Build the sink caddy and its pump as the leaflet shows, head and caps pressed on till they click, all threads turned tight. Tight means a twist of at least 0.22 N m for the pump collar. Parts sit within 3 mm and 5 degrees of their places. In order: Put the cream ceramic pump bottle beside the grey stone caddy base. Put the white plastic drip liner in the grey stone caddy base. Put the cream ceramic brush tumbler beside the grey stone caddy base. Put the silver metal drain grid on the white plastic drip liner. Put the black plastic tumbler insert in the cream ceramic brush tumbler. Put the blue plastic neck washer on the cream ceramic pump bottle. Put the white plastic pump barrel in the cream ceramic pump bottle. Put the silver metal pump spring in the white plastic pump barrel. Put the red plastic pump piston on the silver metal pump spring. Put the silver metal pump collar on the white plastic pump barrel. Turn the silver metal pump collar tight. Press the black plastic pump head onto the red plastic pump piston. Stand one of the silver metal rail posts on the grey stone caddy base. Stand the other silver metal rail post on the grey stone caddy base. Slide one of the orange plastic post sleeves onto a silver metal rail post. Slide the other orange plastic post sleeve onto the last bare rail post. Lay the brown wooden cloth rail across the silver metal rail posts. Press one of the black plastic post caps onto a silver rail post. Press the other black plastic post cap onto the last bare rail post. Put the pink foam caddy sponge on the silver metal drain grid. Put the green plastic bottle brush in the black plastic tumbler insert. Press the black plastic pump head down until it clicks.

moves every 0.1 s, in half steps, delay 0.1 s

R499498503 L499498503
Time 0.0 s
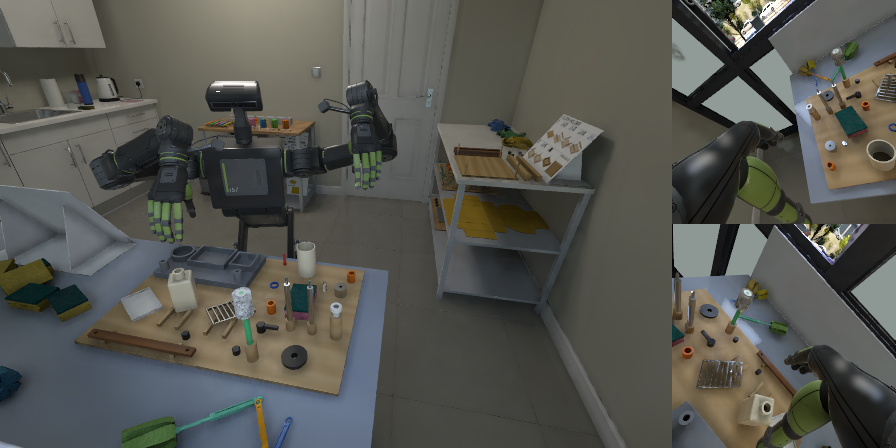C528 R408592414500600499508499400096t515488623i521606624m504606625r487607622l472604602e340576462 L513575452500600500492500600096t515512623i521394624m504394625r487393622l472396602e541575527

R499494503 L499494503
R496484501e500486500 L496484501e500486500
R496470501e500472500 L496470501e500472500
R496460501e500462500 L497460503e500464500
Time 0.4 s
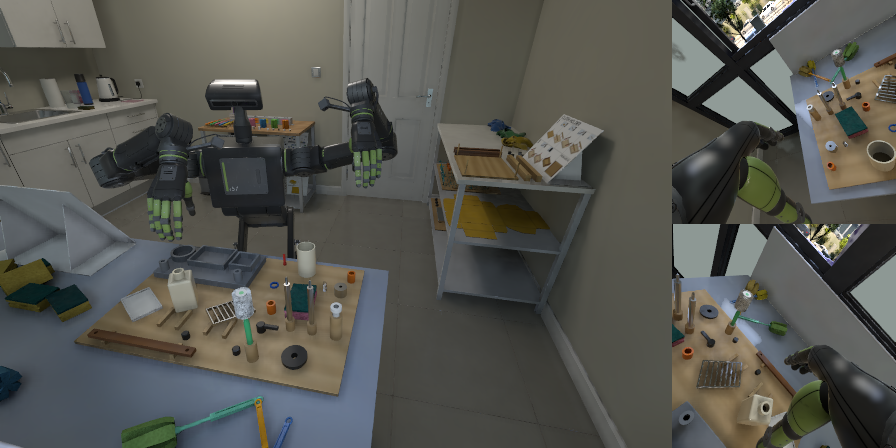C528 R408588414500600499508499400096t515488623i521606624m504606625r487607622l472604602e340573462 L513572452500600500492500600096t515512623i521394624m504394625r487393622l472396602e541571527

R499452503e503458501 L499450503e499458498
R499448503e504454501 L498448501e497456497
R499456503e502460499 L496456501e499460498
R498460501e502462499 L497458503e500460500
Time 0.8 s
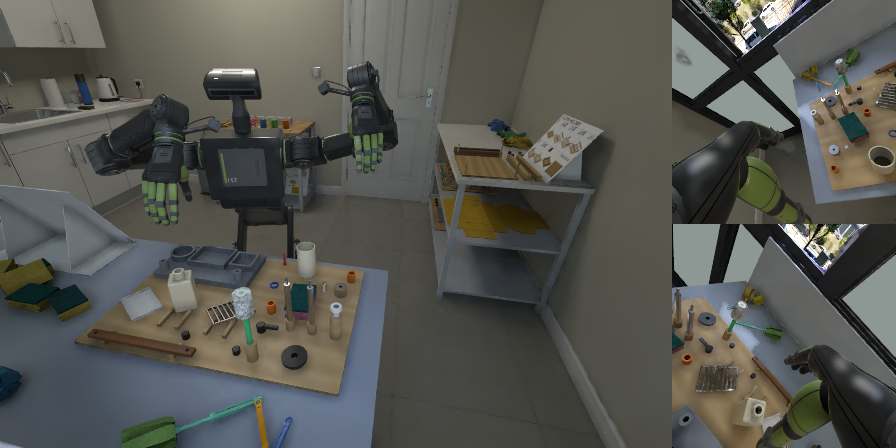C528 R408579414500600499508499400096t515488623i521606624m504606625r487607622l472604602e340566462 L513563452500600500492500600096t515512623i521394624m504394625r487393622l472396602e540564526

R498462501e500462500 L499460503e501462502
R497460503e500462500 L499460503e500464500
R497460503e500464500 L497460503e500464500
R499460503e502464499 L496460501e500464500
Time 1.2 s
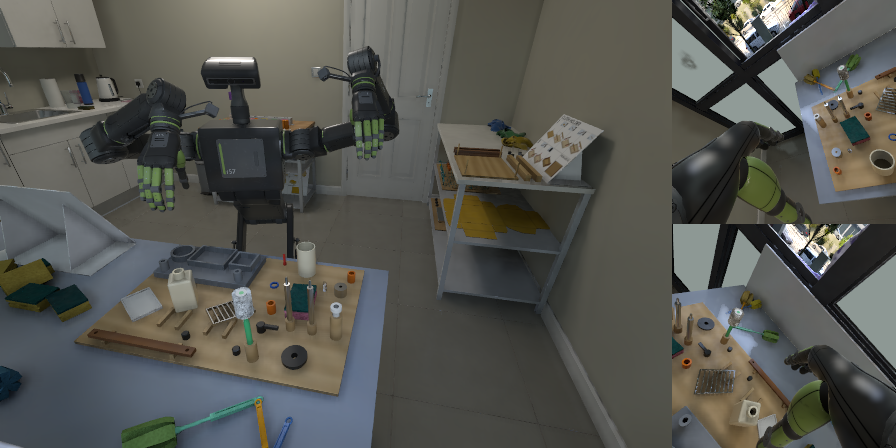C528 R408571414500600499508499400096t515488623i521606624m504606625r487607622l472604602e340557462 L513554452500600500491500600096t515512623i521394624m504394625r487393622l472396602e540556526

R498462501e502464499 L496460501e500464500
R496462501e500464500 L499460503e500464500
R497464503e500464500 L499462503e500466500
R499464503e500466500 L497464503e500466500
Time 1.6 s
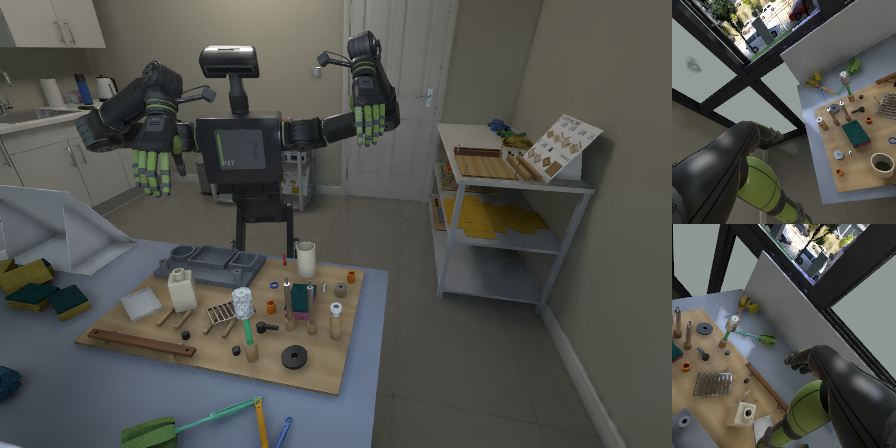C528 R408563413500600499508499400096t515488623i521606624m504606625r487607622l472604602e340549462 L513546452500600500492500600096t515512623i521394624m504394625r487393622l472396602e540547526

R499464503e502466499 L497464503e500466500
R497466503e499468498 L497464503e500466500
R497472503e497470499 L498470501e503468503
R496484501e497480499 L498484501e504480505
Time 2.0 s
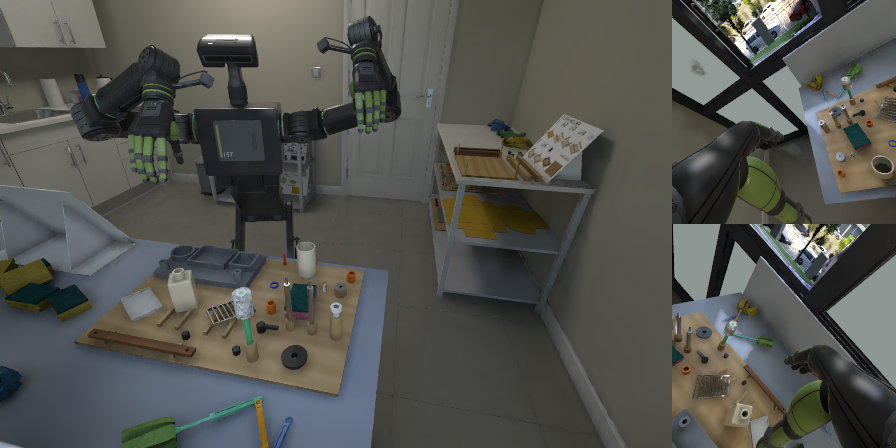C528 R408555414500600499508499400096t515488623i521606624m504606625r487607622l472604602e340540462 L513538452500600500492500600096t515512623i521394624m504394625r487393622l472396602e540538526

hold
R499498503
L497496503
hold
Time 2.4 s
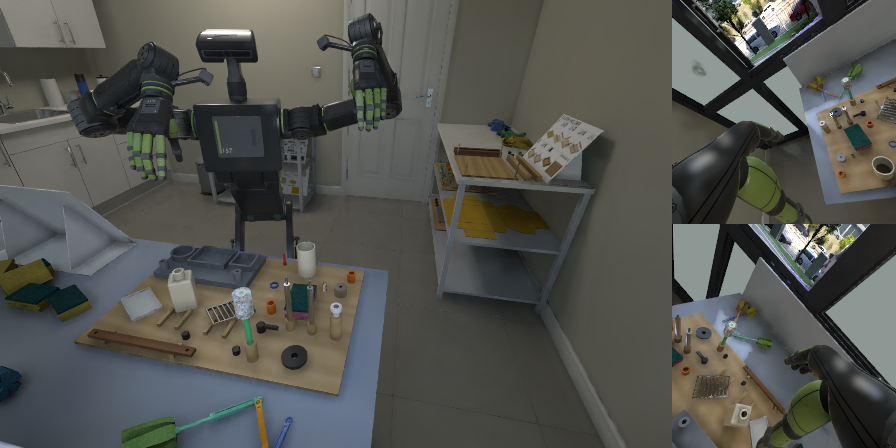C528 R408555413500600499508499400096t515488623i521606624m504606625r487607622l472604602e340539462 L513538452500600500492500600096t515512623i521394624m504394625r487393622l472396602e541537527

hold
B500502499
B501506498
B502513496
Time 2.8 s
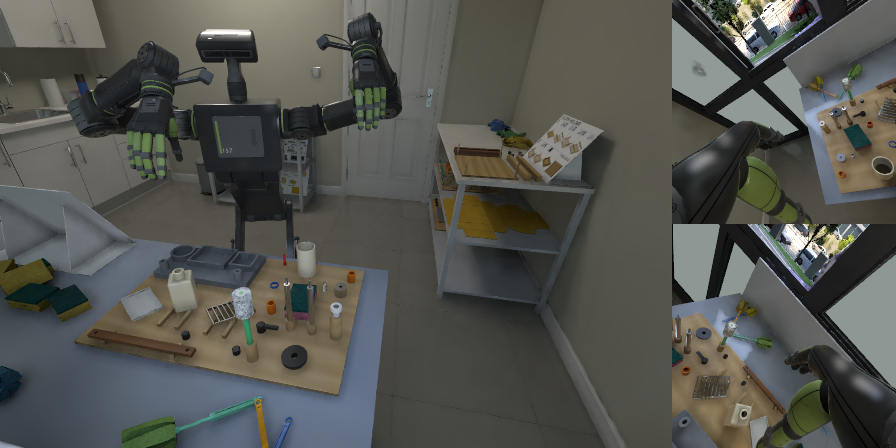C528 R408554414500600499508499400096t515488623i521606624m504606625r487607622l472604602e340539462 L513538452500600500492500600096t515512623i521394624m504394625r487393622l472396602e541537527

B503520493
B504526491
B505532490
B506537488
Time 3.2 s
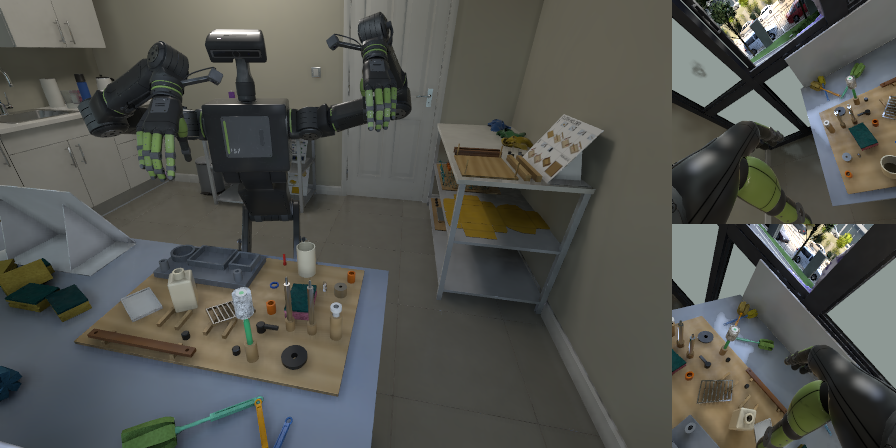C528 R414554413500600499506499400096t515488623i521606624m504606625r487607622l472604602e347539463 L520538449500600500494500600096t515512623i521394624m504394625r487393622l472396602e549537524

B507542486
B508546484
B509550483
B509554482
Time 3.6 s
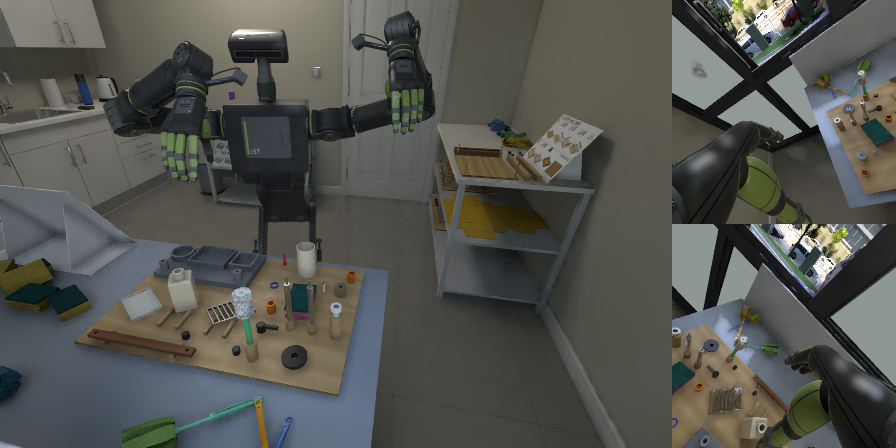C528 R428554411500600499501499400096t515488623i521606624m504606625r487607622l472604602e362539464 L535538442500600500499500600096t515512623i521394624m504394625r487393622l472396602e566537516

B509557481
B509558480
B510560480
B510560480
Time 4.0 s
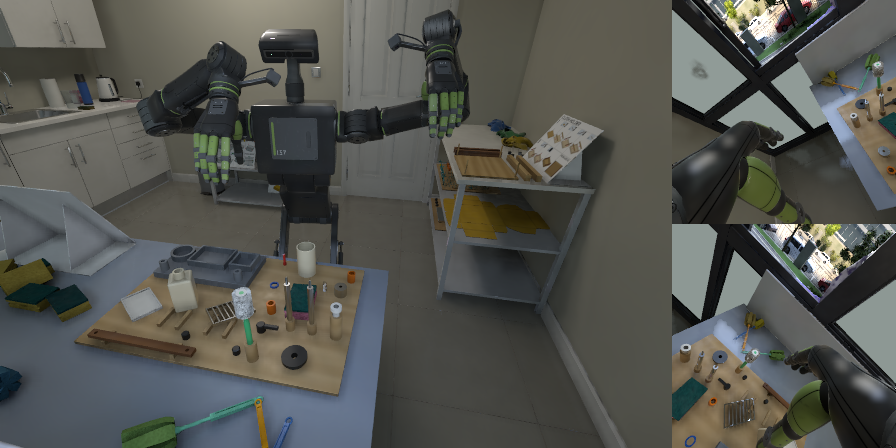C528 R448554408499600499494499400096t515488623i521606624m504606625r487607622l472604602e387539465 L557538431500600500505500600096t515512623i521394624m504394625r487393622l472396602e595537501

B510561479
B510559479
B510558480
B510556482
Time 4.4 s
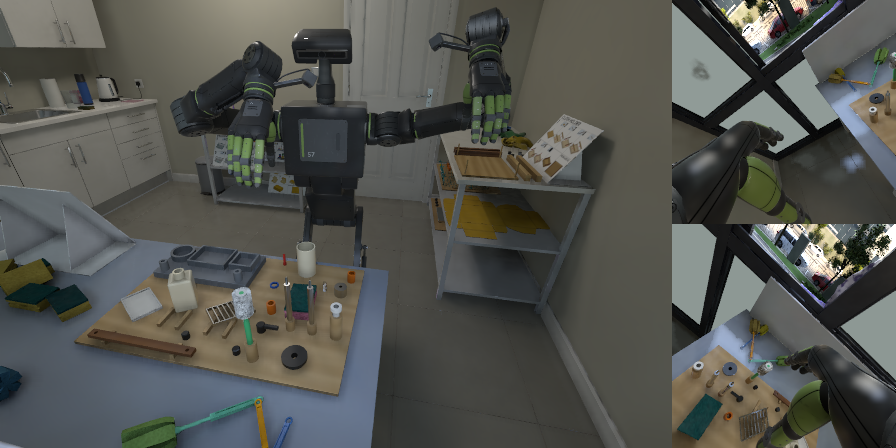C528 R463554403499600499489499401096t515488623i521606624m504606625r487607622l472604602e403539464 L574538421499600500511500599096t515512623i521394624m504394625r487393622l472396602e612537491

B509554482
B508550483
B507546484
B507541486
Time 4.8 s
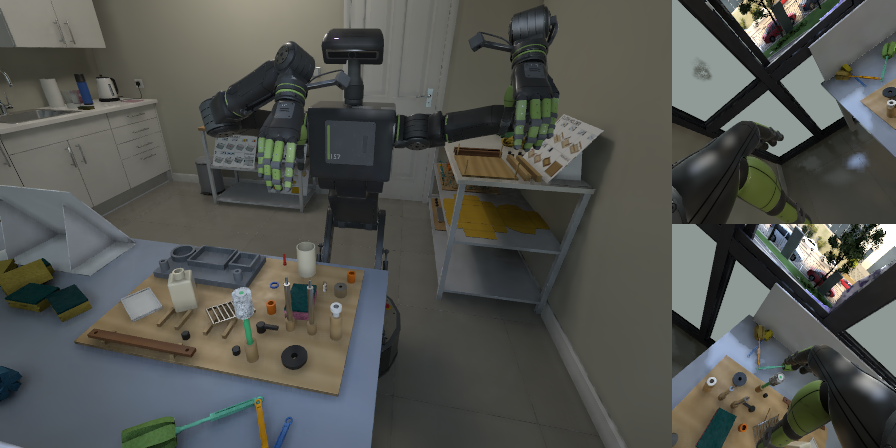C528 R480554398499600499483499401096t515488623i521606624m504606625r487607622l472604602e426539462 L592538409499600500517500599096t515512623i521394624m504394625r487393622l472396602e637537474

B506536488
B505530490
B504525492
B503518494
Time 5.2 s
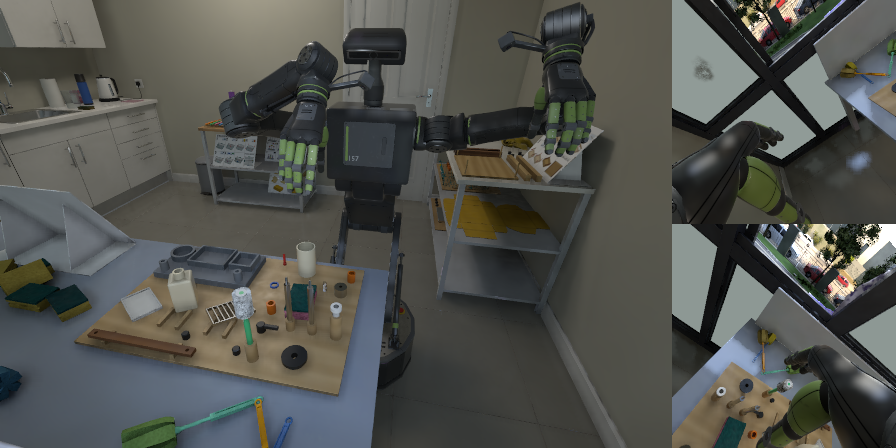C528 R489554394499600499480499402096t515488623i521606624m504606625r487607622l472604602e437539460 L601538402500600500520500598096t515512623i521394624m504394625r487393622l472396602e648537465

L497496505 B502512496
B501506498
hold
hold
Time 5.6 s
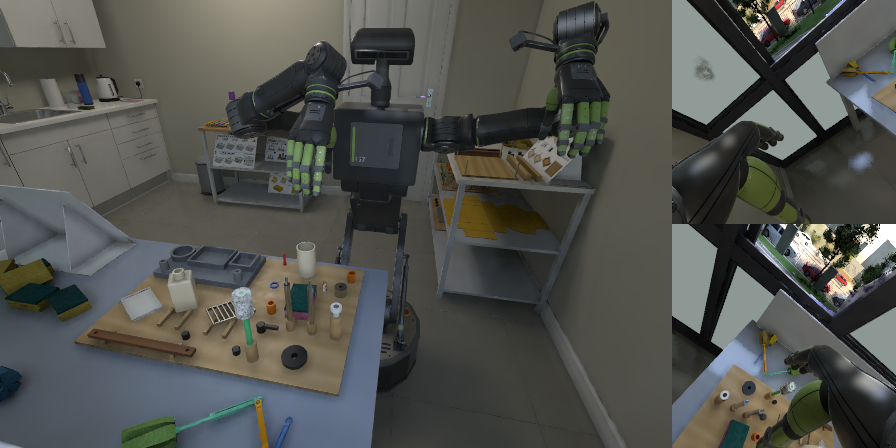C528 R491554394499600499479499402096t515488623i521606624m504606625r487607622l472604602e440539460 L603538400500600500521500598096t515512623i521394624m504394625r487393622l472396602e651537463

hold
hold
hold
hold
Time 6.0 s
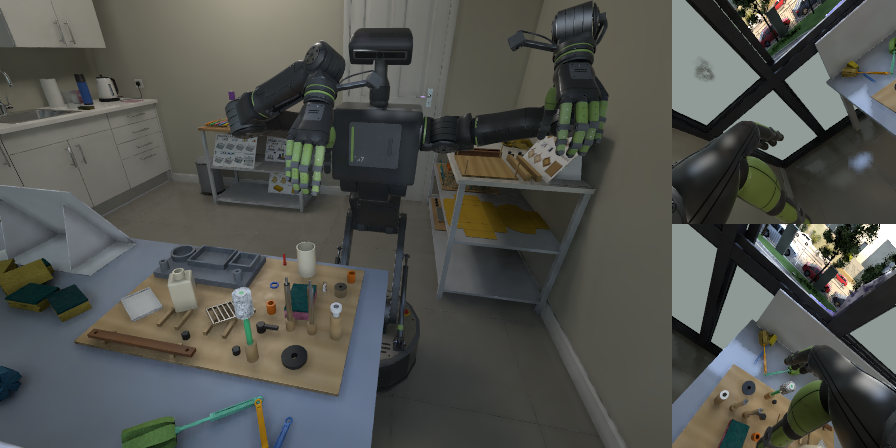C528 R491554394499600499479499402096t515488623i521606624m504606625r487607622l472604602e440539460 L603538400500600500521500598096t515512623i521394624m504394625r487393622l472396602e651537464

R501500504501498497500 L497496503
R508502504500496494500
R515506502501492489500e496504501
R523508501502488485500e496504501
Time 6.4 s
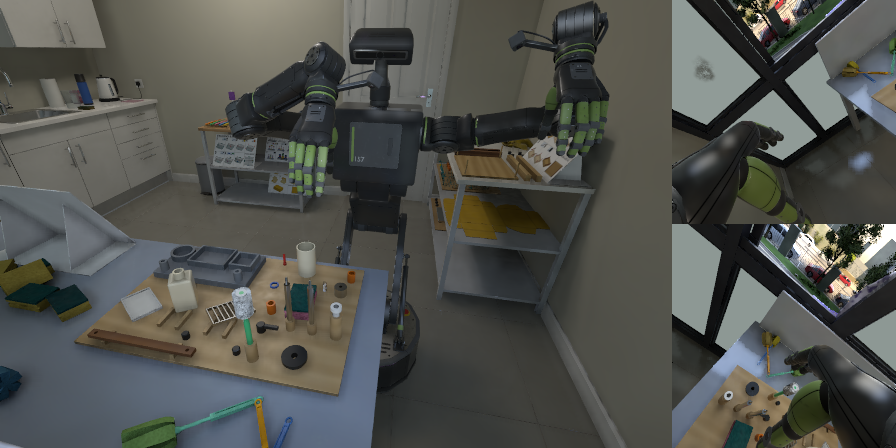C528 R494555394504600500482501402096t515488623i521606624m504606625r487607622l472604602e440540460 L603538400500600500521500598096t515512623i521394624m504394625r487393622l472396602e651537463

R530510503503488482500e494508502
R537510505506486477500e497510499
R542508508506484471500e494512500
R547506511505482467500e494512500
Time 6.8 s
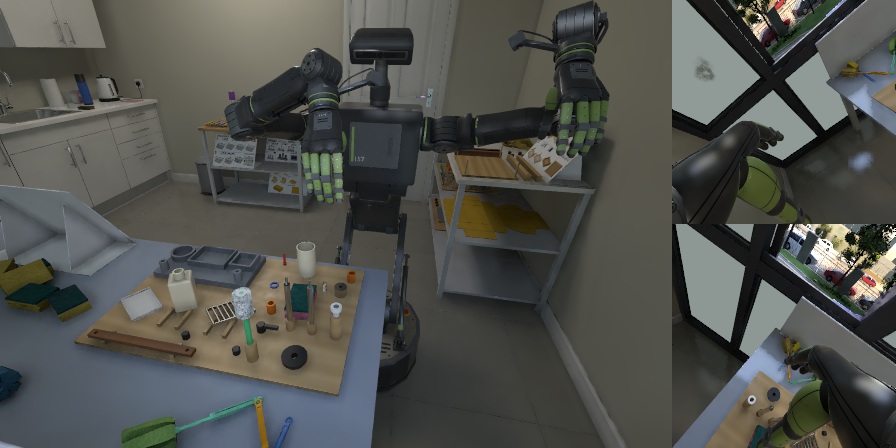C528 R501558394518598504492506400096t515488623i521606624m504606625r487607622l472604602e439541460 L603538400500600500521500598096t515512623i521394624m504394625r487393622l472396602e651537463

R554500513503482463500e494516500
R557494514505482456500e492518500
R559486513506484452500e489518504
R557478514507486448500e489518504
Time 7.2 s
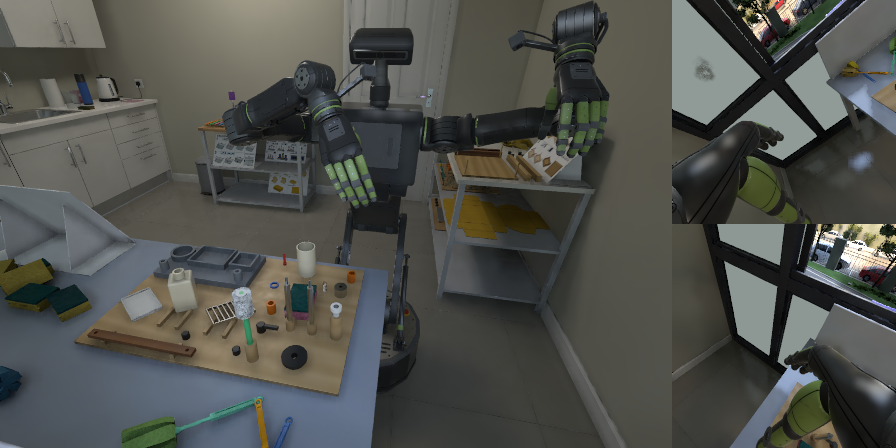C528 R517557397549586513510509401096t515488623i521606624m504606625r487607622l472604602e437545460 L603538400500600500521500598096t515512623i521394624m504394625r487393622l472396602e651537463

R555466514507488441500e487524504
R550454512508490437500e489524504
R540442507511496434500e490520503
R525434499512502429500e485522507
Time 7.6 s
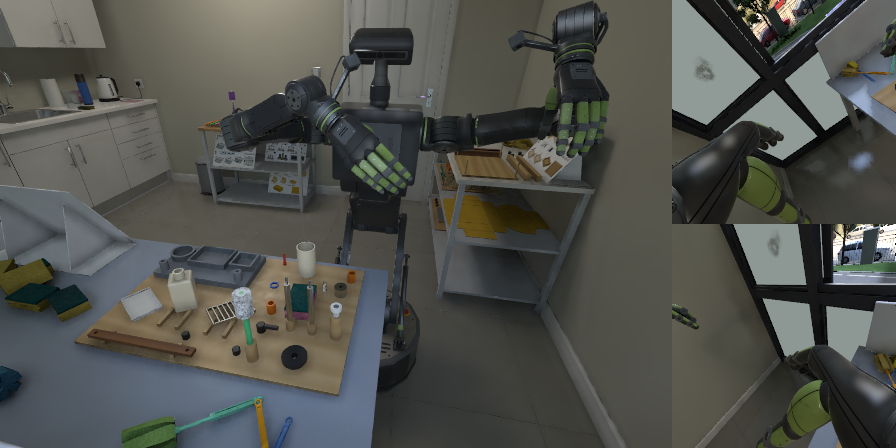C528 R530546399581555522522508403096t515488623i521606624m504606625r487607622l472604602e434549461 L603538400500600500521500598096t515512623i521394624m504394625r487393622l472396602e651537463

R509426489513506427500e485526507
R490422476517512426500e487528506
R470422463518518423500e486528509
R449430449523526424500e486530509
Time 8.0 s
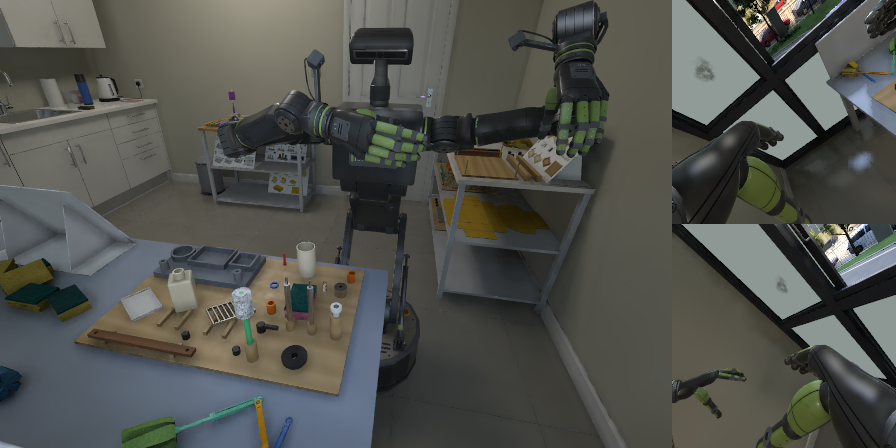C528 R529527393598500518518507402096t515488623i521606624m504606625r487607622l472604602e431554463 L603538400500600500521500598096t515512623i521394624m504394625r487393622l472396602e651537463

R425442435527532425500e488530508 Le501496502
R404458427529538426500e488528508
R385488418534542429500
R369512415539546431500e488528510
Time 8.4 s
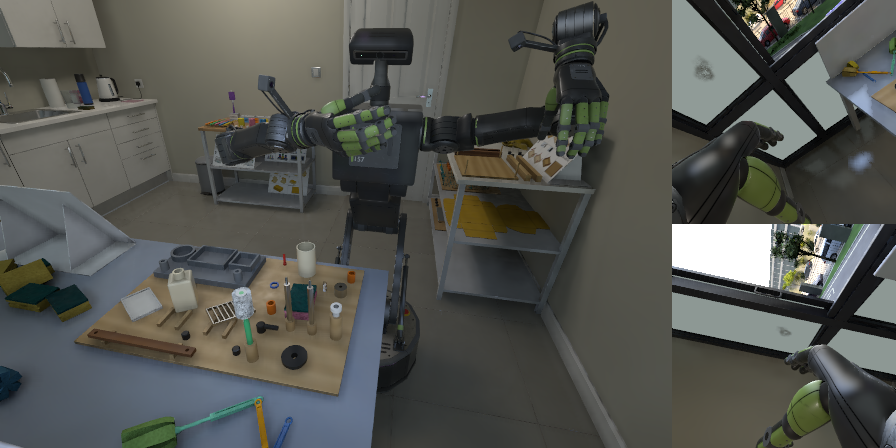C528 R509517376583447486499524403096t515488623i521606624m504606625r487607622l472604602e428561465 L603538400500600500521500598096t515512623i521394624m504394625r487393622l472396602e651537464

R361542417546552438500e487522512
R355576425551554442500e489526512
R356604440554554445500e489522512
R359624458558552444500e491524511
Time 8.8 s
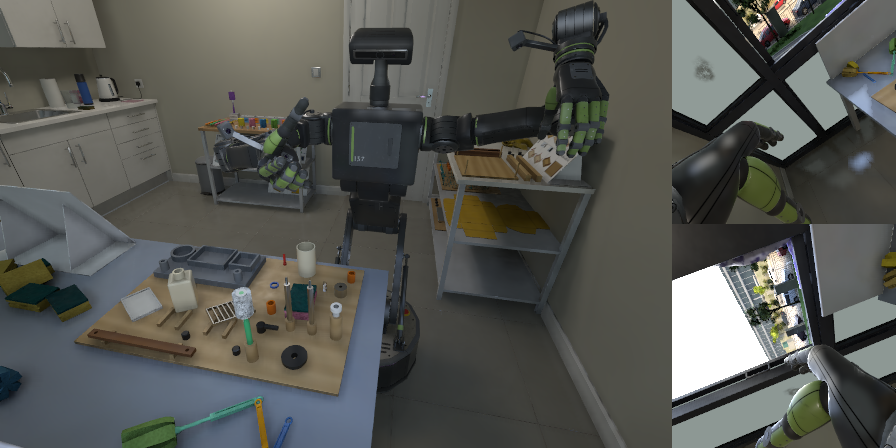C528 R480528359545431443484557419096t515488623i521606624m504606625r487607622l472604602e426565468 L603538400500600500521500598096t515512623i521394624m504394625r487393622l472396602e651537464

R368636480562550437500
R377634502562548422500
R382622524555548408500e486506515
R380608539546552398500e481498519
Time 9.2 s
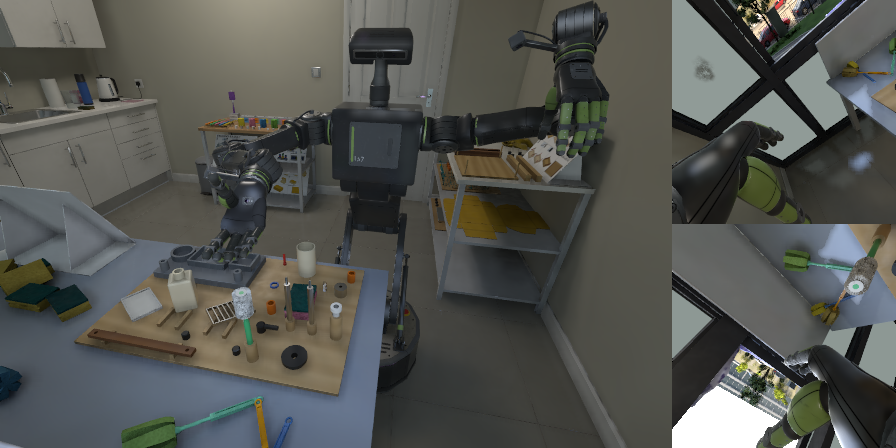C528 R449559354485459410502591458096t515488623i521606624m504606625r487607622l472604602e423570471 L603538400500600500521500598096t515512623i521394624m504394625r487393622l472396602e651537464

R378590552536558395500e476496524
R383580561527560399500e473500529
R392568569523562405500e471496534
R405558573520564410500e471492536
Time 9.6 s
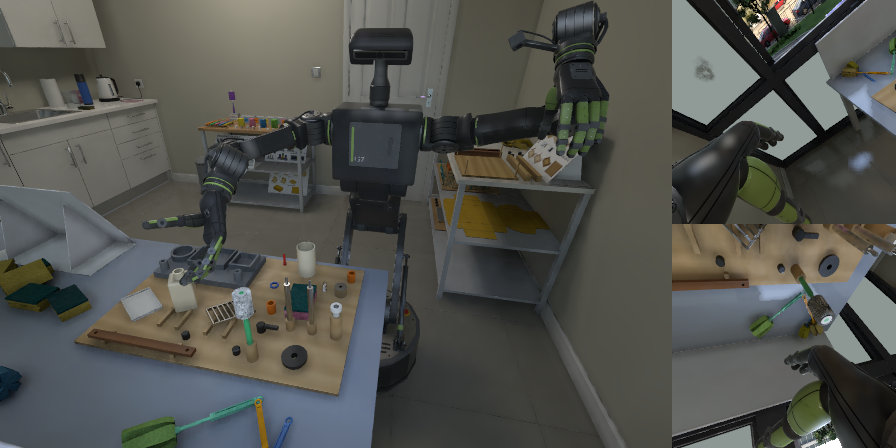C528 R421581367436515425556576467096t515488623i521606624m504606625r487607622l472604602e417570477 L603538400500600500521500598096t515512623i521394624m504394625r487393622l472396602e651537464

R421546575516562416500e472492538
R437536574514560422500e475494535
R451526572515556426500e479496534
R462516568512554431500e479492534
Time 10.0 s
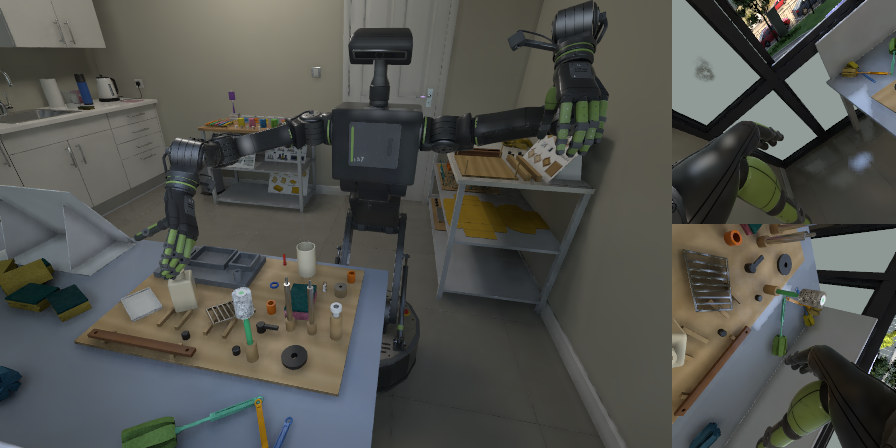C528 R404593385435565461572538442096t515488623i521606624m504606625r487607622l472604602e411568486 L602538400500600500521500598096t515512623i521394624m504394625r487393622l472396602e651537464

R473508561510550438500e481492533
R479500555512544444500e485492528
R484496549511540448500
R488492541509536455500
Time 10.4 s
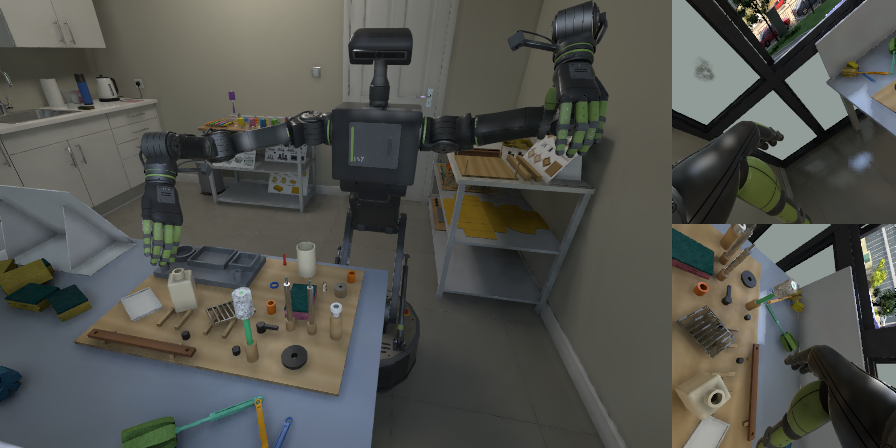C528 R400596400468594489556510418096t515488623i521606624m504606625r487607622l472604602e406567495 L602538400500600500521500598096t515512623i521394624m504394625r487393622l472396602e651537464

R488490537507530462500
R493486531506524467500
R494486527506520473500
R496490520504516478500e493490513
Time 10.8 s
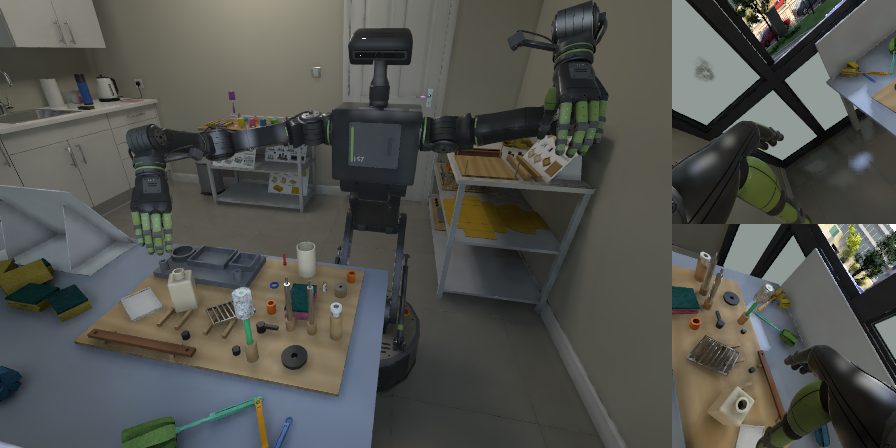C528 R399594407492600498540501408096t515488623i521606624m504606625r487607622l472604602e404567499 L602538400500600500521500598096t515512623i521394624m504394625r487393622l472396602e651537464

R498492513504512484500e497492509
R499492509501508491500
hold
hold
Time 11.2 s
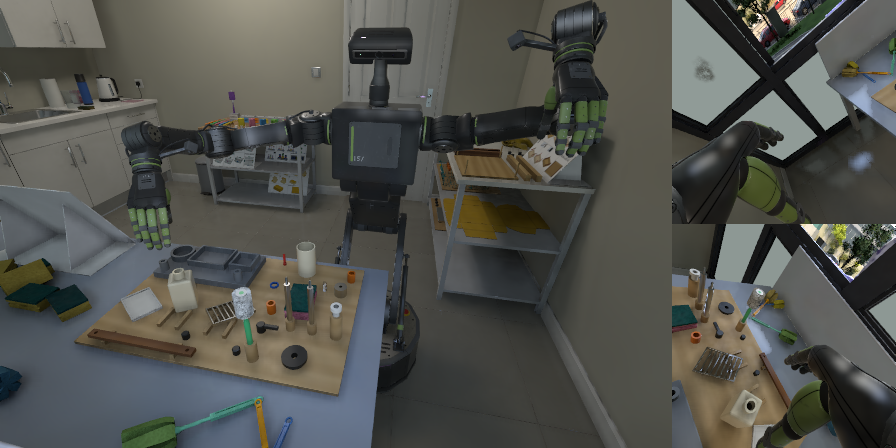C528 R398593409500600499534499406096t515488623i521606624m504606625r487607622l472604602e404566501 L602538400500600500521500598096t515512623i521394624m504394625r487393622l472396602e651537464

R501498502500500500500
hold
hold
R501496504
hold
R501496504
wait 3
Rr500498500
Ri501500500m501500500r500475500l501490505
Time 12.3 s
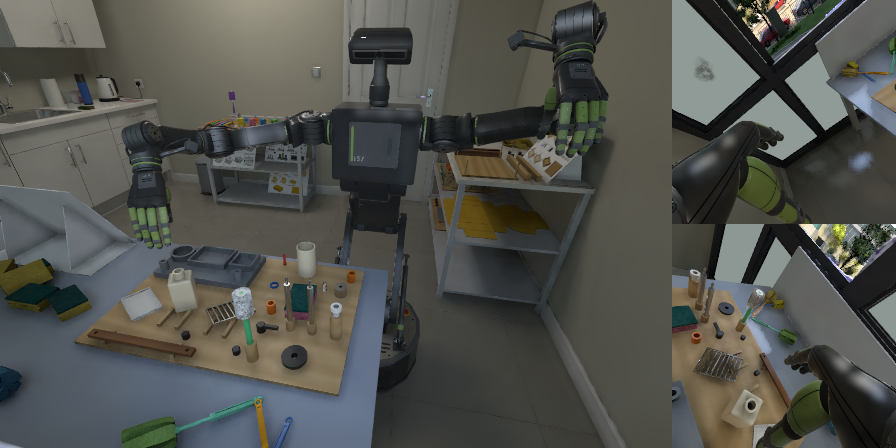C528 R399593409500600499534499406096t515488623i521606624m504606625r487607622l472604602e404566501 L602538400500600500521500598096t515512623i521394624m504394625r487393622l472396602e651537464

Ri502500500m502500500r501445484l504460505
Ri502500500r502442458l507438483
Rr502464447l506450456
Rr501489464l503478457
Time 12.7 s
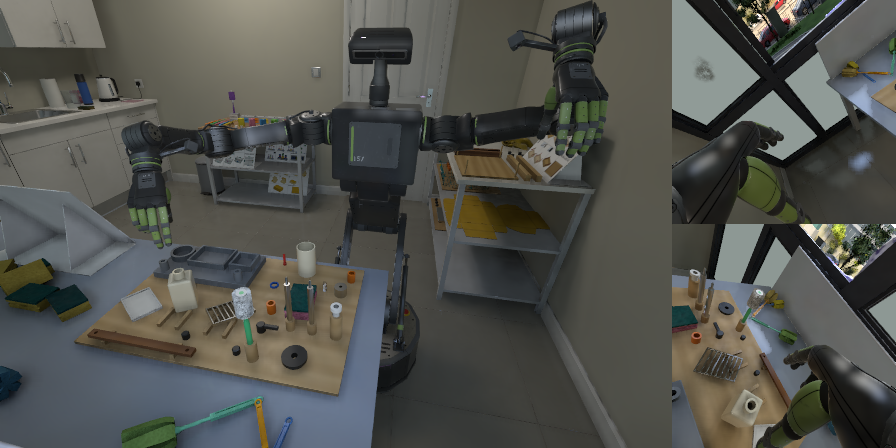C528 R399593409500600499534499406096t515488623i523606624m506606625r489541581l478540585e404566501 L602538400500600500521500598096t515512623i521394624m504394625r487393622l472396602e651537464

Rl500499478
Rr500501497l500501494
R501500502t500506501i500490501m500493500l500501496
R501512502t500512501i500485501m500488500r500500499
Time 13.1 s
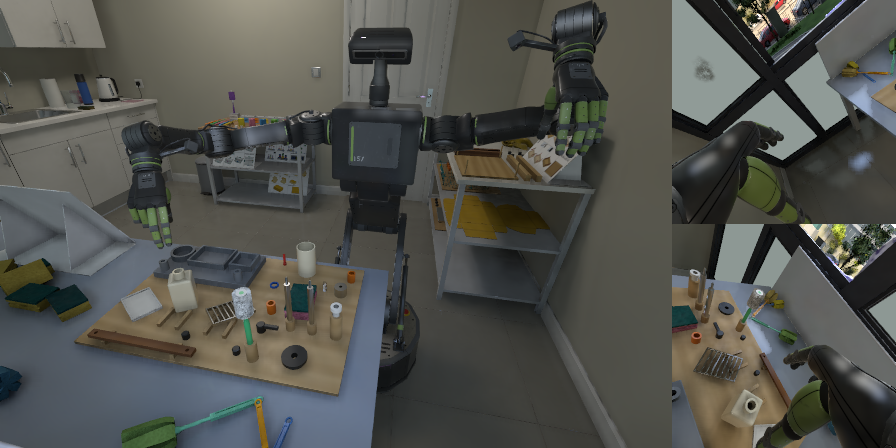C528 R399593409500600499534499406096t515489623i523602625m506605625r490540567l478539562e404566501 L602538400500600500521500598096t515512623i521394624m504394625r487393622l472396602e651537464

R503528501t500513501m500488500
R502548499t500506500m500495500
R500560500t500505500m500495500
R500566500t500505500i500497500m500497500l501500499
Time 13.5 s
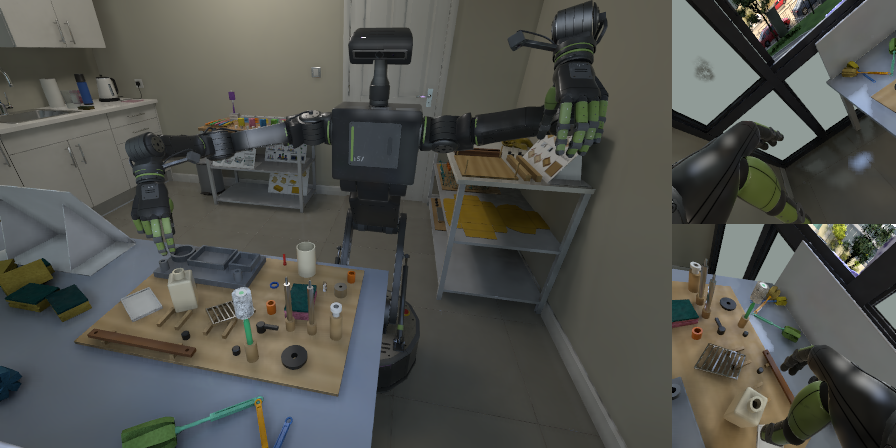C528 R399603409500600500534500406075t515501624i523591625m506593625r490540566l478539560e404569503 L602538400500600500521500598096t515512623i521394624m504394625r487393622l472396602e651537464

R502564499501500502500t500513501i500493501m500494500r500501498l501500498
R502550499t499500500i501500500m500499500r501500500l501500500
R500530500t500497500r500500501l500500501
R501512502l500500501
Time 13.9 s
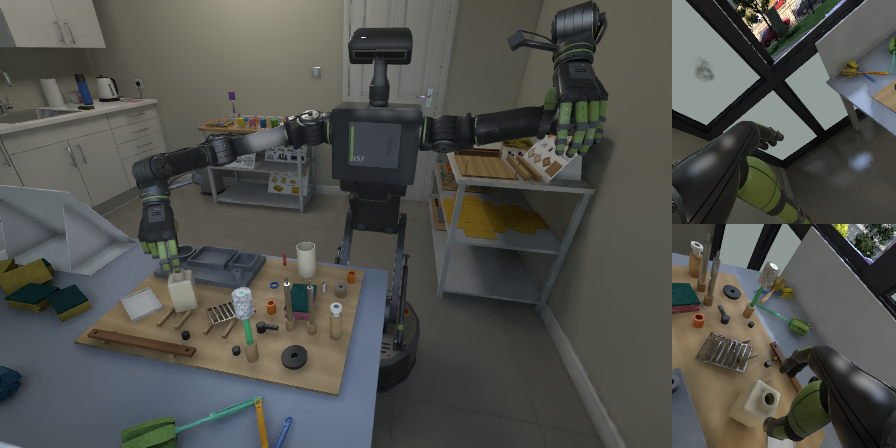C528 R399615408500600500534500406068t515506625i524589626m506590625r490540566l479539559e404573503 L602538400500600500521500598096t515512623i521394624m504394625r487393622l472396602e651537464

Ri500501500
R501498502
hold
R501502502
R500512500
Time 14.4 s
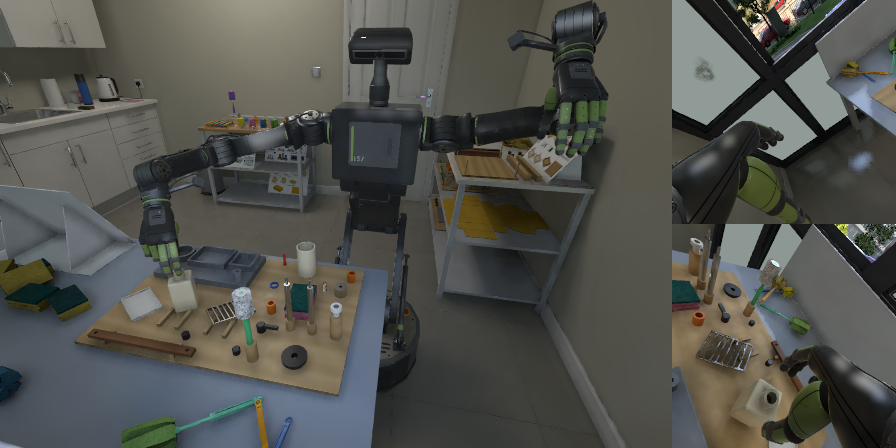C528 R399615408500600500534500406071t515504625i524590625m506590625r490540566l479539560e404573503 L602538400500600500521500598096t515512623i521394624m504394625r487393622l472396602e651537464

R500526500
R501542502
R503550501
R503542501
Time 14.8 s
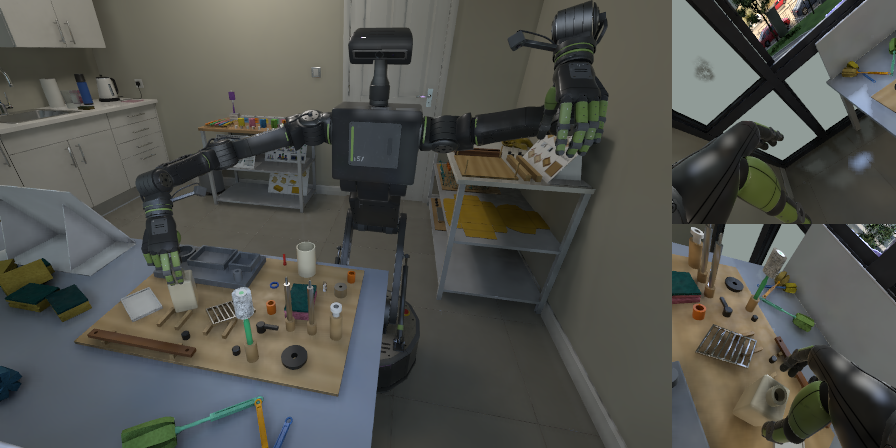C528 R399625408500600500534500406071t515504625i524590625m506590625r490540566l479539560e405577503 L602538400500600500521500598096t515512623i521394624m504394625r487393622l472396602e651537464

R501528502
R499512503
hold
hold
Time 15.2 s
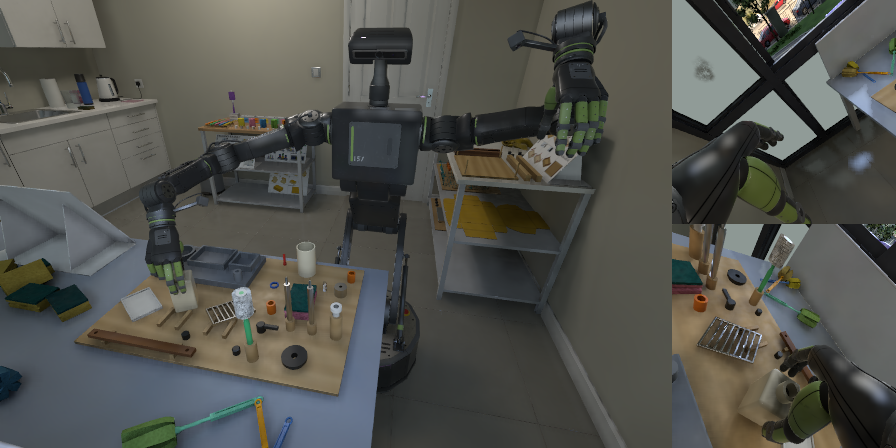C528 R398629408500600500534500406071t515504625i524590625m506590625r490540566l479539560e405578503 L602538400500600500521500598096t515512623i521394624m504394625r487393622l472396602e651537464

Rt500504500i500495500m500495500
hold
Ri500495500m500495500
Rt500503500i500495500m501495500
Rt500503500i500495500m501495500
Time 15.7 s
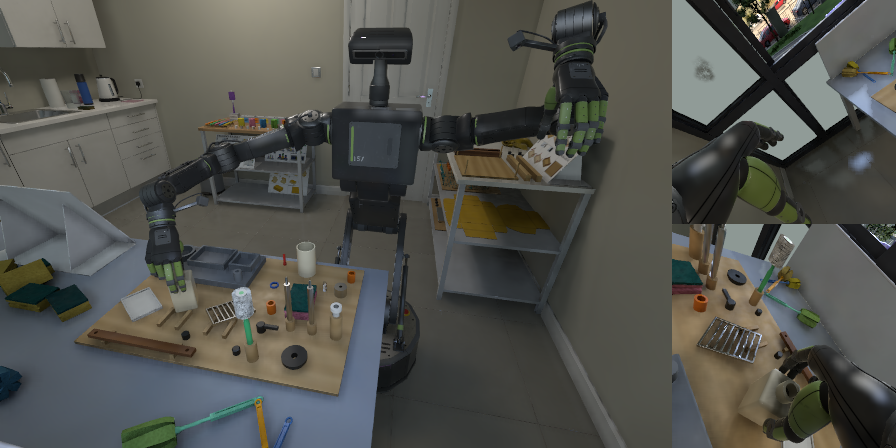C528 R398629408500600500534500406062t515508625i524584625m506585625r490540566l479539560e405578503 L602538400500600500521500598096t515512623i521394624m504394625r487393622l472396602e651537464

Rt500503500i500495500m500495500
Rt500504500i500495500m500495500
Ri500499500m500495500
Rt500503500i500498500m500498500
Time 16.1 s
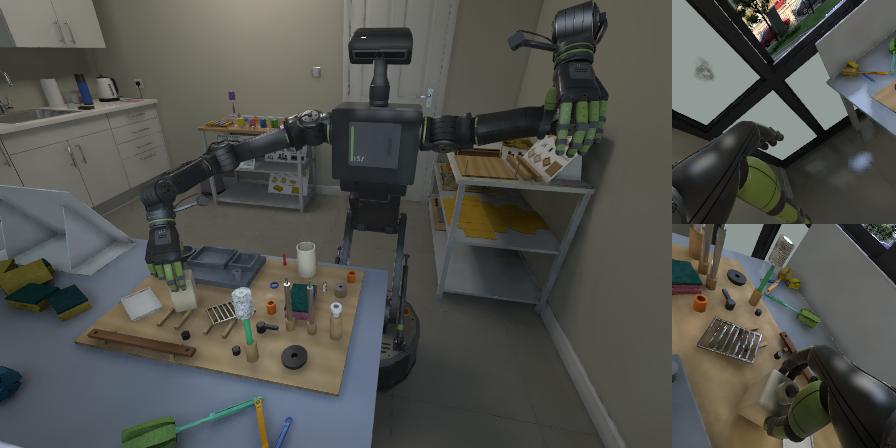C528 R398629408500600500534500406054t515510625i524579626m506579625r490540566l479539560e405578503 L602538400500600500521500598096t515512623i521394624m504394625r487393622l472396602e651537464

Rt501513498i499494499m500495498r500500498l500500498
Rt501521497i499489498m499491497r500500497l501500497
Rt501523496i499489498m499489497
R503494501t501524496i499486498m500487497r500500497l501501497
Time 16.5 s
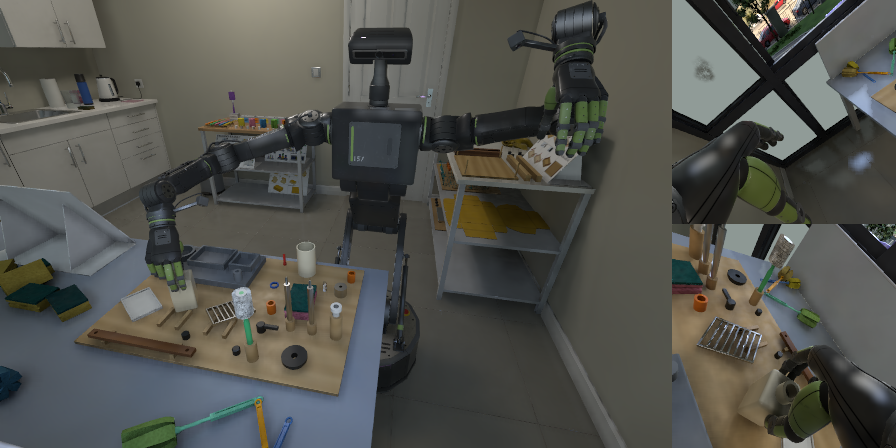C528 R398629408500600500534500406051t515512624i524578625m506578625r490540564l479539558e405578503 L602538400500600500521500598096t515512623i521394624m504394625r487393622l472396602e651537464

R503484501r500500497e496488501
R504472505i499487498l500500498
R512460517500508500500r500500497l500500498
R523452533501516497500
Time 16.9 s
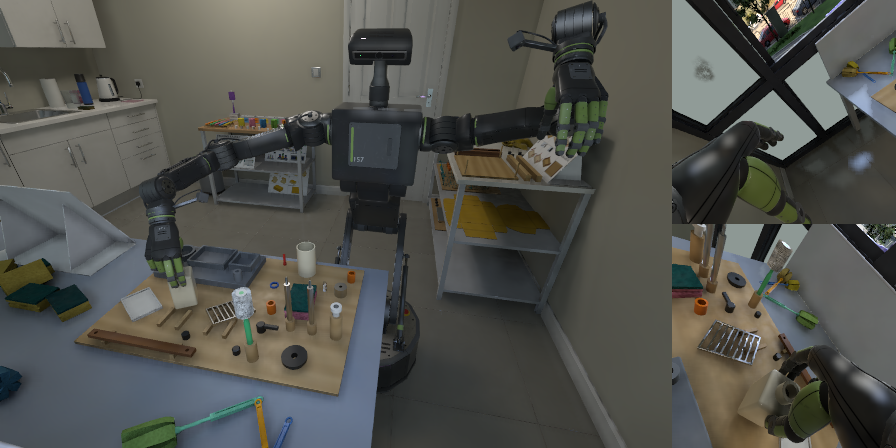C528 R399625409500600500534500406050t515512624i524578625m507578625r490540561l479540555e405576504 L602538400500600500521500598096t515512623i521394624m504394625r487393622l472396602e651537464

R538448555503522497500r500501497l500501498
R551454570505528496500
R558460580505532496500
R561466584505534496500r500501499l500501498
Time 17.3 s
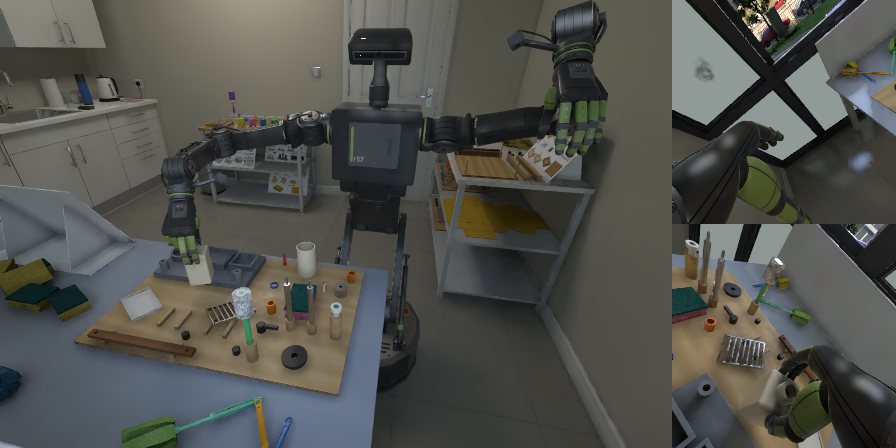C528 R410614424502600502512502401050t515512624i524578625m507578625r490541558l478541552e400568522 L602537400500600500521500598096t515512623i521394624m504394625r487393622l472396602e651537464

R561472584505534494500
R561480582505532494500
R555494575505528494500t502524496r500501499
R544508562505522494500
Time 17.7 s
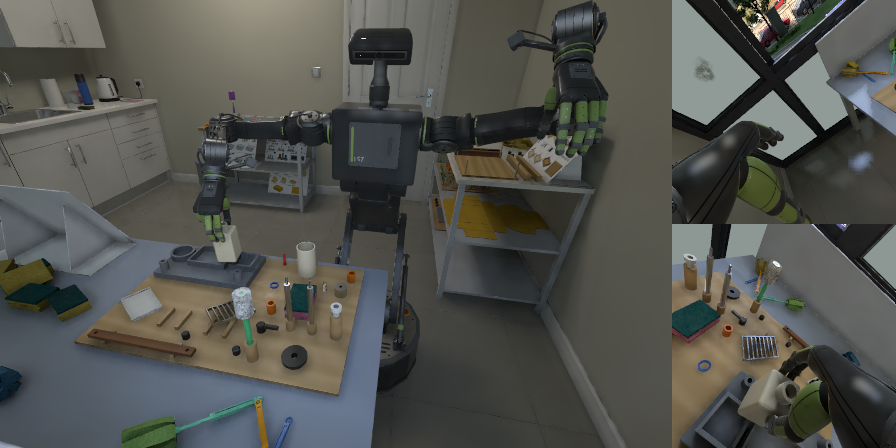C528 R423611442506600504488505401050t515512624i524578625m507578625r490542557l478542551e400560537 L602538400500600500521500598096t515512623i521394624m504394625r487393622l472396602e651537464

R526520538503514497500
R514524517503508497500
R504516507
hold
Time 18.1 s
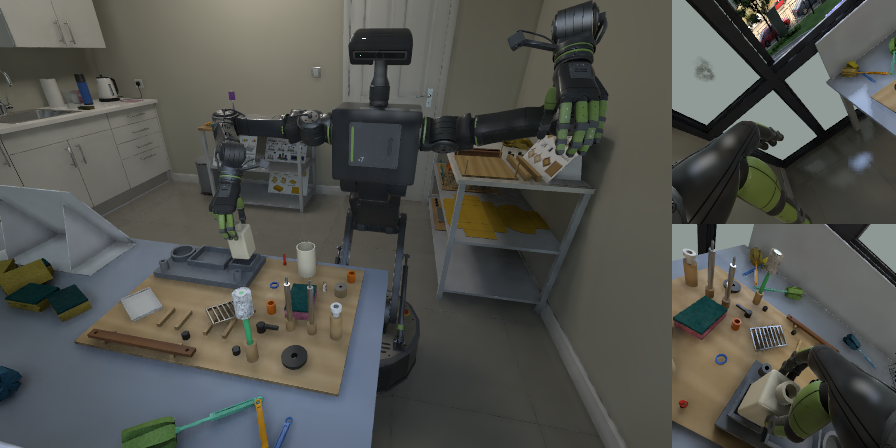C528 R427615447509599505481507402050t515512624i524578625m507578625r490542556l478542551e400559540 L602538400500600500521500598096t515512623i521394624m504394625r487393622l472396602e651537464

R500498500500500500500
hold
hold
R500500500500502500500
R500506500501502497500
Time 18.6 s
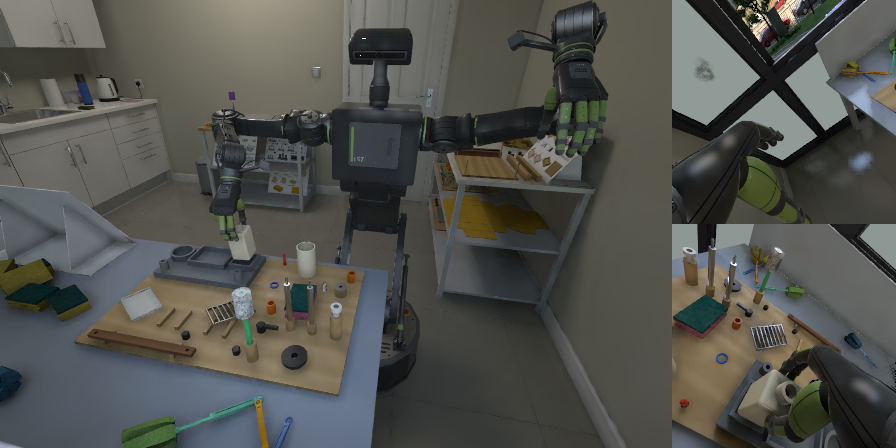C528 R427616447509599505480507402050t515512624i524578625m507578625r490542556l478542551e400559540 L602538400500600500521500598096t515512623i521394624m504394625r487393622l472396602e651537464

R500508500
R500506500
R497504499
R495502497
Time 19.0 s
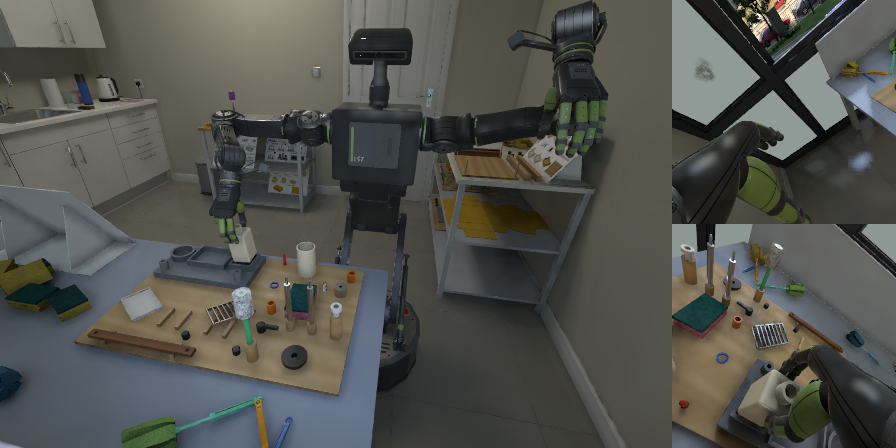C528 R427618446510599506480508402050t515512624i524578625m507578625r490542556l478542551e400559539 L602538400500600500521500598096t515512623i521394624m504394625r487393622l472396602e651537464

R495500497
R497500499498500501500
R501502502497500505500
R506504505496500508500
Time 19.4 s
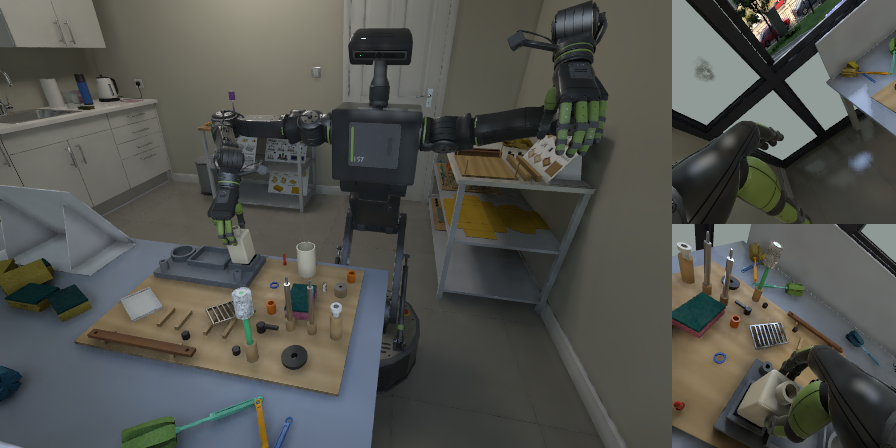C528 R426619446509599505480507402050t515512624i524578625m507578625r490542556l478542551e400559539 L602538400500600500521500598096t515512623i521394624m504394625r487393622l472396602e651537464

R508504506494500508500
R508502506494500508500
R508504506494500508500
R509504508495500506500
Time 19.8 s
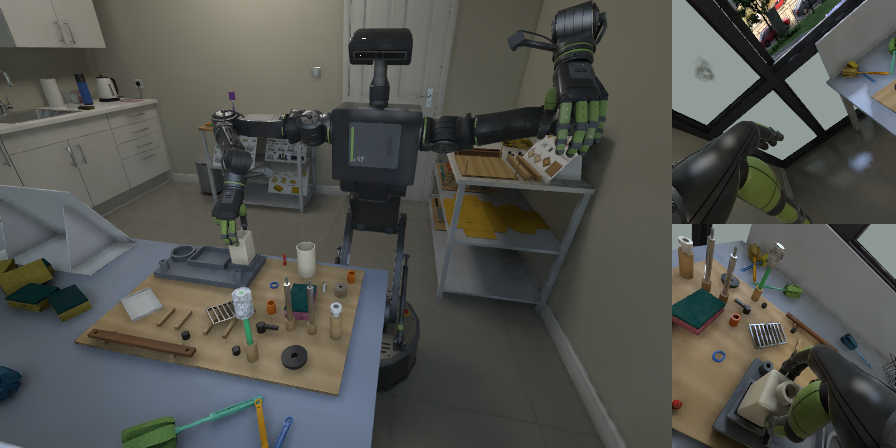C528 R428620447503600501480502402050t515512624i524578625m507578625r490542556l478542551e400559539 L602538400500600500521500598096t515512623i521394624m504394625r487393622l472396602e651537464

R506500505497500503500
hold
R501498502
hold
hold
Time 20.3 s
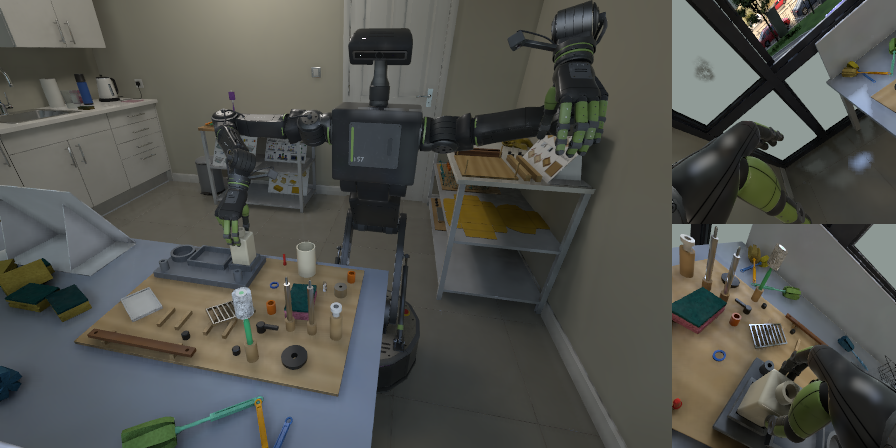C528 R429621447501600500480500402050t515512624i524578625m507578625r490542556l478542551e400559540 L602538400500600500521500598096t515512623i521394624m504394625r487393622l472396602e651537464

R500504500
R500510500
R503510501
R503506501
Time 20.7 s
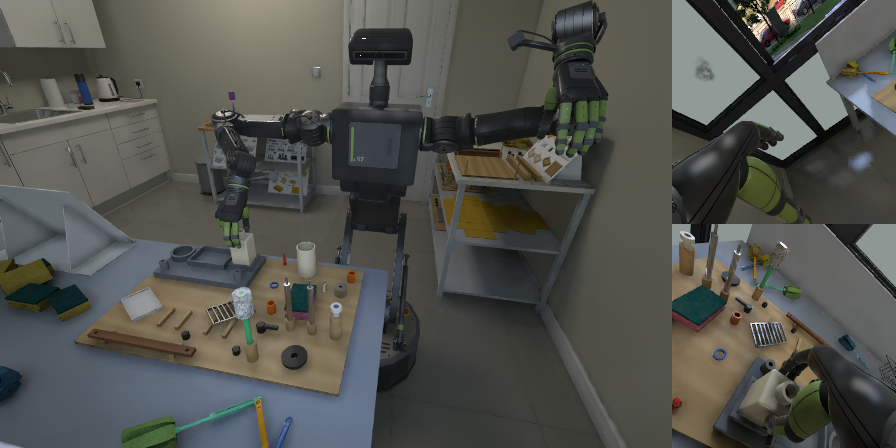C528 R429623447501600500480500402050t515512624i524578625m507578625r490542556l478542551e400559540 L602538400500600500521500598096t515512623i521394624m504394625r487393622l472396602e651537464

hold
hold
Rt503523496i499488498m499489497r499501500
Rt501511499i499494499m499495499r500501500
Rt499500500i500501500m501500500r500499500
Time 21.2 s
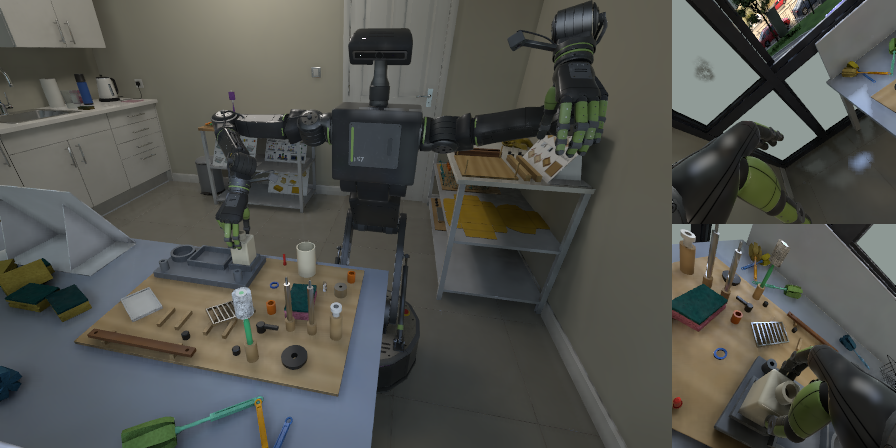C528 R429623447501600500480500402051t516512624i524578625m506578625r490543556l478542551e400559539 L602538400500600500521500598096t515512623i521394624m504394625r487393622l472396602e651537464

Rt499498500i500502500m501502500r500499500
Rt500496500i500504500m500504500
Rt500494500i500508500m499508500r500499502l500499502
Rt500496500r500499504l500499503
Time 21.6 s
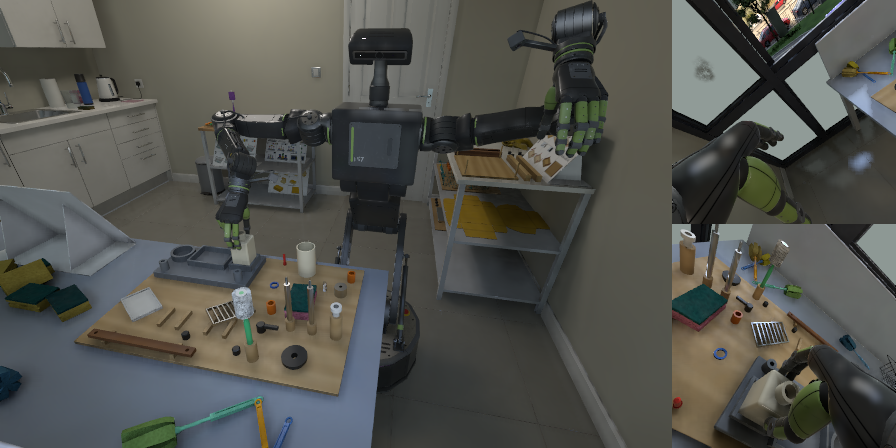C528 R429623447501600499480500402058t515508624i524581625m507581625r490542556l478542551e400559539 L602538400500600500521500598096t515512623i521394624m504394625r487393622l472396602e651537464

Rt500499500i500504500m500504500l501498506
Rt500501500r500499506l501500504
R498492501l500500502
R500482500t500501500r500500504l500500502
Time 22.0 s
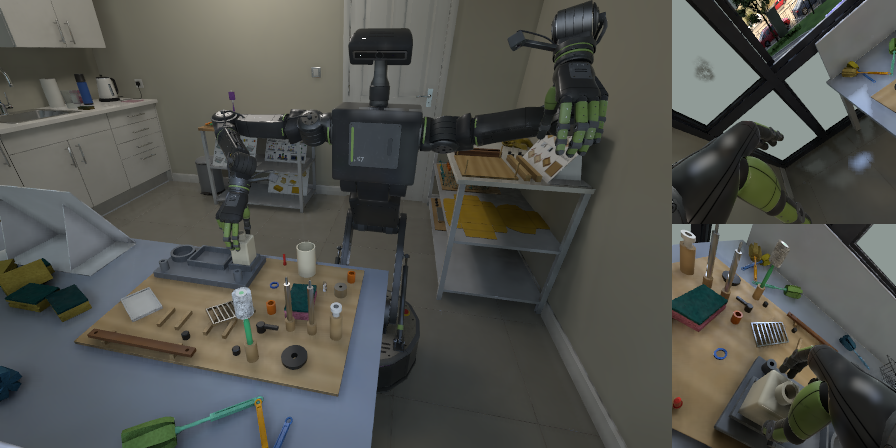C528 R429623447501600500480500402066t515506624i524587625m507587625r490540562l478540556e400559540 L602538400500600500521500598096t515512623i521394624m504394625r487393622l472396602e651537464

R501468502r500500502
R501456502r500500502
R500456500l500500501
R500464500
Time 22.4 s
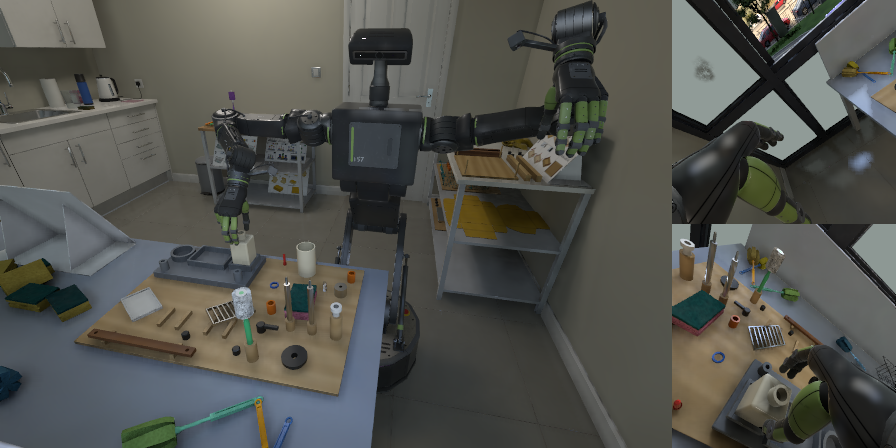C528 R429617447501600499480500402065t515507624i524587625m507587625r490540565l478540558e400558541 L602538400500600500521500598096t515512623i521394624m504394625r487393622l472396602e651537464

R501478502
Rl501499501
hold
hold
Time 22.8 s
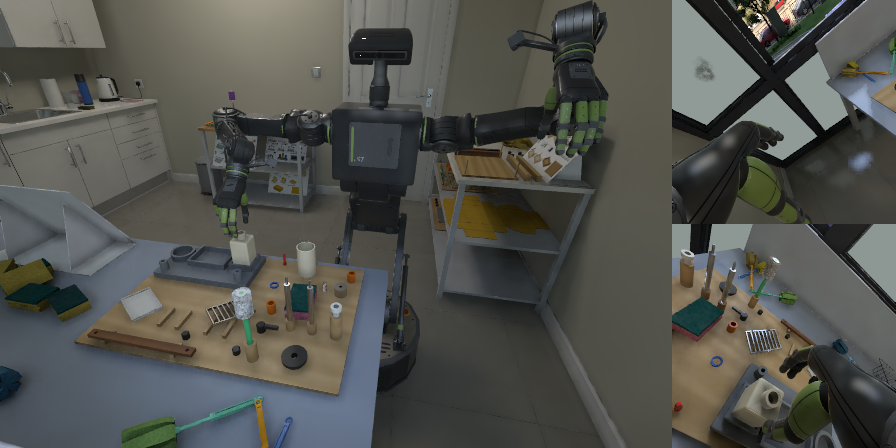C528 R429612447501600500480500402065t515507624i524587625m507587625r490540566l479539559e401557541 L602538400500600500521500598096t515512623i521394624m504394625r487393622l472396602e651537464

hold
hold
R499498498
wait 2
R500498500t500499500i500501500m500501500
R492492496500502500500t500491500i500509500m500509500
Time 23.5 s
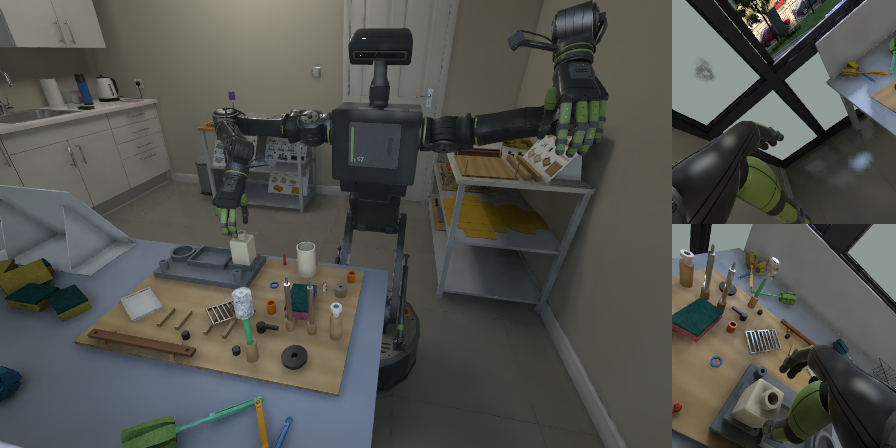C528 R428612447501600500480500402065t515507624i524587625m507587625r490540566l479539559e400558541 L602538400500600500521500598096t515512623i521394624m504394625r487393622l472396602e651537464

R480486489500506500500
R458494479500510500500
R440506468500512500500
R425518460500516500500
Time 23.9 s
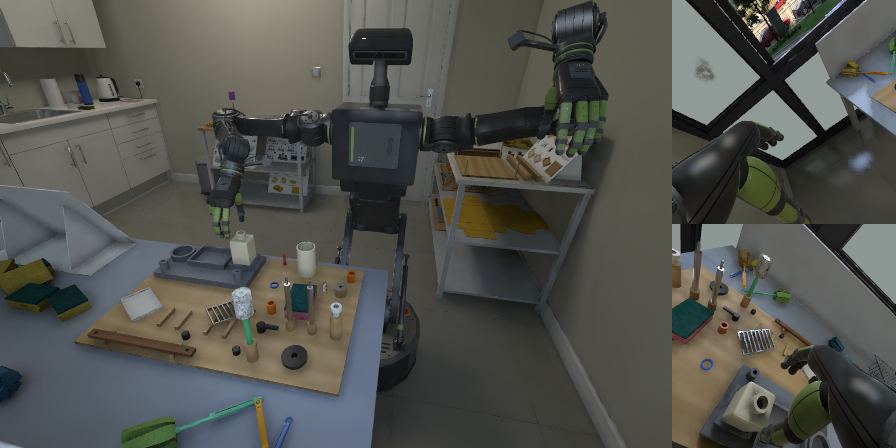C528 R424611445501600500475500403082t515498624i524595625m507595625r490540566l479539559e400558540 L603538401500600500521500598096t515512623i521394624m504394625r487393622l472396602e651537464

R413528456498520501500
R411532454499524503500
R413534456499524503500
R415536455499524503500e500524458
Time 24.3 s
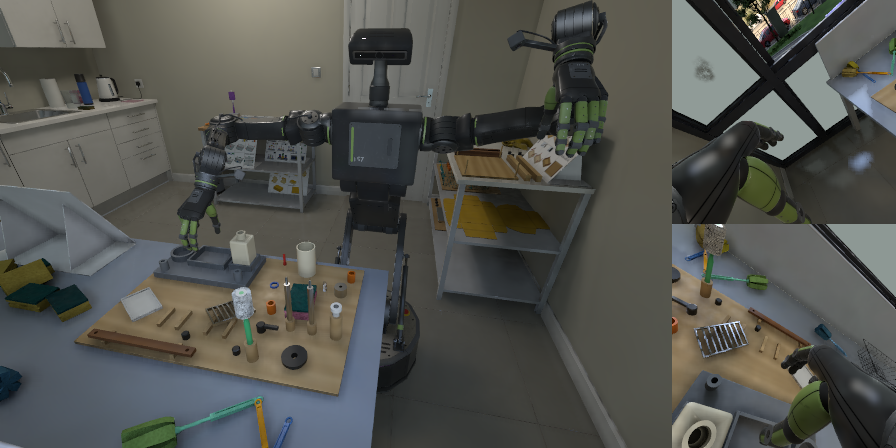C528 R405616435501600499461500408083t515498624i524596625m507596625r490540566l479539559e400563533 L602538400500600500521500598096t515512623i521394624m504394625r487393622l472396602e651537464

R413538456499524503500
R413538456499524503500
R416542457499524503500
R417542456497524503500
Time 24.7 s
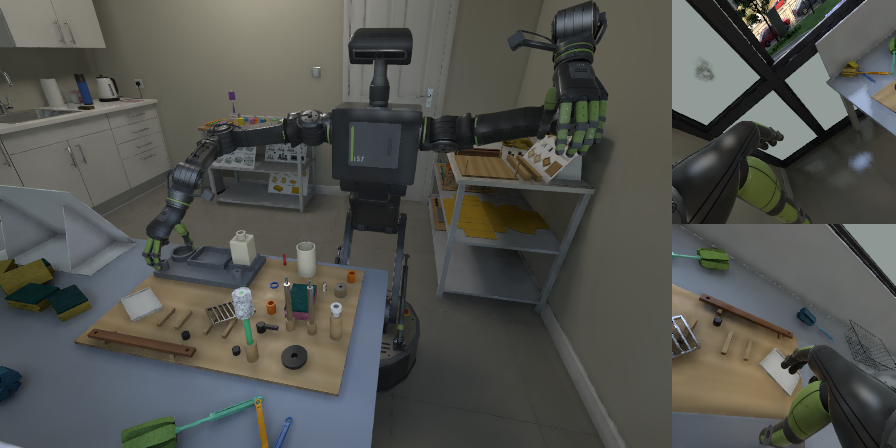C528 R383626424501600499444500417083t515498624i524596625m507596625r490540566l479539559e400571519 L602538400500600500521500598096t515512623i521394624m504394625r487393622l472396602e651537464

R418544458497522503500
R430542463499518503500
R442540470499516503500
R463534482499512504500
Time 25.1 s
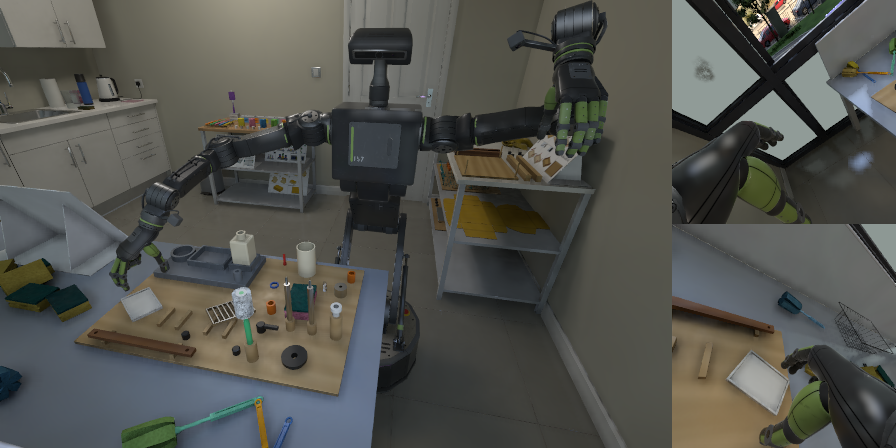C528 R366636415500600499432499427083t515498624i524596625m507596625r490540566l479539559e405578505 L602538400500600500521500598096t515512623i521394624m504394625r487393622l472396602e651537464

R481526491499506504500
R493514498
R498502501498502501500
hold
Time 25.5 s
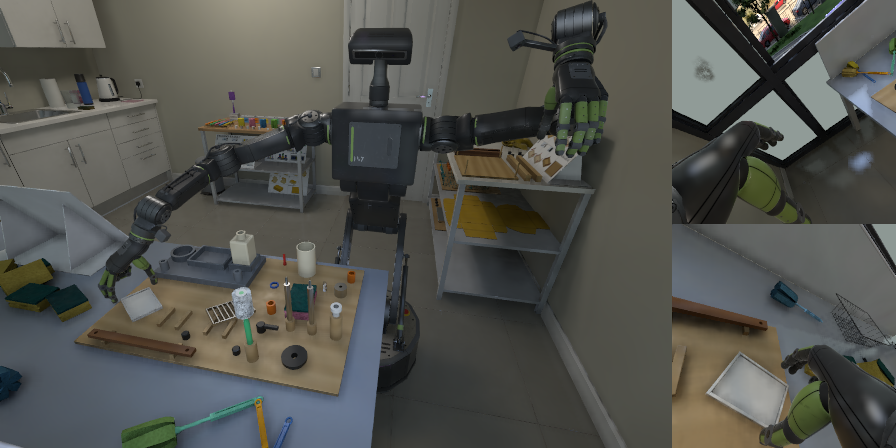C528 R362641413499600498429498430083t515498624i524596625m507596625r490540566l479539559e406581502 L602538400500600500521500598096t515512623i521394624m504394625r487393622l472396602e651537464

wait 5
R503496501
hold
hold
hold
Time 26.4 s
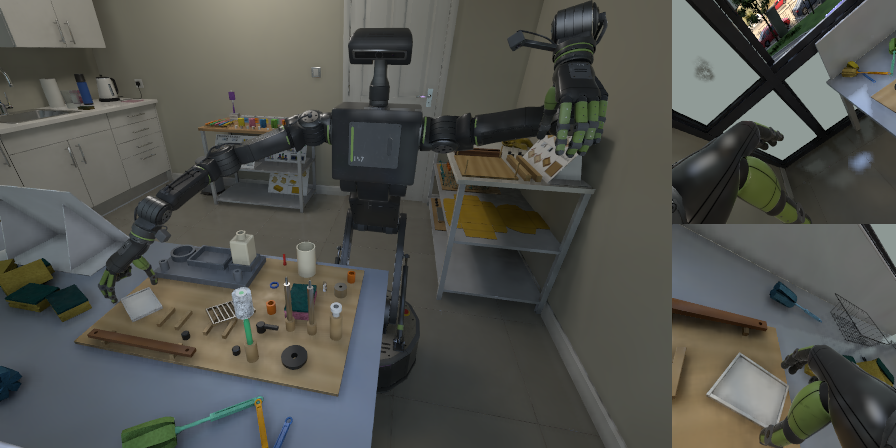C528 R362641413499600498428498430083t515498624i524596625m507596625r490540566l479539559e406581502 L602538400500600500521500598096t515512623i521394624m504394625r487393622l472396602e651537464

R501512502
R501524502
R501528502
R501524502
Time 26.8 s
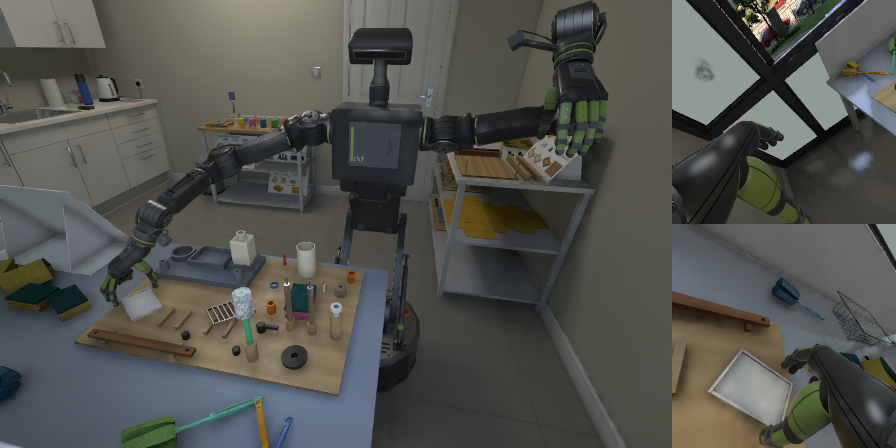C528 R362645413499600498428498430083t515498624i524596625m507596625r490540566l479539559e407582501 L602538400500600500521500598096t515512623i521394624m504394625r487393622l472396602e651537464

hold
R501502502
hold
hold
Rt500505500i500495500m500495500
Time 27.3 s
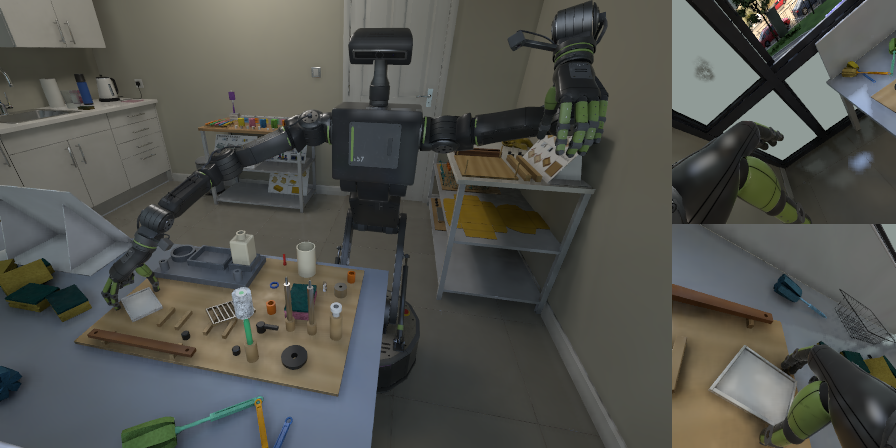C528 R362648413499600498428498430083t515497624i524596625m507596625r490540566l479539559e407583501 L602538400500600500521500598096t515512623i521394624m504394625r487393622l472396602e651537464

hold
Rt500506500i500495500m500495500
Rt500506500i500495500m500495500
Rt500506500i500495500m500495500
Rt500506500i500495500m500495500
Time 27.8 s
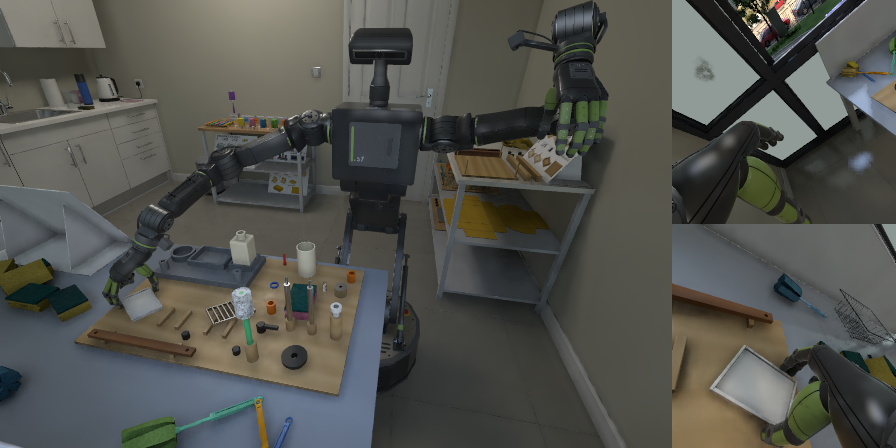C528 R362648413499600498428498430073t515501624i524589625m507589625r490540566l479539559e408583501 L602538400500600500521500598096t515512623i521394624m504394625r487393622l472396602e651537464

Rt500502500i499500500m500495500
Rt500506501i500498500m500498500
Rt500512501i500495500m500497500r500500498l500500498
Rt501517500i500493500m500495499r500500497
R501498502r500500497l501500497
R501490502i499493500m500494500r500500497
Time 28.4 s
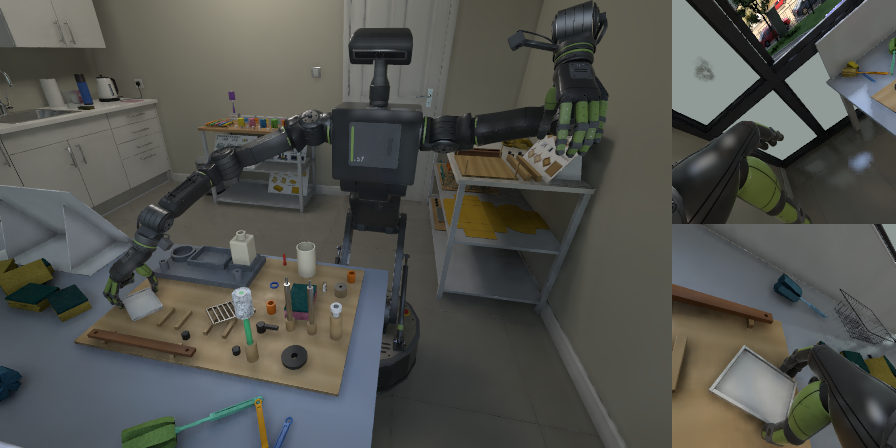C528 R362648413499600498428498430070t515503624i524587625m507588625r490540564l479539558e407583501 L602538400500600500521500598096t515512623i521394624m504394625r487393622l472396602e651537464

R501476502501498502500i499492500m500493500r500500497l501501497
R504456507501494504500r500500497
R513440515503488503500e482470529
R527432533504482505500r500500497l500500498e473456554
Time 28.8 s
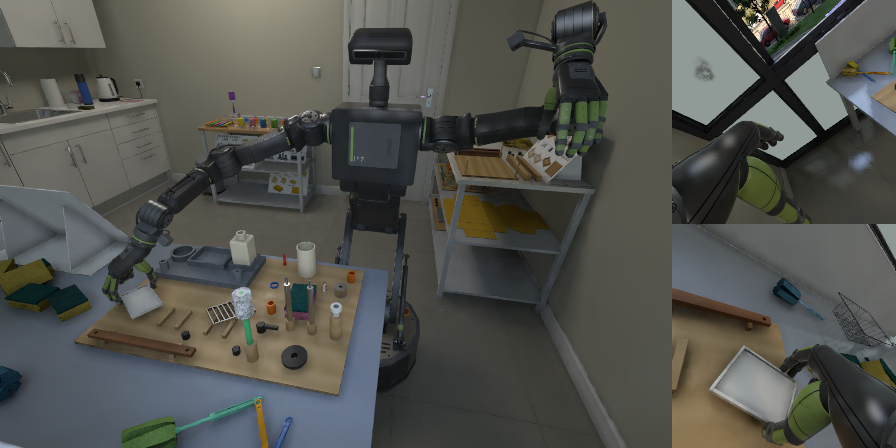C528 R363641414497600499431498428069t515504624i524588625m507588625r490540561l479540554e405579505 L602538400500600500521500598096t515512623i521394624m504394625r487393622l472396602e651537464

R544432553507476508500e472454578
R555442571507472508500
R562452577507470508500r500501498l500501499
R567466580507470510500
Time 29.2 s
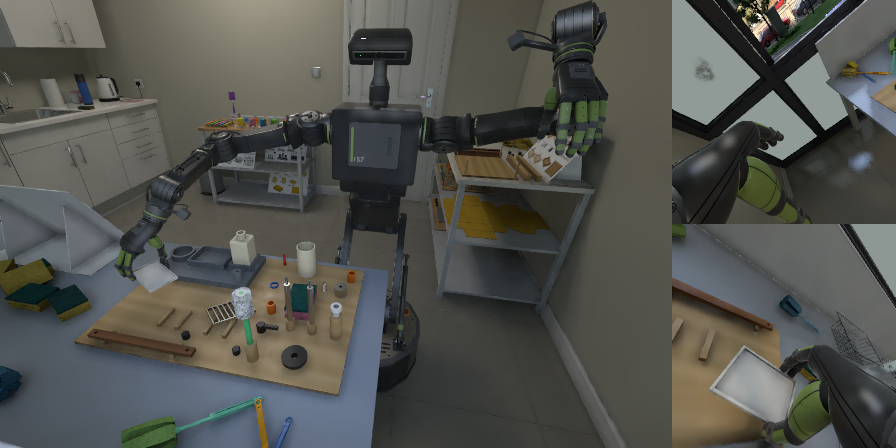C528 R371629424491600502443497418069t515504624i524588625m507588625r491540558l479540553e401572519 L602537400500600500521500598096t515512623i521394624m504394625r487393622l472396602e651537464

R570474583507470510500
R570486585507470510500t500515500r499501499l500501499
R568498584505472511500
R558518572504474507500
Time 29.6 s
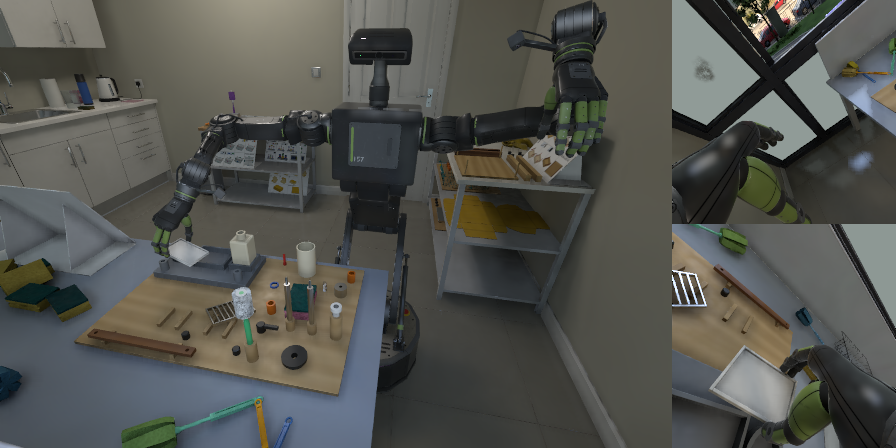C528 R386624442481598504463497407069t515504624i524588625m507588625r490541557l479541552e400561538 L602538400500600500521500598096t515512623i521394624m504394625r487393622l472396602e651537464

R544536553504480505500m499493499r500502499
R527540532504486505500
R510536514501490504500
R503522503
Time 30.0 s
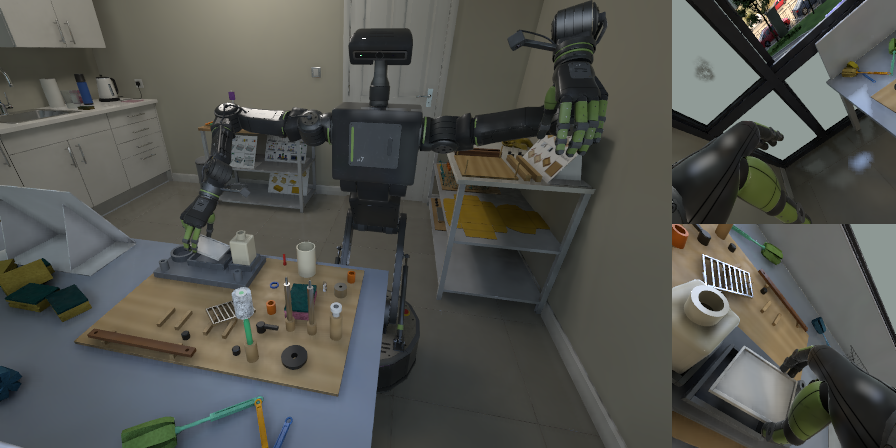C528 R395630454475597503478497402069t515504624i524588625m506588625r490543556l478542551e402554546 L602537401500600500521500598096t515512623i521394624m504394625r487393622l472396602e651537464

hold
hold
hold
R501500502499500496500
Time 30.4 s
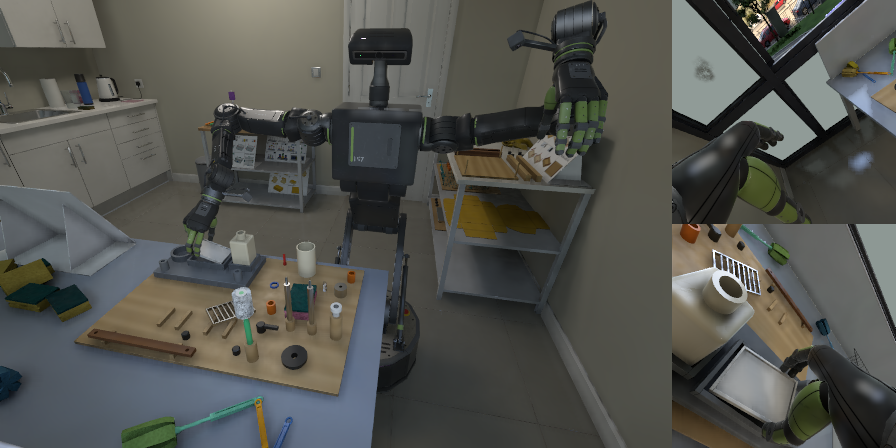C528 R396633454474597503480497402069t515503624i524588625m506588625r490543556l478542551e402555545 L602538400500600500521500598096t515512623i521394624m504394625r487393622l472396602e651537464

R498504501498500492500
R498508501
R501508502
R503508501
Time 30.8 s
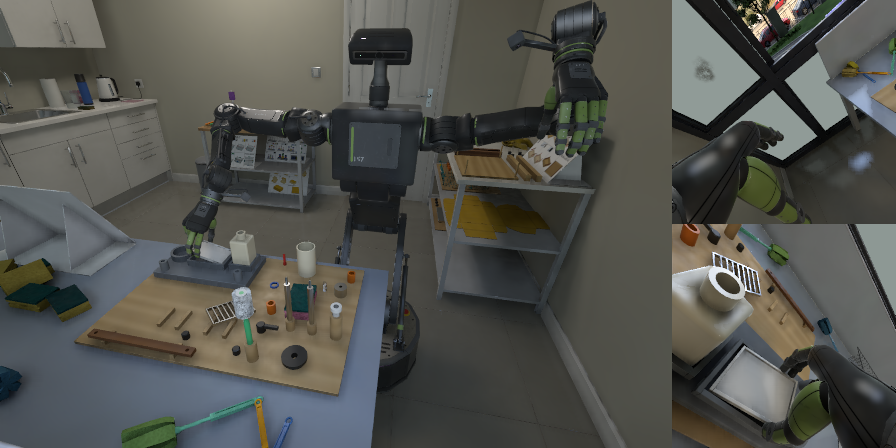C528 R396635454478597502480497402069t515503624i524588625m506588625r490543556l478542551e402555545 L602537400500600500521500598096t515512623i521394624m504394625r487393622l472396602e651537464

R502508499
R502506499
R503504501
R504502501
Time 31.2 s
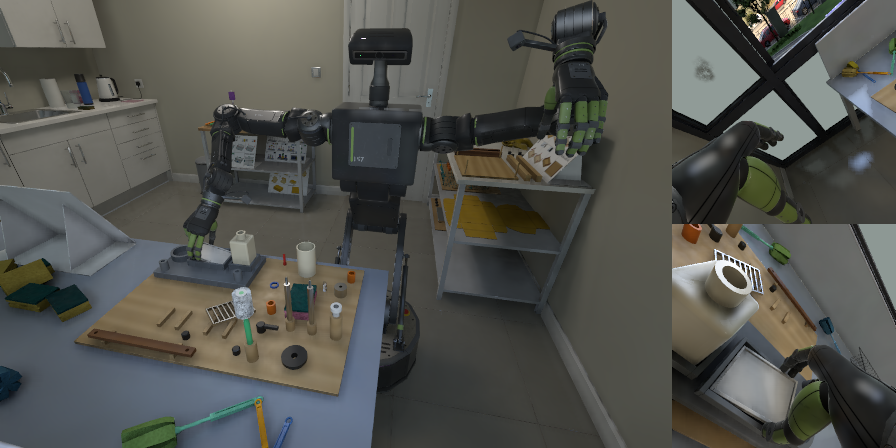C528 R396637454477597502480497402069t515503624i524588625m506588625r490543556l478542551e401556545 L602538400500600500521500598096t515512623i521394624m504394625r487393622l472396602e651537464

hold
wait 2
Rt500507500i500496500m500497500
Rt500501500i500500501m500499500
Rt500498500i500502500m500502500
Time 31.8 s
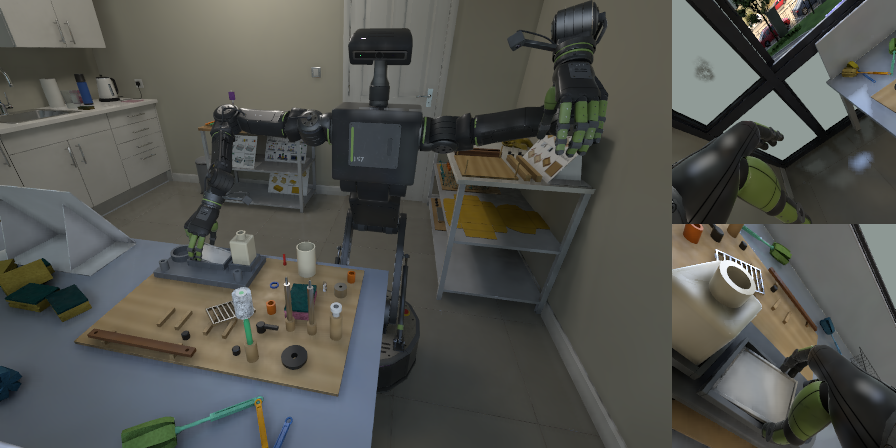C528 R396637454477597502480497402070t515503624i524588625m506588625r490543556l478542551e401556545 L602538400500600500521500598096t515512623i521394624m504394625r487393622l472396602e651537464

Rt500496500i500504500m500504500
Rt500494500i500508499m500508500r500499502l500499501
Rt500496500r500497503l501497503
Rt500499500i500503500r500498506l500498505
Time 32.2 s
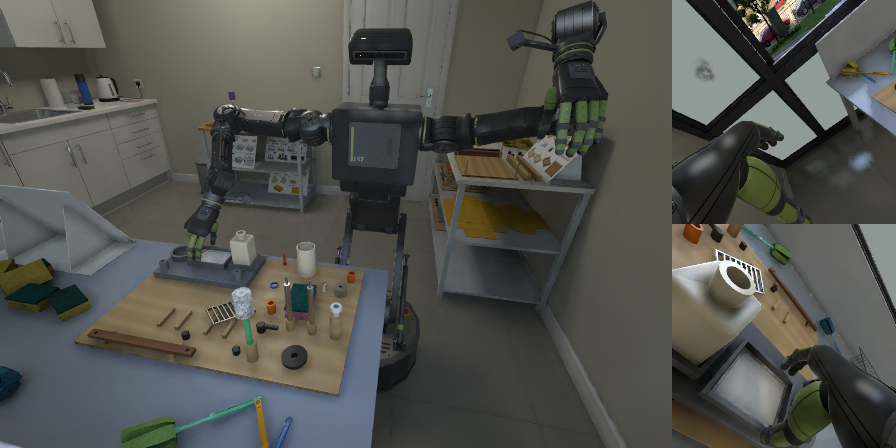C528 R396637454477597502480497402082t515497624i524595625m506594625r490542557l478541552e401556545 L602538400500600500521500598096t515512623i521394624m504394625r487393622l472396602e651537464

Rm500501500r500499504l500499503
R503492501l500500502
R503478501r500500502l501500502
R500466500
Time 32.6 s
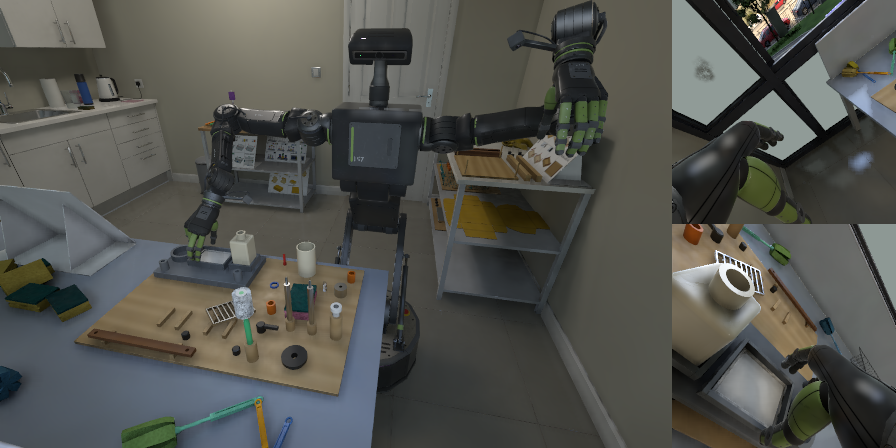C528 R397636454478597502480497402084t515497624i524596625m506597625r490540561l478539556e401556545 L602538400500600500521500598096t515512623i521394624m504394625r487393622l472396602e651537464

R500464500r500500502
R502472499r500500502l500500502
Rr500500502
Rr500500502l500500502
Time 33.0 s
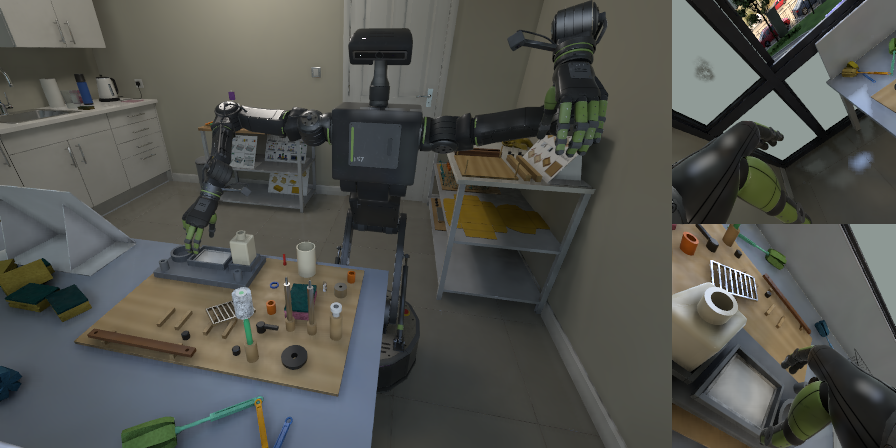C528 R396629454477597502480497402084t515497624i524596625m506597625r490540565l479539558e402553547 L602538401500600500521500598096t515512623i521394624m504394625r487393622l472396602e651537464

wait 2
R501498502
R501496502500498500500t500507500i500494500m500495500
R503484501499496498500
R504468501499492498500i500495500m500495500
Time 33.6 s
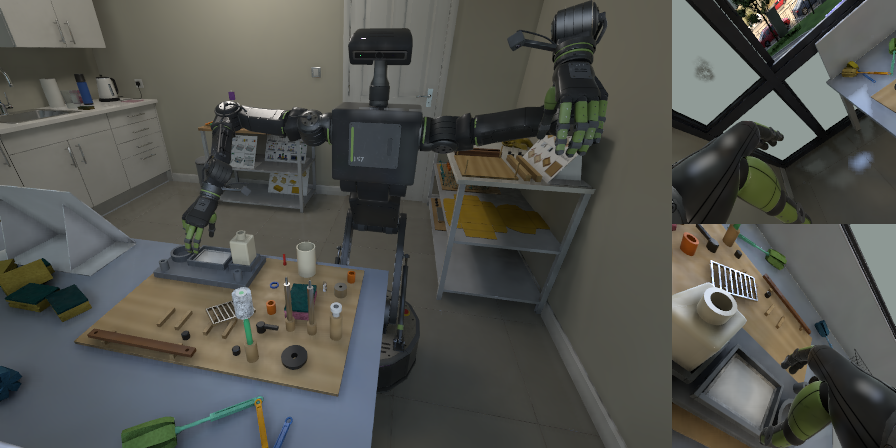C528 R396629454477597501481497402081t515499624i524594625m506595625r490540566l479539560e402553547 L602538400500600500521500598096t515512623i521394624m504394625r487393622l472396602e651537464

R518452498501486497500t500503500m500499500
R535442498501480496500t500501500m500497500
R557444495500472494500
R575452493500468494500
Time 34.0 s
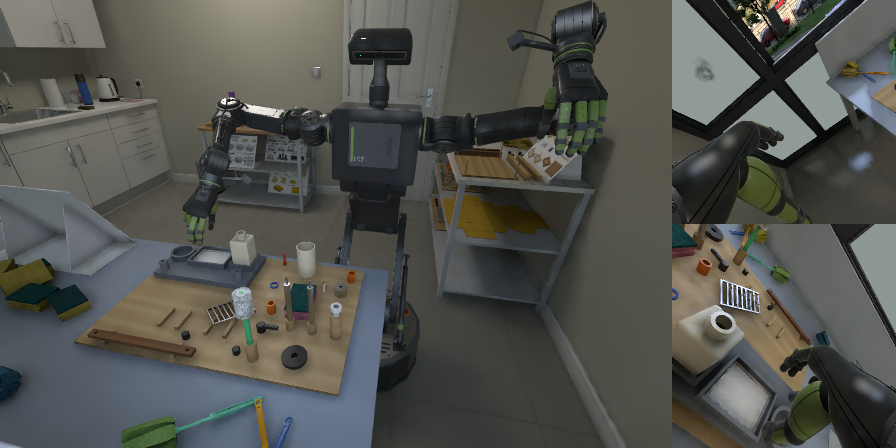C528 R402619454480598499494498400070t515505624i524589625m506590625r490540566l479539560e404549551 L602537400500600500521500598096t515512623i521394624m504394625r487393622l472396602e651537464

R584464493500466494500
R586474492502466493500
R587482490502466493500
R585486490502466493500
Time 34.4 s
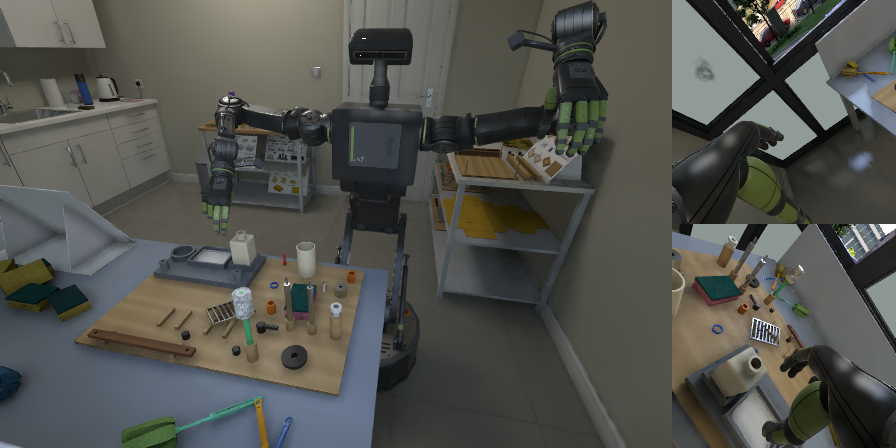C528 R418612452484599495517498401070t515505624i524589625m506589625r490540566l479539560e403550550 L602538401500600500521500598096t515512623i521394624m504394625r487393622l472396602e651537464

R585490490502466493500
R585494490504466492500
R585496490504466492500
R583498491504466492500
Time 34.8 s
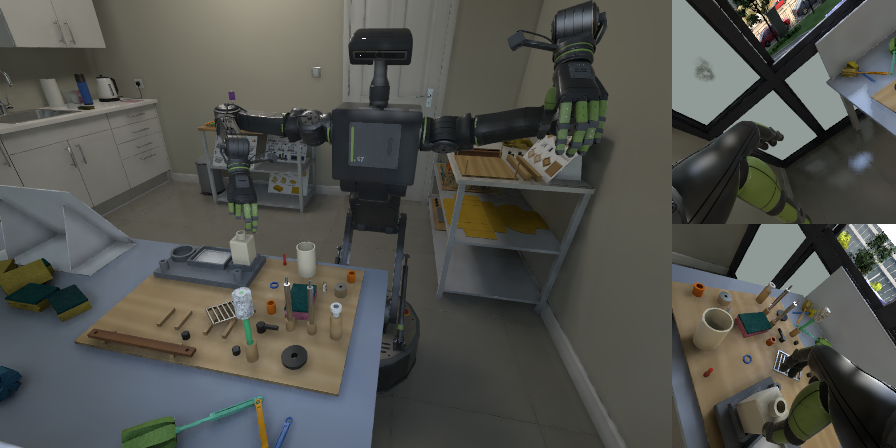C528 R440610449491599494545499411070t515505624i524589625m506589625r490540566l479539560e400558540 L602538401500600500521500598096t515512623i521394624m504394625r487393622l472396602e651537464

R586502492505466494500
R589506491505466494500e497544430
R593510490505466494500e502540420
R591516491505468496500e508546418
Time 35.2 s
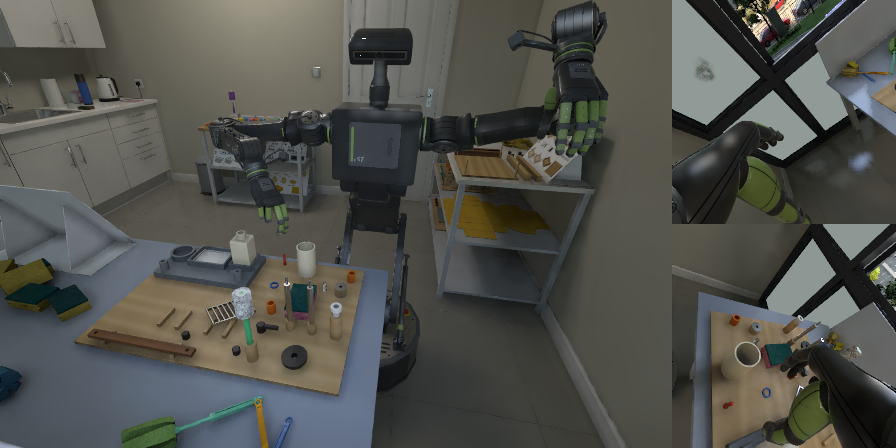C528 R459611447497600496566499425070t515505624i524589625m506589625r490540566l479539560e400568524 L602537400500600500521500598096t515512623i521394624m504394625r487393622l472396602e651537464

R577524493503472497500
R561530494503478497500
R537532497503484497500
R516526499501490497500
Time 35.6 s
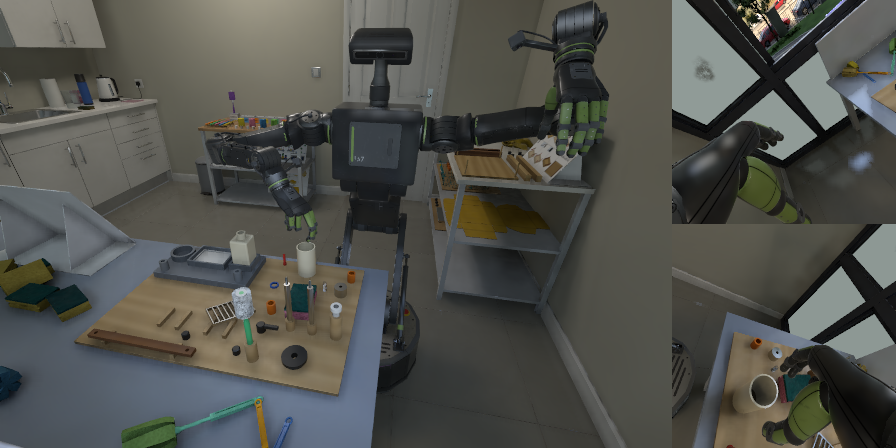C528 R474616445499600499579500439070t515505624i524589625m506589625r490540566l479539560e402575513 L603538400500600500521500598096t515512623i521394624m504394625r487393622l472396602e651537464

R505514503
hold
hold
hold
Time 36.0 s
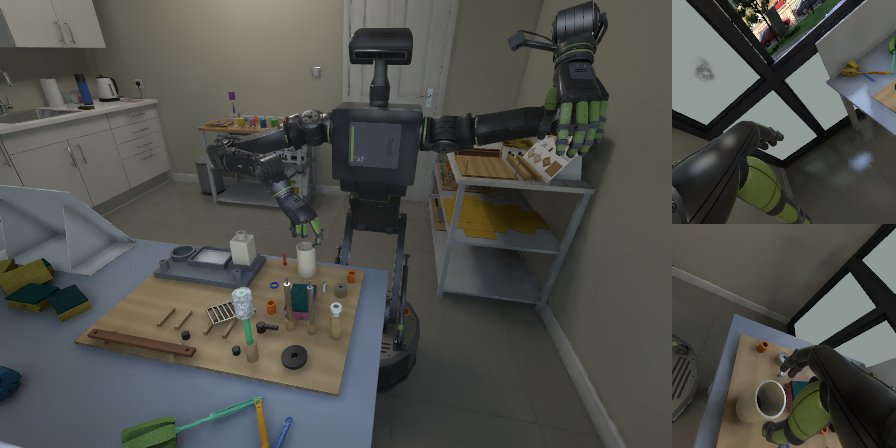C528 R477620445500600499582500442070t515505624i524589625m506589625r490540566l479539560e403578511 L602538400500600500521500598096t515512623i521394624m504394625r487393622l472396602e651537464

hold
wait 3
R498510501
R498520501
R499528503
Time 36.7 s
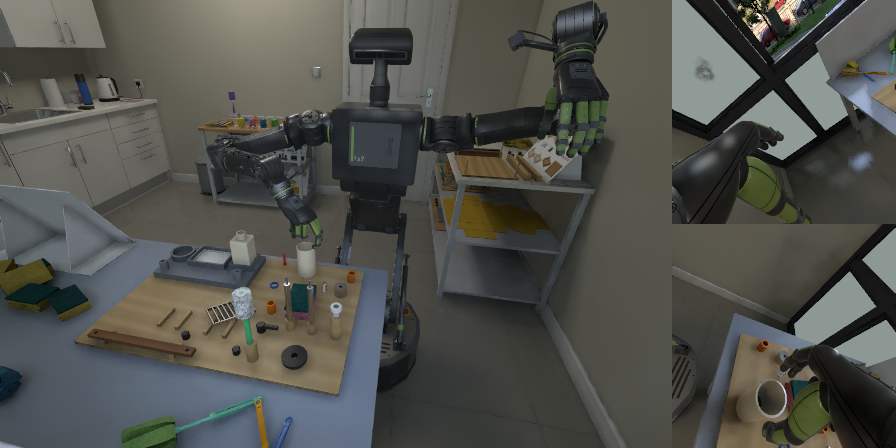C528 R476622445500600500582500442070t515505624i524589625m506589625r490540566l479539560e403578511 L603538400500600500521500598096t515512623i521394624m504394625r487393622l472396602e651537464

R499534503
R501530502
R501520502
R499510503
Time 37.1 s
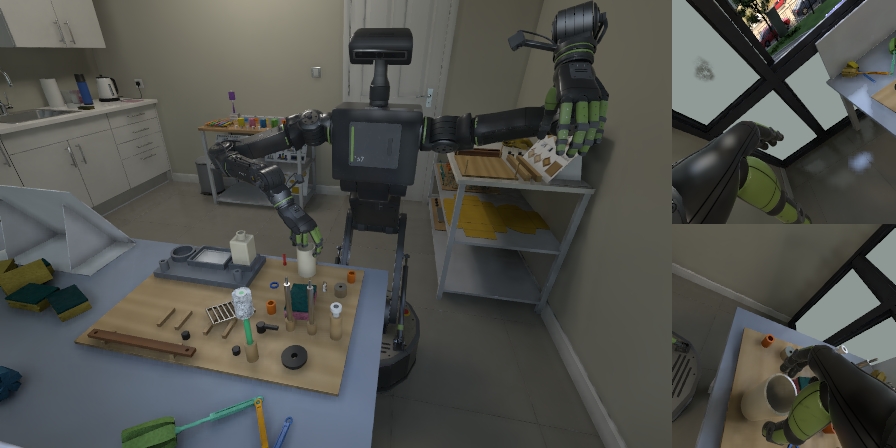C528 R476629445500600499582500442070t515505624i524589625m506589625r490540566l479539560e404581512 L603538400500600500521500598096t515512623i521394624m504394625r487393622l472396602e651537464

R499502503
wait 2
Rt500506500i500495500m500495500
hold
Rt500506500i500495500m500495500
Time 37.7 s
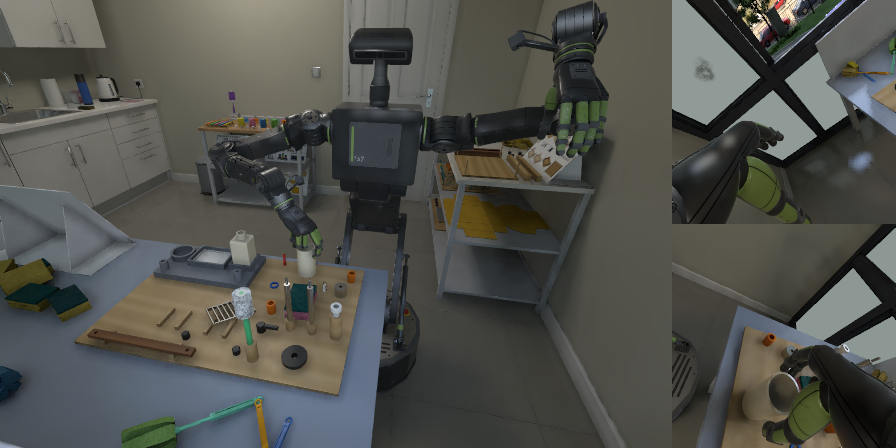C528 R476629445500600499582500442067t515506624i524588625m506588625r490540566l479539560e404581512 L603538400500600500521500598096t515512623i521394624m504394625r487393622l472396602e651537464

Rt500505500i500495500m500495500
Rt500505500i500495500m500495500
Rt500504500i500495500m500495500
Rt500504500i500499500m500495500
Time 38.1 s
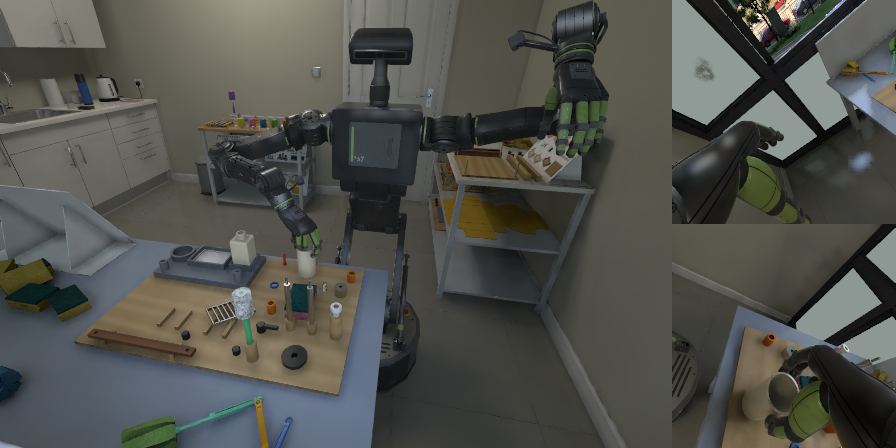C528 R476629445500600499582500442052t515513624i524581625m506580625r490540566l479539560e404581512 L603538400500600500521500598096t515512623i521394624m504394625r487393622l472396602e651537464

Ri500498500m500498500
Rt501512499i500495500m500496499r500500498l500500498
Rt501520497i499491499m500492498r500500497l501500497
R501492502t501520497i499490499m500491498r500500497
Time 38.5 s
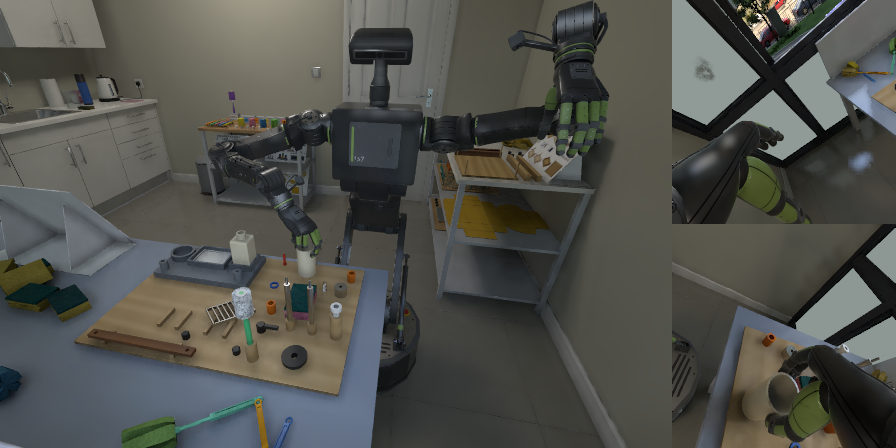C528 R476629445500600499582500442050t515514624i524580625m506579626r490540565l478539559e404581512 L603538400500600500521500598096t515512623i521394624m504394625r487393622l472396602e651537464

R501482502t501520496i499488498m500489497r500500497l501501497
R498468507m500488497r500500497
R492452515500502500500r500500497l500500498
R478442530500506500500t502521497m500489498r500500497l500500498
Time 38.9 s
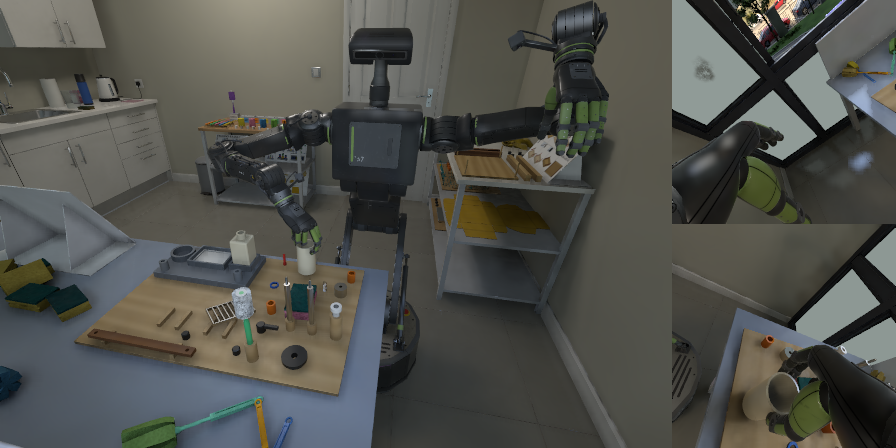C528 R476624446500600500581500442049t515515624i524579625m506578625r490540561l479540555e403578513 L603538400500600500521500598096t515512623i521394624m504394625r487393622l472396602e651537464

R459440550502508499500
R442446562503510497500t502521496m500490498r500501498l500501498
R430458566503510497500
R420468560503510497500
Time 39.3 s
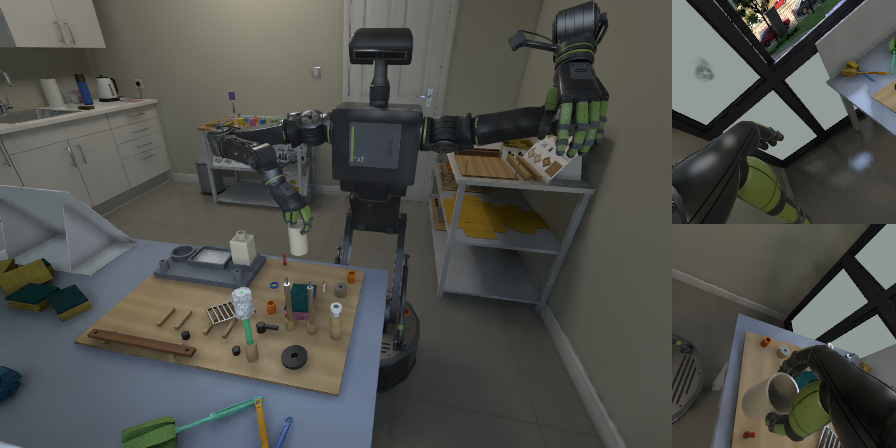C528 R468614455501600500578500437049t515515624i524579625m506578625r490540558l479540553e400568526 L603538400500600500521500598096t515512623i521394624m504394625r487393622l472396602e651537464

R414474554503512497500r499501499l500501499
R407480545504512499500
R403484538504512499500e530446577
R401488531503512497500r500501499e527468561
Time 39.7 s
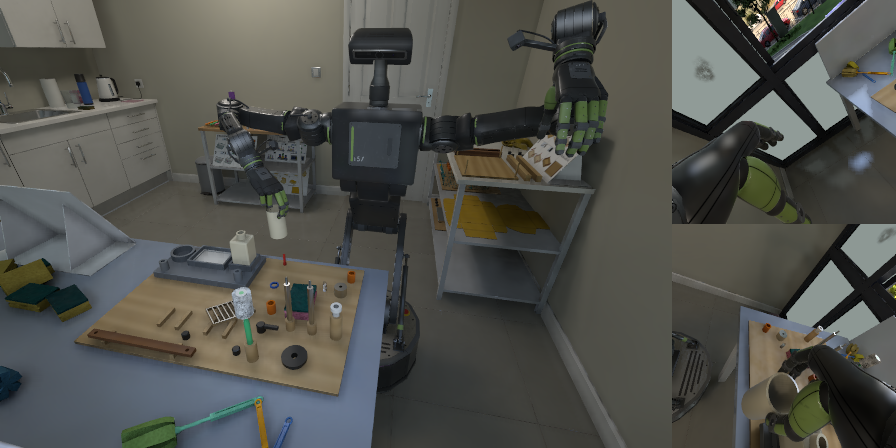C528 R449608467503600502572500431048t515515624i524579625m506578625r490542557l478541552e403549550 L602537401500600500521500598096t515512623i521394624m504394625r487393622l472396602e651537464

R397492526503512497500e521480542
R395494518504512499500e513492527
R395496507502512499500
R395500499501512497500
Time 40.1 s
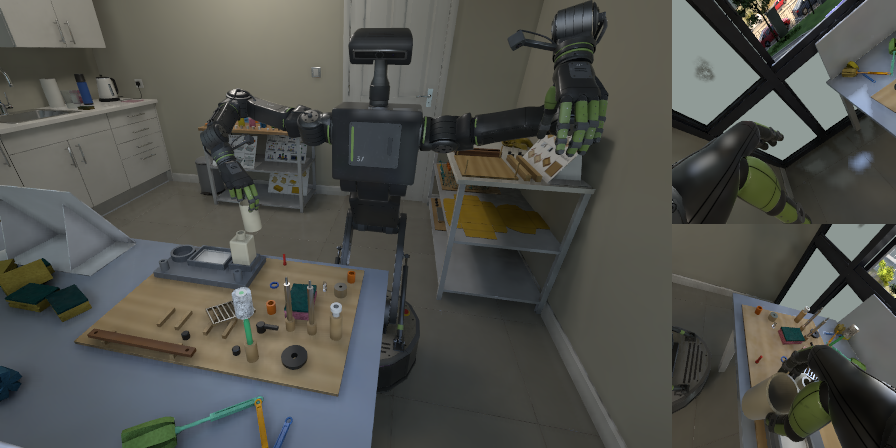C528 R424606474505600504564499423048t515515624i524579625m506578625r490542556l478542551e409544561 L602537401500600500521500598096t515512623i521394624m504394625r487393622l472396602e651537464

R395502493503512497500
R397504484504512499500
R399506477504512499500
R402510468502512499500
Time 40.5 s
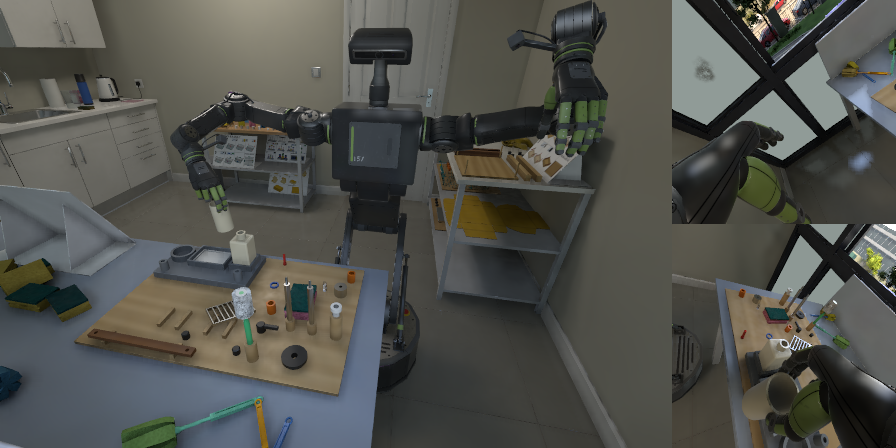C528 R400607471508600505557499418048t515515624i524579625m506578625r490542556l478542551e405549554 L602537401500600500521500598096t515512623i521394624m504394625r487393622l472396602e651537464

R407514458502510499500
R417518455502510499500
R431524454503508501500
R453526462501506502500
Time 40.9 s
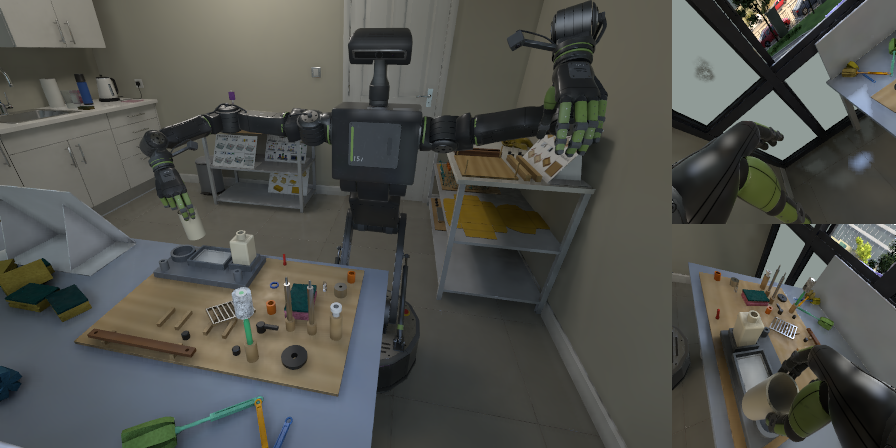C528 R382610464511599505551499414048t515515624i524579625m506578625r490542556l478542551e401556543 L602537401500600500521500598096t515512623i521394624m504394625r487393622l472396602e651537464

R475526474500504500500
R491518486501504502500
R498506494501502502500
hold
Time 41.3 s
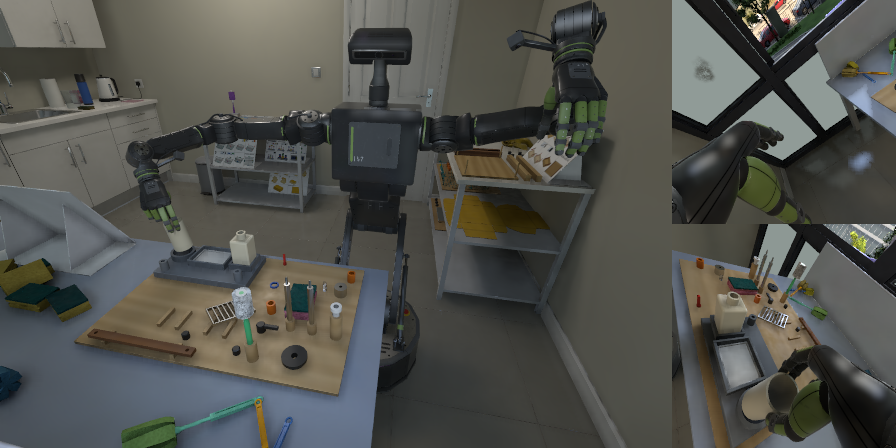C528 R375616458511599506547500412048t515515624i524579625m506578625r490542556l478542551e400562534 L602538400500600500521500598096t515512623i521394624m504394625r487393622l472396602e651537464

R503496501
hold
R503500501
R503504501501500502500
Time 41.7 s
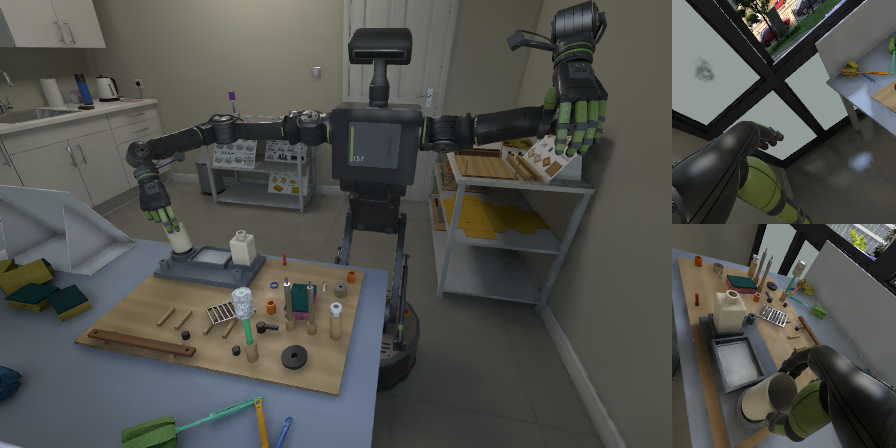C528 R375616458511599506548500412048t515515624i524579625m506578625r490542556l478542551e400562534 L602537400500600500521500598096t515512623i521394624m504394625r487393622l472396602e651537464

R503506501
R501504502
R500502500
R497502499
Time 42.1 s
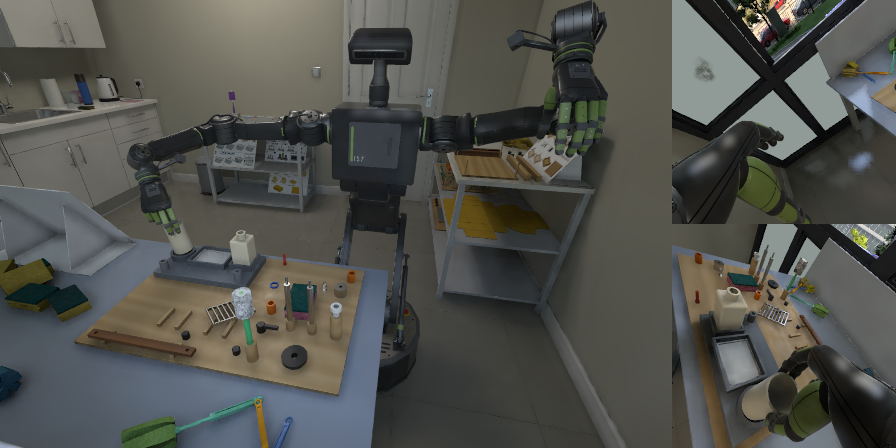C528 R375618458510599506548500412048t515515624i524579625m506578625r490542556l478542551e400562534 L602538400500600500521500598096t515512623i521394624m504394625r487393622l472396602e651537464

R495500497
R495498497
R499500498499500503500
R505502503498500507500
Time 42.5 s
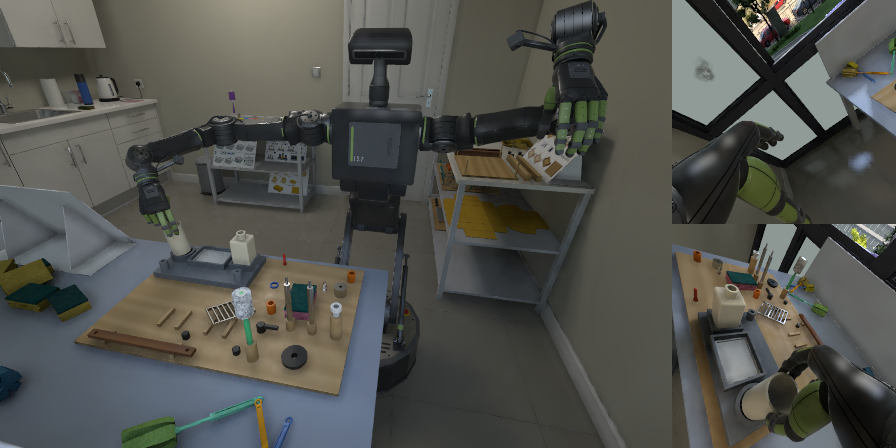C528 R373619457510599506547500412048t515515624i524579625m506578625r490542556l478542551e399563532 L602538400500600500521500598096t515512623i521394624m504394625r487393622l472396602e651537464

R509502508497500509500
R511502509495500510500
R513502507492500509500
R513502507494500508500
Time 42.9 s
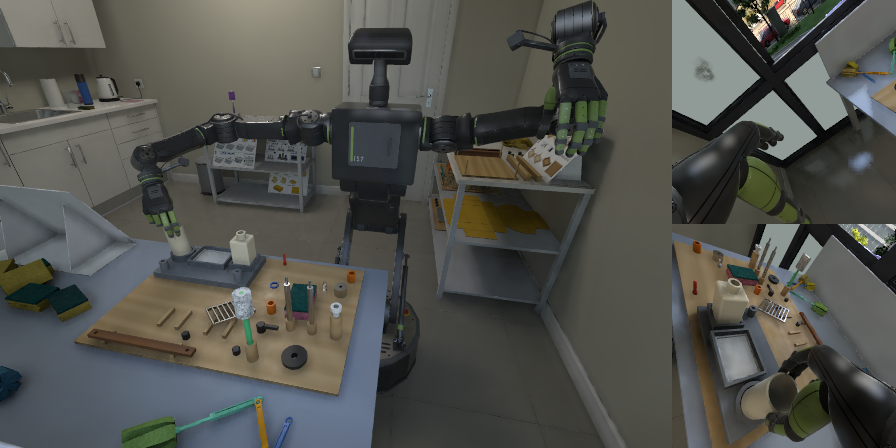C528 R375620458503600503548501412048t515515624i524579625m506578625r490542556l478542551e400560538 L602538400500600500521500598096t515512623i521394624m504394625r487393622l472396602e651537464

R510502505498500507500
R505500503499500503500
hold
hold
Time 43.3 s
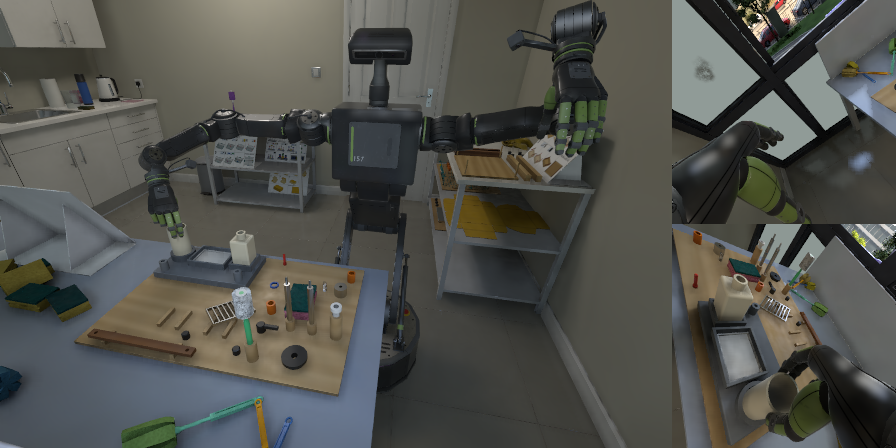C528 R376621459499600501547501412048t515515624i524579625m506578625r490542556l478542551e400559540 L602537400500600500521500598096t515512623i521394624m504394625r487393622l472396602e651537464

hold
hold
R504496501
hold
hold
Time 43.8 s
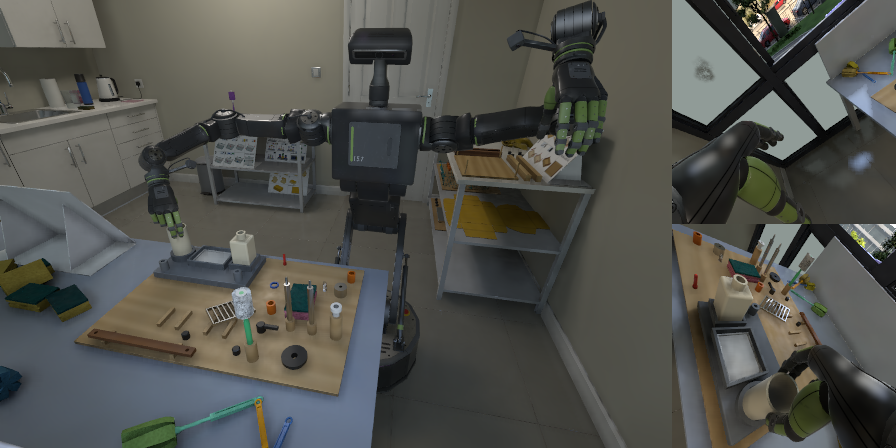C528 R376621458500600500547501412048t515515624i524579625m506578625r490542556l478542551e400559540 L602537400500600500521500598096t515512623i521394624m504394625r487393622l472396602e651537464

hold
R502502499
R502508499
R503510501
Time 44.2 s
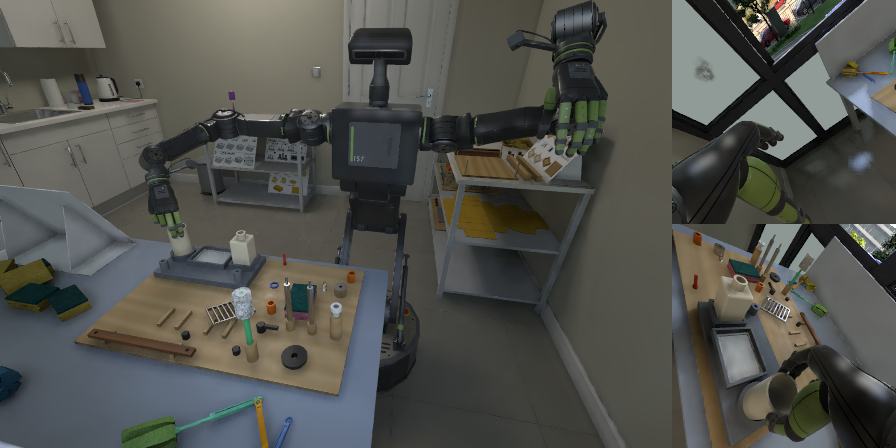C528 R376622458500600501547501412048t515515624i524579625m506578625r490542556l478542551e400559540 L602537400500600500521500598096t515512623i521394624m504394625r487393622l472396602e651537464

R503508501
hold
hold
hold
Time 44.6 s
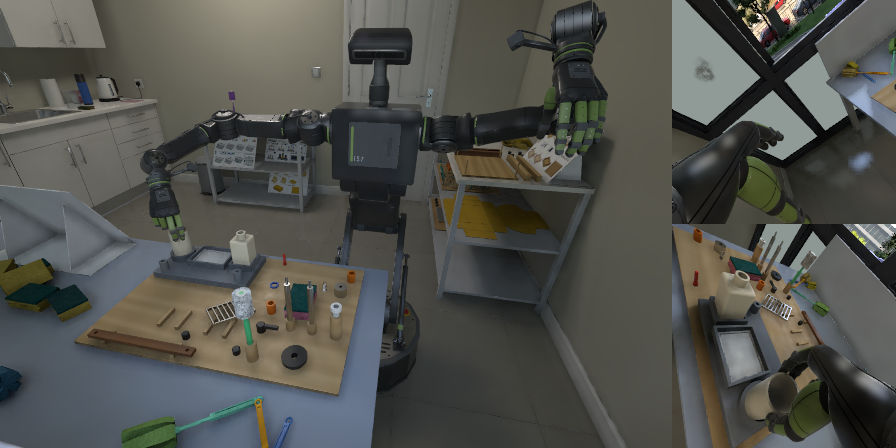C528 R376624458500600501547501412048t515515624i524579625m506578625r490542556l478542551e400559540 L602537400500600500521500598096t515512623i521394624m504394625r487393622l472396602e651537464

Rt501511499i499495500m500495499
Rt500499500i500499500m500499500
Rt500498500i500502500m500502500
Rt500496500i500504500m500504500
Rt500494500i500508500m500508500r500499502l500499501
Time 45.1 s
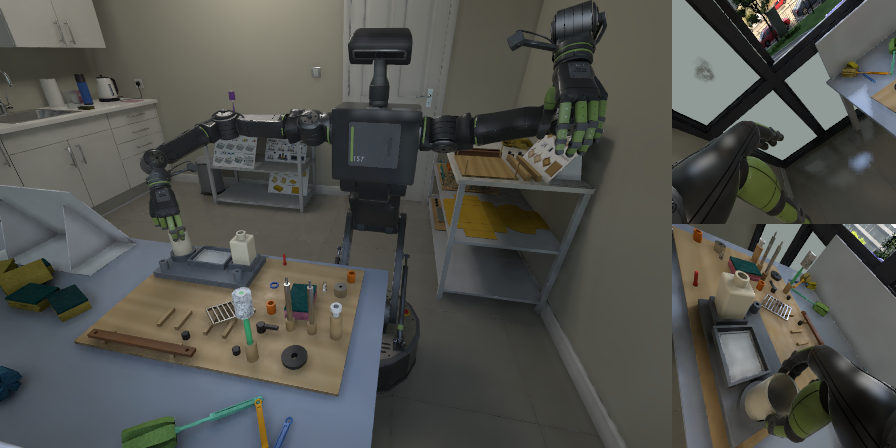C528 R376624458500600501547501412053t515512624i524581625m506580626r490542556l478542551e400559540 L602537400500600500521500598096t515512623i521394624m504394625r487393622l472396602e651537464

Ri500505500m500506500r500499504l500499504
Rt500497500l500499503
Rr500499506l501499505
R501492502l501499504
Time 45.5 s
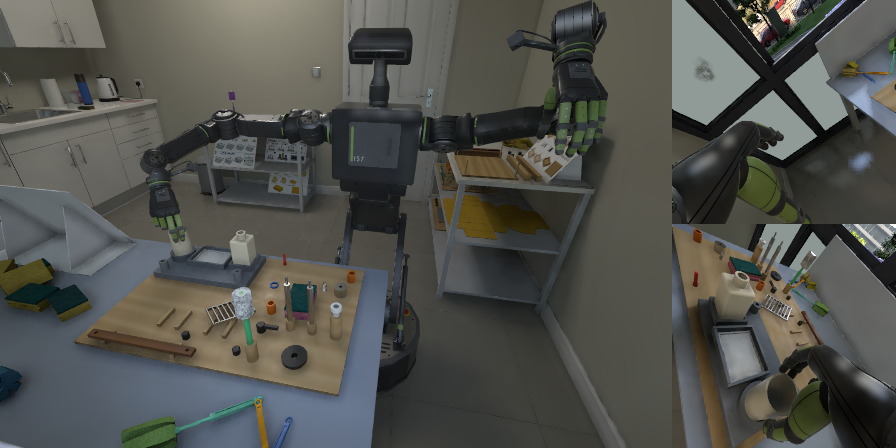C528 R376623458500600500547501412064t515507624i524586625m506586626r490541560l478540555e400559540 L602537400500600500521500598096t515512623i521394624m504394625r487393622l472396602e651537464

R501478502r500499505l501499504
R502466499r500500502l500500502
R502462499r500500501l500500501
R503470501
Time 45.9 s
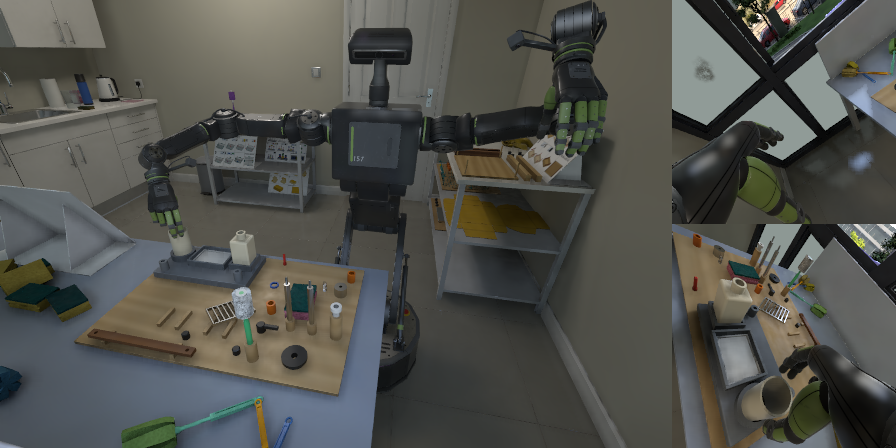C528 R376618458500600500547501412064t515507624i524586625m506586626r490540566l479539559e400558541 L602537400500600500521500598096t515512623i521394624m504394625r487393622l472396602e651537464

hold
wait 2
R500498500
R502496499t500494500i499506500m500506500
R507488496t500491500i499510500m500510500
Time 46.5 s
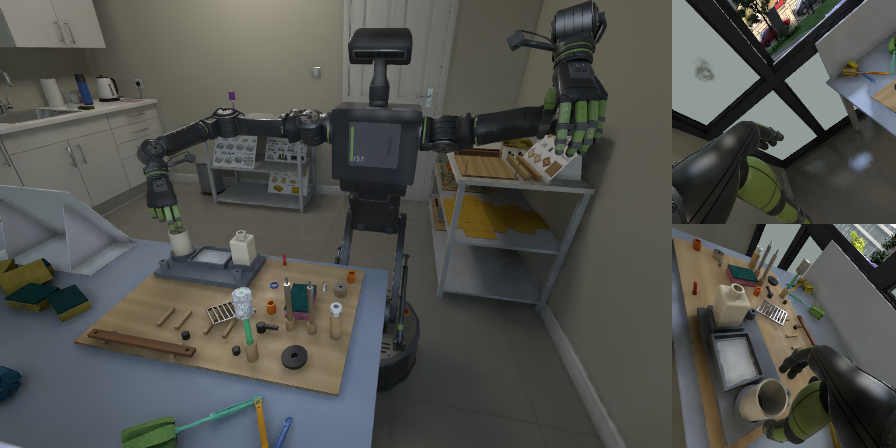C528 R376616458500600501547501412065t515507624i524587625m506587626r490540566l479539559e400558541 L602537400500600500521500598096t515512623i521394624m504394625r487393622l472396602e651537464

R514480490498498501500t500492500i500508500
R527480473
R545488455496498501500
R558498442496498501500
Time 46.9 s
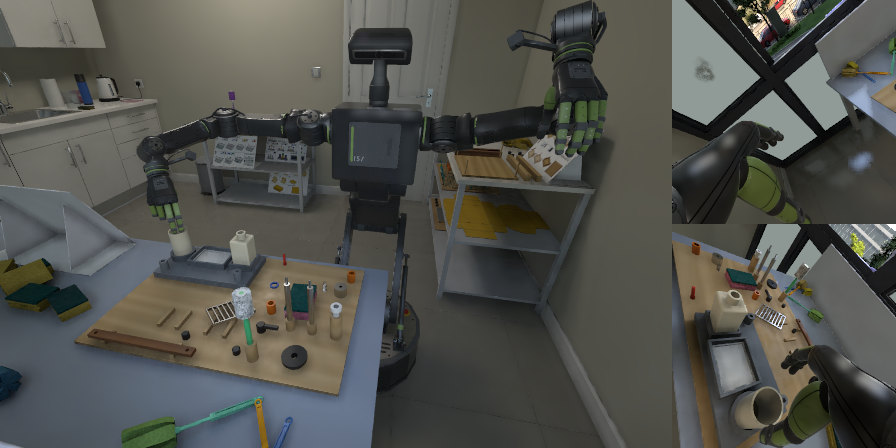C528 R381613454499600499548500412083t515498624i524596625m506596626r490540566l479539559e400559539 L602537401500600500521500598096t515512623i521394624m504394625r487393622l472396602e651537464

R566504436496496501500
R569510431494496502500
R568514429492496502500
R569516431494496500500
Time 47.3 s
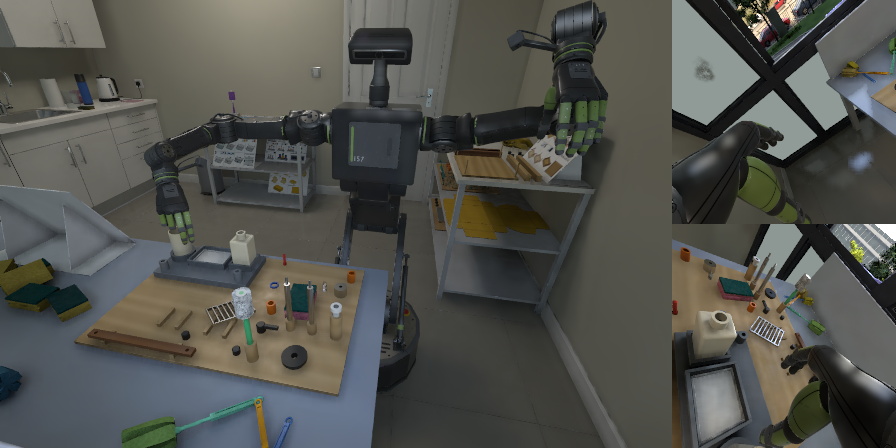C528 R393614441498600496550498414083t515498624i524596625m506596626r490540566l479539559e400562533 L602538400500600500521500598096t515512623i521394624m504394625r487393622l472396602e651537464

R569518433494496500500
R567522433492496502500
R567524433492496502500e508526443
R565524434494496500500e511526440
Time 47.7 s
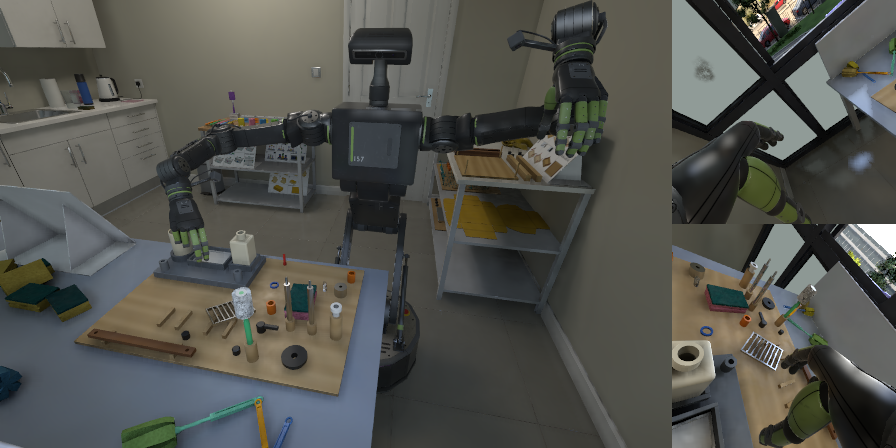C528 R408619425498600492553494416083t515498624i524596625m506596626r490540566l479539559e400570522 L602538400500600500521500598096t515512623i521394624m504394625r487393622l472396602e651537464

R565526434494496500500e515526439
R566534436494496502500
R561538439494496502500
R550542451494498500500
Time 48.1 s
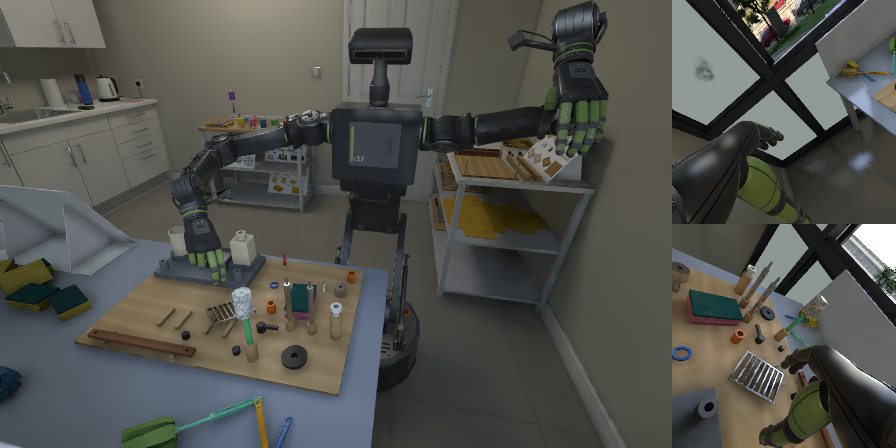C528 R422625409498599488556491418083t515498624i524596625m506596626r490540566l479539559e403575508 L602538400500600500521500598096t515512623i521394624m504394625r487393622l472396602e651537464

R539540463494498500500
R523536480
R510528493
R504516499498500501500
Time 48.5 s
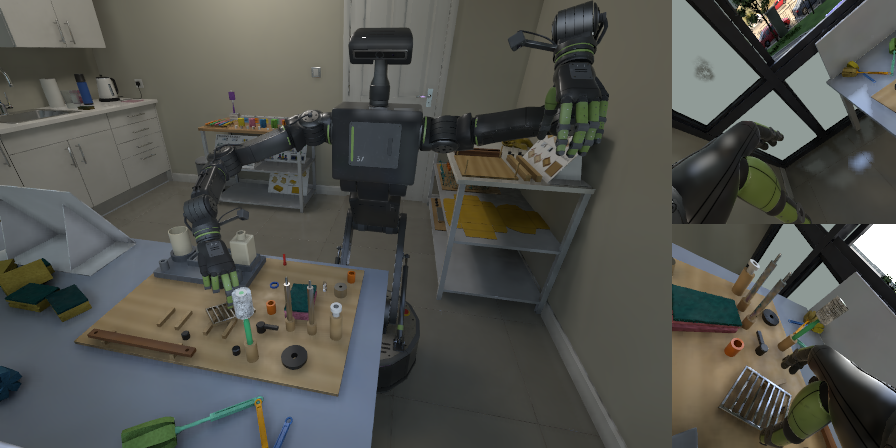C528 R431635400498599484557488419083t515498624i524596625m506596626r490540566l479539559e407582500 L602538400500600500521500598096t515512623i521394624m504394625r487393622l472396602e651537464

hold
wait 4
R499498503
hold
hold
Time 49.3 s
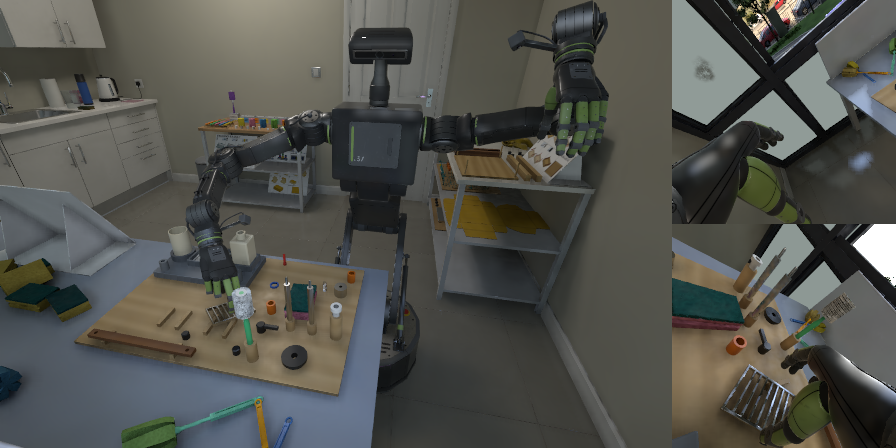C528 R431637399498599484557488419083t515498624i524596625m506596626r490540566l479539559e408583499 L602538400500600500521500598096t515512623i521394624m504394625r487393622l472396602e651537464

hold
R498506501
R498518501
R501528502
R501532502
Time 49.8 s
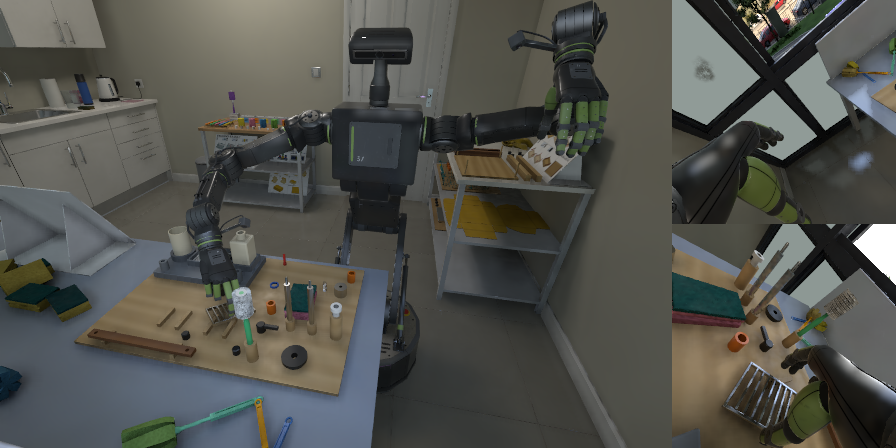C528 R431641399498599484557488419083t515498624i524596625m506596626r490540566l479539559e409584499 L602538400500600500521500598096t515512623i521394624m504394625r487393622l472396602e651537464

R501526502
R501518502
hold
hold
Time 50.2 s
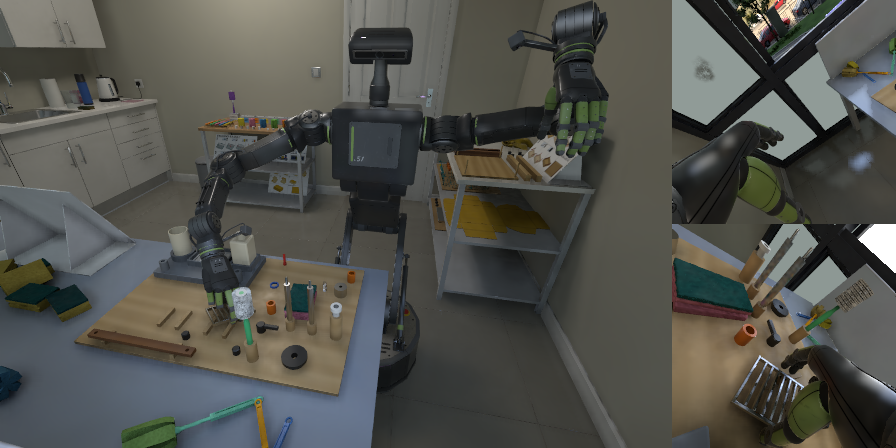C528 R431646399498599484557488419083t515498624i524596625m506596626r490540566l479539559e409586499 L602538400500600500521500598096t515512623i521394624m504394625r487393622l472396602e651537464

hold
Rt500505500i500495500m500496500
hold
Rt500504500i500495500m500495500
Rt500504500i500495500m500495500
Rt500499500i500495500m500495500
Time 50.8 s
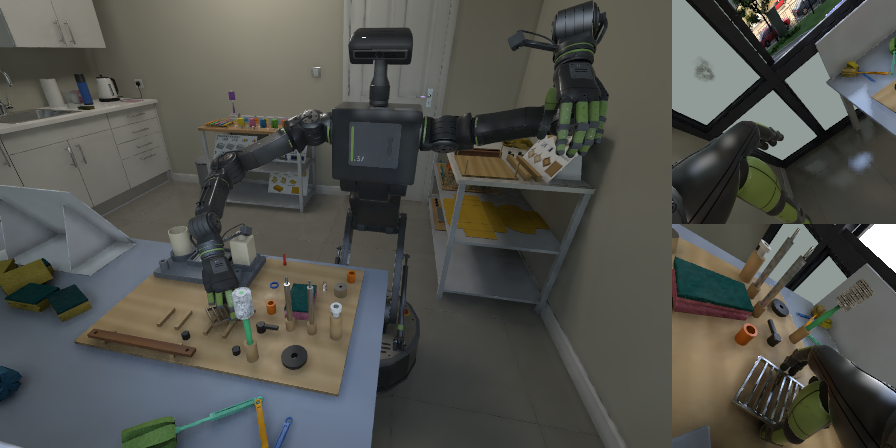C528 R431646399498599484557488419075t515502624i524591625m506592626r490540566l479539559e410587499 L602538400500600500521500598096t515512623i521394624m504394625r487393622l472396602e651537464

R501498502t500499500i500499500m501495500
Rt500503500m501500500
Rt500509500i500498500m500499499r500500499l500500499
Rt500514500i499495500m500497499r500500497l501500497
Ri499494500m500495499
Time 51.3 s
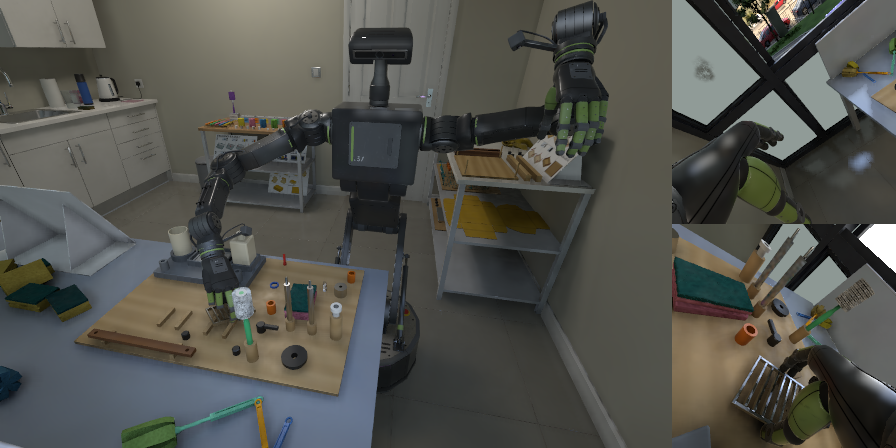C528 R431646399498599484557488419071t515503624i524589625m506589625r490540565l478539559e410587499 L602538400500600500521500598096t515512623i521394624m504394625r487393622l472396602e651537464

R501492502t501513500i499492500m500493500r500500497l501501497
R500482500r500500497
R492468502500504500500l500500498
R481456508499510503500i500493500r500500497l500500498
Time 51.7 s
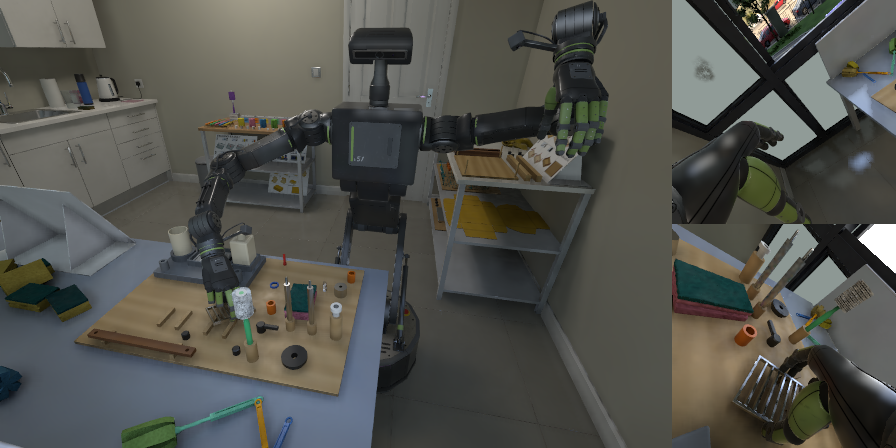C528 R431643399498599484557488419070t515504624i524588625m506588625r490540561l479540555e409585499 L602538400500600500521500598096t515512623i521394624m504394625r487393622l472396602e651537464

R464450519499516504500
R443448532500524506500t500513500r500501497l500501498e473458542
R431454548502530506500
R431462561502532506500
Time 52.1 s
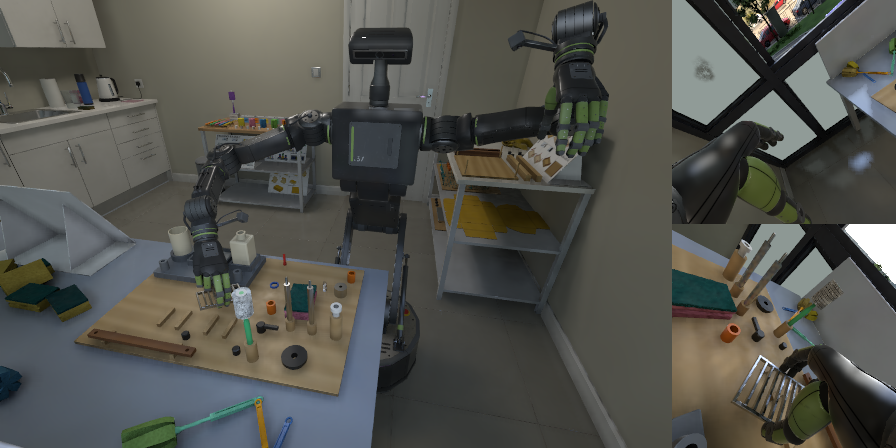C528 R421633405491598484545490411070t515504624i524588625m507588626r490541558l479541553e403577509 L602538400500600500521500598096t515512623i521394624m504394625r487393622l472396602e651537464

R438472571502534508500m499494499r500501499l500501499
R445474578502536508500
R453478584502536508500
R460484588502534508500r499501499l500500499
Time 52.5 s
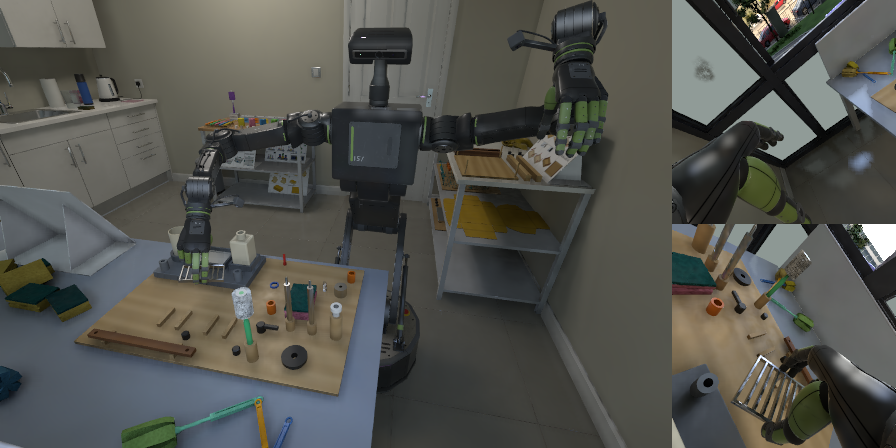C528 R408628419484598489523493403069t515504624i524588625m506588625r490542557l478542552e400570521 L602538400500600500521500598096t515512623i521394624m504394625r487393622l472396602e651537464

R470490593504534507500
R480496596506534505500
R490506591506532505500
R501516579504526505500
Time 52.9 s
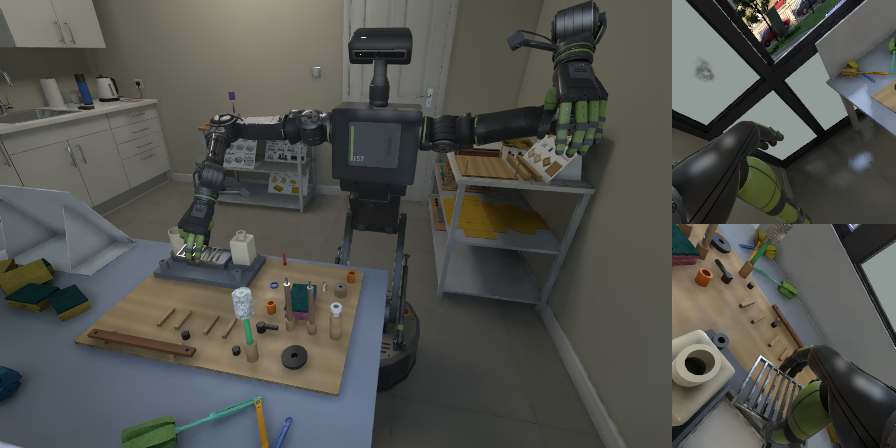C528 R401626439477597496497495400069t515504624i524588625m506588625r490542556l478542551e400560538 L602538400500600500521500598096t515512623i521394624m504394625r487393622l472396602e651537464

R507524556503520503500
R508528531503514501500
R505522511
R503510503502502499500
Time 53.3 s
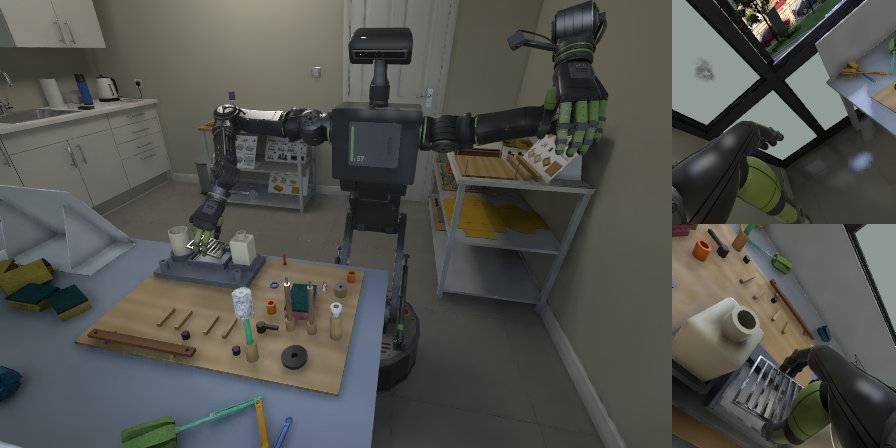C528 R402631452474597502482497402069t515504624i524588625m506588625r490542556l478542551e401556544 L602537401500600500521500598096t515512623i521394624m504394625r487393622l472396602e651537464

R501500502
hold
hold
R501500502499500498500
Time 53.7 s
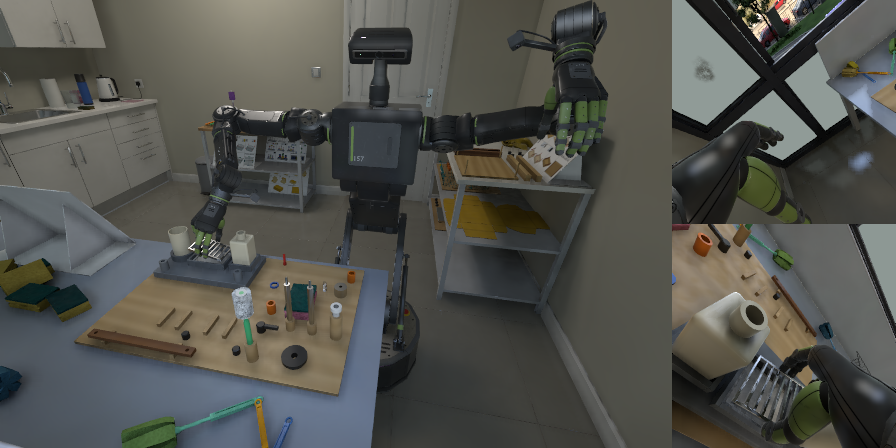C528 R402633453475597503481498402069t515504624i524588625m506588625r490542556l478542551e401556543 L602538400500600500521500598096t515512623i521394624m504394625r487393622l472396602e651537464

R501504502
R501506502499500498500
R502508499
R502508499
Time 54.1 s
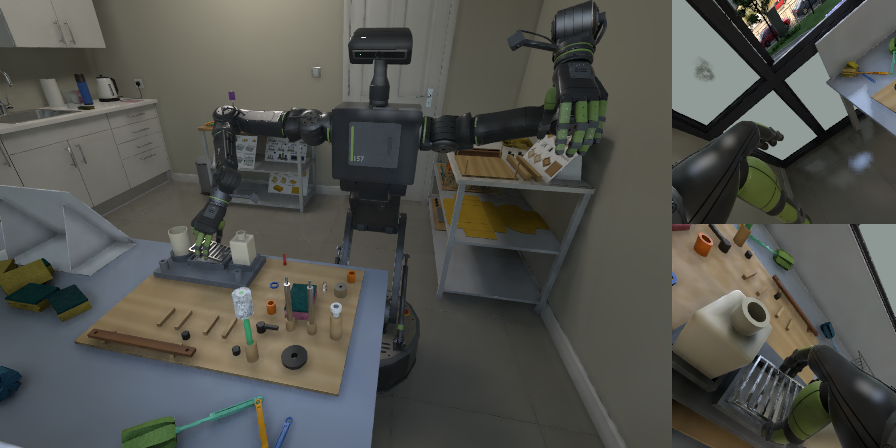C528 R402635453476597503481498402069t515504624i524588625m506588625r490542556l478542551e401556543 L602538400500600500521500598096t515512623i521394624m504394625r487393622l472396602e651537464

R502506499
R503504501
R503502501
R504502501
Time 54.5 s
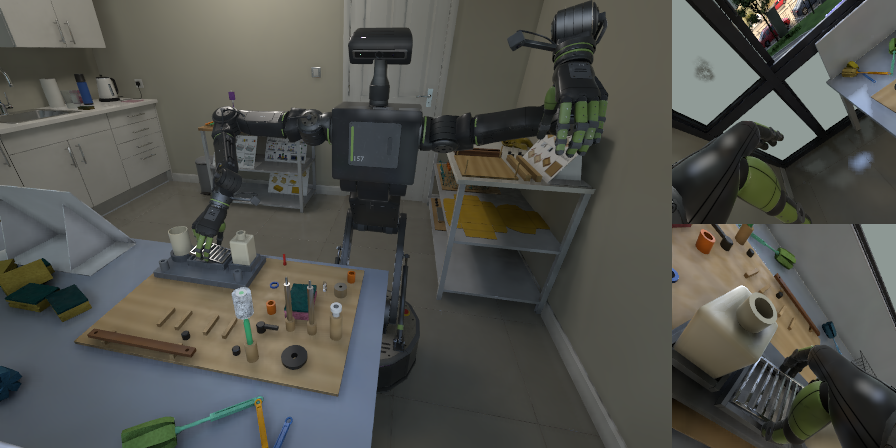C528 R402636453476597503481498402069t515504624i524588625m506588625r490542556l478542551e401557543 L602538400500600500521500598096t515512623i521394624m504394625r487393622l472396602e651537464

hold
hold
R502498499
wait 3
R501498502
hold
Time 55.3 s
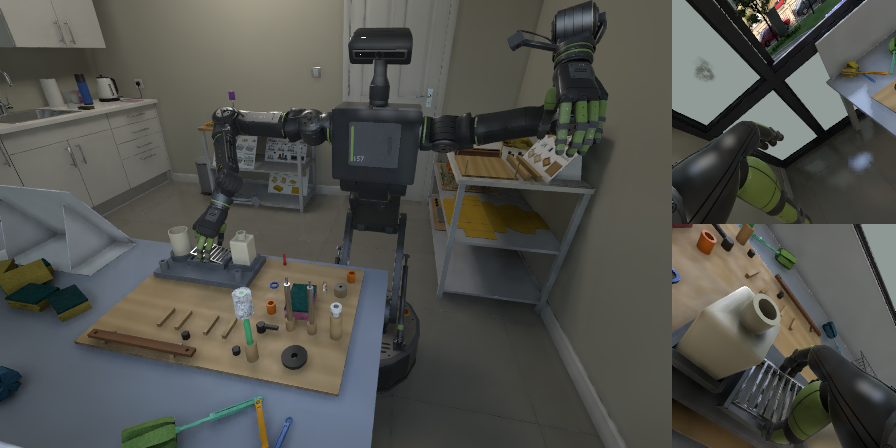C528 R403637453476597502481498402069t515504624i524588625m506588625r490542556l478542551e401558542 L602538400500600500521500598096t515512623i521394624m504394625r487393622l472396602e651537464

R501500502
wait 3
Rt500506500i500496500m500497500
Rt500499500i500499500m500499500
Rt500498500i500502500m500502500
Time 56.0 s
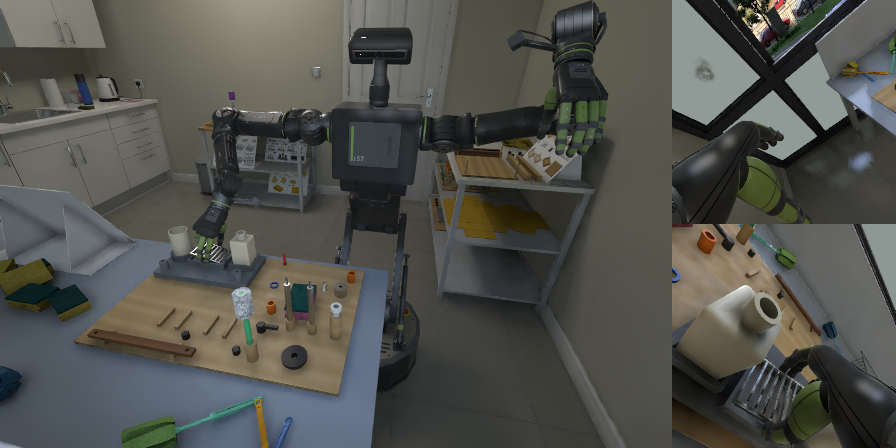C528 R403637453476597502481498402070t515503624i524588625m506588625r490542556l478542551e401558542 L602538400500600500521500598096t515512623i521394624m504394625r487393622l472396602e651537464

Rt500496500i500505500m500504500
Rt500495500i500508500m500508500r500499502l500499501
Rt500496500m500506500r501497503l501497503
Rt500499500r500499506l501498505
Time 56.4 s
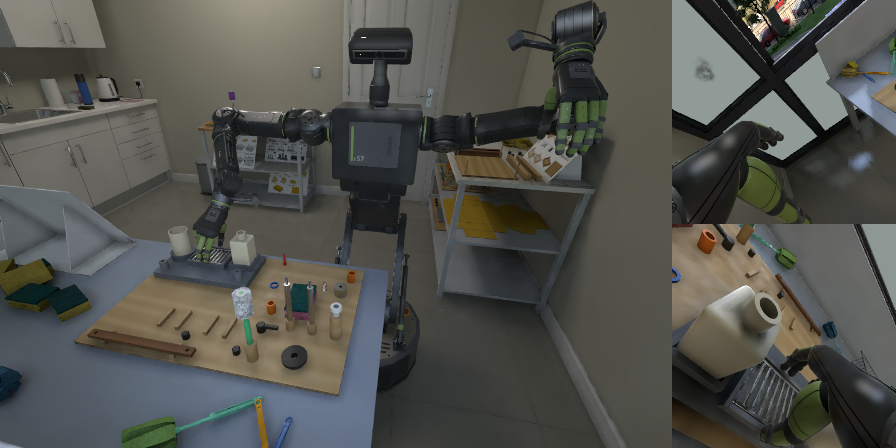C528 R403637453476597502481498402082t515498624i524595625m506594625r490542557l478541551e401558542 L602538400500600500521500598096t515512623i521394624m504394625r487393622l472396602e651537464

Rr500499504
R502492499r500500503
R503478501r500500502l500500502
R501466502r500500502
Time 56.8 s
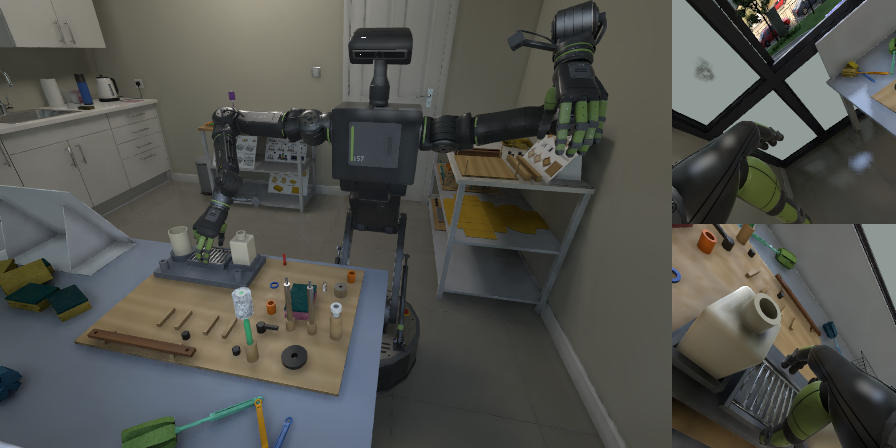C528 R403637453476597503481498402084t515497624i524596625m506596625r490540562l478539556e401557542 L602538400500600500521500598096t515512623i521394624m504394625r487393622l472396602e651537464

R501464502r500500502l500500502
R500472500r500500502
R500486500r500500502l501500502
hold
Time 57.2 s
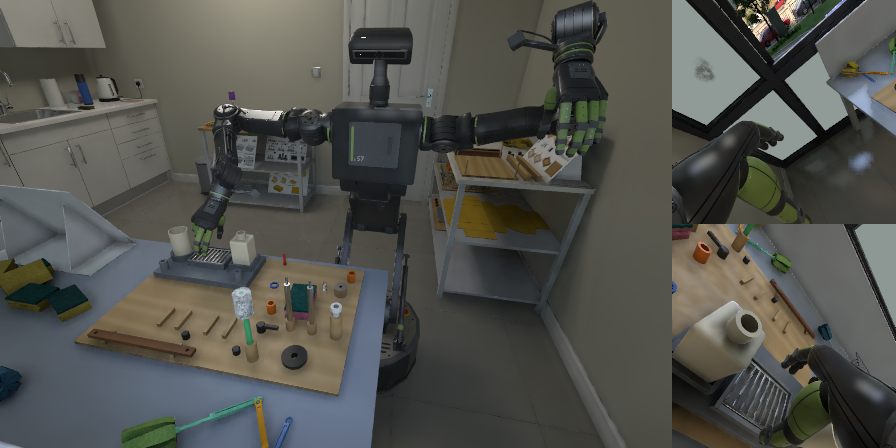C528 R403630453476597502481498402084t515497624i524596625m506596625r490540564l478539558e401555544 L602538401500600500521500598096t515512623i521394624m504394625r487393622l472396602e651537464

Rr500500501
hold
R502490499500498500500t500506500i500494500m500495500
R504476499499496498500
R508460491499494498500i500495500m500495500
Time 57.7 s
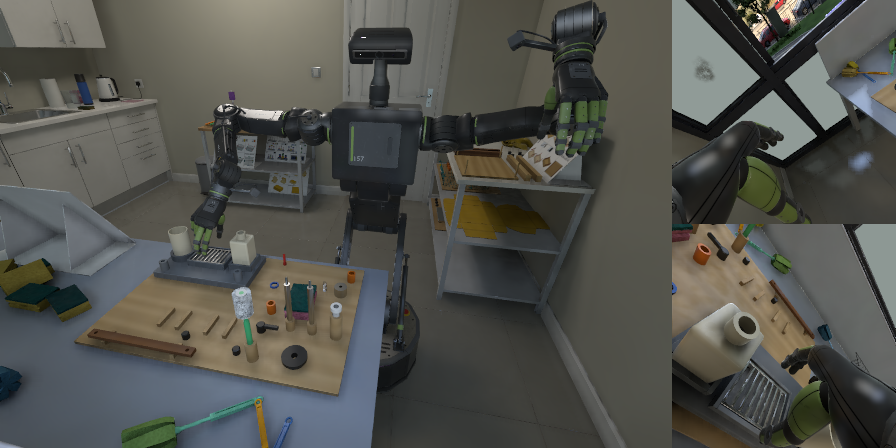C528 R403629453476597502481498402081t515499624i524595625m506595625r490540566l479539559e401555545 L602538400500600500521500598096t515512623i521394624m504394625r487393622l472396602e651537464

R517446480499492496500t500505500i500497500
R531442465501488496500t500501500i500499500
R545442448500486494500
R554446437500484494500
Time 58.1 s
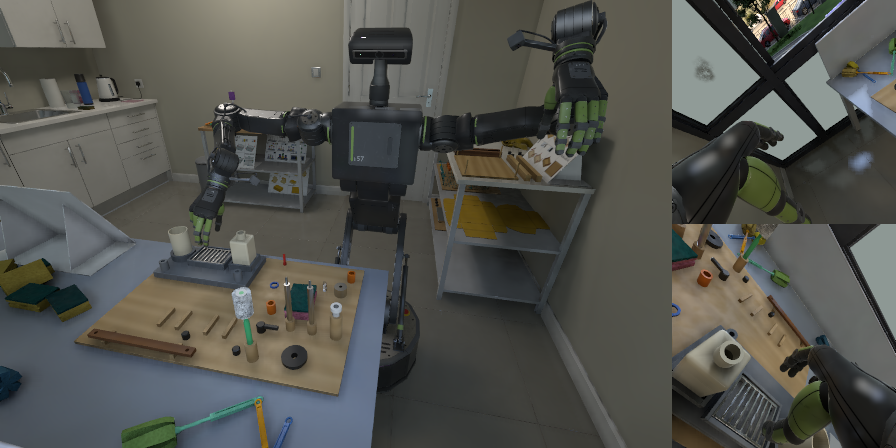C528 R407619448478598501488498401070t515505624i524589625m506590625r490540566l479539559e401555544 L602537401500600500521500598096t515512623i521394624m504394625r487393622l472396602e651537464

R558454432500482494500
R560462429500482494500
R562468429500480492500e502534411
R562470429500480492500
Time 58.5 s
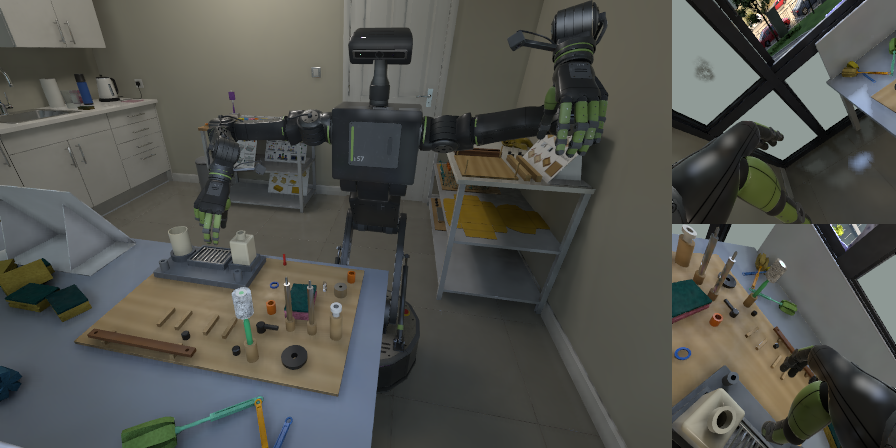C528 R421608431484599498503498400070t515504624i524589625m506590625r490540566l479539559e399566524 L602538400500600500521500598096t515512623i521394624m504394625r487393622l472396602e651537464

R561472427500480494500
R563478426502480493500
R565482425502482493500
R565486425500482492500
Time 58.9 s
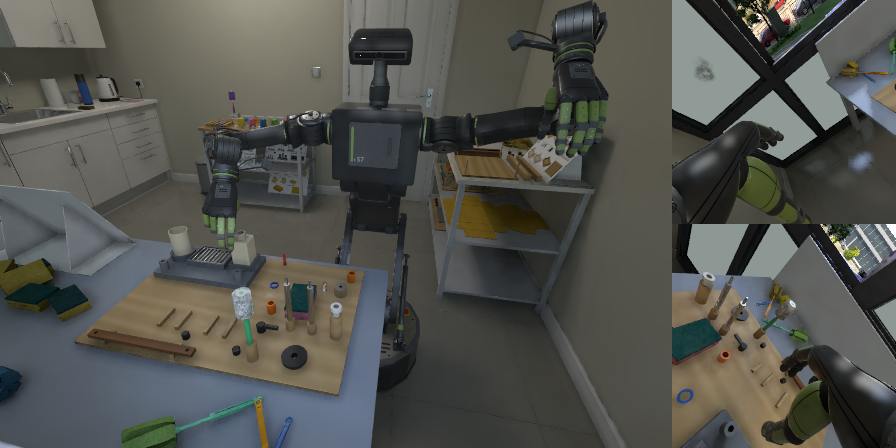C528 R435603414490599498518499402070t515504624i524589625m506590625r490540566l479539559e404571503 L602538400500600500521500598096t515512623i521394624m504394625r487393622l472396602e651537464

R564490428500482492500
R564492428500482494500
R565498425503482495500
R564504424503484495500
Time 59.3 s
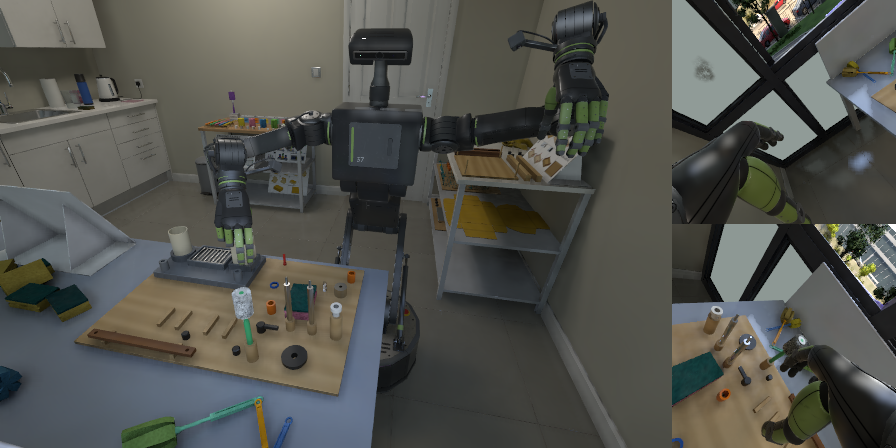C528 R450601397496600498532499405070t515504624i524589625m506590625r490540566l479539559e413574484 L602538400500600500521500598096t515512623i521394624m504394625r487393622l472396602e651537464

R563512426500484494500e557500428
R562522429499488496500
R558532432499494498500
R554546437
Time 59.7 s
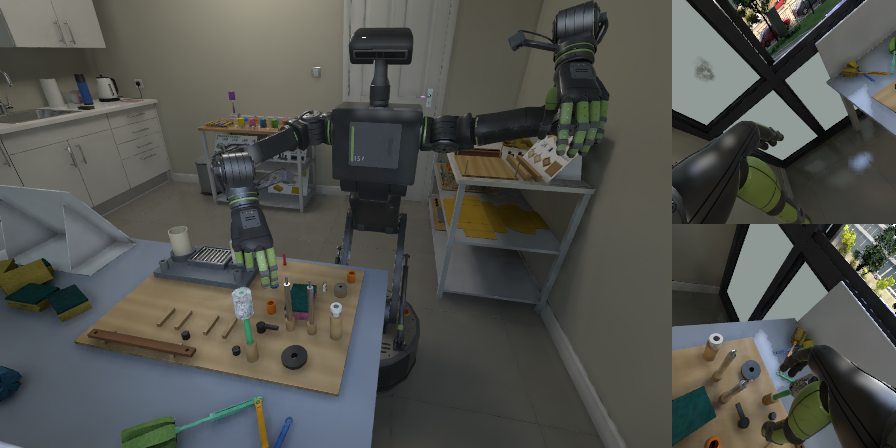C528 R464605380499600500542500409070t515504624i524589625m506590625r490540566l479539559e427574468 L603538400500600500521500598096t515512623i521394624m504394625r487393622l472396602e651537464

R547558443
R540574454
R527586466
R516588478
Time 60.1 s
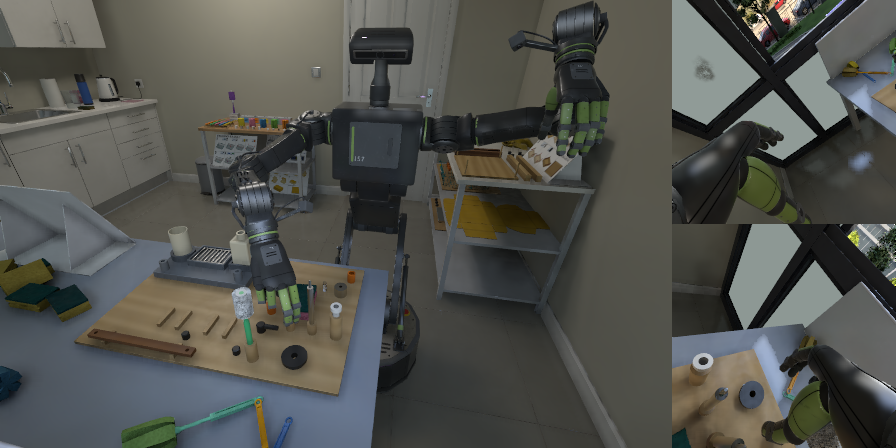C528 R473617368500600500542500409070t515504624i524589625m506590625r490540566l479539559e438578461 L603538400500600500521500598096t515512623i521394624m504394625r487393622l472396602e651537464

R509584487
R503570495
R500554500
R498534501
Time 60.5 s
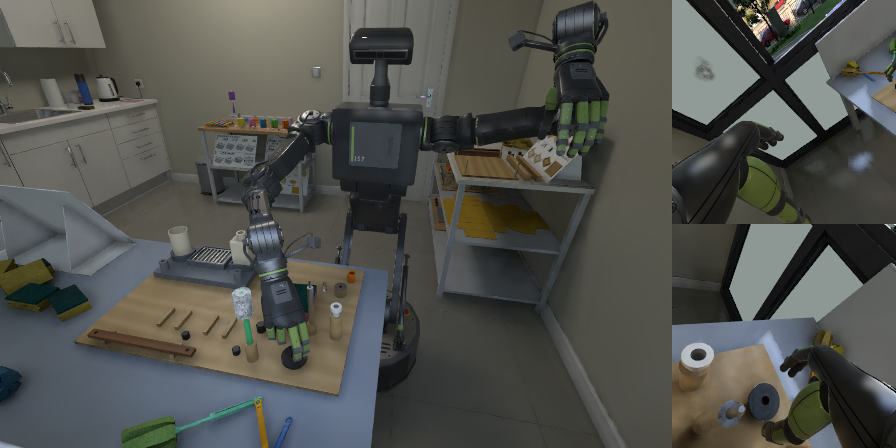C528 R476636364500600500542500409070t515504624i524589625m506590625r490540566l479539559e447586459 L603538400500600500521500598096t515512623i521394624m504394625r487393622l472396602e651537464

hold
hold
hold
hold
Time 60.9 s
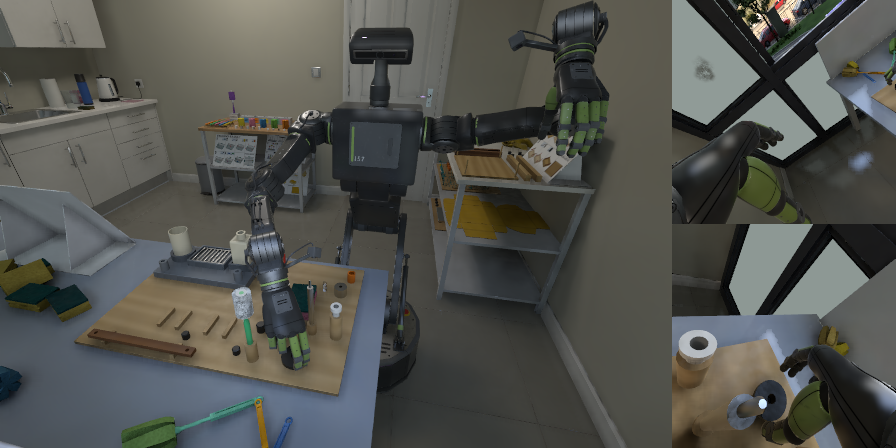C528 R476639364499600499542500409070t515504624i524589625m506590625r490540566l479539559e447587459 L603538400500600500521500598096t515512623i521394624m504394625r487393622l472396602e651537464

hold
hold
R497498503
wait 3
R499510504
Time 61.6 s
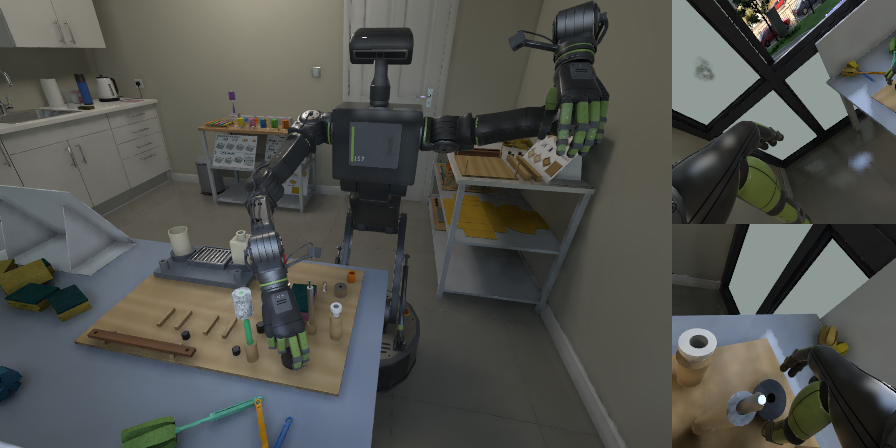C528 R476639364499600499542500409070t515504624i524589625m506590625r490540566l479539559e447587459 L603538400500600500521500598096t515512623i521394624m504394625r487393622l472396602e651537464

R499524504
R499530504
R499524503
R499514503
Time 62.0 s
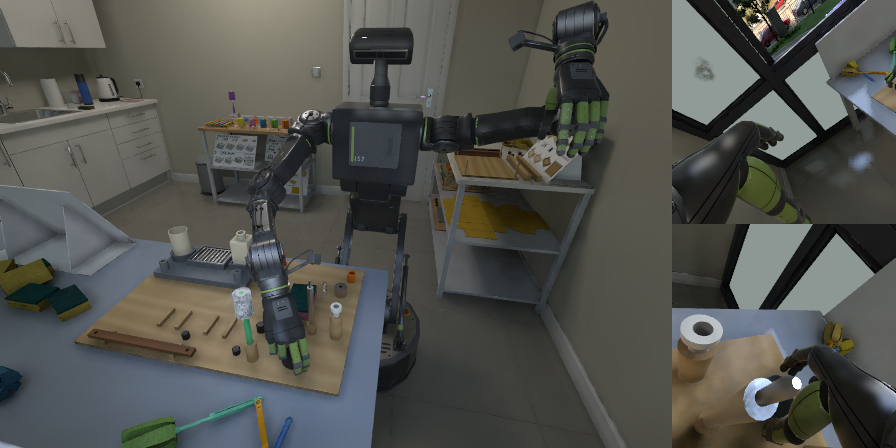C528 R476645364500600499542500409070t515504624i524589625m506590625r490540566l479539559e449589459 L603538400500600500521500598096t515512623i521394624m504394625r487393622l472396602e651537464

hold
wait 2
Rt500506500i500494500m500495500
hold
Ri500494500m500495500
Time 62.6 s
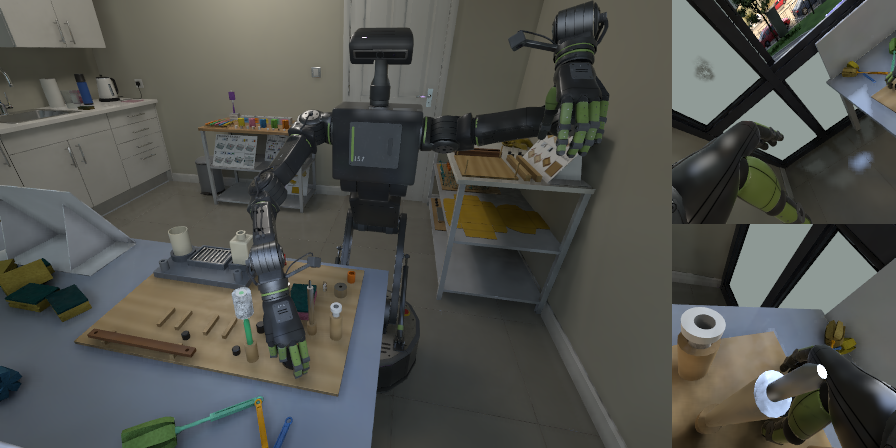C528 R476646364500600499542500409068t515505624i524588625m506589625r490540566l479539559e449590459 L603538400500600500521500598096t515512623i521394624m504394625r487393622l472396602e651537464

Rt499505500i500495500m500495500
Rt499505500i500495500m500495500
Ri500495500m500495500
Rt500504500i500495500m501495500
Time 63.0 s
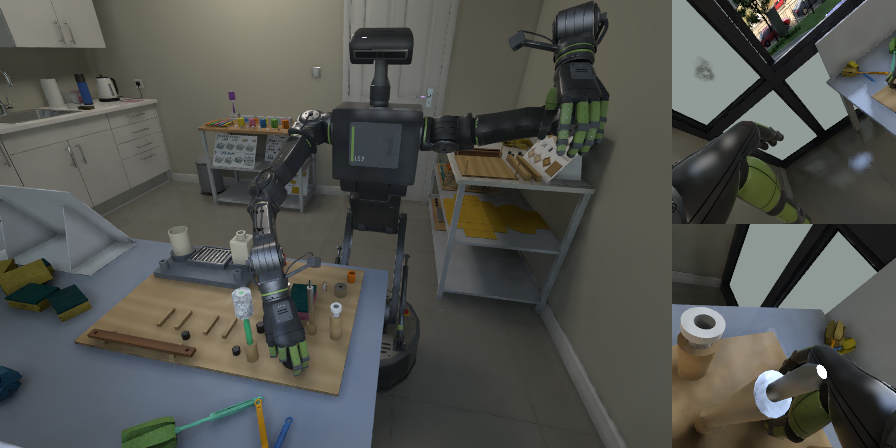C528 R476646364499600499542500409053t515513624i524580625m506581625r490540566l479539559e449590459 L603538400500600500521500598096t515512623i521394624m504394625r487393622l472396602e651537464

Rt500499500i500501500m501498500
Rt501507500i500498500m500497499r500500499
Rt501516498i499494499m500494498r500500497l500500498
Rt502522497i499490499m499491498
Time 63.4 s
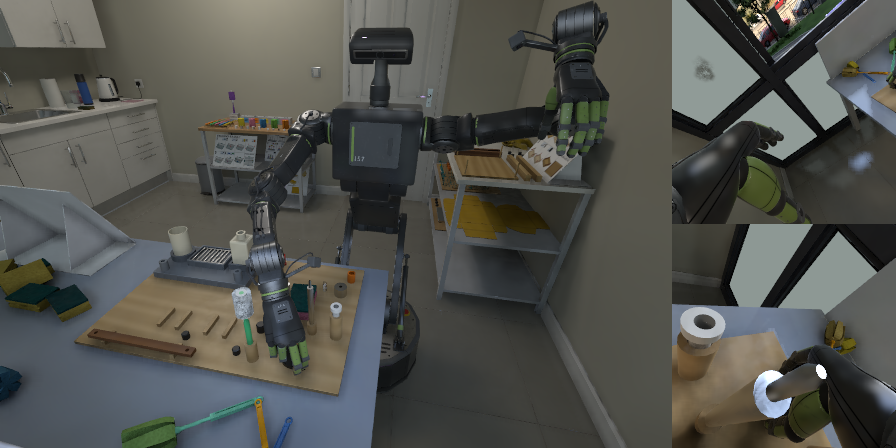C528 R476646364499600499542500409052t515512624i524579625m506579625r490540566l479539559e449590459 L603538400500600500521500598096t515512623i521394624m504394625r487393622l472396602e651537464

Rr500500497l501500497
R501492502t501521497i499488499m500489498r500500497
R501482502t501520496i499488498r500500497l501501498e493488498
R499464503r500500497l500500498
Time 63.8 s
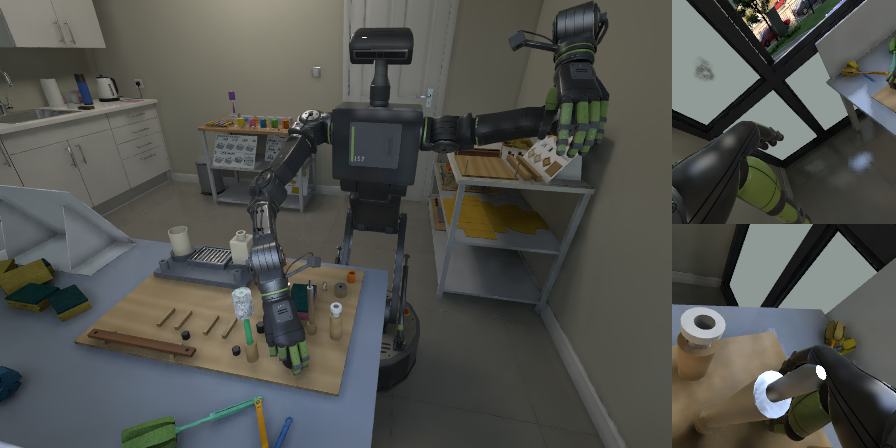C528 R476645364500600499542500409048t515515625i524578626m506578625r490540562l479539556e448589459 L603538400500600500521500598096t515512623i521394624m504394625r487393622l472396602e651537464

R497446503499502498500
R494428506499506498500t501521496r500501497l500500498
R490414509499508498500
R486402515501508497500
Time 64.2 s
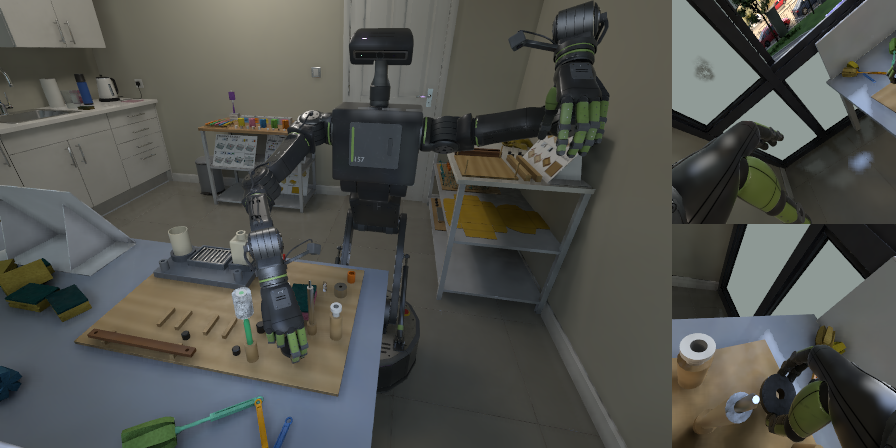C528 R475633365500600499539499408048t515515624i524577625m506578625r490541558l479539553e442583460 L603538400500600500521500598096t515512623i521394624m504394625r487393622l472396602e651537464

R479400521502508499500m500491498r499501498l500501498
R473402527501510497500
R463408535501510497500e455460518
R453416544501510497500r500502499l500501499e448464529
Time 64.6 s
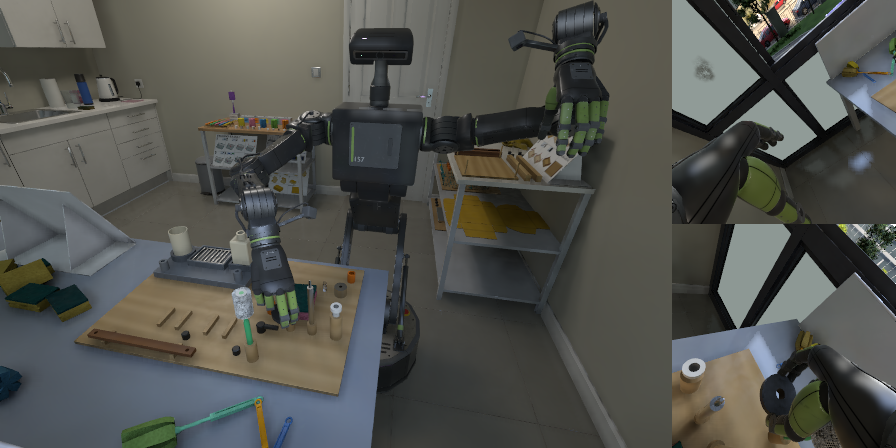C528 R471611370502600499532499405048t515515624i524577625m506578625r490541556l478541551e433575464 L603538400500600500521500598096t515512623i521394624m504394625r487393622l472396602e651537464

R445426553501510497500e446472536
R439438559501510497500e446480542
R433446562501510497500e445482551
R430458566501512497500
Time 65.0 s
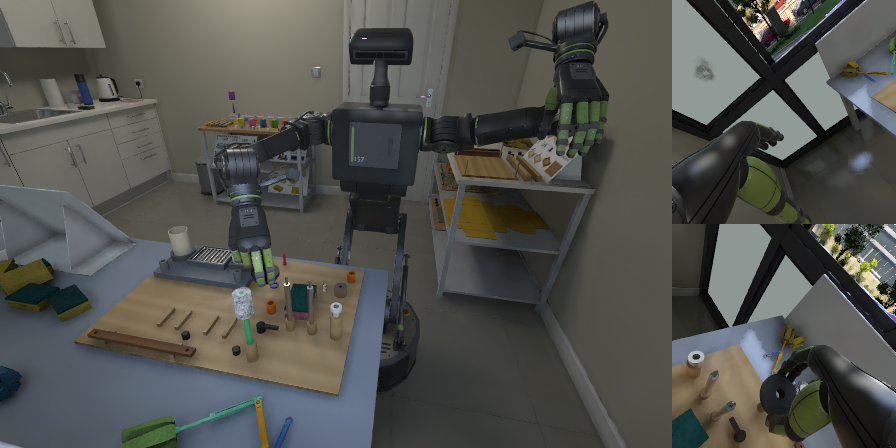C528 R458596382503600499524498403048t514515624i524577625m506578625r490543556l478541551e420570474 L603538400500600500521500598096t515512623i521394624m504394625r487393622l472396602e651537464

R426466567501512497500
R425474569503510497500
R424478572503510497500
R424484572501512497500
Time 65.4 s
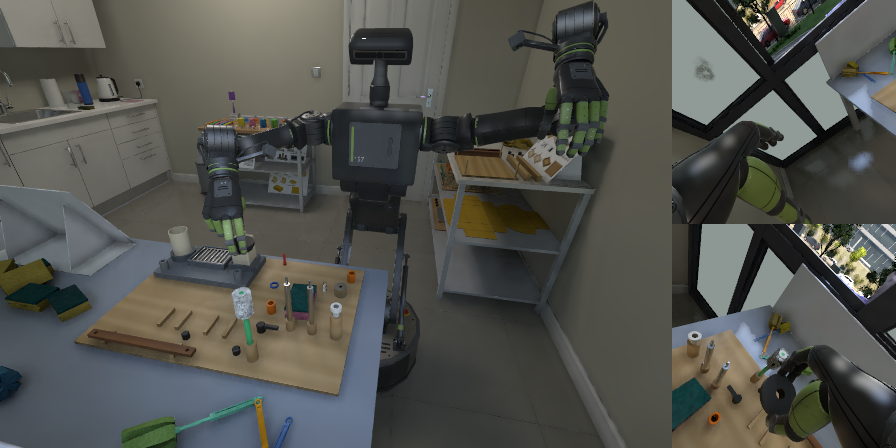C528 R445590395504600499517499401048t514515624i524577625m506578625r490543556l478541551e412569485 L603538400500600500521500598096t515512623i521394624m504394625r487393622l472396602e651537464

R424488572501512497500
R424494572501512497500t503522497
R423498570501512497500
R424500572501510497500
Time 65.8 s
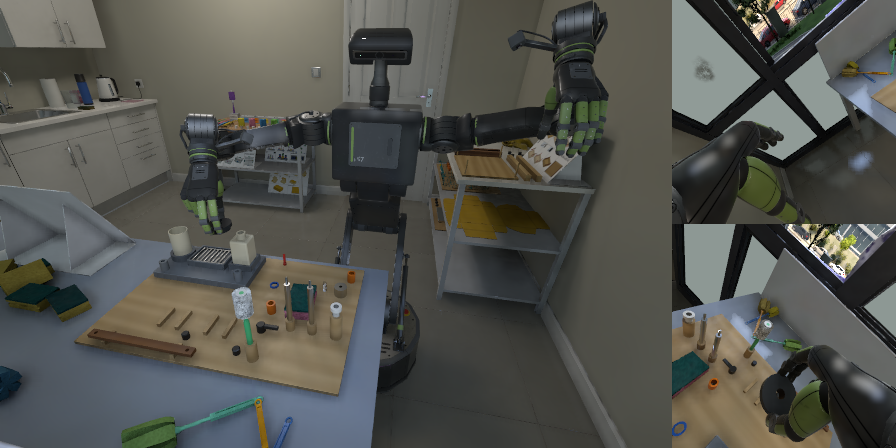C528 R428588411506600499507499400048t515515624i524577625m506578625r490543556l478541551e403568503 L602538400500600500521500598096t515512623i521394624m504394625r487393622l472396602e651537464

R424504572501510497500
R426508571499512498500
R426510571499512498500
R426514571501510497500
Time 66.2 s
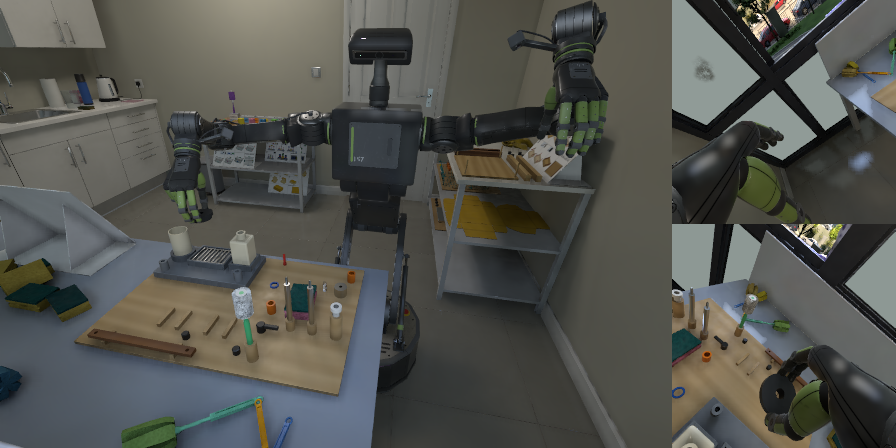C528 R409590428508600499497499400048t516515625i524578625m506578625r490543556l478541551e399563528 L602538400500600500521500598096t515512623i521394624m504394625r487393622l472396602e651537464

R425518569501510497500t501521496
R429524568499510498500
R429528568499510498500
R430536566501510497500
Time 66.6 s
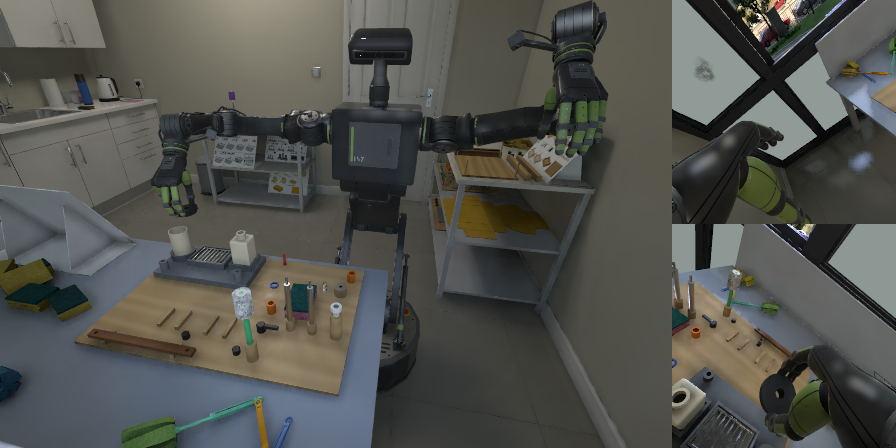C528 R395594442510600498491499400048t516515625i524578625m506578625r490543556l478541551e400557541 L602538400500600500521500598096t515512623i521394624m504394625r487393622l472396602e651537464

R433546562501510497500e512482545
R445554553499510498500
R460558540500508500500
R475556527500506500500
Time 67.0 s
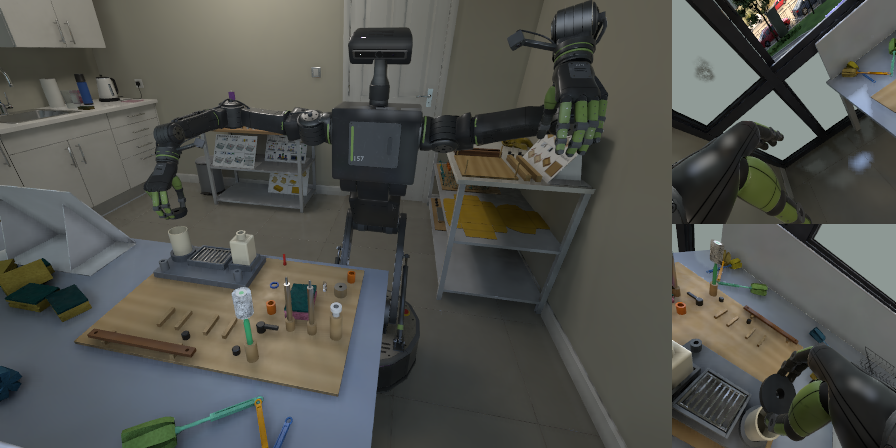C528 R381604455512599497483499401048t515515625i524578625m506578625r490543556l478541551e403552551 L602537401500600500521500598096t515512623i521394624m504394625r487393622l472396602e651537464

R487544512500504500500
R497528505
R502512499
R502500499
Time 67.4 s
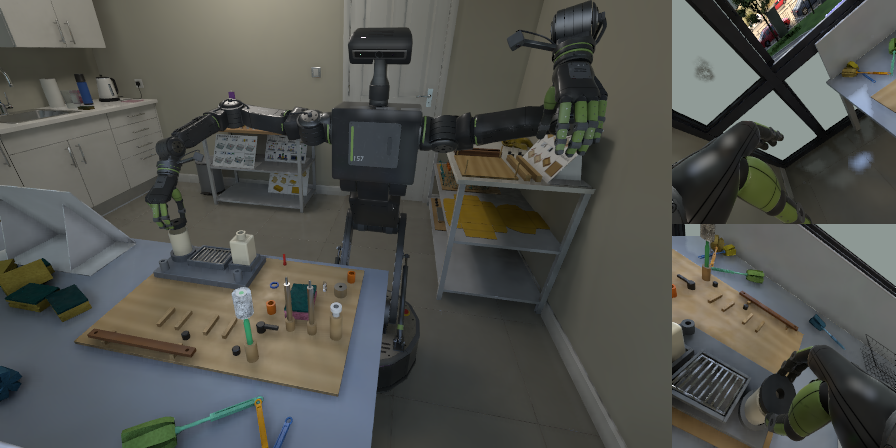C528 R377615459512599497480500402048t515515625i524578625m506578625r490543556l478541551e403551551 L602538400500600500521500598096t515512623i521394624m504394625r487393622l472396602e651537464

hold
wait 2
Rt500521496
R504496499
hold
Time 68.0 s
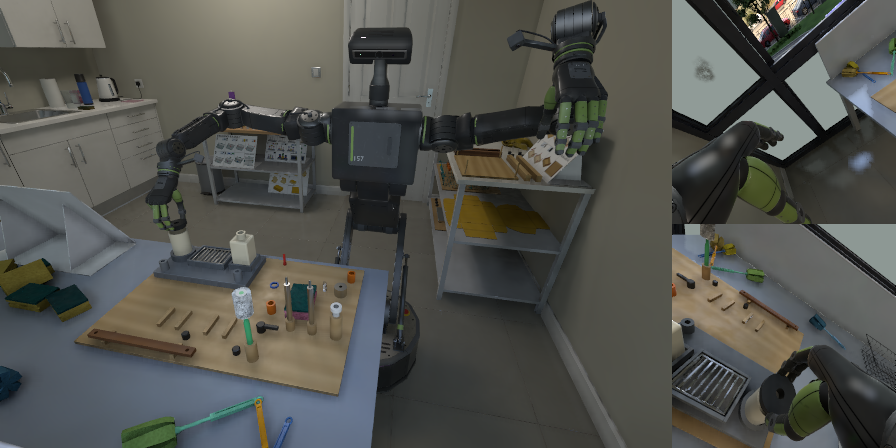C528 R377615459512599497480500402048t515515625i524578625m506578625r490543556l478541551e403551551 L602537401500600500521500598096t515512623i521394624m504394625r487393622l472396602e651537464

R504498499
hold
hold
R500502500
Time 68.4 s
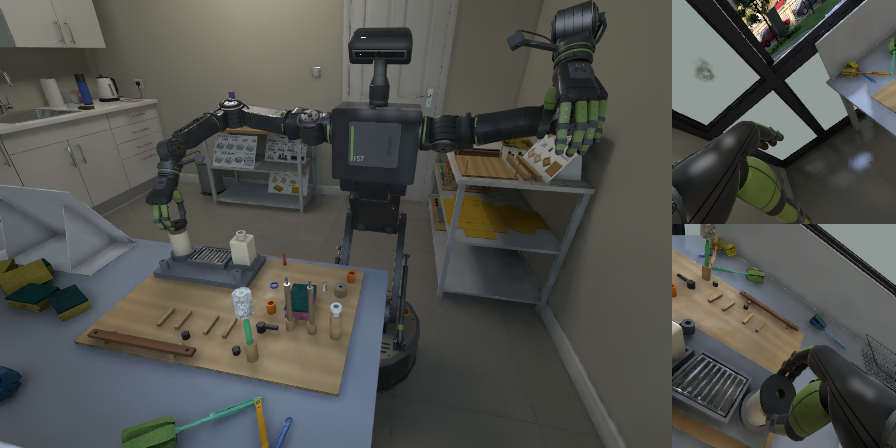C528 R377615458512599497480500402048t514515625i524577625m506578625r490543556l478541551e403551551 L602537401500600500521500598096t515512623i521394624m504394625r487393622l472396602e651537464

R500506500
R500508500
R500508500
R498504501
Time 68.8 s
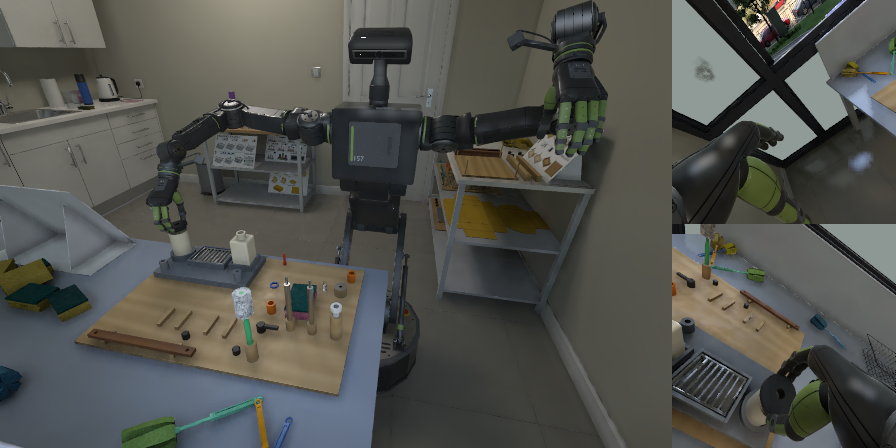C528 R377616458512599497480500402048t514515625i524577625m506578625r490543556l478541551e403552551 L602537401500600500521500598096t515512623i521394624m504394625r487393622l472396602e651537464

R494500502
R495500504
R497500503
R498502501499502504500
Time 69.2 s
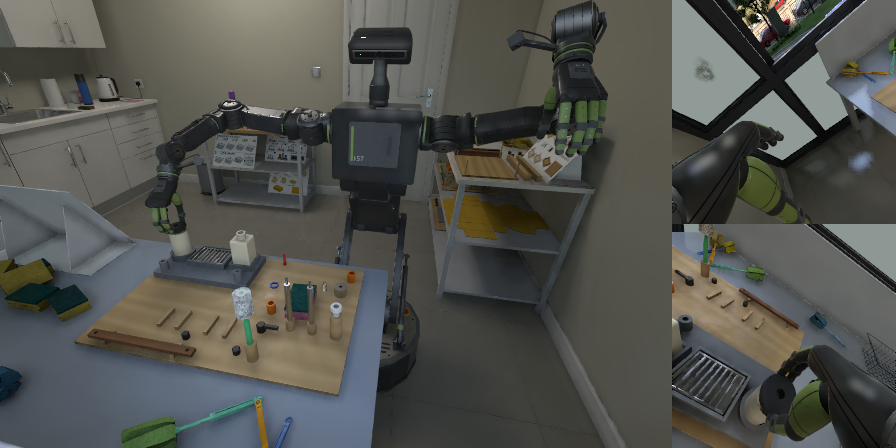C528 R376617459512599497480500402048t514515625i524577625m506578625r490543556l478541551e403552550 L602537401500600500521500598096t515512623i521394624m504394625r487393622l472396602e651537464

R502504499500502508500t503522496
R504504501504500511500
R504502501504500511500
R506502500501500510500
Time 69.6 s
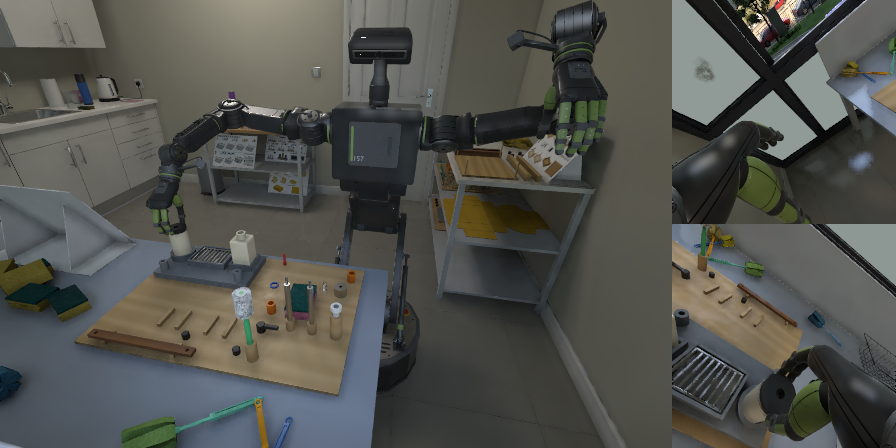C528 R376619459505600499480500402048t515515625i524577625m506578625r490543556l478541551e403551551 L602537401500600500521500598096t515512623i521394624m504394625r487393622l472396602e651537464

R506502498500500508500
R504500499502500506500
hold
hold
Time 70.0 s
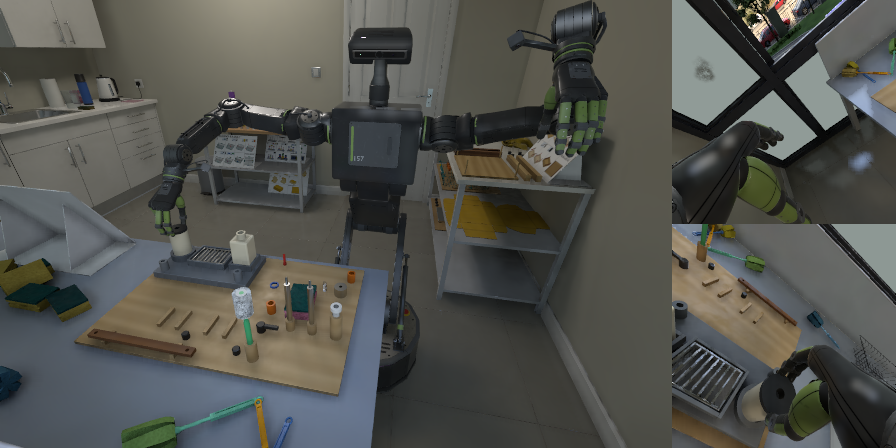C528 R376619458500600500480500402048t515515625i524578625m506578625r490543556l478541551e403551551 L602537401500600500521500598096t515512623i521394624m504394625r487393622l472396602e651537464

R503498501
Rt501516497i499492499m500493498
Rt500506500i500497500m500498500
Rt500499500i500501500m500501500
Rt500497500i500503500m500503500
Rt500496500i500505500m500505500
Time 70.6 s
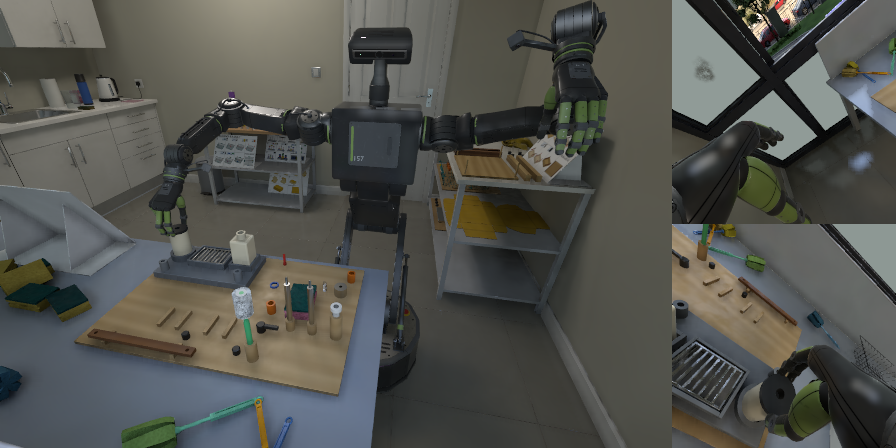C528 R377619458500600500480500402051t515513625i524578625m506579626r490543556l478541551e403551551 L602537401500600500521500598096t515512623i521394624m504394625r487393622l472396602e651537464

Rt500492500i500509500m500509500r500498504l500499504
Rt500494500i499506500m500506500l500499503
Rt500497500r500498507l501498505
R500496500r500500504l501500503
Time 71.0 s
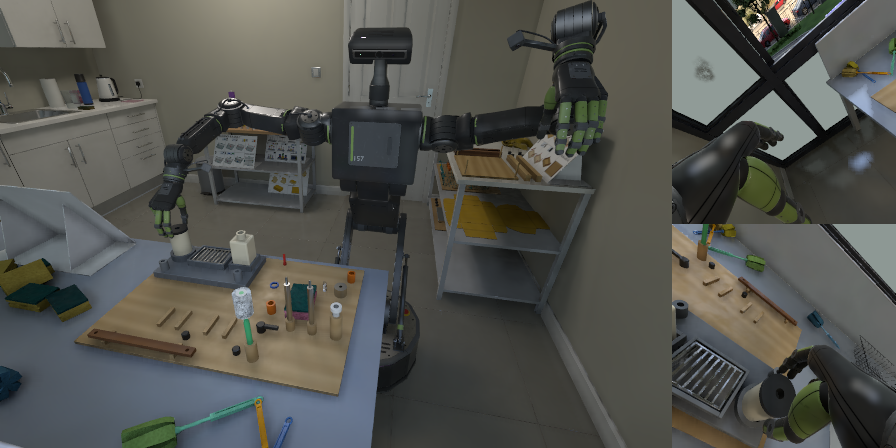C528 R377619458500600500480500402066t515506625i524587625m506587625r490541559l478540554e403551551 L602537401500600500521500598096t515512623i521394624m504394625r487393622l472396602e651537464

R500486500t500501500r500500504l500500503
R502474499l500500502
R503470501r500500502
R503472501r500500502l501500501
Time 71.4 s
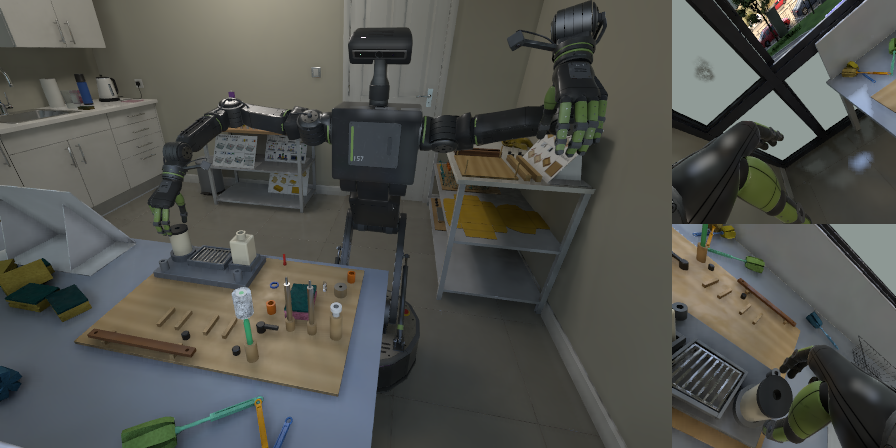C528 R377617458500600500480500402066t515506625i523587625m506587625r490541564l478540557e404550552 L602537400500600500521500598096t515512623i521394624m504394625r487393622l472396602e651537464

R502482499l501500501
Rr500499501
R500498500l500499501
hold
hold
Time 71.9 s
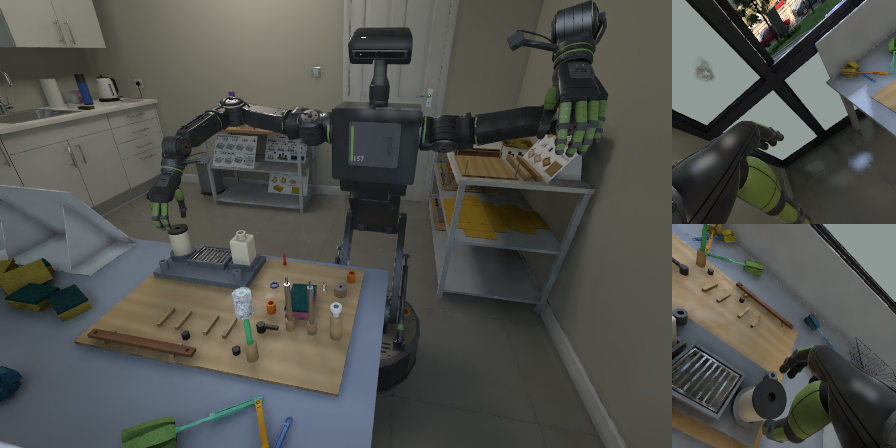C528 R377613458500600500480500402066t515506625i523587625m506587625r490540566l479539559e404550552 L602537401500600500521500598096t515512623i521394624m504394625r487393622l472396602e651537464

Rt500498500i499503501m500495499
Rt500492500i497509501m499478490
Rt500486499i494514499m499464472
Rt500485498i494514497m500465460
Rt500489498i495509497m501481463
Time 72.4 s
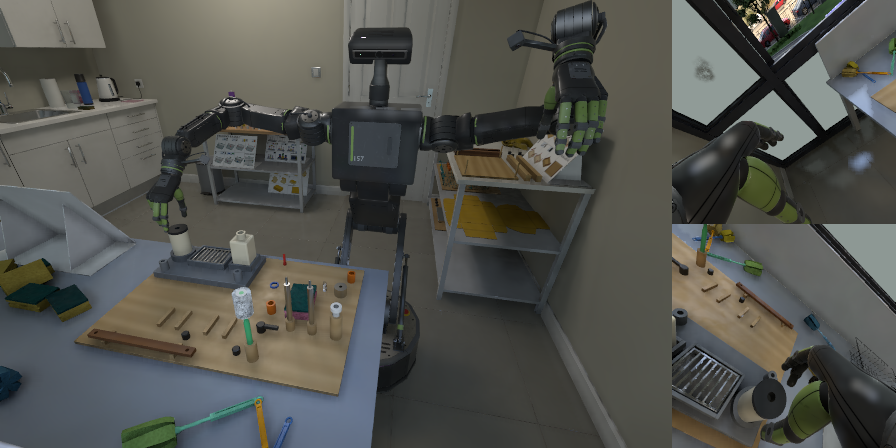C528 R377613458500600500480500402067t515496624i519599625m505555605r490540566l479539559e404550552 L602537401500600500521500598096t515512623i521394624m504394625r487393622l472396602e651537464

Ri497504499
Ri499501500
Rm500500497
hold
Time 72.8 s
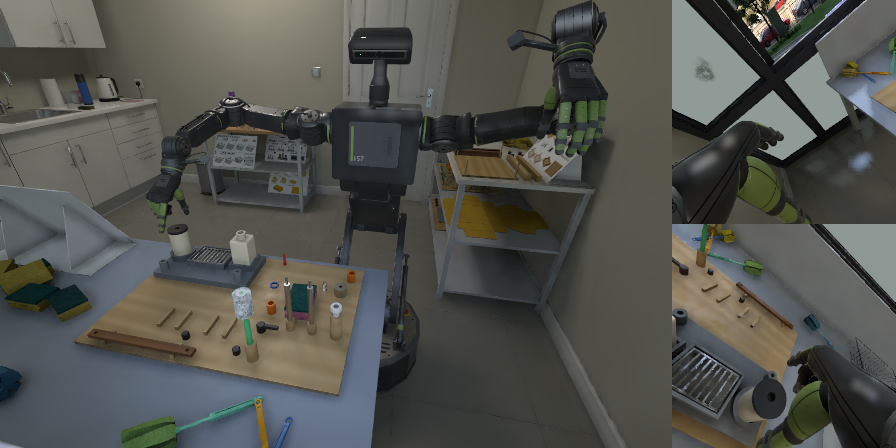C528 R377613458500600500480500402072t515488623i515606623m506544576r490540566l479539559e404550552 L602537401500600500521500598096t515512623i521394624m504394625r487393622l472396602e651537464

Rt500506502i500497501
R508490498t500516501i500489502
R517480495500498500500t500516498i500489501
R536476487t500512496i500487496
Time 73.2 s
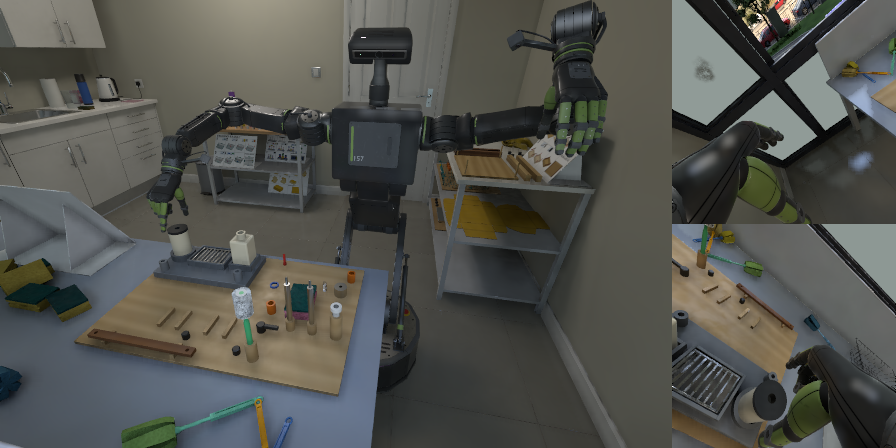C528 R378612458500600500480500402057t515499625i515597626m506544574r490540566l479539559e404550552 L602537401500600500521500598096t515512623i521394624m504394625r487393622l472396602e651537464

R557478480500498500500t500509491i500489491
R577484472t501511485i501486483
R592490465500498500500t501511487i501489487
R596496464500496500500t500505495i500497497
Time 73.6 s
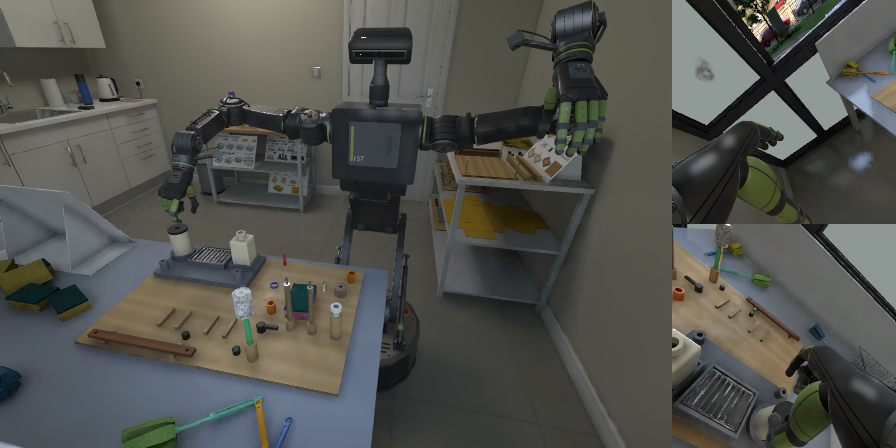C528 R391608453500600500481500402032t516514611i516579612m506544574r490540566l479539559e404550552 L602537401500600500521500598096t515512623i521394624m504394625r487393622l472396602e651537464

R598498464500496500500t500503499i500499500m500500499r500500499l500500499
R598504464500496500500t500503498i500498498m500499500r500501500l501500500
R598508464t500501498i500498497
R596514464499496498500t500502498i500499498l500500501
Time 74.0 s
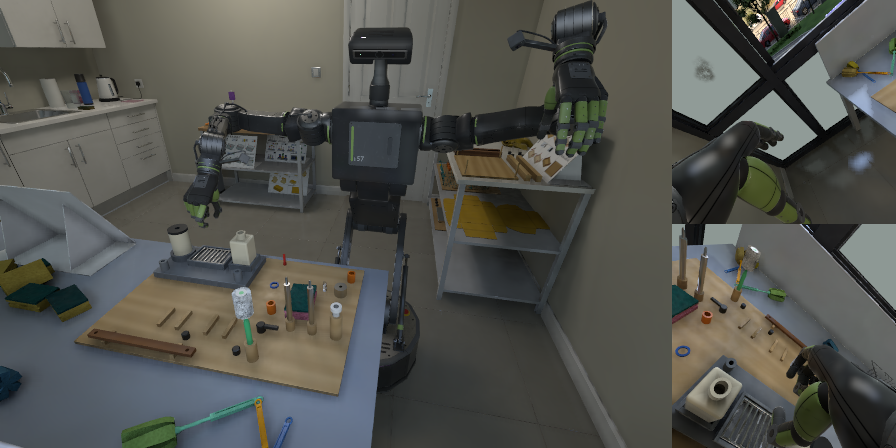C528 R415609443500600500484500401024t516520607i516575608m506543574r490541566l479539559e401556542 L602538400500600500521500598096t515512623i521394624m504394625r487393622l472396602e651537464

R594520465i500496499m500500499
R592526465500496500500t500499500i500498500m500501500
R590534466t500501500i500497499m500500499r500500499l500500499
R585546470500496500500t501500500i500501500m500500501r500499500l501500500
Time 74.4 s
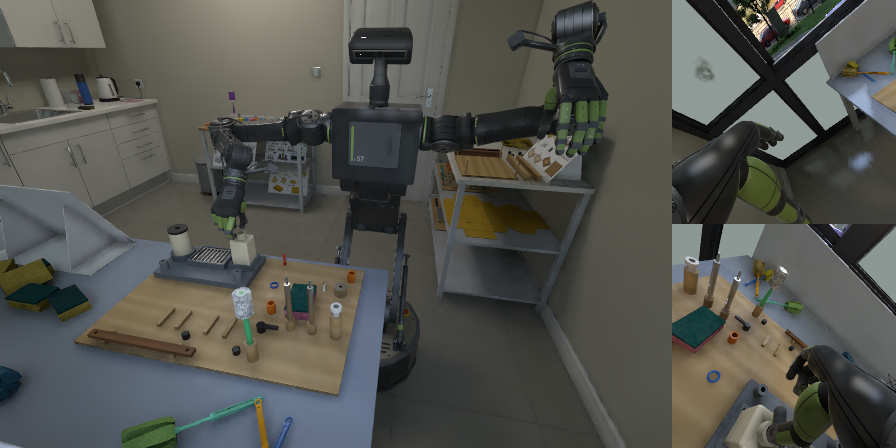C528 R433614436500600499487499401023t516520606i517573607m506544574r490541566l478539560e399565530 L602538400500600500521500598096t515512623i521394624m504394625r487393622l472396602e651537464

R579556471
R566570477498496501500e516552445
R551582482498496501500e519550459
R534582489e517544474
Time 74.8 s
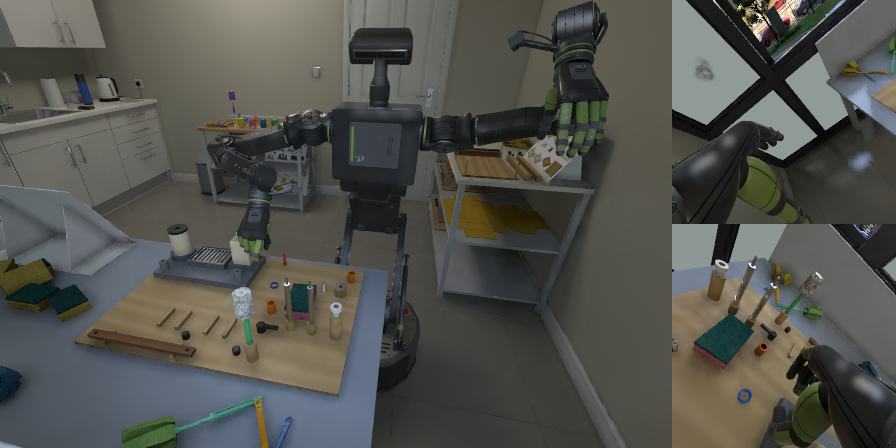C528 R449628429500600499489499401023t517521606i517573607m506543575r490540566l479539560e402577515 L603538400500600500521500598096t515512623i521394624m504394625r487393622l472396602e651537464

R520578496500498500500
R510564499
R503546501500498500500
R501526502
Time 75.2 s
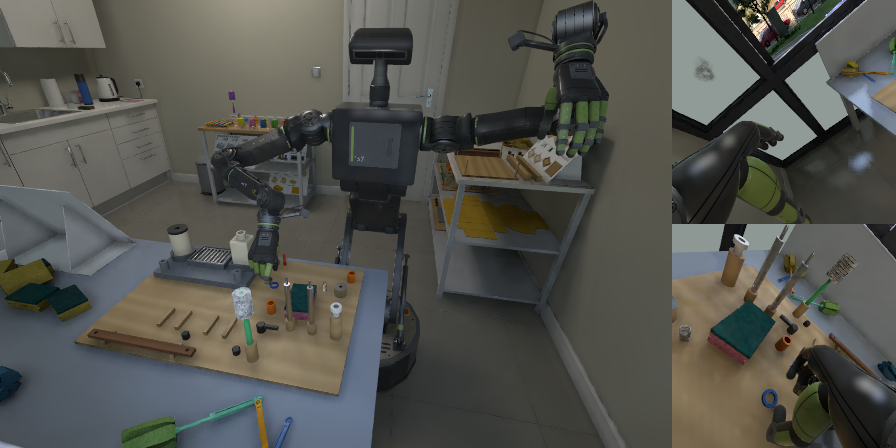C528 R454645428500600500491500400023t517520606i517574607m506543575r490540566l479539560e406587511 L602538400500600500521500598096t515512623i521394624m504394625r487393622l472396602e651537464

hold
hold
hold
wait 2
R497498503
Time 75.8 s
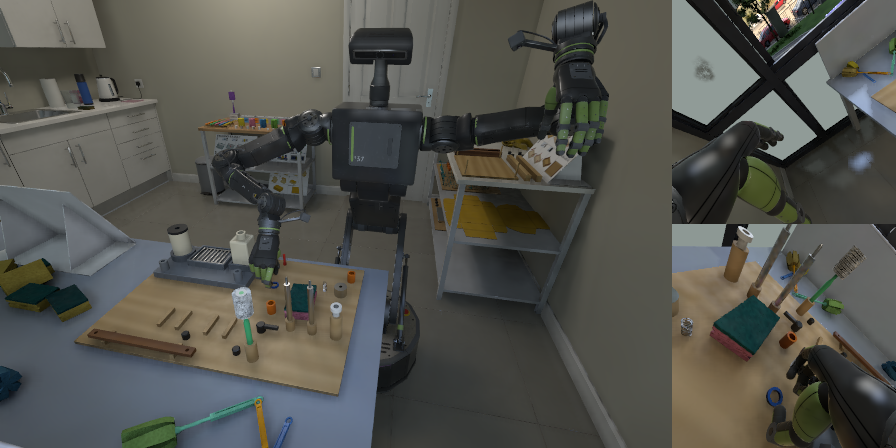C528 R454646428500600499491499400023t517520606i517574607m506543575r490540566l479539560e406587511 L603538400500600500521500598096t515512623i521394624m504394625r487393622l472396602e651537464

hold
hold
R501510502
R501522502
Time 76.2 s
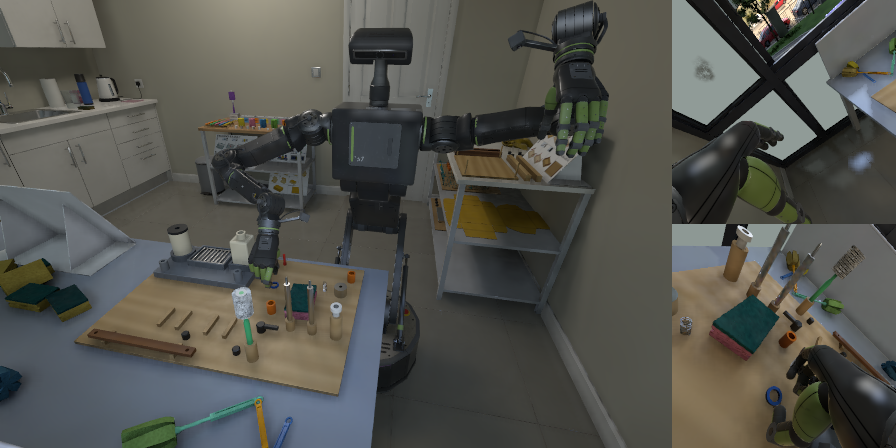C528 R453646428500600499491499400023t517520606i517574607m506543575r490540566l479539560e406587511 L603538400500600500521500598096t515512623i521394624m504394625r487393622l472396602e651537464

R501526502
R501522502
R501512502
hold
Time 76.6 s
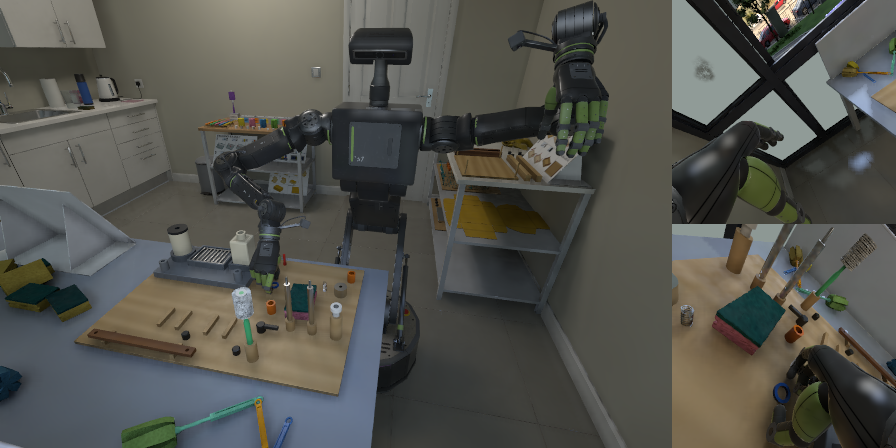C528 R453652428500600499491499400023t517520606i517573607m506543575r490540566l479539560e407590511 L603538400500600500521500598096t515512623i521394624m504394625r487393622l472396602e651537464

hold
Rt500505500i500495500
hold
Ri500495500
Rt500502500i500495500
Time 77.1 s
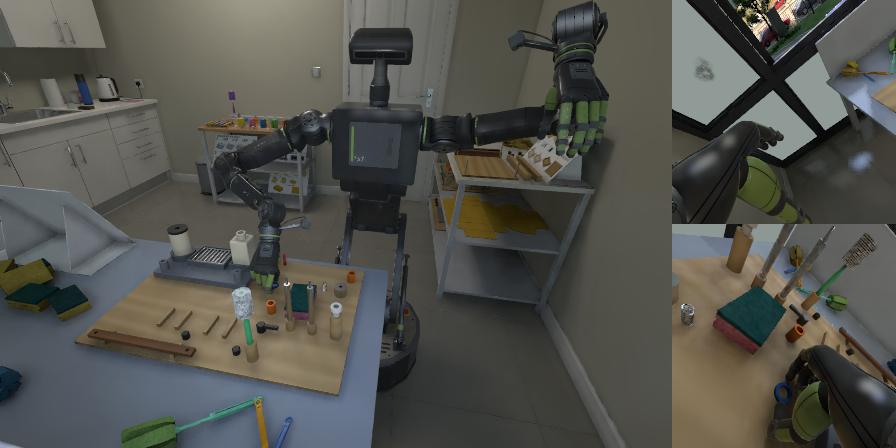C528 R453652428500600499491499400016t517525606i517569607m506543575r490540566l479539560e407590511 L603538400500600500521500598096t515512623i521394624m504394625r487393622l472396602e651537464

hold
Rt500502500i500495500
Rt501503500i501495500
hold
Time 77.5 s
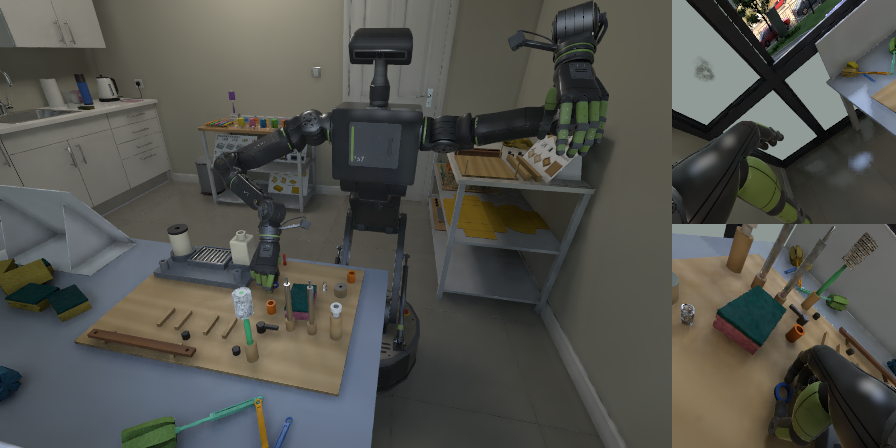C528 R453652428500600499491499400012t517527606i518564608m506543575r490540566l479539560e407590511 L603538400500600500521500598096t515512623i521394624m504394625r487393622l472396602e651537464

Rt500500499i500499499m500500499r500500499
Rt500502498i500497498m500500497r500500497l500500498
Rl500500497
R498488501t500504499i501496499m500500497r500500497
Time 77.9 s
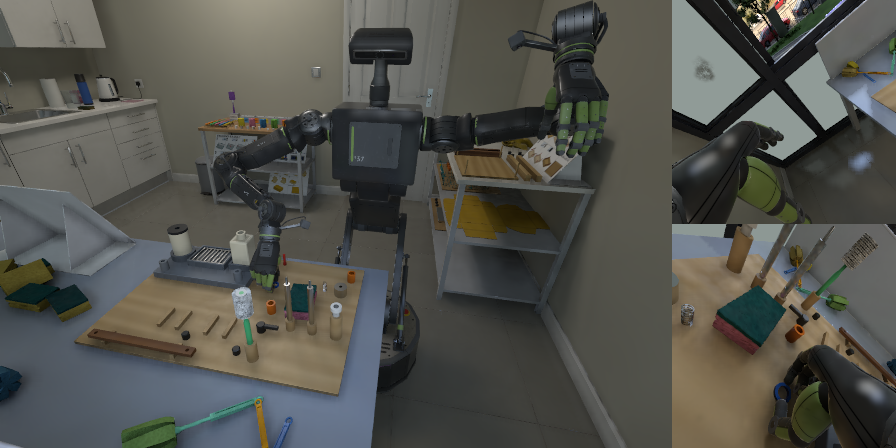C528 R453652428500600499491499400011t518527606i518564607m506543572r490540564l479539558e407590511 L603538400500600500521500598096t515512623i521394624m504394625r487393622l472396602e651537464

R499474503m500500497r500500497l501500497
R495456504m500500497r500500497
R490438507498498501500t500502499m500500497r500500497l501501498
R476422518
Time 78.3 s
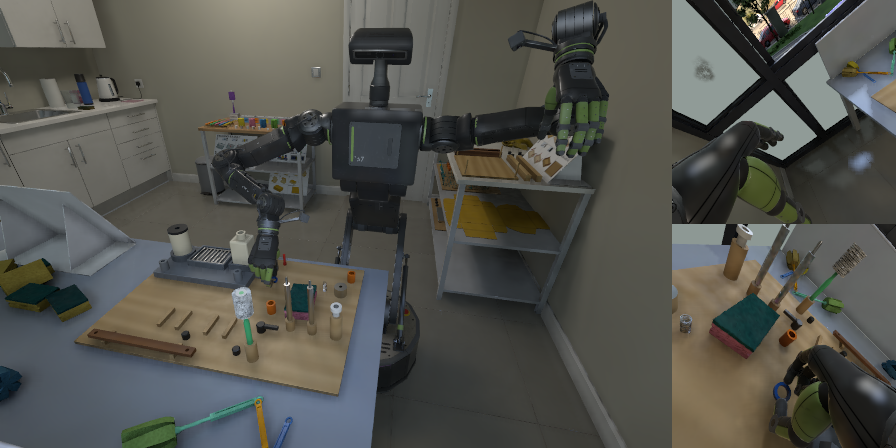C528 R452643429500600499492499400010t518528606i518564608m506543568r490540560l479539555e405586513 L603538400500600500521500598096t515512623i521394624m504394625r487393622l472396602e651537464

R465414530500498500500m500500497r500501498l500501498
R455410537501496497500
R447412539501496497500
R442418543500496500500m500501498r499501499l500501499
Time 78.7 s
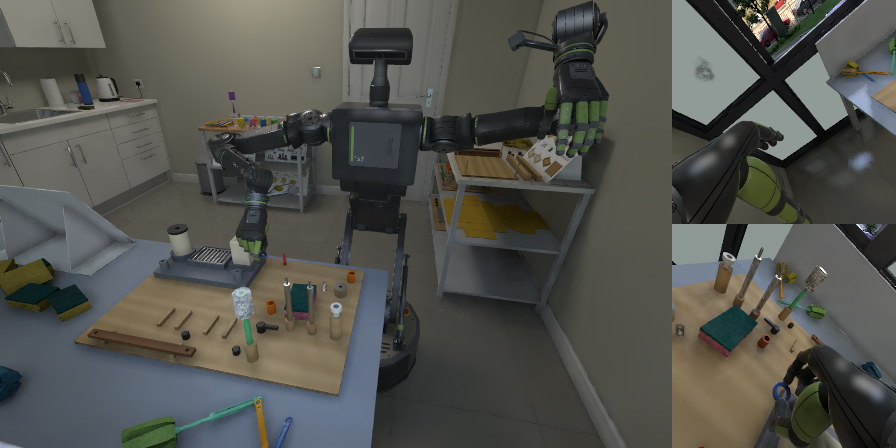C528 R444626435500600499494499400010t518528607i518564608m506543566r491540559l479540553e401575521 L602538400500600500521500598096t515512623i521394624m504394625r487393622l472396602e651537464

R440426548500496500500
R441446547500496500500
R448472541r500501499
R464502526
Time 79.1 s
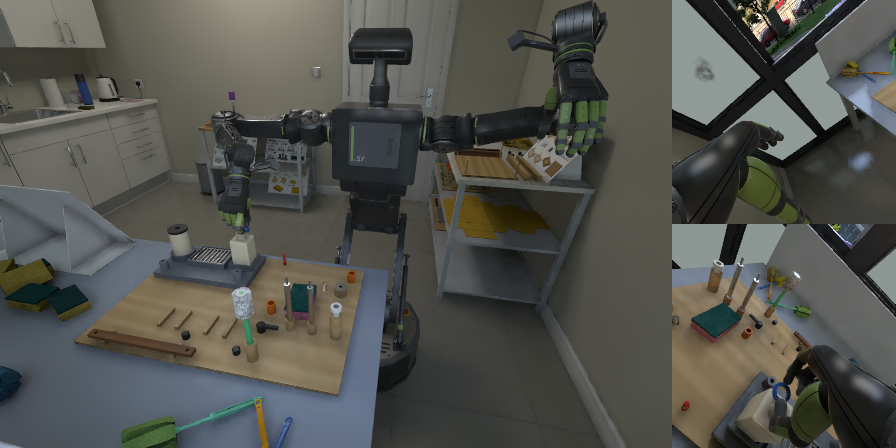C528 R431613445500600499497498400011t518528607i518564608m506544564r490541558l479541552e400560538 L602538400500600500521500598096t515512623i521394624m504394625r487393622l472396602e651537464

R485522511502498499500
R497520503
hold
R500500500
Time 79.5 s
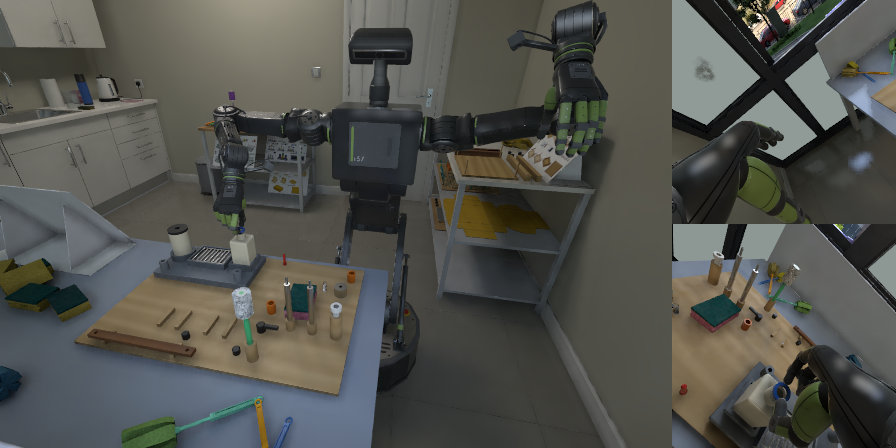C528 R428616447500600499498499400011t518528607i518564608m506544564r490542557l479541552e401556543 L602538400500600500521500598096t515512623i521394624m504394625r487393622l472396602e651537464

hold
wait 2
R499500503498500501500
R499504503
R500504500
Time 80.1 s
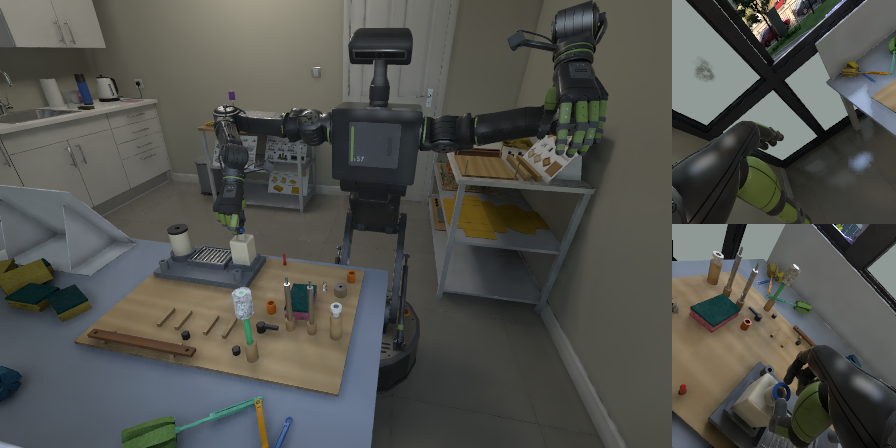C528 R428617448500600499497499400011t518528607i518564608m506544564r490542557l479541552e401556543 L602538400500600500521500598096t515512623i521394624m504394625r487393622l472396602e651537464

R500504500
R500504500
hold
hold
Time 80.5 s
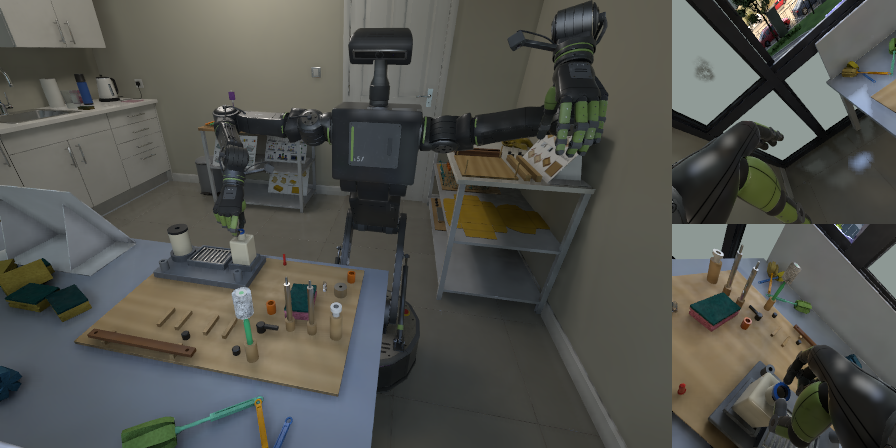C528 R428618447500600499497499400011t518528607i518564608m506544564r490542557l479541552e401556543 L602538400500600500521500598096t515512623i521394624m504394625r487393622l472396602e651537464

hold
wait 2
R501500502
hold
hold
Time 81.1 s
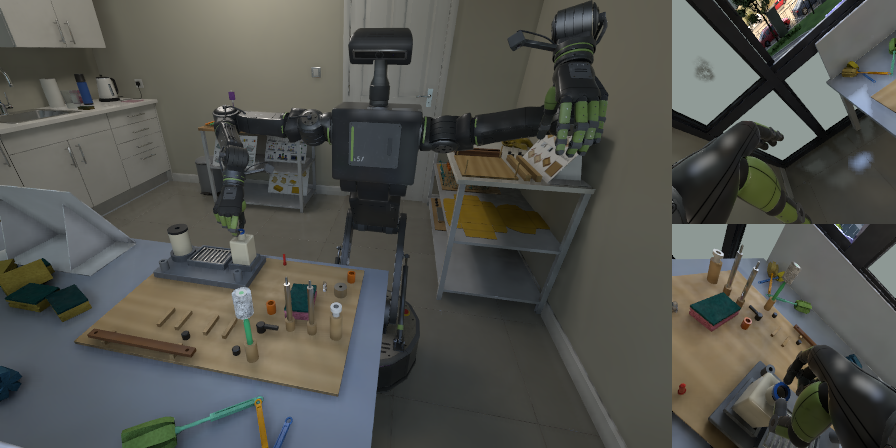C528 R428618448500600499498499400011t518528607i518564608m506544564r490542557l479541552e401556543 L602538400500600500521500598096t515512623i521394624m504394625r487393622l472396602e651537464

hold
Rt499501499i500497499
Rt499500500i500499500
Rt500498500i500502500
Rt500495501i500505500
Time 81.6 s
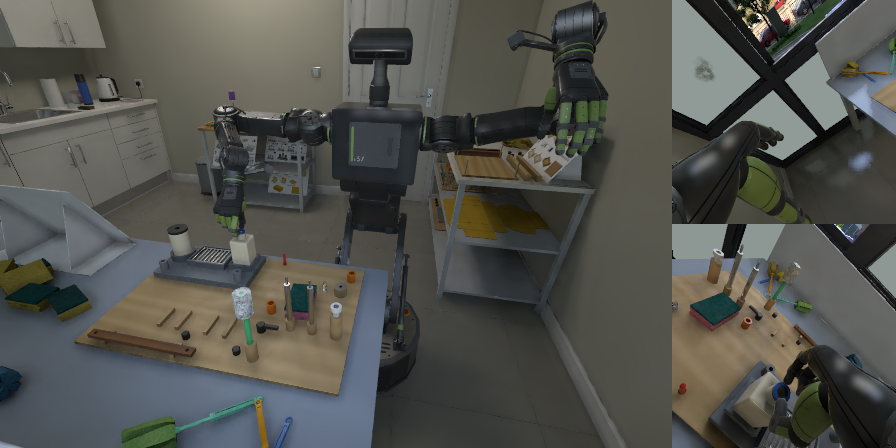C528 R428618448500600499497499400011t517528607i518564608m506544564r490542557l479541552e401556543 L602538400500600500521500598096t515512623i521394624m504394625r487393622l472396602e651537464

Rt500492500i499510500m500499503r500500502l500499502
Rt499494500m500499506
Rt499497499i499504499m500500506r500499506l500499505
Rm500500506r500500504
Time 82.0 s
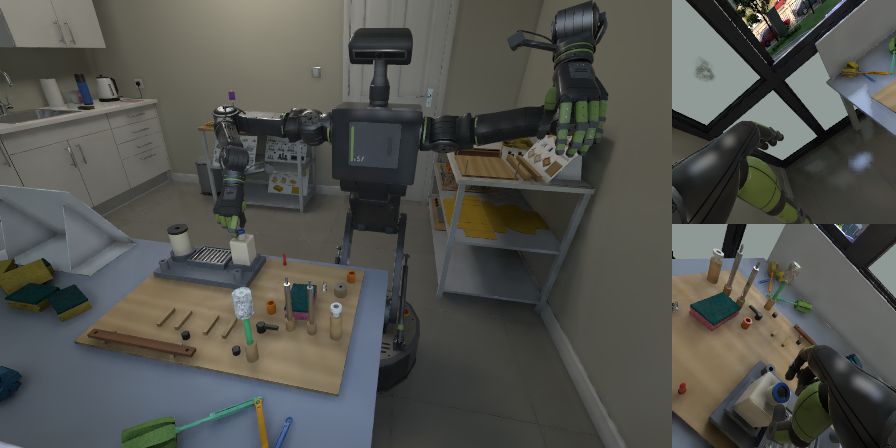C528 R428618448500600499497499400023t517520607i517574608m506543568r490542559l478540554e401556543 L602538400500600500521500598096t515512623i521394624m504394625r487393622l472396602e651537464

R502492499m500500504r500500503l501499504
R502480499m500500503r500500502
R501472502r500500502
R499470503r500500502l500500501
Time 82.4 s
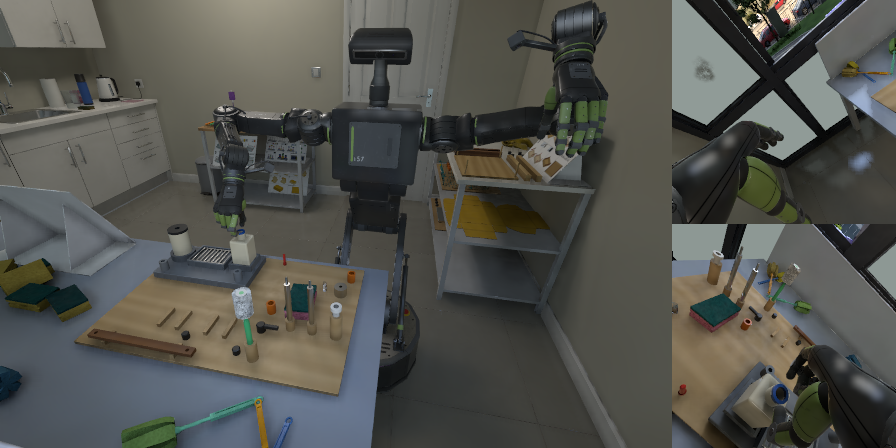C528 R428615447500600499498499400023t516520606i517574607m506543574r490541564l479539559e401555543 L602538400500600500521500598096t515512623i521394624m504394625r487393622l472396602e651537464

R500476500r500499501
Rr500499501
hold
hold
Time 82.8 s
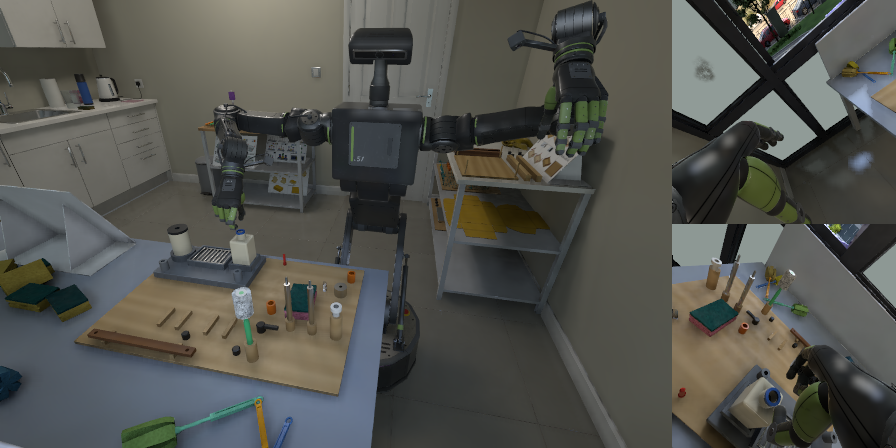C528 R428612447500600499497499400023t516520606i517574607m506544574r490540566l479539559e401555543 L602538400500600500521500598096t515512623i521394624m504394625r487393622l472396602e651537464

Rt500499501i500501502m500500501
R501498502t501495509i500508511m499501512
Rt502485516i501520517m499513534
Rt500475515i505526513m499544546
Rt499476507i505519505m501557535
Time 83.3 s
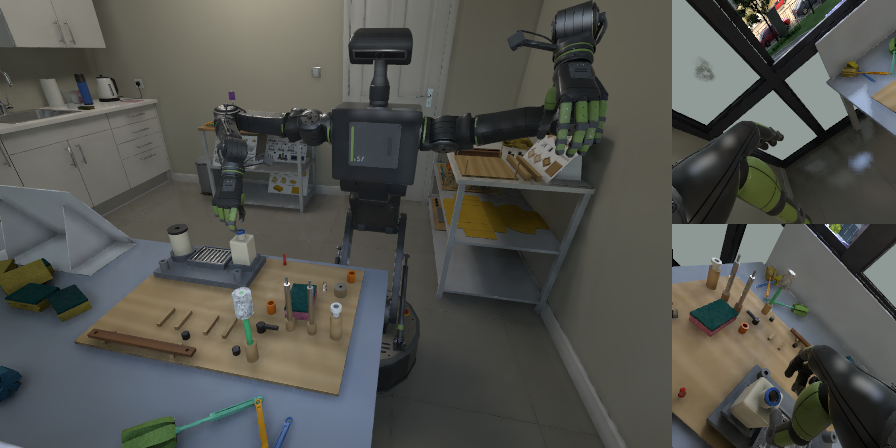C528 R428612448500600499497499400036t518514616i516585620m505545591r490540566l479539559e401555543 L602538400500600500521500598096t515512623i521394624m504394625r487393622l472396602e651537464

Rt498485501i503507500m501540515
Rt498494499i503503499m501522501
Rt499496499m501510499
hold
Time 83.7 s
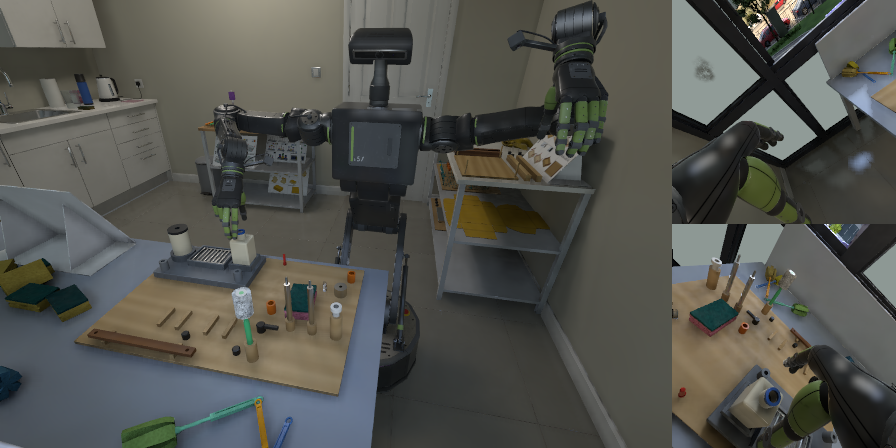C528 R428612448500600499497499400096t515490623i522601626m506602625r490540566l479539559e401555543 L602538400500600500521500598096t515512623i521394624m504394625r487393622l472396602e651537464

hold
R508488500t500516501i501492499m500488500
R520478498500498500500t500517501i501491499
R543476491t500515501i500491499m500488500
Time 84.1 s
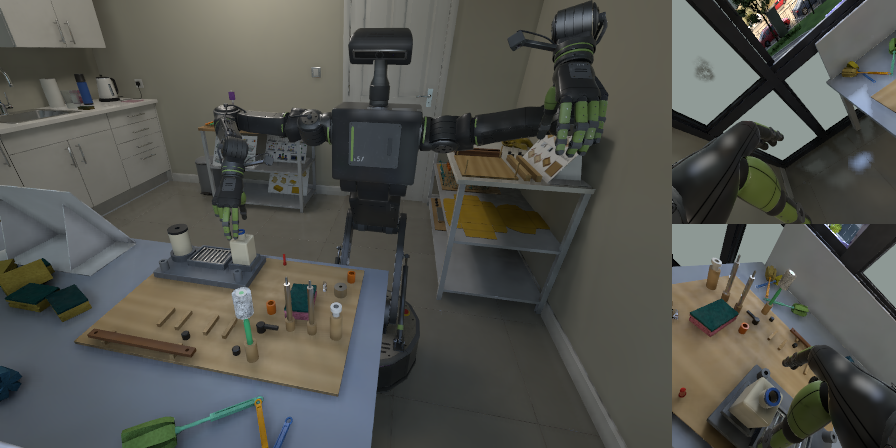C528 R429610447500600499498499400085t515497624i523596626m507599625r490540566l479539559e401556543 L602538400500600500521500598096t515512623i521394624m504394625r487393622l472396602e651537464

R565478480500496500500t499513500i500489500m500488500
R580484469500494500500t499514500i500487500m500488500
R590490460500492500500t500512500i500488500m500488500e500556398
R592494451500492500500t500503500i500495500m500489500
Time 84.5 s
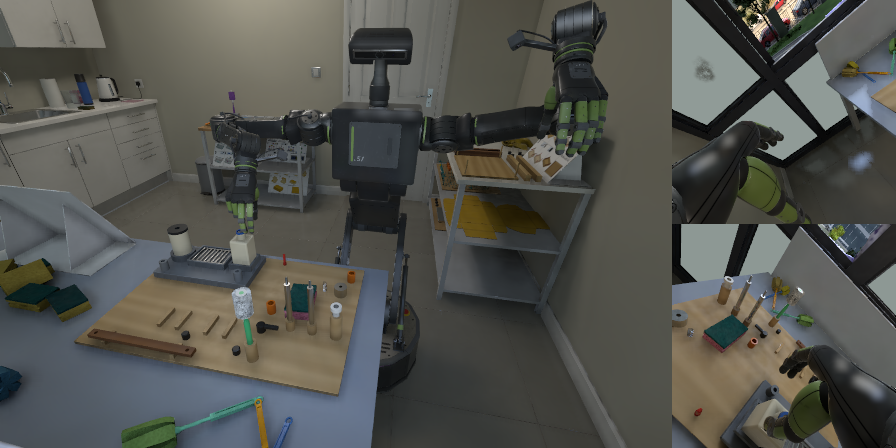C528 R442606443500600499501499400057t515512624i524583625m506585625r490540566l479539559e399563532 L602537401500600500521500598096t515512623i521394624m504394625r487393622l472396602e651537464

R588496446500490500500t500502500i500495500m500495500
R585500442500490500500t500498500i500499500m500499500
R584502439500492500500t500504500i500497500m500499500r500500499l500500499
R581504437500492500500t500502500m500498500r500500501l501500500
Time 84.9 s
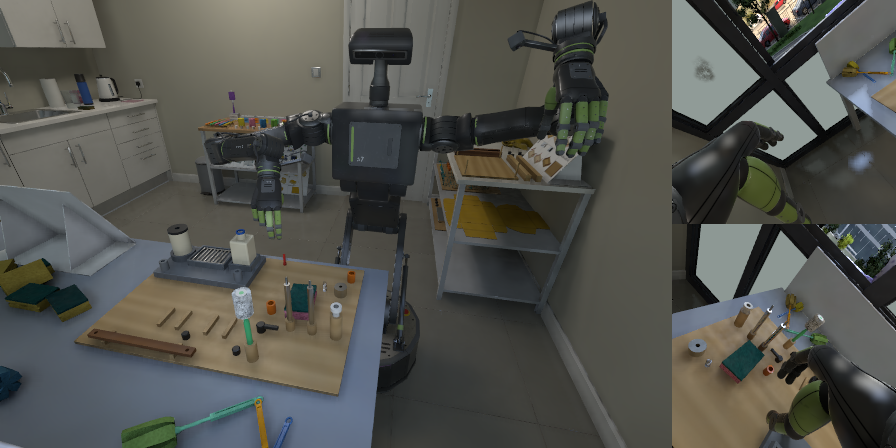C528 R463606429500600499508499400045t515517624i524576625m506577625r490540566l479539559e406577500 L602538400500600500521500598096t515512623i521394624m504394625r487393622l472396602e651537464

R578504434500490500500t500504500i500498500r499500500
R575506431498490501500t501500500m499500500r500500501l500500501e556512411
R570508428498492501500t501500500m500499500
R566510423497492499500t500499500
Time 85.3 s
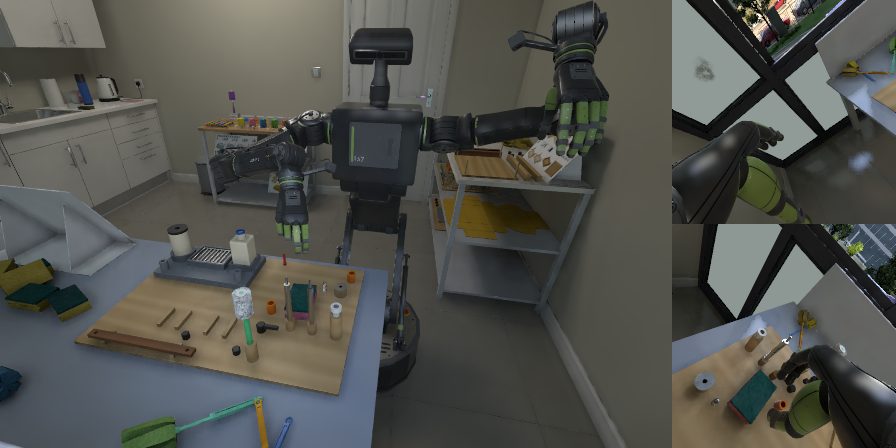C528 R481608413499600499515499401040t515520624i524574625m506575625r490540566l479539560e419581479 L603538400500600500521500598096t515512623i521394624m504394625r487393622l472396602e651537464

R561512420497492499500
R554516418499492498500
R548522418499492498500
R538528426497492499500
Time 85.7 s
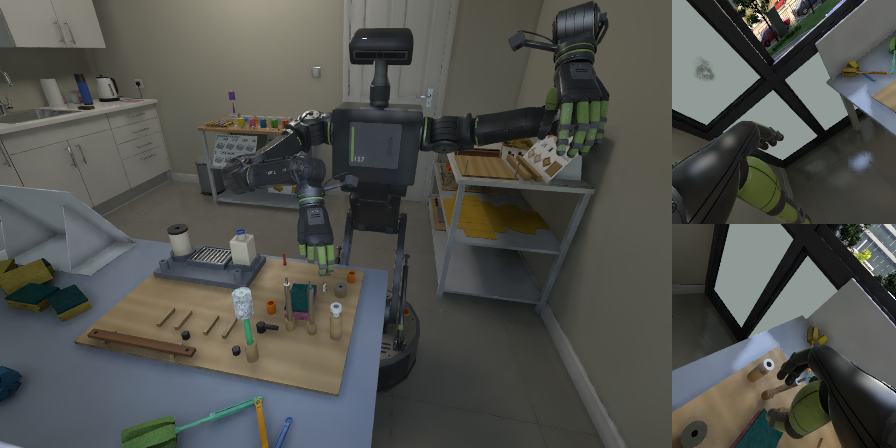C528 R494611394500600500521500402040t515519624i524574625m506574625r490540566l479539560e434582465 L603538400500600500521500598096t515512623i521394624m504394625r487393622l472396602e651537464

R525530440
R511530461498498501500
R500528481498498501500
R496516493497498499500
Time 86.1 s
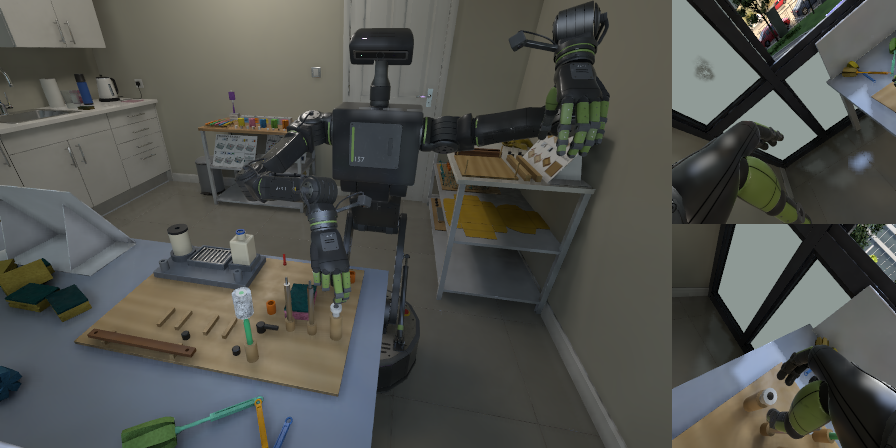C528 R500617383500600500525500403040t515519624i524574625m506574625r490540566l479539560e441583461 L603538400500600500521500598096t515512623i521394624m504394625r487393622l472396602e651537464

hold
hold
hold
hold
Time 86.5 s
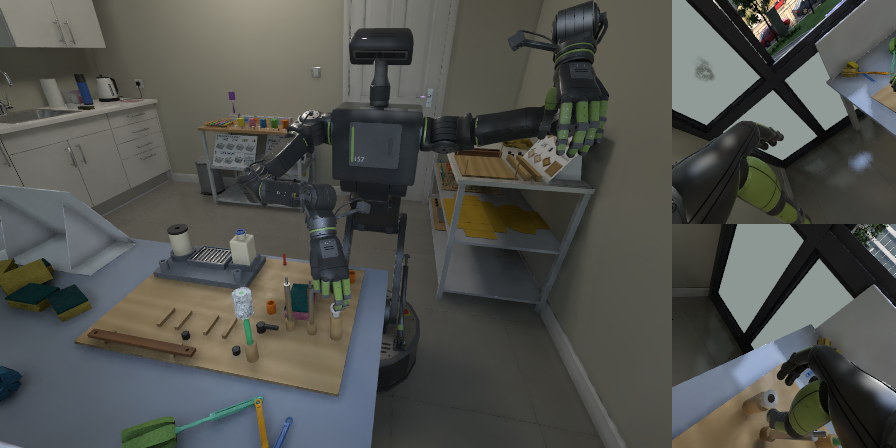C528 R499619382500600499526499403040t515519624i524574625m506574625r490540566l479539560e441584461 L603538400500600500521500598096t515512623i521394624m504394625r487393622l472396602e651537464

hold
R497498503
hold
R497498503
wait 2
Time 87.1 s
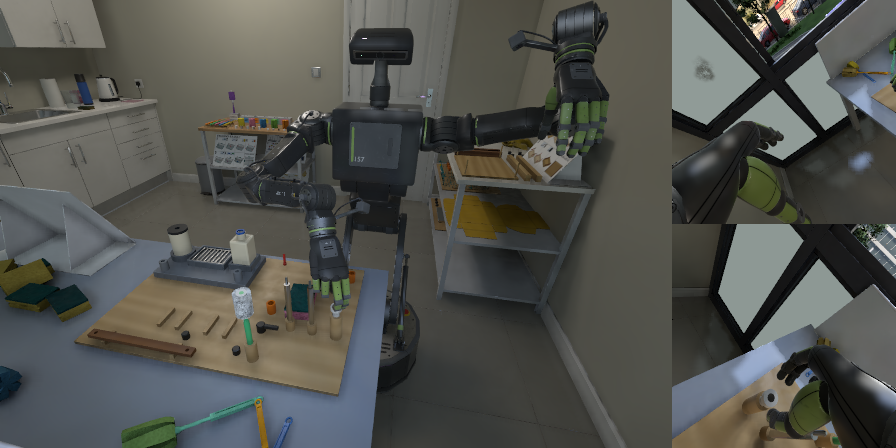C528 R499619382500600499526499403040t515519624i524574625m506574625r490540566l479539560e441585461 L603538400500600500521500598096t515512623i521394624m504394625r487393622l472396602e651537464

hold
R499512503
R499526504
R499532504
R499526503
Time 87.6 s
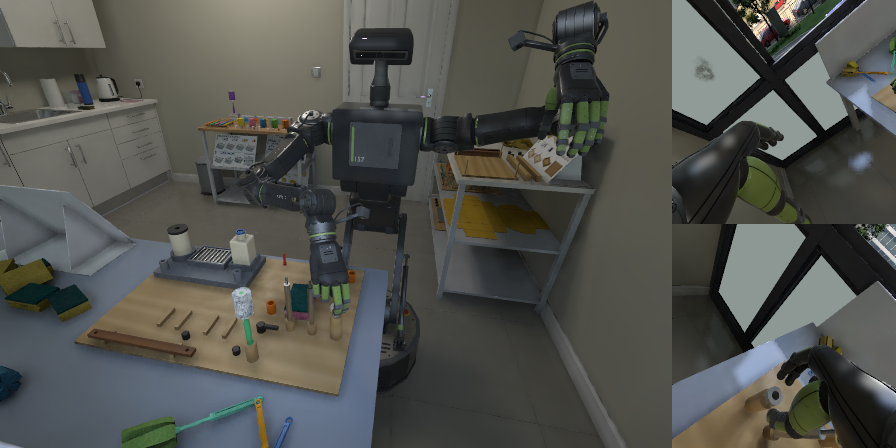C528 R499624382500600499526499403040t515519624i524574625m506574625r490540566l479539560e441587462 L603538400500600500521500598096t515512623i521394624m504394625r487393622l472396602e651537464

R499514503
R499502503
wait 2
Rt500505500i500495500m500495500
hold
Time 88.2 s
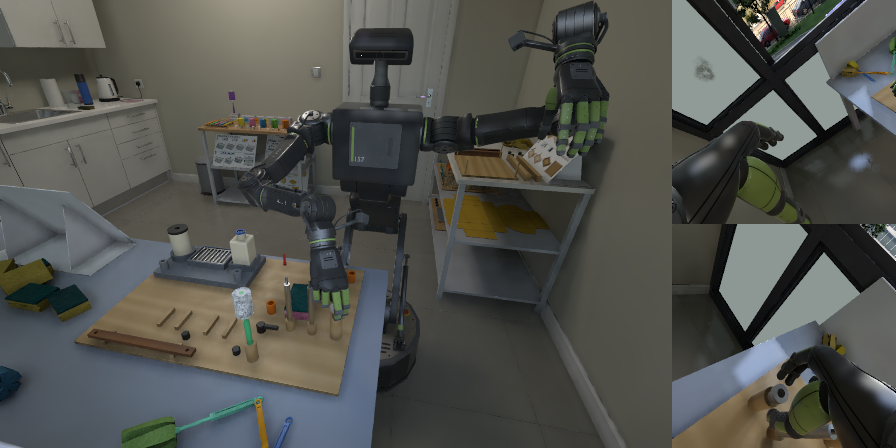C528 R499627382500600499526499403039t515519624i524574625m506574625r490540566l479539560e441588463 L603538400500600500521500598096t515512623i521394624m504394625r487393622l472396602e651537464

Rt500505500i500495500m500495500
Rt500505500i500495500m500495500
Rt500505500i500495500m500495500
Rt500505500i500495500m500495500
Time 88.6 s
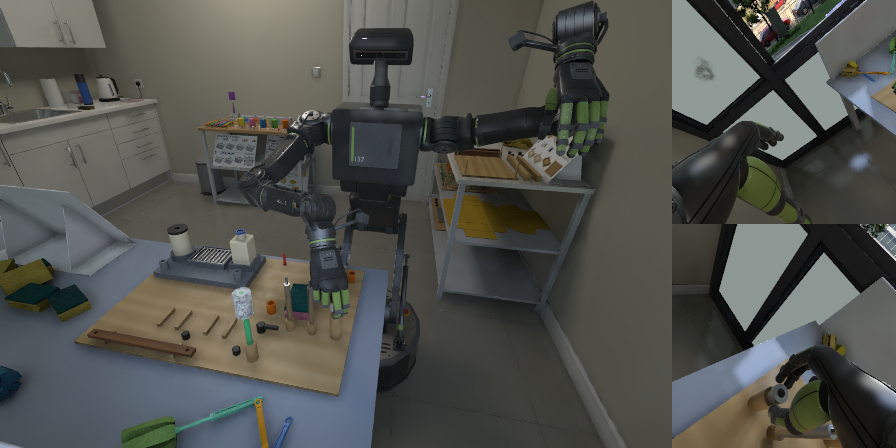C528 R499626382500600499526499403027t515525625i524568625m506567625r490540566l479539560e441588463 L603538400500600500521500598096t515512623i521394624m504394625r487393622l472396602e651537464

Rt500505500i500495500m500495500
Rt499500500i500497500m500499500
Rt500507498i500497499m500498499r500500499l500500499
Rt501514496i499495498m500495497r500500497l501500497
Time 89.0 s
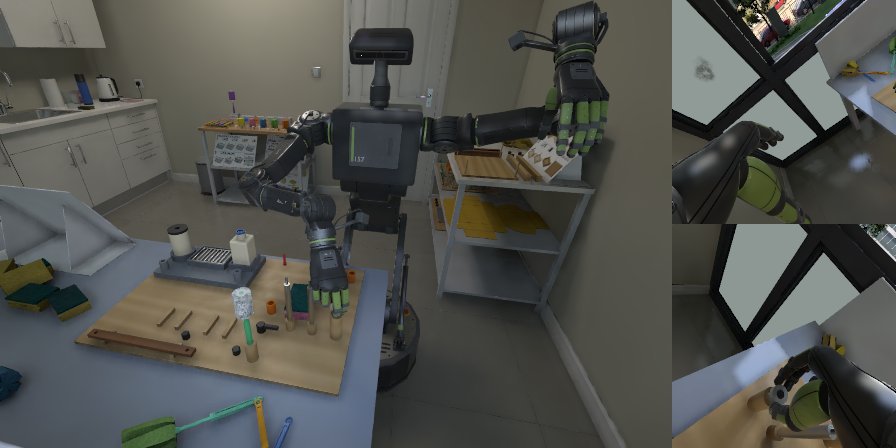C528 R499626382500600499526499403021t515528625i524563626m506563626r490540566l479539560e441588463 L603538400500600500521500598096t515512623i521394624m504394625r487393622l472396602e651537464

Rt502519494i499493497m499492496
Rt502517495r500500497l501501497
R499492503i498491497m500492497r500500497l501500497
R499482503r500500497l500500498e498486494
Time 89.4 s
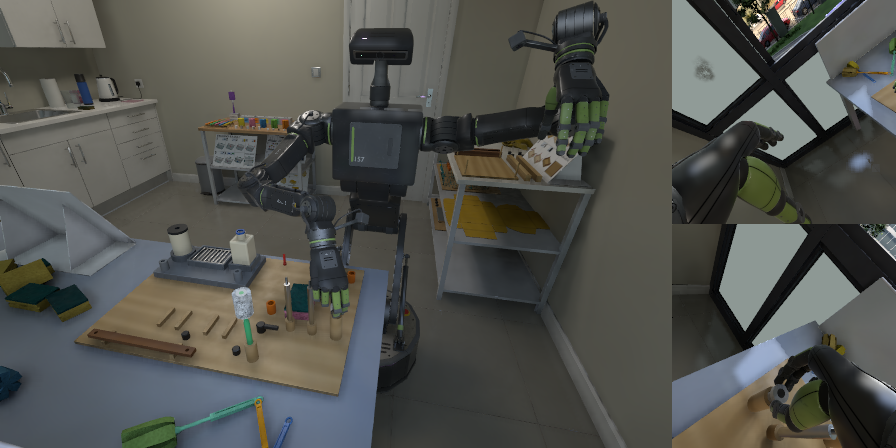C528 R499626382500600499526499403017t515531624i524563625m506563624r490540563l479540556e441588463 L603538400500600500521500598096t515512623i521394624m504394625r487393622l472396602e651537464

R498466501r500500497l500500498
R498450501
R499436503r500501497l500501498
R499428503
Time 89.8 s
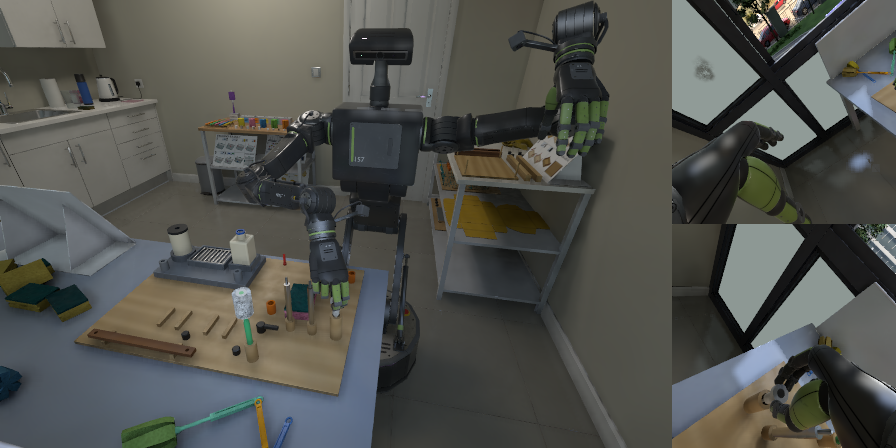C528 R499620382500600499526499403018t515530624i524563625m506563625r490540560l479539554e440584462 L603538400500600500521500598096t515512623i521394624m504394625r487393622l472396602e651537464

R489426512
R471432528r499501498l500501498
R451444544
R435456560500498500500e435482541
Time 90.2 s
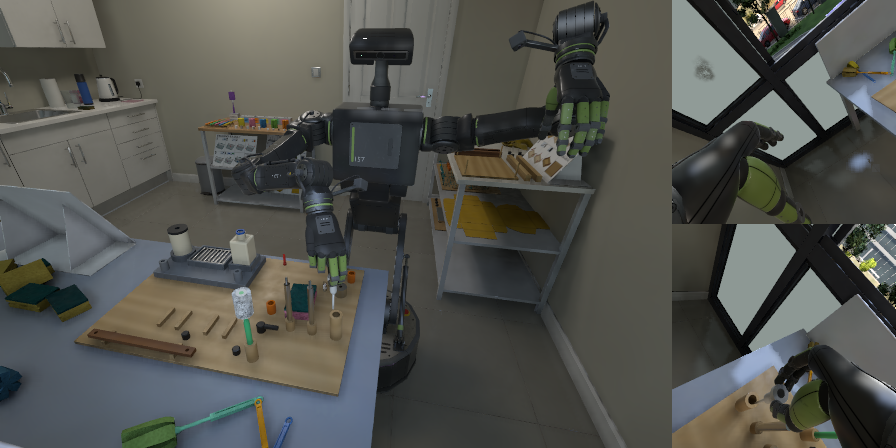C528 R495603386500600499526499403018t515530624i524563625m506563625r490541557l478541551e434577463 L603538400500600500521500598096t515512623i521394624m504394625r487393622l472396602e651537464

R425466569r500502499l500501500
R423472570500498500500
R425476569502498499500
R425478569502498499500
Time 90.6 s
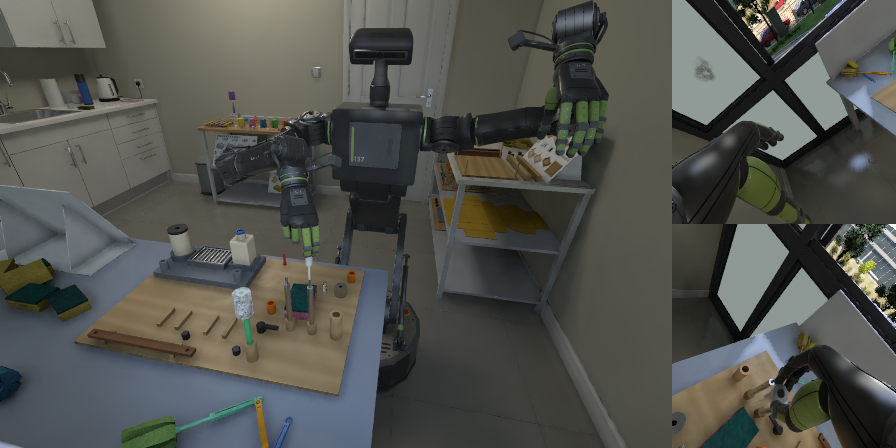C528 R479596401500600498527498404018t515530624i524563625m506563625r490543556l478542551e419575477 L602538400500600500521500598096t515512623i521394624m504394625r487393622l472396602e651537464

R423478570
R422480572502496499500
R424482572
R423482570
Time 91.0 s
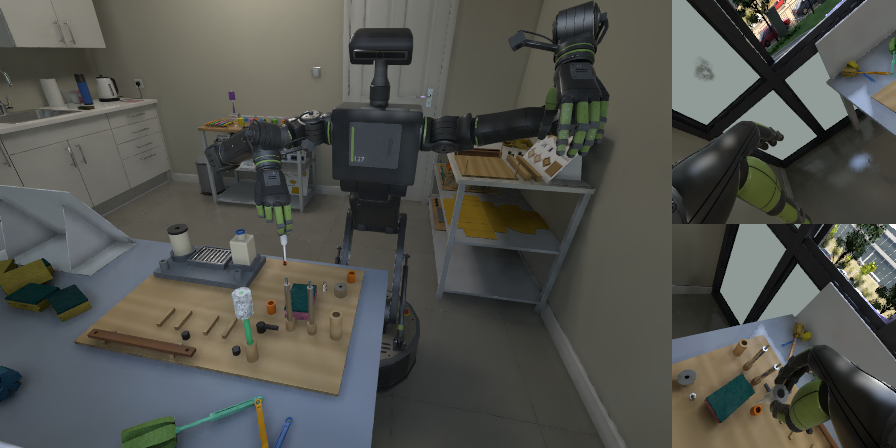C528 R463592416500600498529499404018t515530624i524563625m506563625r490543556l478542551e407572495 L603538400500600500521500598096t515512623i521394624m504394625r487393622l472396602e651537464

R423484570500498500500
R423484570
R425486569502498499500
R426488571
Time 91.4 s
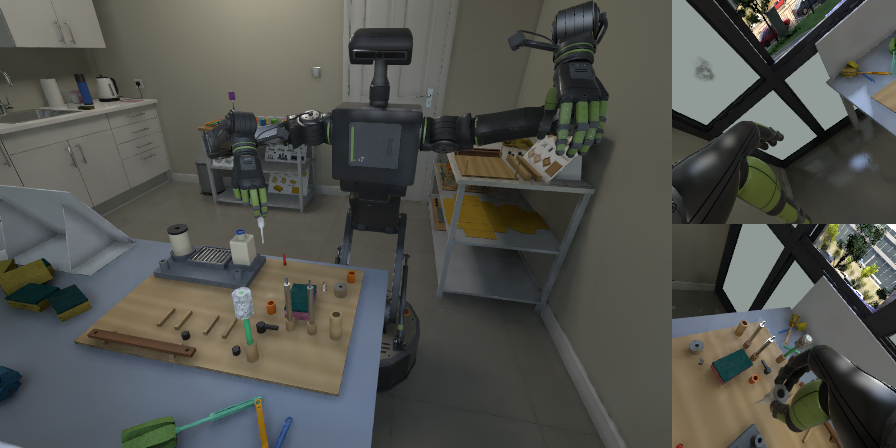C528 R446589432500600498530498405018t515530624i524563625m506563625r490543556l478542551e400566519 L602538400500600500521500598096t515512623i521394624m504394625r487393622l472396602e651537464

R428492566502498499500
R439498559
R453506544500498500500
R471512528
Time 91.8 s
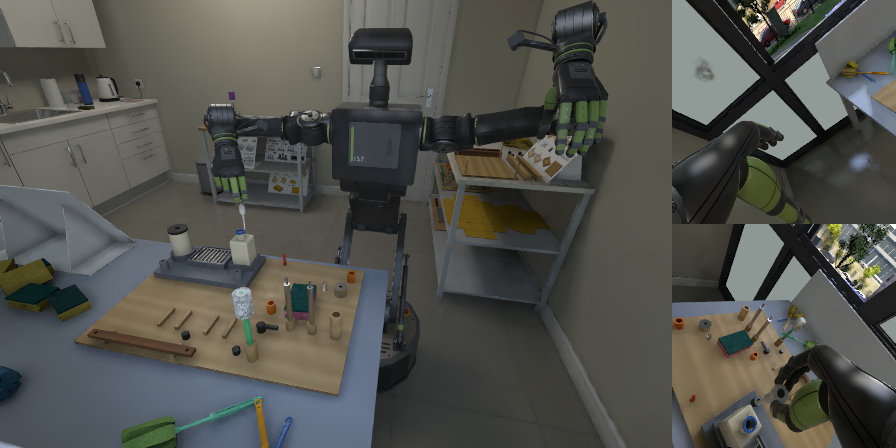C528 R431588446500600499531499405018t515530624i524563625m506563625r490543556l478542551e400557540 L602538400500600500521500598096t515512623i521394624m504394625r487393622l472396602e651537464

R484512515
hold
R500502500
hold
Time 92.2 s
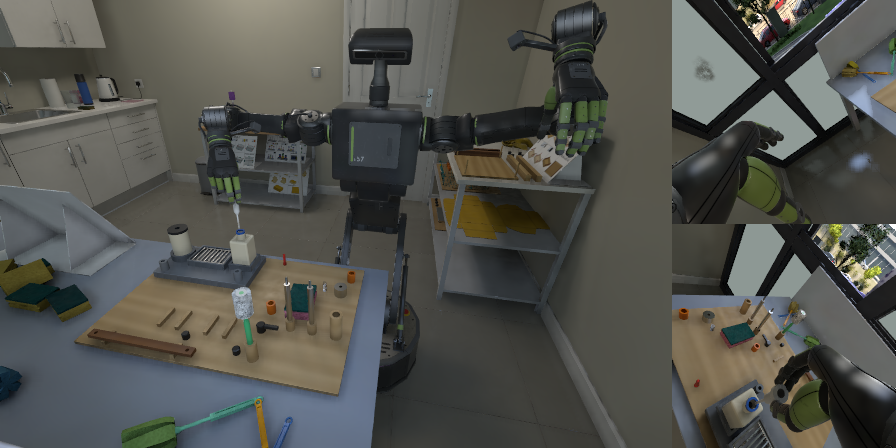C528 R428590448500600499532499405018t515530624i524563625m506563625r490543556l478542551e401555543 L602538400500600500521500598096t515512623i521394624m504394625r487393622l472396602e651537464

hold
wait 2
R503498501
hold
hold
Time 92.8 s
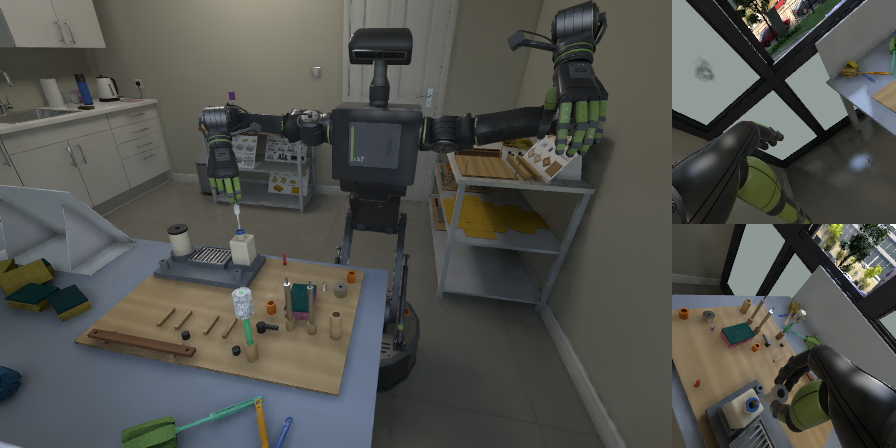C528 R429590448500600499531499405018t515530624i524563625m506563625r490543556l478542551e401555543 L602538400500600500521500598096t515512623i521394624m504394625r487393622l472396602e651537464

hold
R500504500502500499500
R499508498503500497500
R500512500503500497500
R500514500
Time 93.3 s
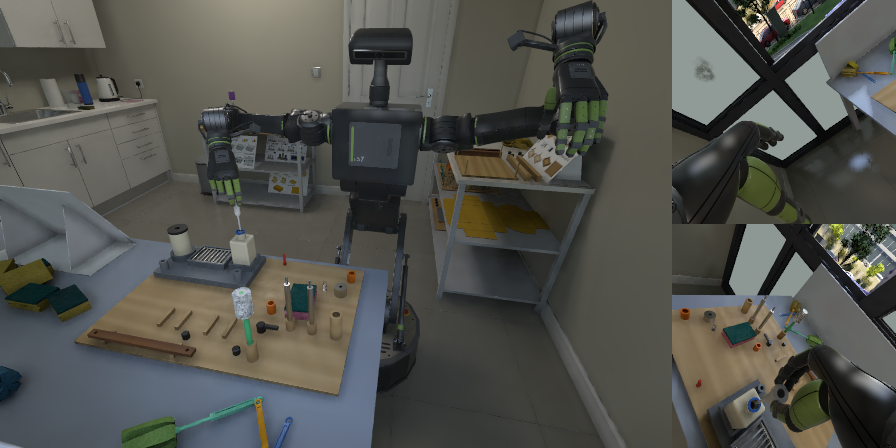C528 R429592448501600501532500405018t515530624i524563625m506563625r490543556l478542551e401555542 L602538400500600500521500598096t515512623i521394624m504394625r487393622l472396602e651537464

R499514503
R499516503
R501520502
R503524501
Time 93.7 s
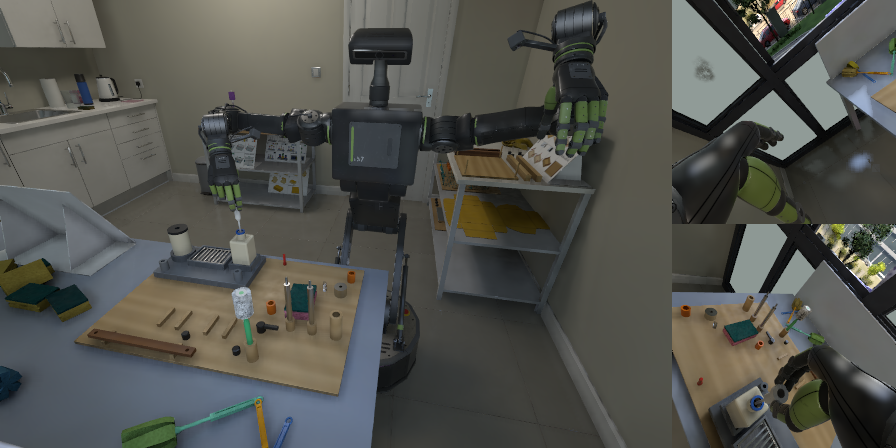C528 R428596448502600501531501405018t515530624i524563625m506563625r490543556l478542551e401555543 L602538400500600500521500598096t515512623i521394624m504394625r487393622l472396602e651537464

R500522500
R500522500
R501520502
R501516502
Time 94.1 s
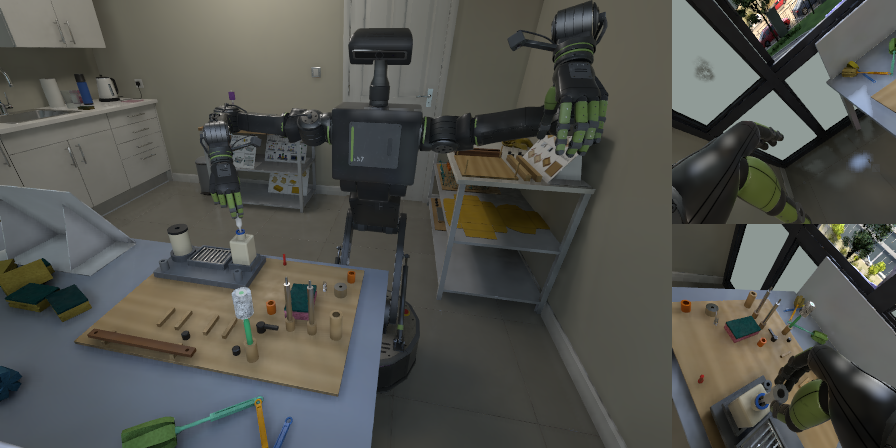C528 R429601448502600501531501405018t515530624i524563625m506563625r490543556l478542551e401555543 L602538400500600500521500598096t515512623i521394624m504394625r487393622l472396602e651537464

R500512500
R500512500
R501510502
R501510502
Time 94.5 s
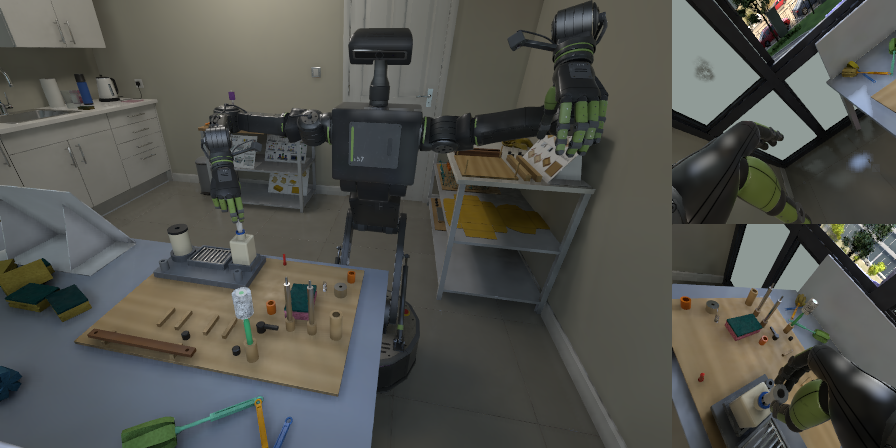C528 R429604448502600501532501405018t515530624i524563625m506563625r490543556l478542551e401555543 L602538400500600500521500598096t515512623i521394624m504394625r487393622l472396602e651537464

R500510500
R500508500
hold
R501500502
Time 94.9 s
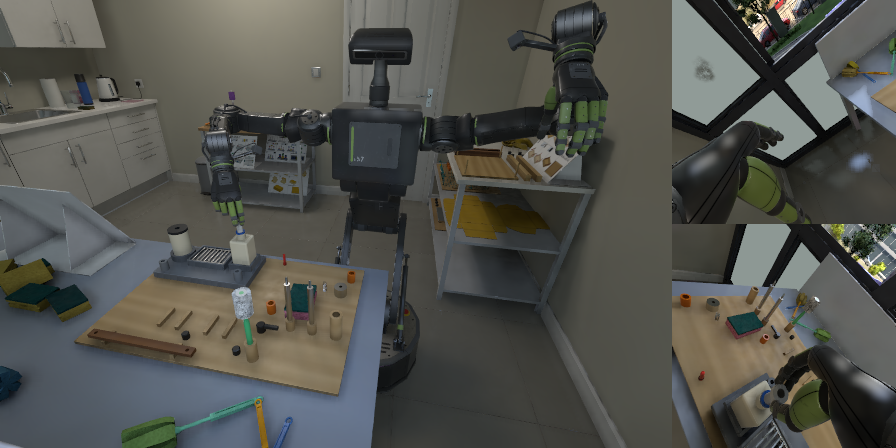C528 R428607448502600501532500405018t515530624i524563625m506563625r490543556l478542551e401555543 L602538400500600500521500598096t515512623i521394624m504394625r487393622l472396602e651537464

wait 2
R501508502
R501518502
R500524500
R500526500
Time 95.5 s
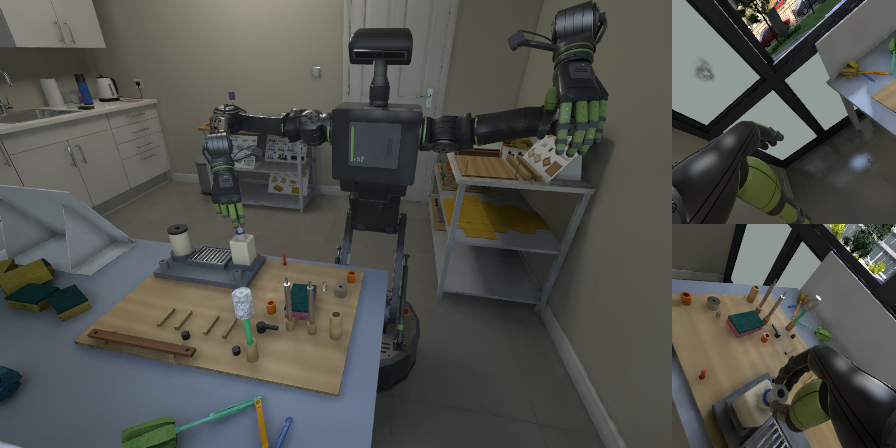C528 R429609448502600501531501405018t515530624i524563625m506563625r490543556l478542551e401555543 L602538400500600500521500598096t515512623i521394624m504394625r487393622l472396602e651537464

R500520500
R501512502
R501504502
hold
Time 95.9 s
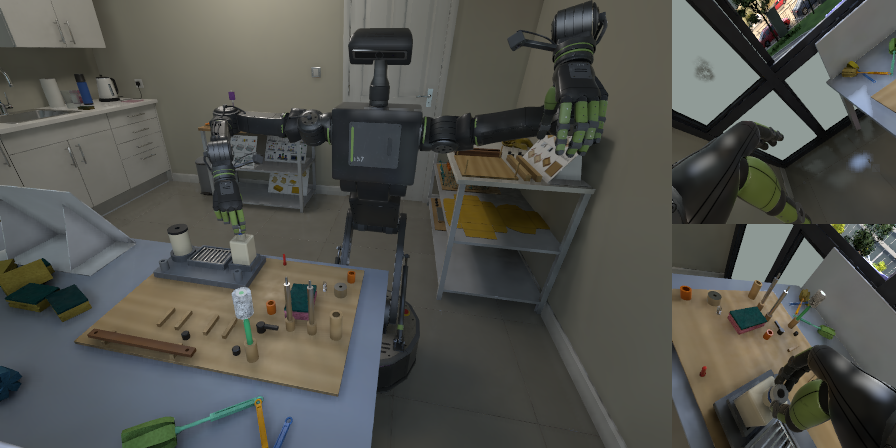C528 R428614448502600501532501405018t515530624i524563625m506563625r490543556l478542551e401556542 L602538400500600500521500598096t515512623i521394624m504394625r487393622l472396602e651537464

hold
Rt501508498i499495499m500496499
R500498500t501500500i500499500m500499500
Rt500498500i500502500m500502500
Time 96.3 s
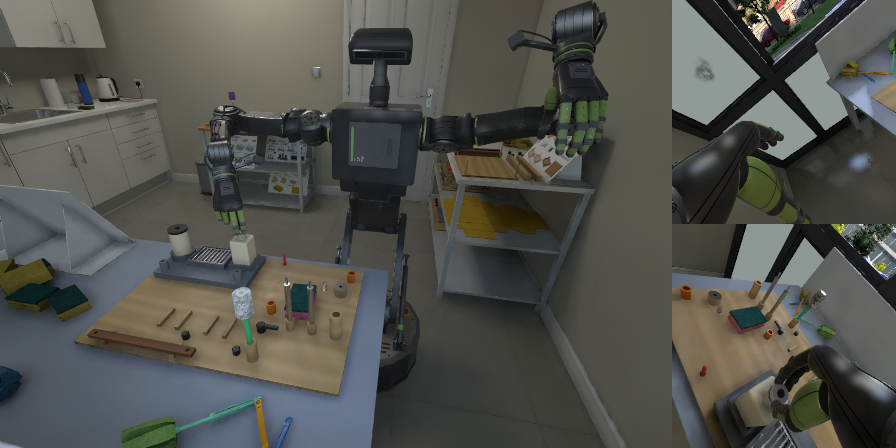C528 R428614448502600501532500405019t516529624i524564625m506563625r490543556l478542551e401556542 L602538400500600500521500598096t515512623i521394624m504394625r487393622l472396602e651537464

Rt500496500i500504500m500504500
Rt499494500i500507500m500507500r500499502l500499501
Ri500506500m500506500r500496503l501498505
Ri500503500r500499505l500499503
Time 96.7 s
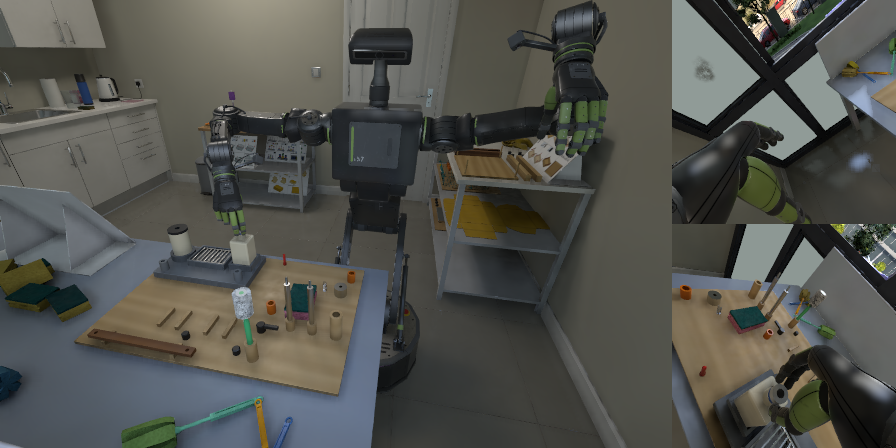C528 R428614448502600501532500405030t515524624i524569625m506569625r490542557l478541552e401556542 L602538400500600500521500598096t515512623i521394624m504394625r487393622l472396602e651537464

Rr500499503l501499505
R503492501r500501505l501499504
R503480501
R500472500r500501503l500500502
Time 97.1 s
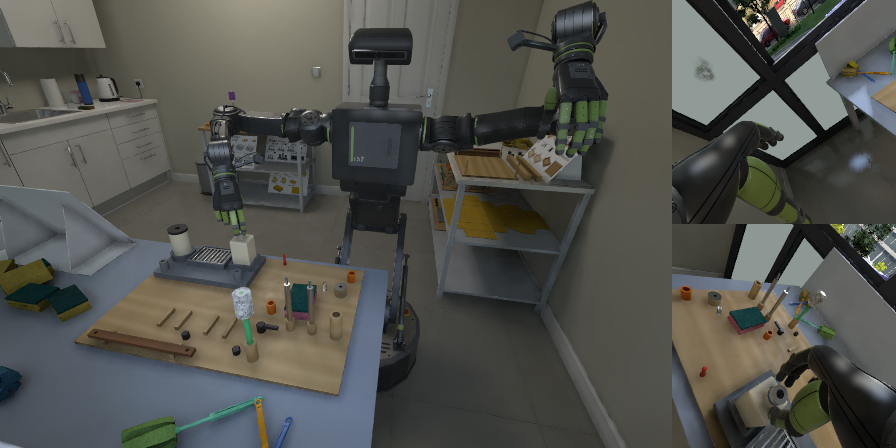C528 R429612448502600501532500405034t515522624i524571625m506571625r490541563l479539558e401556543 L602538400500600500521500598096t515512623i521394624m504394625r487393622l472396602e651537464

R498472501r500500502l500500501
R500476500
Rr500499501
Rr500499501
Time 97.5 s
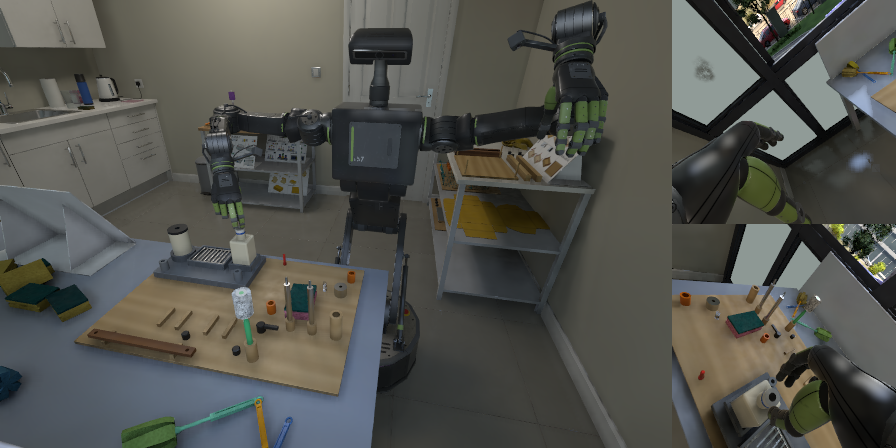C528 R428607448502600501531500405034t515522624i524571625m506571625r490541565l479539559e401555543 L602538400500600500521500598096t515512623i521394624m504394625r487393622l472396602e651537464

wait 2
Rt500499500i500502500
R501498502t500492501i499510502m499492496
Rt500480502i496521502m499476477
Rt500471499i495528499m499476462
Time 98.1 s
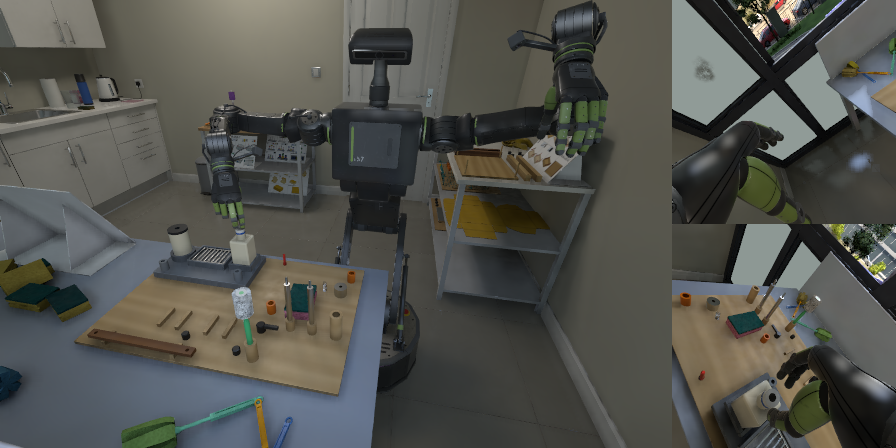C528 R429607448502600501532500405043t515513626i523583628m504559617r490540566l479539559e401555543 L602538400500600500521500598096t515512623i521394624m504394625r487393622l472396602e651537464

Rt500475497i494523496m502486463
Ri495512497m501496478
Rm500498490
Rm500499494
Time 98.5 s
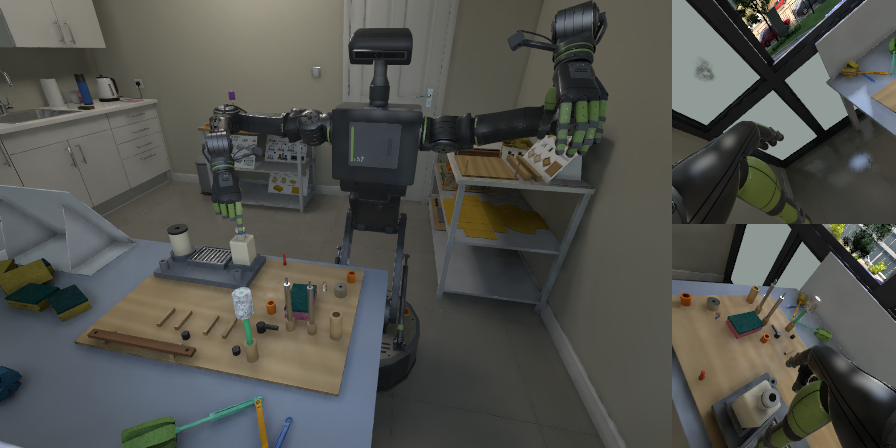C528 R429607448502600501532500405070t515489623i516604624m506544580r490540566l479539559e401555543 L602538400500600500521500598096t515512623i521394624m504394625r487393622l472396602e651537464

Rm500500496
hold
R502496499t500515501i499484500
R506490498t500516500i499483498
R515488495499500503500t500513497i500486494
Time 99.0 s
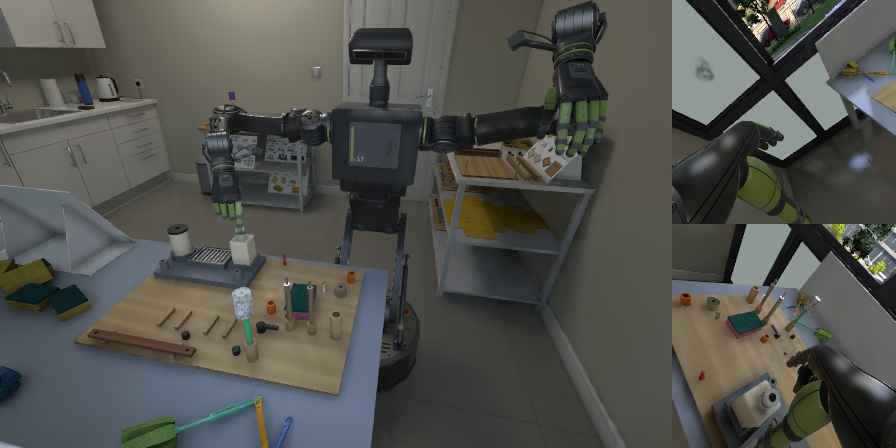C528 R429607448502600501531500405065t515492624i515600625m506544575r490540566l479539559e401555543 L602538400500600500521500598096t515512623i521394624m504394625r487393622l472396602e651537464

R531494491t500509492i501487484
R543504484497502503500t501511484i501489486
R551512482495502506500t501511486i501490491
R557518480495500506500t501511491i501491498
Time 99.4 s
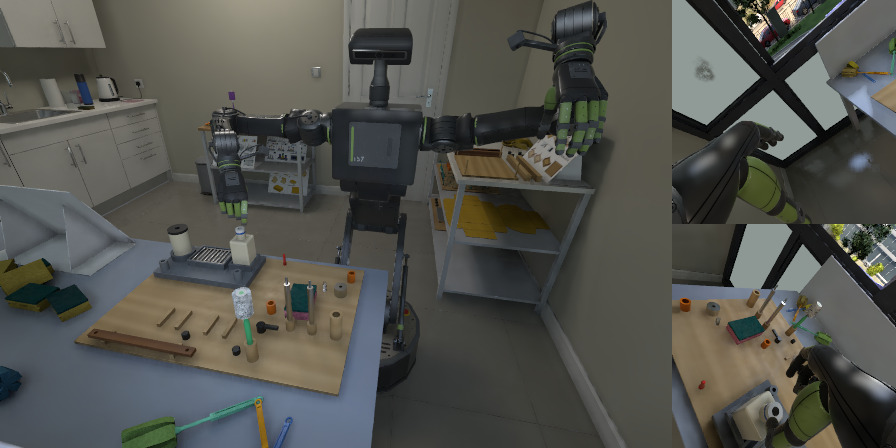C528 R435606445500600500531500405035t516511616i516577610m506544575r490540566l479539559e400558539 L602538400500600500521500598096t515512623i521394624m504394625r487393622l472396602e651537464

R562524477495500506500t501510497i501495500e497536444
R566528475496502508500t501505499i501495500
R566528475494502508500
R564530478496502508500
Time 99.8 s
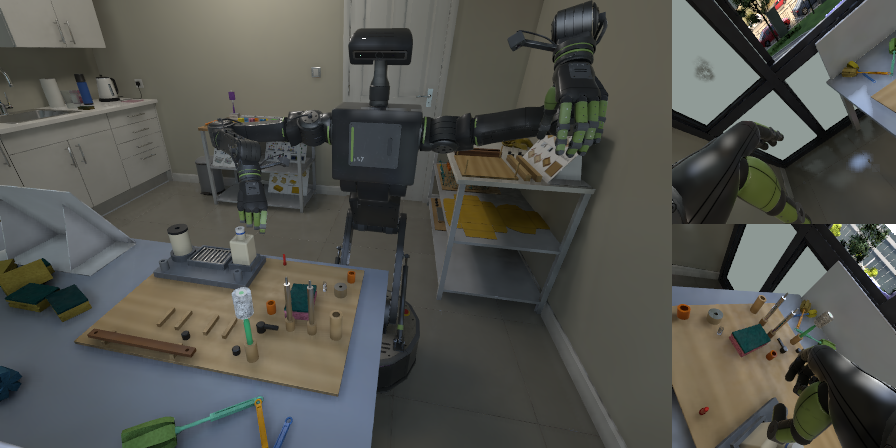C528 R450612439494600496530498405018t517523607i517569608m506544575r490540566l479539559e400569524 L602538400500600500521500598096t515512623i521394624m504394625r487393622l472396602e651537464

R564532478496502508500t500501500i500499500
R564532476494502508500t500502500
R564532476494502508500t500503500
R564534478494500508500t500500499i500498499m500500499
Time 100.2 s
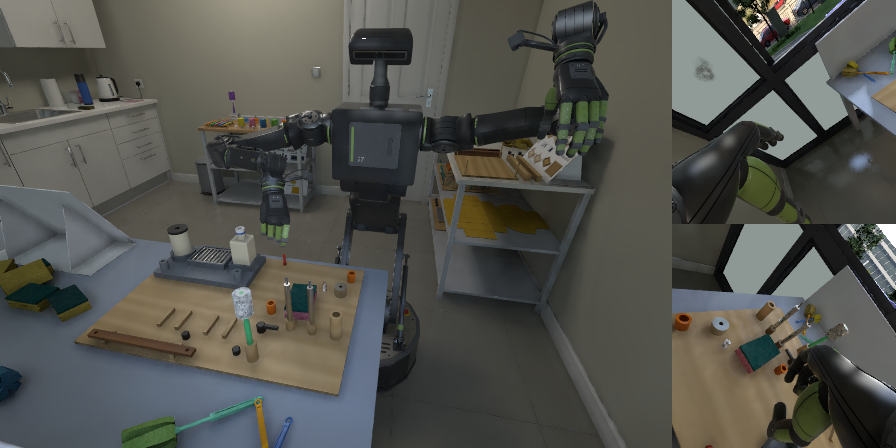C528 R462619434489599493529497404016t517524607i517567608m506544575r490540566l479539559e403578512 L602538400500600500521500598096t515512623i521394624m504394625r487393622l472396602e651537464

R562534479494500508500t500503499i501495498m500500498r500500498l500500499
R561536479496502508500t500501500i500498500m500500499r499500500l500499500
R559538480496502508500t500504499i500497499m500500499r500500499l500500499
R557538480496502508500t500500501i499503501m500500501r500500501l500500501
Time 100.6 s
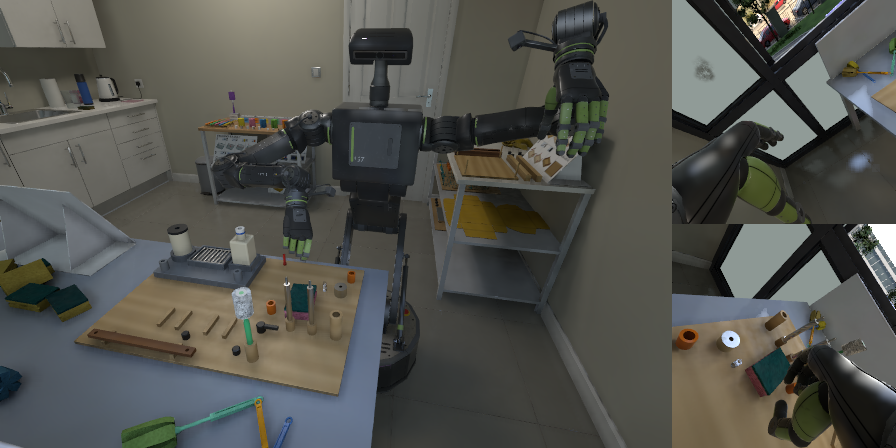C528 R477628428482598490528495404012t517527606i518564607m506544573r490540565l478539559e414593494 L603538400500600500521500598096t515512623i521394624m504394625r487393622l472396602e651537464

R553536483495502506500
R544534486495500506500t500499501
R532530490
R521526493497500503500
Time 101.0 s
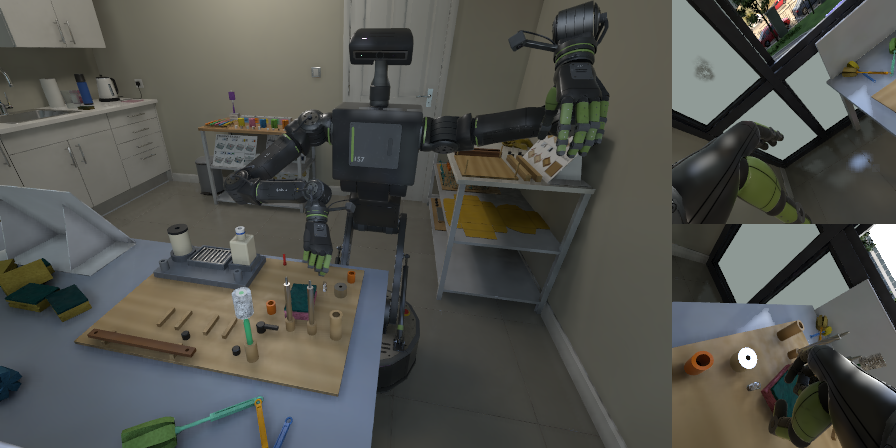C528 R488636423478597488527494404013t517527607i517567608m506543574r490540566l478539560e424600487 L603538400500600500521500598096t515512623i521394624m504394625r487393622l472396602e651537464

R510522497
R503514501
R501504502
hold
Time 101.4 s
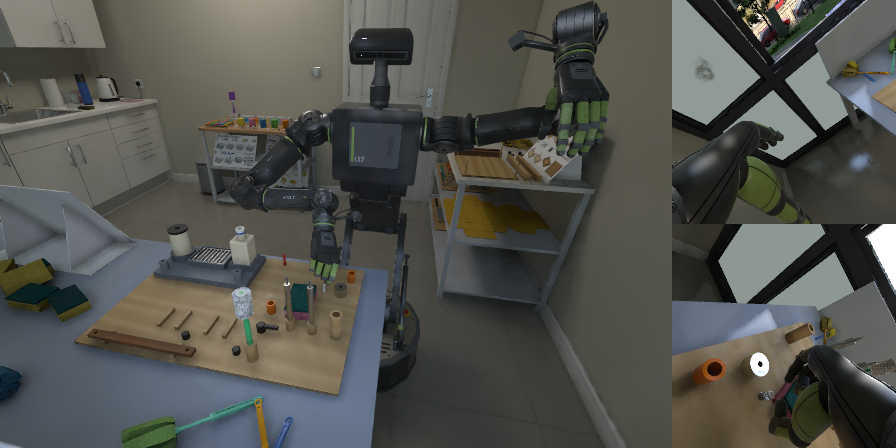C528 R490640422477596487527493404013t517527607i517567608m506544574r490540566l478539560e426602486 L603538400500600500521500598096t515512623i521394624m504394625r487393622l472396602e651537464

hold
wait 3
R496498501
hold
hold
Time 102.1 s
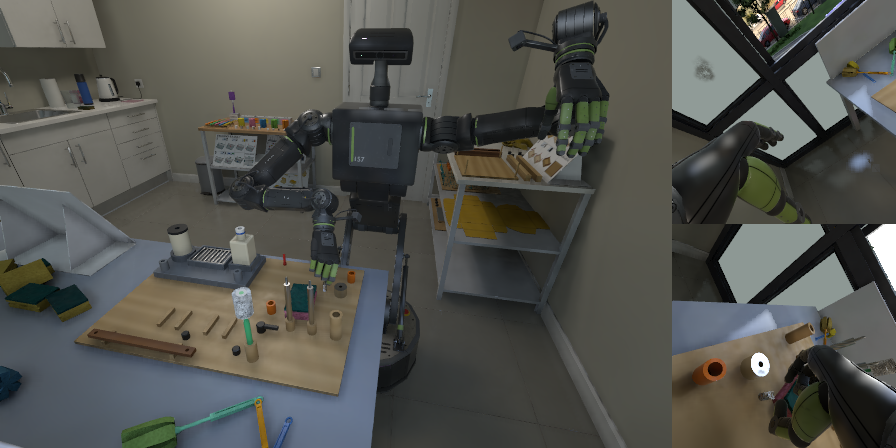C528 R490641422477596486527493404013t517527607i517567608m506544574r490540566l478539560e426603486 L603538400500600500521500598096t515512623i521394624m504394625r487393622l472396602e651537464

hold
R499512503
R497526503e500504506
R497532503e502506506
R499528503e504508505
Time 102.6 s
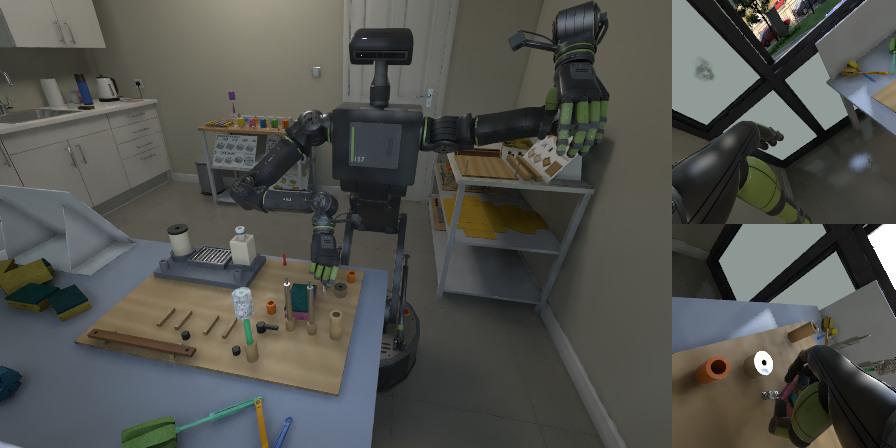C528 R490643422477596486527493404013t517527607i517567608m506544574r490540566l478539560e425603487 L603538400500600500521500598096t515512623i521394624m504394625r487393622l472396602e651537464

R501516504
R499504503
hold
hold
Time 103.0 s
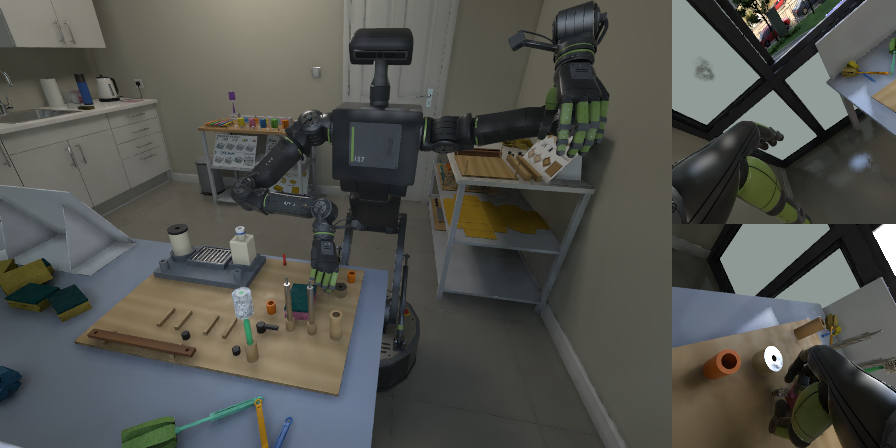C528 R490648422477596486527493404013t517527607i517567608m506544574r490540566l478539560e426604488 L603538400500600500521500598096t515512623i521394624m504394625r487393622l472396602e651537464

Rt500505500i500495500
hold
Ri501495500
Ri501495500
Rt500501500i500495500
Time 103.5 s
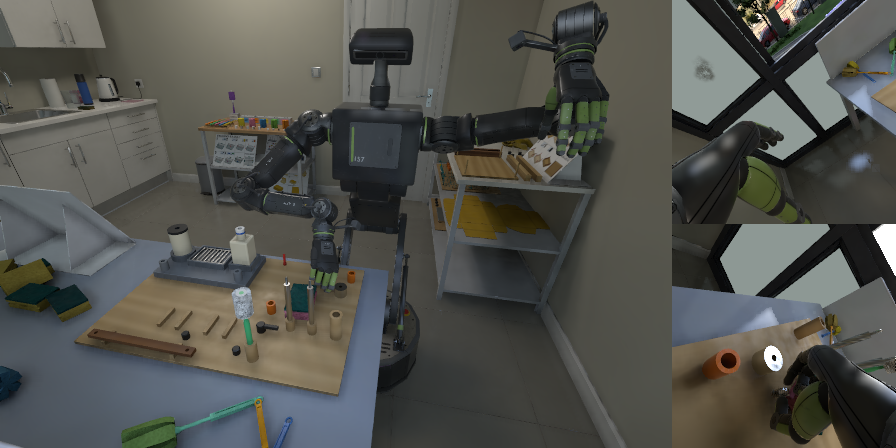C528 R490648422477596486527493404006t517532607i518562608m506543574r490540566l478539560e426604488 L603538400500600500521500598096t515512623i521394624m504394625r487393622l472396602e651537464

Rt500502500i500495500
Rt500503500i500494500
Rt500503500i501494500
Rt501500499i501498498
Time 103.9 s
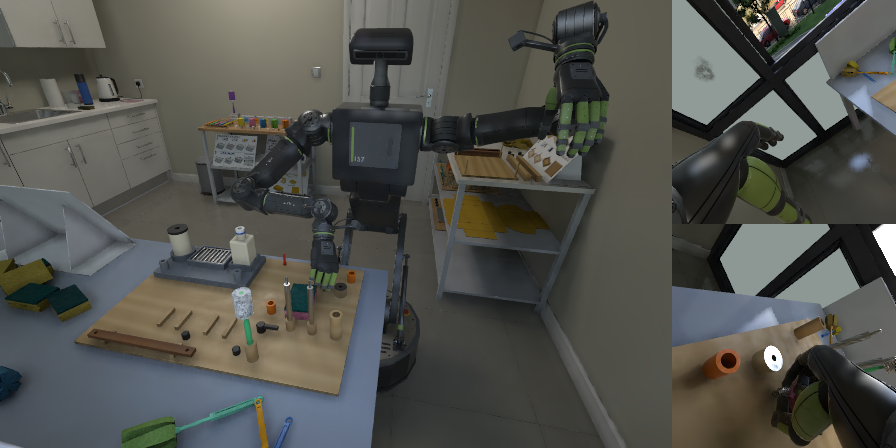C528 R490648422477596486527493404002t517534607i518557609m506543574r490540566l478539560e426604488 L603538400500600500521500598096t515512623i521394624m504394625r487393622l472396602e651537464

Rt501502498i501498497m500500497r500500497l501500498
R499496503
R499488503t500504498i500496499m500500497r500500497l501500497
R499478503m500500497r500500497
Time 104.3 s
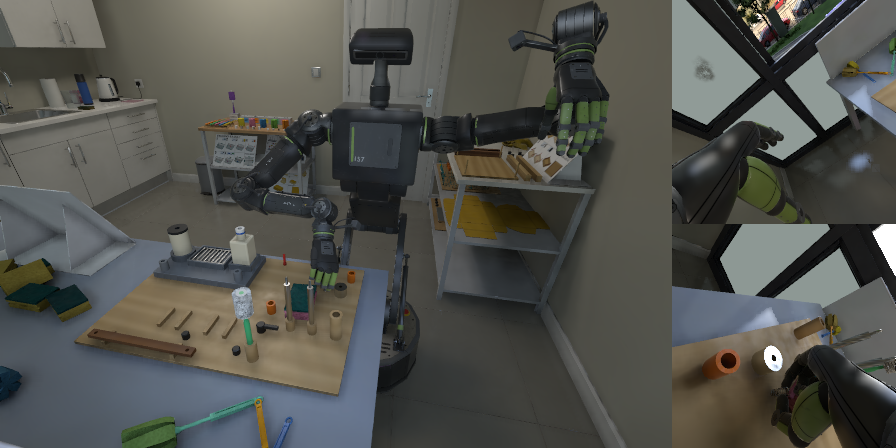C528 R490647422477596487527493404001t518534606i519556608m506544571r490540564l479539558e426604488 L603538400500600500521500598096t515512623i521394624m504394625r487393622l472396602e651537464

R495464504m500500497r500500497l500500498
R485452507501498497500m500500497l500501498
R462446514501496491500
R439442521505494488500m500501498r500501499l500501498
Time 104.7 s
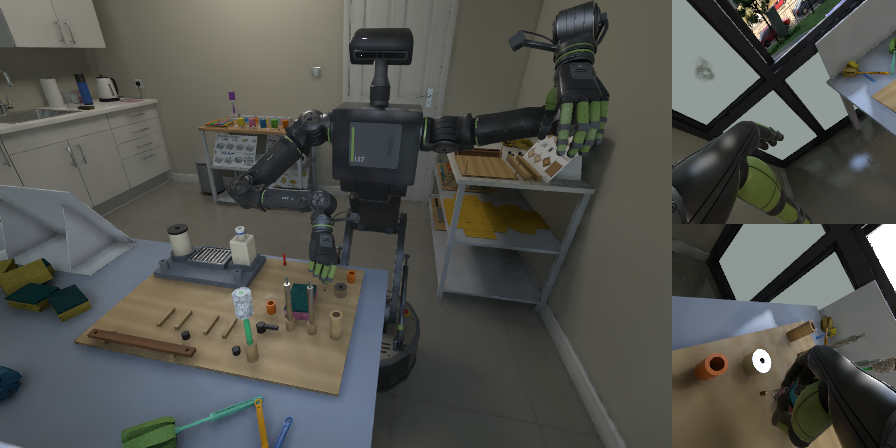C528 R488639423479597487528493404001t517534606i518556609m506544568r490540561l479540555e421599490 L603538400500600500521500598096t515512623i521394624m504394625r487393622l472396602e651537464

R427444527506492486500
R420446531505492484500
R417448530505492484500r500501499
R415450530507490483500
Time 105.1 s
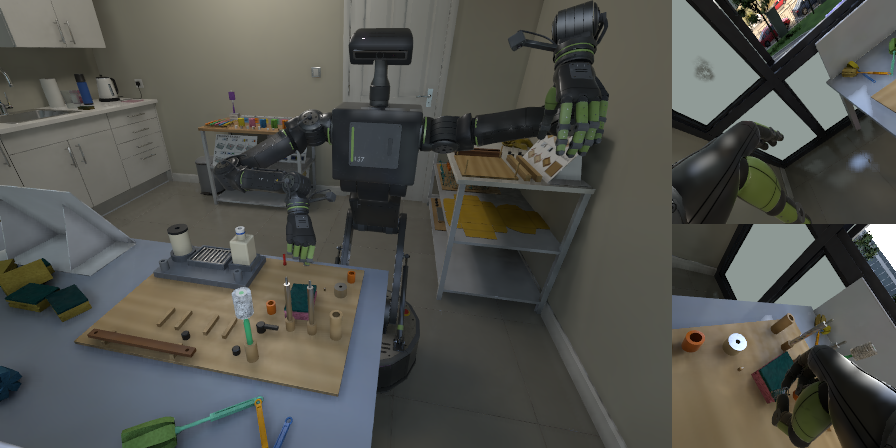C528 R472627429490599489533493406001t517534606i518556609m506545566r490541560l478541553e406585507 L602538400500600500521500598096t515512623i521394624m504394625r487393622l472396602e651537464

R415452530507490483500
R415454530507490483500
R413454531507492483500
R413456531507492483500
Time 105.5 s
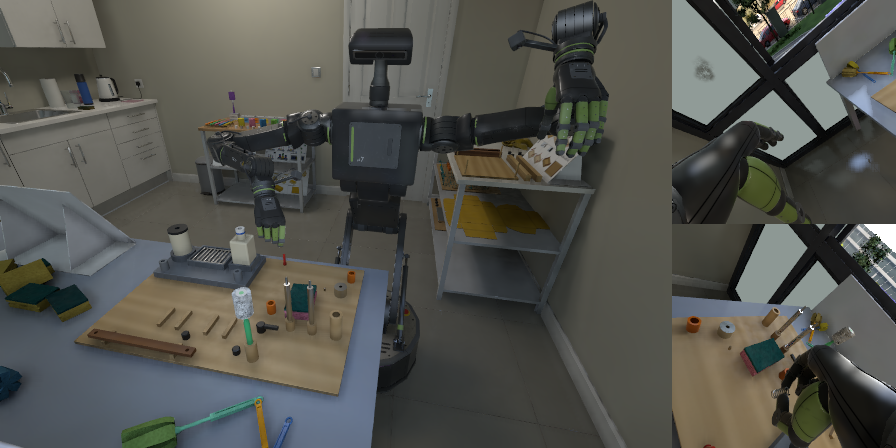C528 R454617436503600494539494408001t517534606i518556609m506545566r490542559l478541553e400568527 L602538400500600500521500598096t515512623i521394624m504394625r487393622l472396602e651537464

R413460531507490483500
R415464530507492483500
R425472527507492487500
R438482523505494490500
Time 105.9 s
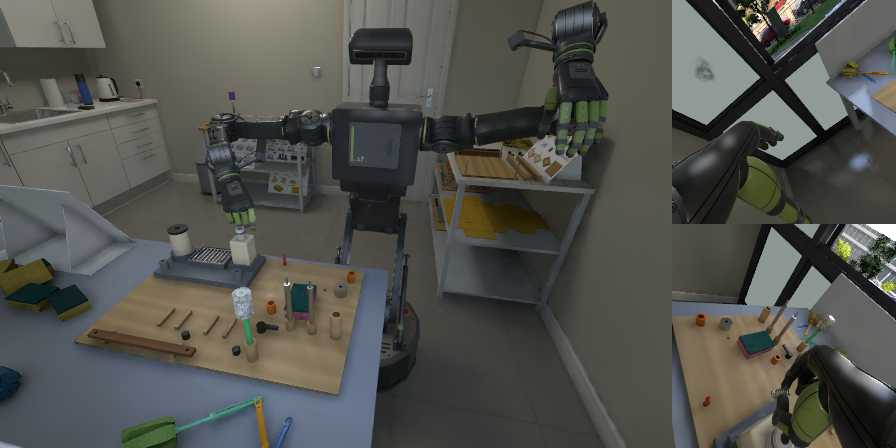C528 R435609443515599500544493410001t517534606i518556609m506545566r490542559l478541553e400559538 L602538400500600500521500598096t515512623i521394624m504394625r487393622l472396602e651537464

R457496517504496492500
R476508512503496497500
R491510505
R498504501502500499500
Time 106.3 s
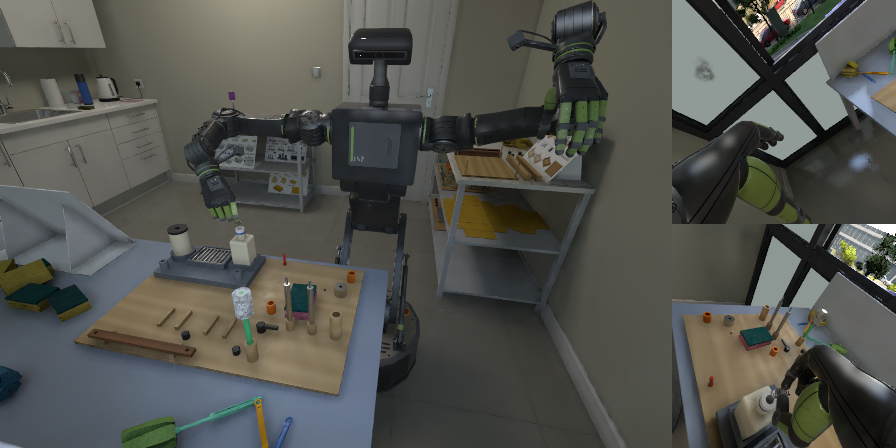C528 R427609447519598502546493412001t517534606i518556609m506545566r490542559l478541553e400558540 L602538400500600500521500598096t515512623i521394624m504394625r487393622l472396602e651537464

hold
hold
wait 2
R503498501
R504498501
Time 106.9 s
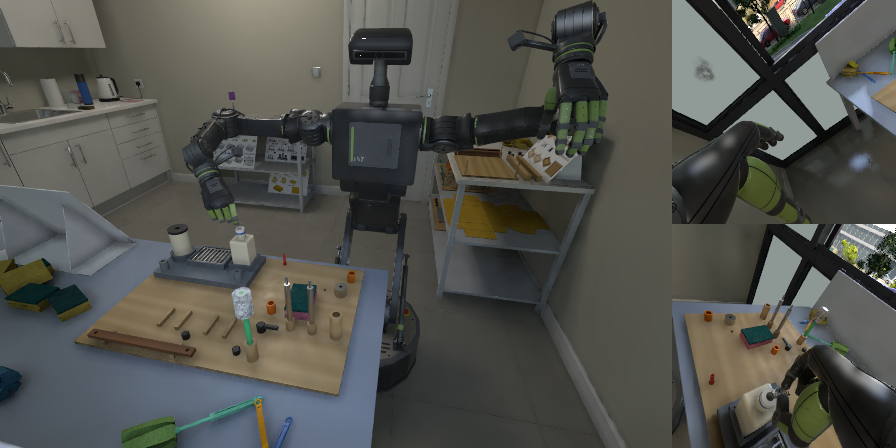C528 R427609446519598503546494412001t517534606i518556609m506545566r490542559l478541553e400558540 L602538400500600500521500598096t515512623i521394624m504394625r487393622l472396602e651537464

hold
hold
hold
R501504502
R501508502
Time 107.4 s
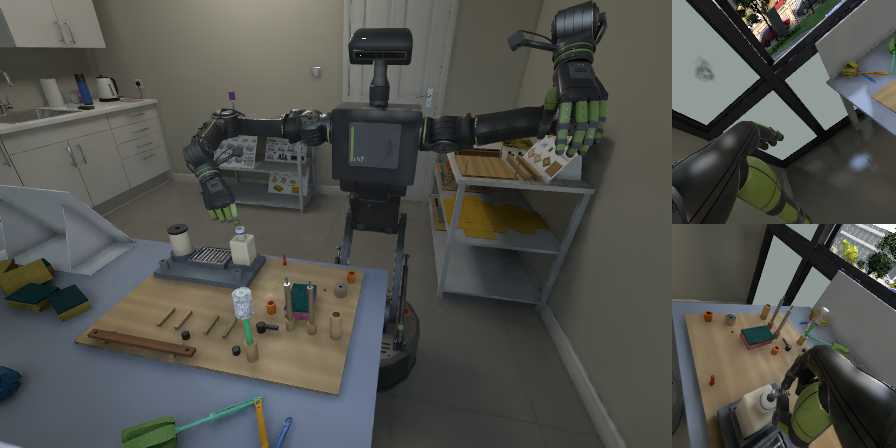C528 R427609446519598503546494412001t517534606i518556609m506545566r490542559l478541553e400558539 L602538400500600500521500598096t515512623i521394624m504394625r487393622l472396602e651537464

R500508500
R500506500
R500504500
hold
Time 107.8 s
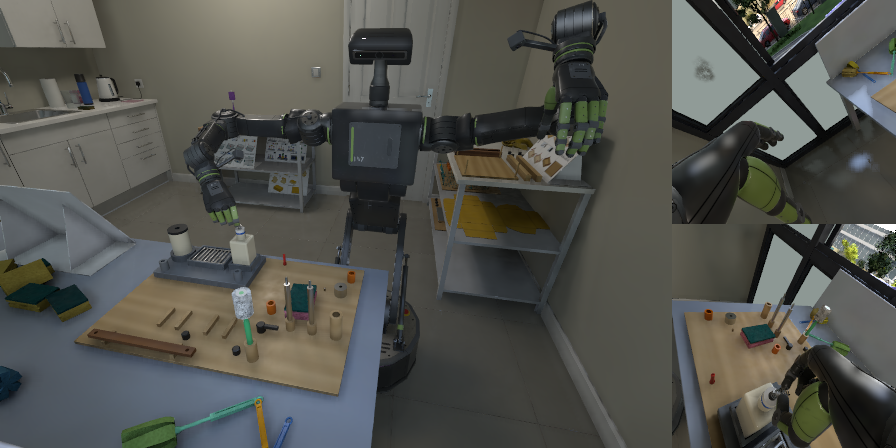C528 R427611446519598503546494412001t517534606i518556609m506545566r490542559l478541553e400559539 L602538400500600500521500598096t515512623i521394624m504394625r487393622l472396602e651537464

R498500501
R496500499
hold
R498498501501500502500
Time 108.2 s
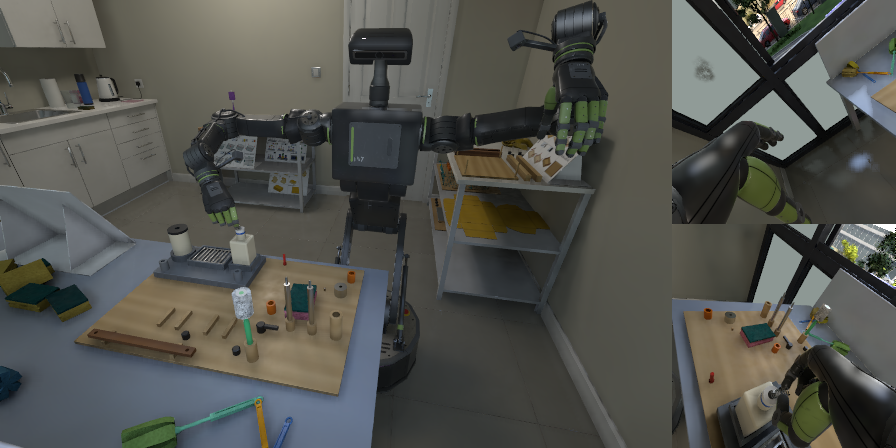C528 R426612446519598503546494412001t517534606i518556609m506545566r490542559l478541553e400559539 L602538400500600500521500598096t515512623i521394624m504394625r487393622l472396602e651537464

R501500502495500512500t501502499i501496497
R505500503488500521500
R508500504485500526500
R508500506485500526500
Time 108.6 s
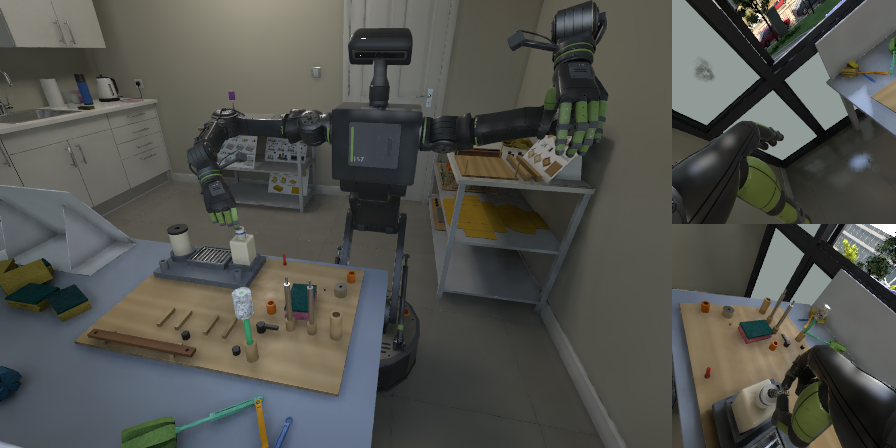C528 R426612446511599499547494412001t518534606i519556608m506545566r490542559l478541553e400557541 L602538400500600500521500598096t515512623i521394624m504394625r487393622l472396602e651537464

R508500506487500525500
R508502504487500525500
R506502505486500523500
R506504505489500518500
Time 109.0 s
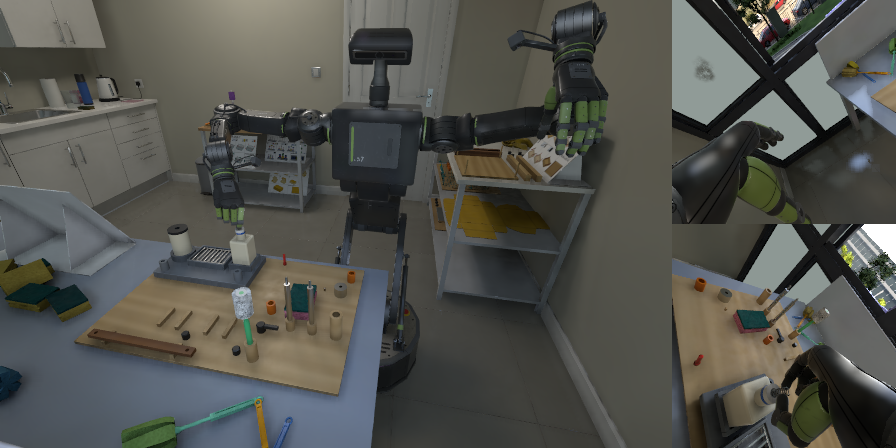C528 R427613446489599487548494413001t518534606i519556608m506545566r490542559l478541553e402553545 L602538400500600500521500598096t515512623i521394624m504394625r487393622l472396602e651537464

R505504503493500513500
R505504503495500510500
R503504503
R501502502
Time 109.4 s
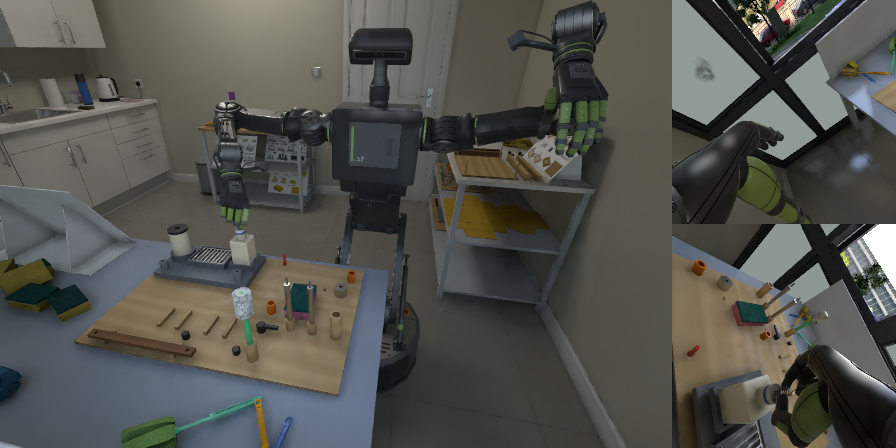C528 R428614447480596482549494413001t518534606i519556608m506545566r490542559l478541553e402553546 L602538400500600500521500598096t515512623i521394624m504394625r487393622l472396602e651537464

R501500502
hold
hold
Ri500497499
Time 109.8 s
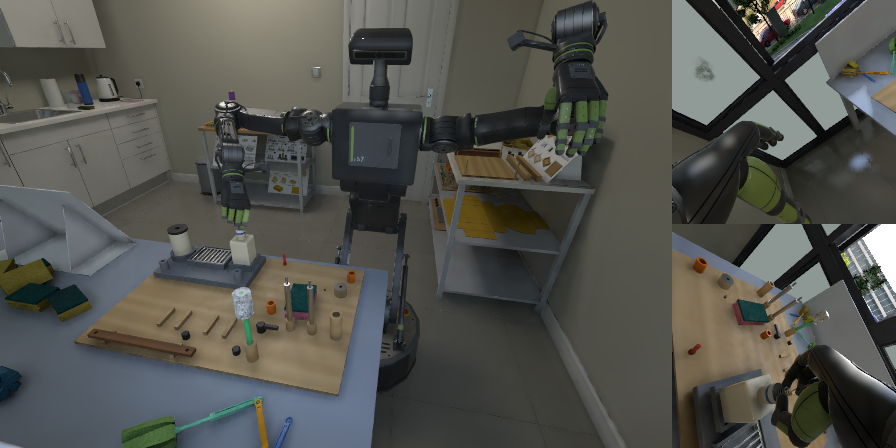C528 R428614447480596482549494413001t518534606i519556608m506545566r490542559l478541553e402553546 L602538400500600500521500598096t515512623i521394624m504394625r487393622l472396602e651537464

Rt500501500i500499500
Rt500499500i500501500
Rt500496501i500503499
Rt500494501i500505499
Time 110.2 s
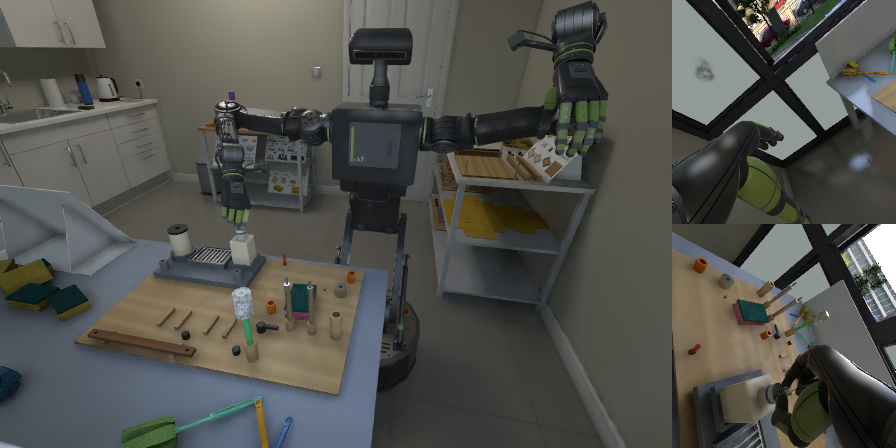C528 R428614447480596482549494413002t518533607i518557608m506545566r490542559l478541553e402553546 L602538400500600500521500598096t515512623i521394624m504394625r487393622l472396602e651537464

Rt500493501i499509500m500500502r500500502l500499502
Rt500498499i499506500m500499505r500500503l501498503
Rm500499506r500500504l501498503
R502496499m500499505l501499503
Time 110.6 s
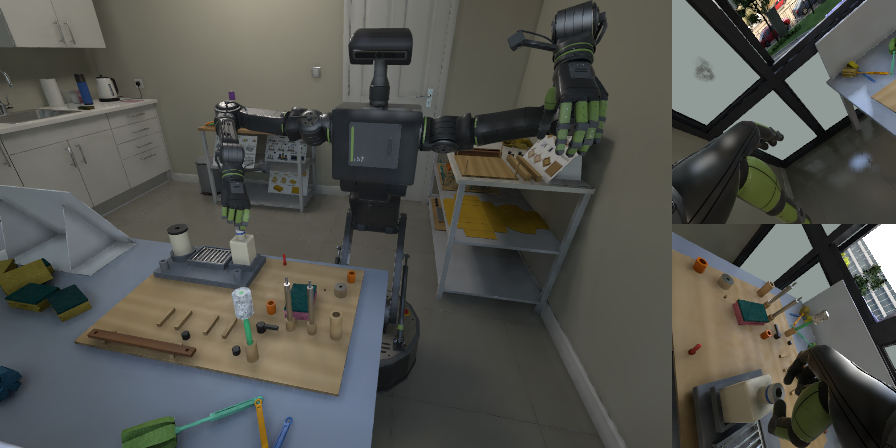C528 R428614447480596482549494413013t518527607i518565608m506544570r490541561l479539556e402553546 L602538400500600500521500598096t515512623i521394624m504394625r487393622l472396602e651537464

R502484499m500500503r500500502l500500502
R501472502r500500502
R501466502l500500501
R501466502m500500501r500499501l500500501e501504504
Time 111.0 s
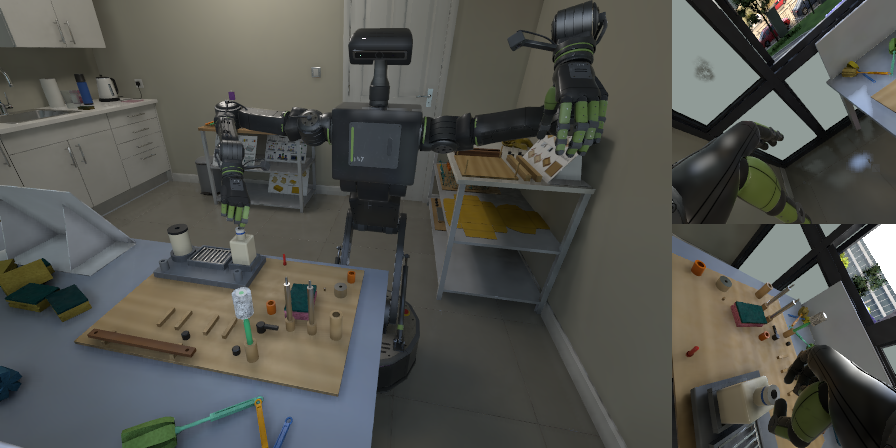C528 R428610447480596482549494413012t518528606i518565608m506543573r490541564l479538558e402552547 L602538400500600500521500598096t515512623i521394624m504394625r487393622l472396602e651537464

R500478500r500499501
R500492500l500501501
hold
hold
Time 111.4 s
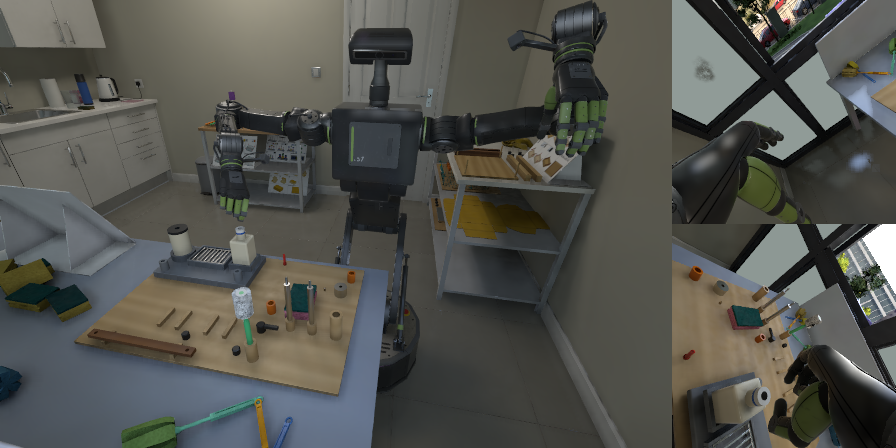C528 R428606447480596482549494413011t518528606i518565608m506543574r490540566l479539559e402553547 L602538400500600500521500598096t515512623i521394624m504394625r487393622l472396602e651537464

R509500503500494500500
R518504505500490500500
R528514508499484498500
R536526510499476498500
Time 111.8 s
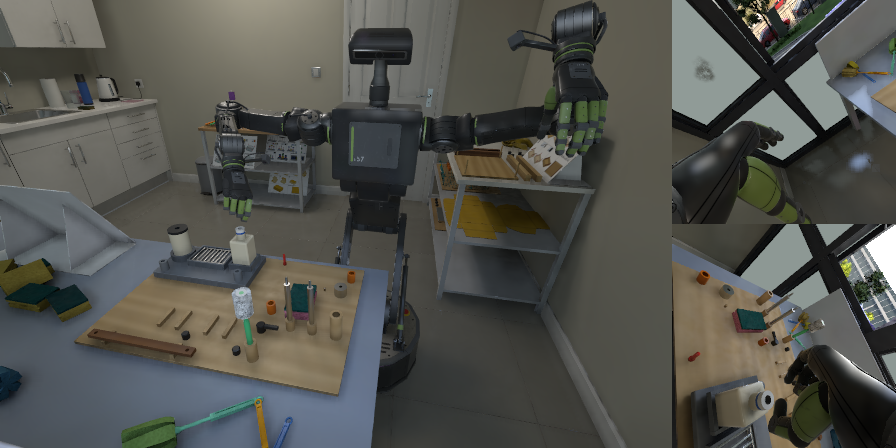C528 R431607447481596481553494416011t518528606i518565608m506543574r490540566l479539560e402553547 L602538400500600500521500598096t515512623i521394624m504394625r487393622l472396602e651537464

R541538510497470499500
R543542510497466499500
R543542512499466498500
R541542510499466498500
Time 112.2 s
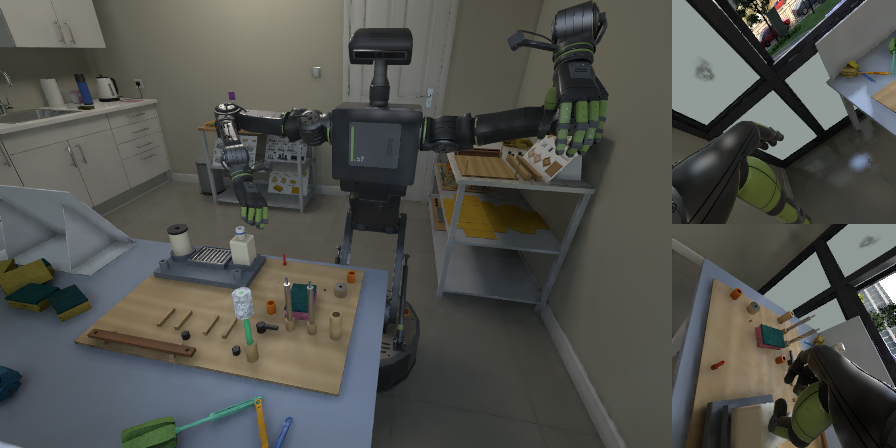C528 R441617450488596476574492433011t518528606i518565608m506543574r490540566l479539560e401555544 L602538400500600500521500598096t515512623i521394624m504394625r487393622l472396602e651537464

R541542510497464499500
R541542510497464499500
R539544511499464498500
R538546509499466498500
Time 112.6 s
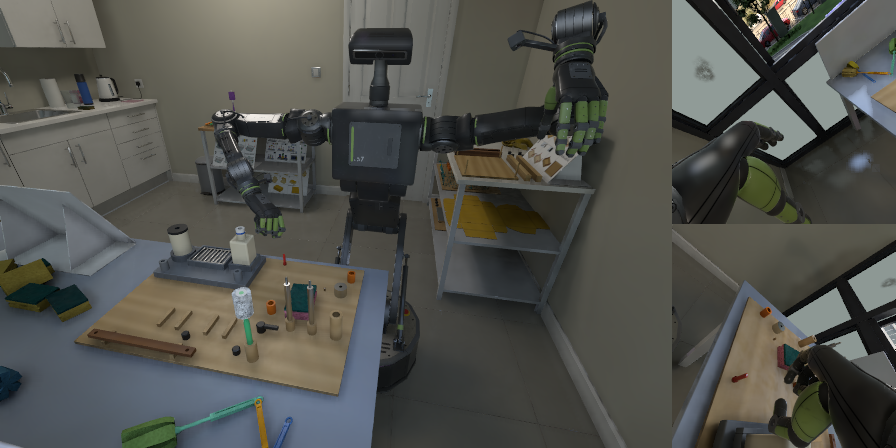C528 R450626451495596472587491452011t518528606i518565608m506543574r490540566l479539560e400559540 L602538400500600500521500598096t515512623i521394624m504394625r487393622l472396602e651537464

R536544508500470500500
R531538507500474500500
R521532506499480498500
R513524507499488498500
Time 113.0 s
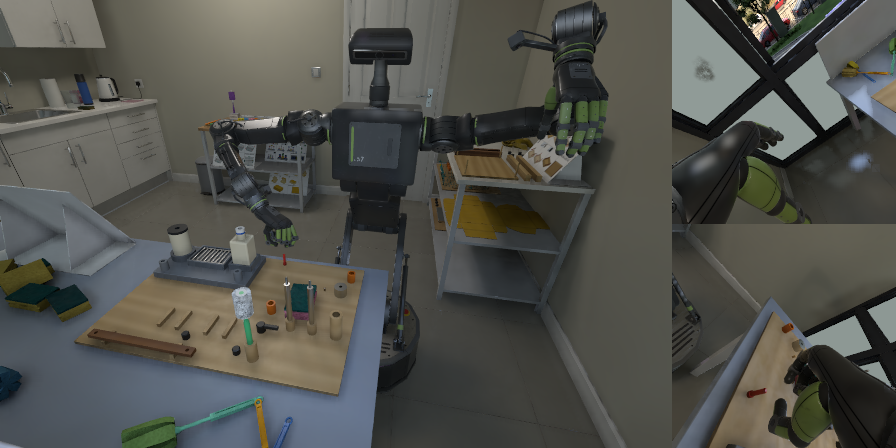C528 R458636453502596472596490474011t518528606i518565608m506543574r490540566l479539560e400568532 L602538400500600500521500598096t515512623i521394624m504394625r487393622l472396602e651537464

R505512503500494500500
hold
hold
hold
hold
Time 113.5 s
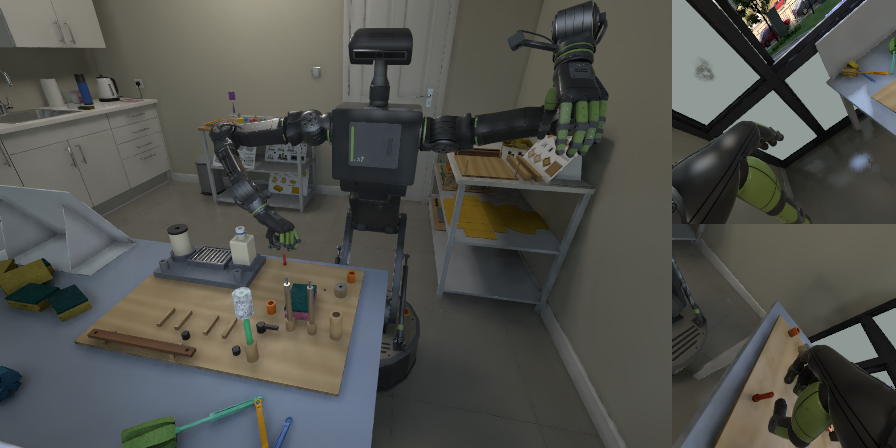C528 R458638453503596472597490477011t518528606i518565608m506543574r490540566l479539560e400569532 L602538400500600500521500598096t515512623i521394624m504394625r487393622l472396602e651537464

hold
R498498501
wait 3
R501508502
R501520502
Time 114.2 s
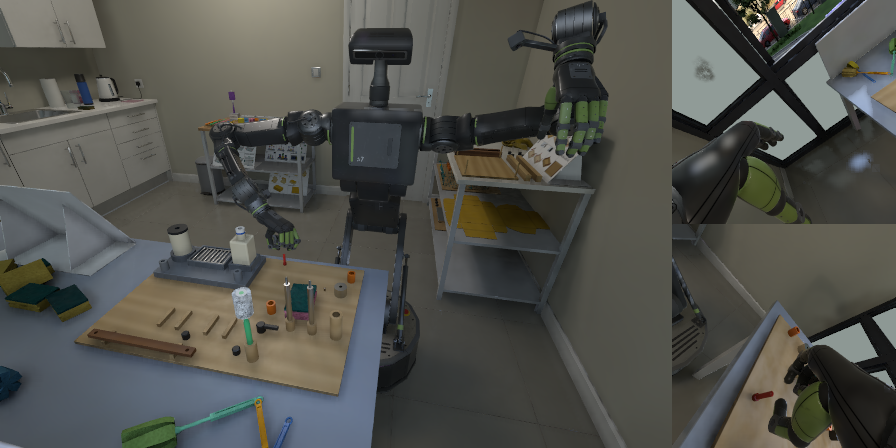C528 R458638453503596472597490477011t518528606i518565608m506543574r490540566l479539560e400569532 L602538400500600500521500598096t515512623i521394624m504394625r487393622l472396602e651537464

R501530502
R500534500
R501528502
R499520503
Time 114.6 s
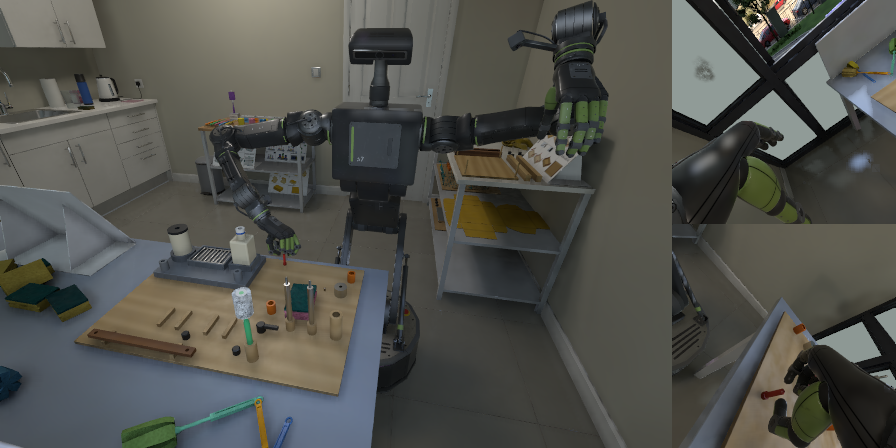C528 R458645453503596472597490477011t518528606i518565608m506543574r490540566l479539560e400572530 L602538400500600500521500598096t515512623i521394624m504394625r487393622l472396602e651537464

R499510503
hold
hold
R500498500
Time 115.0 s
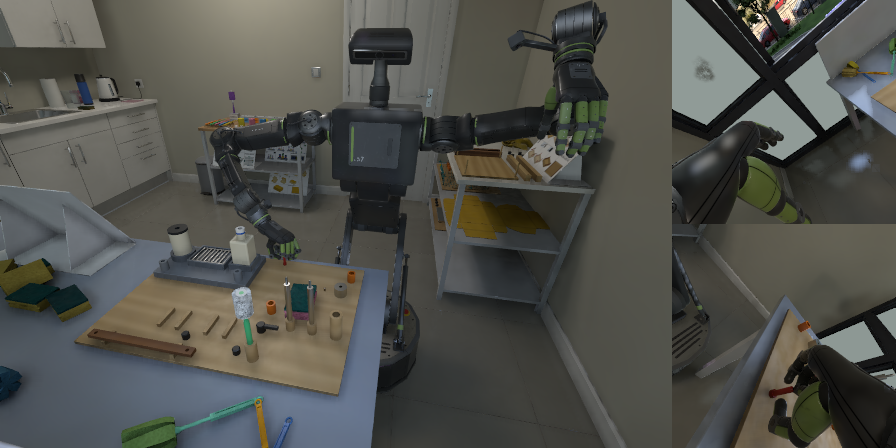C528 R458647453503596472597490477011t518528606i518565608m506543574r490540566l479539560e400573530 L602538400500600500521500598096t515512623i521394624m504394625r487393622l472396602e651537464

Rt499505500i500495500
hold
Rt500504500i501495500
Rt500502500i500495500
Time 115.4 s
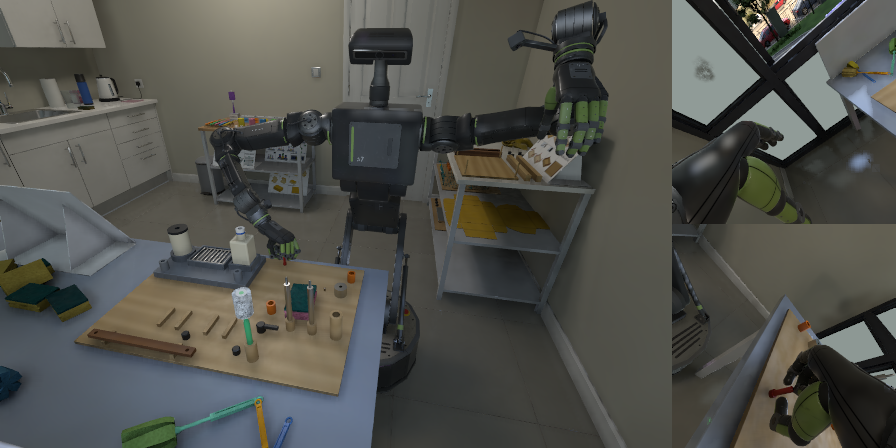C528 R458647453503596472597490477005t517532606i518561608m506543574r490540566l479539560e400573530 L602538400500600500521500598096t515512623i521394624m504394625r487393622l472396602e651537464

Ri500495500
Rt500502500i501495500
Rt500503500i500495500
Rt500503500i500495500
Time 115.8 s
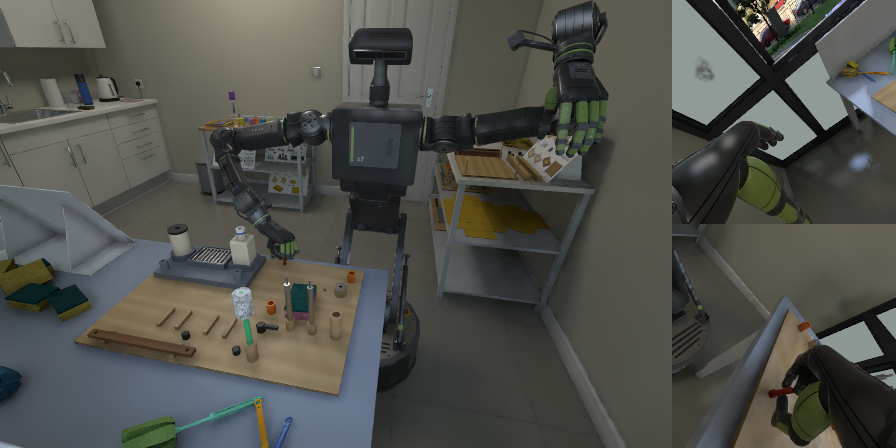C528 R458647453503596472597490477000t517534607i519556608m506543574r490540566l479539560e400573530 L602538400500600500521500598096t515512623i521394624m504394625r487393622l472396602e651537464

Rt500500499i500499499
Rt501502498i501497497m500500498r500500499l500500498
R501498502m500500497r500500497
R501490502t501504498i501496498m500500497l501500497
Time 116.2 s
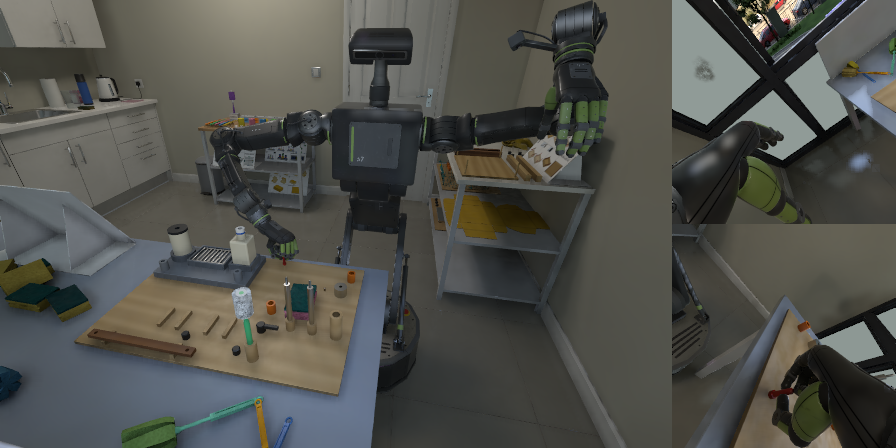C528 R458647453503596472597490477000t518535606i519554607m506543573r490540565l479539559e400573530 L602538400500600500521500598096t515512623i521394624m504394625r487393622l472396602e651537464

R500478500500502500500m500500497r500500497
R497460499504506499500m500500497r500500497l501501498
R491446499508512498500m500500497l500500498
R479430494510520497500t500503499m500500497r499500497l500500498
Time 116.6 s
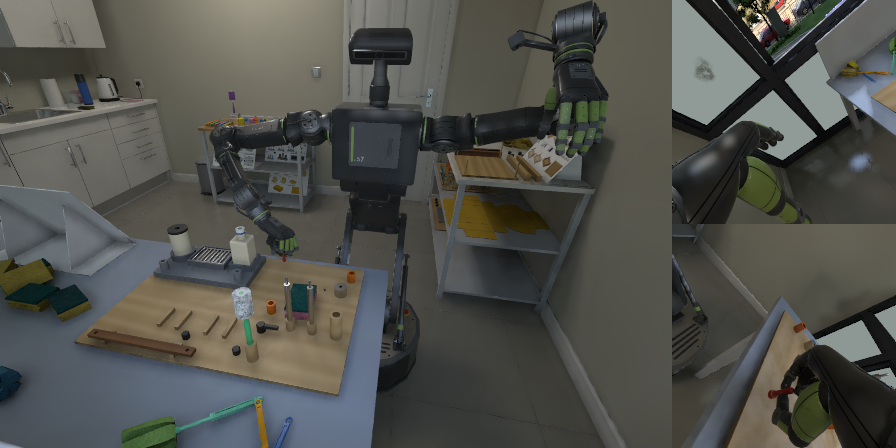C528 R458641453503596474596490473000t518535606i519554607m506543569r491540561l479540556e400569532 L602538400500600500521500598096t515512623i521394624m504394625r487393622l472396602e651537464

R468420491513526496500
R459420490515530493500m500500497r500501498l500501498
R455424489514532491500
R450428486514530491500
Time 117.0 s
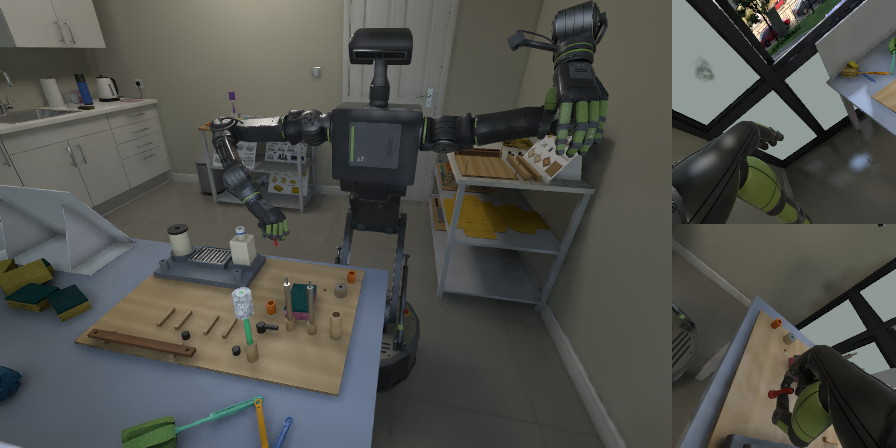C528 R450624451502598483588490453000t518535606i519554607m506543565r490541558l479540553e400562537 L602538400500600500521500598096t515512623i521394624m504394625r487393622l472396602e651537464

R445430486514530491500m500501499r499501499l500501499
R439432485514532490500
R437438486514530490500
R437456486512526490500
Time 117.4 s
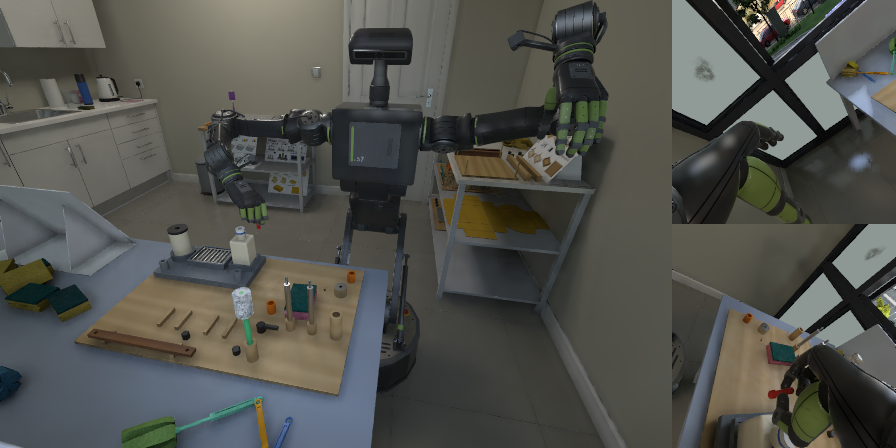C528 R437609448507599492573490433000t518535606i519554607m506544564r490542557l478541552e400558539 L602538400500600500521500598096t515512623i521394624m504394625r487393622l472396602e651537464

R443478486508522491500
R464504490506516494500
R484522496503510497500
R496518501
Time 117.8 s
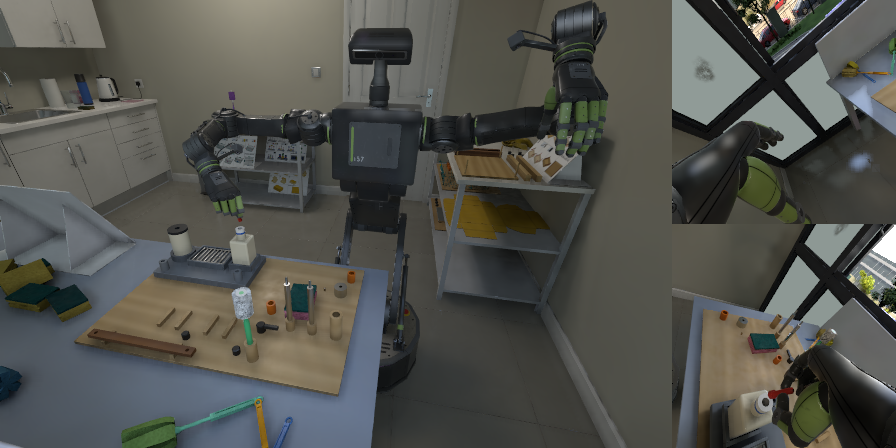C528 R427606446513599497562490422000t518535606i519554607m506544564r490542557l478541552e400558539 L602538400500600500521500598096t515512623i521394624m504394625r487393622l472396602e651537464

hold
R503498501500500500500
hold
R500500500
R500504500501500502500
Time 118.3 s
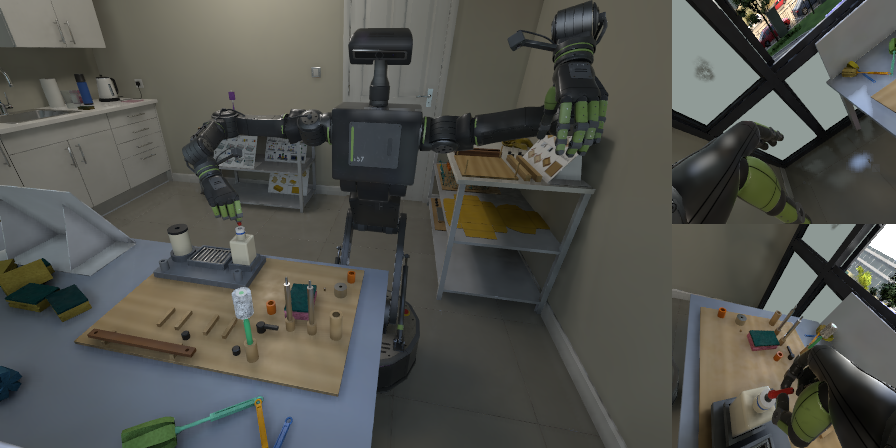C528 R427608446513599497561490421000t518535606i519554607m506544564r490542557l478541552e400558539 L602538400500600500521500598096t515512623i521394624m504394625r487393622l472396602e651537464

R502508499503498503500
R502508499
R500506500
R500504500
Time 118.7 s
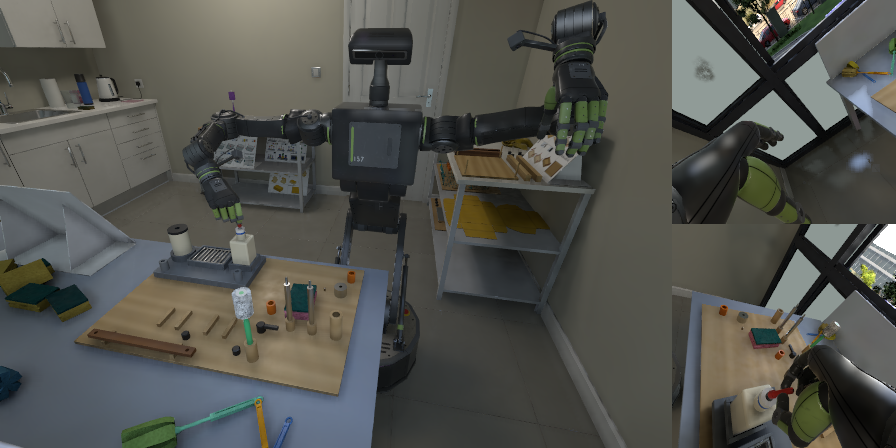C528 R427610446512599498562492422000t518535606i519554607m506544564r490542557l478541552e400559538 L602538400500600500521500598096t515512623i521394624m504394625r487393622l472396602e651537464

R500502500
R498500501
R497500499498500501500
R500500500494500508500
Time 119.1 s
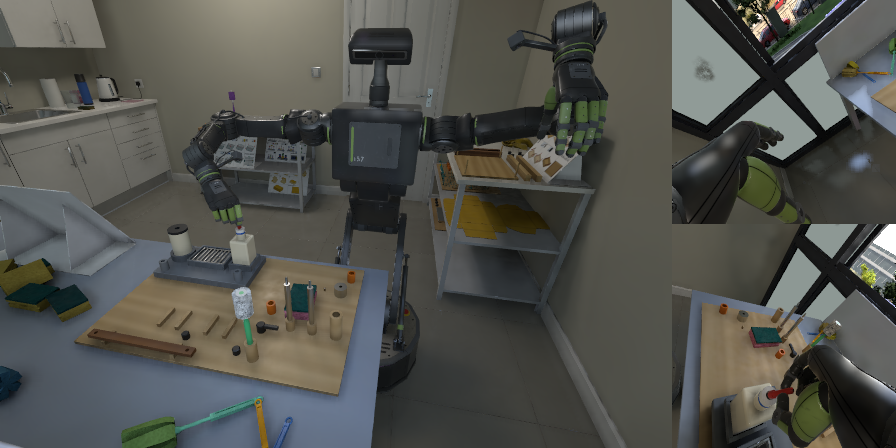C528 R427611446511599498562492422000t518535606i519554607m506544564r490542557l478541552e400560538 L602538400500600500521500598096t515512623i521394624m504394625r487393622l472396602e651537464

R503500503488500514500
R506500506484500517500
R506500506484500517500
R506500505486500517500
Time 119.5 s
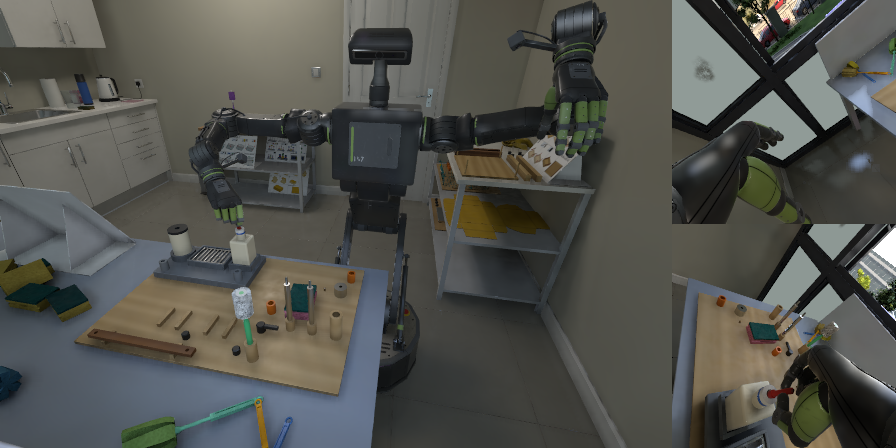C528 R427611446502600491563491422000t518535606i519554607m506544564r490542557l478541552e400557541 L602538400500600500521500598096t515512623i521394624m504394625r487393622l472396602e651537464

R506502505487500519500
R506504506487500519500
R506504506486500515500
R506502505490500509500
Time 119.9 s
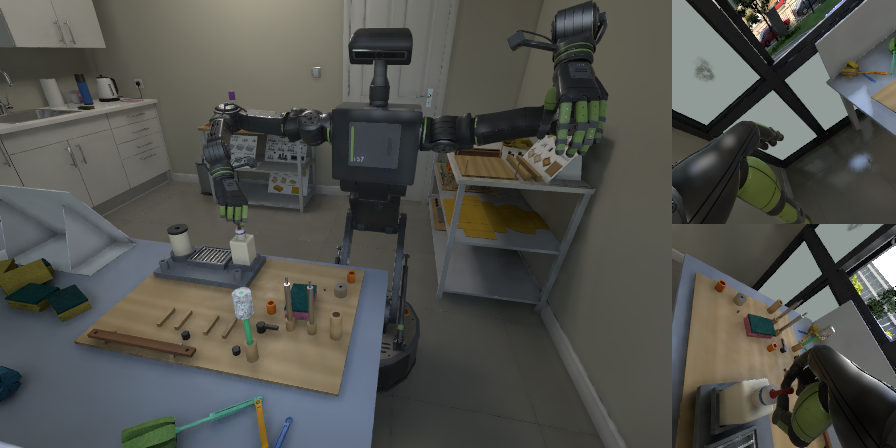C528 R428612446487597479564492423000t518535606i519554607m506544564r490542557l478541552e402553546 L602538400500600500521500598096t515512623i521394624m504394625r487393622l472396602e651537464

hold
hold
R498498501
hold
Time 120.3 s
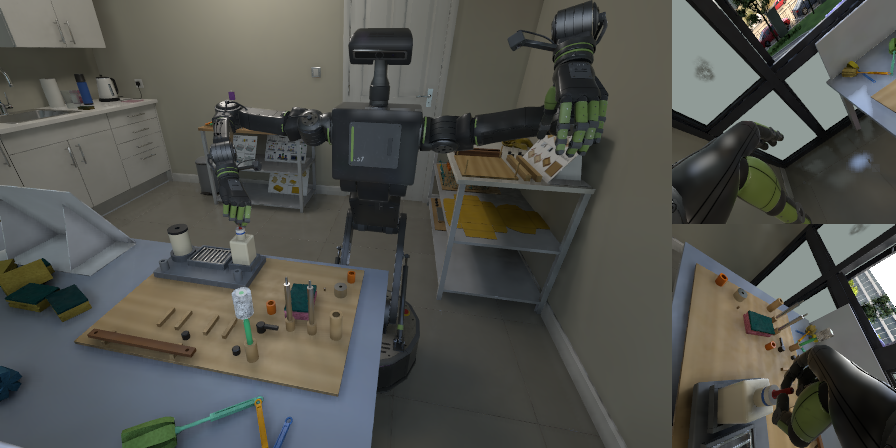C528 R428612446485596477564492424000t518535606i519554607m506544564r490542557l478541552e402552546 L602538400500600500521500598096t515512623i521394624m504394625r487393622l472396602e651537464

Ri500497499
Rt500501500i500499500
Rt500499500i500501500
Rt500497500i500503499
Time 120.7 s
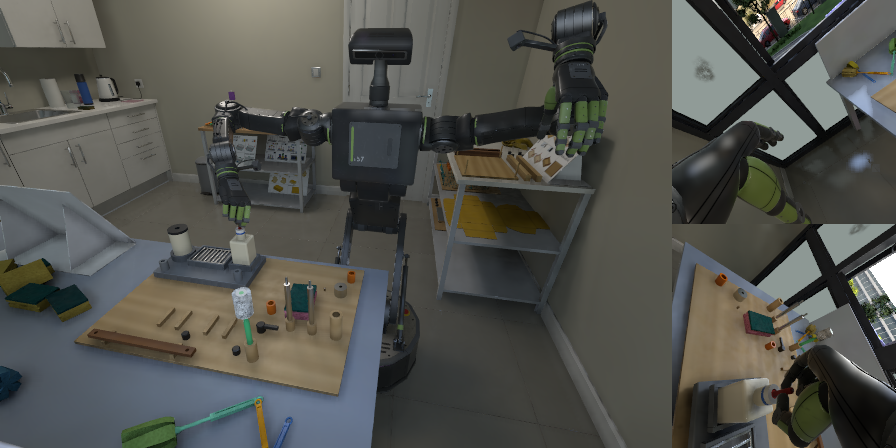C528 R428612446485596477564492424000t518535606i519554608m506544564r490542557l478541552e402552546 L602538400500600500521500598096t515512623i521394624m504394625r487393622l472396602e651537464

Rt500495500i500505499
Rt500492501i499510500m500499504r500500503l500499502
Rt500496500m500499507r500499504l501497503
Rt500499500m500499507l500499503
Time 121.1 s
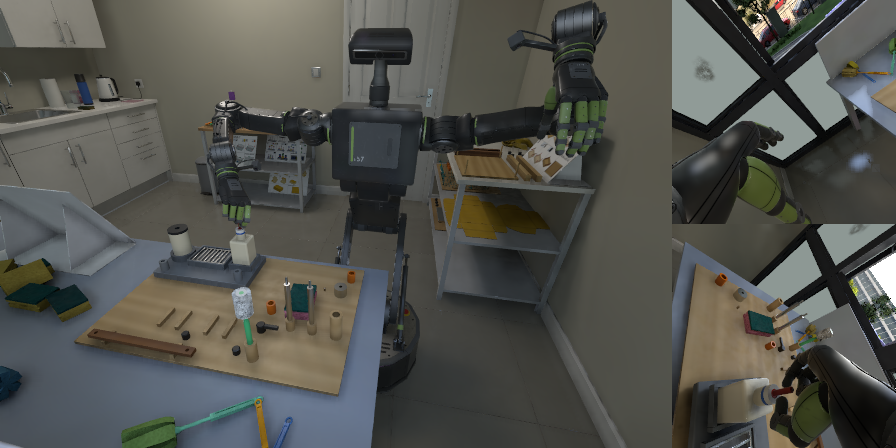C528 R428612446485596477564492424008t518529606i519560607m506544565r490542558l478541553e402552546 L602538400500600500521500598096t515512623i521394624m504394625r487393622l472396602e651537464

R501496502i499501500m500500505r500500502l500500502
R501484502m500500503r500500502l500500502
R500470500e500506506
R502464499m500500501r500500502l501500502e501504504
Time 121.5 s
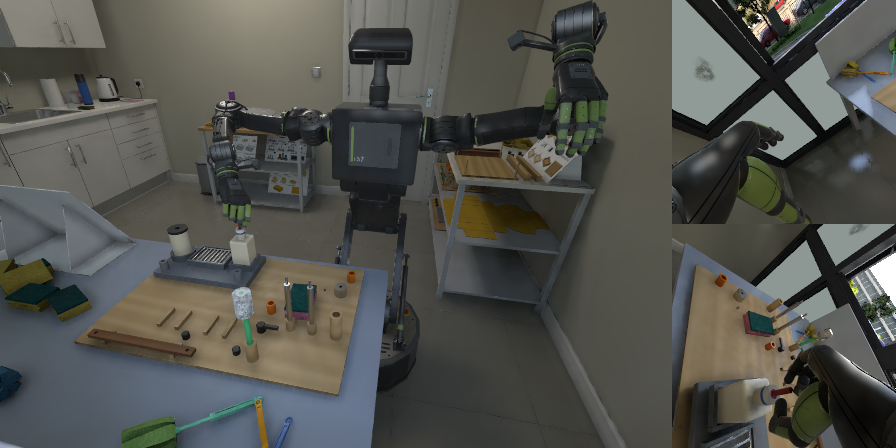C528 R428610447485596477564492424011t518528606i517565608m506543573r490541562l478539557e402553547 L602538400500600500521500598096t515512623i521394624m504394625r487393622l472396602e651537464

R502466499r500500502e501500502
R501482502r500500502l501500502
R500492500r500500502
hold
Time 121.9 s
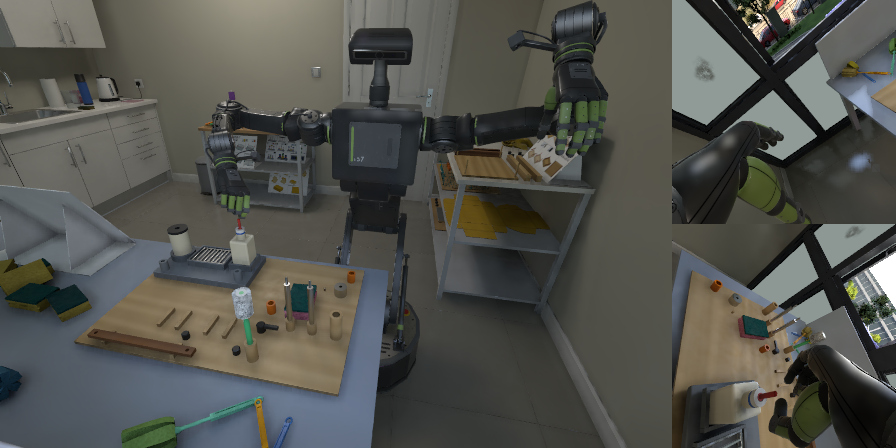C528 R428605446485596477564492424011t518528606i517565608m506543574r490541565l479539558e402553547 L602538400500600500521500598096t515512623i521394624m504394625r487393622l472396602e651537464

Rr500499501
hold
Rt500498504i500504506m499500505
Rt500487514i500516515m499505523
Rt500474517i502529516m498527543
Rt499467511i503530509m499552543
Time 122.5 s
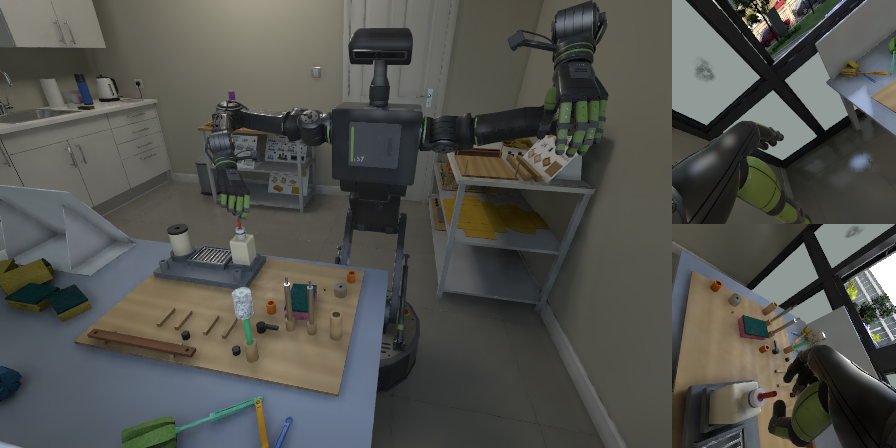C528 R428605446485596477564492424018t518524612i517572616m506543583r490540566l479539559e402553547 L602538400500600500521500598096t515512623i521394624m504394625r487393622l472396602e651537464

Rt499474503i506521501m499554525
Rt498487500m502533506
Rt498494499i503504499m502516500
hold
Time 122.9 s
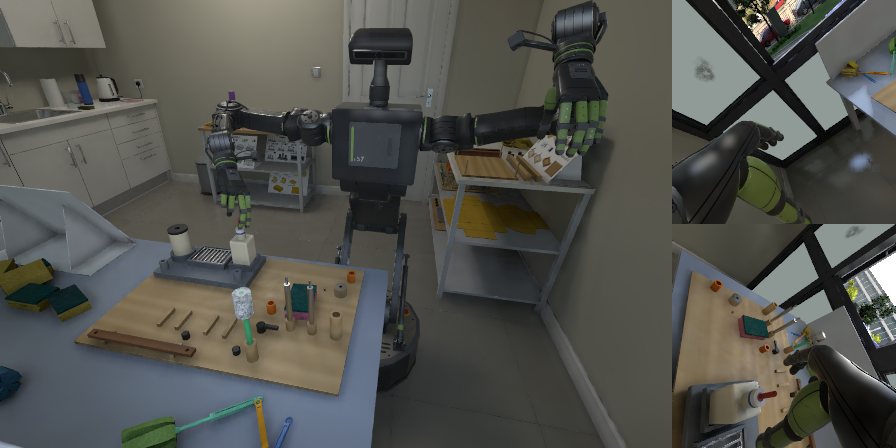C528 R428605446485596477564492424096t516490624i523604625m504600626r490540566l479539559e402553547 L602538400500600500521500598096t515512623i521394624m504394625r487393622l472396602e651537464

hold
R502484499t500506501i500492501m500494499
R510470497502500499500t500511501i500484501m500488499
R534468489503500497500t500515501i500486501m500488500
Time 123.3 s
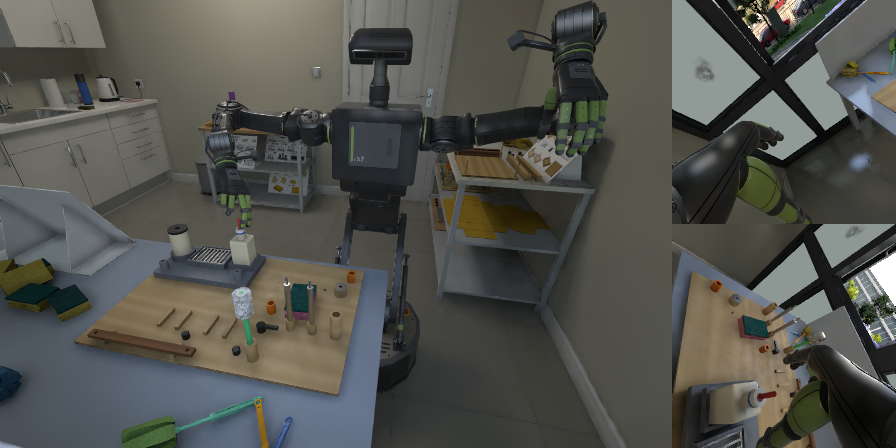C528 R429603446485596477564492424094t515492624i523600625m506602625r490540566l479539559e402553547 L602538400500600500521500598096t515512623i521394624m504394625r487393622l472396602e651537464

R559476480503498497500t500512500i500488500m500487500
R577494472505496496500t500512500i500488500m500487500
R589514468507496496500t500512500i500490500m500488500
R594526467506498494500t500505500i501500500m500499500
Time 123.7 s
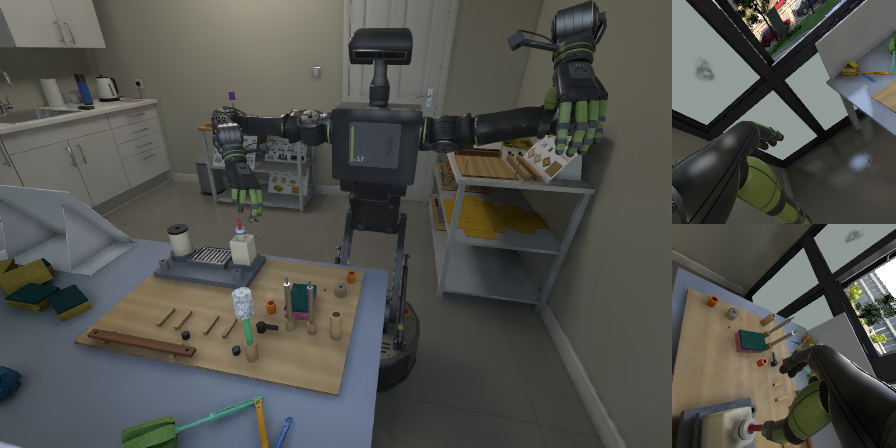C528 R440599442487597480565493424064t515507624i523584626m506587625r490540566l479539559e400559538 L602537401500600500521500598096t515512623i521394624m504394625r487393622l472396602e651537464

R594534467506498494500t500508500i500499500m500498500r500500497l500500498
R591538470506496494500t500499500r500501500l500500501
R589540470506496494500t500503500i500495500m500496500r500500499l500500499e522550409
R587542471507496496500t499500500i500498500m500497500r500500501l500500501
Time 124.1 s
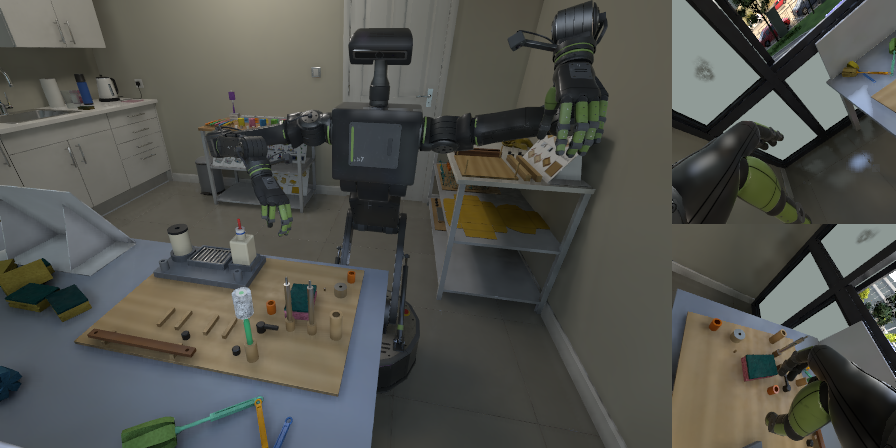C528 R461607434492599485566494426051t515515625i524580626m506582625r490540565l479539558e401572517 L602538400500600500521500598096t515512623i521394624m504394625r487393622l472396602e651537464

R587544471507496496500t500505500i500498500m500499500
R585548471506496494500t500500499i500501500m500499500r500500501
R583550472506496494500t500499500
R582552473506498494500
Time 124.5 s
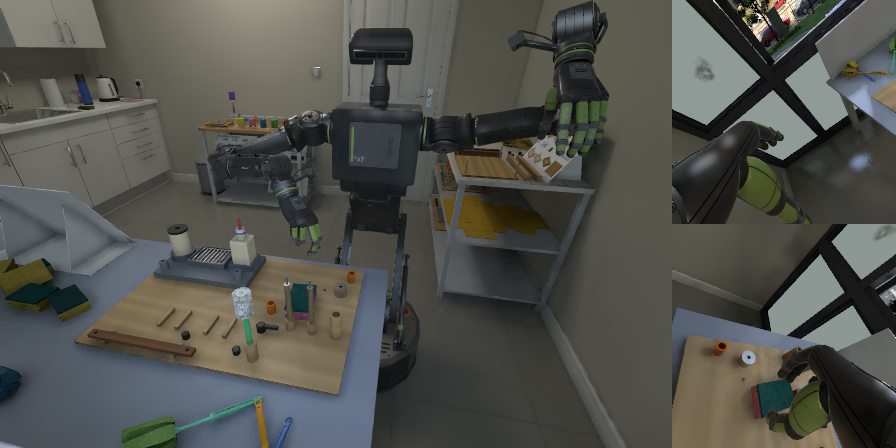C528 R480617427497599491568496427046t515517624i524578626m506579625r490540566l478539559e409583498 L603538400500600500521500598096t515512623i521394624m504394625r487393622l472396602e651537464

R578554474506498494500
R566554477505496496500
R552550484503498497500
R532542490
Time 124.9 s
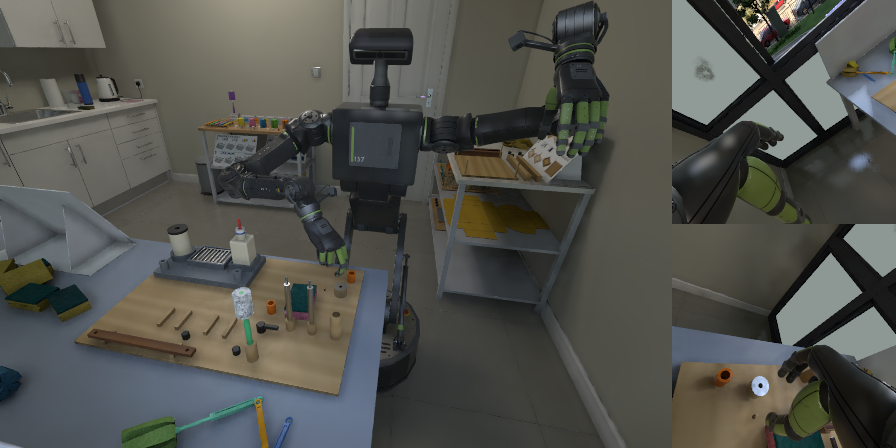C528 R497629421500600496570497429049t515515625i524579626m506579625r490540566l478539559e420593485 L603538400500600500521500598096t515512623i521394624m504394625r487393622l472396602e651537464

R514532498499498498500
R503516501
hold
hold
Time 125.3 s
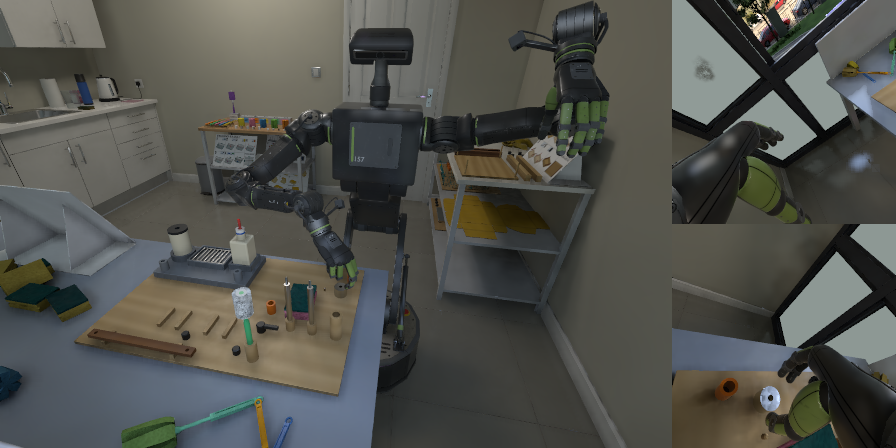C528 R502637419502600497571497429049t515515625i524579626m506579625r490540566l478539559e424598484 L603538400500600500521500598096t515512623i521394624m504394625r487393622l472396602e651537464

hold
R499508503
R499518503
R499526503
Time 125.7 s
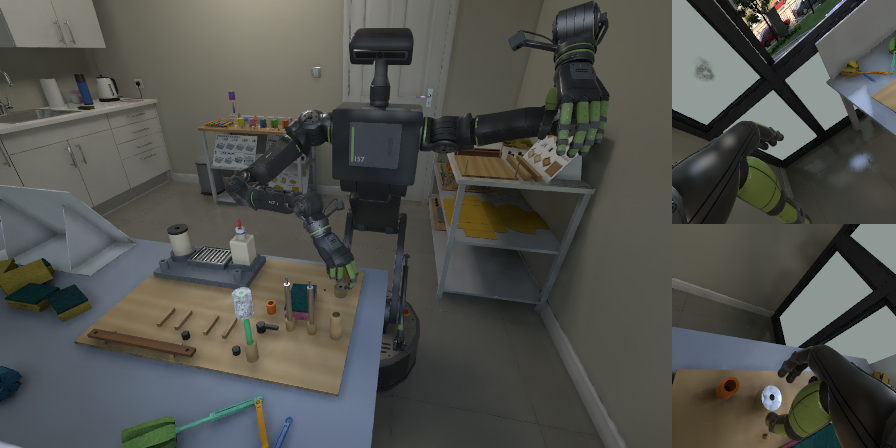C528 R502639419502600497571497429049t515515625i524579626m506579625r490540566l478539559e424599484 L603538400500600500521500598096t515512623i521394624m504394625r487393622l472396602e651537464

R499530503
R499526503
R499518503
R498508501
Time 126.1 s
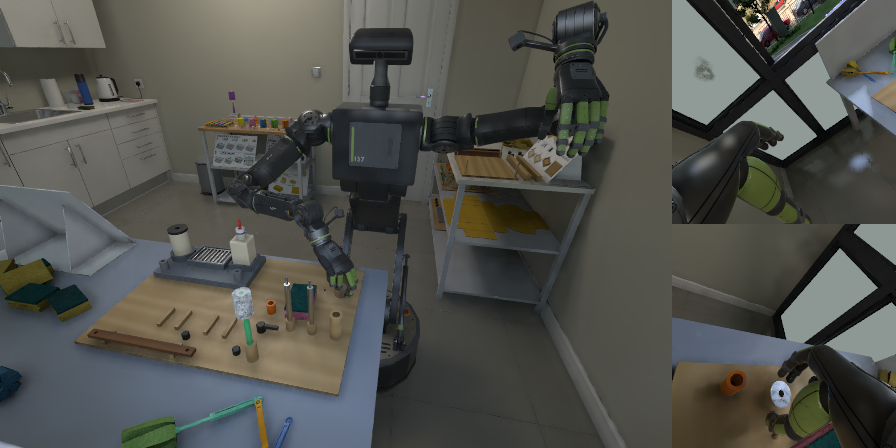C528 R502644419502600497571497429049t515515625i524579626m506579625r490540566l478539559e425601485 L603538400500600500521500598096t515512623i521394624m504394625r487393622l472396602e651537464

hold
R499498503
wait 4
R499498503
hold
hold
Rt500505500i500495500m500495500
R499498503
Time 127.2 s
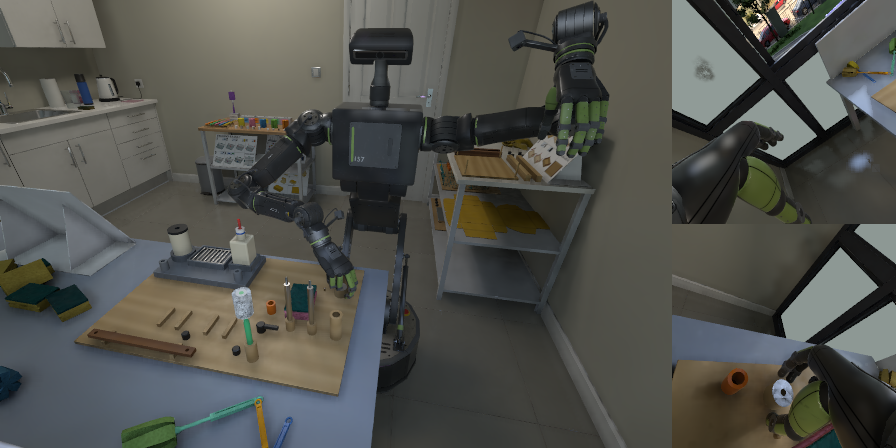C528 R502645420502600497571497429048t515515625i524579626m506579625r490540566l478539559e425601486 L603538400500600500521500598096t515512623i521394624m504394625r487393622l472396602e651537464

Rt500505500i500495500m500495500
Rt500505500i500494500m500495500
Rt500504500i500494500m500495500
Rt500504500i500494500m500495500
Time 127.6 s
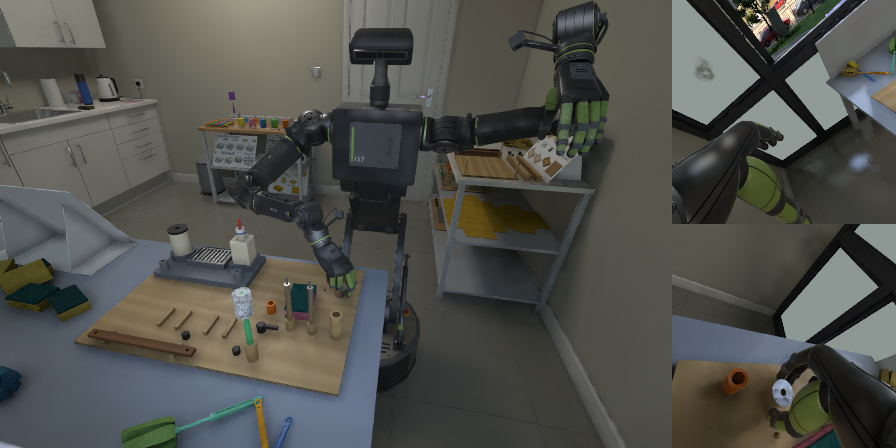C528 R502645420502600497571497429034t515522625i524571626m506571625r490540566l478539559e425601486 L603538400500600500521500598096t515512623i521394624m504394625r487393622l472396602e651537464

Rt500505500m500495500
Rt500502500i500498500m501500500
Rt501512497i499494498m500496498r500500499l501500499
Rt502523493i498489496m500491496r500500497l501500497
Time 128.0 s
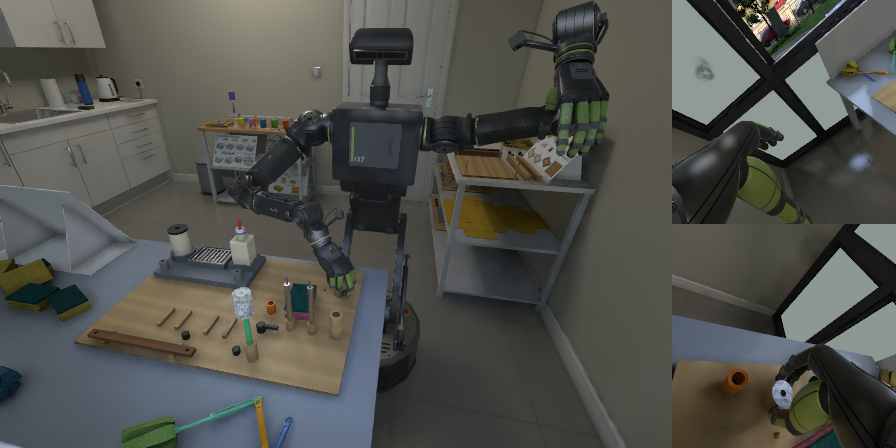C528 R502645420502600497571497429031t515523625i524568626m506569625r490540566l478539559e425601486 L603538400500600500521500598096t515512623i521394624m504394625r487393622l472396602e651537464

Rt503529490i498485495m499487495
Rr500500497l501500497
R499492503i498484496m499486495r500500497
R499484503m500486495l500500498
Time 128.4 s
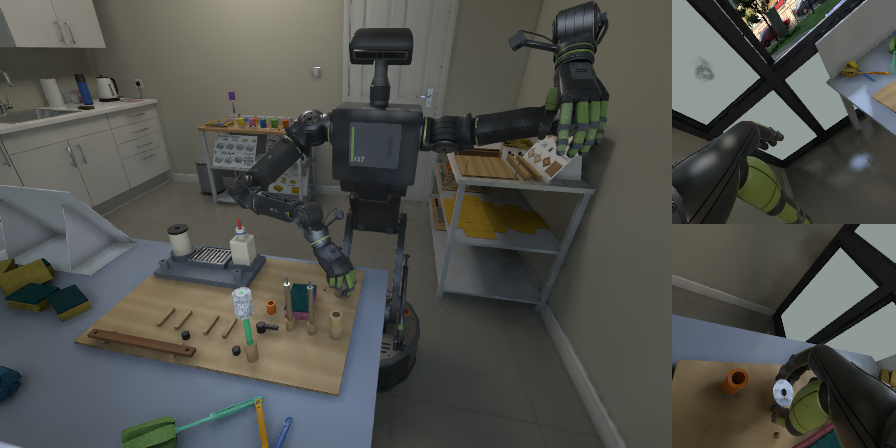C528 R502645420502600497571497429028t515525624i524568625m506568625r490540562l479539556e425601486 L603538400500600500521500598096t515512623i521394624m504394625r487393622l472396602e651537464

R493470504r500500497l500500498e490480495
R481458508
R466446513500496500500r500501497l500501498
R448440520502494499500
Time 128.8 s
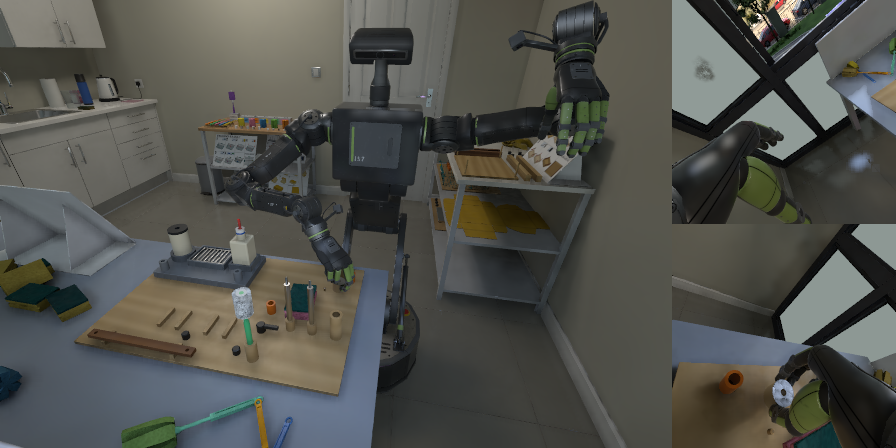C528 R500638421502600497571497430028t515525624i524567626m506568625r490540559l479539553e421596487 L603538400500600500521500598096t515512623i521394624m504394625r487393622l472396602e651537464

R433436527502494499500
R423436530500494500500r500501499l500501499
R422438531500492500500
R422440531500492500500
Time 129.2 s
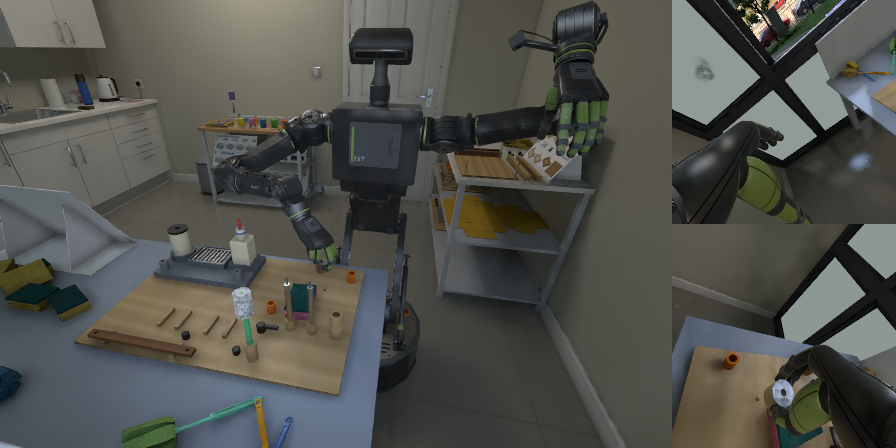C528 R487626426502600497574497432028t515525624i524567626m506568625r490541557l478541552e412588494 L603538400500600500521500598096t515512623i521394624m504394625r487393622l472396602e651537464

R420444531500492500500r500501499l500501499
R420444531502492499500
R417444530502492499500
R415446530500492500500
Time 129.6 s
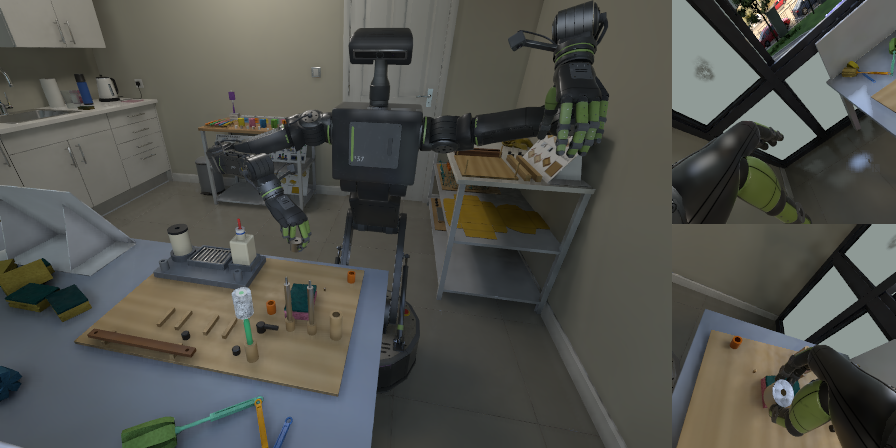C528 R469614433502600497578497437028t515525624i524567626m506568625r490542556l478542551e404578507 L603538400500600500521500598096t515512623i521394624m504394625r487393622l472396602e651537464

R416450532500492500500
R416450532502492499500
R416454532502492499500
R414456533500492500500
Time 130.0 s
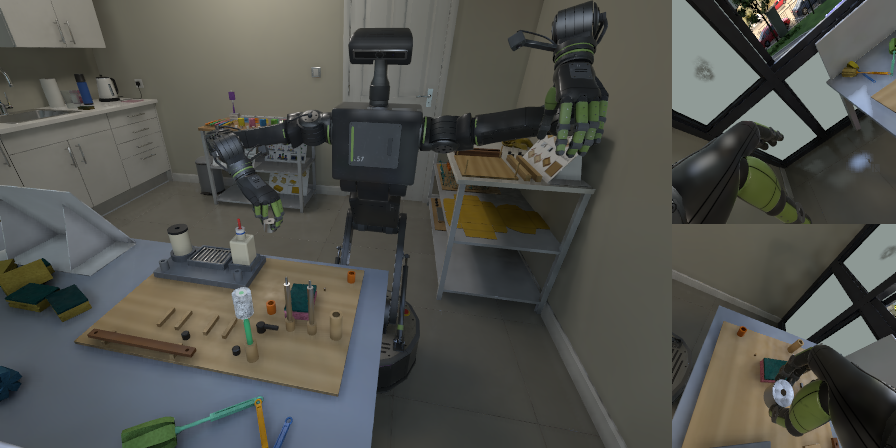C528 R451603440502600497581497442028t515525624i524567626m506568625r490542556l478542551e400569520 L602538400500600500521500598096t515512623i521394624m504394625r487393622l472396602e651537464

R418466534501494502500
R427480529503494501500
R446496521
R468512512500498500500
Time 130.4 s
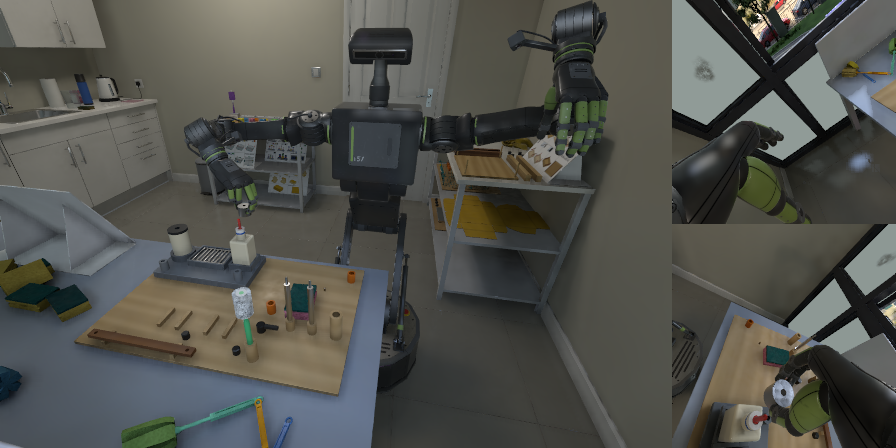C528 R431596447502600498585497447028t515525624i524567626m506568625r490542556l478542551e399563531 L602538400500600500521500598096t515512623i521394624m504394625r487393622l472396602e651537464

R485518507
hold
R501500502
hold
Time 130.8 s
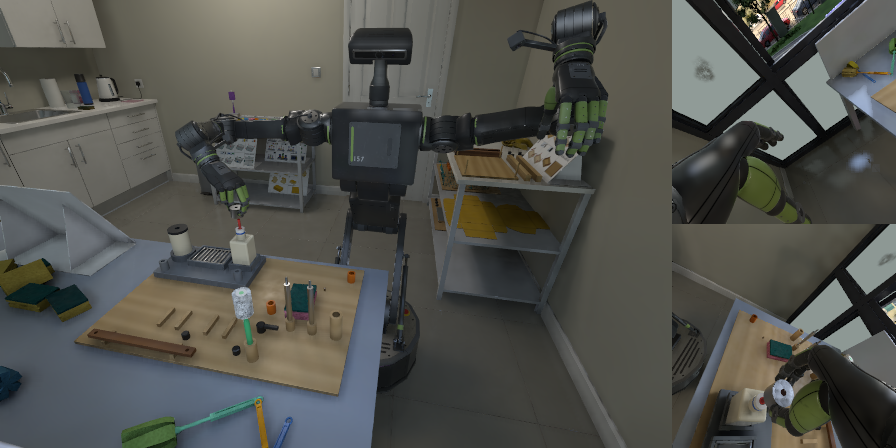C528 R428598448502600498585497447028t515525624i524567626m506568625r490542556l478542551e399562533 L602538400500600500521500598096t515512623i521394624m504394625r487393622l472396602e651537464

hold
hold
hold
R503498501
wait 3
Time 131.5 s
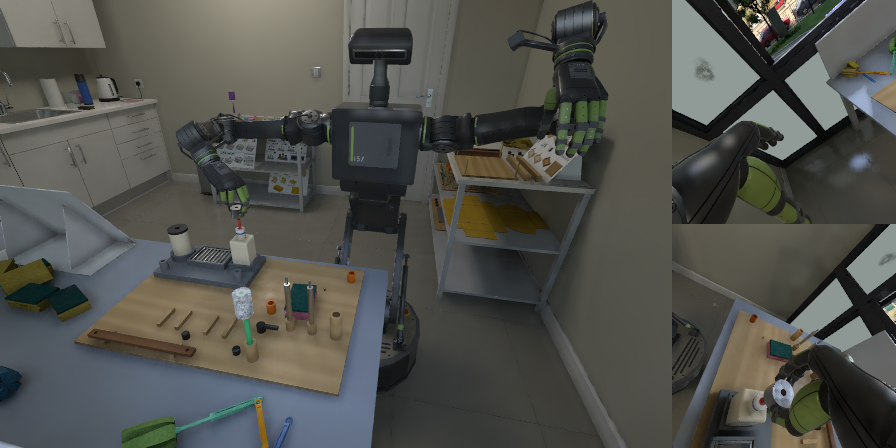C528 R428598448502600498585497447028t515525624i524567626m506568625r490542556l478542551e399562532 L602538400500600500521500598096t515512623i521394624m504394625r487393622l472396602e651537464

R502502499
R501508497503500501500
R500510500
R501510502
R501514502
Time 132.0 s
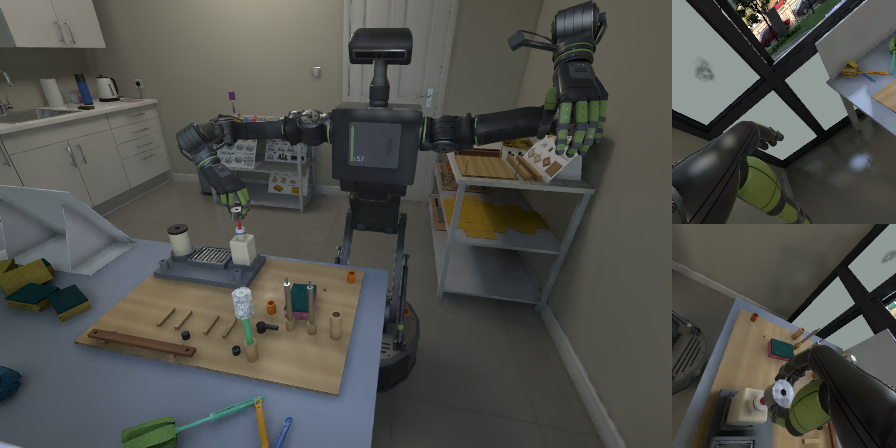C528 R428600448502600499585498447028t515525624i524567626m506568625r490542556l478542551e399563532 L602538400500600500521500598096t515512623i521394624m504394625r487393622l472396602e651537464

R501516502
R501514502
R501512502
R501512502
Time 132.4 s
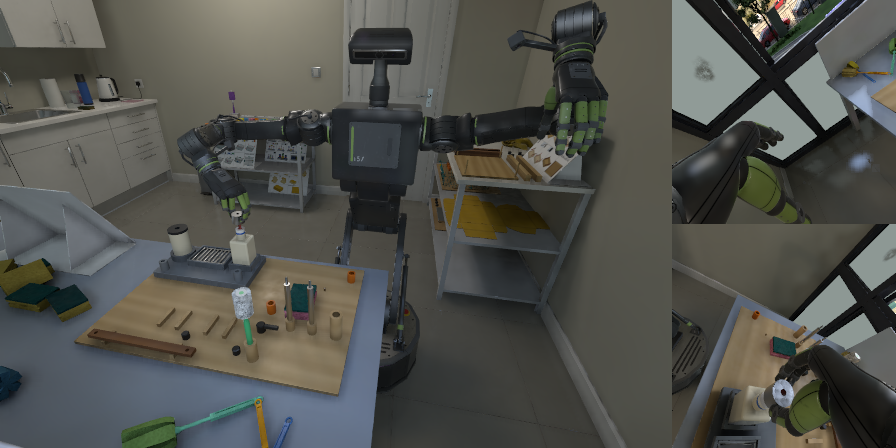C528 R428604448502600499585498447028t515525624i524567626m506568625r490542556l478542551e399563532 L602538400500600500521500598096t515512623i521394624m504394625r487393622l472396602e651537464

R501510502
R501506502
R501504502
R501502502
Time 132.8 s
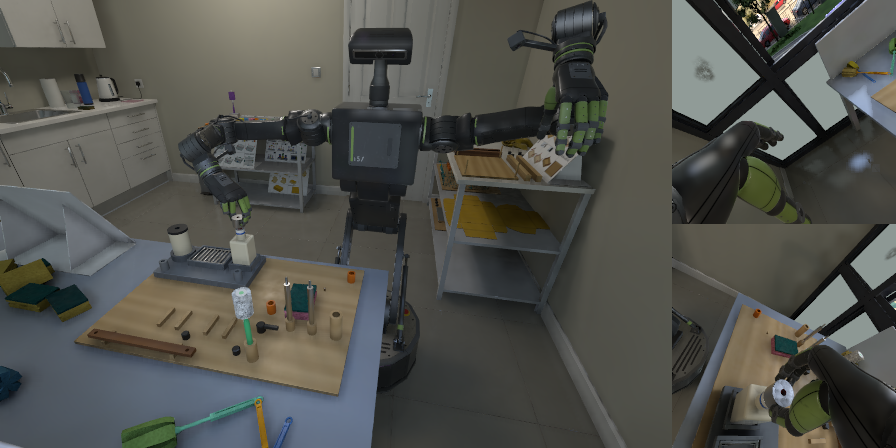C528 R428606448502600499585498447028t515525624i524567626m506568625r490542556l478542551e400563532 L602538400500600500521500598096t515512623i521394624m504394625r487393622l472396602e651537464

R500502500
R499502496507500496500
R498500494514500491500
R496500493517500488500
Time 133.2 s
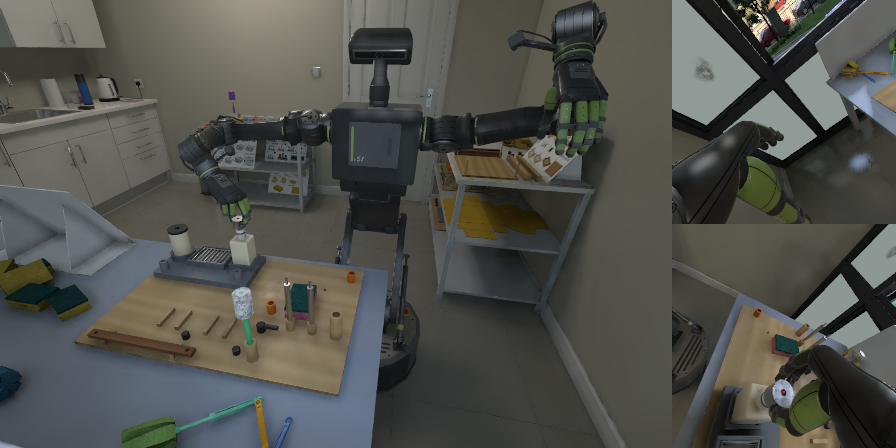C528 R428607448504600503585498447028t515525624i524567626m506568625r490542556l478542551e399565529 L602538401500600500521500598096t515512623i521394624m504394625r487393622l472396602e651537464

R496502493517500488500
R497504497
R500504500
R502502506
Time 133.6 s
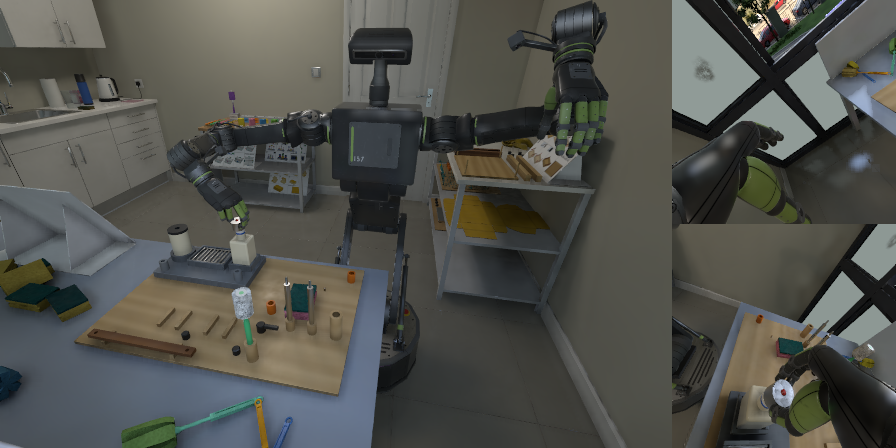C528 R428608446510599512585498447028t515525624i524567626m506568625r490542556l478542551e400568525 L602538400500600500521500598096t515512623i521394624m504394625r487393622l472396602e651537464

R504500507 L501498504
R504500507
R504500507
R502500508495500504500
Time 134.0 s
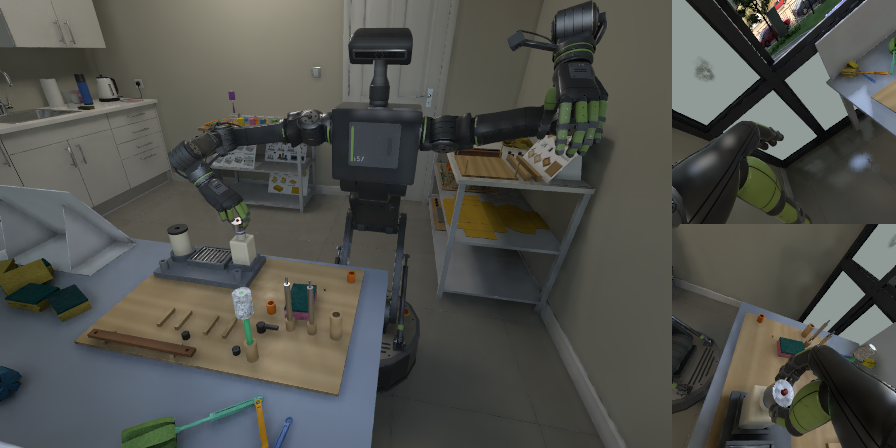C528 R428609448510599512585498447028t515525624i524567626m506568625r490542556l478542551e400568526 L602538400500600500521500598096t515512623i521394624m504394625r487393622l472396602e651537464

R504502507488500508500
R504502505486500509500t504527491i498484495r499501499
R502500506488500508500
R501500502489500505500
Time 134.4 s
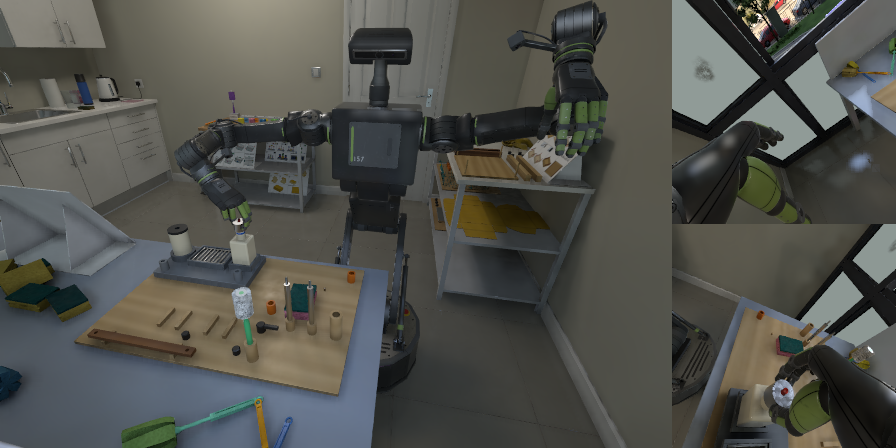C528 R429610448505600504585498447027t515525624i524567626m506568625r490543556l478542551e399565531 L602538400500600500521500598096t515512623i521394624m504394625r487393622l472396602e651537464

R500502500491500505500
hold
hold
hold
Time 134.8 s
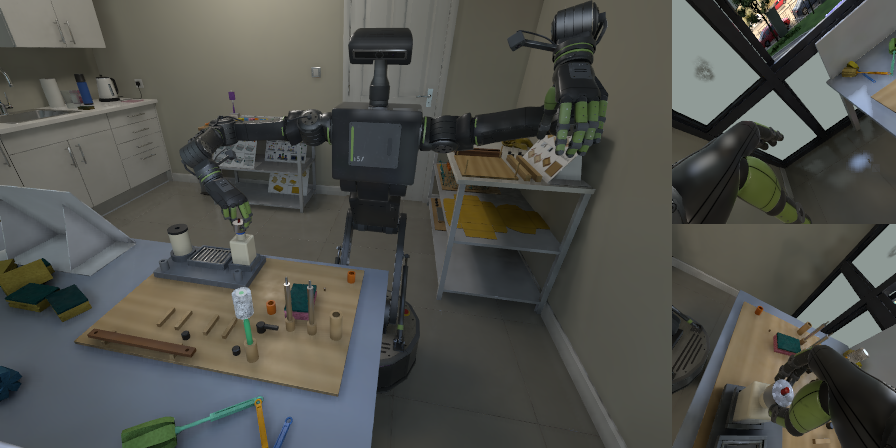C528 R428610448502600499585498447027t515525624i525567626m506568625r490543556l478542551e400564532 L602538400500600500521500598096t515512623i521394624m504394625r487393622l472396602e651537464

R503504501
R503510501501500502500
R503510501
R501506502499500503500
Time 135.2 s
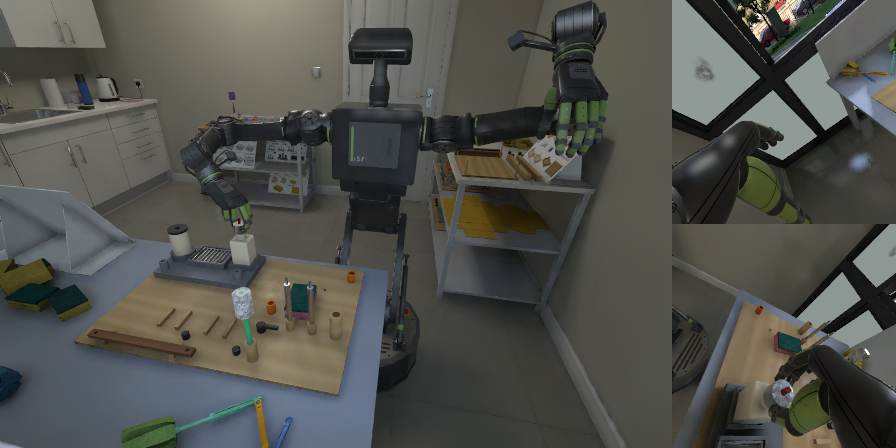C528 R429612448501600500585499447027t515525624i525567626m506568625r490543556l478542551e400564532 L602538400500600500521500598096t515512623i521394624m504394625r487393622l472396602e651537464

R501502502
R501500502501500502500
hold
hold
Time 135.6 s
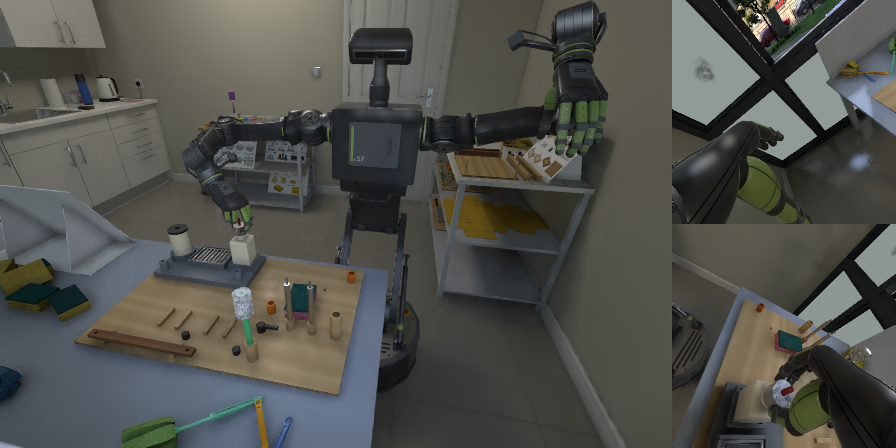C528 R429612448500600499585500447027t515525624i525567625m506568625r490543556l478542551e400564532 L602538400500600500521500598096t515512623i521394624m504394625r487393622l472396602e651537464

R501502502500540500500
R501502502500580500500
R501500504500586500500t504528491m500489496
R501500504500578500500
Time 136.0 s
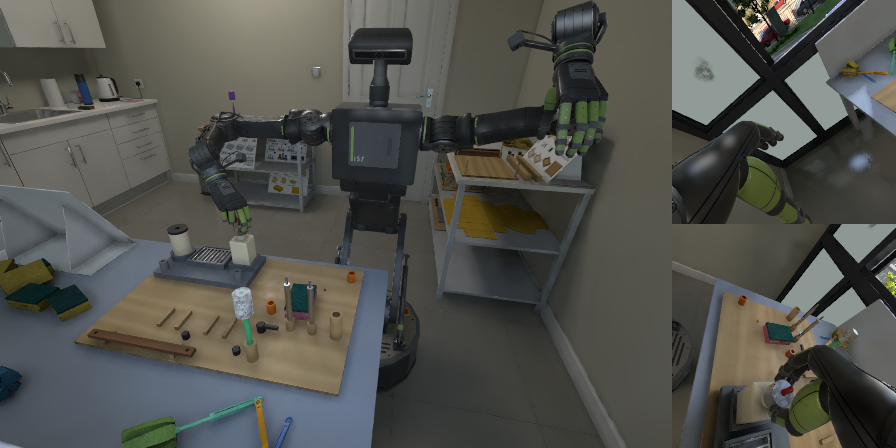C528 R429612448500600500566500425027t515525624i525567625m506567625r490543556l478542551e400559538 L602538400500600500521500598096t515512623i521394624m504394625r487393622l472396602e651537464

R501502502500574500500
R503502501500572500500
R503502503500572500500
R503502503500578500500
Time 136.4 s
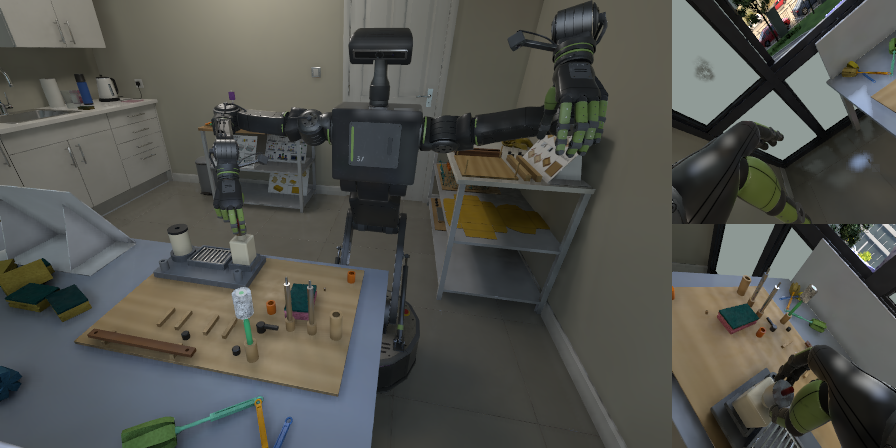C528 R429612448500600500515500401027t514525624i525567625m506568625r490543556l478542551e401554543 L602538401500600500521500598096t515512623i521394624m504394625r487393622l472396602e651537464

R503502501500584500500
R502502499500590500500
R502502499502594499500t507528491m499488496e494568414
R503502501502598499500
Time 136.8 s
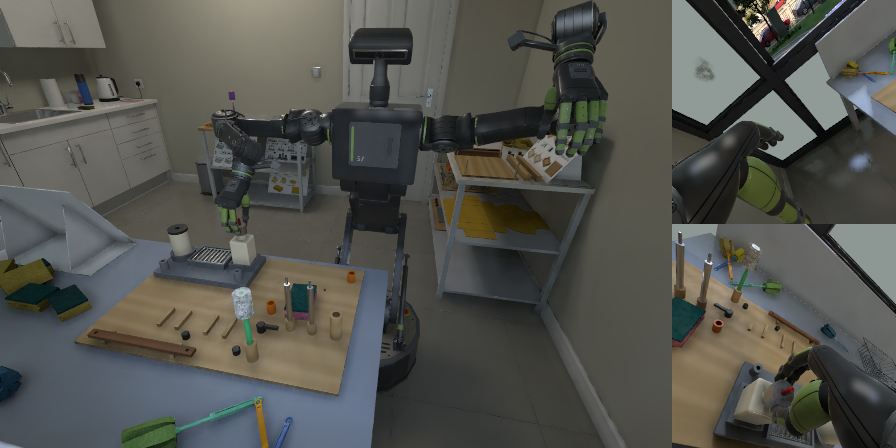C528 R429612448501600499446499416027t514525624i525567625m506568625r490543556l478542551e400565532 L602538401500600500521500598096t515512623i521394624m504394625r487393622l472396602e651537464

R503502501503598501500
R503502501503586501500
R504502499503560501500i496484494e514506424
R504502499503544501500e502458447
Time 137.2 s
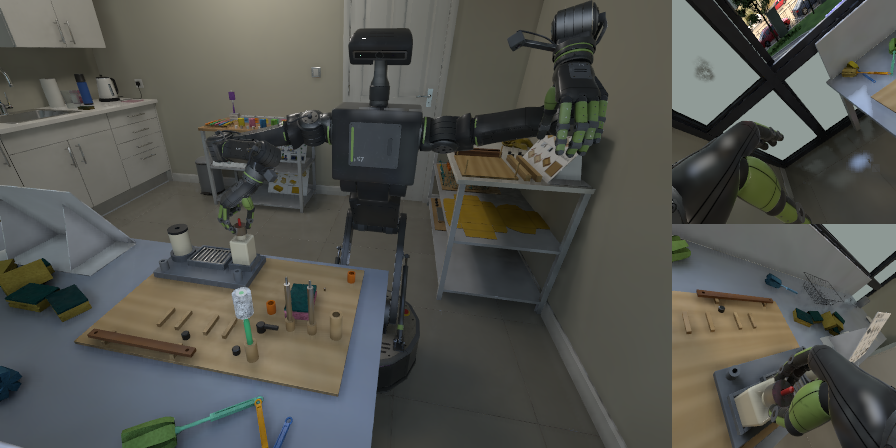C528 R429613448500600498406500467027t515525624i525567625m505567625r490543556l478542551e402573512 L602538400500600500521500598096t515512623i521394624m504394625r487393622l472396602e651537464

R503502501502538499500e502442458
R501502502502536499500e503444463
R500502500502542499500e507446460
R500502500500562500500e516440449 Le501500502
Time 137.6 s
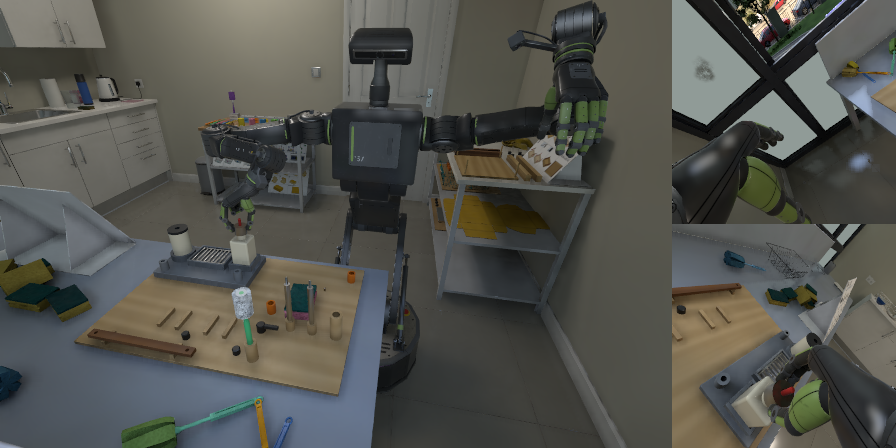C528 R429613448500600499400500496027t516525624i523567625m505567625r490543556l478542551e403561503 L602538400500600500521500598096t515512623i521394624m504394625r487393622l472396602e651537464

R500500500500576500500t503528490i498484495e521442445
R502500499500554500500e516462464
hold
hold
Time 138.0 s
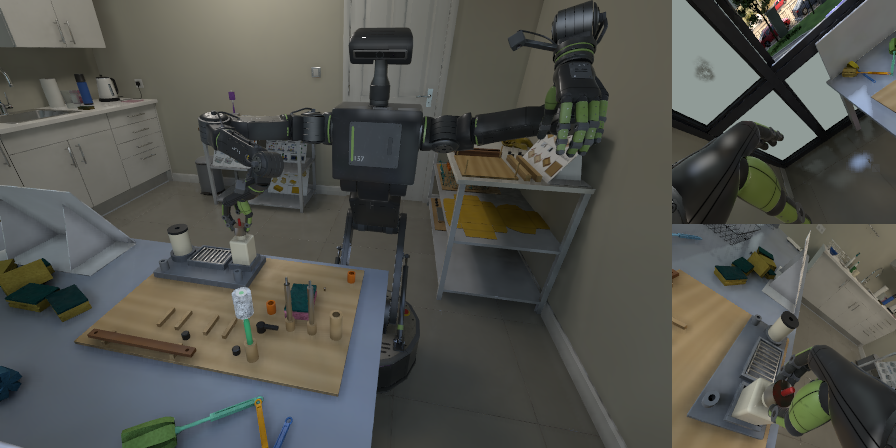C528 R429613448499600499406499535027t515525624i523567625m505567625r490543556l478542551e406553496 L603538400500600500521500598096t515512623i521394624m504394625r487393622l472396602e651537464

hold
Rt503522493i499487496m501491497
Rt501509498i500495499m500496499
Rt500499500i500501500m500501500
R500500500t500497500i499503500m500503500
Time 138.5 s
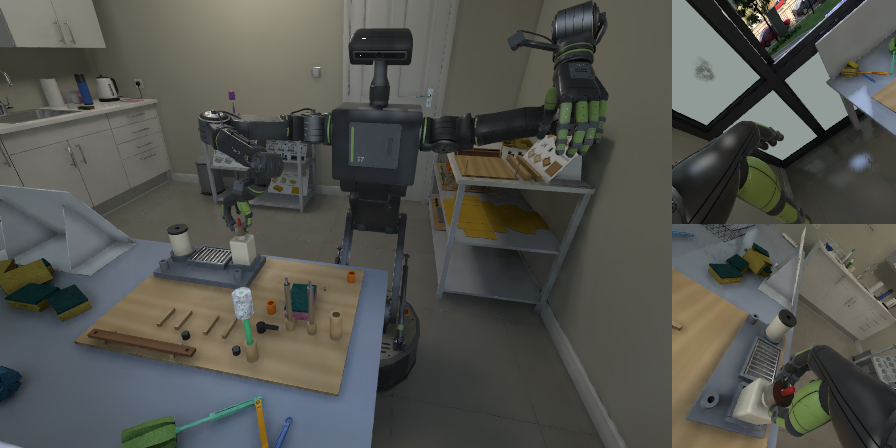C528 R429613448499600499407499537029t515524624i524568625m505568625r490543556l478542551e406553495 L602538400500600500521500598096t515512623i521394624m504394625r487393622l472396602e651537464

Rt500496500i499505500m500504500
Rt500491500i500509500m500509500r500499502l500499501
Rt500493500m501510500r500498506l501498505
Rt500496500i500503500m501505500r500499504l500498504
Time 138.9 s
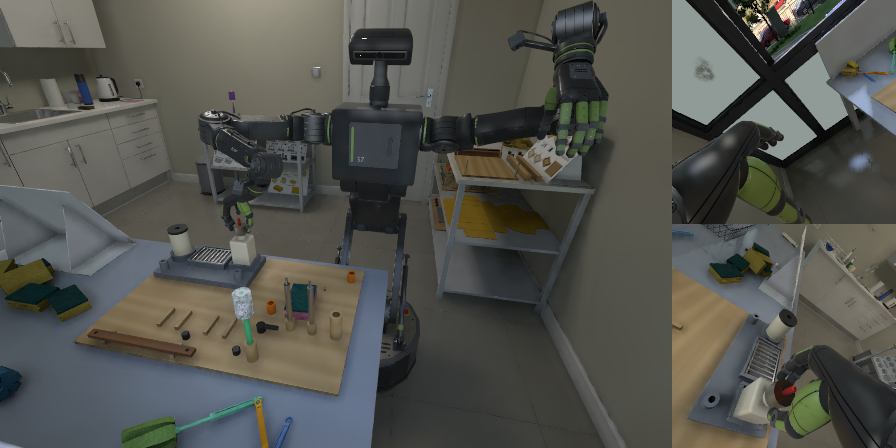C528 R429613448499600499407500537044t515517624i523576625m505576625r490542557l478541551e406553495 L602538400500600500521500598096t515512623i521394624m504394625r487393622l472396602e651537464

R501498504500496500500m501500500r500499507l501498505
R499498503500464500500t500501500l501499504e490492522
R499496503499424498500t500501500r500499504l501500504
R501496502499406498500r500500502l500500502
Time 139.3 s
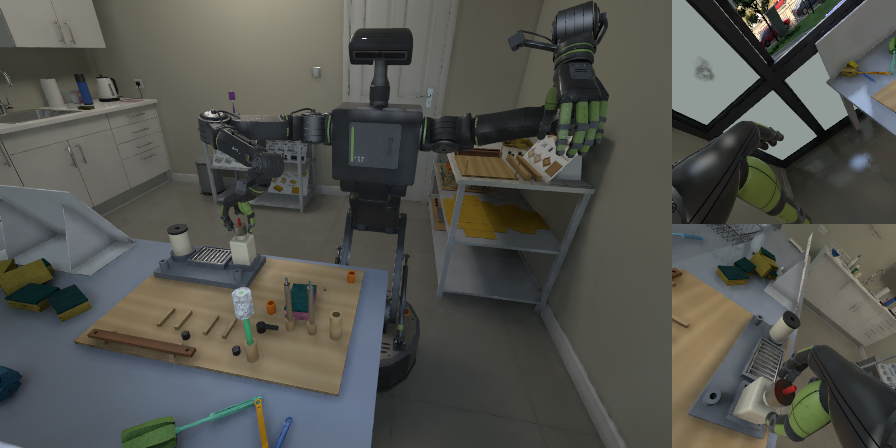C528 R429613448499600500403500525047t515515624i523577625m506578625r490540564l479539557e405552497 L603538400500600500521500598096t515512623i521394624m504394625r487393622l472396602e651537464

R499498504500402500500l500500501e475504587
R499498504498402501500
R501498502498400501500
R499498503500402500500
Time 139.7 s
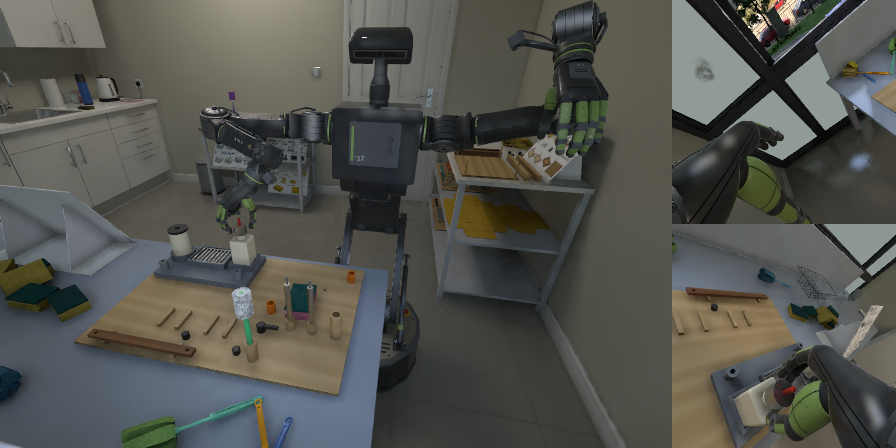C528 R429613448500600500411500454046t515516624i523577625m506578625r490540566l478539559e400553516 L602538400500600500521500598096t515512623i521394624m504394625r487393622l472396602e651536464

R499498503499402498500
R498498501497408499500
R498498501497414499500
R498498501499418498500
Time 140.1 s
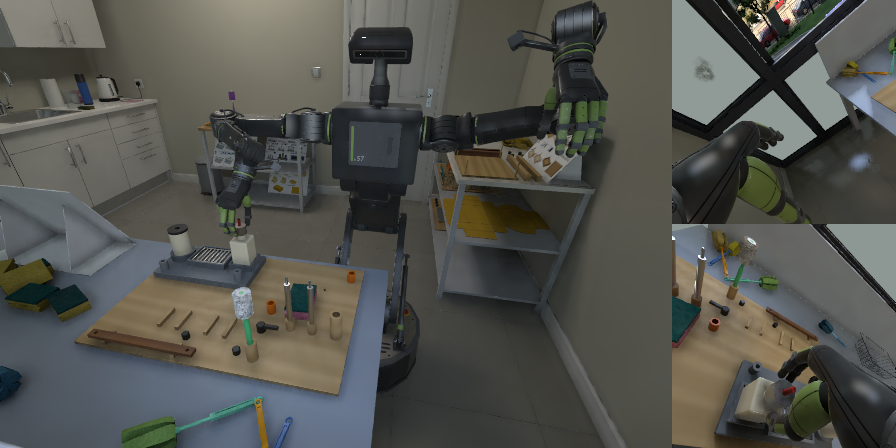C528 R429613448499600500473500404046t515516624i523577625m506578625r490540566l478539559e401559541 L602538401500600500521500598096t515512623i521394624m504394625r487393622l472396602e651536464

R498498501499420498500e507510523
R498498501499422498500
R497496499499422498500
R499498498499420498500
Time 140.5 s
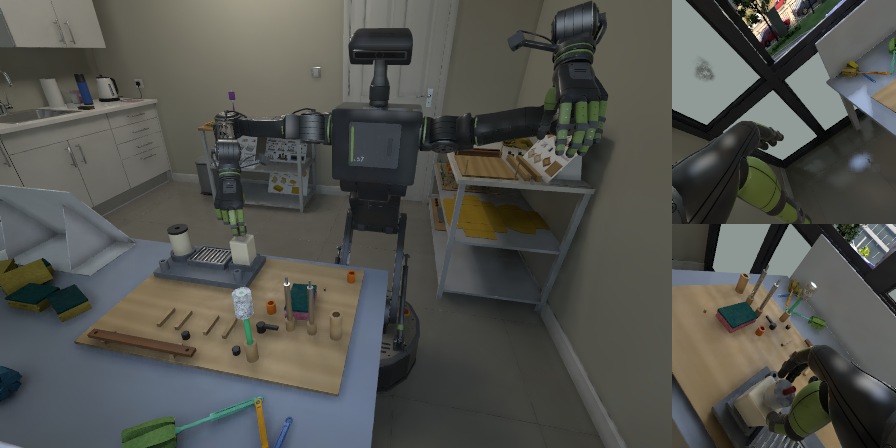C528 R429613448499600500533501406046t515516624i523577625m506578625r490540566l478539559e401560542 L602538401500600500521500598096t515512623i521394624m504394625r487393622l472396602e651537464

R500498500497416499500
R500498500500408500500
R500498500500402500500e497478421
R502498499499400498500 Le499504496
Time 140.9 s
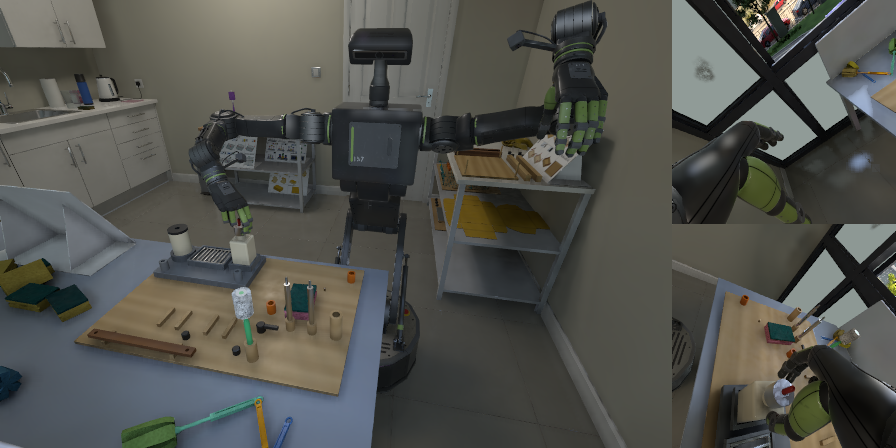C528 R428613448499600500579501439046t515516624i523577625m506578625r490540566l478539559e400558534 L602537401500600500521500598096t515512623i521394624m504394625r487393622l472396602e651537464

R502498499500402500500e506478410
R500500500500402500500
R500496500500400500500
R503500501501400502500e521486414
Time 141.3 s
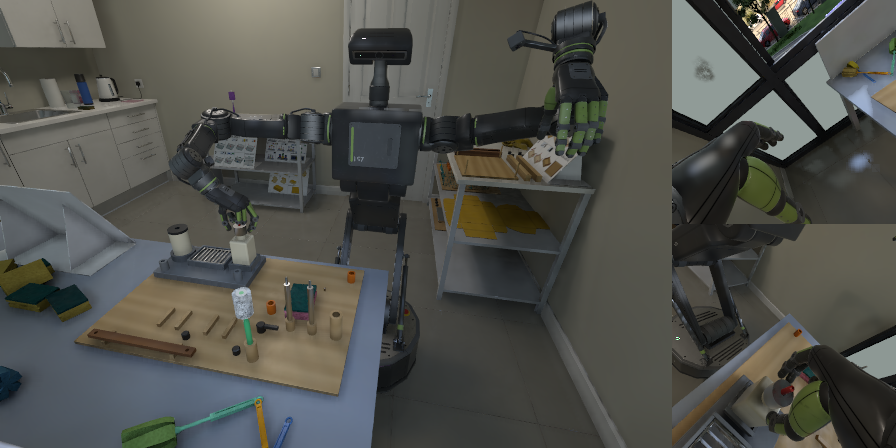C528 R428613448500600499598500520046t515516624i523577625m506578625r490540566l478539559e401554510 L602538400500600500521500598096t515512623i521394624m504394625r487393622l472396602e651537463

R503500501501402502500e526478421
R501498502501402502500
R501498502501424502500
R501498502500464500500
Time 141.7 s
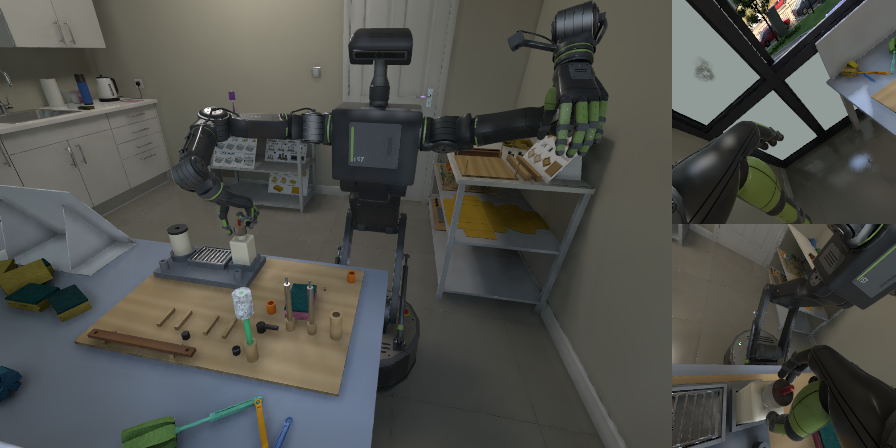C528 R429613448500600500560500580046t515516624i523577625m506578625r490540566l478539559e406551496 L602538400500600500521500598096t515512623i521394624m504394625r487393622l472396602e651537464

hold
hold
R499500503
hold
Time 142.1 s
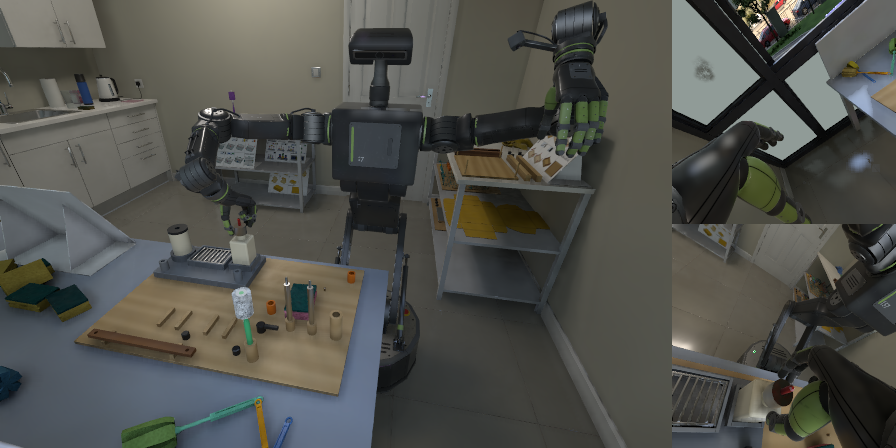C528 R429613448500600500552500585046t515516624i523577625m506578625r490540566l478539559e406551495 L602538400500600500521500598096t515512623i521394624m504394625r487393622l472396602e651537464

hold
R499500503
hold
hold
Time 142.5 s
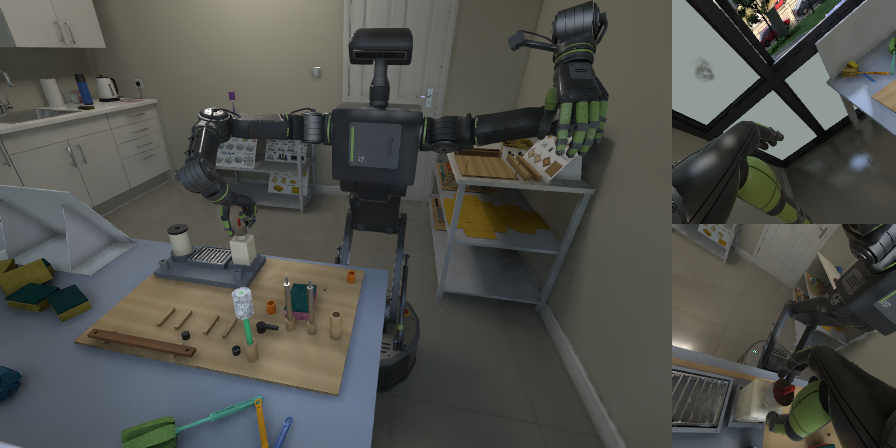C528 R428613448500600500553500585046t515516624i523577625m506578625r490540566l478539559e406551495 L602538400500600500521500598096t515512623i521394624m504394625r487393622l472396602e651537464

hold
Rt500505500i501496500m500496500
hold
Ri500495500m500496500
Rt500504500i500495500m500496500
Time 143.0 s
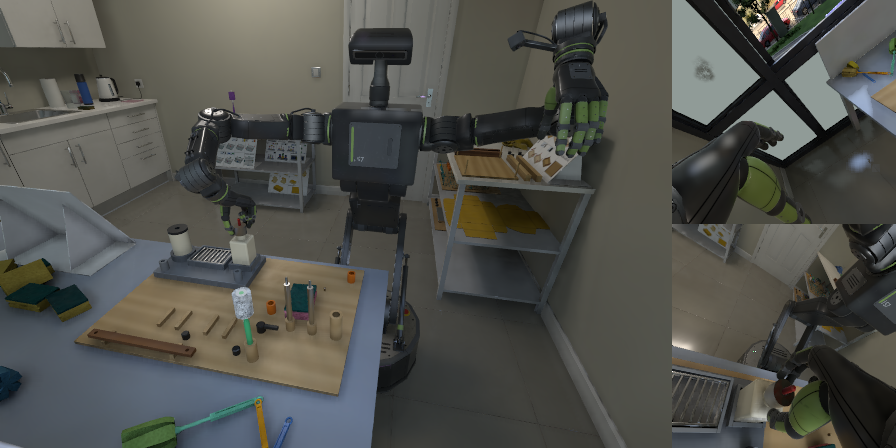C528 R428613448500600500553500585038t515520624i524573625m506574625r490540566l478539559e406551495 L602538400500600500521500598096t515512623i521394624m504394625r487393622l472396602e651537464

Ri500496500m500496500
Rt500504500i500496500m500496500
Rt500504500i500501500m500496500
Rt500499500m500498500
Rt501512497i499493498m500495498r500500499l500500499
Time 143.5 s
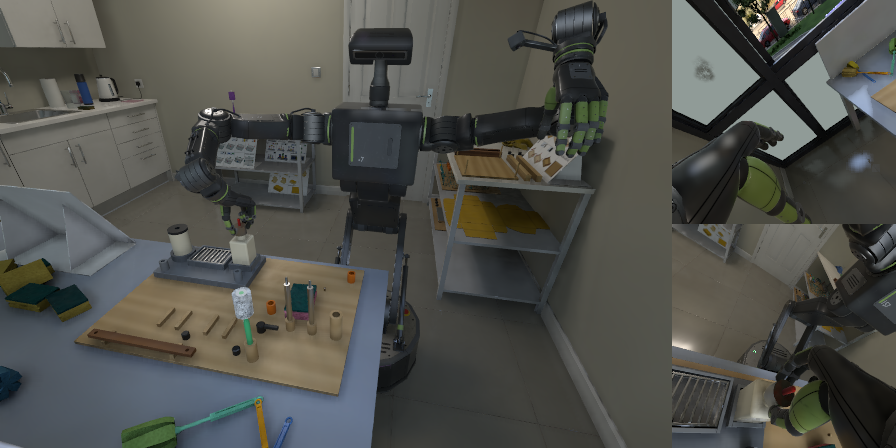C528 R428613448500600500553500585031t515524624i524571625m506570625r490540566l478539559e406551495 L602538400500600500521500598096t515512623i521394624m504394625r487393622l472396602e651537464

Rt502523493i498487497m500489496r500500497l501500497
R501498502500522500500t501516496i499491498m500492497e497494509
R501498502500562500500t502518495i499491498m499491497r500500497l501501497
R499498503500590500500t502522493i499489497m499489496r500500497
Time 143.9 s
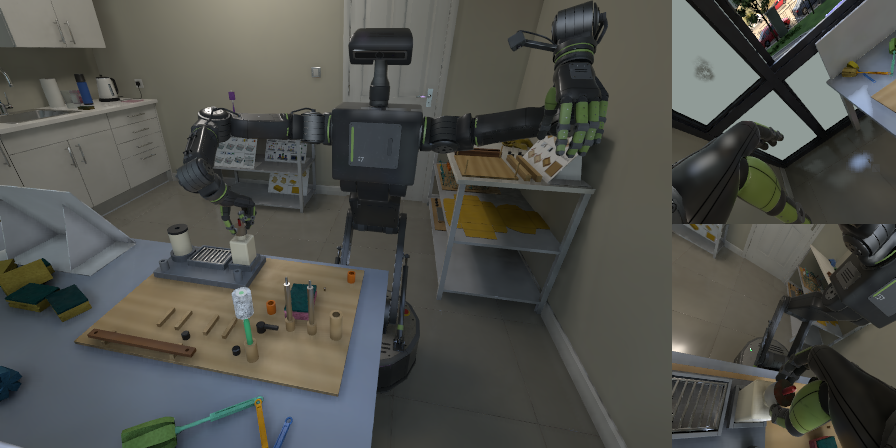C528 R429613448500600500570500571028t515526624i524569625m506569625r490540563l479539556e405551499 L603538400500600500521500598096t515512623i521394624m504394625r487393622l472396602e651537464

R497498505500598500500t503525492i498487497m499488496l500500498
R499498504498598501500t503527491i498486496m500487495r500500497l500500498e478506584
R501498502498598501500t504530489i498485496m500485494l500501498
R501498502500598500500t505533487i497483495m500484493r500501497l500501498
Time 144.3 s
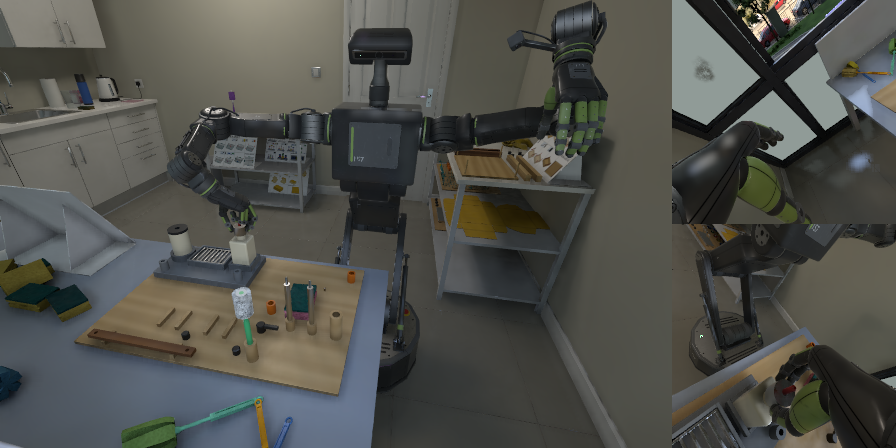C528 R428613448499600500600501504027t514526624i524568625m506568625r490540559l479540554e400553516 L602538400500600500521500598096t515512623i521394624m504394625r487393622l472396602e651537464

R501498502500598500500l500501498
R501498502498598501500r500501498l500501498
R501498504498596501500i498483495
R501498502500592500500
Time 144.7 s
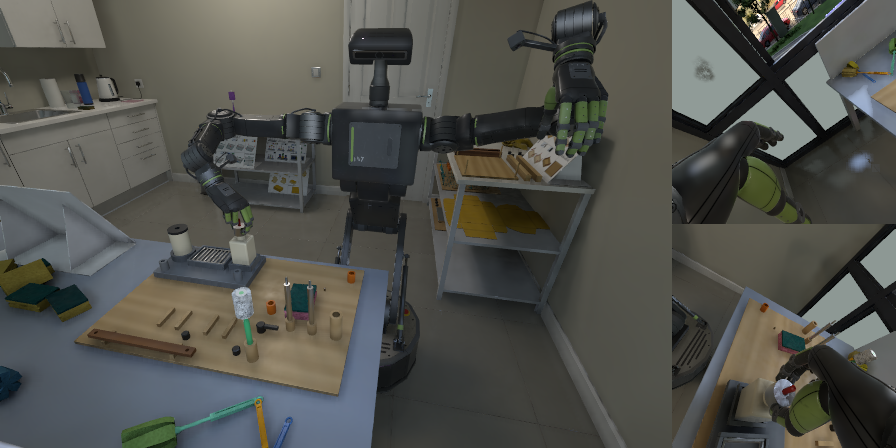C528 R428613448499600500576501435027t515526624i524568625m506568624r490541557l478542551e400558535 L602538400500600500521500598096t515512623i521394624m504394625r487393622l472396602e651537463

R501498502499584498500r500501499
R503498501500580500500
R503498501500580500500
R501498502500580500500
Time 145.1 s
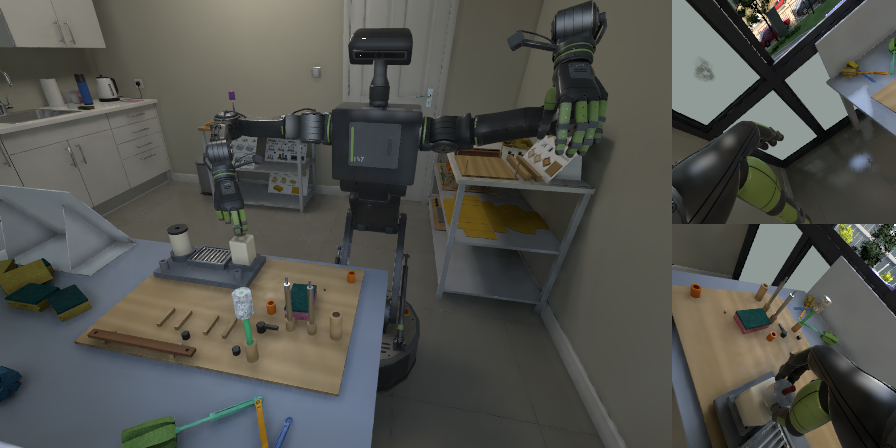C528 R429613448500600500531500405027t515526624i525568625m506568624r490542556l478542551e401561543 L602538400500600500521500598096t515512623i521394624m504394625r487393622l472396602e651537463

R501498502500580500500
R502500499500582500500
R502498499500584500500
R500498500503590501500e493478423
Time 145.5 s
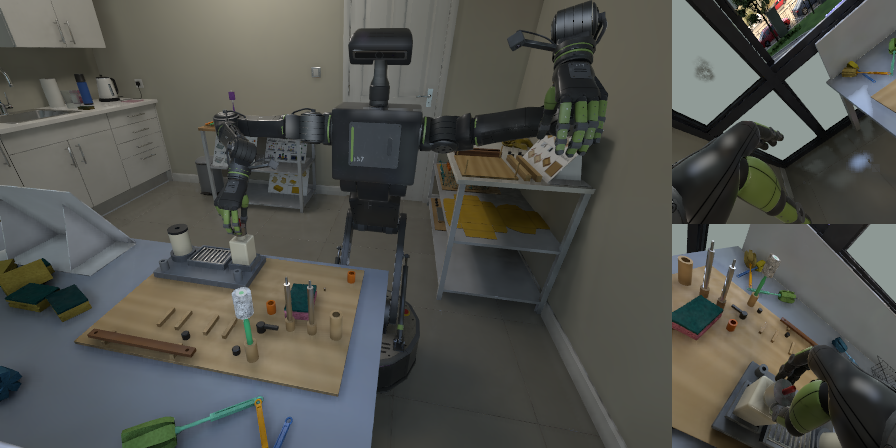C528 R429613448501600499470499404027t515526624i525568625m506568624r490542556l478542551e401560542 L602538401500600500521500598096t515512623i521394624m504394625r487393622l472396602e651537463

R500500500503596501500e495468397
R500500500501600502500
R500498500503600501500e514464376
R500498500503600501500
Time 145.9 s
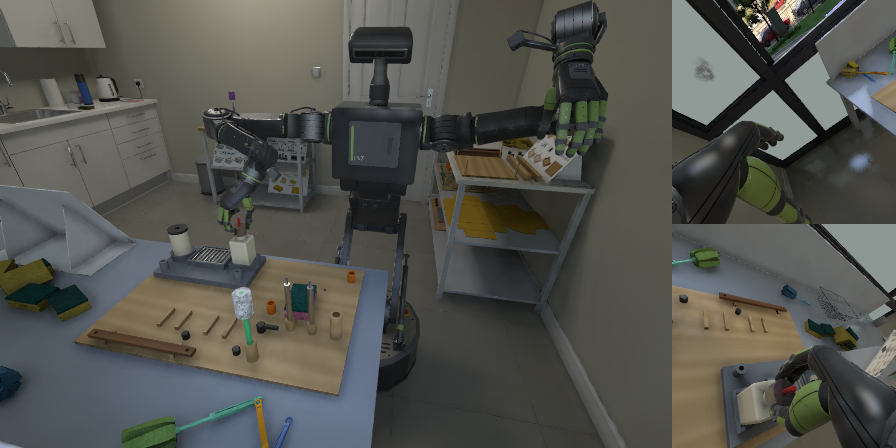C528 R429613448501600498414500449027t515527624i525568625m506568624r490542556l478542551e399555522 L602538400500600500521500598096t515512623i521394624m504394625r487393622l472396602e651537464

R499498503503600501500
R501498502504600501500e527484412
R501498502504592501500e531470425
R501498502503558501500
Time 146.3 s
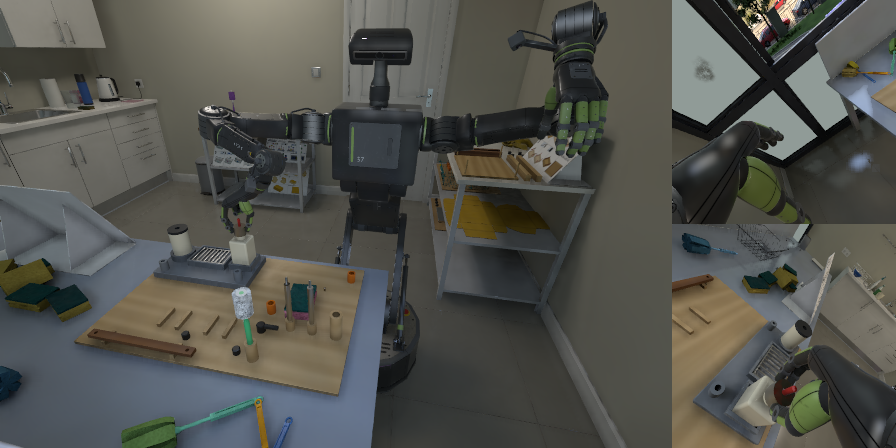C528 R429614448500600499404500528027t515527624i525568625m506568624r490542556l478542551e406548496 L602538400500600500521500598096t515512623i521394624m504394625r487393622l472396602e651537463

hold
hold
hold
hold
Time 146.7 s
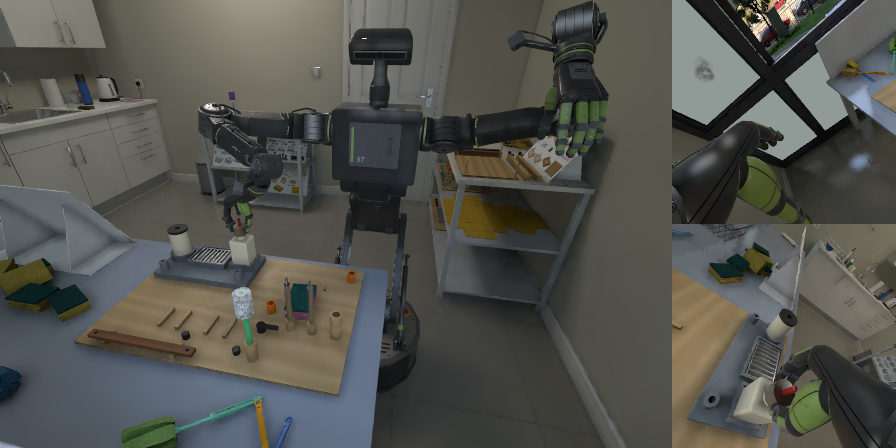C528 R429614448499600499407500537027t515527624i525568625m506568624r490542556l478542551e407548495 L602538400500600500521500598096t515512623i521394624m504394625r487393622l472396602e651537464

hold
Rt502517495i498491497m500492497
Rt499500500i500499500m500499500
Rt500498500i500502500m500502500
Rt500496500i500504500m500504500
Rt500490500i500509500m500509500r500499502l500499501
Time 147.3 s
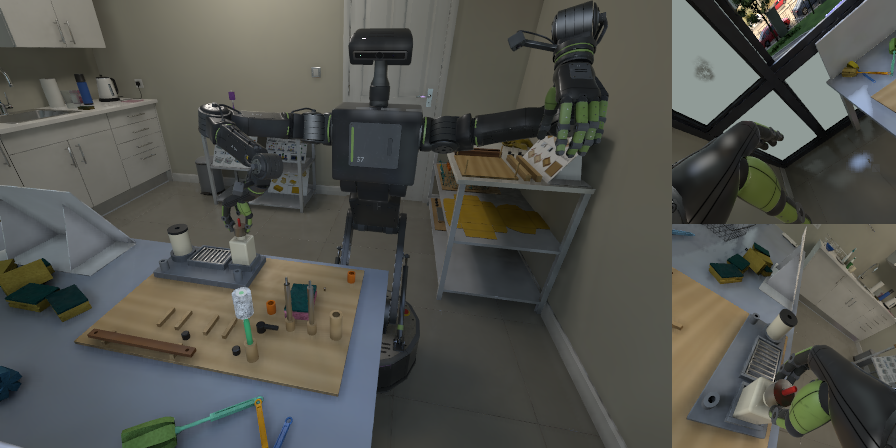C528 R429613448499600499407500537033t515523624i525571625m506571625r490542556l478542551e407548495 L602538400500600500521500598096t515512623i521394624m504394625r487393622l472396602e651537463

Rt500491500i499510500m500509500r500497503l501497503
Rt500495500i499504500m500504500r500499506l501498505
Rr500500504l500499503
R499498503500478500500r500499503l500500502
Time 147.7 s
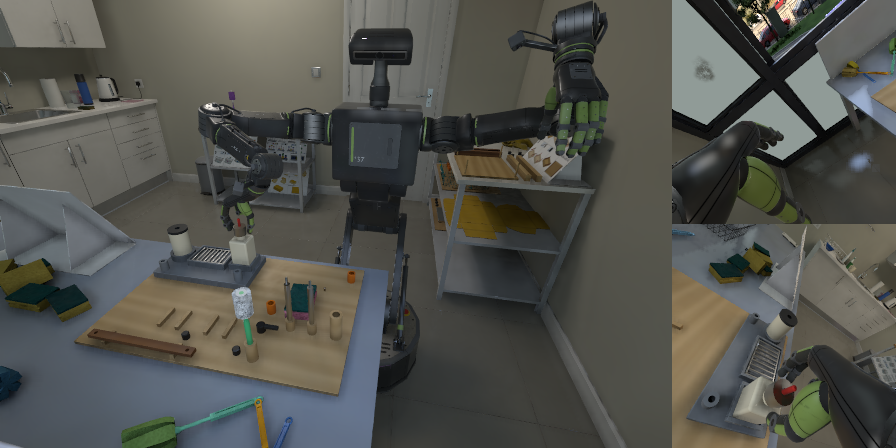C528 R429613448499600499407500537048t514515624i524579625m506579625r490540561l479539555e407548495 L603538400500600500521500598096t515512623i521394624m504394625r487393622l472396602e651537463

R499498503499438498500r500500502l500500502e483494541
R499498503499412498500r500500502
R501498504498404501500r500500502
R501498502498402501500r500500502l500500502
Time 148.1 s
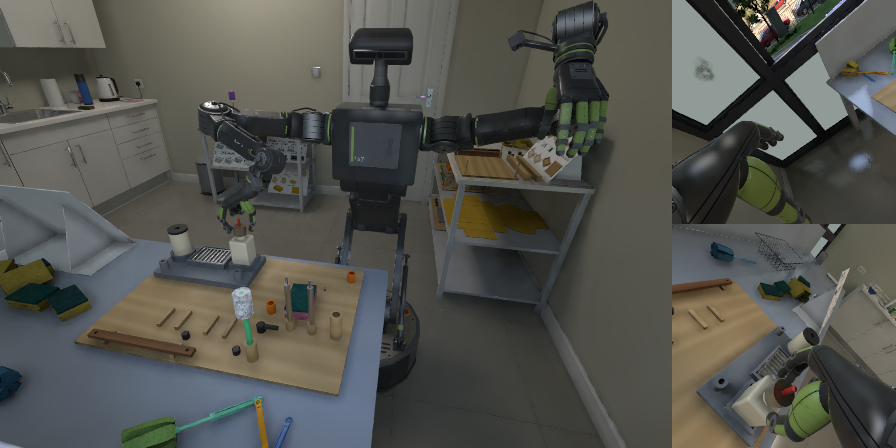C528 R429613448500600499402500479047t514516624i524578625m506578625r490540564l478539557e402548507 L603538400500600500521500598096t515512623i521394624m504394625r487393622l472396602e651537464

R499498503500400500500
R499498503500402500500r500501501
R499498503499404498500l501500501
R499498503497408499500
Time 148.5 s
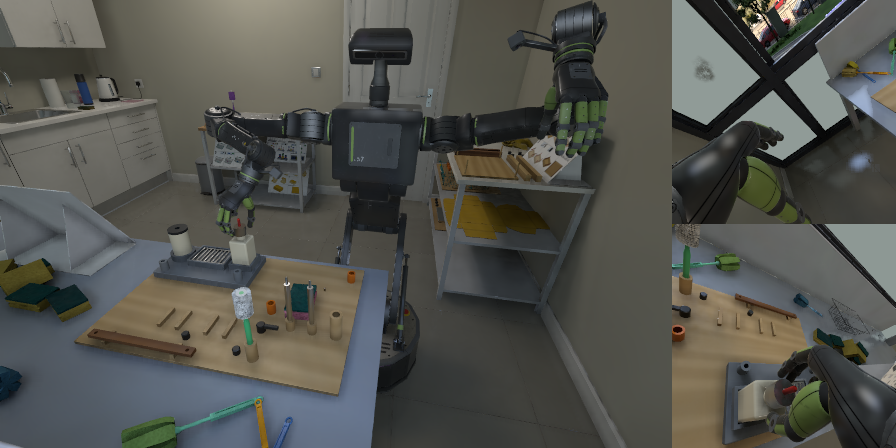C528 R429614448500600500436500423047t514516624i524578625m506578625r490540566l478539559e399554525 L602538400500600500521500598096t515512623i521394624m504394625r487393622l472396602e651537463

R499498503497414499500
R498498501499416498500
R497498499499418498500
R497498499497422499500
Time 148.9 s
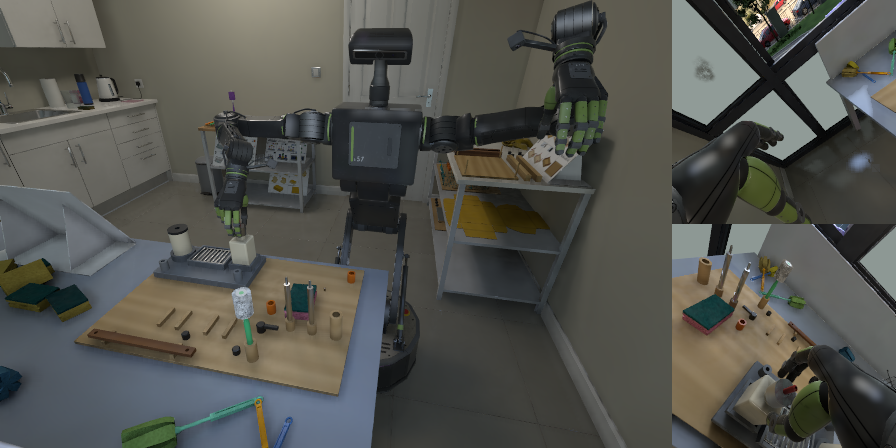C528 R429613448499600500504500400047t514516624i524578625m506578625r490541566l479539559e401561544 L602538401500600500521500598096t515512623i521394624m504394625r487393622l472396602e651537463

R498498501497422499500
R498498501499420498500
R500498500500420500500
R500498500500414500500
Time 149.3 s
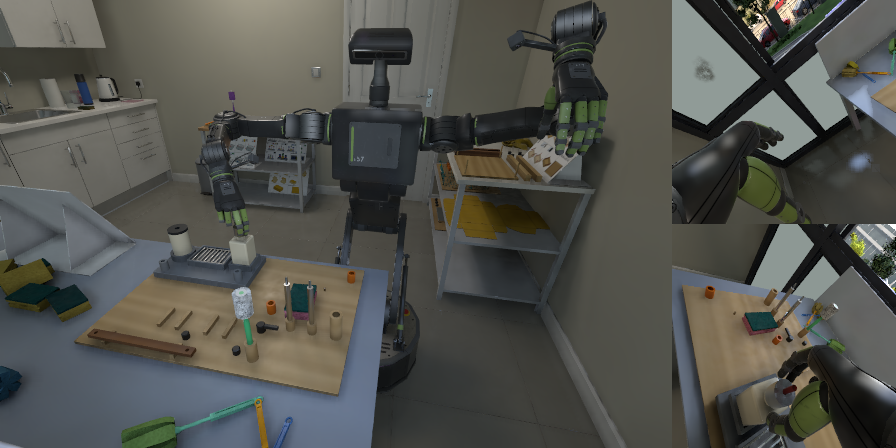C528 R429614448500600500560500420047t514516624i524578625m506578625r490541566l479539559e400560540 L602538401500600500521500598096t515512623i521394624m504394625r487393622l472396602e651537463

R500498500500408500500
R500498500500406500500e498470419
R502500499500402500500
R501498497499400498500e509472401
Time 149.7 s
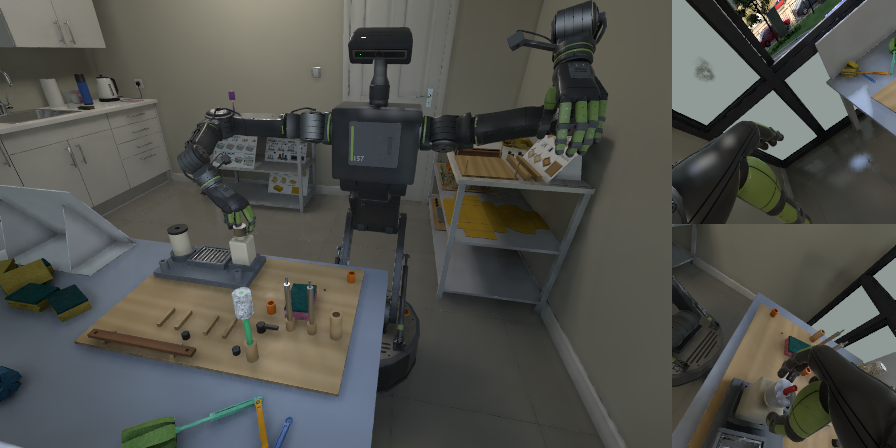C528 R428613448499600500598501480047t514516624i524578625m506578625r490541566l479539559e399554523 L602537400500600500521500598096t515512623i521394624m504394625r487393622l472396602e651536464

R500500500500402500500
R500496500498402501500
R503498501500400500500e525482417
R501498502501400502500
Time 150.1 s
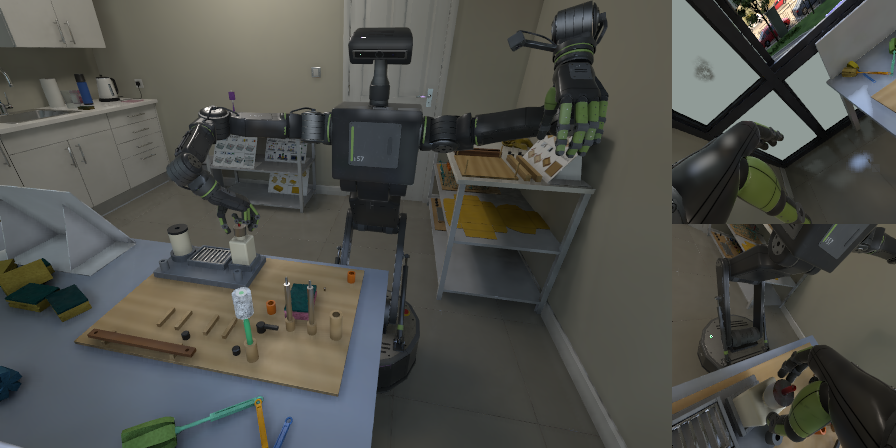C528 R429614448501600499585500553047t514516624i524578625m506578625r490541566l479539559e403550503 L602538400500600500521500598096t515512623i521394624m504394625r487393622l472396602e651537464

R501498502501406502500e527482437
R501500502501440502500
R501498502501478502500
hold
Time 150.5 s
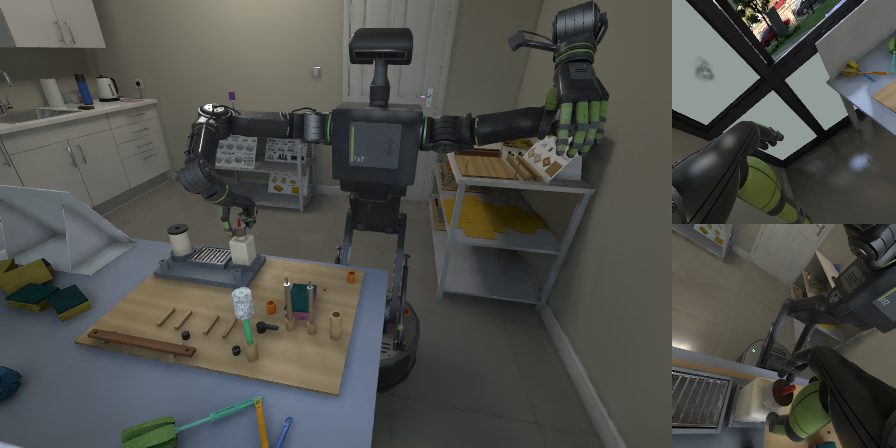C528 R429613448500600500553500585047t514516624i524578625m506578625r490541566l479539559e407548495 L603538400500600500521500598096t515512623i521394624m504394625r487393622l472396602e651537464

hold
Rt501505500i500496500m500496500
Ri500495500
Ri500495500m500496500
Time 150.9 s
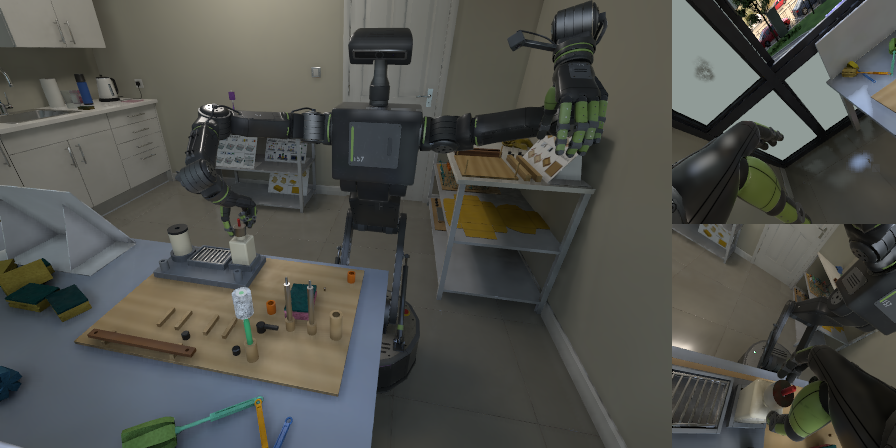C528 R429614448500600500553500585041t515519624i524574625m506575625r490541566l479539559e407548494 L602538400500600500521500598096t515512623i521394624m504394625r487393622l472396602e651537464

Rt500503500i500496500m500496500
Rt500503500i500496500m500496500
R499498503t500503500i500496500m500496500
Rt500503500i500496500m500496500
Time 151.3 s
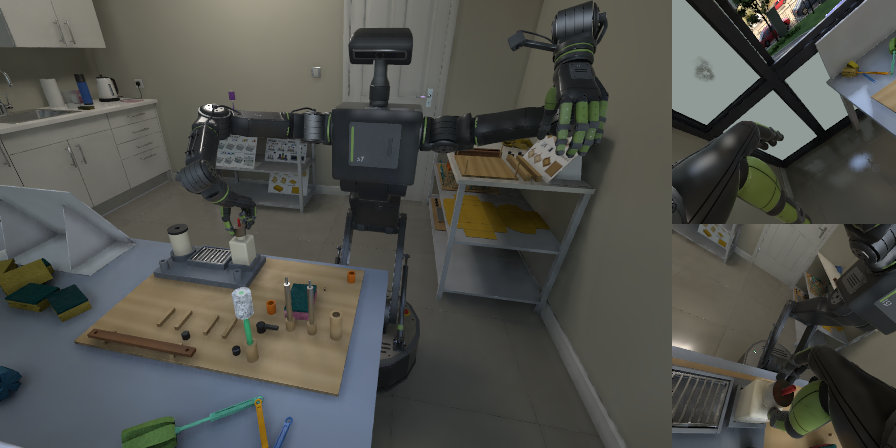C528 R429614448500600500553500585034t515522624i524570625m506571625r490541566l479539559e407548494 L602538400500600500521500598096t515512623i521394624m504394625r487393622l472396602e651537464

Rt500499500i500501500m500496500
Ri500501500m500499500
Rt501512498i499494499m500496499r500500499l500500499
Rt502524494i499487497m500490496r500500497l500500497
Rt502522494
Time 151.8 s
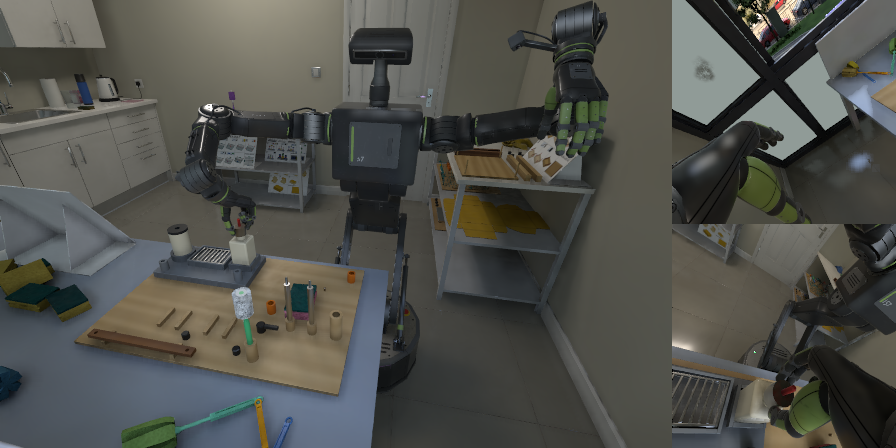C528 R428614448500600500553500585029t515524624i524568625m506568625r490541565l479539558e407548494 L602538400500600500521500598096t515512623i521394624m504394625r487393622l472396602e651537464

R501498502500504500500t502524493i498487497m500489496r500500497l501500497
R501500502498538501500i498487496r500500497
R499500503498576501500t503523493m499489496l501501498e481504546
R499500503500594500500t504527491i498486496m499487495r499500497l500500498
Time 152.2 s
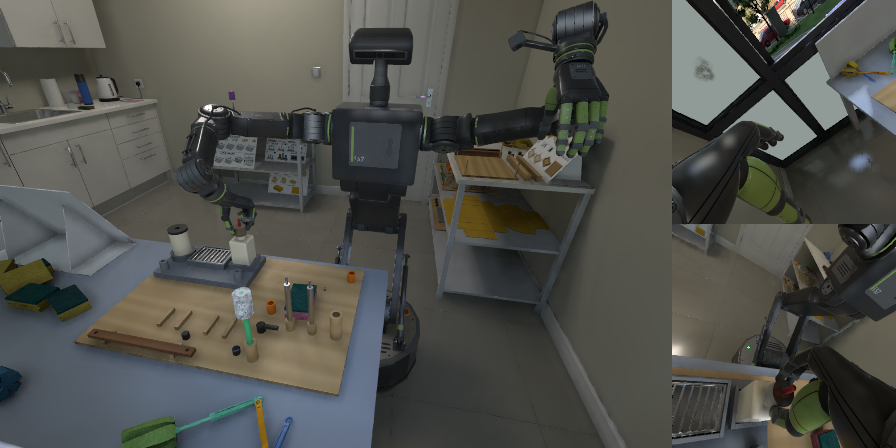C528 R429614448499600500569501572028t514525624i524568625m507568625r491540561l479539555e406549497 L603538400500600500521500598096t515512623i521394624m504394625r487393622l472396602e651537464

R499500503500598500500t504530489i498485495m499486494l500500498
R499500503499600498500t505534487i498483494m499484493r500501497l500500498
R499500503497600499500t505533487l500501498
R499500504498598501500r500501498
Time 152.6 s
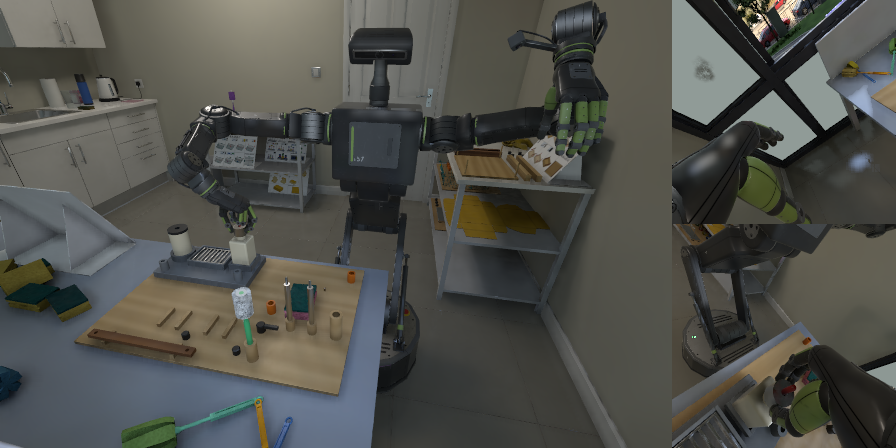C528 R428614448500600500600500497027t514525624i524568625m505567624r490541558l479540552e400553518 L602538400500600500521500598096t515512623i521394624m504394625r487393622l472396602e651537464

R499500504500598500500r499501498l500501499
R501500502500598500500
R501500504498594501500
R501500504498588501500
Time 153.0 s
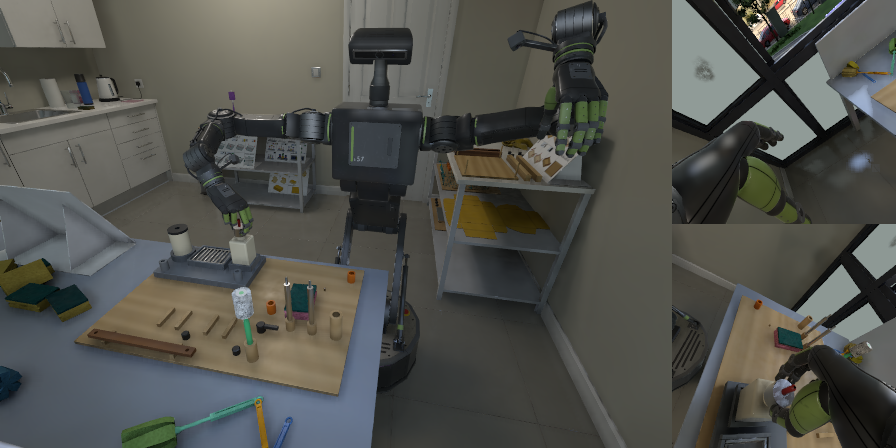C528 R428614448500600500571500430027t514525624i524568625m505567624r490542556l478541551e400559536 L602538400500600500521500598096t515512623i521394624m504394625r487393622l472396602e651537464

R501500504500582500500
R503500501500580500500e508516533
R503500501500580500500
R503500501501580502500
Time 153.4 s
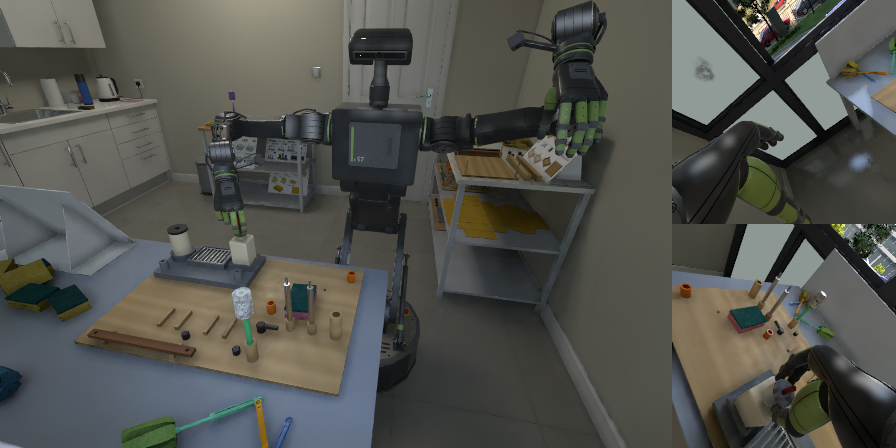C528 R429614448500600500525500403027t514525624i524568625m505567624r490542556l478541551e401561543 L602538400500600500521500598096t515512623i521394624m504394625r487393622l472396602e651537463

R503500501501580502500
R503500501501582502500
R501500502501586502500
R502500499501592502500e494466414
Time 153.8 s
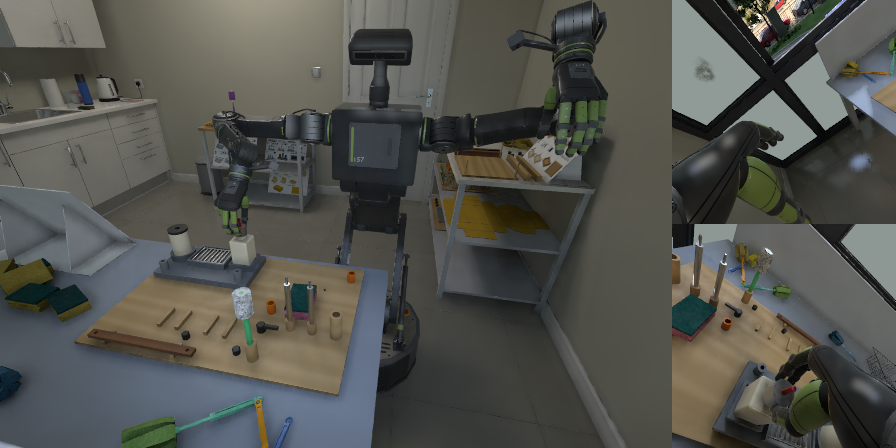C528 R429614448501600500464500407027t514526624i525568625m505567624r490542556l478541551e400560540 L602538401500600500521500598096t515512623i521394624m504394625r487393622l472396602e651537463

R502500499501596502500
R502500499501598502500i497482494m500485494r500501500l500501500
R502500499503600501500e517462378
R502500499503600501500
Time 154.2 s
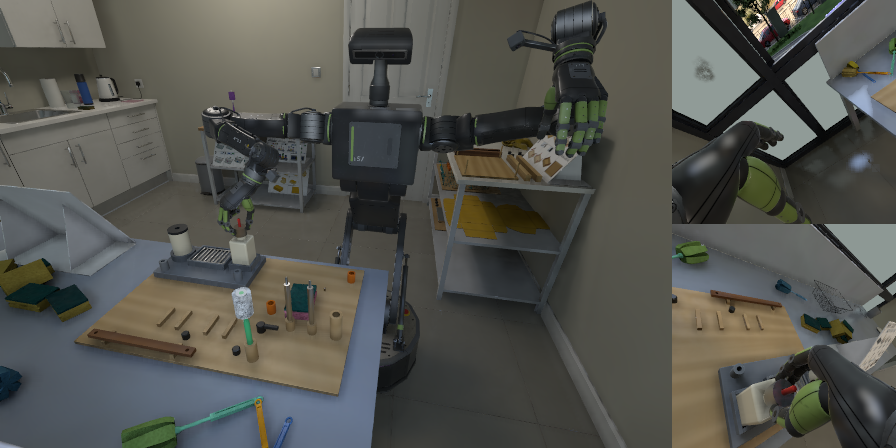C528 R429614448501600498407501464027t514525624i524568625m505567624r490542556l478542551e401551513 L602538400500600500521500598096t515512623i521394624m504394625r487393622l472396602e651537463

R500500500503600503500e529476399
R500500500503600501500
R502500499503580501500e525488440
R503498501503540501500
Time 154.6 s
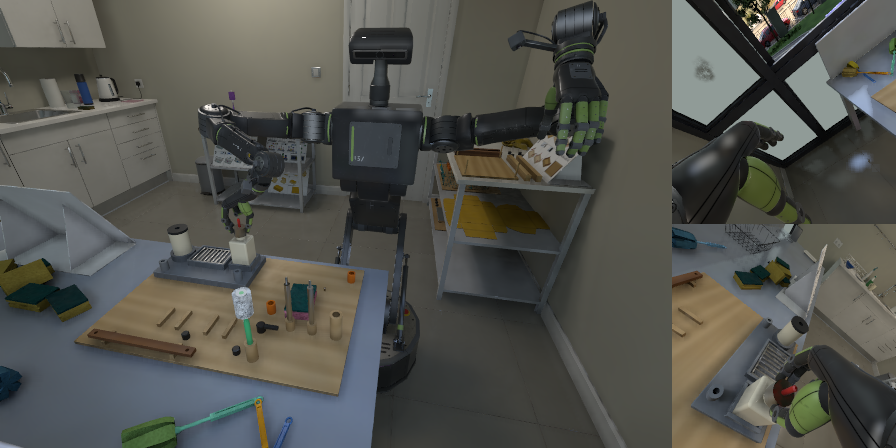C528 R429614448500600499405500533027t514526624i524568625m505567624r490543556l478542551e406548496 L603538400500600500521500598096t515512623i521394624m504394625r487393622l472396602e651537464

R501498502500510500500
Rt505530489m500486495r500501499
Rt505522493i498487496m501490496l500500499
hold
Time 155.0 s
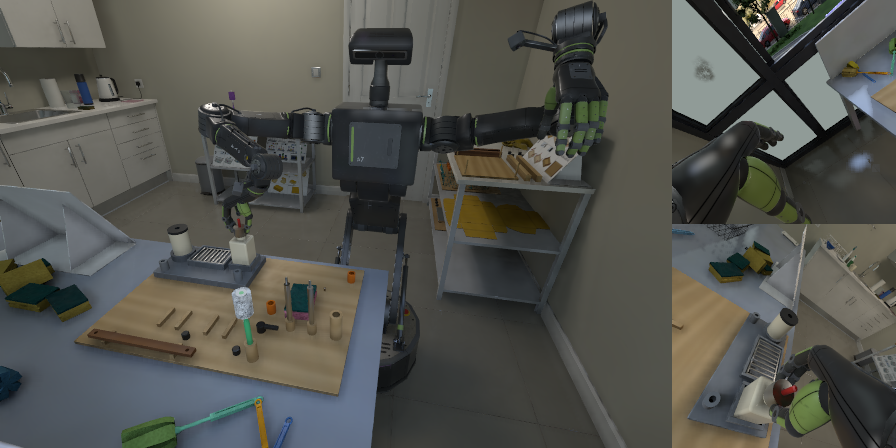C528 R429614448500600499407500537028t515525624i524568625m506567625r490543556l478542551e407547495 L602538400500600500521500598096t515512623i521394624m504394625r487393622l472396602e651537464

Rt502513497i499492498m500494498
Rt499502500i500499500m499499500l500500501
Rt499498500i500502500m499502500r500500501
Rt499497500i500504500m499504500
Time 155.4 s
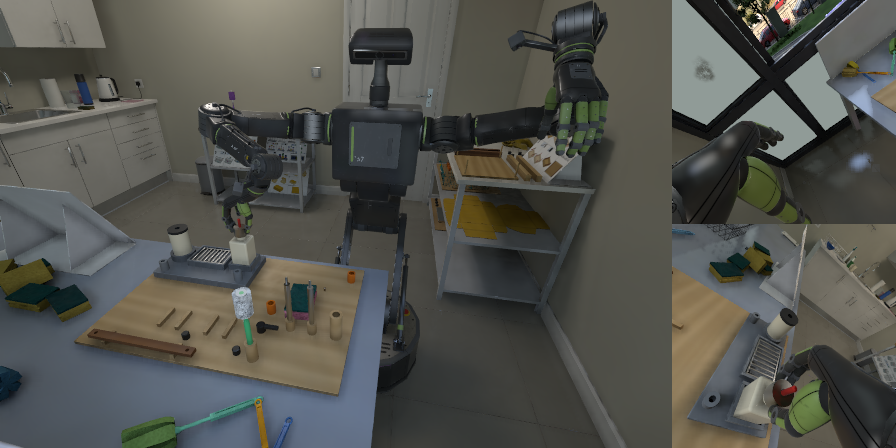C528 R429614448500600499407500537031t515523624i524570625m506569625r490543556l477542551e407547495 L603538400500600500521500598096t515512623i521394624m504394625r487393622l472396602e651537463

Rt500491500i500509500m500509500r500499502l501500501
Ri500509500m500510500r500497504l501498504
Rt500495500i500504500m501506500r500499503l501499503
Rt500499500m501501500r500497504l501498505
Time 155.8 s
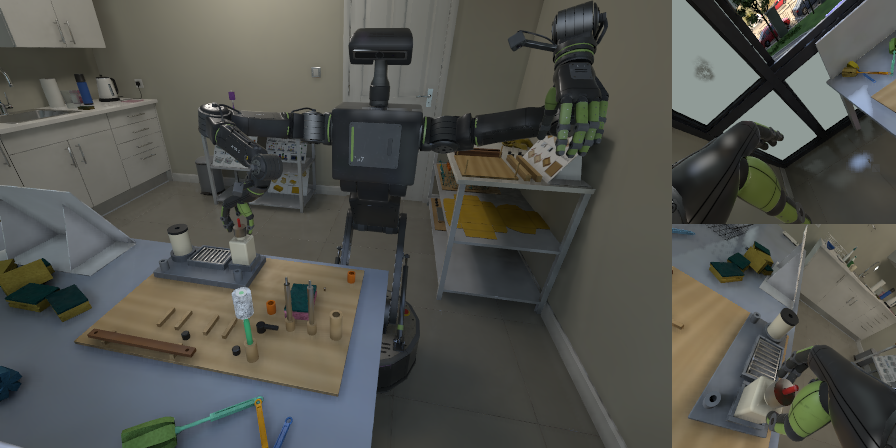C528 R429614447500600499407500537049t515515624i524579625m506579625r490541560l478540554e407548495 L602538400500600500521500598096t515512623i521394624m504394625r487393622l472396602e651537463

R499498503500480500500t500501500r500498504
R499500503500440500500l500499504
R499498504500410500500r500500502l500500502e477502562
R499498504500398500500r500500502l500500502
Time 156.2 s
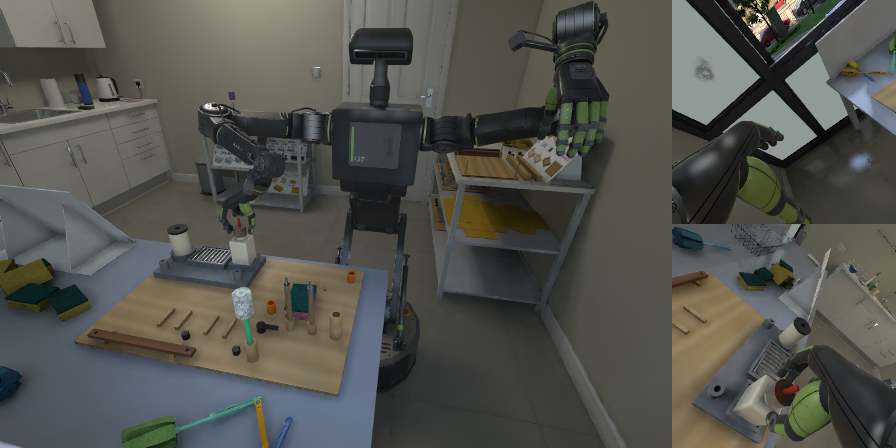C528 R429614448500600500400500497047t515516624i524578625m506578625r490539564l478539559e404548502 L603538400500600500521500598096t515512623i521394624m504394625r487393622l472396602e651537464

R499498503500396500500
R499498503500398500500r500501501
R501498502497400499500r500501501
R501498502497402499500
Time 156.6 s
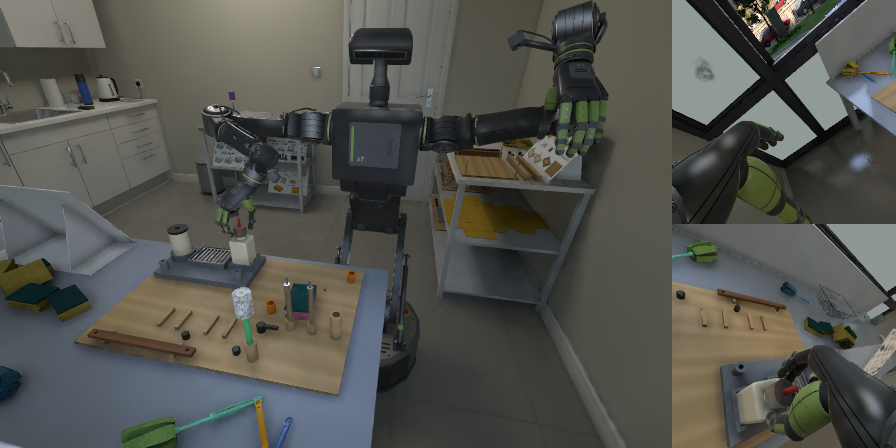C528 R429614448500600500425500434047t515516624i524578625m506578625r490540565l478539560e400552520 L602538400500600500521500598096t515512623i521394624m504394625r487393622l472396602e651537464

R499498503497408499500
R498498501497414499500
R498498501497418499500
R498498501499422498500
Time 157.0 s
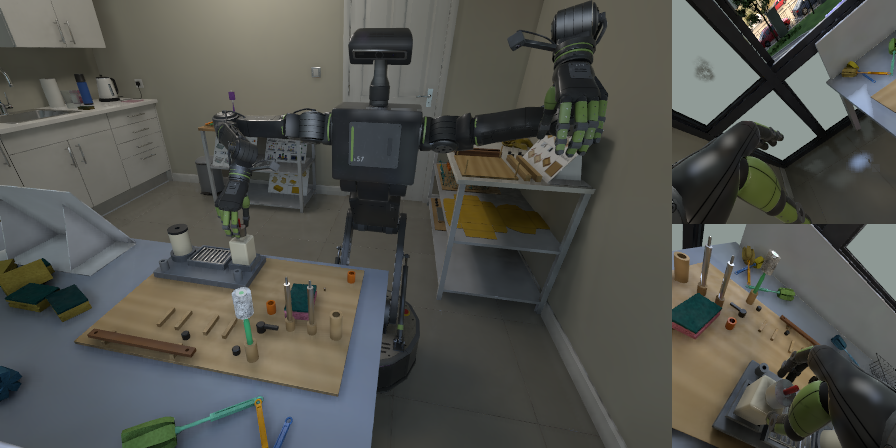C528 R429614448499600500492500400047t515516624i524578625m506578625r490540566l478539560e401561543 L602538401500600500521500598096t515512623i521394624m504394625r487393622l472396602e651537463

R497498499499424498500
R497498499499424498500
R498498501500422500500
R498498501498418501500
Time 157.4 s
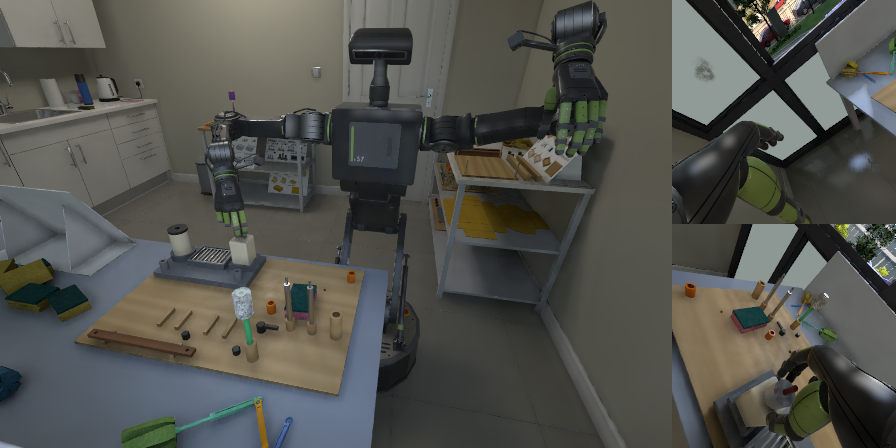C528 R429614448500600500541500409047t515516624i524578625m506578625r490540566l478539560e401561543 L602538401500600500521500598096t515512623i521394624m504394625r487393622l472396602e651537463

R500498500500412500500
R500498500500406500500
R502498499499400498500e498470413
R502500499499396498500
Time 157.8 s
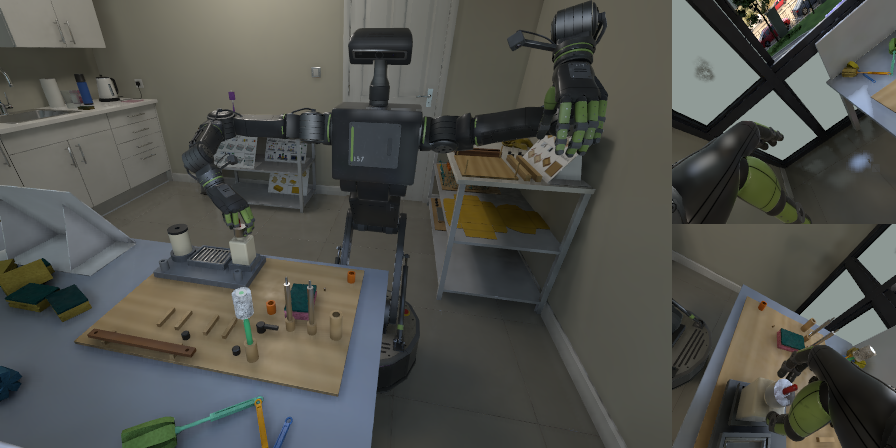C528 R428614448499600500590500456047t515516624i524578625m506578625r490540566l478539560e399557532 L602538401500600500521500598096t515512623i521394624m504394625r487393622l472396602e651537463

R501498497500396500500e511476400
R501500502501396502500
R501496502500418500500e517484428
R501498502500458500500
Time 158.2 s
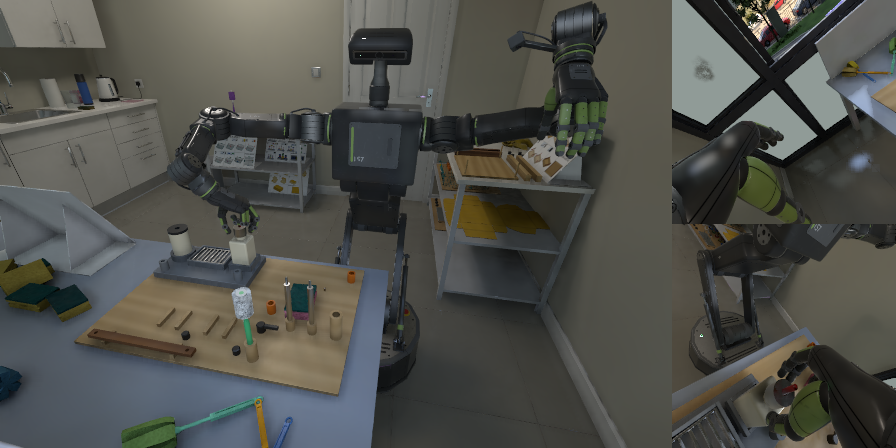C528 R429614448500600500593500537047t515516624i524578625m506578625r490540566l478539560e402552507 L602538400500600500521500598096t515512623i521394624m504394625r487393622l472396602e651537463

hold
hold
hold
Rt500505500i500495500m500496500
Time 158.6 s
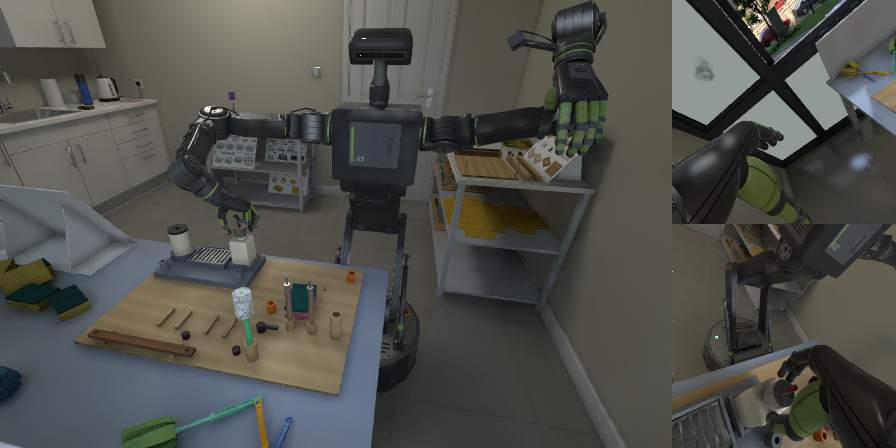C528 R428614448500600500591500541047t515516624i524578625m506578625r490540566l478539560e402551506 L602538401500600500521500598096t515512623i521394624m504394625r487393622l472396602e651537464

hold
Ri500495500m500496500
Rt500504500i500495500m500496500
Ri500496500m500496500
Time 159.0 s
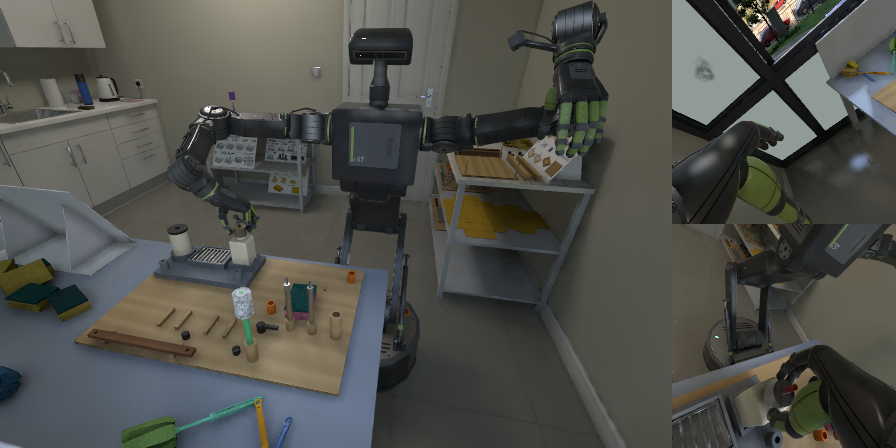C528 R428614448500600500591500541037t515521624i524572625m506574625r490540566l478539560e402551506 L602538400500600500521500598096t515512623i521394624m504394625r487393622l472396602e651537464

Rt500504500i500495500m500496500
Rt500504500i500495500m500496500
Rt500499500i499500500m500496500
Rt500506499i499497499m500498500
Rt502520494i498490497m500493497r500500498l501500498
Rt502527492i498487497m499490496r500500497
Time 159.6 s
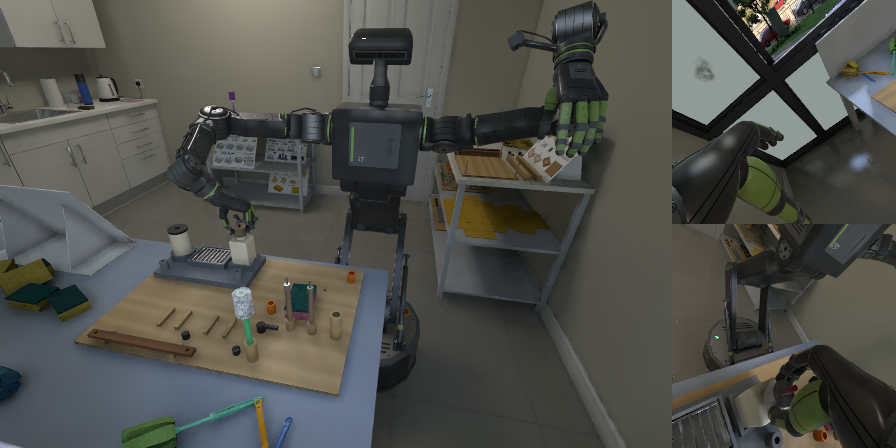C528 R428614448500600500591500541029t515524624i524568625m506569625r490540565l479539559e402551506 L602538400500600500521500598096t515512623i521394624m504394625r487393622l472396602e651537463

Rr500500497l501500497
R501496502500520500500i498486496m500489496r500500497
R501498502500562500500r500500497l501500497
R499498503500592500500r500500497
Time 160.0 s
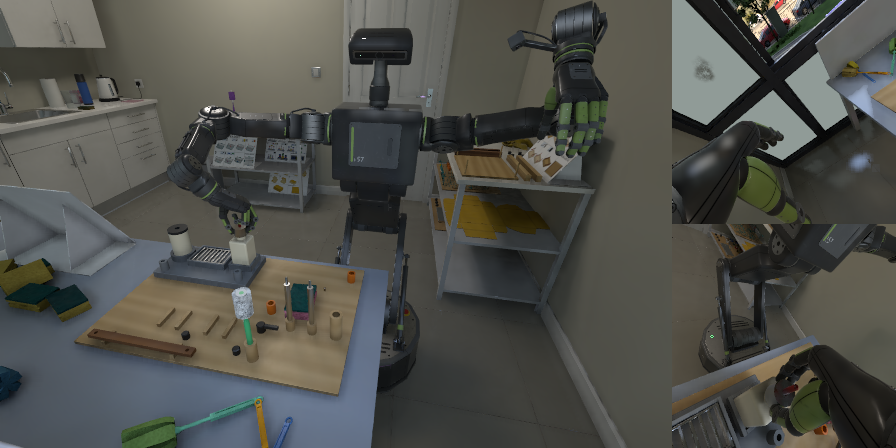C528 R428614448500600500598500520028t514526624i524568625m506568625r490540561l479539556e401552511 L602538400500600500521500598096t515512623i521394624m504394625r487393622l472396602e651537463

R499498504498602501500t504526492i498486496m500488496r500500497l500500498
R501498504498604501500t505528490i498485495m499487495r500501497l500500498
R501498502500604500500t505531488i498483495m499485494l500500498
R500498500500598500500t506535486i498481494m499484493r500501498l500501498
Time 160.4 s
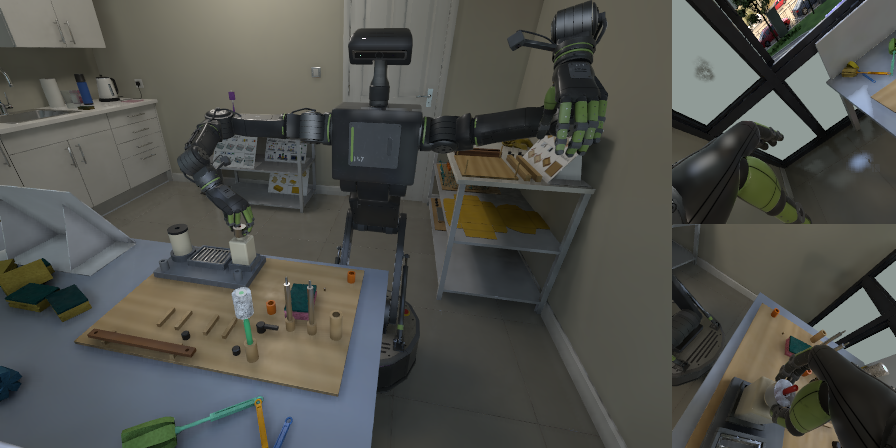C528 R428614448500600500584501445027t514526624i524568625m506568625r490540558l479539553e399557532 L602538401500600500521500598096t515512623i521394624m504394625r487393622l472396602e651537463

R501498502498588501500
R501498502498584501500r499501499l500501499
R501498502500582500500m500484494l500501499
R503498501500578500500
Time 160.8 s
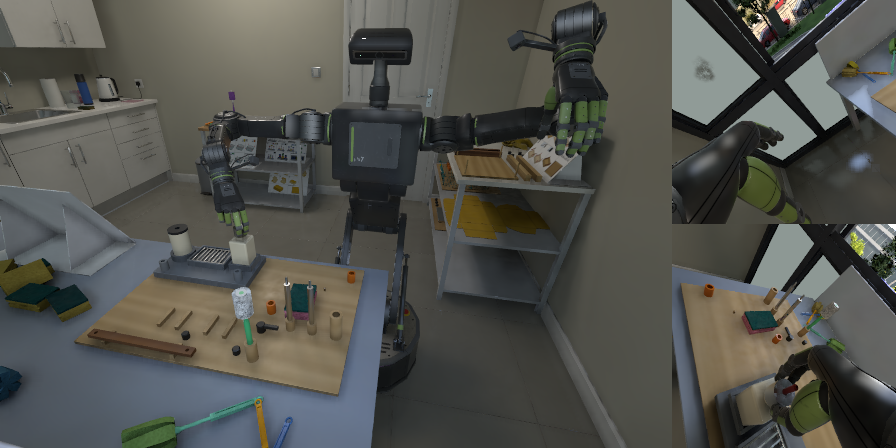C528 R429614448500600500533500406026t514526624i525567625m505568624r490541557l478541552e401561543 L602538401500600500521500598096t515512623i521394624m504394625r487393622l472396602e651537463

R503498501500578500500r500502499l500501499
R500498500500580500500
R500498500500580500500
R500498500500584500500
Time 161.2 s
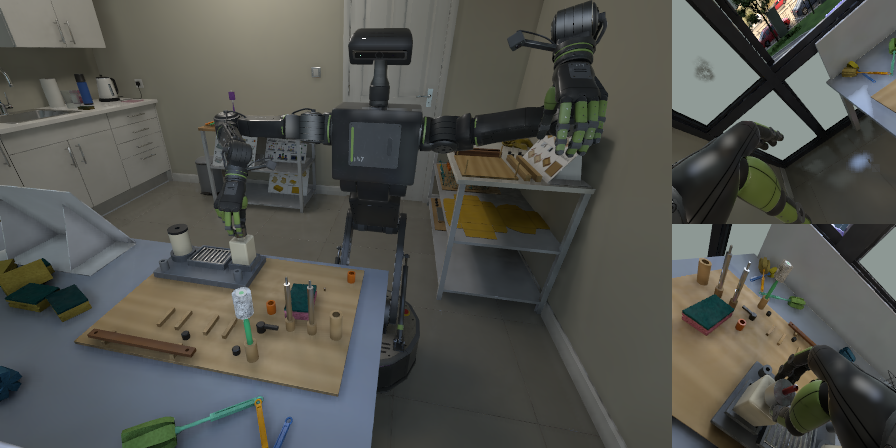C528 R429614448500600499482499402026t514526624i525567625m506568625r490543556l478542551e401561543 L602538401500600500521500598096t515512623i521394624m504394625r487393622l472396602e651537463

R500498500500592500500e491470417 Le500500500
R502498499503596501500
R500498500503600501500
R500500500503606501500
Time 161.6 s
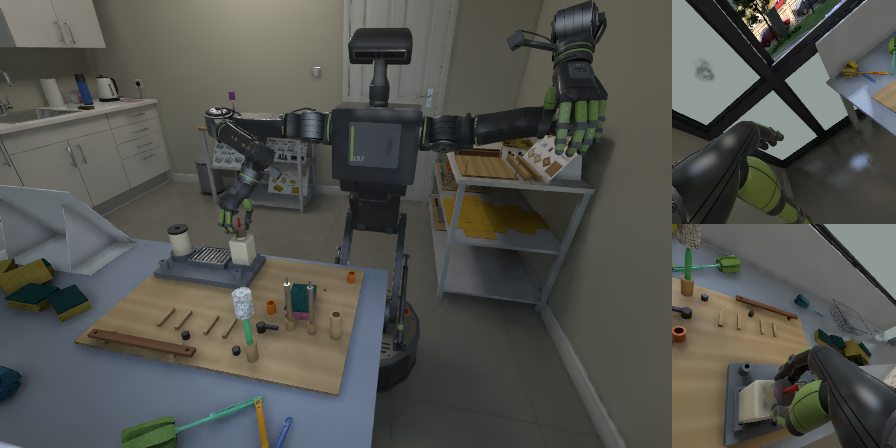C528 R429615448501600498417500444026t514526624i525567625m506568625r490543556l478542551e400553520 L602538400500600500521500598096t515512623i521394624m504394625r487393622l472396602e651537463

R500498500503608501500e525468379
R500498500503606501500
R501498502503604501500t507534486
R501498502504592499500e527482437
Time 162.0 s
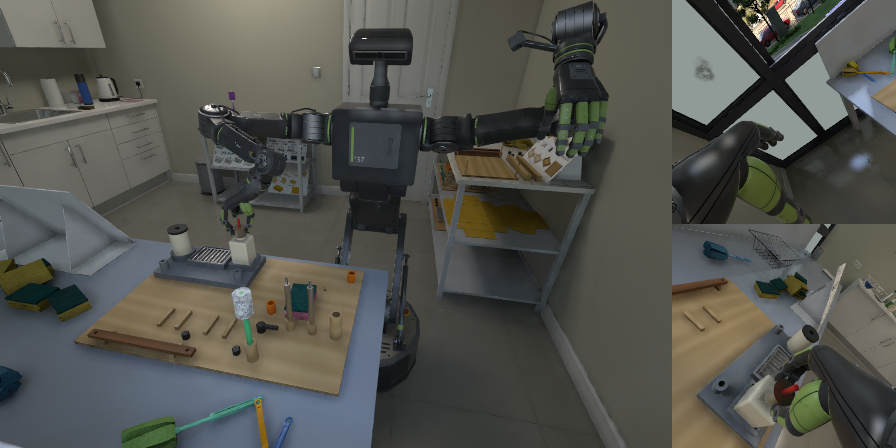C528 R429615447500600498401500511026t514526624i525567625m506568625r490543556l478542551e404549502 L603538400500600500521500598096t515512623i521394624m504394625r487393622l472396602e651537463

R501498502504552499500
R501496502502518499500
hold
Ri496480493
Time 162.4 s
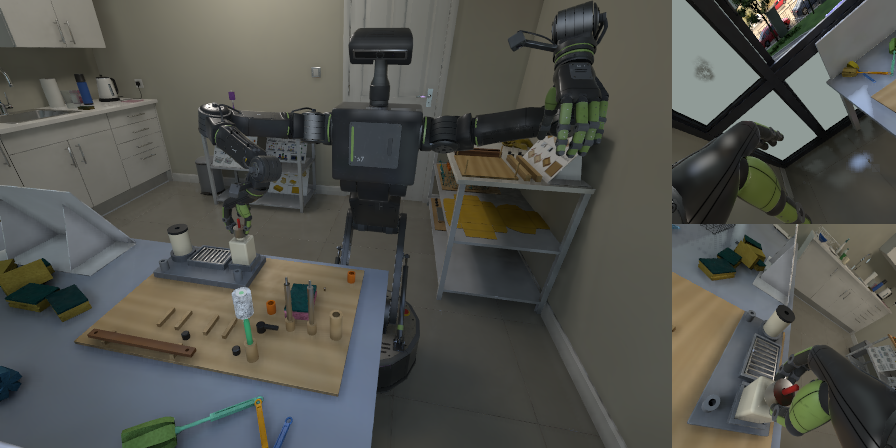C528 R429615447500600499410500543026t515526624i525568625m506568625r490543556l478542551e407547494 L602538400500600500521500598096t515512623i521394624m504394625r487393622l472396602e651537463

hold
hold
R501496502
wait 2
Rt504523493i497487496m500490496
Rt501506499i499497499m500497499
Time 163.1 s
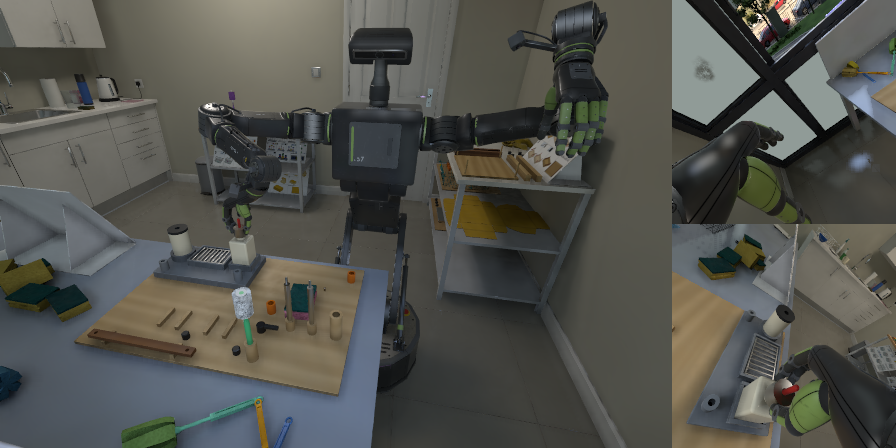C528 R429615448500600499410500543027t515526624i525568625m506568625r490543556l478542551e407547494 L602538400500600500521500598096t515512623i521394624m504394625r487393622l472396602e651537463

Rt500499500i500501500m500501500
Rt500497500i501503500m500504500
Rt500493499i500506500m500507500r500499501l500500501
Rt500489500i499510500m500511500r500498504l500499504
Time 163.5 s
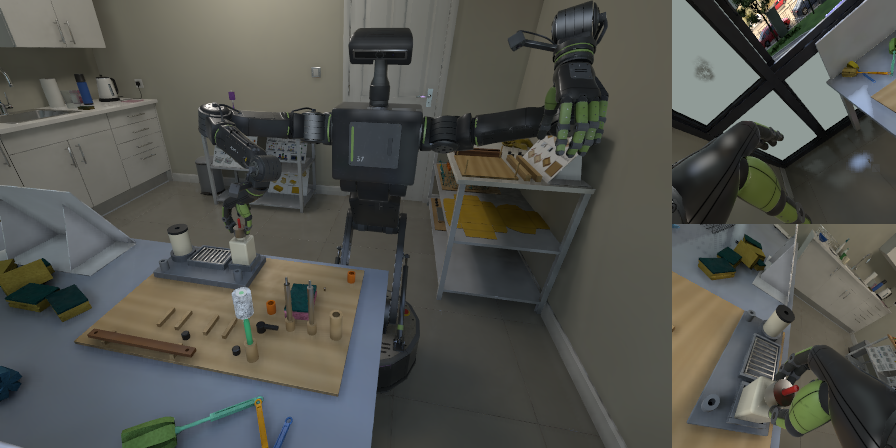C528 R429614448500600499410500543035t515522624i525572625m506573625r490543556l478542551e407547494 L602538400500600500521500598096t515512623i521394624m504394625r487393622l472396602e651537463

Rt500493500i499506500m501508500l500499503
Rt500498500m501502500r500499506l501498505
R499498503500488500500m500498500l500500503
R499498503500450500500r500500504l500500503
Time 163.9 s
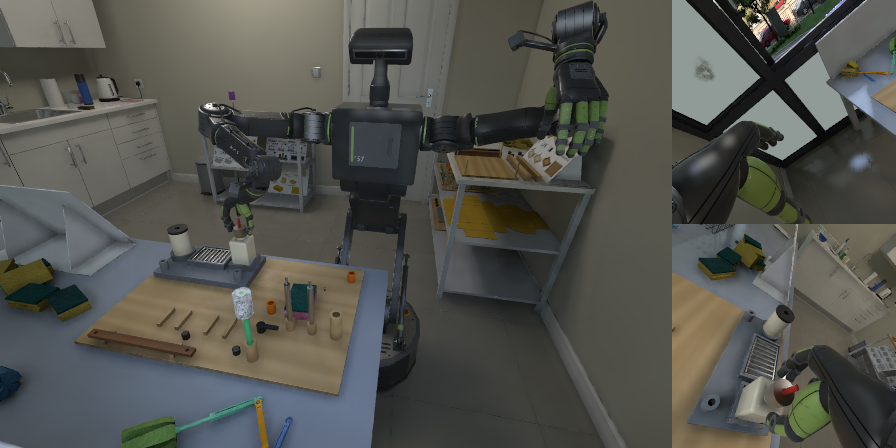C528 R429614448500600499408500540048t515516624i524578625m506579625r490541562l478540556e407547494 L603538400500600500521500598096t515512623i521394624m504394625r487393622l472396602e651537463

R499498503500416500500r500500502e480496550
R499498504498402501500r500500502l501500501
R501498504498400501500l501500501
R501498504500402500500
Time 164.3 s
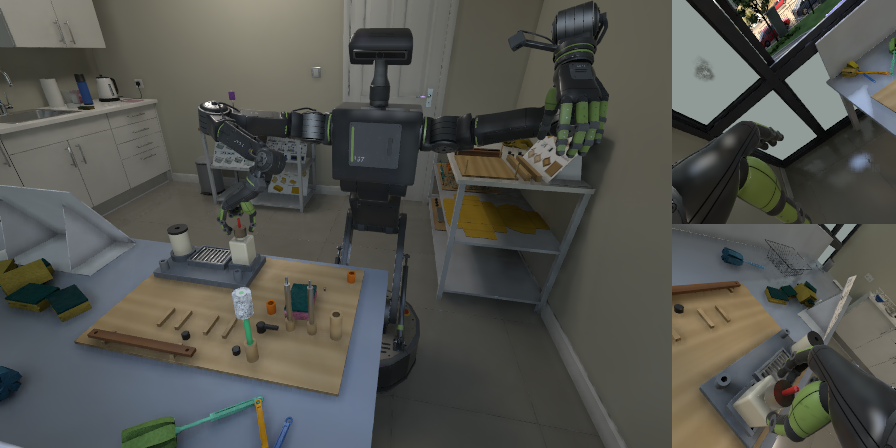C528 R429614448500600499402500480047t515516624i524578625m506578625r490541565l478540558e403547504 L603538400500600500521500598096t515512623i521394624m504394625r487393622l472396602e651537463

R499498503500402500500r500499501l500499501
R499500503499400498500
R499498503499402498500
R498498501497410499500l501500501
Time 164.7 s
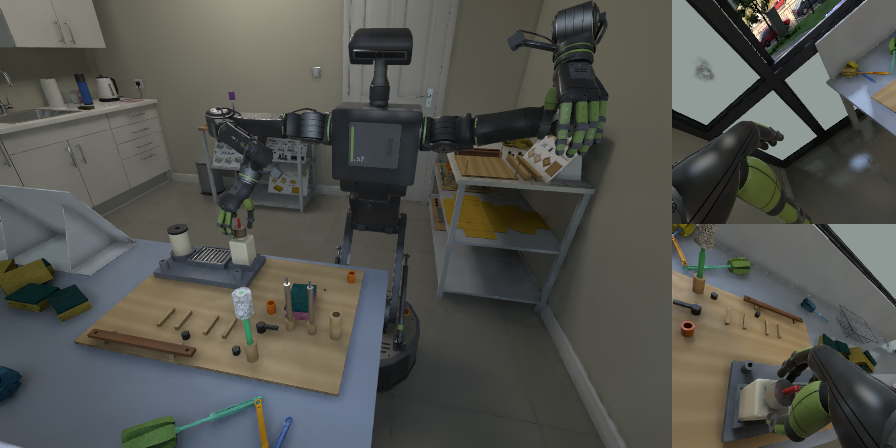C528 R429614448500600501442501418047t515516624i524578625m506578625r490540566l478539559e399555528 L602538400500600500521500598096t515512623i521394624m504394625r487393622l472396602e651537463

R498498501497416499500
R498498501497420499500
R498498501497422499500
R496498501499424498500
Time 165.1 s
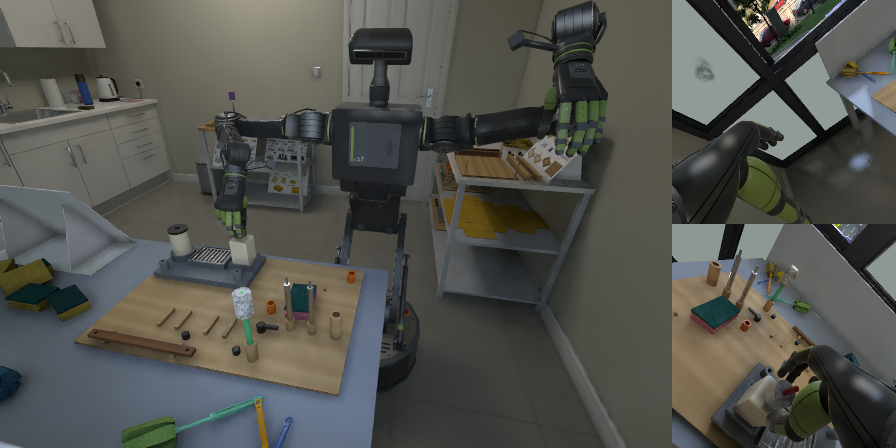C528 R429614448499600500511500401047t515516624i524578625m506578625r490540566l479539560e401562544 L602538401500600500521500598096t515512623i521394624m504394625r487393622l472396602e651537463

R497498499499426498500
R499498498500424500500
R498498501500420500500
R498498501500414500500
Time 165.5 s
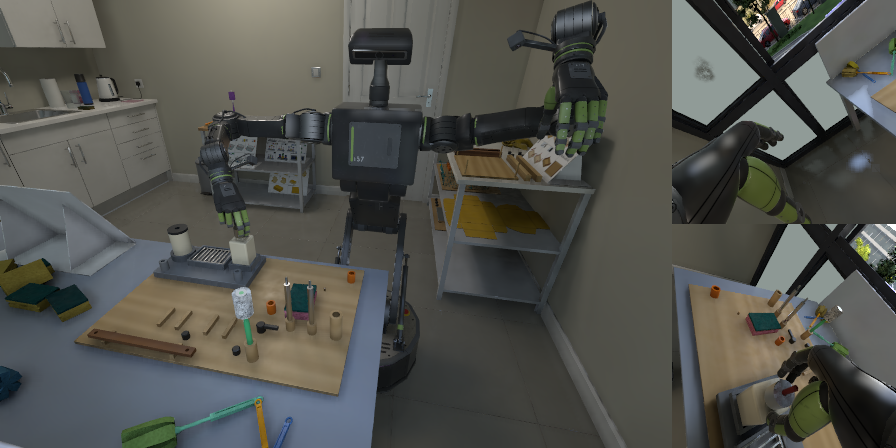C528 R428614448500600500564500423047t515516624i524578625m506578625r490540566l479539560e400559539 L602538401500600500521500598096t515512623i521394624m504394625r487393622l472396602e651537463

R500498500500408500500e496474428
R502498499500404500500
R502498499499402498500e505472406
R502500499499400498500
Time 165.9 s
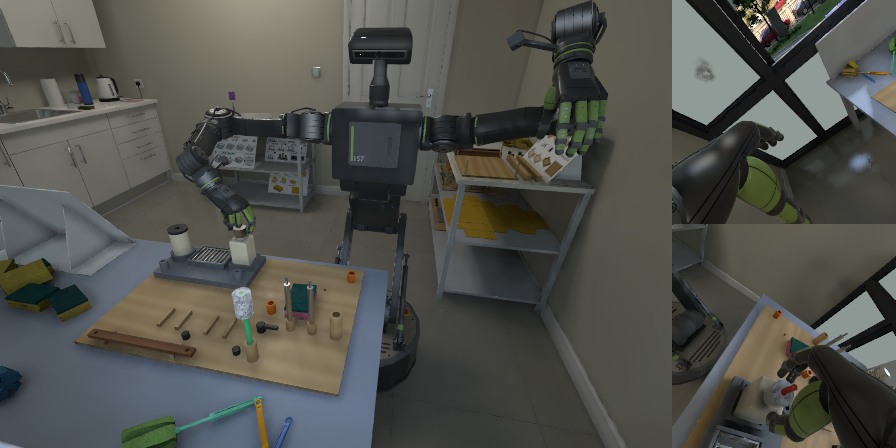C528 R428614448499600500597500475047t515516624i524578625m506578625r490540566l479539560e399555526 L602538400500600500521500598096t515512623i521394624m504394625r487393622l472396602e651537463

R500498500498400501500
R501498502501400502500e521480414
R501498502501420502500
R500498500500460500500
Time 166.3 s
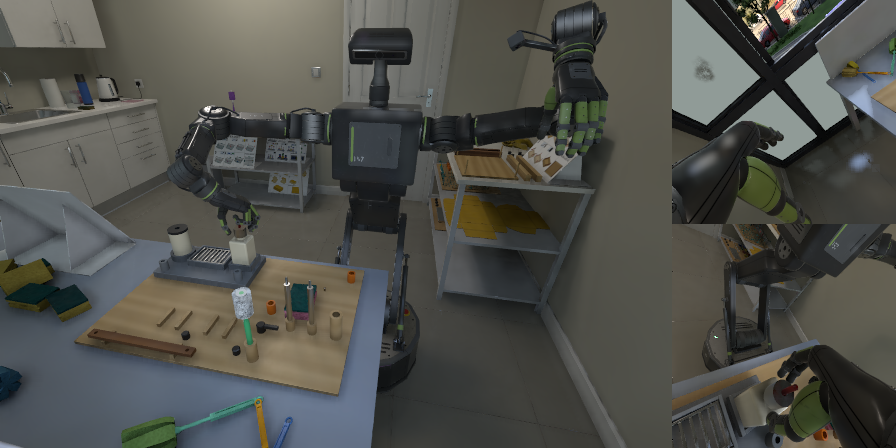C528 R428614448500600499585500552047t515516624i524578625m506578625r490540566l479539560e403550503 L602538400500600500521500598096t515512623i521394624m504394625r487393622l472396602e651537463

hold
hold
R499498503501500502500
R501498502t500504501i500495500m501496501
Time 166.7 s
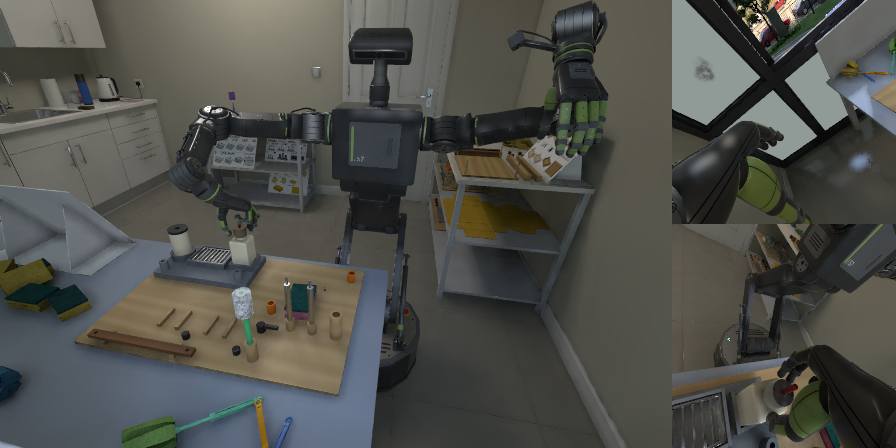C528 R428614448500600500583500556047t515516624i524578625m506578625r490540566l479539560e404550502 L602538401500600500521500598096t515512623i521394624m504394625r487393622l472396602e651537463

hold
Rt500505500i500495500m500495500
Rt500505500i500495500m500494500
Rt500505500i500495500m500494500
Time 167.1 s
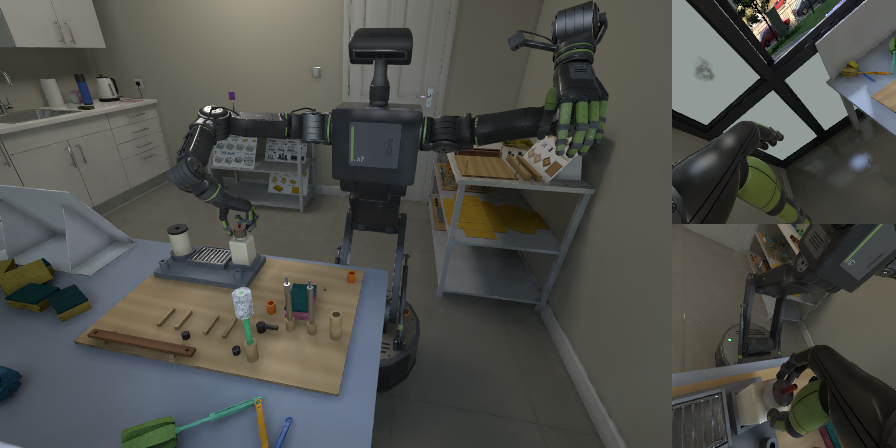C528 R428614448500600500583500556035t515521625i524571625m506572625r490540566l479539560e404550502 L602538400500600500521500598096t515512623i521394624m504394625r487393622l472396602e651537463

Rt500504500i500495500m500495500
Rt500505500i500499500m500499500
Rt501512497i499494498m500494497r500500499l500500499
Rt502525492i498487496m499487495r500500497l500500497
Rt504536485i497481494m499482492
R501498502500516500500t504534486r500500497l501500497
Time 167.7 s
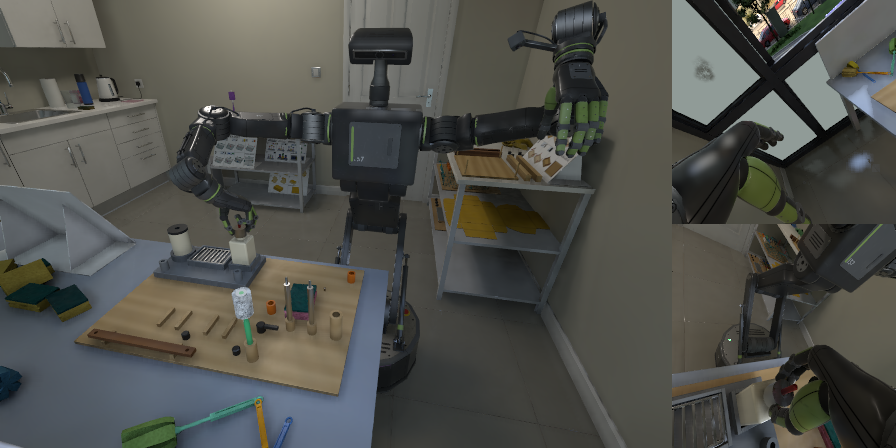C528 R428614448500600500583500556028t515525624i524569625m506568625r490540565l479539559e404550502 L602538400500600500521500598096t515512623i521394624m504394625r487393622l472396602e651537463

R501498502500550500500t504534486i497481494m500481493r500500497
R499498503498576501500r500500497l501501498
R499498504498586501500r500500497l500500498e482508579
R499498504500586500500
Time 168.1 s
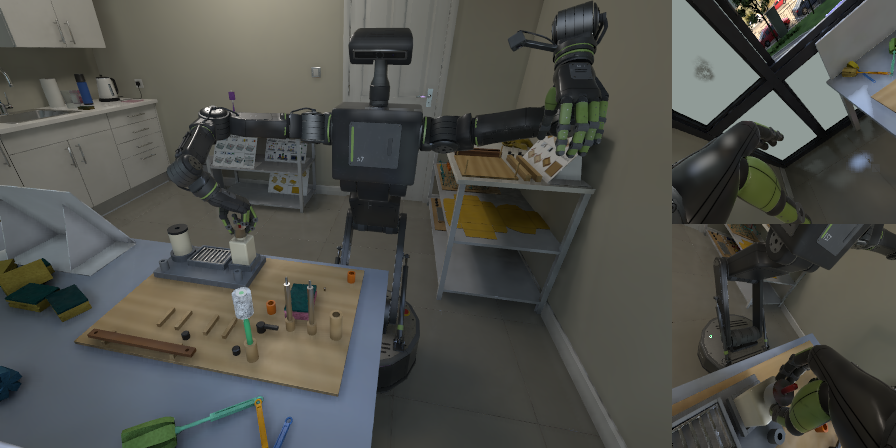C528 R428614448499600500597501526027t515526624i524568625m507568625r490540561l479540555e401552510 L602538400500600500521500598096t515512623i521394624m504394625r487393622l472396602e651537463

R501498502500586500500r500501497l500500498
R501498502498586501500
R501498502498586501500
R501498502500586500500t505535486r500501499l500501499
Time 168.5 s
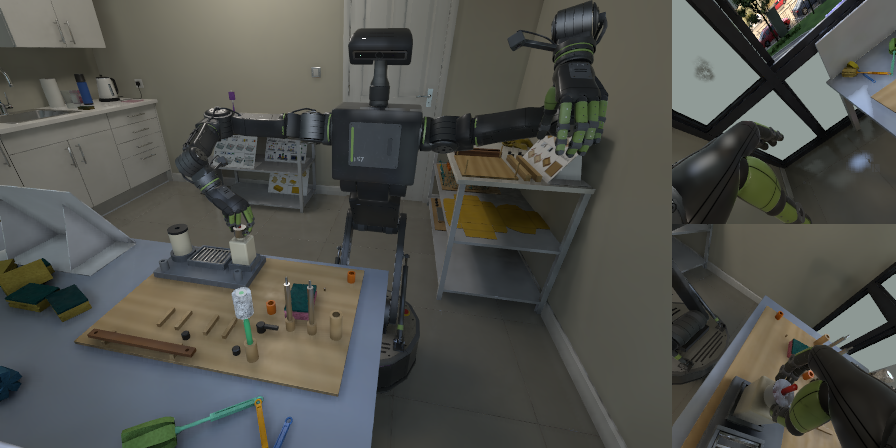C528 R428615448500600500592500461027t514526624i524568625m507568625r490540558l479540553e399556527 L602538400500600500521500598096t515512623i521394624m504394625r487393622l472396602e651537463

R501498502500586500500
R501498502498568501500
R501498502497536499500m498481492r499501499l500501499
hold
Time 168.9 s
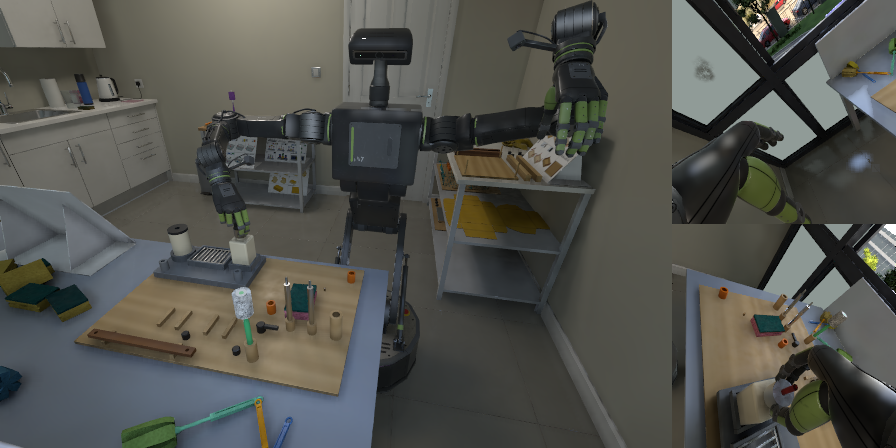C528 R428615448500600499551499414027t514526624i524568625m507568626r490541557l478541552e401561542 L602538401500600500521500598096t515512623i521394624m504394625r487393622l472396602e651537463

hold
Rt506535486r500502499
hold
hold
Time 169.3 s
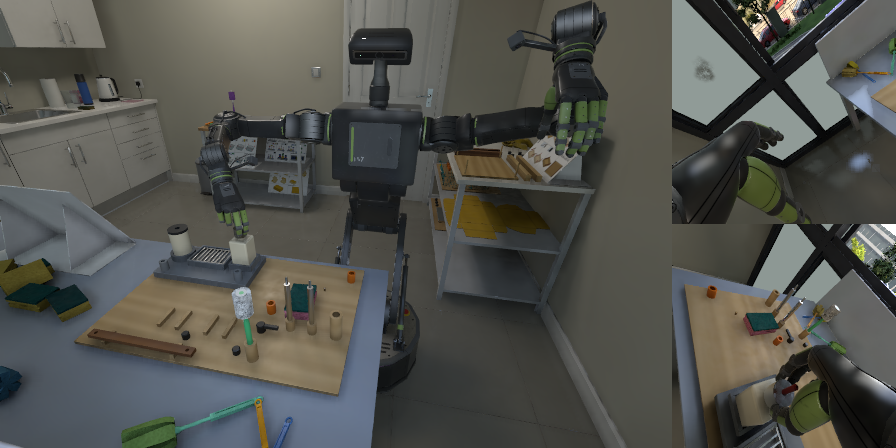C528 R428615448500600499550499413027t515526624i524568625m505567625r490543556l478542551e401561542 L602538400500600500521500598096t515512623i521394624m504394625r487393622l472396602e651537463

R501500502503500501500
hold
R501498502500500500500
hold
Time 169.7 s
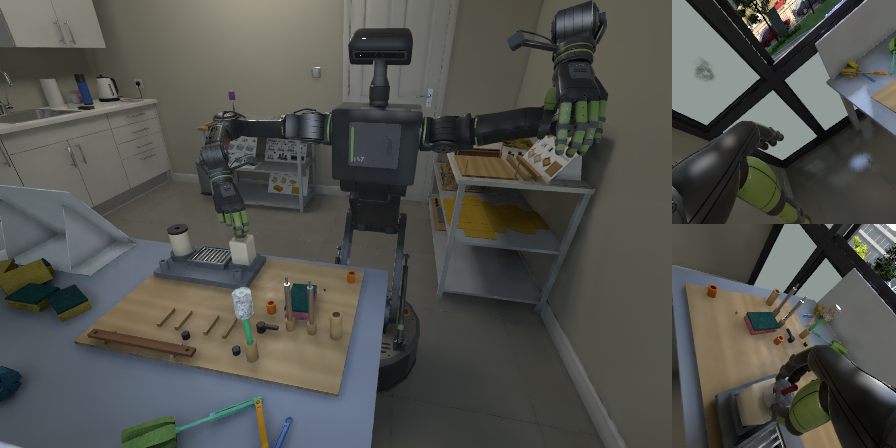C528 R428615448500600499550500413026t515526624i524568625m505567625r490543556l478542551e401561541 L602538400500600500521500598096t515512623i521394624m504394625r487393622l472396602e651537463

hold
R501500502500524500500t503535485m501483492
R501500502500544500500
R501498502500530500500
R500498500500510500500
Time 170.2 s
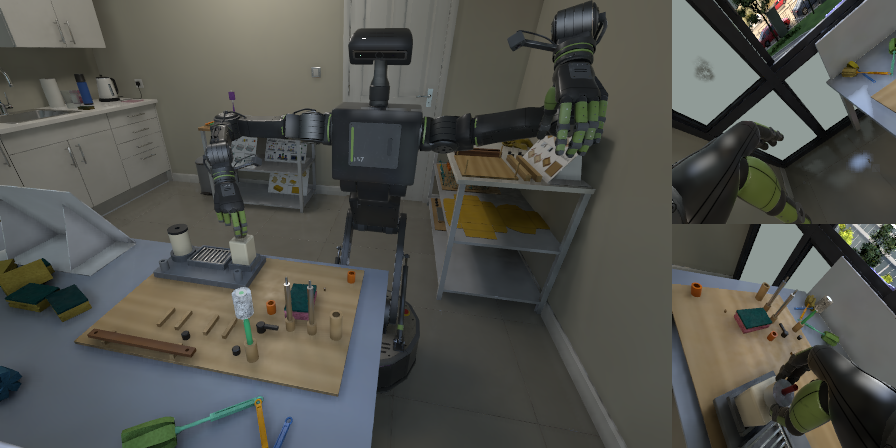C528 R428615448500600499535499406027t514526624i524568625m506568625r490543556l478542551e401561543 L602538400500600500521500598096t515512623i521394624m504394625r487393622l472396602e651537463

R500500500
hold
R501498502500502500500
R500498500500514500500
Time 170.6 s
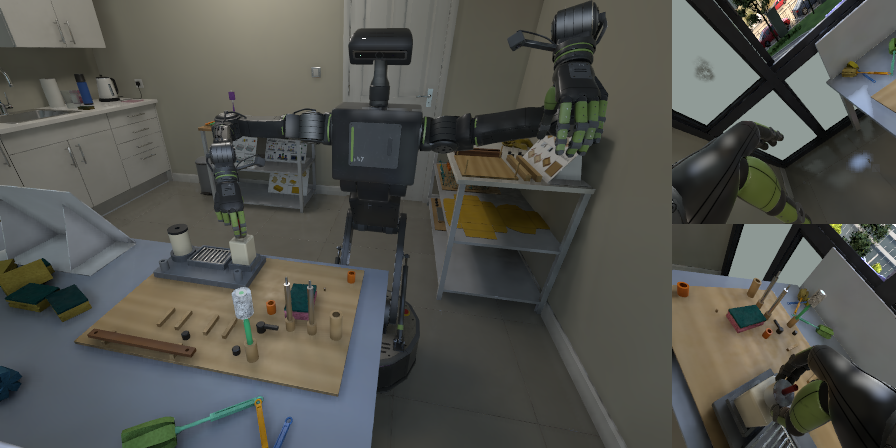C528 R429615448500600499530499405027t513526624i524568625m506568625r490543556l478542551e401561544 L602538401500600500521500598096t515512623i521394624m504394625r487393622l472396602e651537463

R500498500500524500500
R501498502500518500500t506535486
hold
hold
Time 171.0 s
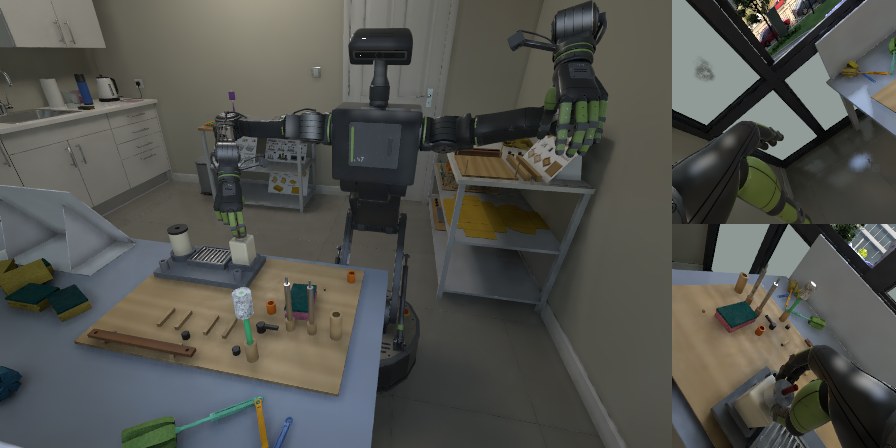C528 R429615448500600499518499402027t514526624i524568625m506568625r490543556l478542551e401561544 L602538400500600500521500598096t515512623i521394624m504394625r487393622l472396602e651537463

R501500502501522502500
R501500502501542502500
R501498502500530500500
hold
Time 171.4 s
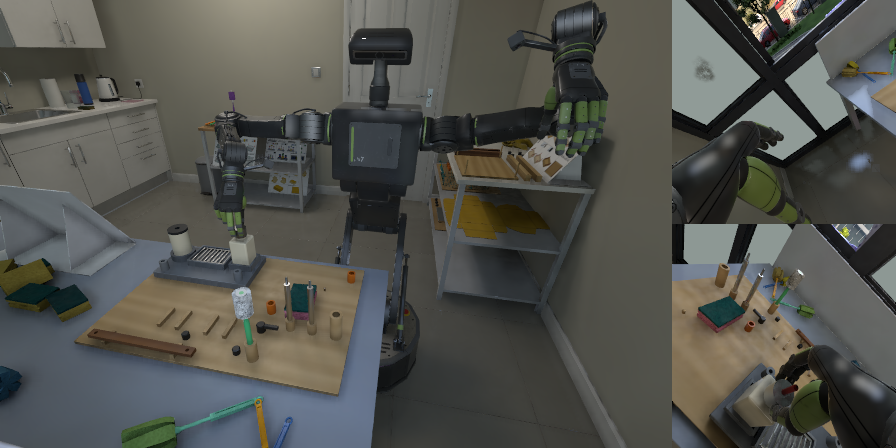C528 R429615448499600499500499400027t514526624i524568625m507568625r490543556l478542551e401561544 L602538400500600500521500598096t515512623i521394624m504394625r487393622l472396602e651537463

R500498500500502500500
hold
hold
R500498500500514500500
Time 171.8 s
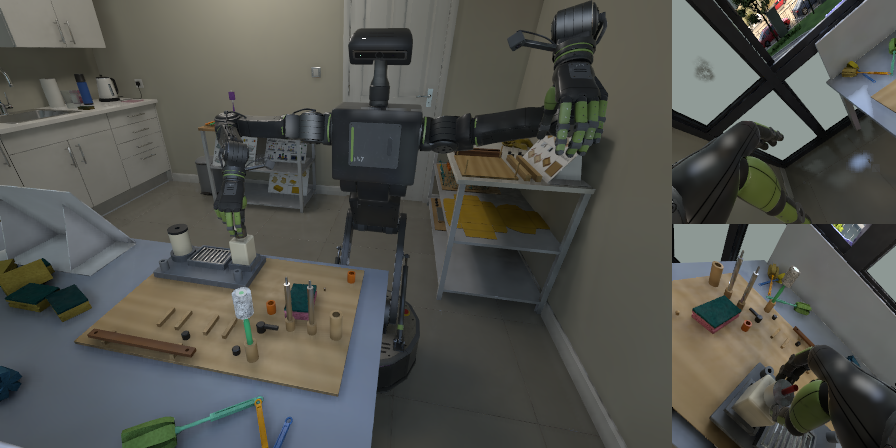C528 R429615448500600499498499400027t514526624i524568625m507568625r490543556l478542551e401561544 L602538400500600500521500598096t515512623i521394624m504394625r487393622l472396602e651537463

R500498500500526500500
R500498500500518500500
hold
hold
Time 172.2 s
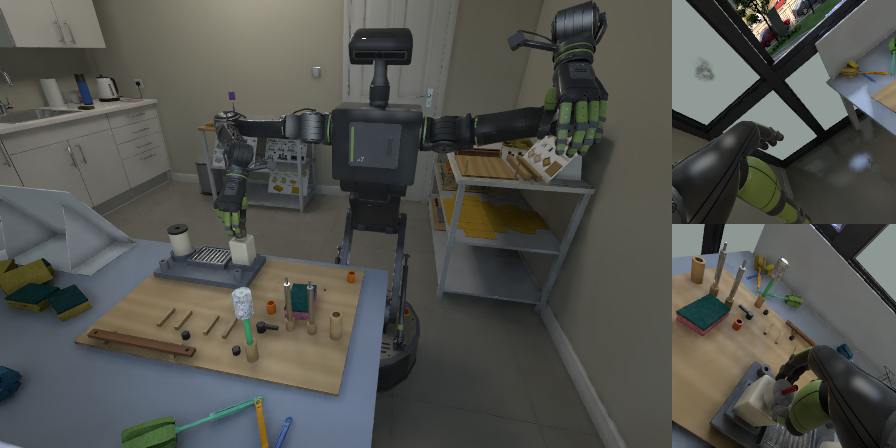C528 R429615448500600499486499401027t514526624i524568625m507568625r490543556l478542551e401561542 L602538400500600500521500598096t515512623i521394624m504394625r487393622l472396602e651537463

R501500502500524500500
R503500501500544500500
R503498501500530500500
R500498500500510500500
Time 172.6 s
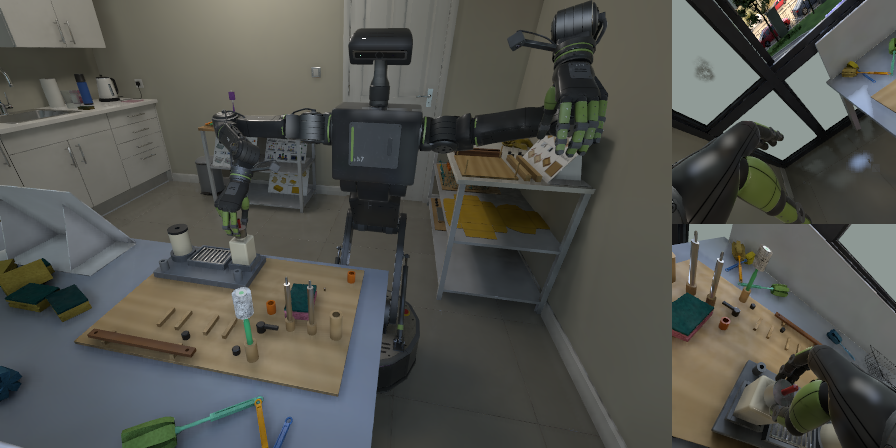C528 R429615448500600499466499406027t514526624i524568625m507568625r490543556l478542551e400560539 L602538400500600500521500598096t515512623i521394624m504394625r487393622l472396602e651537463

hold
hold
R501498502500522500500
R500498500500542500500
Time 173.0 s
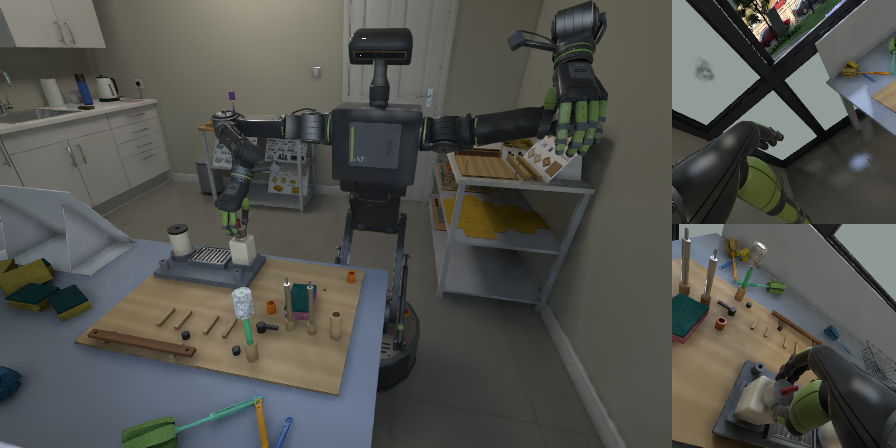C528 R429615448500600499459499409027t514526624i524568625m507568625r490543556l478542551e400559538 L602538401500600500521500598096t515512623i521394624m504394625r487393622l472396602e651537463

R502498499500532500500
Rt506535486i497481494
hold
hold
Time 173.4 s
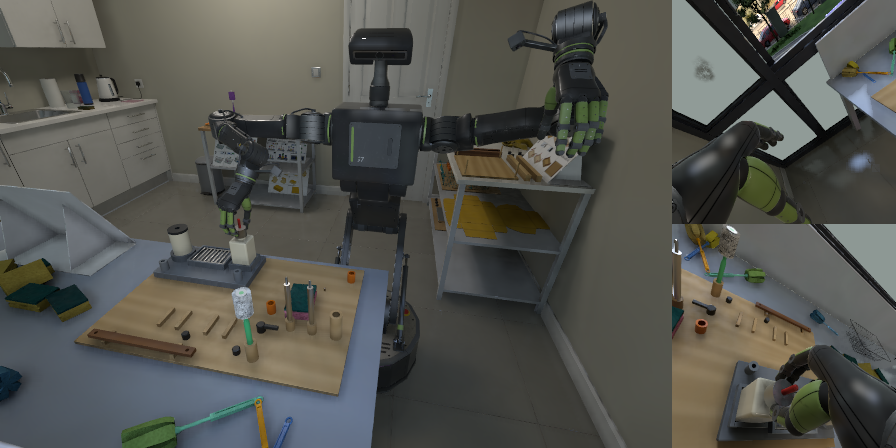C528 R429615448500600499447499415027t515526624i524568625m507568625r490543556l478542551e399558534 L602538400500600500521500598096t515512623i521394624m504394625r487393622l472396602e651537463

R501500502500522500500
R500498500500542500500
R502498499500532500500
hold
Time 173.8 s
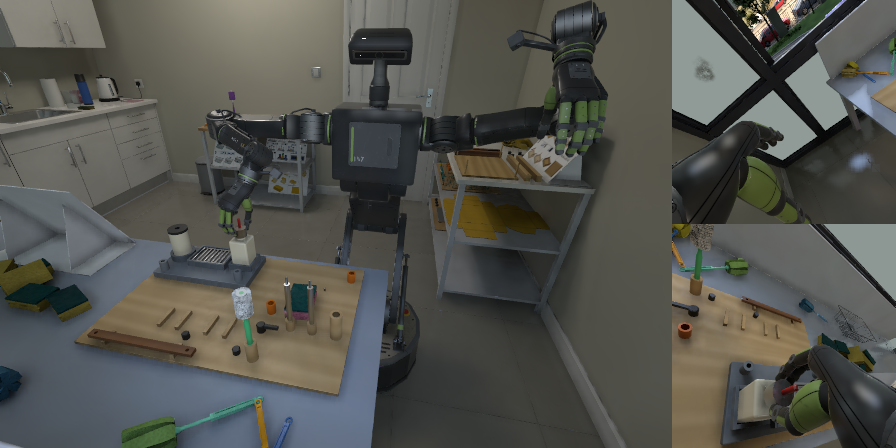C528 R429615448500600499431499428027t515526624i524568625m507568625r490543556l478542551e399557527 L602538400500600500521500598096t515512623i521394624m504394625r487393622l472396602e651537463

hold
hold
R501498502500508500500
R501498502500514500500
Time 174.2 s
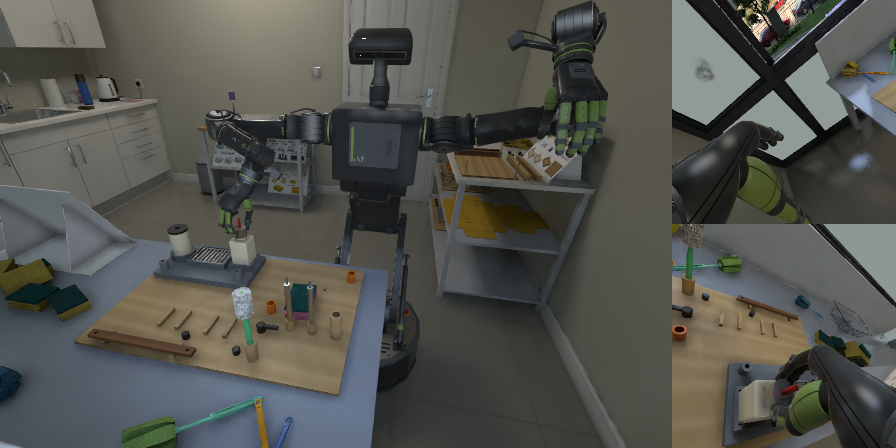C528 R429615448500600499430499429027t514526624i524568625m507568625r490543556l478542551e399557527 L602538401500600500521500598096t515512623i521394624m504394625r487393622l472396602e651537463

R500498500500510500500
hold
hold
R501498502500524500500
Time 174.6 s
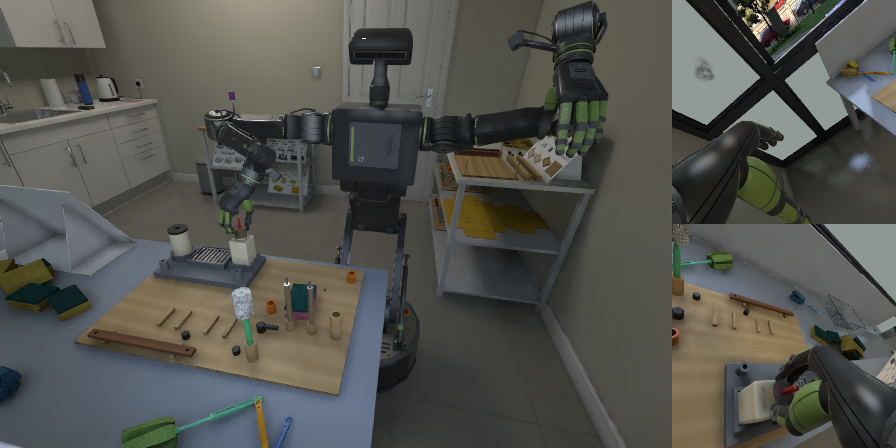C528 R429615448500600499426499433027t514526624i524568625m507568625r490543556l478542551e399557525 L602538400500600500521500598096t515512623i521394624m504394625r487393622l472396602e651537463

R501498502500544500500e508482443
R502498499501532502500
hold
Rt509535486
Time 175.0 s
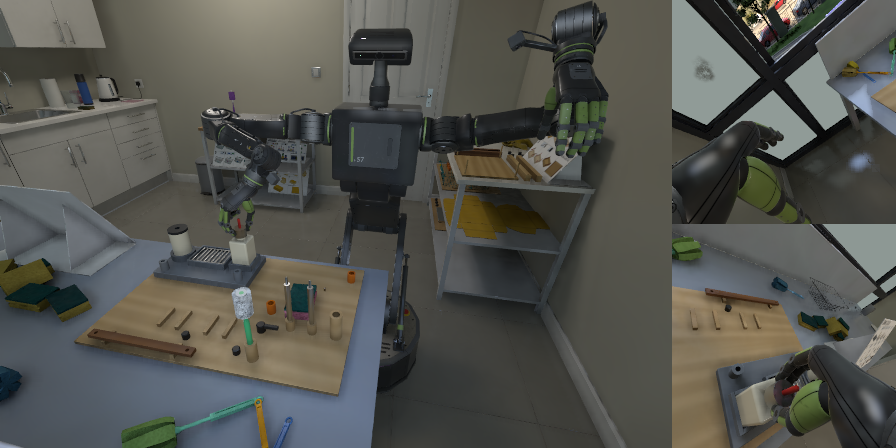C528 R429615448499600499413499450027t512526624i524567625m507568625r490543556l478542551e400554517 L602538400500600500521500598096t515512623i521394624m504394625r487393622l472396602e651537463

hold
R499498503500504500500
R500498500500524500500
R500498500500542500500
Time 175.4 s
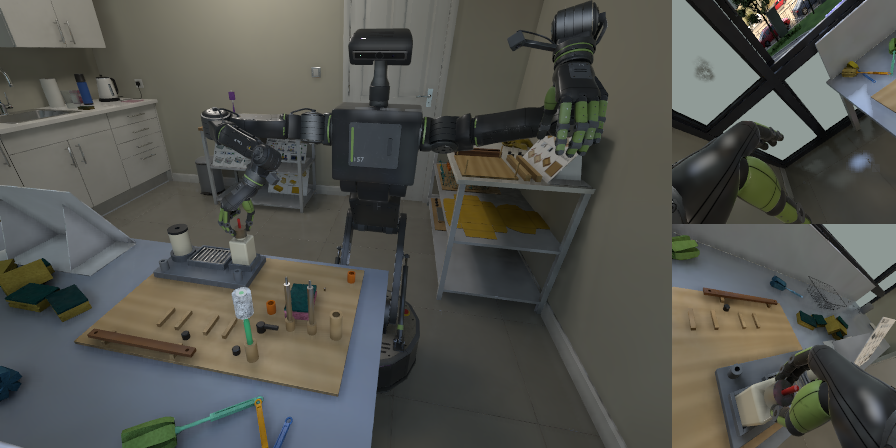C528 R429615448499600499412499453027t514526624i524568625m507568625r490543556l478542551e400554517 L602538400500600500521500598096t515512623i521394624m504394625r487393622l472396602e651537463

R501498502500532500500
R501498502
Rt512535485m498481492
hold
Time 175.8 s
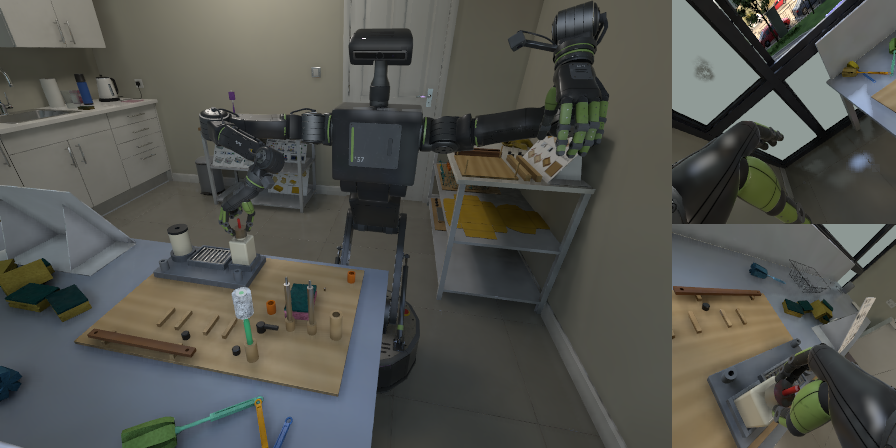C528 R429615448499600499405499469026t511526624i524567625m506568625r490543556l478542551e401553510 L602538400500600500521500598096t515512623i521394624m504394625r487393622l472396602e651537463

hold
hold
R499498503500516500500
R499498503499526498500
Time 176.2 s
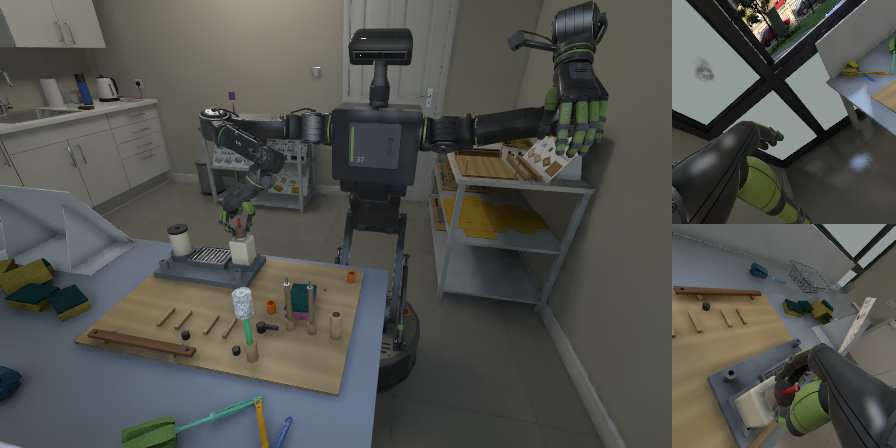C528 R429615448499600499404499473026t512526624i524567625m505568625r490543556l478542551e401553509 L602538400500600500521500598096t515512623i521394624m504394625r487393622l472396602e651537463

R501498502500520500500t513535486
hold
hold
R499498503t515535485
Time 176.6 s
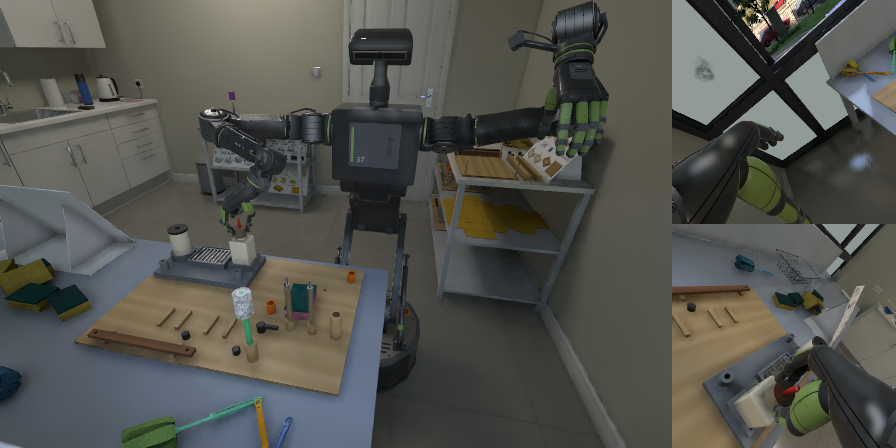C528 R429615448499600499402499480026t511526624i525567625m505568625r490543556l478542551e402553507 L602538400500600500521500598096t515512623i521394624m504394625r487393622l472396602e651537463

hold
R499498503500508500500
R499498503499514498500
R499498503499516498500
hold
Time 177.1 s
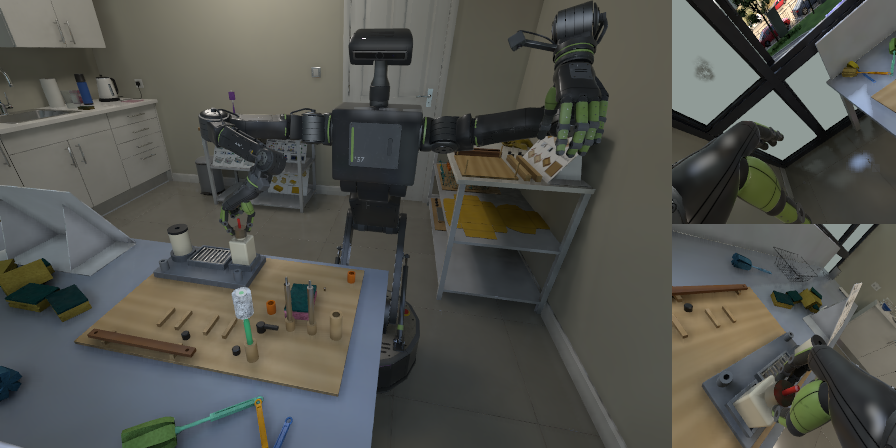C528 R429615448500600499401500486026t511526624i525567625m505568625r490543556l478542551e402553506 L603538400500600500521500598096t515512623i521394624m504394625r487393622l472396602e651537463

hold
Rt516536485i496481494
hold
R499498503500490500500
R499498503500468500500
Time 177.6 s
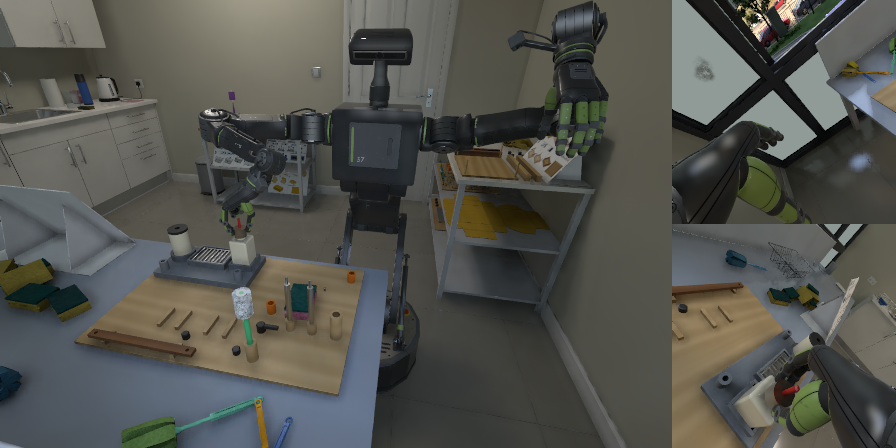C528 R429615448500600499401500487026t511526624i525567625m505568625r490543556l478542551e402553506 L602538400500600500521500598096t515512623i521394624m504394625r487393622l472396602e651537463

R499498503500466500500
R501498502500484500500
R500498500i497479493m501484494
hold
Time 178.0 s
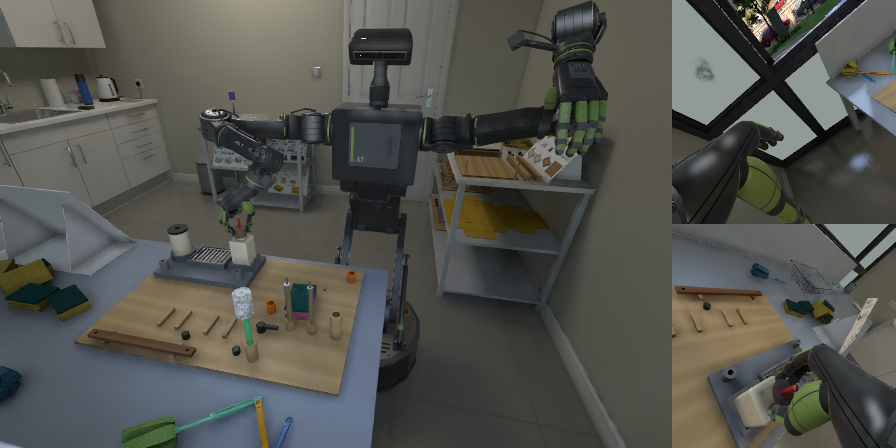C528 R429615448500600499405499467026t517526624i524568626m505566625r490543556l478542551e401554511 L602537401500600500521500598096t515512623i521394624m504394625r487393622l472396602e651537463

hold
Rt508536484m500484493
Rt504519494i498489497m500492497
Rt500501500i499500500m499500500
Rt500498500i500502500m500502500
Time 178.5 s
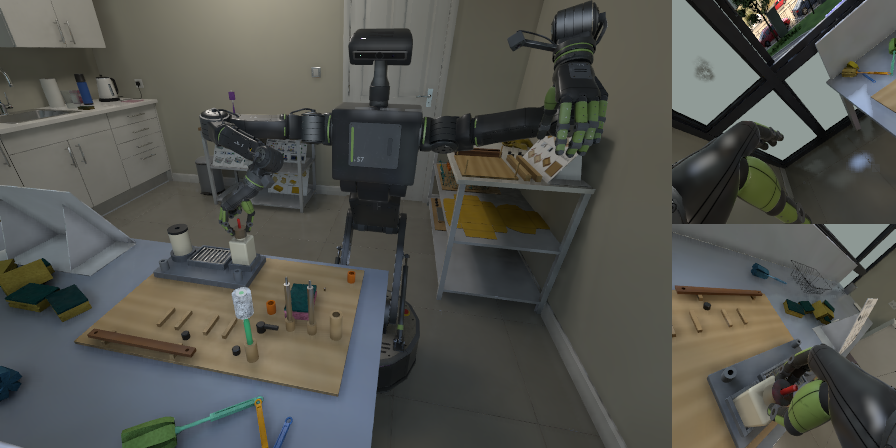C528 R428615448500600499405499468027t517525624i525568626m506567625r490543556l478542551e401554511 L602538400500600500521500598096t515512623i521394624m504394625r487393622l472396602e651537463

Rt501497500i500504500m500504500
Rt501491500i500510500m501510500r500499502l500499501
Rt500489500i499511500m501513500r500496504l500500503
Rt498493500i499506500m501508500r500499505l500499504
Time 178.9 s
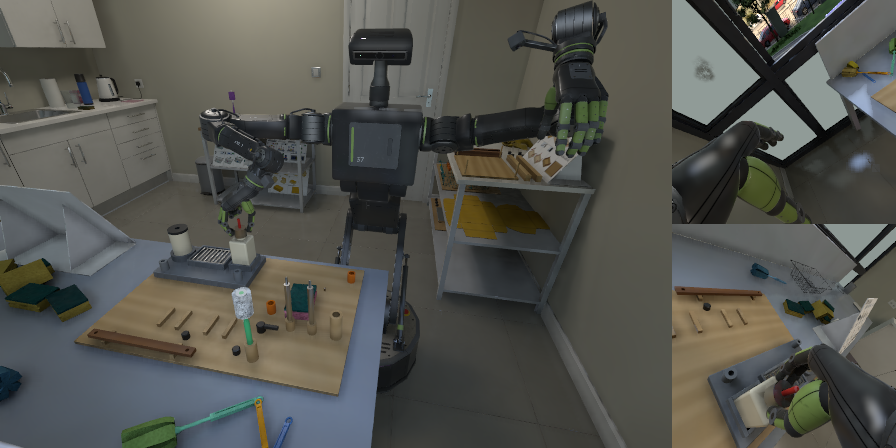C528 R429615448500600499405499468042t517518625i525576626m506575626r490543557l478541552e401554511 L602538400500600500521500598096t515512623i521394624m504394625r487393622l472396602e651537463

Rt498499500m500502500r500499503l501497504
Ri500499500m500498500r500501504l501498505
hold
R501492502r500500503
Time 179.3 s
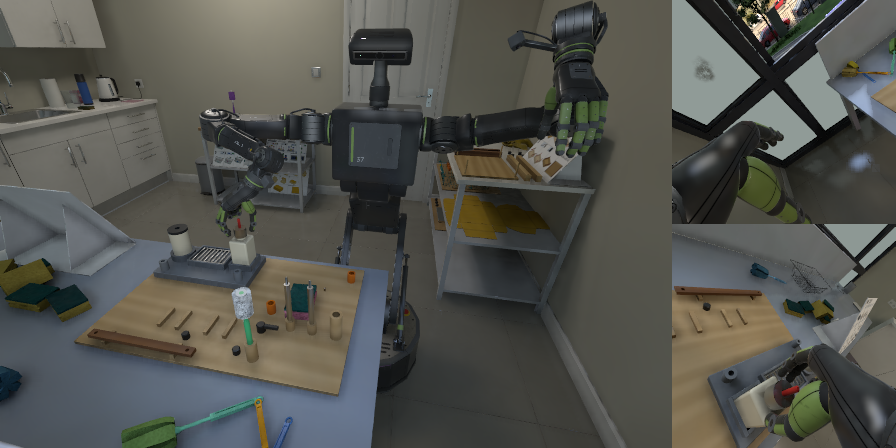C528 R429615448500600499405500468050t515514625i524579626m506579626r490541562l479539557e401554511 L602538400500600500521500598096t515512623i521394624m504394625r487393622l472396602e651537463

R501482502r500500502l500500501
R501468502
R499452503r500499501e499480509
R501442502r500499501
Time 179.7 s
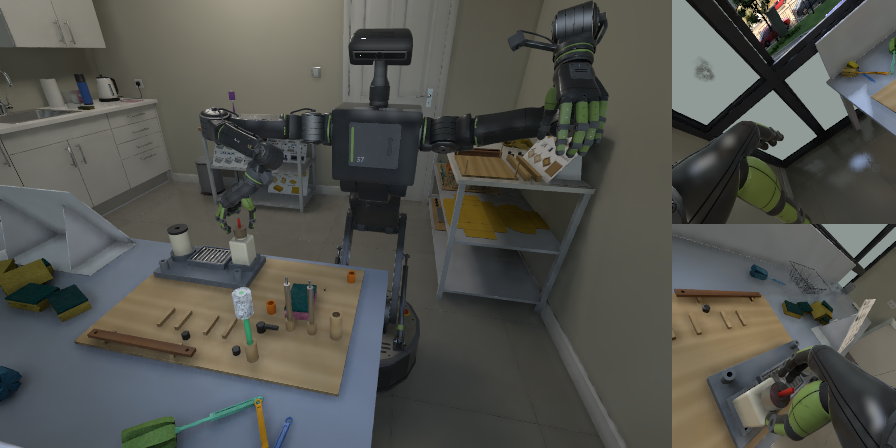C528 R429611448500600499405499468049t515515625i524579626m506578626r490541565l478539559e401553511 L602538400500600500521500598096t515512623i521394624m504394625r487393622l472396602e651537463

R501440502
R501448502
R501460502
R499476503
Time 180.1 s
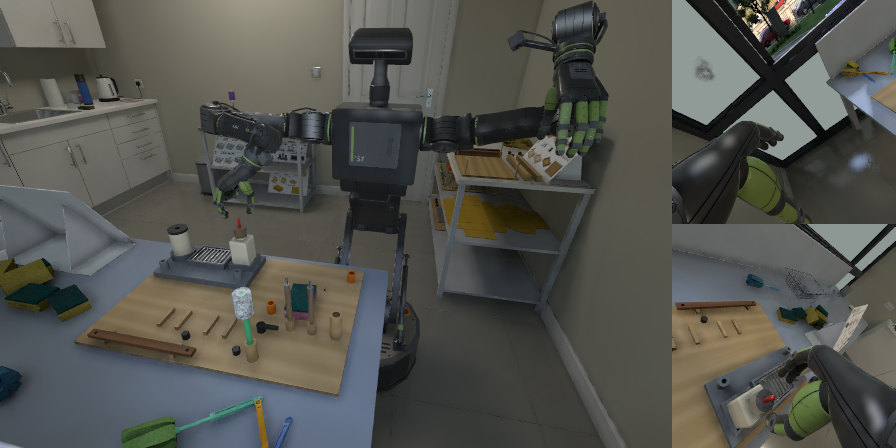C528 R429598448500600499405499469049t515515625i524579626m506578626r490540566l478539559e401549513 L602538400500600500521500598096t515512623i521394624m504394625r487393622l472396602e651537463

hold
hold
hold
B500496502
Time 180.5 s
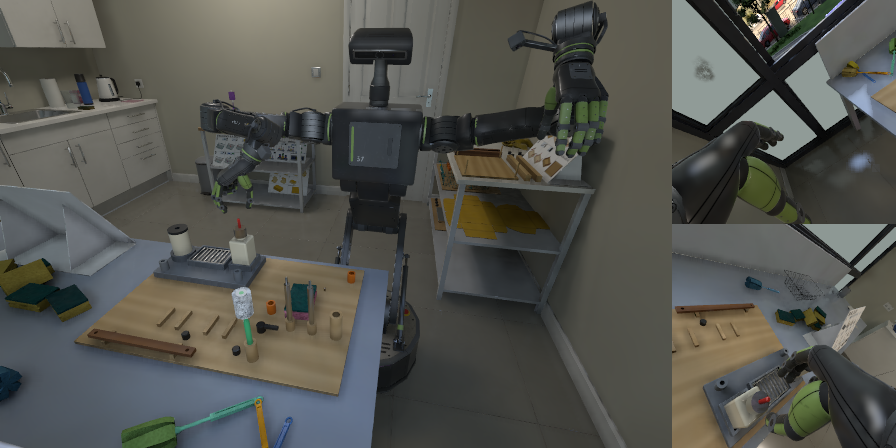C528 R429596448500600499405499468049t515515625i524579626m506578626r490540566l478539559e401548513 L602538400500600500521500598096t515512623i521394624m504394625r487393622l472396602e651537463

R501498502 B498486509
B497473518
B496460526
B495451532
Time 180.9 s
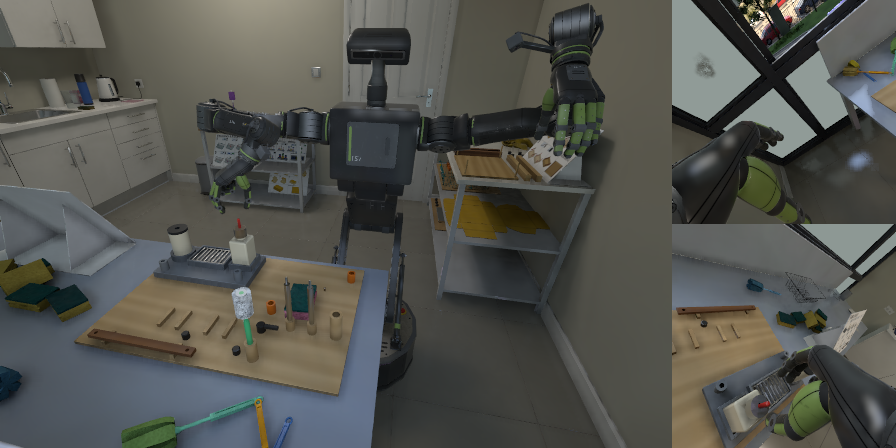C528 R426596446499600499406499466049t515515625i524579626m506578626r490540566l478539559e396548511 L602538404499600501518500598096t515512623i521394624m504394625r487393622l472396602e647537469

B495447534
B495449533
B496455530
R510496497 B496465524
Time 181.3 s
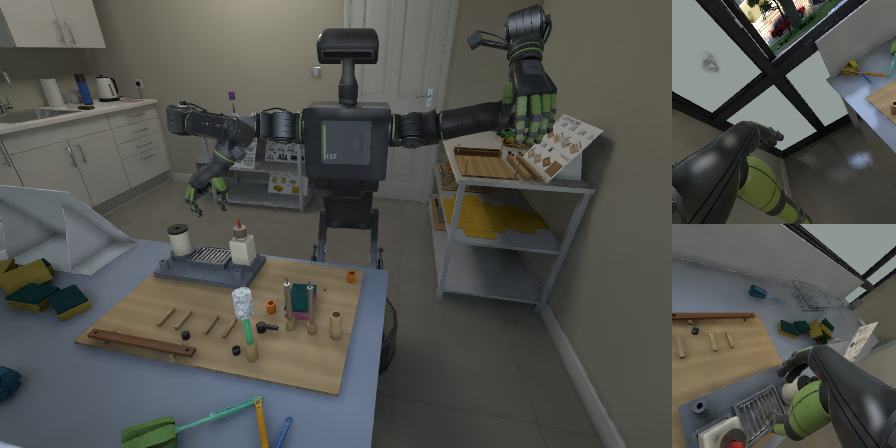C528 R411596443500600499410500457049t515515625i524579626m506578626r490540566l478539559e376548504 L589537418500600500508500600096t515512623i521394624m504394625r487393622l472396602e630537487

B497478515
hold
hold
hold
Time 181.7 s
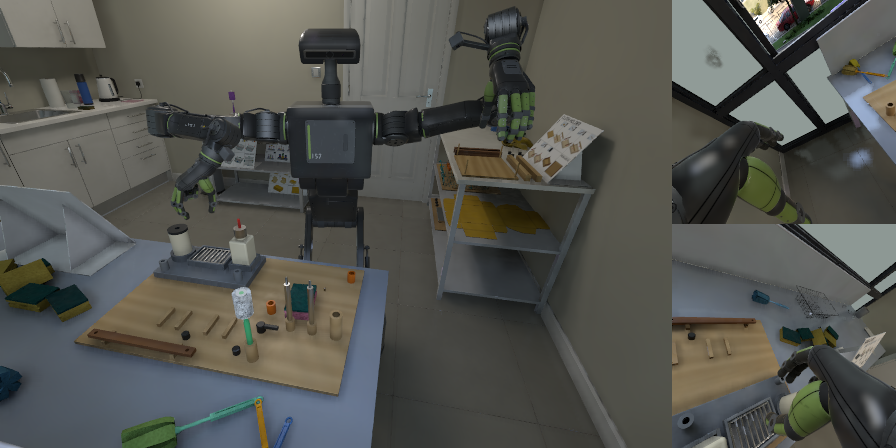C528 R405596440500600499412500452049t515515625i524579626m506578626r490540566l478539559e368548499 L585537424500600500503500600096t515512623i521394624m504394625r487393622l472396602e622537495

hold
hold
hold
hold
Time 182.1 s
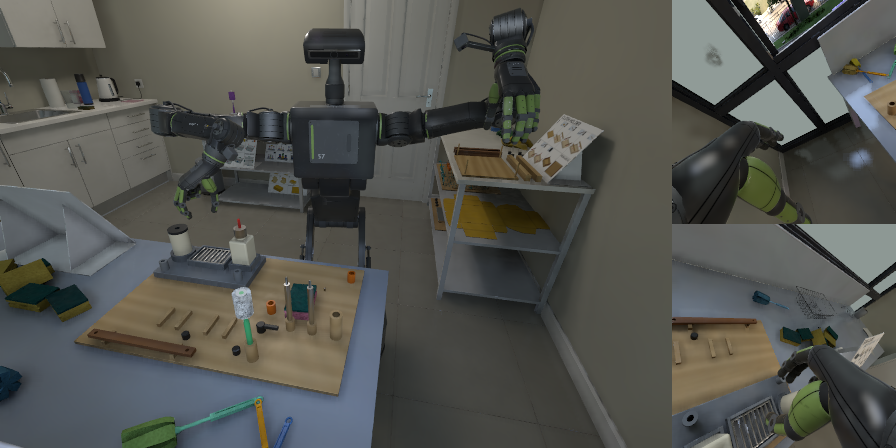C528 R407596440500600499412499452049t515515625i524579626m506578626r490540566l478539559e368548499 L586538424500600500503500600096t515512623i521394624m504394625r487393622l472396602e622537495

hold
hold
hold
Rt500497501i499504501m500494497
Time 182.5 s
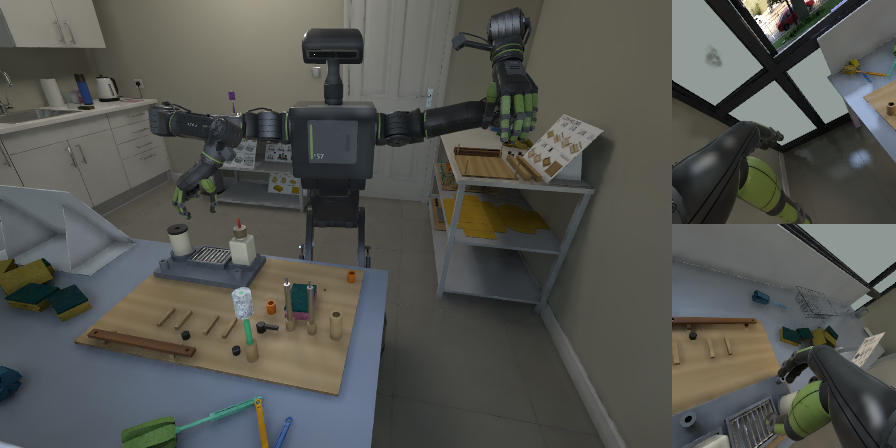C528 R406596440500600499412499452049t515515625i524579626m506578626r490540566l478539559e368548499 L586538424500600500503500600096t515512623i521394624m504394625r487393622l472396602e622537495

Rt500488501i497514501m499481487
Rt500480500i495519500m499470469
Rt500478498i494519498m500474457
Rt500485497i494513497m501487466
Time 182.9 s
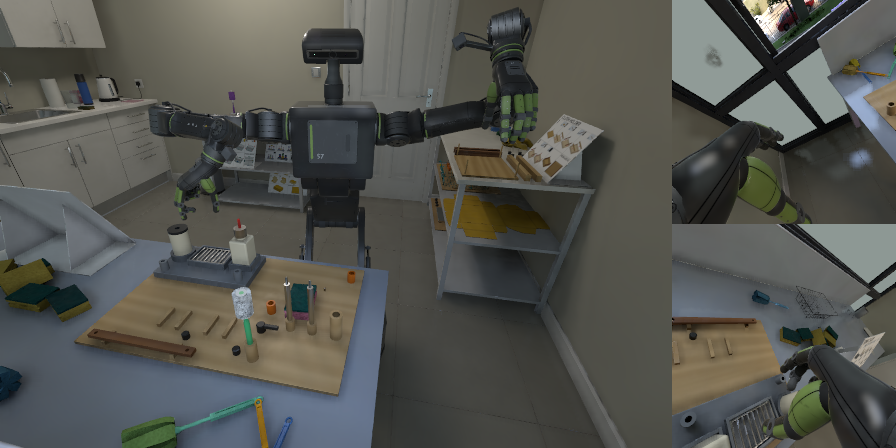C528 R406596440500600499412499452057t515503626i521593627m505557609r490540566l478539559e368548499 L586538424500600500503500600096t515512623i521394624m504394625r487393622l472396602e622537495

hold
Rm500499494
hold
Rm500500499
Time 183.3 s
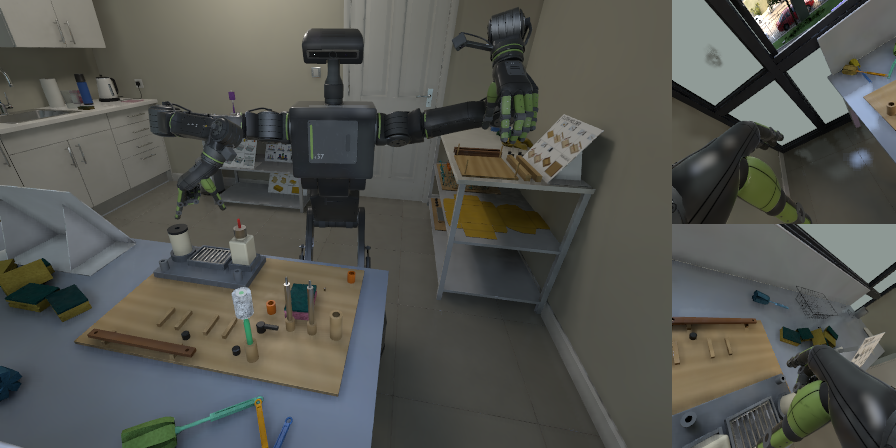C528 R406596440500600499412499452071t515488623i515604624m506543575r490540566l478539559e368548499 L586538424500600500503500600096t515512623i521394624m504394625r487393622l472396602e622537495

Rt500506501i500496501
R507492502500498500500t500516501i500488501
R515486500500496500500t500516499i500488501
R532490494500492500500t500512494i500491498
R550502487500486500500t500511487i500491489
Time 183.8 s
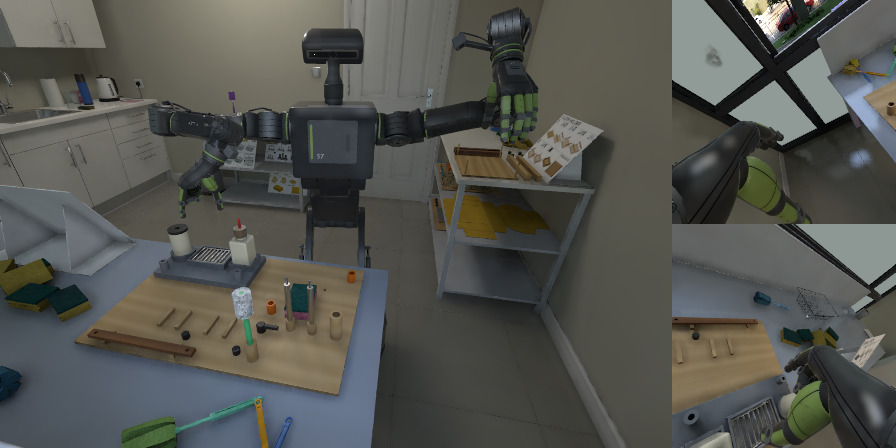C528 R408595440500600499413499451051t515502624i515592626m506544574r490540566l478539559e368547498 L586538424500600500503500600096t515512623i521394624m504394625r487393622l472396602e622537495

R564516476500482500500t501510485i501488482
R571528465500478500500t501512489i501490485
R571536457500476500500t501512494i501491493e537494438
R567542454499474498500t500505499i499500500
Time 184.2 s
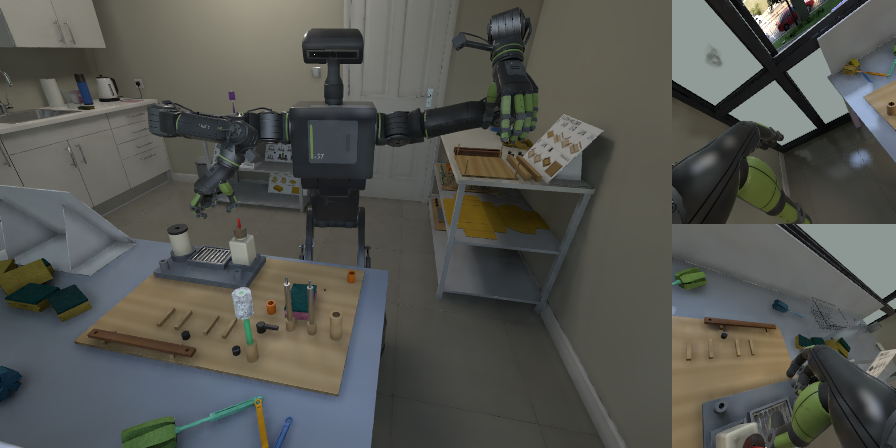C528 R423599433499600500422499438027t516518608i516577608m506544574r490540566l478539559e377545483 L586538424500600500503500600096t515512623i521394624m504394625r487393622l472396602e622537495

R562542451497472499500t500505498i501493498m500500498r500500499l501500499
R559546448497472499500t500500499i501494499m501500500r500500501l501500501
R554546444499472498500m500500501r500500501
R549548441500470500500t501501501m500500501l500500501
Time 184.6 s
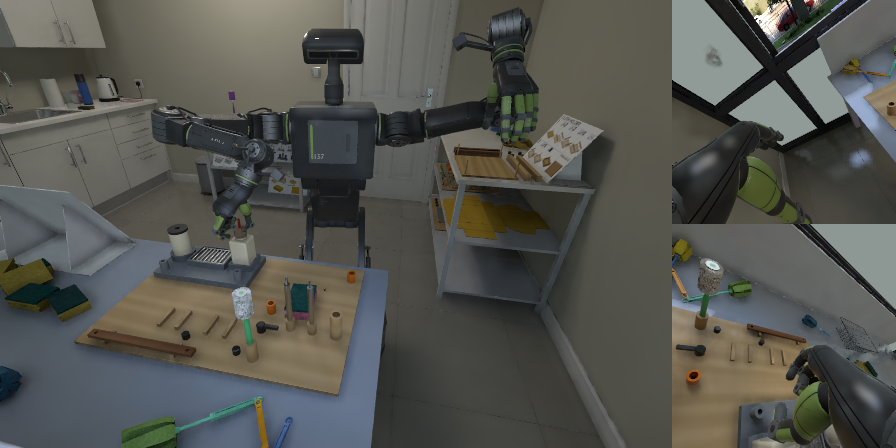C528 R437610421500600499436500423018t516524606i517569607m506544574r490540566l479539559e385549471 L586538424500600500503500600096t515512623i521394624m504394625r487393622l472396602e622537495

R544550438498470501500t501505499i501495498m500500499r500500499l500500499
R541552435497472499500t500501500i500500501m500500499r500500499l500500499e537522465
R536552434497472499500m500500501r499500500l500501500e535522470
R531552432497472499500t500499501m500500501r500500501l500500501e535528472
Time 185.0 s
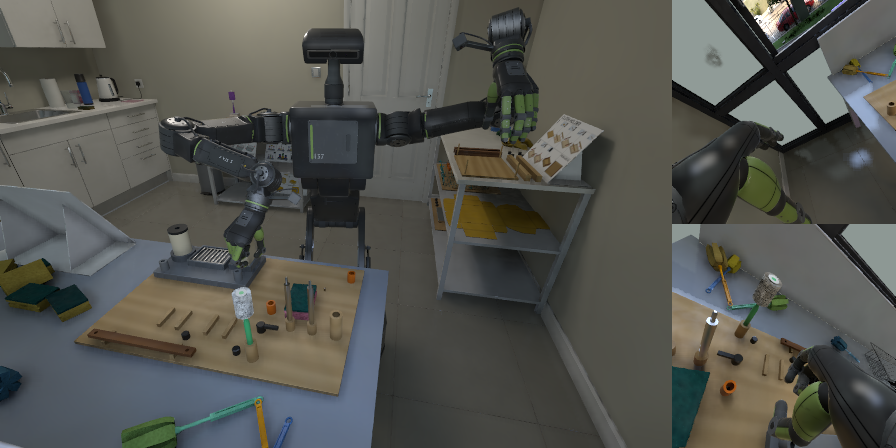C528 R447621407500600500455500411015t517526606i517567607m506544574r490540565l479539559e393554463 L586537424500600500503500600096t515512623i521394624m504394625r487393622l472396602e622537495

R524558434499474498500i500501500e534532475
R517554434497476499500
R509554443497478499500
R501550456497482499500
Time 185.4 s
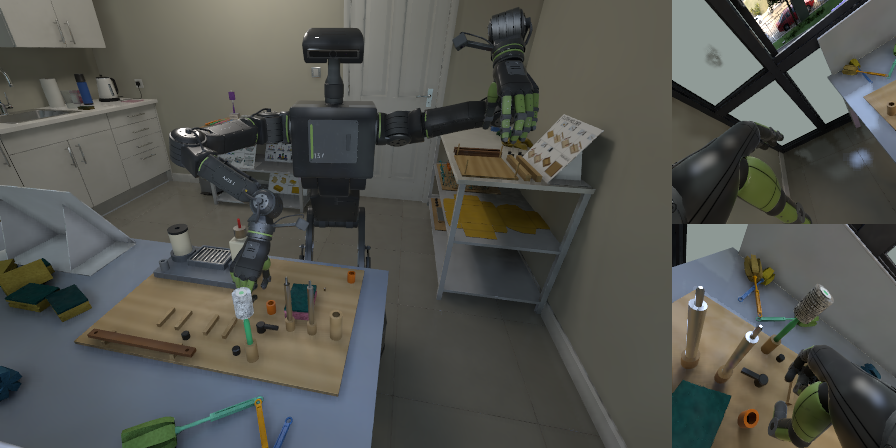C528 R453634392500600500473500404016t517525607i517569608m506544574r490540566l479539560e401561458 L586538424500600500503500600096t515512623i521394624m504394625r487393622l472396602e622537495

R497540471497488499500
R496530487498492501500
R494516495
hold
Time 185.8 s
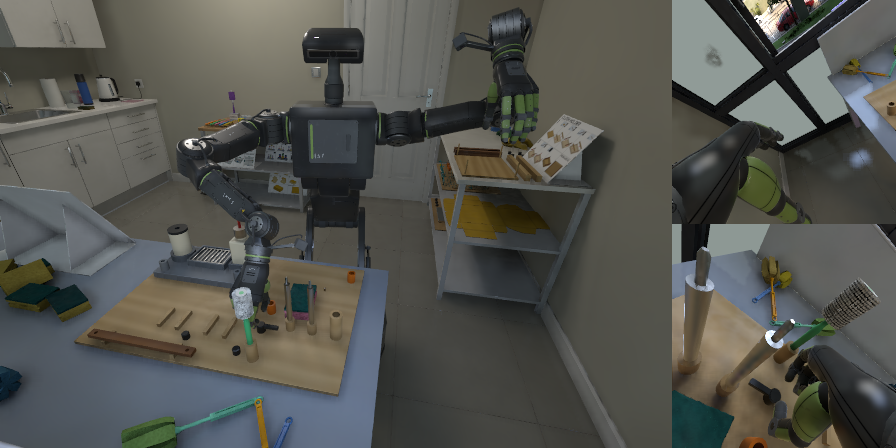C528 R453643386500600500482500402016t517525607i517569608m506544574r490540566l479539560e403566457 L586538424500600500503500600096t515512623i521394624m504394625r487393622l472396602e622537495

hold
hold
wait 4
R496510501
R496524501
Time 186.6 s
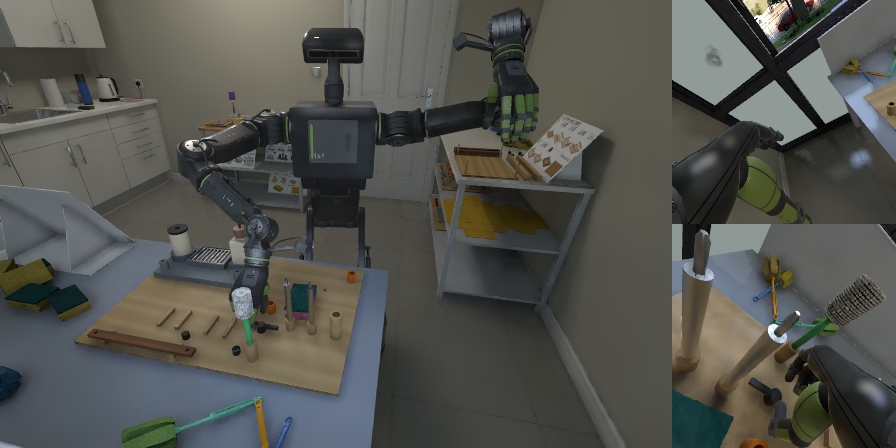C528 R453643386500600499482499402016t517525607i517569608m506544574r490540566l479539560e403566457 L586538424500600500503500600096t515512623i521394624m504394625r487393622l472396602e622537495

R498530501
R498526501
R497514503e504506499
Re503496497
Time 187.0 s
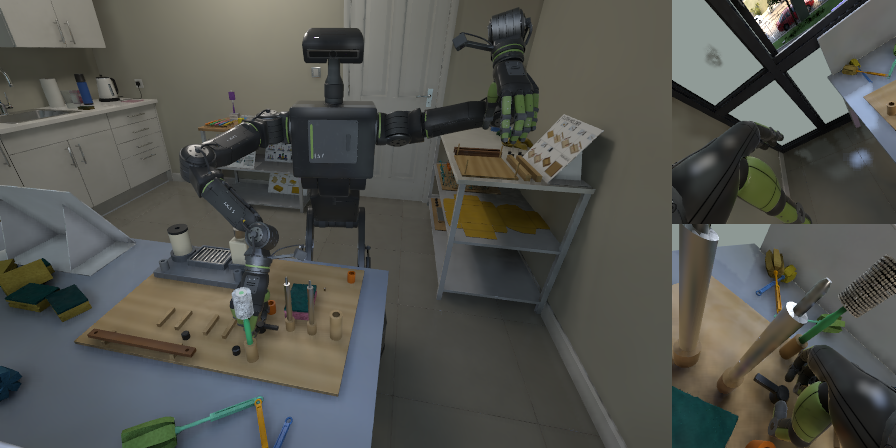C528 R453649386500600500482500402016t517525607i517569608m506544574r490540566l479539560e404569457 L586538424500600500503500600096t515512623i521394624m504394625r487393622l472396602e622537495

hold
hold
Rt500505500i500495500
hold
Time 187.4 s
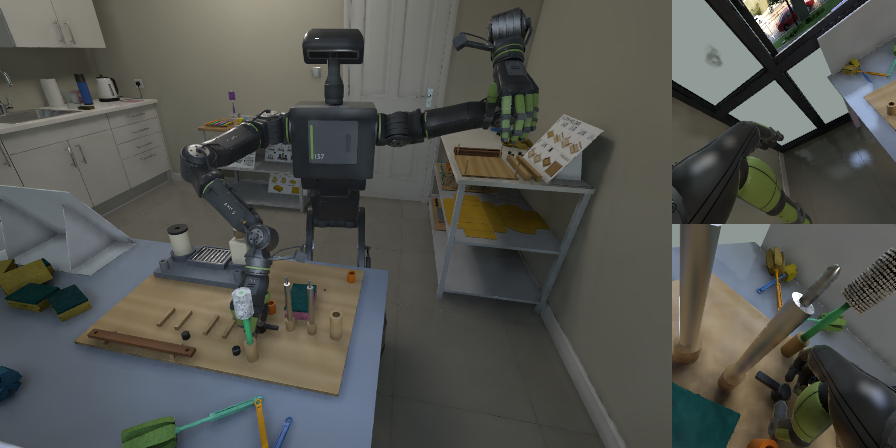C528 R453649386500600499482499402015t517526607i517569608m506544574r490540566l479539560e404569457 L586538424500600500503500600096t515512623i521394624m504394625r487393622l472396602e622537495

Ri500495500
Ri501495500
Rt500498499i500499499r500500499
Rt501501498i501497498m500500498r500500498l500500498
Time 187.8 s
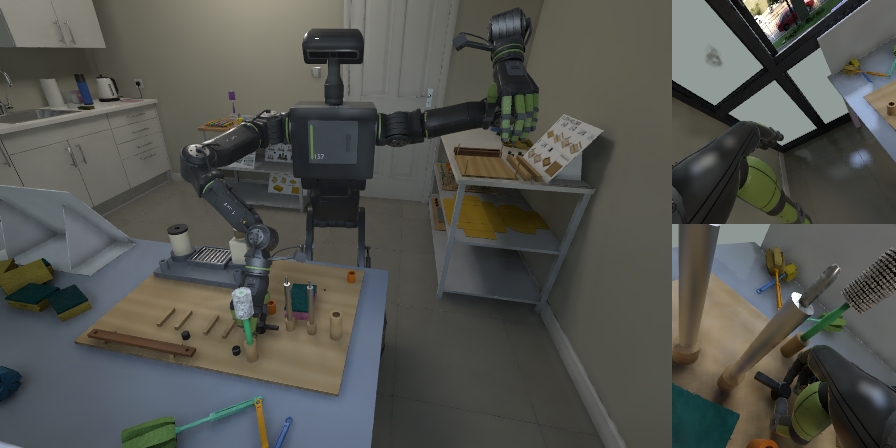C528 R452649386500600499481499402009t517529607i518563608m506543574r490540566l479539560e404569457 L586538424500600500503500600096t515512623i521394624m504394625r487393622l472396602e622537495

R499496503t501503498i501497498m500500497r500500497l501500497
R499486503m500500497r500500497
R499476503499498498500t500504499i500495499m500500497r500500497l501501497
R495464510499490498500t500504499m500500497r500500497
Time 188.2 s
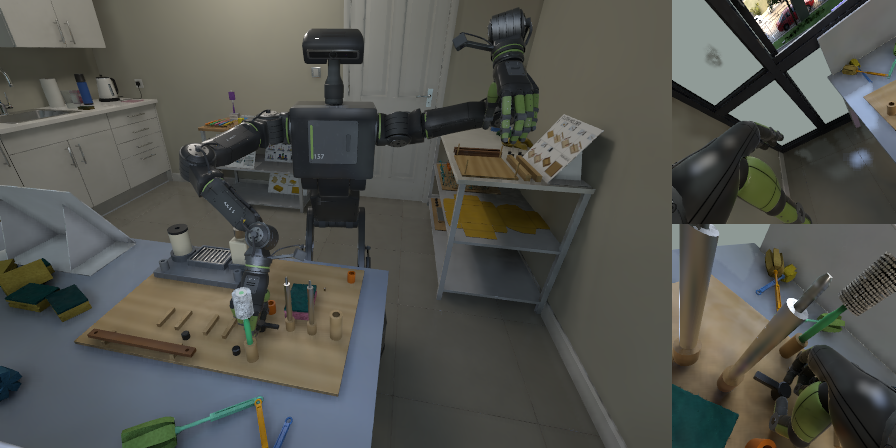C528 R453647386500600499482499402008t518530606i518563608m506544571r490540563l479539557e403567457 L586538424500600500503500600096t515512623i521394624m504394625r487393622l472396602e622537495

R490454522500480500500i501494498m500500497r500500497l500500498
R485446534500472500500t500505498m500500497r500500497l500500498
R482444543500466500500m500500497l500500498
R480446550500464500500m500500497r500501497l500501498e446458542 Le499500496
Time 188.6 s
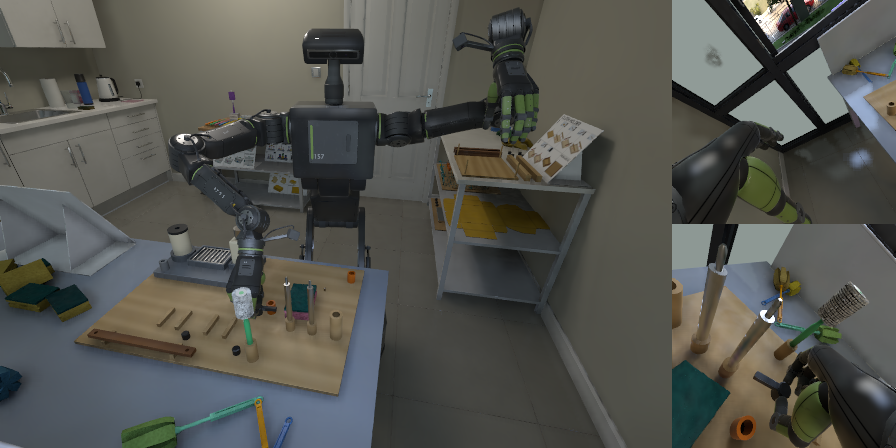C528 R450637391500600499499499400008t518530606i518562608m506544567r490540560l479540554e396562461 L586538424500600500503500600096t515512623i521394624m504394625r487393622l472396602e622537495

R478450551500462500500
R478452551502462499500t500504498i501494497m500501497l500501498
R480456550502462499500r499501499
R480456550502462499500
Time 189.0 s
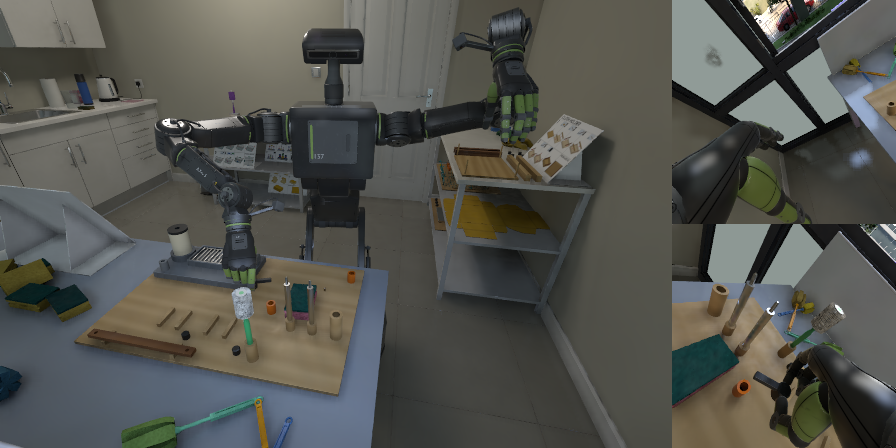C528 R446625404500600499531499405008t518531606i518562608m506545563r490541557l478541551e382553474 L586538424500600500503500600096t515512623i521394624m504394625r487393622l472396602e622537495

R479458548502462499500
R479460548500462500500r500501499l500501500
R480462550500462500500
R480462550502462499500
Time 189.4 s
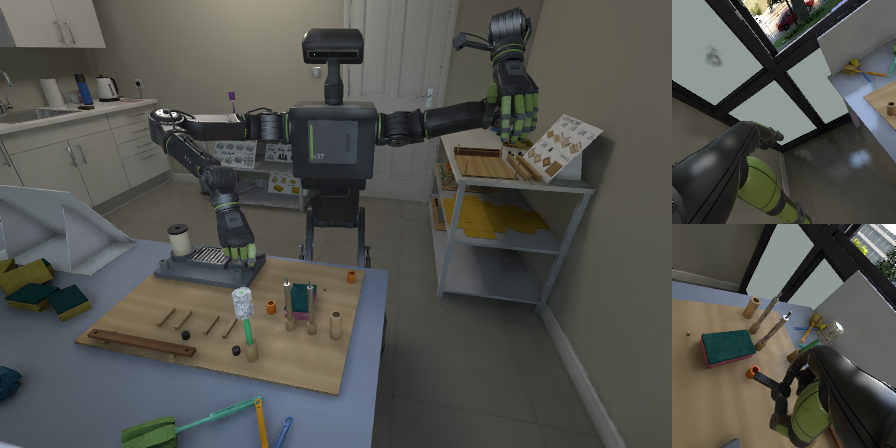C528 R442618413500600499554499416008t518531606i518562608m506545563r490542556l478542551e376550483 L586538424500600500503500600096t515512623i521394624m504394625r487393622l472396602e622537495

R480460550502462499500e476492545
R480460550502462499500
R479462553502462499500
R477462553502462499500
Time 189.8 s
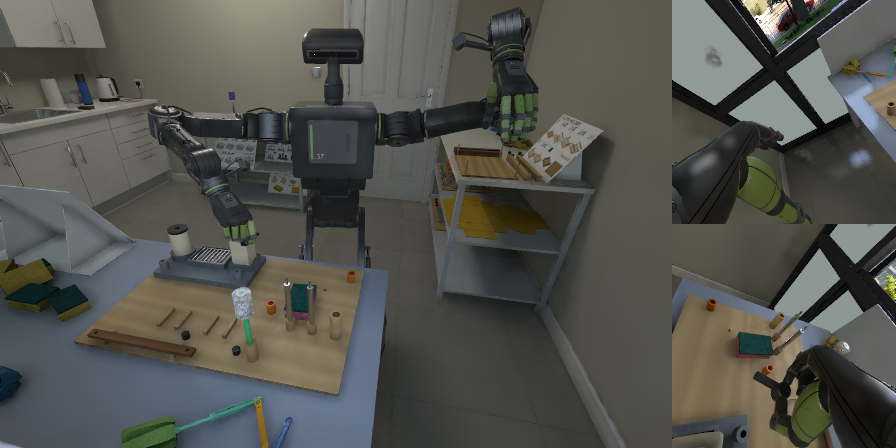C528 R437608426500600499578499437008t518531606i518562608m506545563r490542556l478542551e368550497 L586538424500600500503500600096t515512623i521394624m504394625r487393622l472396602e622537495

R475462556500462500500
R477464560501462502500
R475466562503462501500
R475476560503466501500
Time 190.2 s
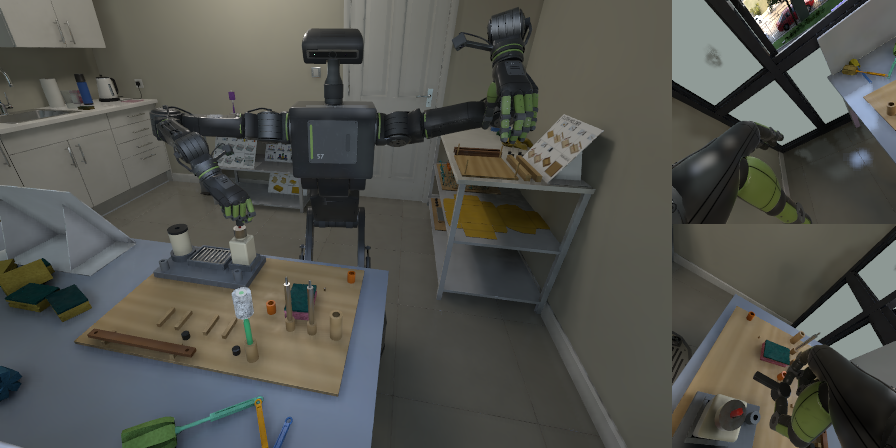C528 R432601439500600498593499462008t518531606i518562608m506545563r490542556l478542551e365552506 L586538424500600500503500600096t515512623i521394624m504394625r487393622l472396602e622537494

R477488555502470499500
R485504540502478499500
R490516522503486501500
R496514508503492501500
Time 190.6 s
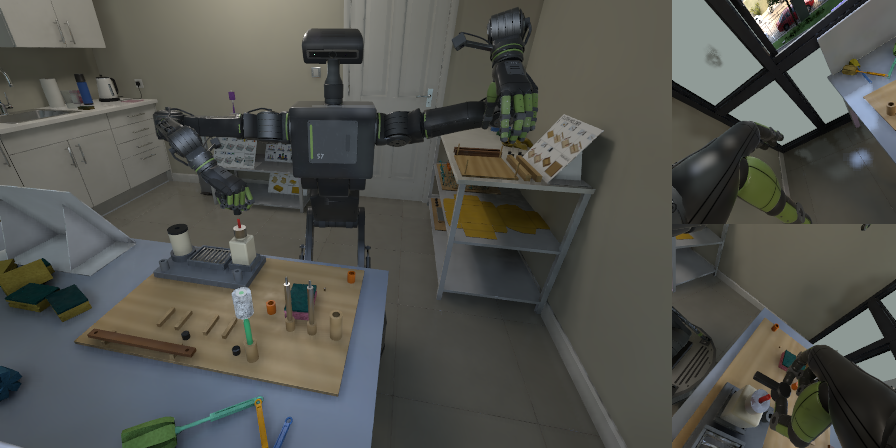C528 R429601447500600499598500479008t518531606i518562608m506545563r490542556l478542551e363554512 L586538424500600500503500600096t515512623i521394624m504394625r487393622l472396602e622537494

hold
hold
hold
R499504503502504499500
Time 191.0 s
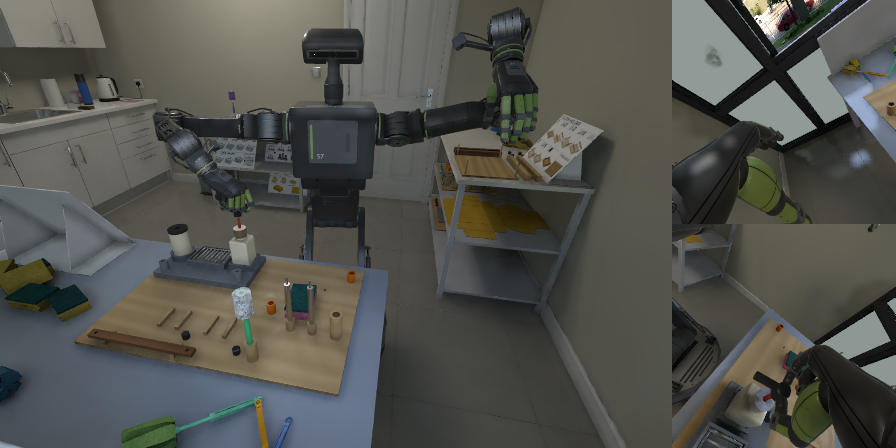C528 R429602447500600499598500480008t518531606i518562608m506545563r490542556l478542551e364554512 L586538424500600500503500600096t515512623i521394624m504394625r487393622l472396602e622537494

R498508501504508501500
R498508501
R501506502500502500500
R501504502
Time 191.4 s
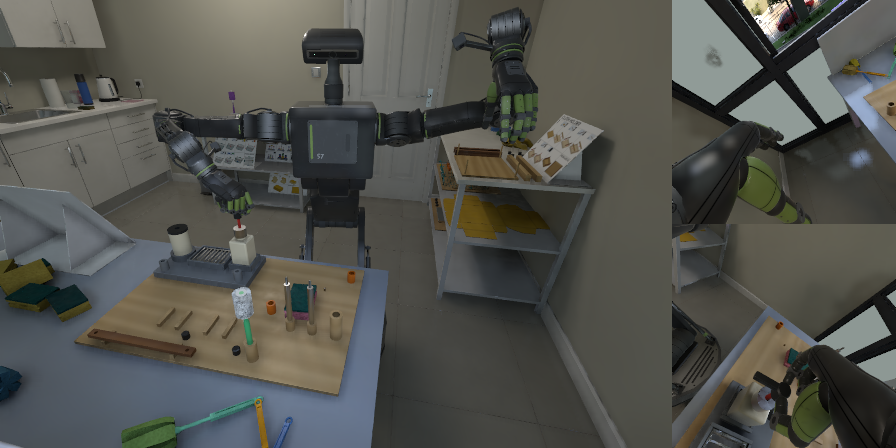C528 R428604447500600502597501477008t518531606i518562608m506545563r490542556l478542551e364554511 L586538424500600500503500600096t515512623i521394624m504394625r487393622l472396602e622537495

R499504503
R499504503
hold
R501500502
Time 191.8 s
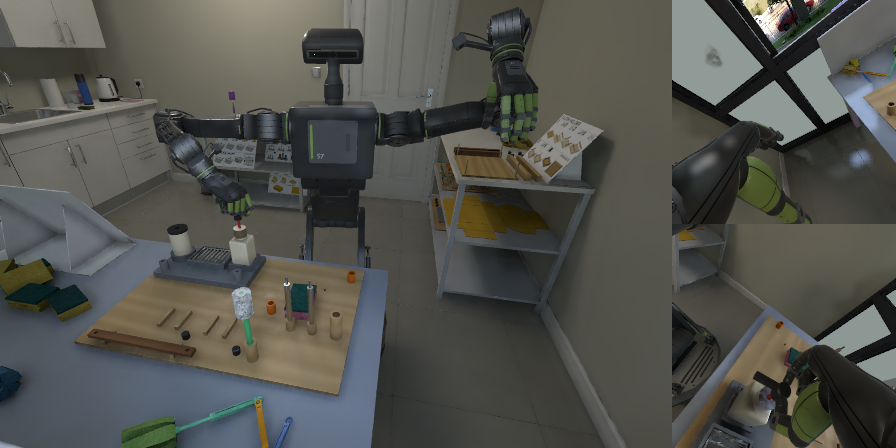C528 R428605447500600501597500476008t518531606i518562608m506545563r490542556l478542551e363555512 L586538424500600500503500600096t515512623i521394624m504394625r487393622l472396602e622537495

hold
hold
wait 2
R500500500
hold
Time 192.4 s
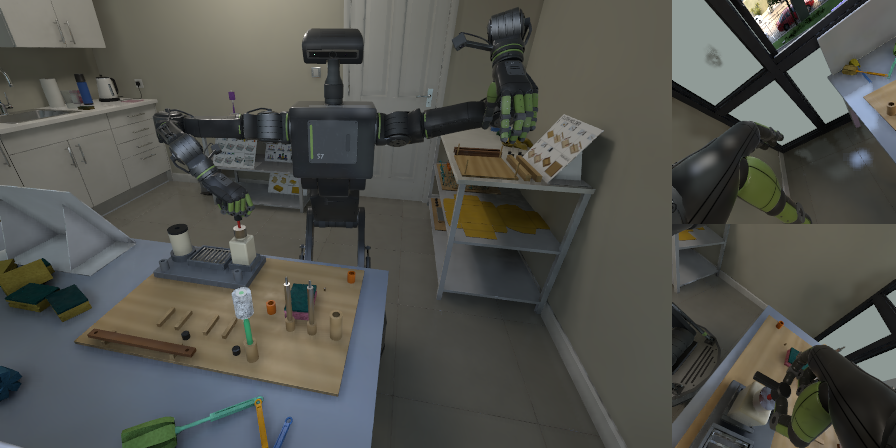C528 R428605447500600501597501476008t518531606i518562608m506545563r490542556l478542551e364555512 L586538424500600500503500600096t515512623i521394624m504394625r487393622l472396602e622537495

R501500502
hold
hold
R499506503t500505498i501492497r500501500
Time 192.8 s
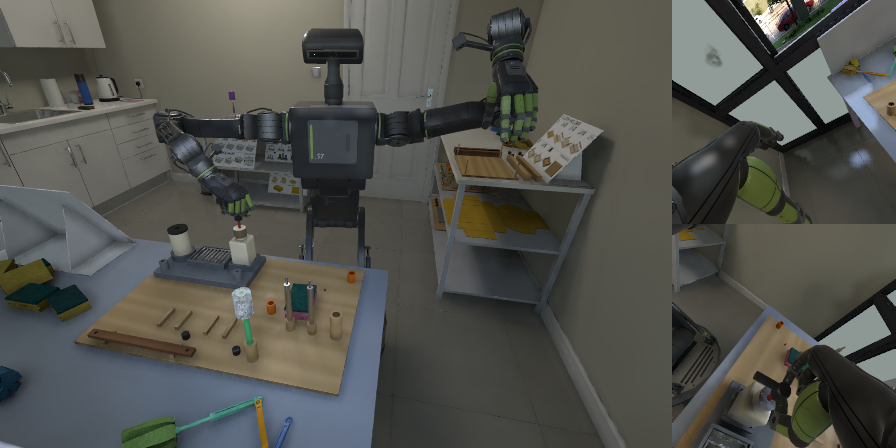C528 R429605447500600501597501476008t518531606i518562608m506545563r490542556l478542551e364555512 L586538424500600500503500600096t515512623i521394624m504394625r487393622l472396602e622537495

R499512503t501509496i502489494
R501516502i502488494
R500518500
R498520501
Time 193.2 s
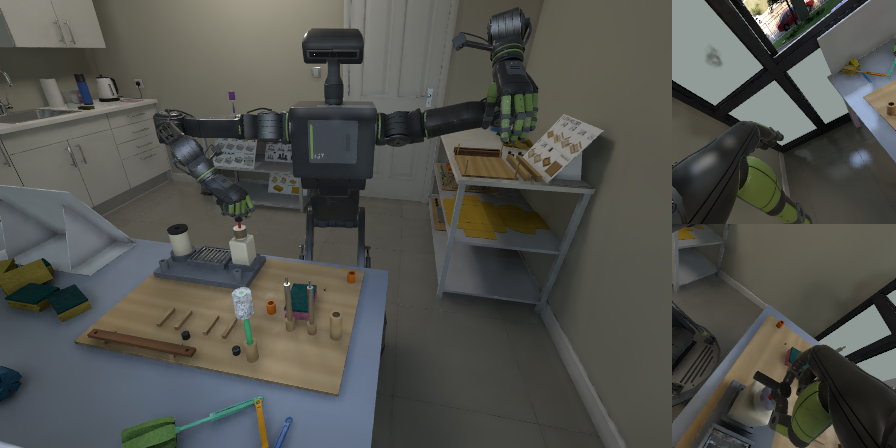C528 R429607447500600501597500476008t518531606i518562607m506545563r490543556l478542551e364555512 L586538424500600500503500600096t515512623i521394624m504394625r487393622l472396602e622537495

R497524503
hold
R499516503
R499516503
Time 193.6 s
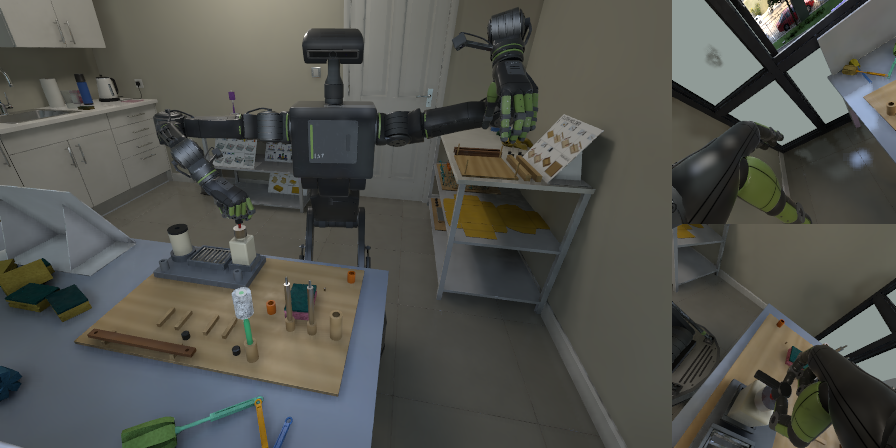C528 R429608447500600501597500476008t518531605i518563607m506545563r490543556l478542551e364555512 L586538424500600500503500600096t515512623i521394624m504394625r487393622l472396602e622537495

hold
R499514503
R499506503
R499498503
R499488503
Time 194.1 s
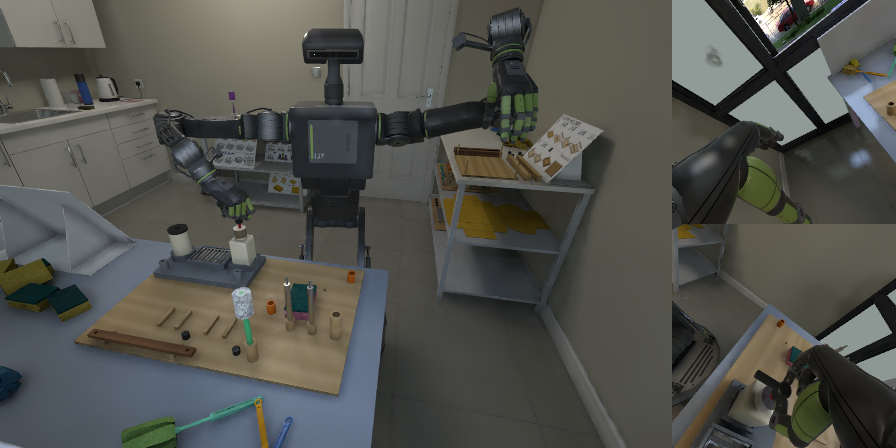C528 R429608447500600501597501476008t518531606i518562608m506545563r490543556l478542551e364555512 L586538424500600500503500600096t515512623i521394624m504394625r487393622l472396602e622537495

R499482503
R501484502t500510495
hold
hold
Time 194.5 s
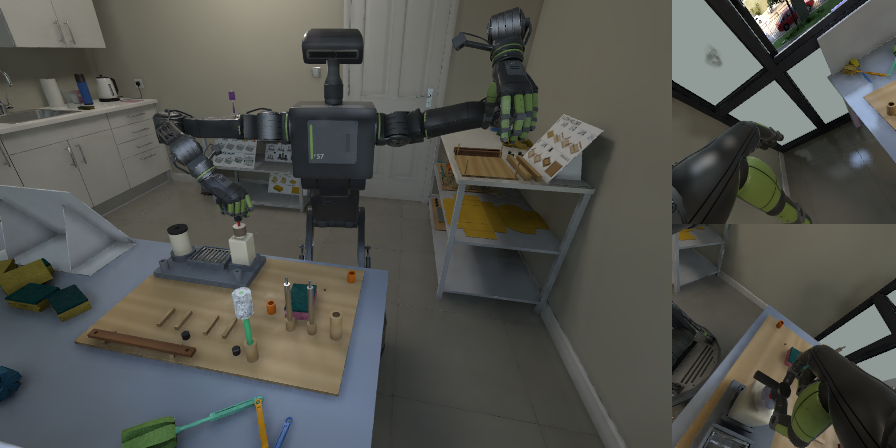C528 R428606447500600501597500476008t518531606i518562608m506545563r490543556l478542551e363555512 L586538424500600500503500600096t515512623i521394624m504394625r487393622l472396602e622537494

hold
R499500498t500509496i502490495
R499504496
R497506497t501508496i502491495
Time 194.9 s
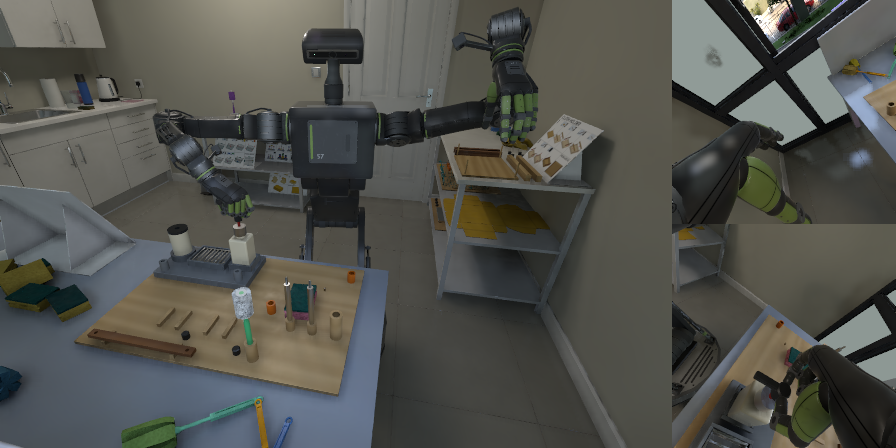C528 R428606447500600501597501476008t518531606i518562608m506545563r490543556l478542551e364555512 L586538424500600500503500600096t515512623i521394624m504394625r487393622l472396602e622537494

R497504497i502491496e503494495
R499502498502498499500t500507497e502492493
R500500500508498498500i501492496e504494486
R501502502516500497500
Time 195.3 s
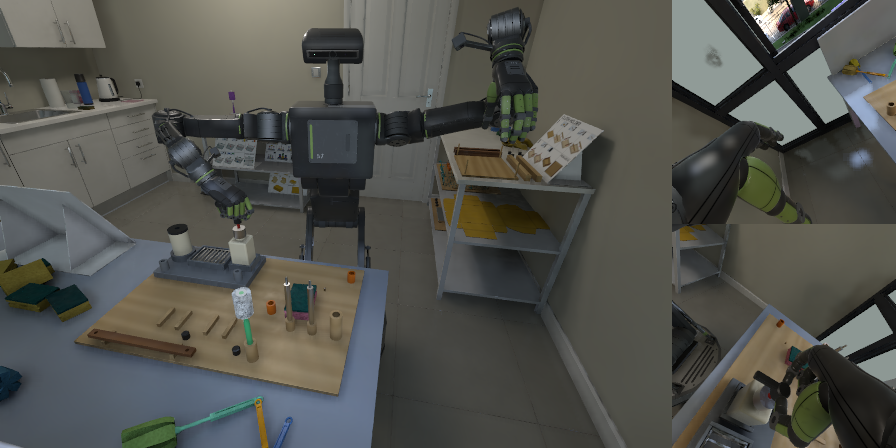C528 R428607446501600504597500477008t518531606i518562608m506545563r490543556l478542551e364554510 L586538424500600500503500600096t515512623i521394624m504394625r487393622l472396602e622537495

R500500500520500496500
R501500502516500497500t501506497
hold
hold
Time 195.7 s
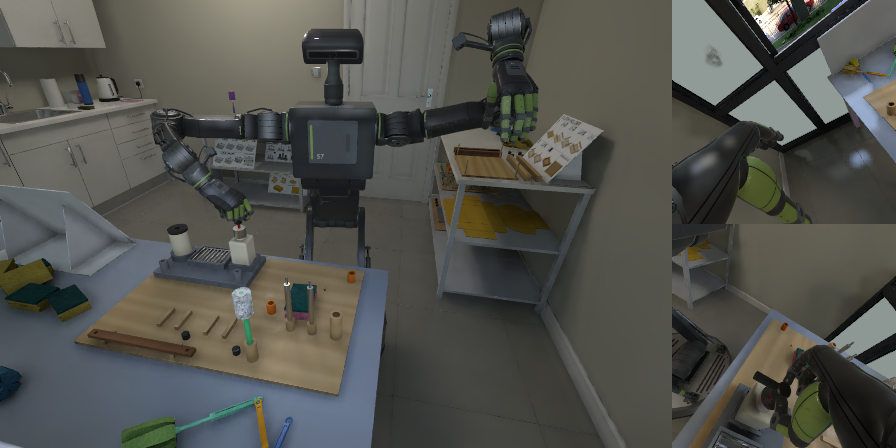C528 R428607446503599515597501477008t518531606i518562608m506545563r490543556l478542551e365553506 L586538424500600500503500600096t515512623i521394624m504394625r487393622l472396602e622537494

hold
hold
hold
R499498504500498500500t500505498i501493497
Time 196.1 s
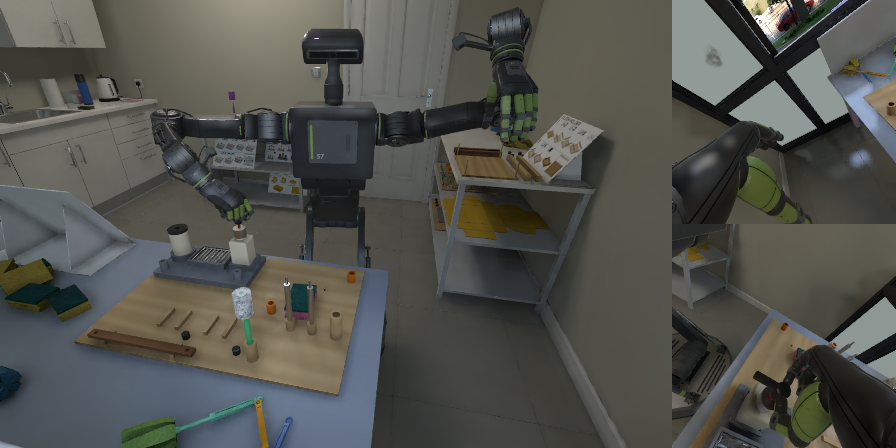C528 R428607447503599515597501477008t518531606i518562608m506545563r490543556l478542551e365553506 L586538424500600500503500600096t515512623i521394624m504394625r487393622l472396602e622537494

R500498506t500504498i501494497
R500498506500498500500t500503499i501495498
R499498504500498500500t500502499i501496498m500500501r500499501l501499501
R501498504500498500500t500501499m500500502r500499502l501499502
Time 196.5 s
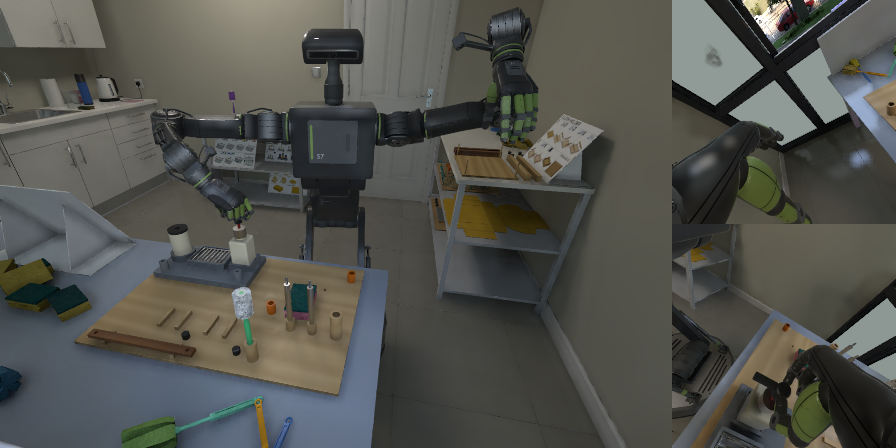C528 R428607447502599515598501479008t518530607i518562608m506545563r490543557l478542551e365553506 L586538424500600500503500600096t515512623i521394624m504394625r487393622l472396602e622537494

Ri500497499m500499503r500499503
Rm500499504l500499502
Rt500500499r500499502l500499502
Ri500498499
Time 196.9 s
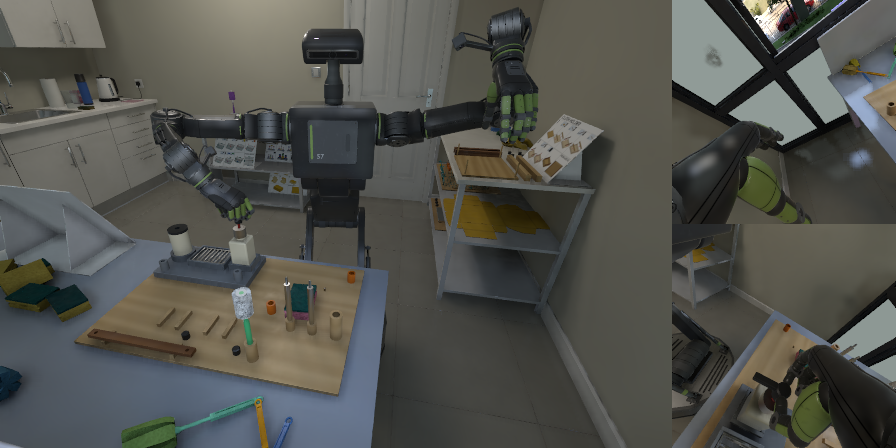C528 R428607447502599515598501479008t518530606i518563608m506544567r490542559l478540554e365553506 L586538424500600500503500600096t515512623i521394624m504394625r487393622l472396602e622537494

Rt500501500i500499500m500500499r500500499l500501500
Rt500499500i500501500m500500498l500501499
Rt500497501i500503500
Rt499495500i499505500
Rt498488501i498514499m500500504r500500502l500500502
Rt498490501i499511499m500500506r500498503
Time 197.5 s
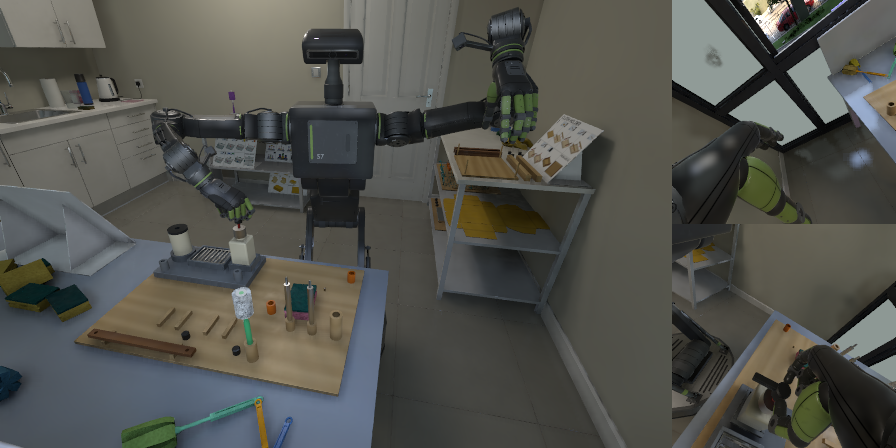C528 R428607447502599515598501479013t518527607i517566608m506544566r490541559l478541554e365553506 L586538424500600500503500600096t515512623i521394624m504394625r487393622l472396602e622537494

Rt498494499m500500506r500498504
Rm500500504l500500502
Rt500500499r500500502
R499496503r500500502
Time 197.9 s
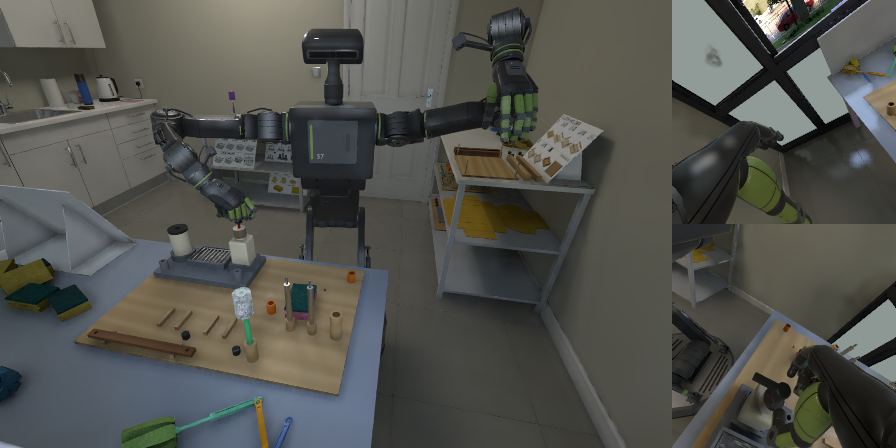C528 R428607447502599515598501479028t515517606i516577608m506543573r490539563l478541557e365553506 L586538424500600500503500600096t515512623i521394624m504394625r487393622l472396602e622537494

R499486503m500500501r500501503l501498503
R501476502
R501470502l500500501
R501470502l501500500
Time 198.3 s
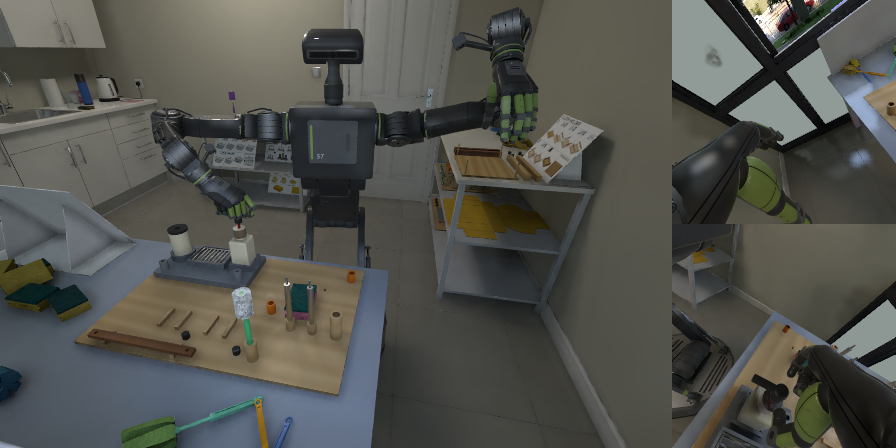C528 R428605448502599515598501479028t516517606i516577608m506543574r490540566l479539559e365553506 L586538424500600500503500600096t515512623i521394624m504394625r487393622l472396602e622537494

R498482501
Rl500499500
R501498502
hold
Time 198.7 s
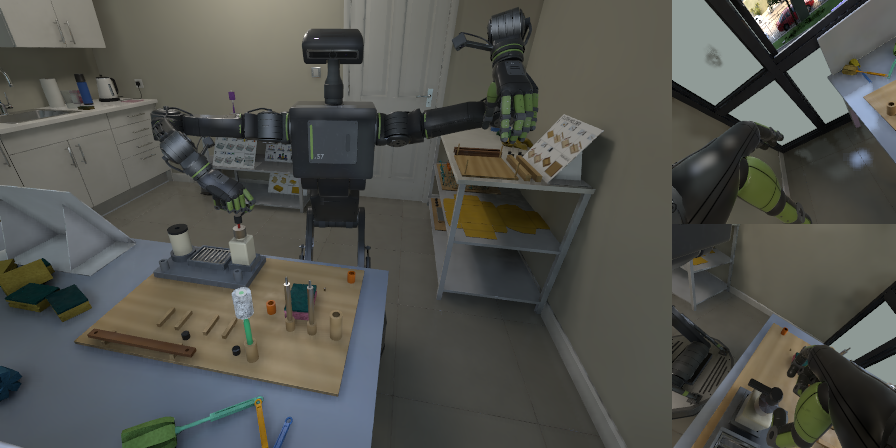C528 R428601447502599515598501479028t516517606i516577608m506543574r490540566l479539559e365552506 L586538424500600500503500600096t515512623i521394624m504394625r487393622l472396602e622537494

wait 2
Rt501499501i500501502m500500501
Rt502495508i500507510m499501511
Rt503486515i502517516m498511532
Rt498477515i504523513m499540546
Rt498478508i507518505m501559536
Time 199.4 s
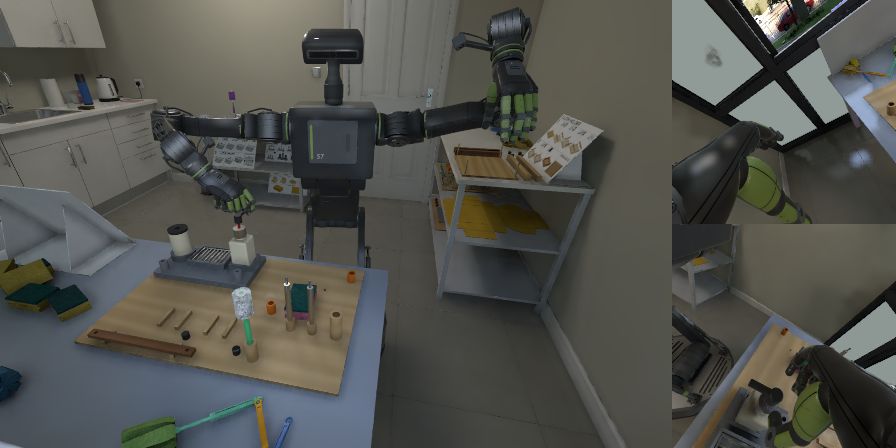C528 R428601448502599515598501479040t518511615i516587619m506544590r490540566l478539559e365552506 L586538424500600500503500600096t515512623i521394624m504394625r487393622l472396602e622537494

Rm502543516
Rt499494499i503503500m501524501
Rm500510499
hold
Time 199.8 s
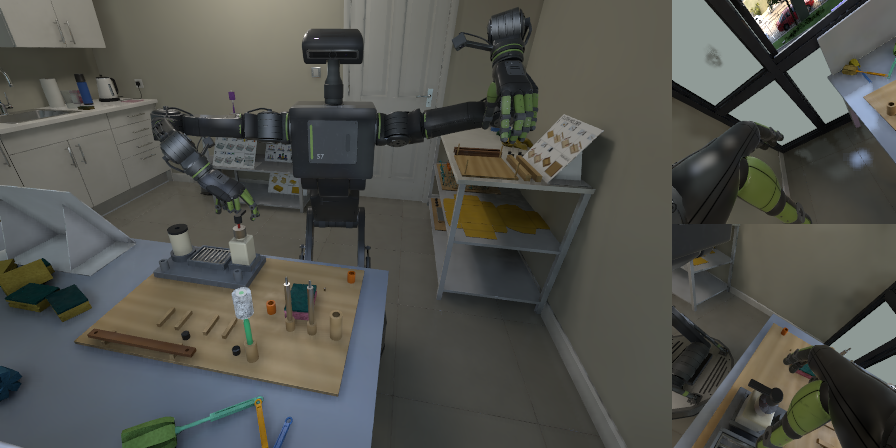C528 R428601448502599515598501479096t515489623i523606624m506602625r490540566l478539559e365552506 L586538424500600500503500600096t515512623i521394624m504394625r487393622l472396602e622537494

hold
R504490499t500511501i500485501m500487500
R508482493498502501500m500487500
R517480482498506501500t500514500i500488500m500488500
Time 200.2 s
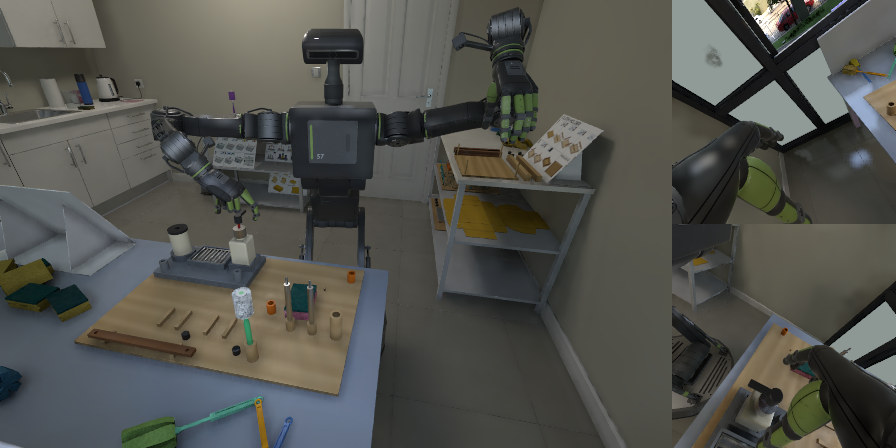C528 R429600447502599515598501479087t515495624i523596626m506598625r490540566l478539559e365552505 L586538424500600500503500600096t515512623i521394624m504394625r487393622l472396602e622537494

R527482473497508499500t500512500i500489500m500488500
R538486459497510499500t500513500i500488500m500488500
R545490450496512499500t500514500i500489500m500488500e523474451
R552492446496514499500t500512500i500488500m500488500e526474448
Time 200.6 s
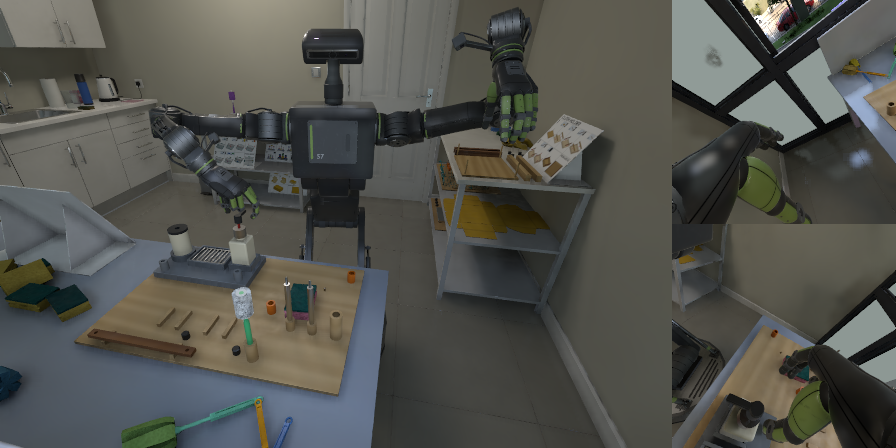C528 R434597441503599513596500474060t515508624i523582626m506585625r490540566l478539559e367550500 L586538424500600500503500600096t515512623i521394624m504394625r487393622l472396602e622537494

R554492444494516500500t500510500i500489500m500488500
R554496444494518502500t500509500i500494500m500495500
R554498444494518500500t500502500i500497500m500495500
R556498443494518500500t500503500
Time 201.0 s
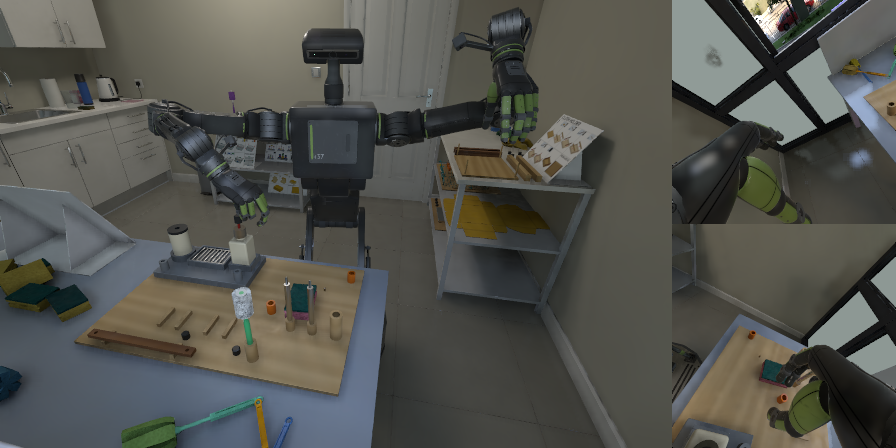C528 R448596426504599509592500461032t515523624i523569626m506571625r490540566l478539559e376544485 L586538424500600500503500600096t515512623i521394624m504394625r487393622l472396602e622537495

R556498443494518500500t500502499i500497499r500500499
R554500444494518500500t501512497i500493498m500495498r500500497l501501498e544478453
R554502444494518502500t500503500i500498500m500499500r499500500l501500500e548476454
R554502444494518502500t500507499i500497500m500496499r500500499l500500499e554480452
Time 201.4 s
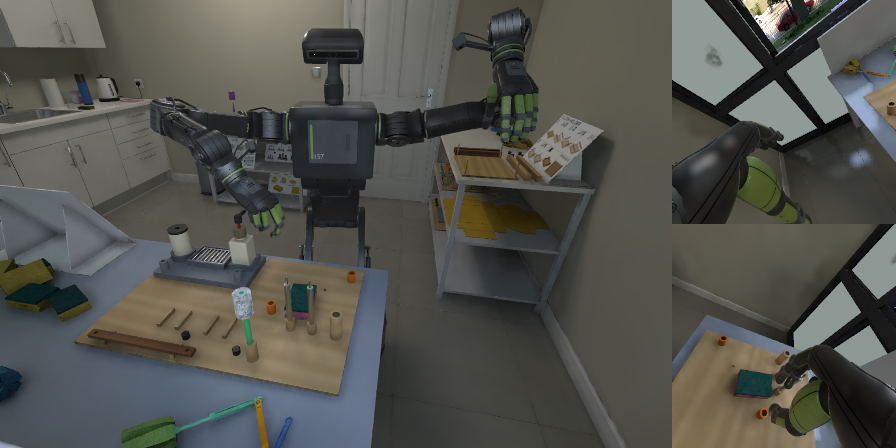C528 R460596412505600505586498449020t516530623i523564624m506566624r490540564l479539558e386539473 L586538424500600500503500600096t515512623i521394624m504394625r487393622l472396602e622537495

R554504444494518502500t499495502i500504501m500502501r500500502l500500501e555484456
R553506442494518502500r500500501l500500501e560488456
R554506444494516500500e562490458
R550510447494514502500t500498500
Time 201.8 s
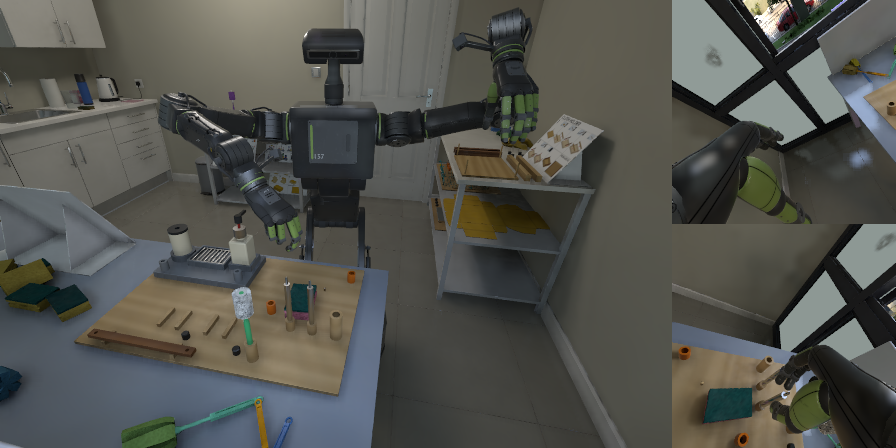C528 R471597401504600502579498439024t515528624i523567625m506567625r490540566l479539559e396537465 L586538424500600500503500600096t515512623i521394624m504394625r487393622l472396602e622537495

R545512450494514502500
R538514459496512501500
R528516468496510501500
R517518480
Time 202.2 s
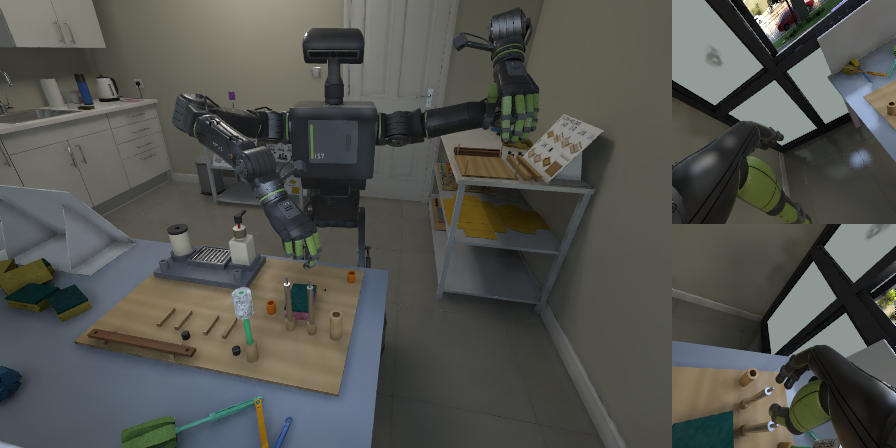C528 R482601388503600498572497431027t515526624i523568625m506568625r490540566l479539559e411537456 L586538424500600500503500600096t515512623i521394624m504394625r487393622l472396602e622537495

R508516491497504499500
R501508497
hold
hold
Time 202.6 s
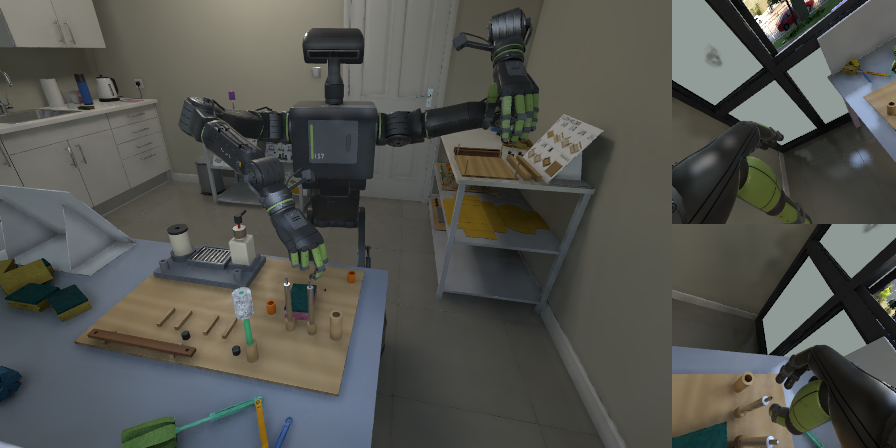C528 R484604386503600497570496429027t515526624i523568625m506568625r490540566l479539559e412538455 L586538424500600500503500600096t515512623i521394624m504394625r487393622l472396602e622537495

hold
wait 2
R496496501
R494496502
hold
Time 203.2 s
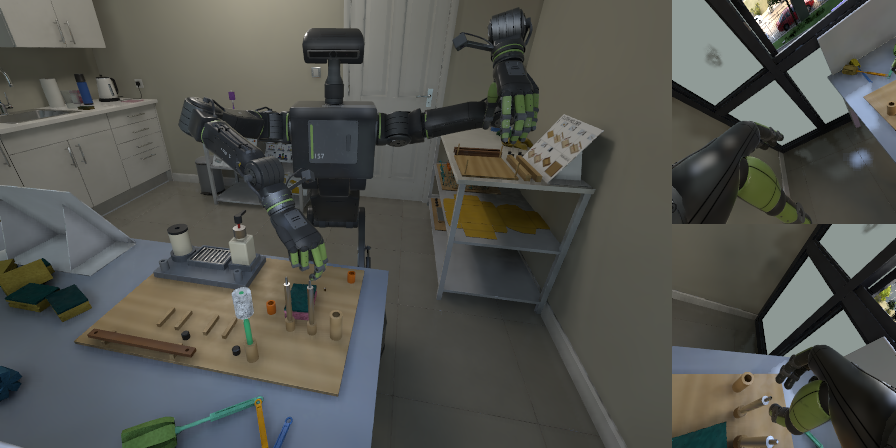C528 R484603386503600497570496429027t515526624i523568625m506568625r490540566l479539559e412538455 L586538424500600500503500600096t515512623i521394624m504394625r487393622l472396602e622537495

hold
hold
R499512503
R499528503
R499548503e510520491
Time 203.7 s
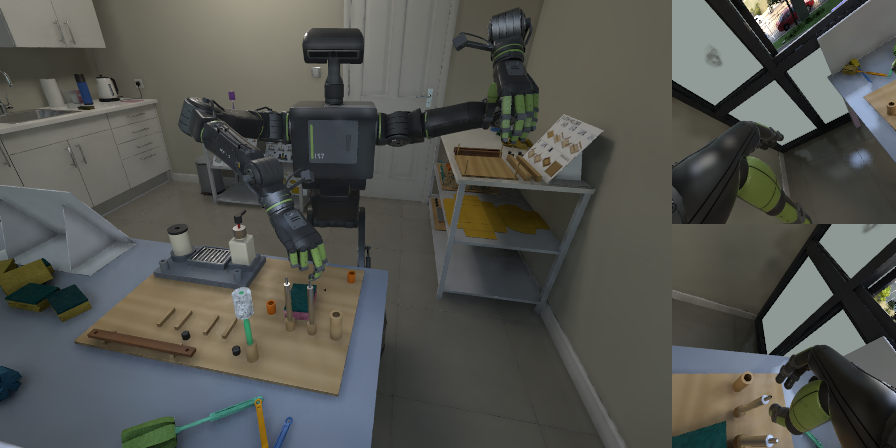C528 R484606386503600497570496429027t515526624i523568625m506568625r490540566l479539559e412540455 L586538424500600500503500600096t515512623i521394624m504394625r487393622l472396602e622537495

R499560503e514522490
R499564503
R499560503
R499546503
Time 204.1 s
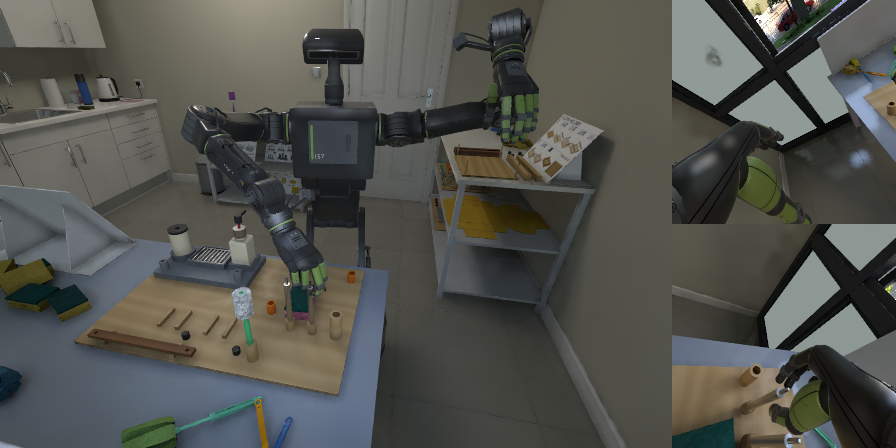C528 R484617386503600497570496429027t515526624i523568625m506568625r490540566l479539559e414544453 L586538424500600500503500600096t515512623i521394624m504394625r487393622l472396602e622537495

R499532503
R499514503
hold
hold
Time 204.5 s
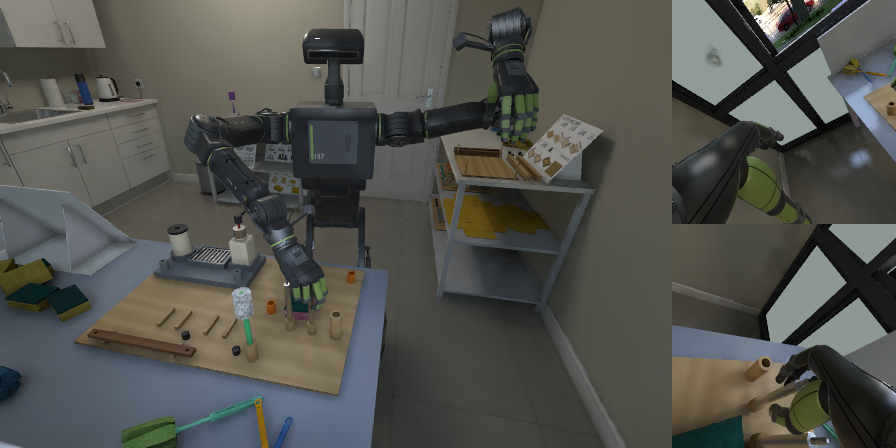C528 R484625386503600497570496429027t515526624i523568625m506568625r490540566l479539559e415548452 L586538424500600500503500600096t515512623i521394624m504394625r487393622l472396602e622537495

Rt500505500i500495500m500495500
hold
Rt500505500i500495500m500495500
Rt500504500i500495500m500495500
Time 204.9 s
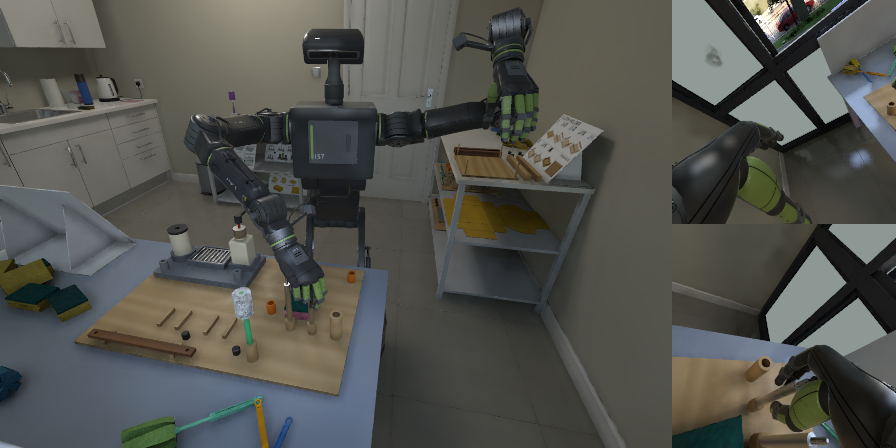C528 R484625386503600497570496429019t515530624i523564625m506564625r490540566l479539559e415548452 L586538424500600500503500600096t515512623i521394624m504394625r487393622l472396602e622537495

Rt500504500i500495500m500495500
Rt500504500i500495500m500495500
Rt500504500i500494500m500495500
Rt500501500i500494500m500495500
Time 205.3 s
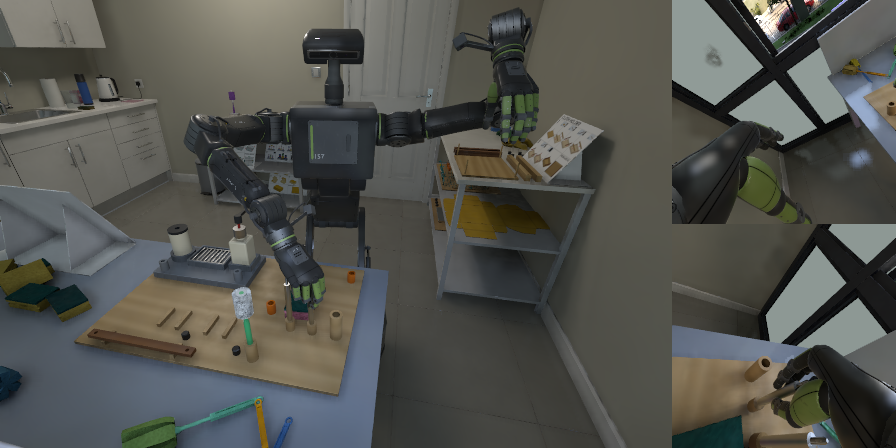C528 R484625386503600497570496429009t515534625i523558626m506558626r490540566l479539559e415548452 L586538424500600500503500600096t515512623i521394624m504394625r487393622l472396602e622537495

Rt500504499i500498499m500499499
Rt501511497i499497498m500497498r500500498l500500498
Rt502517494i499495497m500495497r500500497l501500497
Rt502516494i498493497m500493496r500500497
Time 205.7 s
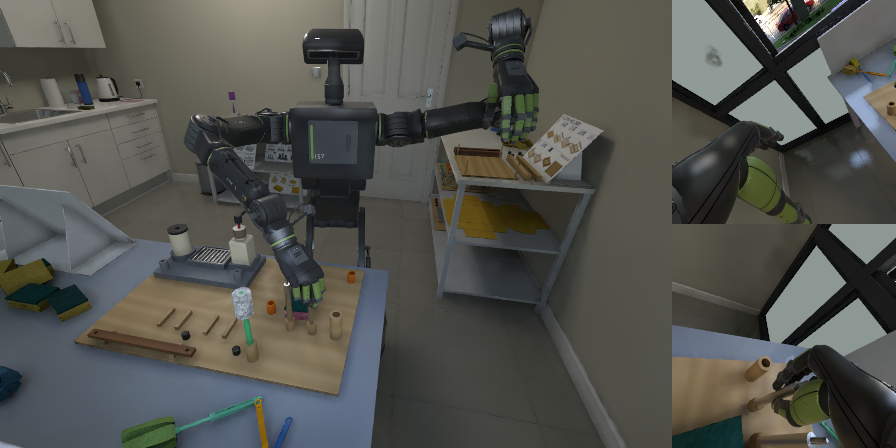C528 R484625386503600497570496429006t515536624i524557625m506557625r490540564l479539558e415548452 L586538424500600500503500600096t515512623i521394624m504394625r487393622l472396602e622537495

Rt502516494i498491497m500492496r500500497l501501497
R499488503t501515495r500500497
R499474503r500500497l500501498
R499458503r500500497l500500498
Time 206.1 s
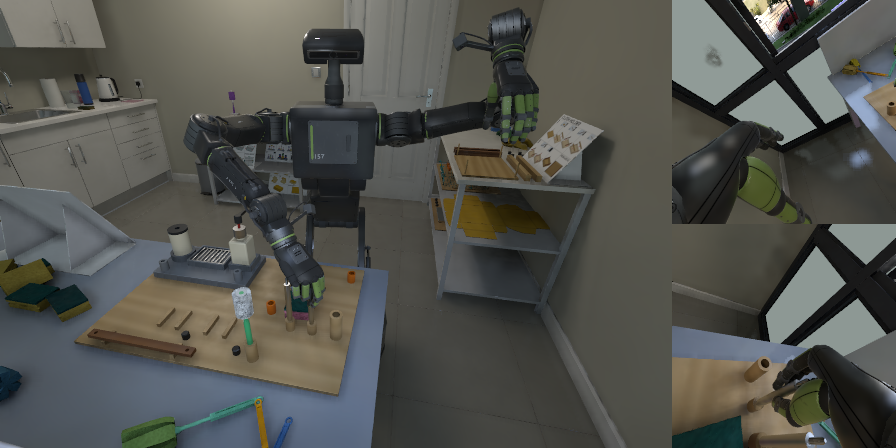C528 R484623386503600497570496429005t515536624i524556626m507557625r490540561l479540555e414547453 L586538424500600500503500600096t515512623i521394624m504394625r487393622l472396602e622537495

R496446508
R489440531503498501500r500501497l500501498e480456517
R477442555506498500500e465448528
R460454573508498500500
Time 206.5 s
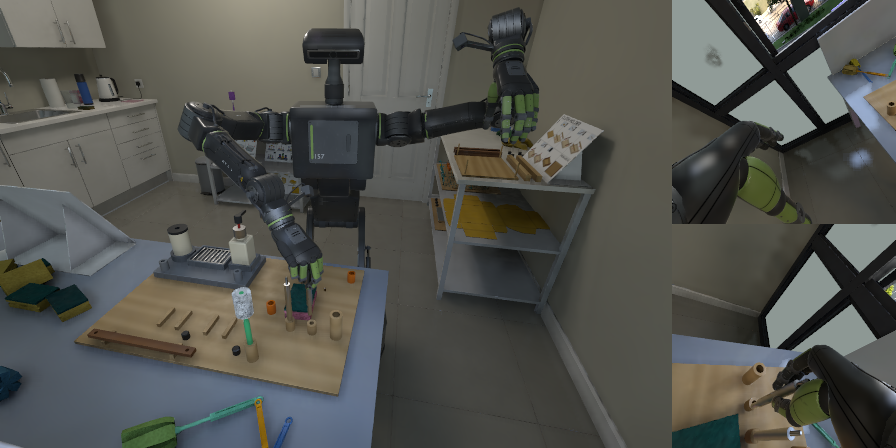C528 R483612390503600498571497430005t515536624i524556626m507557625r490541558l478541552e412541455 L586538424500600500503500600096t515512623i521394624m504394625r487393622l472396602e622537495

R443468580511498501500r500501499l500501499
R433476575511498501500
R426480571510498499500
R420484565512498498500t502515495r499501499e428502558
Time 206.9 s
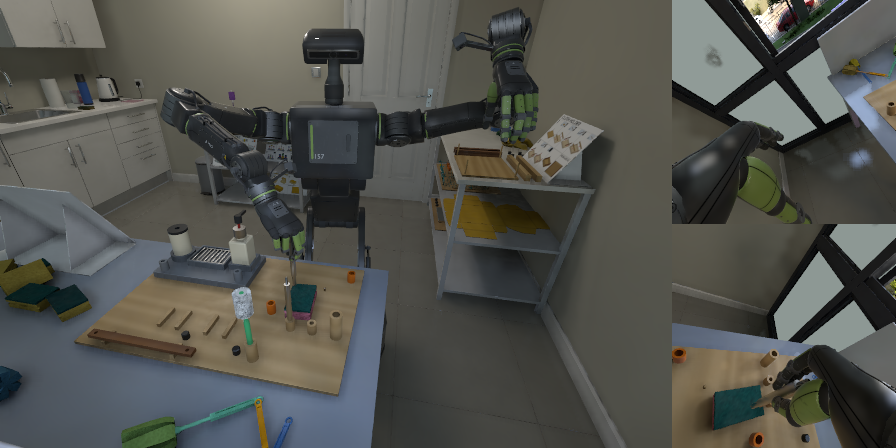C528 R468605409503600505572502431005t515536624i524556626m507557625r490542557l478542551e393534468 L586538424500600500503500600096t515512623i521394624m504394625r487393622l472396602e622537495

R416486560513496500500e433506561
R412490553513496500500e435518562
R405494544511498501500e440526563
R402502535511498501500e447528560
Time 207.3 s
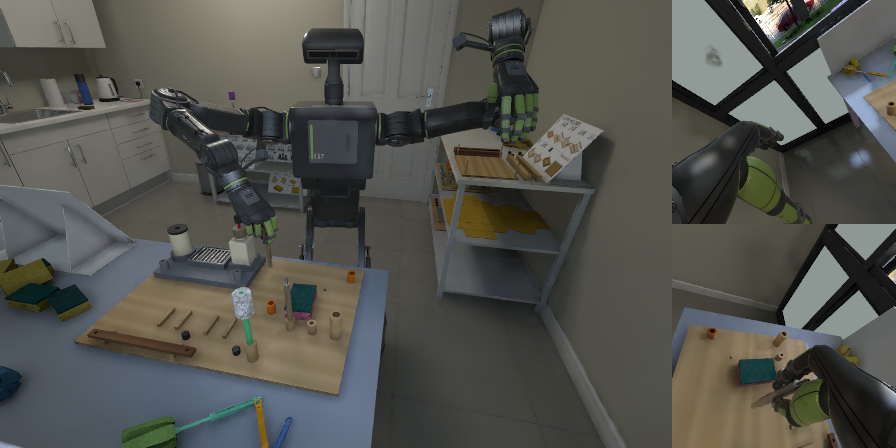C528 R452603419503599513573507432005t515536624i524556626m507557625r490542556l478542551e382536479 L586538424500600500503500600096t515512623i521394624m504394625r487393622l472396602e622537495

R403508526511496501500e459530550
R412518513509496501500e471528536
R430526503507498502500e484520522
R456528499506500500500
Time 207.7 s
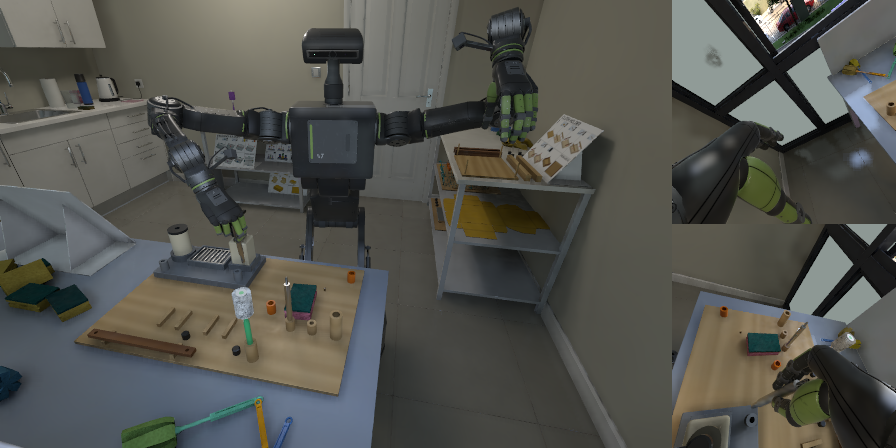C528 R431607424502598519574512434005t515536624i524556626m507557625r489542556l478542551e372543491 L586538424500600500503500600096t515512623i521394624m504394625r487393622l472396602e622537495

R479526500504500501500
R492514500
hold
hold
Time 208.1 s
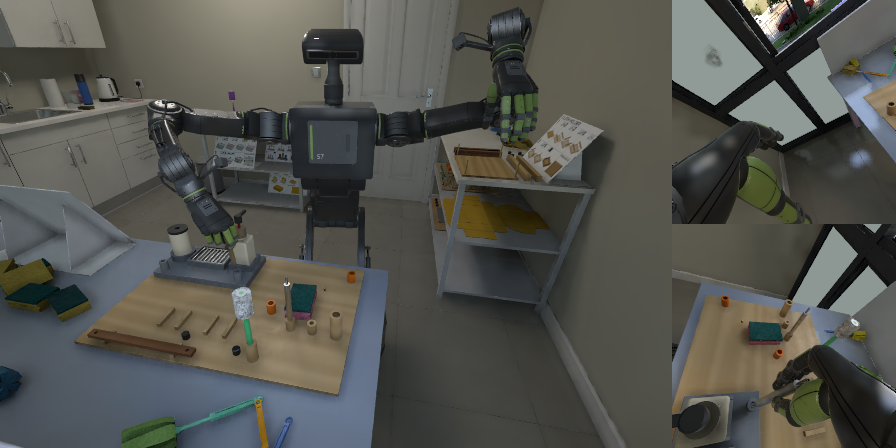C528 R428611424502598522575513435005t515536624i524556626m507557625r489542556l478542551e372545491 L586538424500600500503500600096t515512623i521394624m504394625r487393622l472396602e622537494

hold
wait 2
R503498501
hold
R503498501
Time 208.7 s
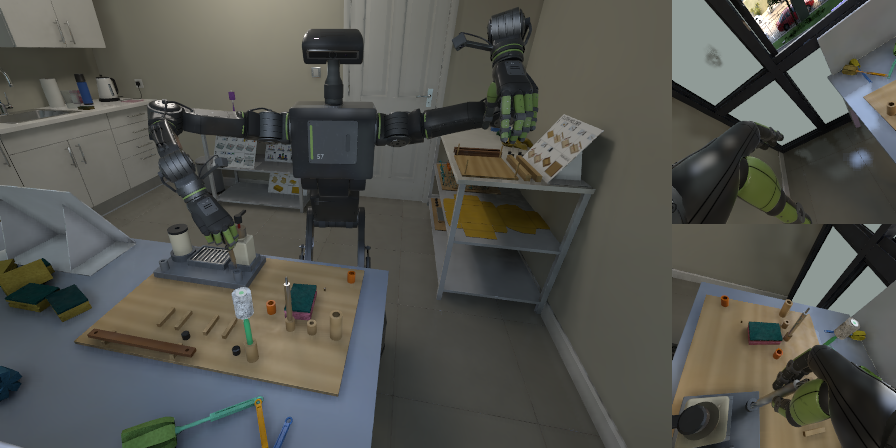C528 R428611423502598521574513435005t515536624i524556626m507557625r489542556l478542551e372545491 L586538424500600500503500600096t515512623i521394624m504394625r487393622l472396602e622537495

hold
hold
hold
R499504503499500498500
R498508501
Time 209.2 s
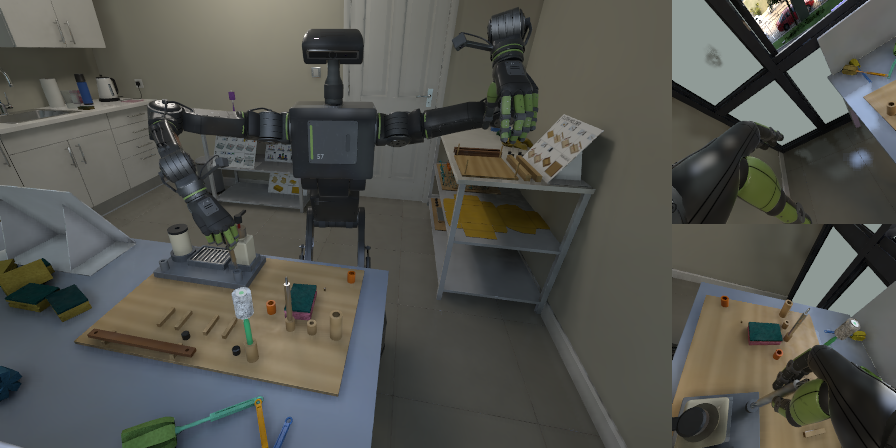C528 R428611423502598521574513435005t515536624i524556626m507557625r489542556l478542551e372545491 L586538424500600500503500600096t515512623i521394624m504394625r487393622l472396602e622537494

R498508501
R501506502
R501504502
R500502500
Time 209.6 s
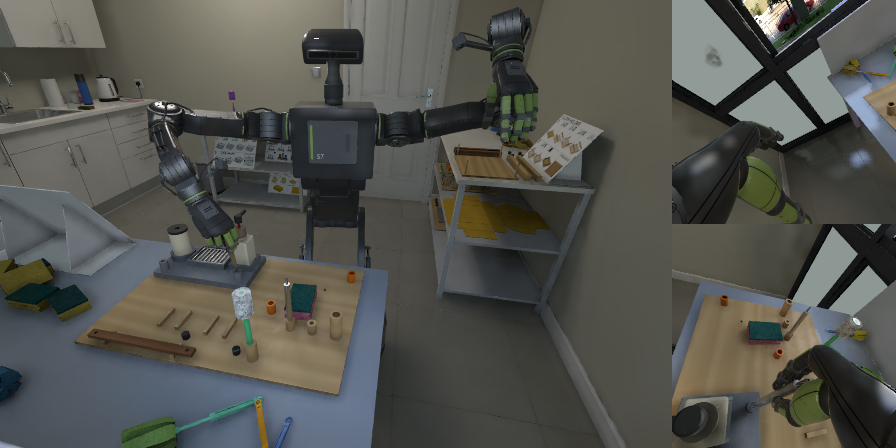C528 R428613423503598521575512435005t515536624i524556626m507557625r489542556l478542551e372546491 L586538424500600500503500600096t515512623i521394624m504394625r487393622l472396602e622537494

R499500498
R499498498
R500498500496500499500
R499498504491500499500
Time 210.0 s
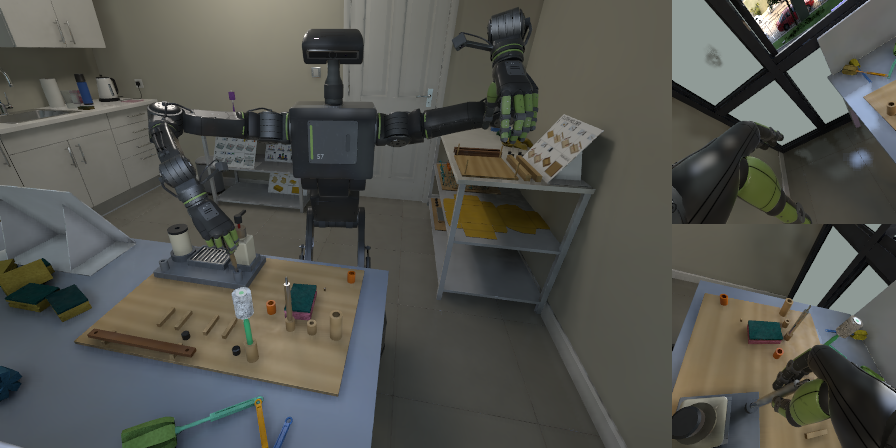C528 R428613423502598521575512435005t515536624i524556626m507557625r489542556l478542551e372546490 L586538424500600500503500600096t515512623i521394624m504394625r487393622l472396602e622537494

R498498515483500499500
R498500526477500499500
R498502534475500499500
R499502536475500499500
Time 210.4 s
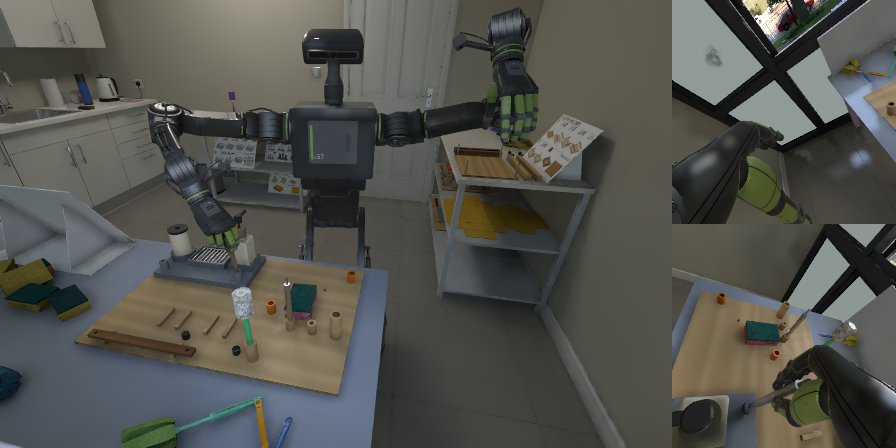C528 R428614425503600509575504434005t515536624i524556626m507557625r489542556l478542551e368548497 L586538424500600500503500600096t515512623i521394624m504394625r487393622l472396602e622537494

R501500523483500499500
R500500508
hold
hold
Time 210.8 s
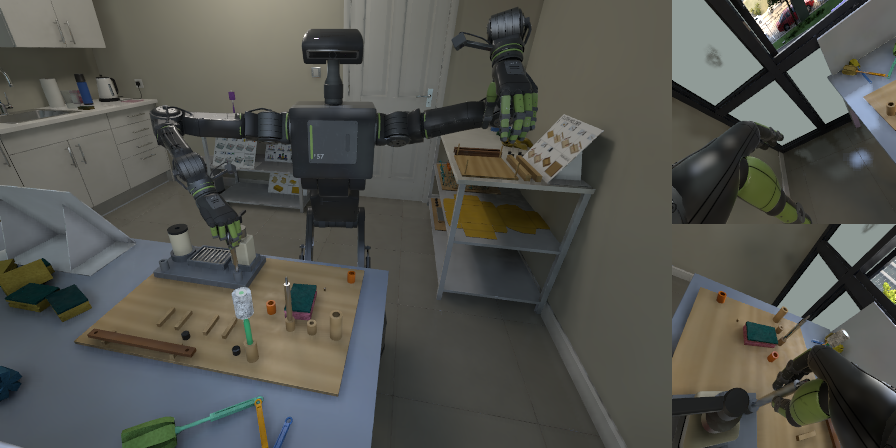C528 R428614429503600497575495434005t515536624i524556626m507556625r489542556l478542551e365551505 L586537424500600500503500600096t515512623i521394624m504394625r487393622l472396602e622537494

hold
hold
R501510502
R501522502
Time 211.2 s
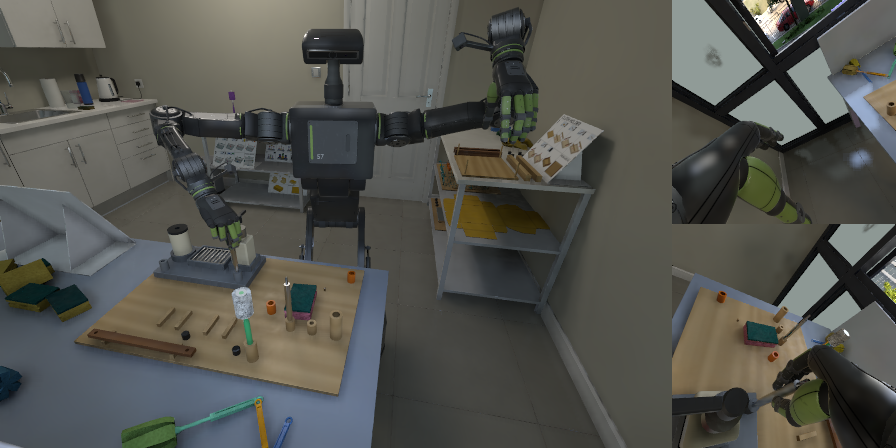C528 R428615429503600497575496434005t515536624i524556626m507556625r489542556l478542551e365551505 L586538424500600500503500600096t515512623i521394624m504394625r487393622l472396602e622537494

R499524503
R499518503
hold
R501500502
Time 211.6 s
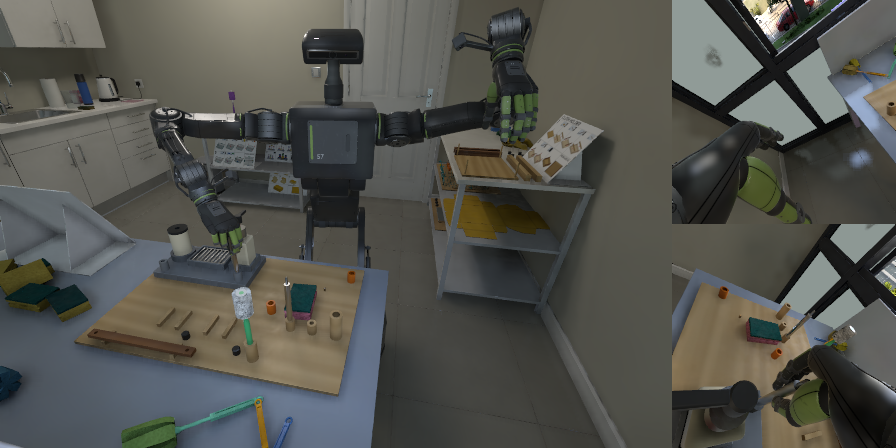C528 R428619429503600497575496434005t515536624i524556626m507556625r489542556l478542551e366552504 L586538424500600500503500600096t515512623i521394624m504394625r487393622l472396602e622537494

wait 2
Rt502512497i499493498m499494498
Rt501504499i500498499m500498499
Rt500499500i500501500m500501500
Rt500497500i500503500m500503500
Rt500495500i500505500m500505500
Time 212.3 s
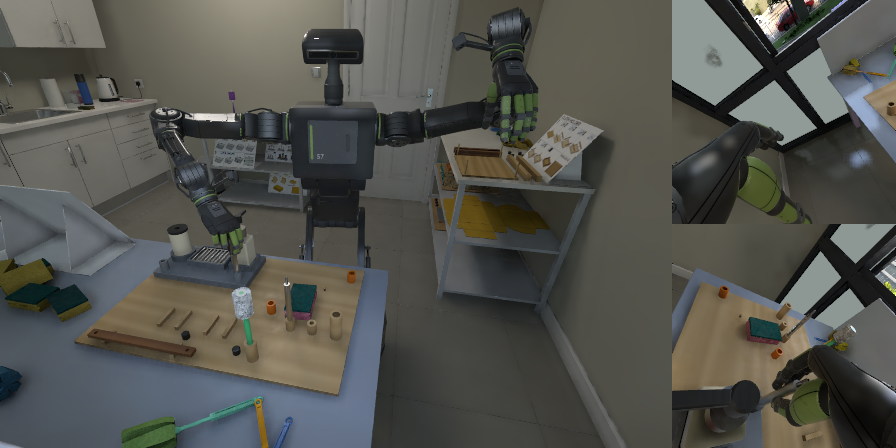C528 R428620429503600497575496434008t516535625i524558626m506558625r489542556l478542551e366552504 L586538424500600500503500600096t515512623i521394624m504394625r487393622l472396602e622537494

Rt500489499i500512499m500512499r500500503l501498502
Rt500492500i499509500m500509500r500499504l500499503
Rm500505500r500498507l501498506
Rr500500504
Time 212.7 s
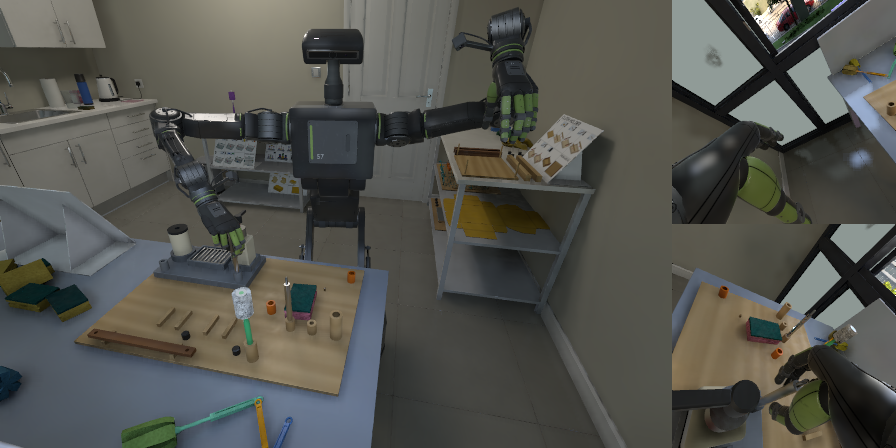C528 R428620429503600497575496434027t515526624i524567625m506568625r490542559l478540553e366552504 L586538424500600500503500600096t515512623i521394624m504394625r487393622l472396602e622537494

Rt500501500r500500503l500500503
Rr500500502l500500502
R499486503
R499472503r500500502
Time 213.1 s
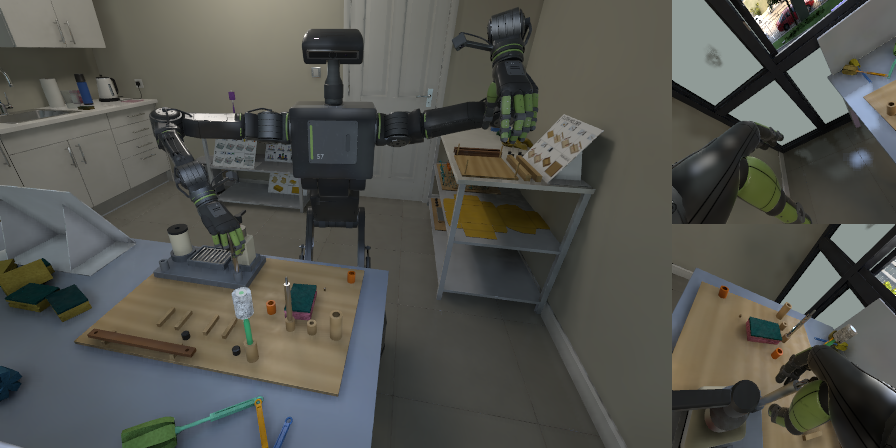C528 R428619429503600497575496434028t515526624i523569626m506568625r490541564l478539558e365552504 L586538424500600500503500600096t515512623i521394624m504394625r487393622l472396602e622537494

R501456502l501500501
R501442502r500499501
R501436502
R501438502
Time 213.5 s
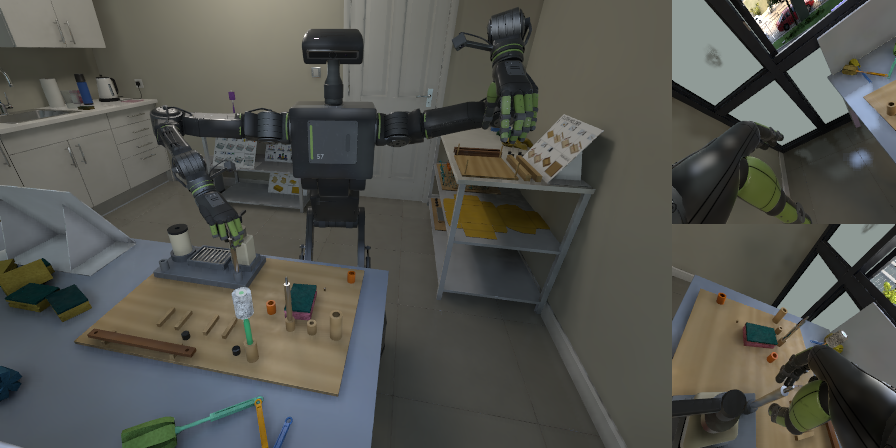C528 R428611429503600497575496434028t515526624i523569626m506568625r490541566l479539559e365551506 L586538424500600500503500600096t515512623i521394624m504394625r487393622l472396602e622537494

R501452502
R501468502
R501482502
hold
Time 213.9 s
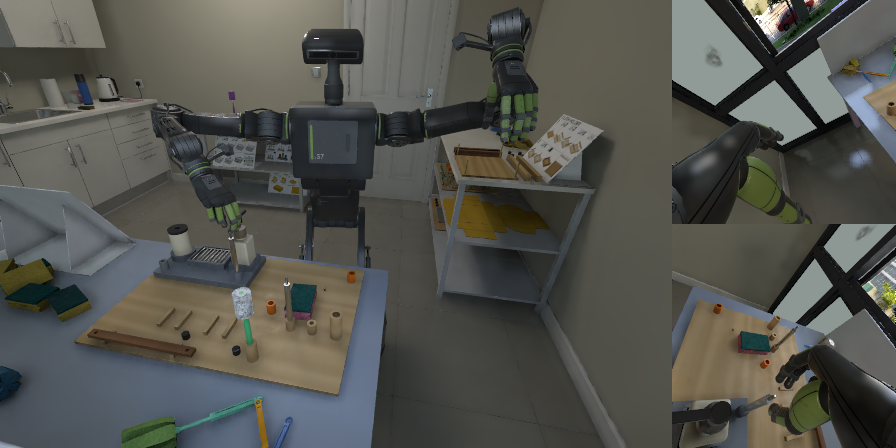C528 R428600429503600497575496434028t515526624i523569626m506568625r490540566l479539559e365550507 L586538424500600500503500600096t515512623i521394624m504394625r487393622l472396602e622537494

hold
R498498501
hold
R501496502
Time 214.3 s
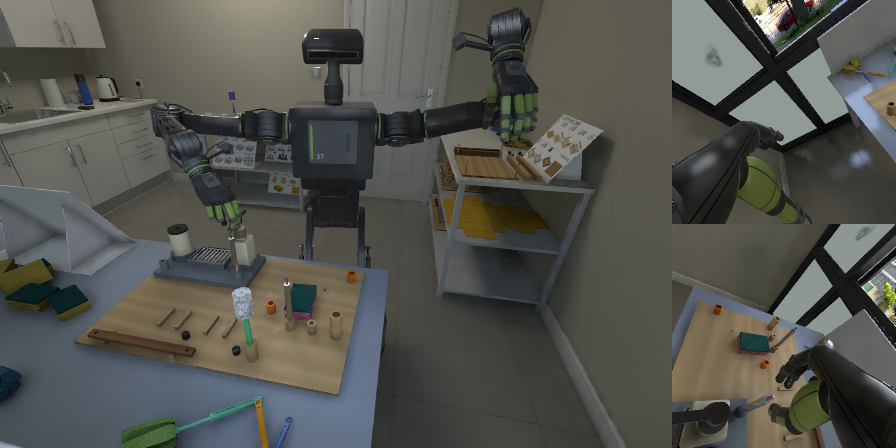C528 R428600429503600497575496434028t515526624i523569626m506568625r490540566l479539559e365549507 L586538424500600500503500600096t515512623i521394624m504394625r487393622l472396602e622537494

R506490498
R512480490
R526478477500502500500
R541482464
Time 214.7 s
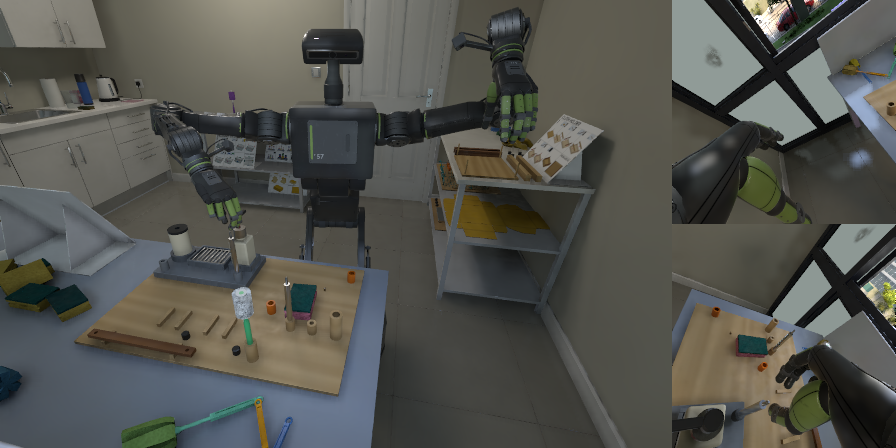C528 R431597426503600497574496433028t515526624i523569626m506568625r490540566l479539559e366547503 L586538424500600500503500600096t515512623i521394624m504394625r487393622l472396602e622537494

R555490449500502500500
R563494441
R568498437498502501500e549466422
R569500439498504501500
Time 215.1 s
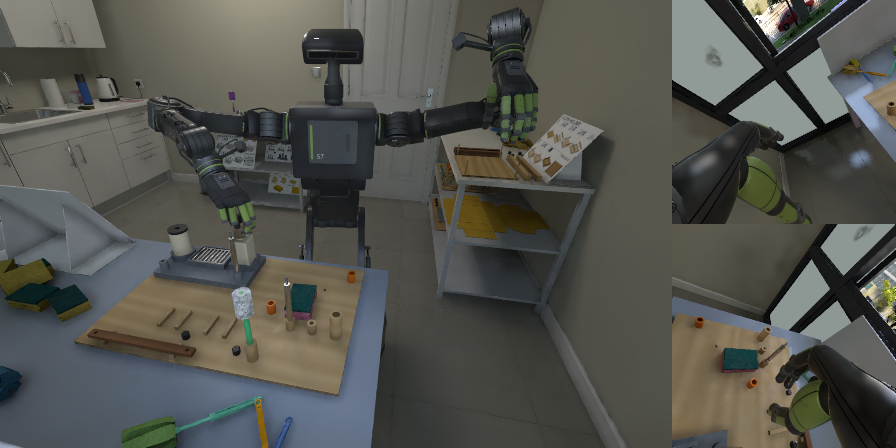C528 R442595415503600498574496432028t515526624i523569626m506568625r490540566l479539559e372542491 L586538424500600500503500600096t515512623i521394624m504394625r487393622l472396602e622537494

R569502439498504501500
R569506439498504501500
R567510438
R563514441e569500439
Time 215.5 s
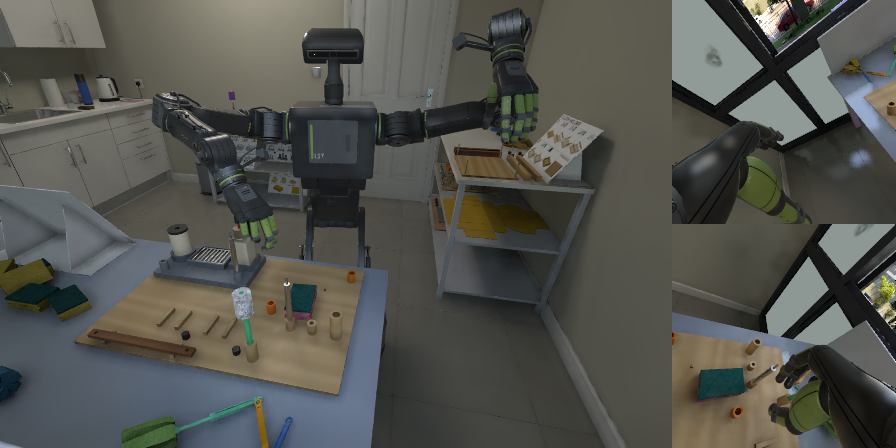C528 R458597401502600498572497431028t515526624i523569626m506568625r490540566l479539559e385538474 L586538424500600500503500600096t515512623i521394624m504394625r487393622l472396602e622537495

R555518449498502501500
R544518459498504501500
R528520475
R511520488
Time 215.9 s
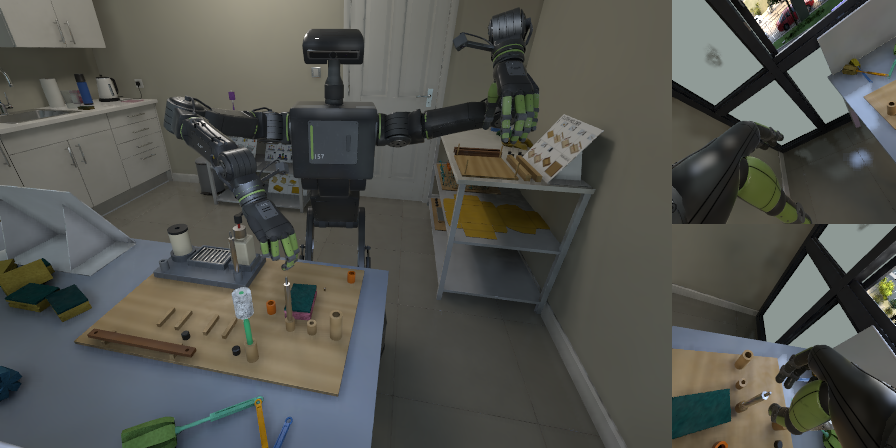C528 R470601390502600498571497429028t515526624i523569626m506568625r490540566l479539559e399539462 L586538424500600500503500600096t515512623i521394624m504394625r487393622l472396602e622537495

R501512497
hold
hold
hold
hold
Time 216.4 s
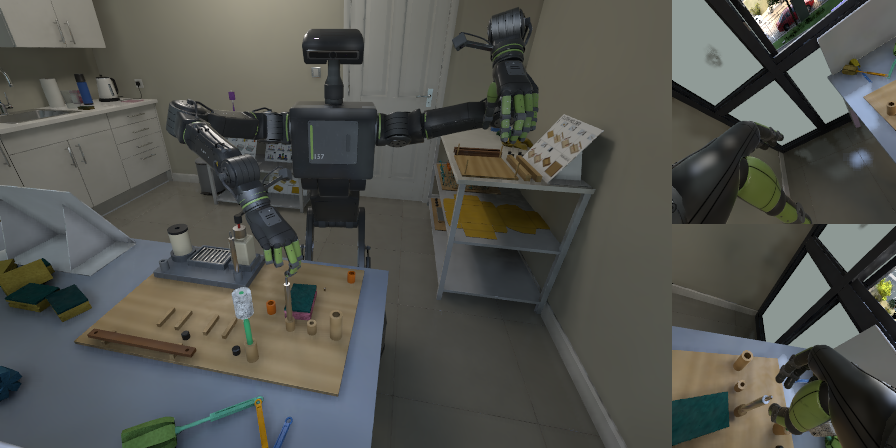C528 R471604389502600497571496429028t515526624i523569626m506568625r490540566l479539559e401541460 L586538424500600500503500600096t515512623i521394624m504394625r487393622l472396602e622537495

hold
R496498501
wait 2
R497496503
hold
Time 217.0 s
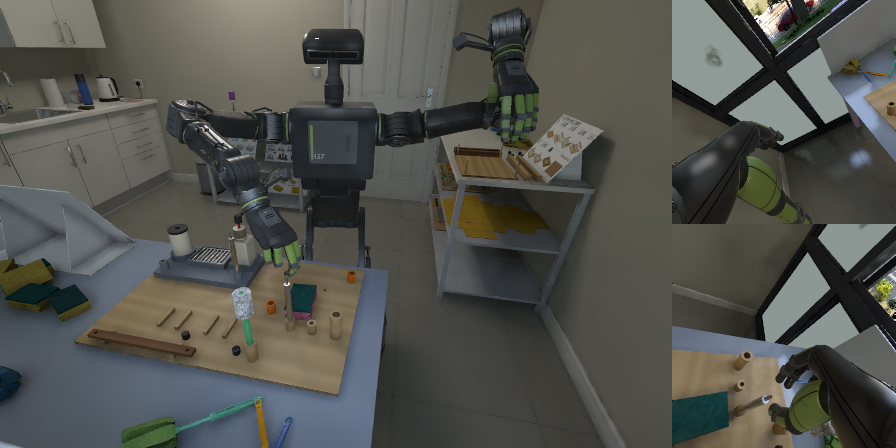C528 R470604388502600497571496429028t515526624i523569626m506568625r490540566l479539559e401541461 L586538424500600500503500600096t515512623i521394624m504394625r487393622l472396602e622537495

hold
R499512503
R499530503
R499548503
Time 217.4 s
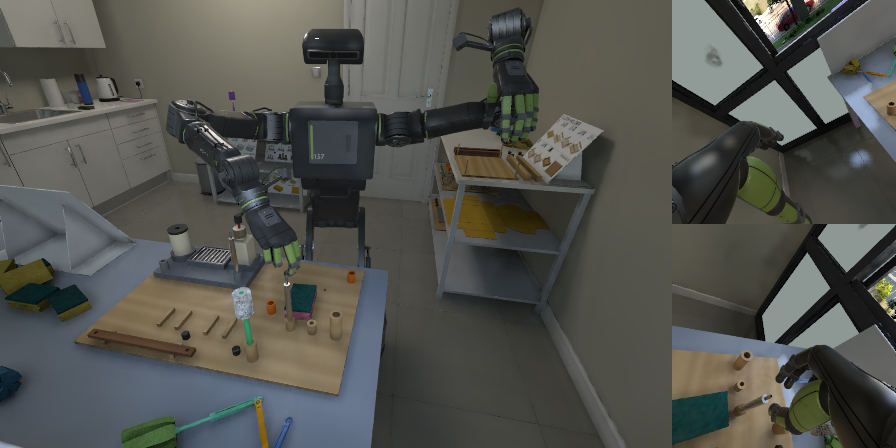C528 R470606389502600497571496429028t515526624i523569626m506568625r490540566l479539559e401542460 L586538424500600500503500600096t515512623i521394624m504394625r487393622l472396602e622537495

R498560501e507526489
R499564503e509526489
R499560503e508526491
R499548503
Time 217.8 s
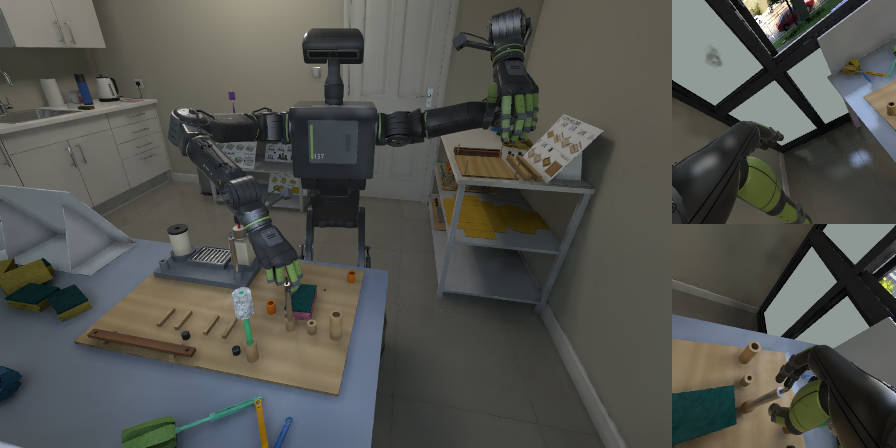C528 R470619389502600497571497429028t515526624i523569626m506568625r490540566l479539559e402548458 L586538424500600500503500600096t515512623i521394624m504394625r487393622l472396602e622537495

R499532503
R498512501
hold
R499498503
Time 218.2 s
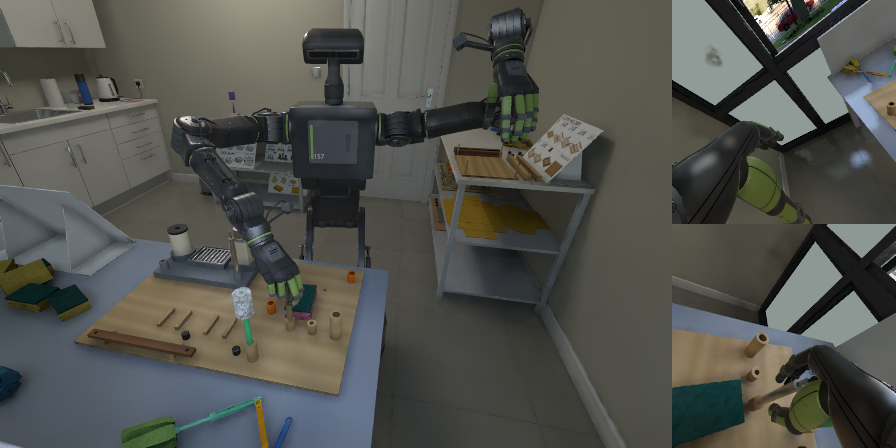C528 R470625388502600497571497429028t515526624i523569626m506568625r490540566l479539559e403550457 L586538424500600500503500600096t515512623i521394624m504394625r487393622l472396602e622537495

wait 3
Rt500505500i500494500m500495500
hold
Rt500505500i500494500m500495500
Rt499504500i500494500m500495500
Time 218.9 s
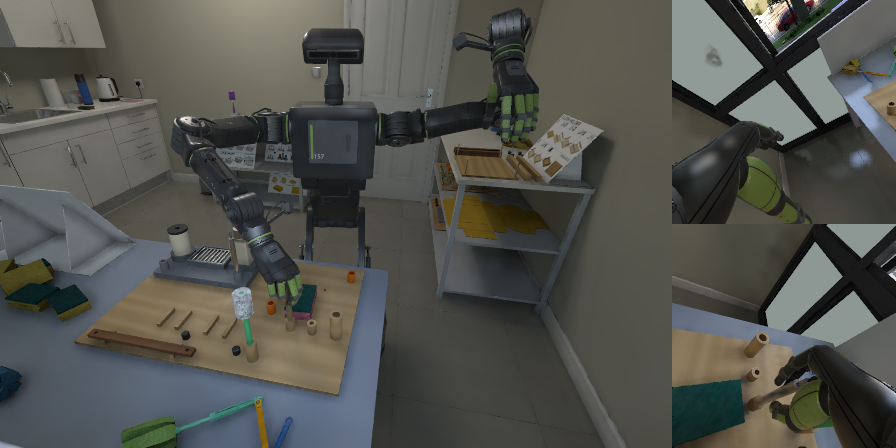C528 R470625388502600497571496429017t516531624i524563626m506563625r490540566l479539559e403550457 L586538424500600500503500600096t515512623i521394624m504394625r487393622l472396602e622537495

Rt499504500i500494500m500495500
Rt500504500i500493499m500495500
Rt500505500i500493499m500495500
Rt500500499i500498500m500495500
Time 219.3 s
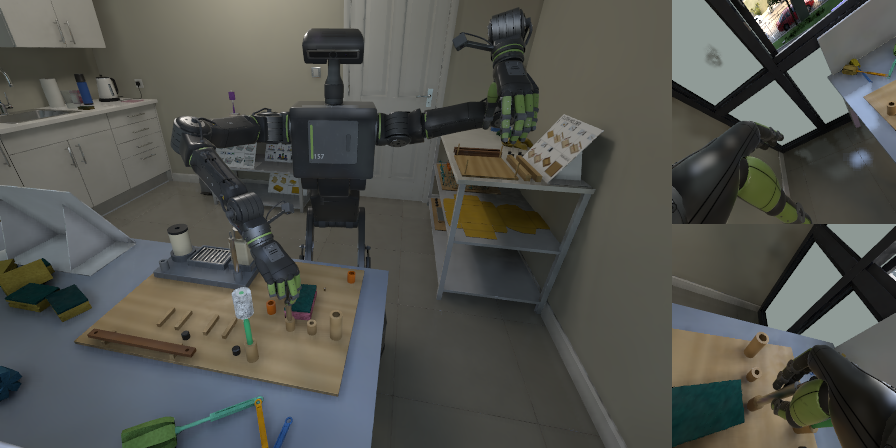C528 R470625388502600497571496429008t515534625i524556626m506558626r490540566l479539559e403550457 L586538424500600500503500600096t515512623i521394624m504394625r487393622l472396602e622537495

Rt501504498i499498499m500499499
Rt501511497i499496498m500497498r500500498l500500499
Rt501514496i499495498r500500497l500500497
Rt501512497m499496498
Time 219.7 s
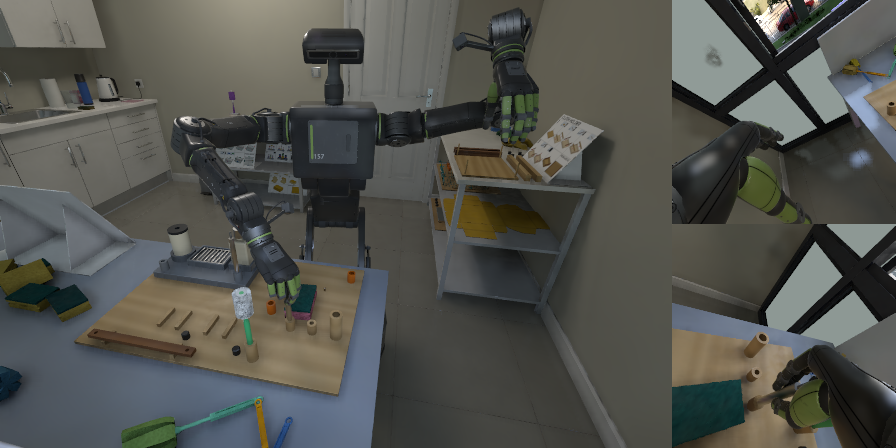C528 R470625388502600497571496429006t515535624i524556625m507557625r490540565l479539559e403550457 L586538424500600500503500600096t515512623i521394624m504394625r487393622l472396602e622537495

R499492503m499495498r500500497l501501497
R499480503i498494498r500500497
R499464503l501501498
R499448503r500501497l500500498
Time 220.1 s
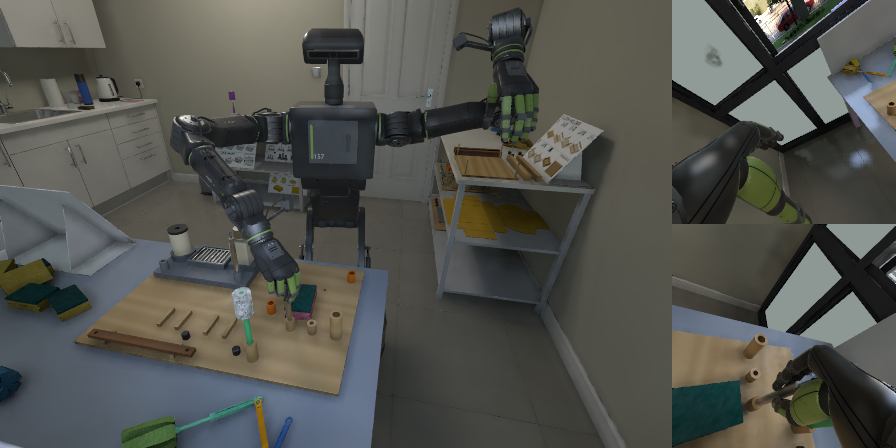C528 R470621388502600497571496429006t515536624i523556626m506557625r490540561l479540555e402549458 L586538424500600500503500600096t515512623i521394624m504394625r487393622l472396602e622537495

R478442511502504499500e480470517
R445450525504508499500i499494498r500501497l500500498e456466534
R417462536504512499500
R407476544506514498500t501511496m500494497r500501498l500501498
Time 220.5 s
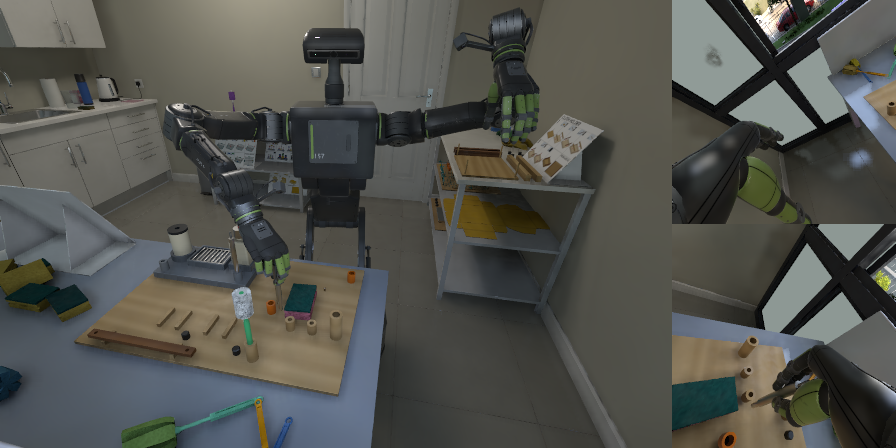C528 R463612392502600498567497426005t515536624i524556626m506557625r490541558l479540553e397543462 L586538424500600500503500600096t515512623i521394624m504394625r487393622l472396602e622537495

R403484545506516500500t501513496i499493497m500493497
R403486545506516500500t501514495i498492497m500493496r500501499l500501499e439494565
R403488545508516500500r500501499e444498568
R403490545508518498500e448504568
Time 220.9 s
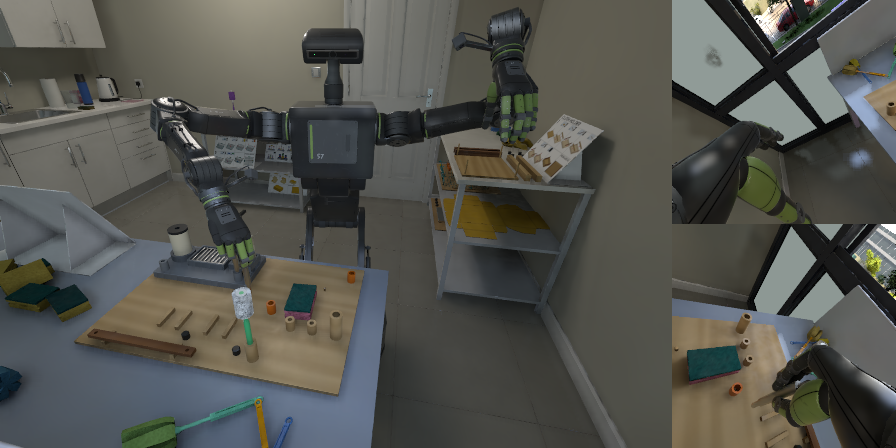C528 R441608402503600502558500418005t515536624i524555625m506557625r490542556l478542551e382541476 L586538424500600500503500600096t515512623i521394624m504394625r487393622l472396602e622537495

R405492544508518498500
R405492544508518500500
R403494545508518500500e459532571
R402492543508518498500e464538572
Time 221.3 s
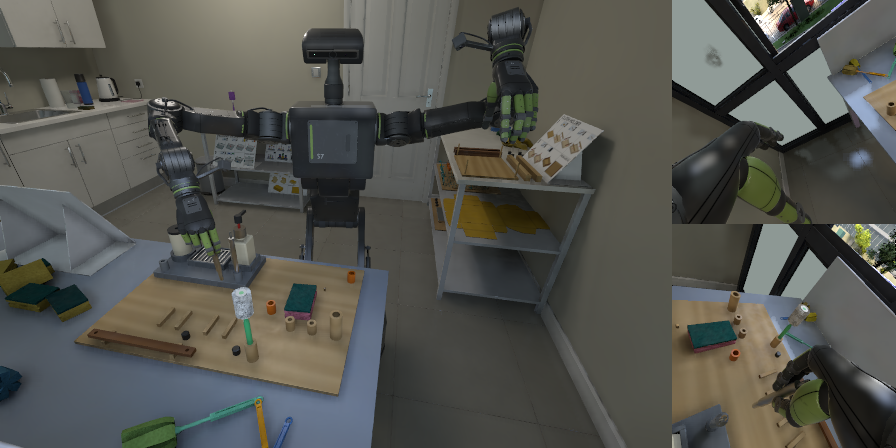C528 R418607413506600507544504410005t515536624i524555625m506557625r490542556l478542551e369546497 L586538424500600500503500600096t515512623i521394624m504394625r487393622l472396602e622537495

R402494543508518498500e471532570
R403496545508518498500e478526565
R403496545506516498500e483524566
R405496544506516498500
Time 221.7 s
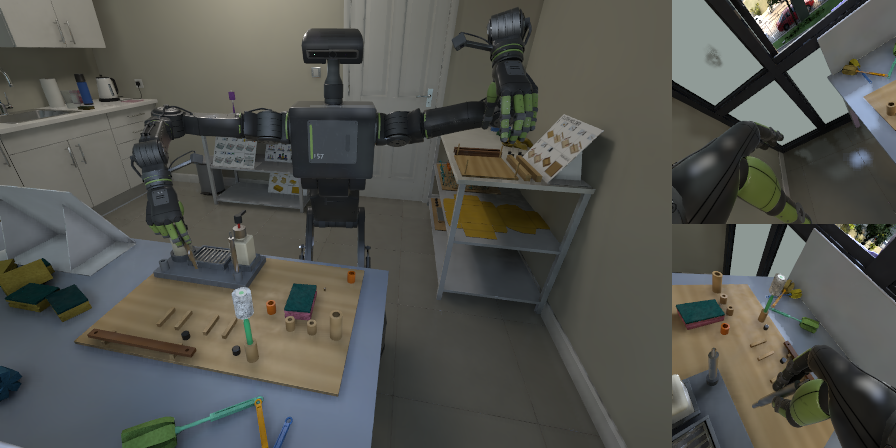C528 R396606423510599511532508405005t515536624i524555625m506557625r490542556l478542551e363553513 L586538424500600500503500600096t515512623i521394624m504394625r487393622l472396602e622537495

R405500544507516496500
R405502544505516496500
R410504540506514498500
R421508537506512498500
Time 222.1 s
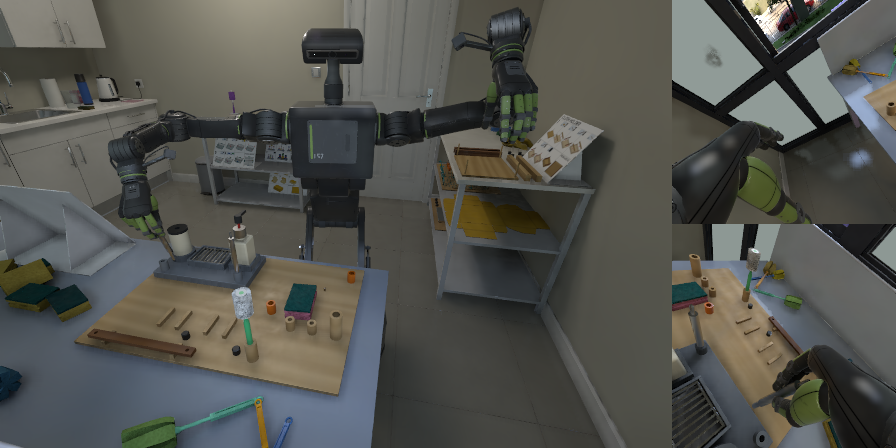C528 R375607433514598514520511403005t515536624i524555625m506557625r490542556l478542551e362559524 L585538424500600500503500600096t515512623i521394624m504394625r487393622l472396602e622537495

R441512527504508499500
R462518518502506499500
R482514510
R495504504501502502500
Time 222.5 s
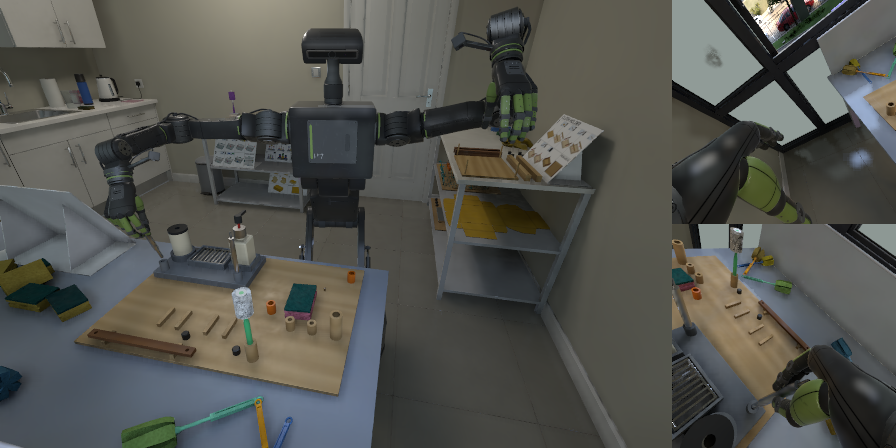C528 R366610437516598515516512402005t515536624i524555625m506557625r490542556l478542551e362560527 L585538424500600500503500600096t515512623i521394624m504394625r487393622l472396602e622537495

hold
hold
hold
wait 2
R504498501
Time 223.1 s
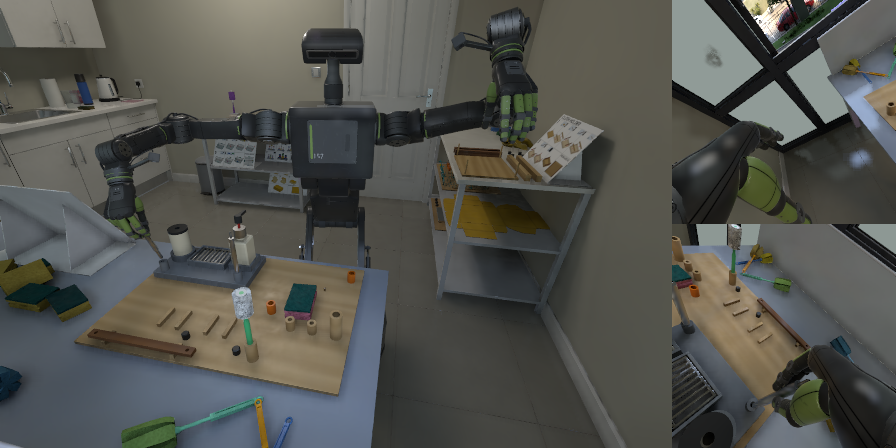C528 R366611437515598515515513402005t515536624i524555625m506557625r490542556l478542551e362561528 L585538424500600500503500600096t515512623i521394624m504394625r487393622l472396602e622537495

hold
hold
hold
R502500499499500498500
R502504499501500497500t500514495
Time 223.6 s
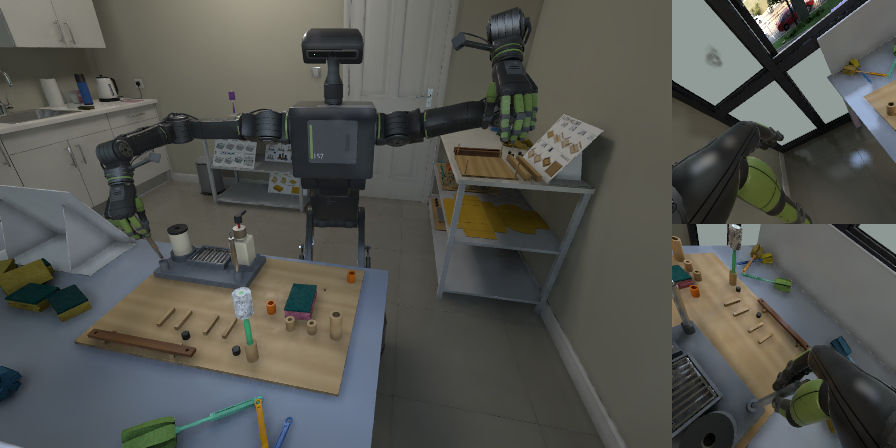C528 R366611437516598515515512402005t515536624i524555625m506557625r490542556l478542551e362560528 L585538424500600500503500600096t515512623i521394624m504394625r487393622l472396602e622537495

R502504499
R502502499
R503502501t500511496i499493497m500494497r499501500
R501504502t500509497i499494498m500495498
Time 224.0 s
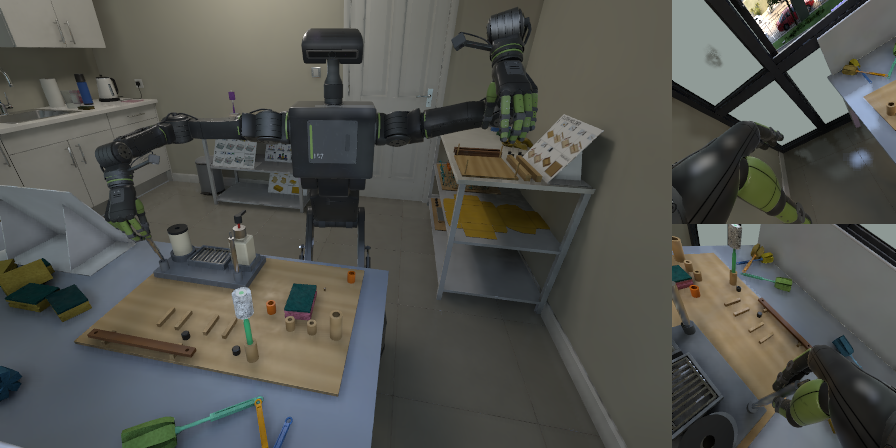C528 R366612437517597516515513402005t514536624i524555625m506557625r490542556l478542551e362560527 L585538424500600500503500600096t515512623i521394624m504394625r487393622l472396602e622537495

R501504502
R500500500
R499498498
R499498496
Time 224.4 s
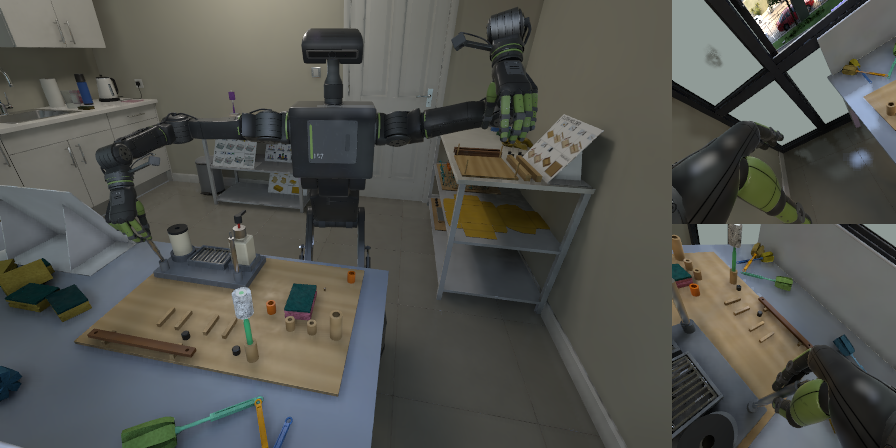C528 R366613437517597516515513402005t514536624i524555625m506558625r489543556l478542551e362560527 L585538424500600500503500600096t515512623i521394624m504394625r487393622l472396602e622537495

R499498498496500501500
R503498503491500505500
R509498514486500510500
R515498521481500514500
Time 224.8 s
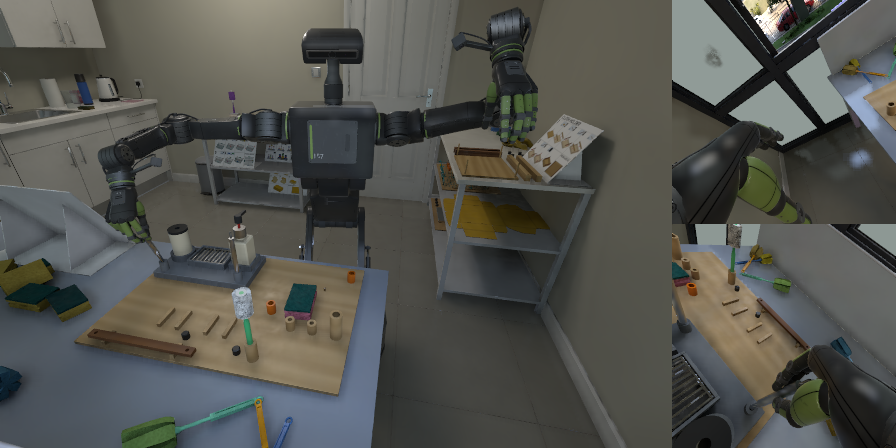C528 R366614436514598511515509402005t514536624i524555625m506558625r489543556l478542551e362561528 L585538424500600500503500600096t515512623i521394624m504394625r487393622l472396602e622537495

R521502527480500517500e508538560
R522504529480500517500
R515500516486500509500t501510497m500494497
R506500506t501511496
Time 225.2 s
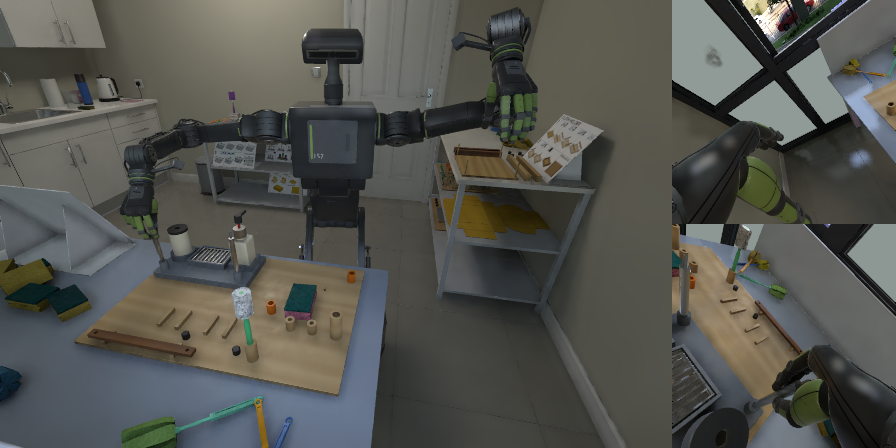C528 R370614441502600496514496401005t514536624i524555625m506558625r489543556l478542551e364569542 L585537424500600500503500600096t515512623i521394624m504394625r487393622l472396602e622537494

Rt501509498
Rt501509497
R500498500
Rt502510497m499495498
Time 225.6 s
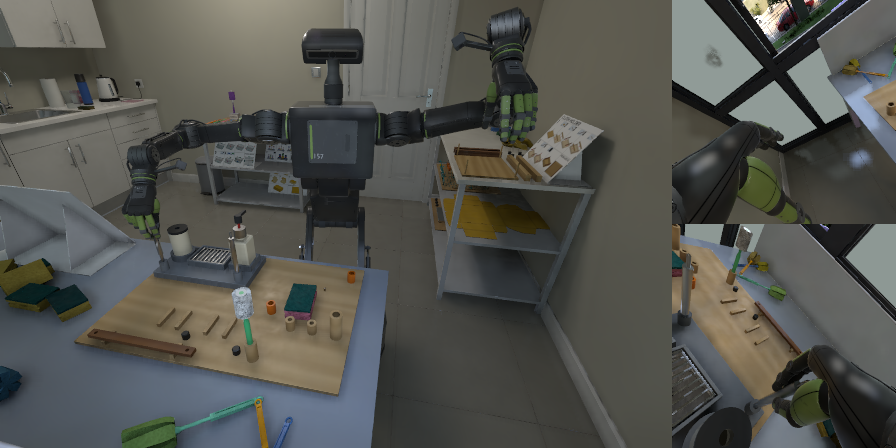C528 R370614441502600496514496401005t514535624i524554625m507557625r489543556l478542551e364569542 L585538424500600500503500600096t515512623i521394624m504394625r487393622l472396602e622537494

hold
R501504502
R500516500
R500524500
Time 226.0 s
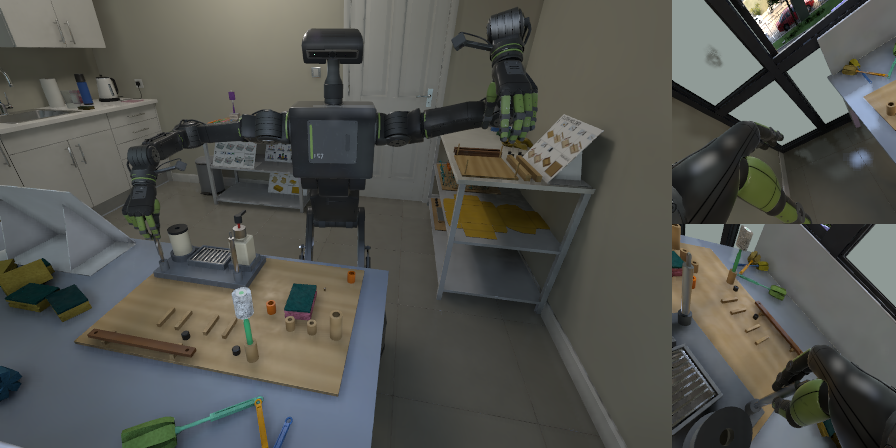C528 R370615441502600496515496401005t515536624i524554625m506557625r489543556l478542551e364569542 L585538424500600500503500600096t515512623i521394624m504394625r487393622l472396602e622537494

R503520501
R503512501
R501506502t501511497m500494498
R500500500i498494497
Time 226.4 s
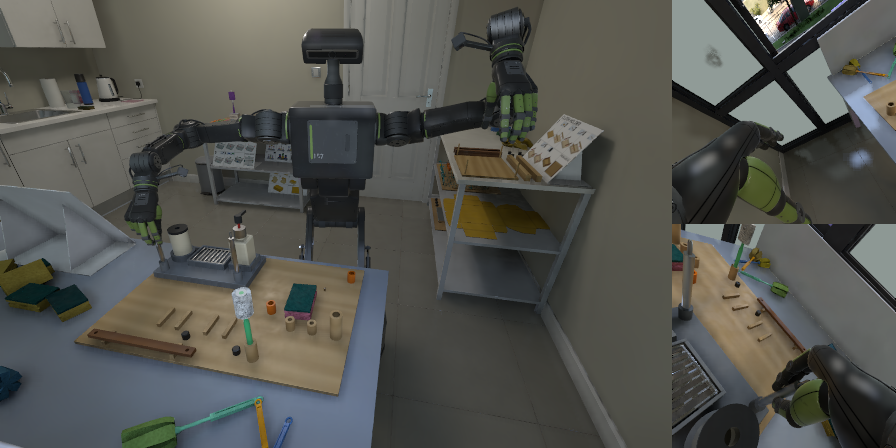C528 R370620441502600496515496401005t514536624i524554625m506557625r489543556l478542551e364568542 L585538424500600500503500600096t515512623i521394624m504394625r487393622l472396602e622537494

Rt502512496m500494497
hold
Rt501507498i499496499m500497499
Rt499500500i500499500m500499500
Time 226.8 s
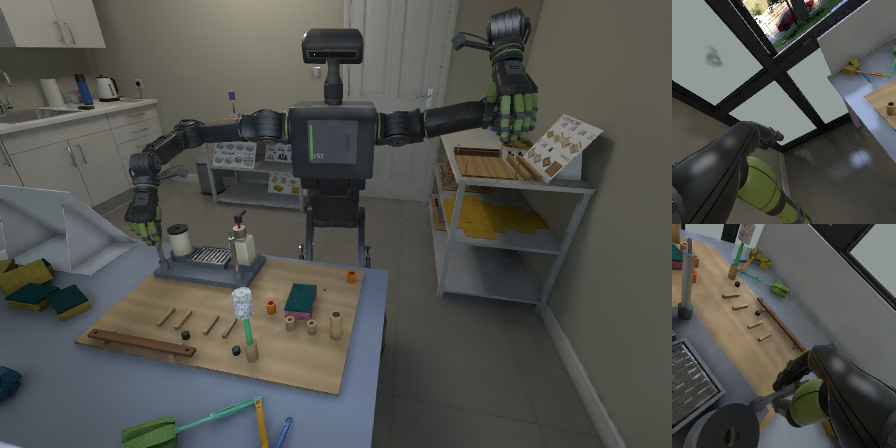C528 R370620441502600496515496401005t515536624i523555625m506557625r489543556l478542551e364568542 L585538424500600500503500600096t515512623i521394624m504394625r487393622l472396602e622537495

Rt500498500i500501500m500502500
Rt500496500i500503500m500504500
Rt500491500i501512500m500509500r500499502l500499501
Rt500490500i500513500m500510500r500498503l500498504
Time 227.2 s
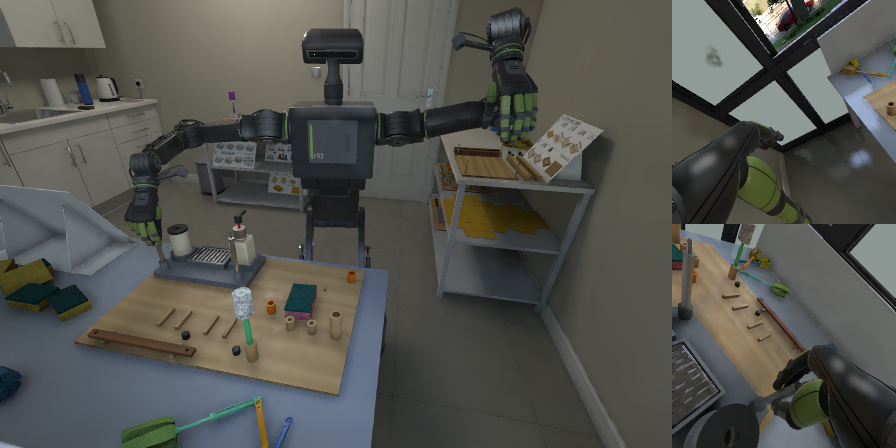C528 R370620441502600496515496401016t515531624i524560625m506562625r490543557l478541551e364568542 L585538424500600500503500600096t515512623i521394624m504394625r487393622l472396602e622537495

Rt500495500i500508500m500506500r501497504l501497504
Rr500499506l501499505
hold
Rr500500504l500501503
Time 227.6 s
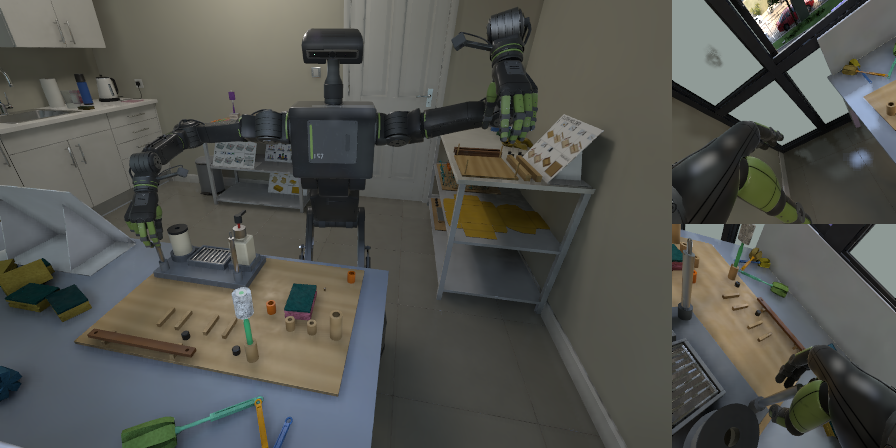C528 R370620441502600496515496401028t515525624i524568625m506568625r490541563l478539557e364568542 L585538424500600500503500600096t515512623i521394624m504394625r487393622l472396602e622537495

R500492500l500500502
R500482500r500500502
R501466502
R503450501r500500501l501500501
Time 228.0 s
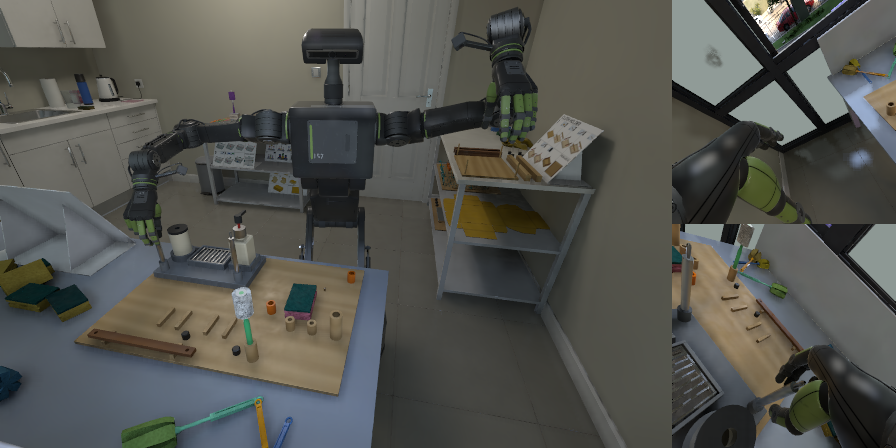C528 R370616441502600496514496401028t515525624i524568625m506568625r490540566l478539559e364568542 L585538424500600500503500600096t515512623i521394624m504394625r487393622l472396602e622537494

R502440499
R502436499
R501442502
R501456502
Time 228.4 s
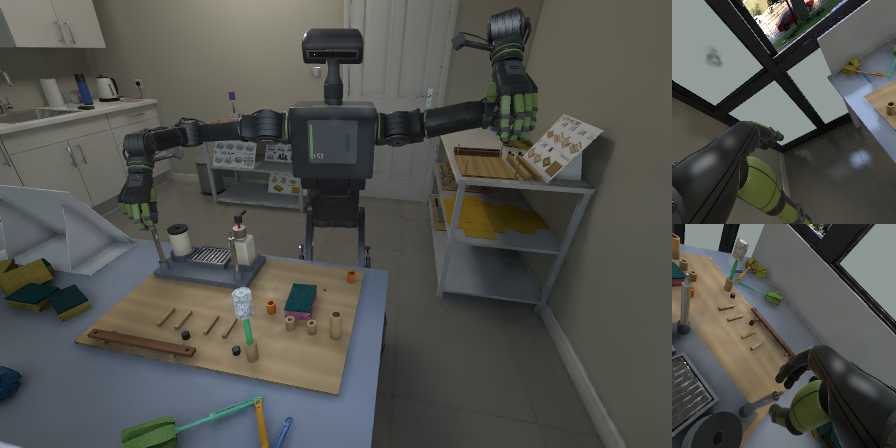C528 R370604441502600496514496401028t515525624i524568625m506568625r490540566l479539560e364568541 L585538424500600500503500600096t515512623i521394624m504394625r487393622l472396602e622537494

R500474500e500506492
R500488500e500508494
hold
hold
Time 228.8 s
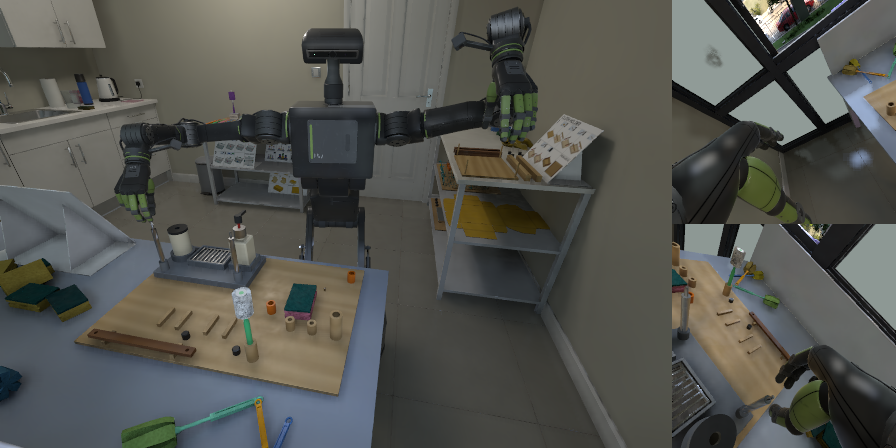C528 R370600441502600496514496401028t515525624i524568625m506568625r490540566l479539560e364568540 L585538424500600500503500600096t515512623i521394624m504394625r487393622l472396602e622537495

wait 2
R511492496t500495500i500505500m500505500
R524488490501498497500
R542494481502494493500
R559504473501492491500
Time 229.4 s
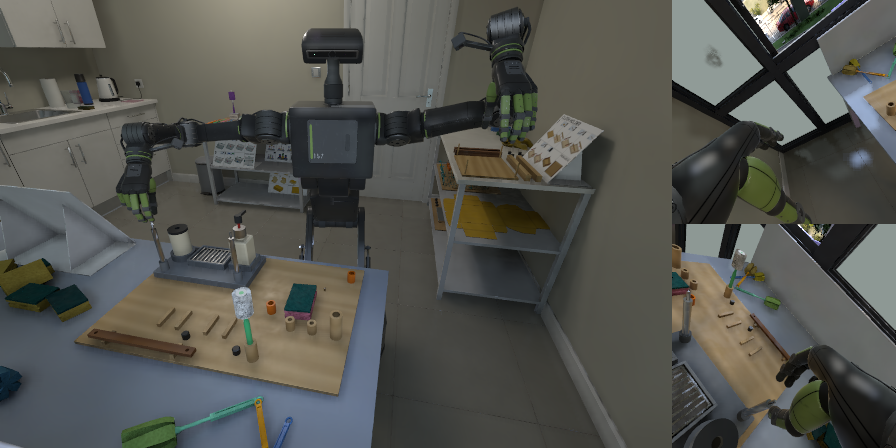C528 R373599440504600497516496401036t515521624i524572625m506573625r490540566l479539560e363566537 L585537424500600500503500600096t515512623i521394624m504394625r487393622l472396602e622537495

R575516466502490487500
R586526461504488484500
R588530458504486484500
R588530460503486482500
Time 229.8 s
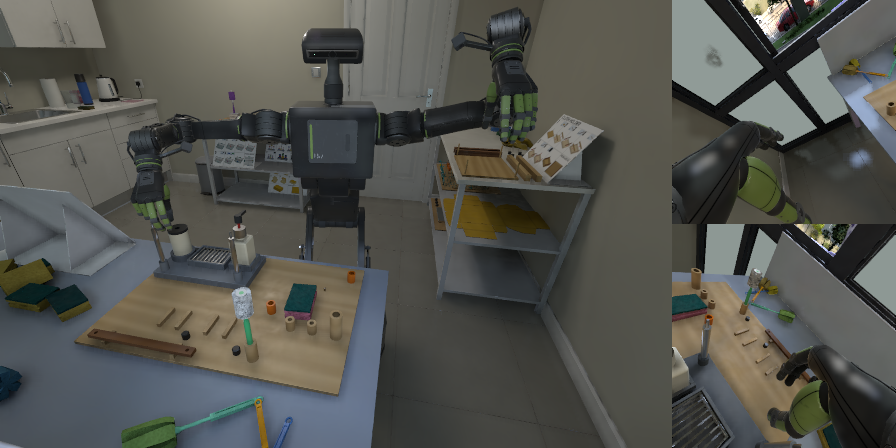C528 R388602433512599500522497403037t515521624i524573625m506573625r490540566l479539560e362562530 L585538424500600500503500600096t515512623i521394624m504394625r487393622l472396602e622537495

R586532461505486482500
R586534461507486481500
R588536458507486481500
R586536459505486482500e523482411
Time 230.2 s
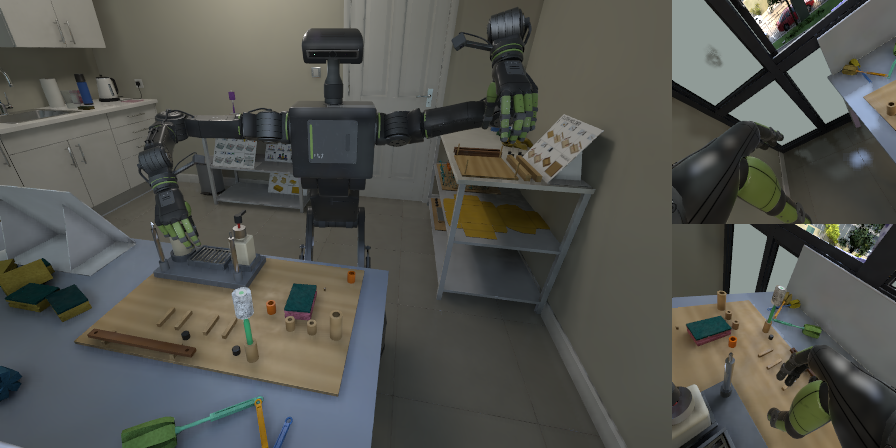C528 R411611423527596507534498406037t515521624i524573625m506573625r490540566l479539560e364554509 L586538424500600500503500600096t515512623i521394624m504394625r487393622l472396602e622537495

R584538461505486484500
R584538461505486484500
R584540461507486483500
R584540461507488483500
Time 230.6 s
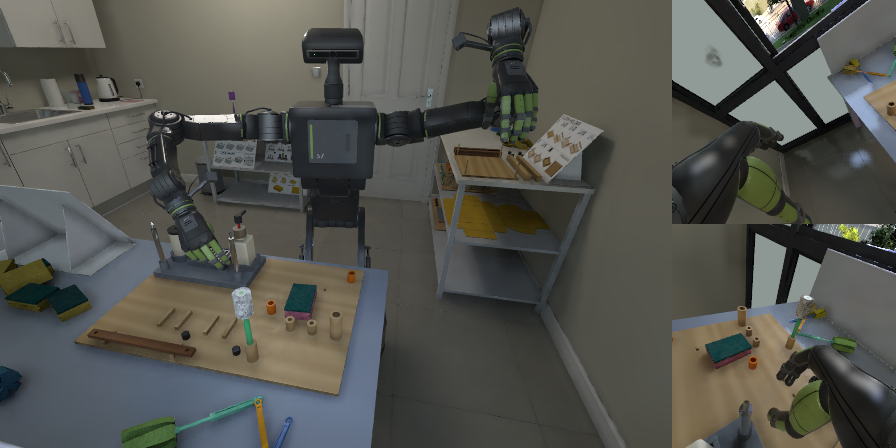C528 R428618415537592515543498410037t515521624i524573625m506573625r490540566l479539560e369554495 L586538424500600500503500600096t515512623i521394624m504394625r487393622l472396602e622537495

R584542461508488485500e549534422
R581542463506488486500e555538427
R572542467505490488500e553546440
R557540476505492490500e545556457
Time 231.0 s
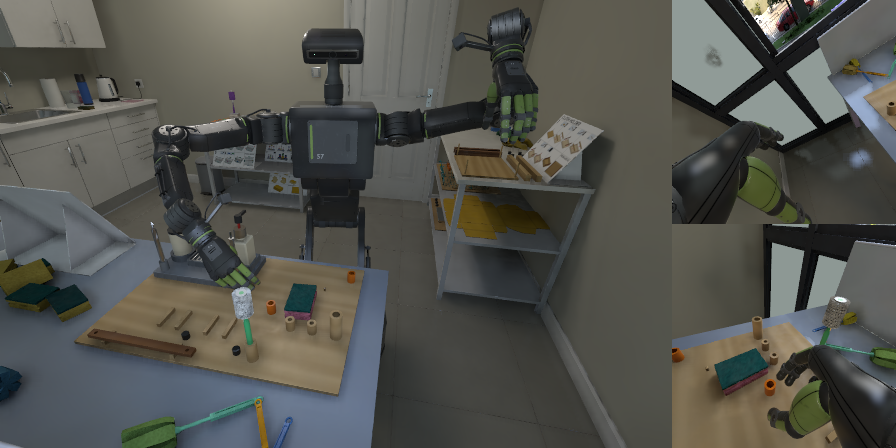C528 R447628406545586525552498415037t515521624i524573625m506573625r490540566l479539560e380561477 L586538424500600500503500600096t515512623i521394624m504394625r487393622l472396602e622537495

R535534485504494492500e533550473
R519526492e519534488
R508514498499500498500e510524497
R501504502e504512499
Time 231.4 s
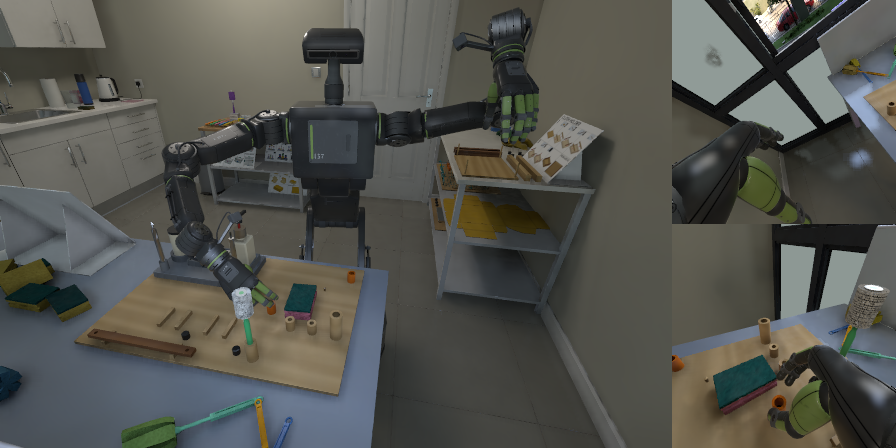C528 R456636402548582530556498417037t515521624i524573625m506573625r490540566l479539560e387573470 L586538424500600500503500600096t515512623i521394624m504394625r487393622l472396602e622537495

hold
hold
hold
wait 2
R497498503
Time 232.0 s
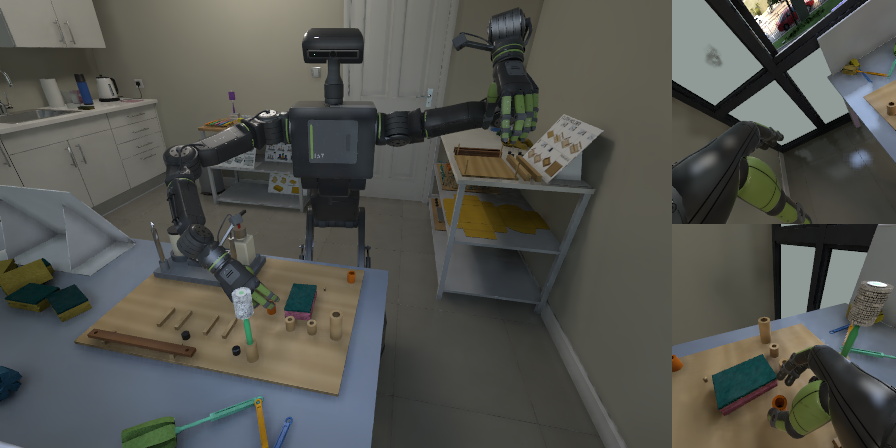C528 R456636402549582530556497417037t515521624i524573625m506573625r490540566l479539560e387573470 L586538424500600500503500600096t515512623i521394624m504394625r487393622l472396602e622537495

hold
hold
hold
R499508503
R499520503
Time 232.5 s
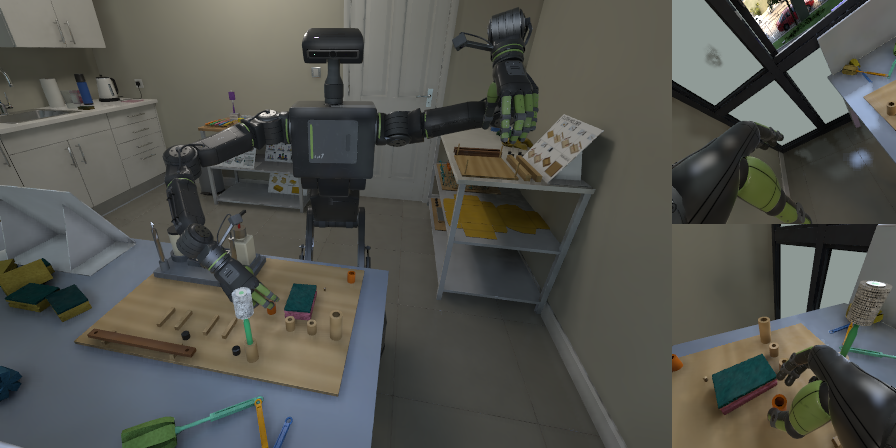C528 R456636402549582530556497417037t515521624i524573625m506573625r490540566l479539560e387573470 L586538424500600500503500600096t515512623i521394624m504394625r487393622l472396602e622537495

R499532503
R501536502
R500532500
R499522503
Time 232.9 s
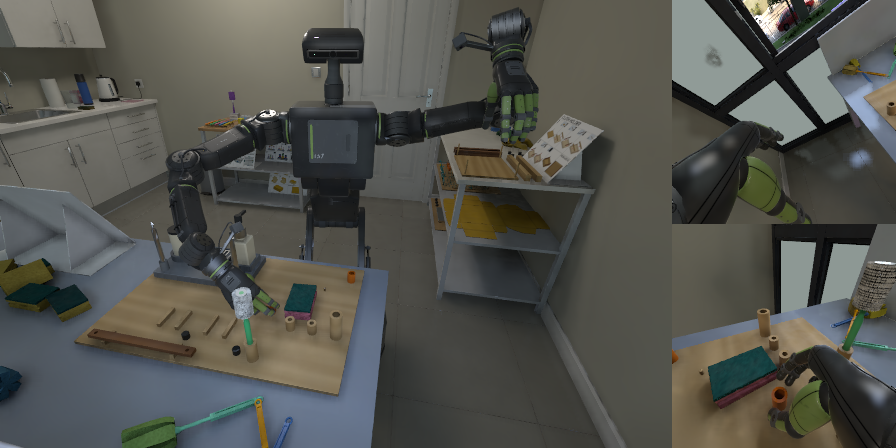C528 R456644402549582530556498417037t515521624i524573625m506573625r490540566l479539560e389578470 L586538424500600500503500600096t515512623i521394624m504394625r487393622l472396602e622537495

R499510503
hold
hold
hold
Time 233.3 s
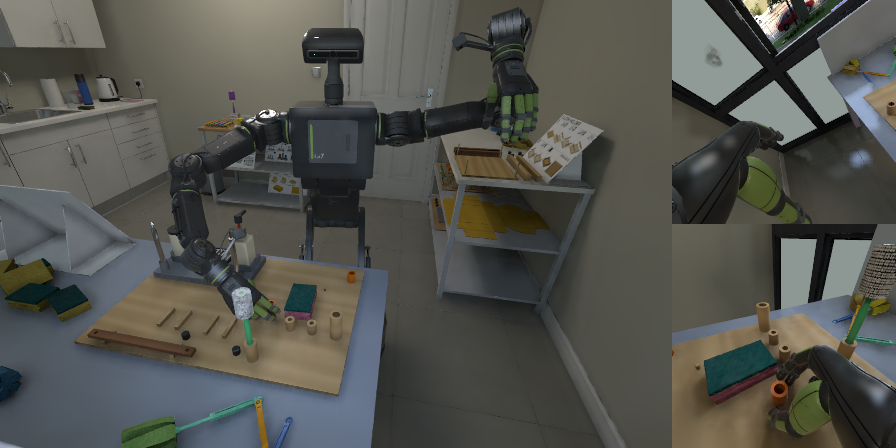C528 R456646402549582530556497417037t515521624i524573625m506573625r490540566l479539560e390579470 L586538424500600500503500600096t515512623i521394624m504394625r487393622l472396602e622537495

Rt500506500i500495500m500495500
hold
Rt500506500i500495500m500495500
Rt500505500i500495500m500495500
Rt500504500i500495500m500495500
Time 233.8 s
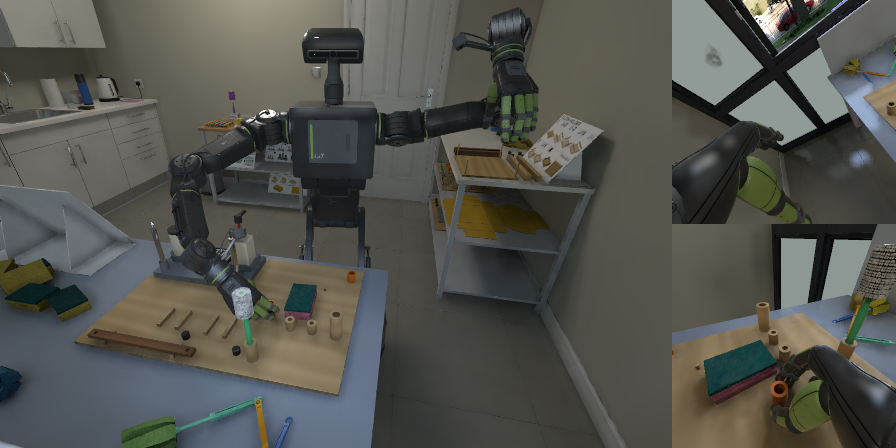C528 R456646402549582530556497417026t515527624i524567625m506568625r490540566l479539560e390579470 L586538424500600500503500600096t515512623i521394624m504394625r487393622l472396602e622537495

Rt500504500i500495500m500495500
Rt500504500i500495500m500495500
Rt500501500i500499500m500499500
Rt501508498i499497499m500497499r500500499l500500499
Rt502514495i499494497m500495497r500500497l500500497
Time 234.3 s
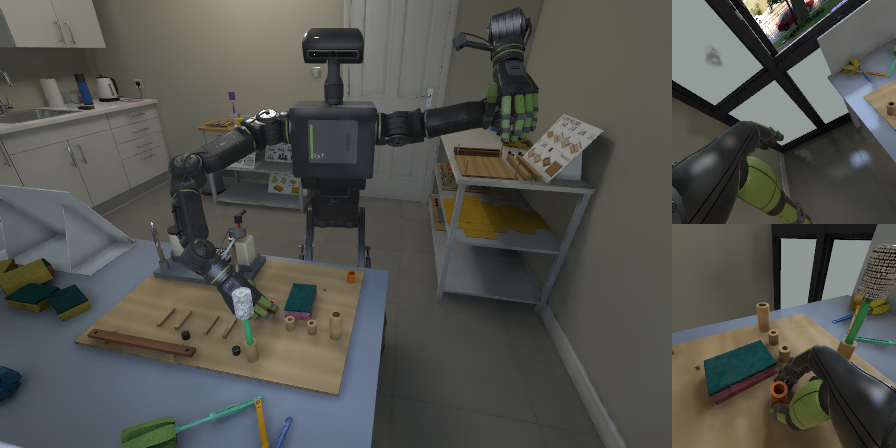C528 R456646402549582530556497417019t515529625i524563626m506563626r490540566l479539560e390579470 L586538424500600500503500600096t515512623i521394624m504394625r487393622l472396602e622537495

Rt502518494i498492497m500492496
Rr500500497l501500497
R499492503i499491498m499491497r500500497
R499482503r500500497l501501498
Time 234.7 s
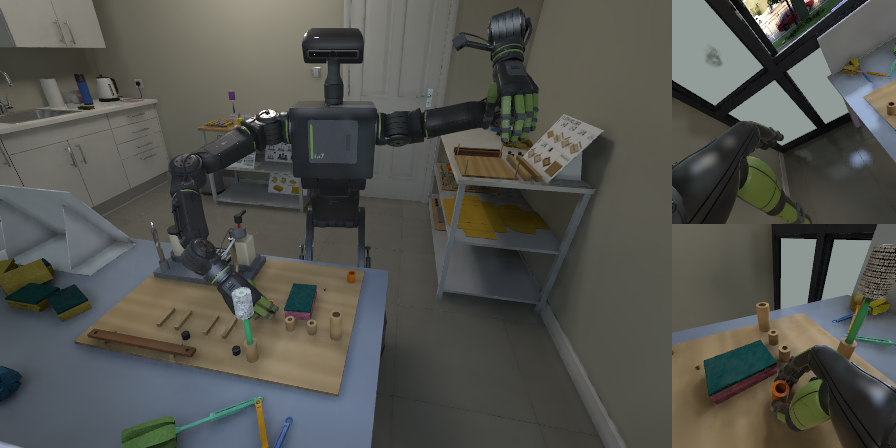C528 R456646402549582530556497417016t515531624i523563625m507563625r490540562l479539556e390579470 L586538424500600500503500600096t515512623i521394624m504394625r487393622l472396602e622537495

R493470504t501516495r500500497l500500498
R480458510500502500500
R462448518500504500500r500501497l500500498
R441442527500506500500
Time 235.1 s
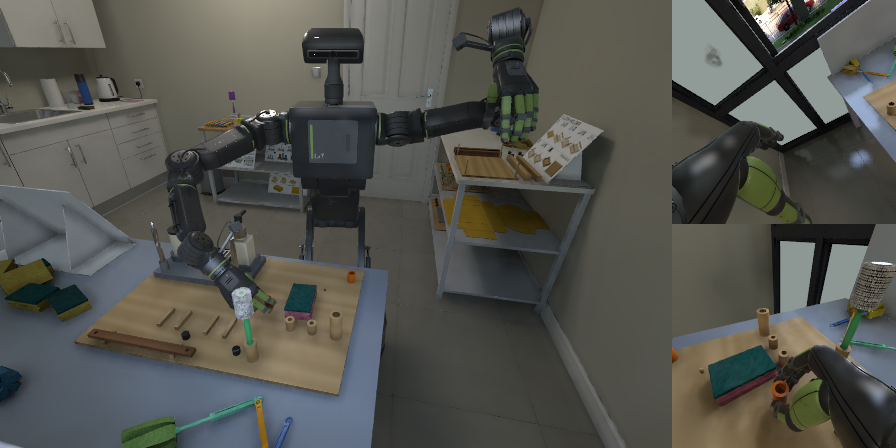C528 R453639403549582529555497416016t515531624i524562625m506562625r490540559l479539554e384574474 L586538424500600500503500600096t515512623i521394624m504394625r487393622l472396602e622537495

R427440533500506500500
R421442537502506499500r500501498l500501499e451464557
R419444537502506499500e456466560
R418446538500506500500e459474565
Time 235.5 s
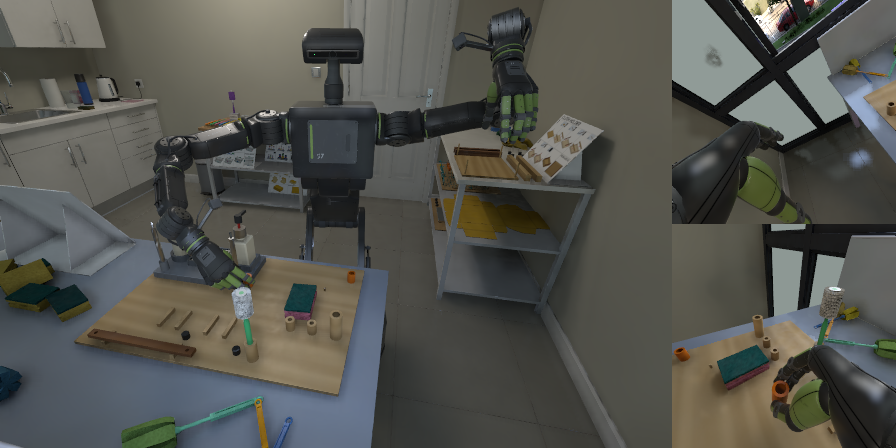C528 R437627410550582527550498414016t515531624i524562625m506562625r490541557l479540552e373566487 L586538424500600500503500600096t515512623i521394624m504394625r487393622l472396602e622537495

R415448537500508500500r499501499l500501499e464474566
R416450539502508499500
R416450539502508499500
R416450539500508500500
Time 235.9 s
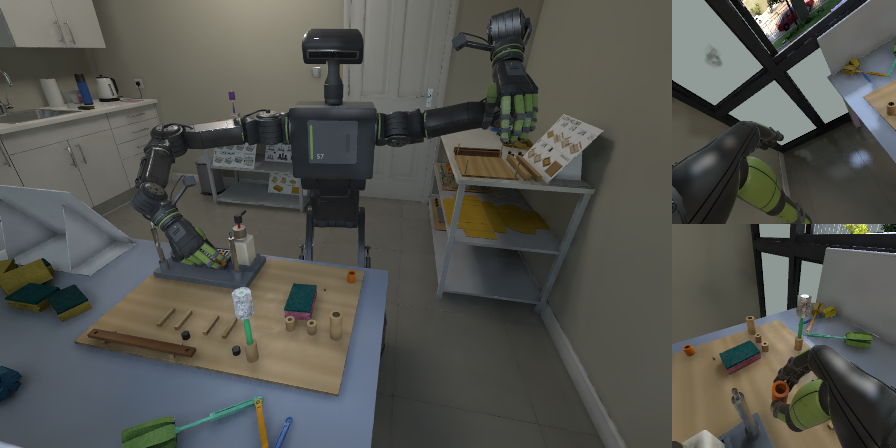C528 R421617418552582524545498411016t515531624i524562625m506562625r490542556l478542551e367562498 L586538424500600500503500600096t515512623i521394624m504394625r487393622l472396602e622537495

R414452539500508500500
R414454539500508500500
R413456537500508500500
R414456539502506499500
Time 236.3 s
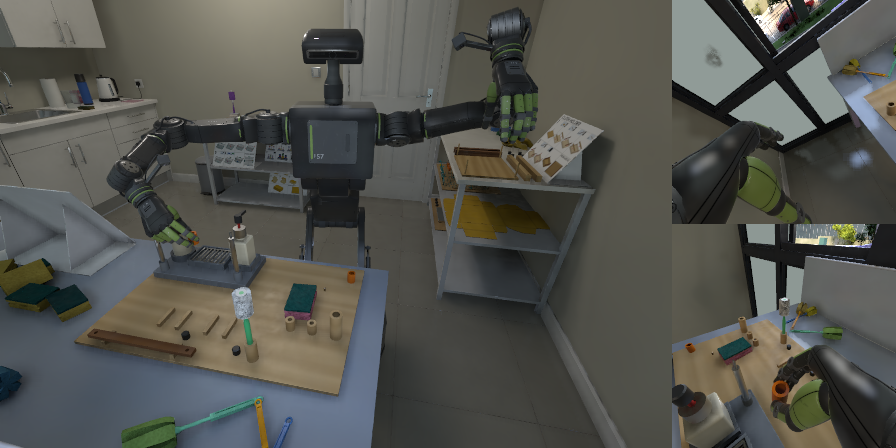C528 R399605427553582520538497408016t515531624i524562625m506562625r490542556l478542551e363560515 L585538424500600500503500600096t515512623i521394624m504394625r487393622l472396602e622537494

R412458540502506499500
R414464539500508500500
R418472538500506500500
R425482534500504500500
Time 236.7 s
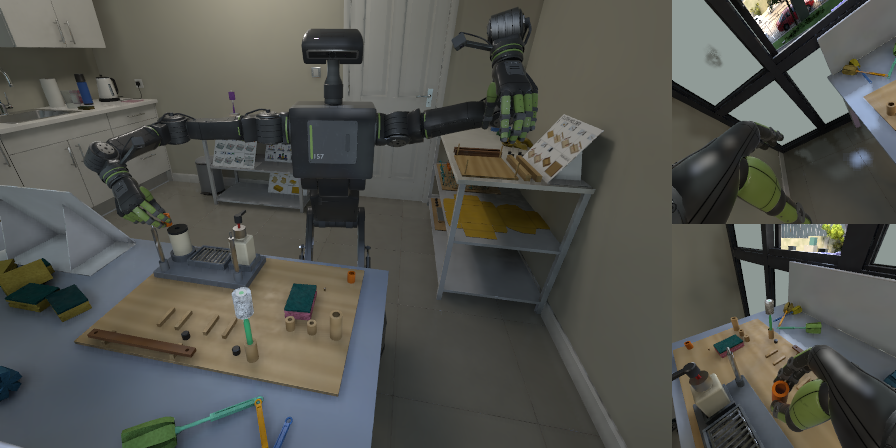C528 R379597436555582517533497405016t515531624i524562625m506562625r490542556l478542551e362559522 L585538424500600500503500600096t515512623i521394624m504394625r487393622l472396602e622537494

R443498526500504500500
R467514516
R488516508
R499508503501500502500
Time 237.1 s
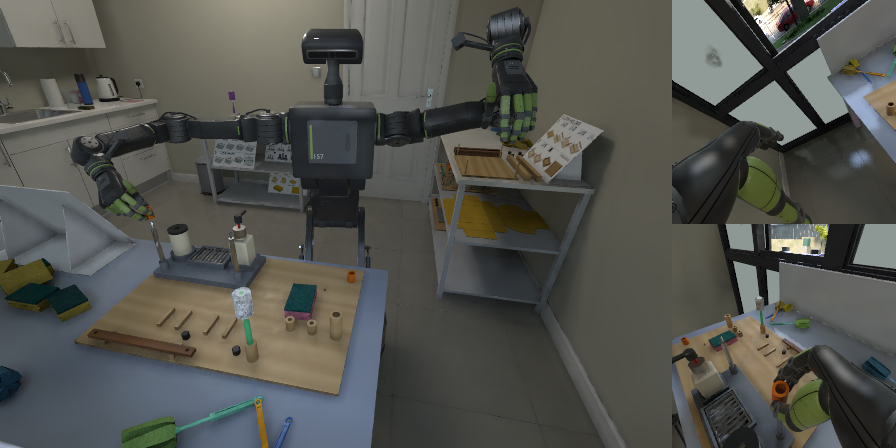C528 R369598441555582515530497405016t515531624i524562625m506562625r490542556l478542551e362559524 L585537424500600500503500600096t515512623i521394624m504394625r487393622l472396602e622537494

hold
hold
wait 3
R504496499
hold
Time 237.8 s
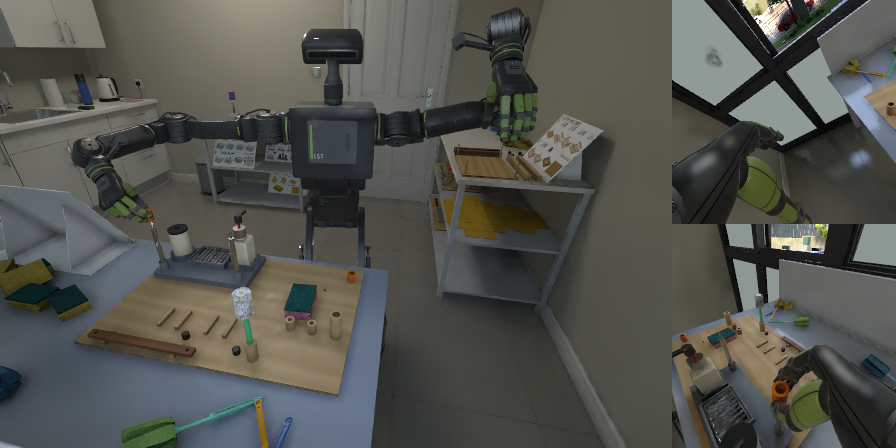C528 R369599441555582516530498405016t515531624i524562625m506562625r490542556l478542551e362559524 L585538424500600500503500600096t515512623i521394624m504394625r487393622l472396602e622537494

hold
hold
R503500503499500503500
R503502503497502505500
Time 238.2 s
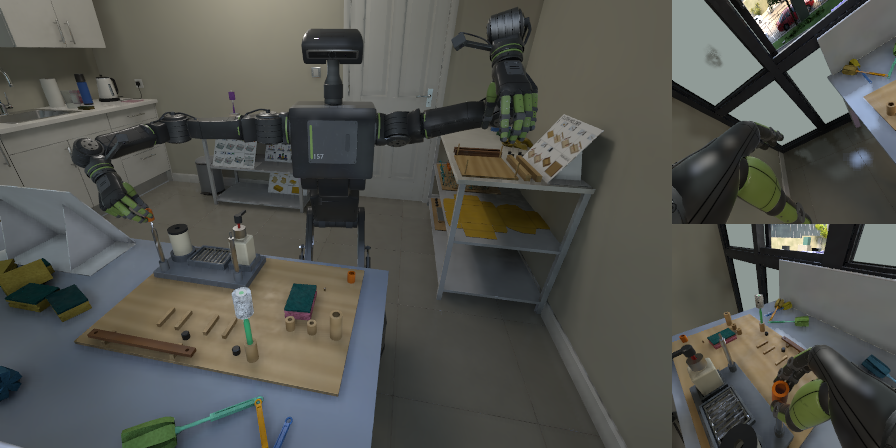C528 R369599441554583515531498405016t515531624i524562625m506562625r490542556l478542551e362559524 L585538424500600500503500600096t515512623i521394624m504394625r487393622l472396602e622537494

R501502504497502505500
R503502503497500505500
hold
R501502502
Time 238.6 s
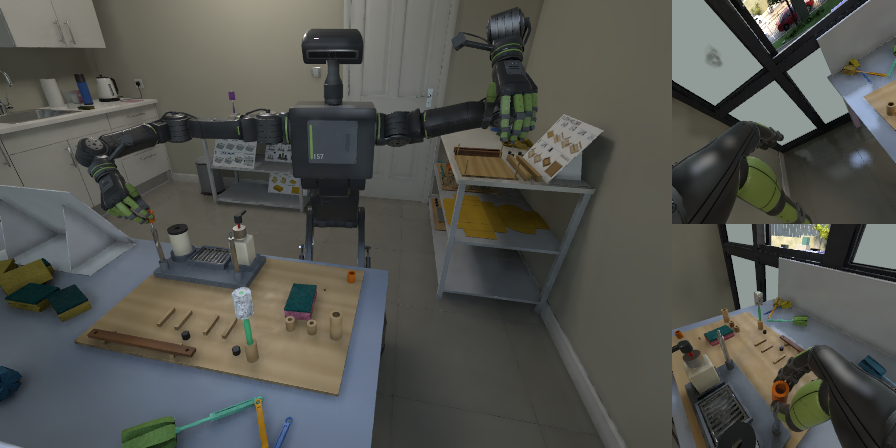C528 R369600441551585514530497405016t515531624i524562625m506562625r490542556l478542551e362559526 L585538424500600500503500600096t515512623i521394624m504394625r487393622l472396602e622537494

R501508502
R501514502499500498500
R496514499505500488500
R488514495508500479500
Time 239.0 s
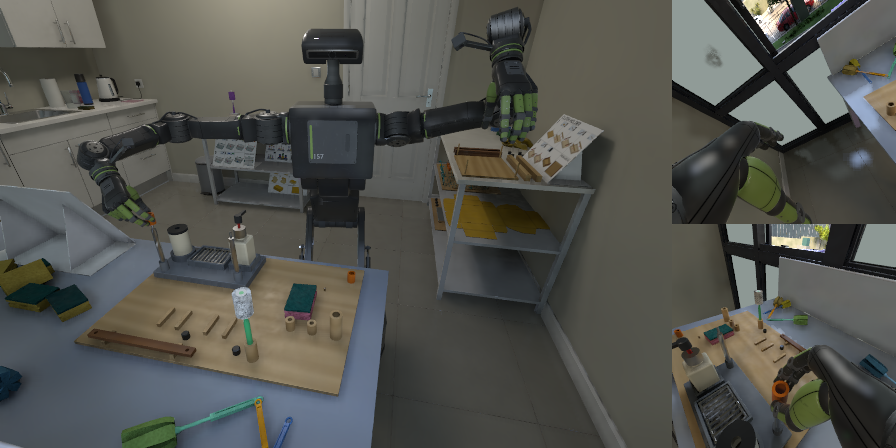C528 R369602441553584514530497405016t515531624i524562625m506562625r490542556l478542551e362559526 L585538424500600500503500600096t515512623i521394624m504394625r487393622l472396602e622537494

R486512496507500477500
R489512497507500481500
R496510499503500489500
R501508502501500497500
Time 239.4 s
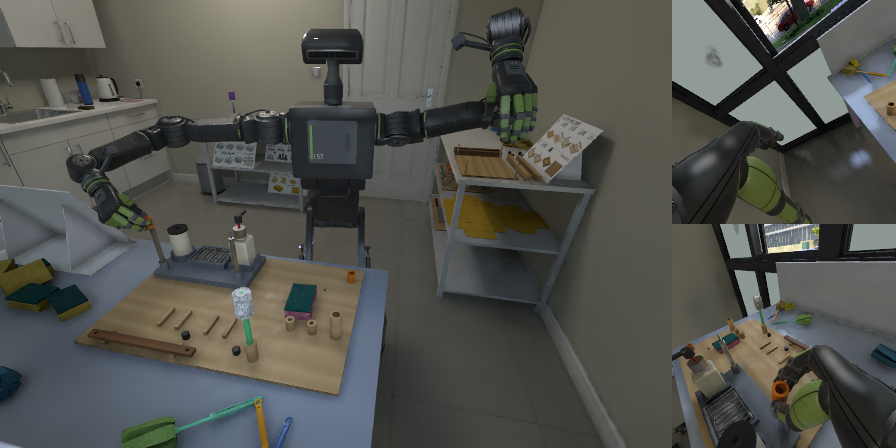C528 R367606440566573518530497405016t515531624i524562625m506562625r490542556l478542551e363561517 L585538424500600500503500600096t515512623i521394624m504394625r487393622l472396602e622537494

R508504504
R512500505
R512498505500500500500
R512498505
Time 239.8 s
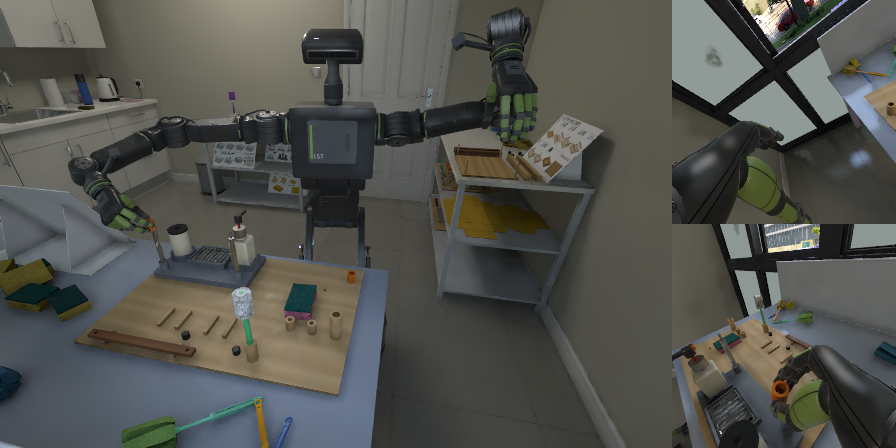C528 R368606441566573519530498405016t515531624i524562625m506562625r490542556l478542551e363561518 L585538424500600500503500600096t515512623i521394624m504394625r487393622l472396602e622537494

R510500505497500509500
R508500504491500519500
R505500503491500524500
R503502501493500523500
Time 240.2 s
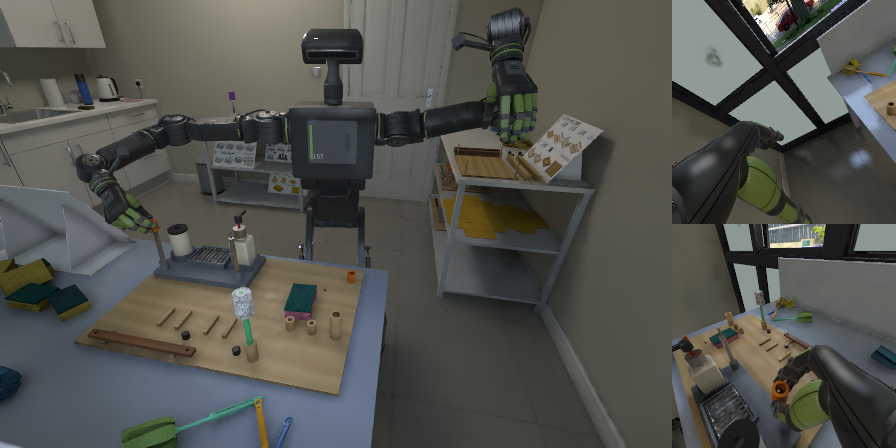C528 R370607441558580516530497405016t515531624i524562625m506562625r490542556l478542551e362560522 L585538424500600500503500600096t515512623i521394624m504394625r487393622l472396602e622537494

R503502501496500514500
hold
hold
hold
hold
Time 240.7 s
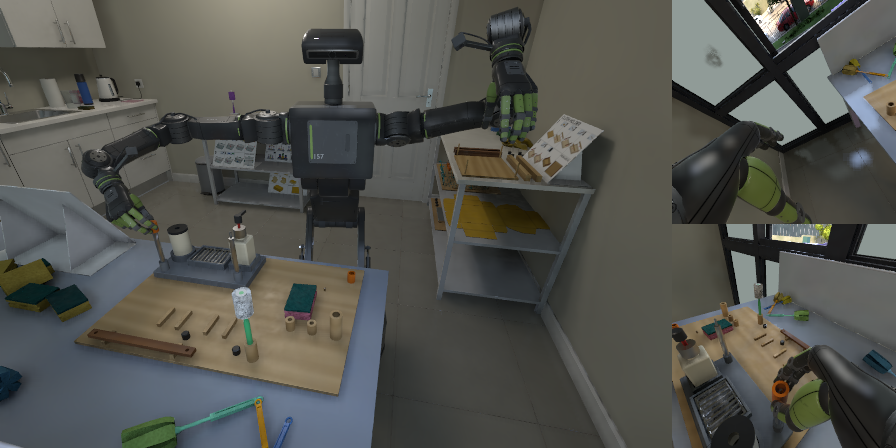C528 R369608441551585514530497405016t515531624i524562625m506562625r490542556l478542551e362560525 L585538424500600500503500600096t515512623i521394624m504394625r487393622l472396602e622537494

R501512502i498491497m500491496r500501500
R501526502
R500542500501500497500
R500556500501502496500
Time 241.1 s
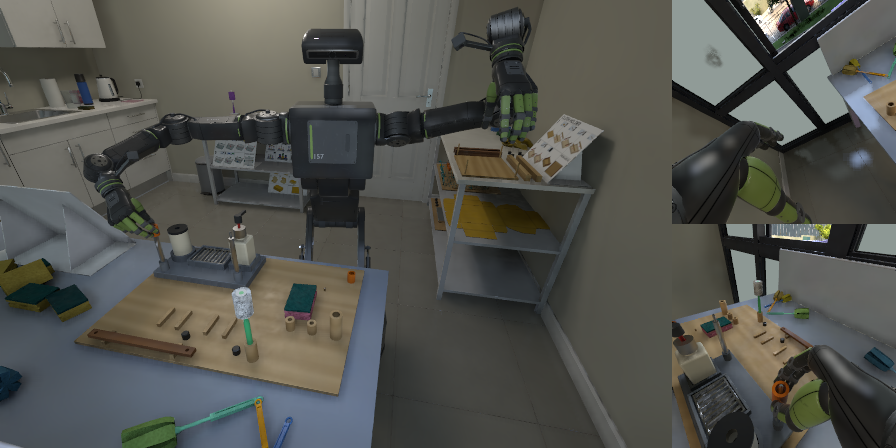C528 R369614441552584514530497405016t515531624i524562625m506562625r490543556l478542551e362560524 L585538424500600500503500600096t515512623i521394624m504394625r487393622l472396602e622537494

R500562500501502496500
R498564501
R500558500501500497500
R501550502501502497500e501508475
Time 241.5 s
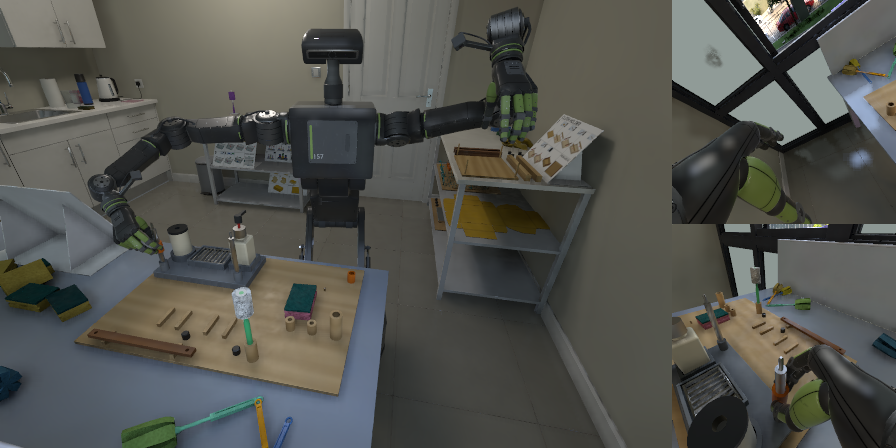C528 R369628441555582515529497404016t515531624i524562625m506562625r490543556l478542551e363563519 L585538424500600500503500600096t515512623i521394624m504394625r487393622l472396602e622537494

R501536502e500502481
R500518500
R501506502
R501500502
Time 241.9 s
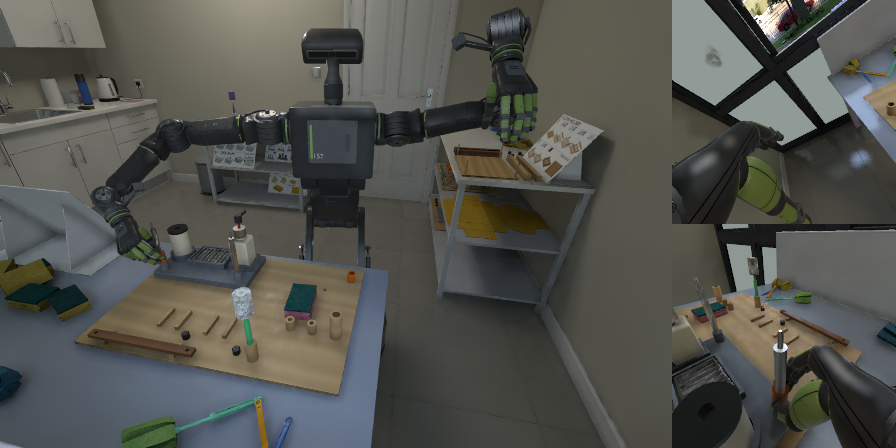C528 R369634441555582514529498404016t515531624i524562625m506562625r490543556l478542551e363563516 L585538424500600500503500600096t515512623i521394624m504394625r487393622l472396602e622537495

hold
hold
hold
Rt501508498i499496499m500495498
Rt499500500i500499500m500499500
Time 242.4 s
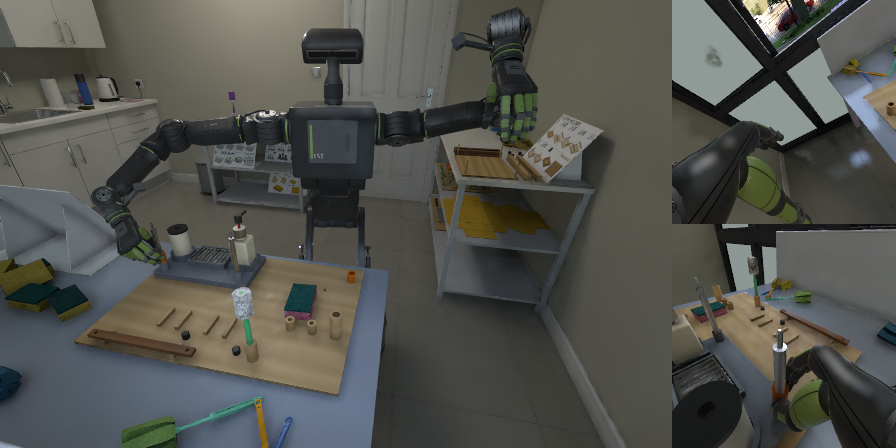C528 R369634441555582514529498404016t515531624i524562625m506562625r490543556l478542551e363563516 L585538424500600500503500600096t515512623i521394624m504394625r487393622l472396602e622537495

Rt500498500i500502500m500502500
Rt500497500i500504500m500504500
Rt500494500i500508500m500508500r500499502l500499501
Rr500497503l501497503
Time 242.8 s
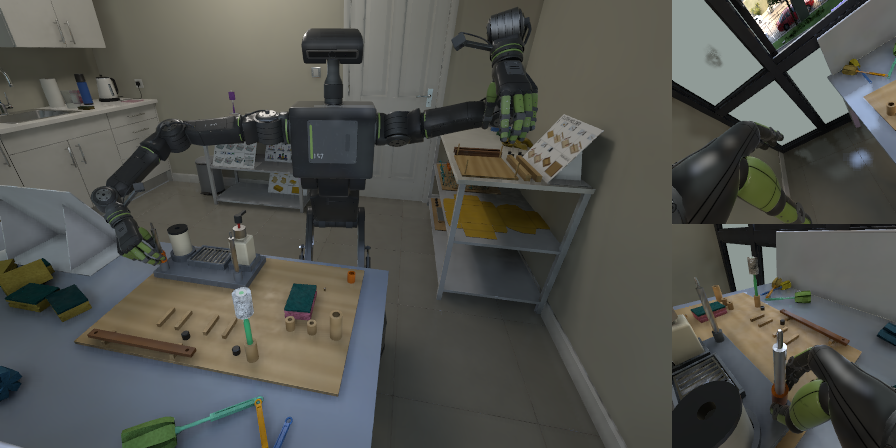C528 R369634441555582514529498404021t515528624i524564625m506564625r490543556l478542551e363563516 L585538424500600500503500600096t515512623i521394624m504394625r487393622l472396602e622537495

Rt501497500m500503500r500499505l501498505
Rr500499503
R497494499r500500502l500500502
R489486497r500500502l500500502
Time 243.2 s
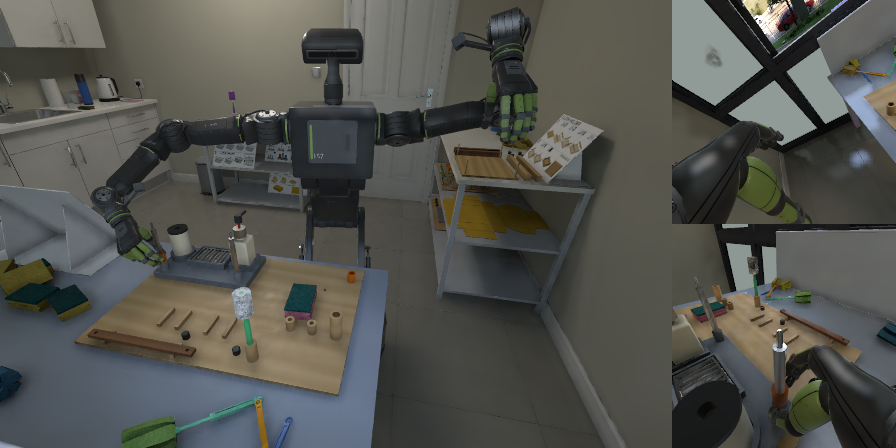C528 R369634441555582514529498404032t515523624i524570626m507570625r490541561l479539556e363563516 L585538424500600500503500600096t515512623i521394624m504394625r487393622l472396602e622537495

R479478494r500500502
R472470492r500500502l501500502
R472470492r500500502l501500502
R475474493r500500502
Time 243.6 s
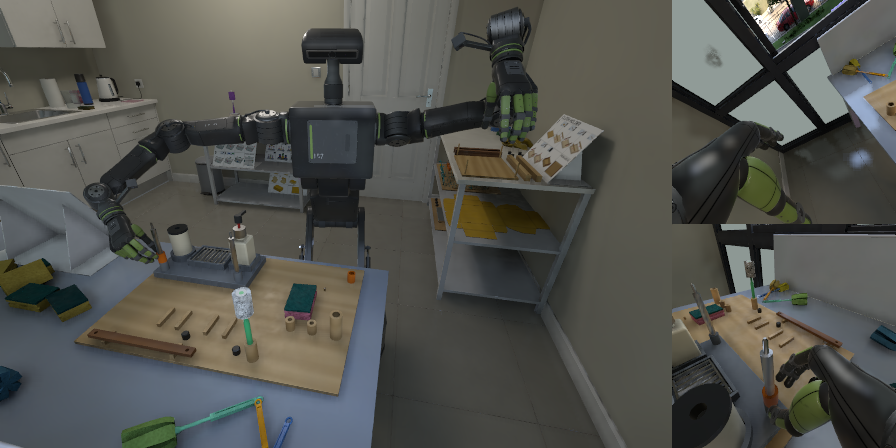C528 R364629439555582514528498404032t515523624i524570626m506570625r490541563l479539558e363563513 L585538424500600500503500600096t515512623i521394624m504394625r487393622l472396602e622537495

R486482496r500500502l500500501
R496492499l500500501
Rr500499501
hold
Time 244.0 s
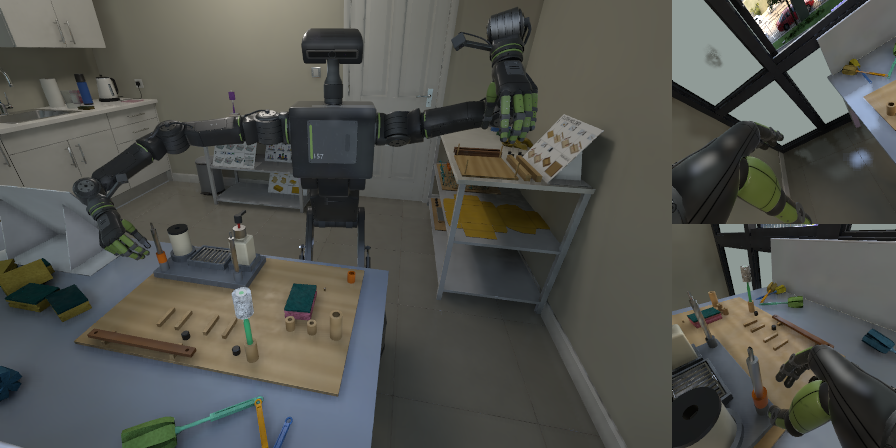C528 R361626438555582514528498404032t515523624i524570626m507570625r490541565l479539559e364563511 L585538424500600500503500600096t515512623i521394624m504394625r487393622l472396602e622537495

hold
R503478501t500497500i500503500m500503500
R503454501
R507432502501498502500
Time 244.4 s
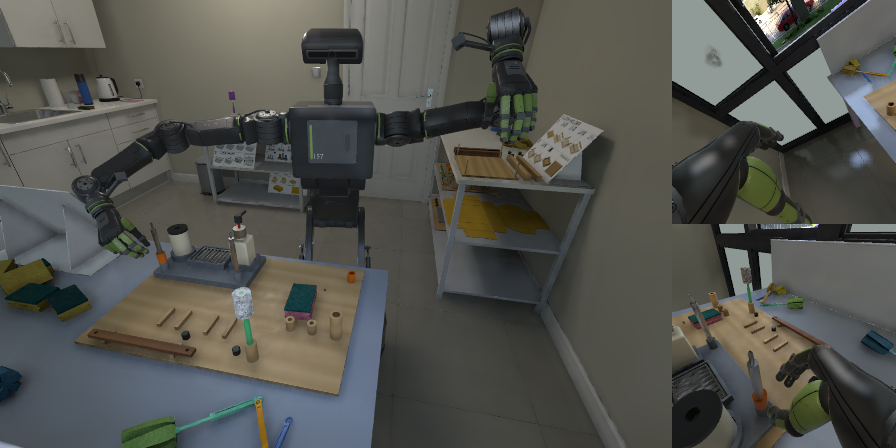C528 R361622438555582514528498404036t515521624i524573626m507572625r490540566l479539560e363562513 L585538424500600500503500600096t515512623i521394624m504394625r487393622l472396602e622537495

R513414502499498503500
R523404501499498503500
R534400502499498503500
R551406501499498503500
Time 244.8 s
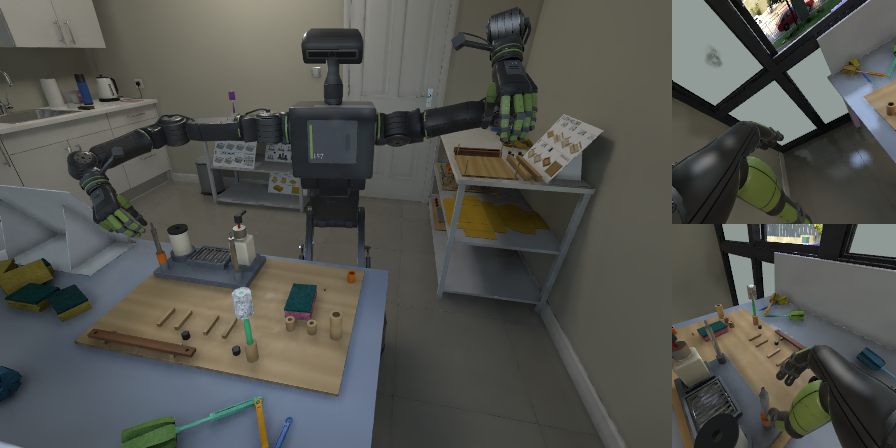C528 R365602438553584514530497405038t515520624i524573626m507573625r490540566l479539560e362559520 L585538424500600500503500600096t515512623i521394624m504394625r487393622l472396602e622537495

R567418500499498503500
R584434499499498503500
R594450500499498503500
R602466500499498503500
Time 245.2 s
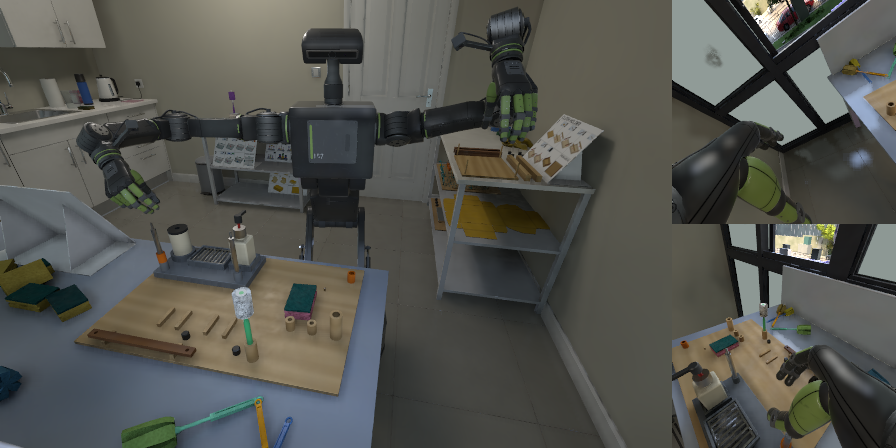C528 R383587438550585514531497405038t515520624i524573626m507573625r490540566l479539560e362558526 L585538424500600500503500600096t515512623i521394624m504394625r487393622l472396602e622537494

R604478499499498503500
R606488498499498503500
R609498500499498503500
R607506500499496503500
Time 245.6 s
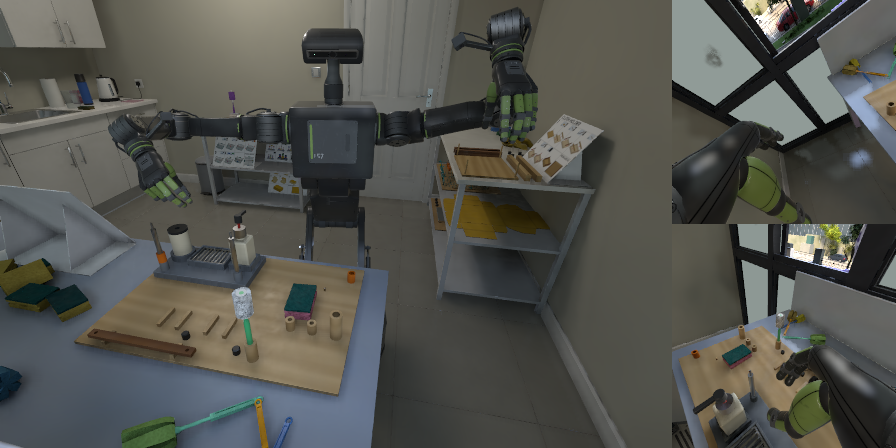C528 R406585437548587514533497406038t515520624i524573626m507573625r490540566l479539560e362558525 L585538424500600500503500600096t515512623i521394624m504394625r487393622l472396602e622537494

R604510499499496503500
R606514498499498503500
R604520499499498503500e504492459 Le500502500
R602522500497498503500
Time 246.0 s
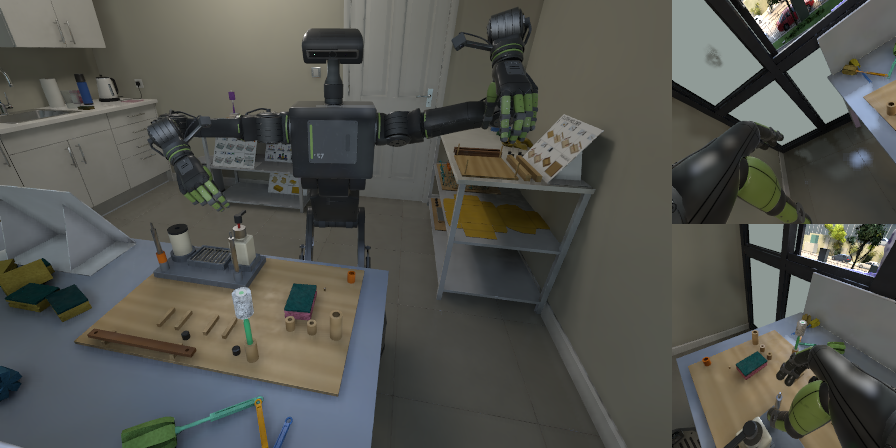C528 R430589436545588515535498406038t515520624i524573626m507573625r490540566l479539560e363557518 L586538424500600500503500600096t515512623i521394624m504394625r487393622l472396602e622537494

R602522500497498503500
R603530502499498503500
R601532500499498503500
R601532500497500503500e529490418
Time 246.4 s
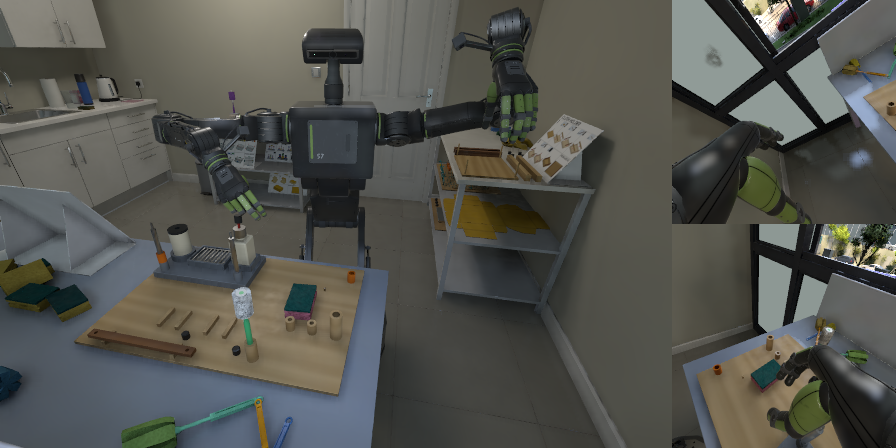C528 R449594436543589515537497407038t515520624i524573626m507573625r490540566l479539560e364556507 L586538424500600500503500600096t515512623i521394624m504394625r487393622l472396602e622537494

R601534500497500503500e536486413
R597536501499498503500e544496411
R597540501499498504500
R594542500
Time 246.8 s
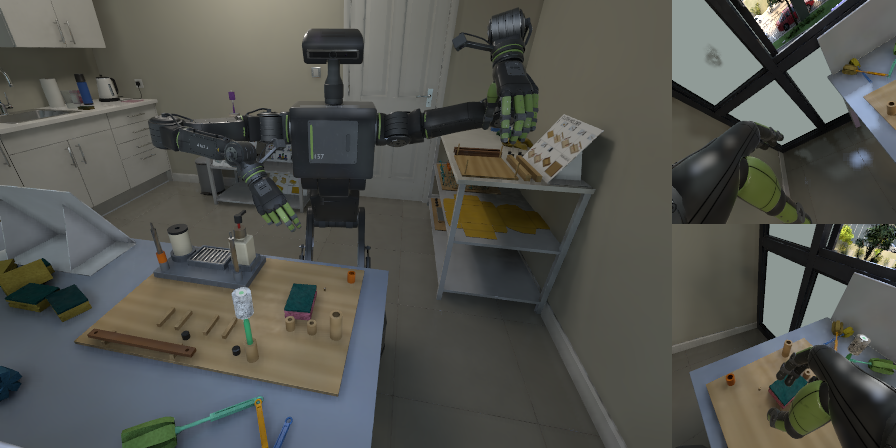C528 R474604435540591514539498408038t515520624i524573626m507573625r490540566l479539560e375555482 L586538424500600500503500600096t515512623i521394624m504394625r487393622l472396602e622537494

R592548501497500503500
R590550499497498503500
R588554500
R584560501497500503500e580544440
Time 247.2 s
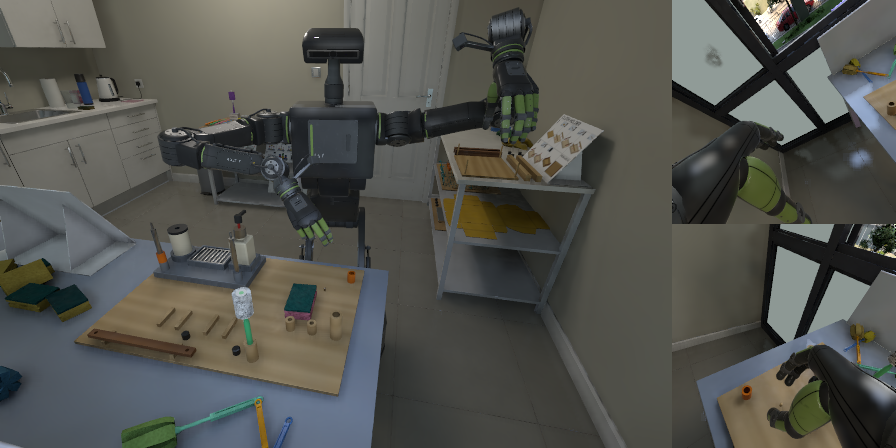C528 R493614435538591514540498408038t515520624i524573626m507573625r490540566l479539560e387560468 L586538424500600500503500600096t515512623i521394624m504394625r487393622l472396602e622537494

R575564500497500503500
R559568501
R540566502498498501500
R521556502
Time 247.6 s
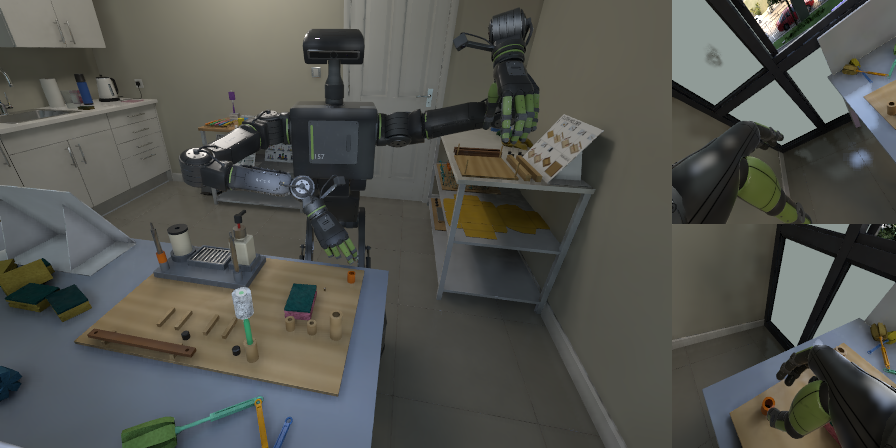C528 R509630434536592514541497409038t515520624i524573626m507573625r490540566l479539560e405574457 L586538424500600500503500600096t515512623i521394624m504394625r487393622l472396602e622537494

R507540502498500501500
R501520502
hold
R498498501
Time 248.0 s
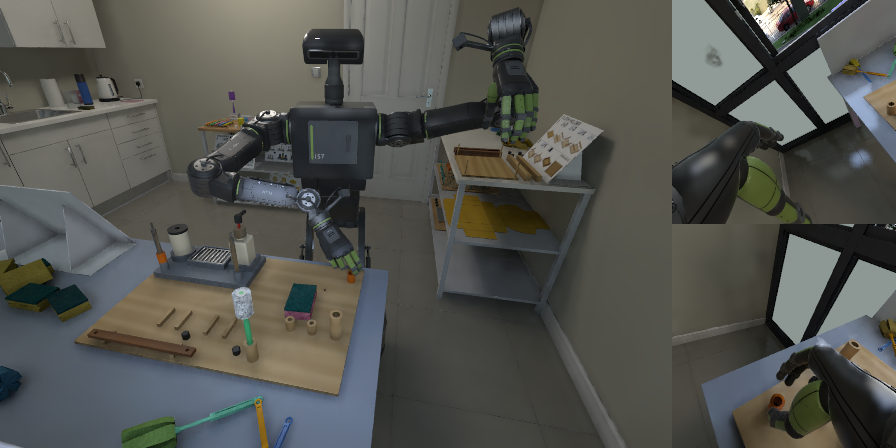C528 R510636434535593513541497409038t515520624i524573626m507573625r490540566l479539560e407579457 L586538424500600500503500600096t515512623i521394624m504394625r487393622l472396602e622537494

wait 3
R496498501
R494498502
hold
hold
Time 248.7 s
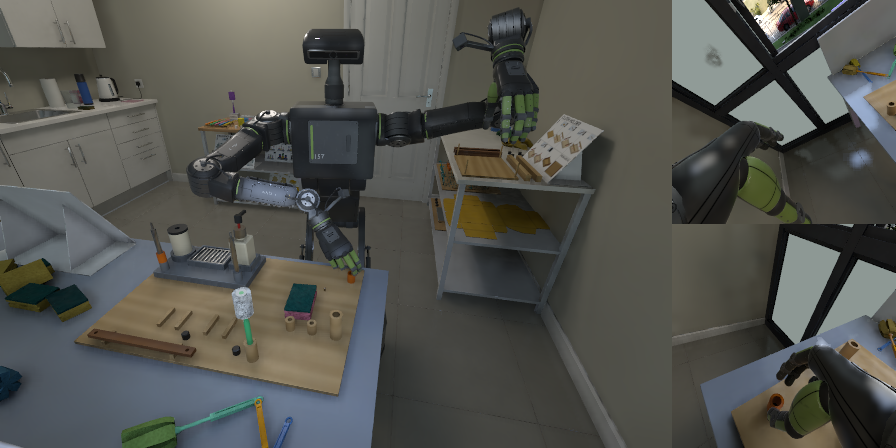C528 R510636434536593513541497409038t515520624i524573626m507573625r490540566l479539560e407579458 L586538424500600500503500600096t515512623i521394624m504394625r487393622l472396602e622537494

hold
Re506478492
Re511446482
Re521436479
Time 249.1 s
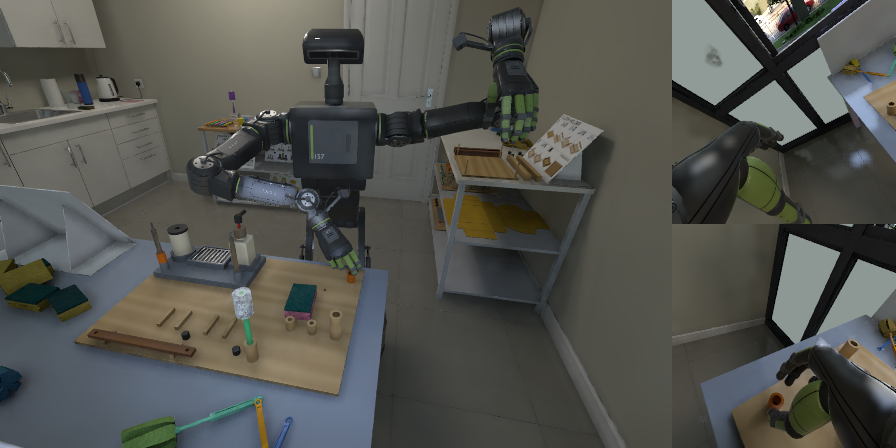C528 R510636434536593513541497409038t515520624i524573626m507573625r490540566l479539560e408573456 L586538424500600500503500600096t515512623i521394624m504394625r487393622l472396602e622537494

Re521434481
R498496501e528436483
Re531438484
Re532436488
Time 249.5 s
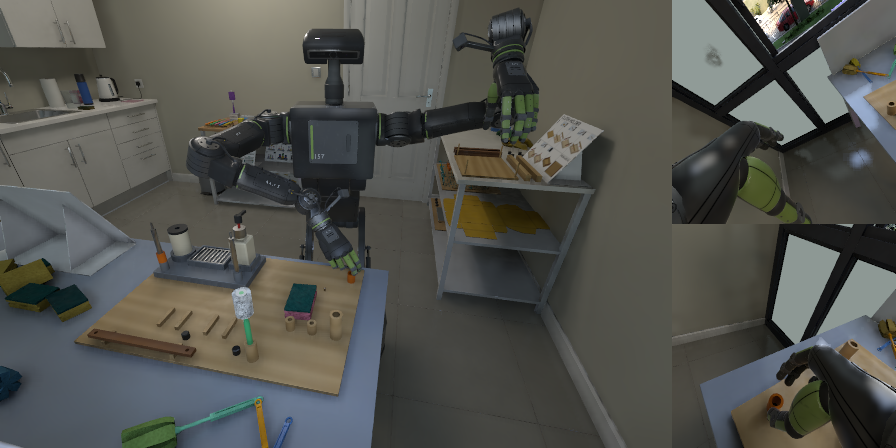C528 R510636434536593513541497409038t515520624i524573626m507573625r490540566l479539560e412563453 L586538424500600500503500600096t515512623i521394624m504394625r487393622l472396602e622537494

Re527450492
hold
hold
hold
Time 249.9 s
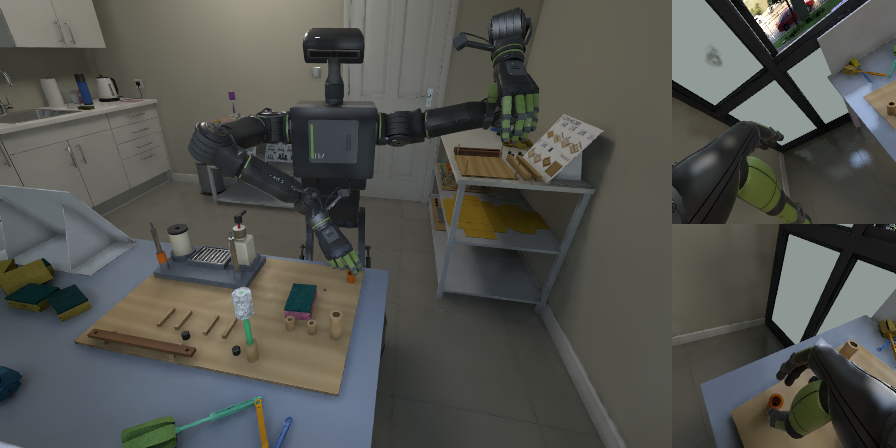C528 R510636434535593513541497409038t515520624i524573626m507573625r490540566l479539560e417553451 L586538424500600500503500600096t515512623i521394624m504394625r487393622l472396602e622537494

hold
R499508503
R501522502
R501534502
R499538503
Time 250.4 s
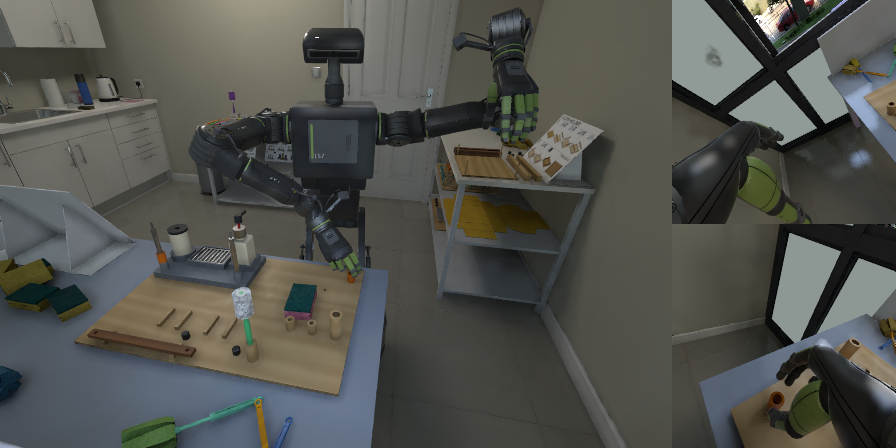C528 R510640434535593513541497409038t515520624i524573626m507573625r490540566l479539560e417558451 L586538424500600500503500600096t515512623i521394624m504394625r487393622l472396602e622537494

R496532501e506524498
R496520501e506512498
R499510503e504510499 Le501496502
Re500504500
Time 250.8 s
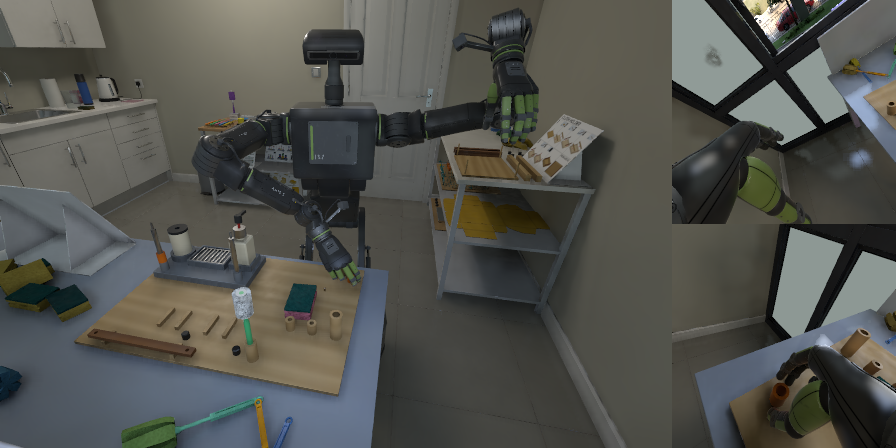C528 R510646434535593513541497409038t515520624i524573626m507573625r490540566l479539560e418562451 L586538424500600500503500600096t515512623i521394624m504394625r487393622l472396602e622538494

hold
hold
Rt500506500i499494500m500495500
hold
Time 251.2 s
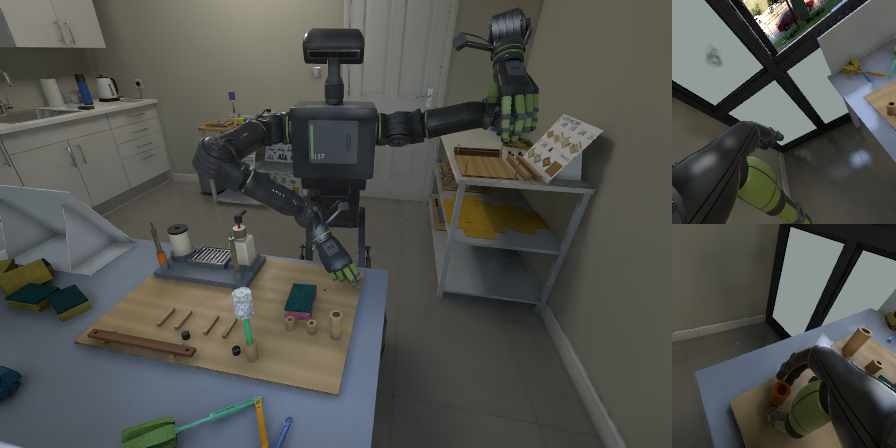C528 R510646434535593513541497409038t515521624i524573626m507573625r490540566l479539560e418562451 L586538424500600500503500600096t515512623i521394624m504394625r487393622l472396602e622537495

Rt500505500i500494500m500495500
Rt500504500i500494500m500495500
Rt500504500i500494500m500495500
Rt500504500i500494500m500494500
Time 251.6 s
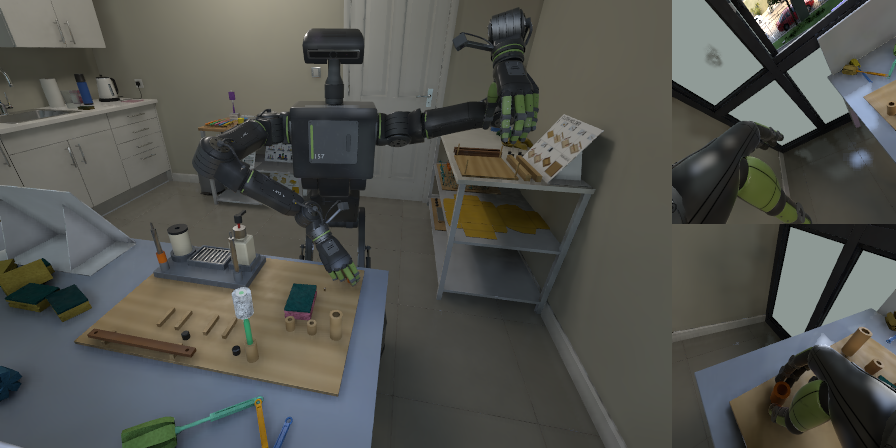C528 R510646434535593513541497409023t515527624i524565626m507566626r490540566l479539560e418562451 L586538424500600500503500600096t515512623i521394624m504394625r487393622l472396602e622537495

Rt500504500i500494500m500494500
Rt499500500i500498500m500499500
Rt500507498i499497498m500498498r500500499l500500499
Rt501515496i499494498m499495497r500500497l501500497
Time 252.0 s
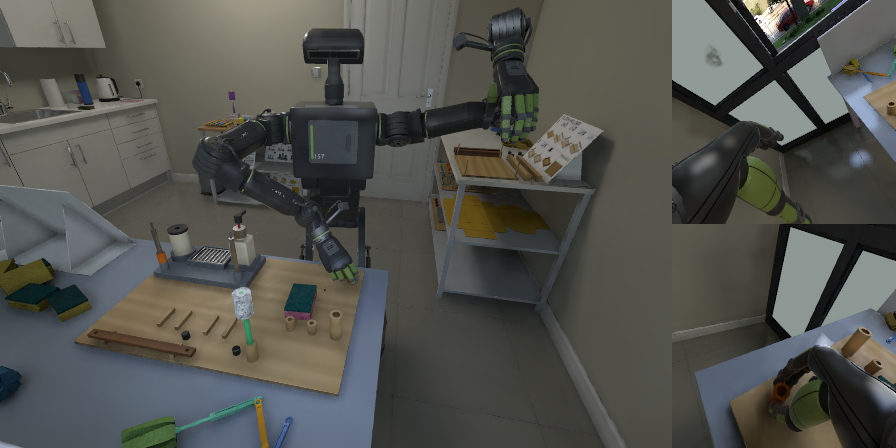C528 R510646434535593513541497409018t515528625i524561626m507562626r490540566l479539560e418562451 L586538424500600500503500600096t515512623i521394624m504394625r487393622l472396602e622537495

R499496503t502519494i499492497m499492496
R499488503t502517495r500500497l501501497
R496476501i498491497m500491497r500500497l501500497
R485462500t501516495l500500498
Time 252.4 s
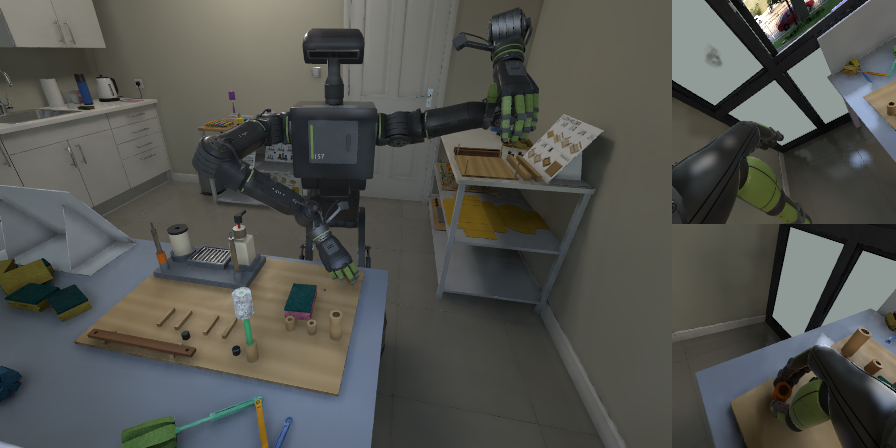C528 R510645435535593513541497409015t515531624i524560625m506562625r490540563l479539557e418562451 L586538424500600500503500600096t515512623i521394624m504394625r487393622l472396602e622537495

R470450499r500500497l500500498
R449442497500498500500
R432438496r500501497l500501498e444424530
R420438498500498500500e442422541
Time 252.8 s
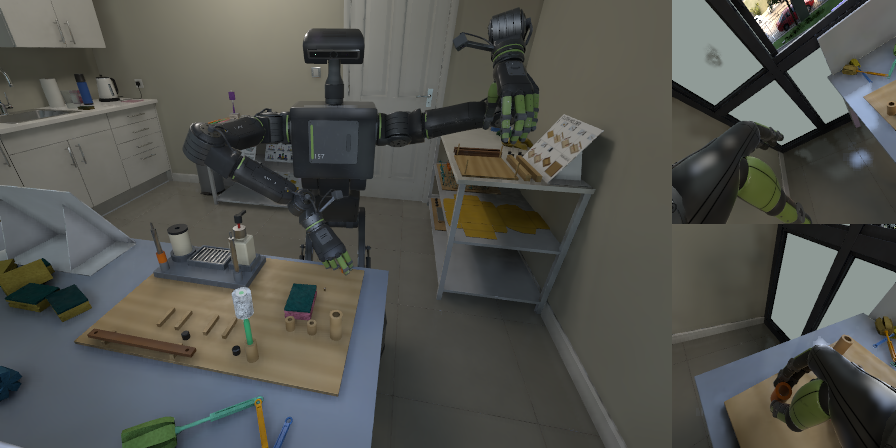C528 R502634434535593513542497409015t515531624i523560625m506562625r490540559l479540554e408548455 L586538424500600500503500600096t515512623i521394624m504394625r487393622l472396602e622537495

R415438497e434426552
R413440496501498502500r500501499l500501499e433436561
R412442494e437444568
R413446496500496500500e449442570
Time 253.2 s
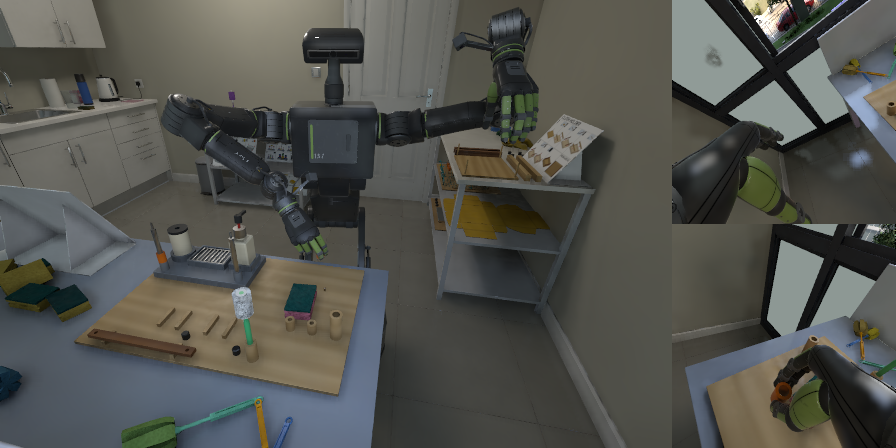C528 R485622433535593513542497410015t515531624i523560625m506562625r490541557l478541552e396537465 L586538424500600500503500600096t515512623i521394624m504394625r487393622l472396602e622537495

R417448494r499501499l500501499e462440568
R427456493e464462559
R439464494e460492552
R446470496e457510549
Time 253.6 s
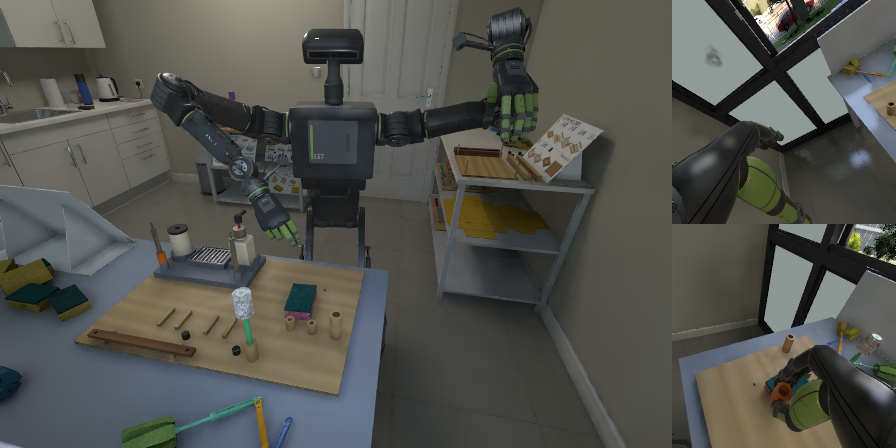C528 R468611432535593513544496410015t515531624i523560625m506562625r490542556l478542551e385527480 L586538424500600500503500600096t515512623i521394624m504394625r487393622l472396602e622537495

R441468497501498502500e446538556
R426458498500496500500e431568574
R411454498e434584579
R405456498500496500500e452578569
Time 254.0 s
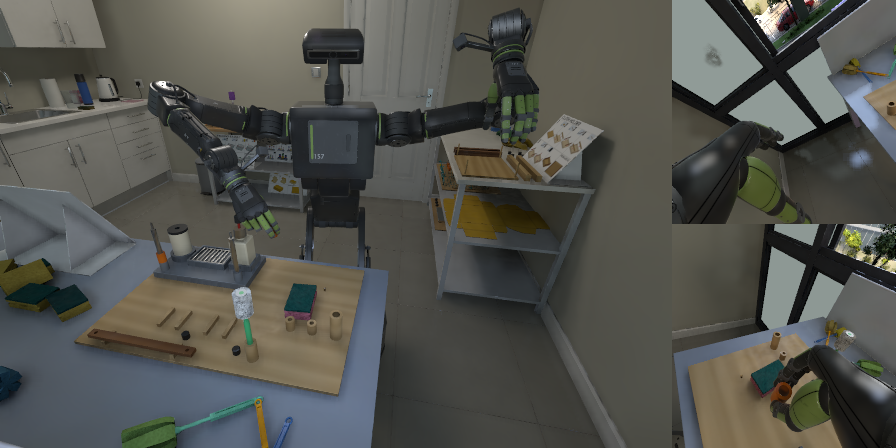C528 R451602430535593514545496411015t515531624i523560625m506562625r490542556l478542551e370540499 L586538424500600500503500600096t515512623i521394624m504394625r487393622l472396602e622537495

R406464495e468560558
R415476495
R432492496
R460510498501498502500
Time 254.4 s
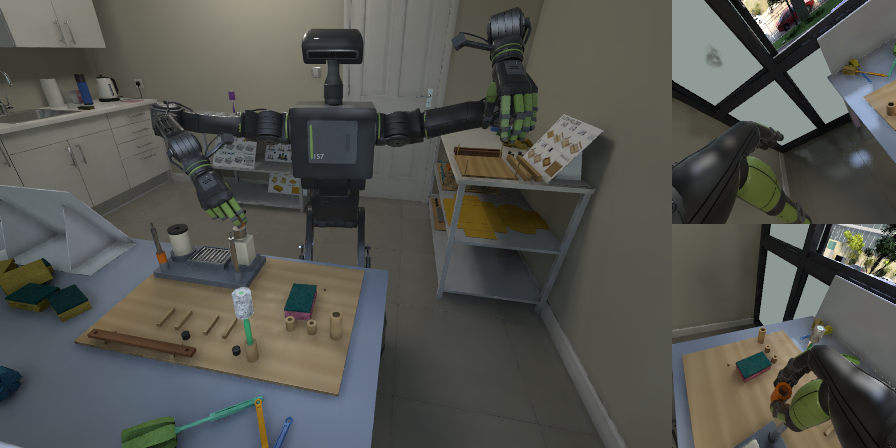C528 R432596429535593514546496411015t515531624i523560625m506562625r490542556l478542551e364550509 L586538424500600500503500600096t515512623i521394624m504394625r487393622l472396602e622537495

R481518500
R494510500
R498502501500500500500
R501498502
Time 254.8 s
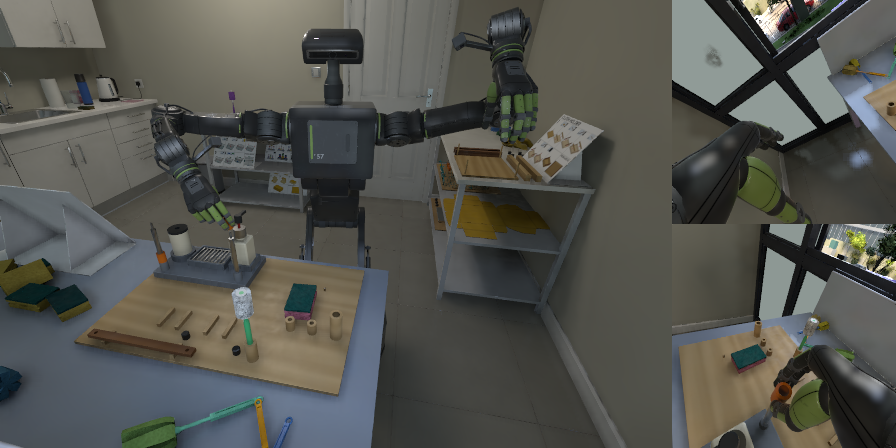C528 R428598429534593514547497412015t515531624i523560625m506562625r490542556l478542551e364551510 L586538424500600500503500600096t515512623i521394624m504394625r487393622l472396602e622537495

hold
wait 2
R503498501
hold
hold
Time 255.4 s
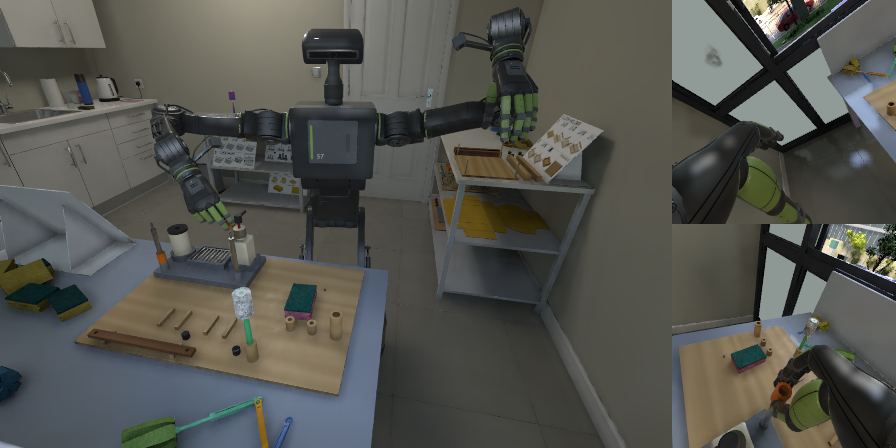C528 R428598429534593515547497412015t515531624i523560625m506562625r490542556l478542551e364550510 L586538424500600500503500600096t515512623i521394624m504394625r487393622l472396602e622537495

hold
R501500502499500503500
R503502503497500505500
R503504503497500505500
R503506503497500505500
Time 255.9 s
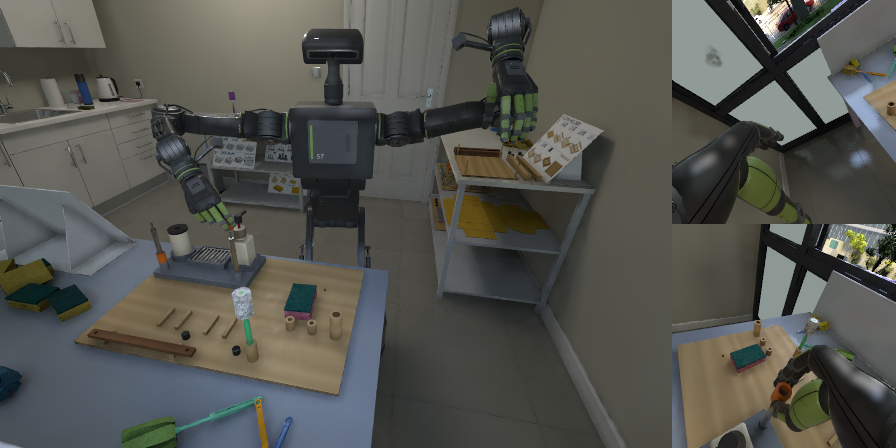C528 R428599429532594513547497412015t515531624i523560625m506562625r490542556l478542551e364550510 L586538424500600500503500600096t515512623i521394624m504394625r487393622l472396602e622537495

R501510502497500505500
R498514501500500500500
R493514498507500489500
R488512495511500480500
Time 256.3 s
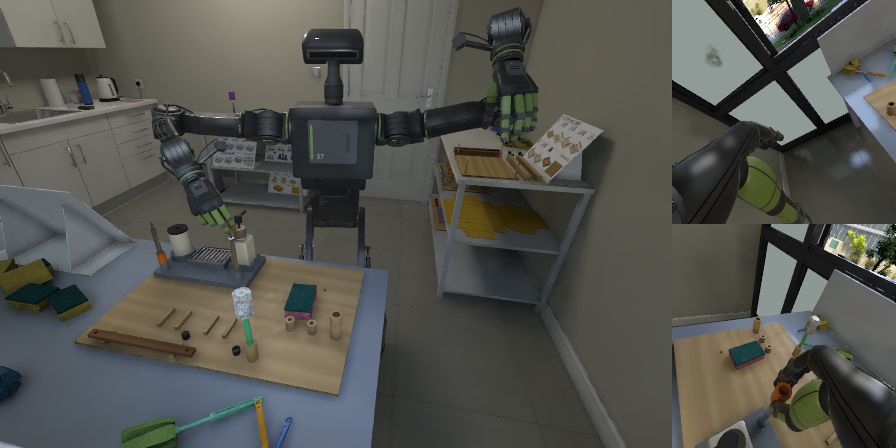C528 R428602429530594513547497412015t515531624i523560625m506562625r490542556l478542551e364551509 L586538424500600500503500600096t515512623i521394624m504394625r487393622l472396602e622537495

R486512494510500478500
R488510495509500481500
R493510498505500490500
R498510501
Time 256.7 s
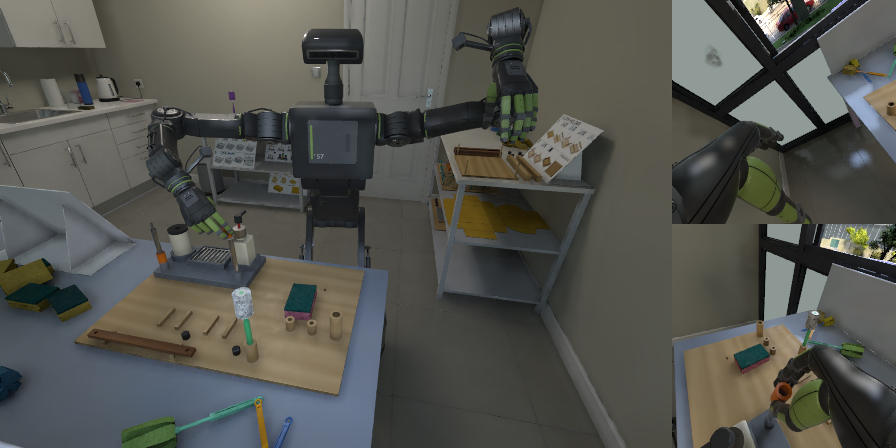C528 R426604428544588520546497412015t515531624i523560625m506562625r490542556l478542551e364553508 L586538424500600500503500600096t515512623i521394624m504394625r487393622l472396602e622537495

R506504505
R511500507
R511500509
R509500508
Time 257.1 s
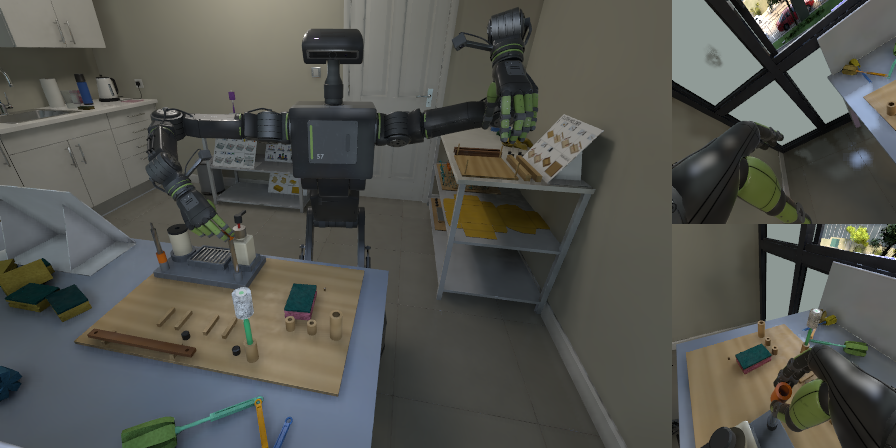C528 R427606428545587521546497411015t515531624i523560625m506562625r490542556l478542551e365553508 L586538424500600500503500600096t515512623i521394624m504394625r487393622l472396602e622537495

R508500506494500508500
R508500506491500518500
R506502505488500523500
R503504503488500521500
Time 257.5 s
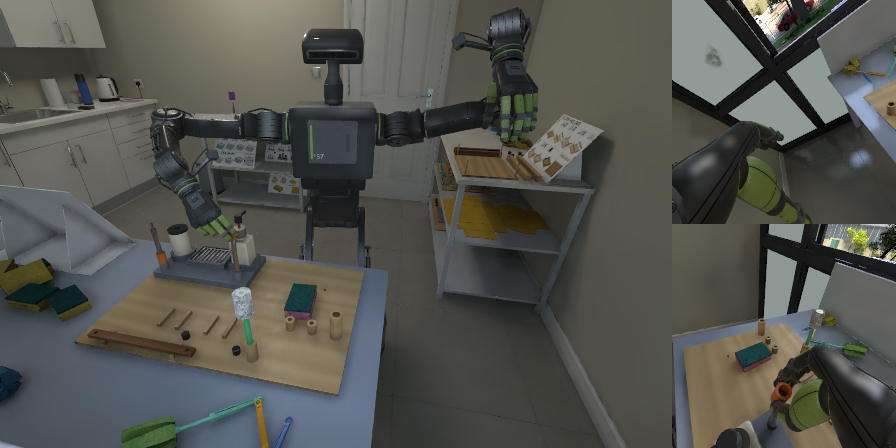C528 R429607429539590518546497412015t515531624i523560625m506562625r490542556l478542551e364553508 L586538424500600500503500600096t515512623i521394624m504394625r487393622l472396602e622537495

R501502502493500513500
R499500503
hold
hold
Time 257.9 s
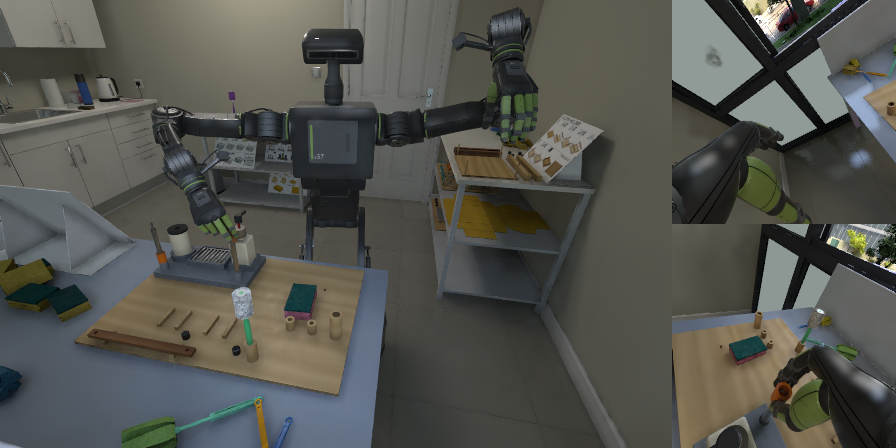C528 R429608429530595513547497412015t515531624i523560625m506562625r490542556l478542551e364552508 L586538424500600500503500600096t515512623i521394624m504394625r487393622l472396602e622537495

R501512502
R501526502499500498500
R498544501501500497500t500517494m500491496r500501500
R496556499501502497500
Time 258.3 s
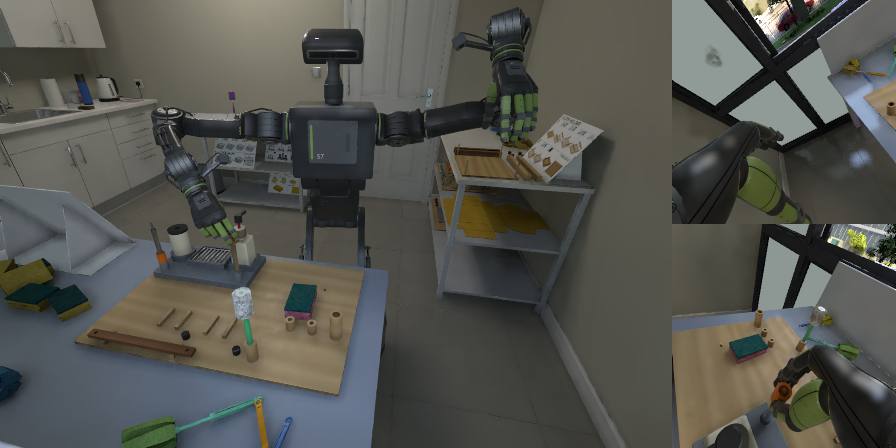C528 R429612429530594513547497412015t515531624i523560625m506562625r490542556l478542551e365553507 L586538424500600500503500600096t515512623i521394624m504394625r487393622l472396602e622537495

R498562501501502496500
R498562501
R498558501501500497500
R499550503501500497500
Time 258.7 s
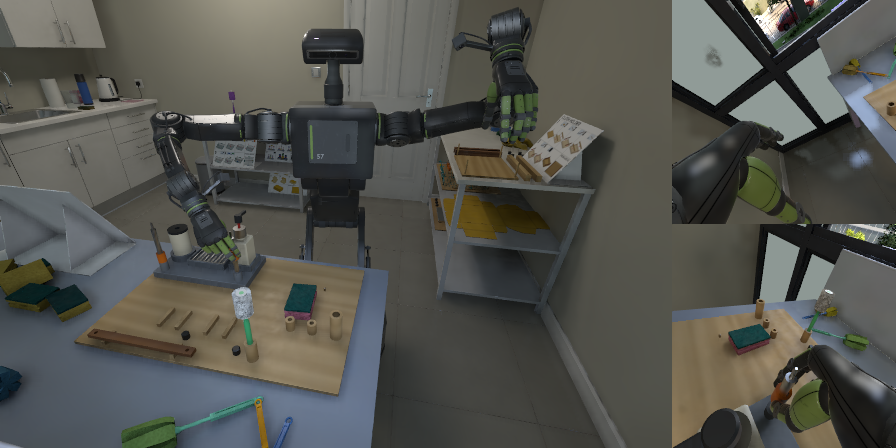C528 R428626429533593514546497411015t515531624i523559625m507562625r490543556l478542551e365556504 L586538424500600500503500600096t515512623i521394624m504394625r487393622l472396602e622537495

R498536501
R498520501499502498500
hold
R499500503500500500500
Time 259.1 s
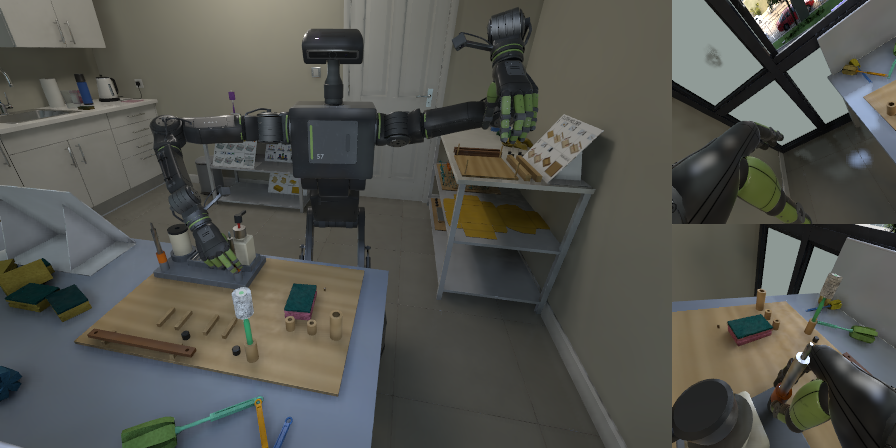C528 R428633429534593514546497411015t515531624i523559625m507562625r490543556l478542551e366558502 L586538424500600500503500600096t515512623i521394624m504394625r487393622l472396602e622537495

hold
hold
Rt501513496i499494498m499493497
Rt500504499i500498499m500498499
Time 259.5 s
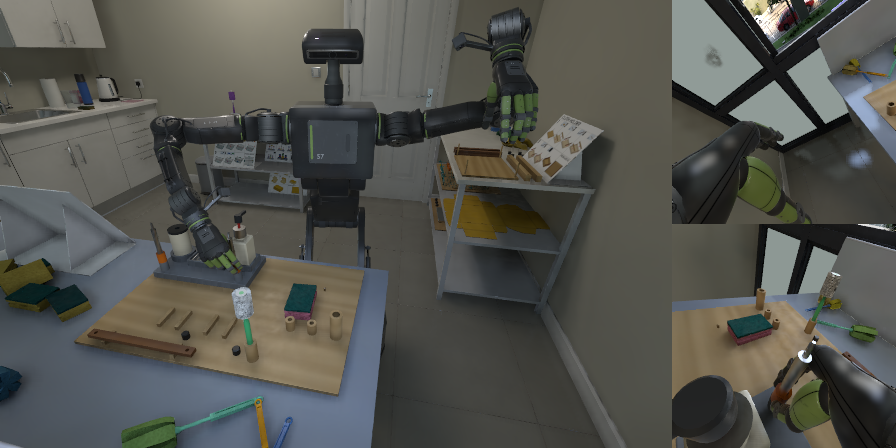C528 R428633429534593515546497411015t515530624i523559625m507562625r490543556l478542551e366558502 L586538424500600500503500600096t515512623i521394624m504394625r487393622l472396602e622537495

Rt500499500i500501500m500501500
Rt500497500i500503500m500503500
Rt500495500i500505500m500505500
Rt500493500i500510500m500508500r500499502l501498502
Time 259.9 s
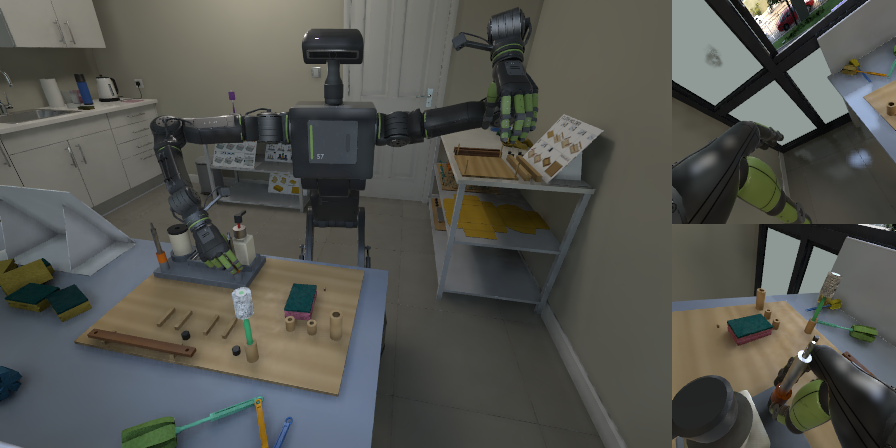C528 R428633429534593515546497411020t515528624i524562625m507564625r490543556l478542551e366558502 L586538424500600500503500600096t515512623i521394624m504394625r487393622l472396602e622537495

Rt500496500i500508500m500505500r500498506l500499503
Ri500504500r500499504l501498506
Rl500499503
R493490498r500500502
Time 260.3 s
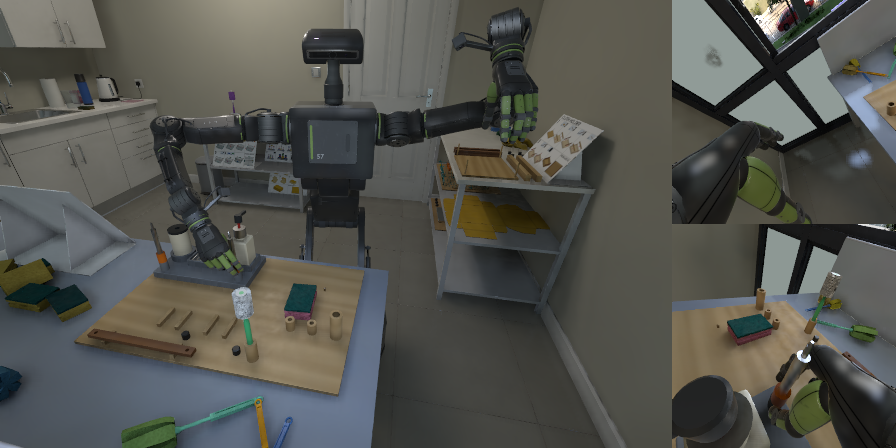C528 R428633429534593515546497411032t514523624i524570625m507570625r490541561l478540556e366558502 L586538424500600500503500600096t515512623i521394624m504394625r487393622l472396602e622537495

R486482494l500500502
R476474489r500500502
R471468486r500500502
R473470487r500500502l501500502
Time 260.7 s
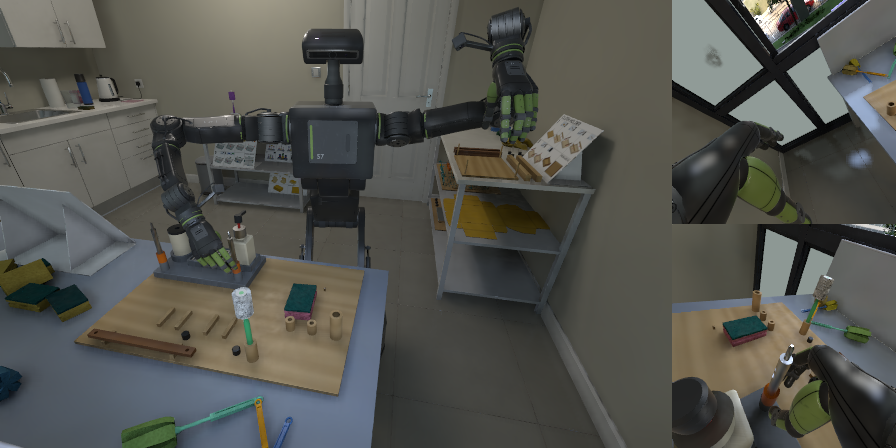C528 R424629427534593515546497411032t514523624i524570625m507570625r490541563l478540558e365558503 L586538424500600500503500600096t515512623i521394624m504394625r487393622l472396602e622537495

R478478490r500500502
hold
R498496501r500499501
hold
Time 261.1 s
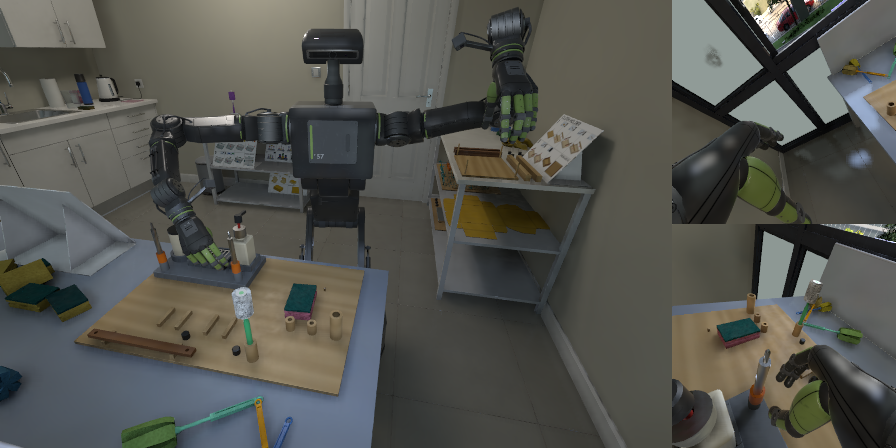C528 R420626425534593515546497411032t514523624i524570625m507570625r490541566l479539559e365557504 L586538424500600500503500600096t515512623i521394624m504394625r487393622l472396602e622537495

hold
R496488495499504503500i500501500m500501500
R489480485499508503500
R477482467497512505500
R467490447495516510500
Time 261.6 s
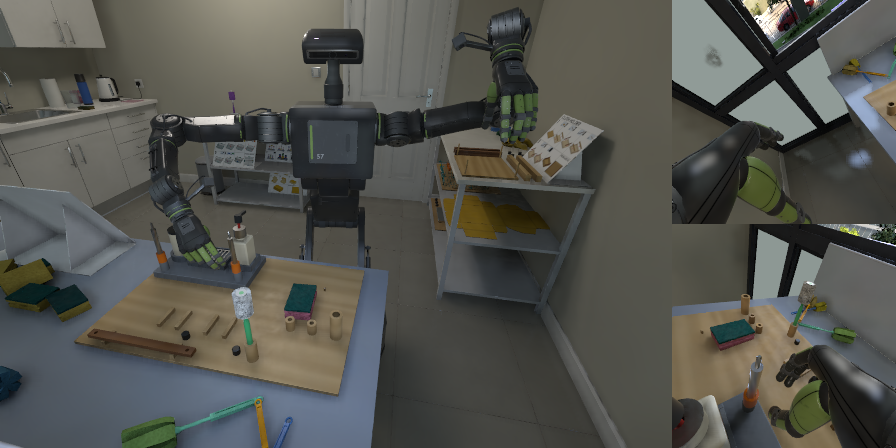C528 R418623421533594512541497409033t514523624i524571625m507571625r490540566l479539559e365557504 L586538424500600500503500600096t515512623i521394624m504394625r487393622l472396602e622537495

R458498431494524514500
R453506422495530516500
R452512421495532516500e523482447
R453514422495532518500e527486444
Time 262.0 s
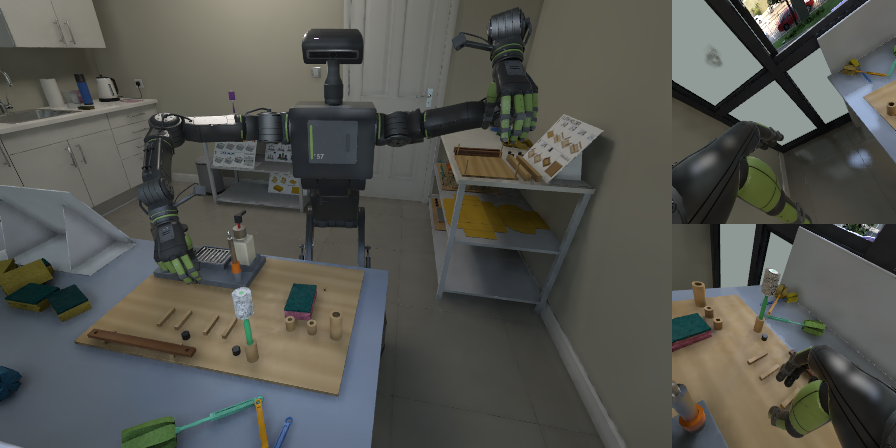C528 R407625404524597503521498402033t514523624i524571625m507571625r490540566l479539559e369554494 L586538424500600500503500600096t515512623i521394624m504394625r487393622l472396602e622537495

R451514423497532518500e529496445
R452520425497532518500e534500441
R453524422498530520500e541512435
R455526422500530519500e548518433
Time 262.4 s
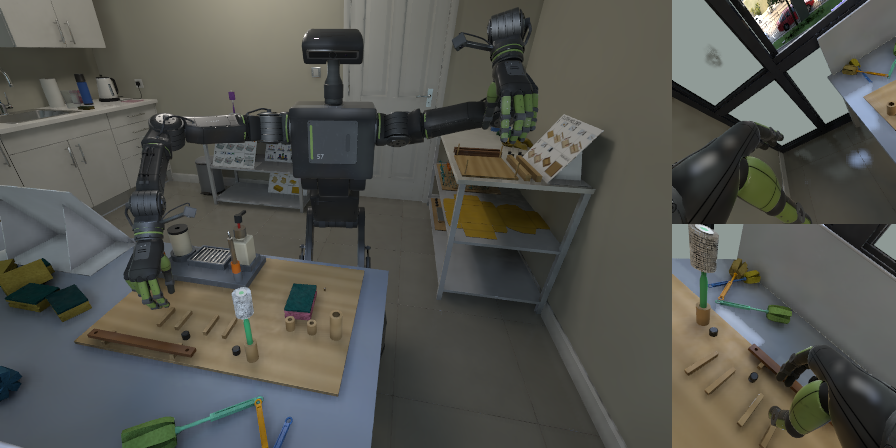C528 R397628388512599498501498400033t514523624i524571625m507571625r490540566l479539559e374553485 L586538424500600500503500600096t515512623i521394624m504394625r487393622l472396602e622537495

R458530431501528516500
R466530444500522513500
R477530465500514508500
R486526483500510506500
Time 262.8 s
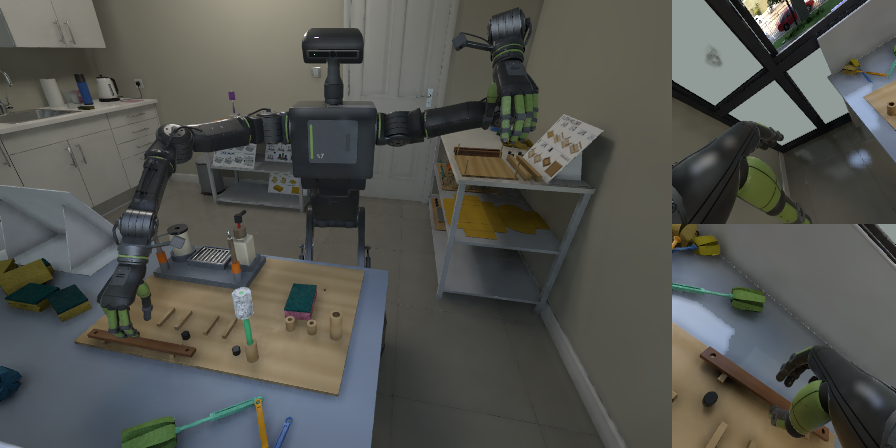C528 R388636373502600498482498402033t514523624i524571625m507571625r490540566l479539559e386560469 L586538424500600500503500600096t515512623i521394624m504394625r487393622l472396602e622537495

R494514494
hold
hold
hold
R501514502
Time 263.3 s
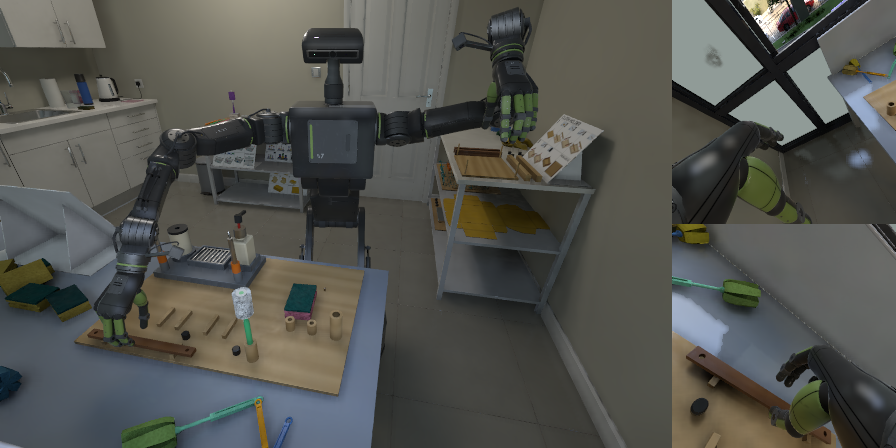C528 R387638372500600498480498402033t514523624i524571625m507571625r490540566l479539559e388561468 L586538424500600500503500600096t515512623i521394624m504394625r487393622l472396602e622537495

R501528504
R501532504
R499526503
R499514503
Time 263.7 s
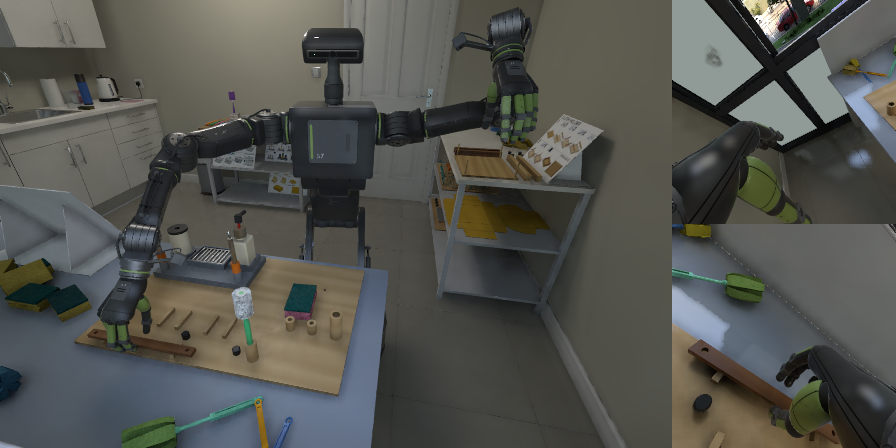C528 R387644373500600498480498402033t514523624i524571625m507571625r490540566l479539559e389565467 L586538424500600500503500600096t515512623i521394624m504394625r487393622l472396602e622537495

hold
hold
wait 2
Rt501504500i500495500m500495500
hold
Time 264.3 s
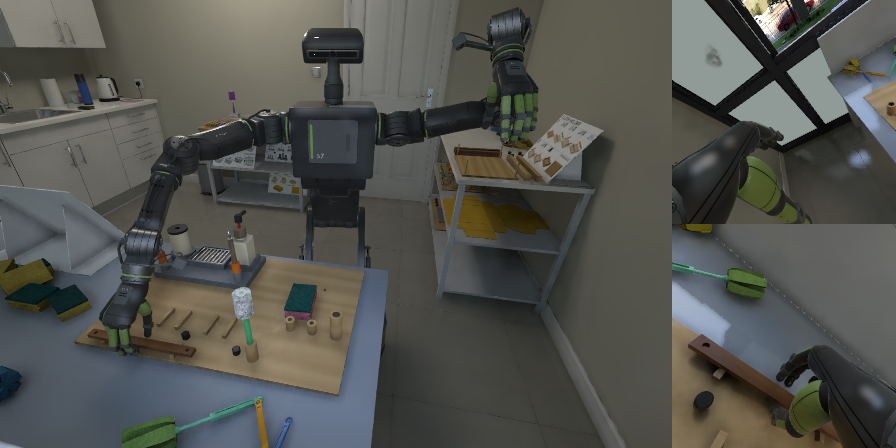C528 R387645373500600498480498402031t515524624i524570625m507570625r490540566l479539559e389565467 L586538424500600500503500600096t515512623i521394624m504394625r487393622l472396602e622537495

Rt500504500i500495500m500495500
R501498502t500503500i500495500m500494500
Rt500503500i500495500m500495500
Rt500503500i500495500m500494500
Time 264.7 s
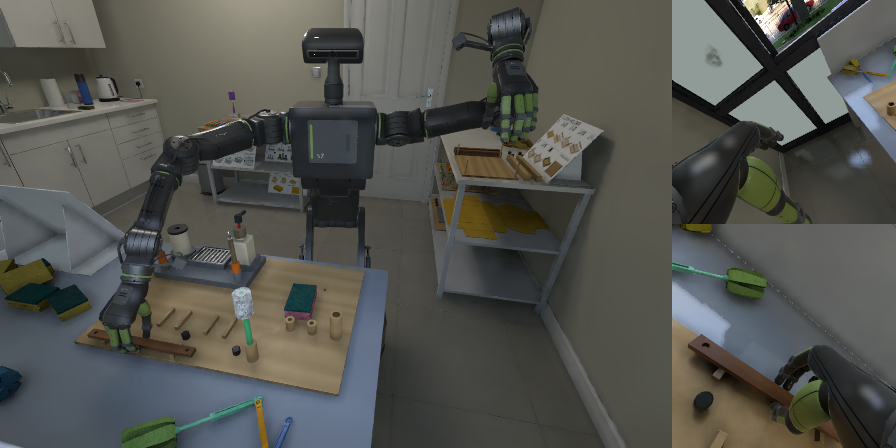C528 R387645373500600498480498402021t515528624i524564625m507563626r490540566l479539559e389565467 L586538424500600500503500600096t515512623i521394624m504394625r487393622l472396602e622537495

Rt500504500i500495500m500494500
Rt499500500i500499500m500499499
Rt501511497i499495498m499495497r500500499l500500499
Rt502522493i498491496m499491495r500500497l500500497
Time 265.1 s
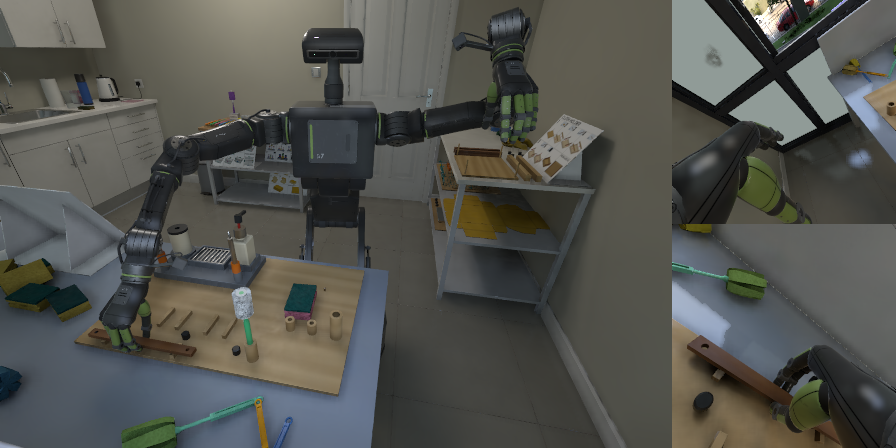C528 R387645373500600498480498402017t515529624i524560626m507560625r490540566l479539559e389565467 L586538424500600500503500600096t515512623i521394624m504394625r487393622l472396602e622537495

Rt503528489i498487495m499487494
Rr500500497l501501497
R501492502t503527490i498486495m499486494r500500497
R501482502l501501498
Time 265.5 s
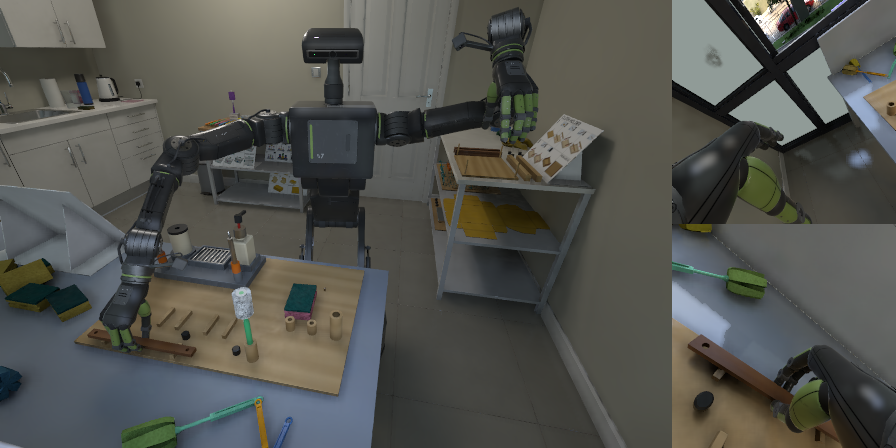C528 R387645373500600498480498402014t515531624i524560625m507560625r490540562l479540556e389566467 L586538424500600500503500600096t515512623i521394624m504394625r487393622l472396602e622537495

R500470506r500500497l500500498
R501458516
R506448532r500501497l500500498
R509438550
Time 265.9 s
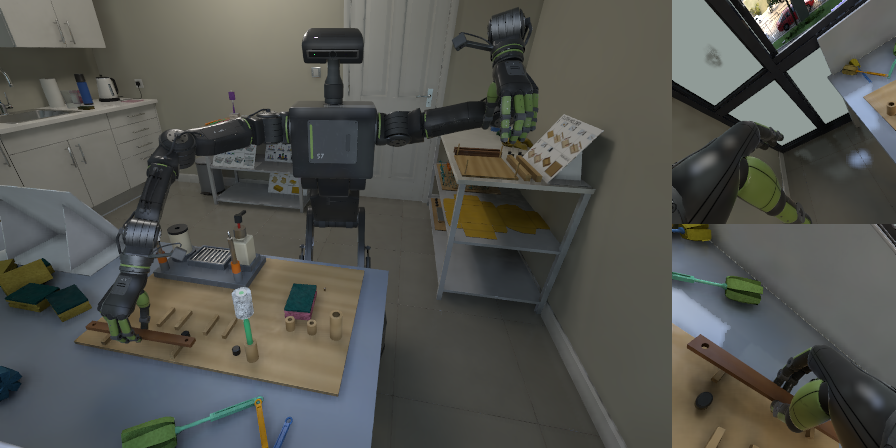C528 R388638375500600497480497402014t515531624i524560625m506560625r490540559l479540553e387561469 L586538424500600500503500600096t515512623i521394624m504394625r487393622l472396602e622537495

R509434564
R512432574t503527489r500501499l500501499
R514436577
R514436579502502499500
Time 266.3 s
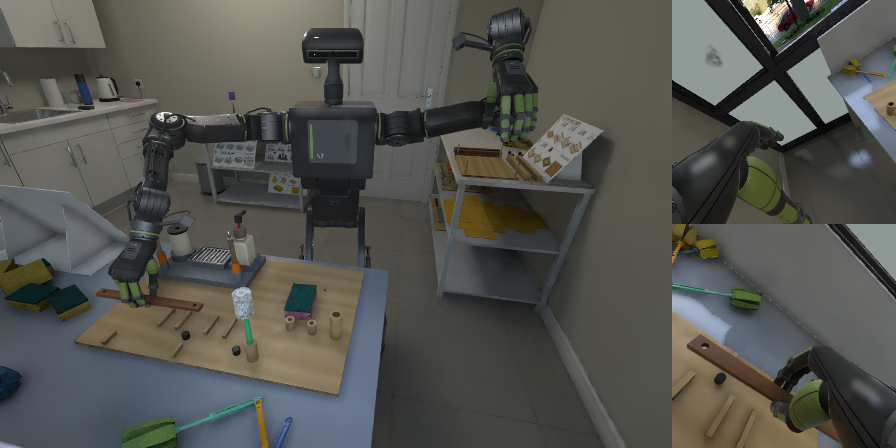C528 R390624389500600497480497402014t515531624i524560625m506560625r490541557l478541552e376552482 L586538424500600500503500600096t515512623i521394624m504394625r487393622l472396602e622537495

R514440579r500501499l500500499
R515442581
R515442583
R515442583
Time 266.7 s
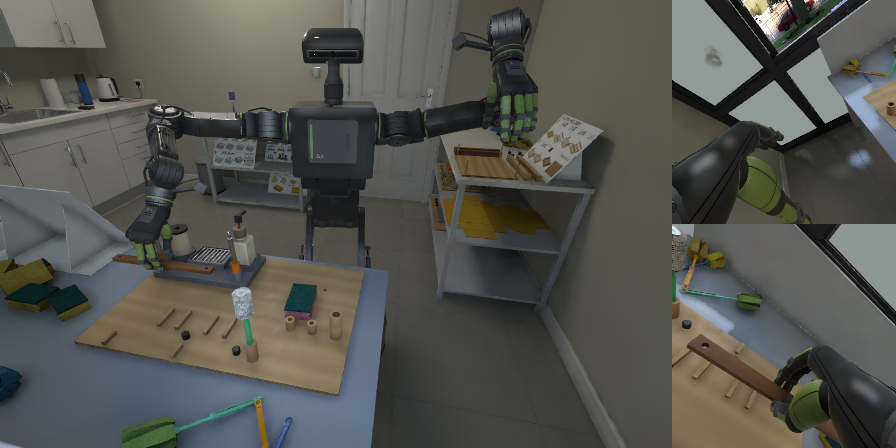C528 R394609408499600497479497402014t515531624i524560625m506560625r490542556l478541551e366550503 L586538424500600500503500600096t515512623i521394624m504394625r487393622l472396602e622537495

R514446586
R515450588
R513462582
R513478576
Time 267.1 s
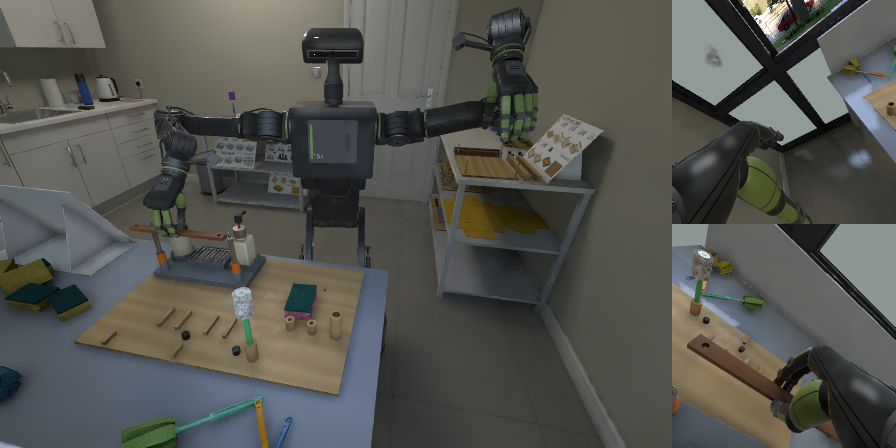C528 R397600425499600496479496402014t515531624i524560625m506560625r490542556l478541551e363553515 L586538424500600500503500600096t515512623i521394624m504394625r487393622l472396602e622537495

R511496555
R506512532
R502518514
hold
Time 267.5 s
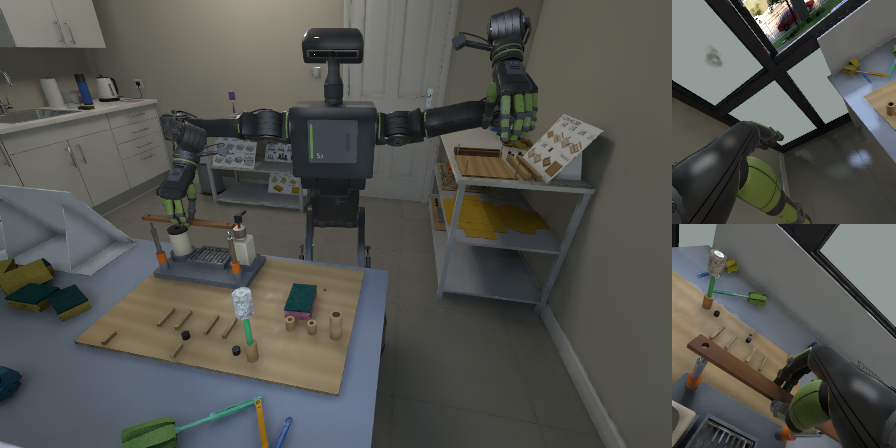C528 R399601435500600497479497402014t515531624i524560625m506560625r490542556l478541551e362558525 L586538424500600500503500600096t515512623i521394624m504394625r487393622l472396602e622537495

R501502502
hold
hold
R498498501501500504500
R496498499500500506500
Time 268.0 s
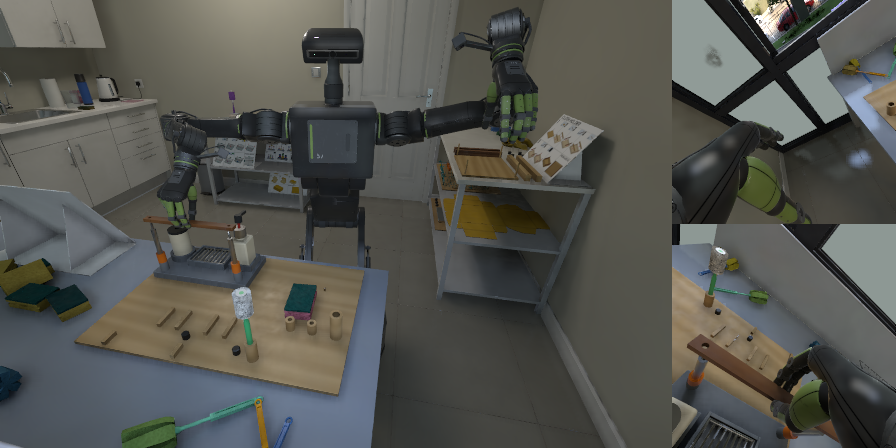C528 R399601435499600498479498402014t515531624i524560625m506560625r490542556l478541551e362558524 L586538424500600500503500600096t515512623i521394624m504394625r487393622l472396602e622537495

R498500501499500504500
R501502502
R500502500501500502500
hold
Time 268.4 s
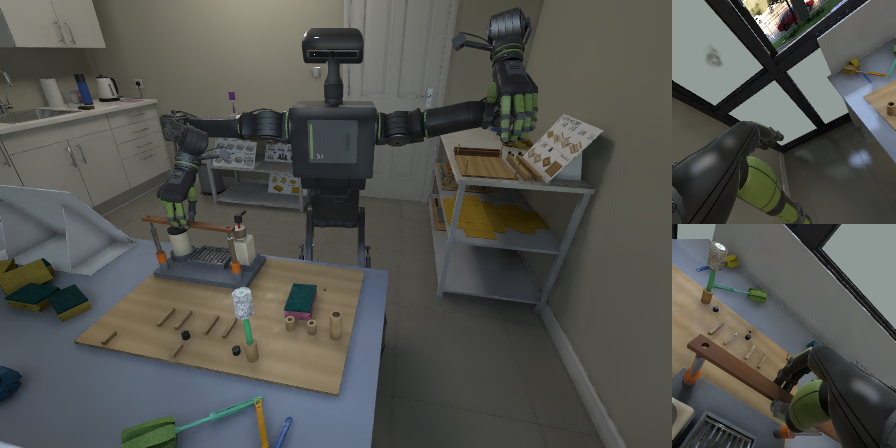C528 R398602435496600498479497402014t515531624i524560625m506560625r490542556l478541551e362558524 L586538424500600500503500600096t515512623i521394624m504394625r487393622l472396602e622537495

R501502502501500502500
R501502502501500502500
R503502501501500502500
R503502501
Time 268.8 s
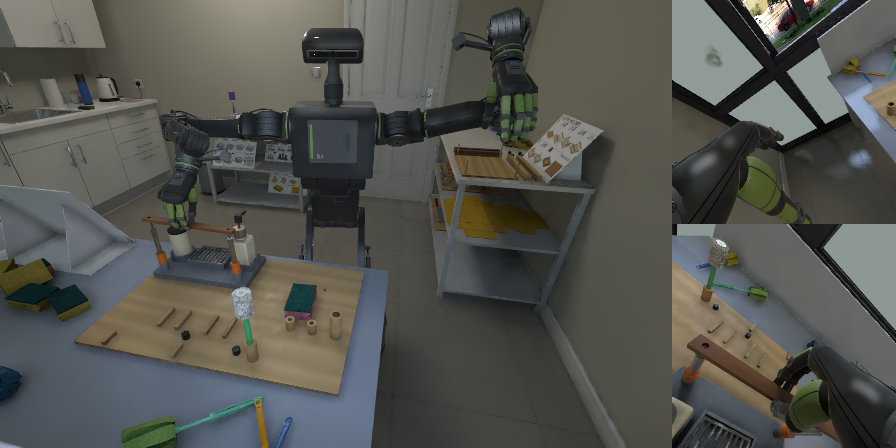C528 R398603435495600498479497402014t515531624i524560625m506560625r490542556l478541551e362558523 L586538424500600500503500600096t515512623i521394624m504394625r487393622l472396602e622537495

R504502501
R506502500
hold
R502500499499500498500
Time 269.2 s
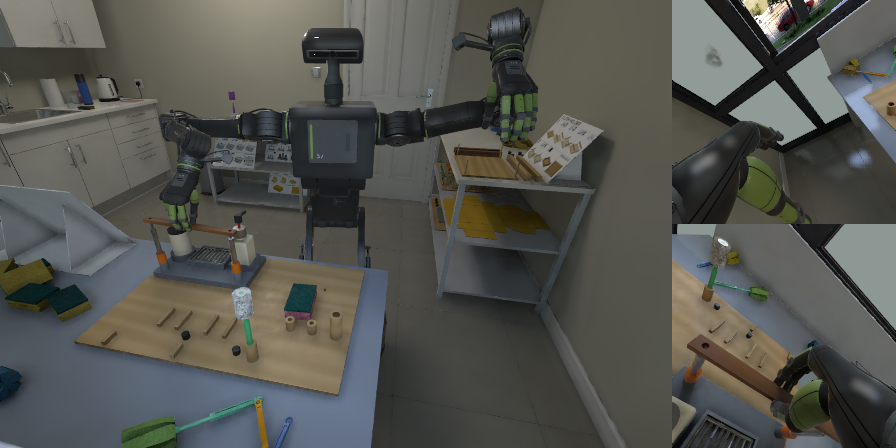C528 R399603435495600498479497402014t515531624i524560625m506560625r490542556l478541551e362557522 L586538424500600500503500600096t515512623i521394624m504394625r487393622l472396602e622537495

R500500500
hold
R499500503499500498500
R499502503
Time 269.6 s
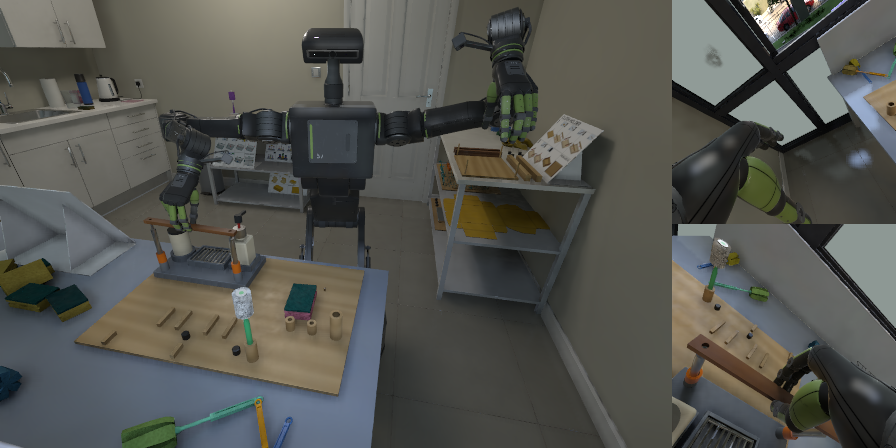C528 R399604434496600498479497402014t515531624i524560625m506560625r490542556l478541551e362557523 L586538424500600500503500600096t515512623i521394624m504394625r487393622l472396602e622537495

R499506503499500496500
R500506500499500496500
R500504500
R501500502499500498500
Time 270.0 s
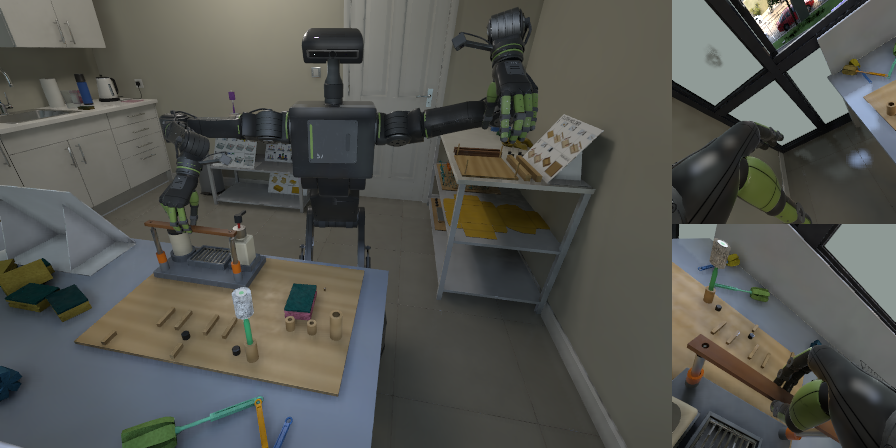C528 R399605434498600498479497402014t515531624i524560625m506560625r490542556l478541551e362558524 L586538424500600500503500600096t515512623i521394624m504394625r487393622l472396602e622537495

R501498502
hold
hold
R500504500
R500510500
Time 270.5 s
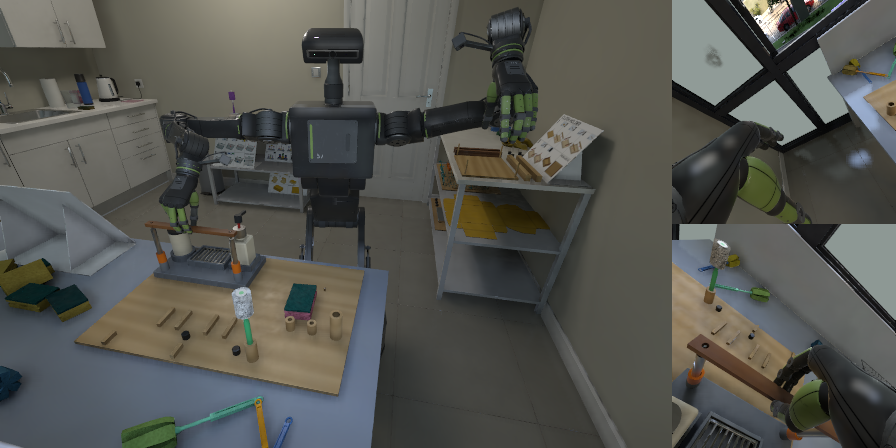C528 R399605434499600497479497402014t515531624i524560625m506560625r490542556l478541551e362558524 L586538424500600500503500600096t515512623i521394624m504394625r487393622l472396602e622537495

R501512502
R501510502t504527489i497485494r499501500
hold
hold
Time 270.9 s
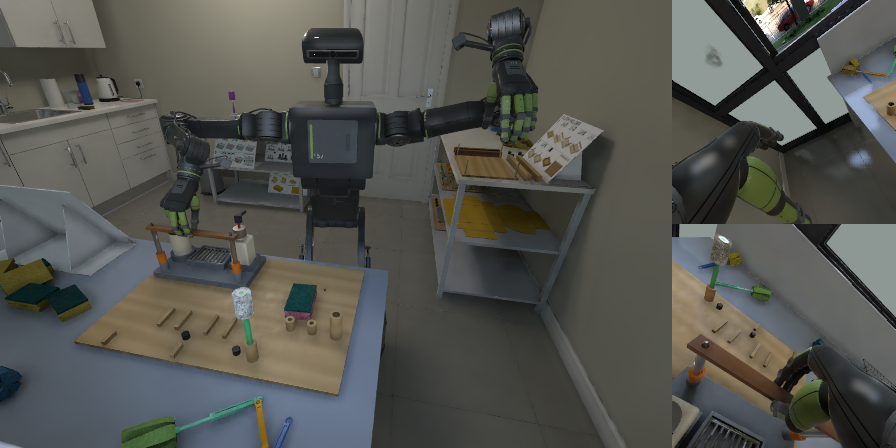C528 R399608434499600497479497402014t515531624i525560625m506560625r490543556l478541551e362559524 L586538424500600500503500600096t515512623i521394624m504394625r487393622l472396602e622537495

Rt503521493i497489496m499490495
Rt501507498i499496499m500496499
Rt500499500i500501500m500501500
Rt500497500i501503500m500503500
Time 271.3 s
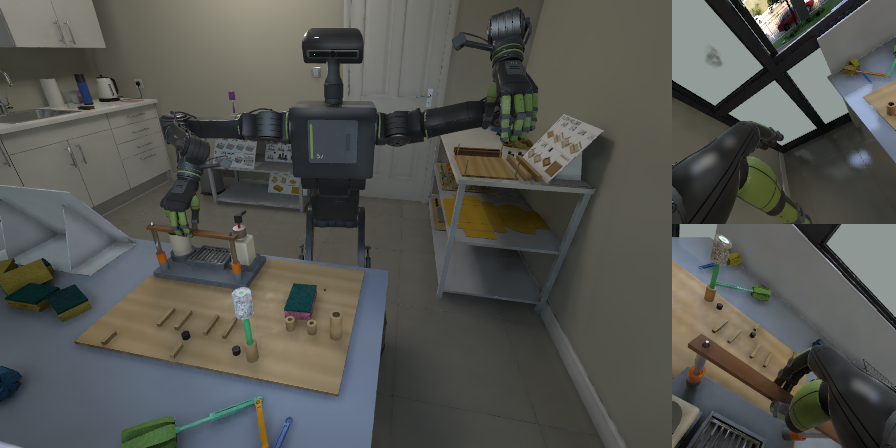C528 R399608434499600497479497402017t515529624i524560625m506561626r490543556l478541551e362559524 L586538424500600500503500600096t515512623i521394624m504394625r487393622l472396602e622537495

Rt500496500i501505500m500505500
Rt500494500i500509500m500509500r501498503l501499504
Rt500497500i499506500m500506500r500499503l500499503
Rr500498506l501498506
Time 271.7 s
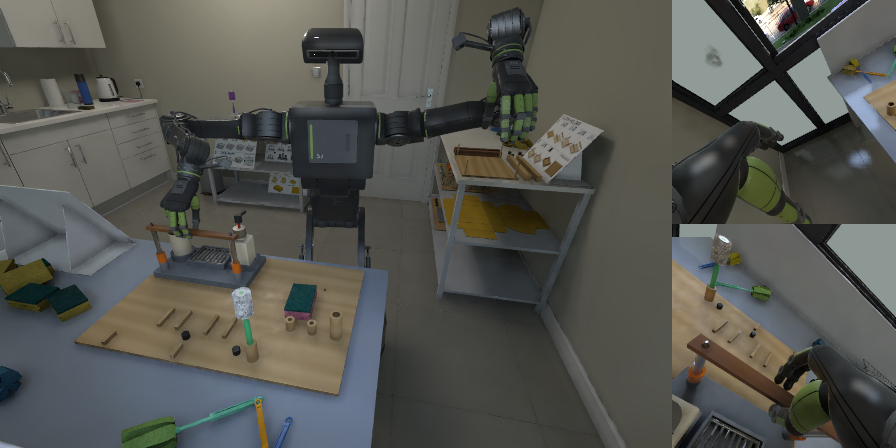C528 R399608434499600497479497402029t515524624i525568625m506568626r490542558l478541553e362559524 L586538424500600500503500600096t515512623i521394624m504394625r487393622l472396602e622537495

R501496502r500499504l500500503
R501486502r500500502l500500503
R500474500r500500502l500500502
R500470500r500500502
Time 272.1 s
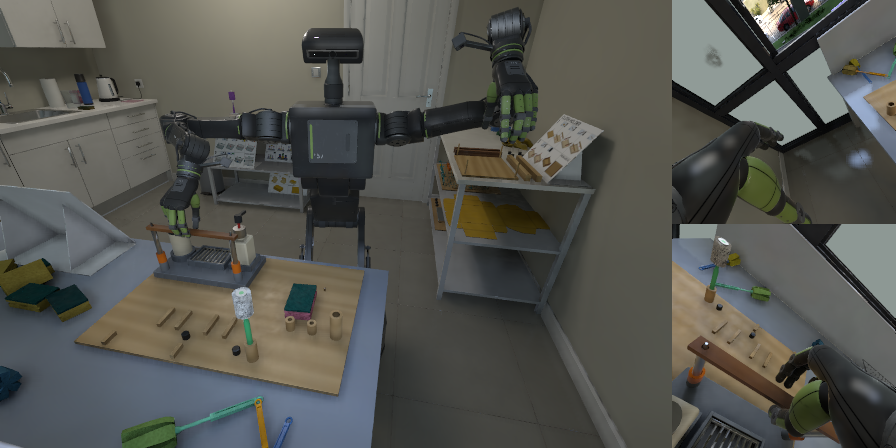C528 R399605434499600497479497402030t515524624i524569625m506569626r490541563l478540558e362558524 L586538424500600500503500600096t515512623i521394624m504394625r487393622l472396602e622537495

R501472502r500500502
R501482502r500500502l501500501
hold
hold
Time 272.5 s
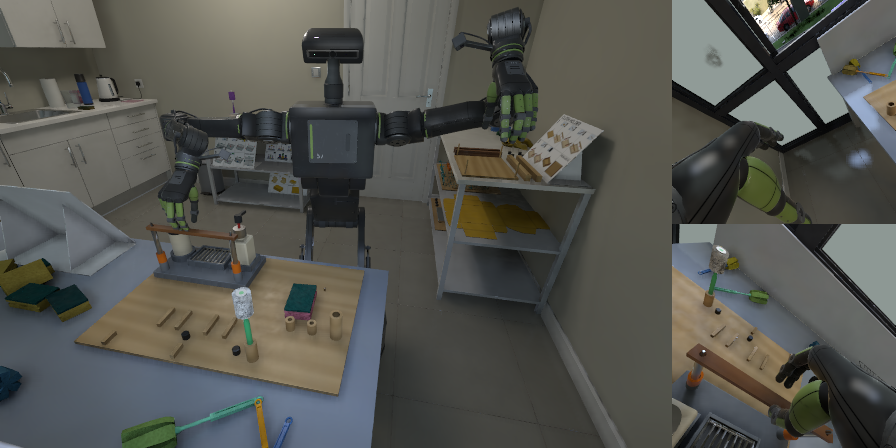C528 R399602435499600497479497402030t515524624i524569625m506569626r490541566l479539559e362558524 L586538424500600500503500600096t515512623i521394624m504394625r487393622l472396602e622537495

Rr500499501
Rt500497501i499505501m500496497
Rt500486502i498517502m499483486
Rt500473501i495526501m499476469
Rt500472499i493526498m500480461
Rt500478497i494519496m501494470
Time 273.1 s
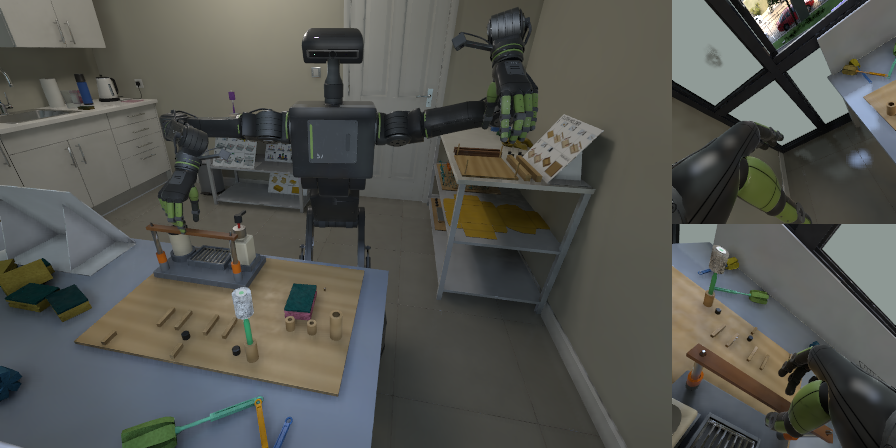C528 R399602435499600497479497402044t515510626i521587628m505551609r490540566l479539559e362558524 L586538424500600500503500600096t515512623i521394624m504394625r487393622l472396602e622537495

Rm501499485
Rm500499494
Rm500500495
hold
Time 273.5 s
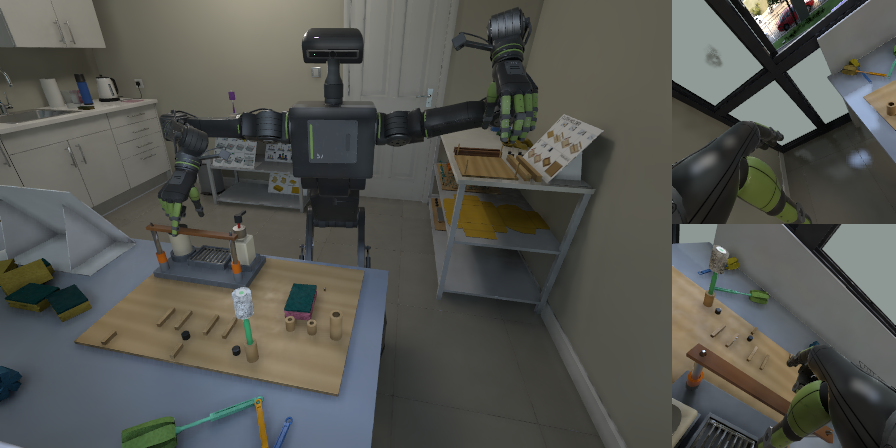C528 R399602435499600497479497402071t515488623i516605624m506543578r490540566l479539559e362558524 L586538424500600500503500600096t515512623i521394624m504394625r487393622l472396602e622537495

R498496501t500508502i499492502
R496488493t500516500i499482498
R493480483t500515499i500484497
R486482460t500510495i500488490
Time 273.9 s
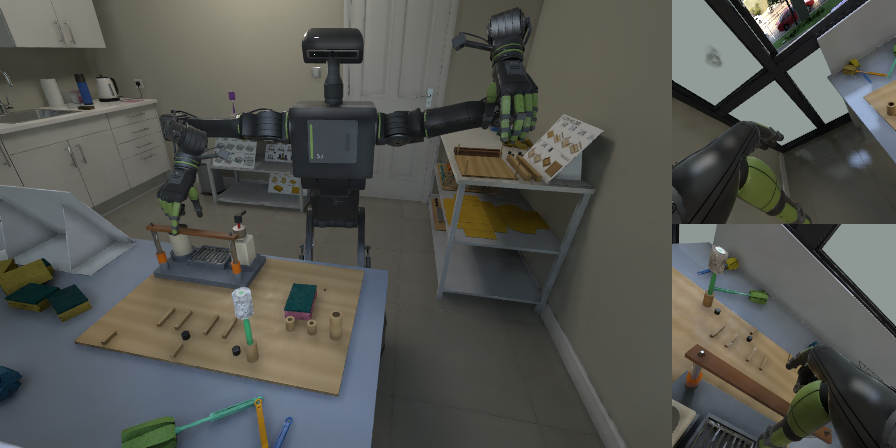C528 R399600433499600497479497402052t515500624i515590624m506544575r490540566l479539559e362557522 L586538424500600500503500600096t515512623i521394624m504394625r487393622l472396602e622537495

R480492437t500509490i501489485
R485508417t501511485i501489488e513462433
R491520404500502500500t501512487i501490493e521454418
R503528401t501512492i501492498
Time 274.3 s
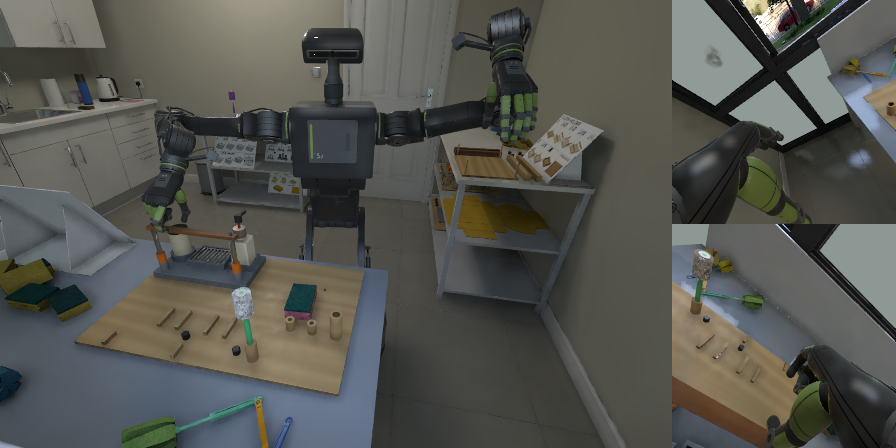C528 R395600421499600498479498402033t516512614i516577609m506544575r490540566l479539559e363552513 L586538424500600500503500600096t515512623i521394624m504394625r487393622l472396602e622537495

R515536405t500502498i500500499
R525542411498502501500t501507498i501495498m500499498r500501498l500500499
R534546414t500501500i500498500m500499500r500501500l500500501
R545548421500502500500t500502500
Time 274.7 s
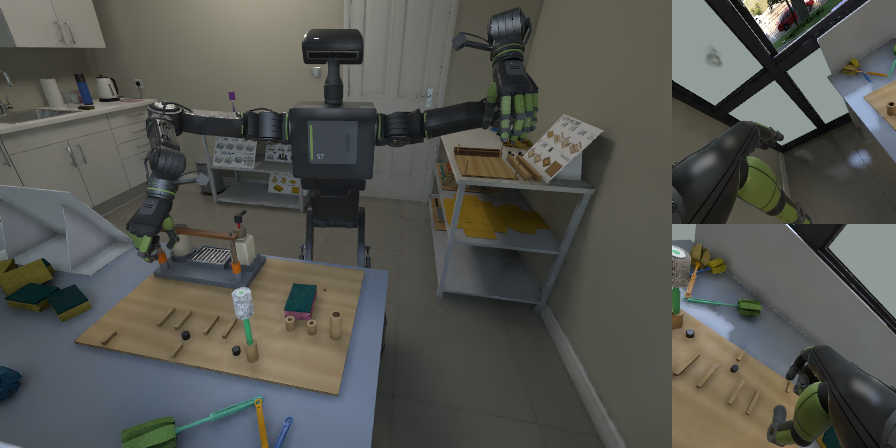C528 R398608399499600499478499403021t516521606i517571607m506544574r490540566l479539559e371546492 L586538424500600500503500600096t515512623i521394624m504394625r487393622l472396602e622537495

R553550427499502498500t500501500i500499500l500500501e557510415
R561552433497502499500t501507498i501493497m500500498r500500498l500500498e563514420
R567554439498502501500t500501500i500499500m500501500r500499500l500500499
R573554450498502501500t500499501i499502502
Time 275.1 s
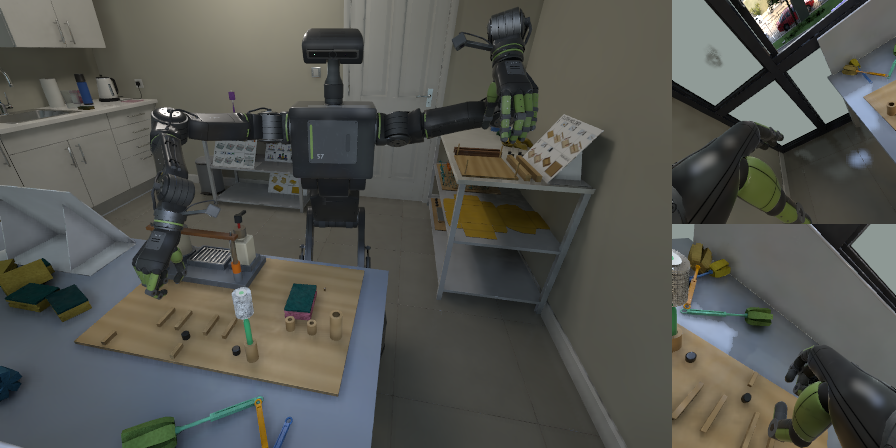C528 R409619382500600499477499403014t517526606i517567606m506543574r490541566l478539559e383548473 L586538424500600500503500600096t515512623i521394624m504394625r487393622l472396602e622537495

R579554457i499504502r500500501l501500501
R582552466499502498500
R585552476500504500500e575532452
R579550486e567528460
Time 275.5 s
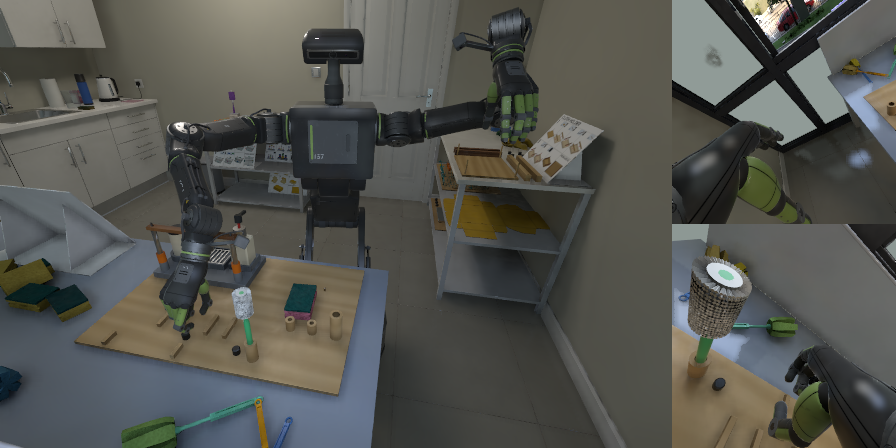C528 R428633371500600500475500403016t517525606i517569608m506544574r490540566l479539559e402557457 L586538424500600500503500600096t515512623i521394624m504394625r487393622l472396602e622537495

R567544494e555528475
R544534499
R526526502
R510518505499500498500
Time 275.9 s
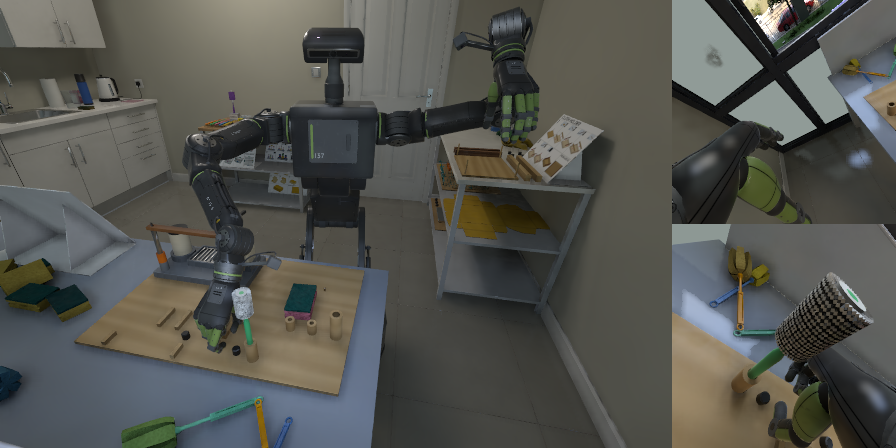C528 R441642369499600500474499403016t517525607i517569608m506544574r490540566l479539559e411563453 L586538424500600500503500600096t515512623i521394624m504394625r487393622l472396602e623537495

hold
hold
hold
hold
R498498501
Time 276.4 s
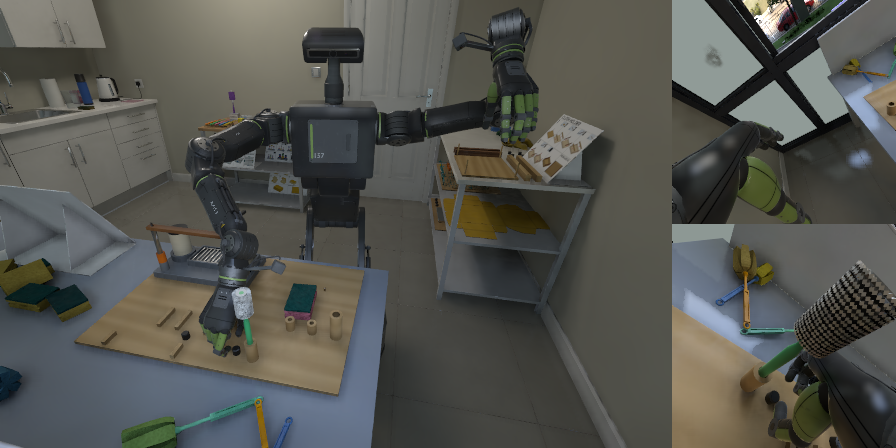C528 R442644369500600499474499403016t517525607i517569608m506544574r490540566l479539559e411563453 L586538424500600500503500600096t515512623i521394624m504394625r487393622l472396602e623537495

R496498501
hold
hold
hold
R499510503
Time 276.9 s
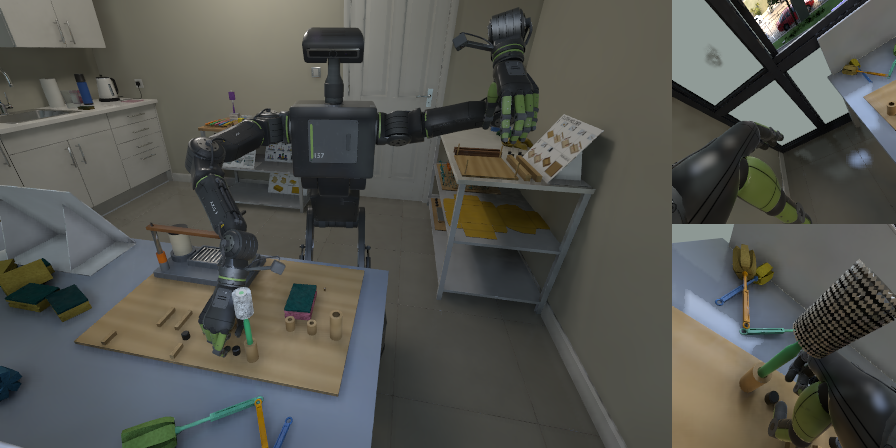C528 R442644369500600499474499403016t517525607i517569608m506544574r490540566l479539559e411563453 L586538424500600500503500600096t515512623i521394624m504394625r487393622l472396602e623537495

R499522503
R499526503
R499522503
R499512503
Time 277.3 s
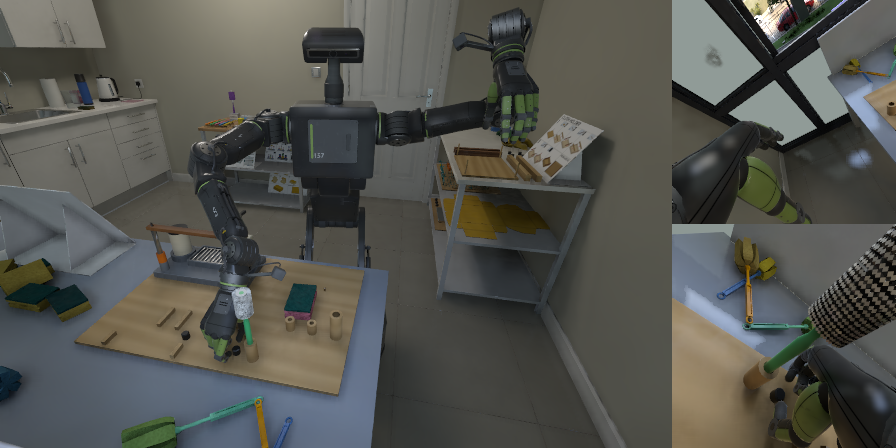C528 R442649369500600500474500403016t517525607i517569608m506544574r490540566l479539559e412566453 L586538424500600500503500600096t515512623i521394624m504394625r487393622l472396602e623537495

hold
hold
Rt501505500i501495500
hold
Ri501495500
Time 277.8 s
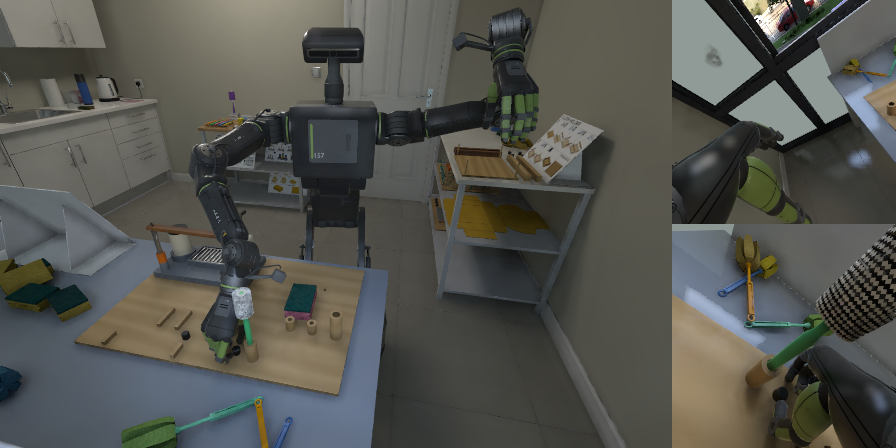C528 R442650369500600499474499403013t517527607i517566608m506544574r490540566l479539559e413567453 L586538424500600500503500600096t515512623i521394624m504394625r487393622l472396602e623537495

Ri500495500
Rt500501500i500495500
Rt500502500i501495500
Rt500503500i501495500
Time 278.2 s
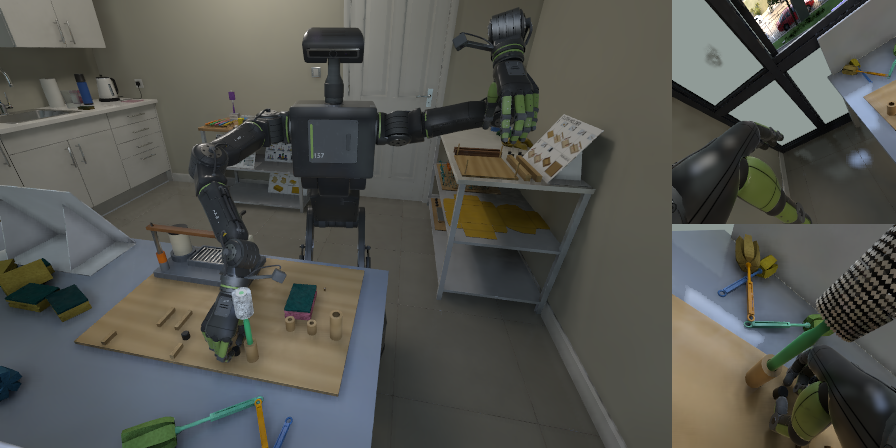C528 R442650369500600499474499403006t518531607i518560608m506544574r490540566l479539559e413567453 L586538424500600500503500600096t515512623i521394624m504394625r487393622l472396602e623537495

Rt500500499i500499499
Rt500502498i500497498m500500499r500500498l500500499
Rt500503498i500497497m500500497r500500497l500500497
R499498503t501504498i501496498r500500497
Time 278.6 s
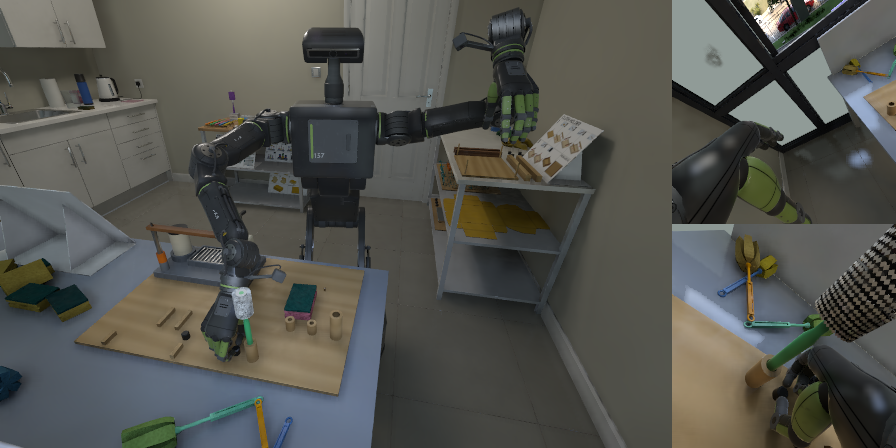C528 R442649369500600499474499403005t518531606i518560608m506544573r490540565l479540558e413567453 L586538424500600500503500600096t515512623i521394624m504394625r487393622l472396602e623537495

R499490503t500504498i501495498m500500497r500500497l500500498
R497478503i501494498m500500497r500500497l500500498
R488462508500498500500m500500497r500500497l501501498
R476450518500494500500e462462514
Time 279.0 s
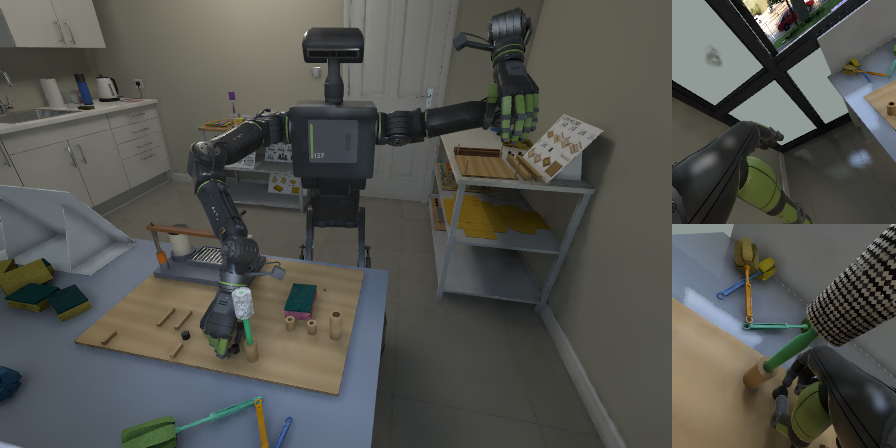C528 R441645370500600499475499403005t518532607i518560609m506544569r490540561l479540555e410564454 L586538424500600500503500600096t515512623i521394624m504394625r487393622l472396602e622537495

R462440533500492500500i501494497m500500497r500500497l500501498e443452524
R453434546500488500500e428452539
R452432555500486500500m500500497r500501497l500500498e427448548
R455432564502486499500
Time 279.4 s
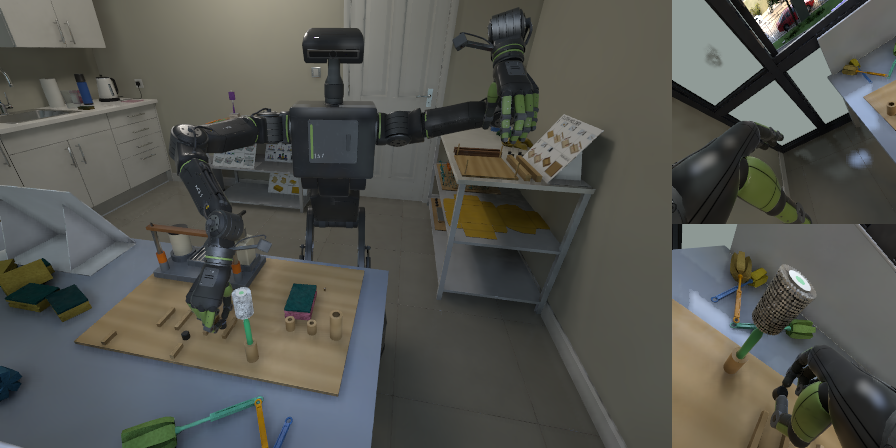C528 R432632379499600499483498401005t518532607i518560609m506544566r490540558l479541553e395553462 L586538424500600500503500600096t515512623i521394624m504394625r487393622l472396602e622537495

R461432571502484499500m500500497l500501498
R468434573502484499500m500501498r499501499
R473434575502484499500
R479434580502484499500
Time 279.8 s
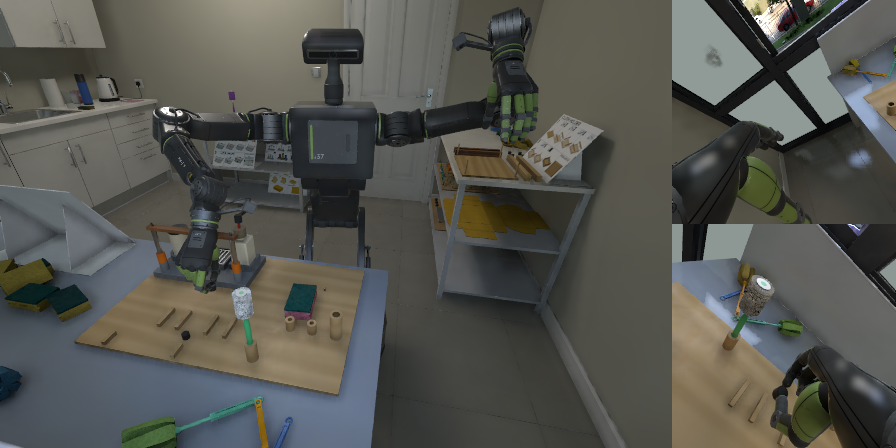C528 R425619393500600499493499400005t518532607i518560609m506545563r490541556l478542551e384547473 L586538424500600500503500600096t515512623i521394624m504394625r487393622l472396602e622537495

R484438583502484499500r500502499e450480576
R491440585502484499500
R500444588502484499500
R508452587502486499500
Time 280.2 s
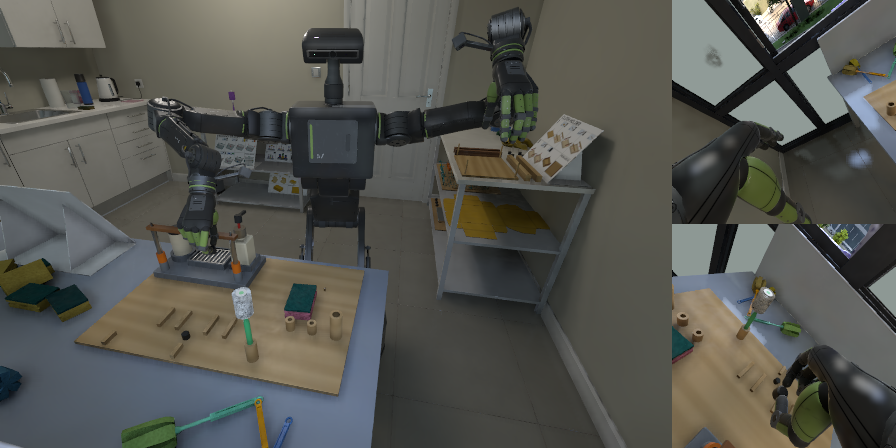C528 R423605411500600499505499400005t518532607i518560609m506545563r490543556l478542551e372543491 L586538424500600500503500600096t515512623i521394624m504394625r487393622l472396602e622537495

R516466579502488499500
R521484569503490501500
R518502545501494502500
R511516522500496500500
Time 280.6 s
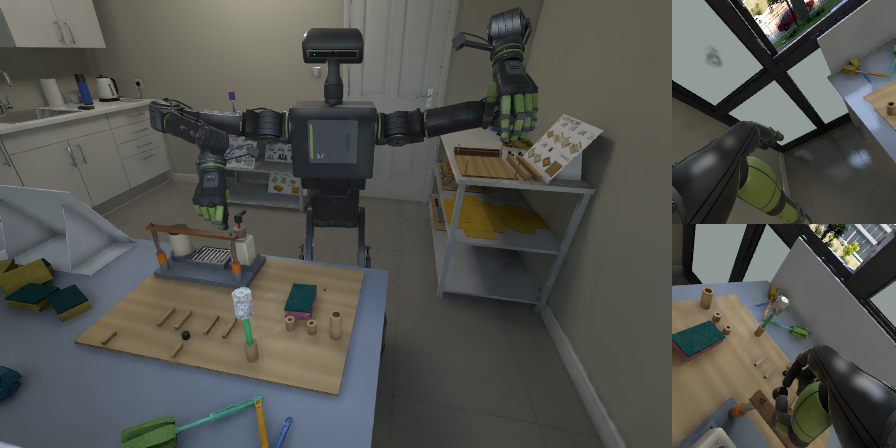C528 R427600427500600499513499401005t518532607i518560609m506545563r490543556l478542551e367546503 L586538424500600500503500600096t515512623i521394624m504394625r487393622l472396602e622537495

R505514509
R501504504
R501500502502500499500
hold
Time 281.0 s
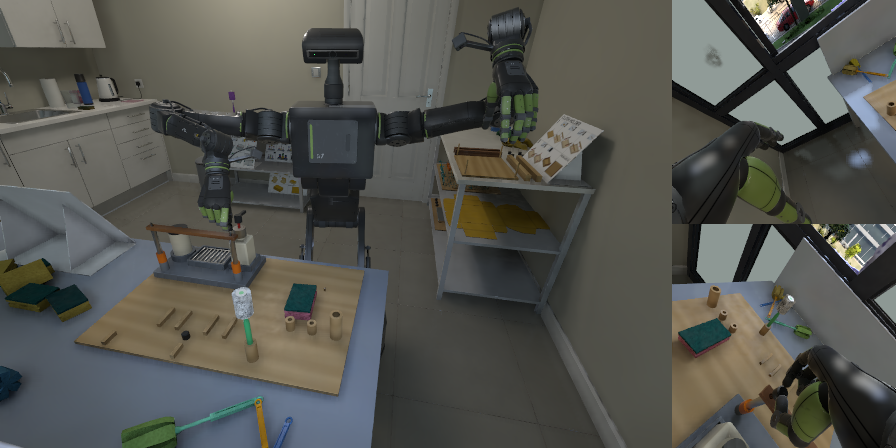C528 R428602428500600499514499401005t518532607i518560609m506545563r490543556l478542551e366547504 L586538424500600500503500600096t515512623i521394624m504394625r487393622l472396602e622537495

hold
R499500503
R499504503
R501506502
R501504502
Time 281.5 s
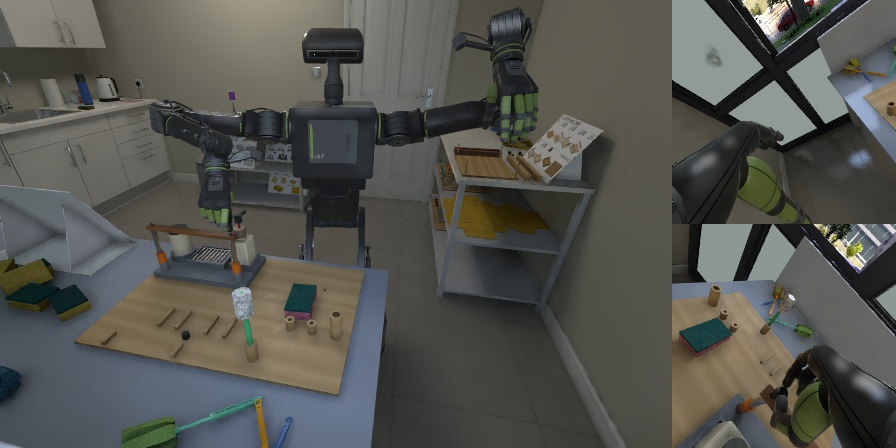C528 R428603429500600500514500401005t518532607i518560609m506545563r490543556l478542551e366547504 L586538424500600500503500600096t515512623i521394624m504394625r487393622l472396602e622537495

R501504502
R501504502e500496500
R501504502e500496500
R498504501e500498500
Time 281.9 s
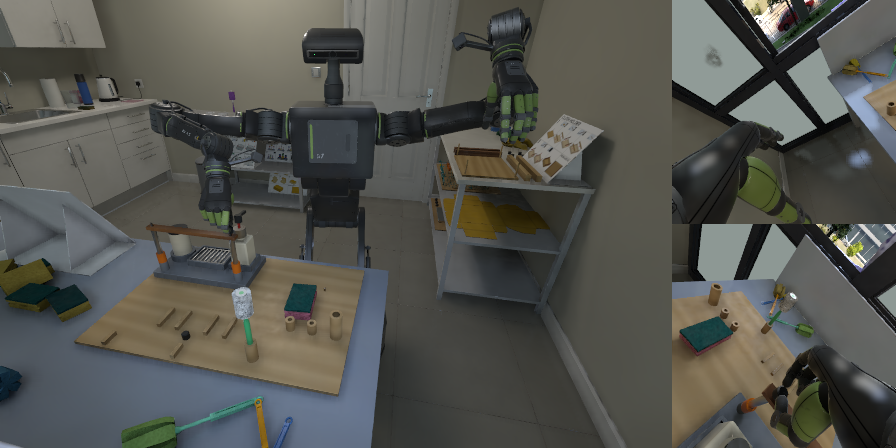C528 R428605429500600500514500401005t518532607i518560609m506545563r490543556l478542551e366547503 L586538424500600500503500600096t515512623i521394624m504394625r487393622l472396602e622537495

hold
hold
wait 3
R503500503
hold
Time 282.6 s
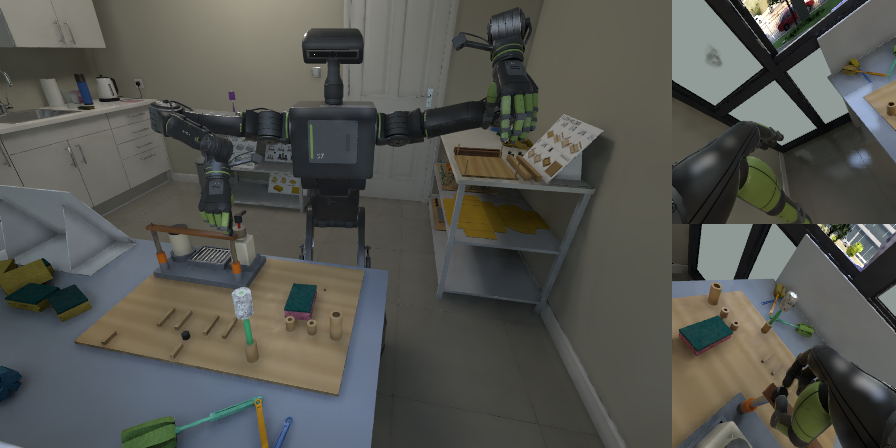C528 R428605428500600500514500401005t518532607i518560609m506545563r490543556l478542551e367547503 L586538424500600500503500600096t515512623i521394624m504394625r487393622l472396602e622537495

R501498502
hold
hold
R499506503t500506497i502491495r500500501l500500501
R499514503t500509496i502488493
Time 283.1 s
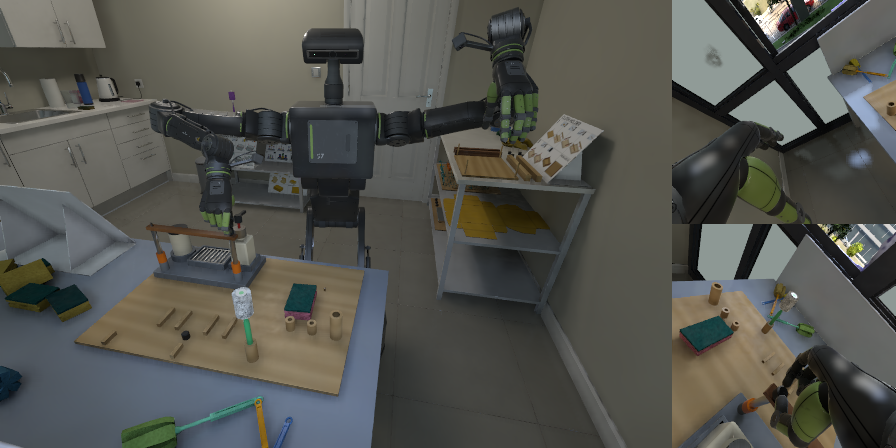C528 R428605428500600499514499401005t518532607i518560609m506545563r490543556l478542551e367547503 L586538424500600500503500600096t515512623i521394624m504394625r487393622l472396602e622537495

R499516503
R499520503500500500500l501500500
R499522503r500500499
hold
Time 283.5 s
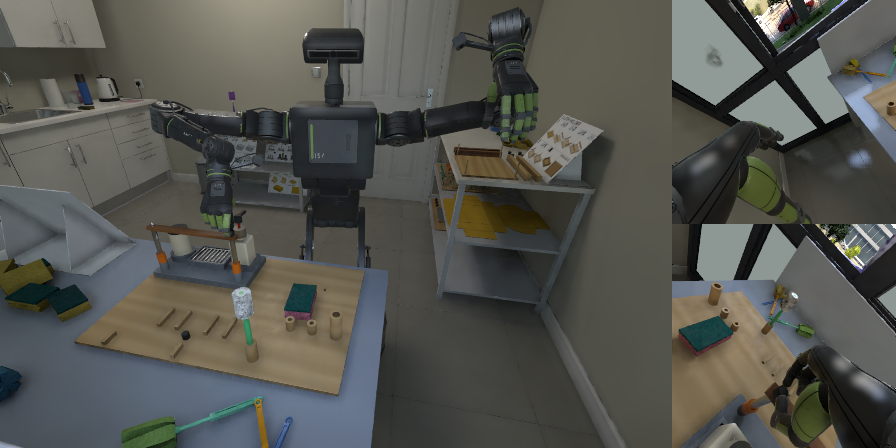C528 R428607428500600498515498401005t518532606i518560608m506545563r490543557l478542552e367547503 L586538425500600500503500600096t515512623i521394624m504394625r487393622l472396602e622537495

Rt501510495l500500499
hold
R495516504
R497508503
R497500503
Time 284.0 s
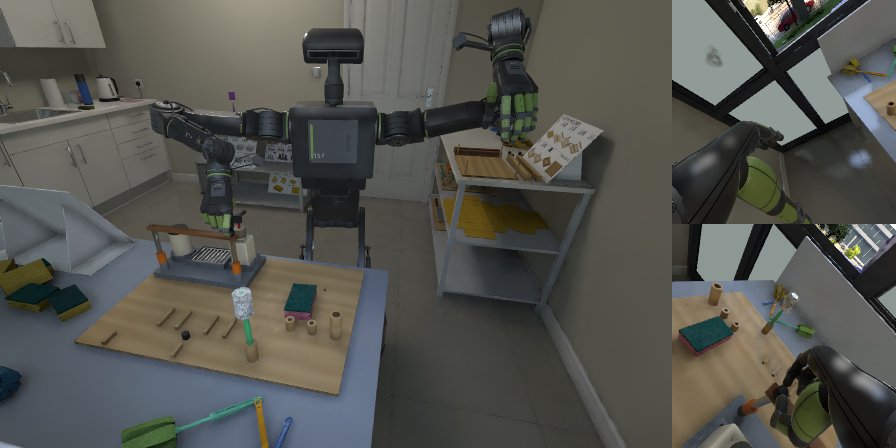C528 R428607428500600498515498401005t518532606i518560607m506545563r490543556l478542551e367547503 L586538425500600500503500600096t515512623i521394624m504394625r487393622l472396602e622537495

R499492503502500499500
R499484503
R499484503
Rt500507496i502491496
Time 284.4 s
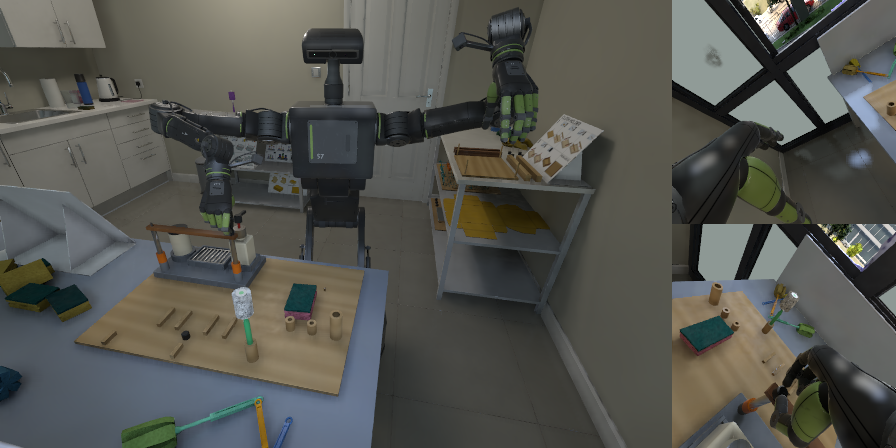C528 R428605428500600499515499401005t518532607i518560608m506545563r490543556l478542551e366547503 L586538424500600500503500600096t515512623i521394624m504394625r487393622l472396602e622537495

Rt499504497i501494497
Rt500504497
hold
R499506503
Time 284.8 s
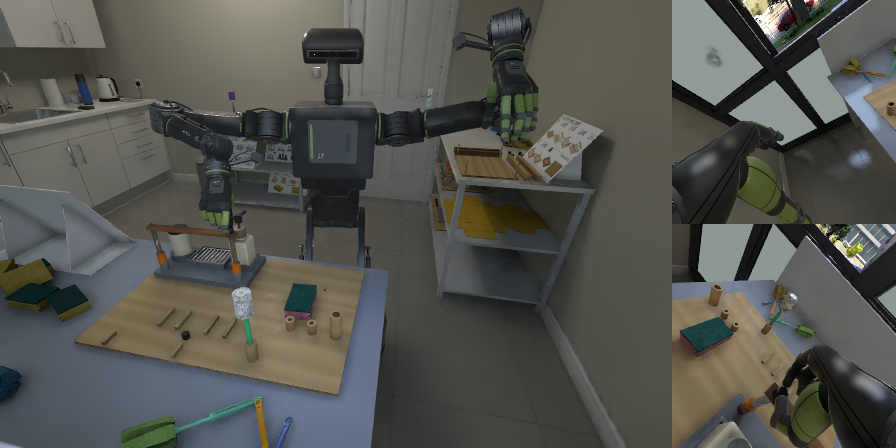C528 R428605429500600499515499401005t518532607i518560608m506545563r490543556l478542551e366547503 L586538424500600500503500600096t515512623i521394624m504394625r487393622l472396602e622537495

R499512503
hold
hold
R501498502498500501500t499505497
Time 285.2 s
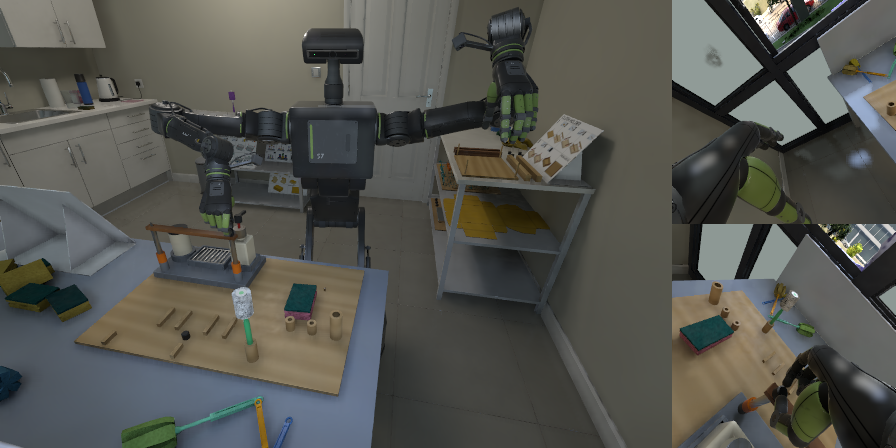C528 R428606429500600499515499401005t518532607i518560608m506545563r490543556l478542551e366548503 L586538424500600500503500600096t515512623i521394624m504394625r487393622l472396602e622537495

Rt500506496i502493496
Rt500507496i502491496
Rt500508495i502490495
Rt500508496i501491495
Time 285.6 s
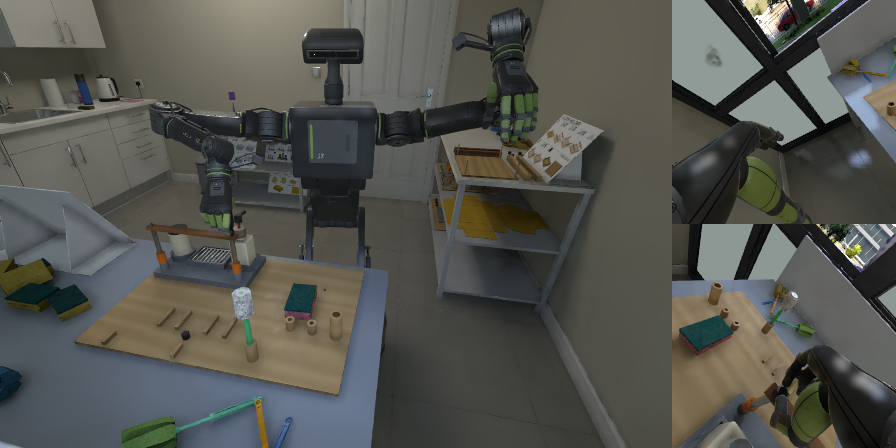C528 R428606429500600498515498401005t518532607i519560608m506545563r490543556l478542551e366548503 L586538424500600500503500600096t515512623i521394624m504394625r487393622l472396602e622537495

Rt500503498i500496498
Rt500499500i500501500
Rt500497501i500503500
Rt500495501i500505500
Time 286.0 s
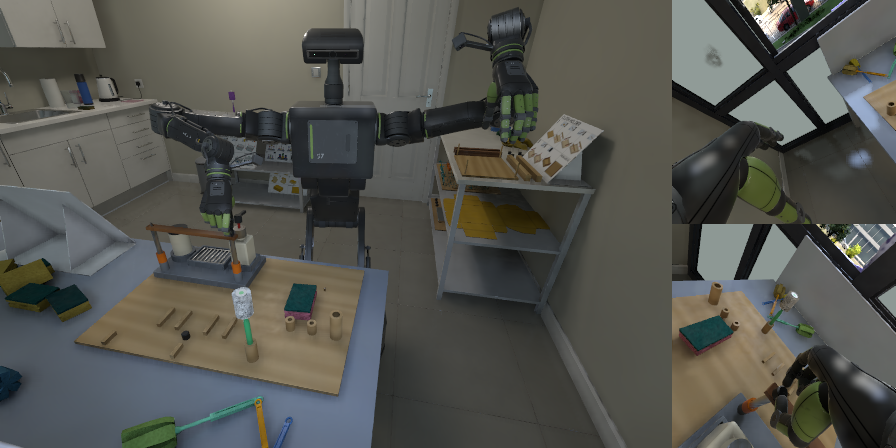C528 R428606429500600498515498401006t518532607i518560608m506545563r490543556l478542551e366548503 L586538424500600500503500600096t515512623i521394624m504394625r487393622l472396602e622537495

Rt499488500i499514499m500499504r500498504l500499503
Rt499491499m500500506r500499504
Rt499493499i499509499m500500506r500498507l501498506
Ri499503500m500500506l500499503
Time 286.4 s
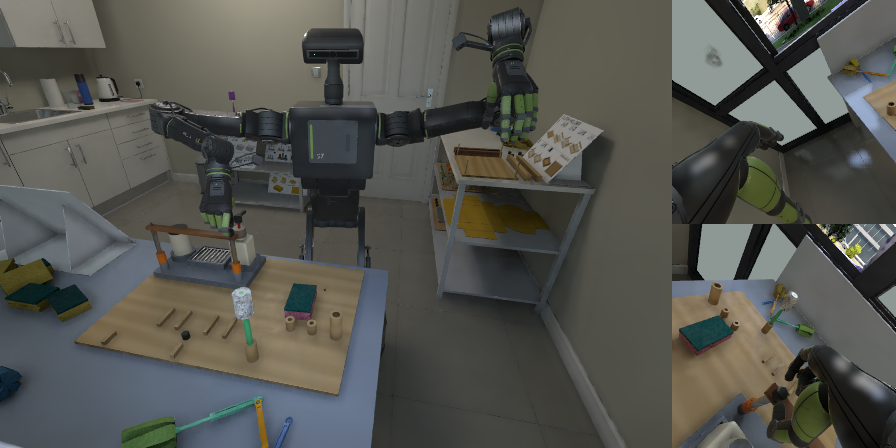C528 R428606429500600499515499401022t517521607i518572608m506544567r490542559l478541553e366548503 L586538424500600500503500600096t515512623i521394624m504394625r487393622l472396602e622537495

Rm500499505r500499505l500500503
Rt499499500m500499504r500500502l500500502
R499488503r500500502
R499472503
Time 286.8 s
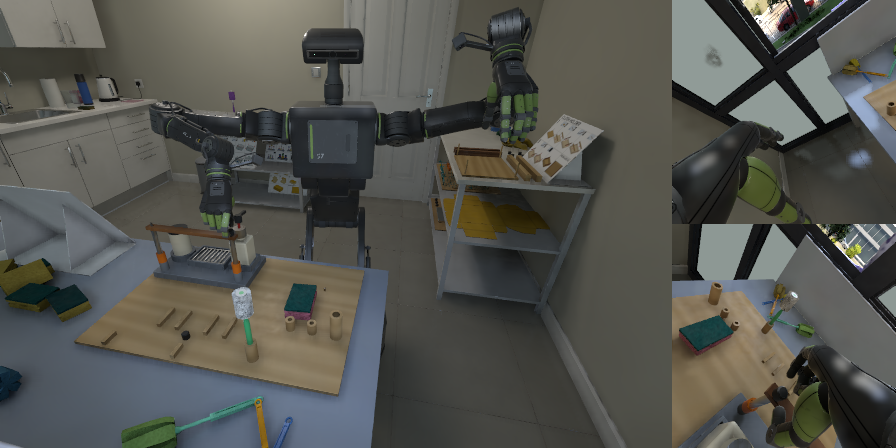C528 R428606429500600499515499401026t517519606i517575608m506544573r490540565l478540557e366548503 L586538424500600500503500600096t515512623i521394624m504394625r487393622l472396602e622537495

R501464502l501500501
R501466502
R500476500
Rl500499501
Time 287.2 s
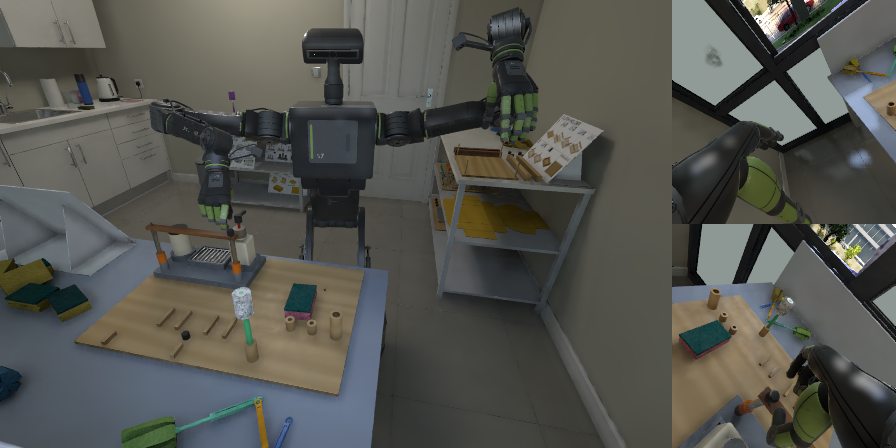C528 R428599429500600498515498401026t516518607i517575608m506543574r490540566l479540559e366546504 L586538424500600500503500600096t515512623i521394624m504394625r487393622l472396602e622537495

R499498503
hold
hold
hold
R498486494500504500500t501505500i500495500
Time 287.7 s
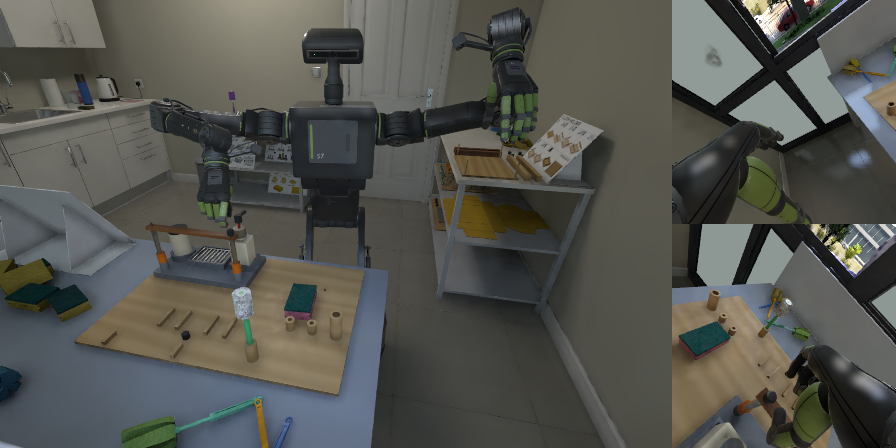C528 R428599429500600498515499401026t516518606i517575608m506543574r490540566l479539560e366546504 L586538424500600500503500600096t515512623i521394624m504394625r487393622l472396602e622537495

R493480485500510500500e507482489
R486496469500516500500i501495500e511480480
R480520450500522500500
R474540437500528500500i500499500
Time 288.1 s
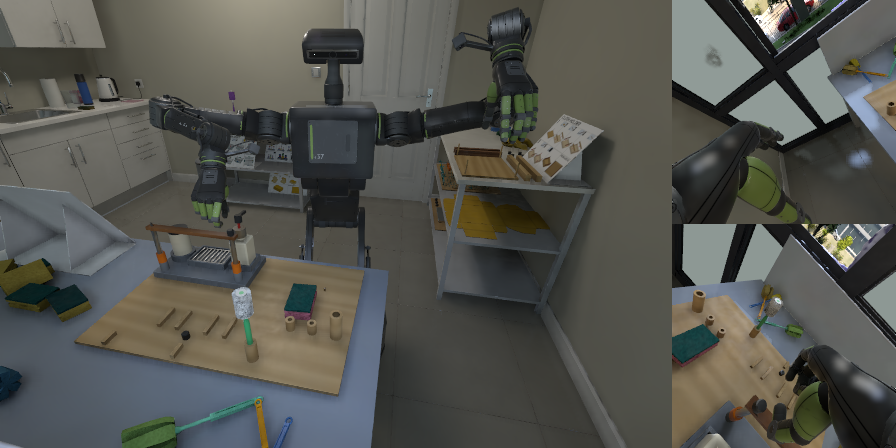C528 R425599421500600499503499400018t517523606i517569608m506543574r490540566l479539560e369543499 L586538424500600500503500600096t515512623i521394624m504394625r487393622l472396602e622537495

R472552431500532500500t500499500
R474556435500534500500t499500499i500496499m500500499l500500499
R475556439498536501500t500501500i500499500m500500501l501500500
R476556443498536501500t500504499i500497499m500500499r500500499l500500499
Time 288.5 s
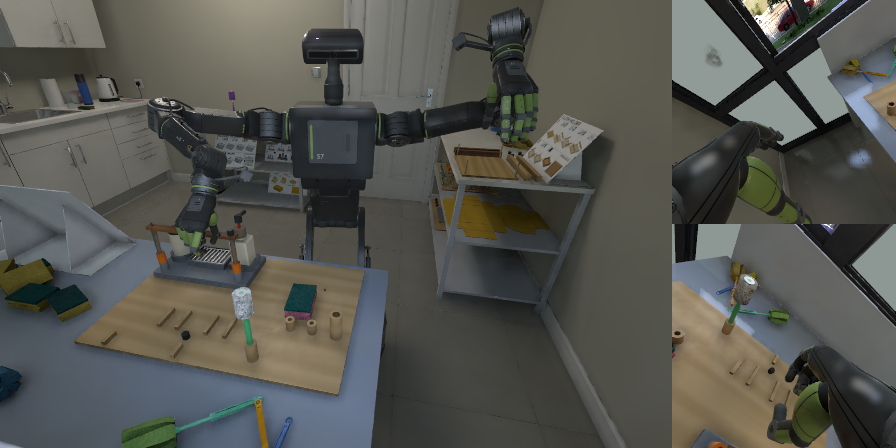C528 R420610408500600500481500402017t517523606i517567607m506543574r490540566l479539559e373543490 L586538424500600500503500600096t515512623i521394624m504394625r487393622l472396602e622537495

R478558442498536501500t501501500i500502500m500500501r500500501l500500501e538512440
R478558442498536501500e544516438
R477560444498536501500t500499501i500502501e546526440
R477566444500536500500e546534446
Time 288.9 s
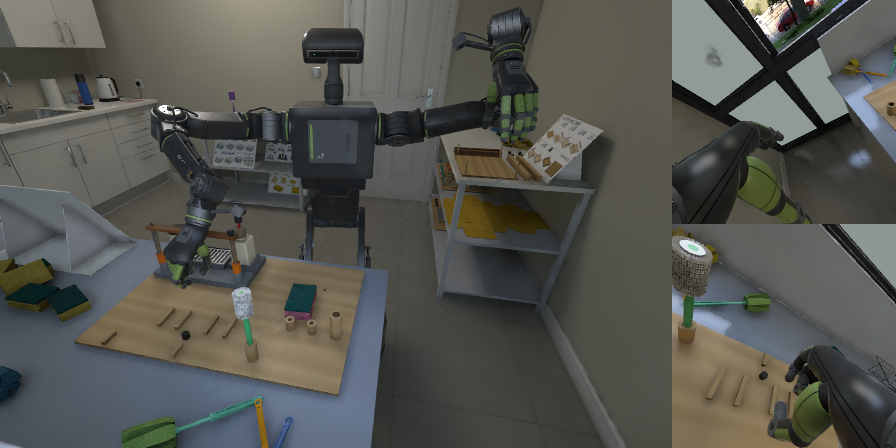C528 R415623395500600499455500411016t517525606i517569607m506543575r490540567l479539560e381546476 L586538424500600500503500600096t515512623i521394624m504394625r487393622l472396602e622537495

R477566444500534500500r500500499e554538444
R481562452498530501500
R484558461498526501500
R488546476498518501500
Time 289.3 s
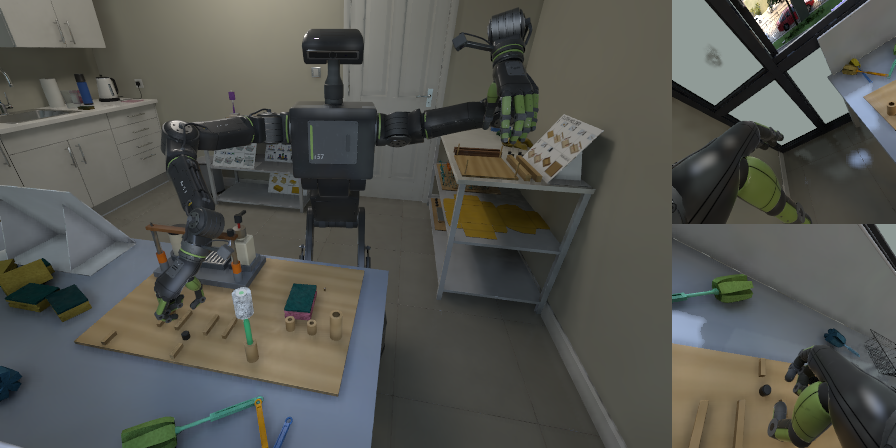C528 R410637383500600500435500424017t517525607i517569608m506543575r490540566l479539560e392555465 L586538424500600500503500600096t515512623i521394624m504394625r487393622l472396602e622537495

R495530489498510501500
R497514497498506501500
hold
hold
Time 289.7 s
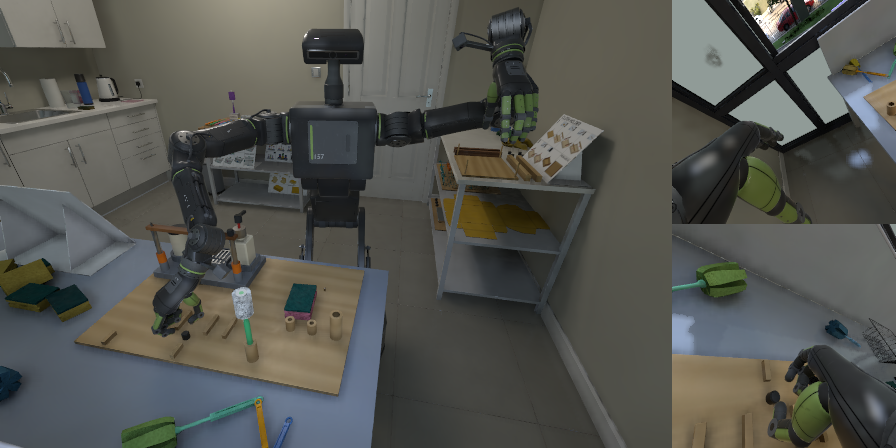C528 R409644380500600499429499430017t517525607i517569608m506543575r490540566l479539560e397561461 L586538424500600500503500600096t515512623i521394624m504394625r487393622l472396602e622537495

R499510503
R499522503
R499526503
R499522503
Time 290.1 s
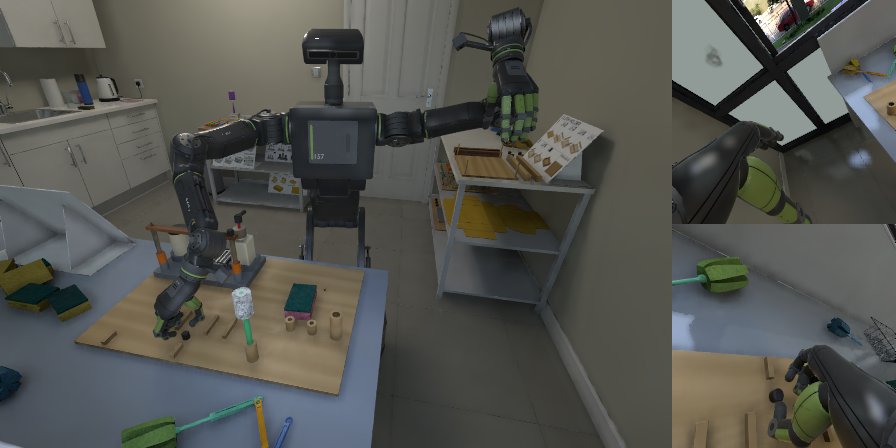C528 R409648380500600499429499430017t517525607i517569608m506543575r490540566l479539560e398563460 L586538424500600500503500600096t515512623i521394624m504394625r487393622l472396602e622537495

R499512503
hold
hold
Rt500505500i500495500
hold
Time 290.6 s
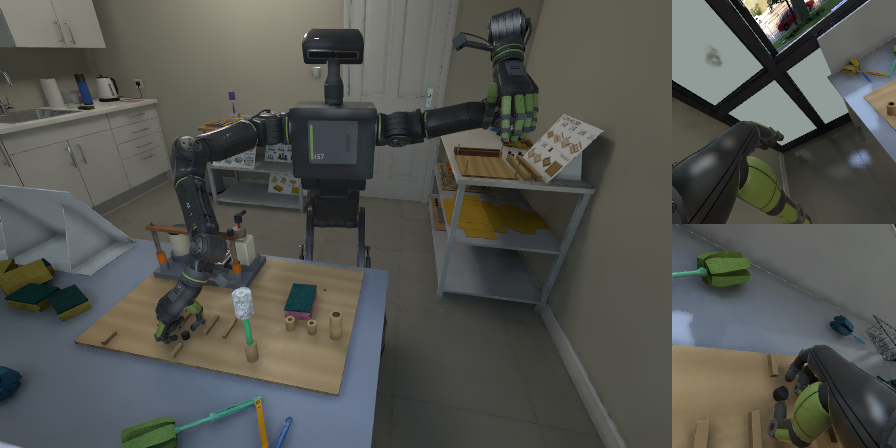C528 R409650380500600499429499430016t517525607i517569608m506543575r490540566l479539560e398564460 L586538424500600500503500600096t515512623i521394624m504394625r487393622l472396602e622537495

Ri500495500
Ri501495500
Rt501501500i501495500
Rt501502500i501495500
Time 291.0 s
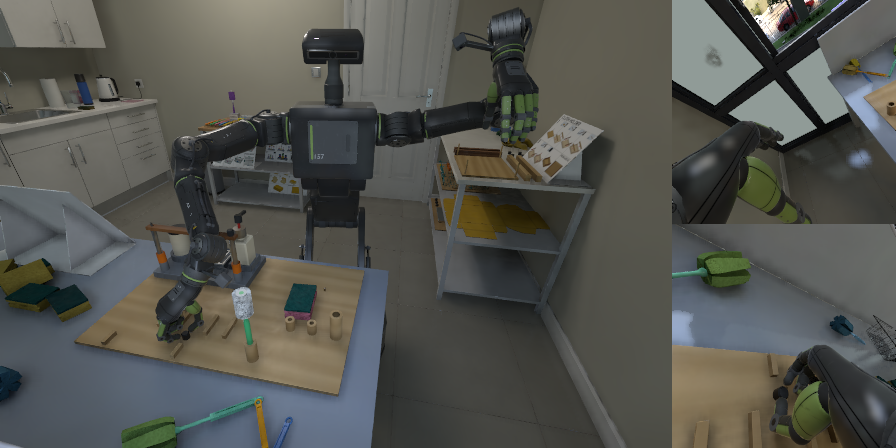C528 R409650380500600499429499430007t517530607i518561608m506543575r490540566l479539560e398564460 L586538424500600500503500600096t515512623i521394624m504394625r487393622l472396602e622537495

Rt500503500i500495500
Rt500502500i500499500
Rt500502498i500498498m500500499l500500499
Rt500503497i501496497m500500497r500500497l501500497
hold
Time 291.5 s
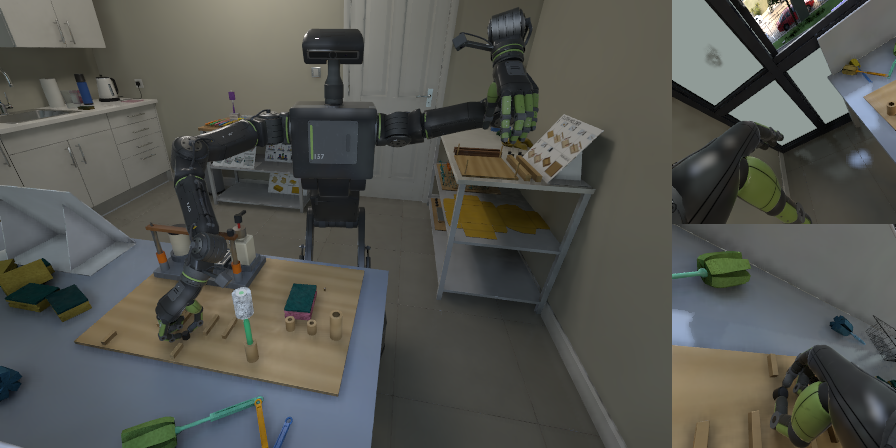C528 R409649380500600499429499430005t518531607i518560608m506543573r490540565l479539559e398564460 L586538424500600500503500600096t515512623i521394624m504394625r487393622l472396602e622537495

R499488503t500504498i501494498m500500497r500500497l501500497
R497476505t500503499i501495499m500500497r500500497l500500497
R491460513500496500500t500501499i501496498m500500497e482470510
R483448526500494500500m500500497r500501498l500501499
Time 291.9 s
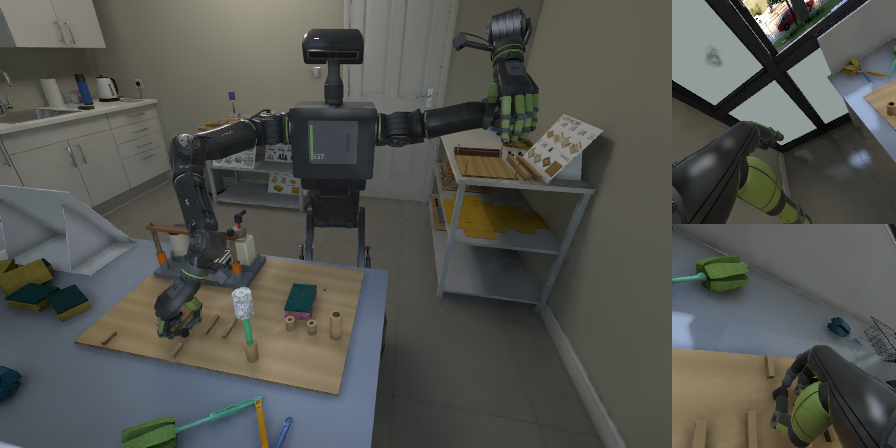C528 R409646381500600499429499429005t518532607i518559609m506543570r490540561l479539555e397563461 L586538424500600500503500600096t515512623i521394624m504394625r487393622l472396602e622537495

R471436542500492500500i500496498
R461434558502488499500
R454432567502486499500
R451432572499486498500t500503499i501495498r499501499l500501499e425478590
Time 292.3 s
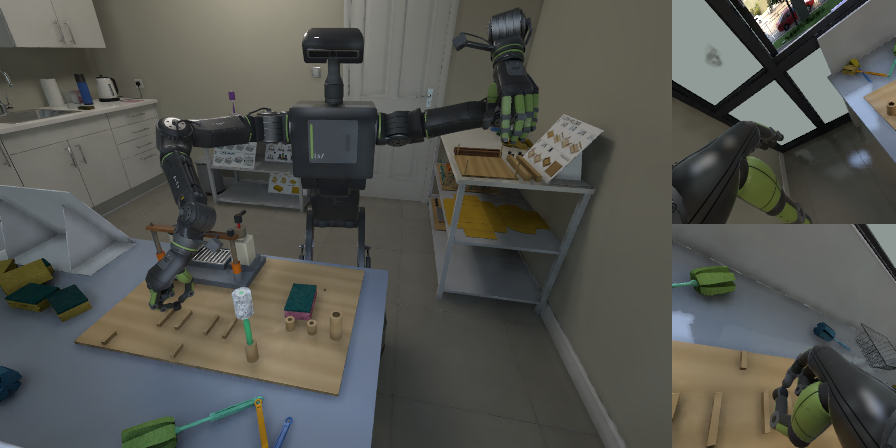C528 R401630393500600499436499423005t518531607i518559608m506543568r491541560l479540555e382552475 L586538424500600500503500600096t515512623i521394624m504394625r487393622l472396602e622537495

R450434574500484500500t500503498i501495497m500501499e431490597
R450436574502484499500t500504498i501494497m500501498r500501498l500501498
R452438574502484499500m500500497r500501498
R450440574500484500500m500500497r500501498l500500498
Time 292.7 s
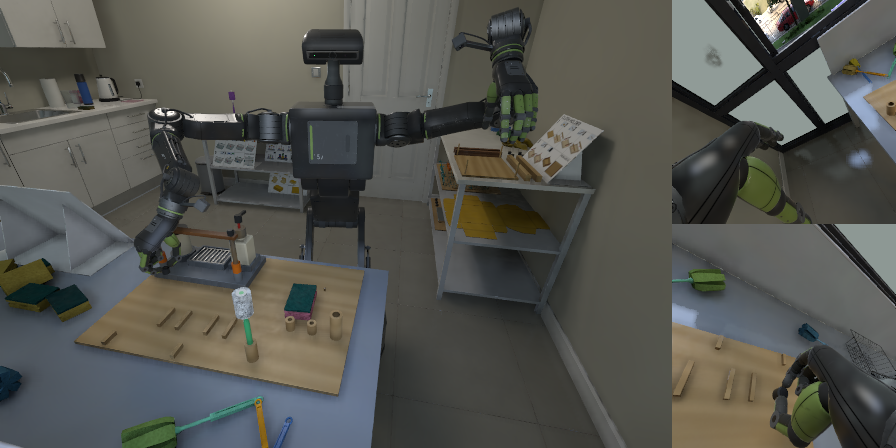C528 R391618407500600499444499417005t518531607i518559608m506544566r490542559l478541553e371550492 L586538424500600500503500600096t515512623i521394624m504394625r487393622l472396602e622537495

R448442577502484499500m500501498r500501498
R449444579502486499500l500501499
R447446579500486500500
R447452579502486499500
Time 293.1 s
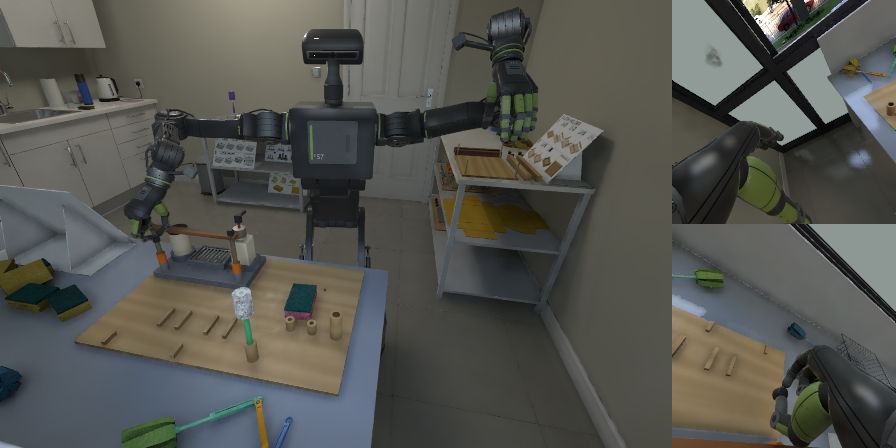C528 R380606424500600499454499411006t518531607i518559608m506545563r490543556l478542551e363555516 L586538424500600500503500600096t515512623i521394624m504394625r487393622l472396602e622537495

R452464574502488499500
R459480563500490500500
R471500542500494500500
R486516521503496501500i501495497m500500499
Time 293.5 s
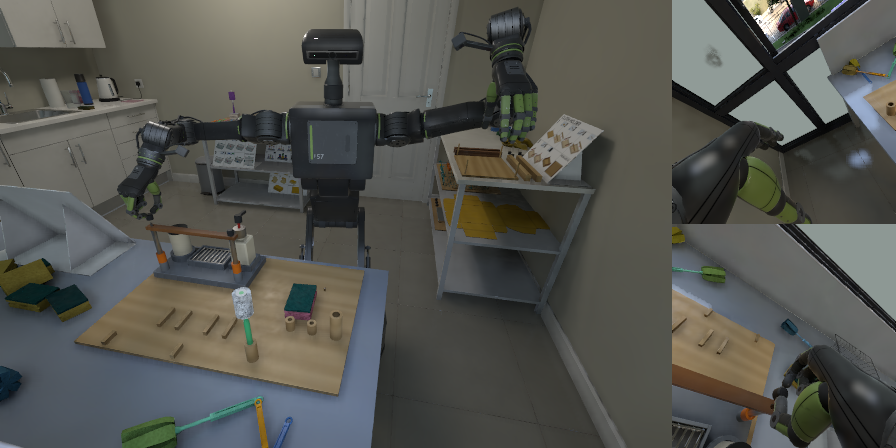C528 R370600440500600498462498407006t518531607i518559608m506545563r490543556l478542551e363566537 L585537424500600500503500600096t515512623i521394624m504394625r487393622l472396602e622537494

R496514508t499503498m500499500
Rt499502498i501496498m500499502r500499501l501499501
R500500500m500499503r500499502l501499502
Rm500500503r500499503l501499502
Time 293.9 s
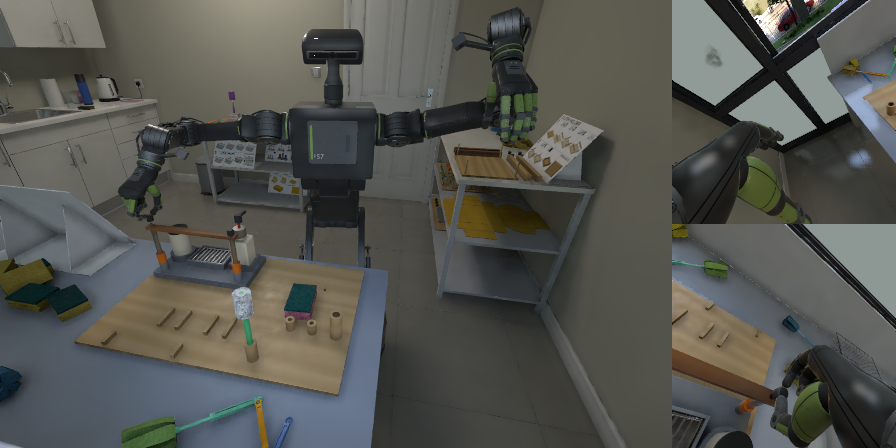C528 R369602441499600499463499407005t518532607i518559608m506544565r490542557l479541552e363566538 L586538424500600500503500600096t515512623i521394624m504394625r487393622l472396602e622537494

Rm500500502l500499502
hold
hold
R502498499
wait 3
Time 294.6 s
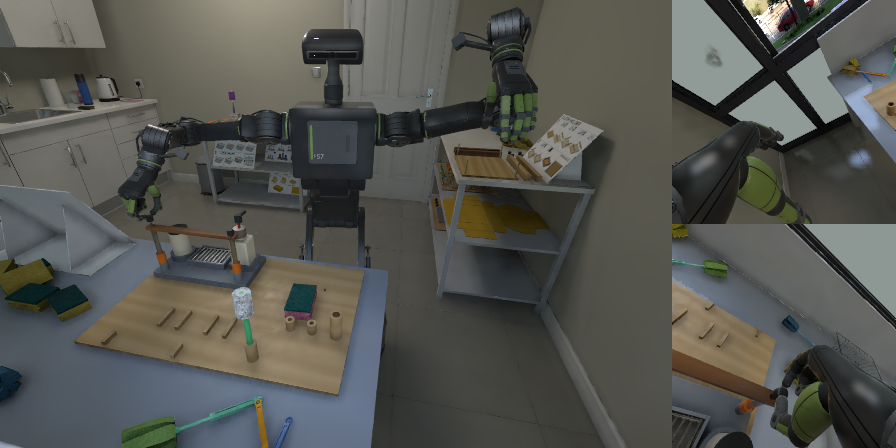C528 R369602441499600499463499407005t518532607i518559609m506544567r490542560l478540554e363566538 L585538424500600500503500600096t515512623i521394624m504394625r487393622l472396602e622537494

R500502500
R500506500
R500506500
R501504502
R501504502
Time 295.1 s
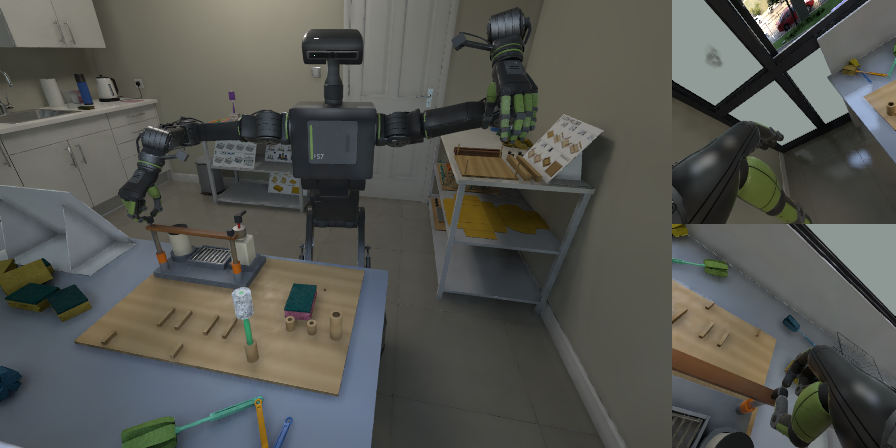C528 R369604441499600499463499407005t518532607i518559609m506544567r490542560l478540554e363566538 L585538424500600500503500600096t515512623i521394624m504394625r487393622l472396602e622537494

R502504499
R502504499
R501506502
hold
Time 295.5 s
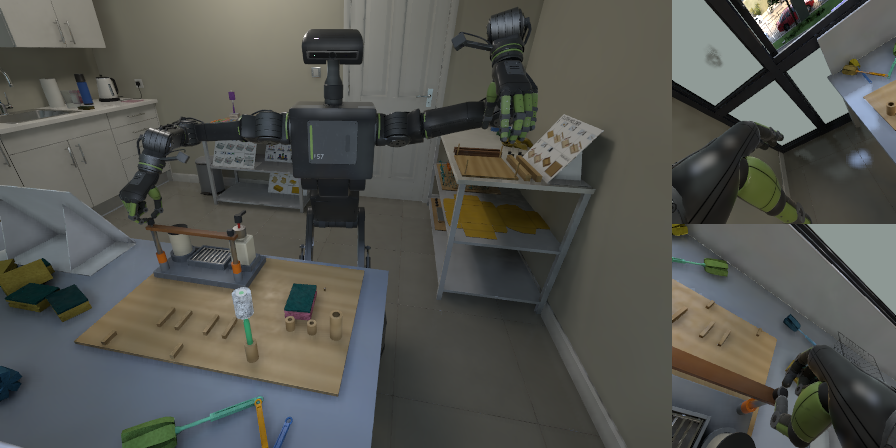C528 R369605441499600499463499407005t518532607i518559609m506544567r490542560l478540554e363566539 L585538424500600500503500600096t515512623i521394624m504394625r487393622l472396602e622537494

hold
hold
hold
R500504500t500504498i501494497
R500512500m500500499r500500498l500501499
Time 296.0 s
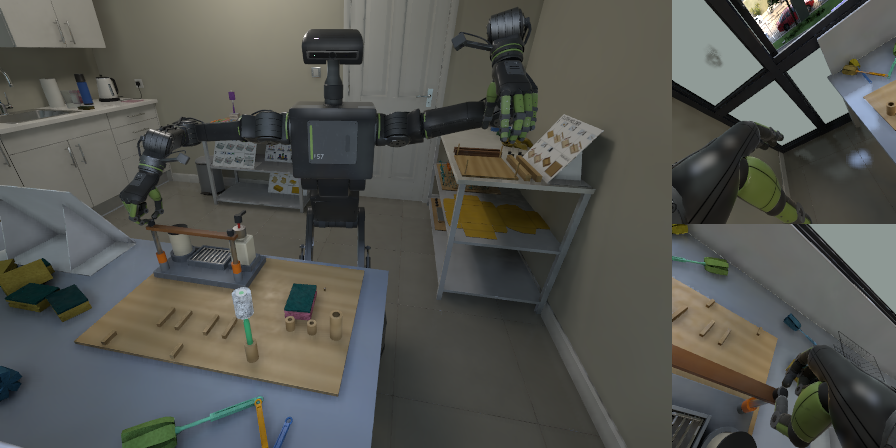C528 R369606441499600499463499407005t518532607i518559609m506544567r490542560l478540554e363566539 L586538424500600500503500600096t515512623i521394624m504394625r487393622l472396602e622537494

R500516500i501493496m500501497r500501498l501501498
R501522502502500499500t500505497i501492496m500500497r500501498
Rt500506497i501491496m500501498r499501498l500501498
Rt500507497i502490496
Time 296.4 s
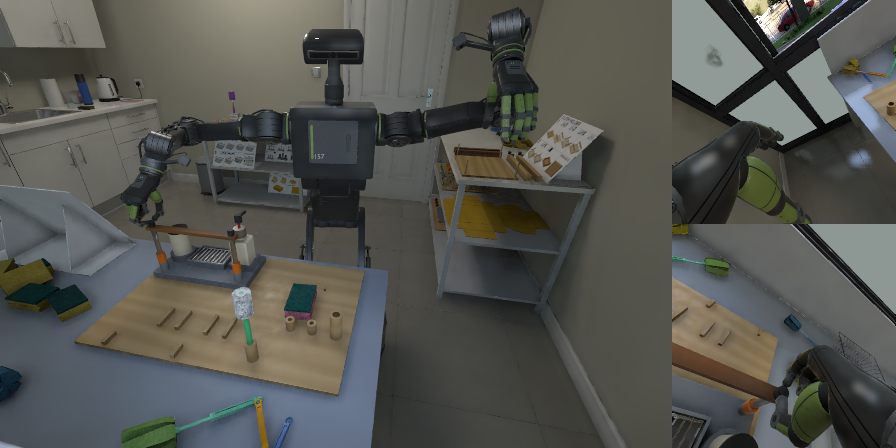C528 R369607441499600499463498407005t518532606i518560608m506545564r490543557l479541552e363566539 L586538425500600500503500600096t515512623i521394624m504394625r487393622l472396602e622537495

Rt500508497i502489495m500500499
Rt500509496i502488494m500500499
Ri502487494
Rt501510496
R499508503
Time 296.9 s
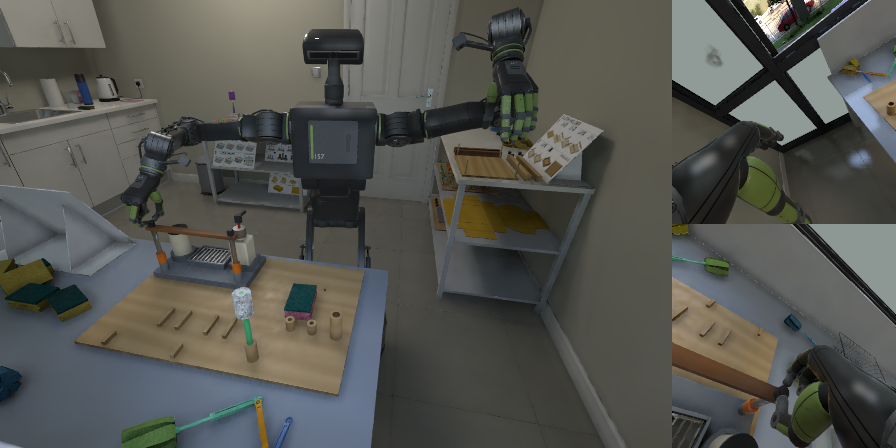C528 R369607440499600499463498407006t518532606i518560608m506545563r489543556l478542551e363566539 L586538425500600500503500600096t515512623i521394624m504394625r487393622l472396602e622537495

R499500503
R498490501
R500484500
R501486502t500507496i502491495
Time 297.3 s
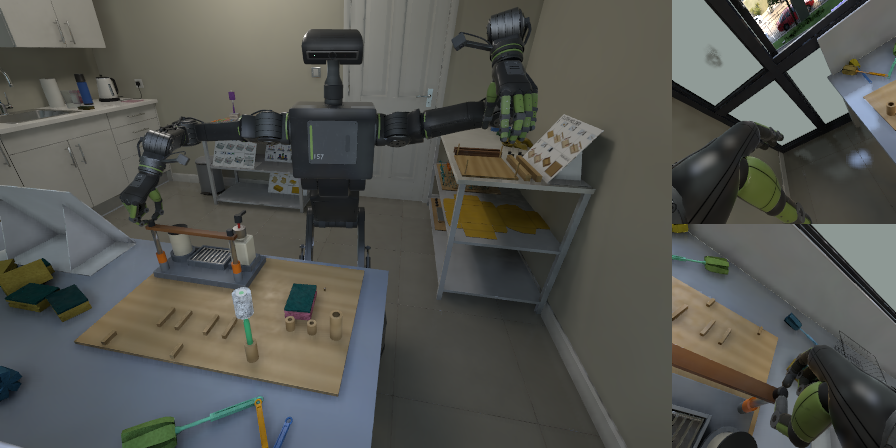C528 R369605441500600500463500407006t518532607i518559608m506545563r489543556l478542551e363566538 L585538424500600500503500600096t515512623i521394624m504394625r487393622l472396602e622537494

R501492502t499504497i501494497r500501499
hold
hold
Rt500504497
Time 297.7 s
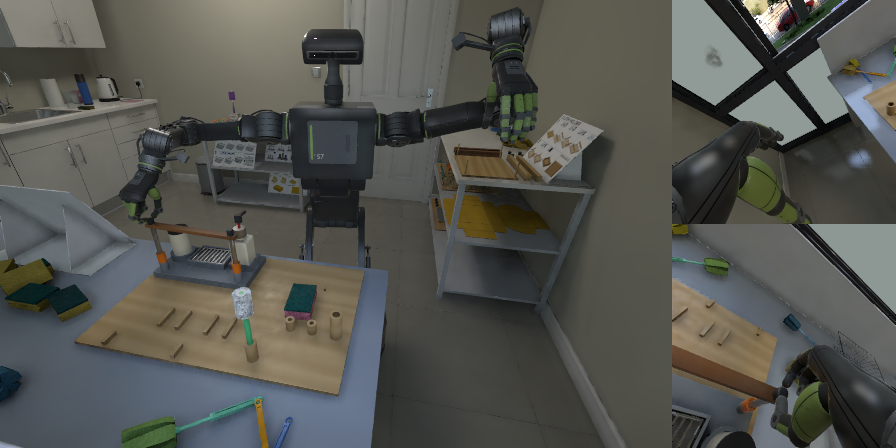C528 R369605441500600500463500407006t517532607i518559608m506545563r490544556l478542551e363566538 L586537424500600500503500600096t515512623i521394624m504394625r487393622l472396602e622537494

hold
R502504499
R502510499
R500508500e501508497
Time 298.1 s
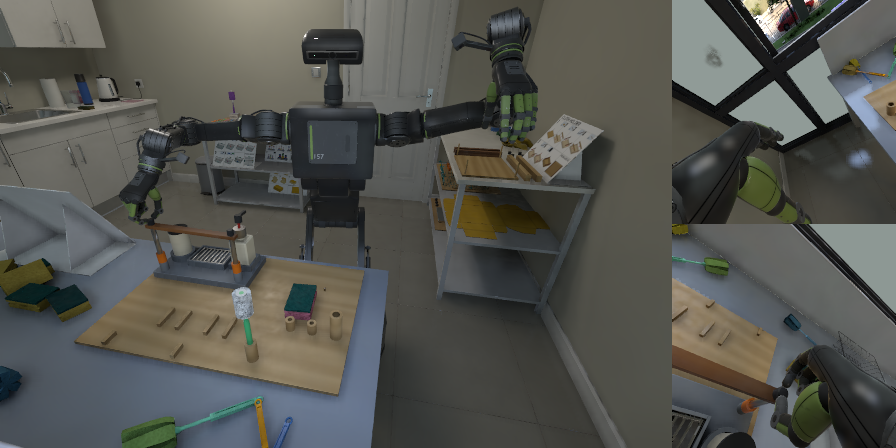C528 R369606441500600500463500407006t518532607i518559608m506545563r490544556l478542551e363566538 L585538424500600500503500600096t515512623i521394624m504394625r487393622l472396602e622537494

hold
R501498502499500498500
hold
hold
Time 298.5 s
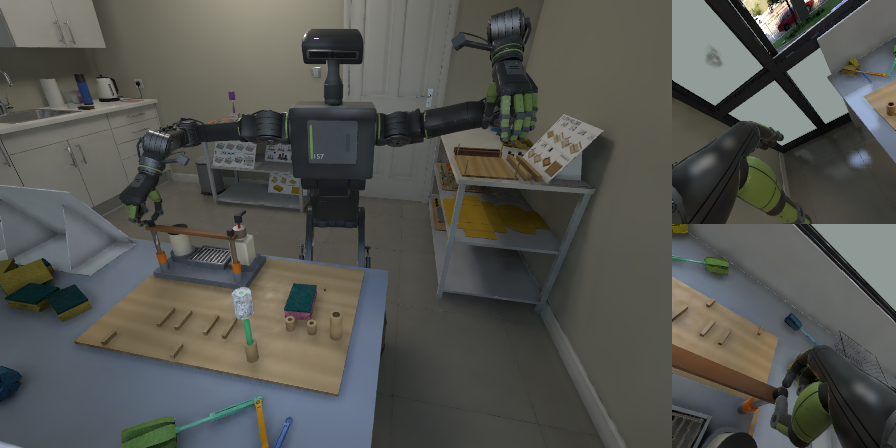C528 R369606441500600500463500407006t518532607i518559608m506545563r490544556l478542551e363567538 L585538424500600500503500600096t515512623i521394624m504394625r487393622l472396602e622537495

Rt500503498i501495497
Rt500501499i500498499
Rt500499500i500501500
Rt500496501i500503500
Rt500494501i499506500
Rt499489499i498515499m500499505r500498503l501498503
Rm500499506r500499503l500499503
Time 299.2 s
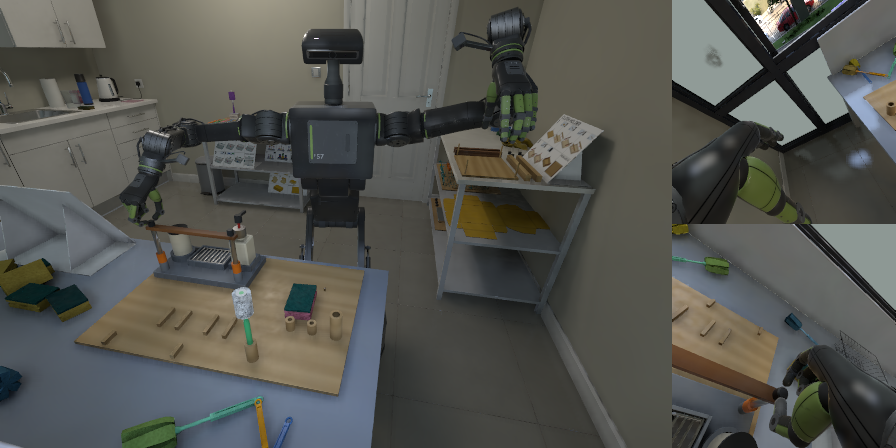C528 R369606441500600500463500407013t518526608i517564608m506545563r490543556l478542551e363567538 L586538424500600500503500600096t515512623i521394624m504394625r487393622l472396602e622537495

Rt499494499m500500506r500499505l500499504
Rm500500506r500499503
Rm500499505r501497504
R500496500r500498504l501498503
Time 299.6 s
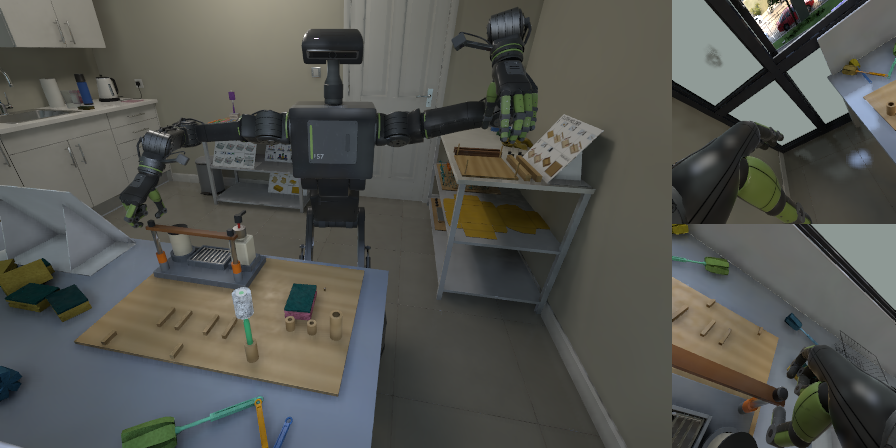C528 R369606441500600500463500407026t517519607i516575607m506544571r490541561l478540556e363567538 L585538424500600500503500600096t515512623i521394624m504394625r487393622l472396602e622537495

R500484500m500500502r500500504
R502470499r500500502l501499503
R503464501r500501502
R501468502r500500501
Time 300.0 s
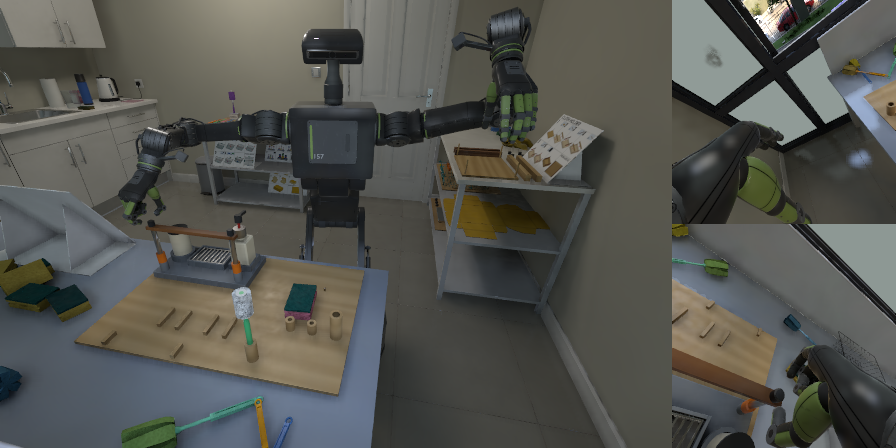C528 R369602441500600500463500407026t517519607i516575607m506544574r490540565l479539559e363567538 L585538424500600500503500600096t515512623i521394624m504394625r487393622l472396602e622537495

R500480500
R500492500
hold
hold
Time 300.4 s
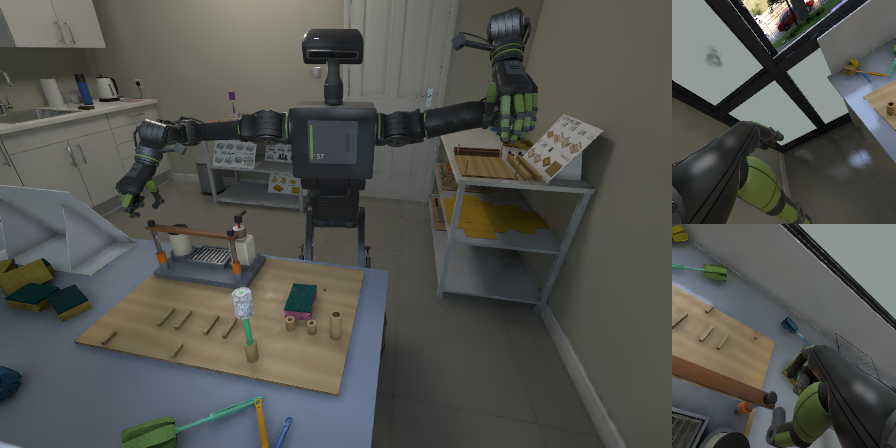C528 R369599441500600500463500407026t517519607i516575607m506544574r490540566l479539559e363566537 L585538424500600500503500600096t515512623i521394624m504394625r487393622l472396602e622537495

B500504496
B502515484
B504530469
B505541458
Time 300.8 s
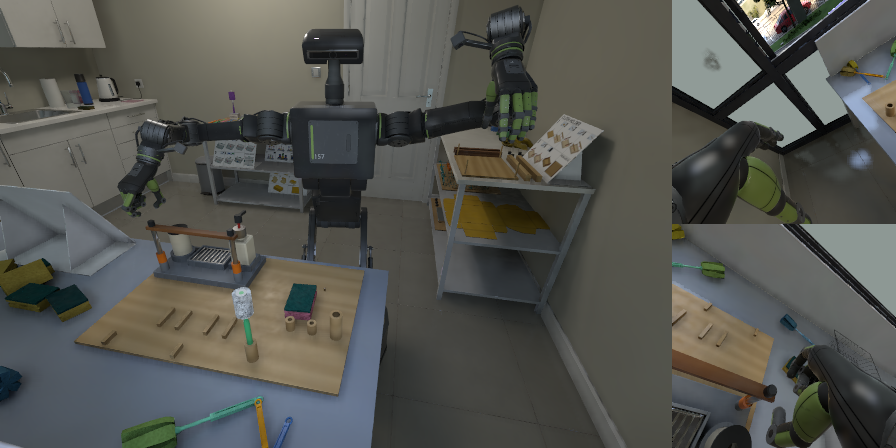C528 R369600446501600500458500409026t517519607i516575607m506544574r490540566l479539559e370566543 L584537419501600500508500600096t515512623i521394624m504394625r487393622l472396602e627537487

B505545455
B505541459
B504530469
B502514485
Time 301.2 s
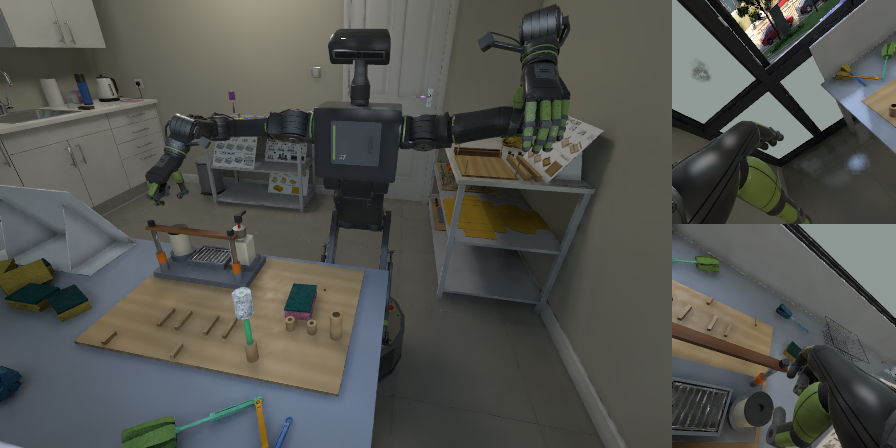C528 R381598458499600500448499415026t517519607i516575607m506544574r490540566l479539559e389566555 L592538405499600500520500598096t515512623i521394624m504394625r487393622l472396602e637537469

hold
hold
hold
hold
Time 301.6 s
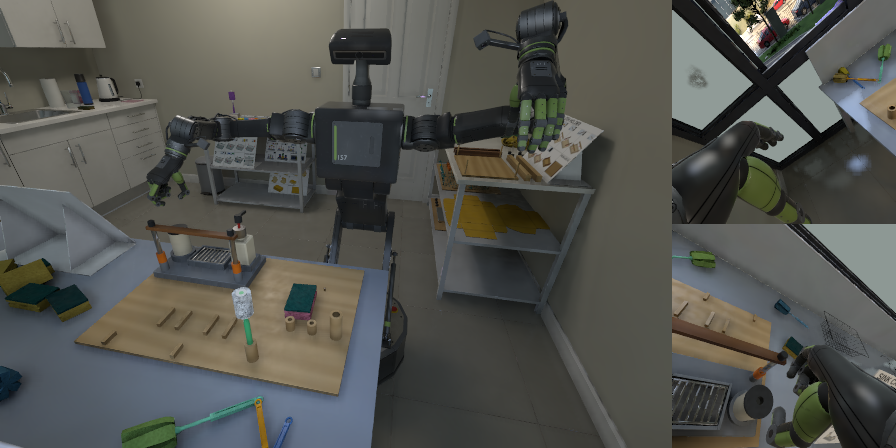C528 R377600460501600500447500415026t517519607i516575607m506544574r490540566l479539559e390566556 L587537405500600500521500598096t515512623i521394624m504394625r487393622l472396602e637537467

hold
hold
hold
hold
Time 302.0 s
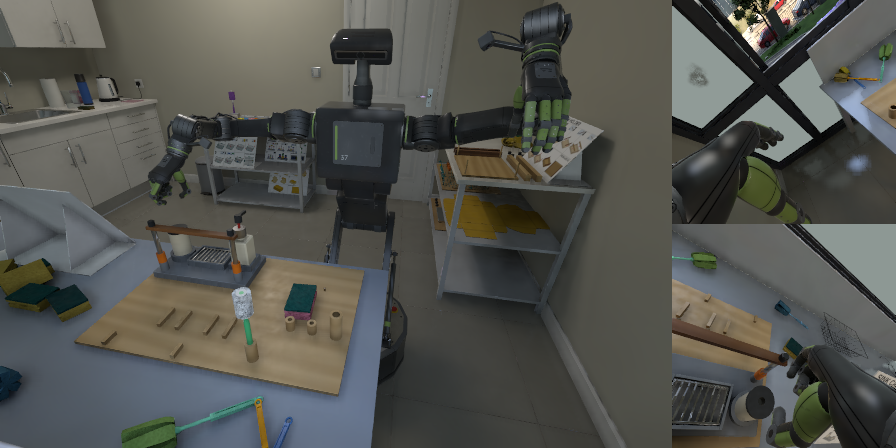C528 R379599459500600500447500415026t517519607i516575607m506544574r490540566l479539559e390566555 L590538405500600500521500598096t515512623i521394624m504394625r487393622l472396602e638537468

hold
hold
Rt500499502i500502504m500500502
Rt501493511i501510513m499503518
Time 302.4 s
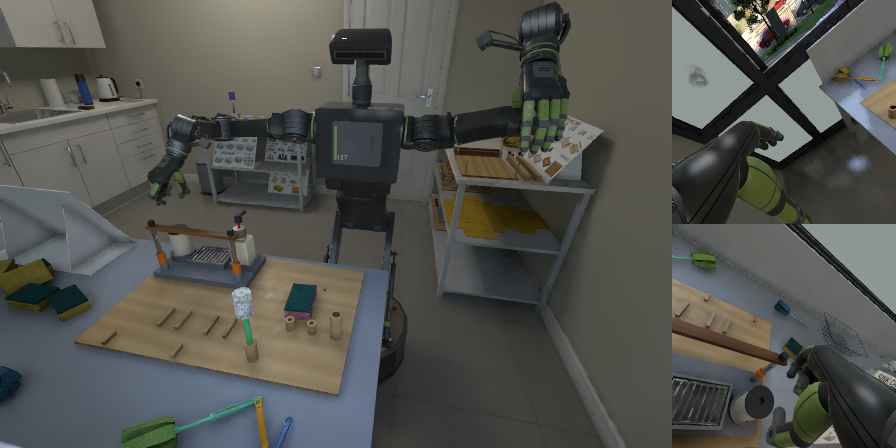C528 R379599459500600500447500415027t517518607i516576609m506544575r490540566l479539559e390566555 L589538405500600500521500598096t515512623i521394624m504394625r487393622l472396602e637537468

Rt501482516i503521516m498519538
Rt497474513i505523511m499551545
Rt500478505i506517503m501553530
Rt499489500i505507500m502540510
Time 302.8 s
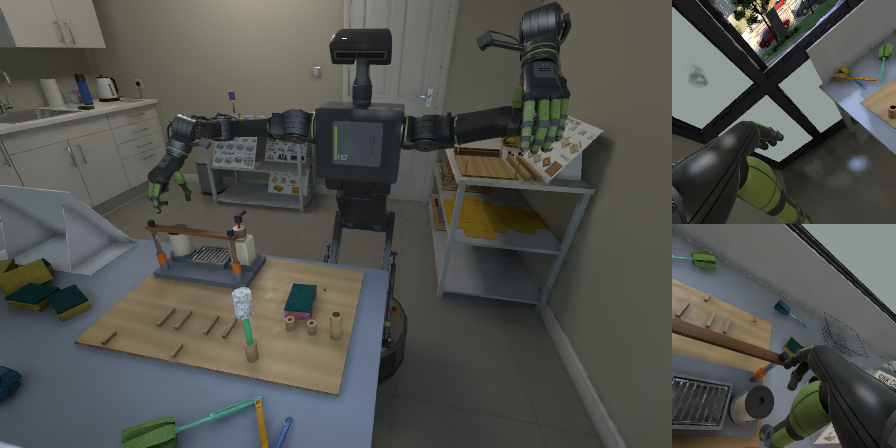C528 R379599459500600500447500415079t516495624i520601625m504578622r490540566l479539559e390566555 L589538405500600500521500598096t515512623i521394624m504394625r487393622l472396602e637537468

Rt500495499i503503499m501519500
Ri501501500
hold
Rt499504501i500497501m500498500
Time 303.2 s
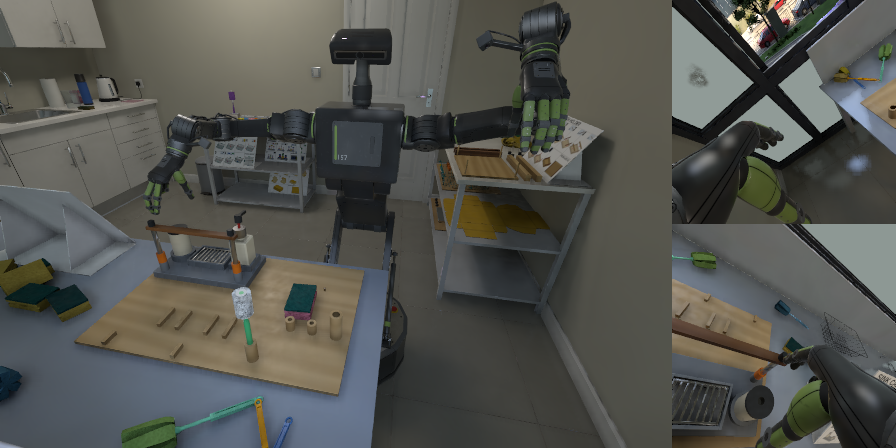C528 R379599459500600500447500415096t516488623i524606624m506606625r490540566l479539559e390566555 L589538405500600500521500598096t515512623i521394624m504394625r487393622l472396602e637537468

R508492498500496500500t499509501i500492501m500488500
R517482493500492500500t500509501i500493501m500488500
R533478484500484500500t500506500i500495500m500495500
R552480473500478500500t500502500i500497500m500499500
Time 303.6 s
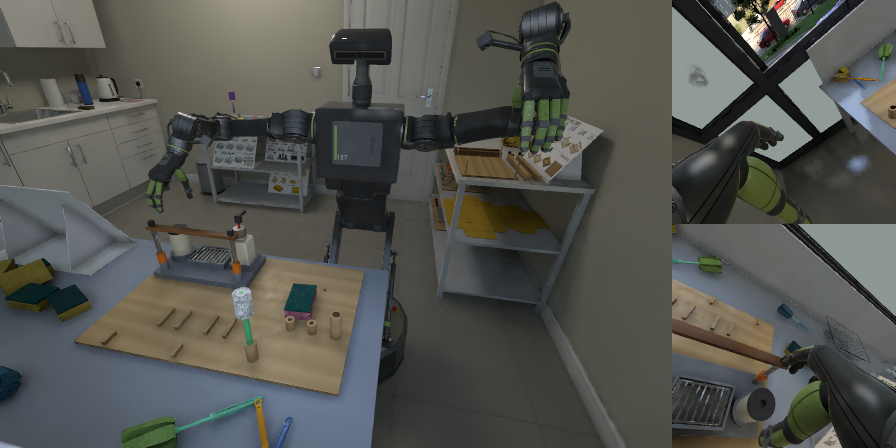C528 R382596457500600500453500412084t515497624i524598625m506595625r490540566l479539559e389565554 L589537405500600500521500598096t515512623i521394624m504394625r487393622l472396602e637537468

R569484466500472500500t500509501i500495501m500495500r500500499l500500499
R578488461500466500500t500503500i500499500m500499500r500501500l500501500
R580492461498464501500t499500500i500499500m500499500r500501500
R576496462498464501500t500497499m500501500r500500501l500500501
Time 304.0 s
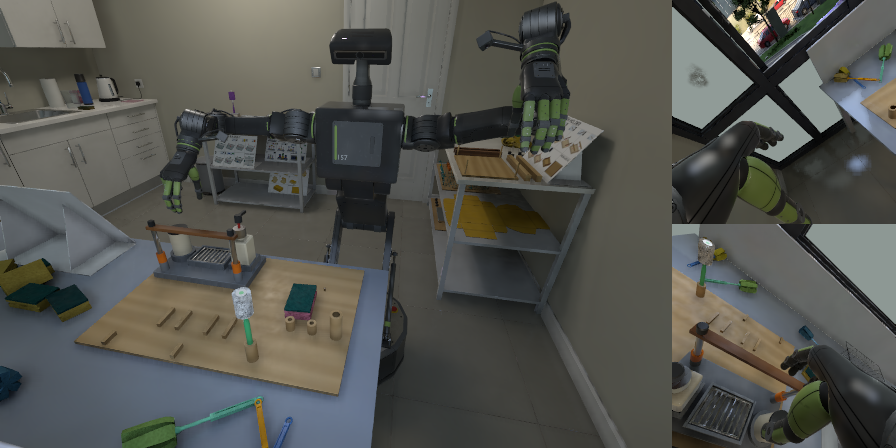C528 R399594449500600499476499403078t515502625i524595626m506594625r490541566l479539559e387560546 L589538405500600500521500598096t515512623i521394624m504394625r487393622l472396602e637537468

R574498462500464500500t500498500
R571498465499464498500
R571500465499462498500
R569502466499464498500e501470449
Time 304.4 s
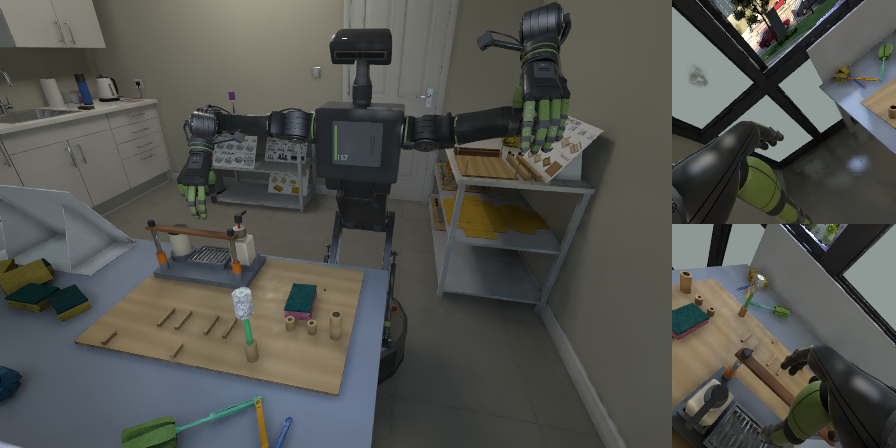C528 R413594441500600500501500400079t515500624i524594626m506594625r490540567l478539560e386556538 L589538405500600500521500598096t515512623i521394624m504394625r487393622l472396602e637537468

R569504466498464501500r500500499
R565504467498464501500
R566506469499464498500
R566508469499464498500
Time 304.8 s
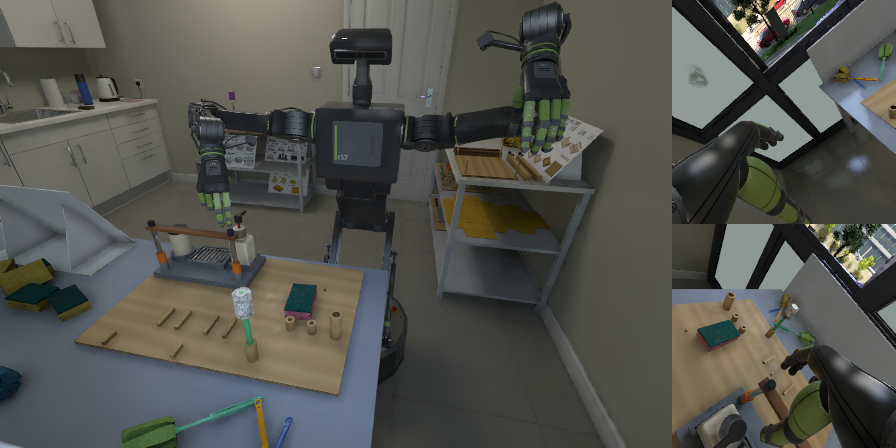C528 R430595432500600500532500405079t515500624i524594626m506594625r490540566l478539560e387549523 L589538405500600500521500598096t515512623i521394624m504394625r487393622l472396602e637537468

R565510467497464499500
R565510467497464499500
R564512470500464500500e520484435
R564516470500464500500
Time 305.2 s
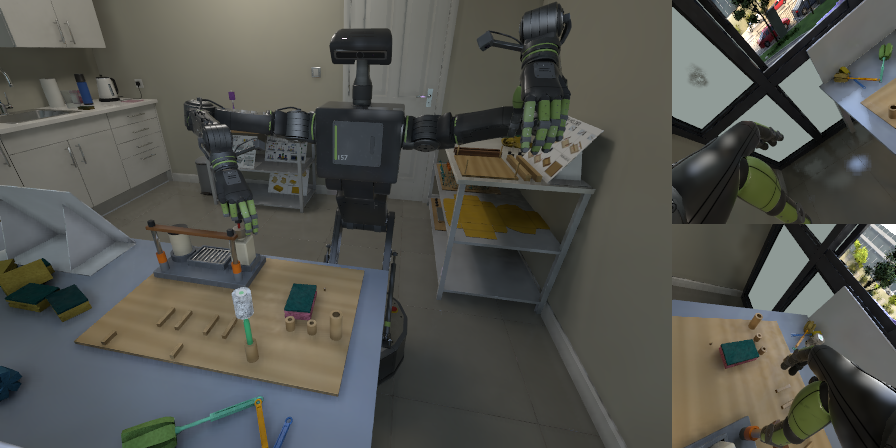C528 R444598425500600500557500418079t515500624i524594626m506594625r490540566l479539560e390545508 L589538405500600500521500598096t515512623i521394624m504394625r487393622l472396602e637537468

R564520470497464499500
R564524470497464499500
R562528470499464498500
R562534470499464498500
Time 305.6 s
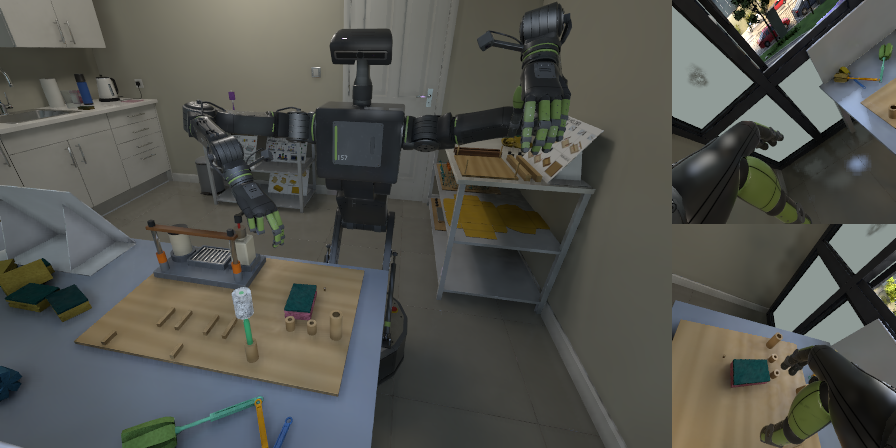C528 R458604417501600499578499437079t515500624i524594626m506594625r490540566l478539560e396547493 L589538405500600500521500598096t515512623i521394624m504394625r487393622l472396602e637537468

R558542472497464499500e540522433
R554548473498464501500e544530434
R549560476500464500500e544544440
R540570481499464498500e542556447
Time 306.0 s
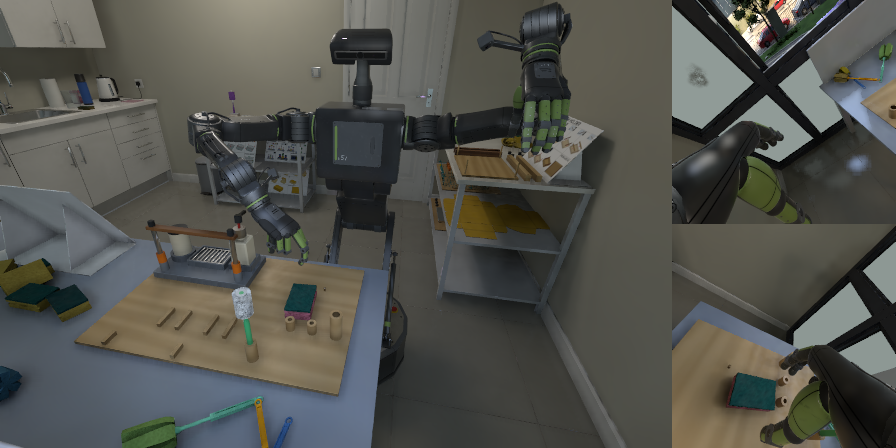C528 R471615411501600500592499461079t515500624i524594626m506594625r490540566l478539560e406555479 L589538405500600500521500598096t515512623i521394624m504394625r487393622l472396602e637537468

R529574487497466499500e539556458
R519574492497470499500e536556468
R508564498498476501500e530546476
R503548501498482501500e519532488
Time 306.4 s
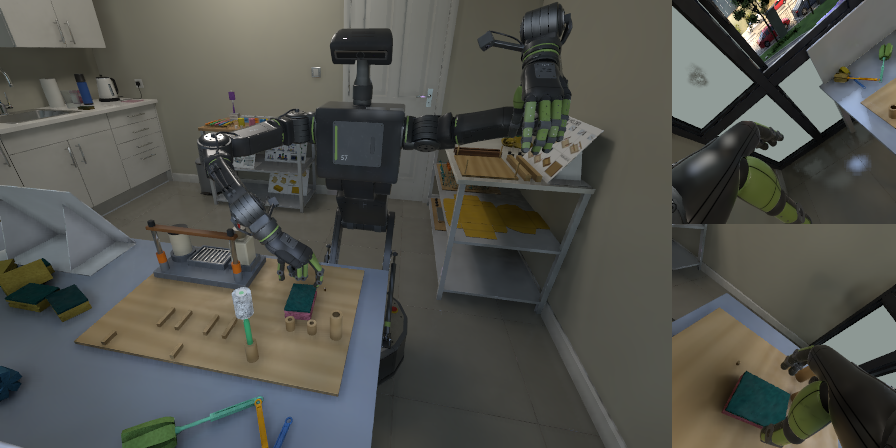C528 R476630408501600500598498482079t515500624i524594626m506594625r490540566l478539560e412564472 L589538405500600500521500598096t515512623i521394624m504394625r487393622l472396602e638537468

R501528502500490500500
R499510503500496500500
hold
hold
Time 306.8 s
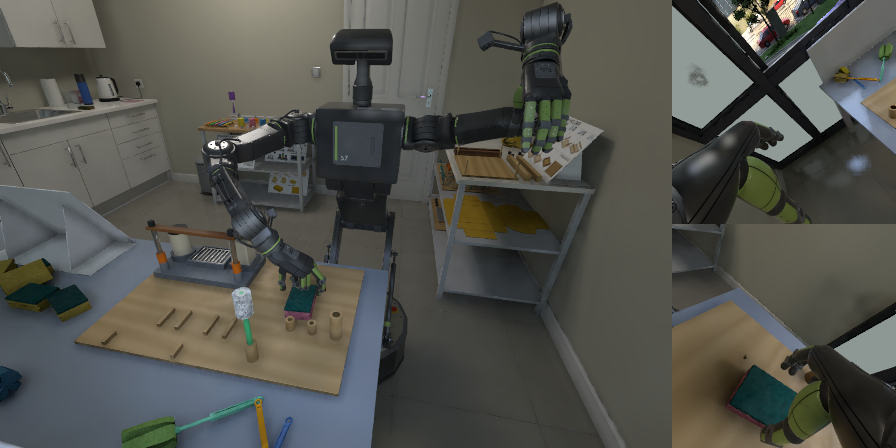C528 R476636408501600500599499489079t515500624i524594626m506594625r490540566l478539560e415569470 L589538405500600500521500598096t515512623i521394624m504394625r487393622l472396602e637537468

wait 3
R497496503
hold
hold
R500508500
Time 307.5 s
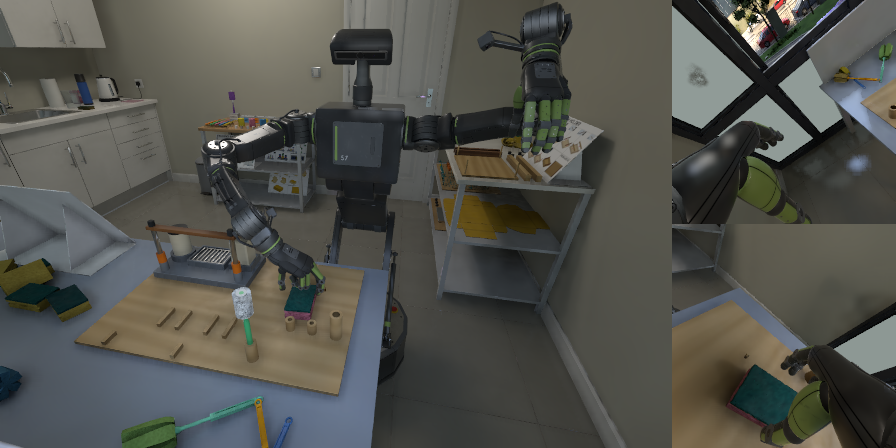C528 R476635408501600500599499489079t515500624i524594626m506594625r490540566l478539560e414569470 L589538405500600500521500598096t515512623i521394624m504394625r487393622l472396602e637537468

R500518500
R501526502
R501528502
R499526503
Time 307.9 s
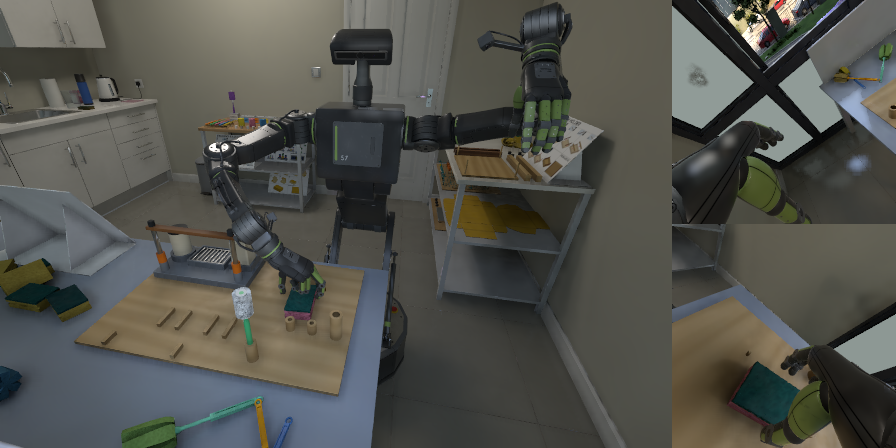C528 R476640408501600500599499489079t515500624i524594626m506594625r490540566l478539560e416572470 L589538405500600500521500598096t515512623i521394624m504394625r487393622l472396602e637537468

R499518503
R499508503
hold
hold
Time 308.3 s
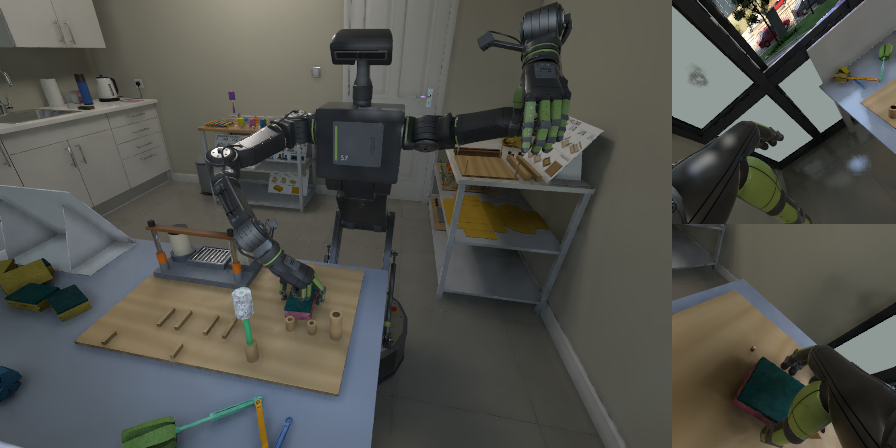C528 R476644408501600500599499489079t515500624i524594626m506594625r490540566l478539560e416574470 L589538405500600500521500598096t515512623i521394624m504394625r487393622l472396602e637537468

Rt500505500i500495500m500494500
Rt500511500i500489500m500489500
Ri500490500m500495500
Rt500504500i500496500m500495500
Rt500501500i500501500m500499500
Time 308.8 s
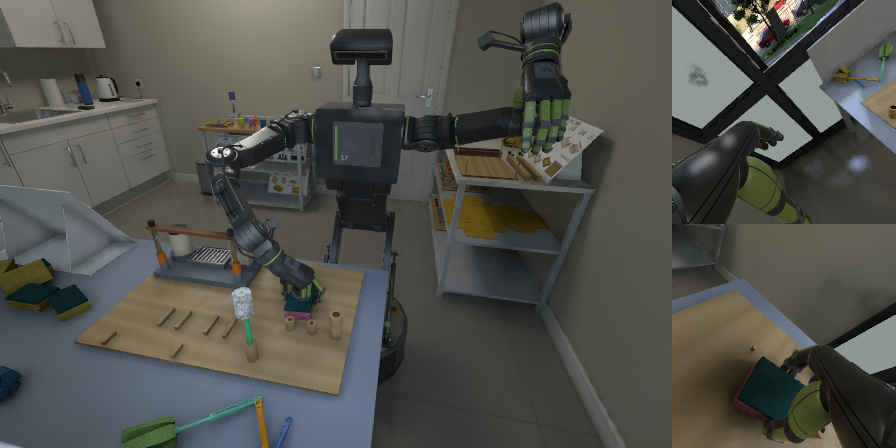C528 R476644408501600500599499489064t515507625i524586626m506586625r490540566l479539560e416574470 L589538405500600500521500598096t515512623i521394624m504394625r487393622l472396602e637537468

Rt500505500i500498500m500496500r500500499l500500498
R499496503t500509500i500497500r500500497l501500497
R499488503t500508500m500496499
R499474503500502500500t501508500i500496500m500495499r500500497l501501497
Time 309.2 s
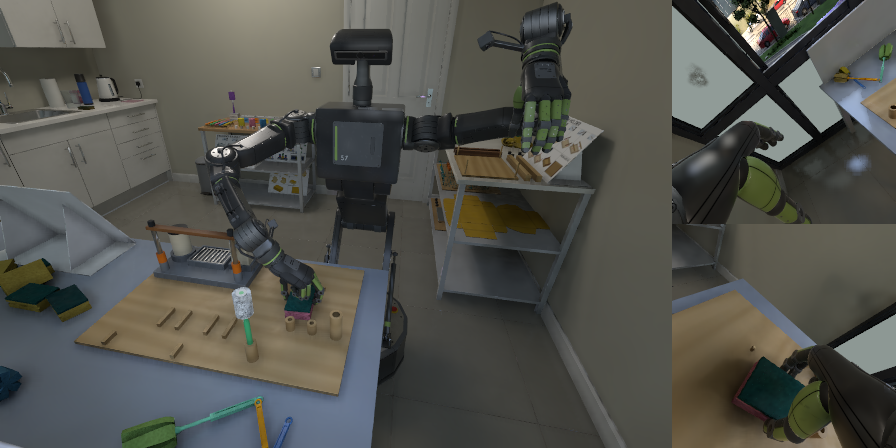C528 R476643408501600500599499489062t515508625i524586626m506585625r490540564l479539558e416574470 L589538405500600500521500598096t515512623i521394624m504394625r487393622l472396602e637537468

R499456503499508498500i500495500m500494499r500500497e489472504
R497440503499516498500t500508500r500500497l500500498e478454511
R492420507500524500500r500500497l500500498e472444517
R487408512500530500500
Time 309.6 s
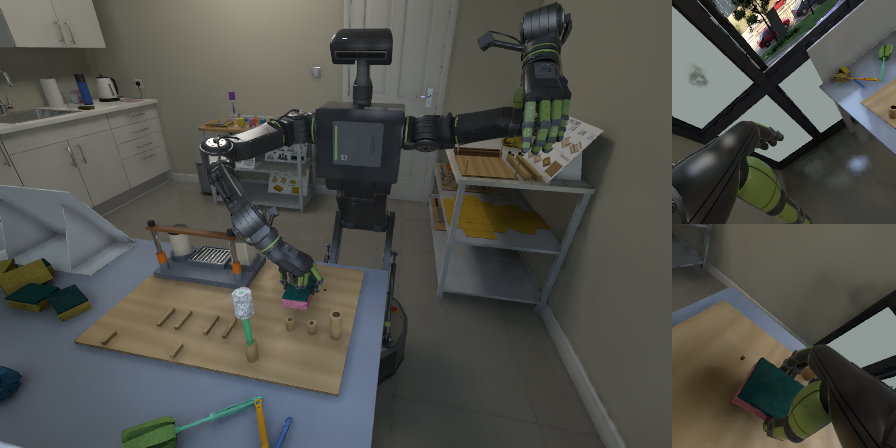C528 R475630408501600500597499477059t515510625i524583626m506583625r490540560l479540554e411564473 L589538405500600500521500598096t515512623i521394624m504394625r487393622l472396602e638537468

R479400515500534500500t500508500i499496500m500495500r500501497l500501498
R469408522502536499500
R460412527500536500500e462438552
R454422533500536500500t500508499m500495499r499501499l500501499e462442560
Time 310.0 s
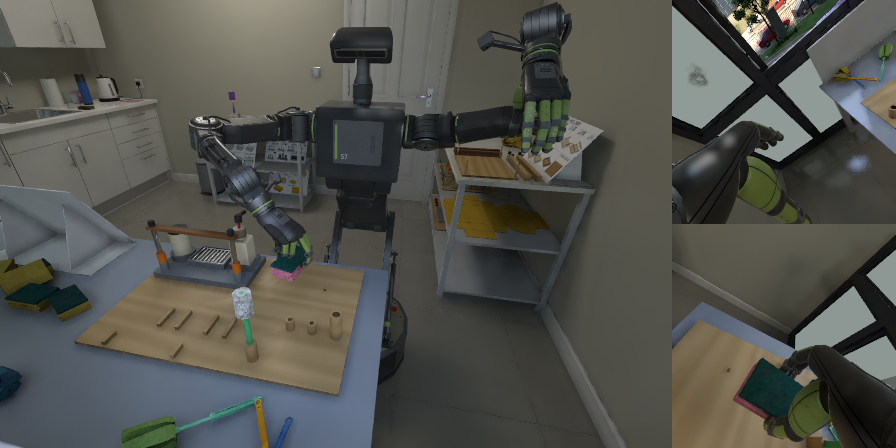C528 R469610413501600499588498452056t515511625i523582626m506582625r491541557l479541552e402550483 L589538405500600500521500598096t515512623i521394624m504394625r487393622l472396602e638537468

R447432537500536500500
R442442541502536499500t500507499i500496499r499501499
R438452544502536499500t500504500i500498500m500497500r500501500
R434458545500536500500t500502500m500498500r500500501l501499501
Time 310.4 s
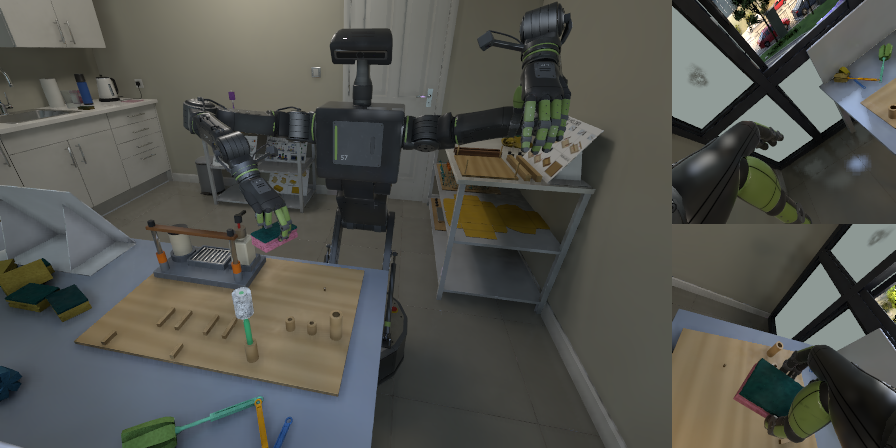C528 R458598420501600498573498432054t515512624i523581625m506581625r490542557l478541552e396544495 L589538405500600500521500598096t515512623i521394624m504394625r487393622l472396602e638537468

R431464547500536500500t500501500i501500500r500500503l501499502
R431472548502536499500m500499500r500499504l501499503e475502581
R431478548503536501500t500501500l500499503e480506577
R427480550501536502500r500499503l500499503
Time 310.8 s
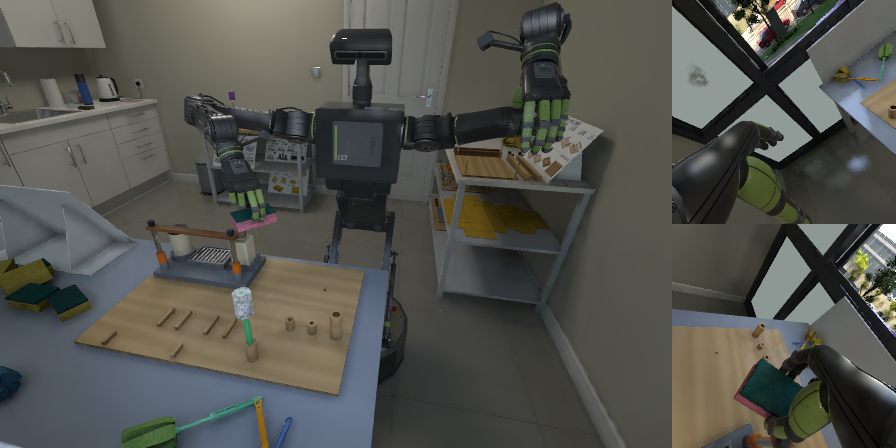C528 R441591432501600498548498412055t515511624i524582625m506581625r490541560l479540555e388544518 L589538405500600500521500598096t515512623i521394624m504394625r487393622l472396602e637537468

R426486552500536500500t499500500i499500500
R426490552500536500500r500500502l500500502
R424496553503536501500m501500500r500500502
R422502553503536501500t501500500
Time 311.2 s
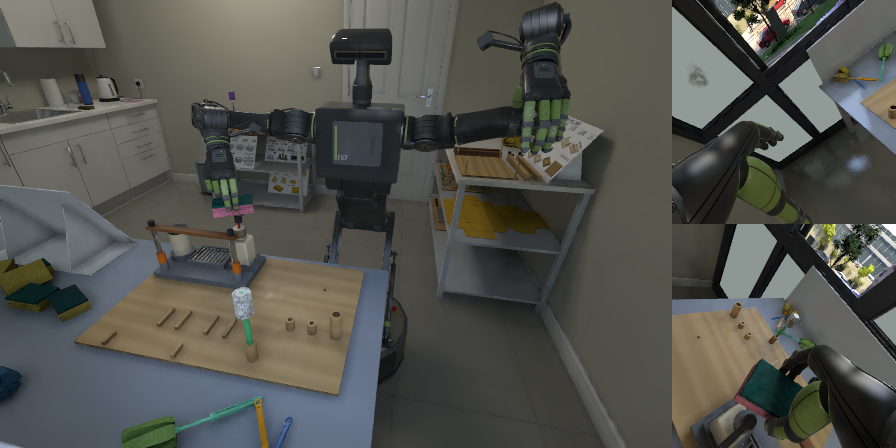C528 R425589443501600498522497402056t514510624i523582625m506581625r490541563l478539557e386553536 L589538405500600500521500598096t515512623i521394624m504394625r487393622l472396602e637537468

R421510556501536502500l501500501
R419520556501536502500m499499500r500500501
R426540552502534499500
R438558542502532499500e518548559
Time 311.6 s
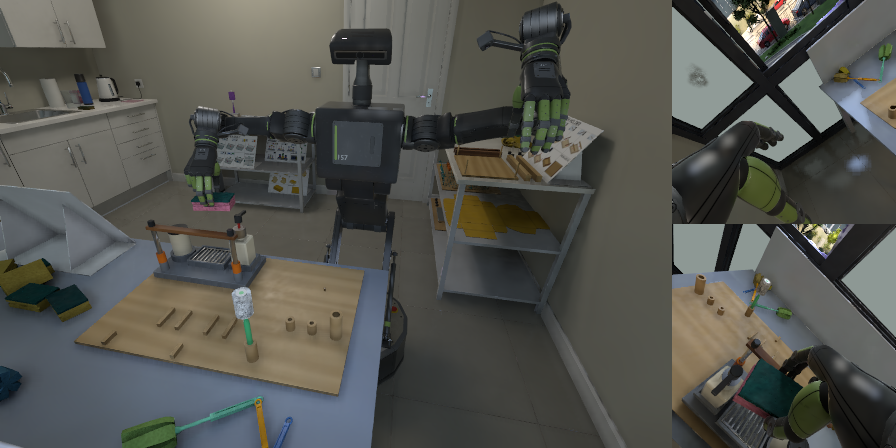C528 R409592454500600497497497400057t515510624i523582625m506582625r490541564l479539558e388562548 L589538405500600500521500598096t515512623i521394624m504394625r487393622l472396602e637537468

R460578527501526502500e516536545
R485590511501518502500e510518526
R497596503
R499592498
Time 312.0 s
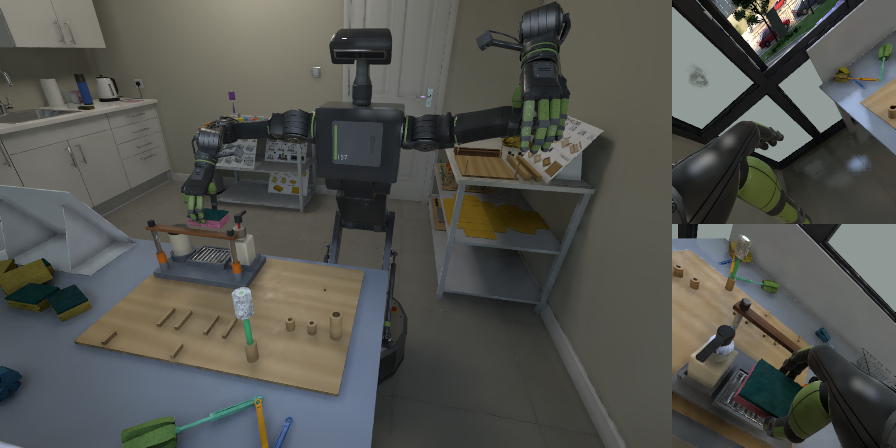C528 R402611459500600498480498402057t515510624i523582625m506581626r490541565l479539558e391569558 L589537405500600500521500598096t515512623i521394624m504394625r487393622l472396602e638537468

R498582486t499501500e490474480
R496566474m501500500e483466459
R498548473e484472457
R500530479t500501500
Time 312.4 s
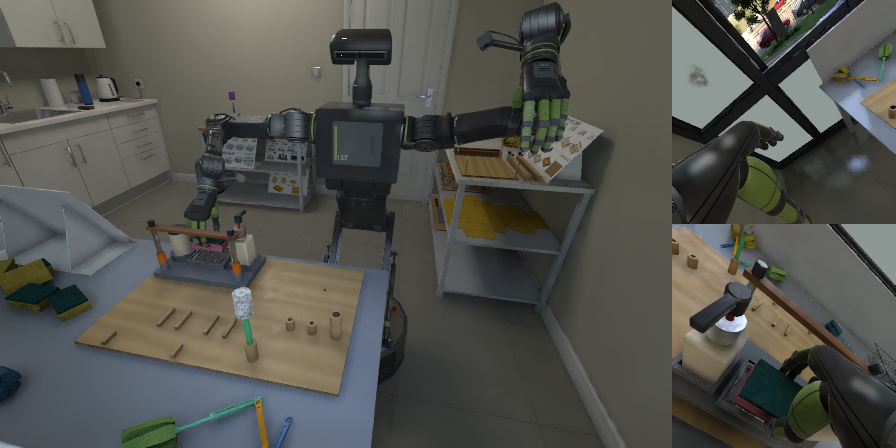C528 R402628455500600498480498402057t515510624i523582625m506582626r490541565l479539558e389564554 L589538405500600500521500598096t515512623i521394624m504394625r487393622l472396602e637537468

R501514489t500502500
Rm500499500
hold
Rt501502500r500500499
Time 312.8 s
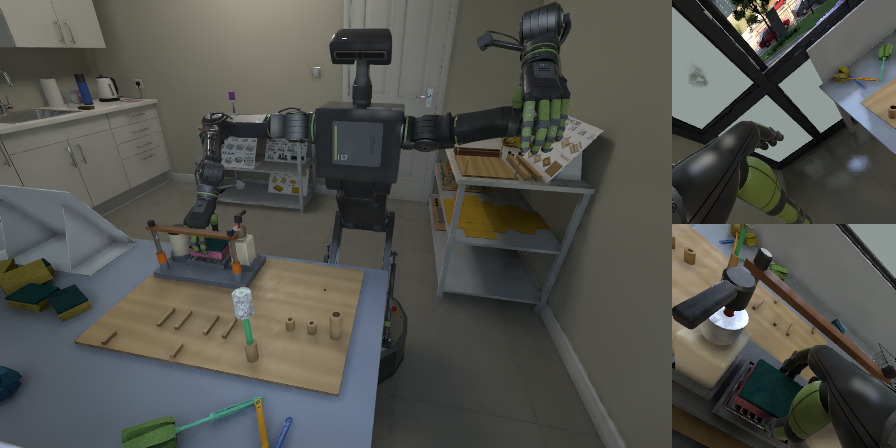C528 R402631453500600498480498402057t515510624i523582625m507582626r490541565l479539558e388562549 L589538405500600500521500598096t515512623i521394624m504394625r487393622l472396602e637537468

hold
hold
R502498499
hold
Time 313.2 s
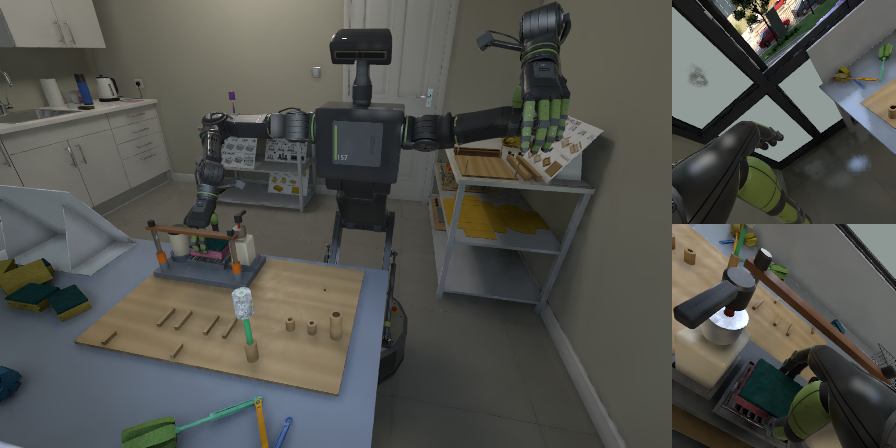C528 R402631453500600498480498402057t515510624i523582625m507582626r490541564l479539558e388562549 L589538405500600500521500598096t515512623i521394624m504394625r487393622l472396602e637537468

R502498499
hold
hold
R501506502
R501514502
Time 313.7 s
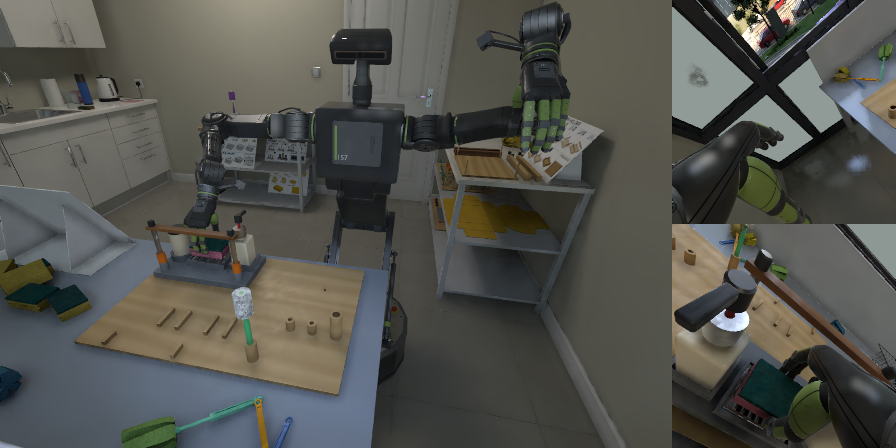C528 R402631453500600498480498402057t515510624i523582625m507582626r490541564l479539558e388562549 L589538405500600500521500598096t515512623i521394624m504394625r487393622l472396602e637537468

R501512502498500501500r500500501
R503506501
R501504502
hold
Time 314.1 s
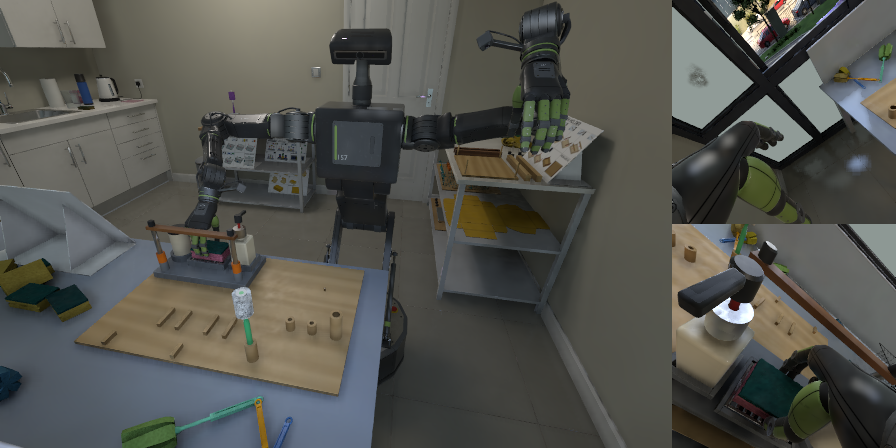C528 R402633453500600497480497402057t515510624i523582625m507582626r490541565l479539558e388562549 L589538405500600500521500598096t515512623i521394624m504394625r487393622l472396602e637537468

R500500500
hold
hold
Rt500502500
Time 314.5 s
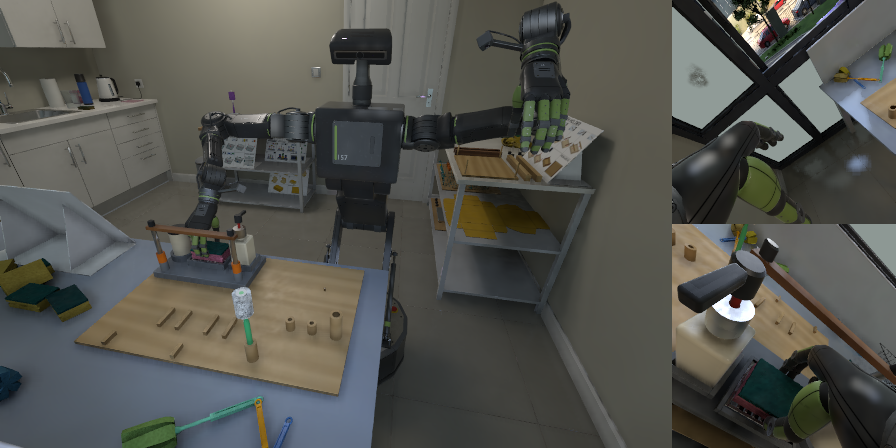C528 R402634453500600497480497402057t515510624i523582625m507582626r490541565l479539558e388562548 L589538405500600500521500598096t515512623i521394624m504394625r487393622l472396602e637537468

Rt500501500
hold
Rt500499500i500501500m500501500
Rt500497500i500504500m500504500
Rt500494500i500506500m500506500
Rt500494500i500507500m500508500l500500501
Rm500505500r500500501
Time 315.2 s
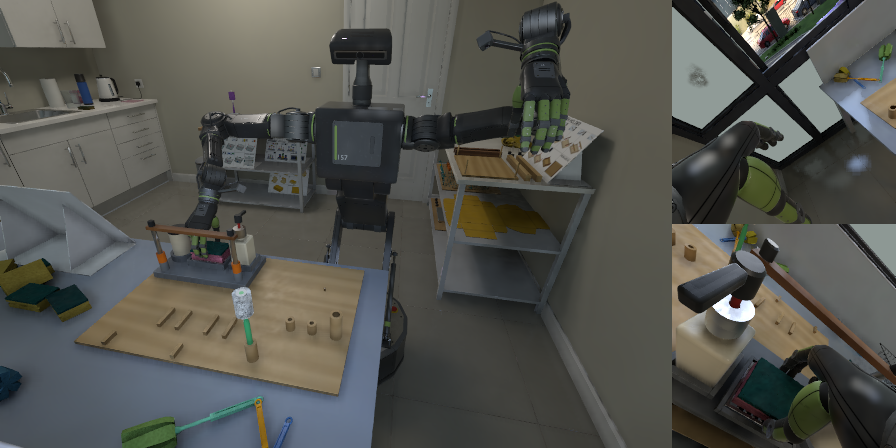C528 R402634453500600497480497402069t515505625i523588626m507588626r490541565l479539559e388562548 L589538405500600500521500598096t515512623i521394624m504394625r487393622l472396602e637537468

hold
R501496502
R501486502
R500472506
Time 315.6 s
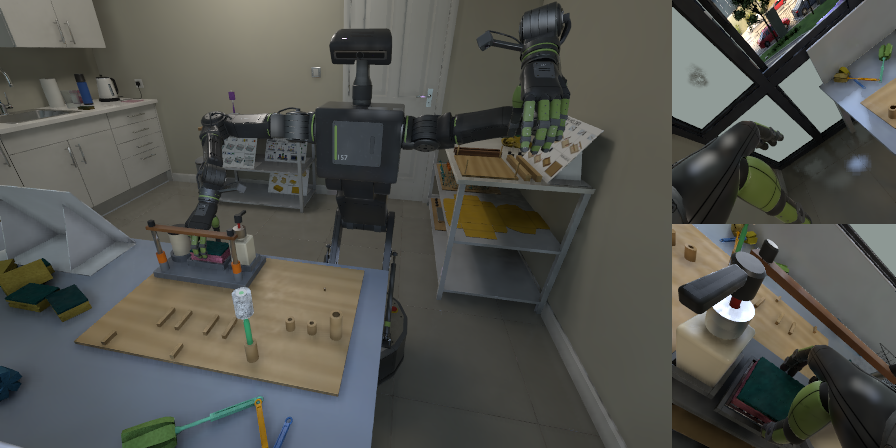C528 R402633453500600497480497402073t515503624i523590625m507590626r490541566l479539559e388562549 L589538405500600500521500598096t515512623i521394624m504394625r487393622l472396602e637537468

R500460519
R503448529
R504432526
R504420520
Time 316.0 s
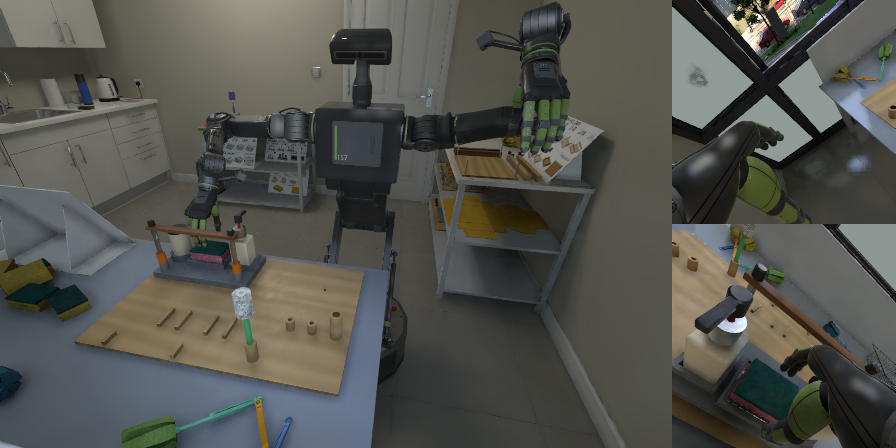C528 R402624457500600497480497402073t515503624i523590625m507590626r490541566l479539559e390564555 L589538405500600500521500598096t515512623i521394624m504394625r487393622l472396602e637537468

R503420510
R501428502
R500446500
R500464500
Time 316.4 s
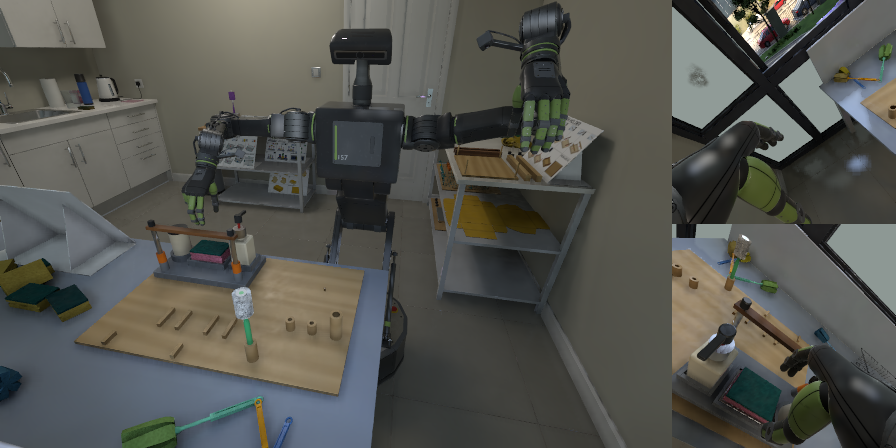C528 R402606459499600497480497402073t515503624i523590625m507590626r490541566l479539559e391564559 L589538405500600500521500598096t515512623i521394624m504394625r487393622l472396602e637537468

R500482500
hold
R500498500
hold
R501496497t500506500i500494500m500494500
R506488492t500502500i500499500m500499500
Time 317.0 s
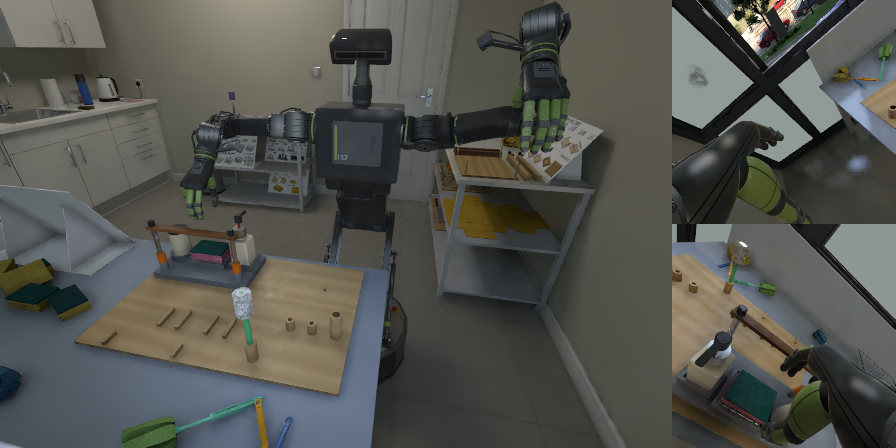C528 R402604459499600497480497402072t515503624i523590625m507590626r490541566l479539559e391564559 L589538405500600500521500598096t515512623i521394624m504394625r487393622l472396602e637537468

R511478482t500507500i500497500m500497499r500500499l500500499
R522476462t500504500i500496500m500495500r500500501l500499500
R534476439t500504500r500500501
R543478422500502500500t500504500i500496500m500495500l500500501
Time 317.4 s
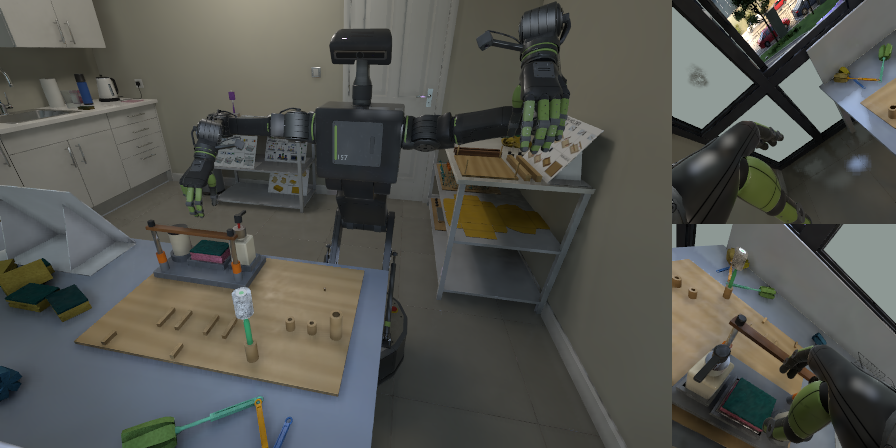C528 R406600453500600497480497402060t515509625i523585625m507584625r490540566l479539559e388560548 L589537405500600500521500598096t515512623i521394624m504394625r487393622l472396602e637537468

R550480411t500504500i500495500m500496500
R553484408500502500500t500504500e498456385
R553486408t500503500i500498500m500497500r500500499l501500499e507452389
R551484407498502501500t500501500i500499500m500499500r500499500l501500500e516462390
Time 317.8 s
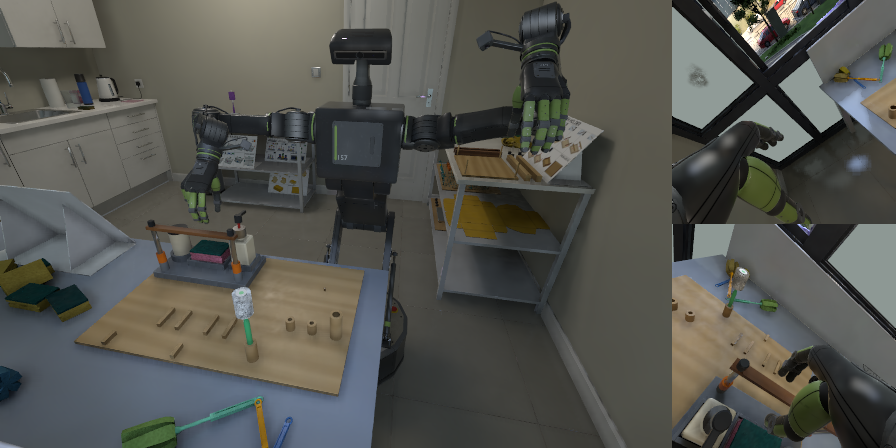C528 R415597436500600498479498402051t515513625i523580626m507580625r490541566l478539560e386554530 L589538405500600500521500598096t515512623i521394624m504394625r487393622l472396602e637537468

R551488409498504501500e524472394
R554490410e533472398
R552490411498502501500
R551490409r500501500
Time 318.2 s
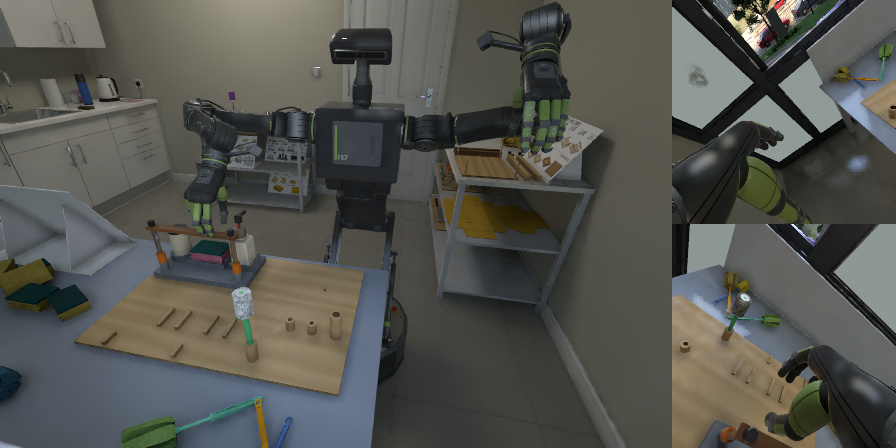C528 R426594415500600498477498403049t516515625i523579626m507579625r490540566l479539560e391546505 L589538405500600500521500598096t515512623i521394624m504394625r487393622l472396602e637537468

R551492409498502501500
R551494409
R551494409498502501500e568490416
R551496409
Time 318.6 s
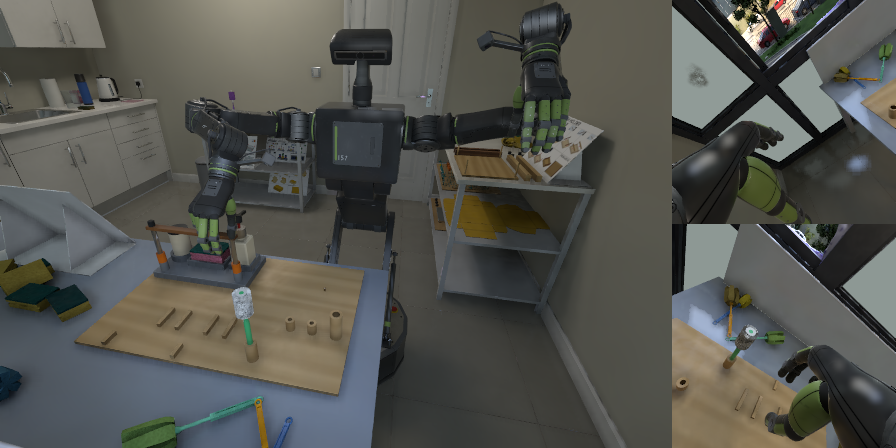C528 R438593393499600498476498403049t516514625i523579626m507579625r490540566l479539560e403543484 L589538405500600500521500598096t515512623i521394624m504394625r487393622l472396602e637537468

R548500412498502501500
R543506422
R536508434497502499500
R524512455
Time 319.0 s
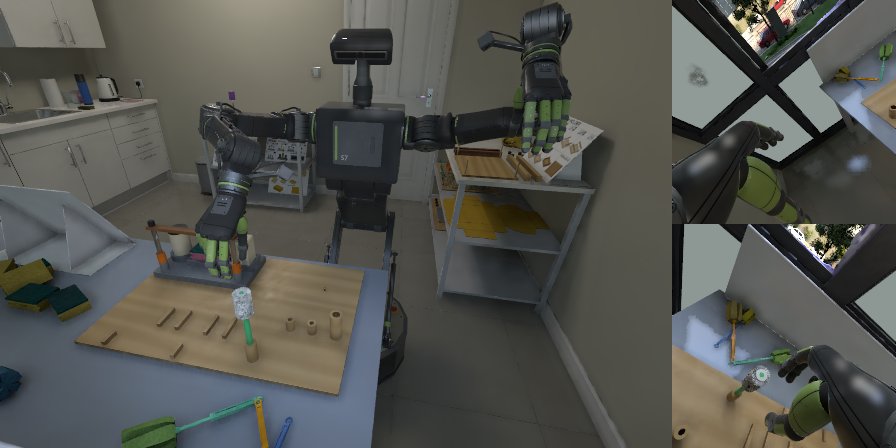C528 R450593372499600498475498403049t516514625i523579626m507579625r490540566l479539560e424545465 L589538405500600500521500598096t515512623i521394624m504394625r487393622l472396602e638537468

R511516476
R501512491
hold
hold
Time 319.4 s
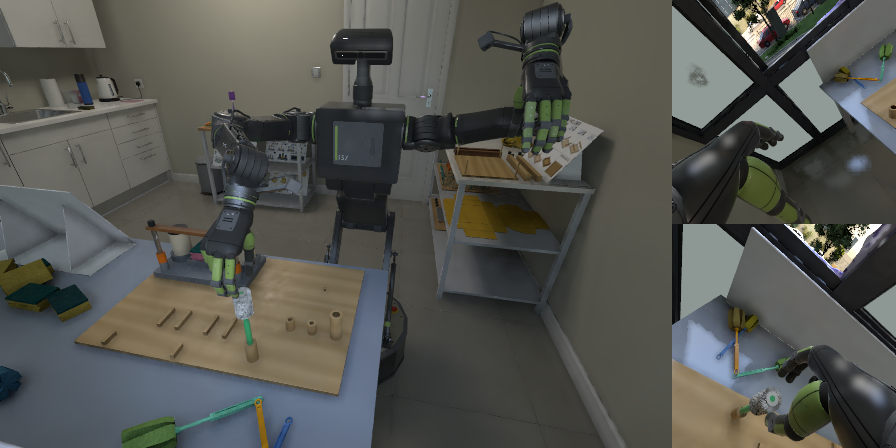C528 R453596366500600497474497403049t516514625i523579626m507579625r490540566l479539560e427547462 L589538405500600500521500598096t515512623i521394624m504394625r487393622l472396602e638537468

hold
hold
hold
R497498503
R495498506
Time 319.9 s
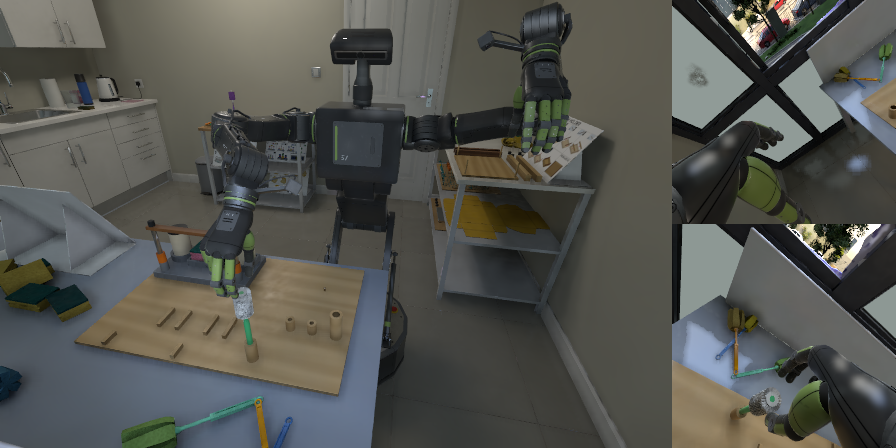C528 R453596366500600497474497404049t516514625i523579626m507579625r490540566l479539560e427547462 L589538405500600500521500598096t515512623i521394624m504394625r487393622l472396602e638537468

hold
hold
hold
R498510501
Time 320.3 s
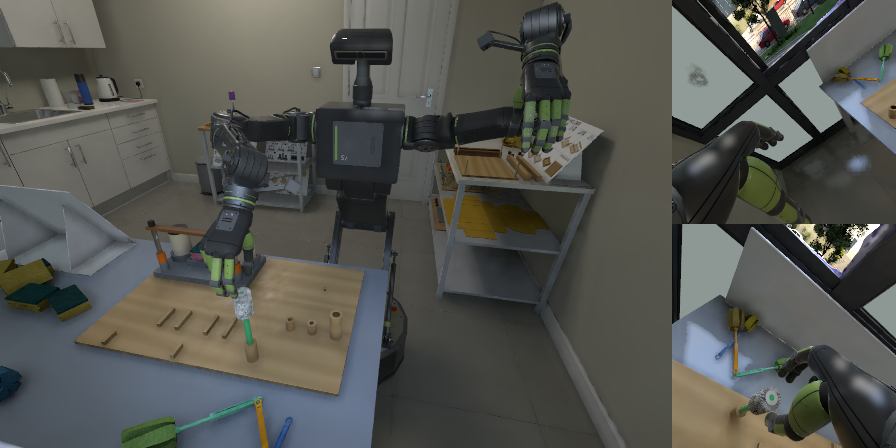C528 R452596367500600497474497403049t516514625i523579626m507579625r490540566l479539560e427547462 L589538405500600500521500598096t515512623i521394624m504394625r487393622l472396602e638537468

R498526501
R499542503e501516497
R499548503e501520497
R499540503e503516497
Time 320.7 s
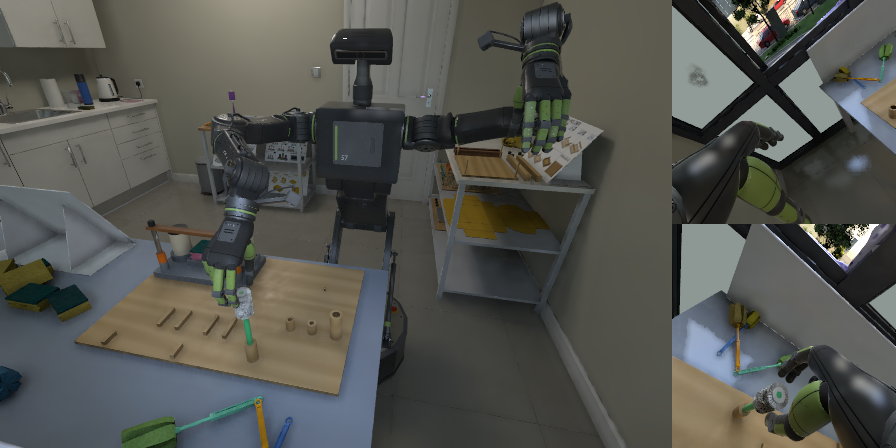C528 R452605366500600497474497403049t516514625i523579626m507579625r490540566l479539560e427550462 L589538405500600500521500598096t515512623i521394624m504394625r487393622l472396602e638537468

R499530504e503512497
R499512503e503506497
Re503504497
hold
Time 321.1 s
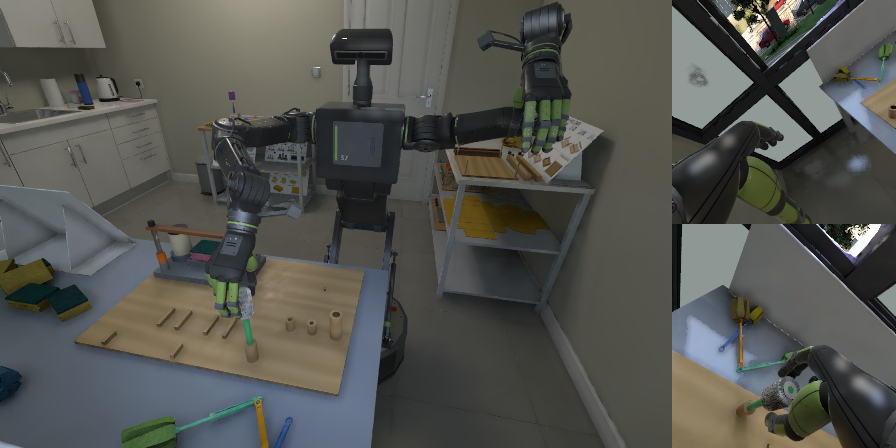C528 R452609366500600497474497403049t516514625i523579626m507579625r490540566l479539560e427552462 L589538405500600500521500598096t515512623i521394624m504394625r487393622l472396602e638537468

hold
Rt499505500i500495500m500495500
hold
Rt500505500i500495500m500495500
Rt500504500i500495500m500495500
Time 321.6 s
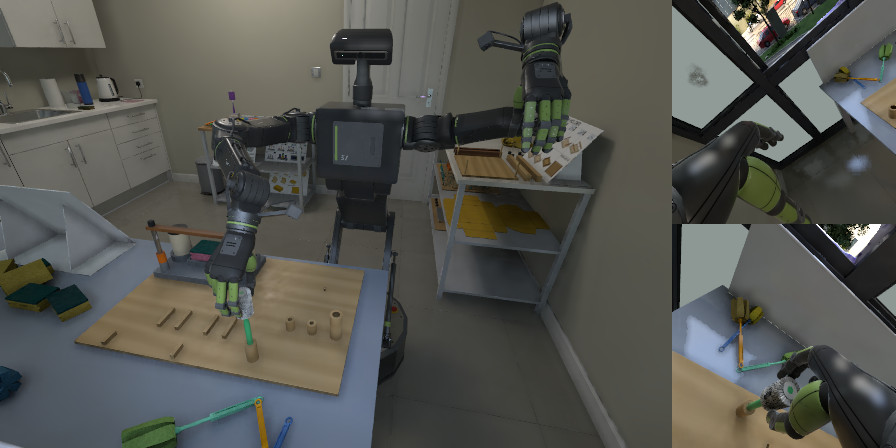C528 R452609366500600497474497403041t515519625i523575626m507574625r490540566l479539560e427552462 L589538405500600500521500598096t515512623i521394624m504394625r487393622l472396602e638537468

Rt500504500i500495500m500495500
Rt500504500i500494500m500495500
Rt500505500i500494500m500494500
Rt500500499i500497500m500499500
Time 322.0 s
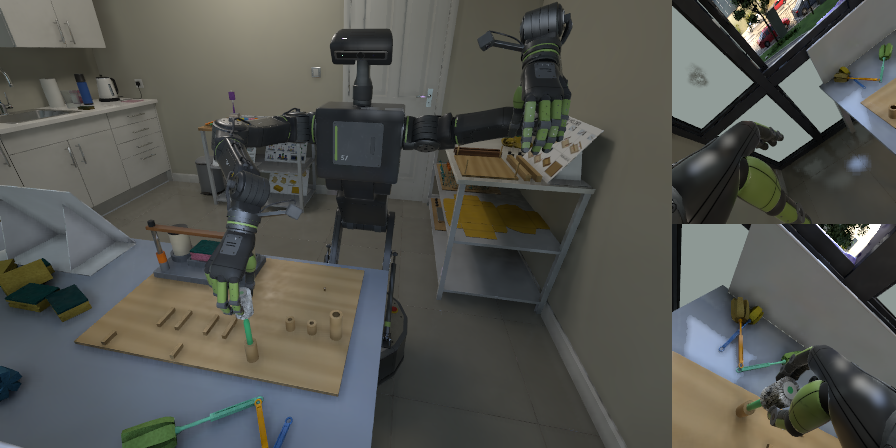C528 R452609366500600497474497403032t515522625i523569626m507569626r490540566l479539560e427552462 L589538405500600500521500598096t515512623i521394624m504394625r487393622l472396602e638537468

Rt500507498i500498499m500497498r500500499l500500499
Rt501515496i500495498m499495497r500500497l500500497
R499496504t502520496i499493498m499492497
R499486504t502518496i499492498r500500497l501500497
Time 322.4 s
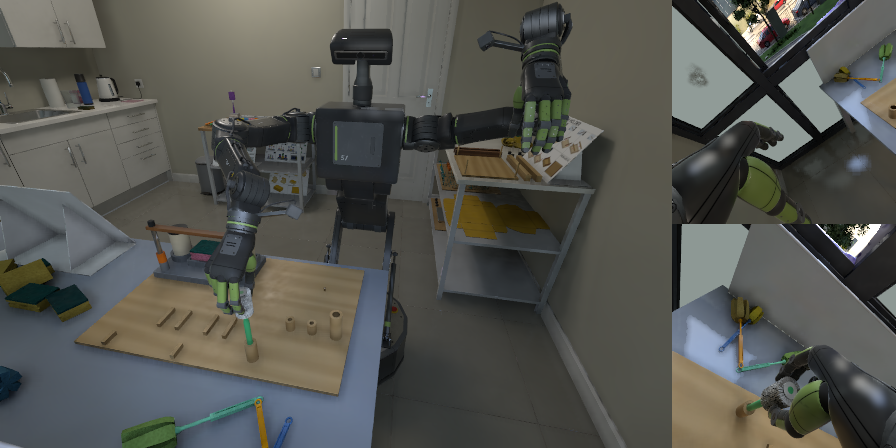C528 R452609366500600497474497403029t515524624i524568625m506568625r490540564l479539557e427552462 L589538405500600500521500598096t515512623i521394624m504394625r487393622l472396602e638537468

R499474503r500500497
R499456503r500500497l501501498
R497440503r500500497l500500498
R492426509
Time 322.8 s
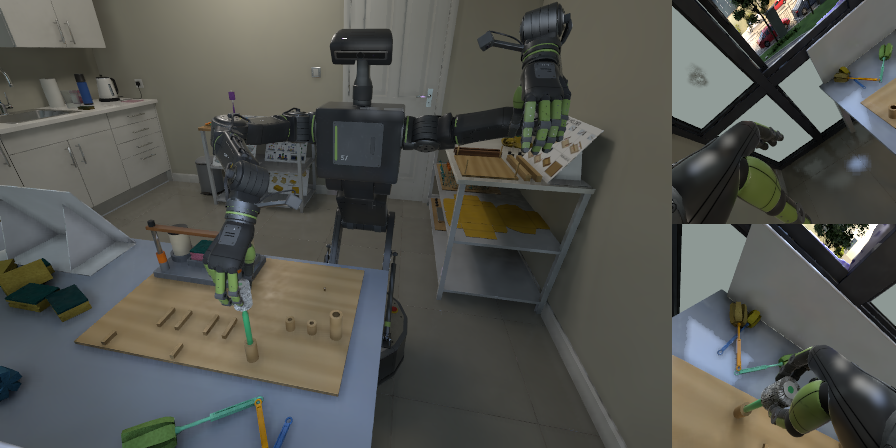C528 R452602366500600497474497403029t515524624i524568625m506568625r490540561l479540555e427550462 L589538405500600500521500598096t515512623i521394624m504394625r487393622l472396602e638537468

R486420517r500500497l500500498
R470422539
R451430559501498502500
R438440571t501516496r499501498l500501499e435466560
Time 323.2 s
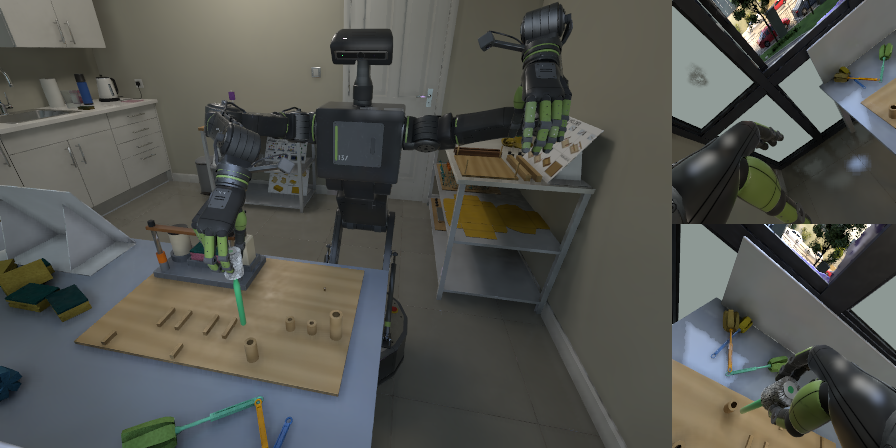C528 R446584374499600497474496403029t515524624i524568625m506568625r491540558l479540553e419541469 L589538405500600500521500598096t515512623i521394624m504394625r487393622l472396602e638537468

R436448576e435472566
R436454578e437484568
R436458578502498499500r500502499l500501499e440492571
R434462579e444496576
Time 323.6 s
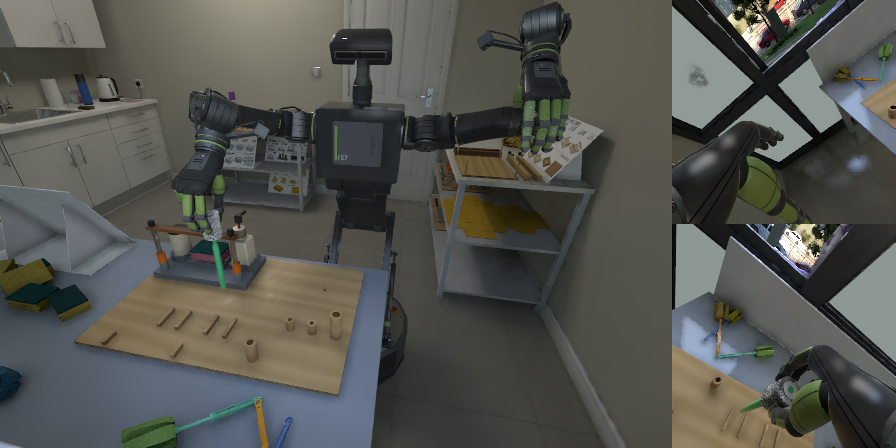C528 R434575389498600496475496403029t515524624i524568625m506568625r490541557l478541552e408537481 L589538405500600500521500598096t515512623i521394624m504394625r487393622l472396602e638537468

R433466581500498500500e448500577
R433466581
R433468581502498499500
R433472581502498499500
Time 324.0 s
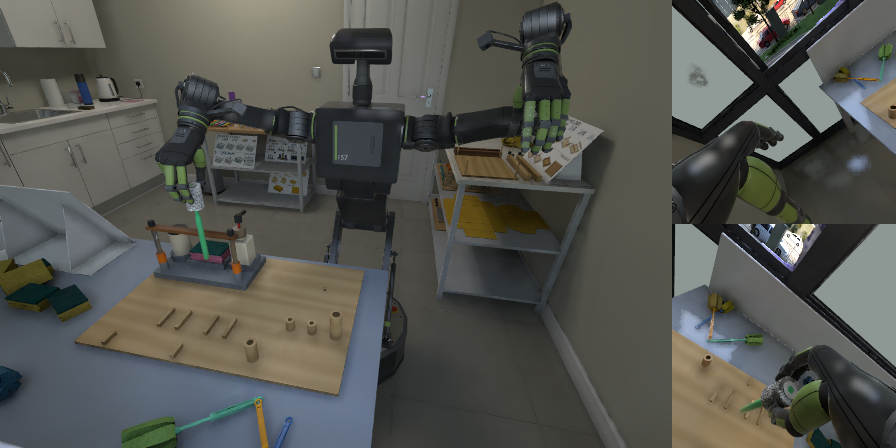C528 R420567406499600496476496403029t515524624i524568625m506568625r490543556l478542551e396537498 L589538405500600500521500598096t515512623i521394624m504394625r487393622l472396602e638537468

R433472581502498499500
R433474581
R432478584500498500500
R432482584500498500500
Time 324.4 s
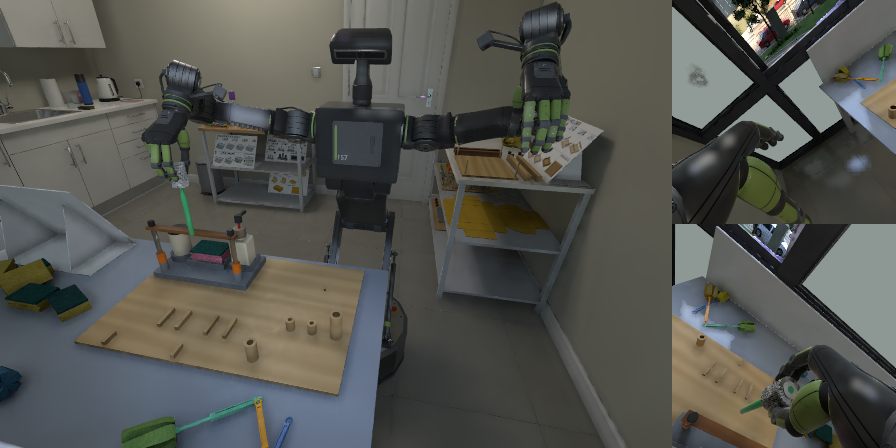C528 R403561427499600496477496403029t515524624i524568625m506568625r490543556l478542551e388543520 L589538405500600500521500598096t515512623i521394624m504394625r487393622l472396602e638537468

R432484584502498499500
R431490582
R433500581
R435514581500498500500
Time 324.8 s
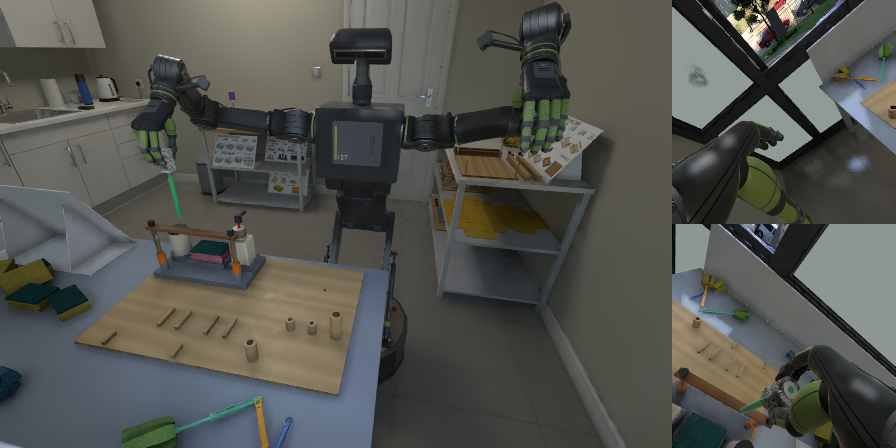C528 R390560443499600497478496402029t515524624i524568625m506568625r490543556l478542551e386549532 L589538405500600500521500598096t515512623i521394624m504394625r487393622l472396602e638537468

R438530578
R453548558
R469560537
R485556519e509528531
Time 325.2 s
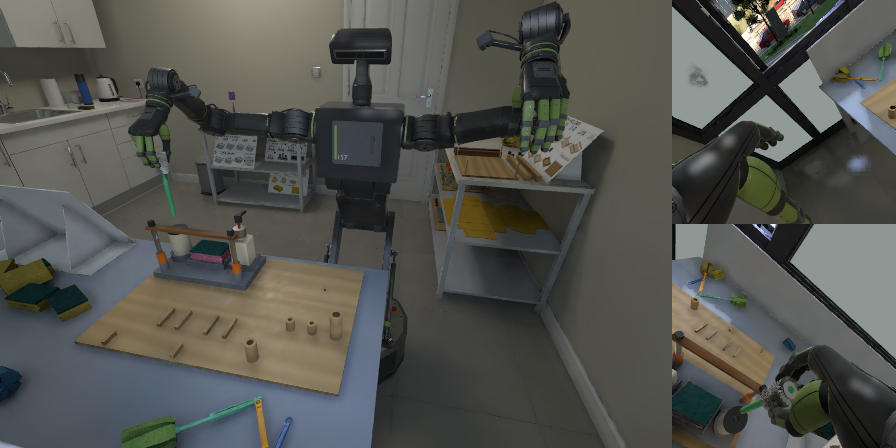C528 R378568458499600496479496402029t515524624i524568625m506568625r490543556l478542551e387558546 L589537405500600500521500598096t515512623i521394624m504394625r487393622l472396602e638537468

R496542508e507522517
R501520502
hold
hold
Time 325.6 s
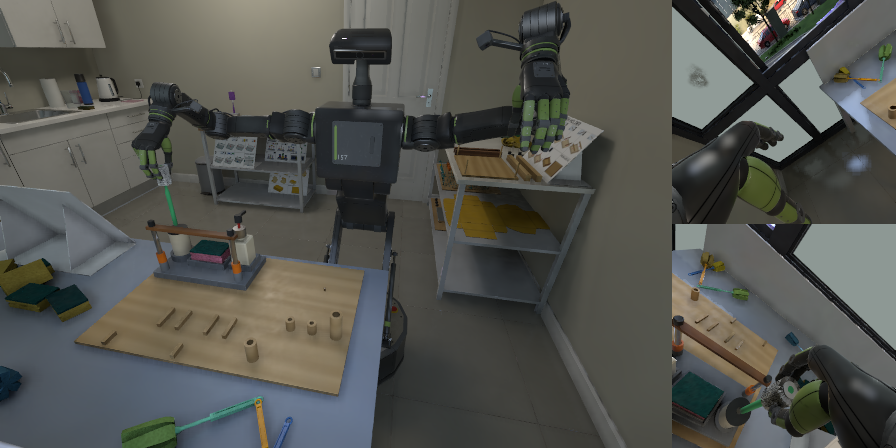C528 R376576459499600497479496402029t515524624i524568625m506568625r490543556l478542551e388563551 L589537405500600500521500598096t515512623i521394624m504394625r487393622l472396602e637537468

hold
Ri498491497m500492497
hold
R502498499500498500500
R504498499
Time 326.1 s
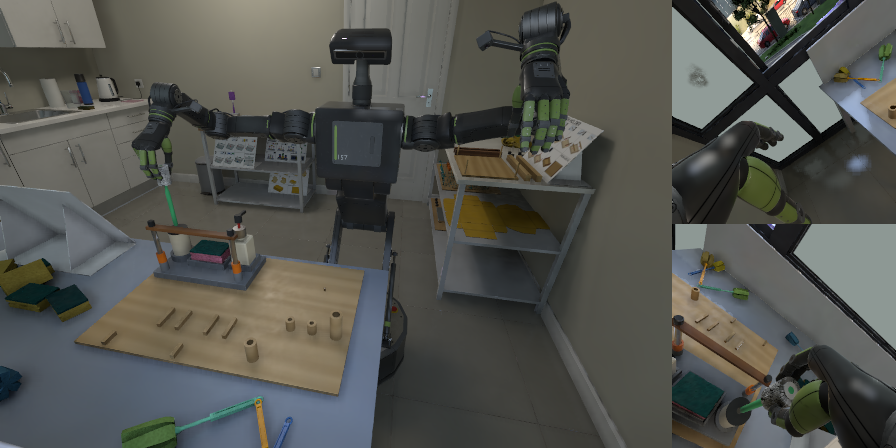C528 R377576459499600497480497402029t515524624i523567625m506568625r490543556l478542551e388562551 L589538405500600500521500598096t515512623i521394624m504394625r487393622l472396602e637537468

R504498499
hold
hold
R502502499
R502508499503500501500
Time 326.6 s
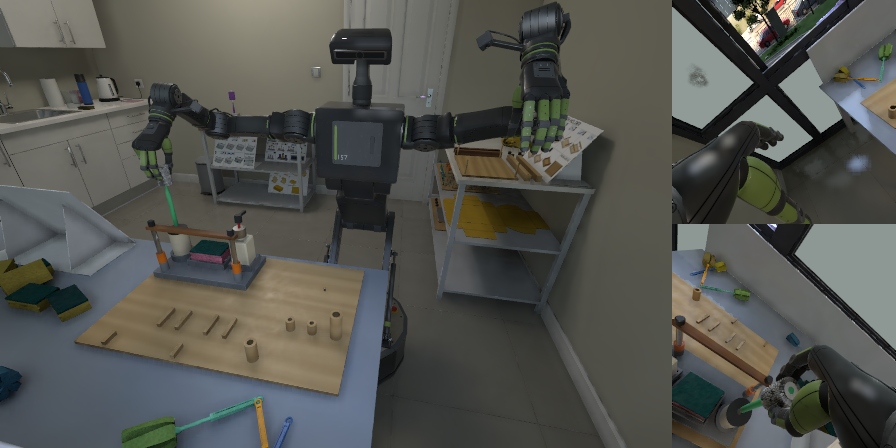C528 R377576459499600497480497402029t515524624i523567625m506568625r490543556l478542551e388562551 L589538405500600500521500598096t515512623i521394624m504394625r487393622l472396602e637537468

R500508500
R500504500
R501504502
R501506502
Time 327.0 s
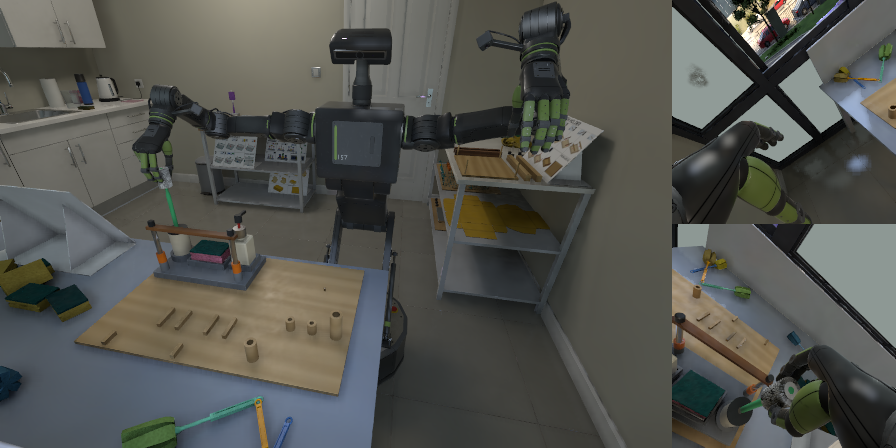C528 R377578459499600498480498402029t515524624i523567625m506568625r490543556l478542551e388562551 L589538405500600500521500598096t515512623i521394624m504394625r487393622l472396602e637537468

R503508501
R503510501
R500506500
hold
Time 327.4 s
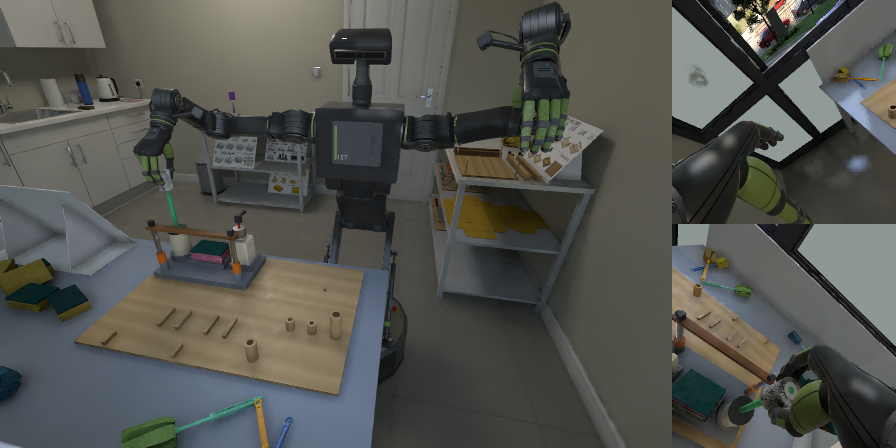C528 R377580459499600498480498402029t515524624i523567625m506568625r490543556l478542551e389563552 L589538405500600500521500598096t515512623i521394624m504394625r487393622l472396602e637537468

hold
R503498501
R503500501
R501510502
R501522502
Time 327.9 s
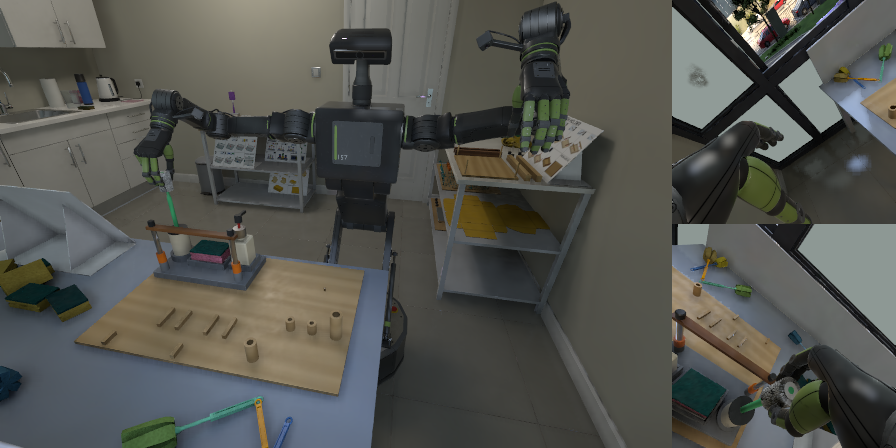C528 R377581459499600498480498402029t515524624i523567625m506568625r490543556l478542551e389563552 L589538405500600500521500598096t515512623i521394624m504394625r487393622l472396602e637537468

R500536500
R500548500
R500556500t500516496i499491498
R501558502
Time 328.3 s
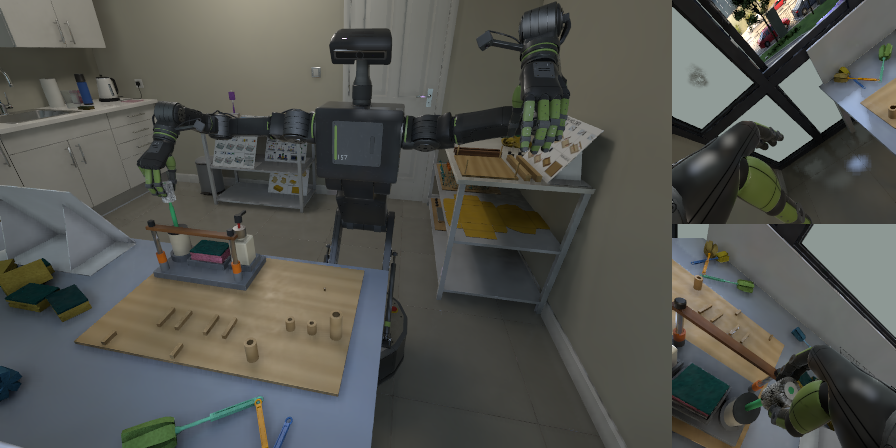C528 R377592458499600498480498402029t515524624i523567625m506568625r490543556l478542551e390565555 L589538405500600500521500598096t515512623i521394624m504394625r487393622l472396602e637537468

R501552502
R500540500
R500528500
R500516500
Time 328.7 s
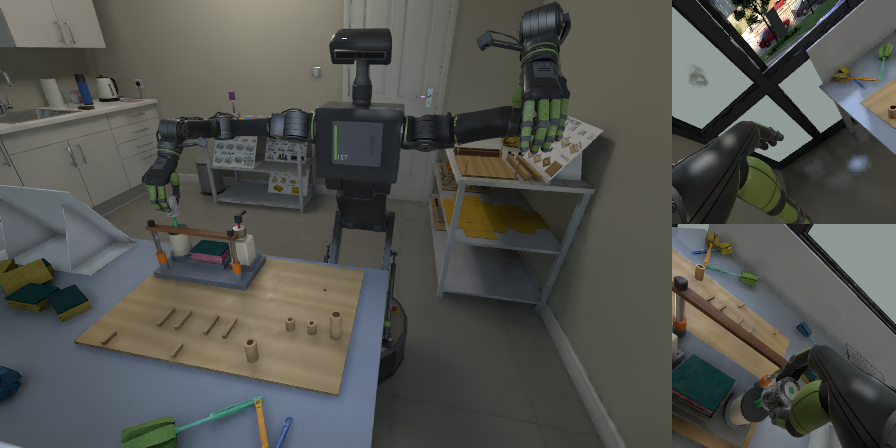C528 R377602458499600498480498402029t514524624i523567625m506568625r490543556l478542551e391565557 L589538405500600500521500598096t515512623i521394624m504394625r487393622l472396602e637537468

R501508502
hold
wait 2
Rt501508498i500496499m500496499
Rt501500500i500499500m500499500
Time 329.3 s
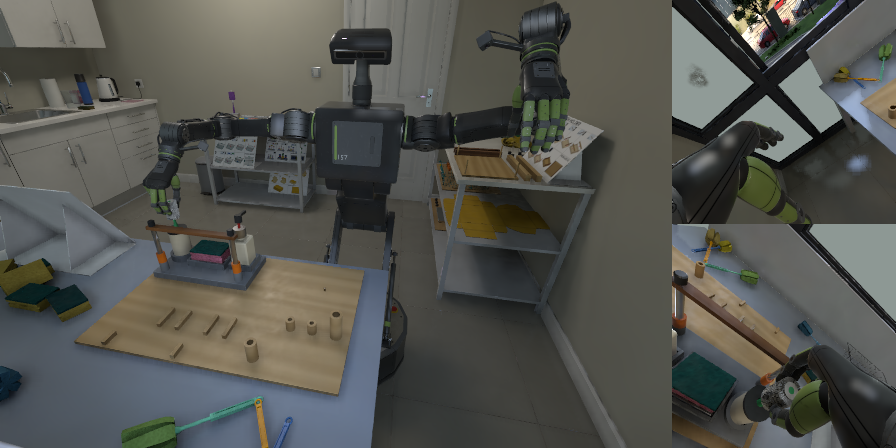C528 R376603459499600498480498402029t514524624i523567625m506568625r490543556l478542551e391565558 L589538405500600500521500598096t515512623i521394624m504394625r487393622l472396602e637537468

Rt500498500i500502500m500502500
Rt500497500i500505500m500504500
Rt500494500i500508500m500508500r500499502l500499501
Rt500495500i500507500m500507500r500497503l501497503
Rr500498506l501498505
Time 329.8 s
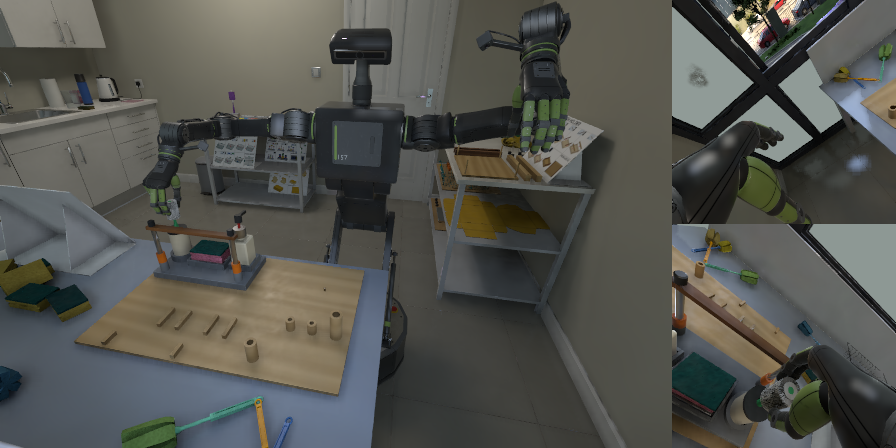C528 R376603459499600498480498402041t514518624i523574625m506574625r490542557l478541552e391565558 L589538405500600500521500598096t515512623i521394624m504394625r487393622l472396602e637537468

Rr500499504l500499503
R500492500t501500500l500500502
R500480500i501500500r500500502l501499502
R503464501l501500502e499504496
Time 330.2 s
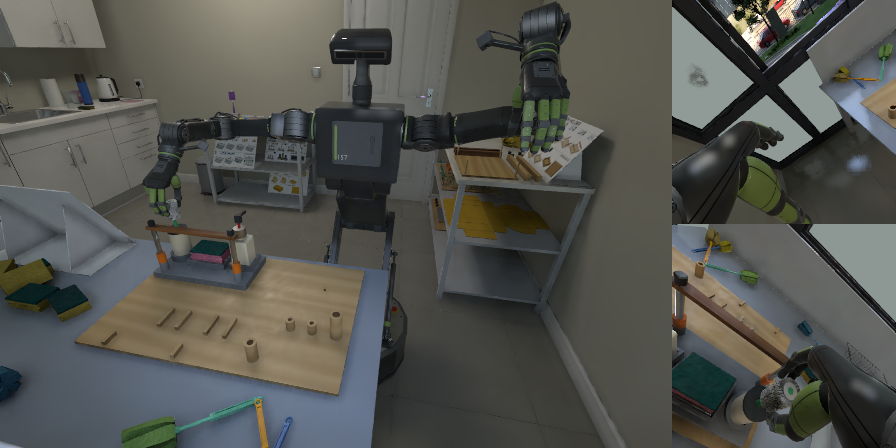C528 R376602459499600498480498402046t515516624i523577625m506577625r490540562l478539556e391565557 L589538405500600500521500598096t515512623i521394624m504394625r487393622l472396602e637537468

R503448501r500500502e496502489
R507438508r500500502l500500502e498500492
R515436522r500500502
R529450541r500500502
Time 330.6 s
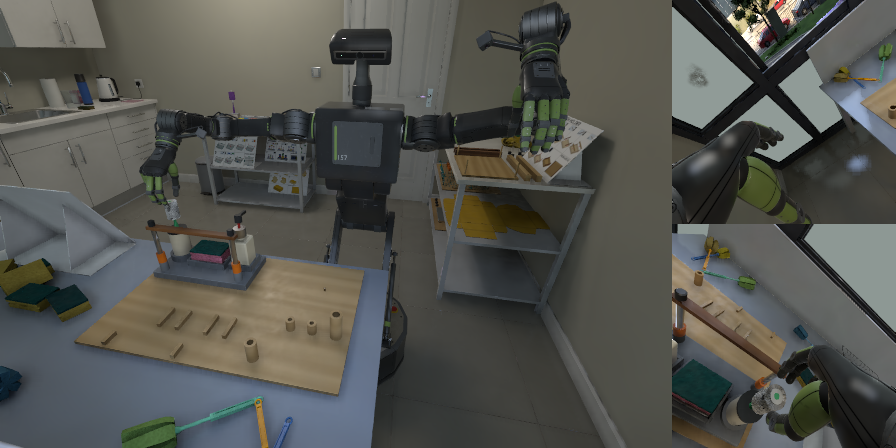C528 R377590460499600498480497402045t515516624i524577625m506577625r490540565l479538558e390566557 L589537405500600500521500598096t515512623i521394624m504394625r487393622l472396602e637537468

R544478562l500501501
R548498567
R542506560e526536544
R533508546e523532533
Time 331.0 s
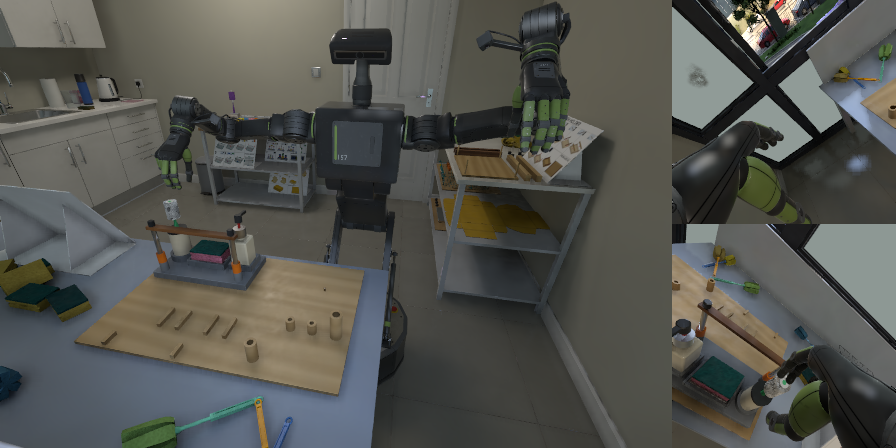C528 R385586471498600497480497402045t515516624i524577625m506577625r490540566l479539560e394571564 L589538405500600500521500598096t515512623i521394624m504394625r487393622l472396602e637537468

R522508531
R514504517
R506502506
hold
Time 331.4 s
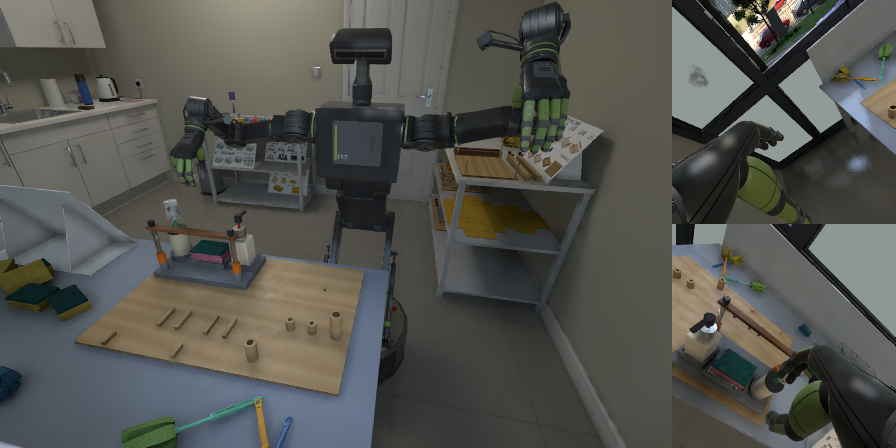C528 R391588479498600497480497402045t515516624i524577625m506577625r490540566l479539560e398576570 L589537405500600500521500598096t515512623i521394624m504394625r487393622l472396602e638537468

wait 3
Ri500501500
Rt500497501i499505501m500496498
Rt500488502i497514502m499480488
Rt500479500i495522500m499472472
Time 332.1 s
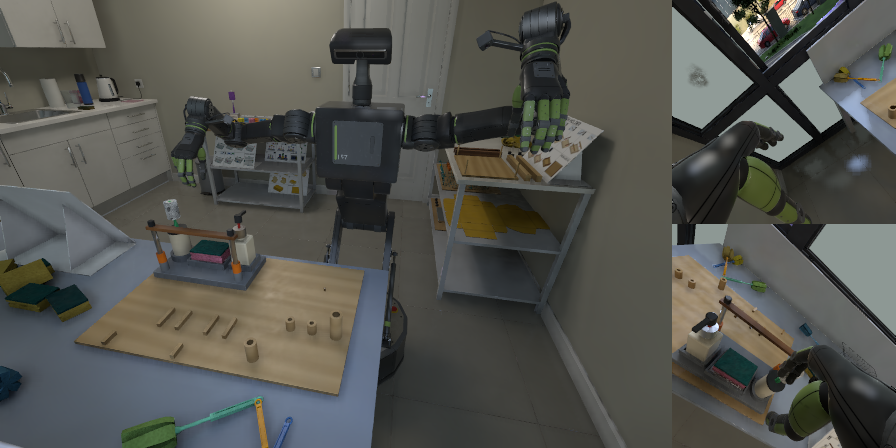C528 R391588479499600498480498402048t515514625i523580626m506574623r490540566l479539560e398576570 L589538405500600500521500598096t515512623i521394624m504394625r487393622l472396602e638537468

Rt500477498i494521498m500474459
Rt500483497i494514497m501488465
Rm501496483
Rm501499494
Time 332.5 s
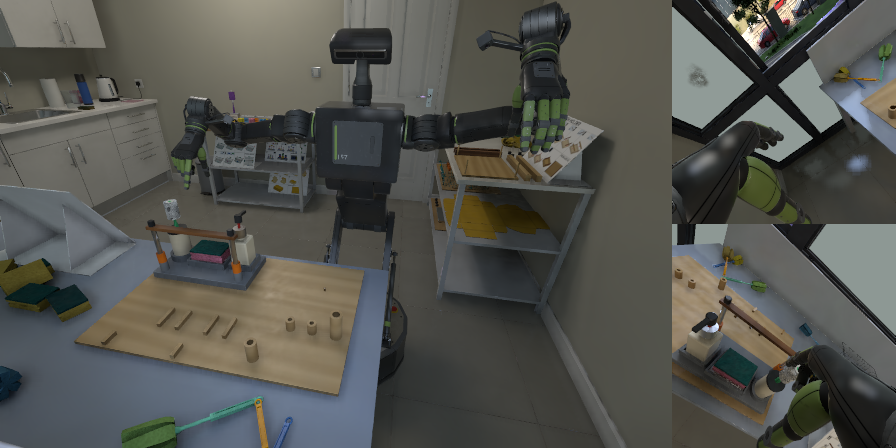C528 R391588479499600498480497402071t515488623i516605624m506544578r490540566l479539560e398576570 L589537405500600500521500598096t515512623i521394624m504394625r487393622l472396602e638537468

Rm500500497
Rm500500497
Rt500511501i500495501
R503492497500496500500t500517500i500488501
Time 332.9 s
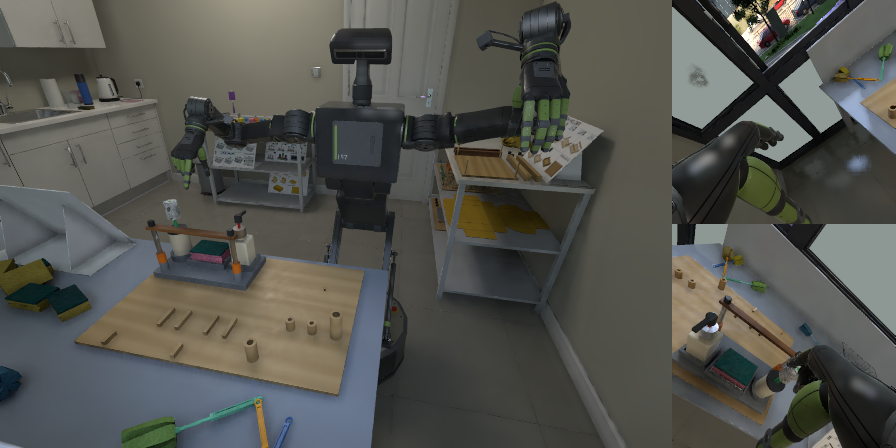C528 R391588479499600498480497402067t515490624i515602625m506544574r490540566l479539560e398576570 L589537405500600500521500598096t515512623i521394624m504394625r487393622l472396602e638537468

R508486493500490500500t500515498i500488501
R517488486500482500500t500511492i500492498
R525492480500476500500t501512484i500492489
R532498473500470500500t501510486i501489482
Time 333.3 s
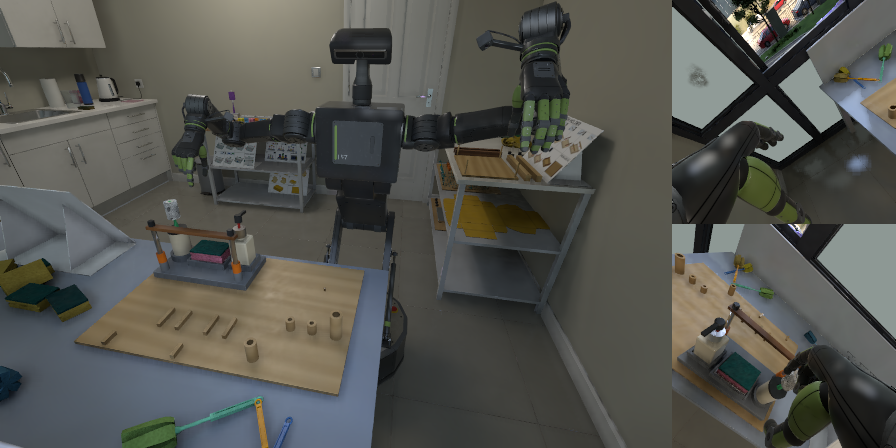C528 R394586477499600498490498401043t515508619i515588625m506544574r490540566l479539560e397574568 L589537405500600500521500598096t515512623i521394624m504394625r487393622l472396602e638537468

R533502471500464500500t501511491i501490485
R533506473502464499500t501510497i501490493
R532506473500464500500t500504499i500498498
R532508473500464500500t499502499i500497499m500500499r500500499l500500499
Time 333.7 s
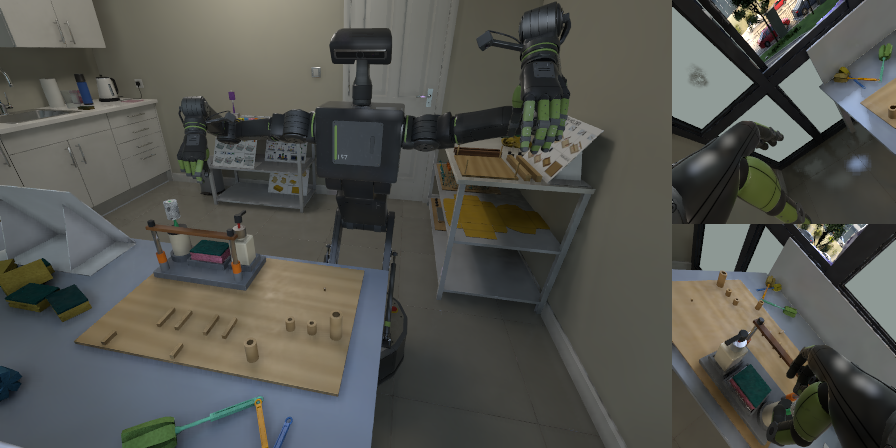C528 R402587470499600498520498402021t517522607i516574608m506544574r490540566l479539560e393569562 L589538405500600500521500598096t515512623i521394624m504394625r487393622l472396602e638537468

R530508474499464498500t499500500i501495500m500500501r500501500l501500500
R530508476499464498500t500501500i500495500m500500501r500501500
R530508476500464500500t501502500i500497500r500500501
R530508476500464500500t501503499i501498499m500500499r500500499
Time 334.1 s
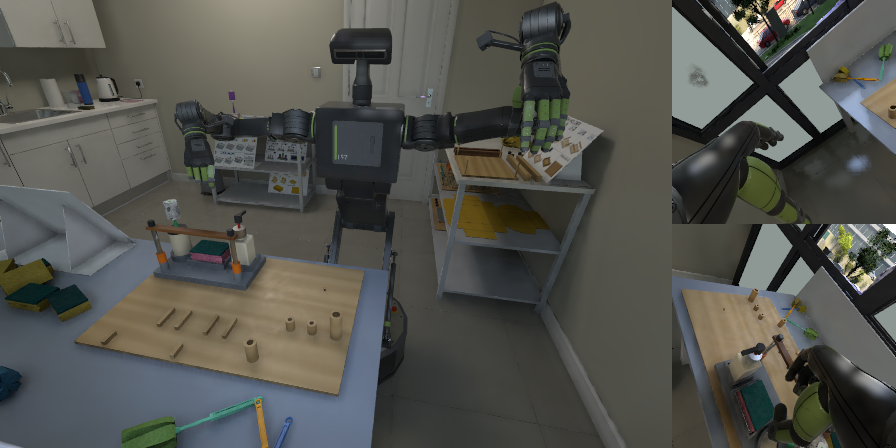C528 R407589465500600499543499410019t516523606i517570608m506543575r490541566l479539560e391566557 L589538405500600500521500598096t515512623i521394624m504394625r487393622l472396602e638537468

R528508477500464500500t500502500i500499500r500499500
R529510478500464500500t500501499i500496499r500500499l500500499
R528510477500464500500t500499500i500500501r500500501l499500500
R530510476500462500500
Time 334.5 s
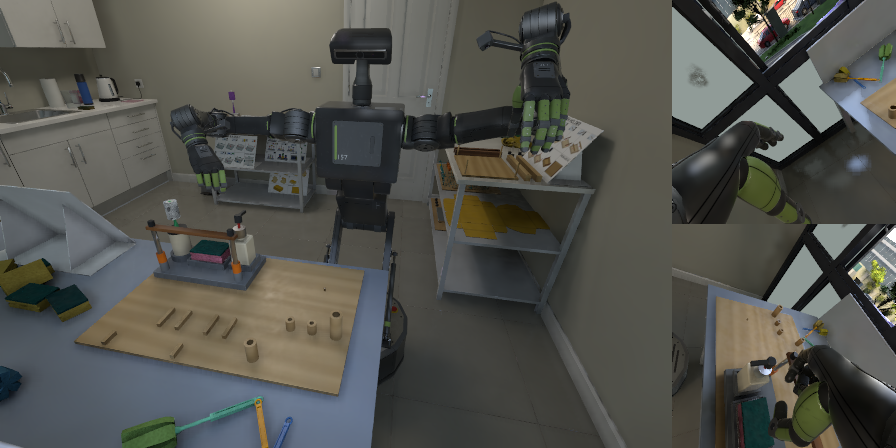C528 R414592458500600499569499428015t517525606i517567607m506543574r490540566l479539559e387560546 L589538405500600500521500598096t515512623i521394624m504394625r487393622l472396602e638537468

R530512476500464500500t500500501
R530512476500464500500l501500500
R530514476500464500500
R532516475500464500500r500500499
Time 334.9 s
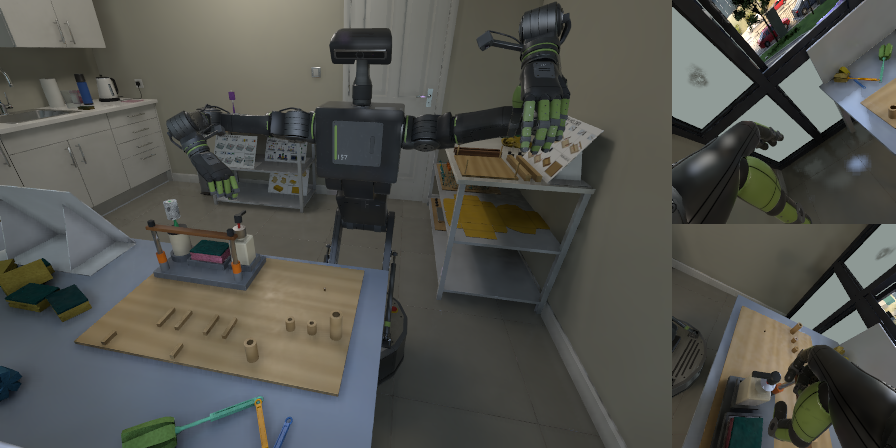C528 R421595453500600500587500450016t517525607i517568608m506543574r490540567l479539560e386555535 L589538405500600500521500598096t515512623i521394624m504394625r487393622l472396602e638537468

R532516475500464500500e502472447
R529518478500468500500e504478446
R524518482498474501500e505490455
R516518491500480500500e504492472
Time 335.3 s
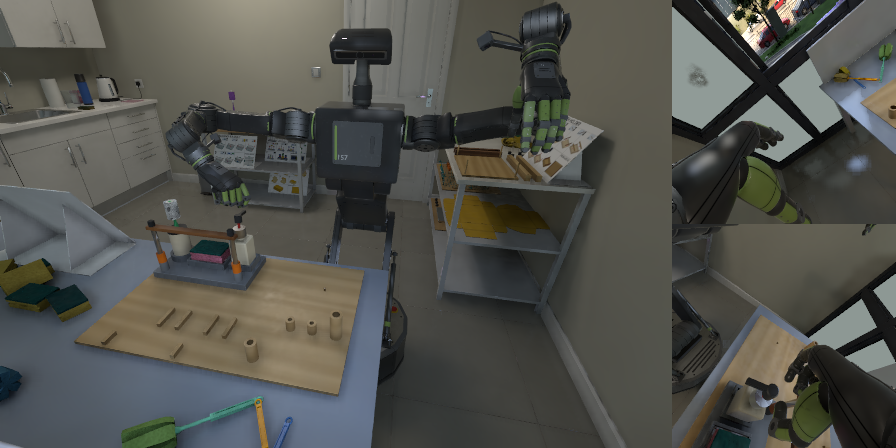C528 R427599448500600500596500471016t517525607i517568608m506543574r490540566l479539559e386551525 L589538405500600500521500598096t515512623i521394624m504394625r487393622l472396602e637537468

R507514496500486500500
R503506501
hold
hold
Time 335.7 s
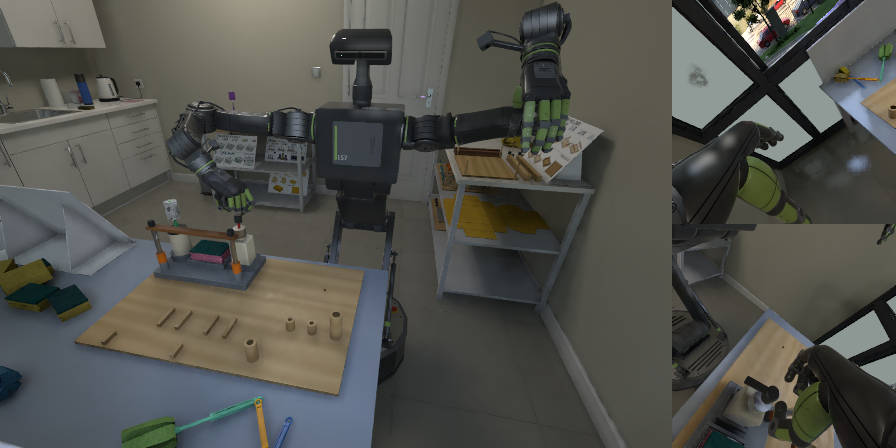C528 R428601447500600500598500480016t517525607i517568608m506543574r490540566l479539559e387550521 L589538405500600500521500598096t515512623i521394624m504394625r487393622l472396602e637537468

hold
R500500500
hold
R501506504498498501500
R500518508492496502500
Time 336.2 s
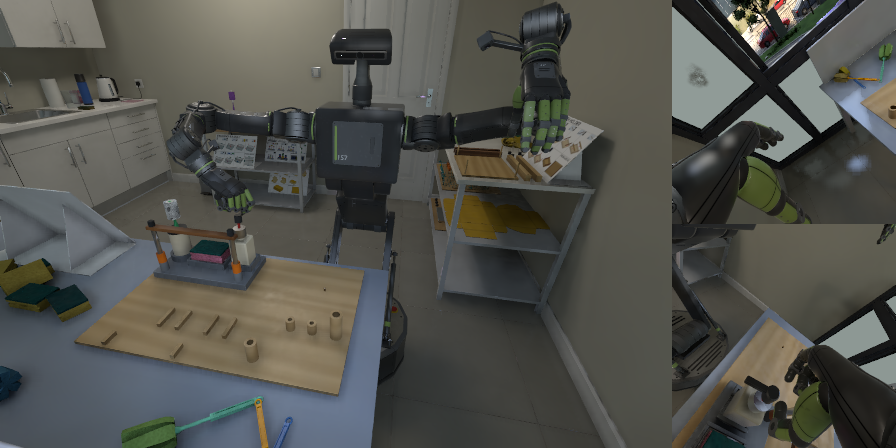C528 R428602447500600500598500479016t517525607i517568608m506543574r490540566l479539559e387550520 L589538405500600500521500598096t515512623i521394624m504394625r487393622l472396602e637537468

R500526508492496502500
R502526506
R501518504498500501500
hold
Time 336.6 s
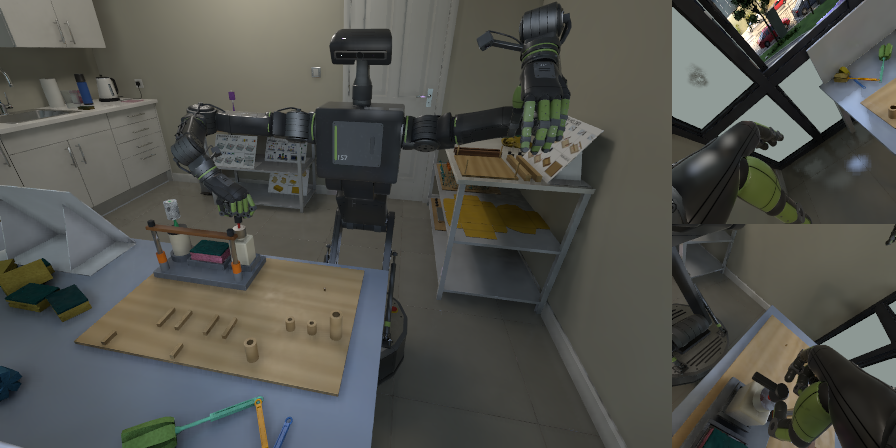C528 R428607448499600496598501482016t517525607i517568608m506543574r490540566l479539559e387552522 L589538405500600500521500598096t515512623i521394624m504394625r487393622l472396602e637537468

hold
R501498502
hold
Rt501505500i501495500
hold
Ri500495500
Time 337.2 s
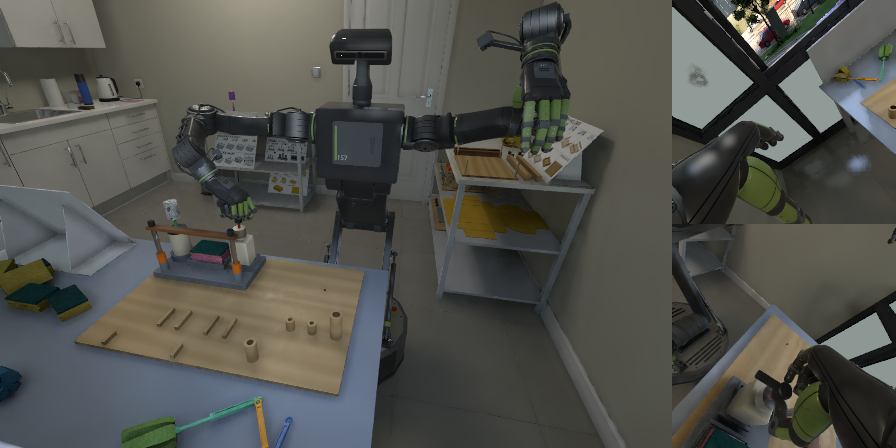C528 R428608448498600496598501482012t517528607i518566608m506543574r490540566l479539559e387552522 L589538405500600500521500598096t515512623i521394624m504394625r487393622l472396602e637537468

Rt500502500i500495500
Rt500499499i500498499
Rt500502498i501496497m500500498r500500498l500500498
Rt500505497i501494496m500500497r500500497
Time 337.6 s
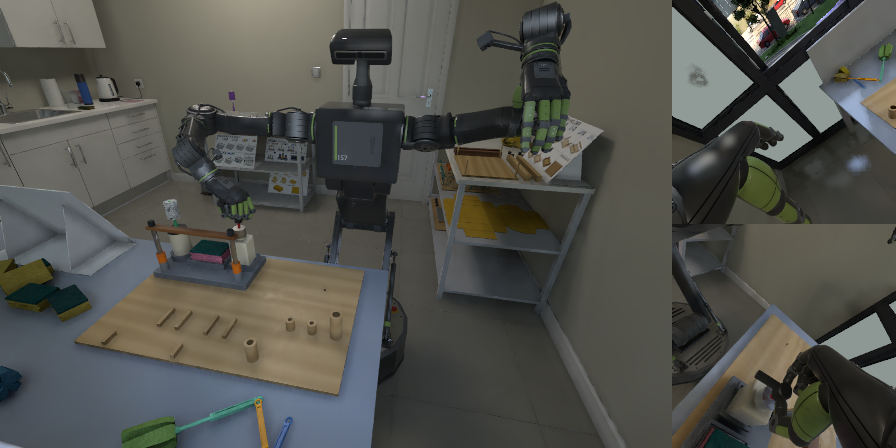C528 R428608448498600496598501481009t517528606i518562608m506543573r490540565l479539559e387552522 L589538405500600500521500598096t515512623i521394624m504394625r487393622l472396602e637537468

Ri501495497m500500497r500500497l500500497
R501496502t501507498i501493498m500500497r500500497
R501494504m500500497r500500497l501501498
R500492500502500499500m500500497r500500497l501501498
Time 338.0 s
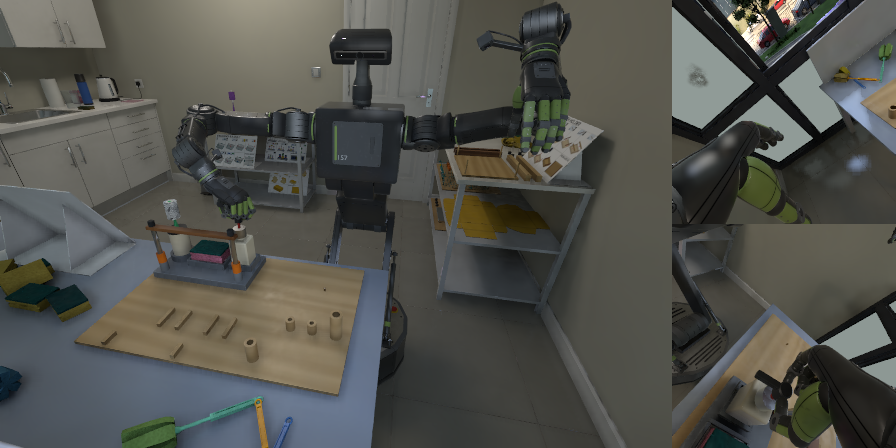C528 R428608448498600496598501482008t518530607i518562608m506543569r490540561l479540556e386552522 L589538405500600500521500598096t515512623i521394624m504394625r487393622l472396602e637537468

R500492494506504498500m500500497r500500497l500501498
R501494491508506498500
R500500494t500506497i501492496m500500497r500501497l500500498
R499504496504500499500
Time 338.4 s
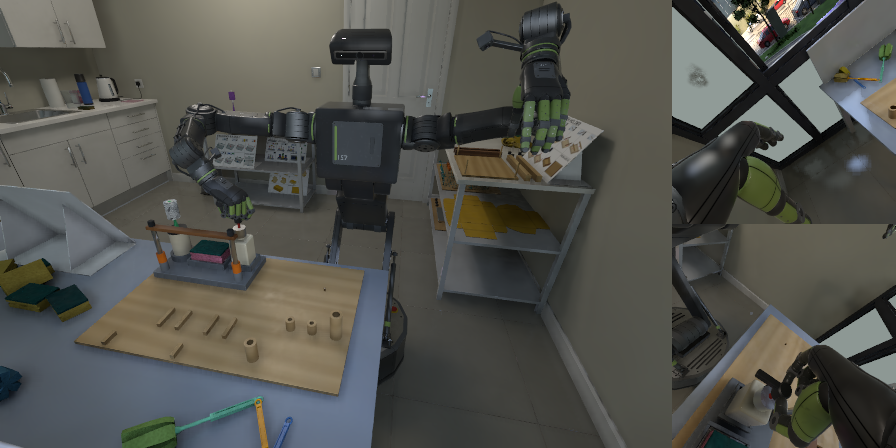C528 R428607446500600500598500479007t518530607i518562608m506544566r491540559l479541554e387551520 L589538405500600500521500598096t515512623i521394624m504394625r487393622l472396602e637537468

R499500498506500500500m500501498l500501498
R500500500512500498500m500501498r499501499
R501500502520500496500
R501498502518500497500
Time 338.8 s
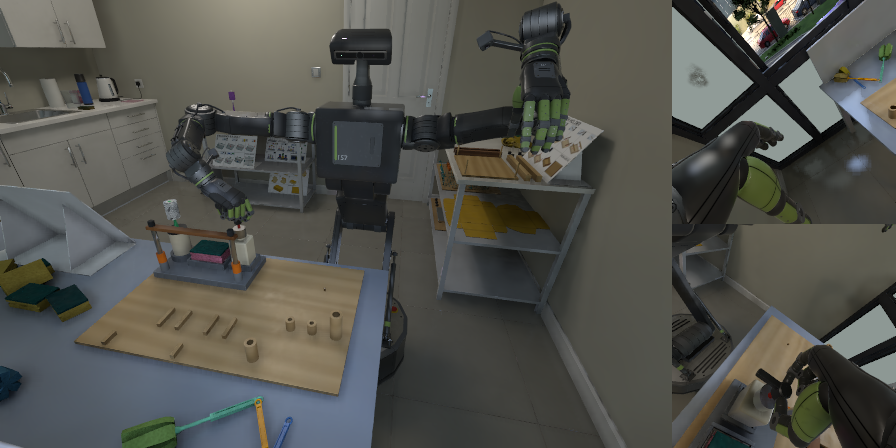C528 R428608446502600510598500479008t518530607i518562608m506545563r490542557l478542551e388551515 L589538405500600500521500598096t515512623i521394624m504394625r487393622l472396602e637537468

R501498502r500502499
hold
R501498504500500500500
hold
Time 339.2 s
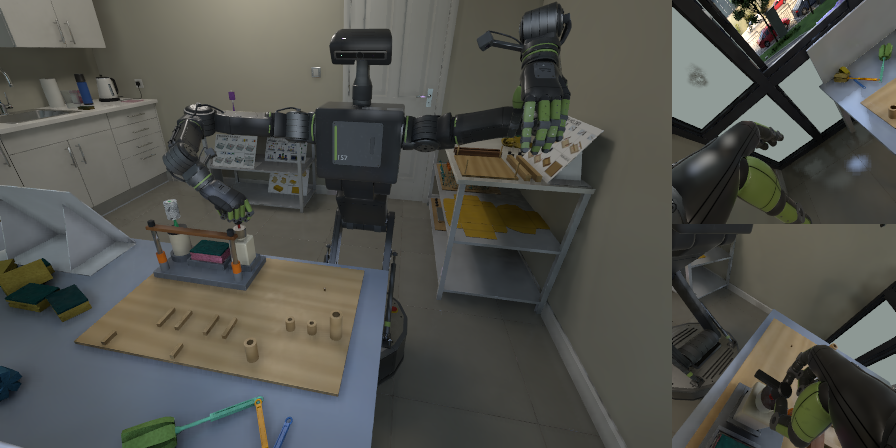C528 R428608446502599513598501479008t518530607i518562608m506545563r490543556l478542551e388550514 L589538405500600500521500598096t515512623i521394624m504394625r487393622l472396602e637537468

hold
hold
R501498504500498500500t500505498i502493497
R500498508t499503498i501495497
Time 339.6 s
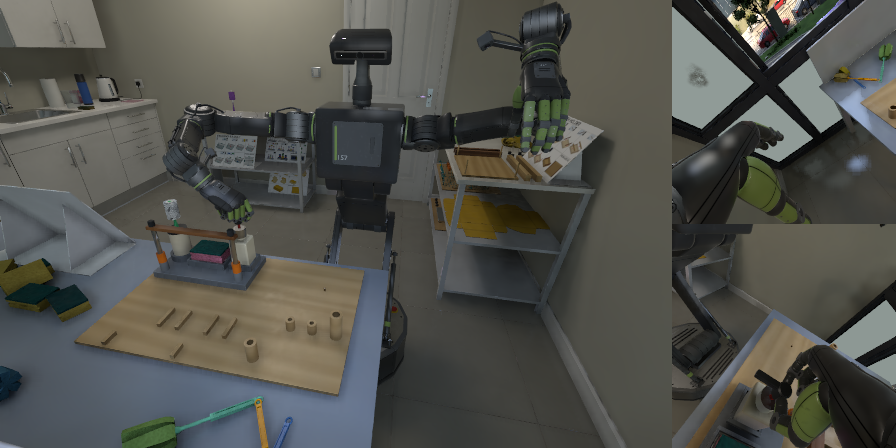C528 R428608446502599513598501480008t518530607i518562608m506545563r490543556l478542551e388550513 L589538405500600500521500598096t515512623i521394624m504394625r487393622l472396602e637537468

R500498508500496500500t500502498i501496498
R500498506t500501499m500500502r500499501l500500501
Ri501496498m500500503r500499502
Rt499500499m500500503r500499503l501499502
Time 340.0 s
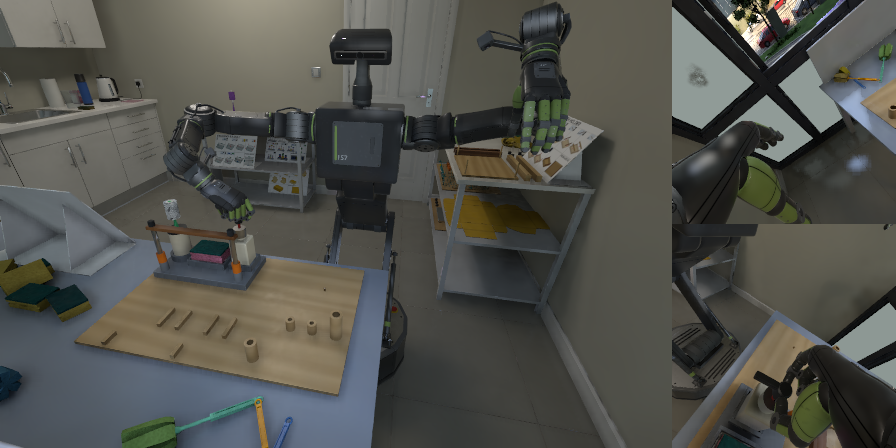C528 R428608447502599513598501481008t517530607i518562608m506544564r490542557l478542552e388551514 L589538405500600500521500598096t515512623i521394624m504394625r487393622l472396602e637537468

Ri500497499m500499503r500499503l501499502
Rm500499503r500499503l501499502
Rm500500503l500499502
Ri500498499m500500501
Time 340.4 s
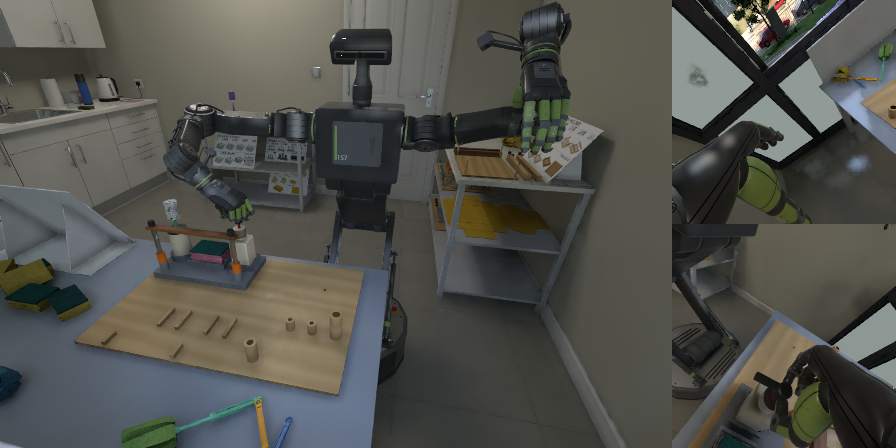C528 R428608447502599513598501481008t517530606i518562608m506543568r490541560l479540554e388551514 L589538405500600500521500598096t515512623i521394624m504394625r487393622l472396602e637537468

Rt501500500i500499500m500500499r500500499l500500499
Rt500499500i500501500
Rt500496501i500503500l500501499
Rt499495500i500505499
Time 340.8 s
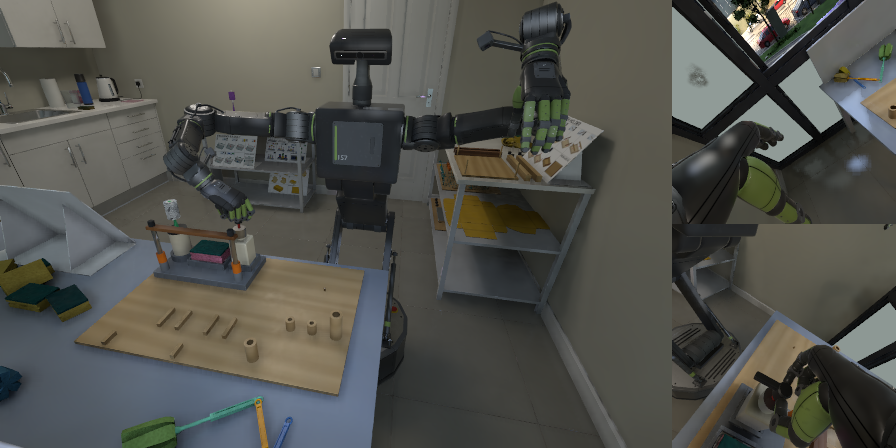C528 R428608447502599514598501481011t517528607i518564608m506544567r490541560l478540554e388551514 L589538405500600500521500598096t515512623i521394624m504394625r487393622l472396602e637537468

Rt498488501i498514499m500500503r500500502l500500502
Rt499491501i498511500m500500505l501498503
Rt499495500i499507500m500500505
Rt500499499m500500503r500500502l501499503
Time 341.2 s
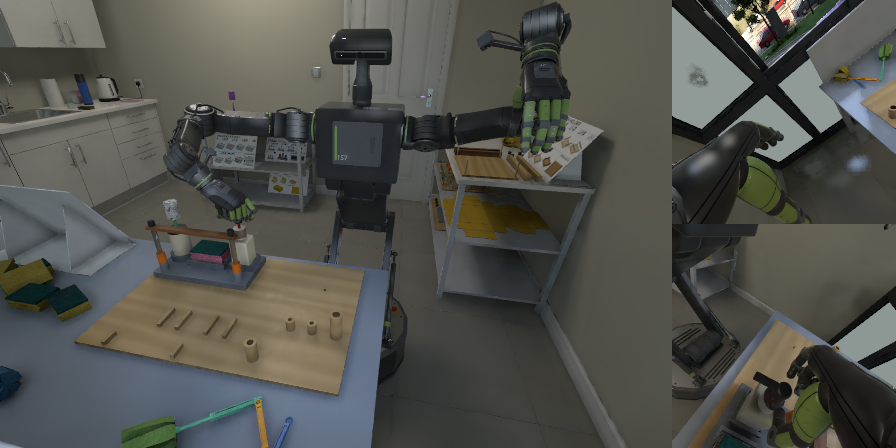C528 R428608447502599514598501481027t515517608i516576608m506543571r490541561l479539556e388551514 L589538405500600500521500598096t515512623i521394624m504394625r487393622l472396602e637537468

Rm500500502l500500502
R501496502r500500502
R501486502t501500500r500500502l500500501
R501476502l500500501
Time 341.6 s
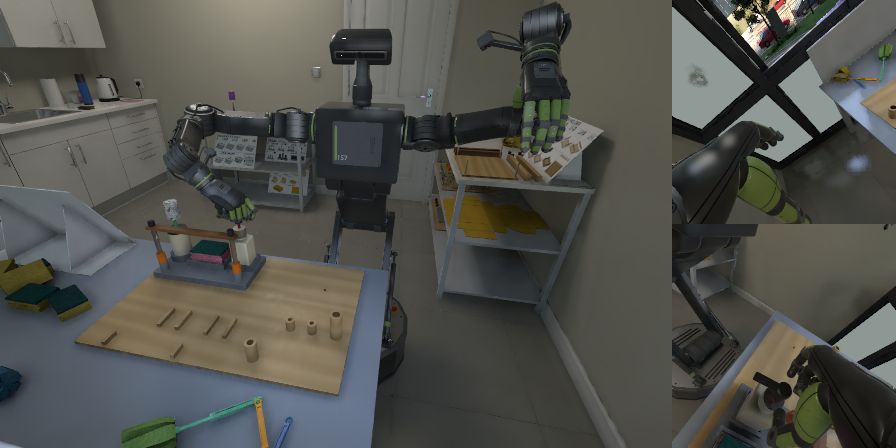C528 R428608447502599514598501481028t516517607i516577608m506543574r490541564l479539558e388551514 L589538405500600500521500598096t515512623i521394624m504394625r487393622l472396602e637537468

R501470502r500500502
R501472502r500499501
R499482503
hold
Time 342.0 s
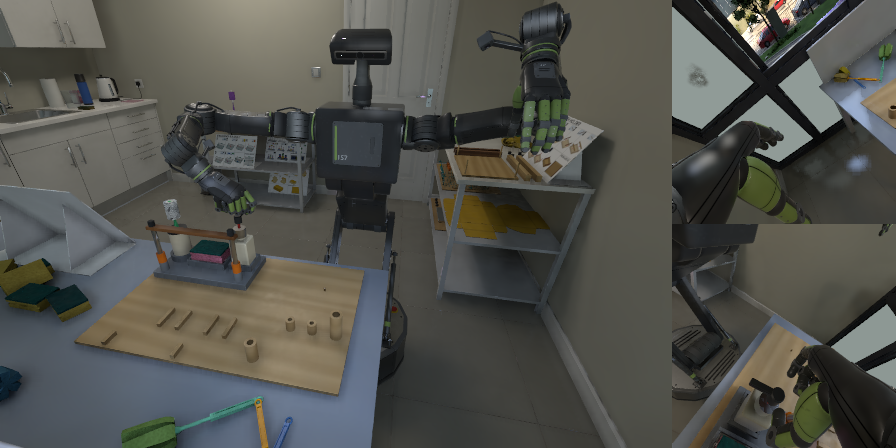C528 R429602447502599513598501481028t516517607i516577608m506543574r490540566l478539559e388549514 L589538405500600500521500598096t515512623i521394624m504394625r487393622l472396602e637537468

R501498502
hold
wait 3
R499498504
hold
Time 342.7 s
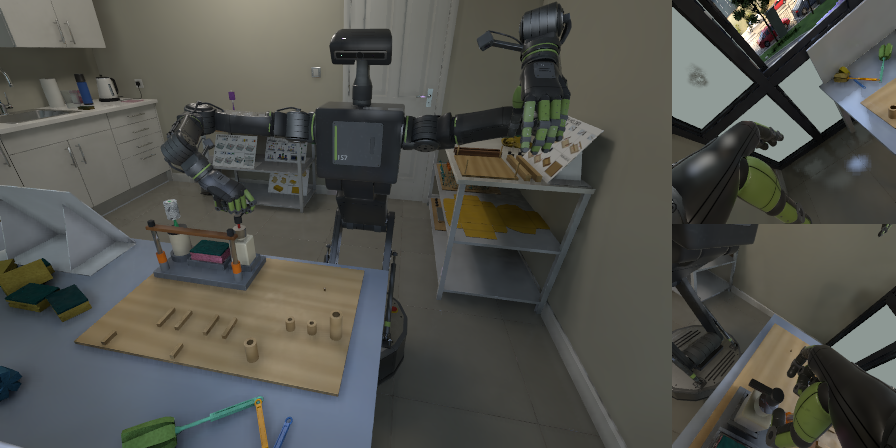C528 R428602447502599514598501481028t516517607i516577608m506543574r490540566l478539559e388549515 L589538405500600500521500598096t515512623i521394624m504394625r487393622l472396602e637537468

hold
hold
R504488505e500490506
R509476514
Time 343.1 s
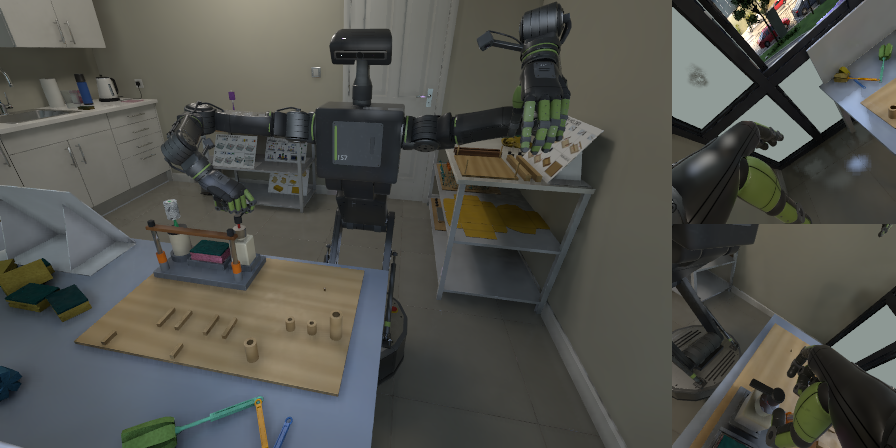C528 R428602448502599514598501481028t516517607i516577608m506543574r490540566l478539559e388549515 L589538405500600500521500598096t515512623i521394624m504394625r487393622l472396602e637537468

R519474534
R530482558
R540492576
R544500583
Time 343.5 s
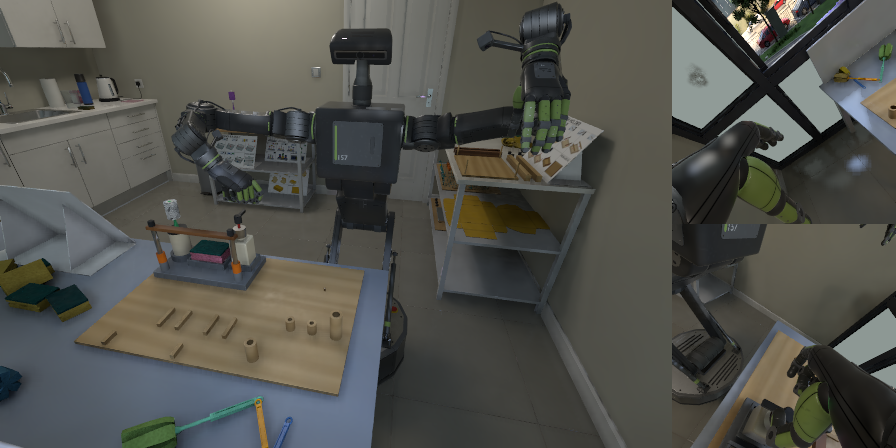C528 R434598457502599513598501481028t516517607i516577608m506543574r490540566l478539559e387549521 L589538405500600500521500598096t515512623i521394624m504394625r487393622l472396602e638537468

R543506577
R537508564
R527506548
R518504532
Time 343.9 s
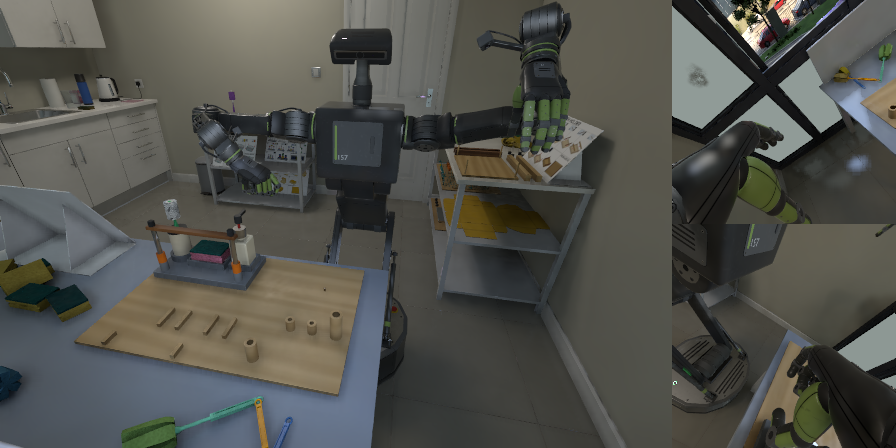C528 R443599473502599513598501481028t516517607i516577608m506543574r490540566l479539559e386555535 L589538405500600500521500598096t515512623i521394624m504394625r487393622l472396602e637537468

R509500516
hold
hold
hold
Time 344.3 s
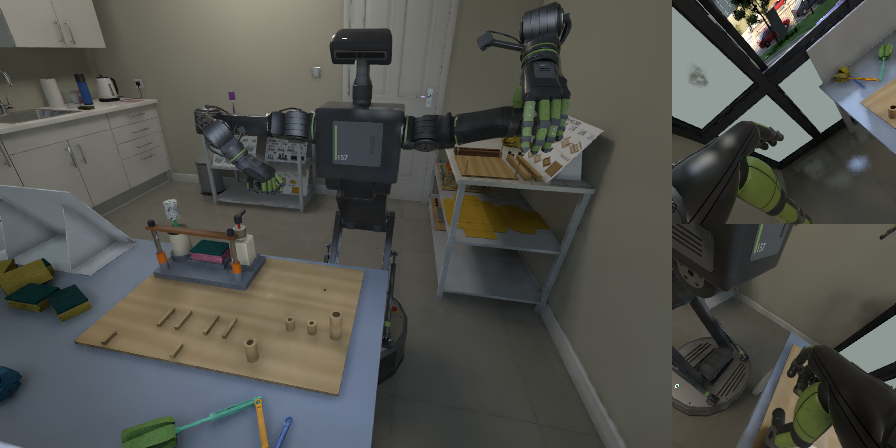C528 R444599475502599513598501481028t516517607i516577608m506543574r490540566l479539559e386556536 L589538405500600500521500598096t515512623i521394624m504394625r487393622l472396602e637537468

hold
hold
hold
hold
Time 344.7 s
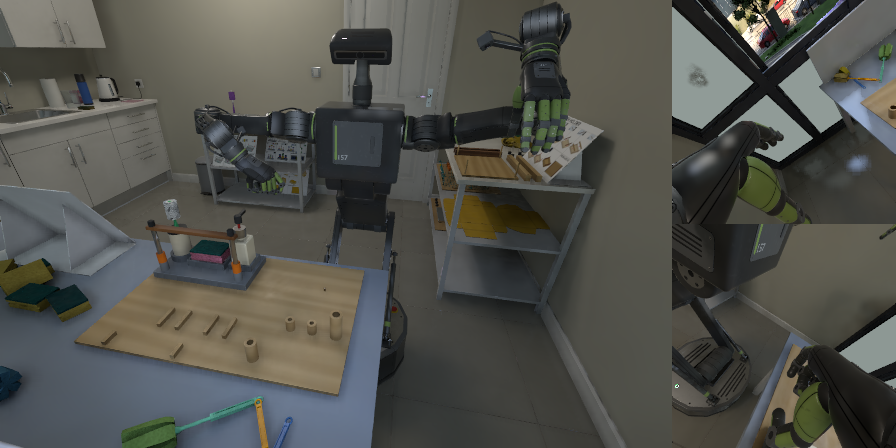C528 R444599475502599513598501481028t516517607i516577608m506543574r490540566l479539559e386556536 L589538405500600500521500598096t515512623i521394624m504394625r487393622l472396602e637537468

hold
hold
hold
hold
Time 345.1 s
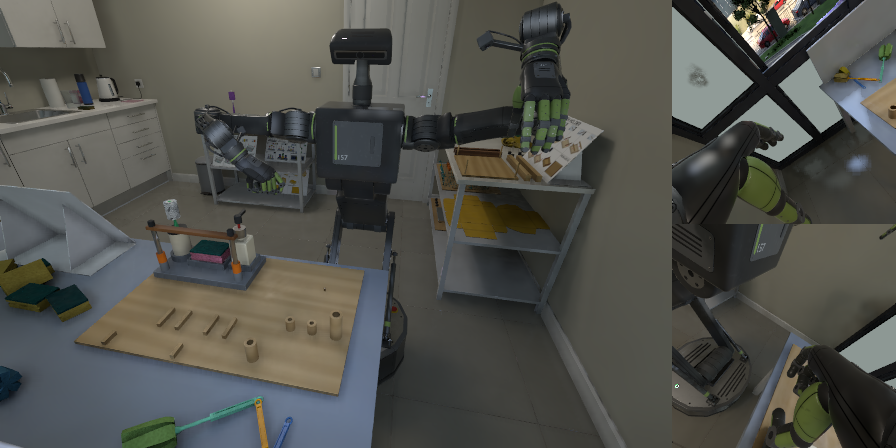C528 R444599475502599513598501481028t516517607i516577608m506543574r490540566l479539559e386556536 L589538405500600500521500598096t515512623i521394624m504394625r487393622l472396602e637537468

done
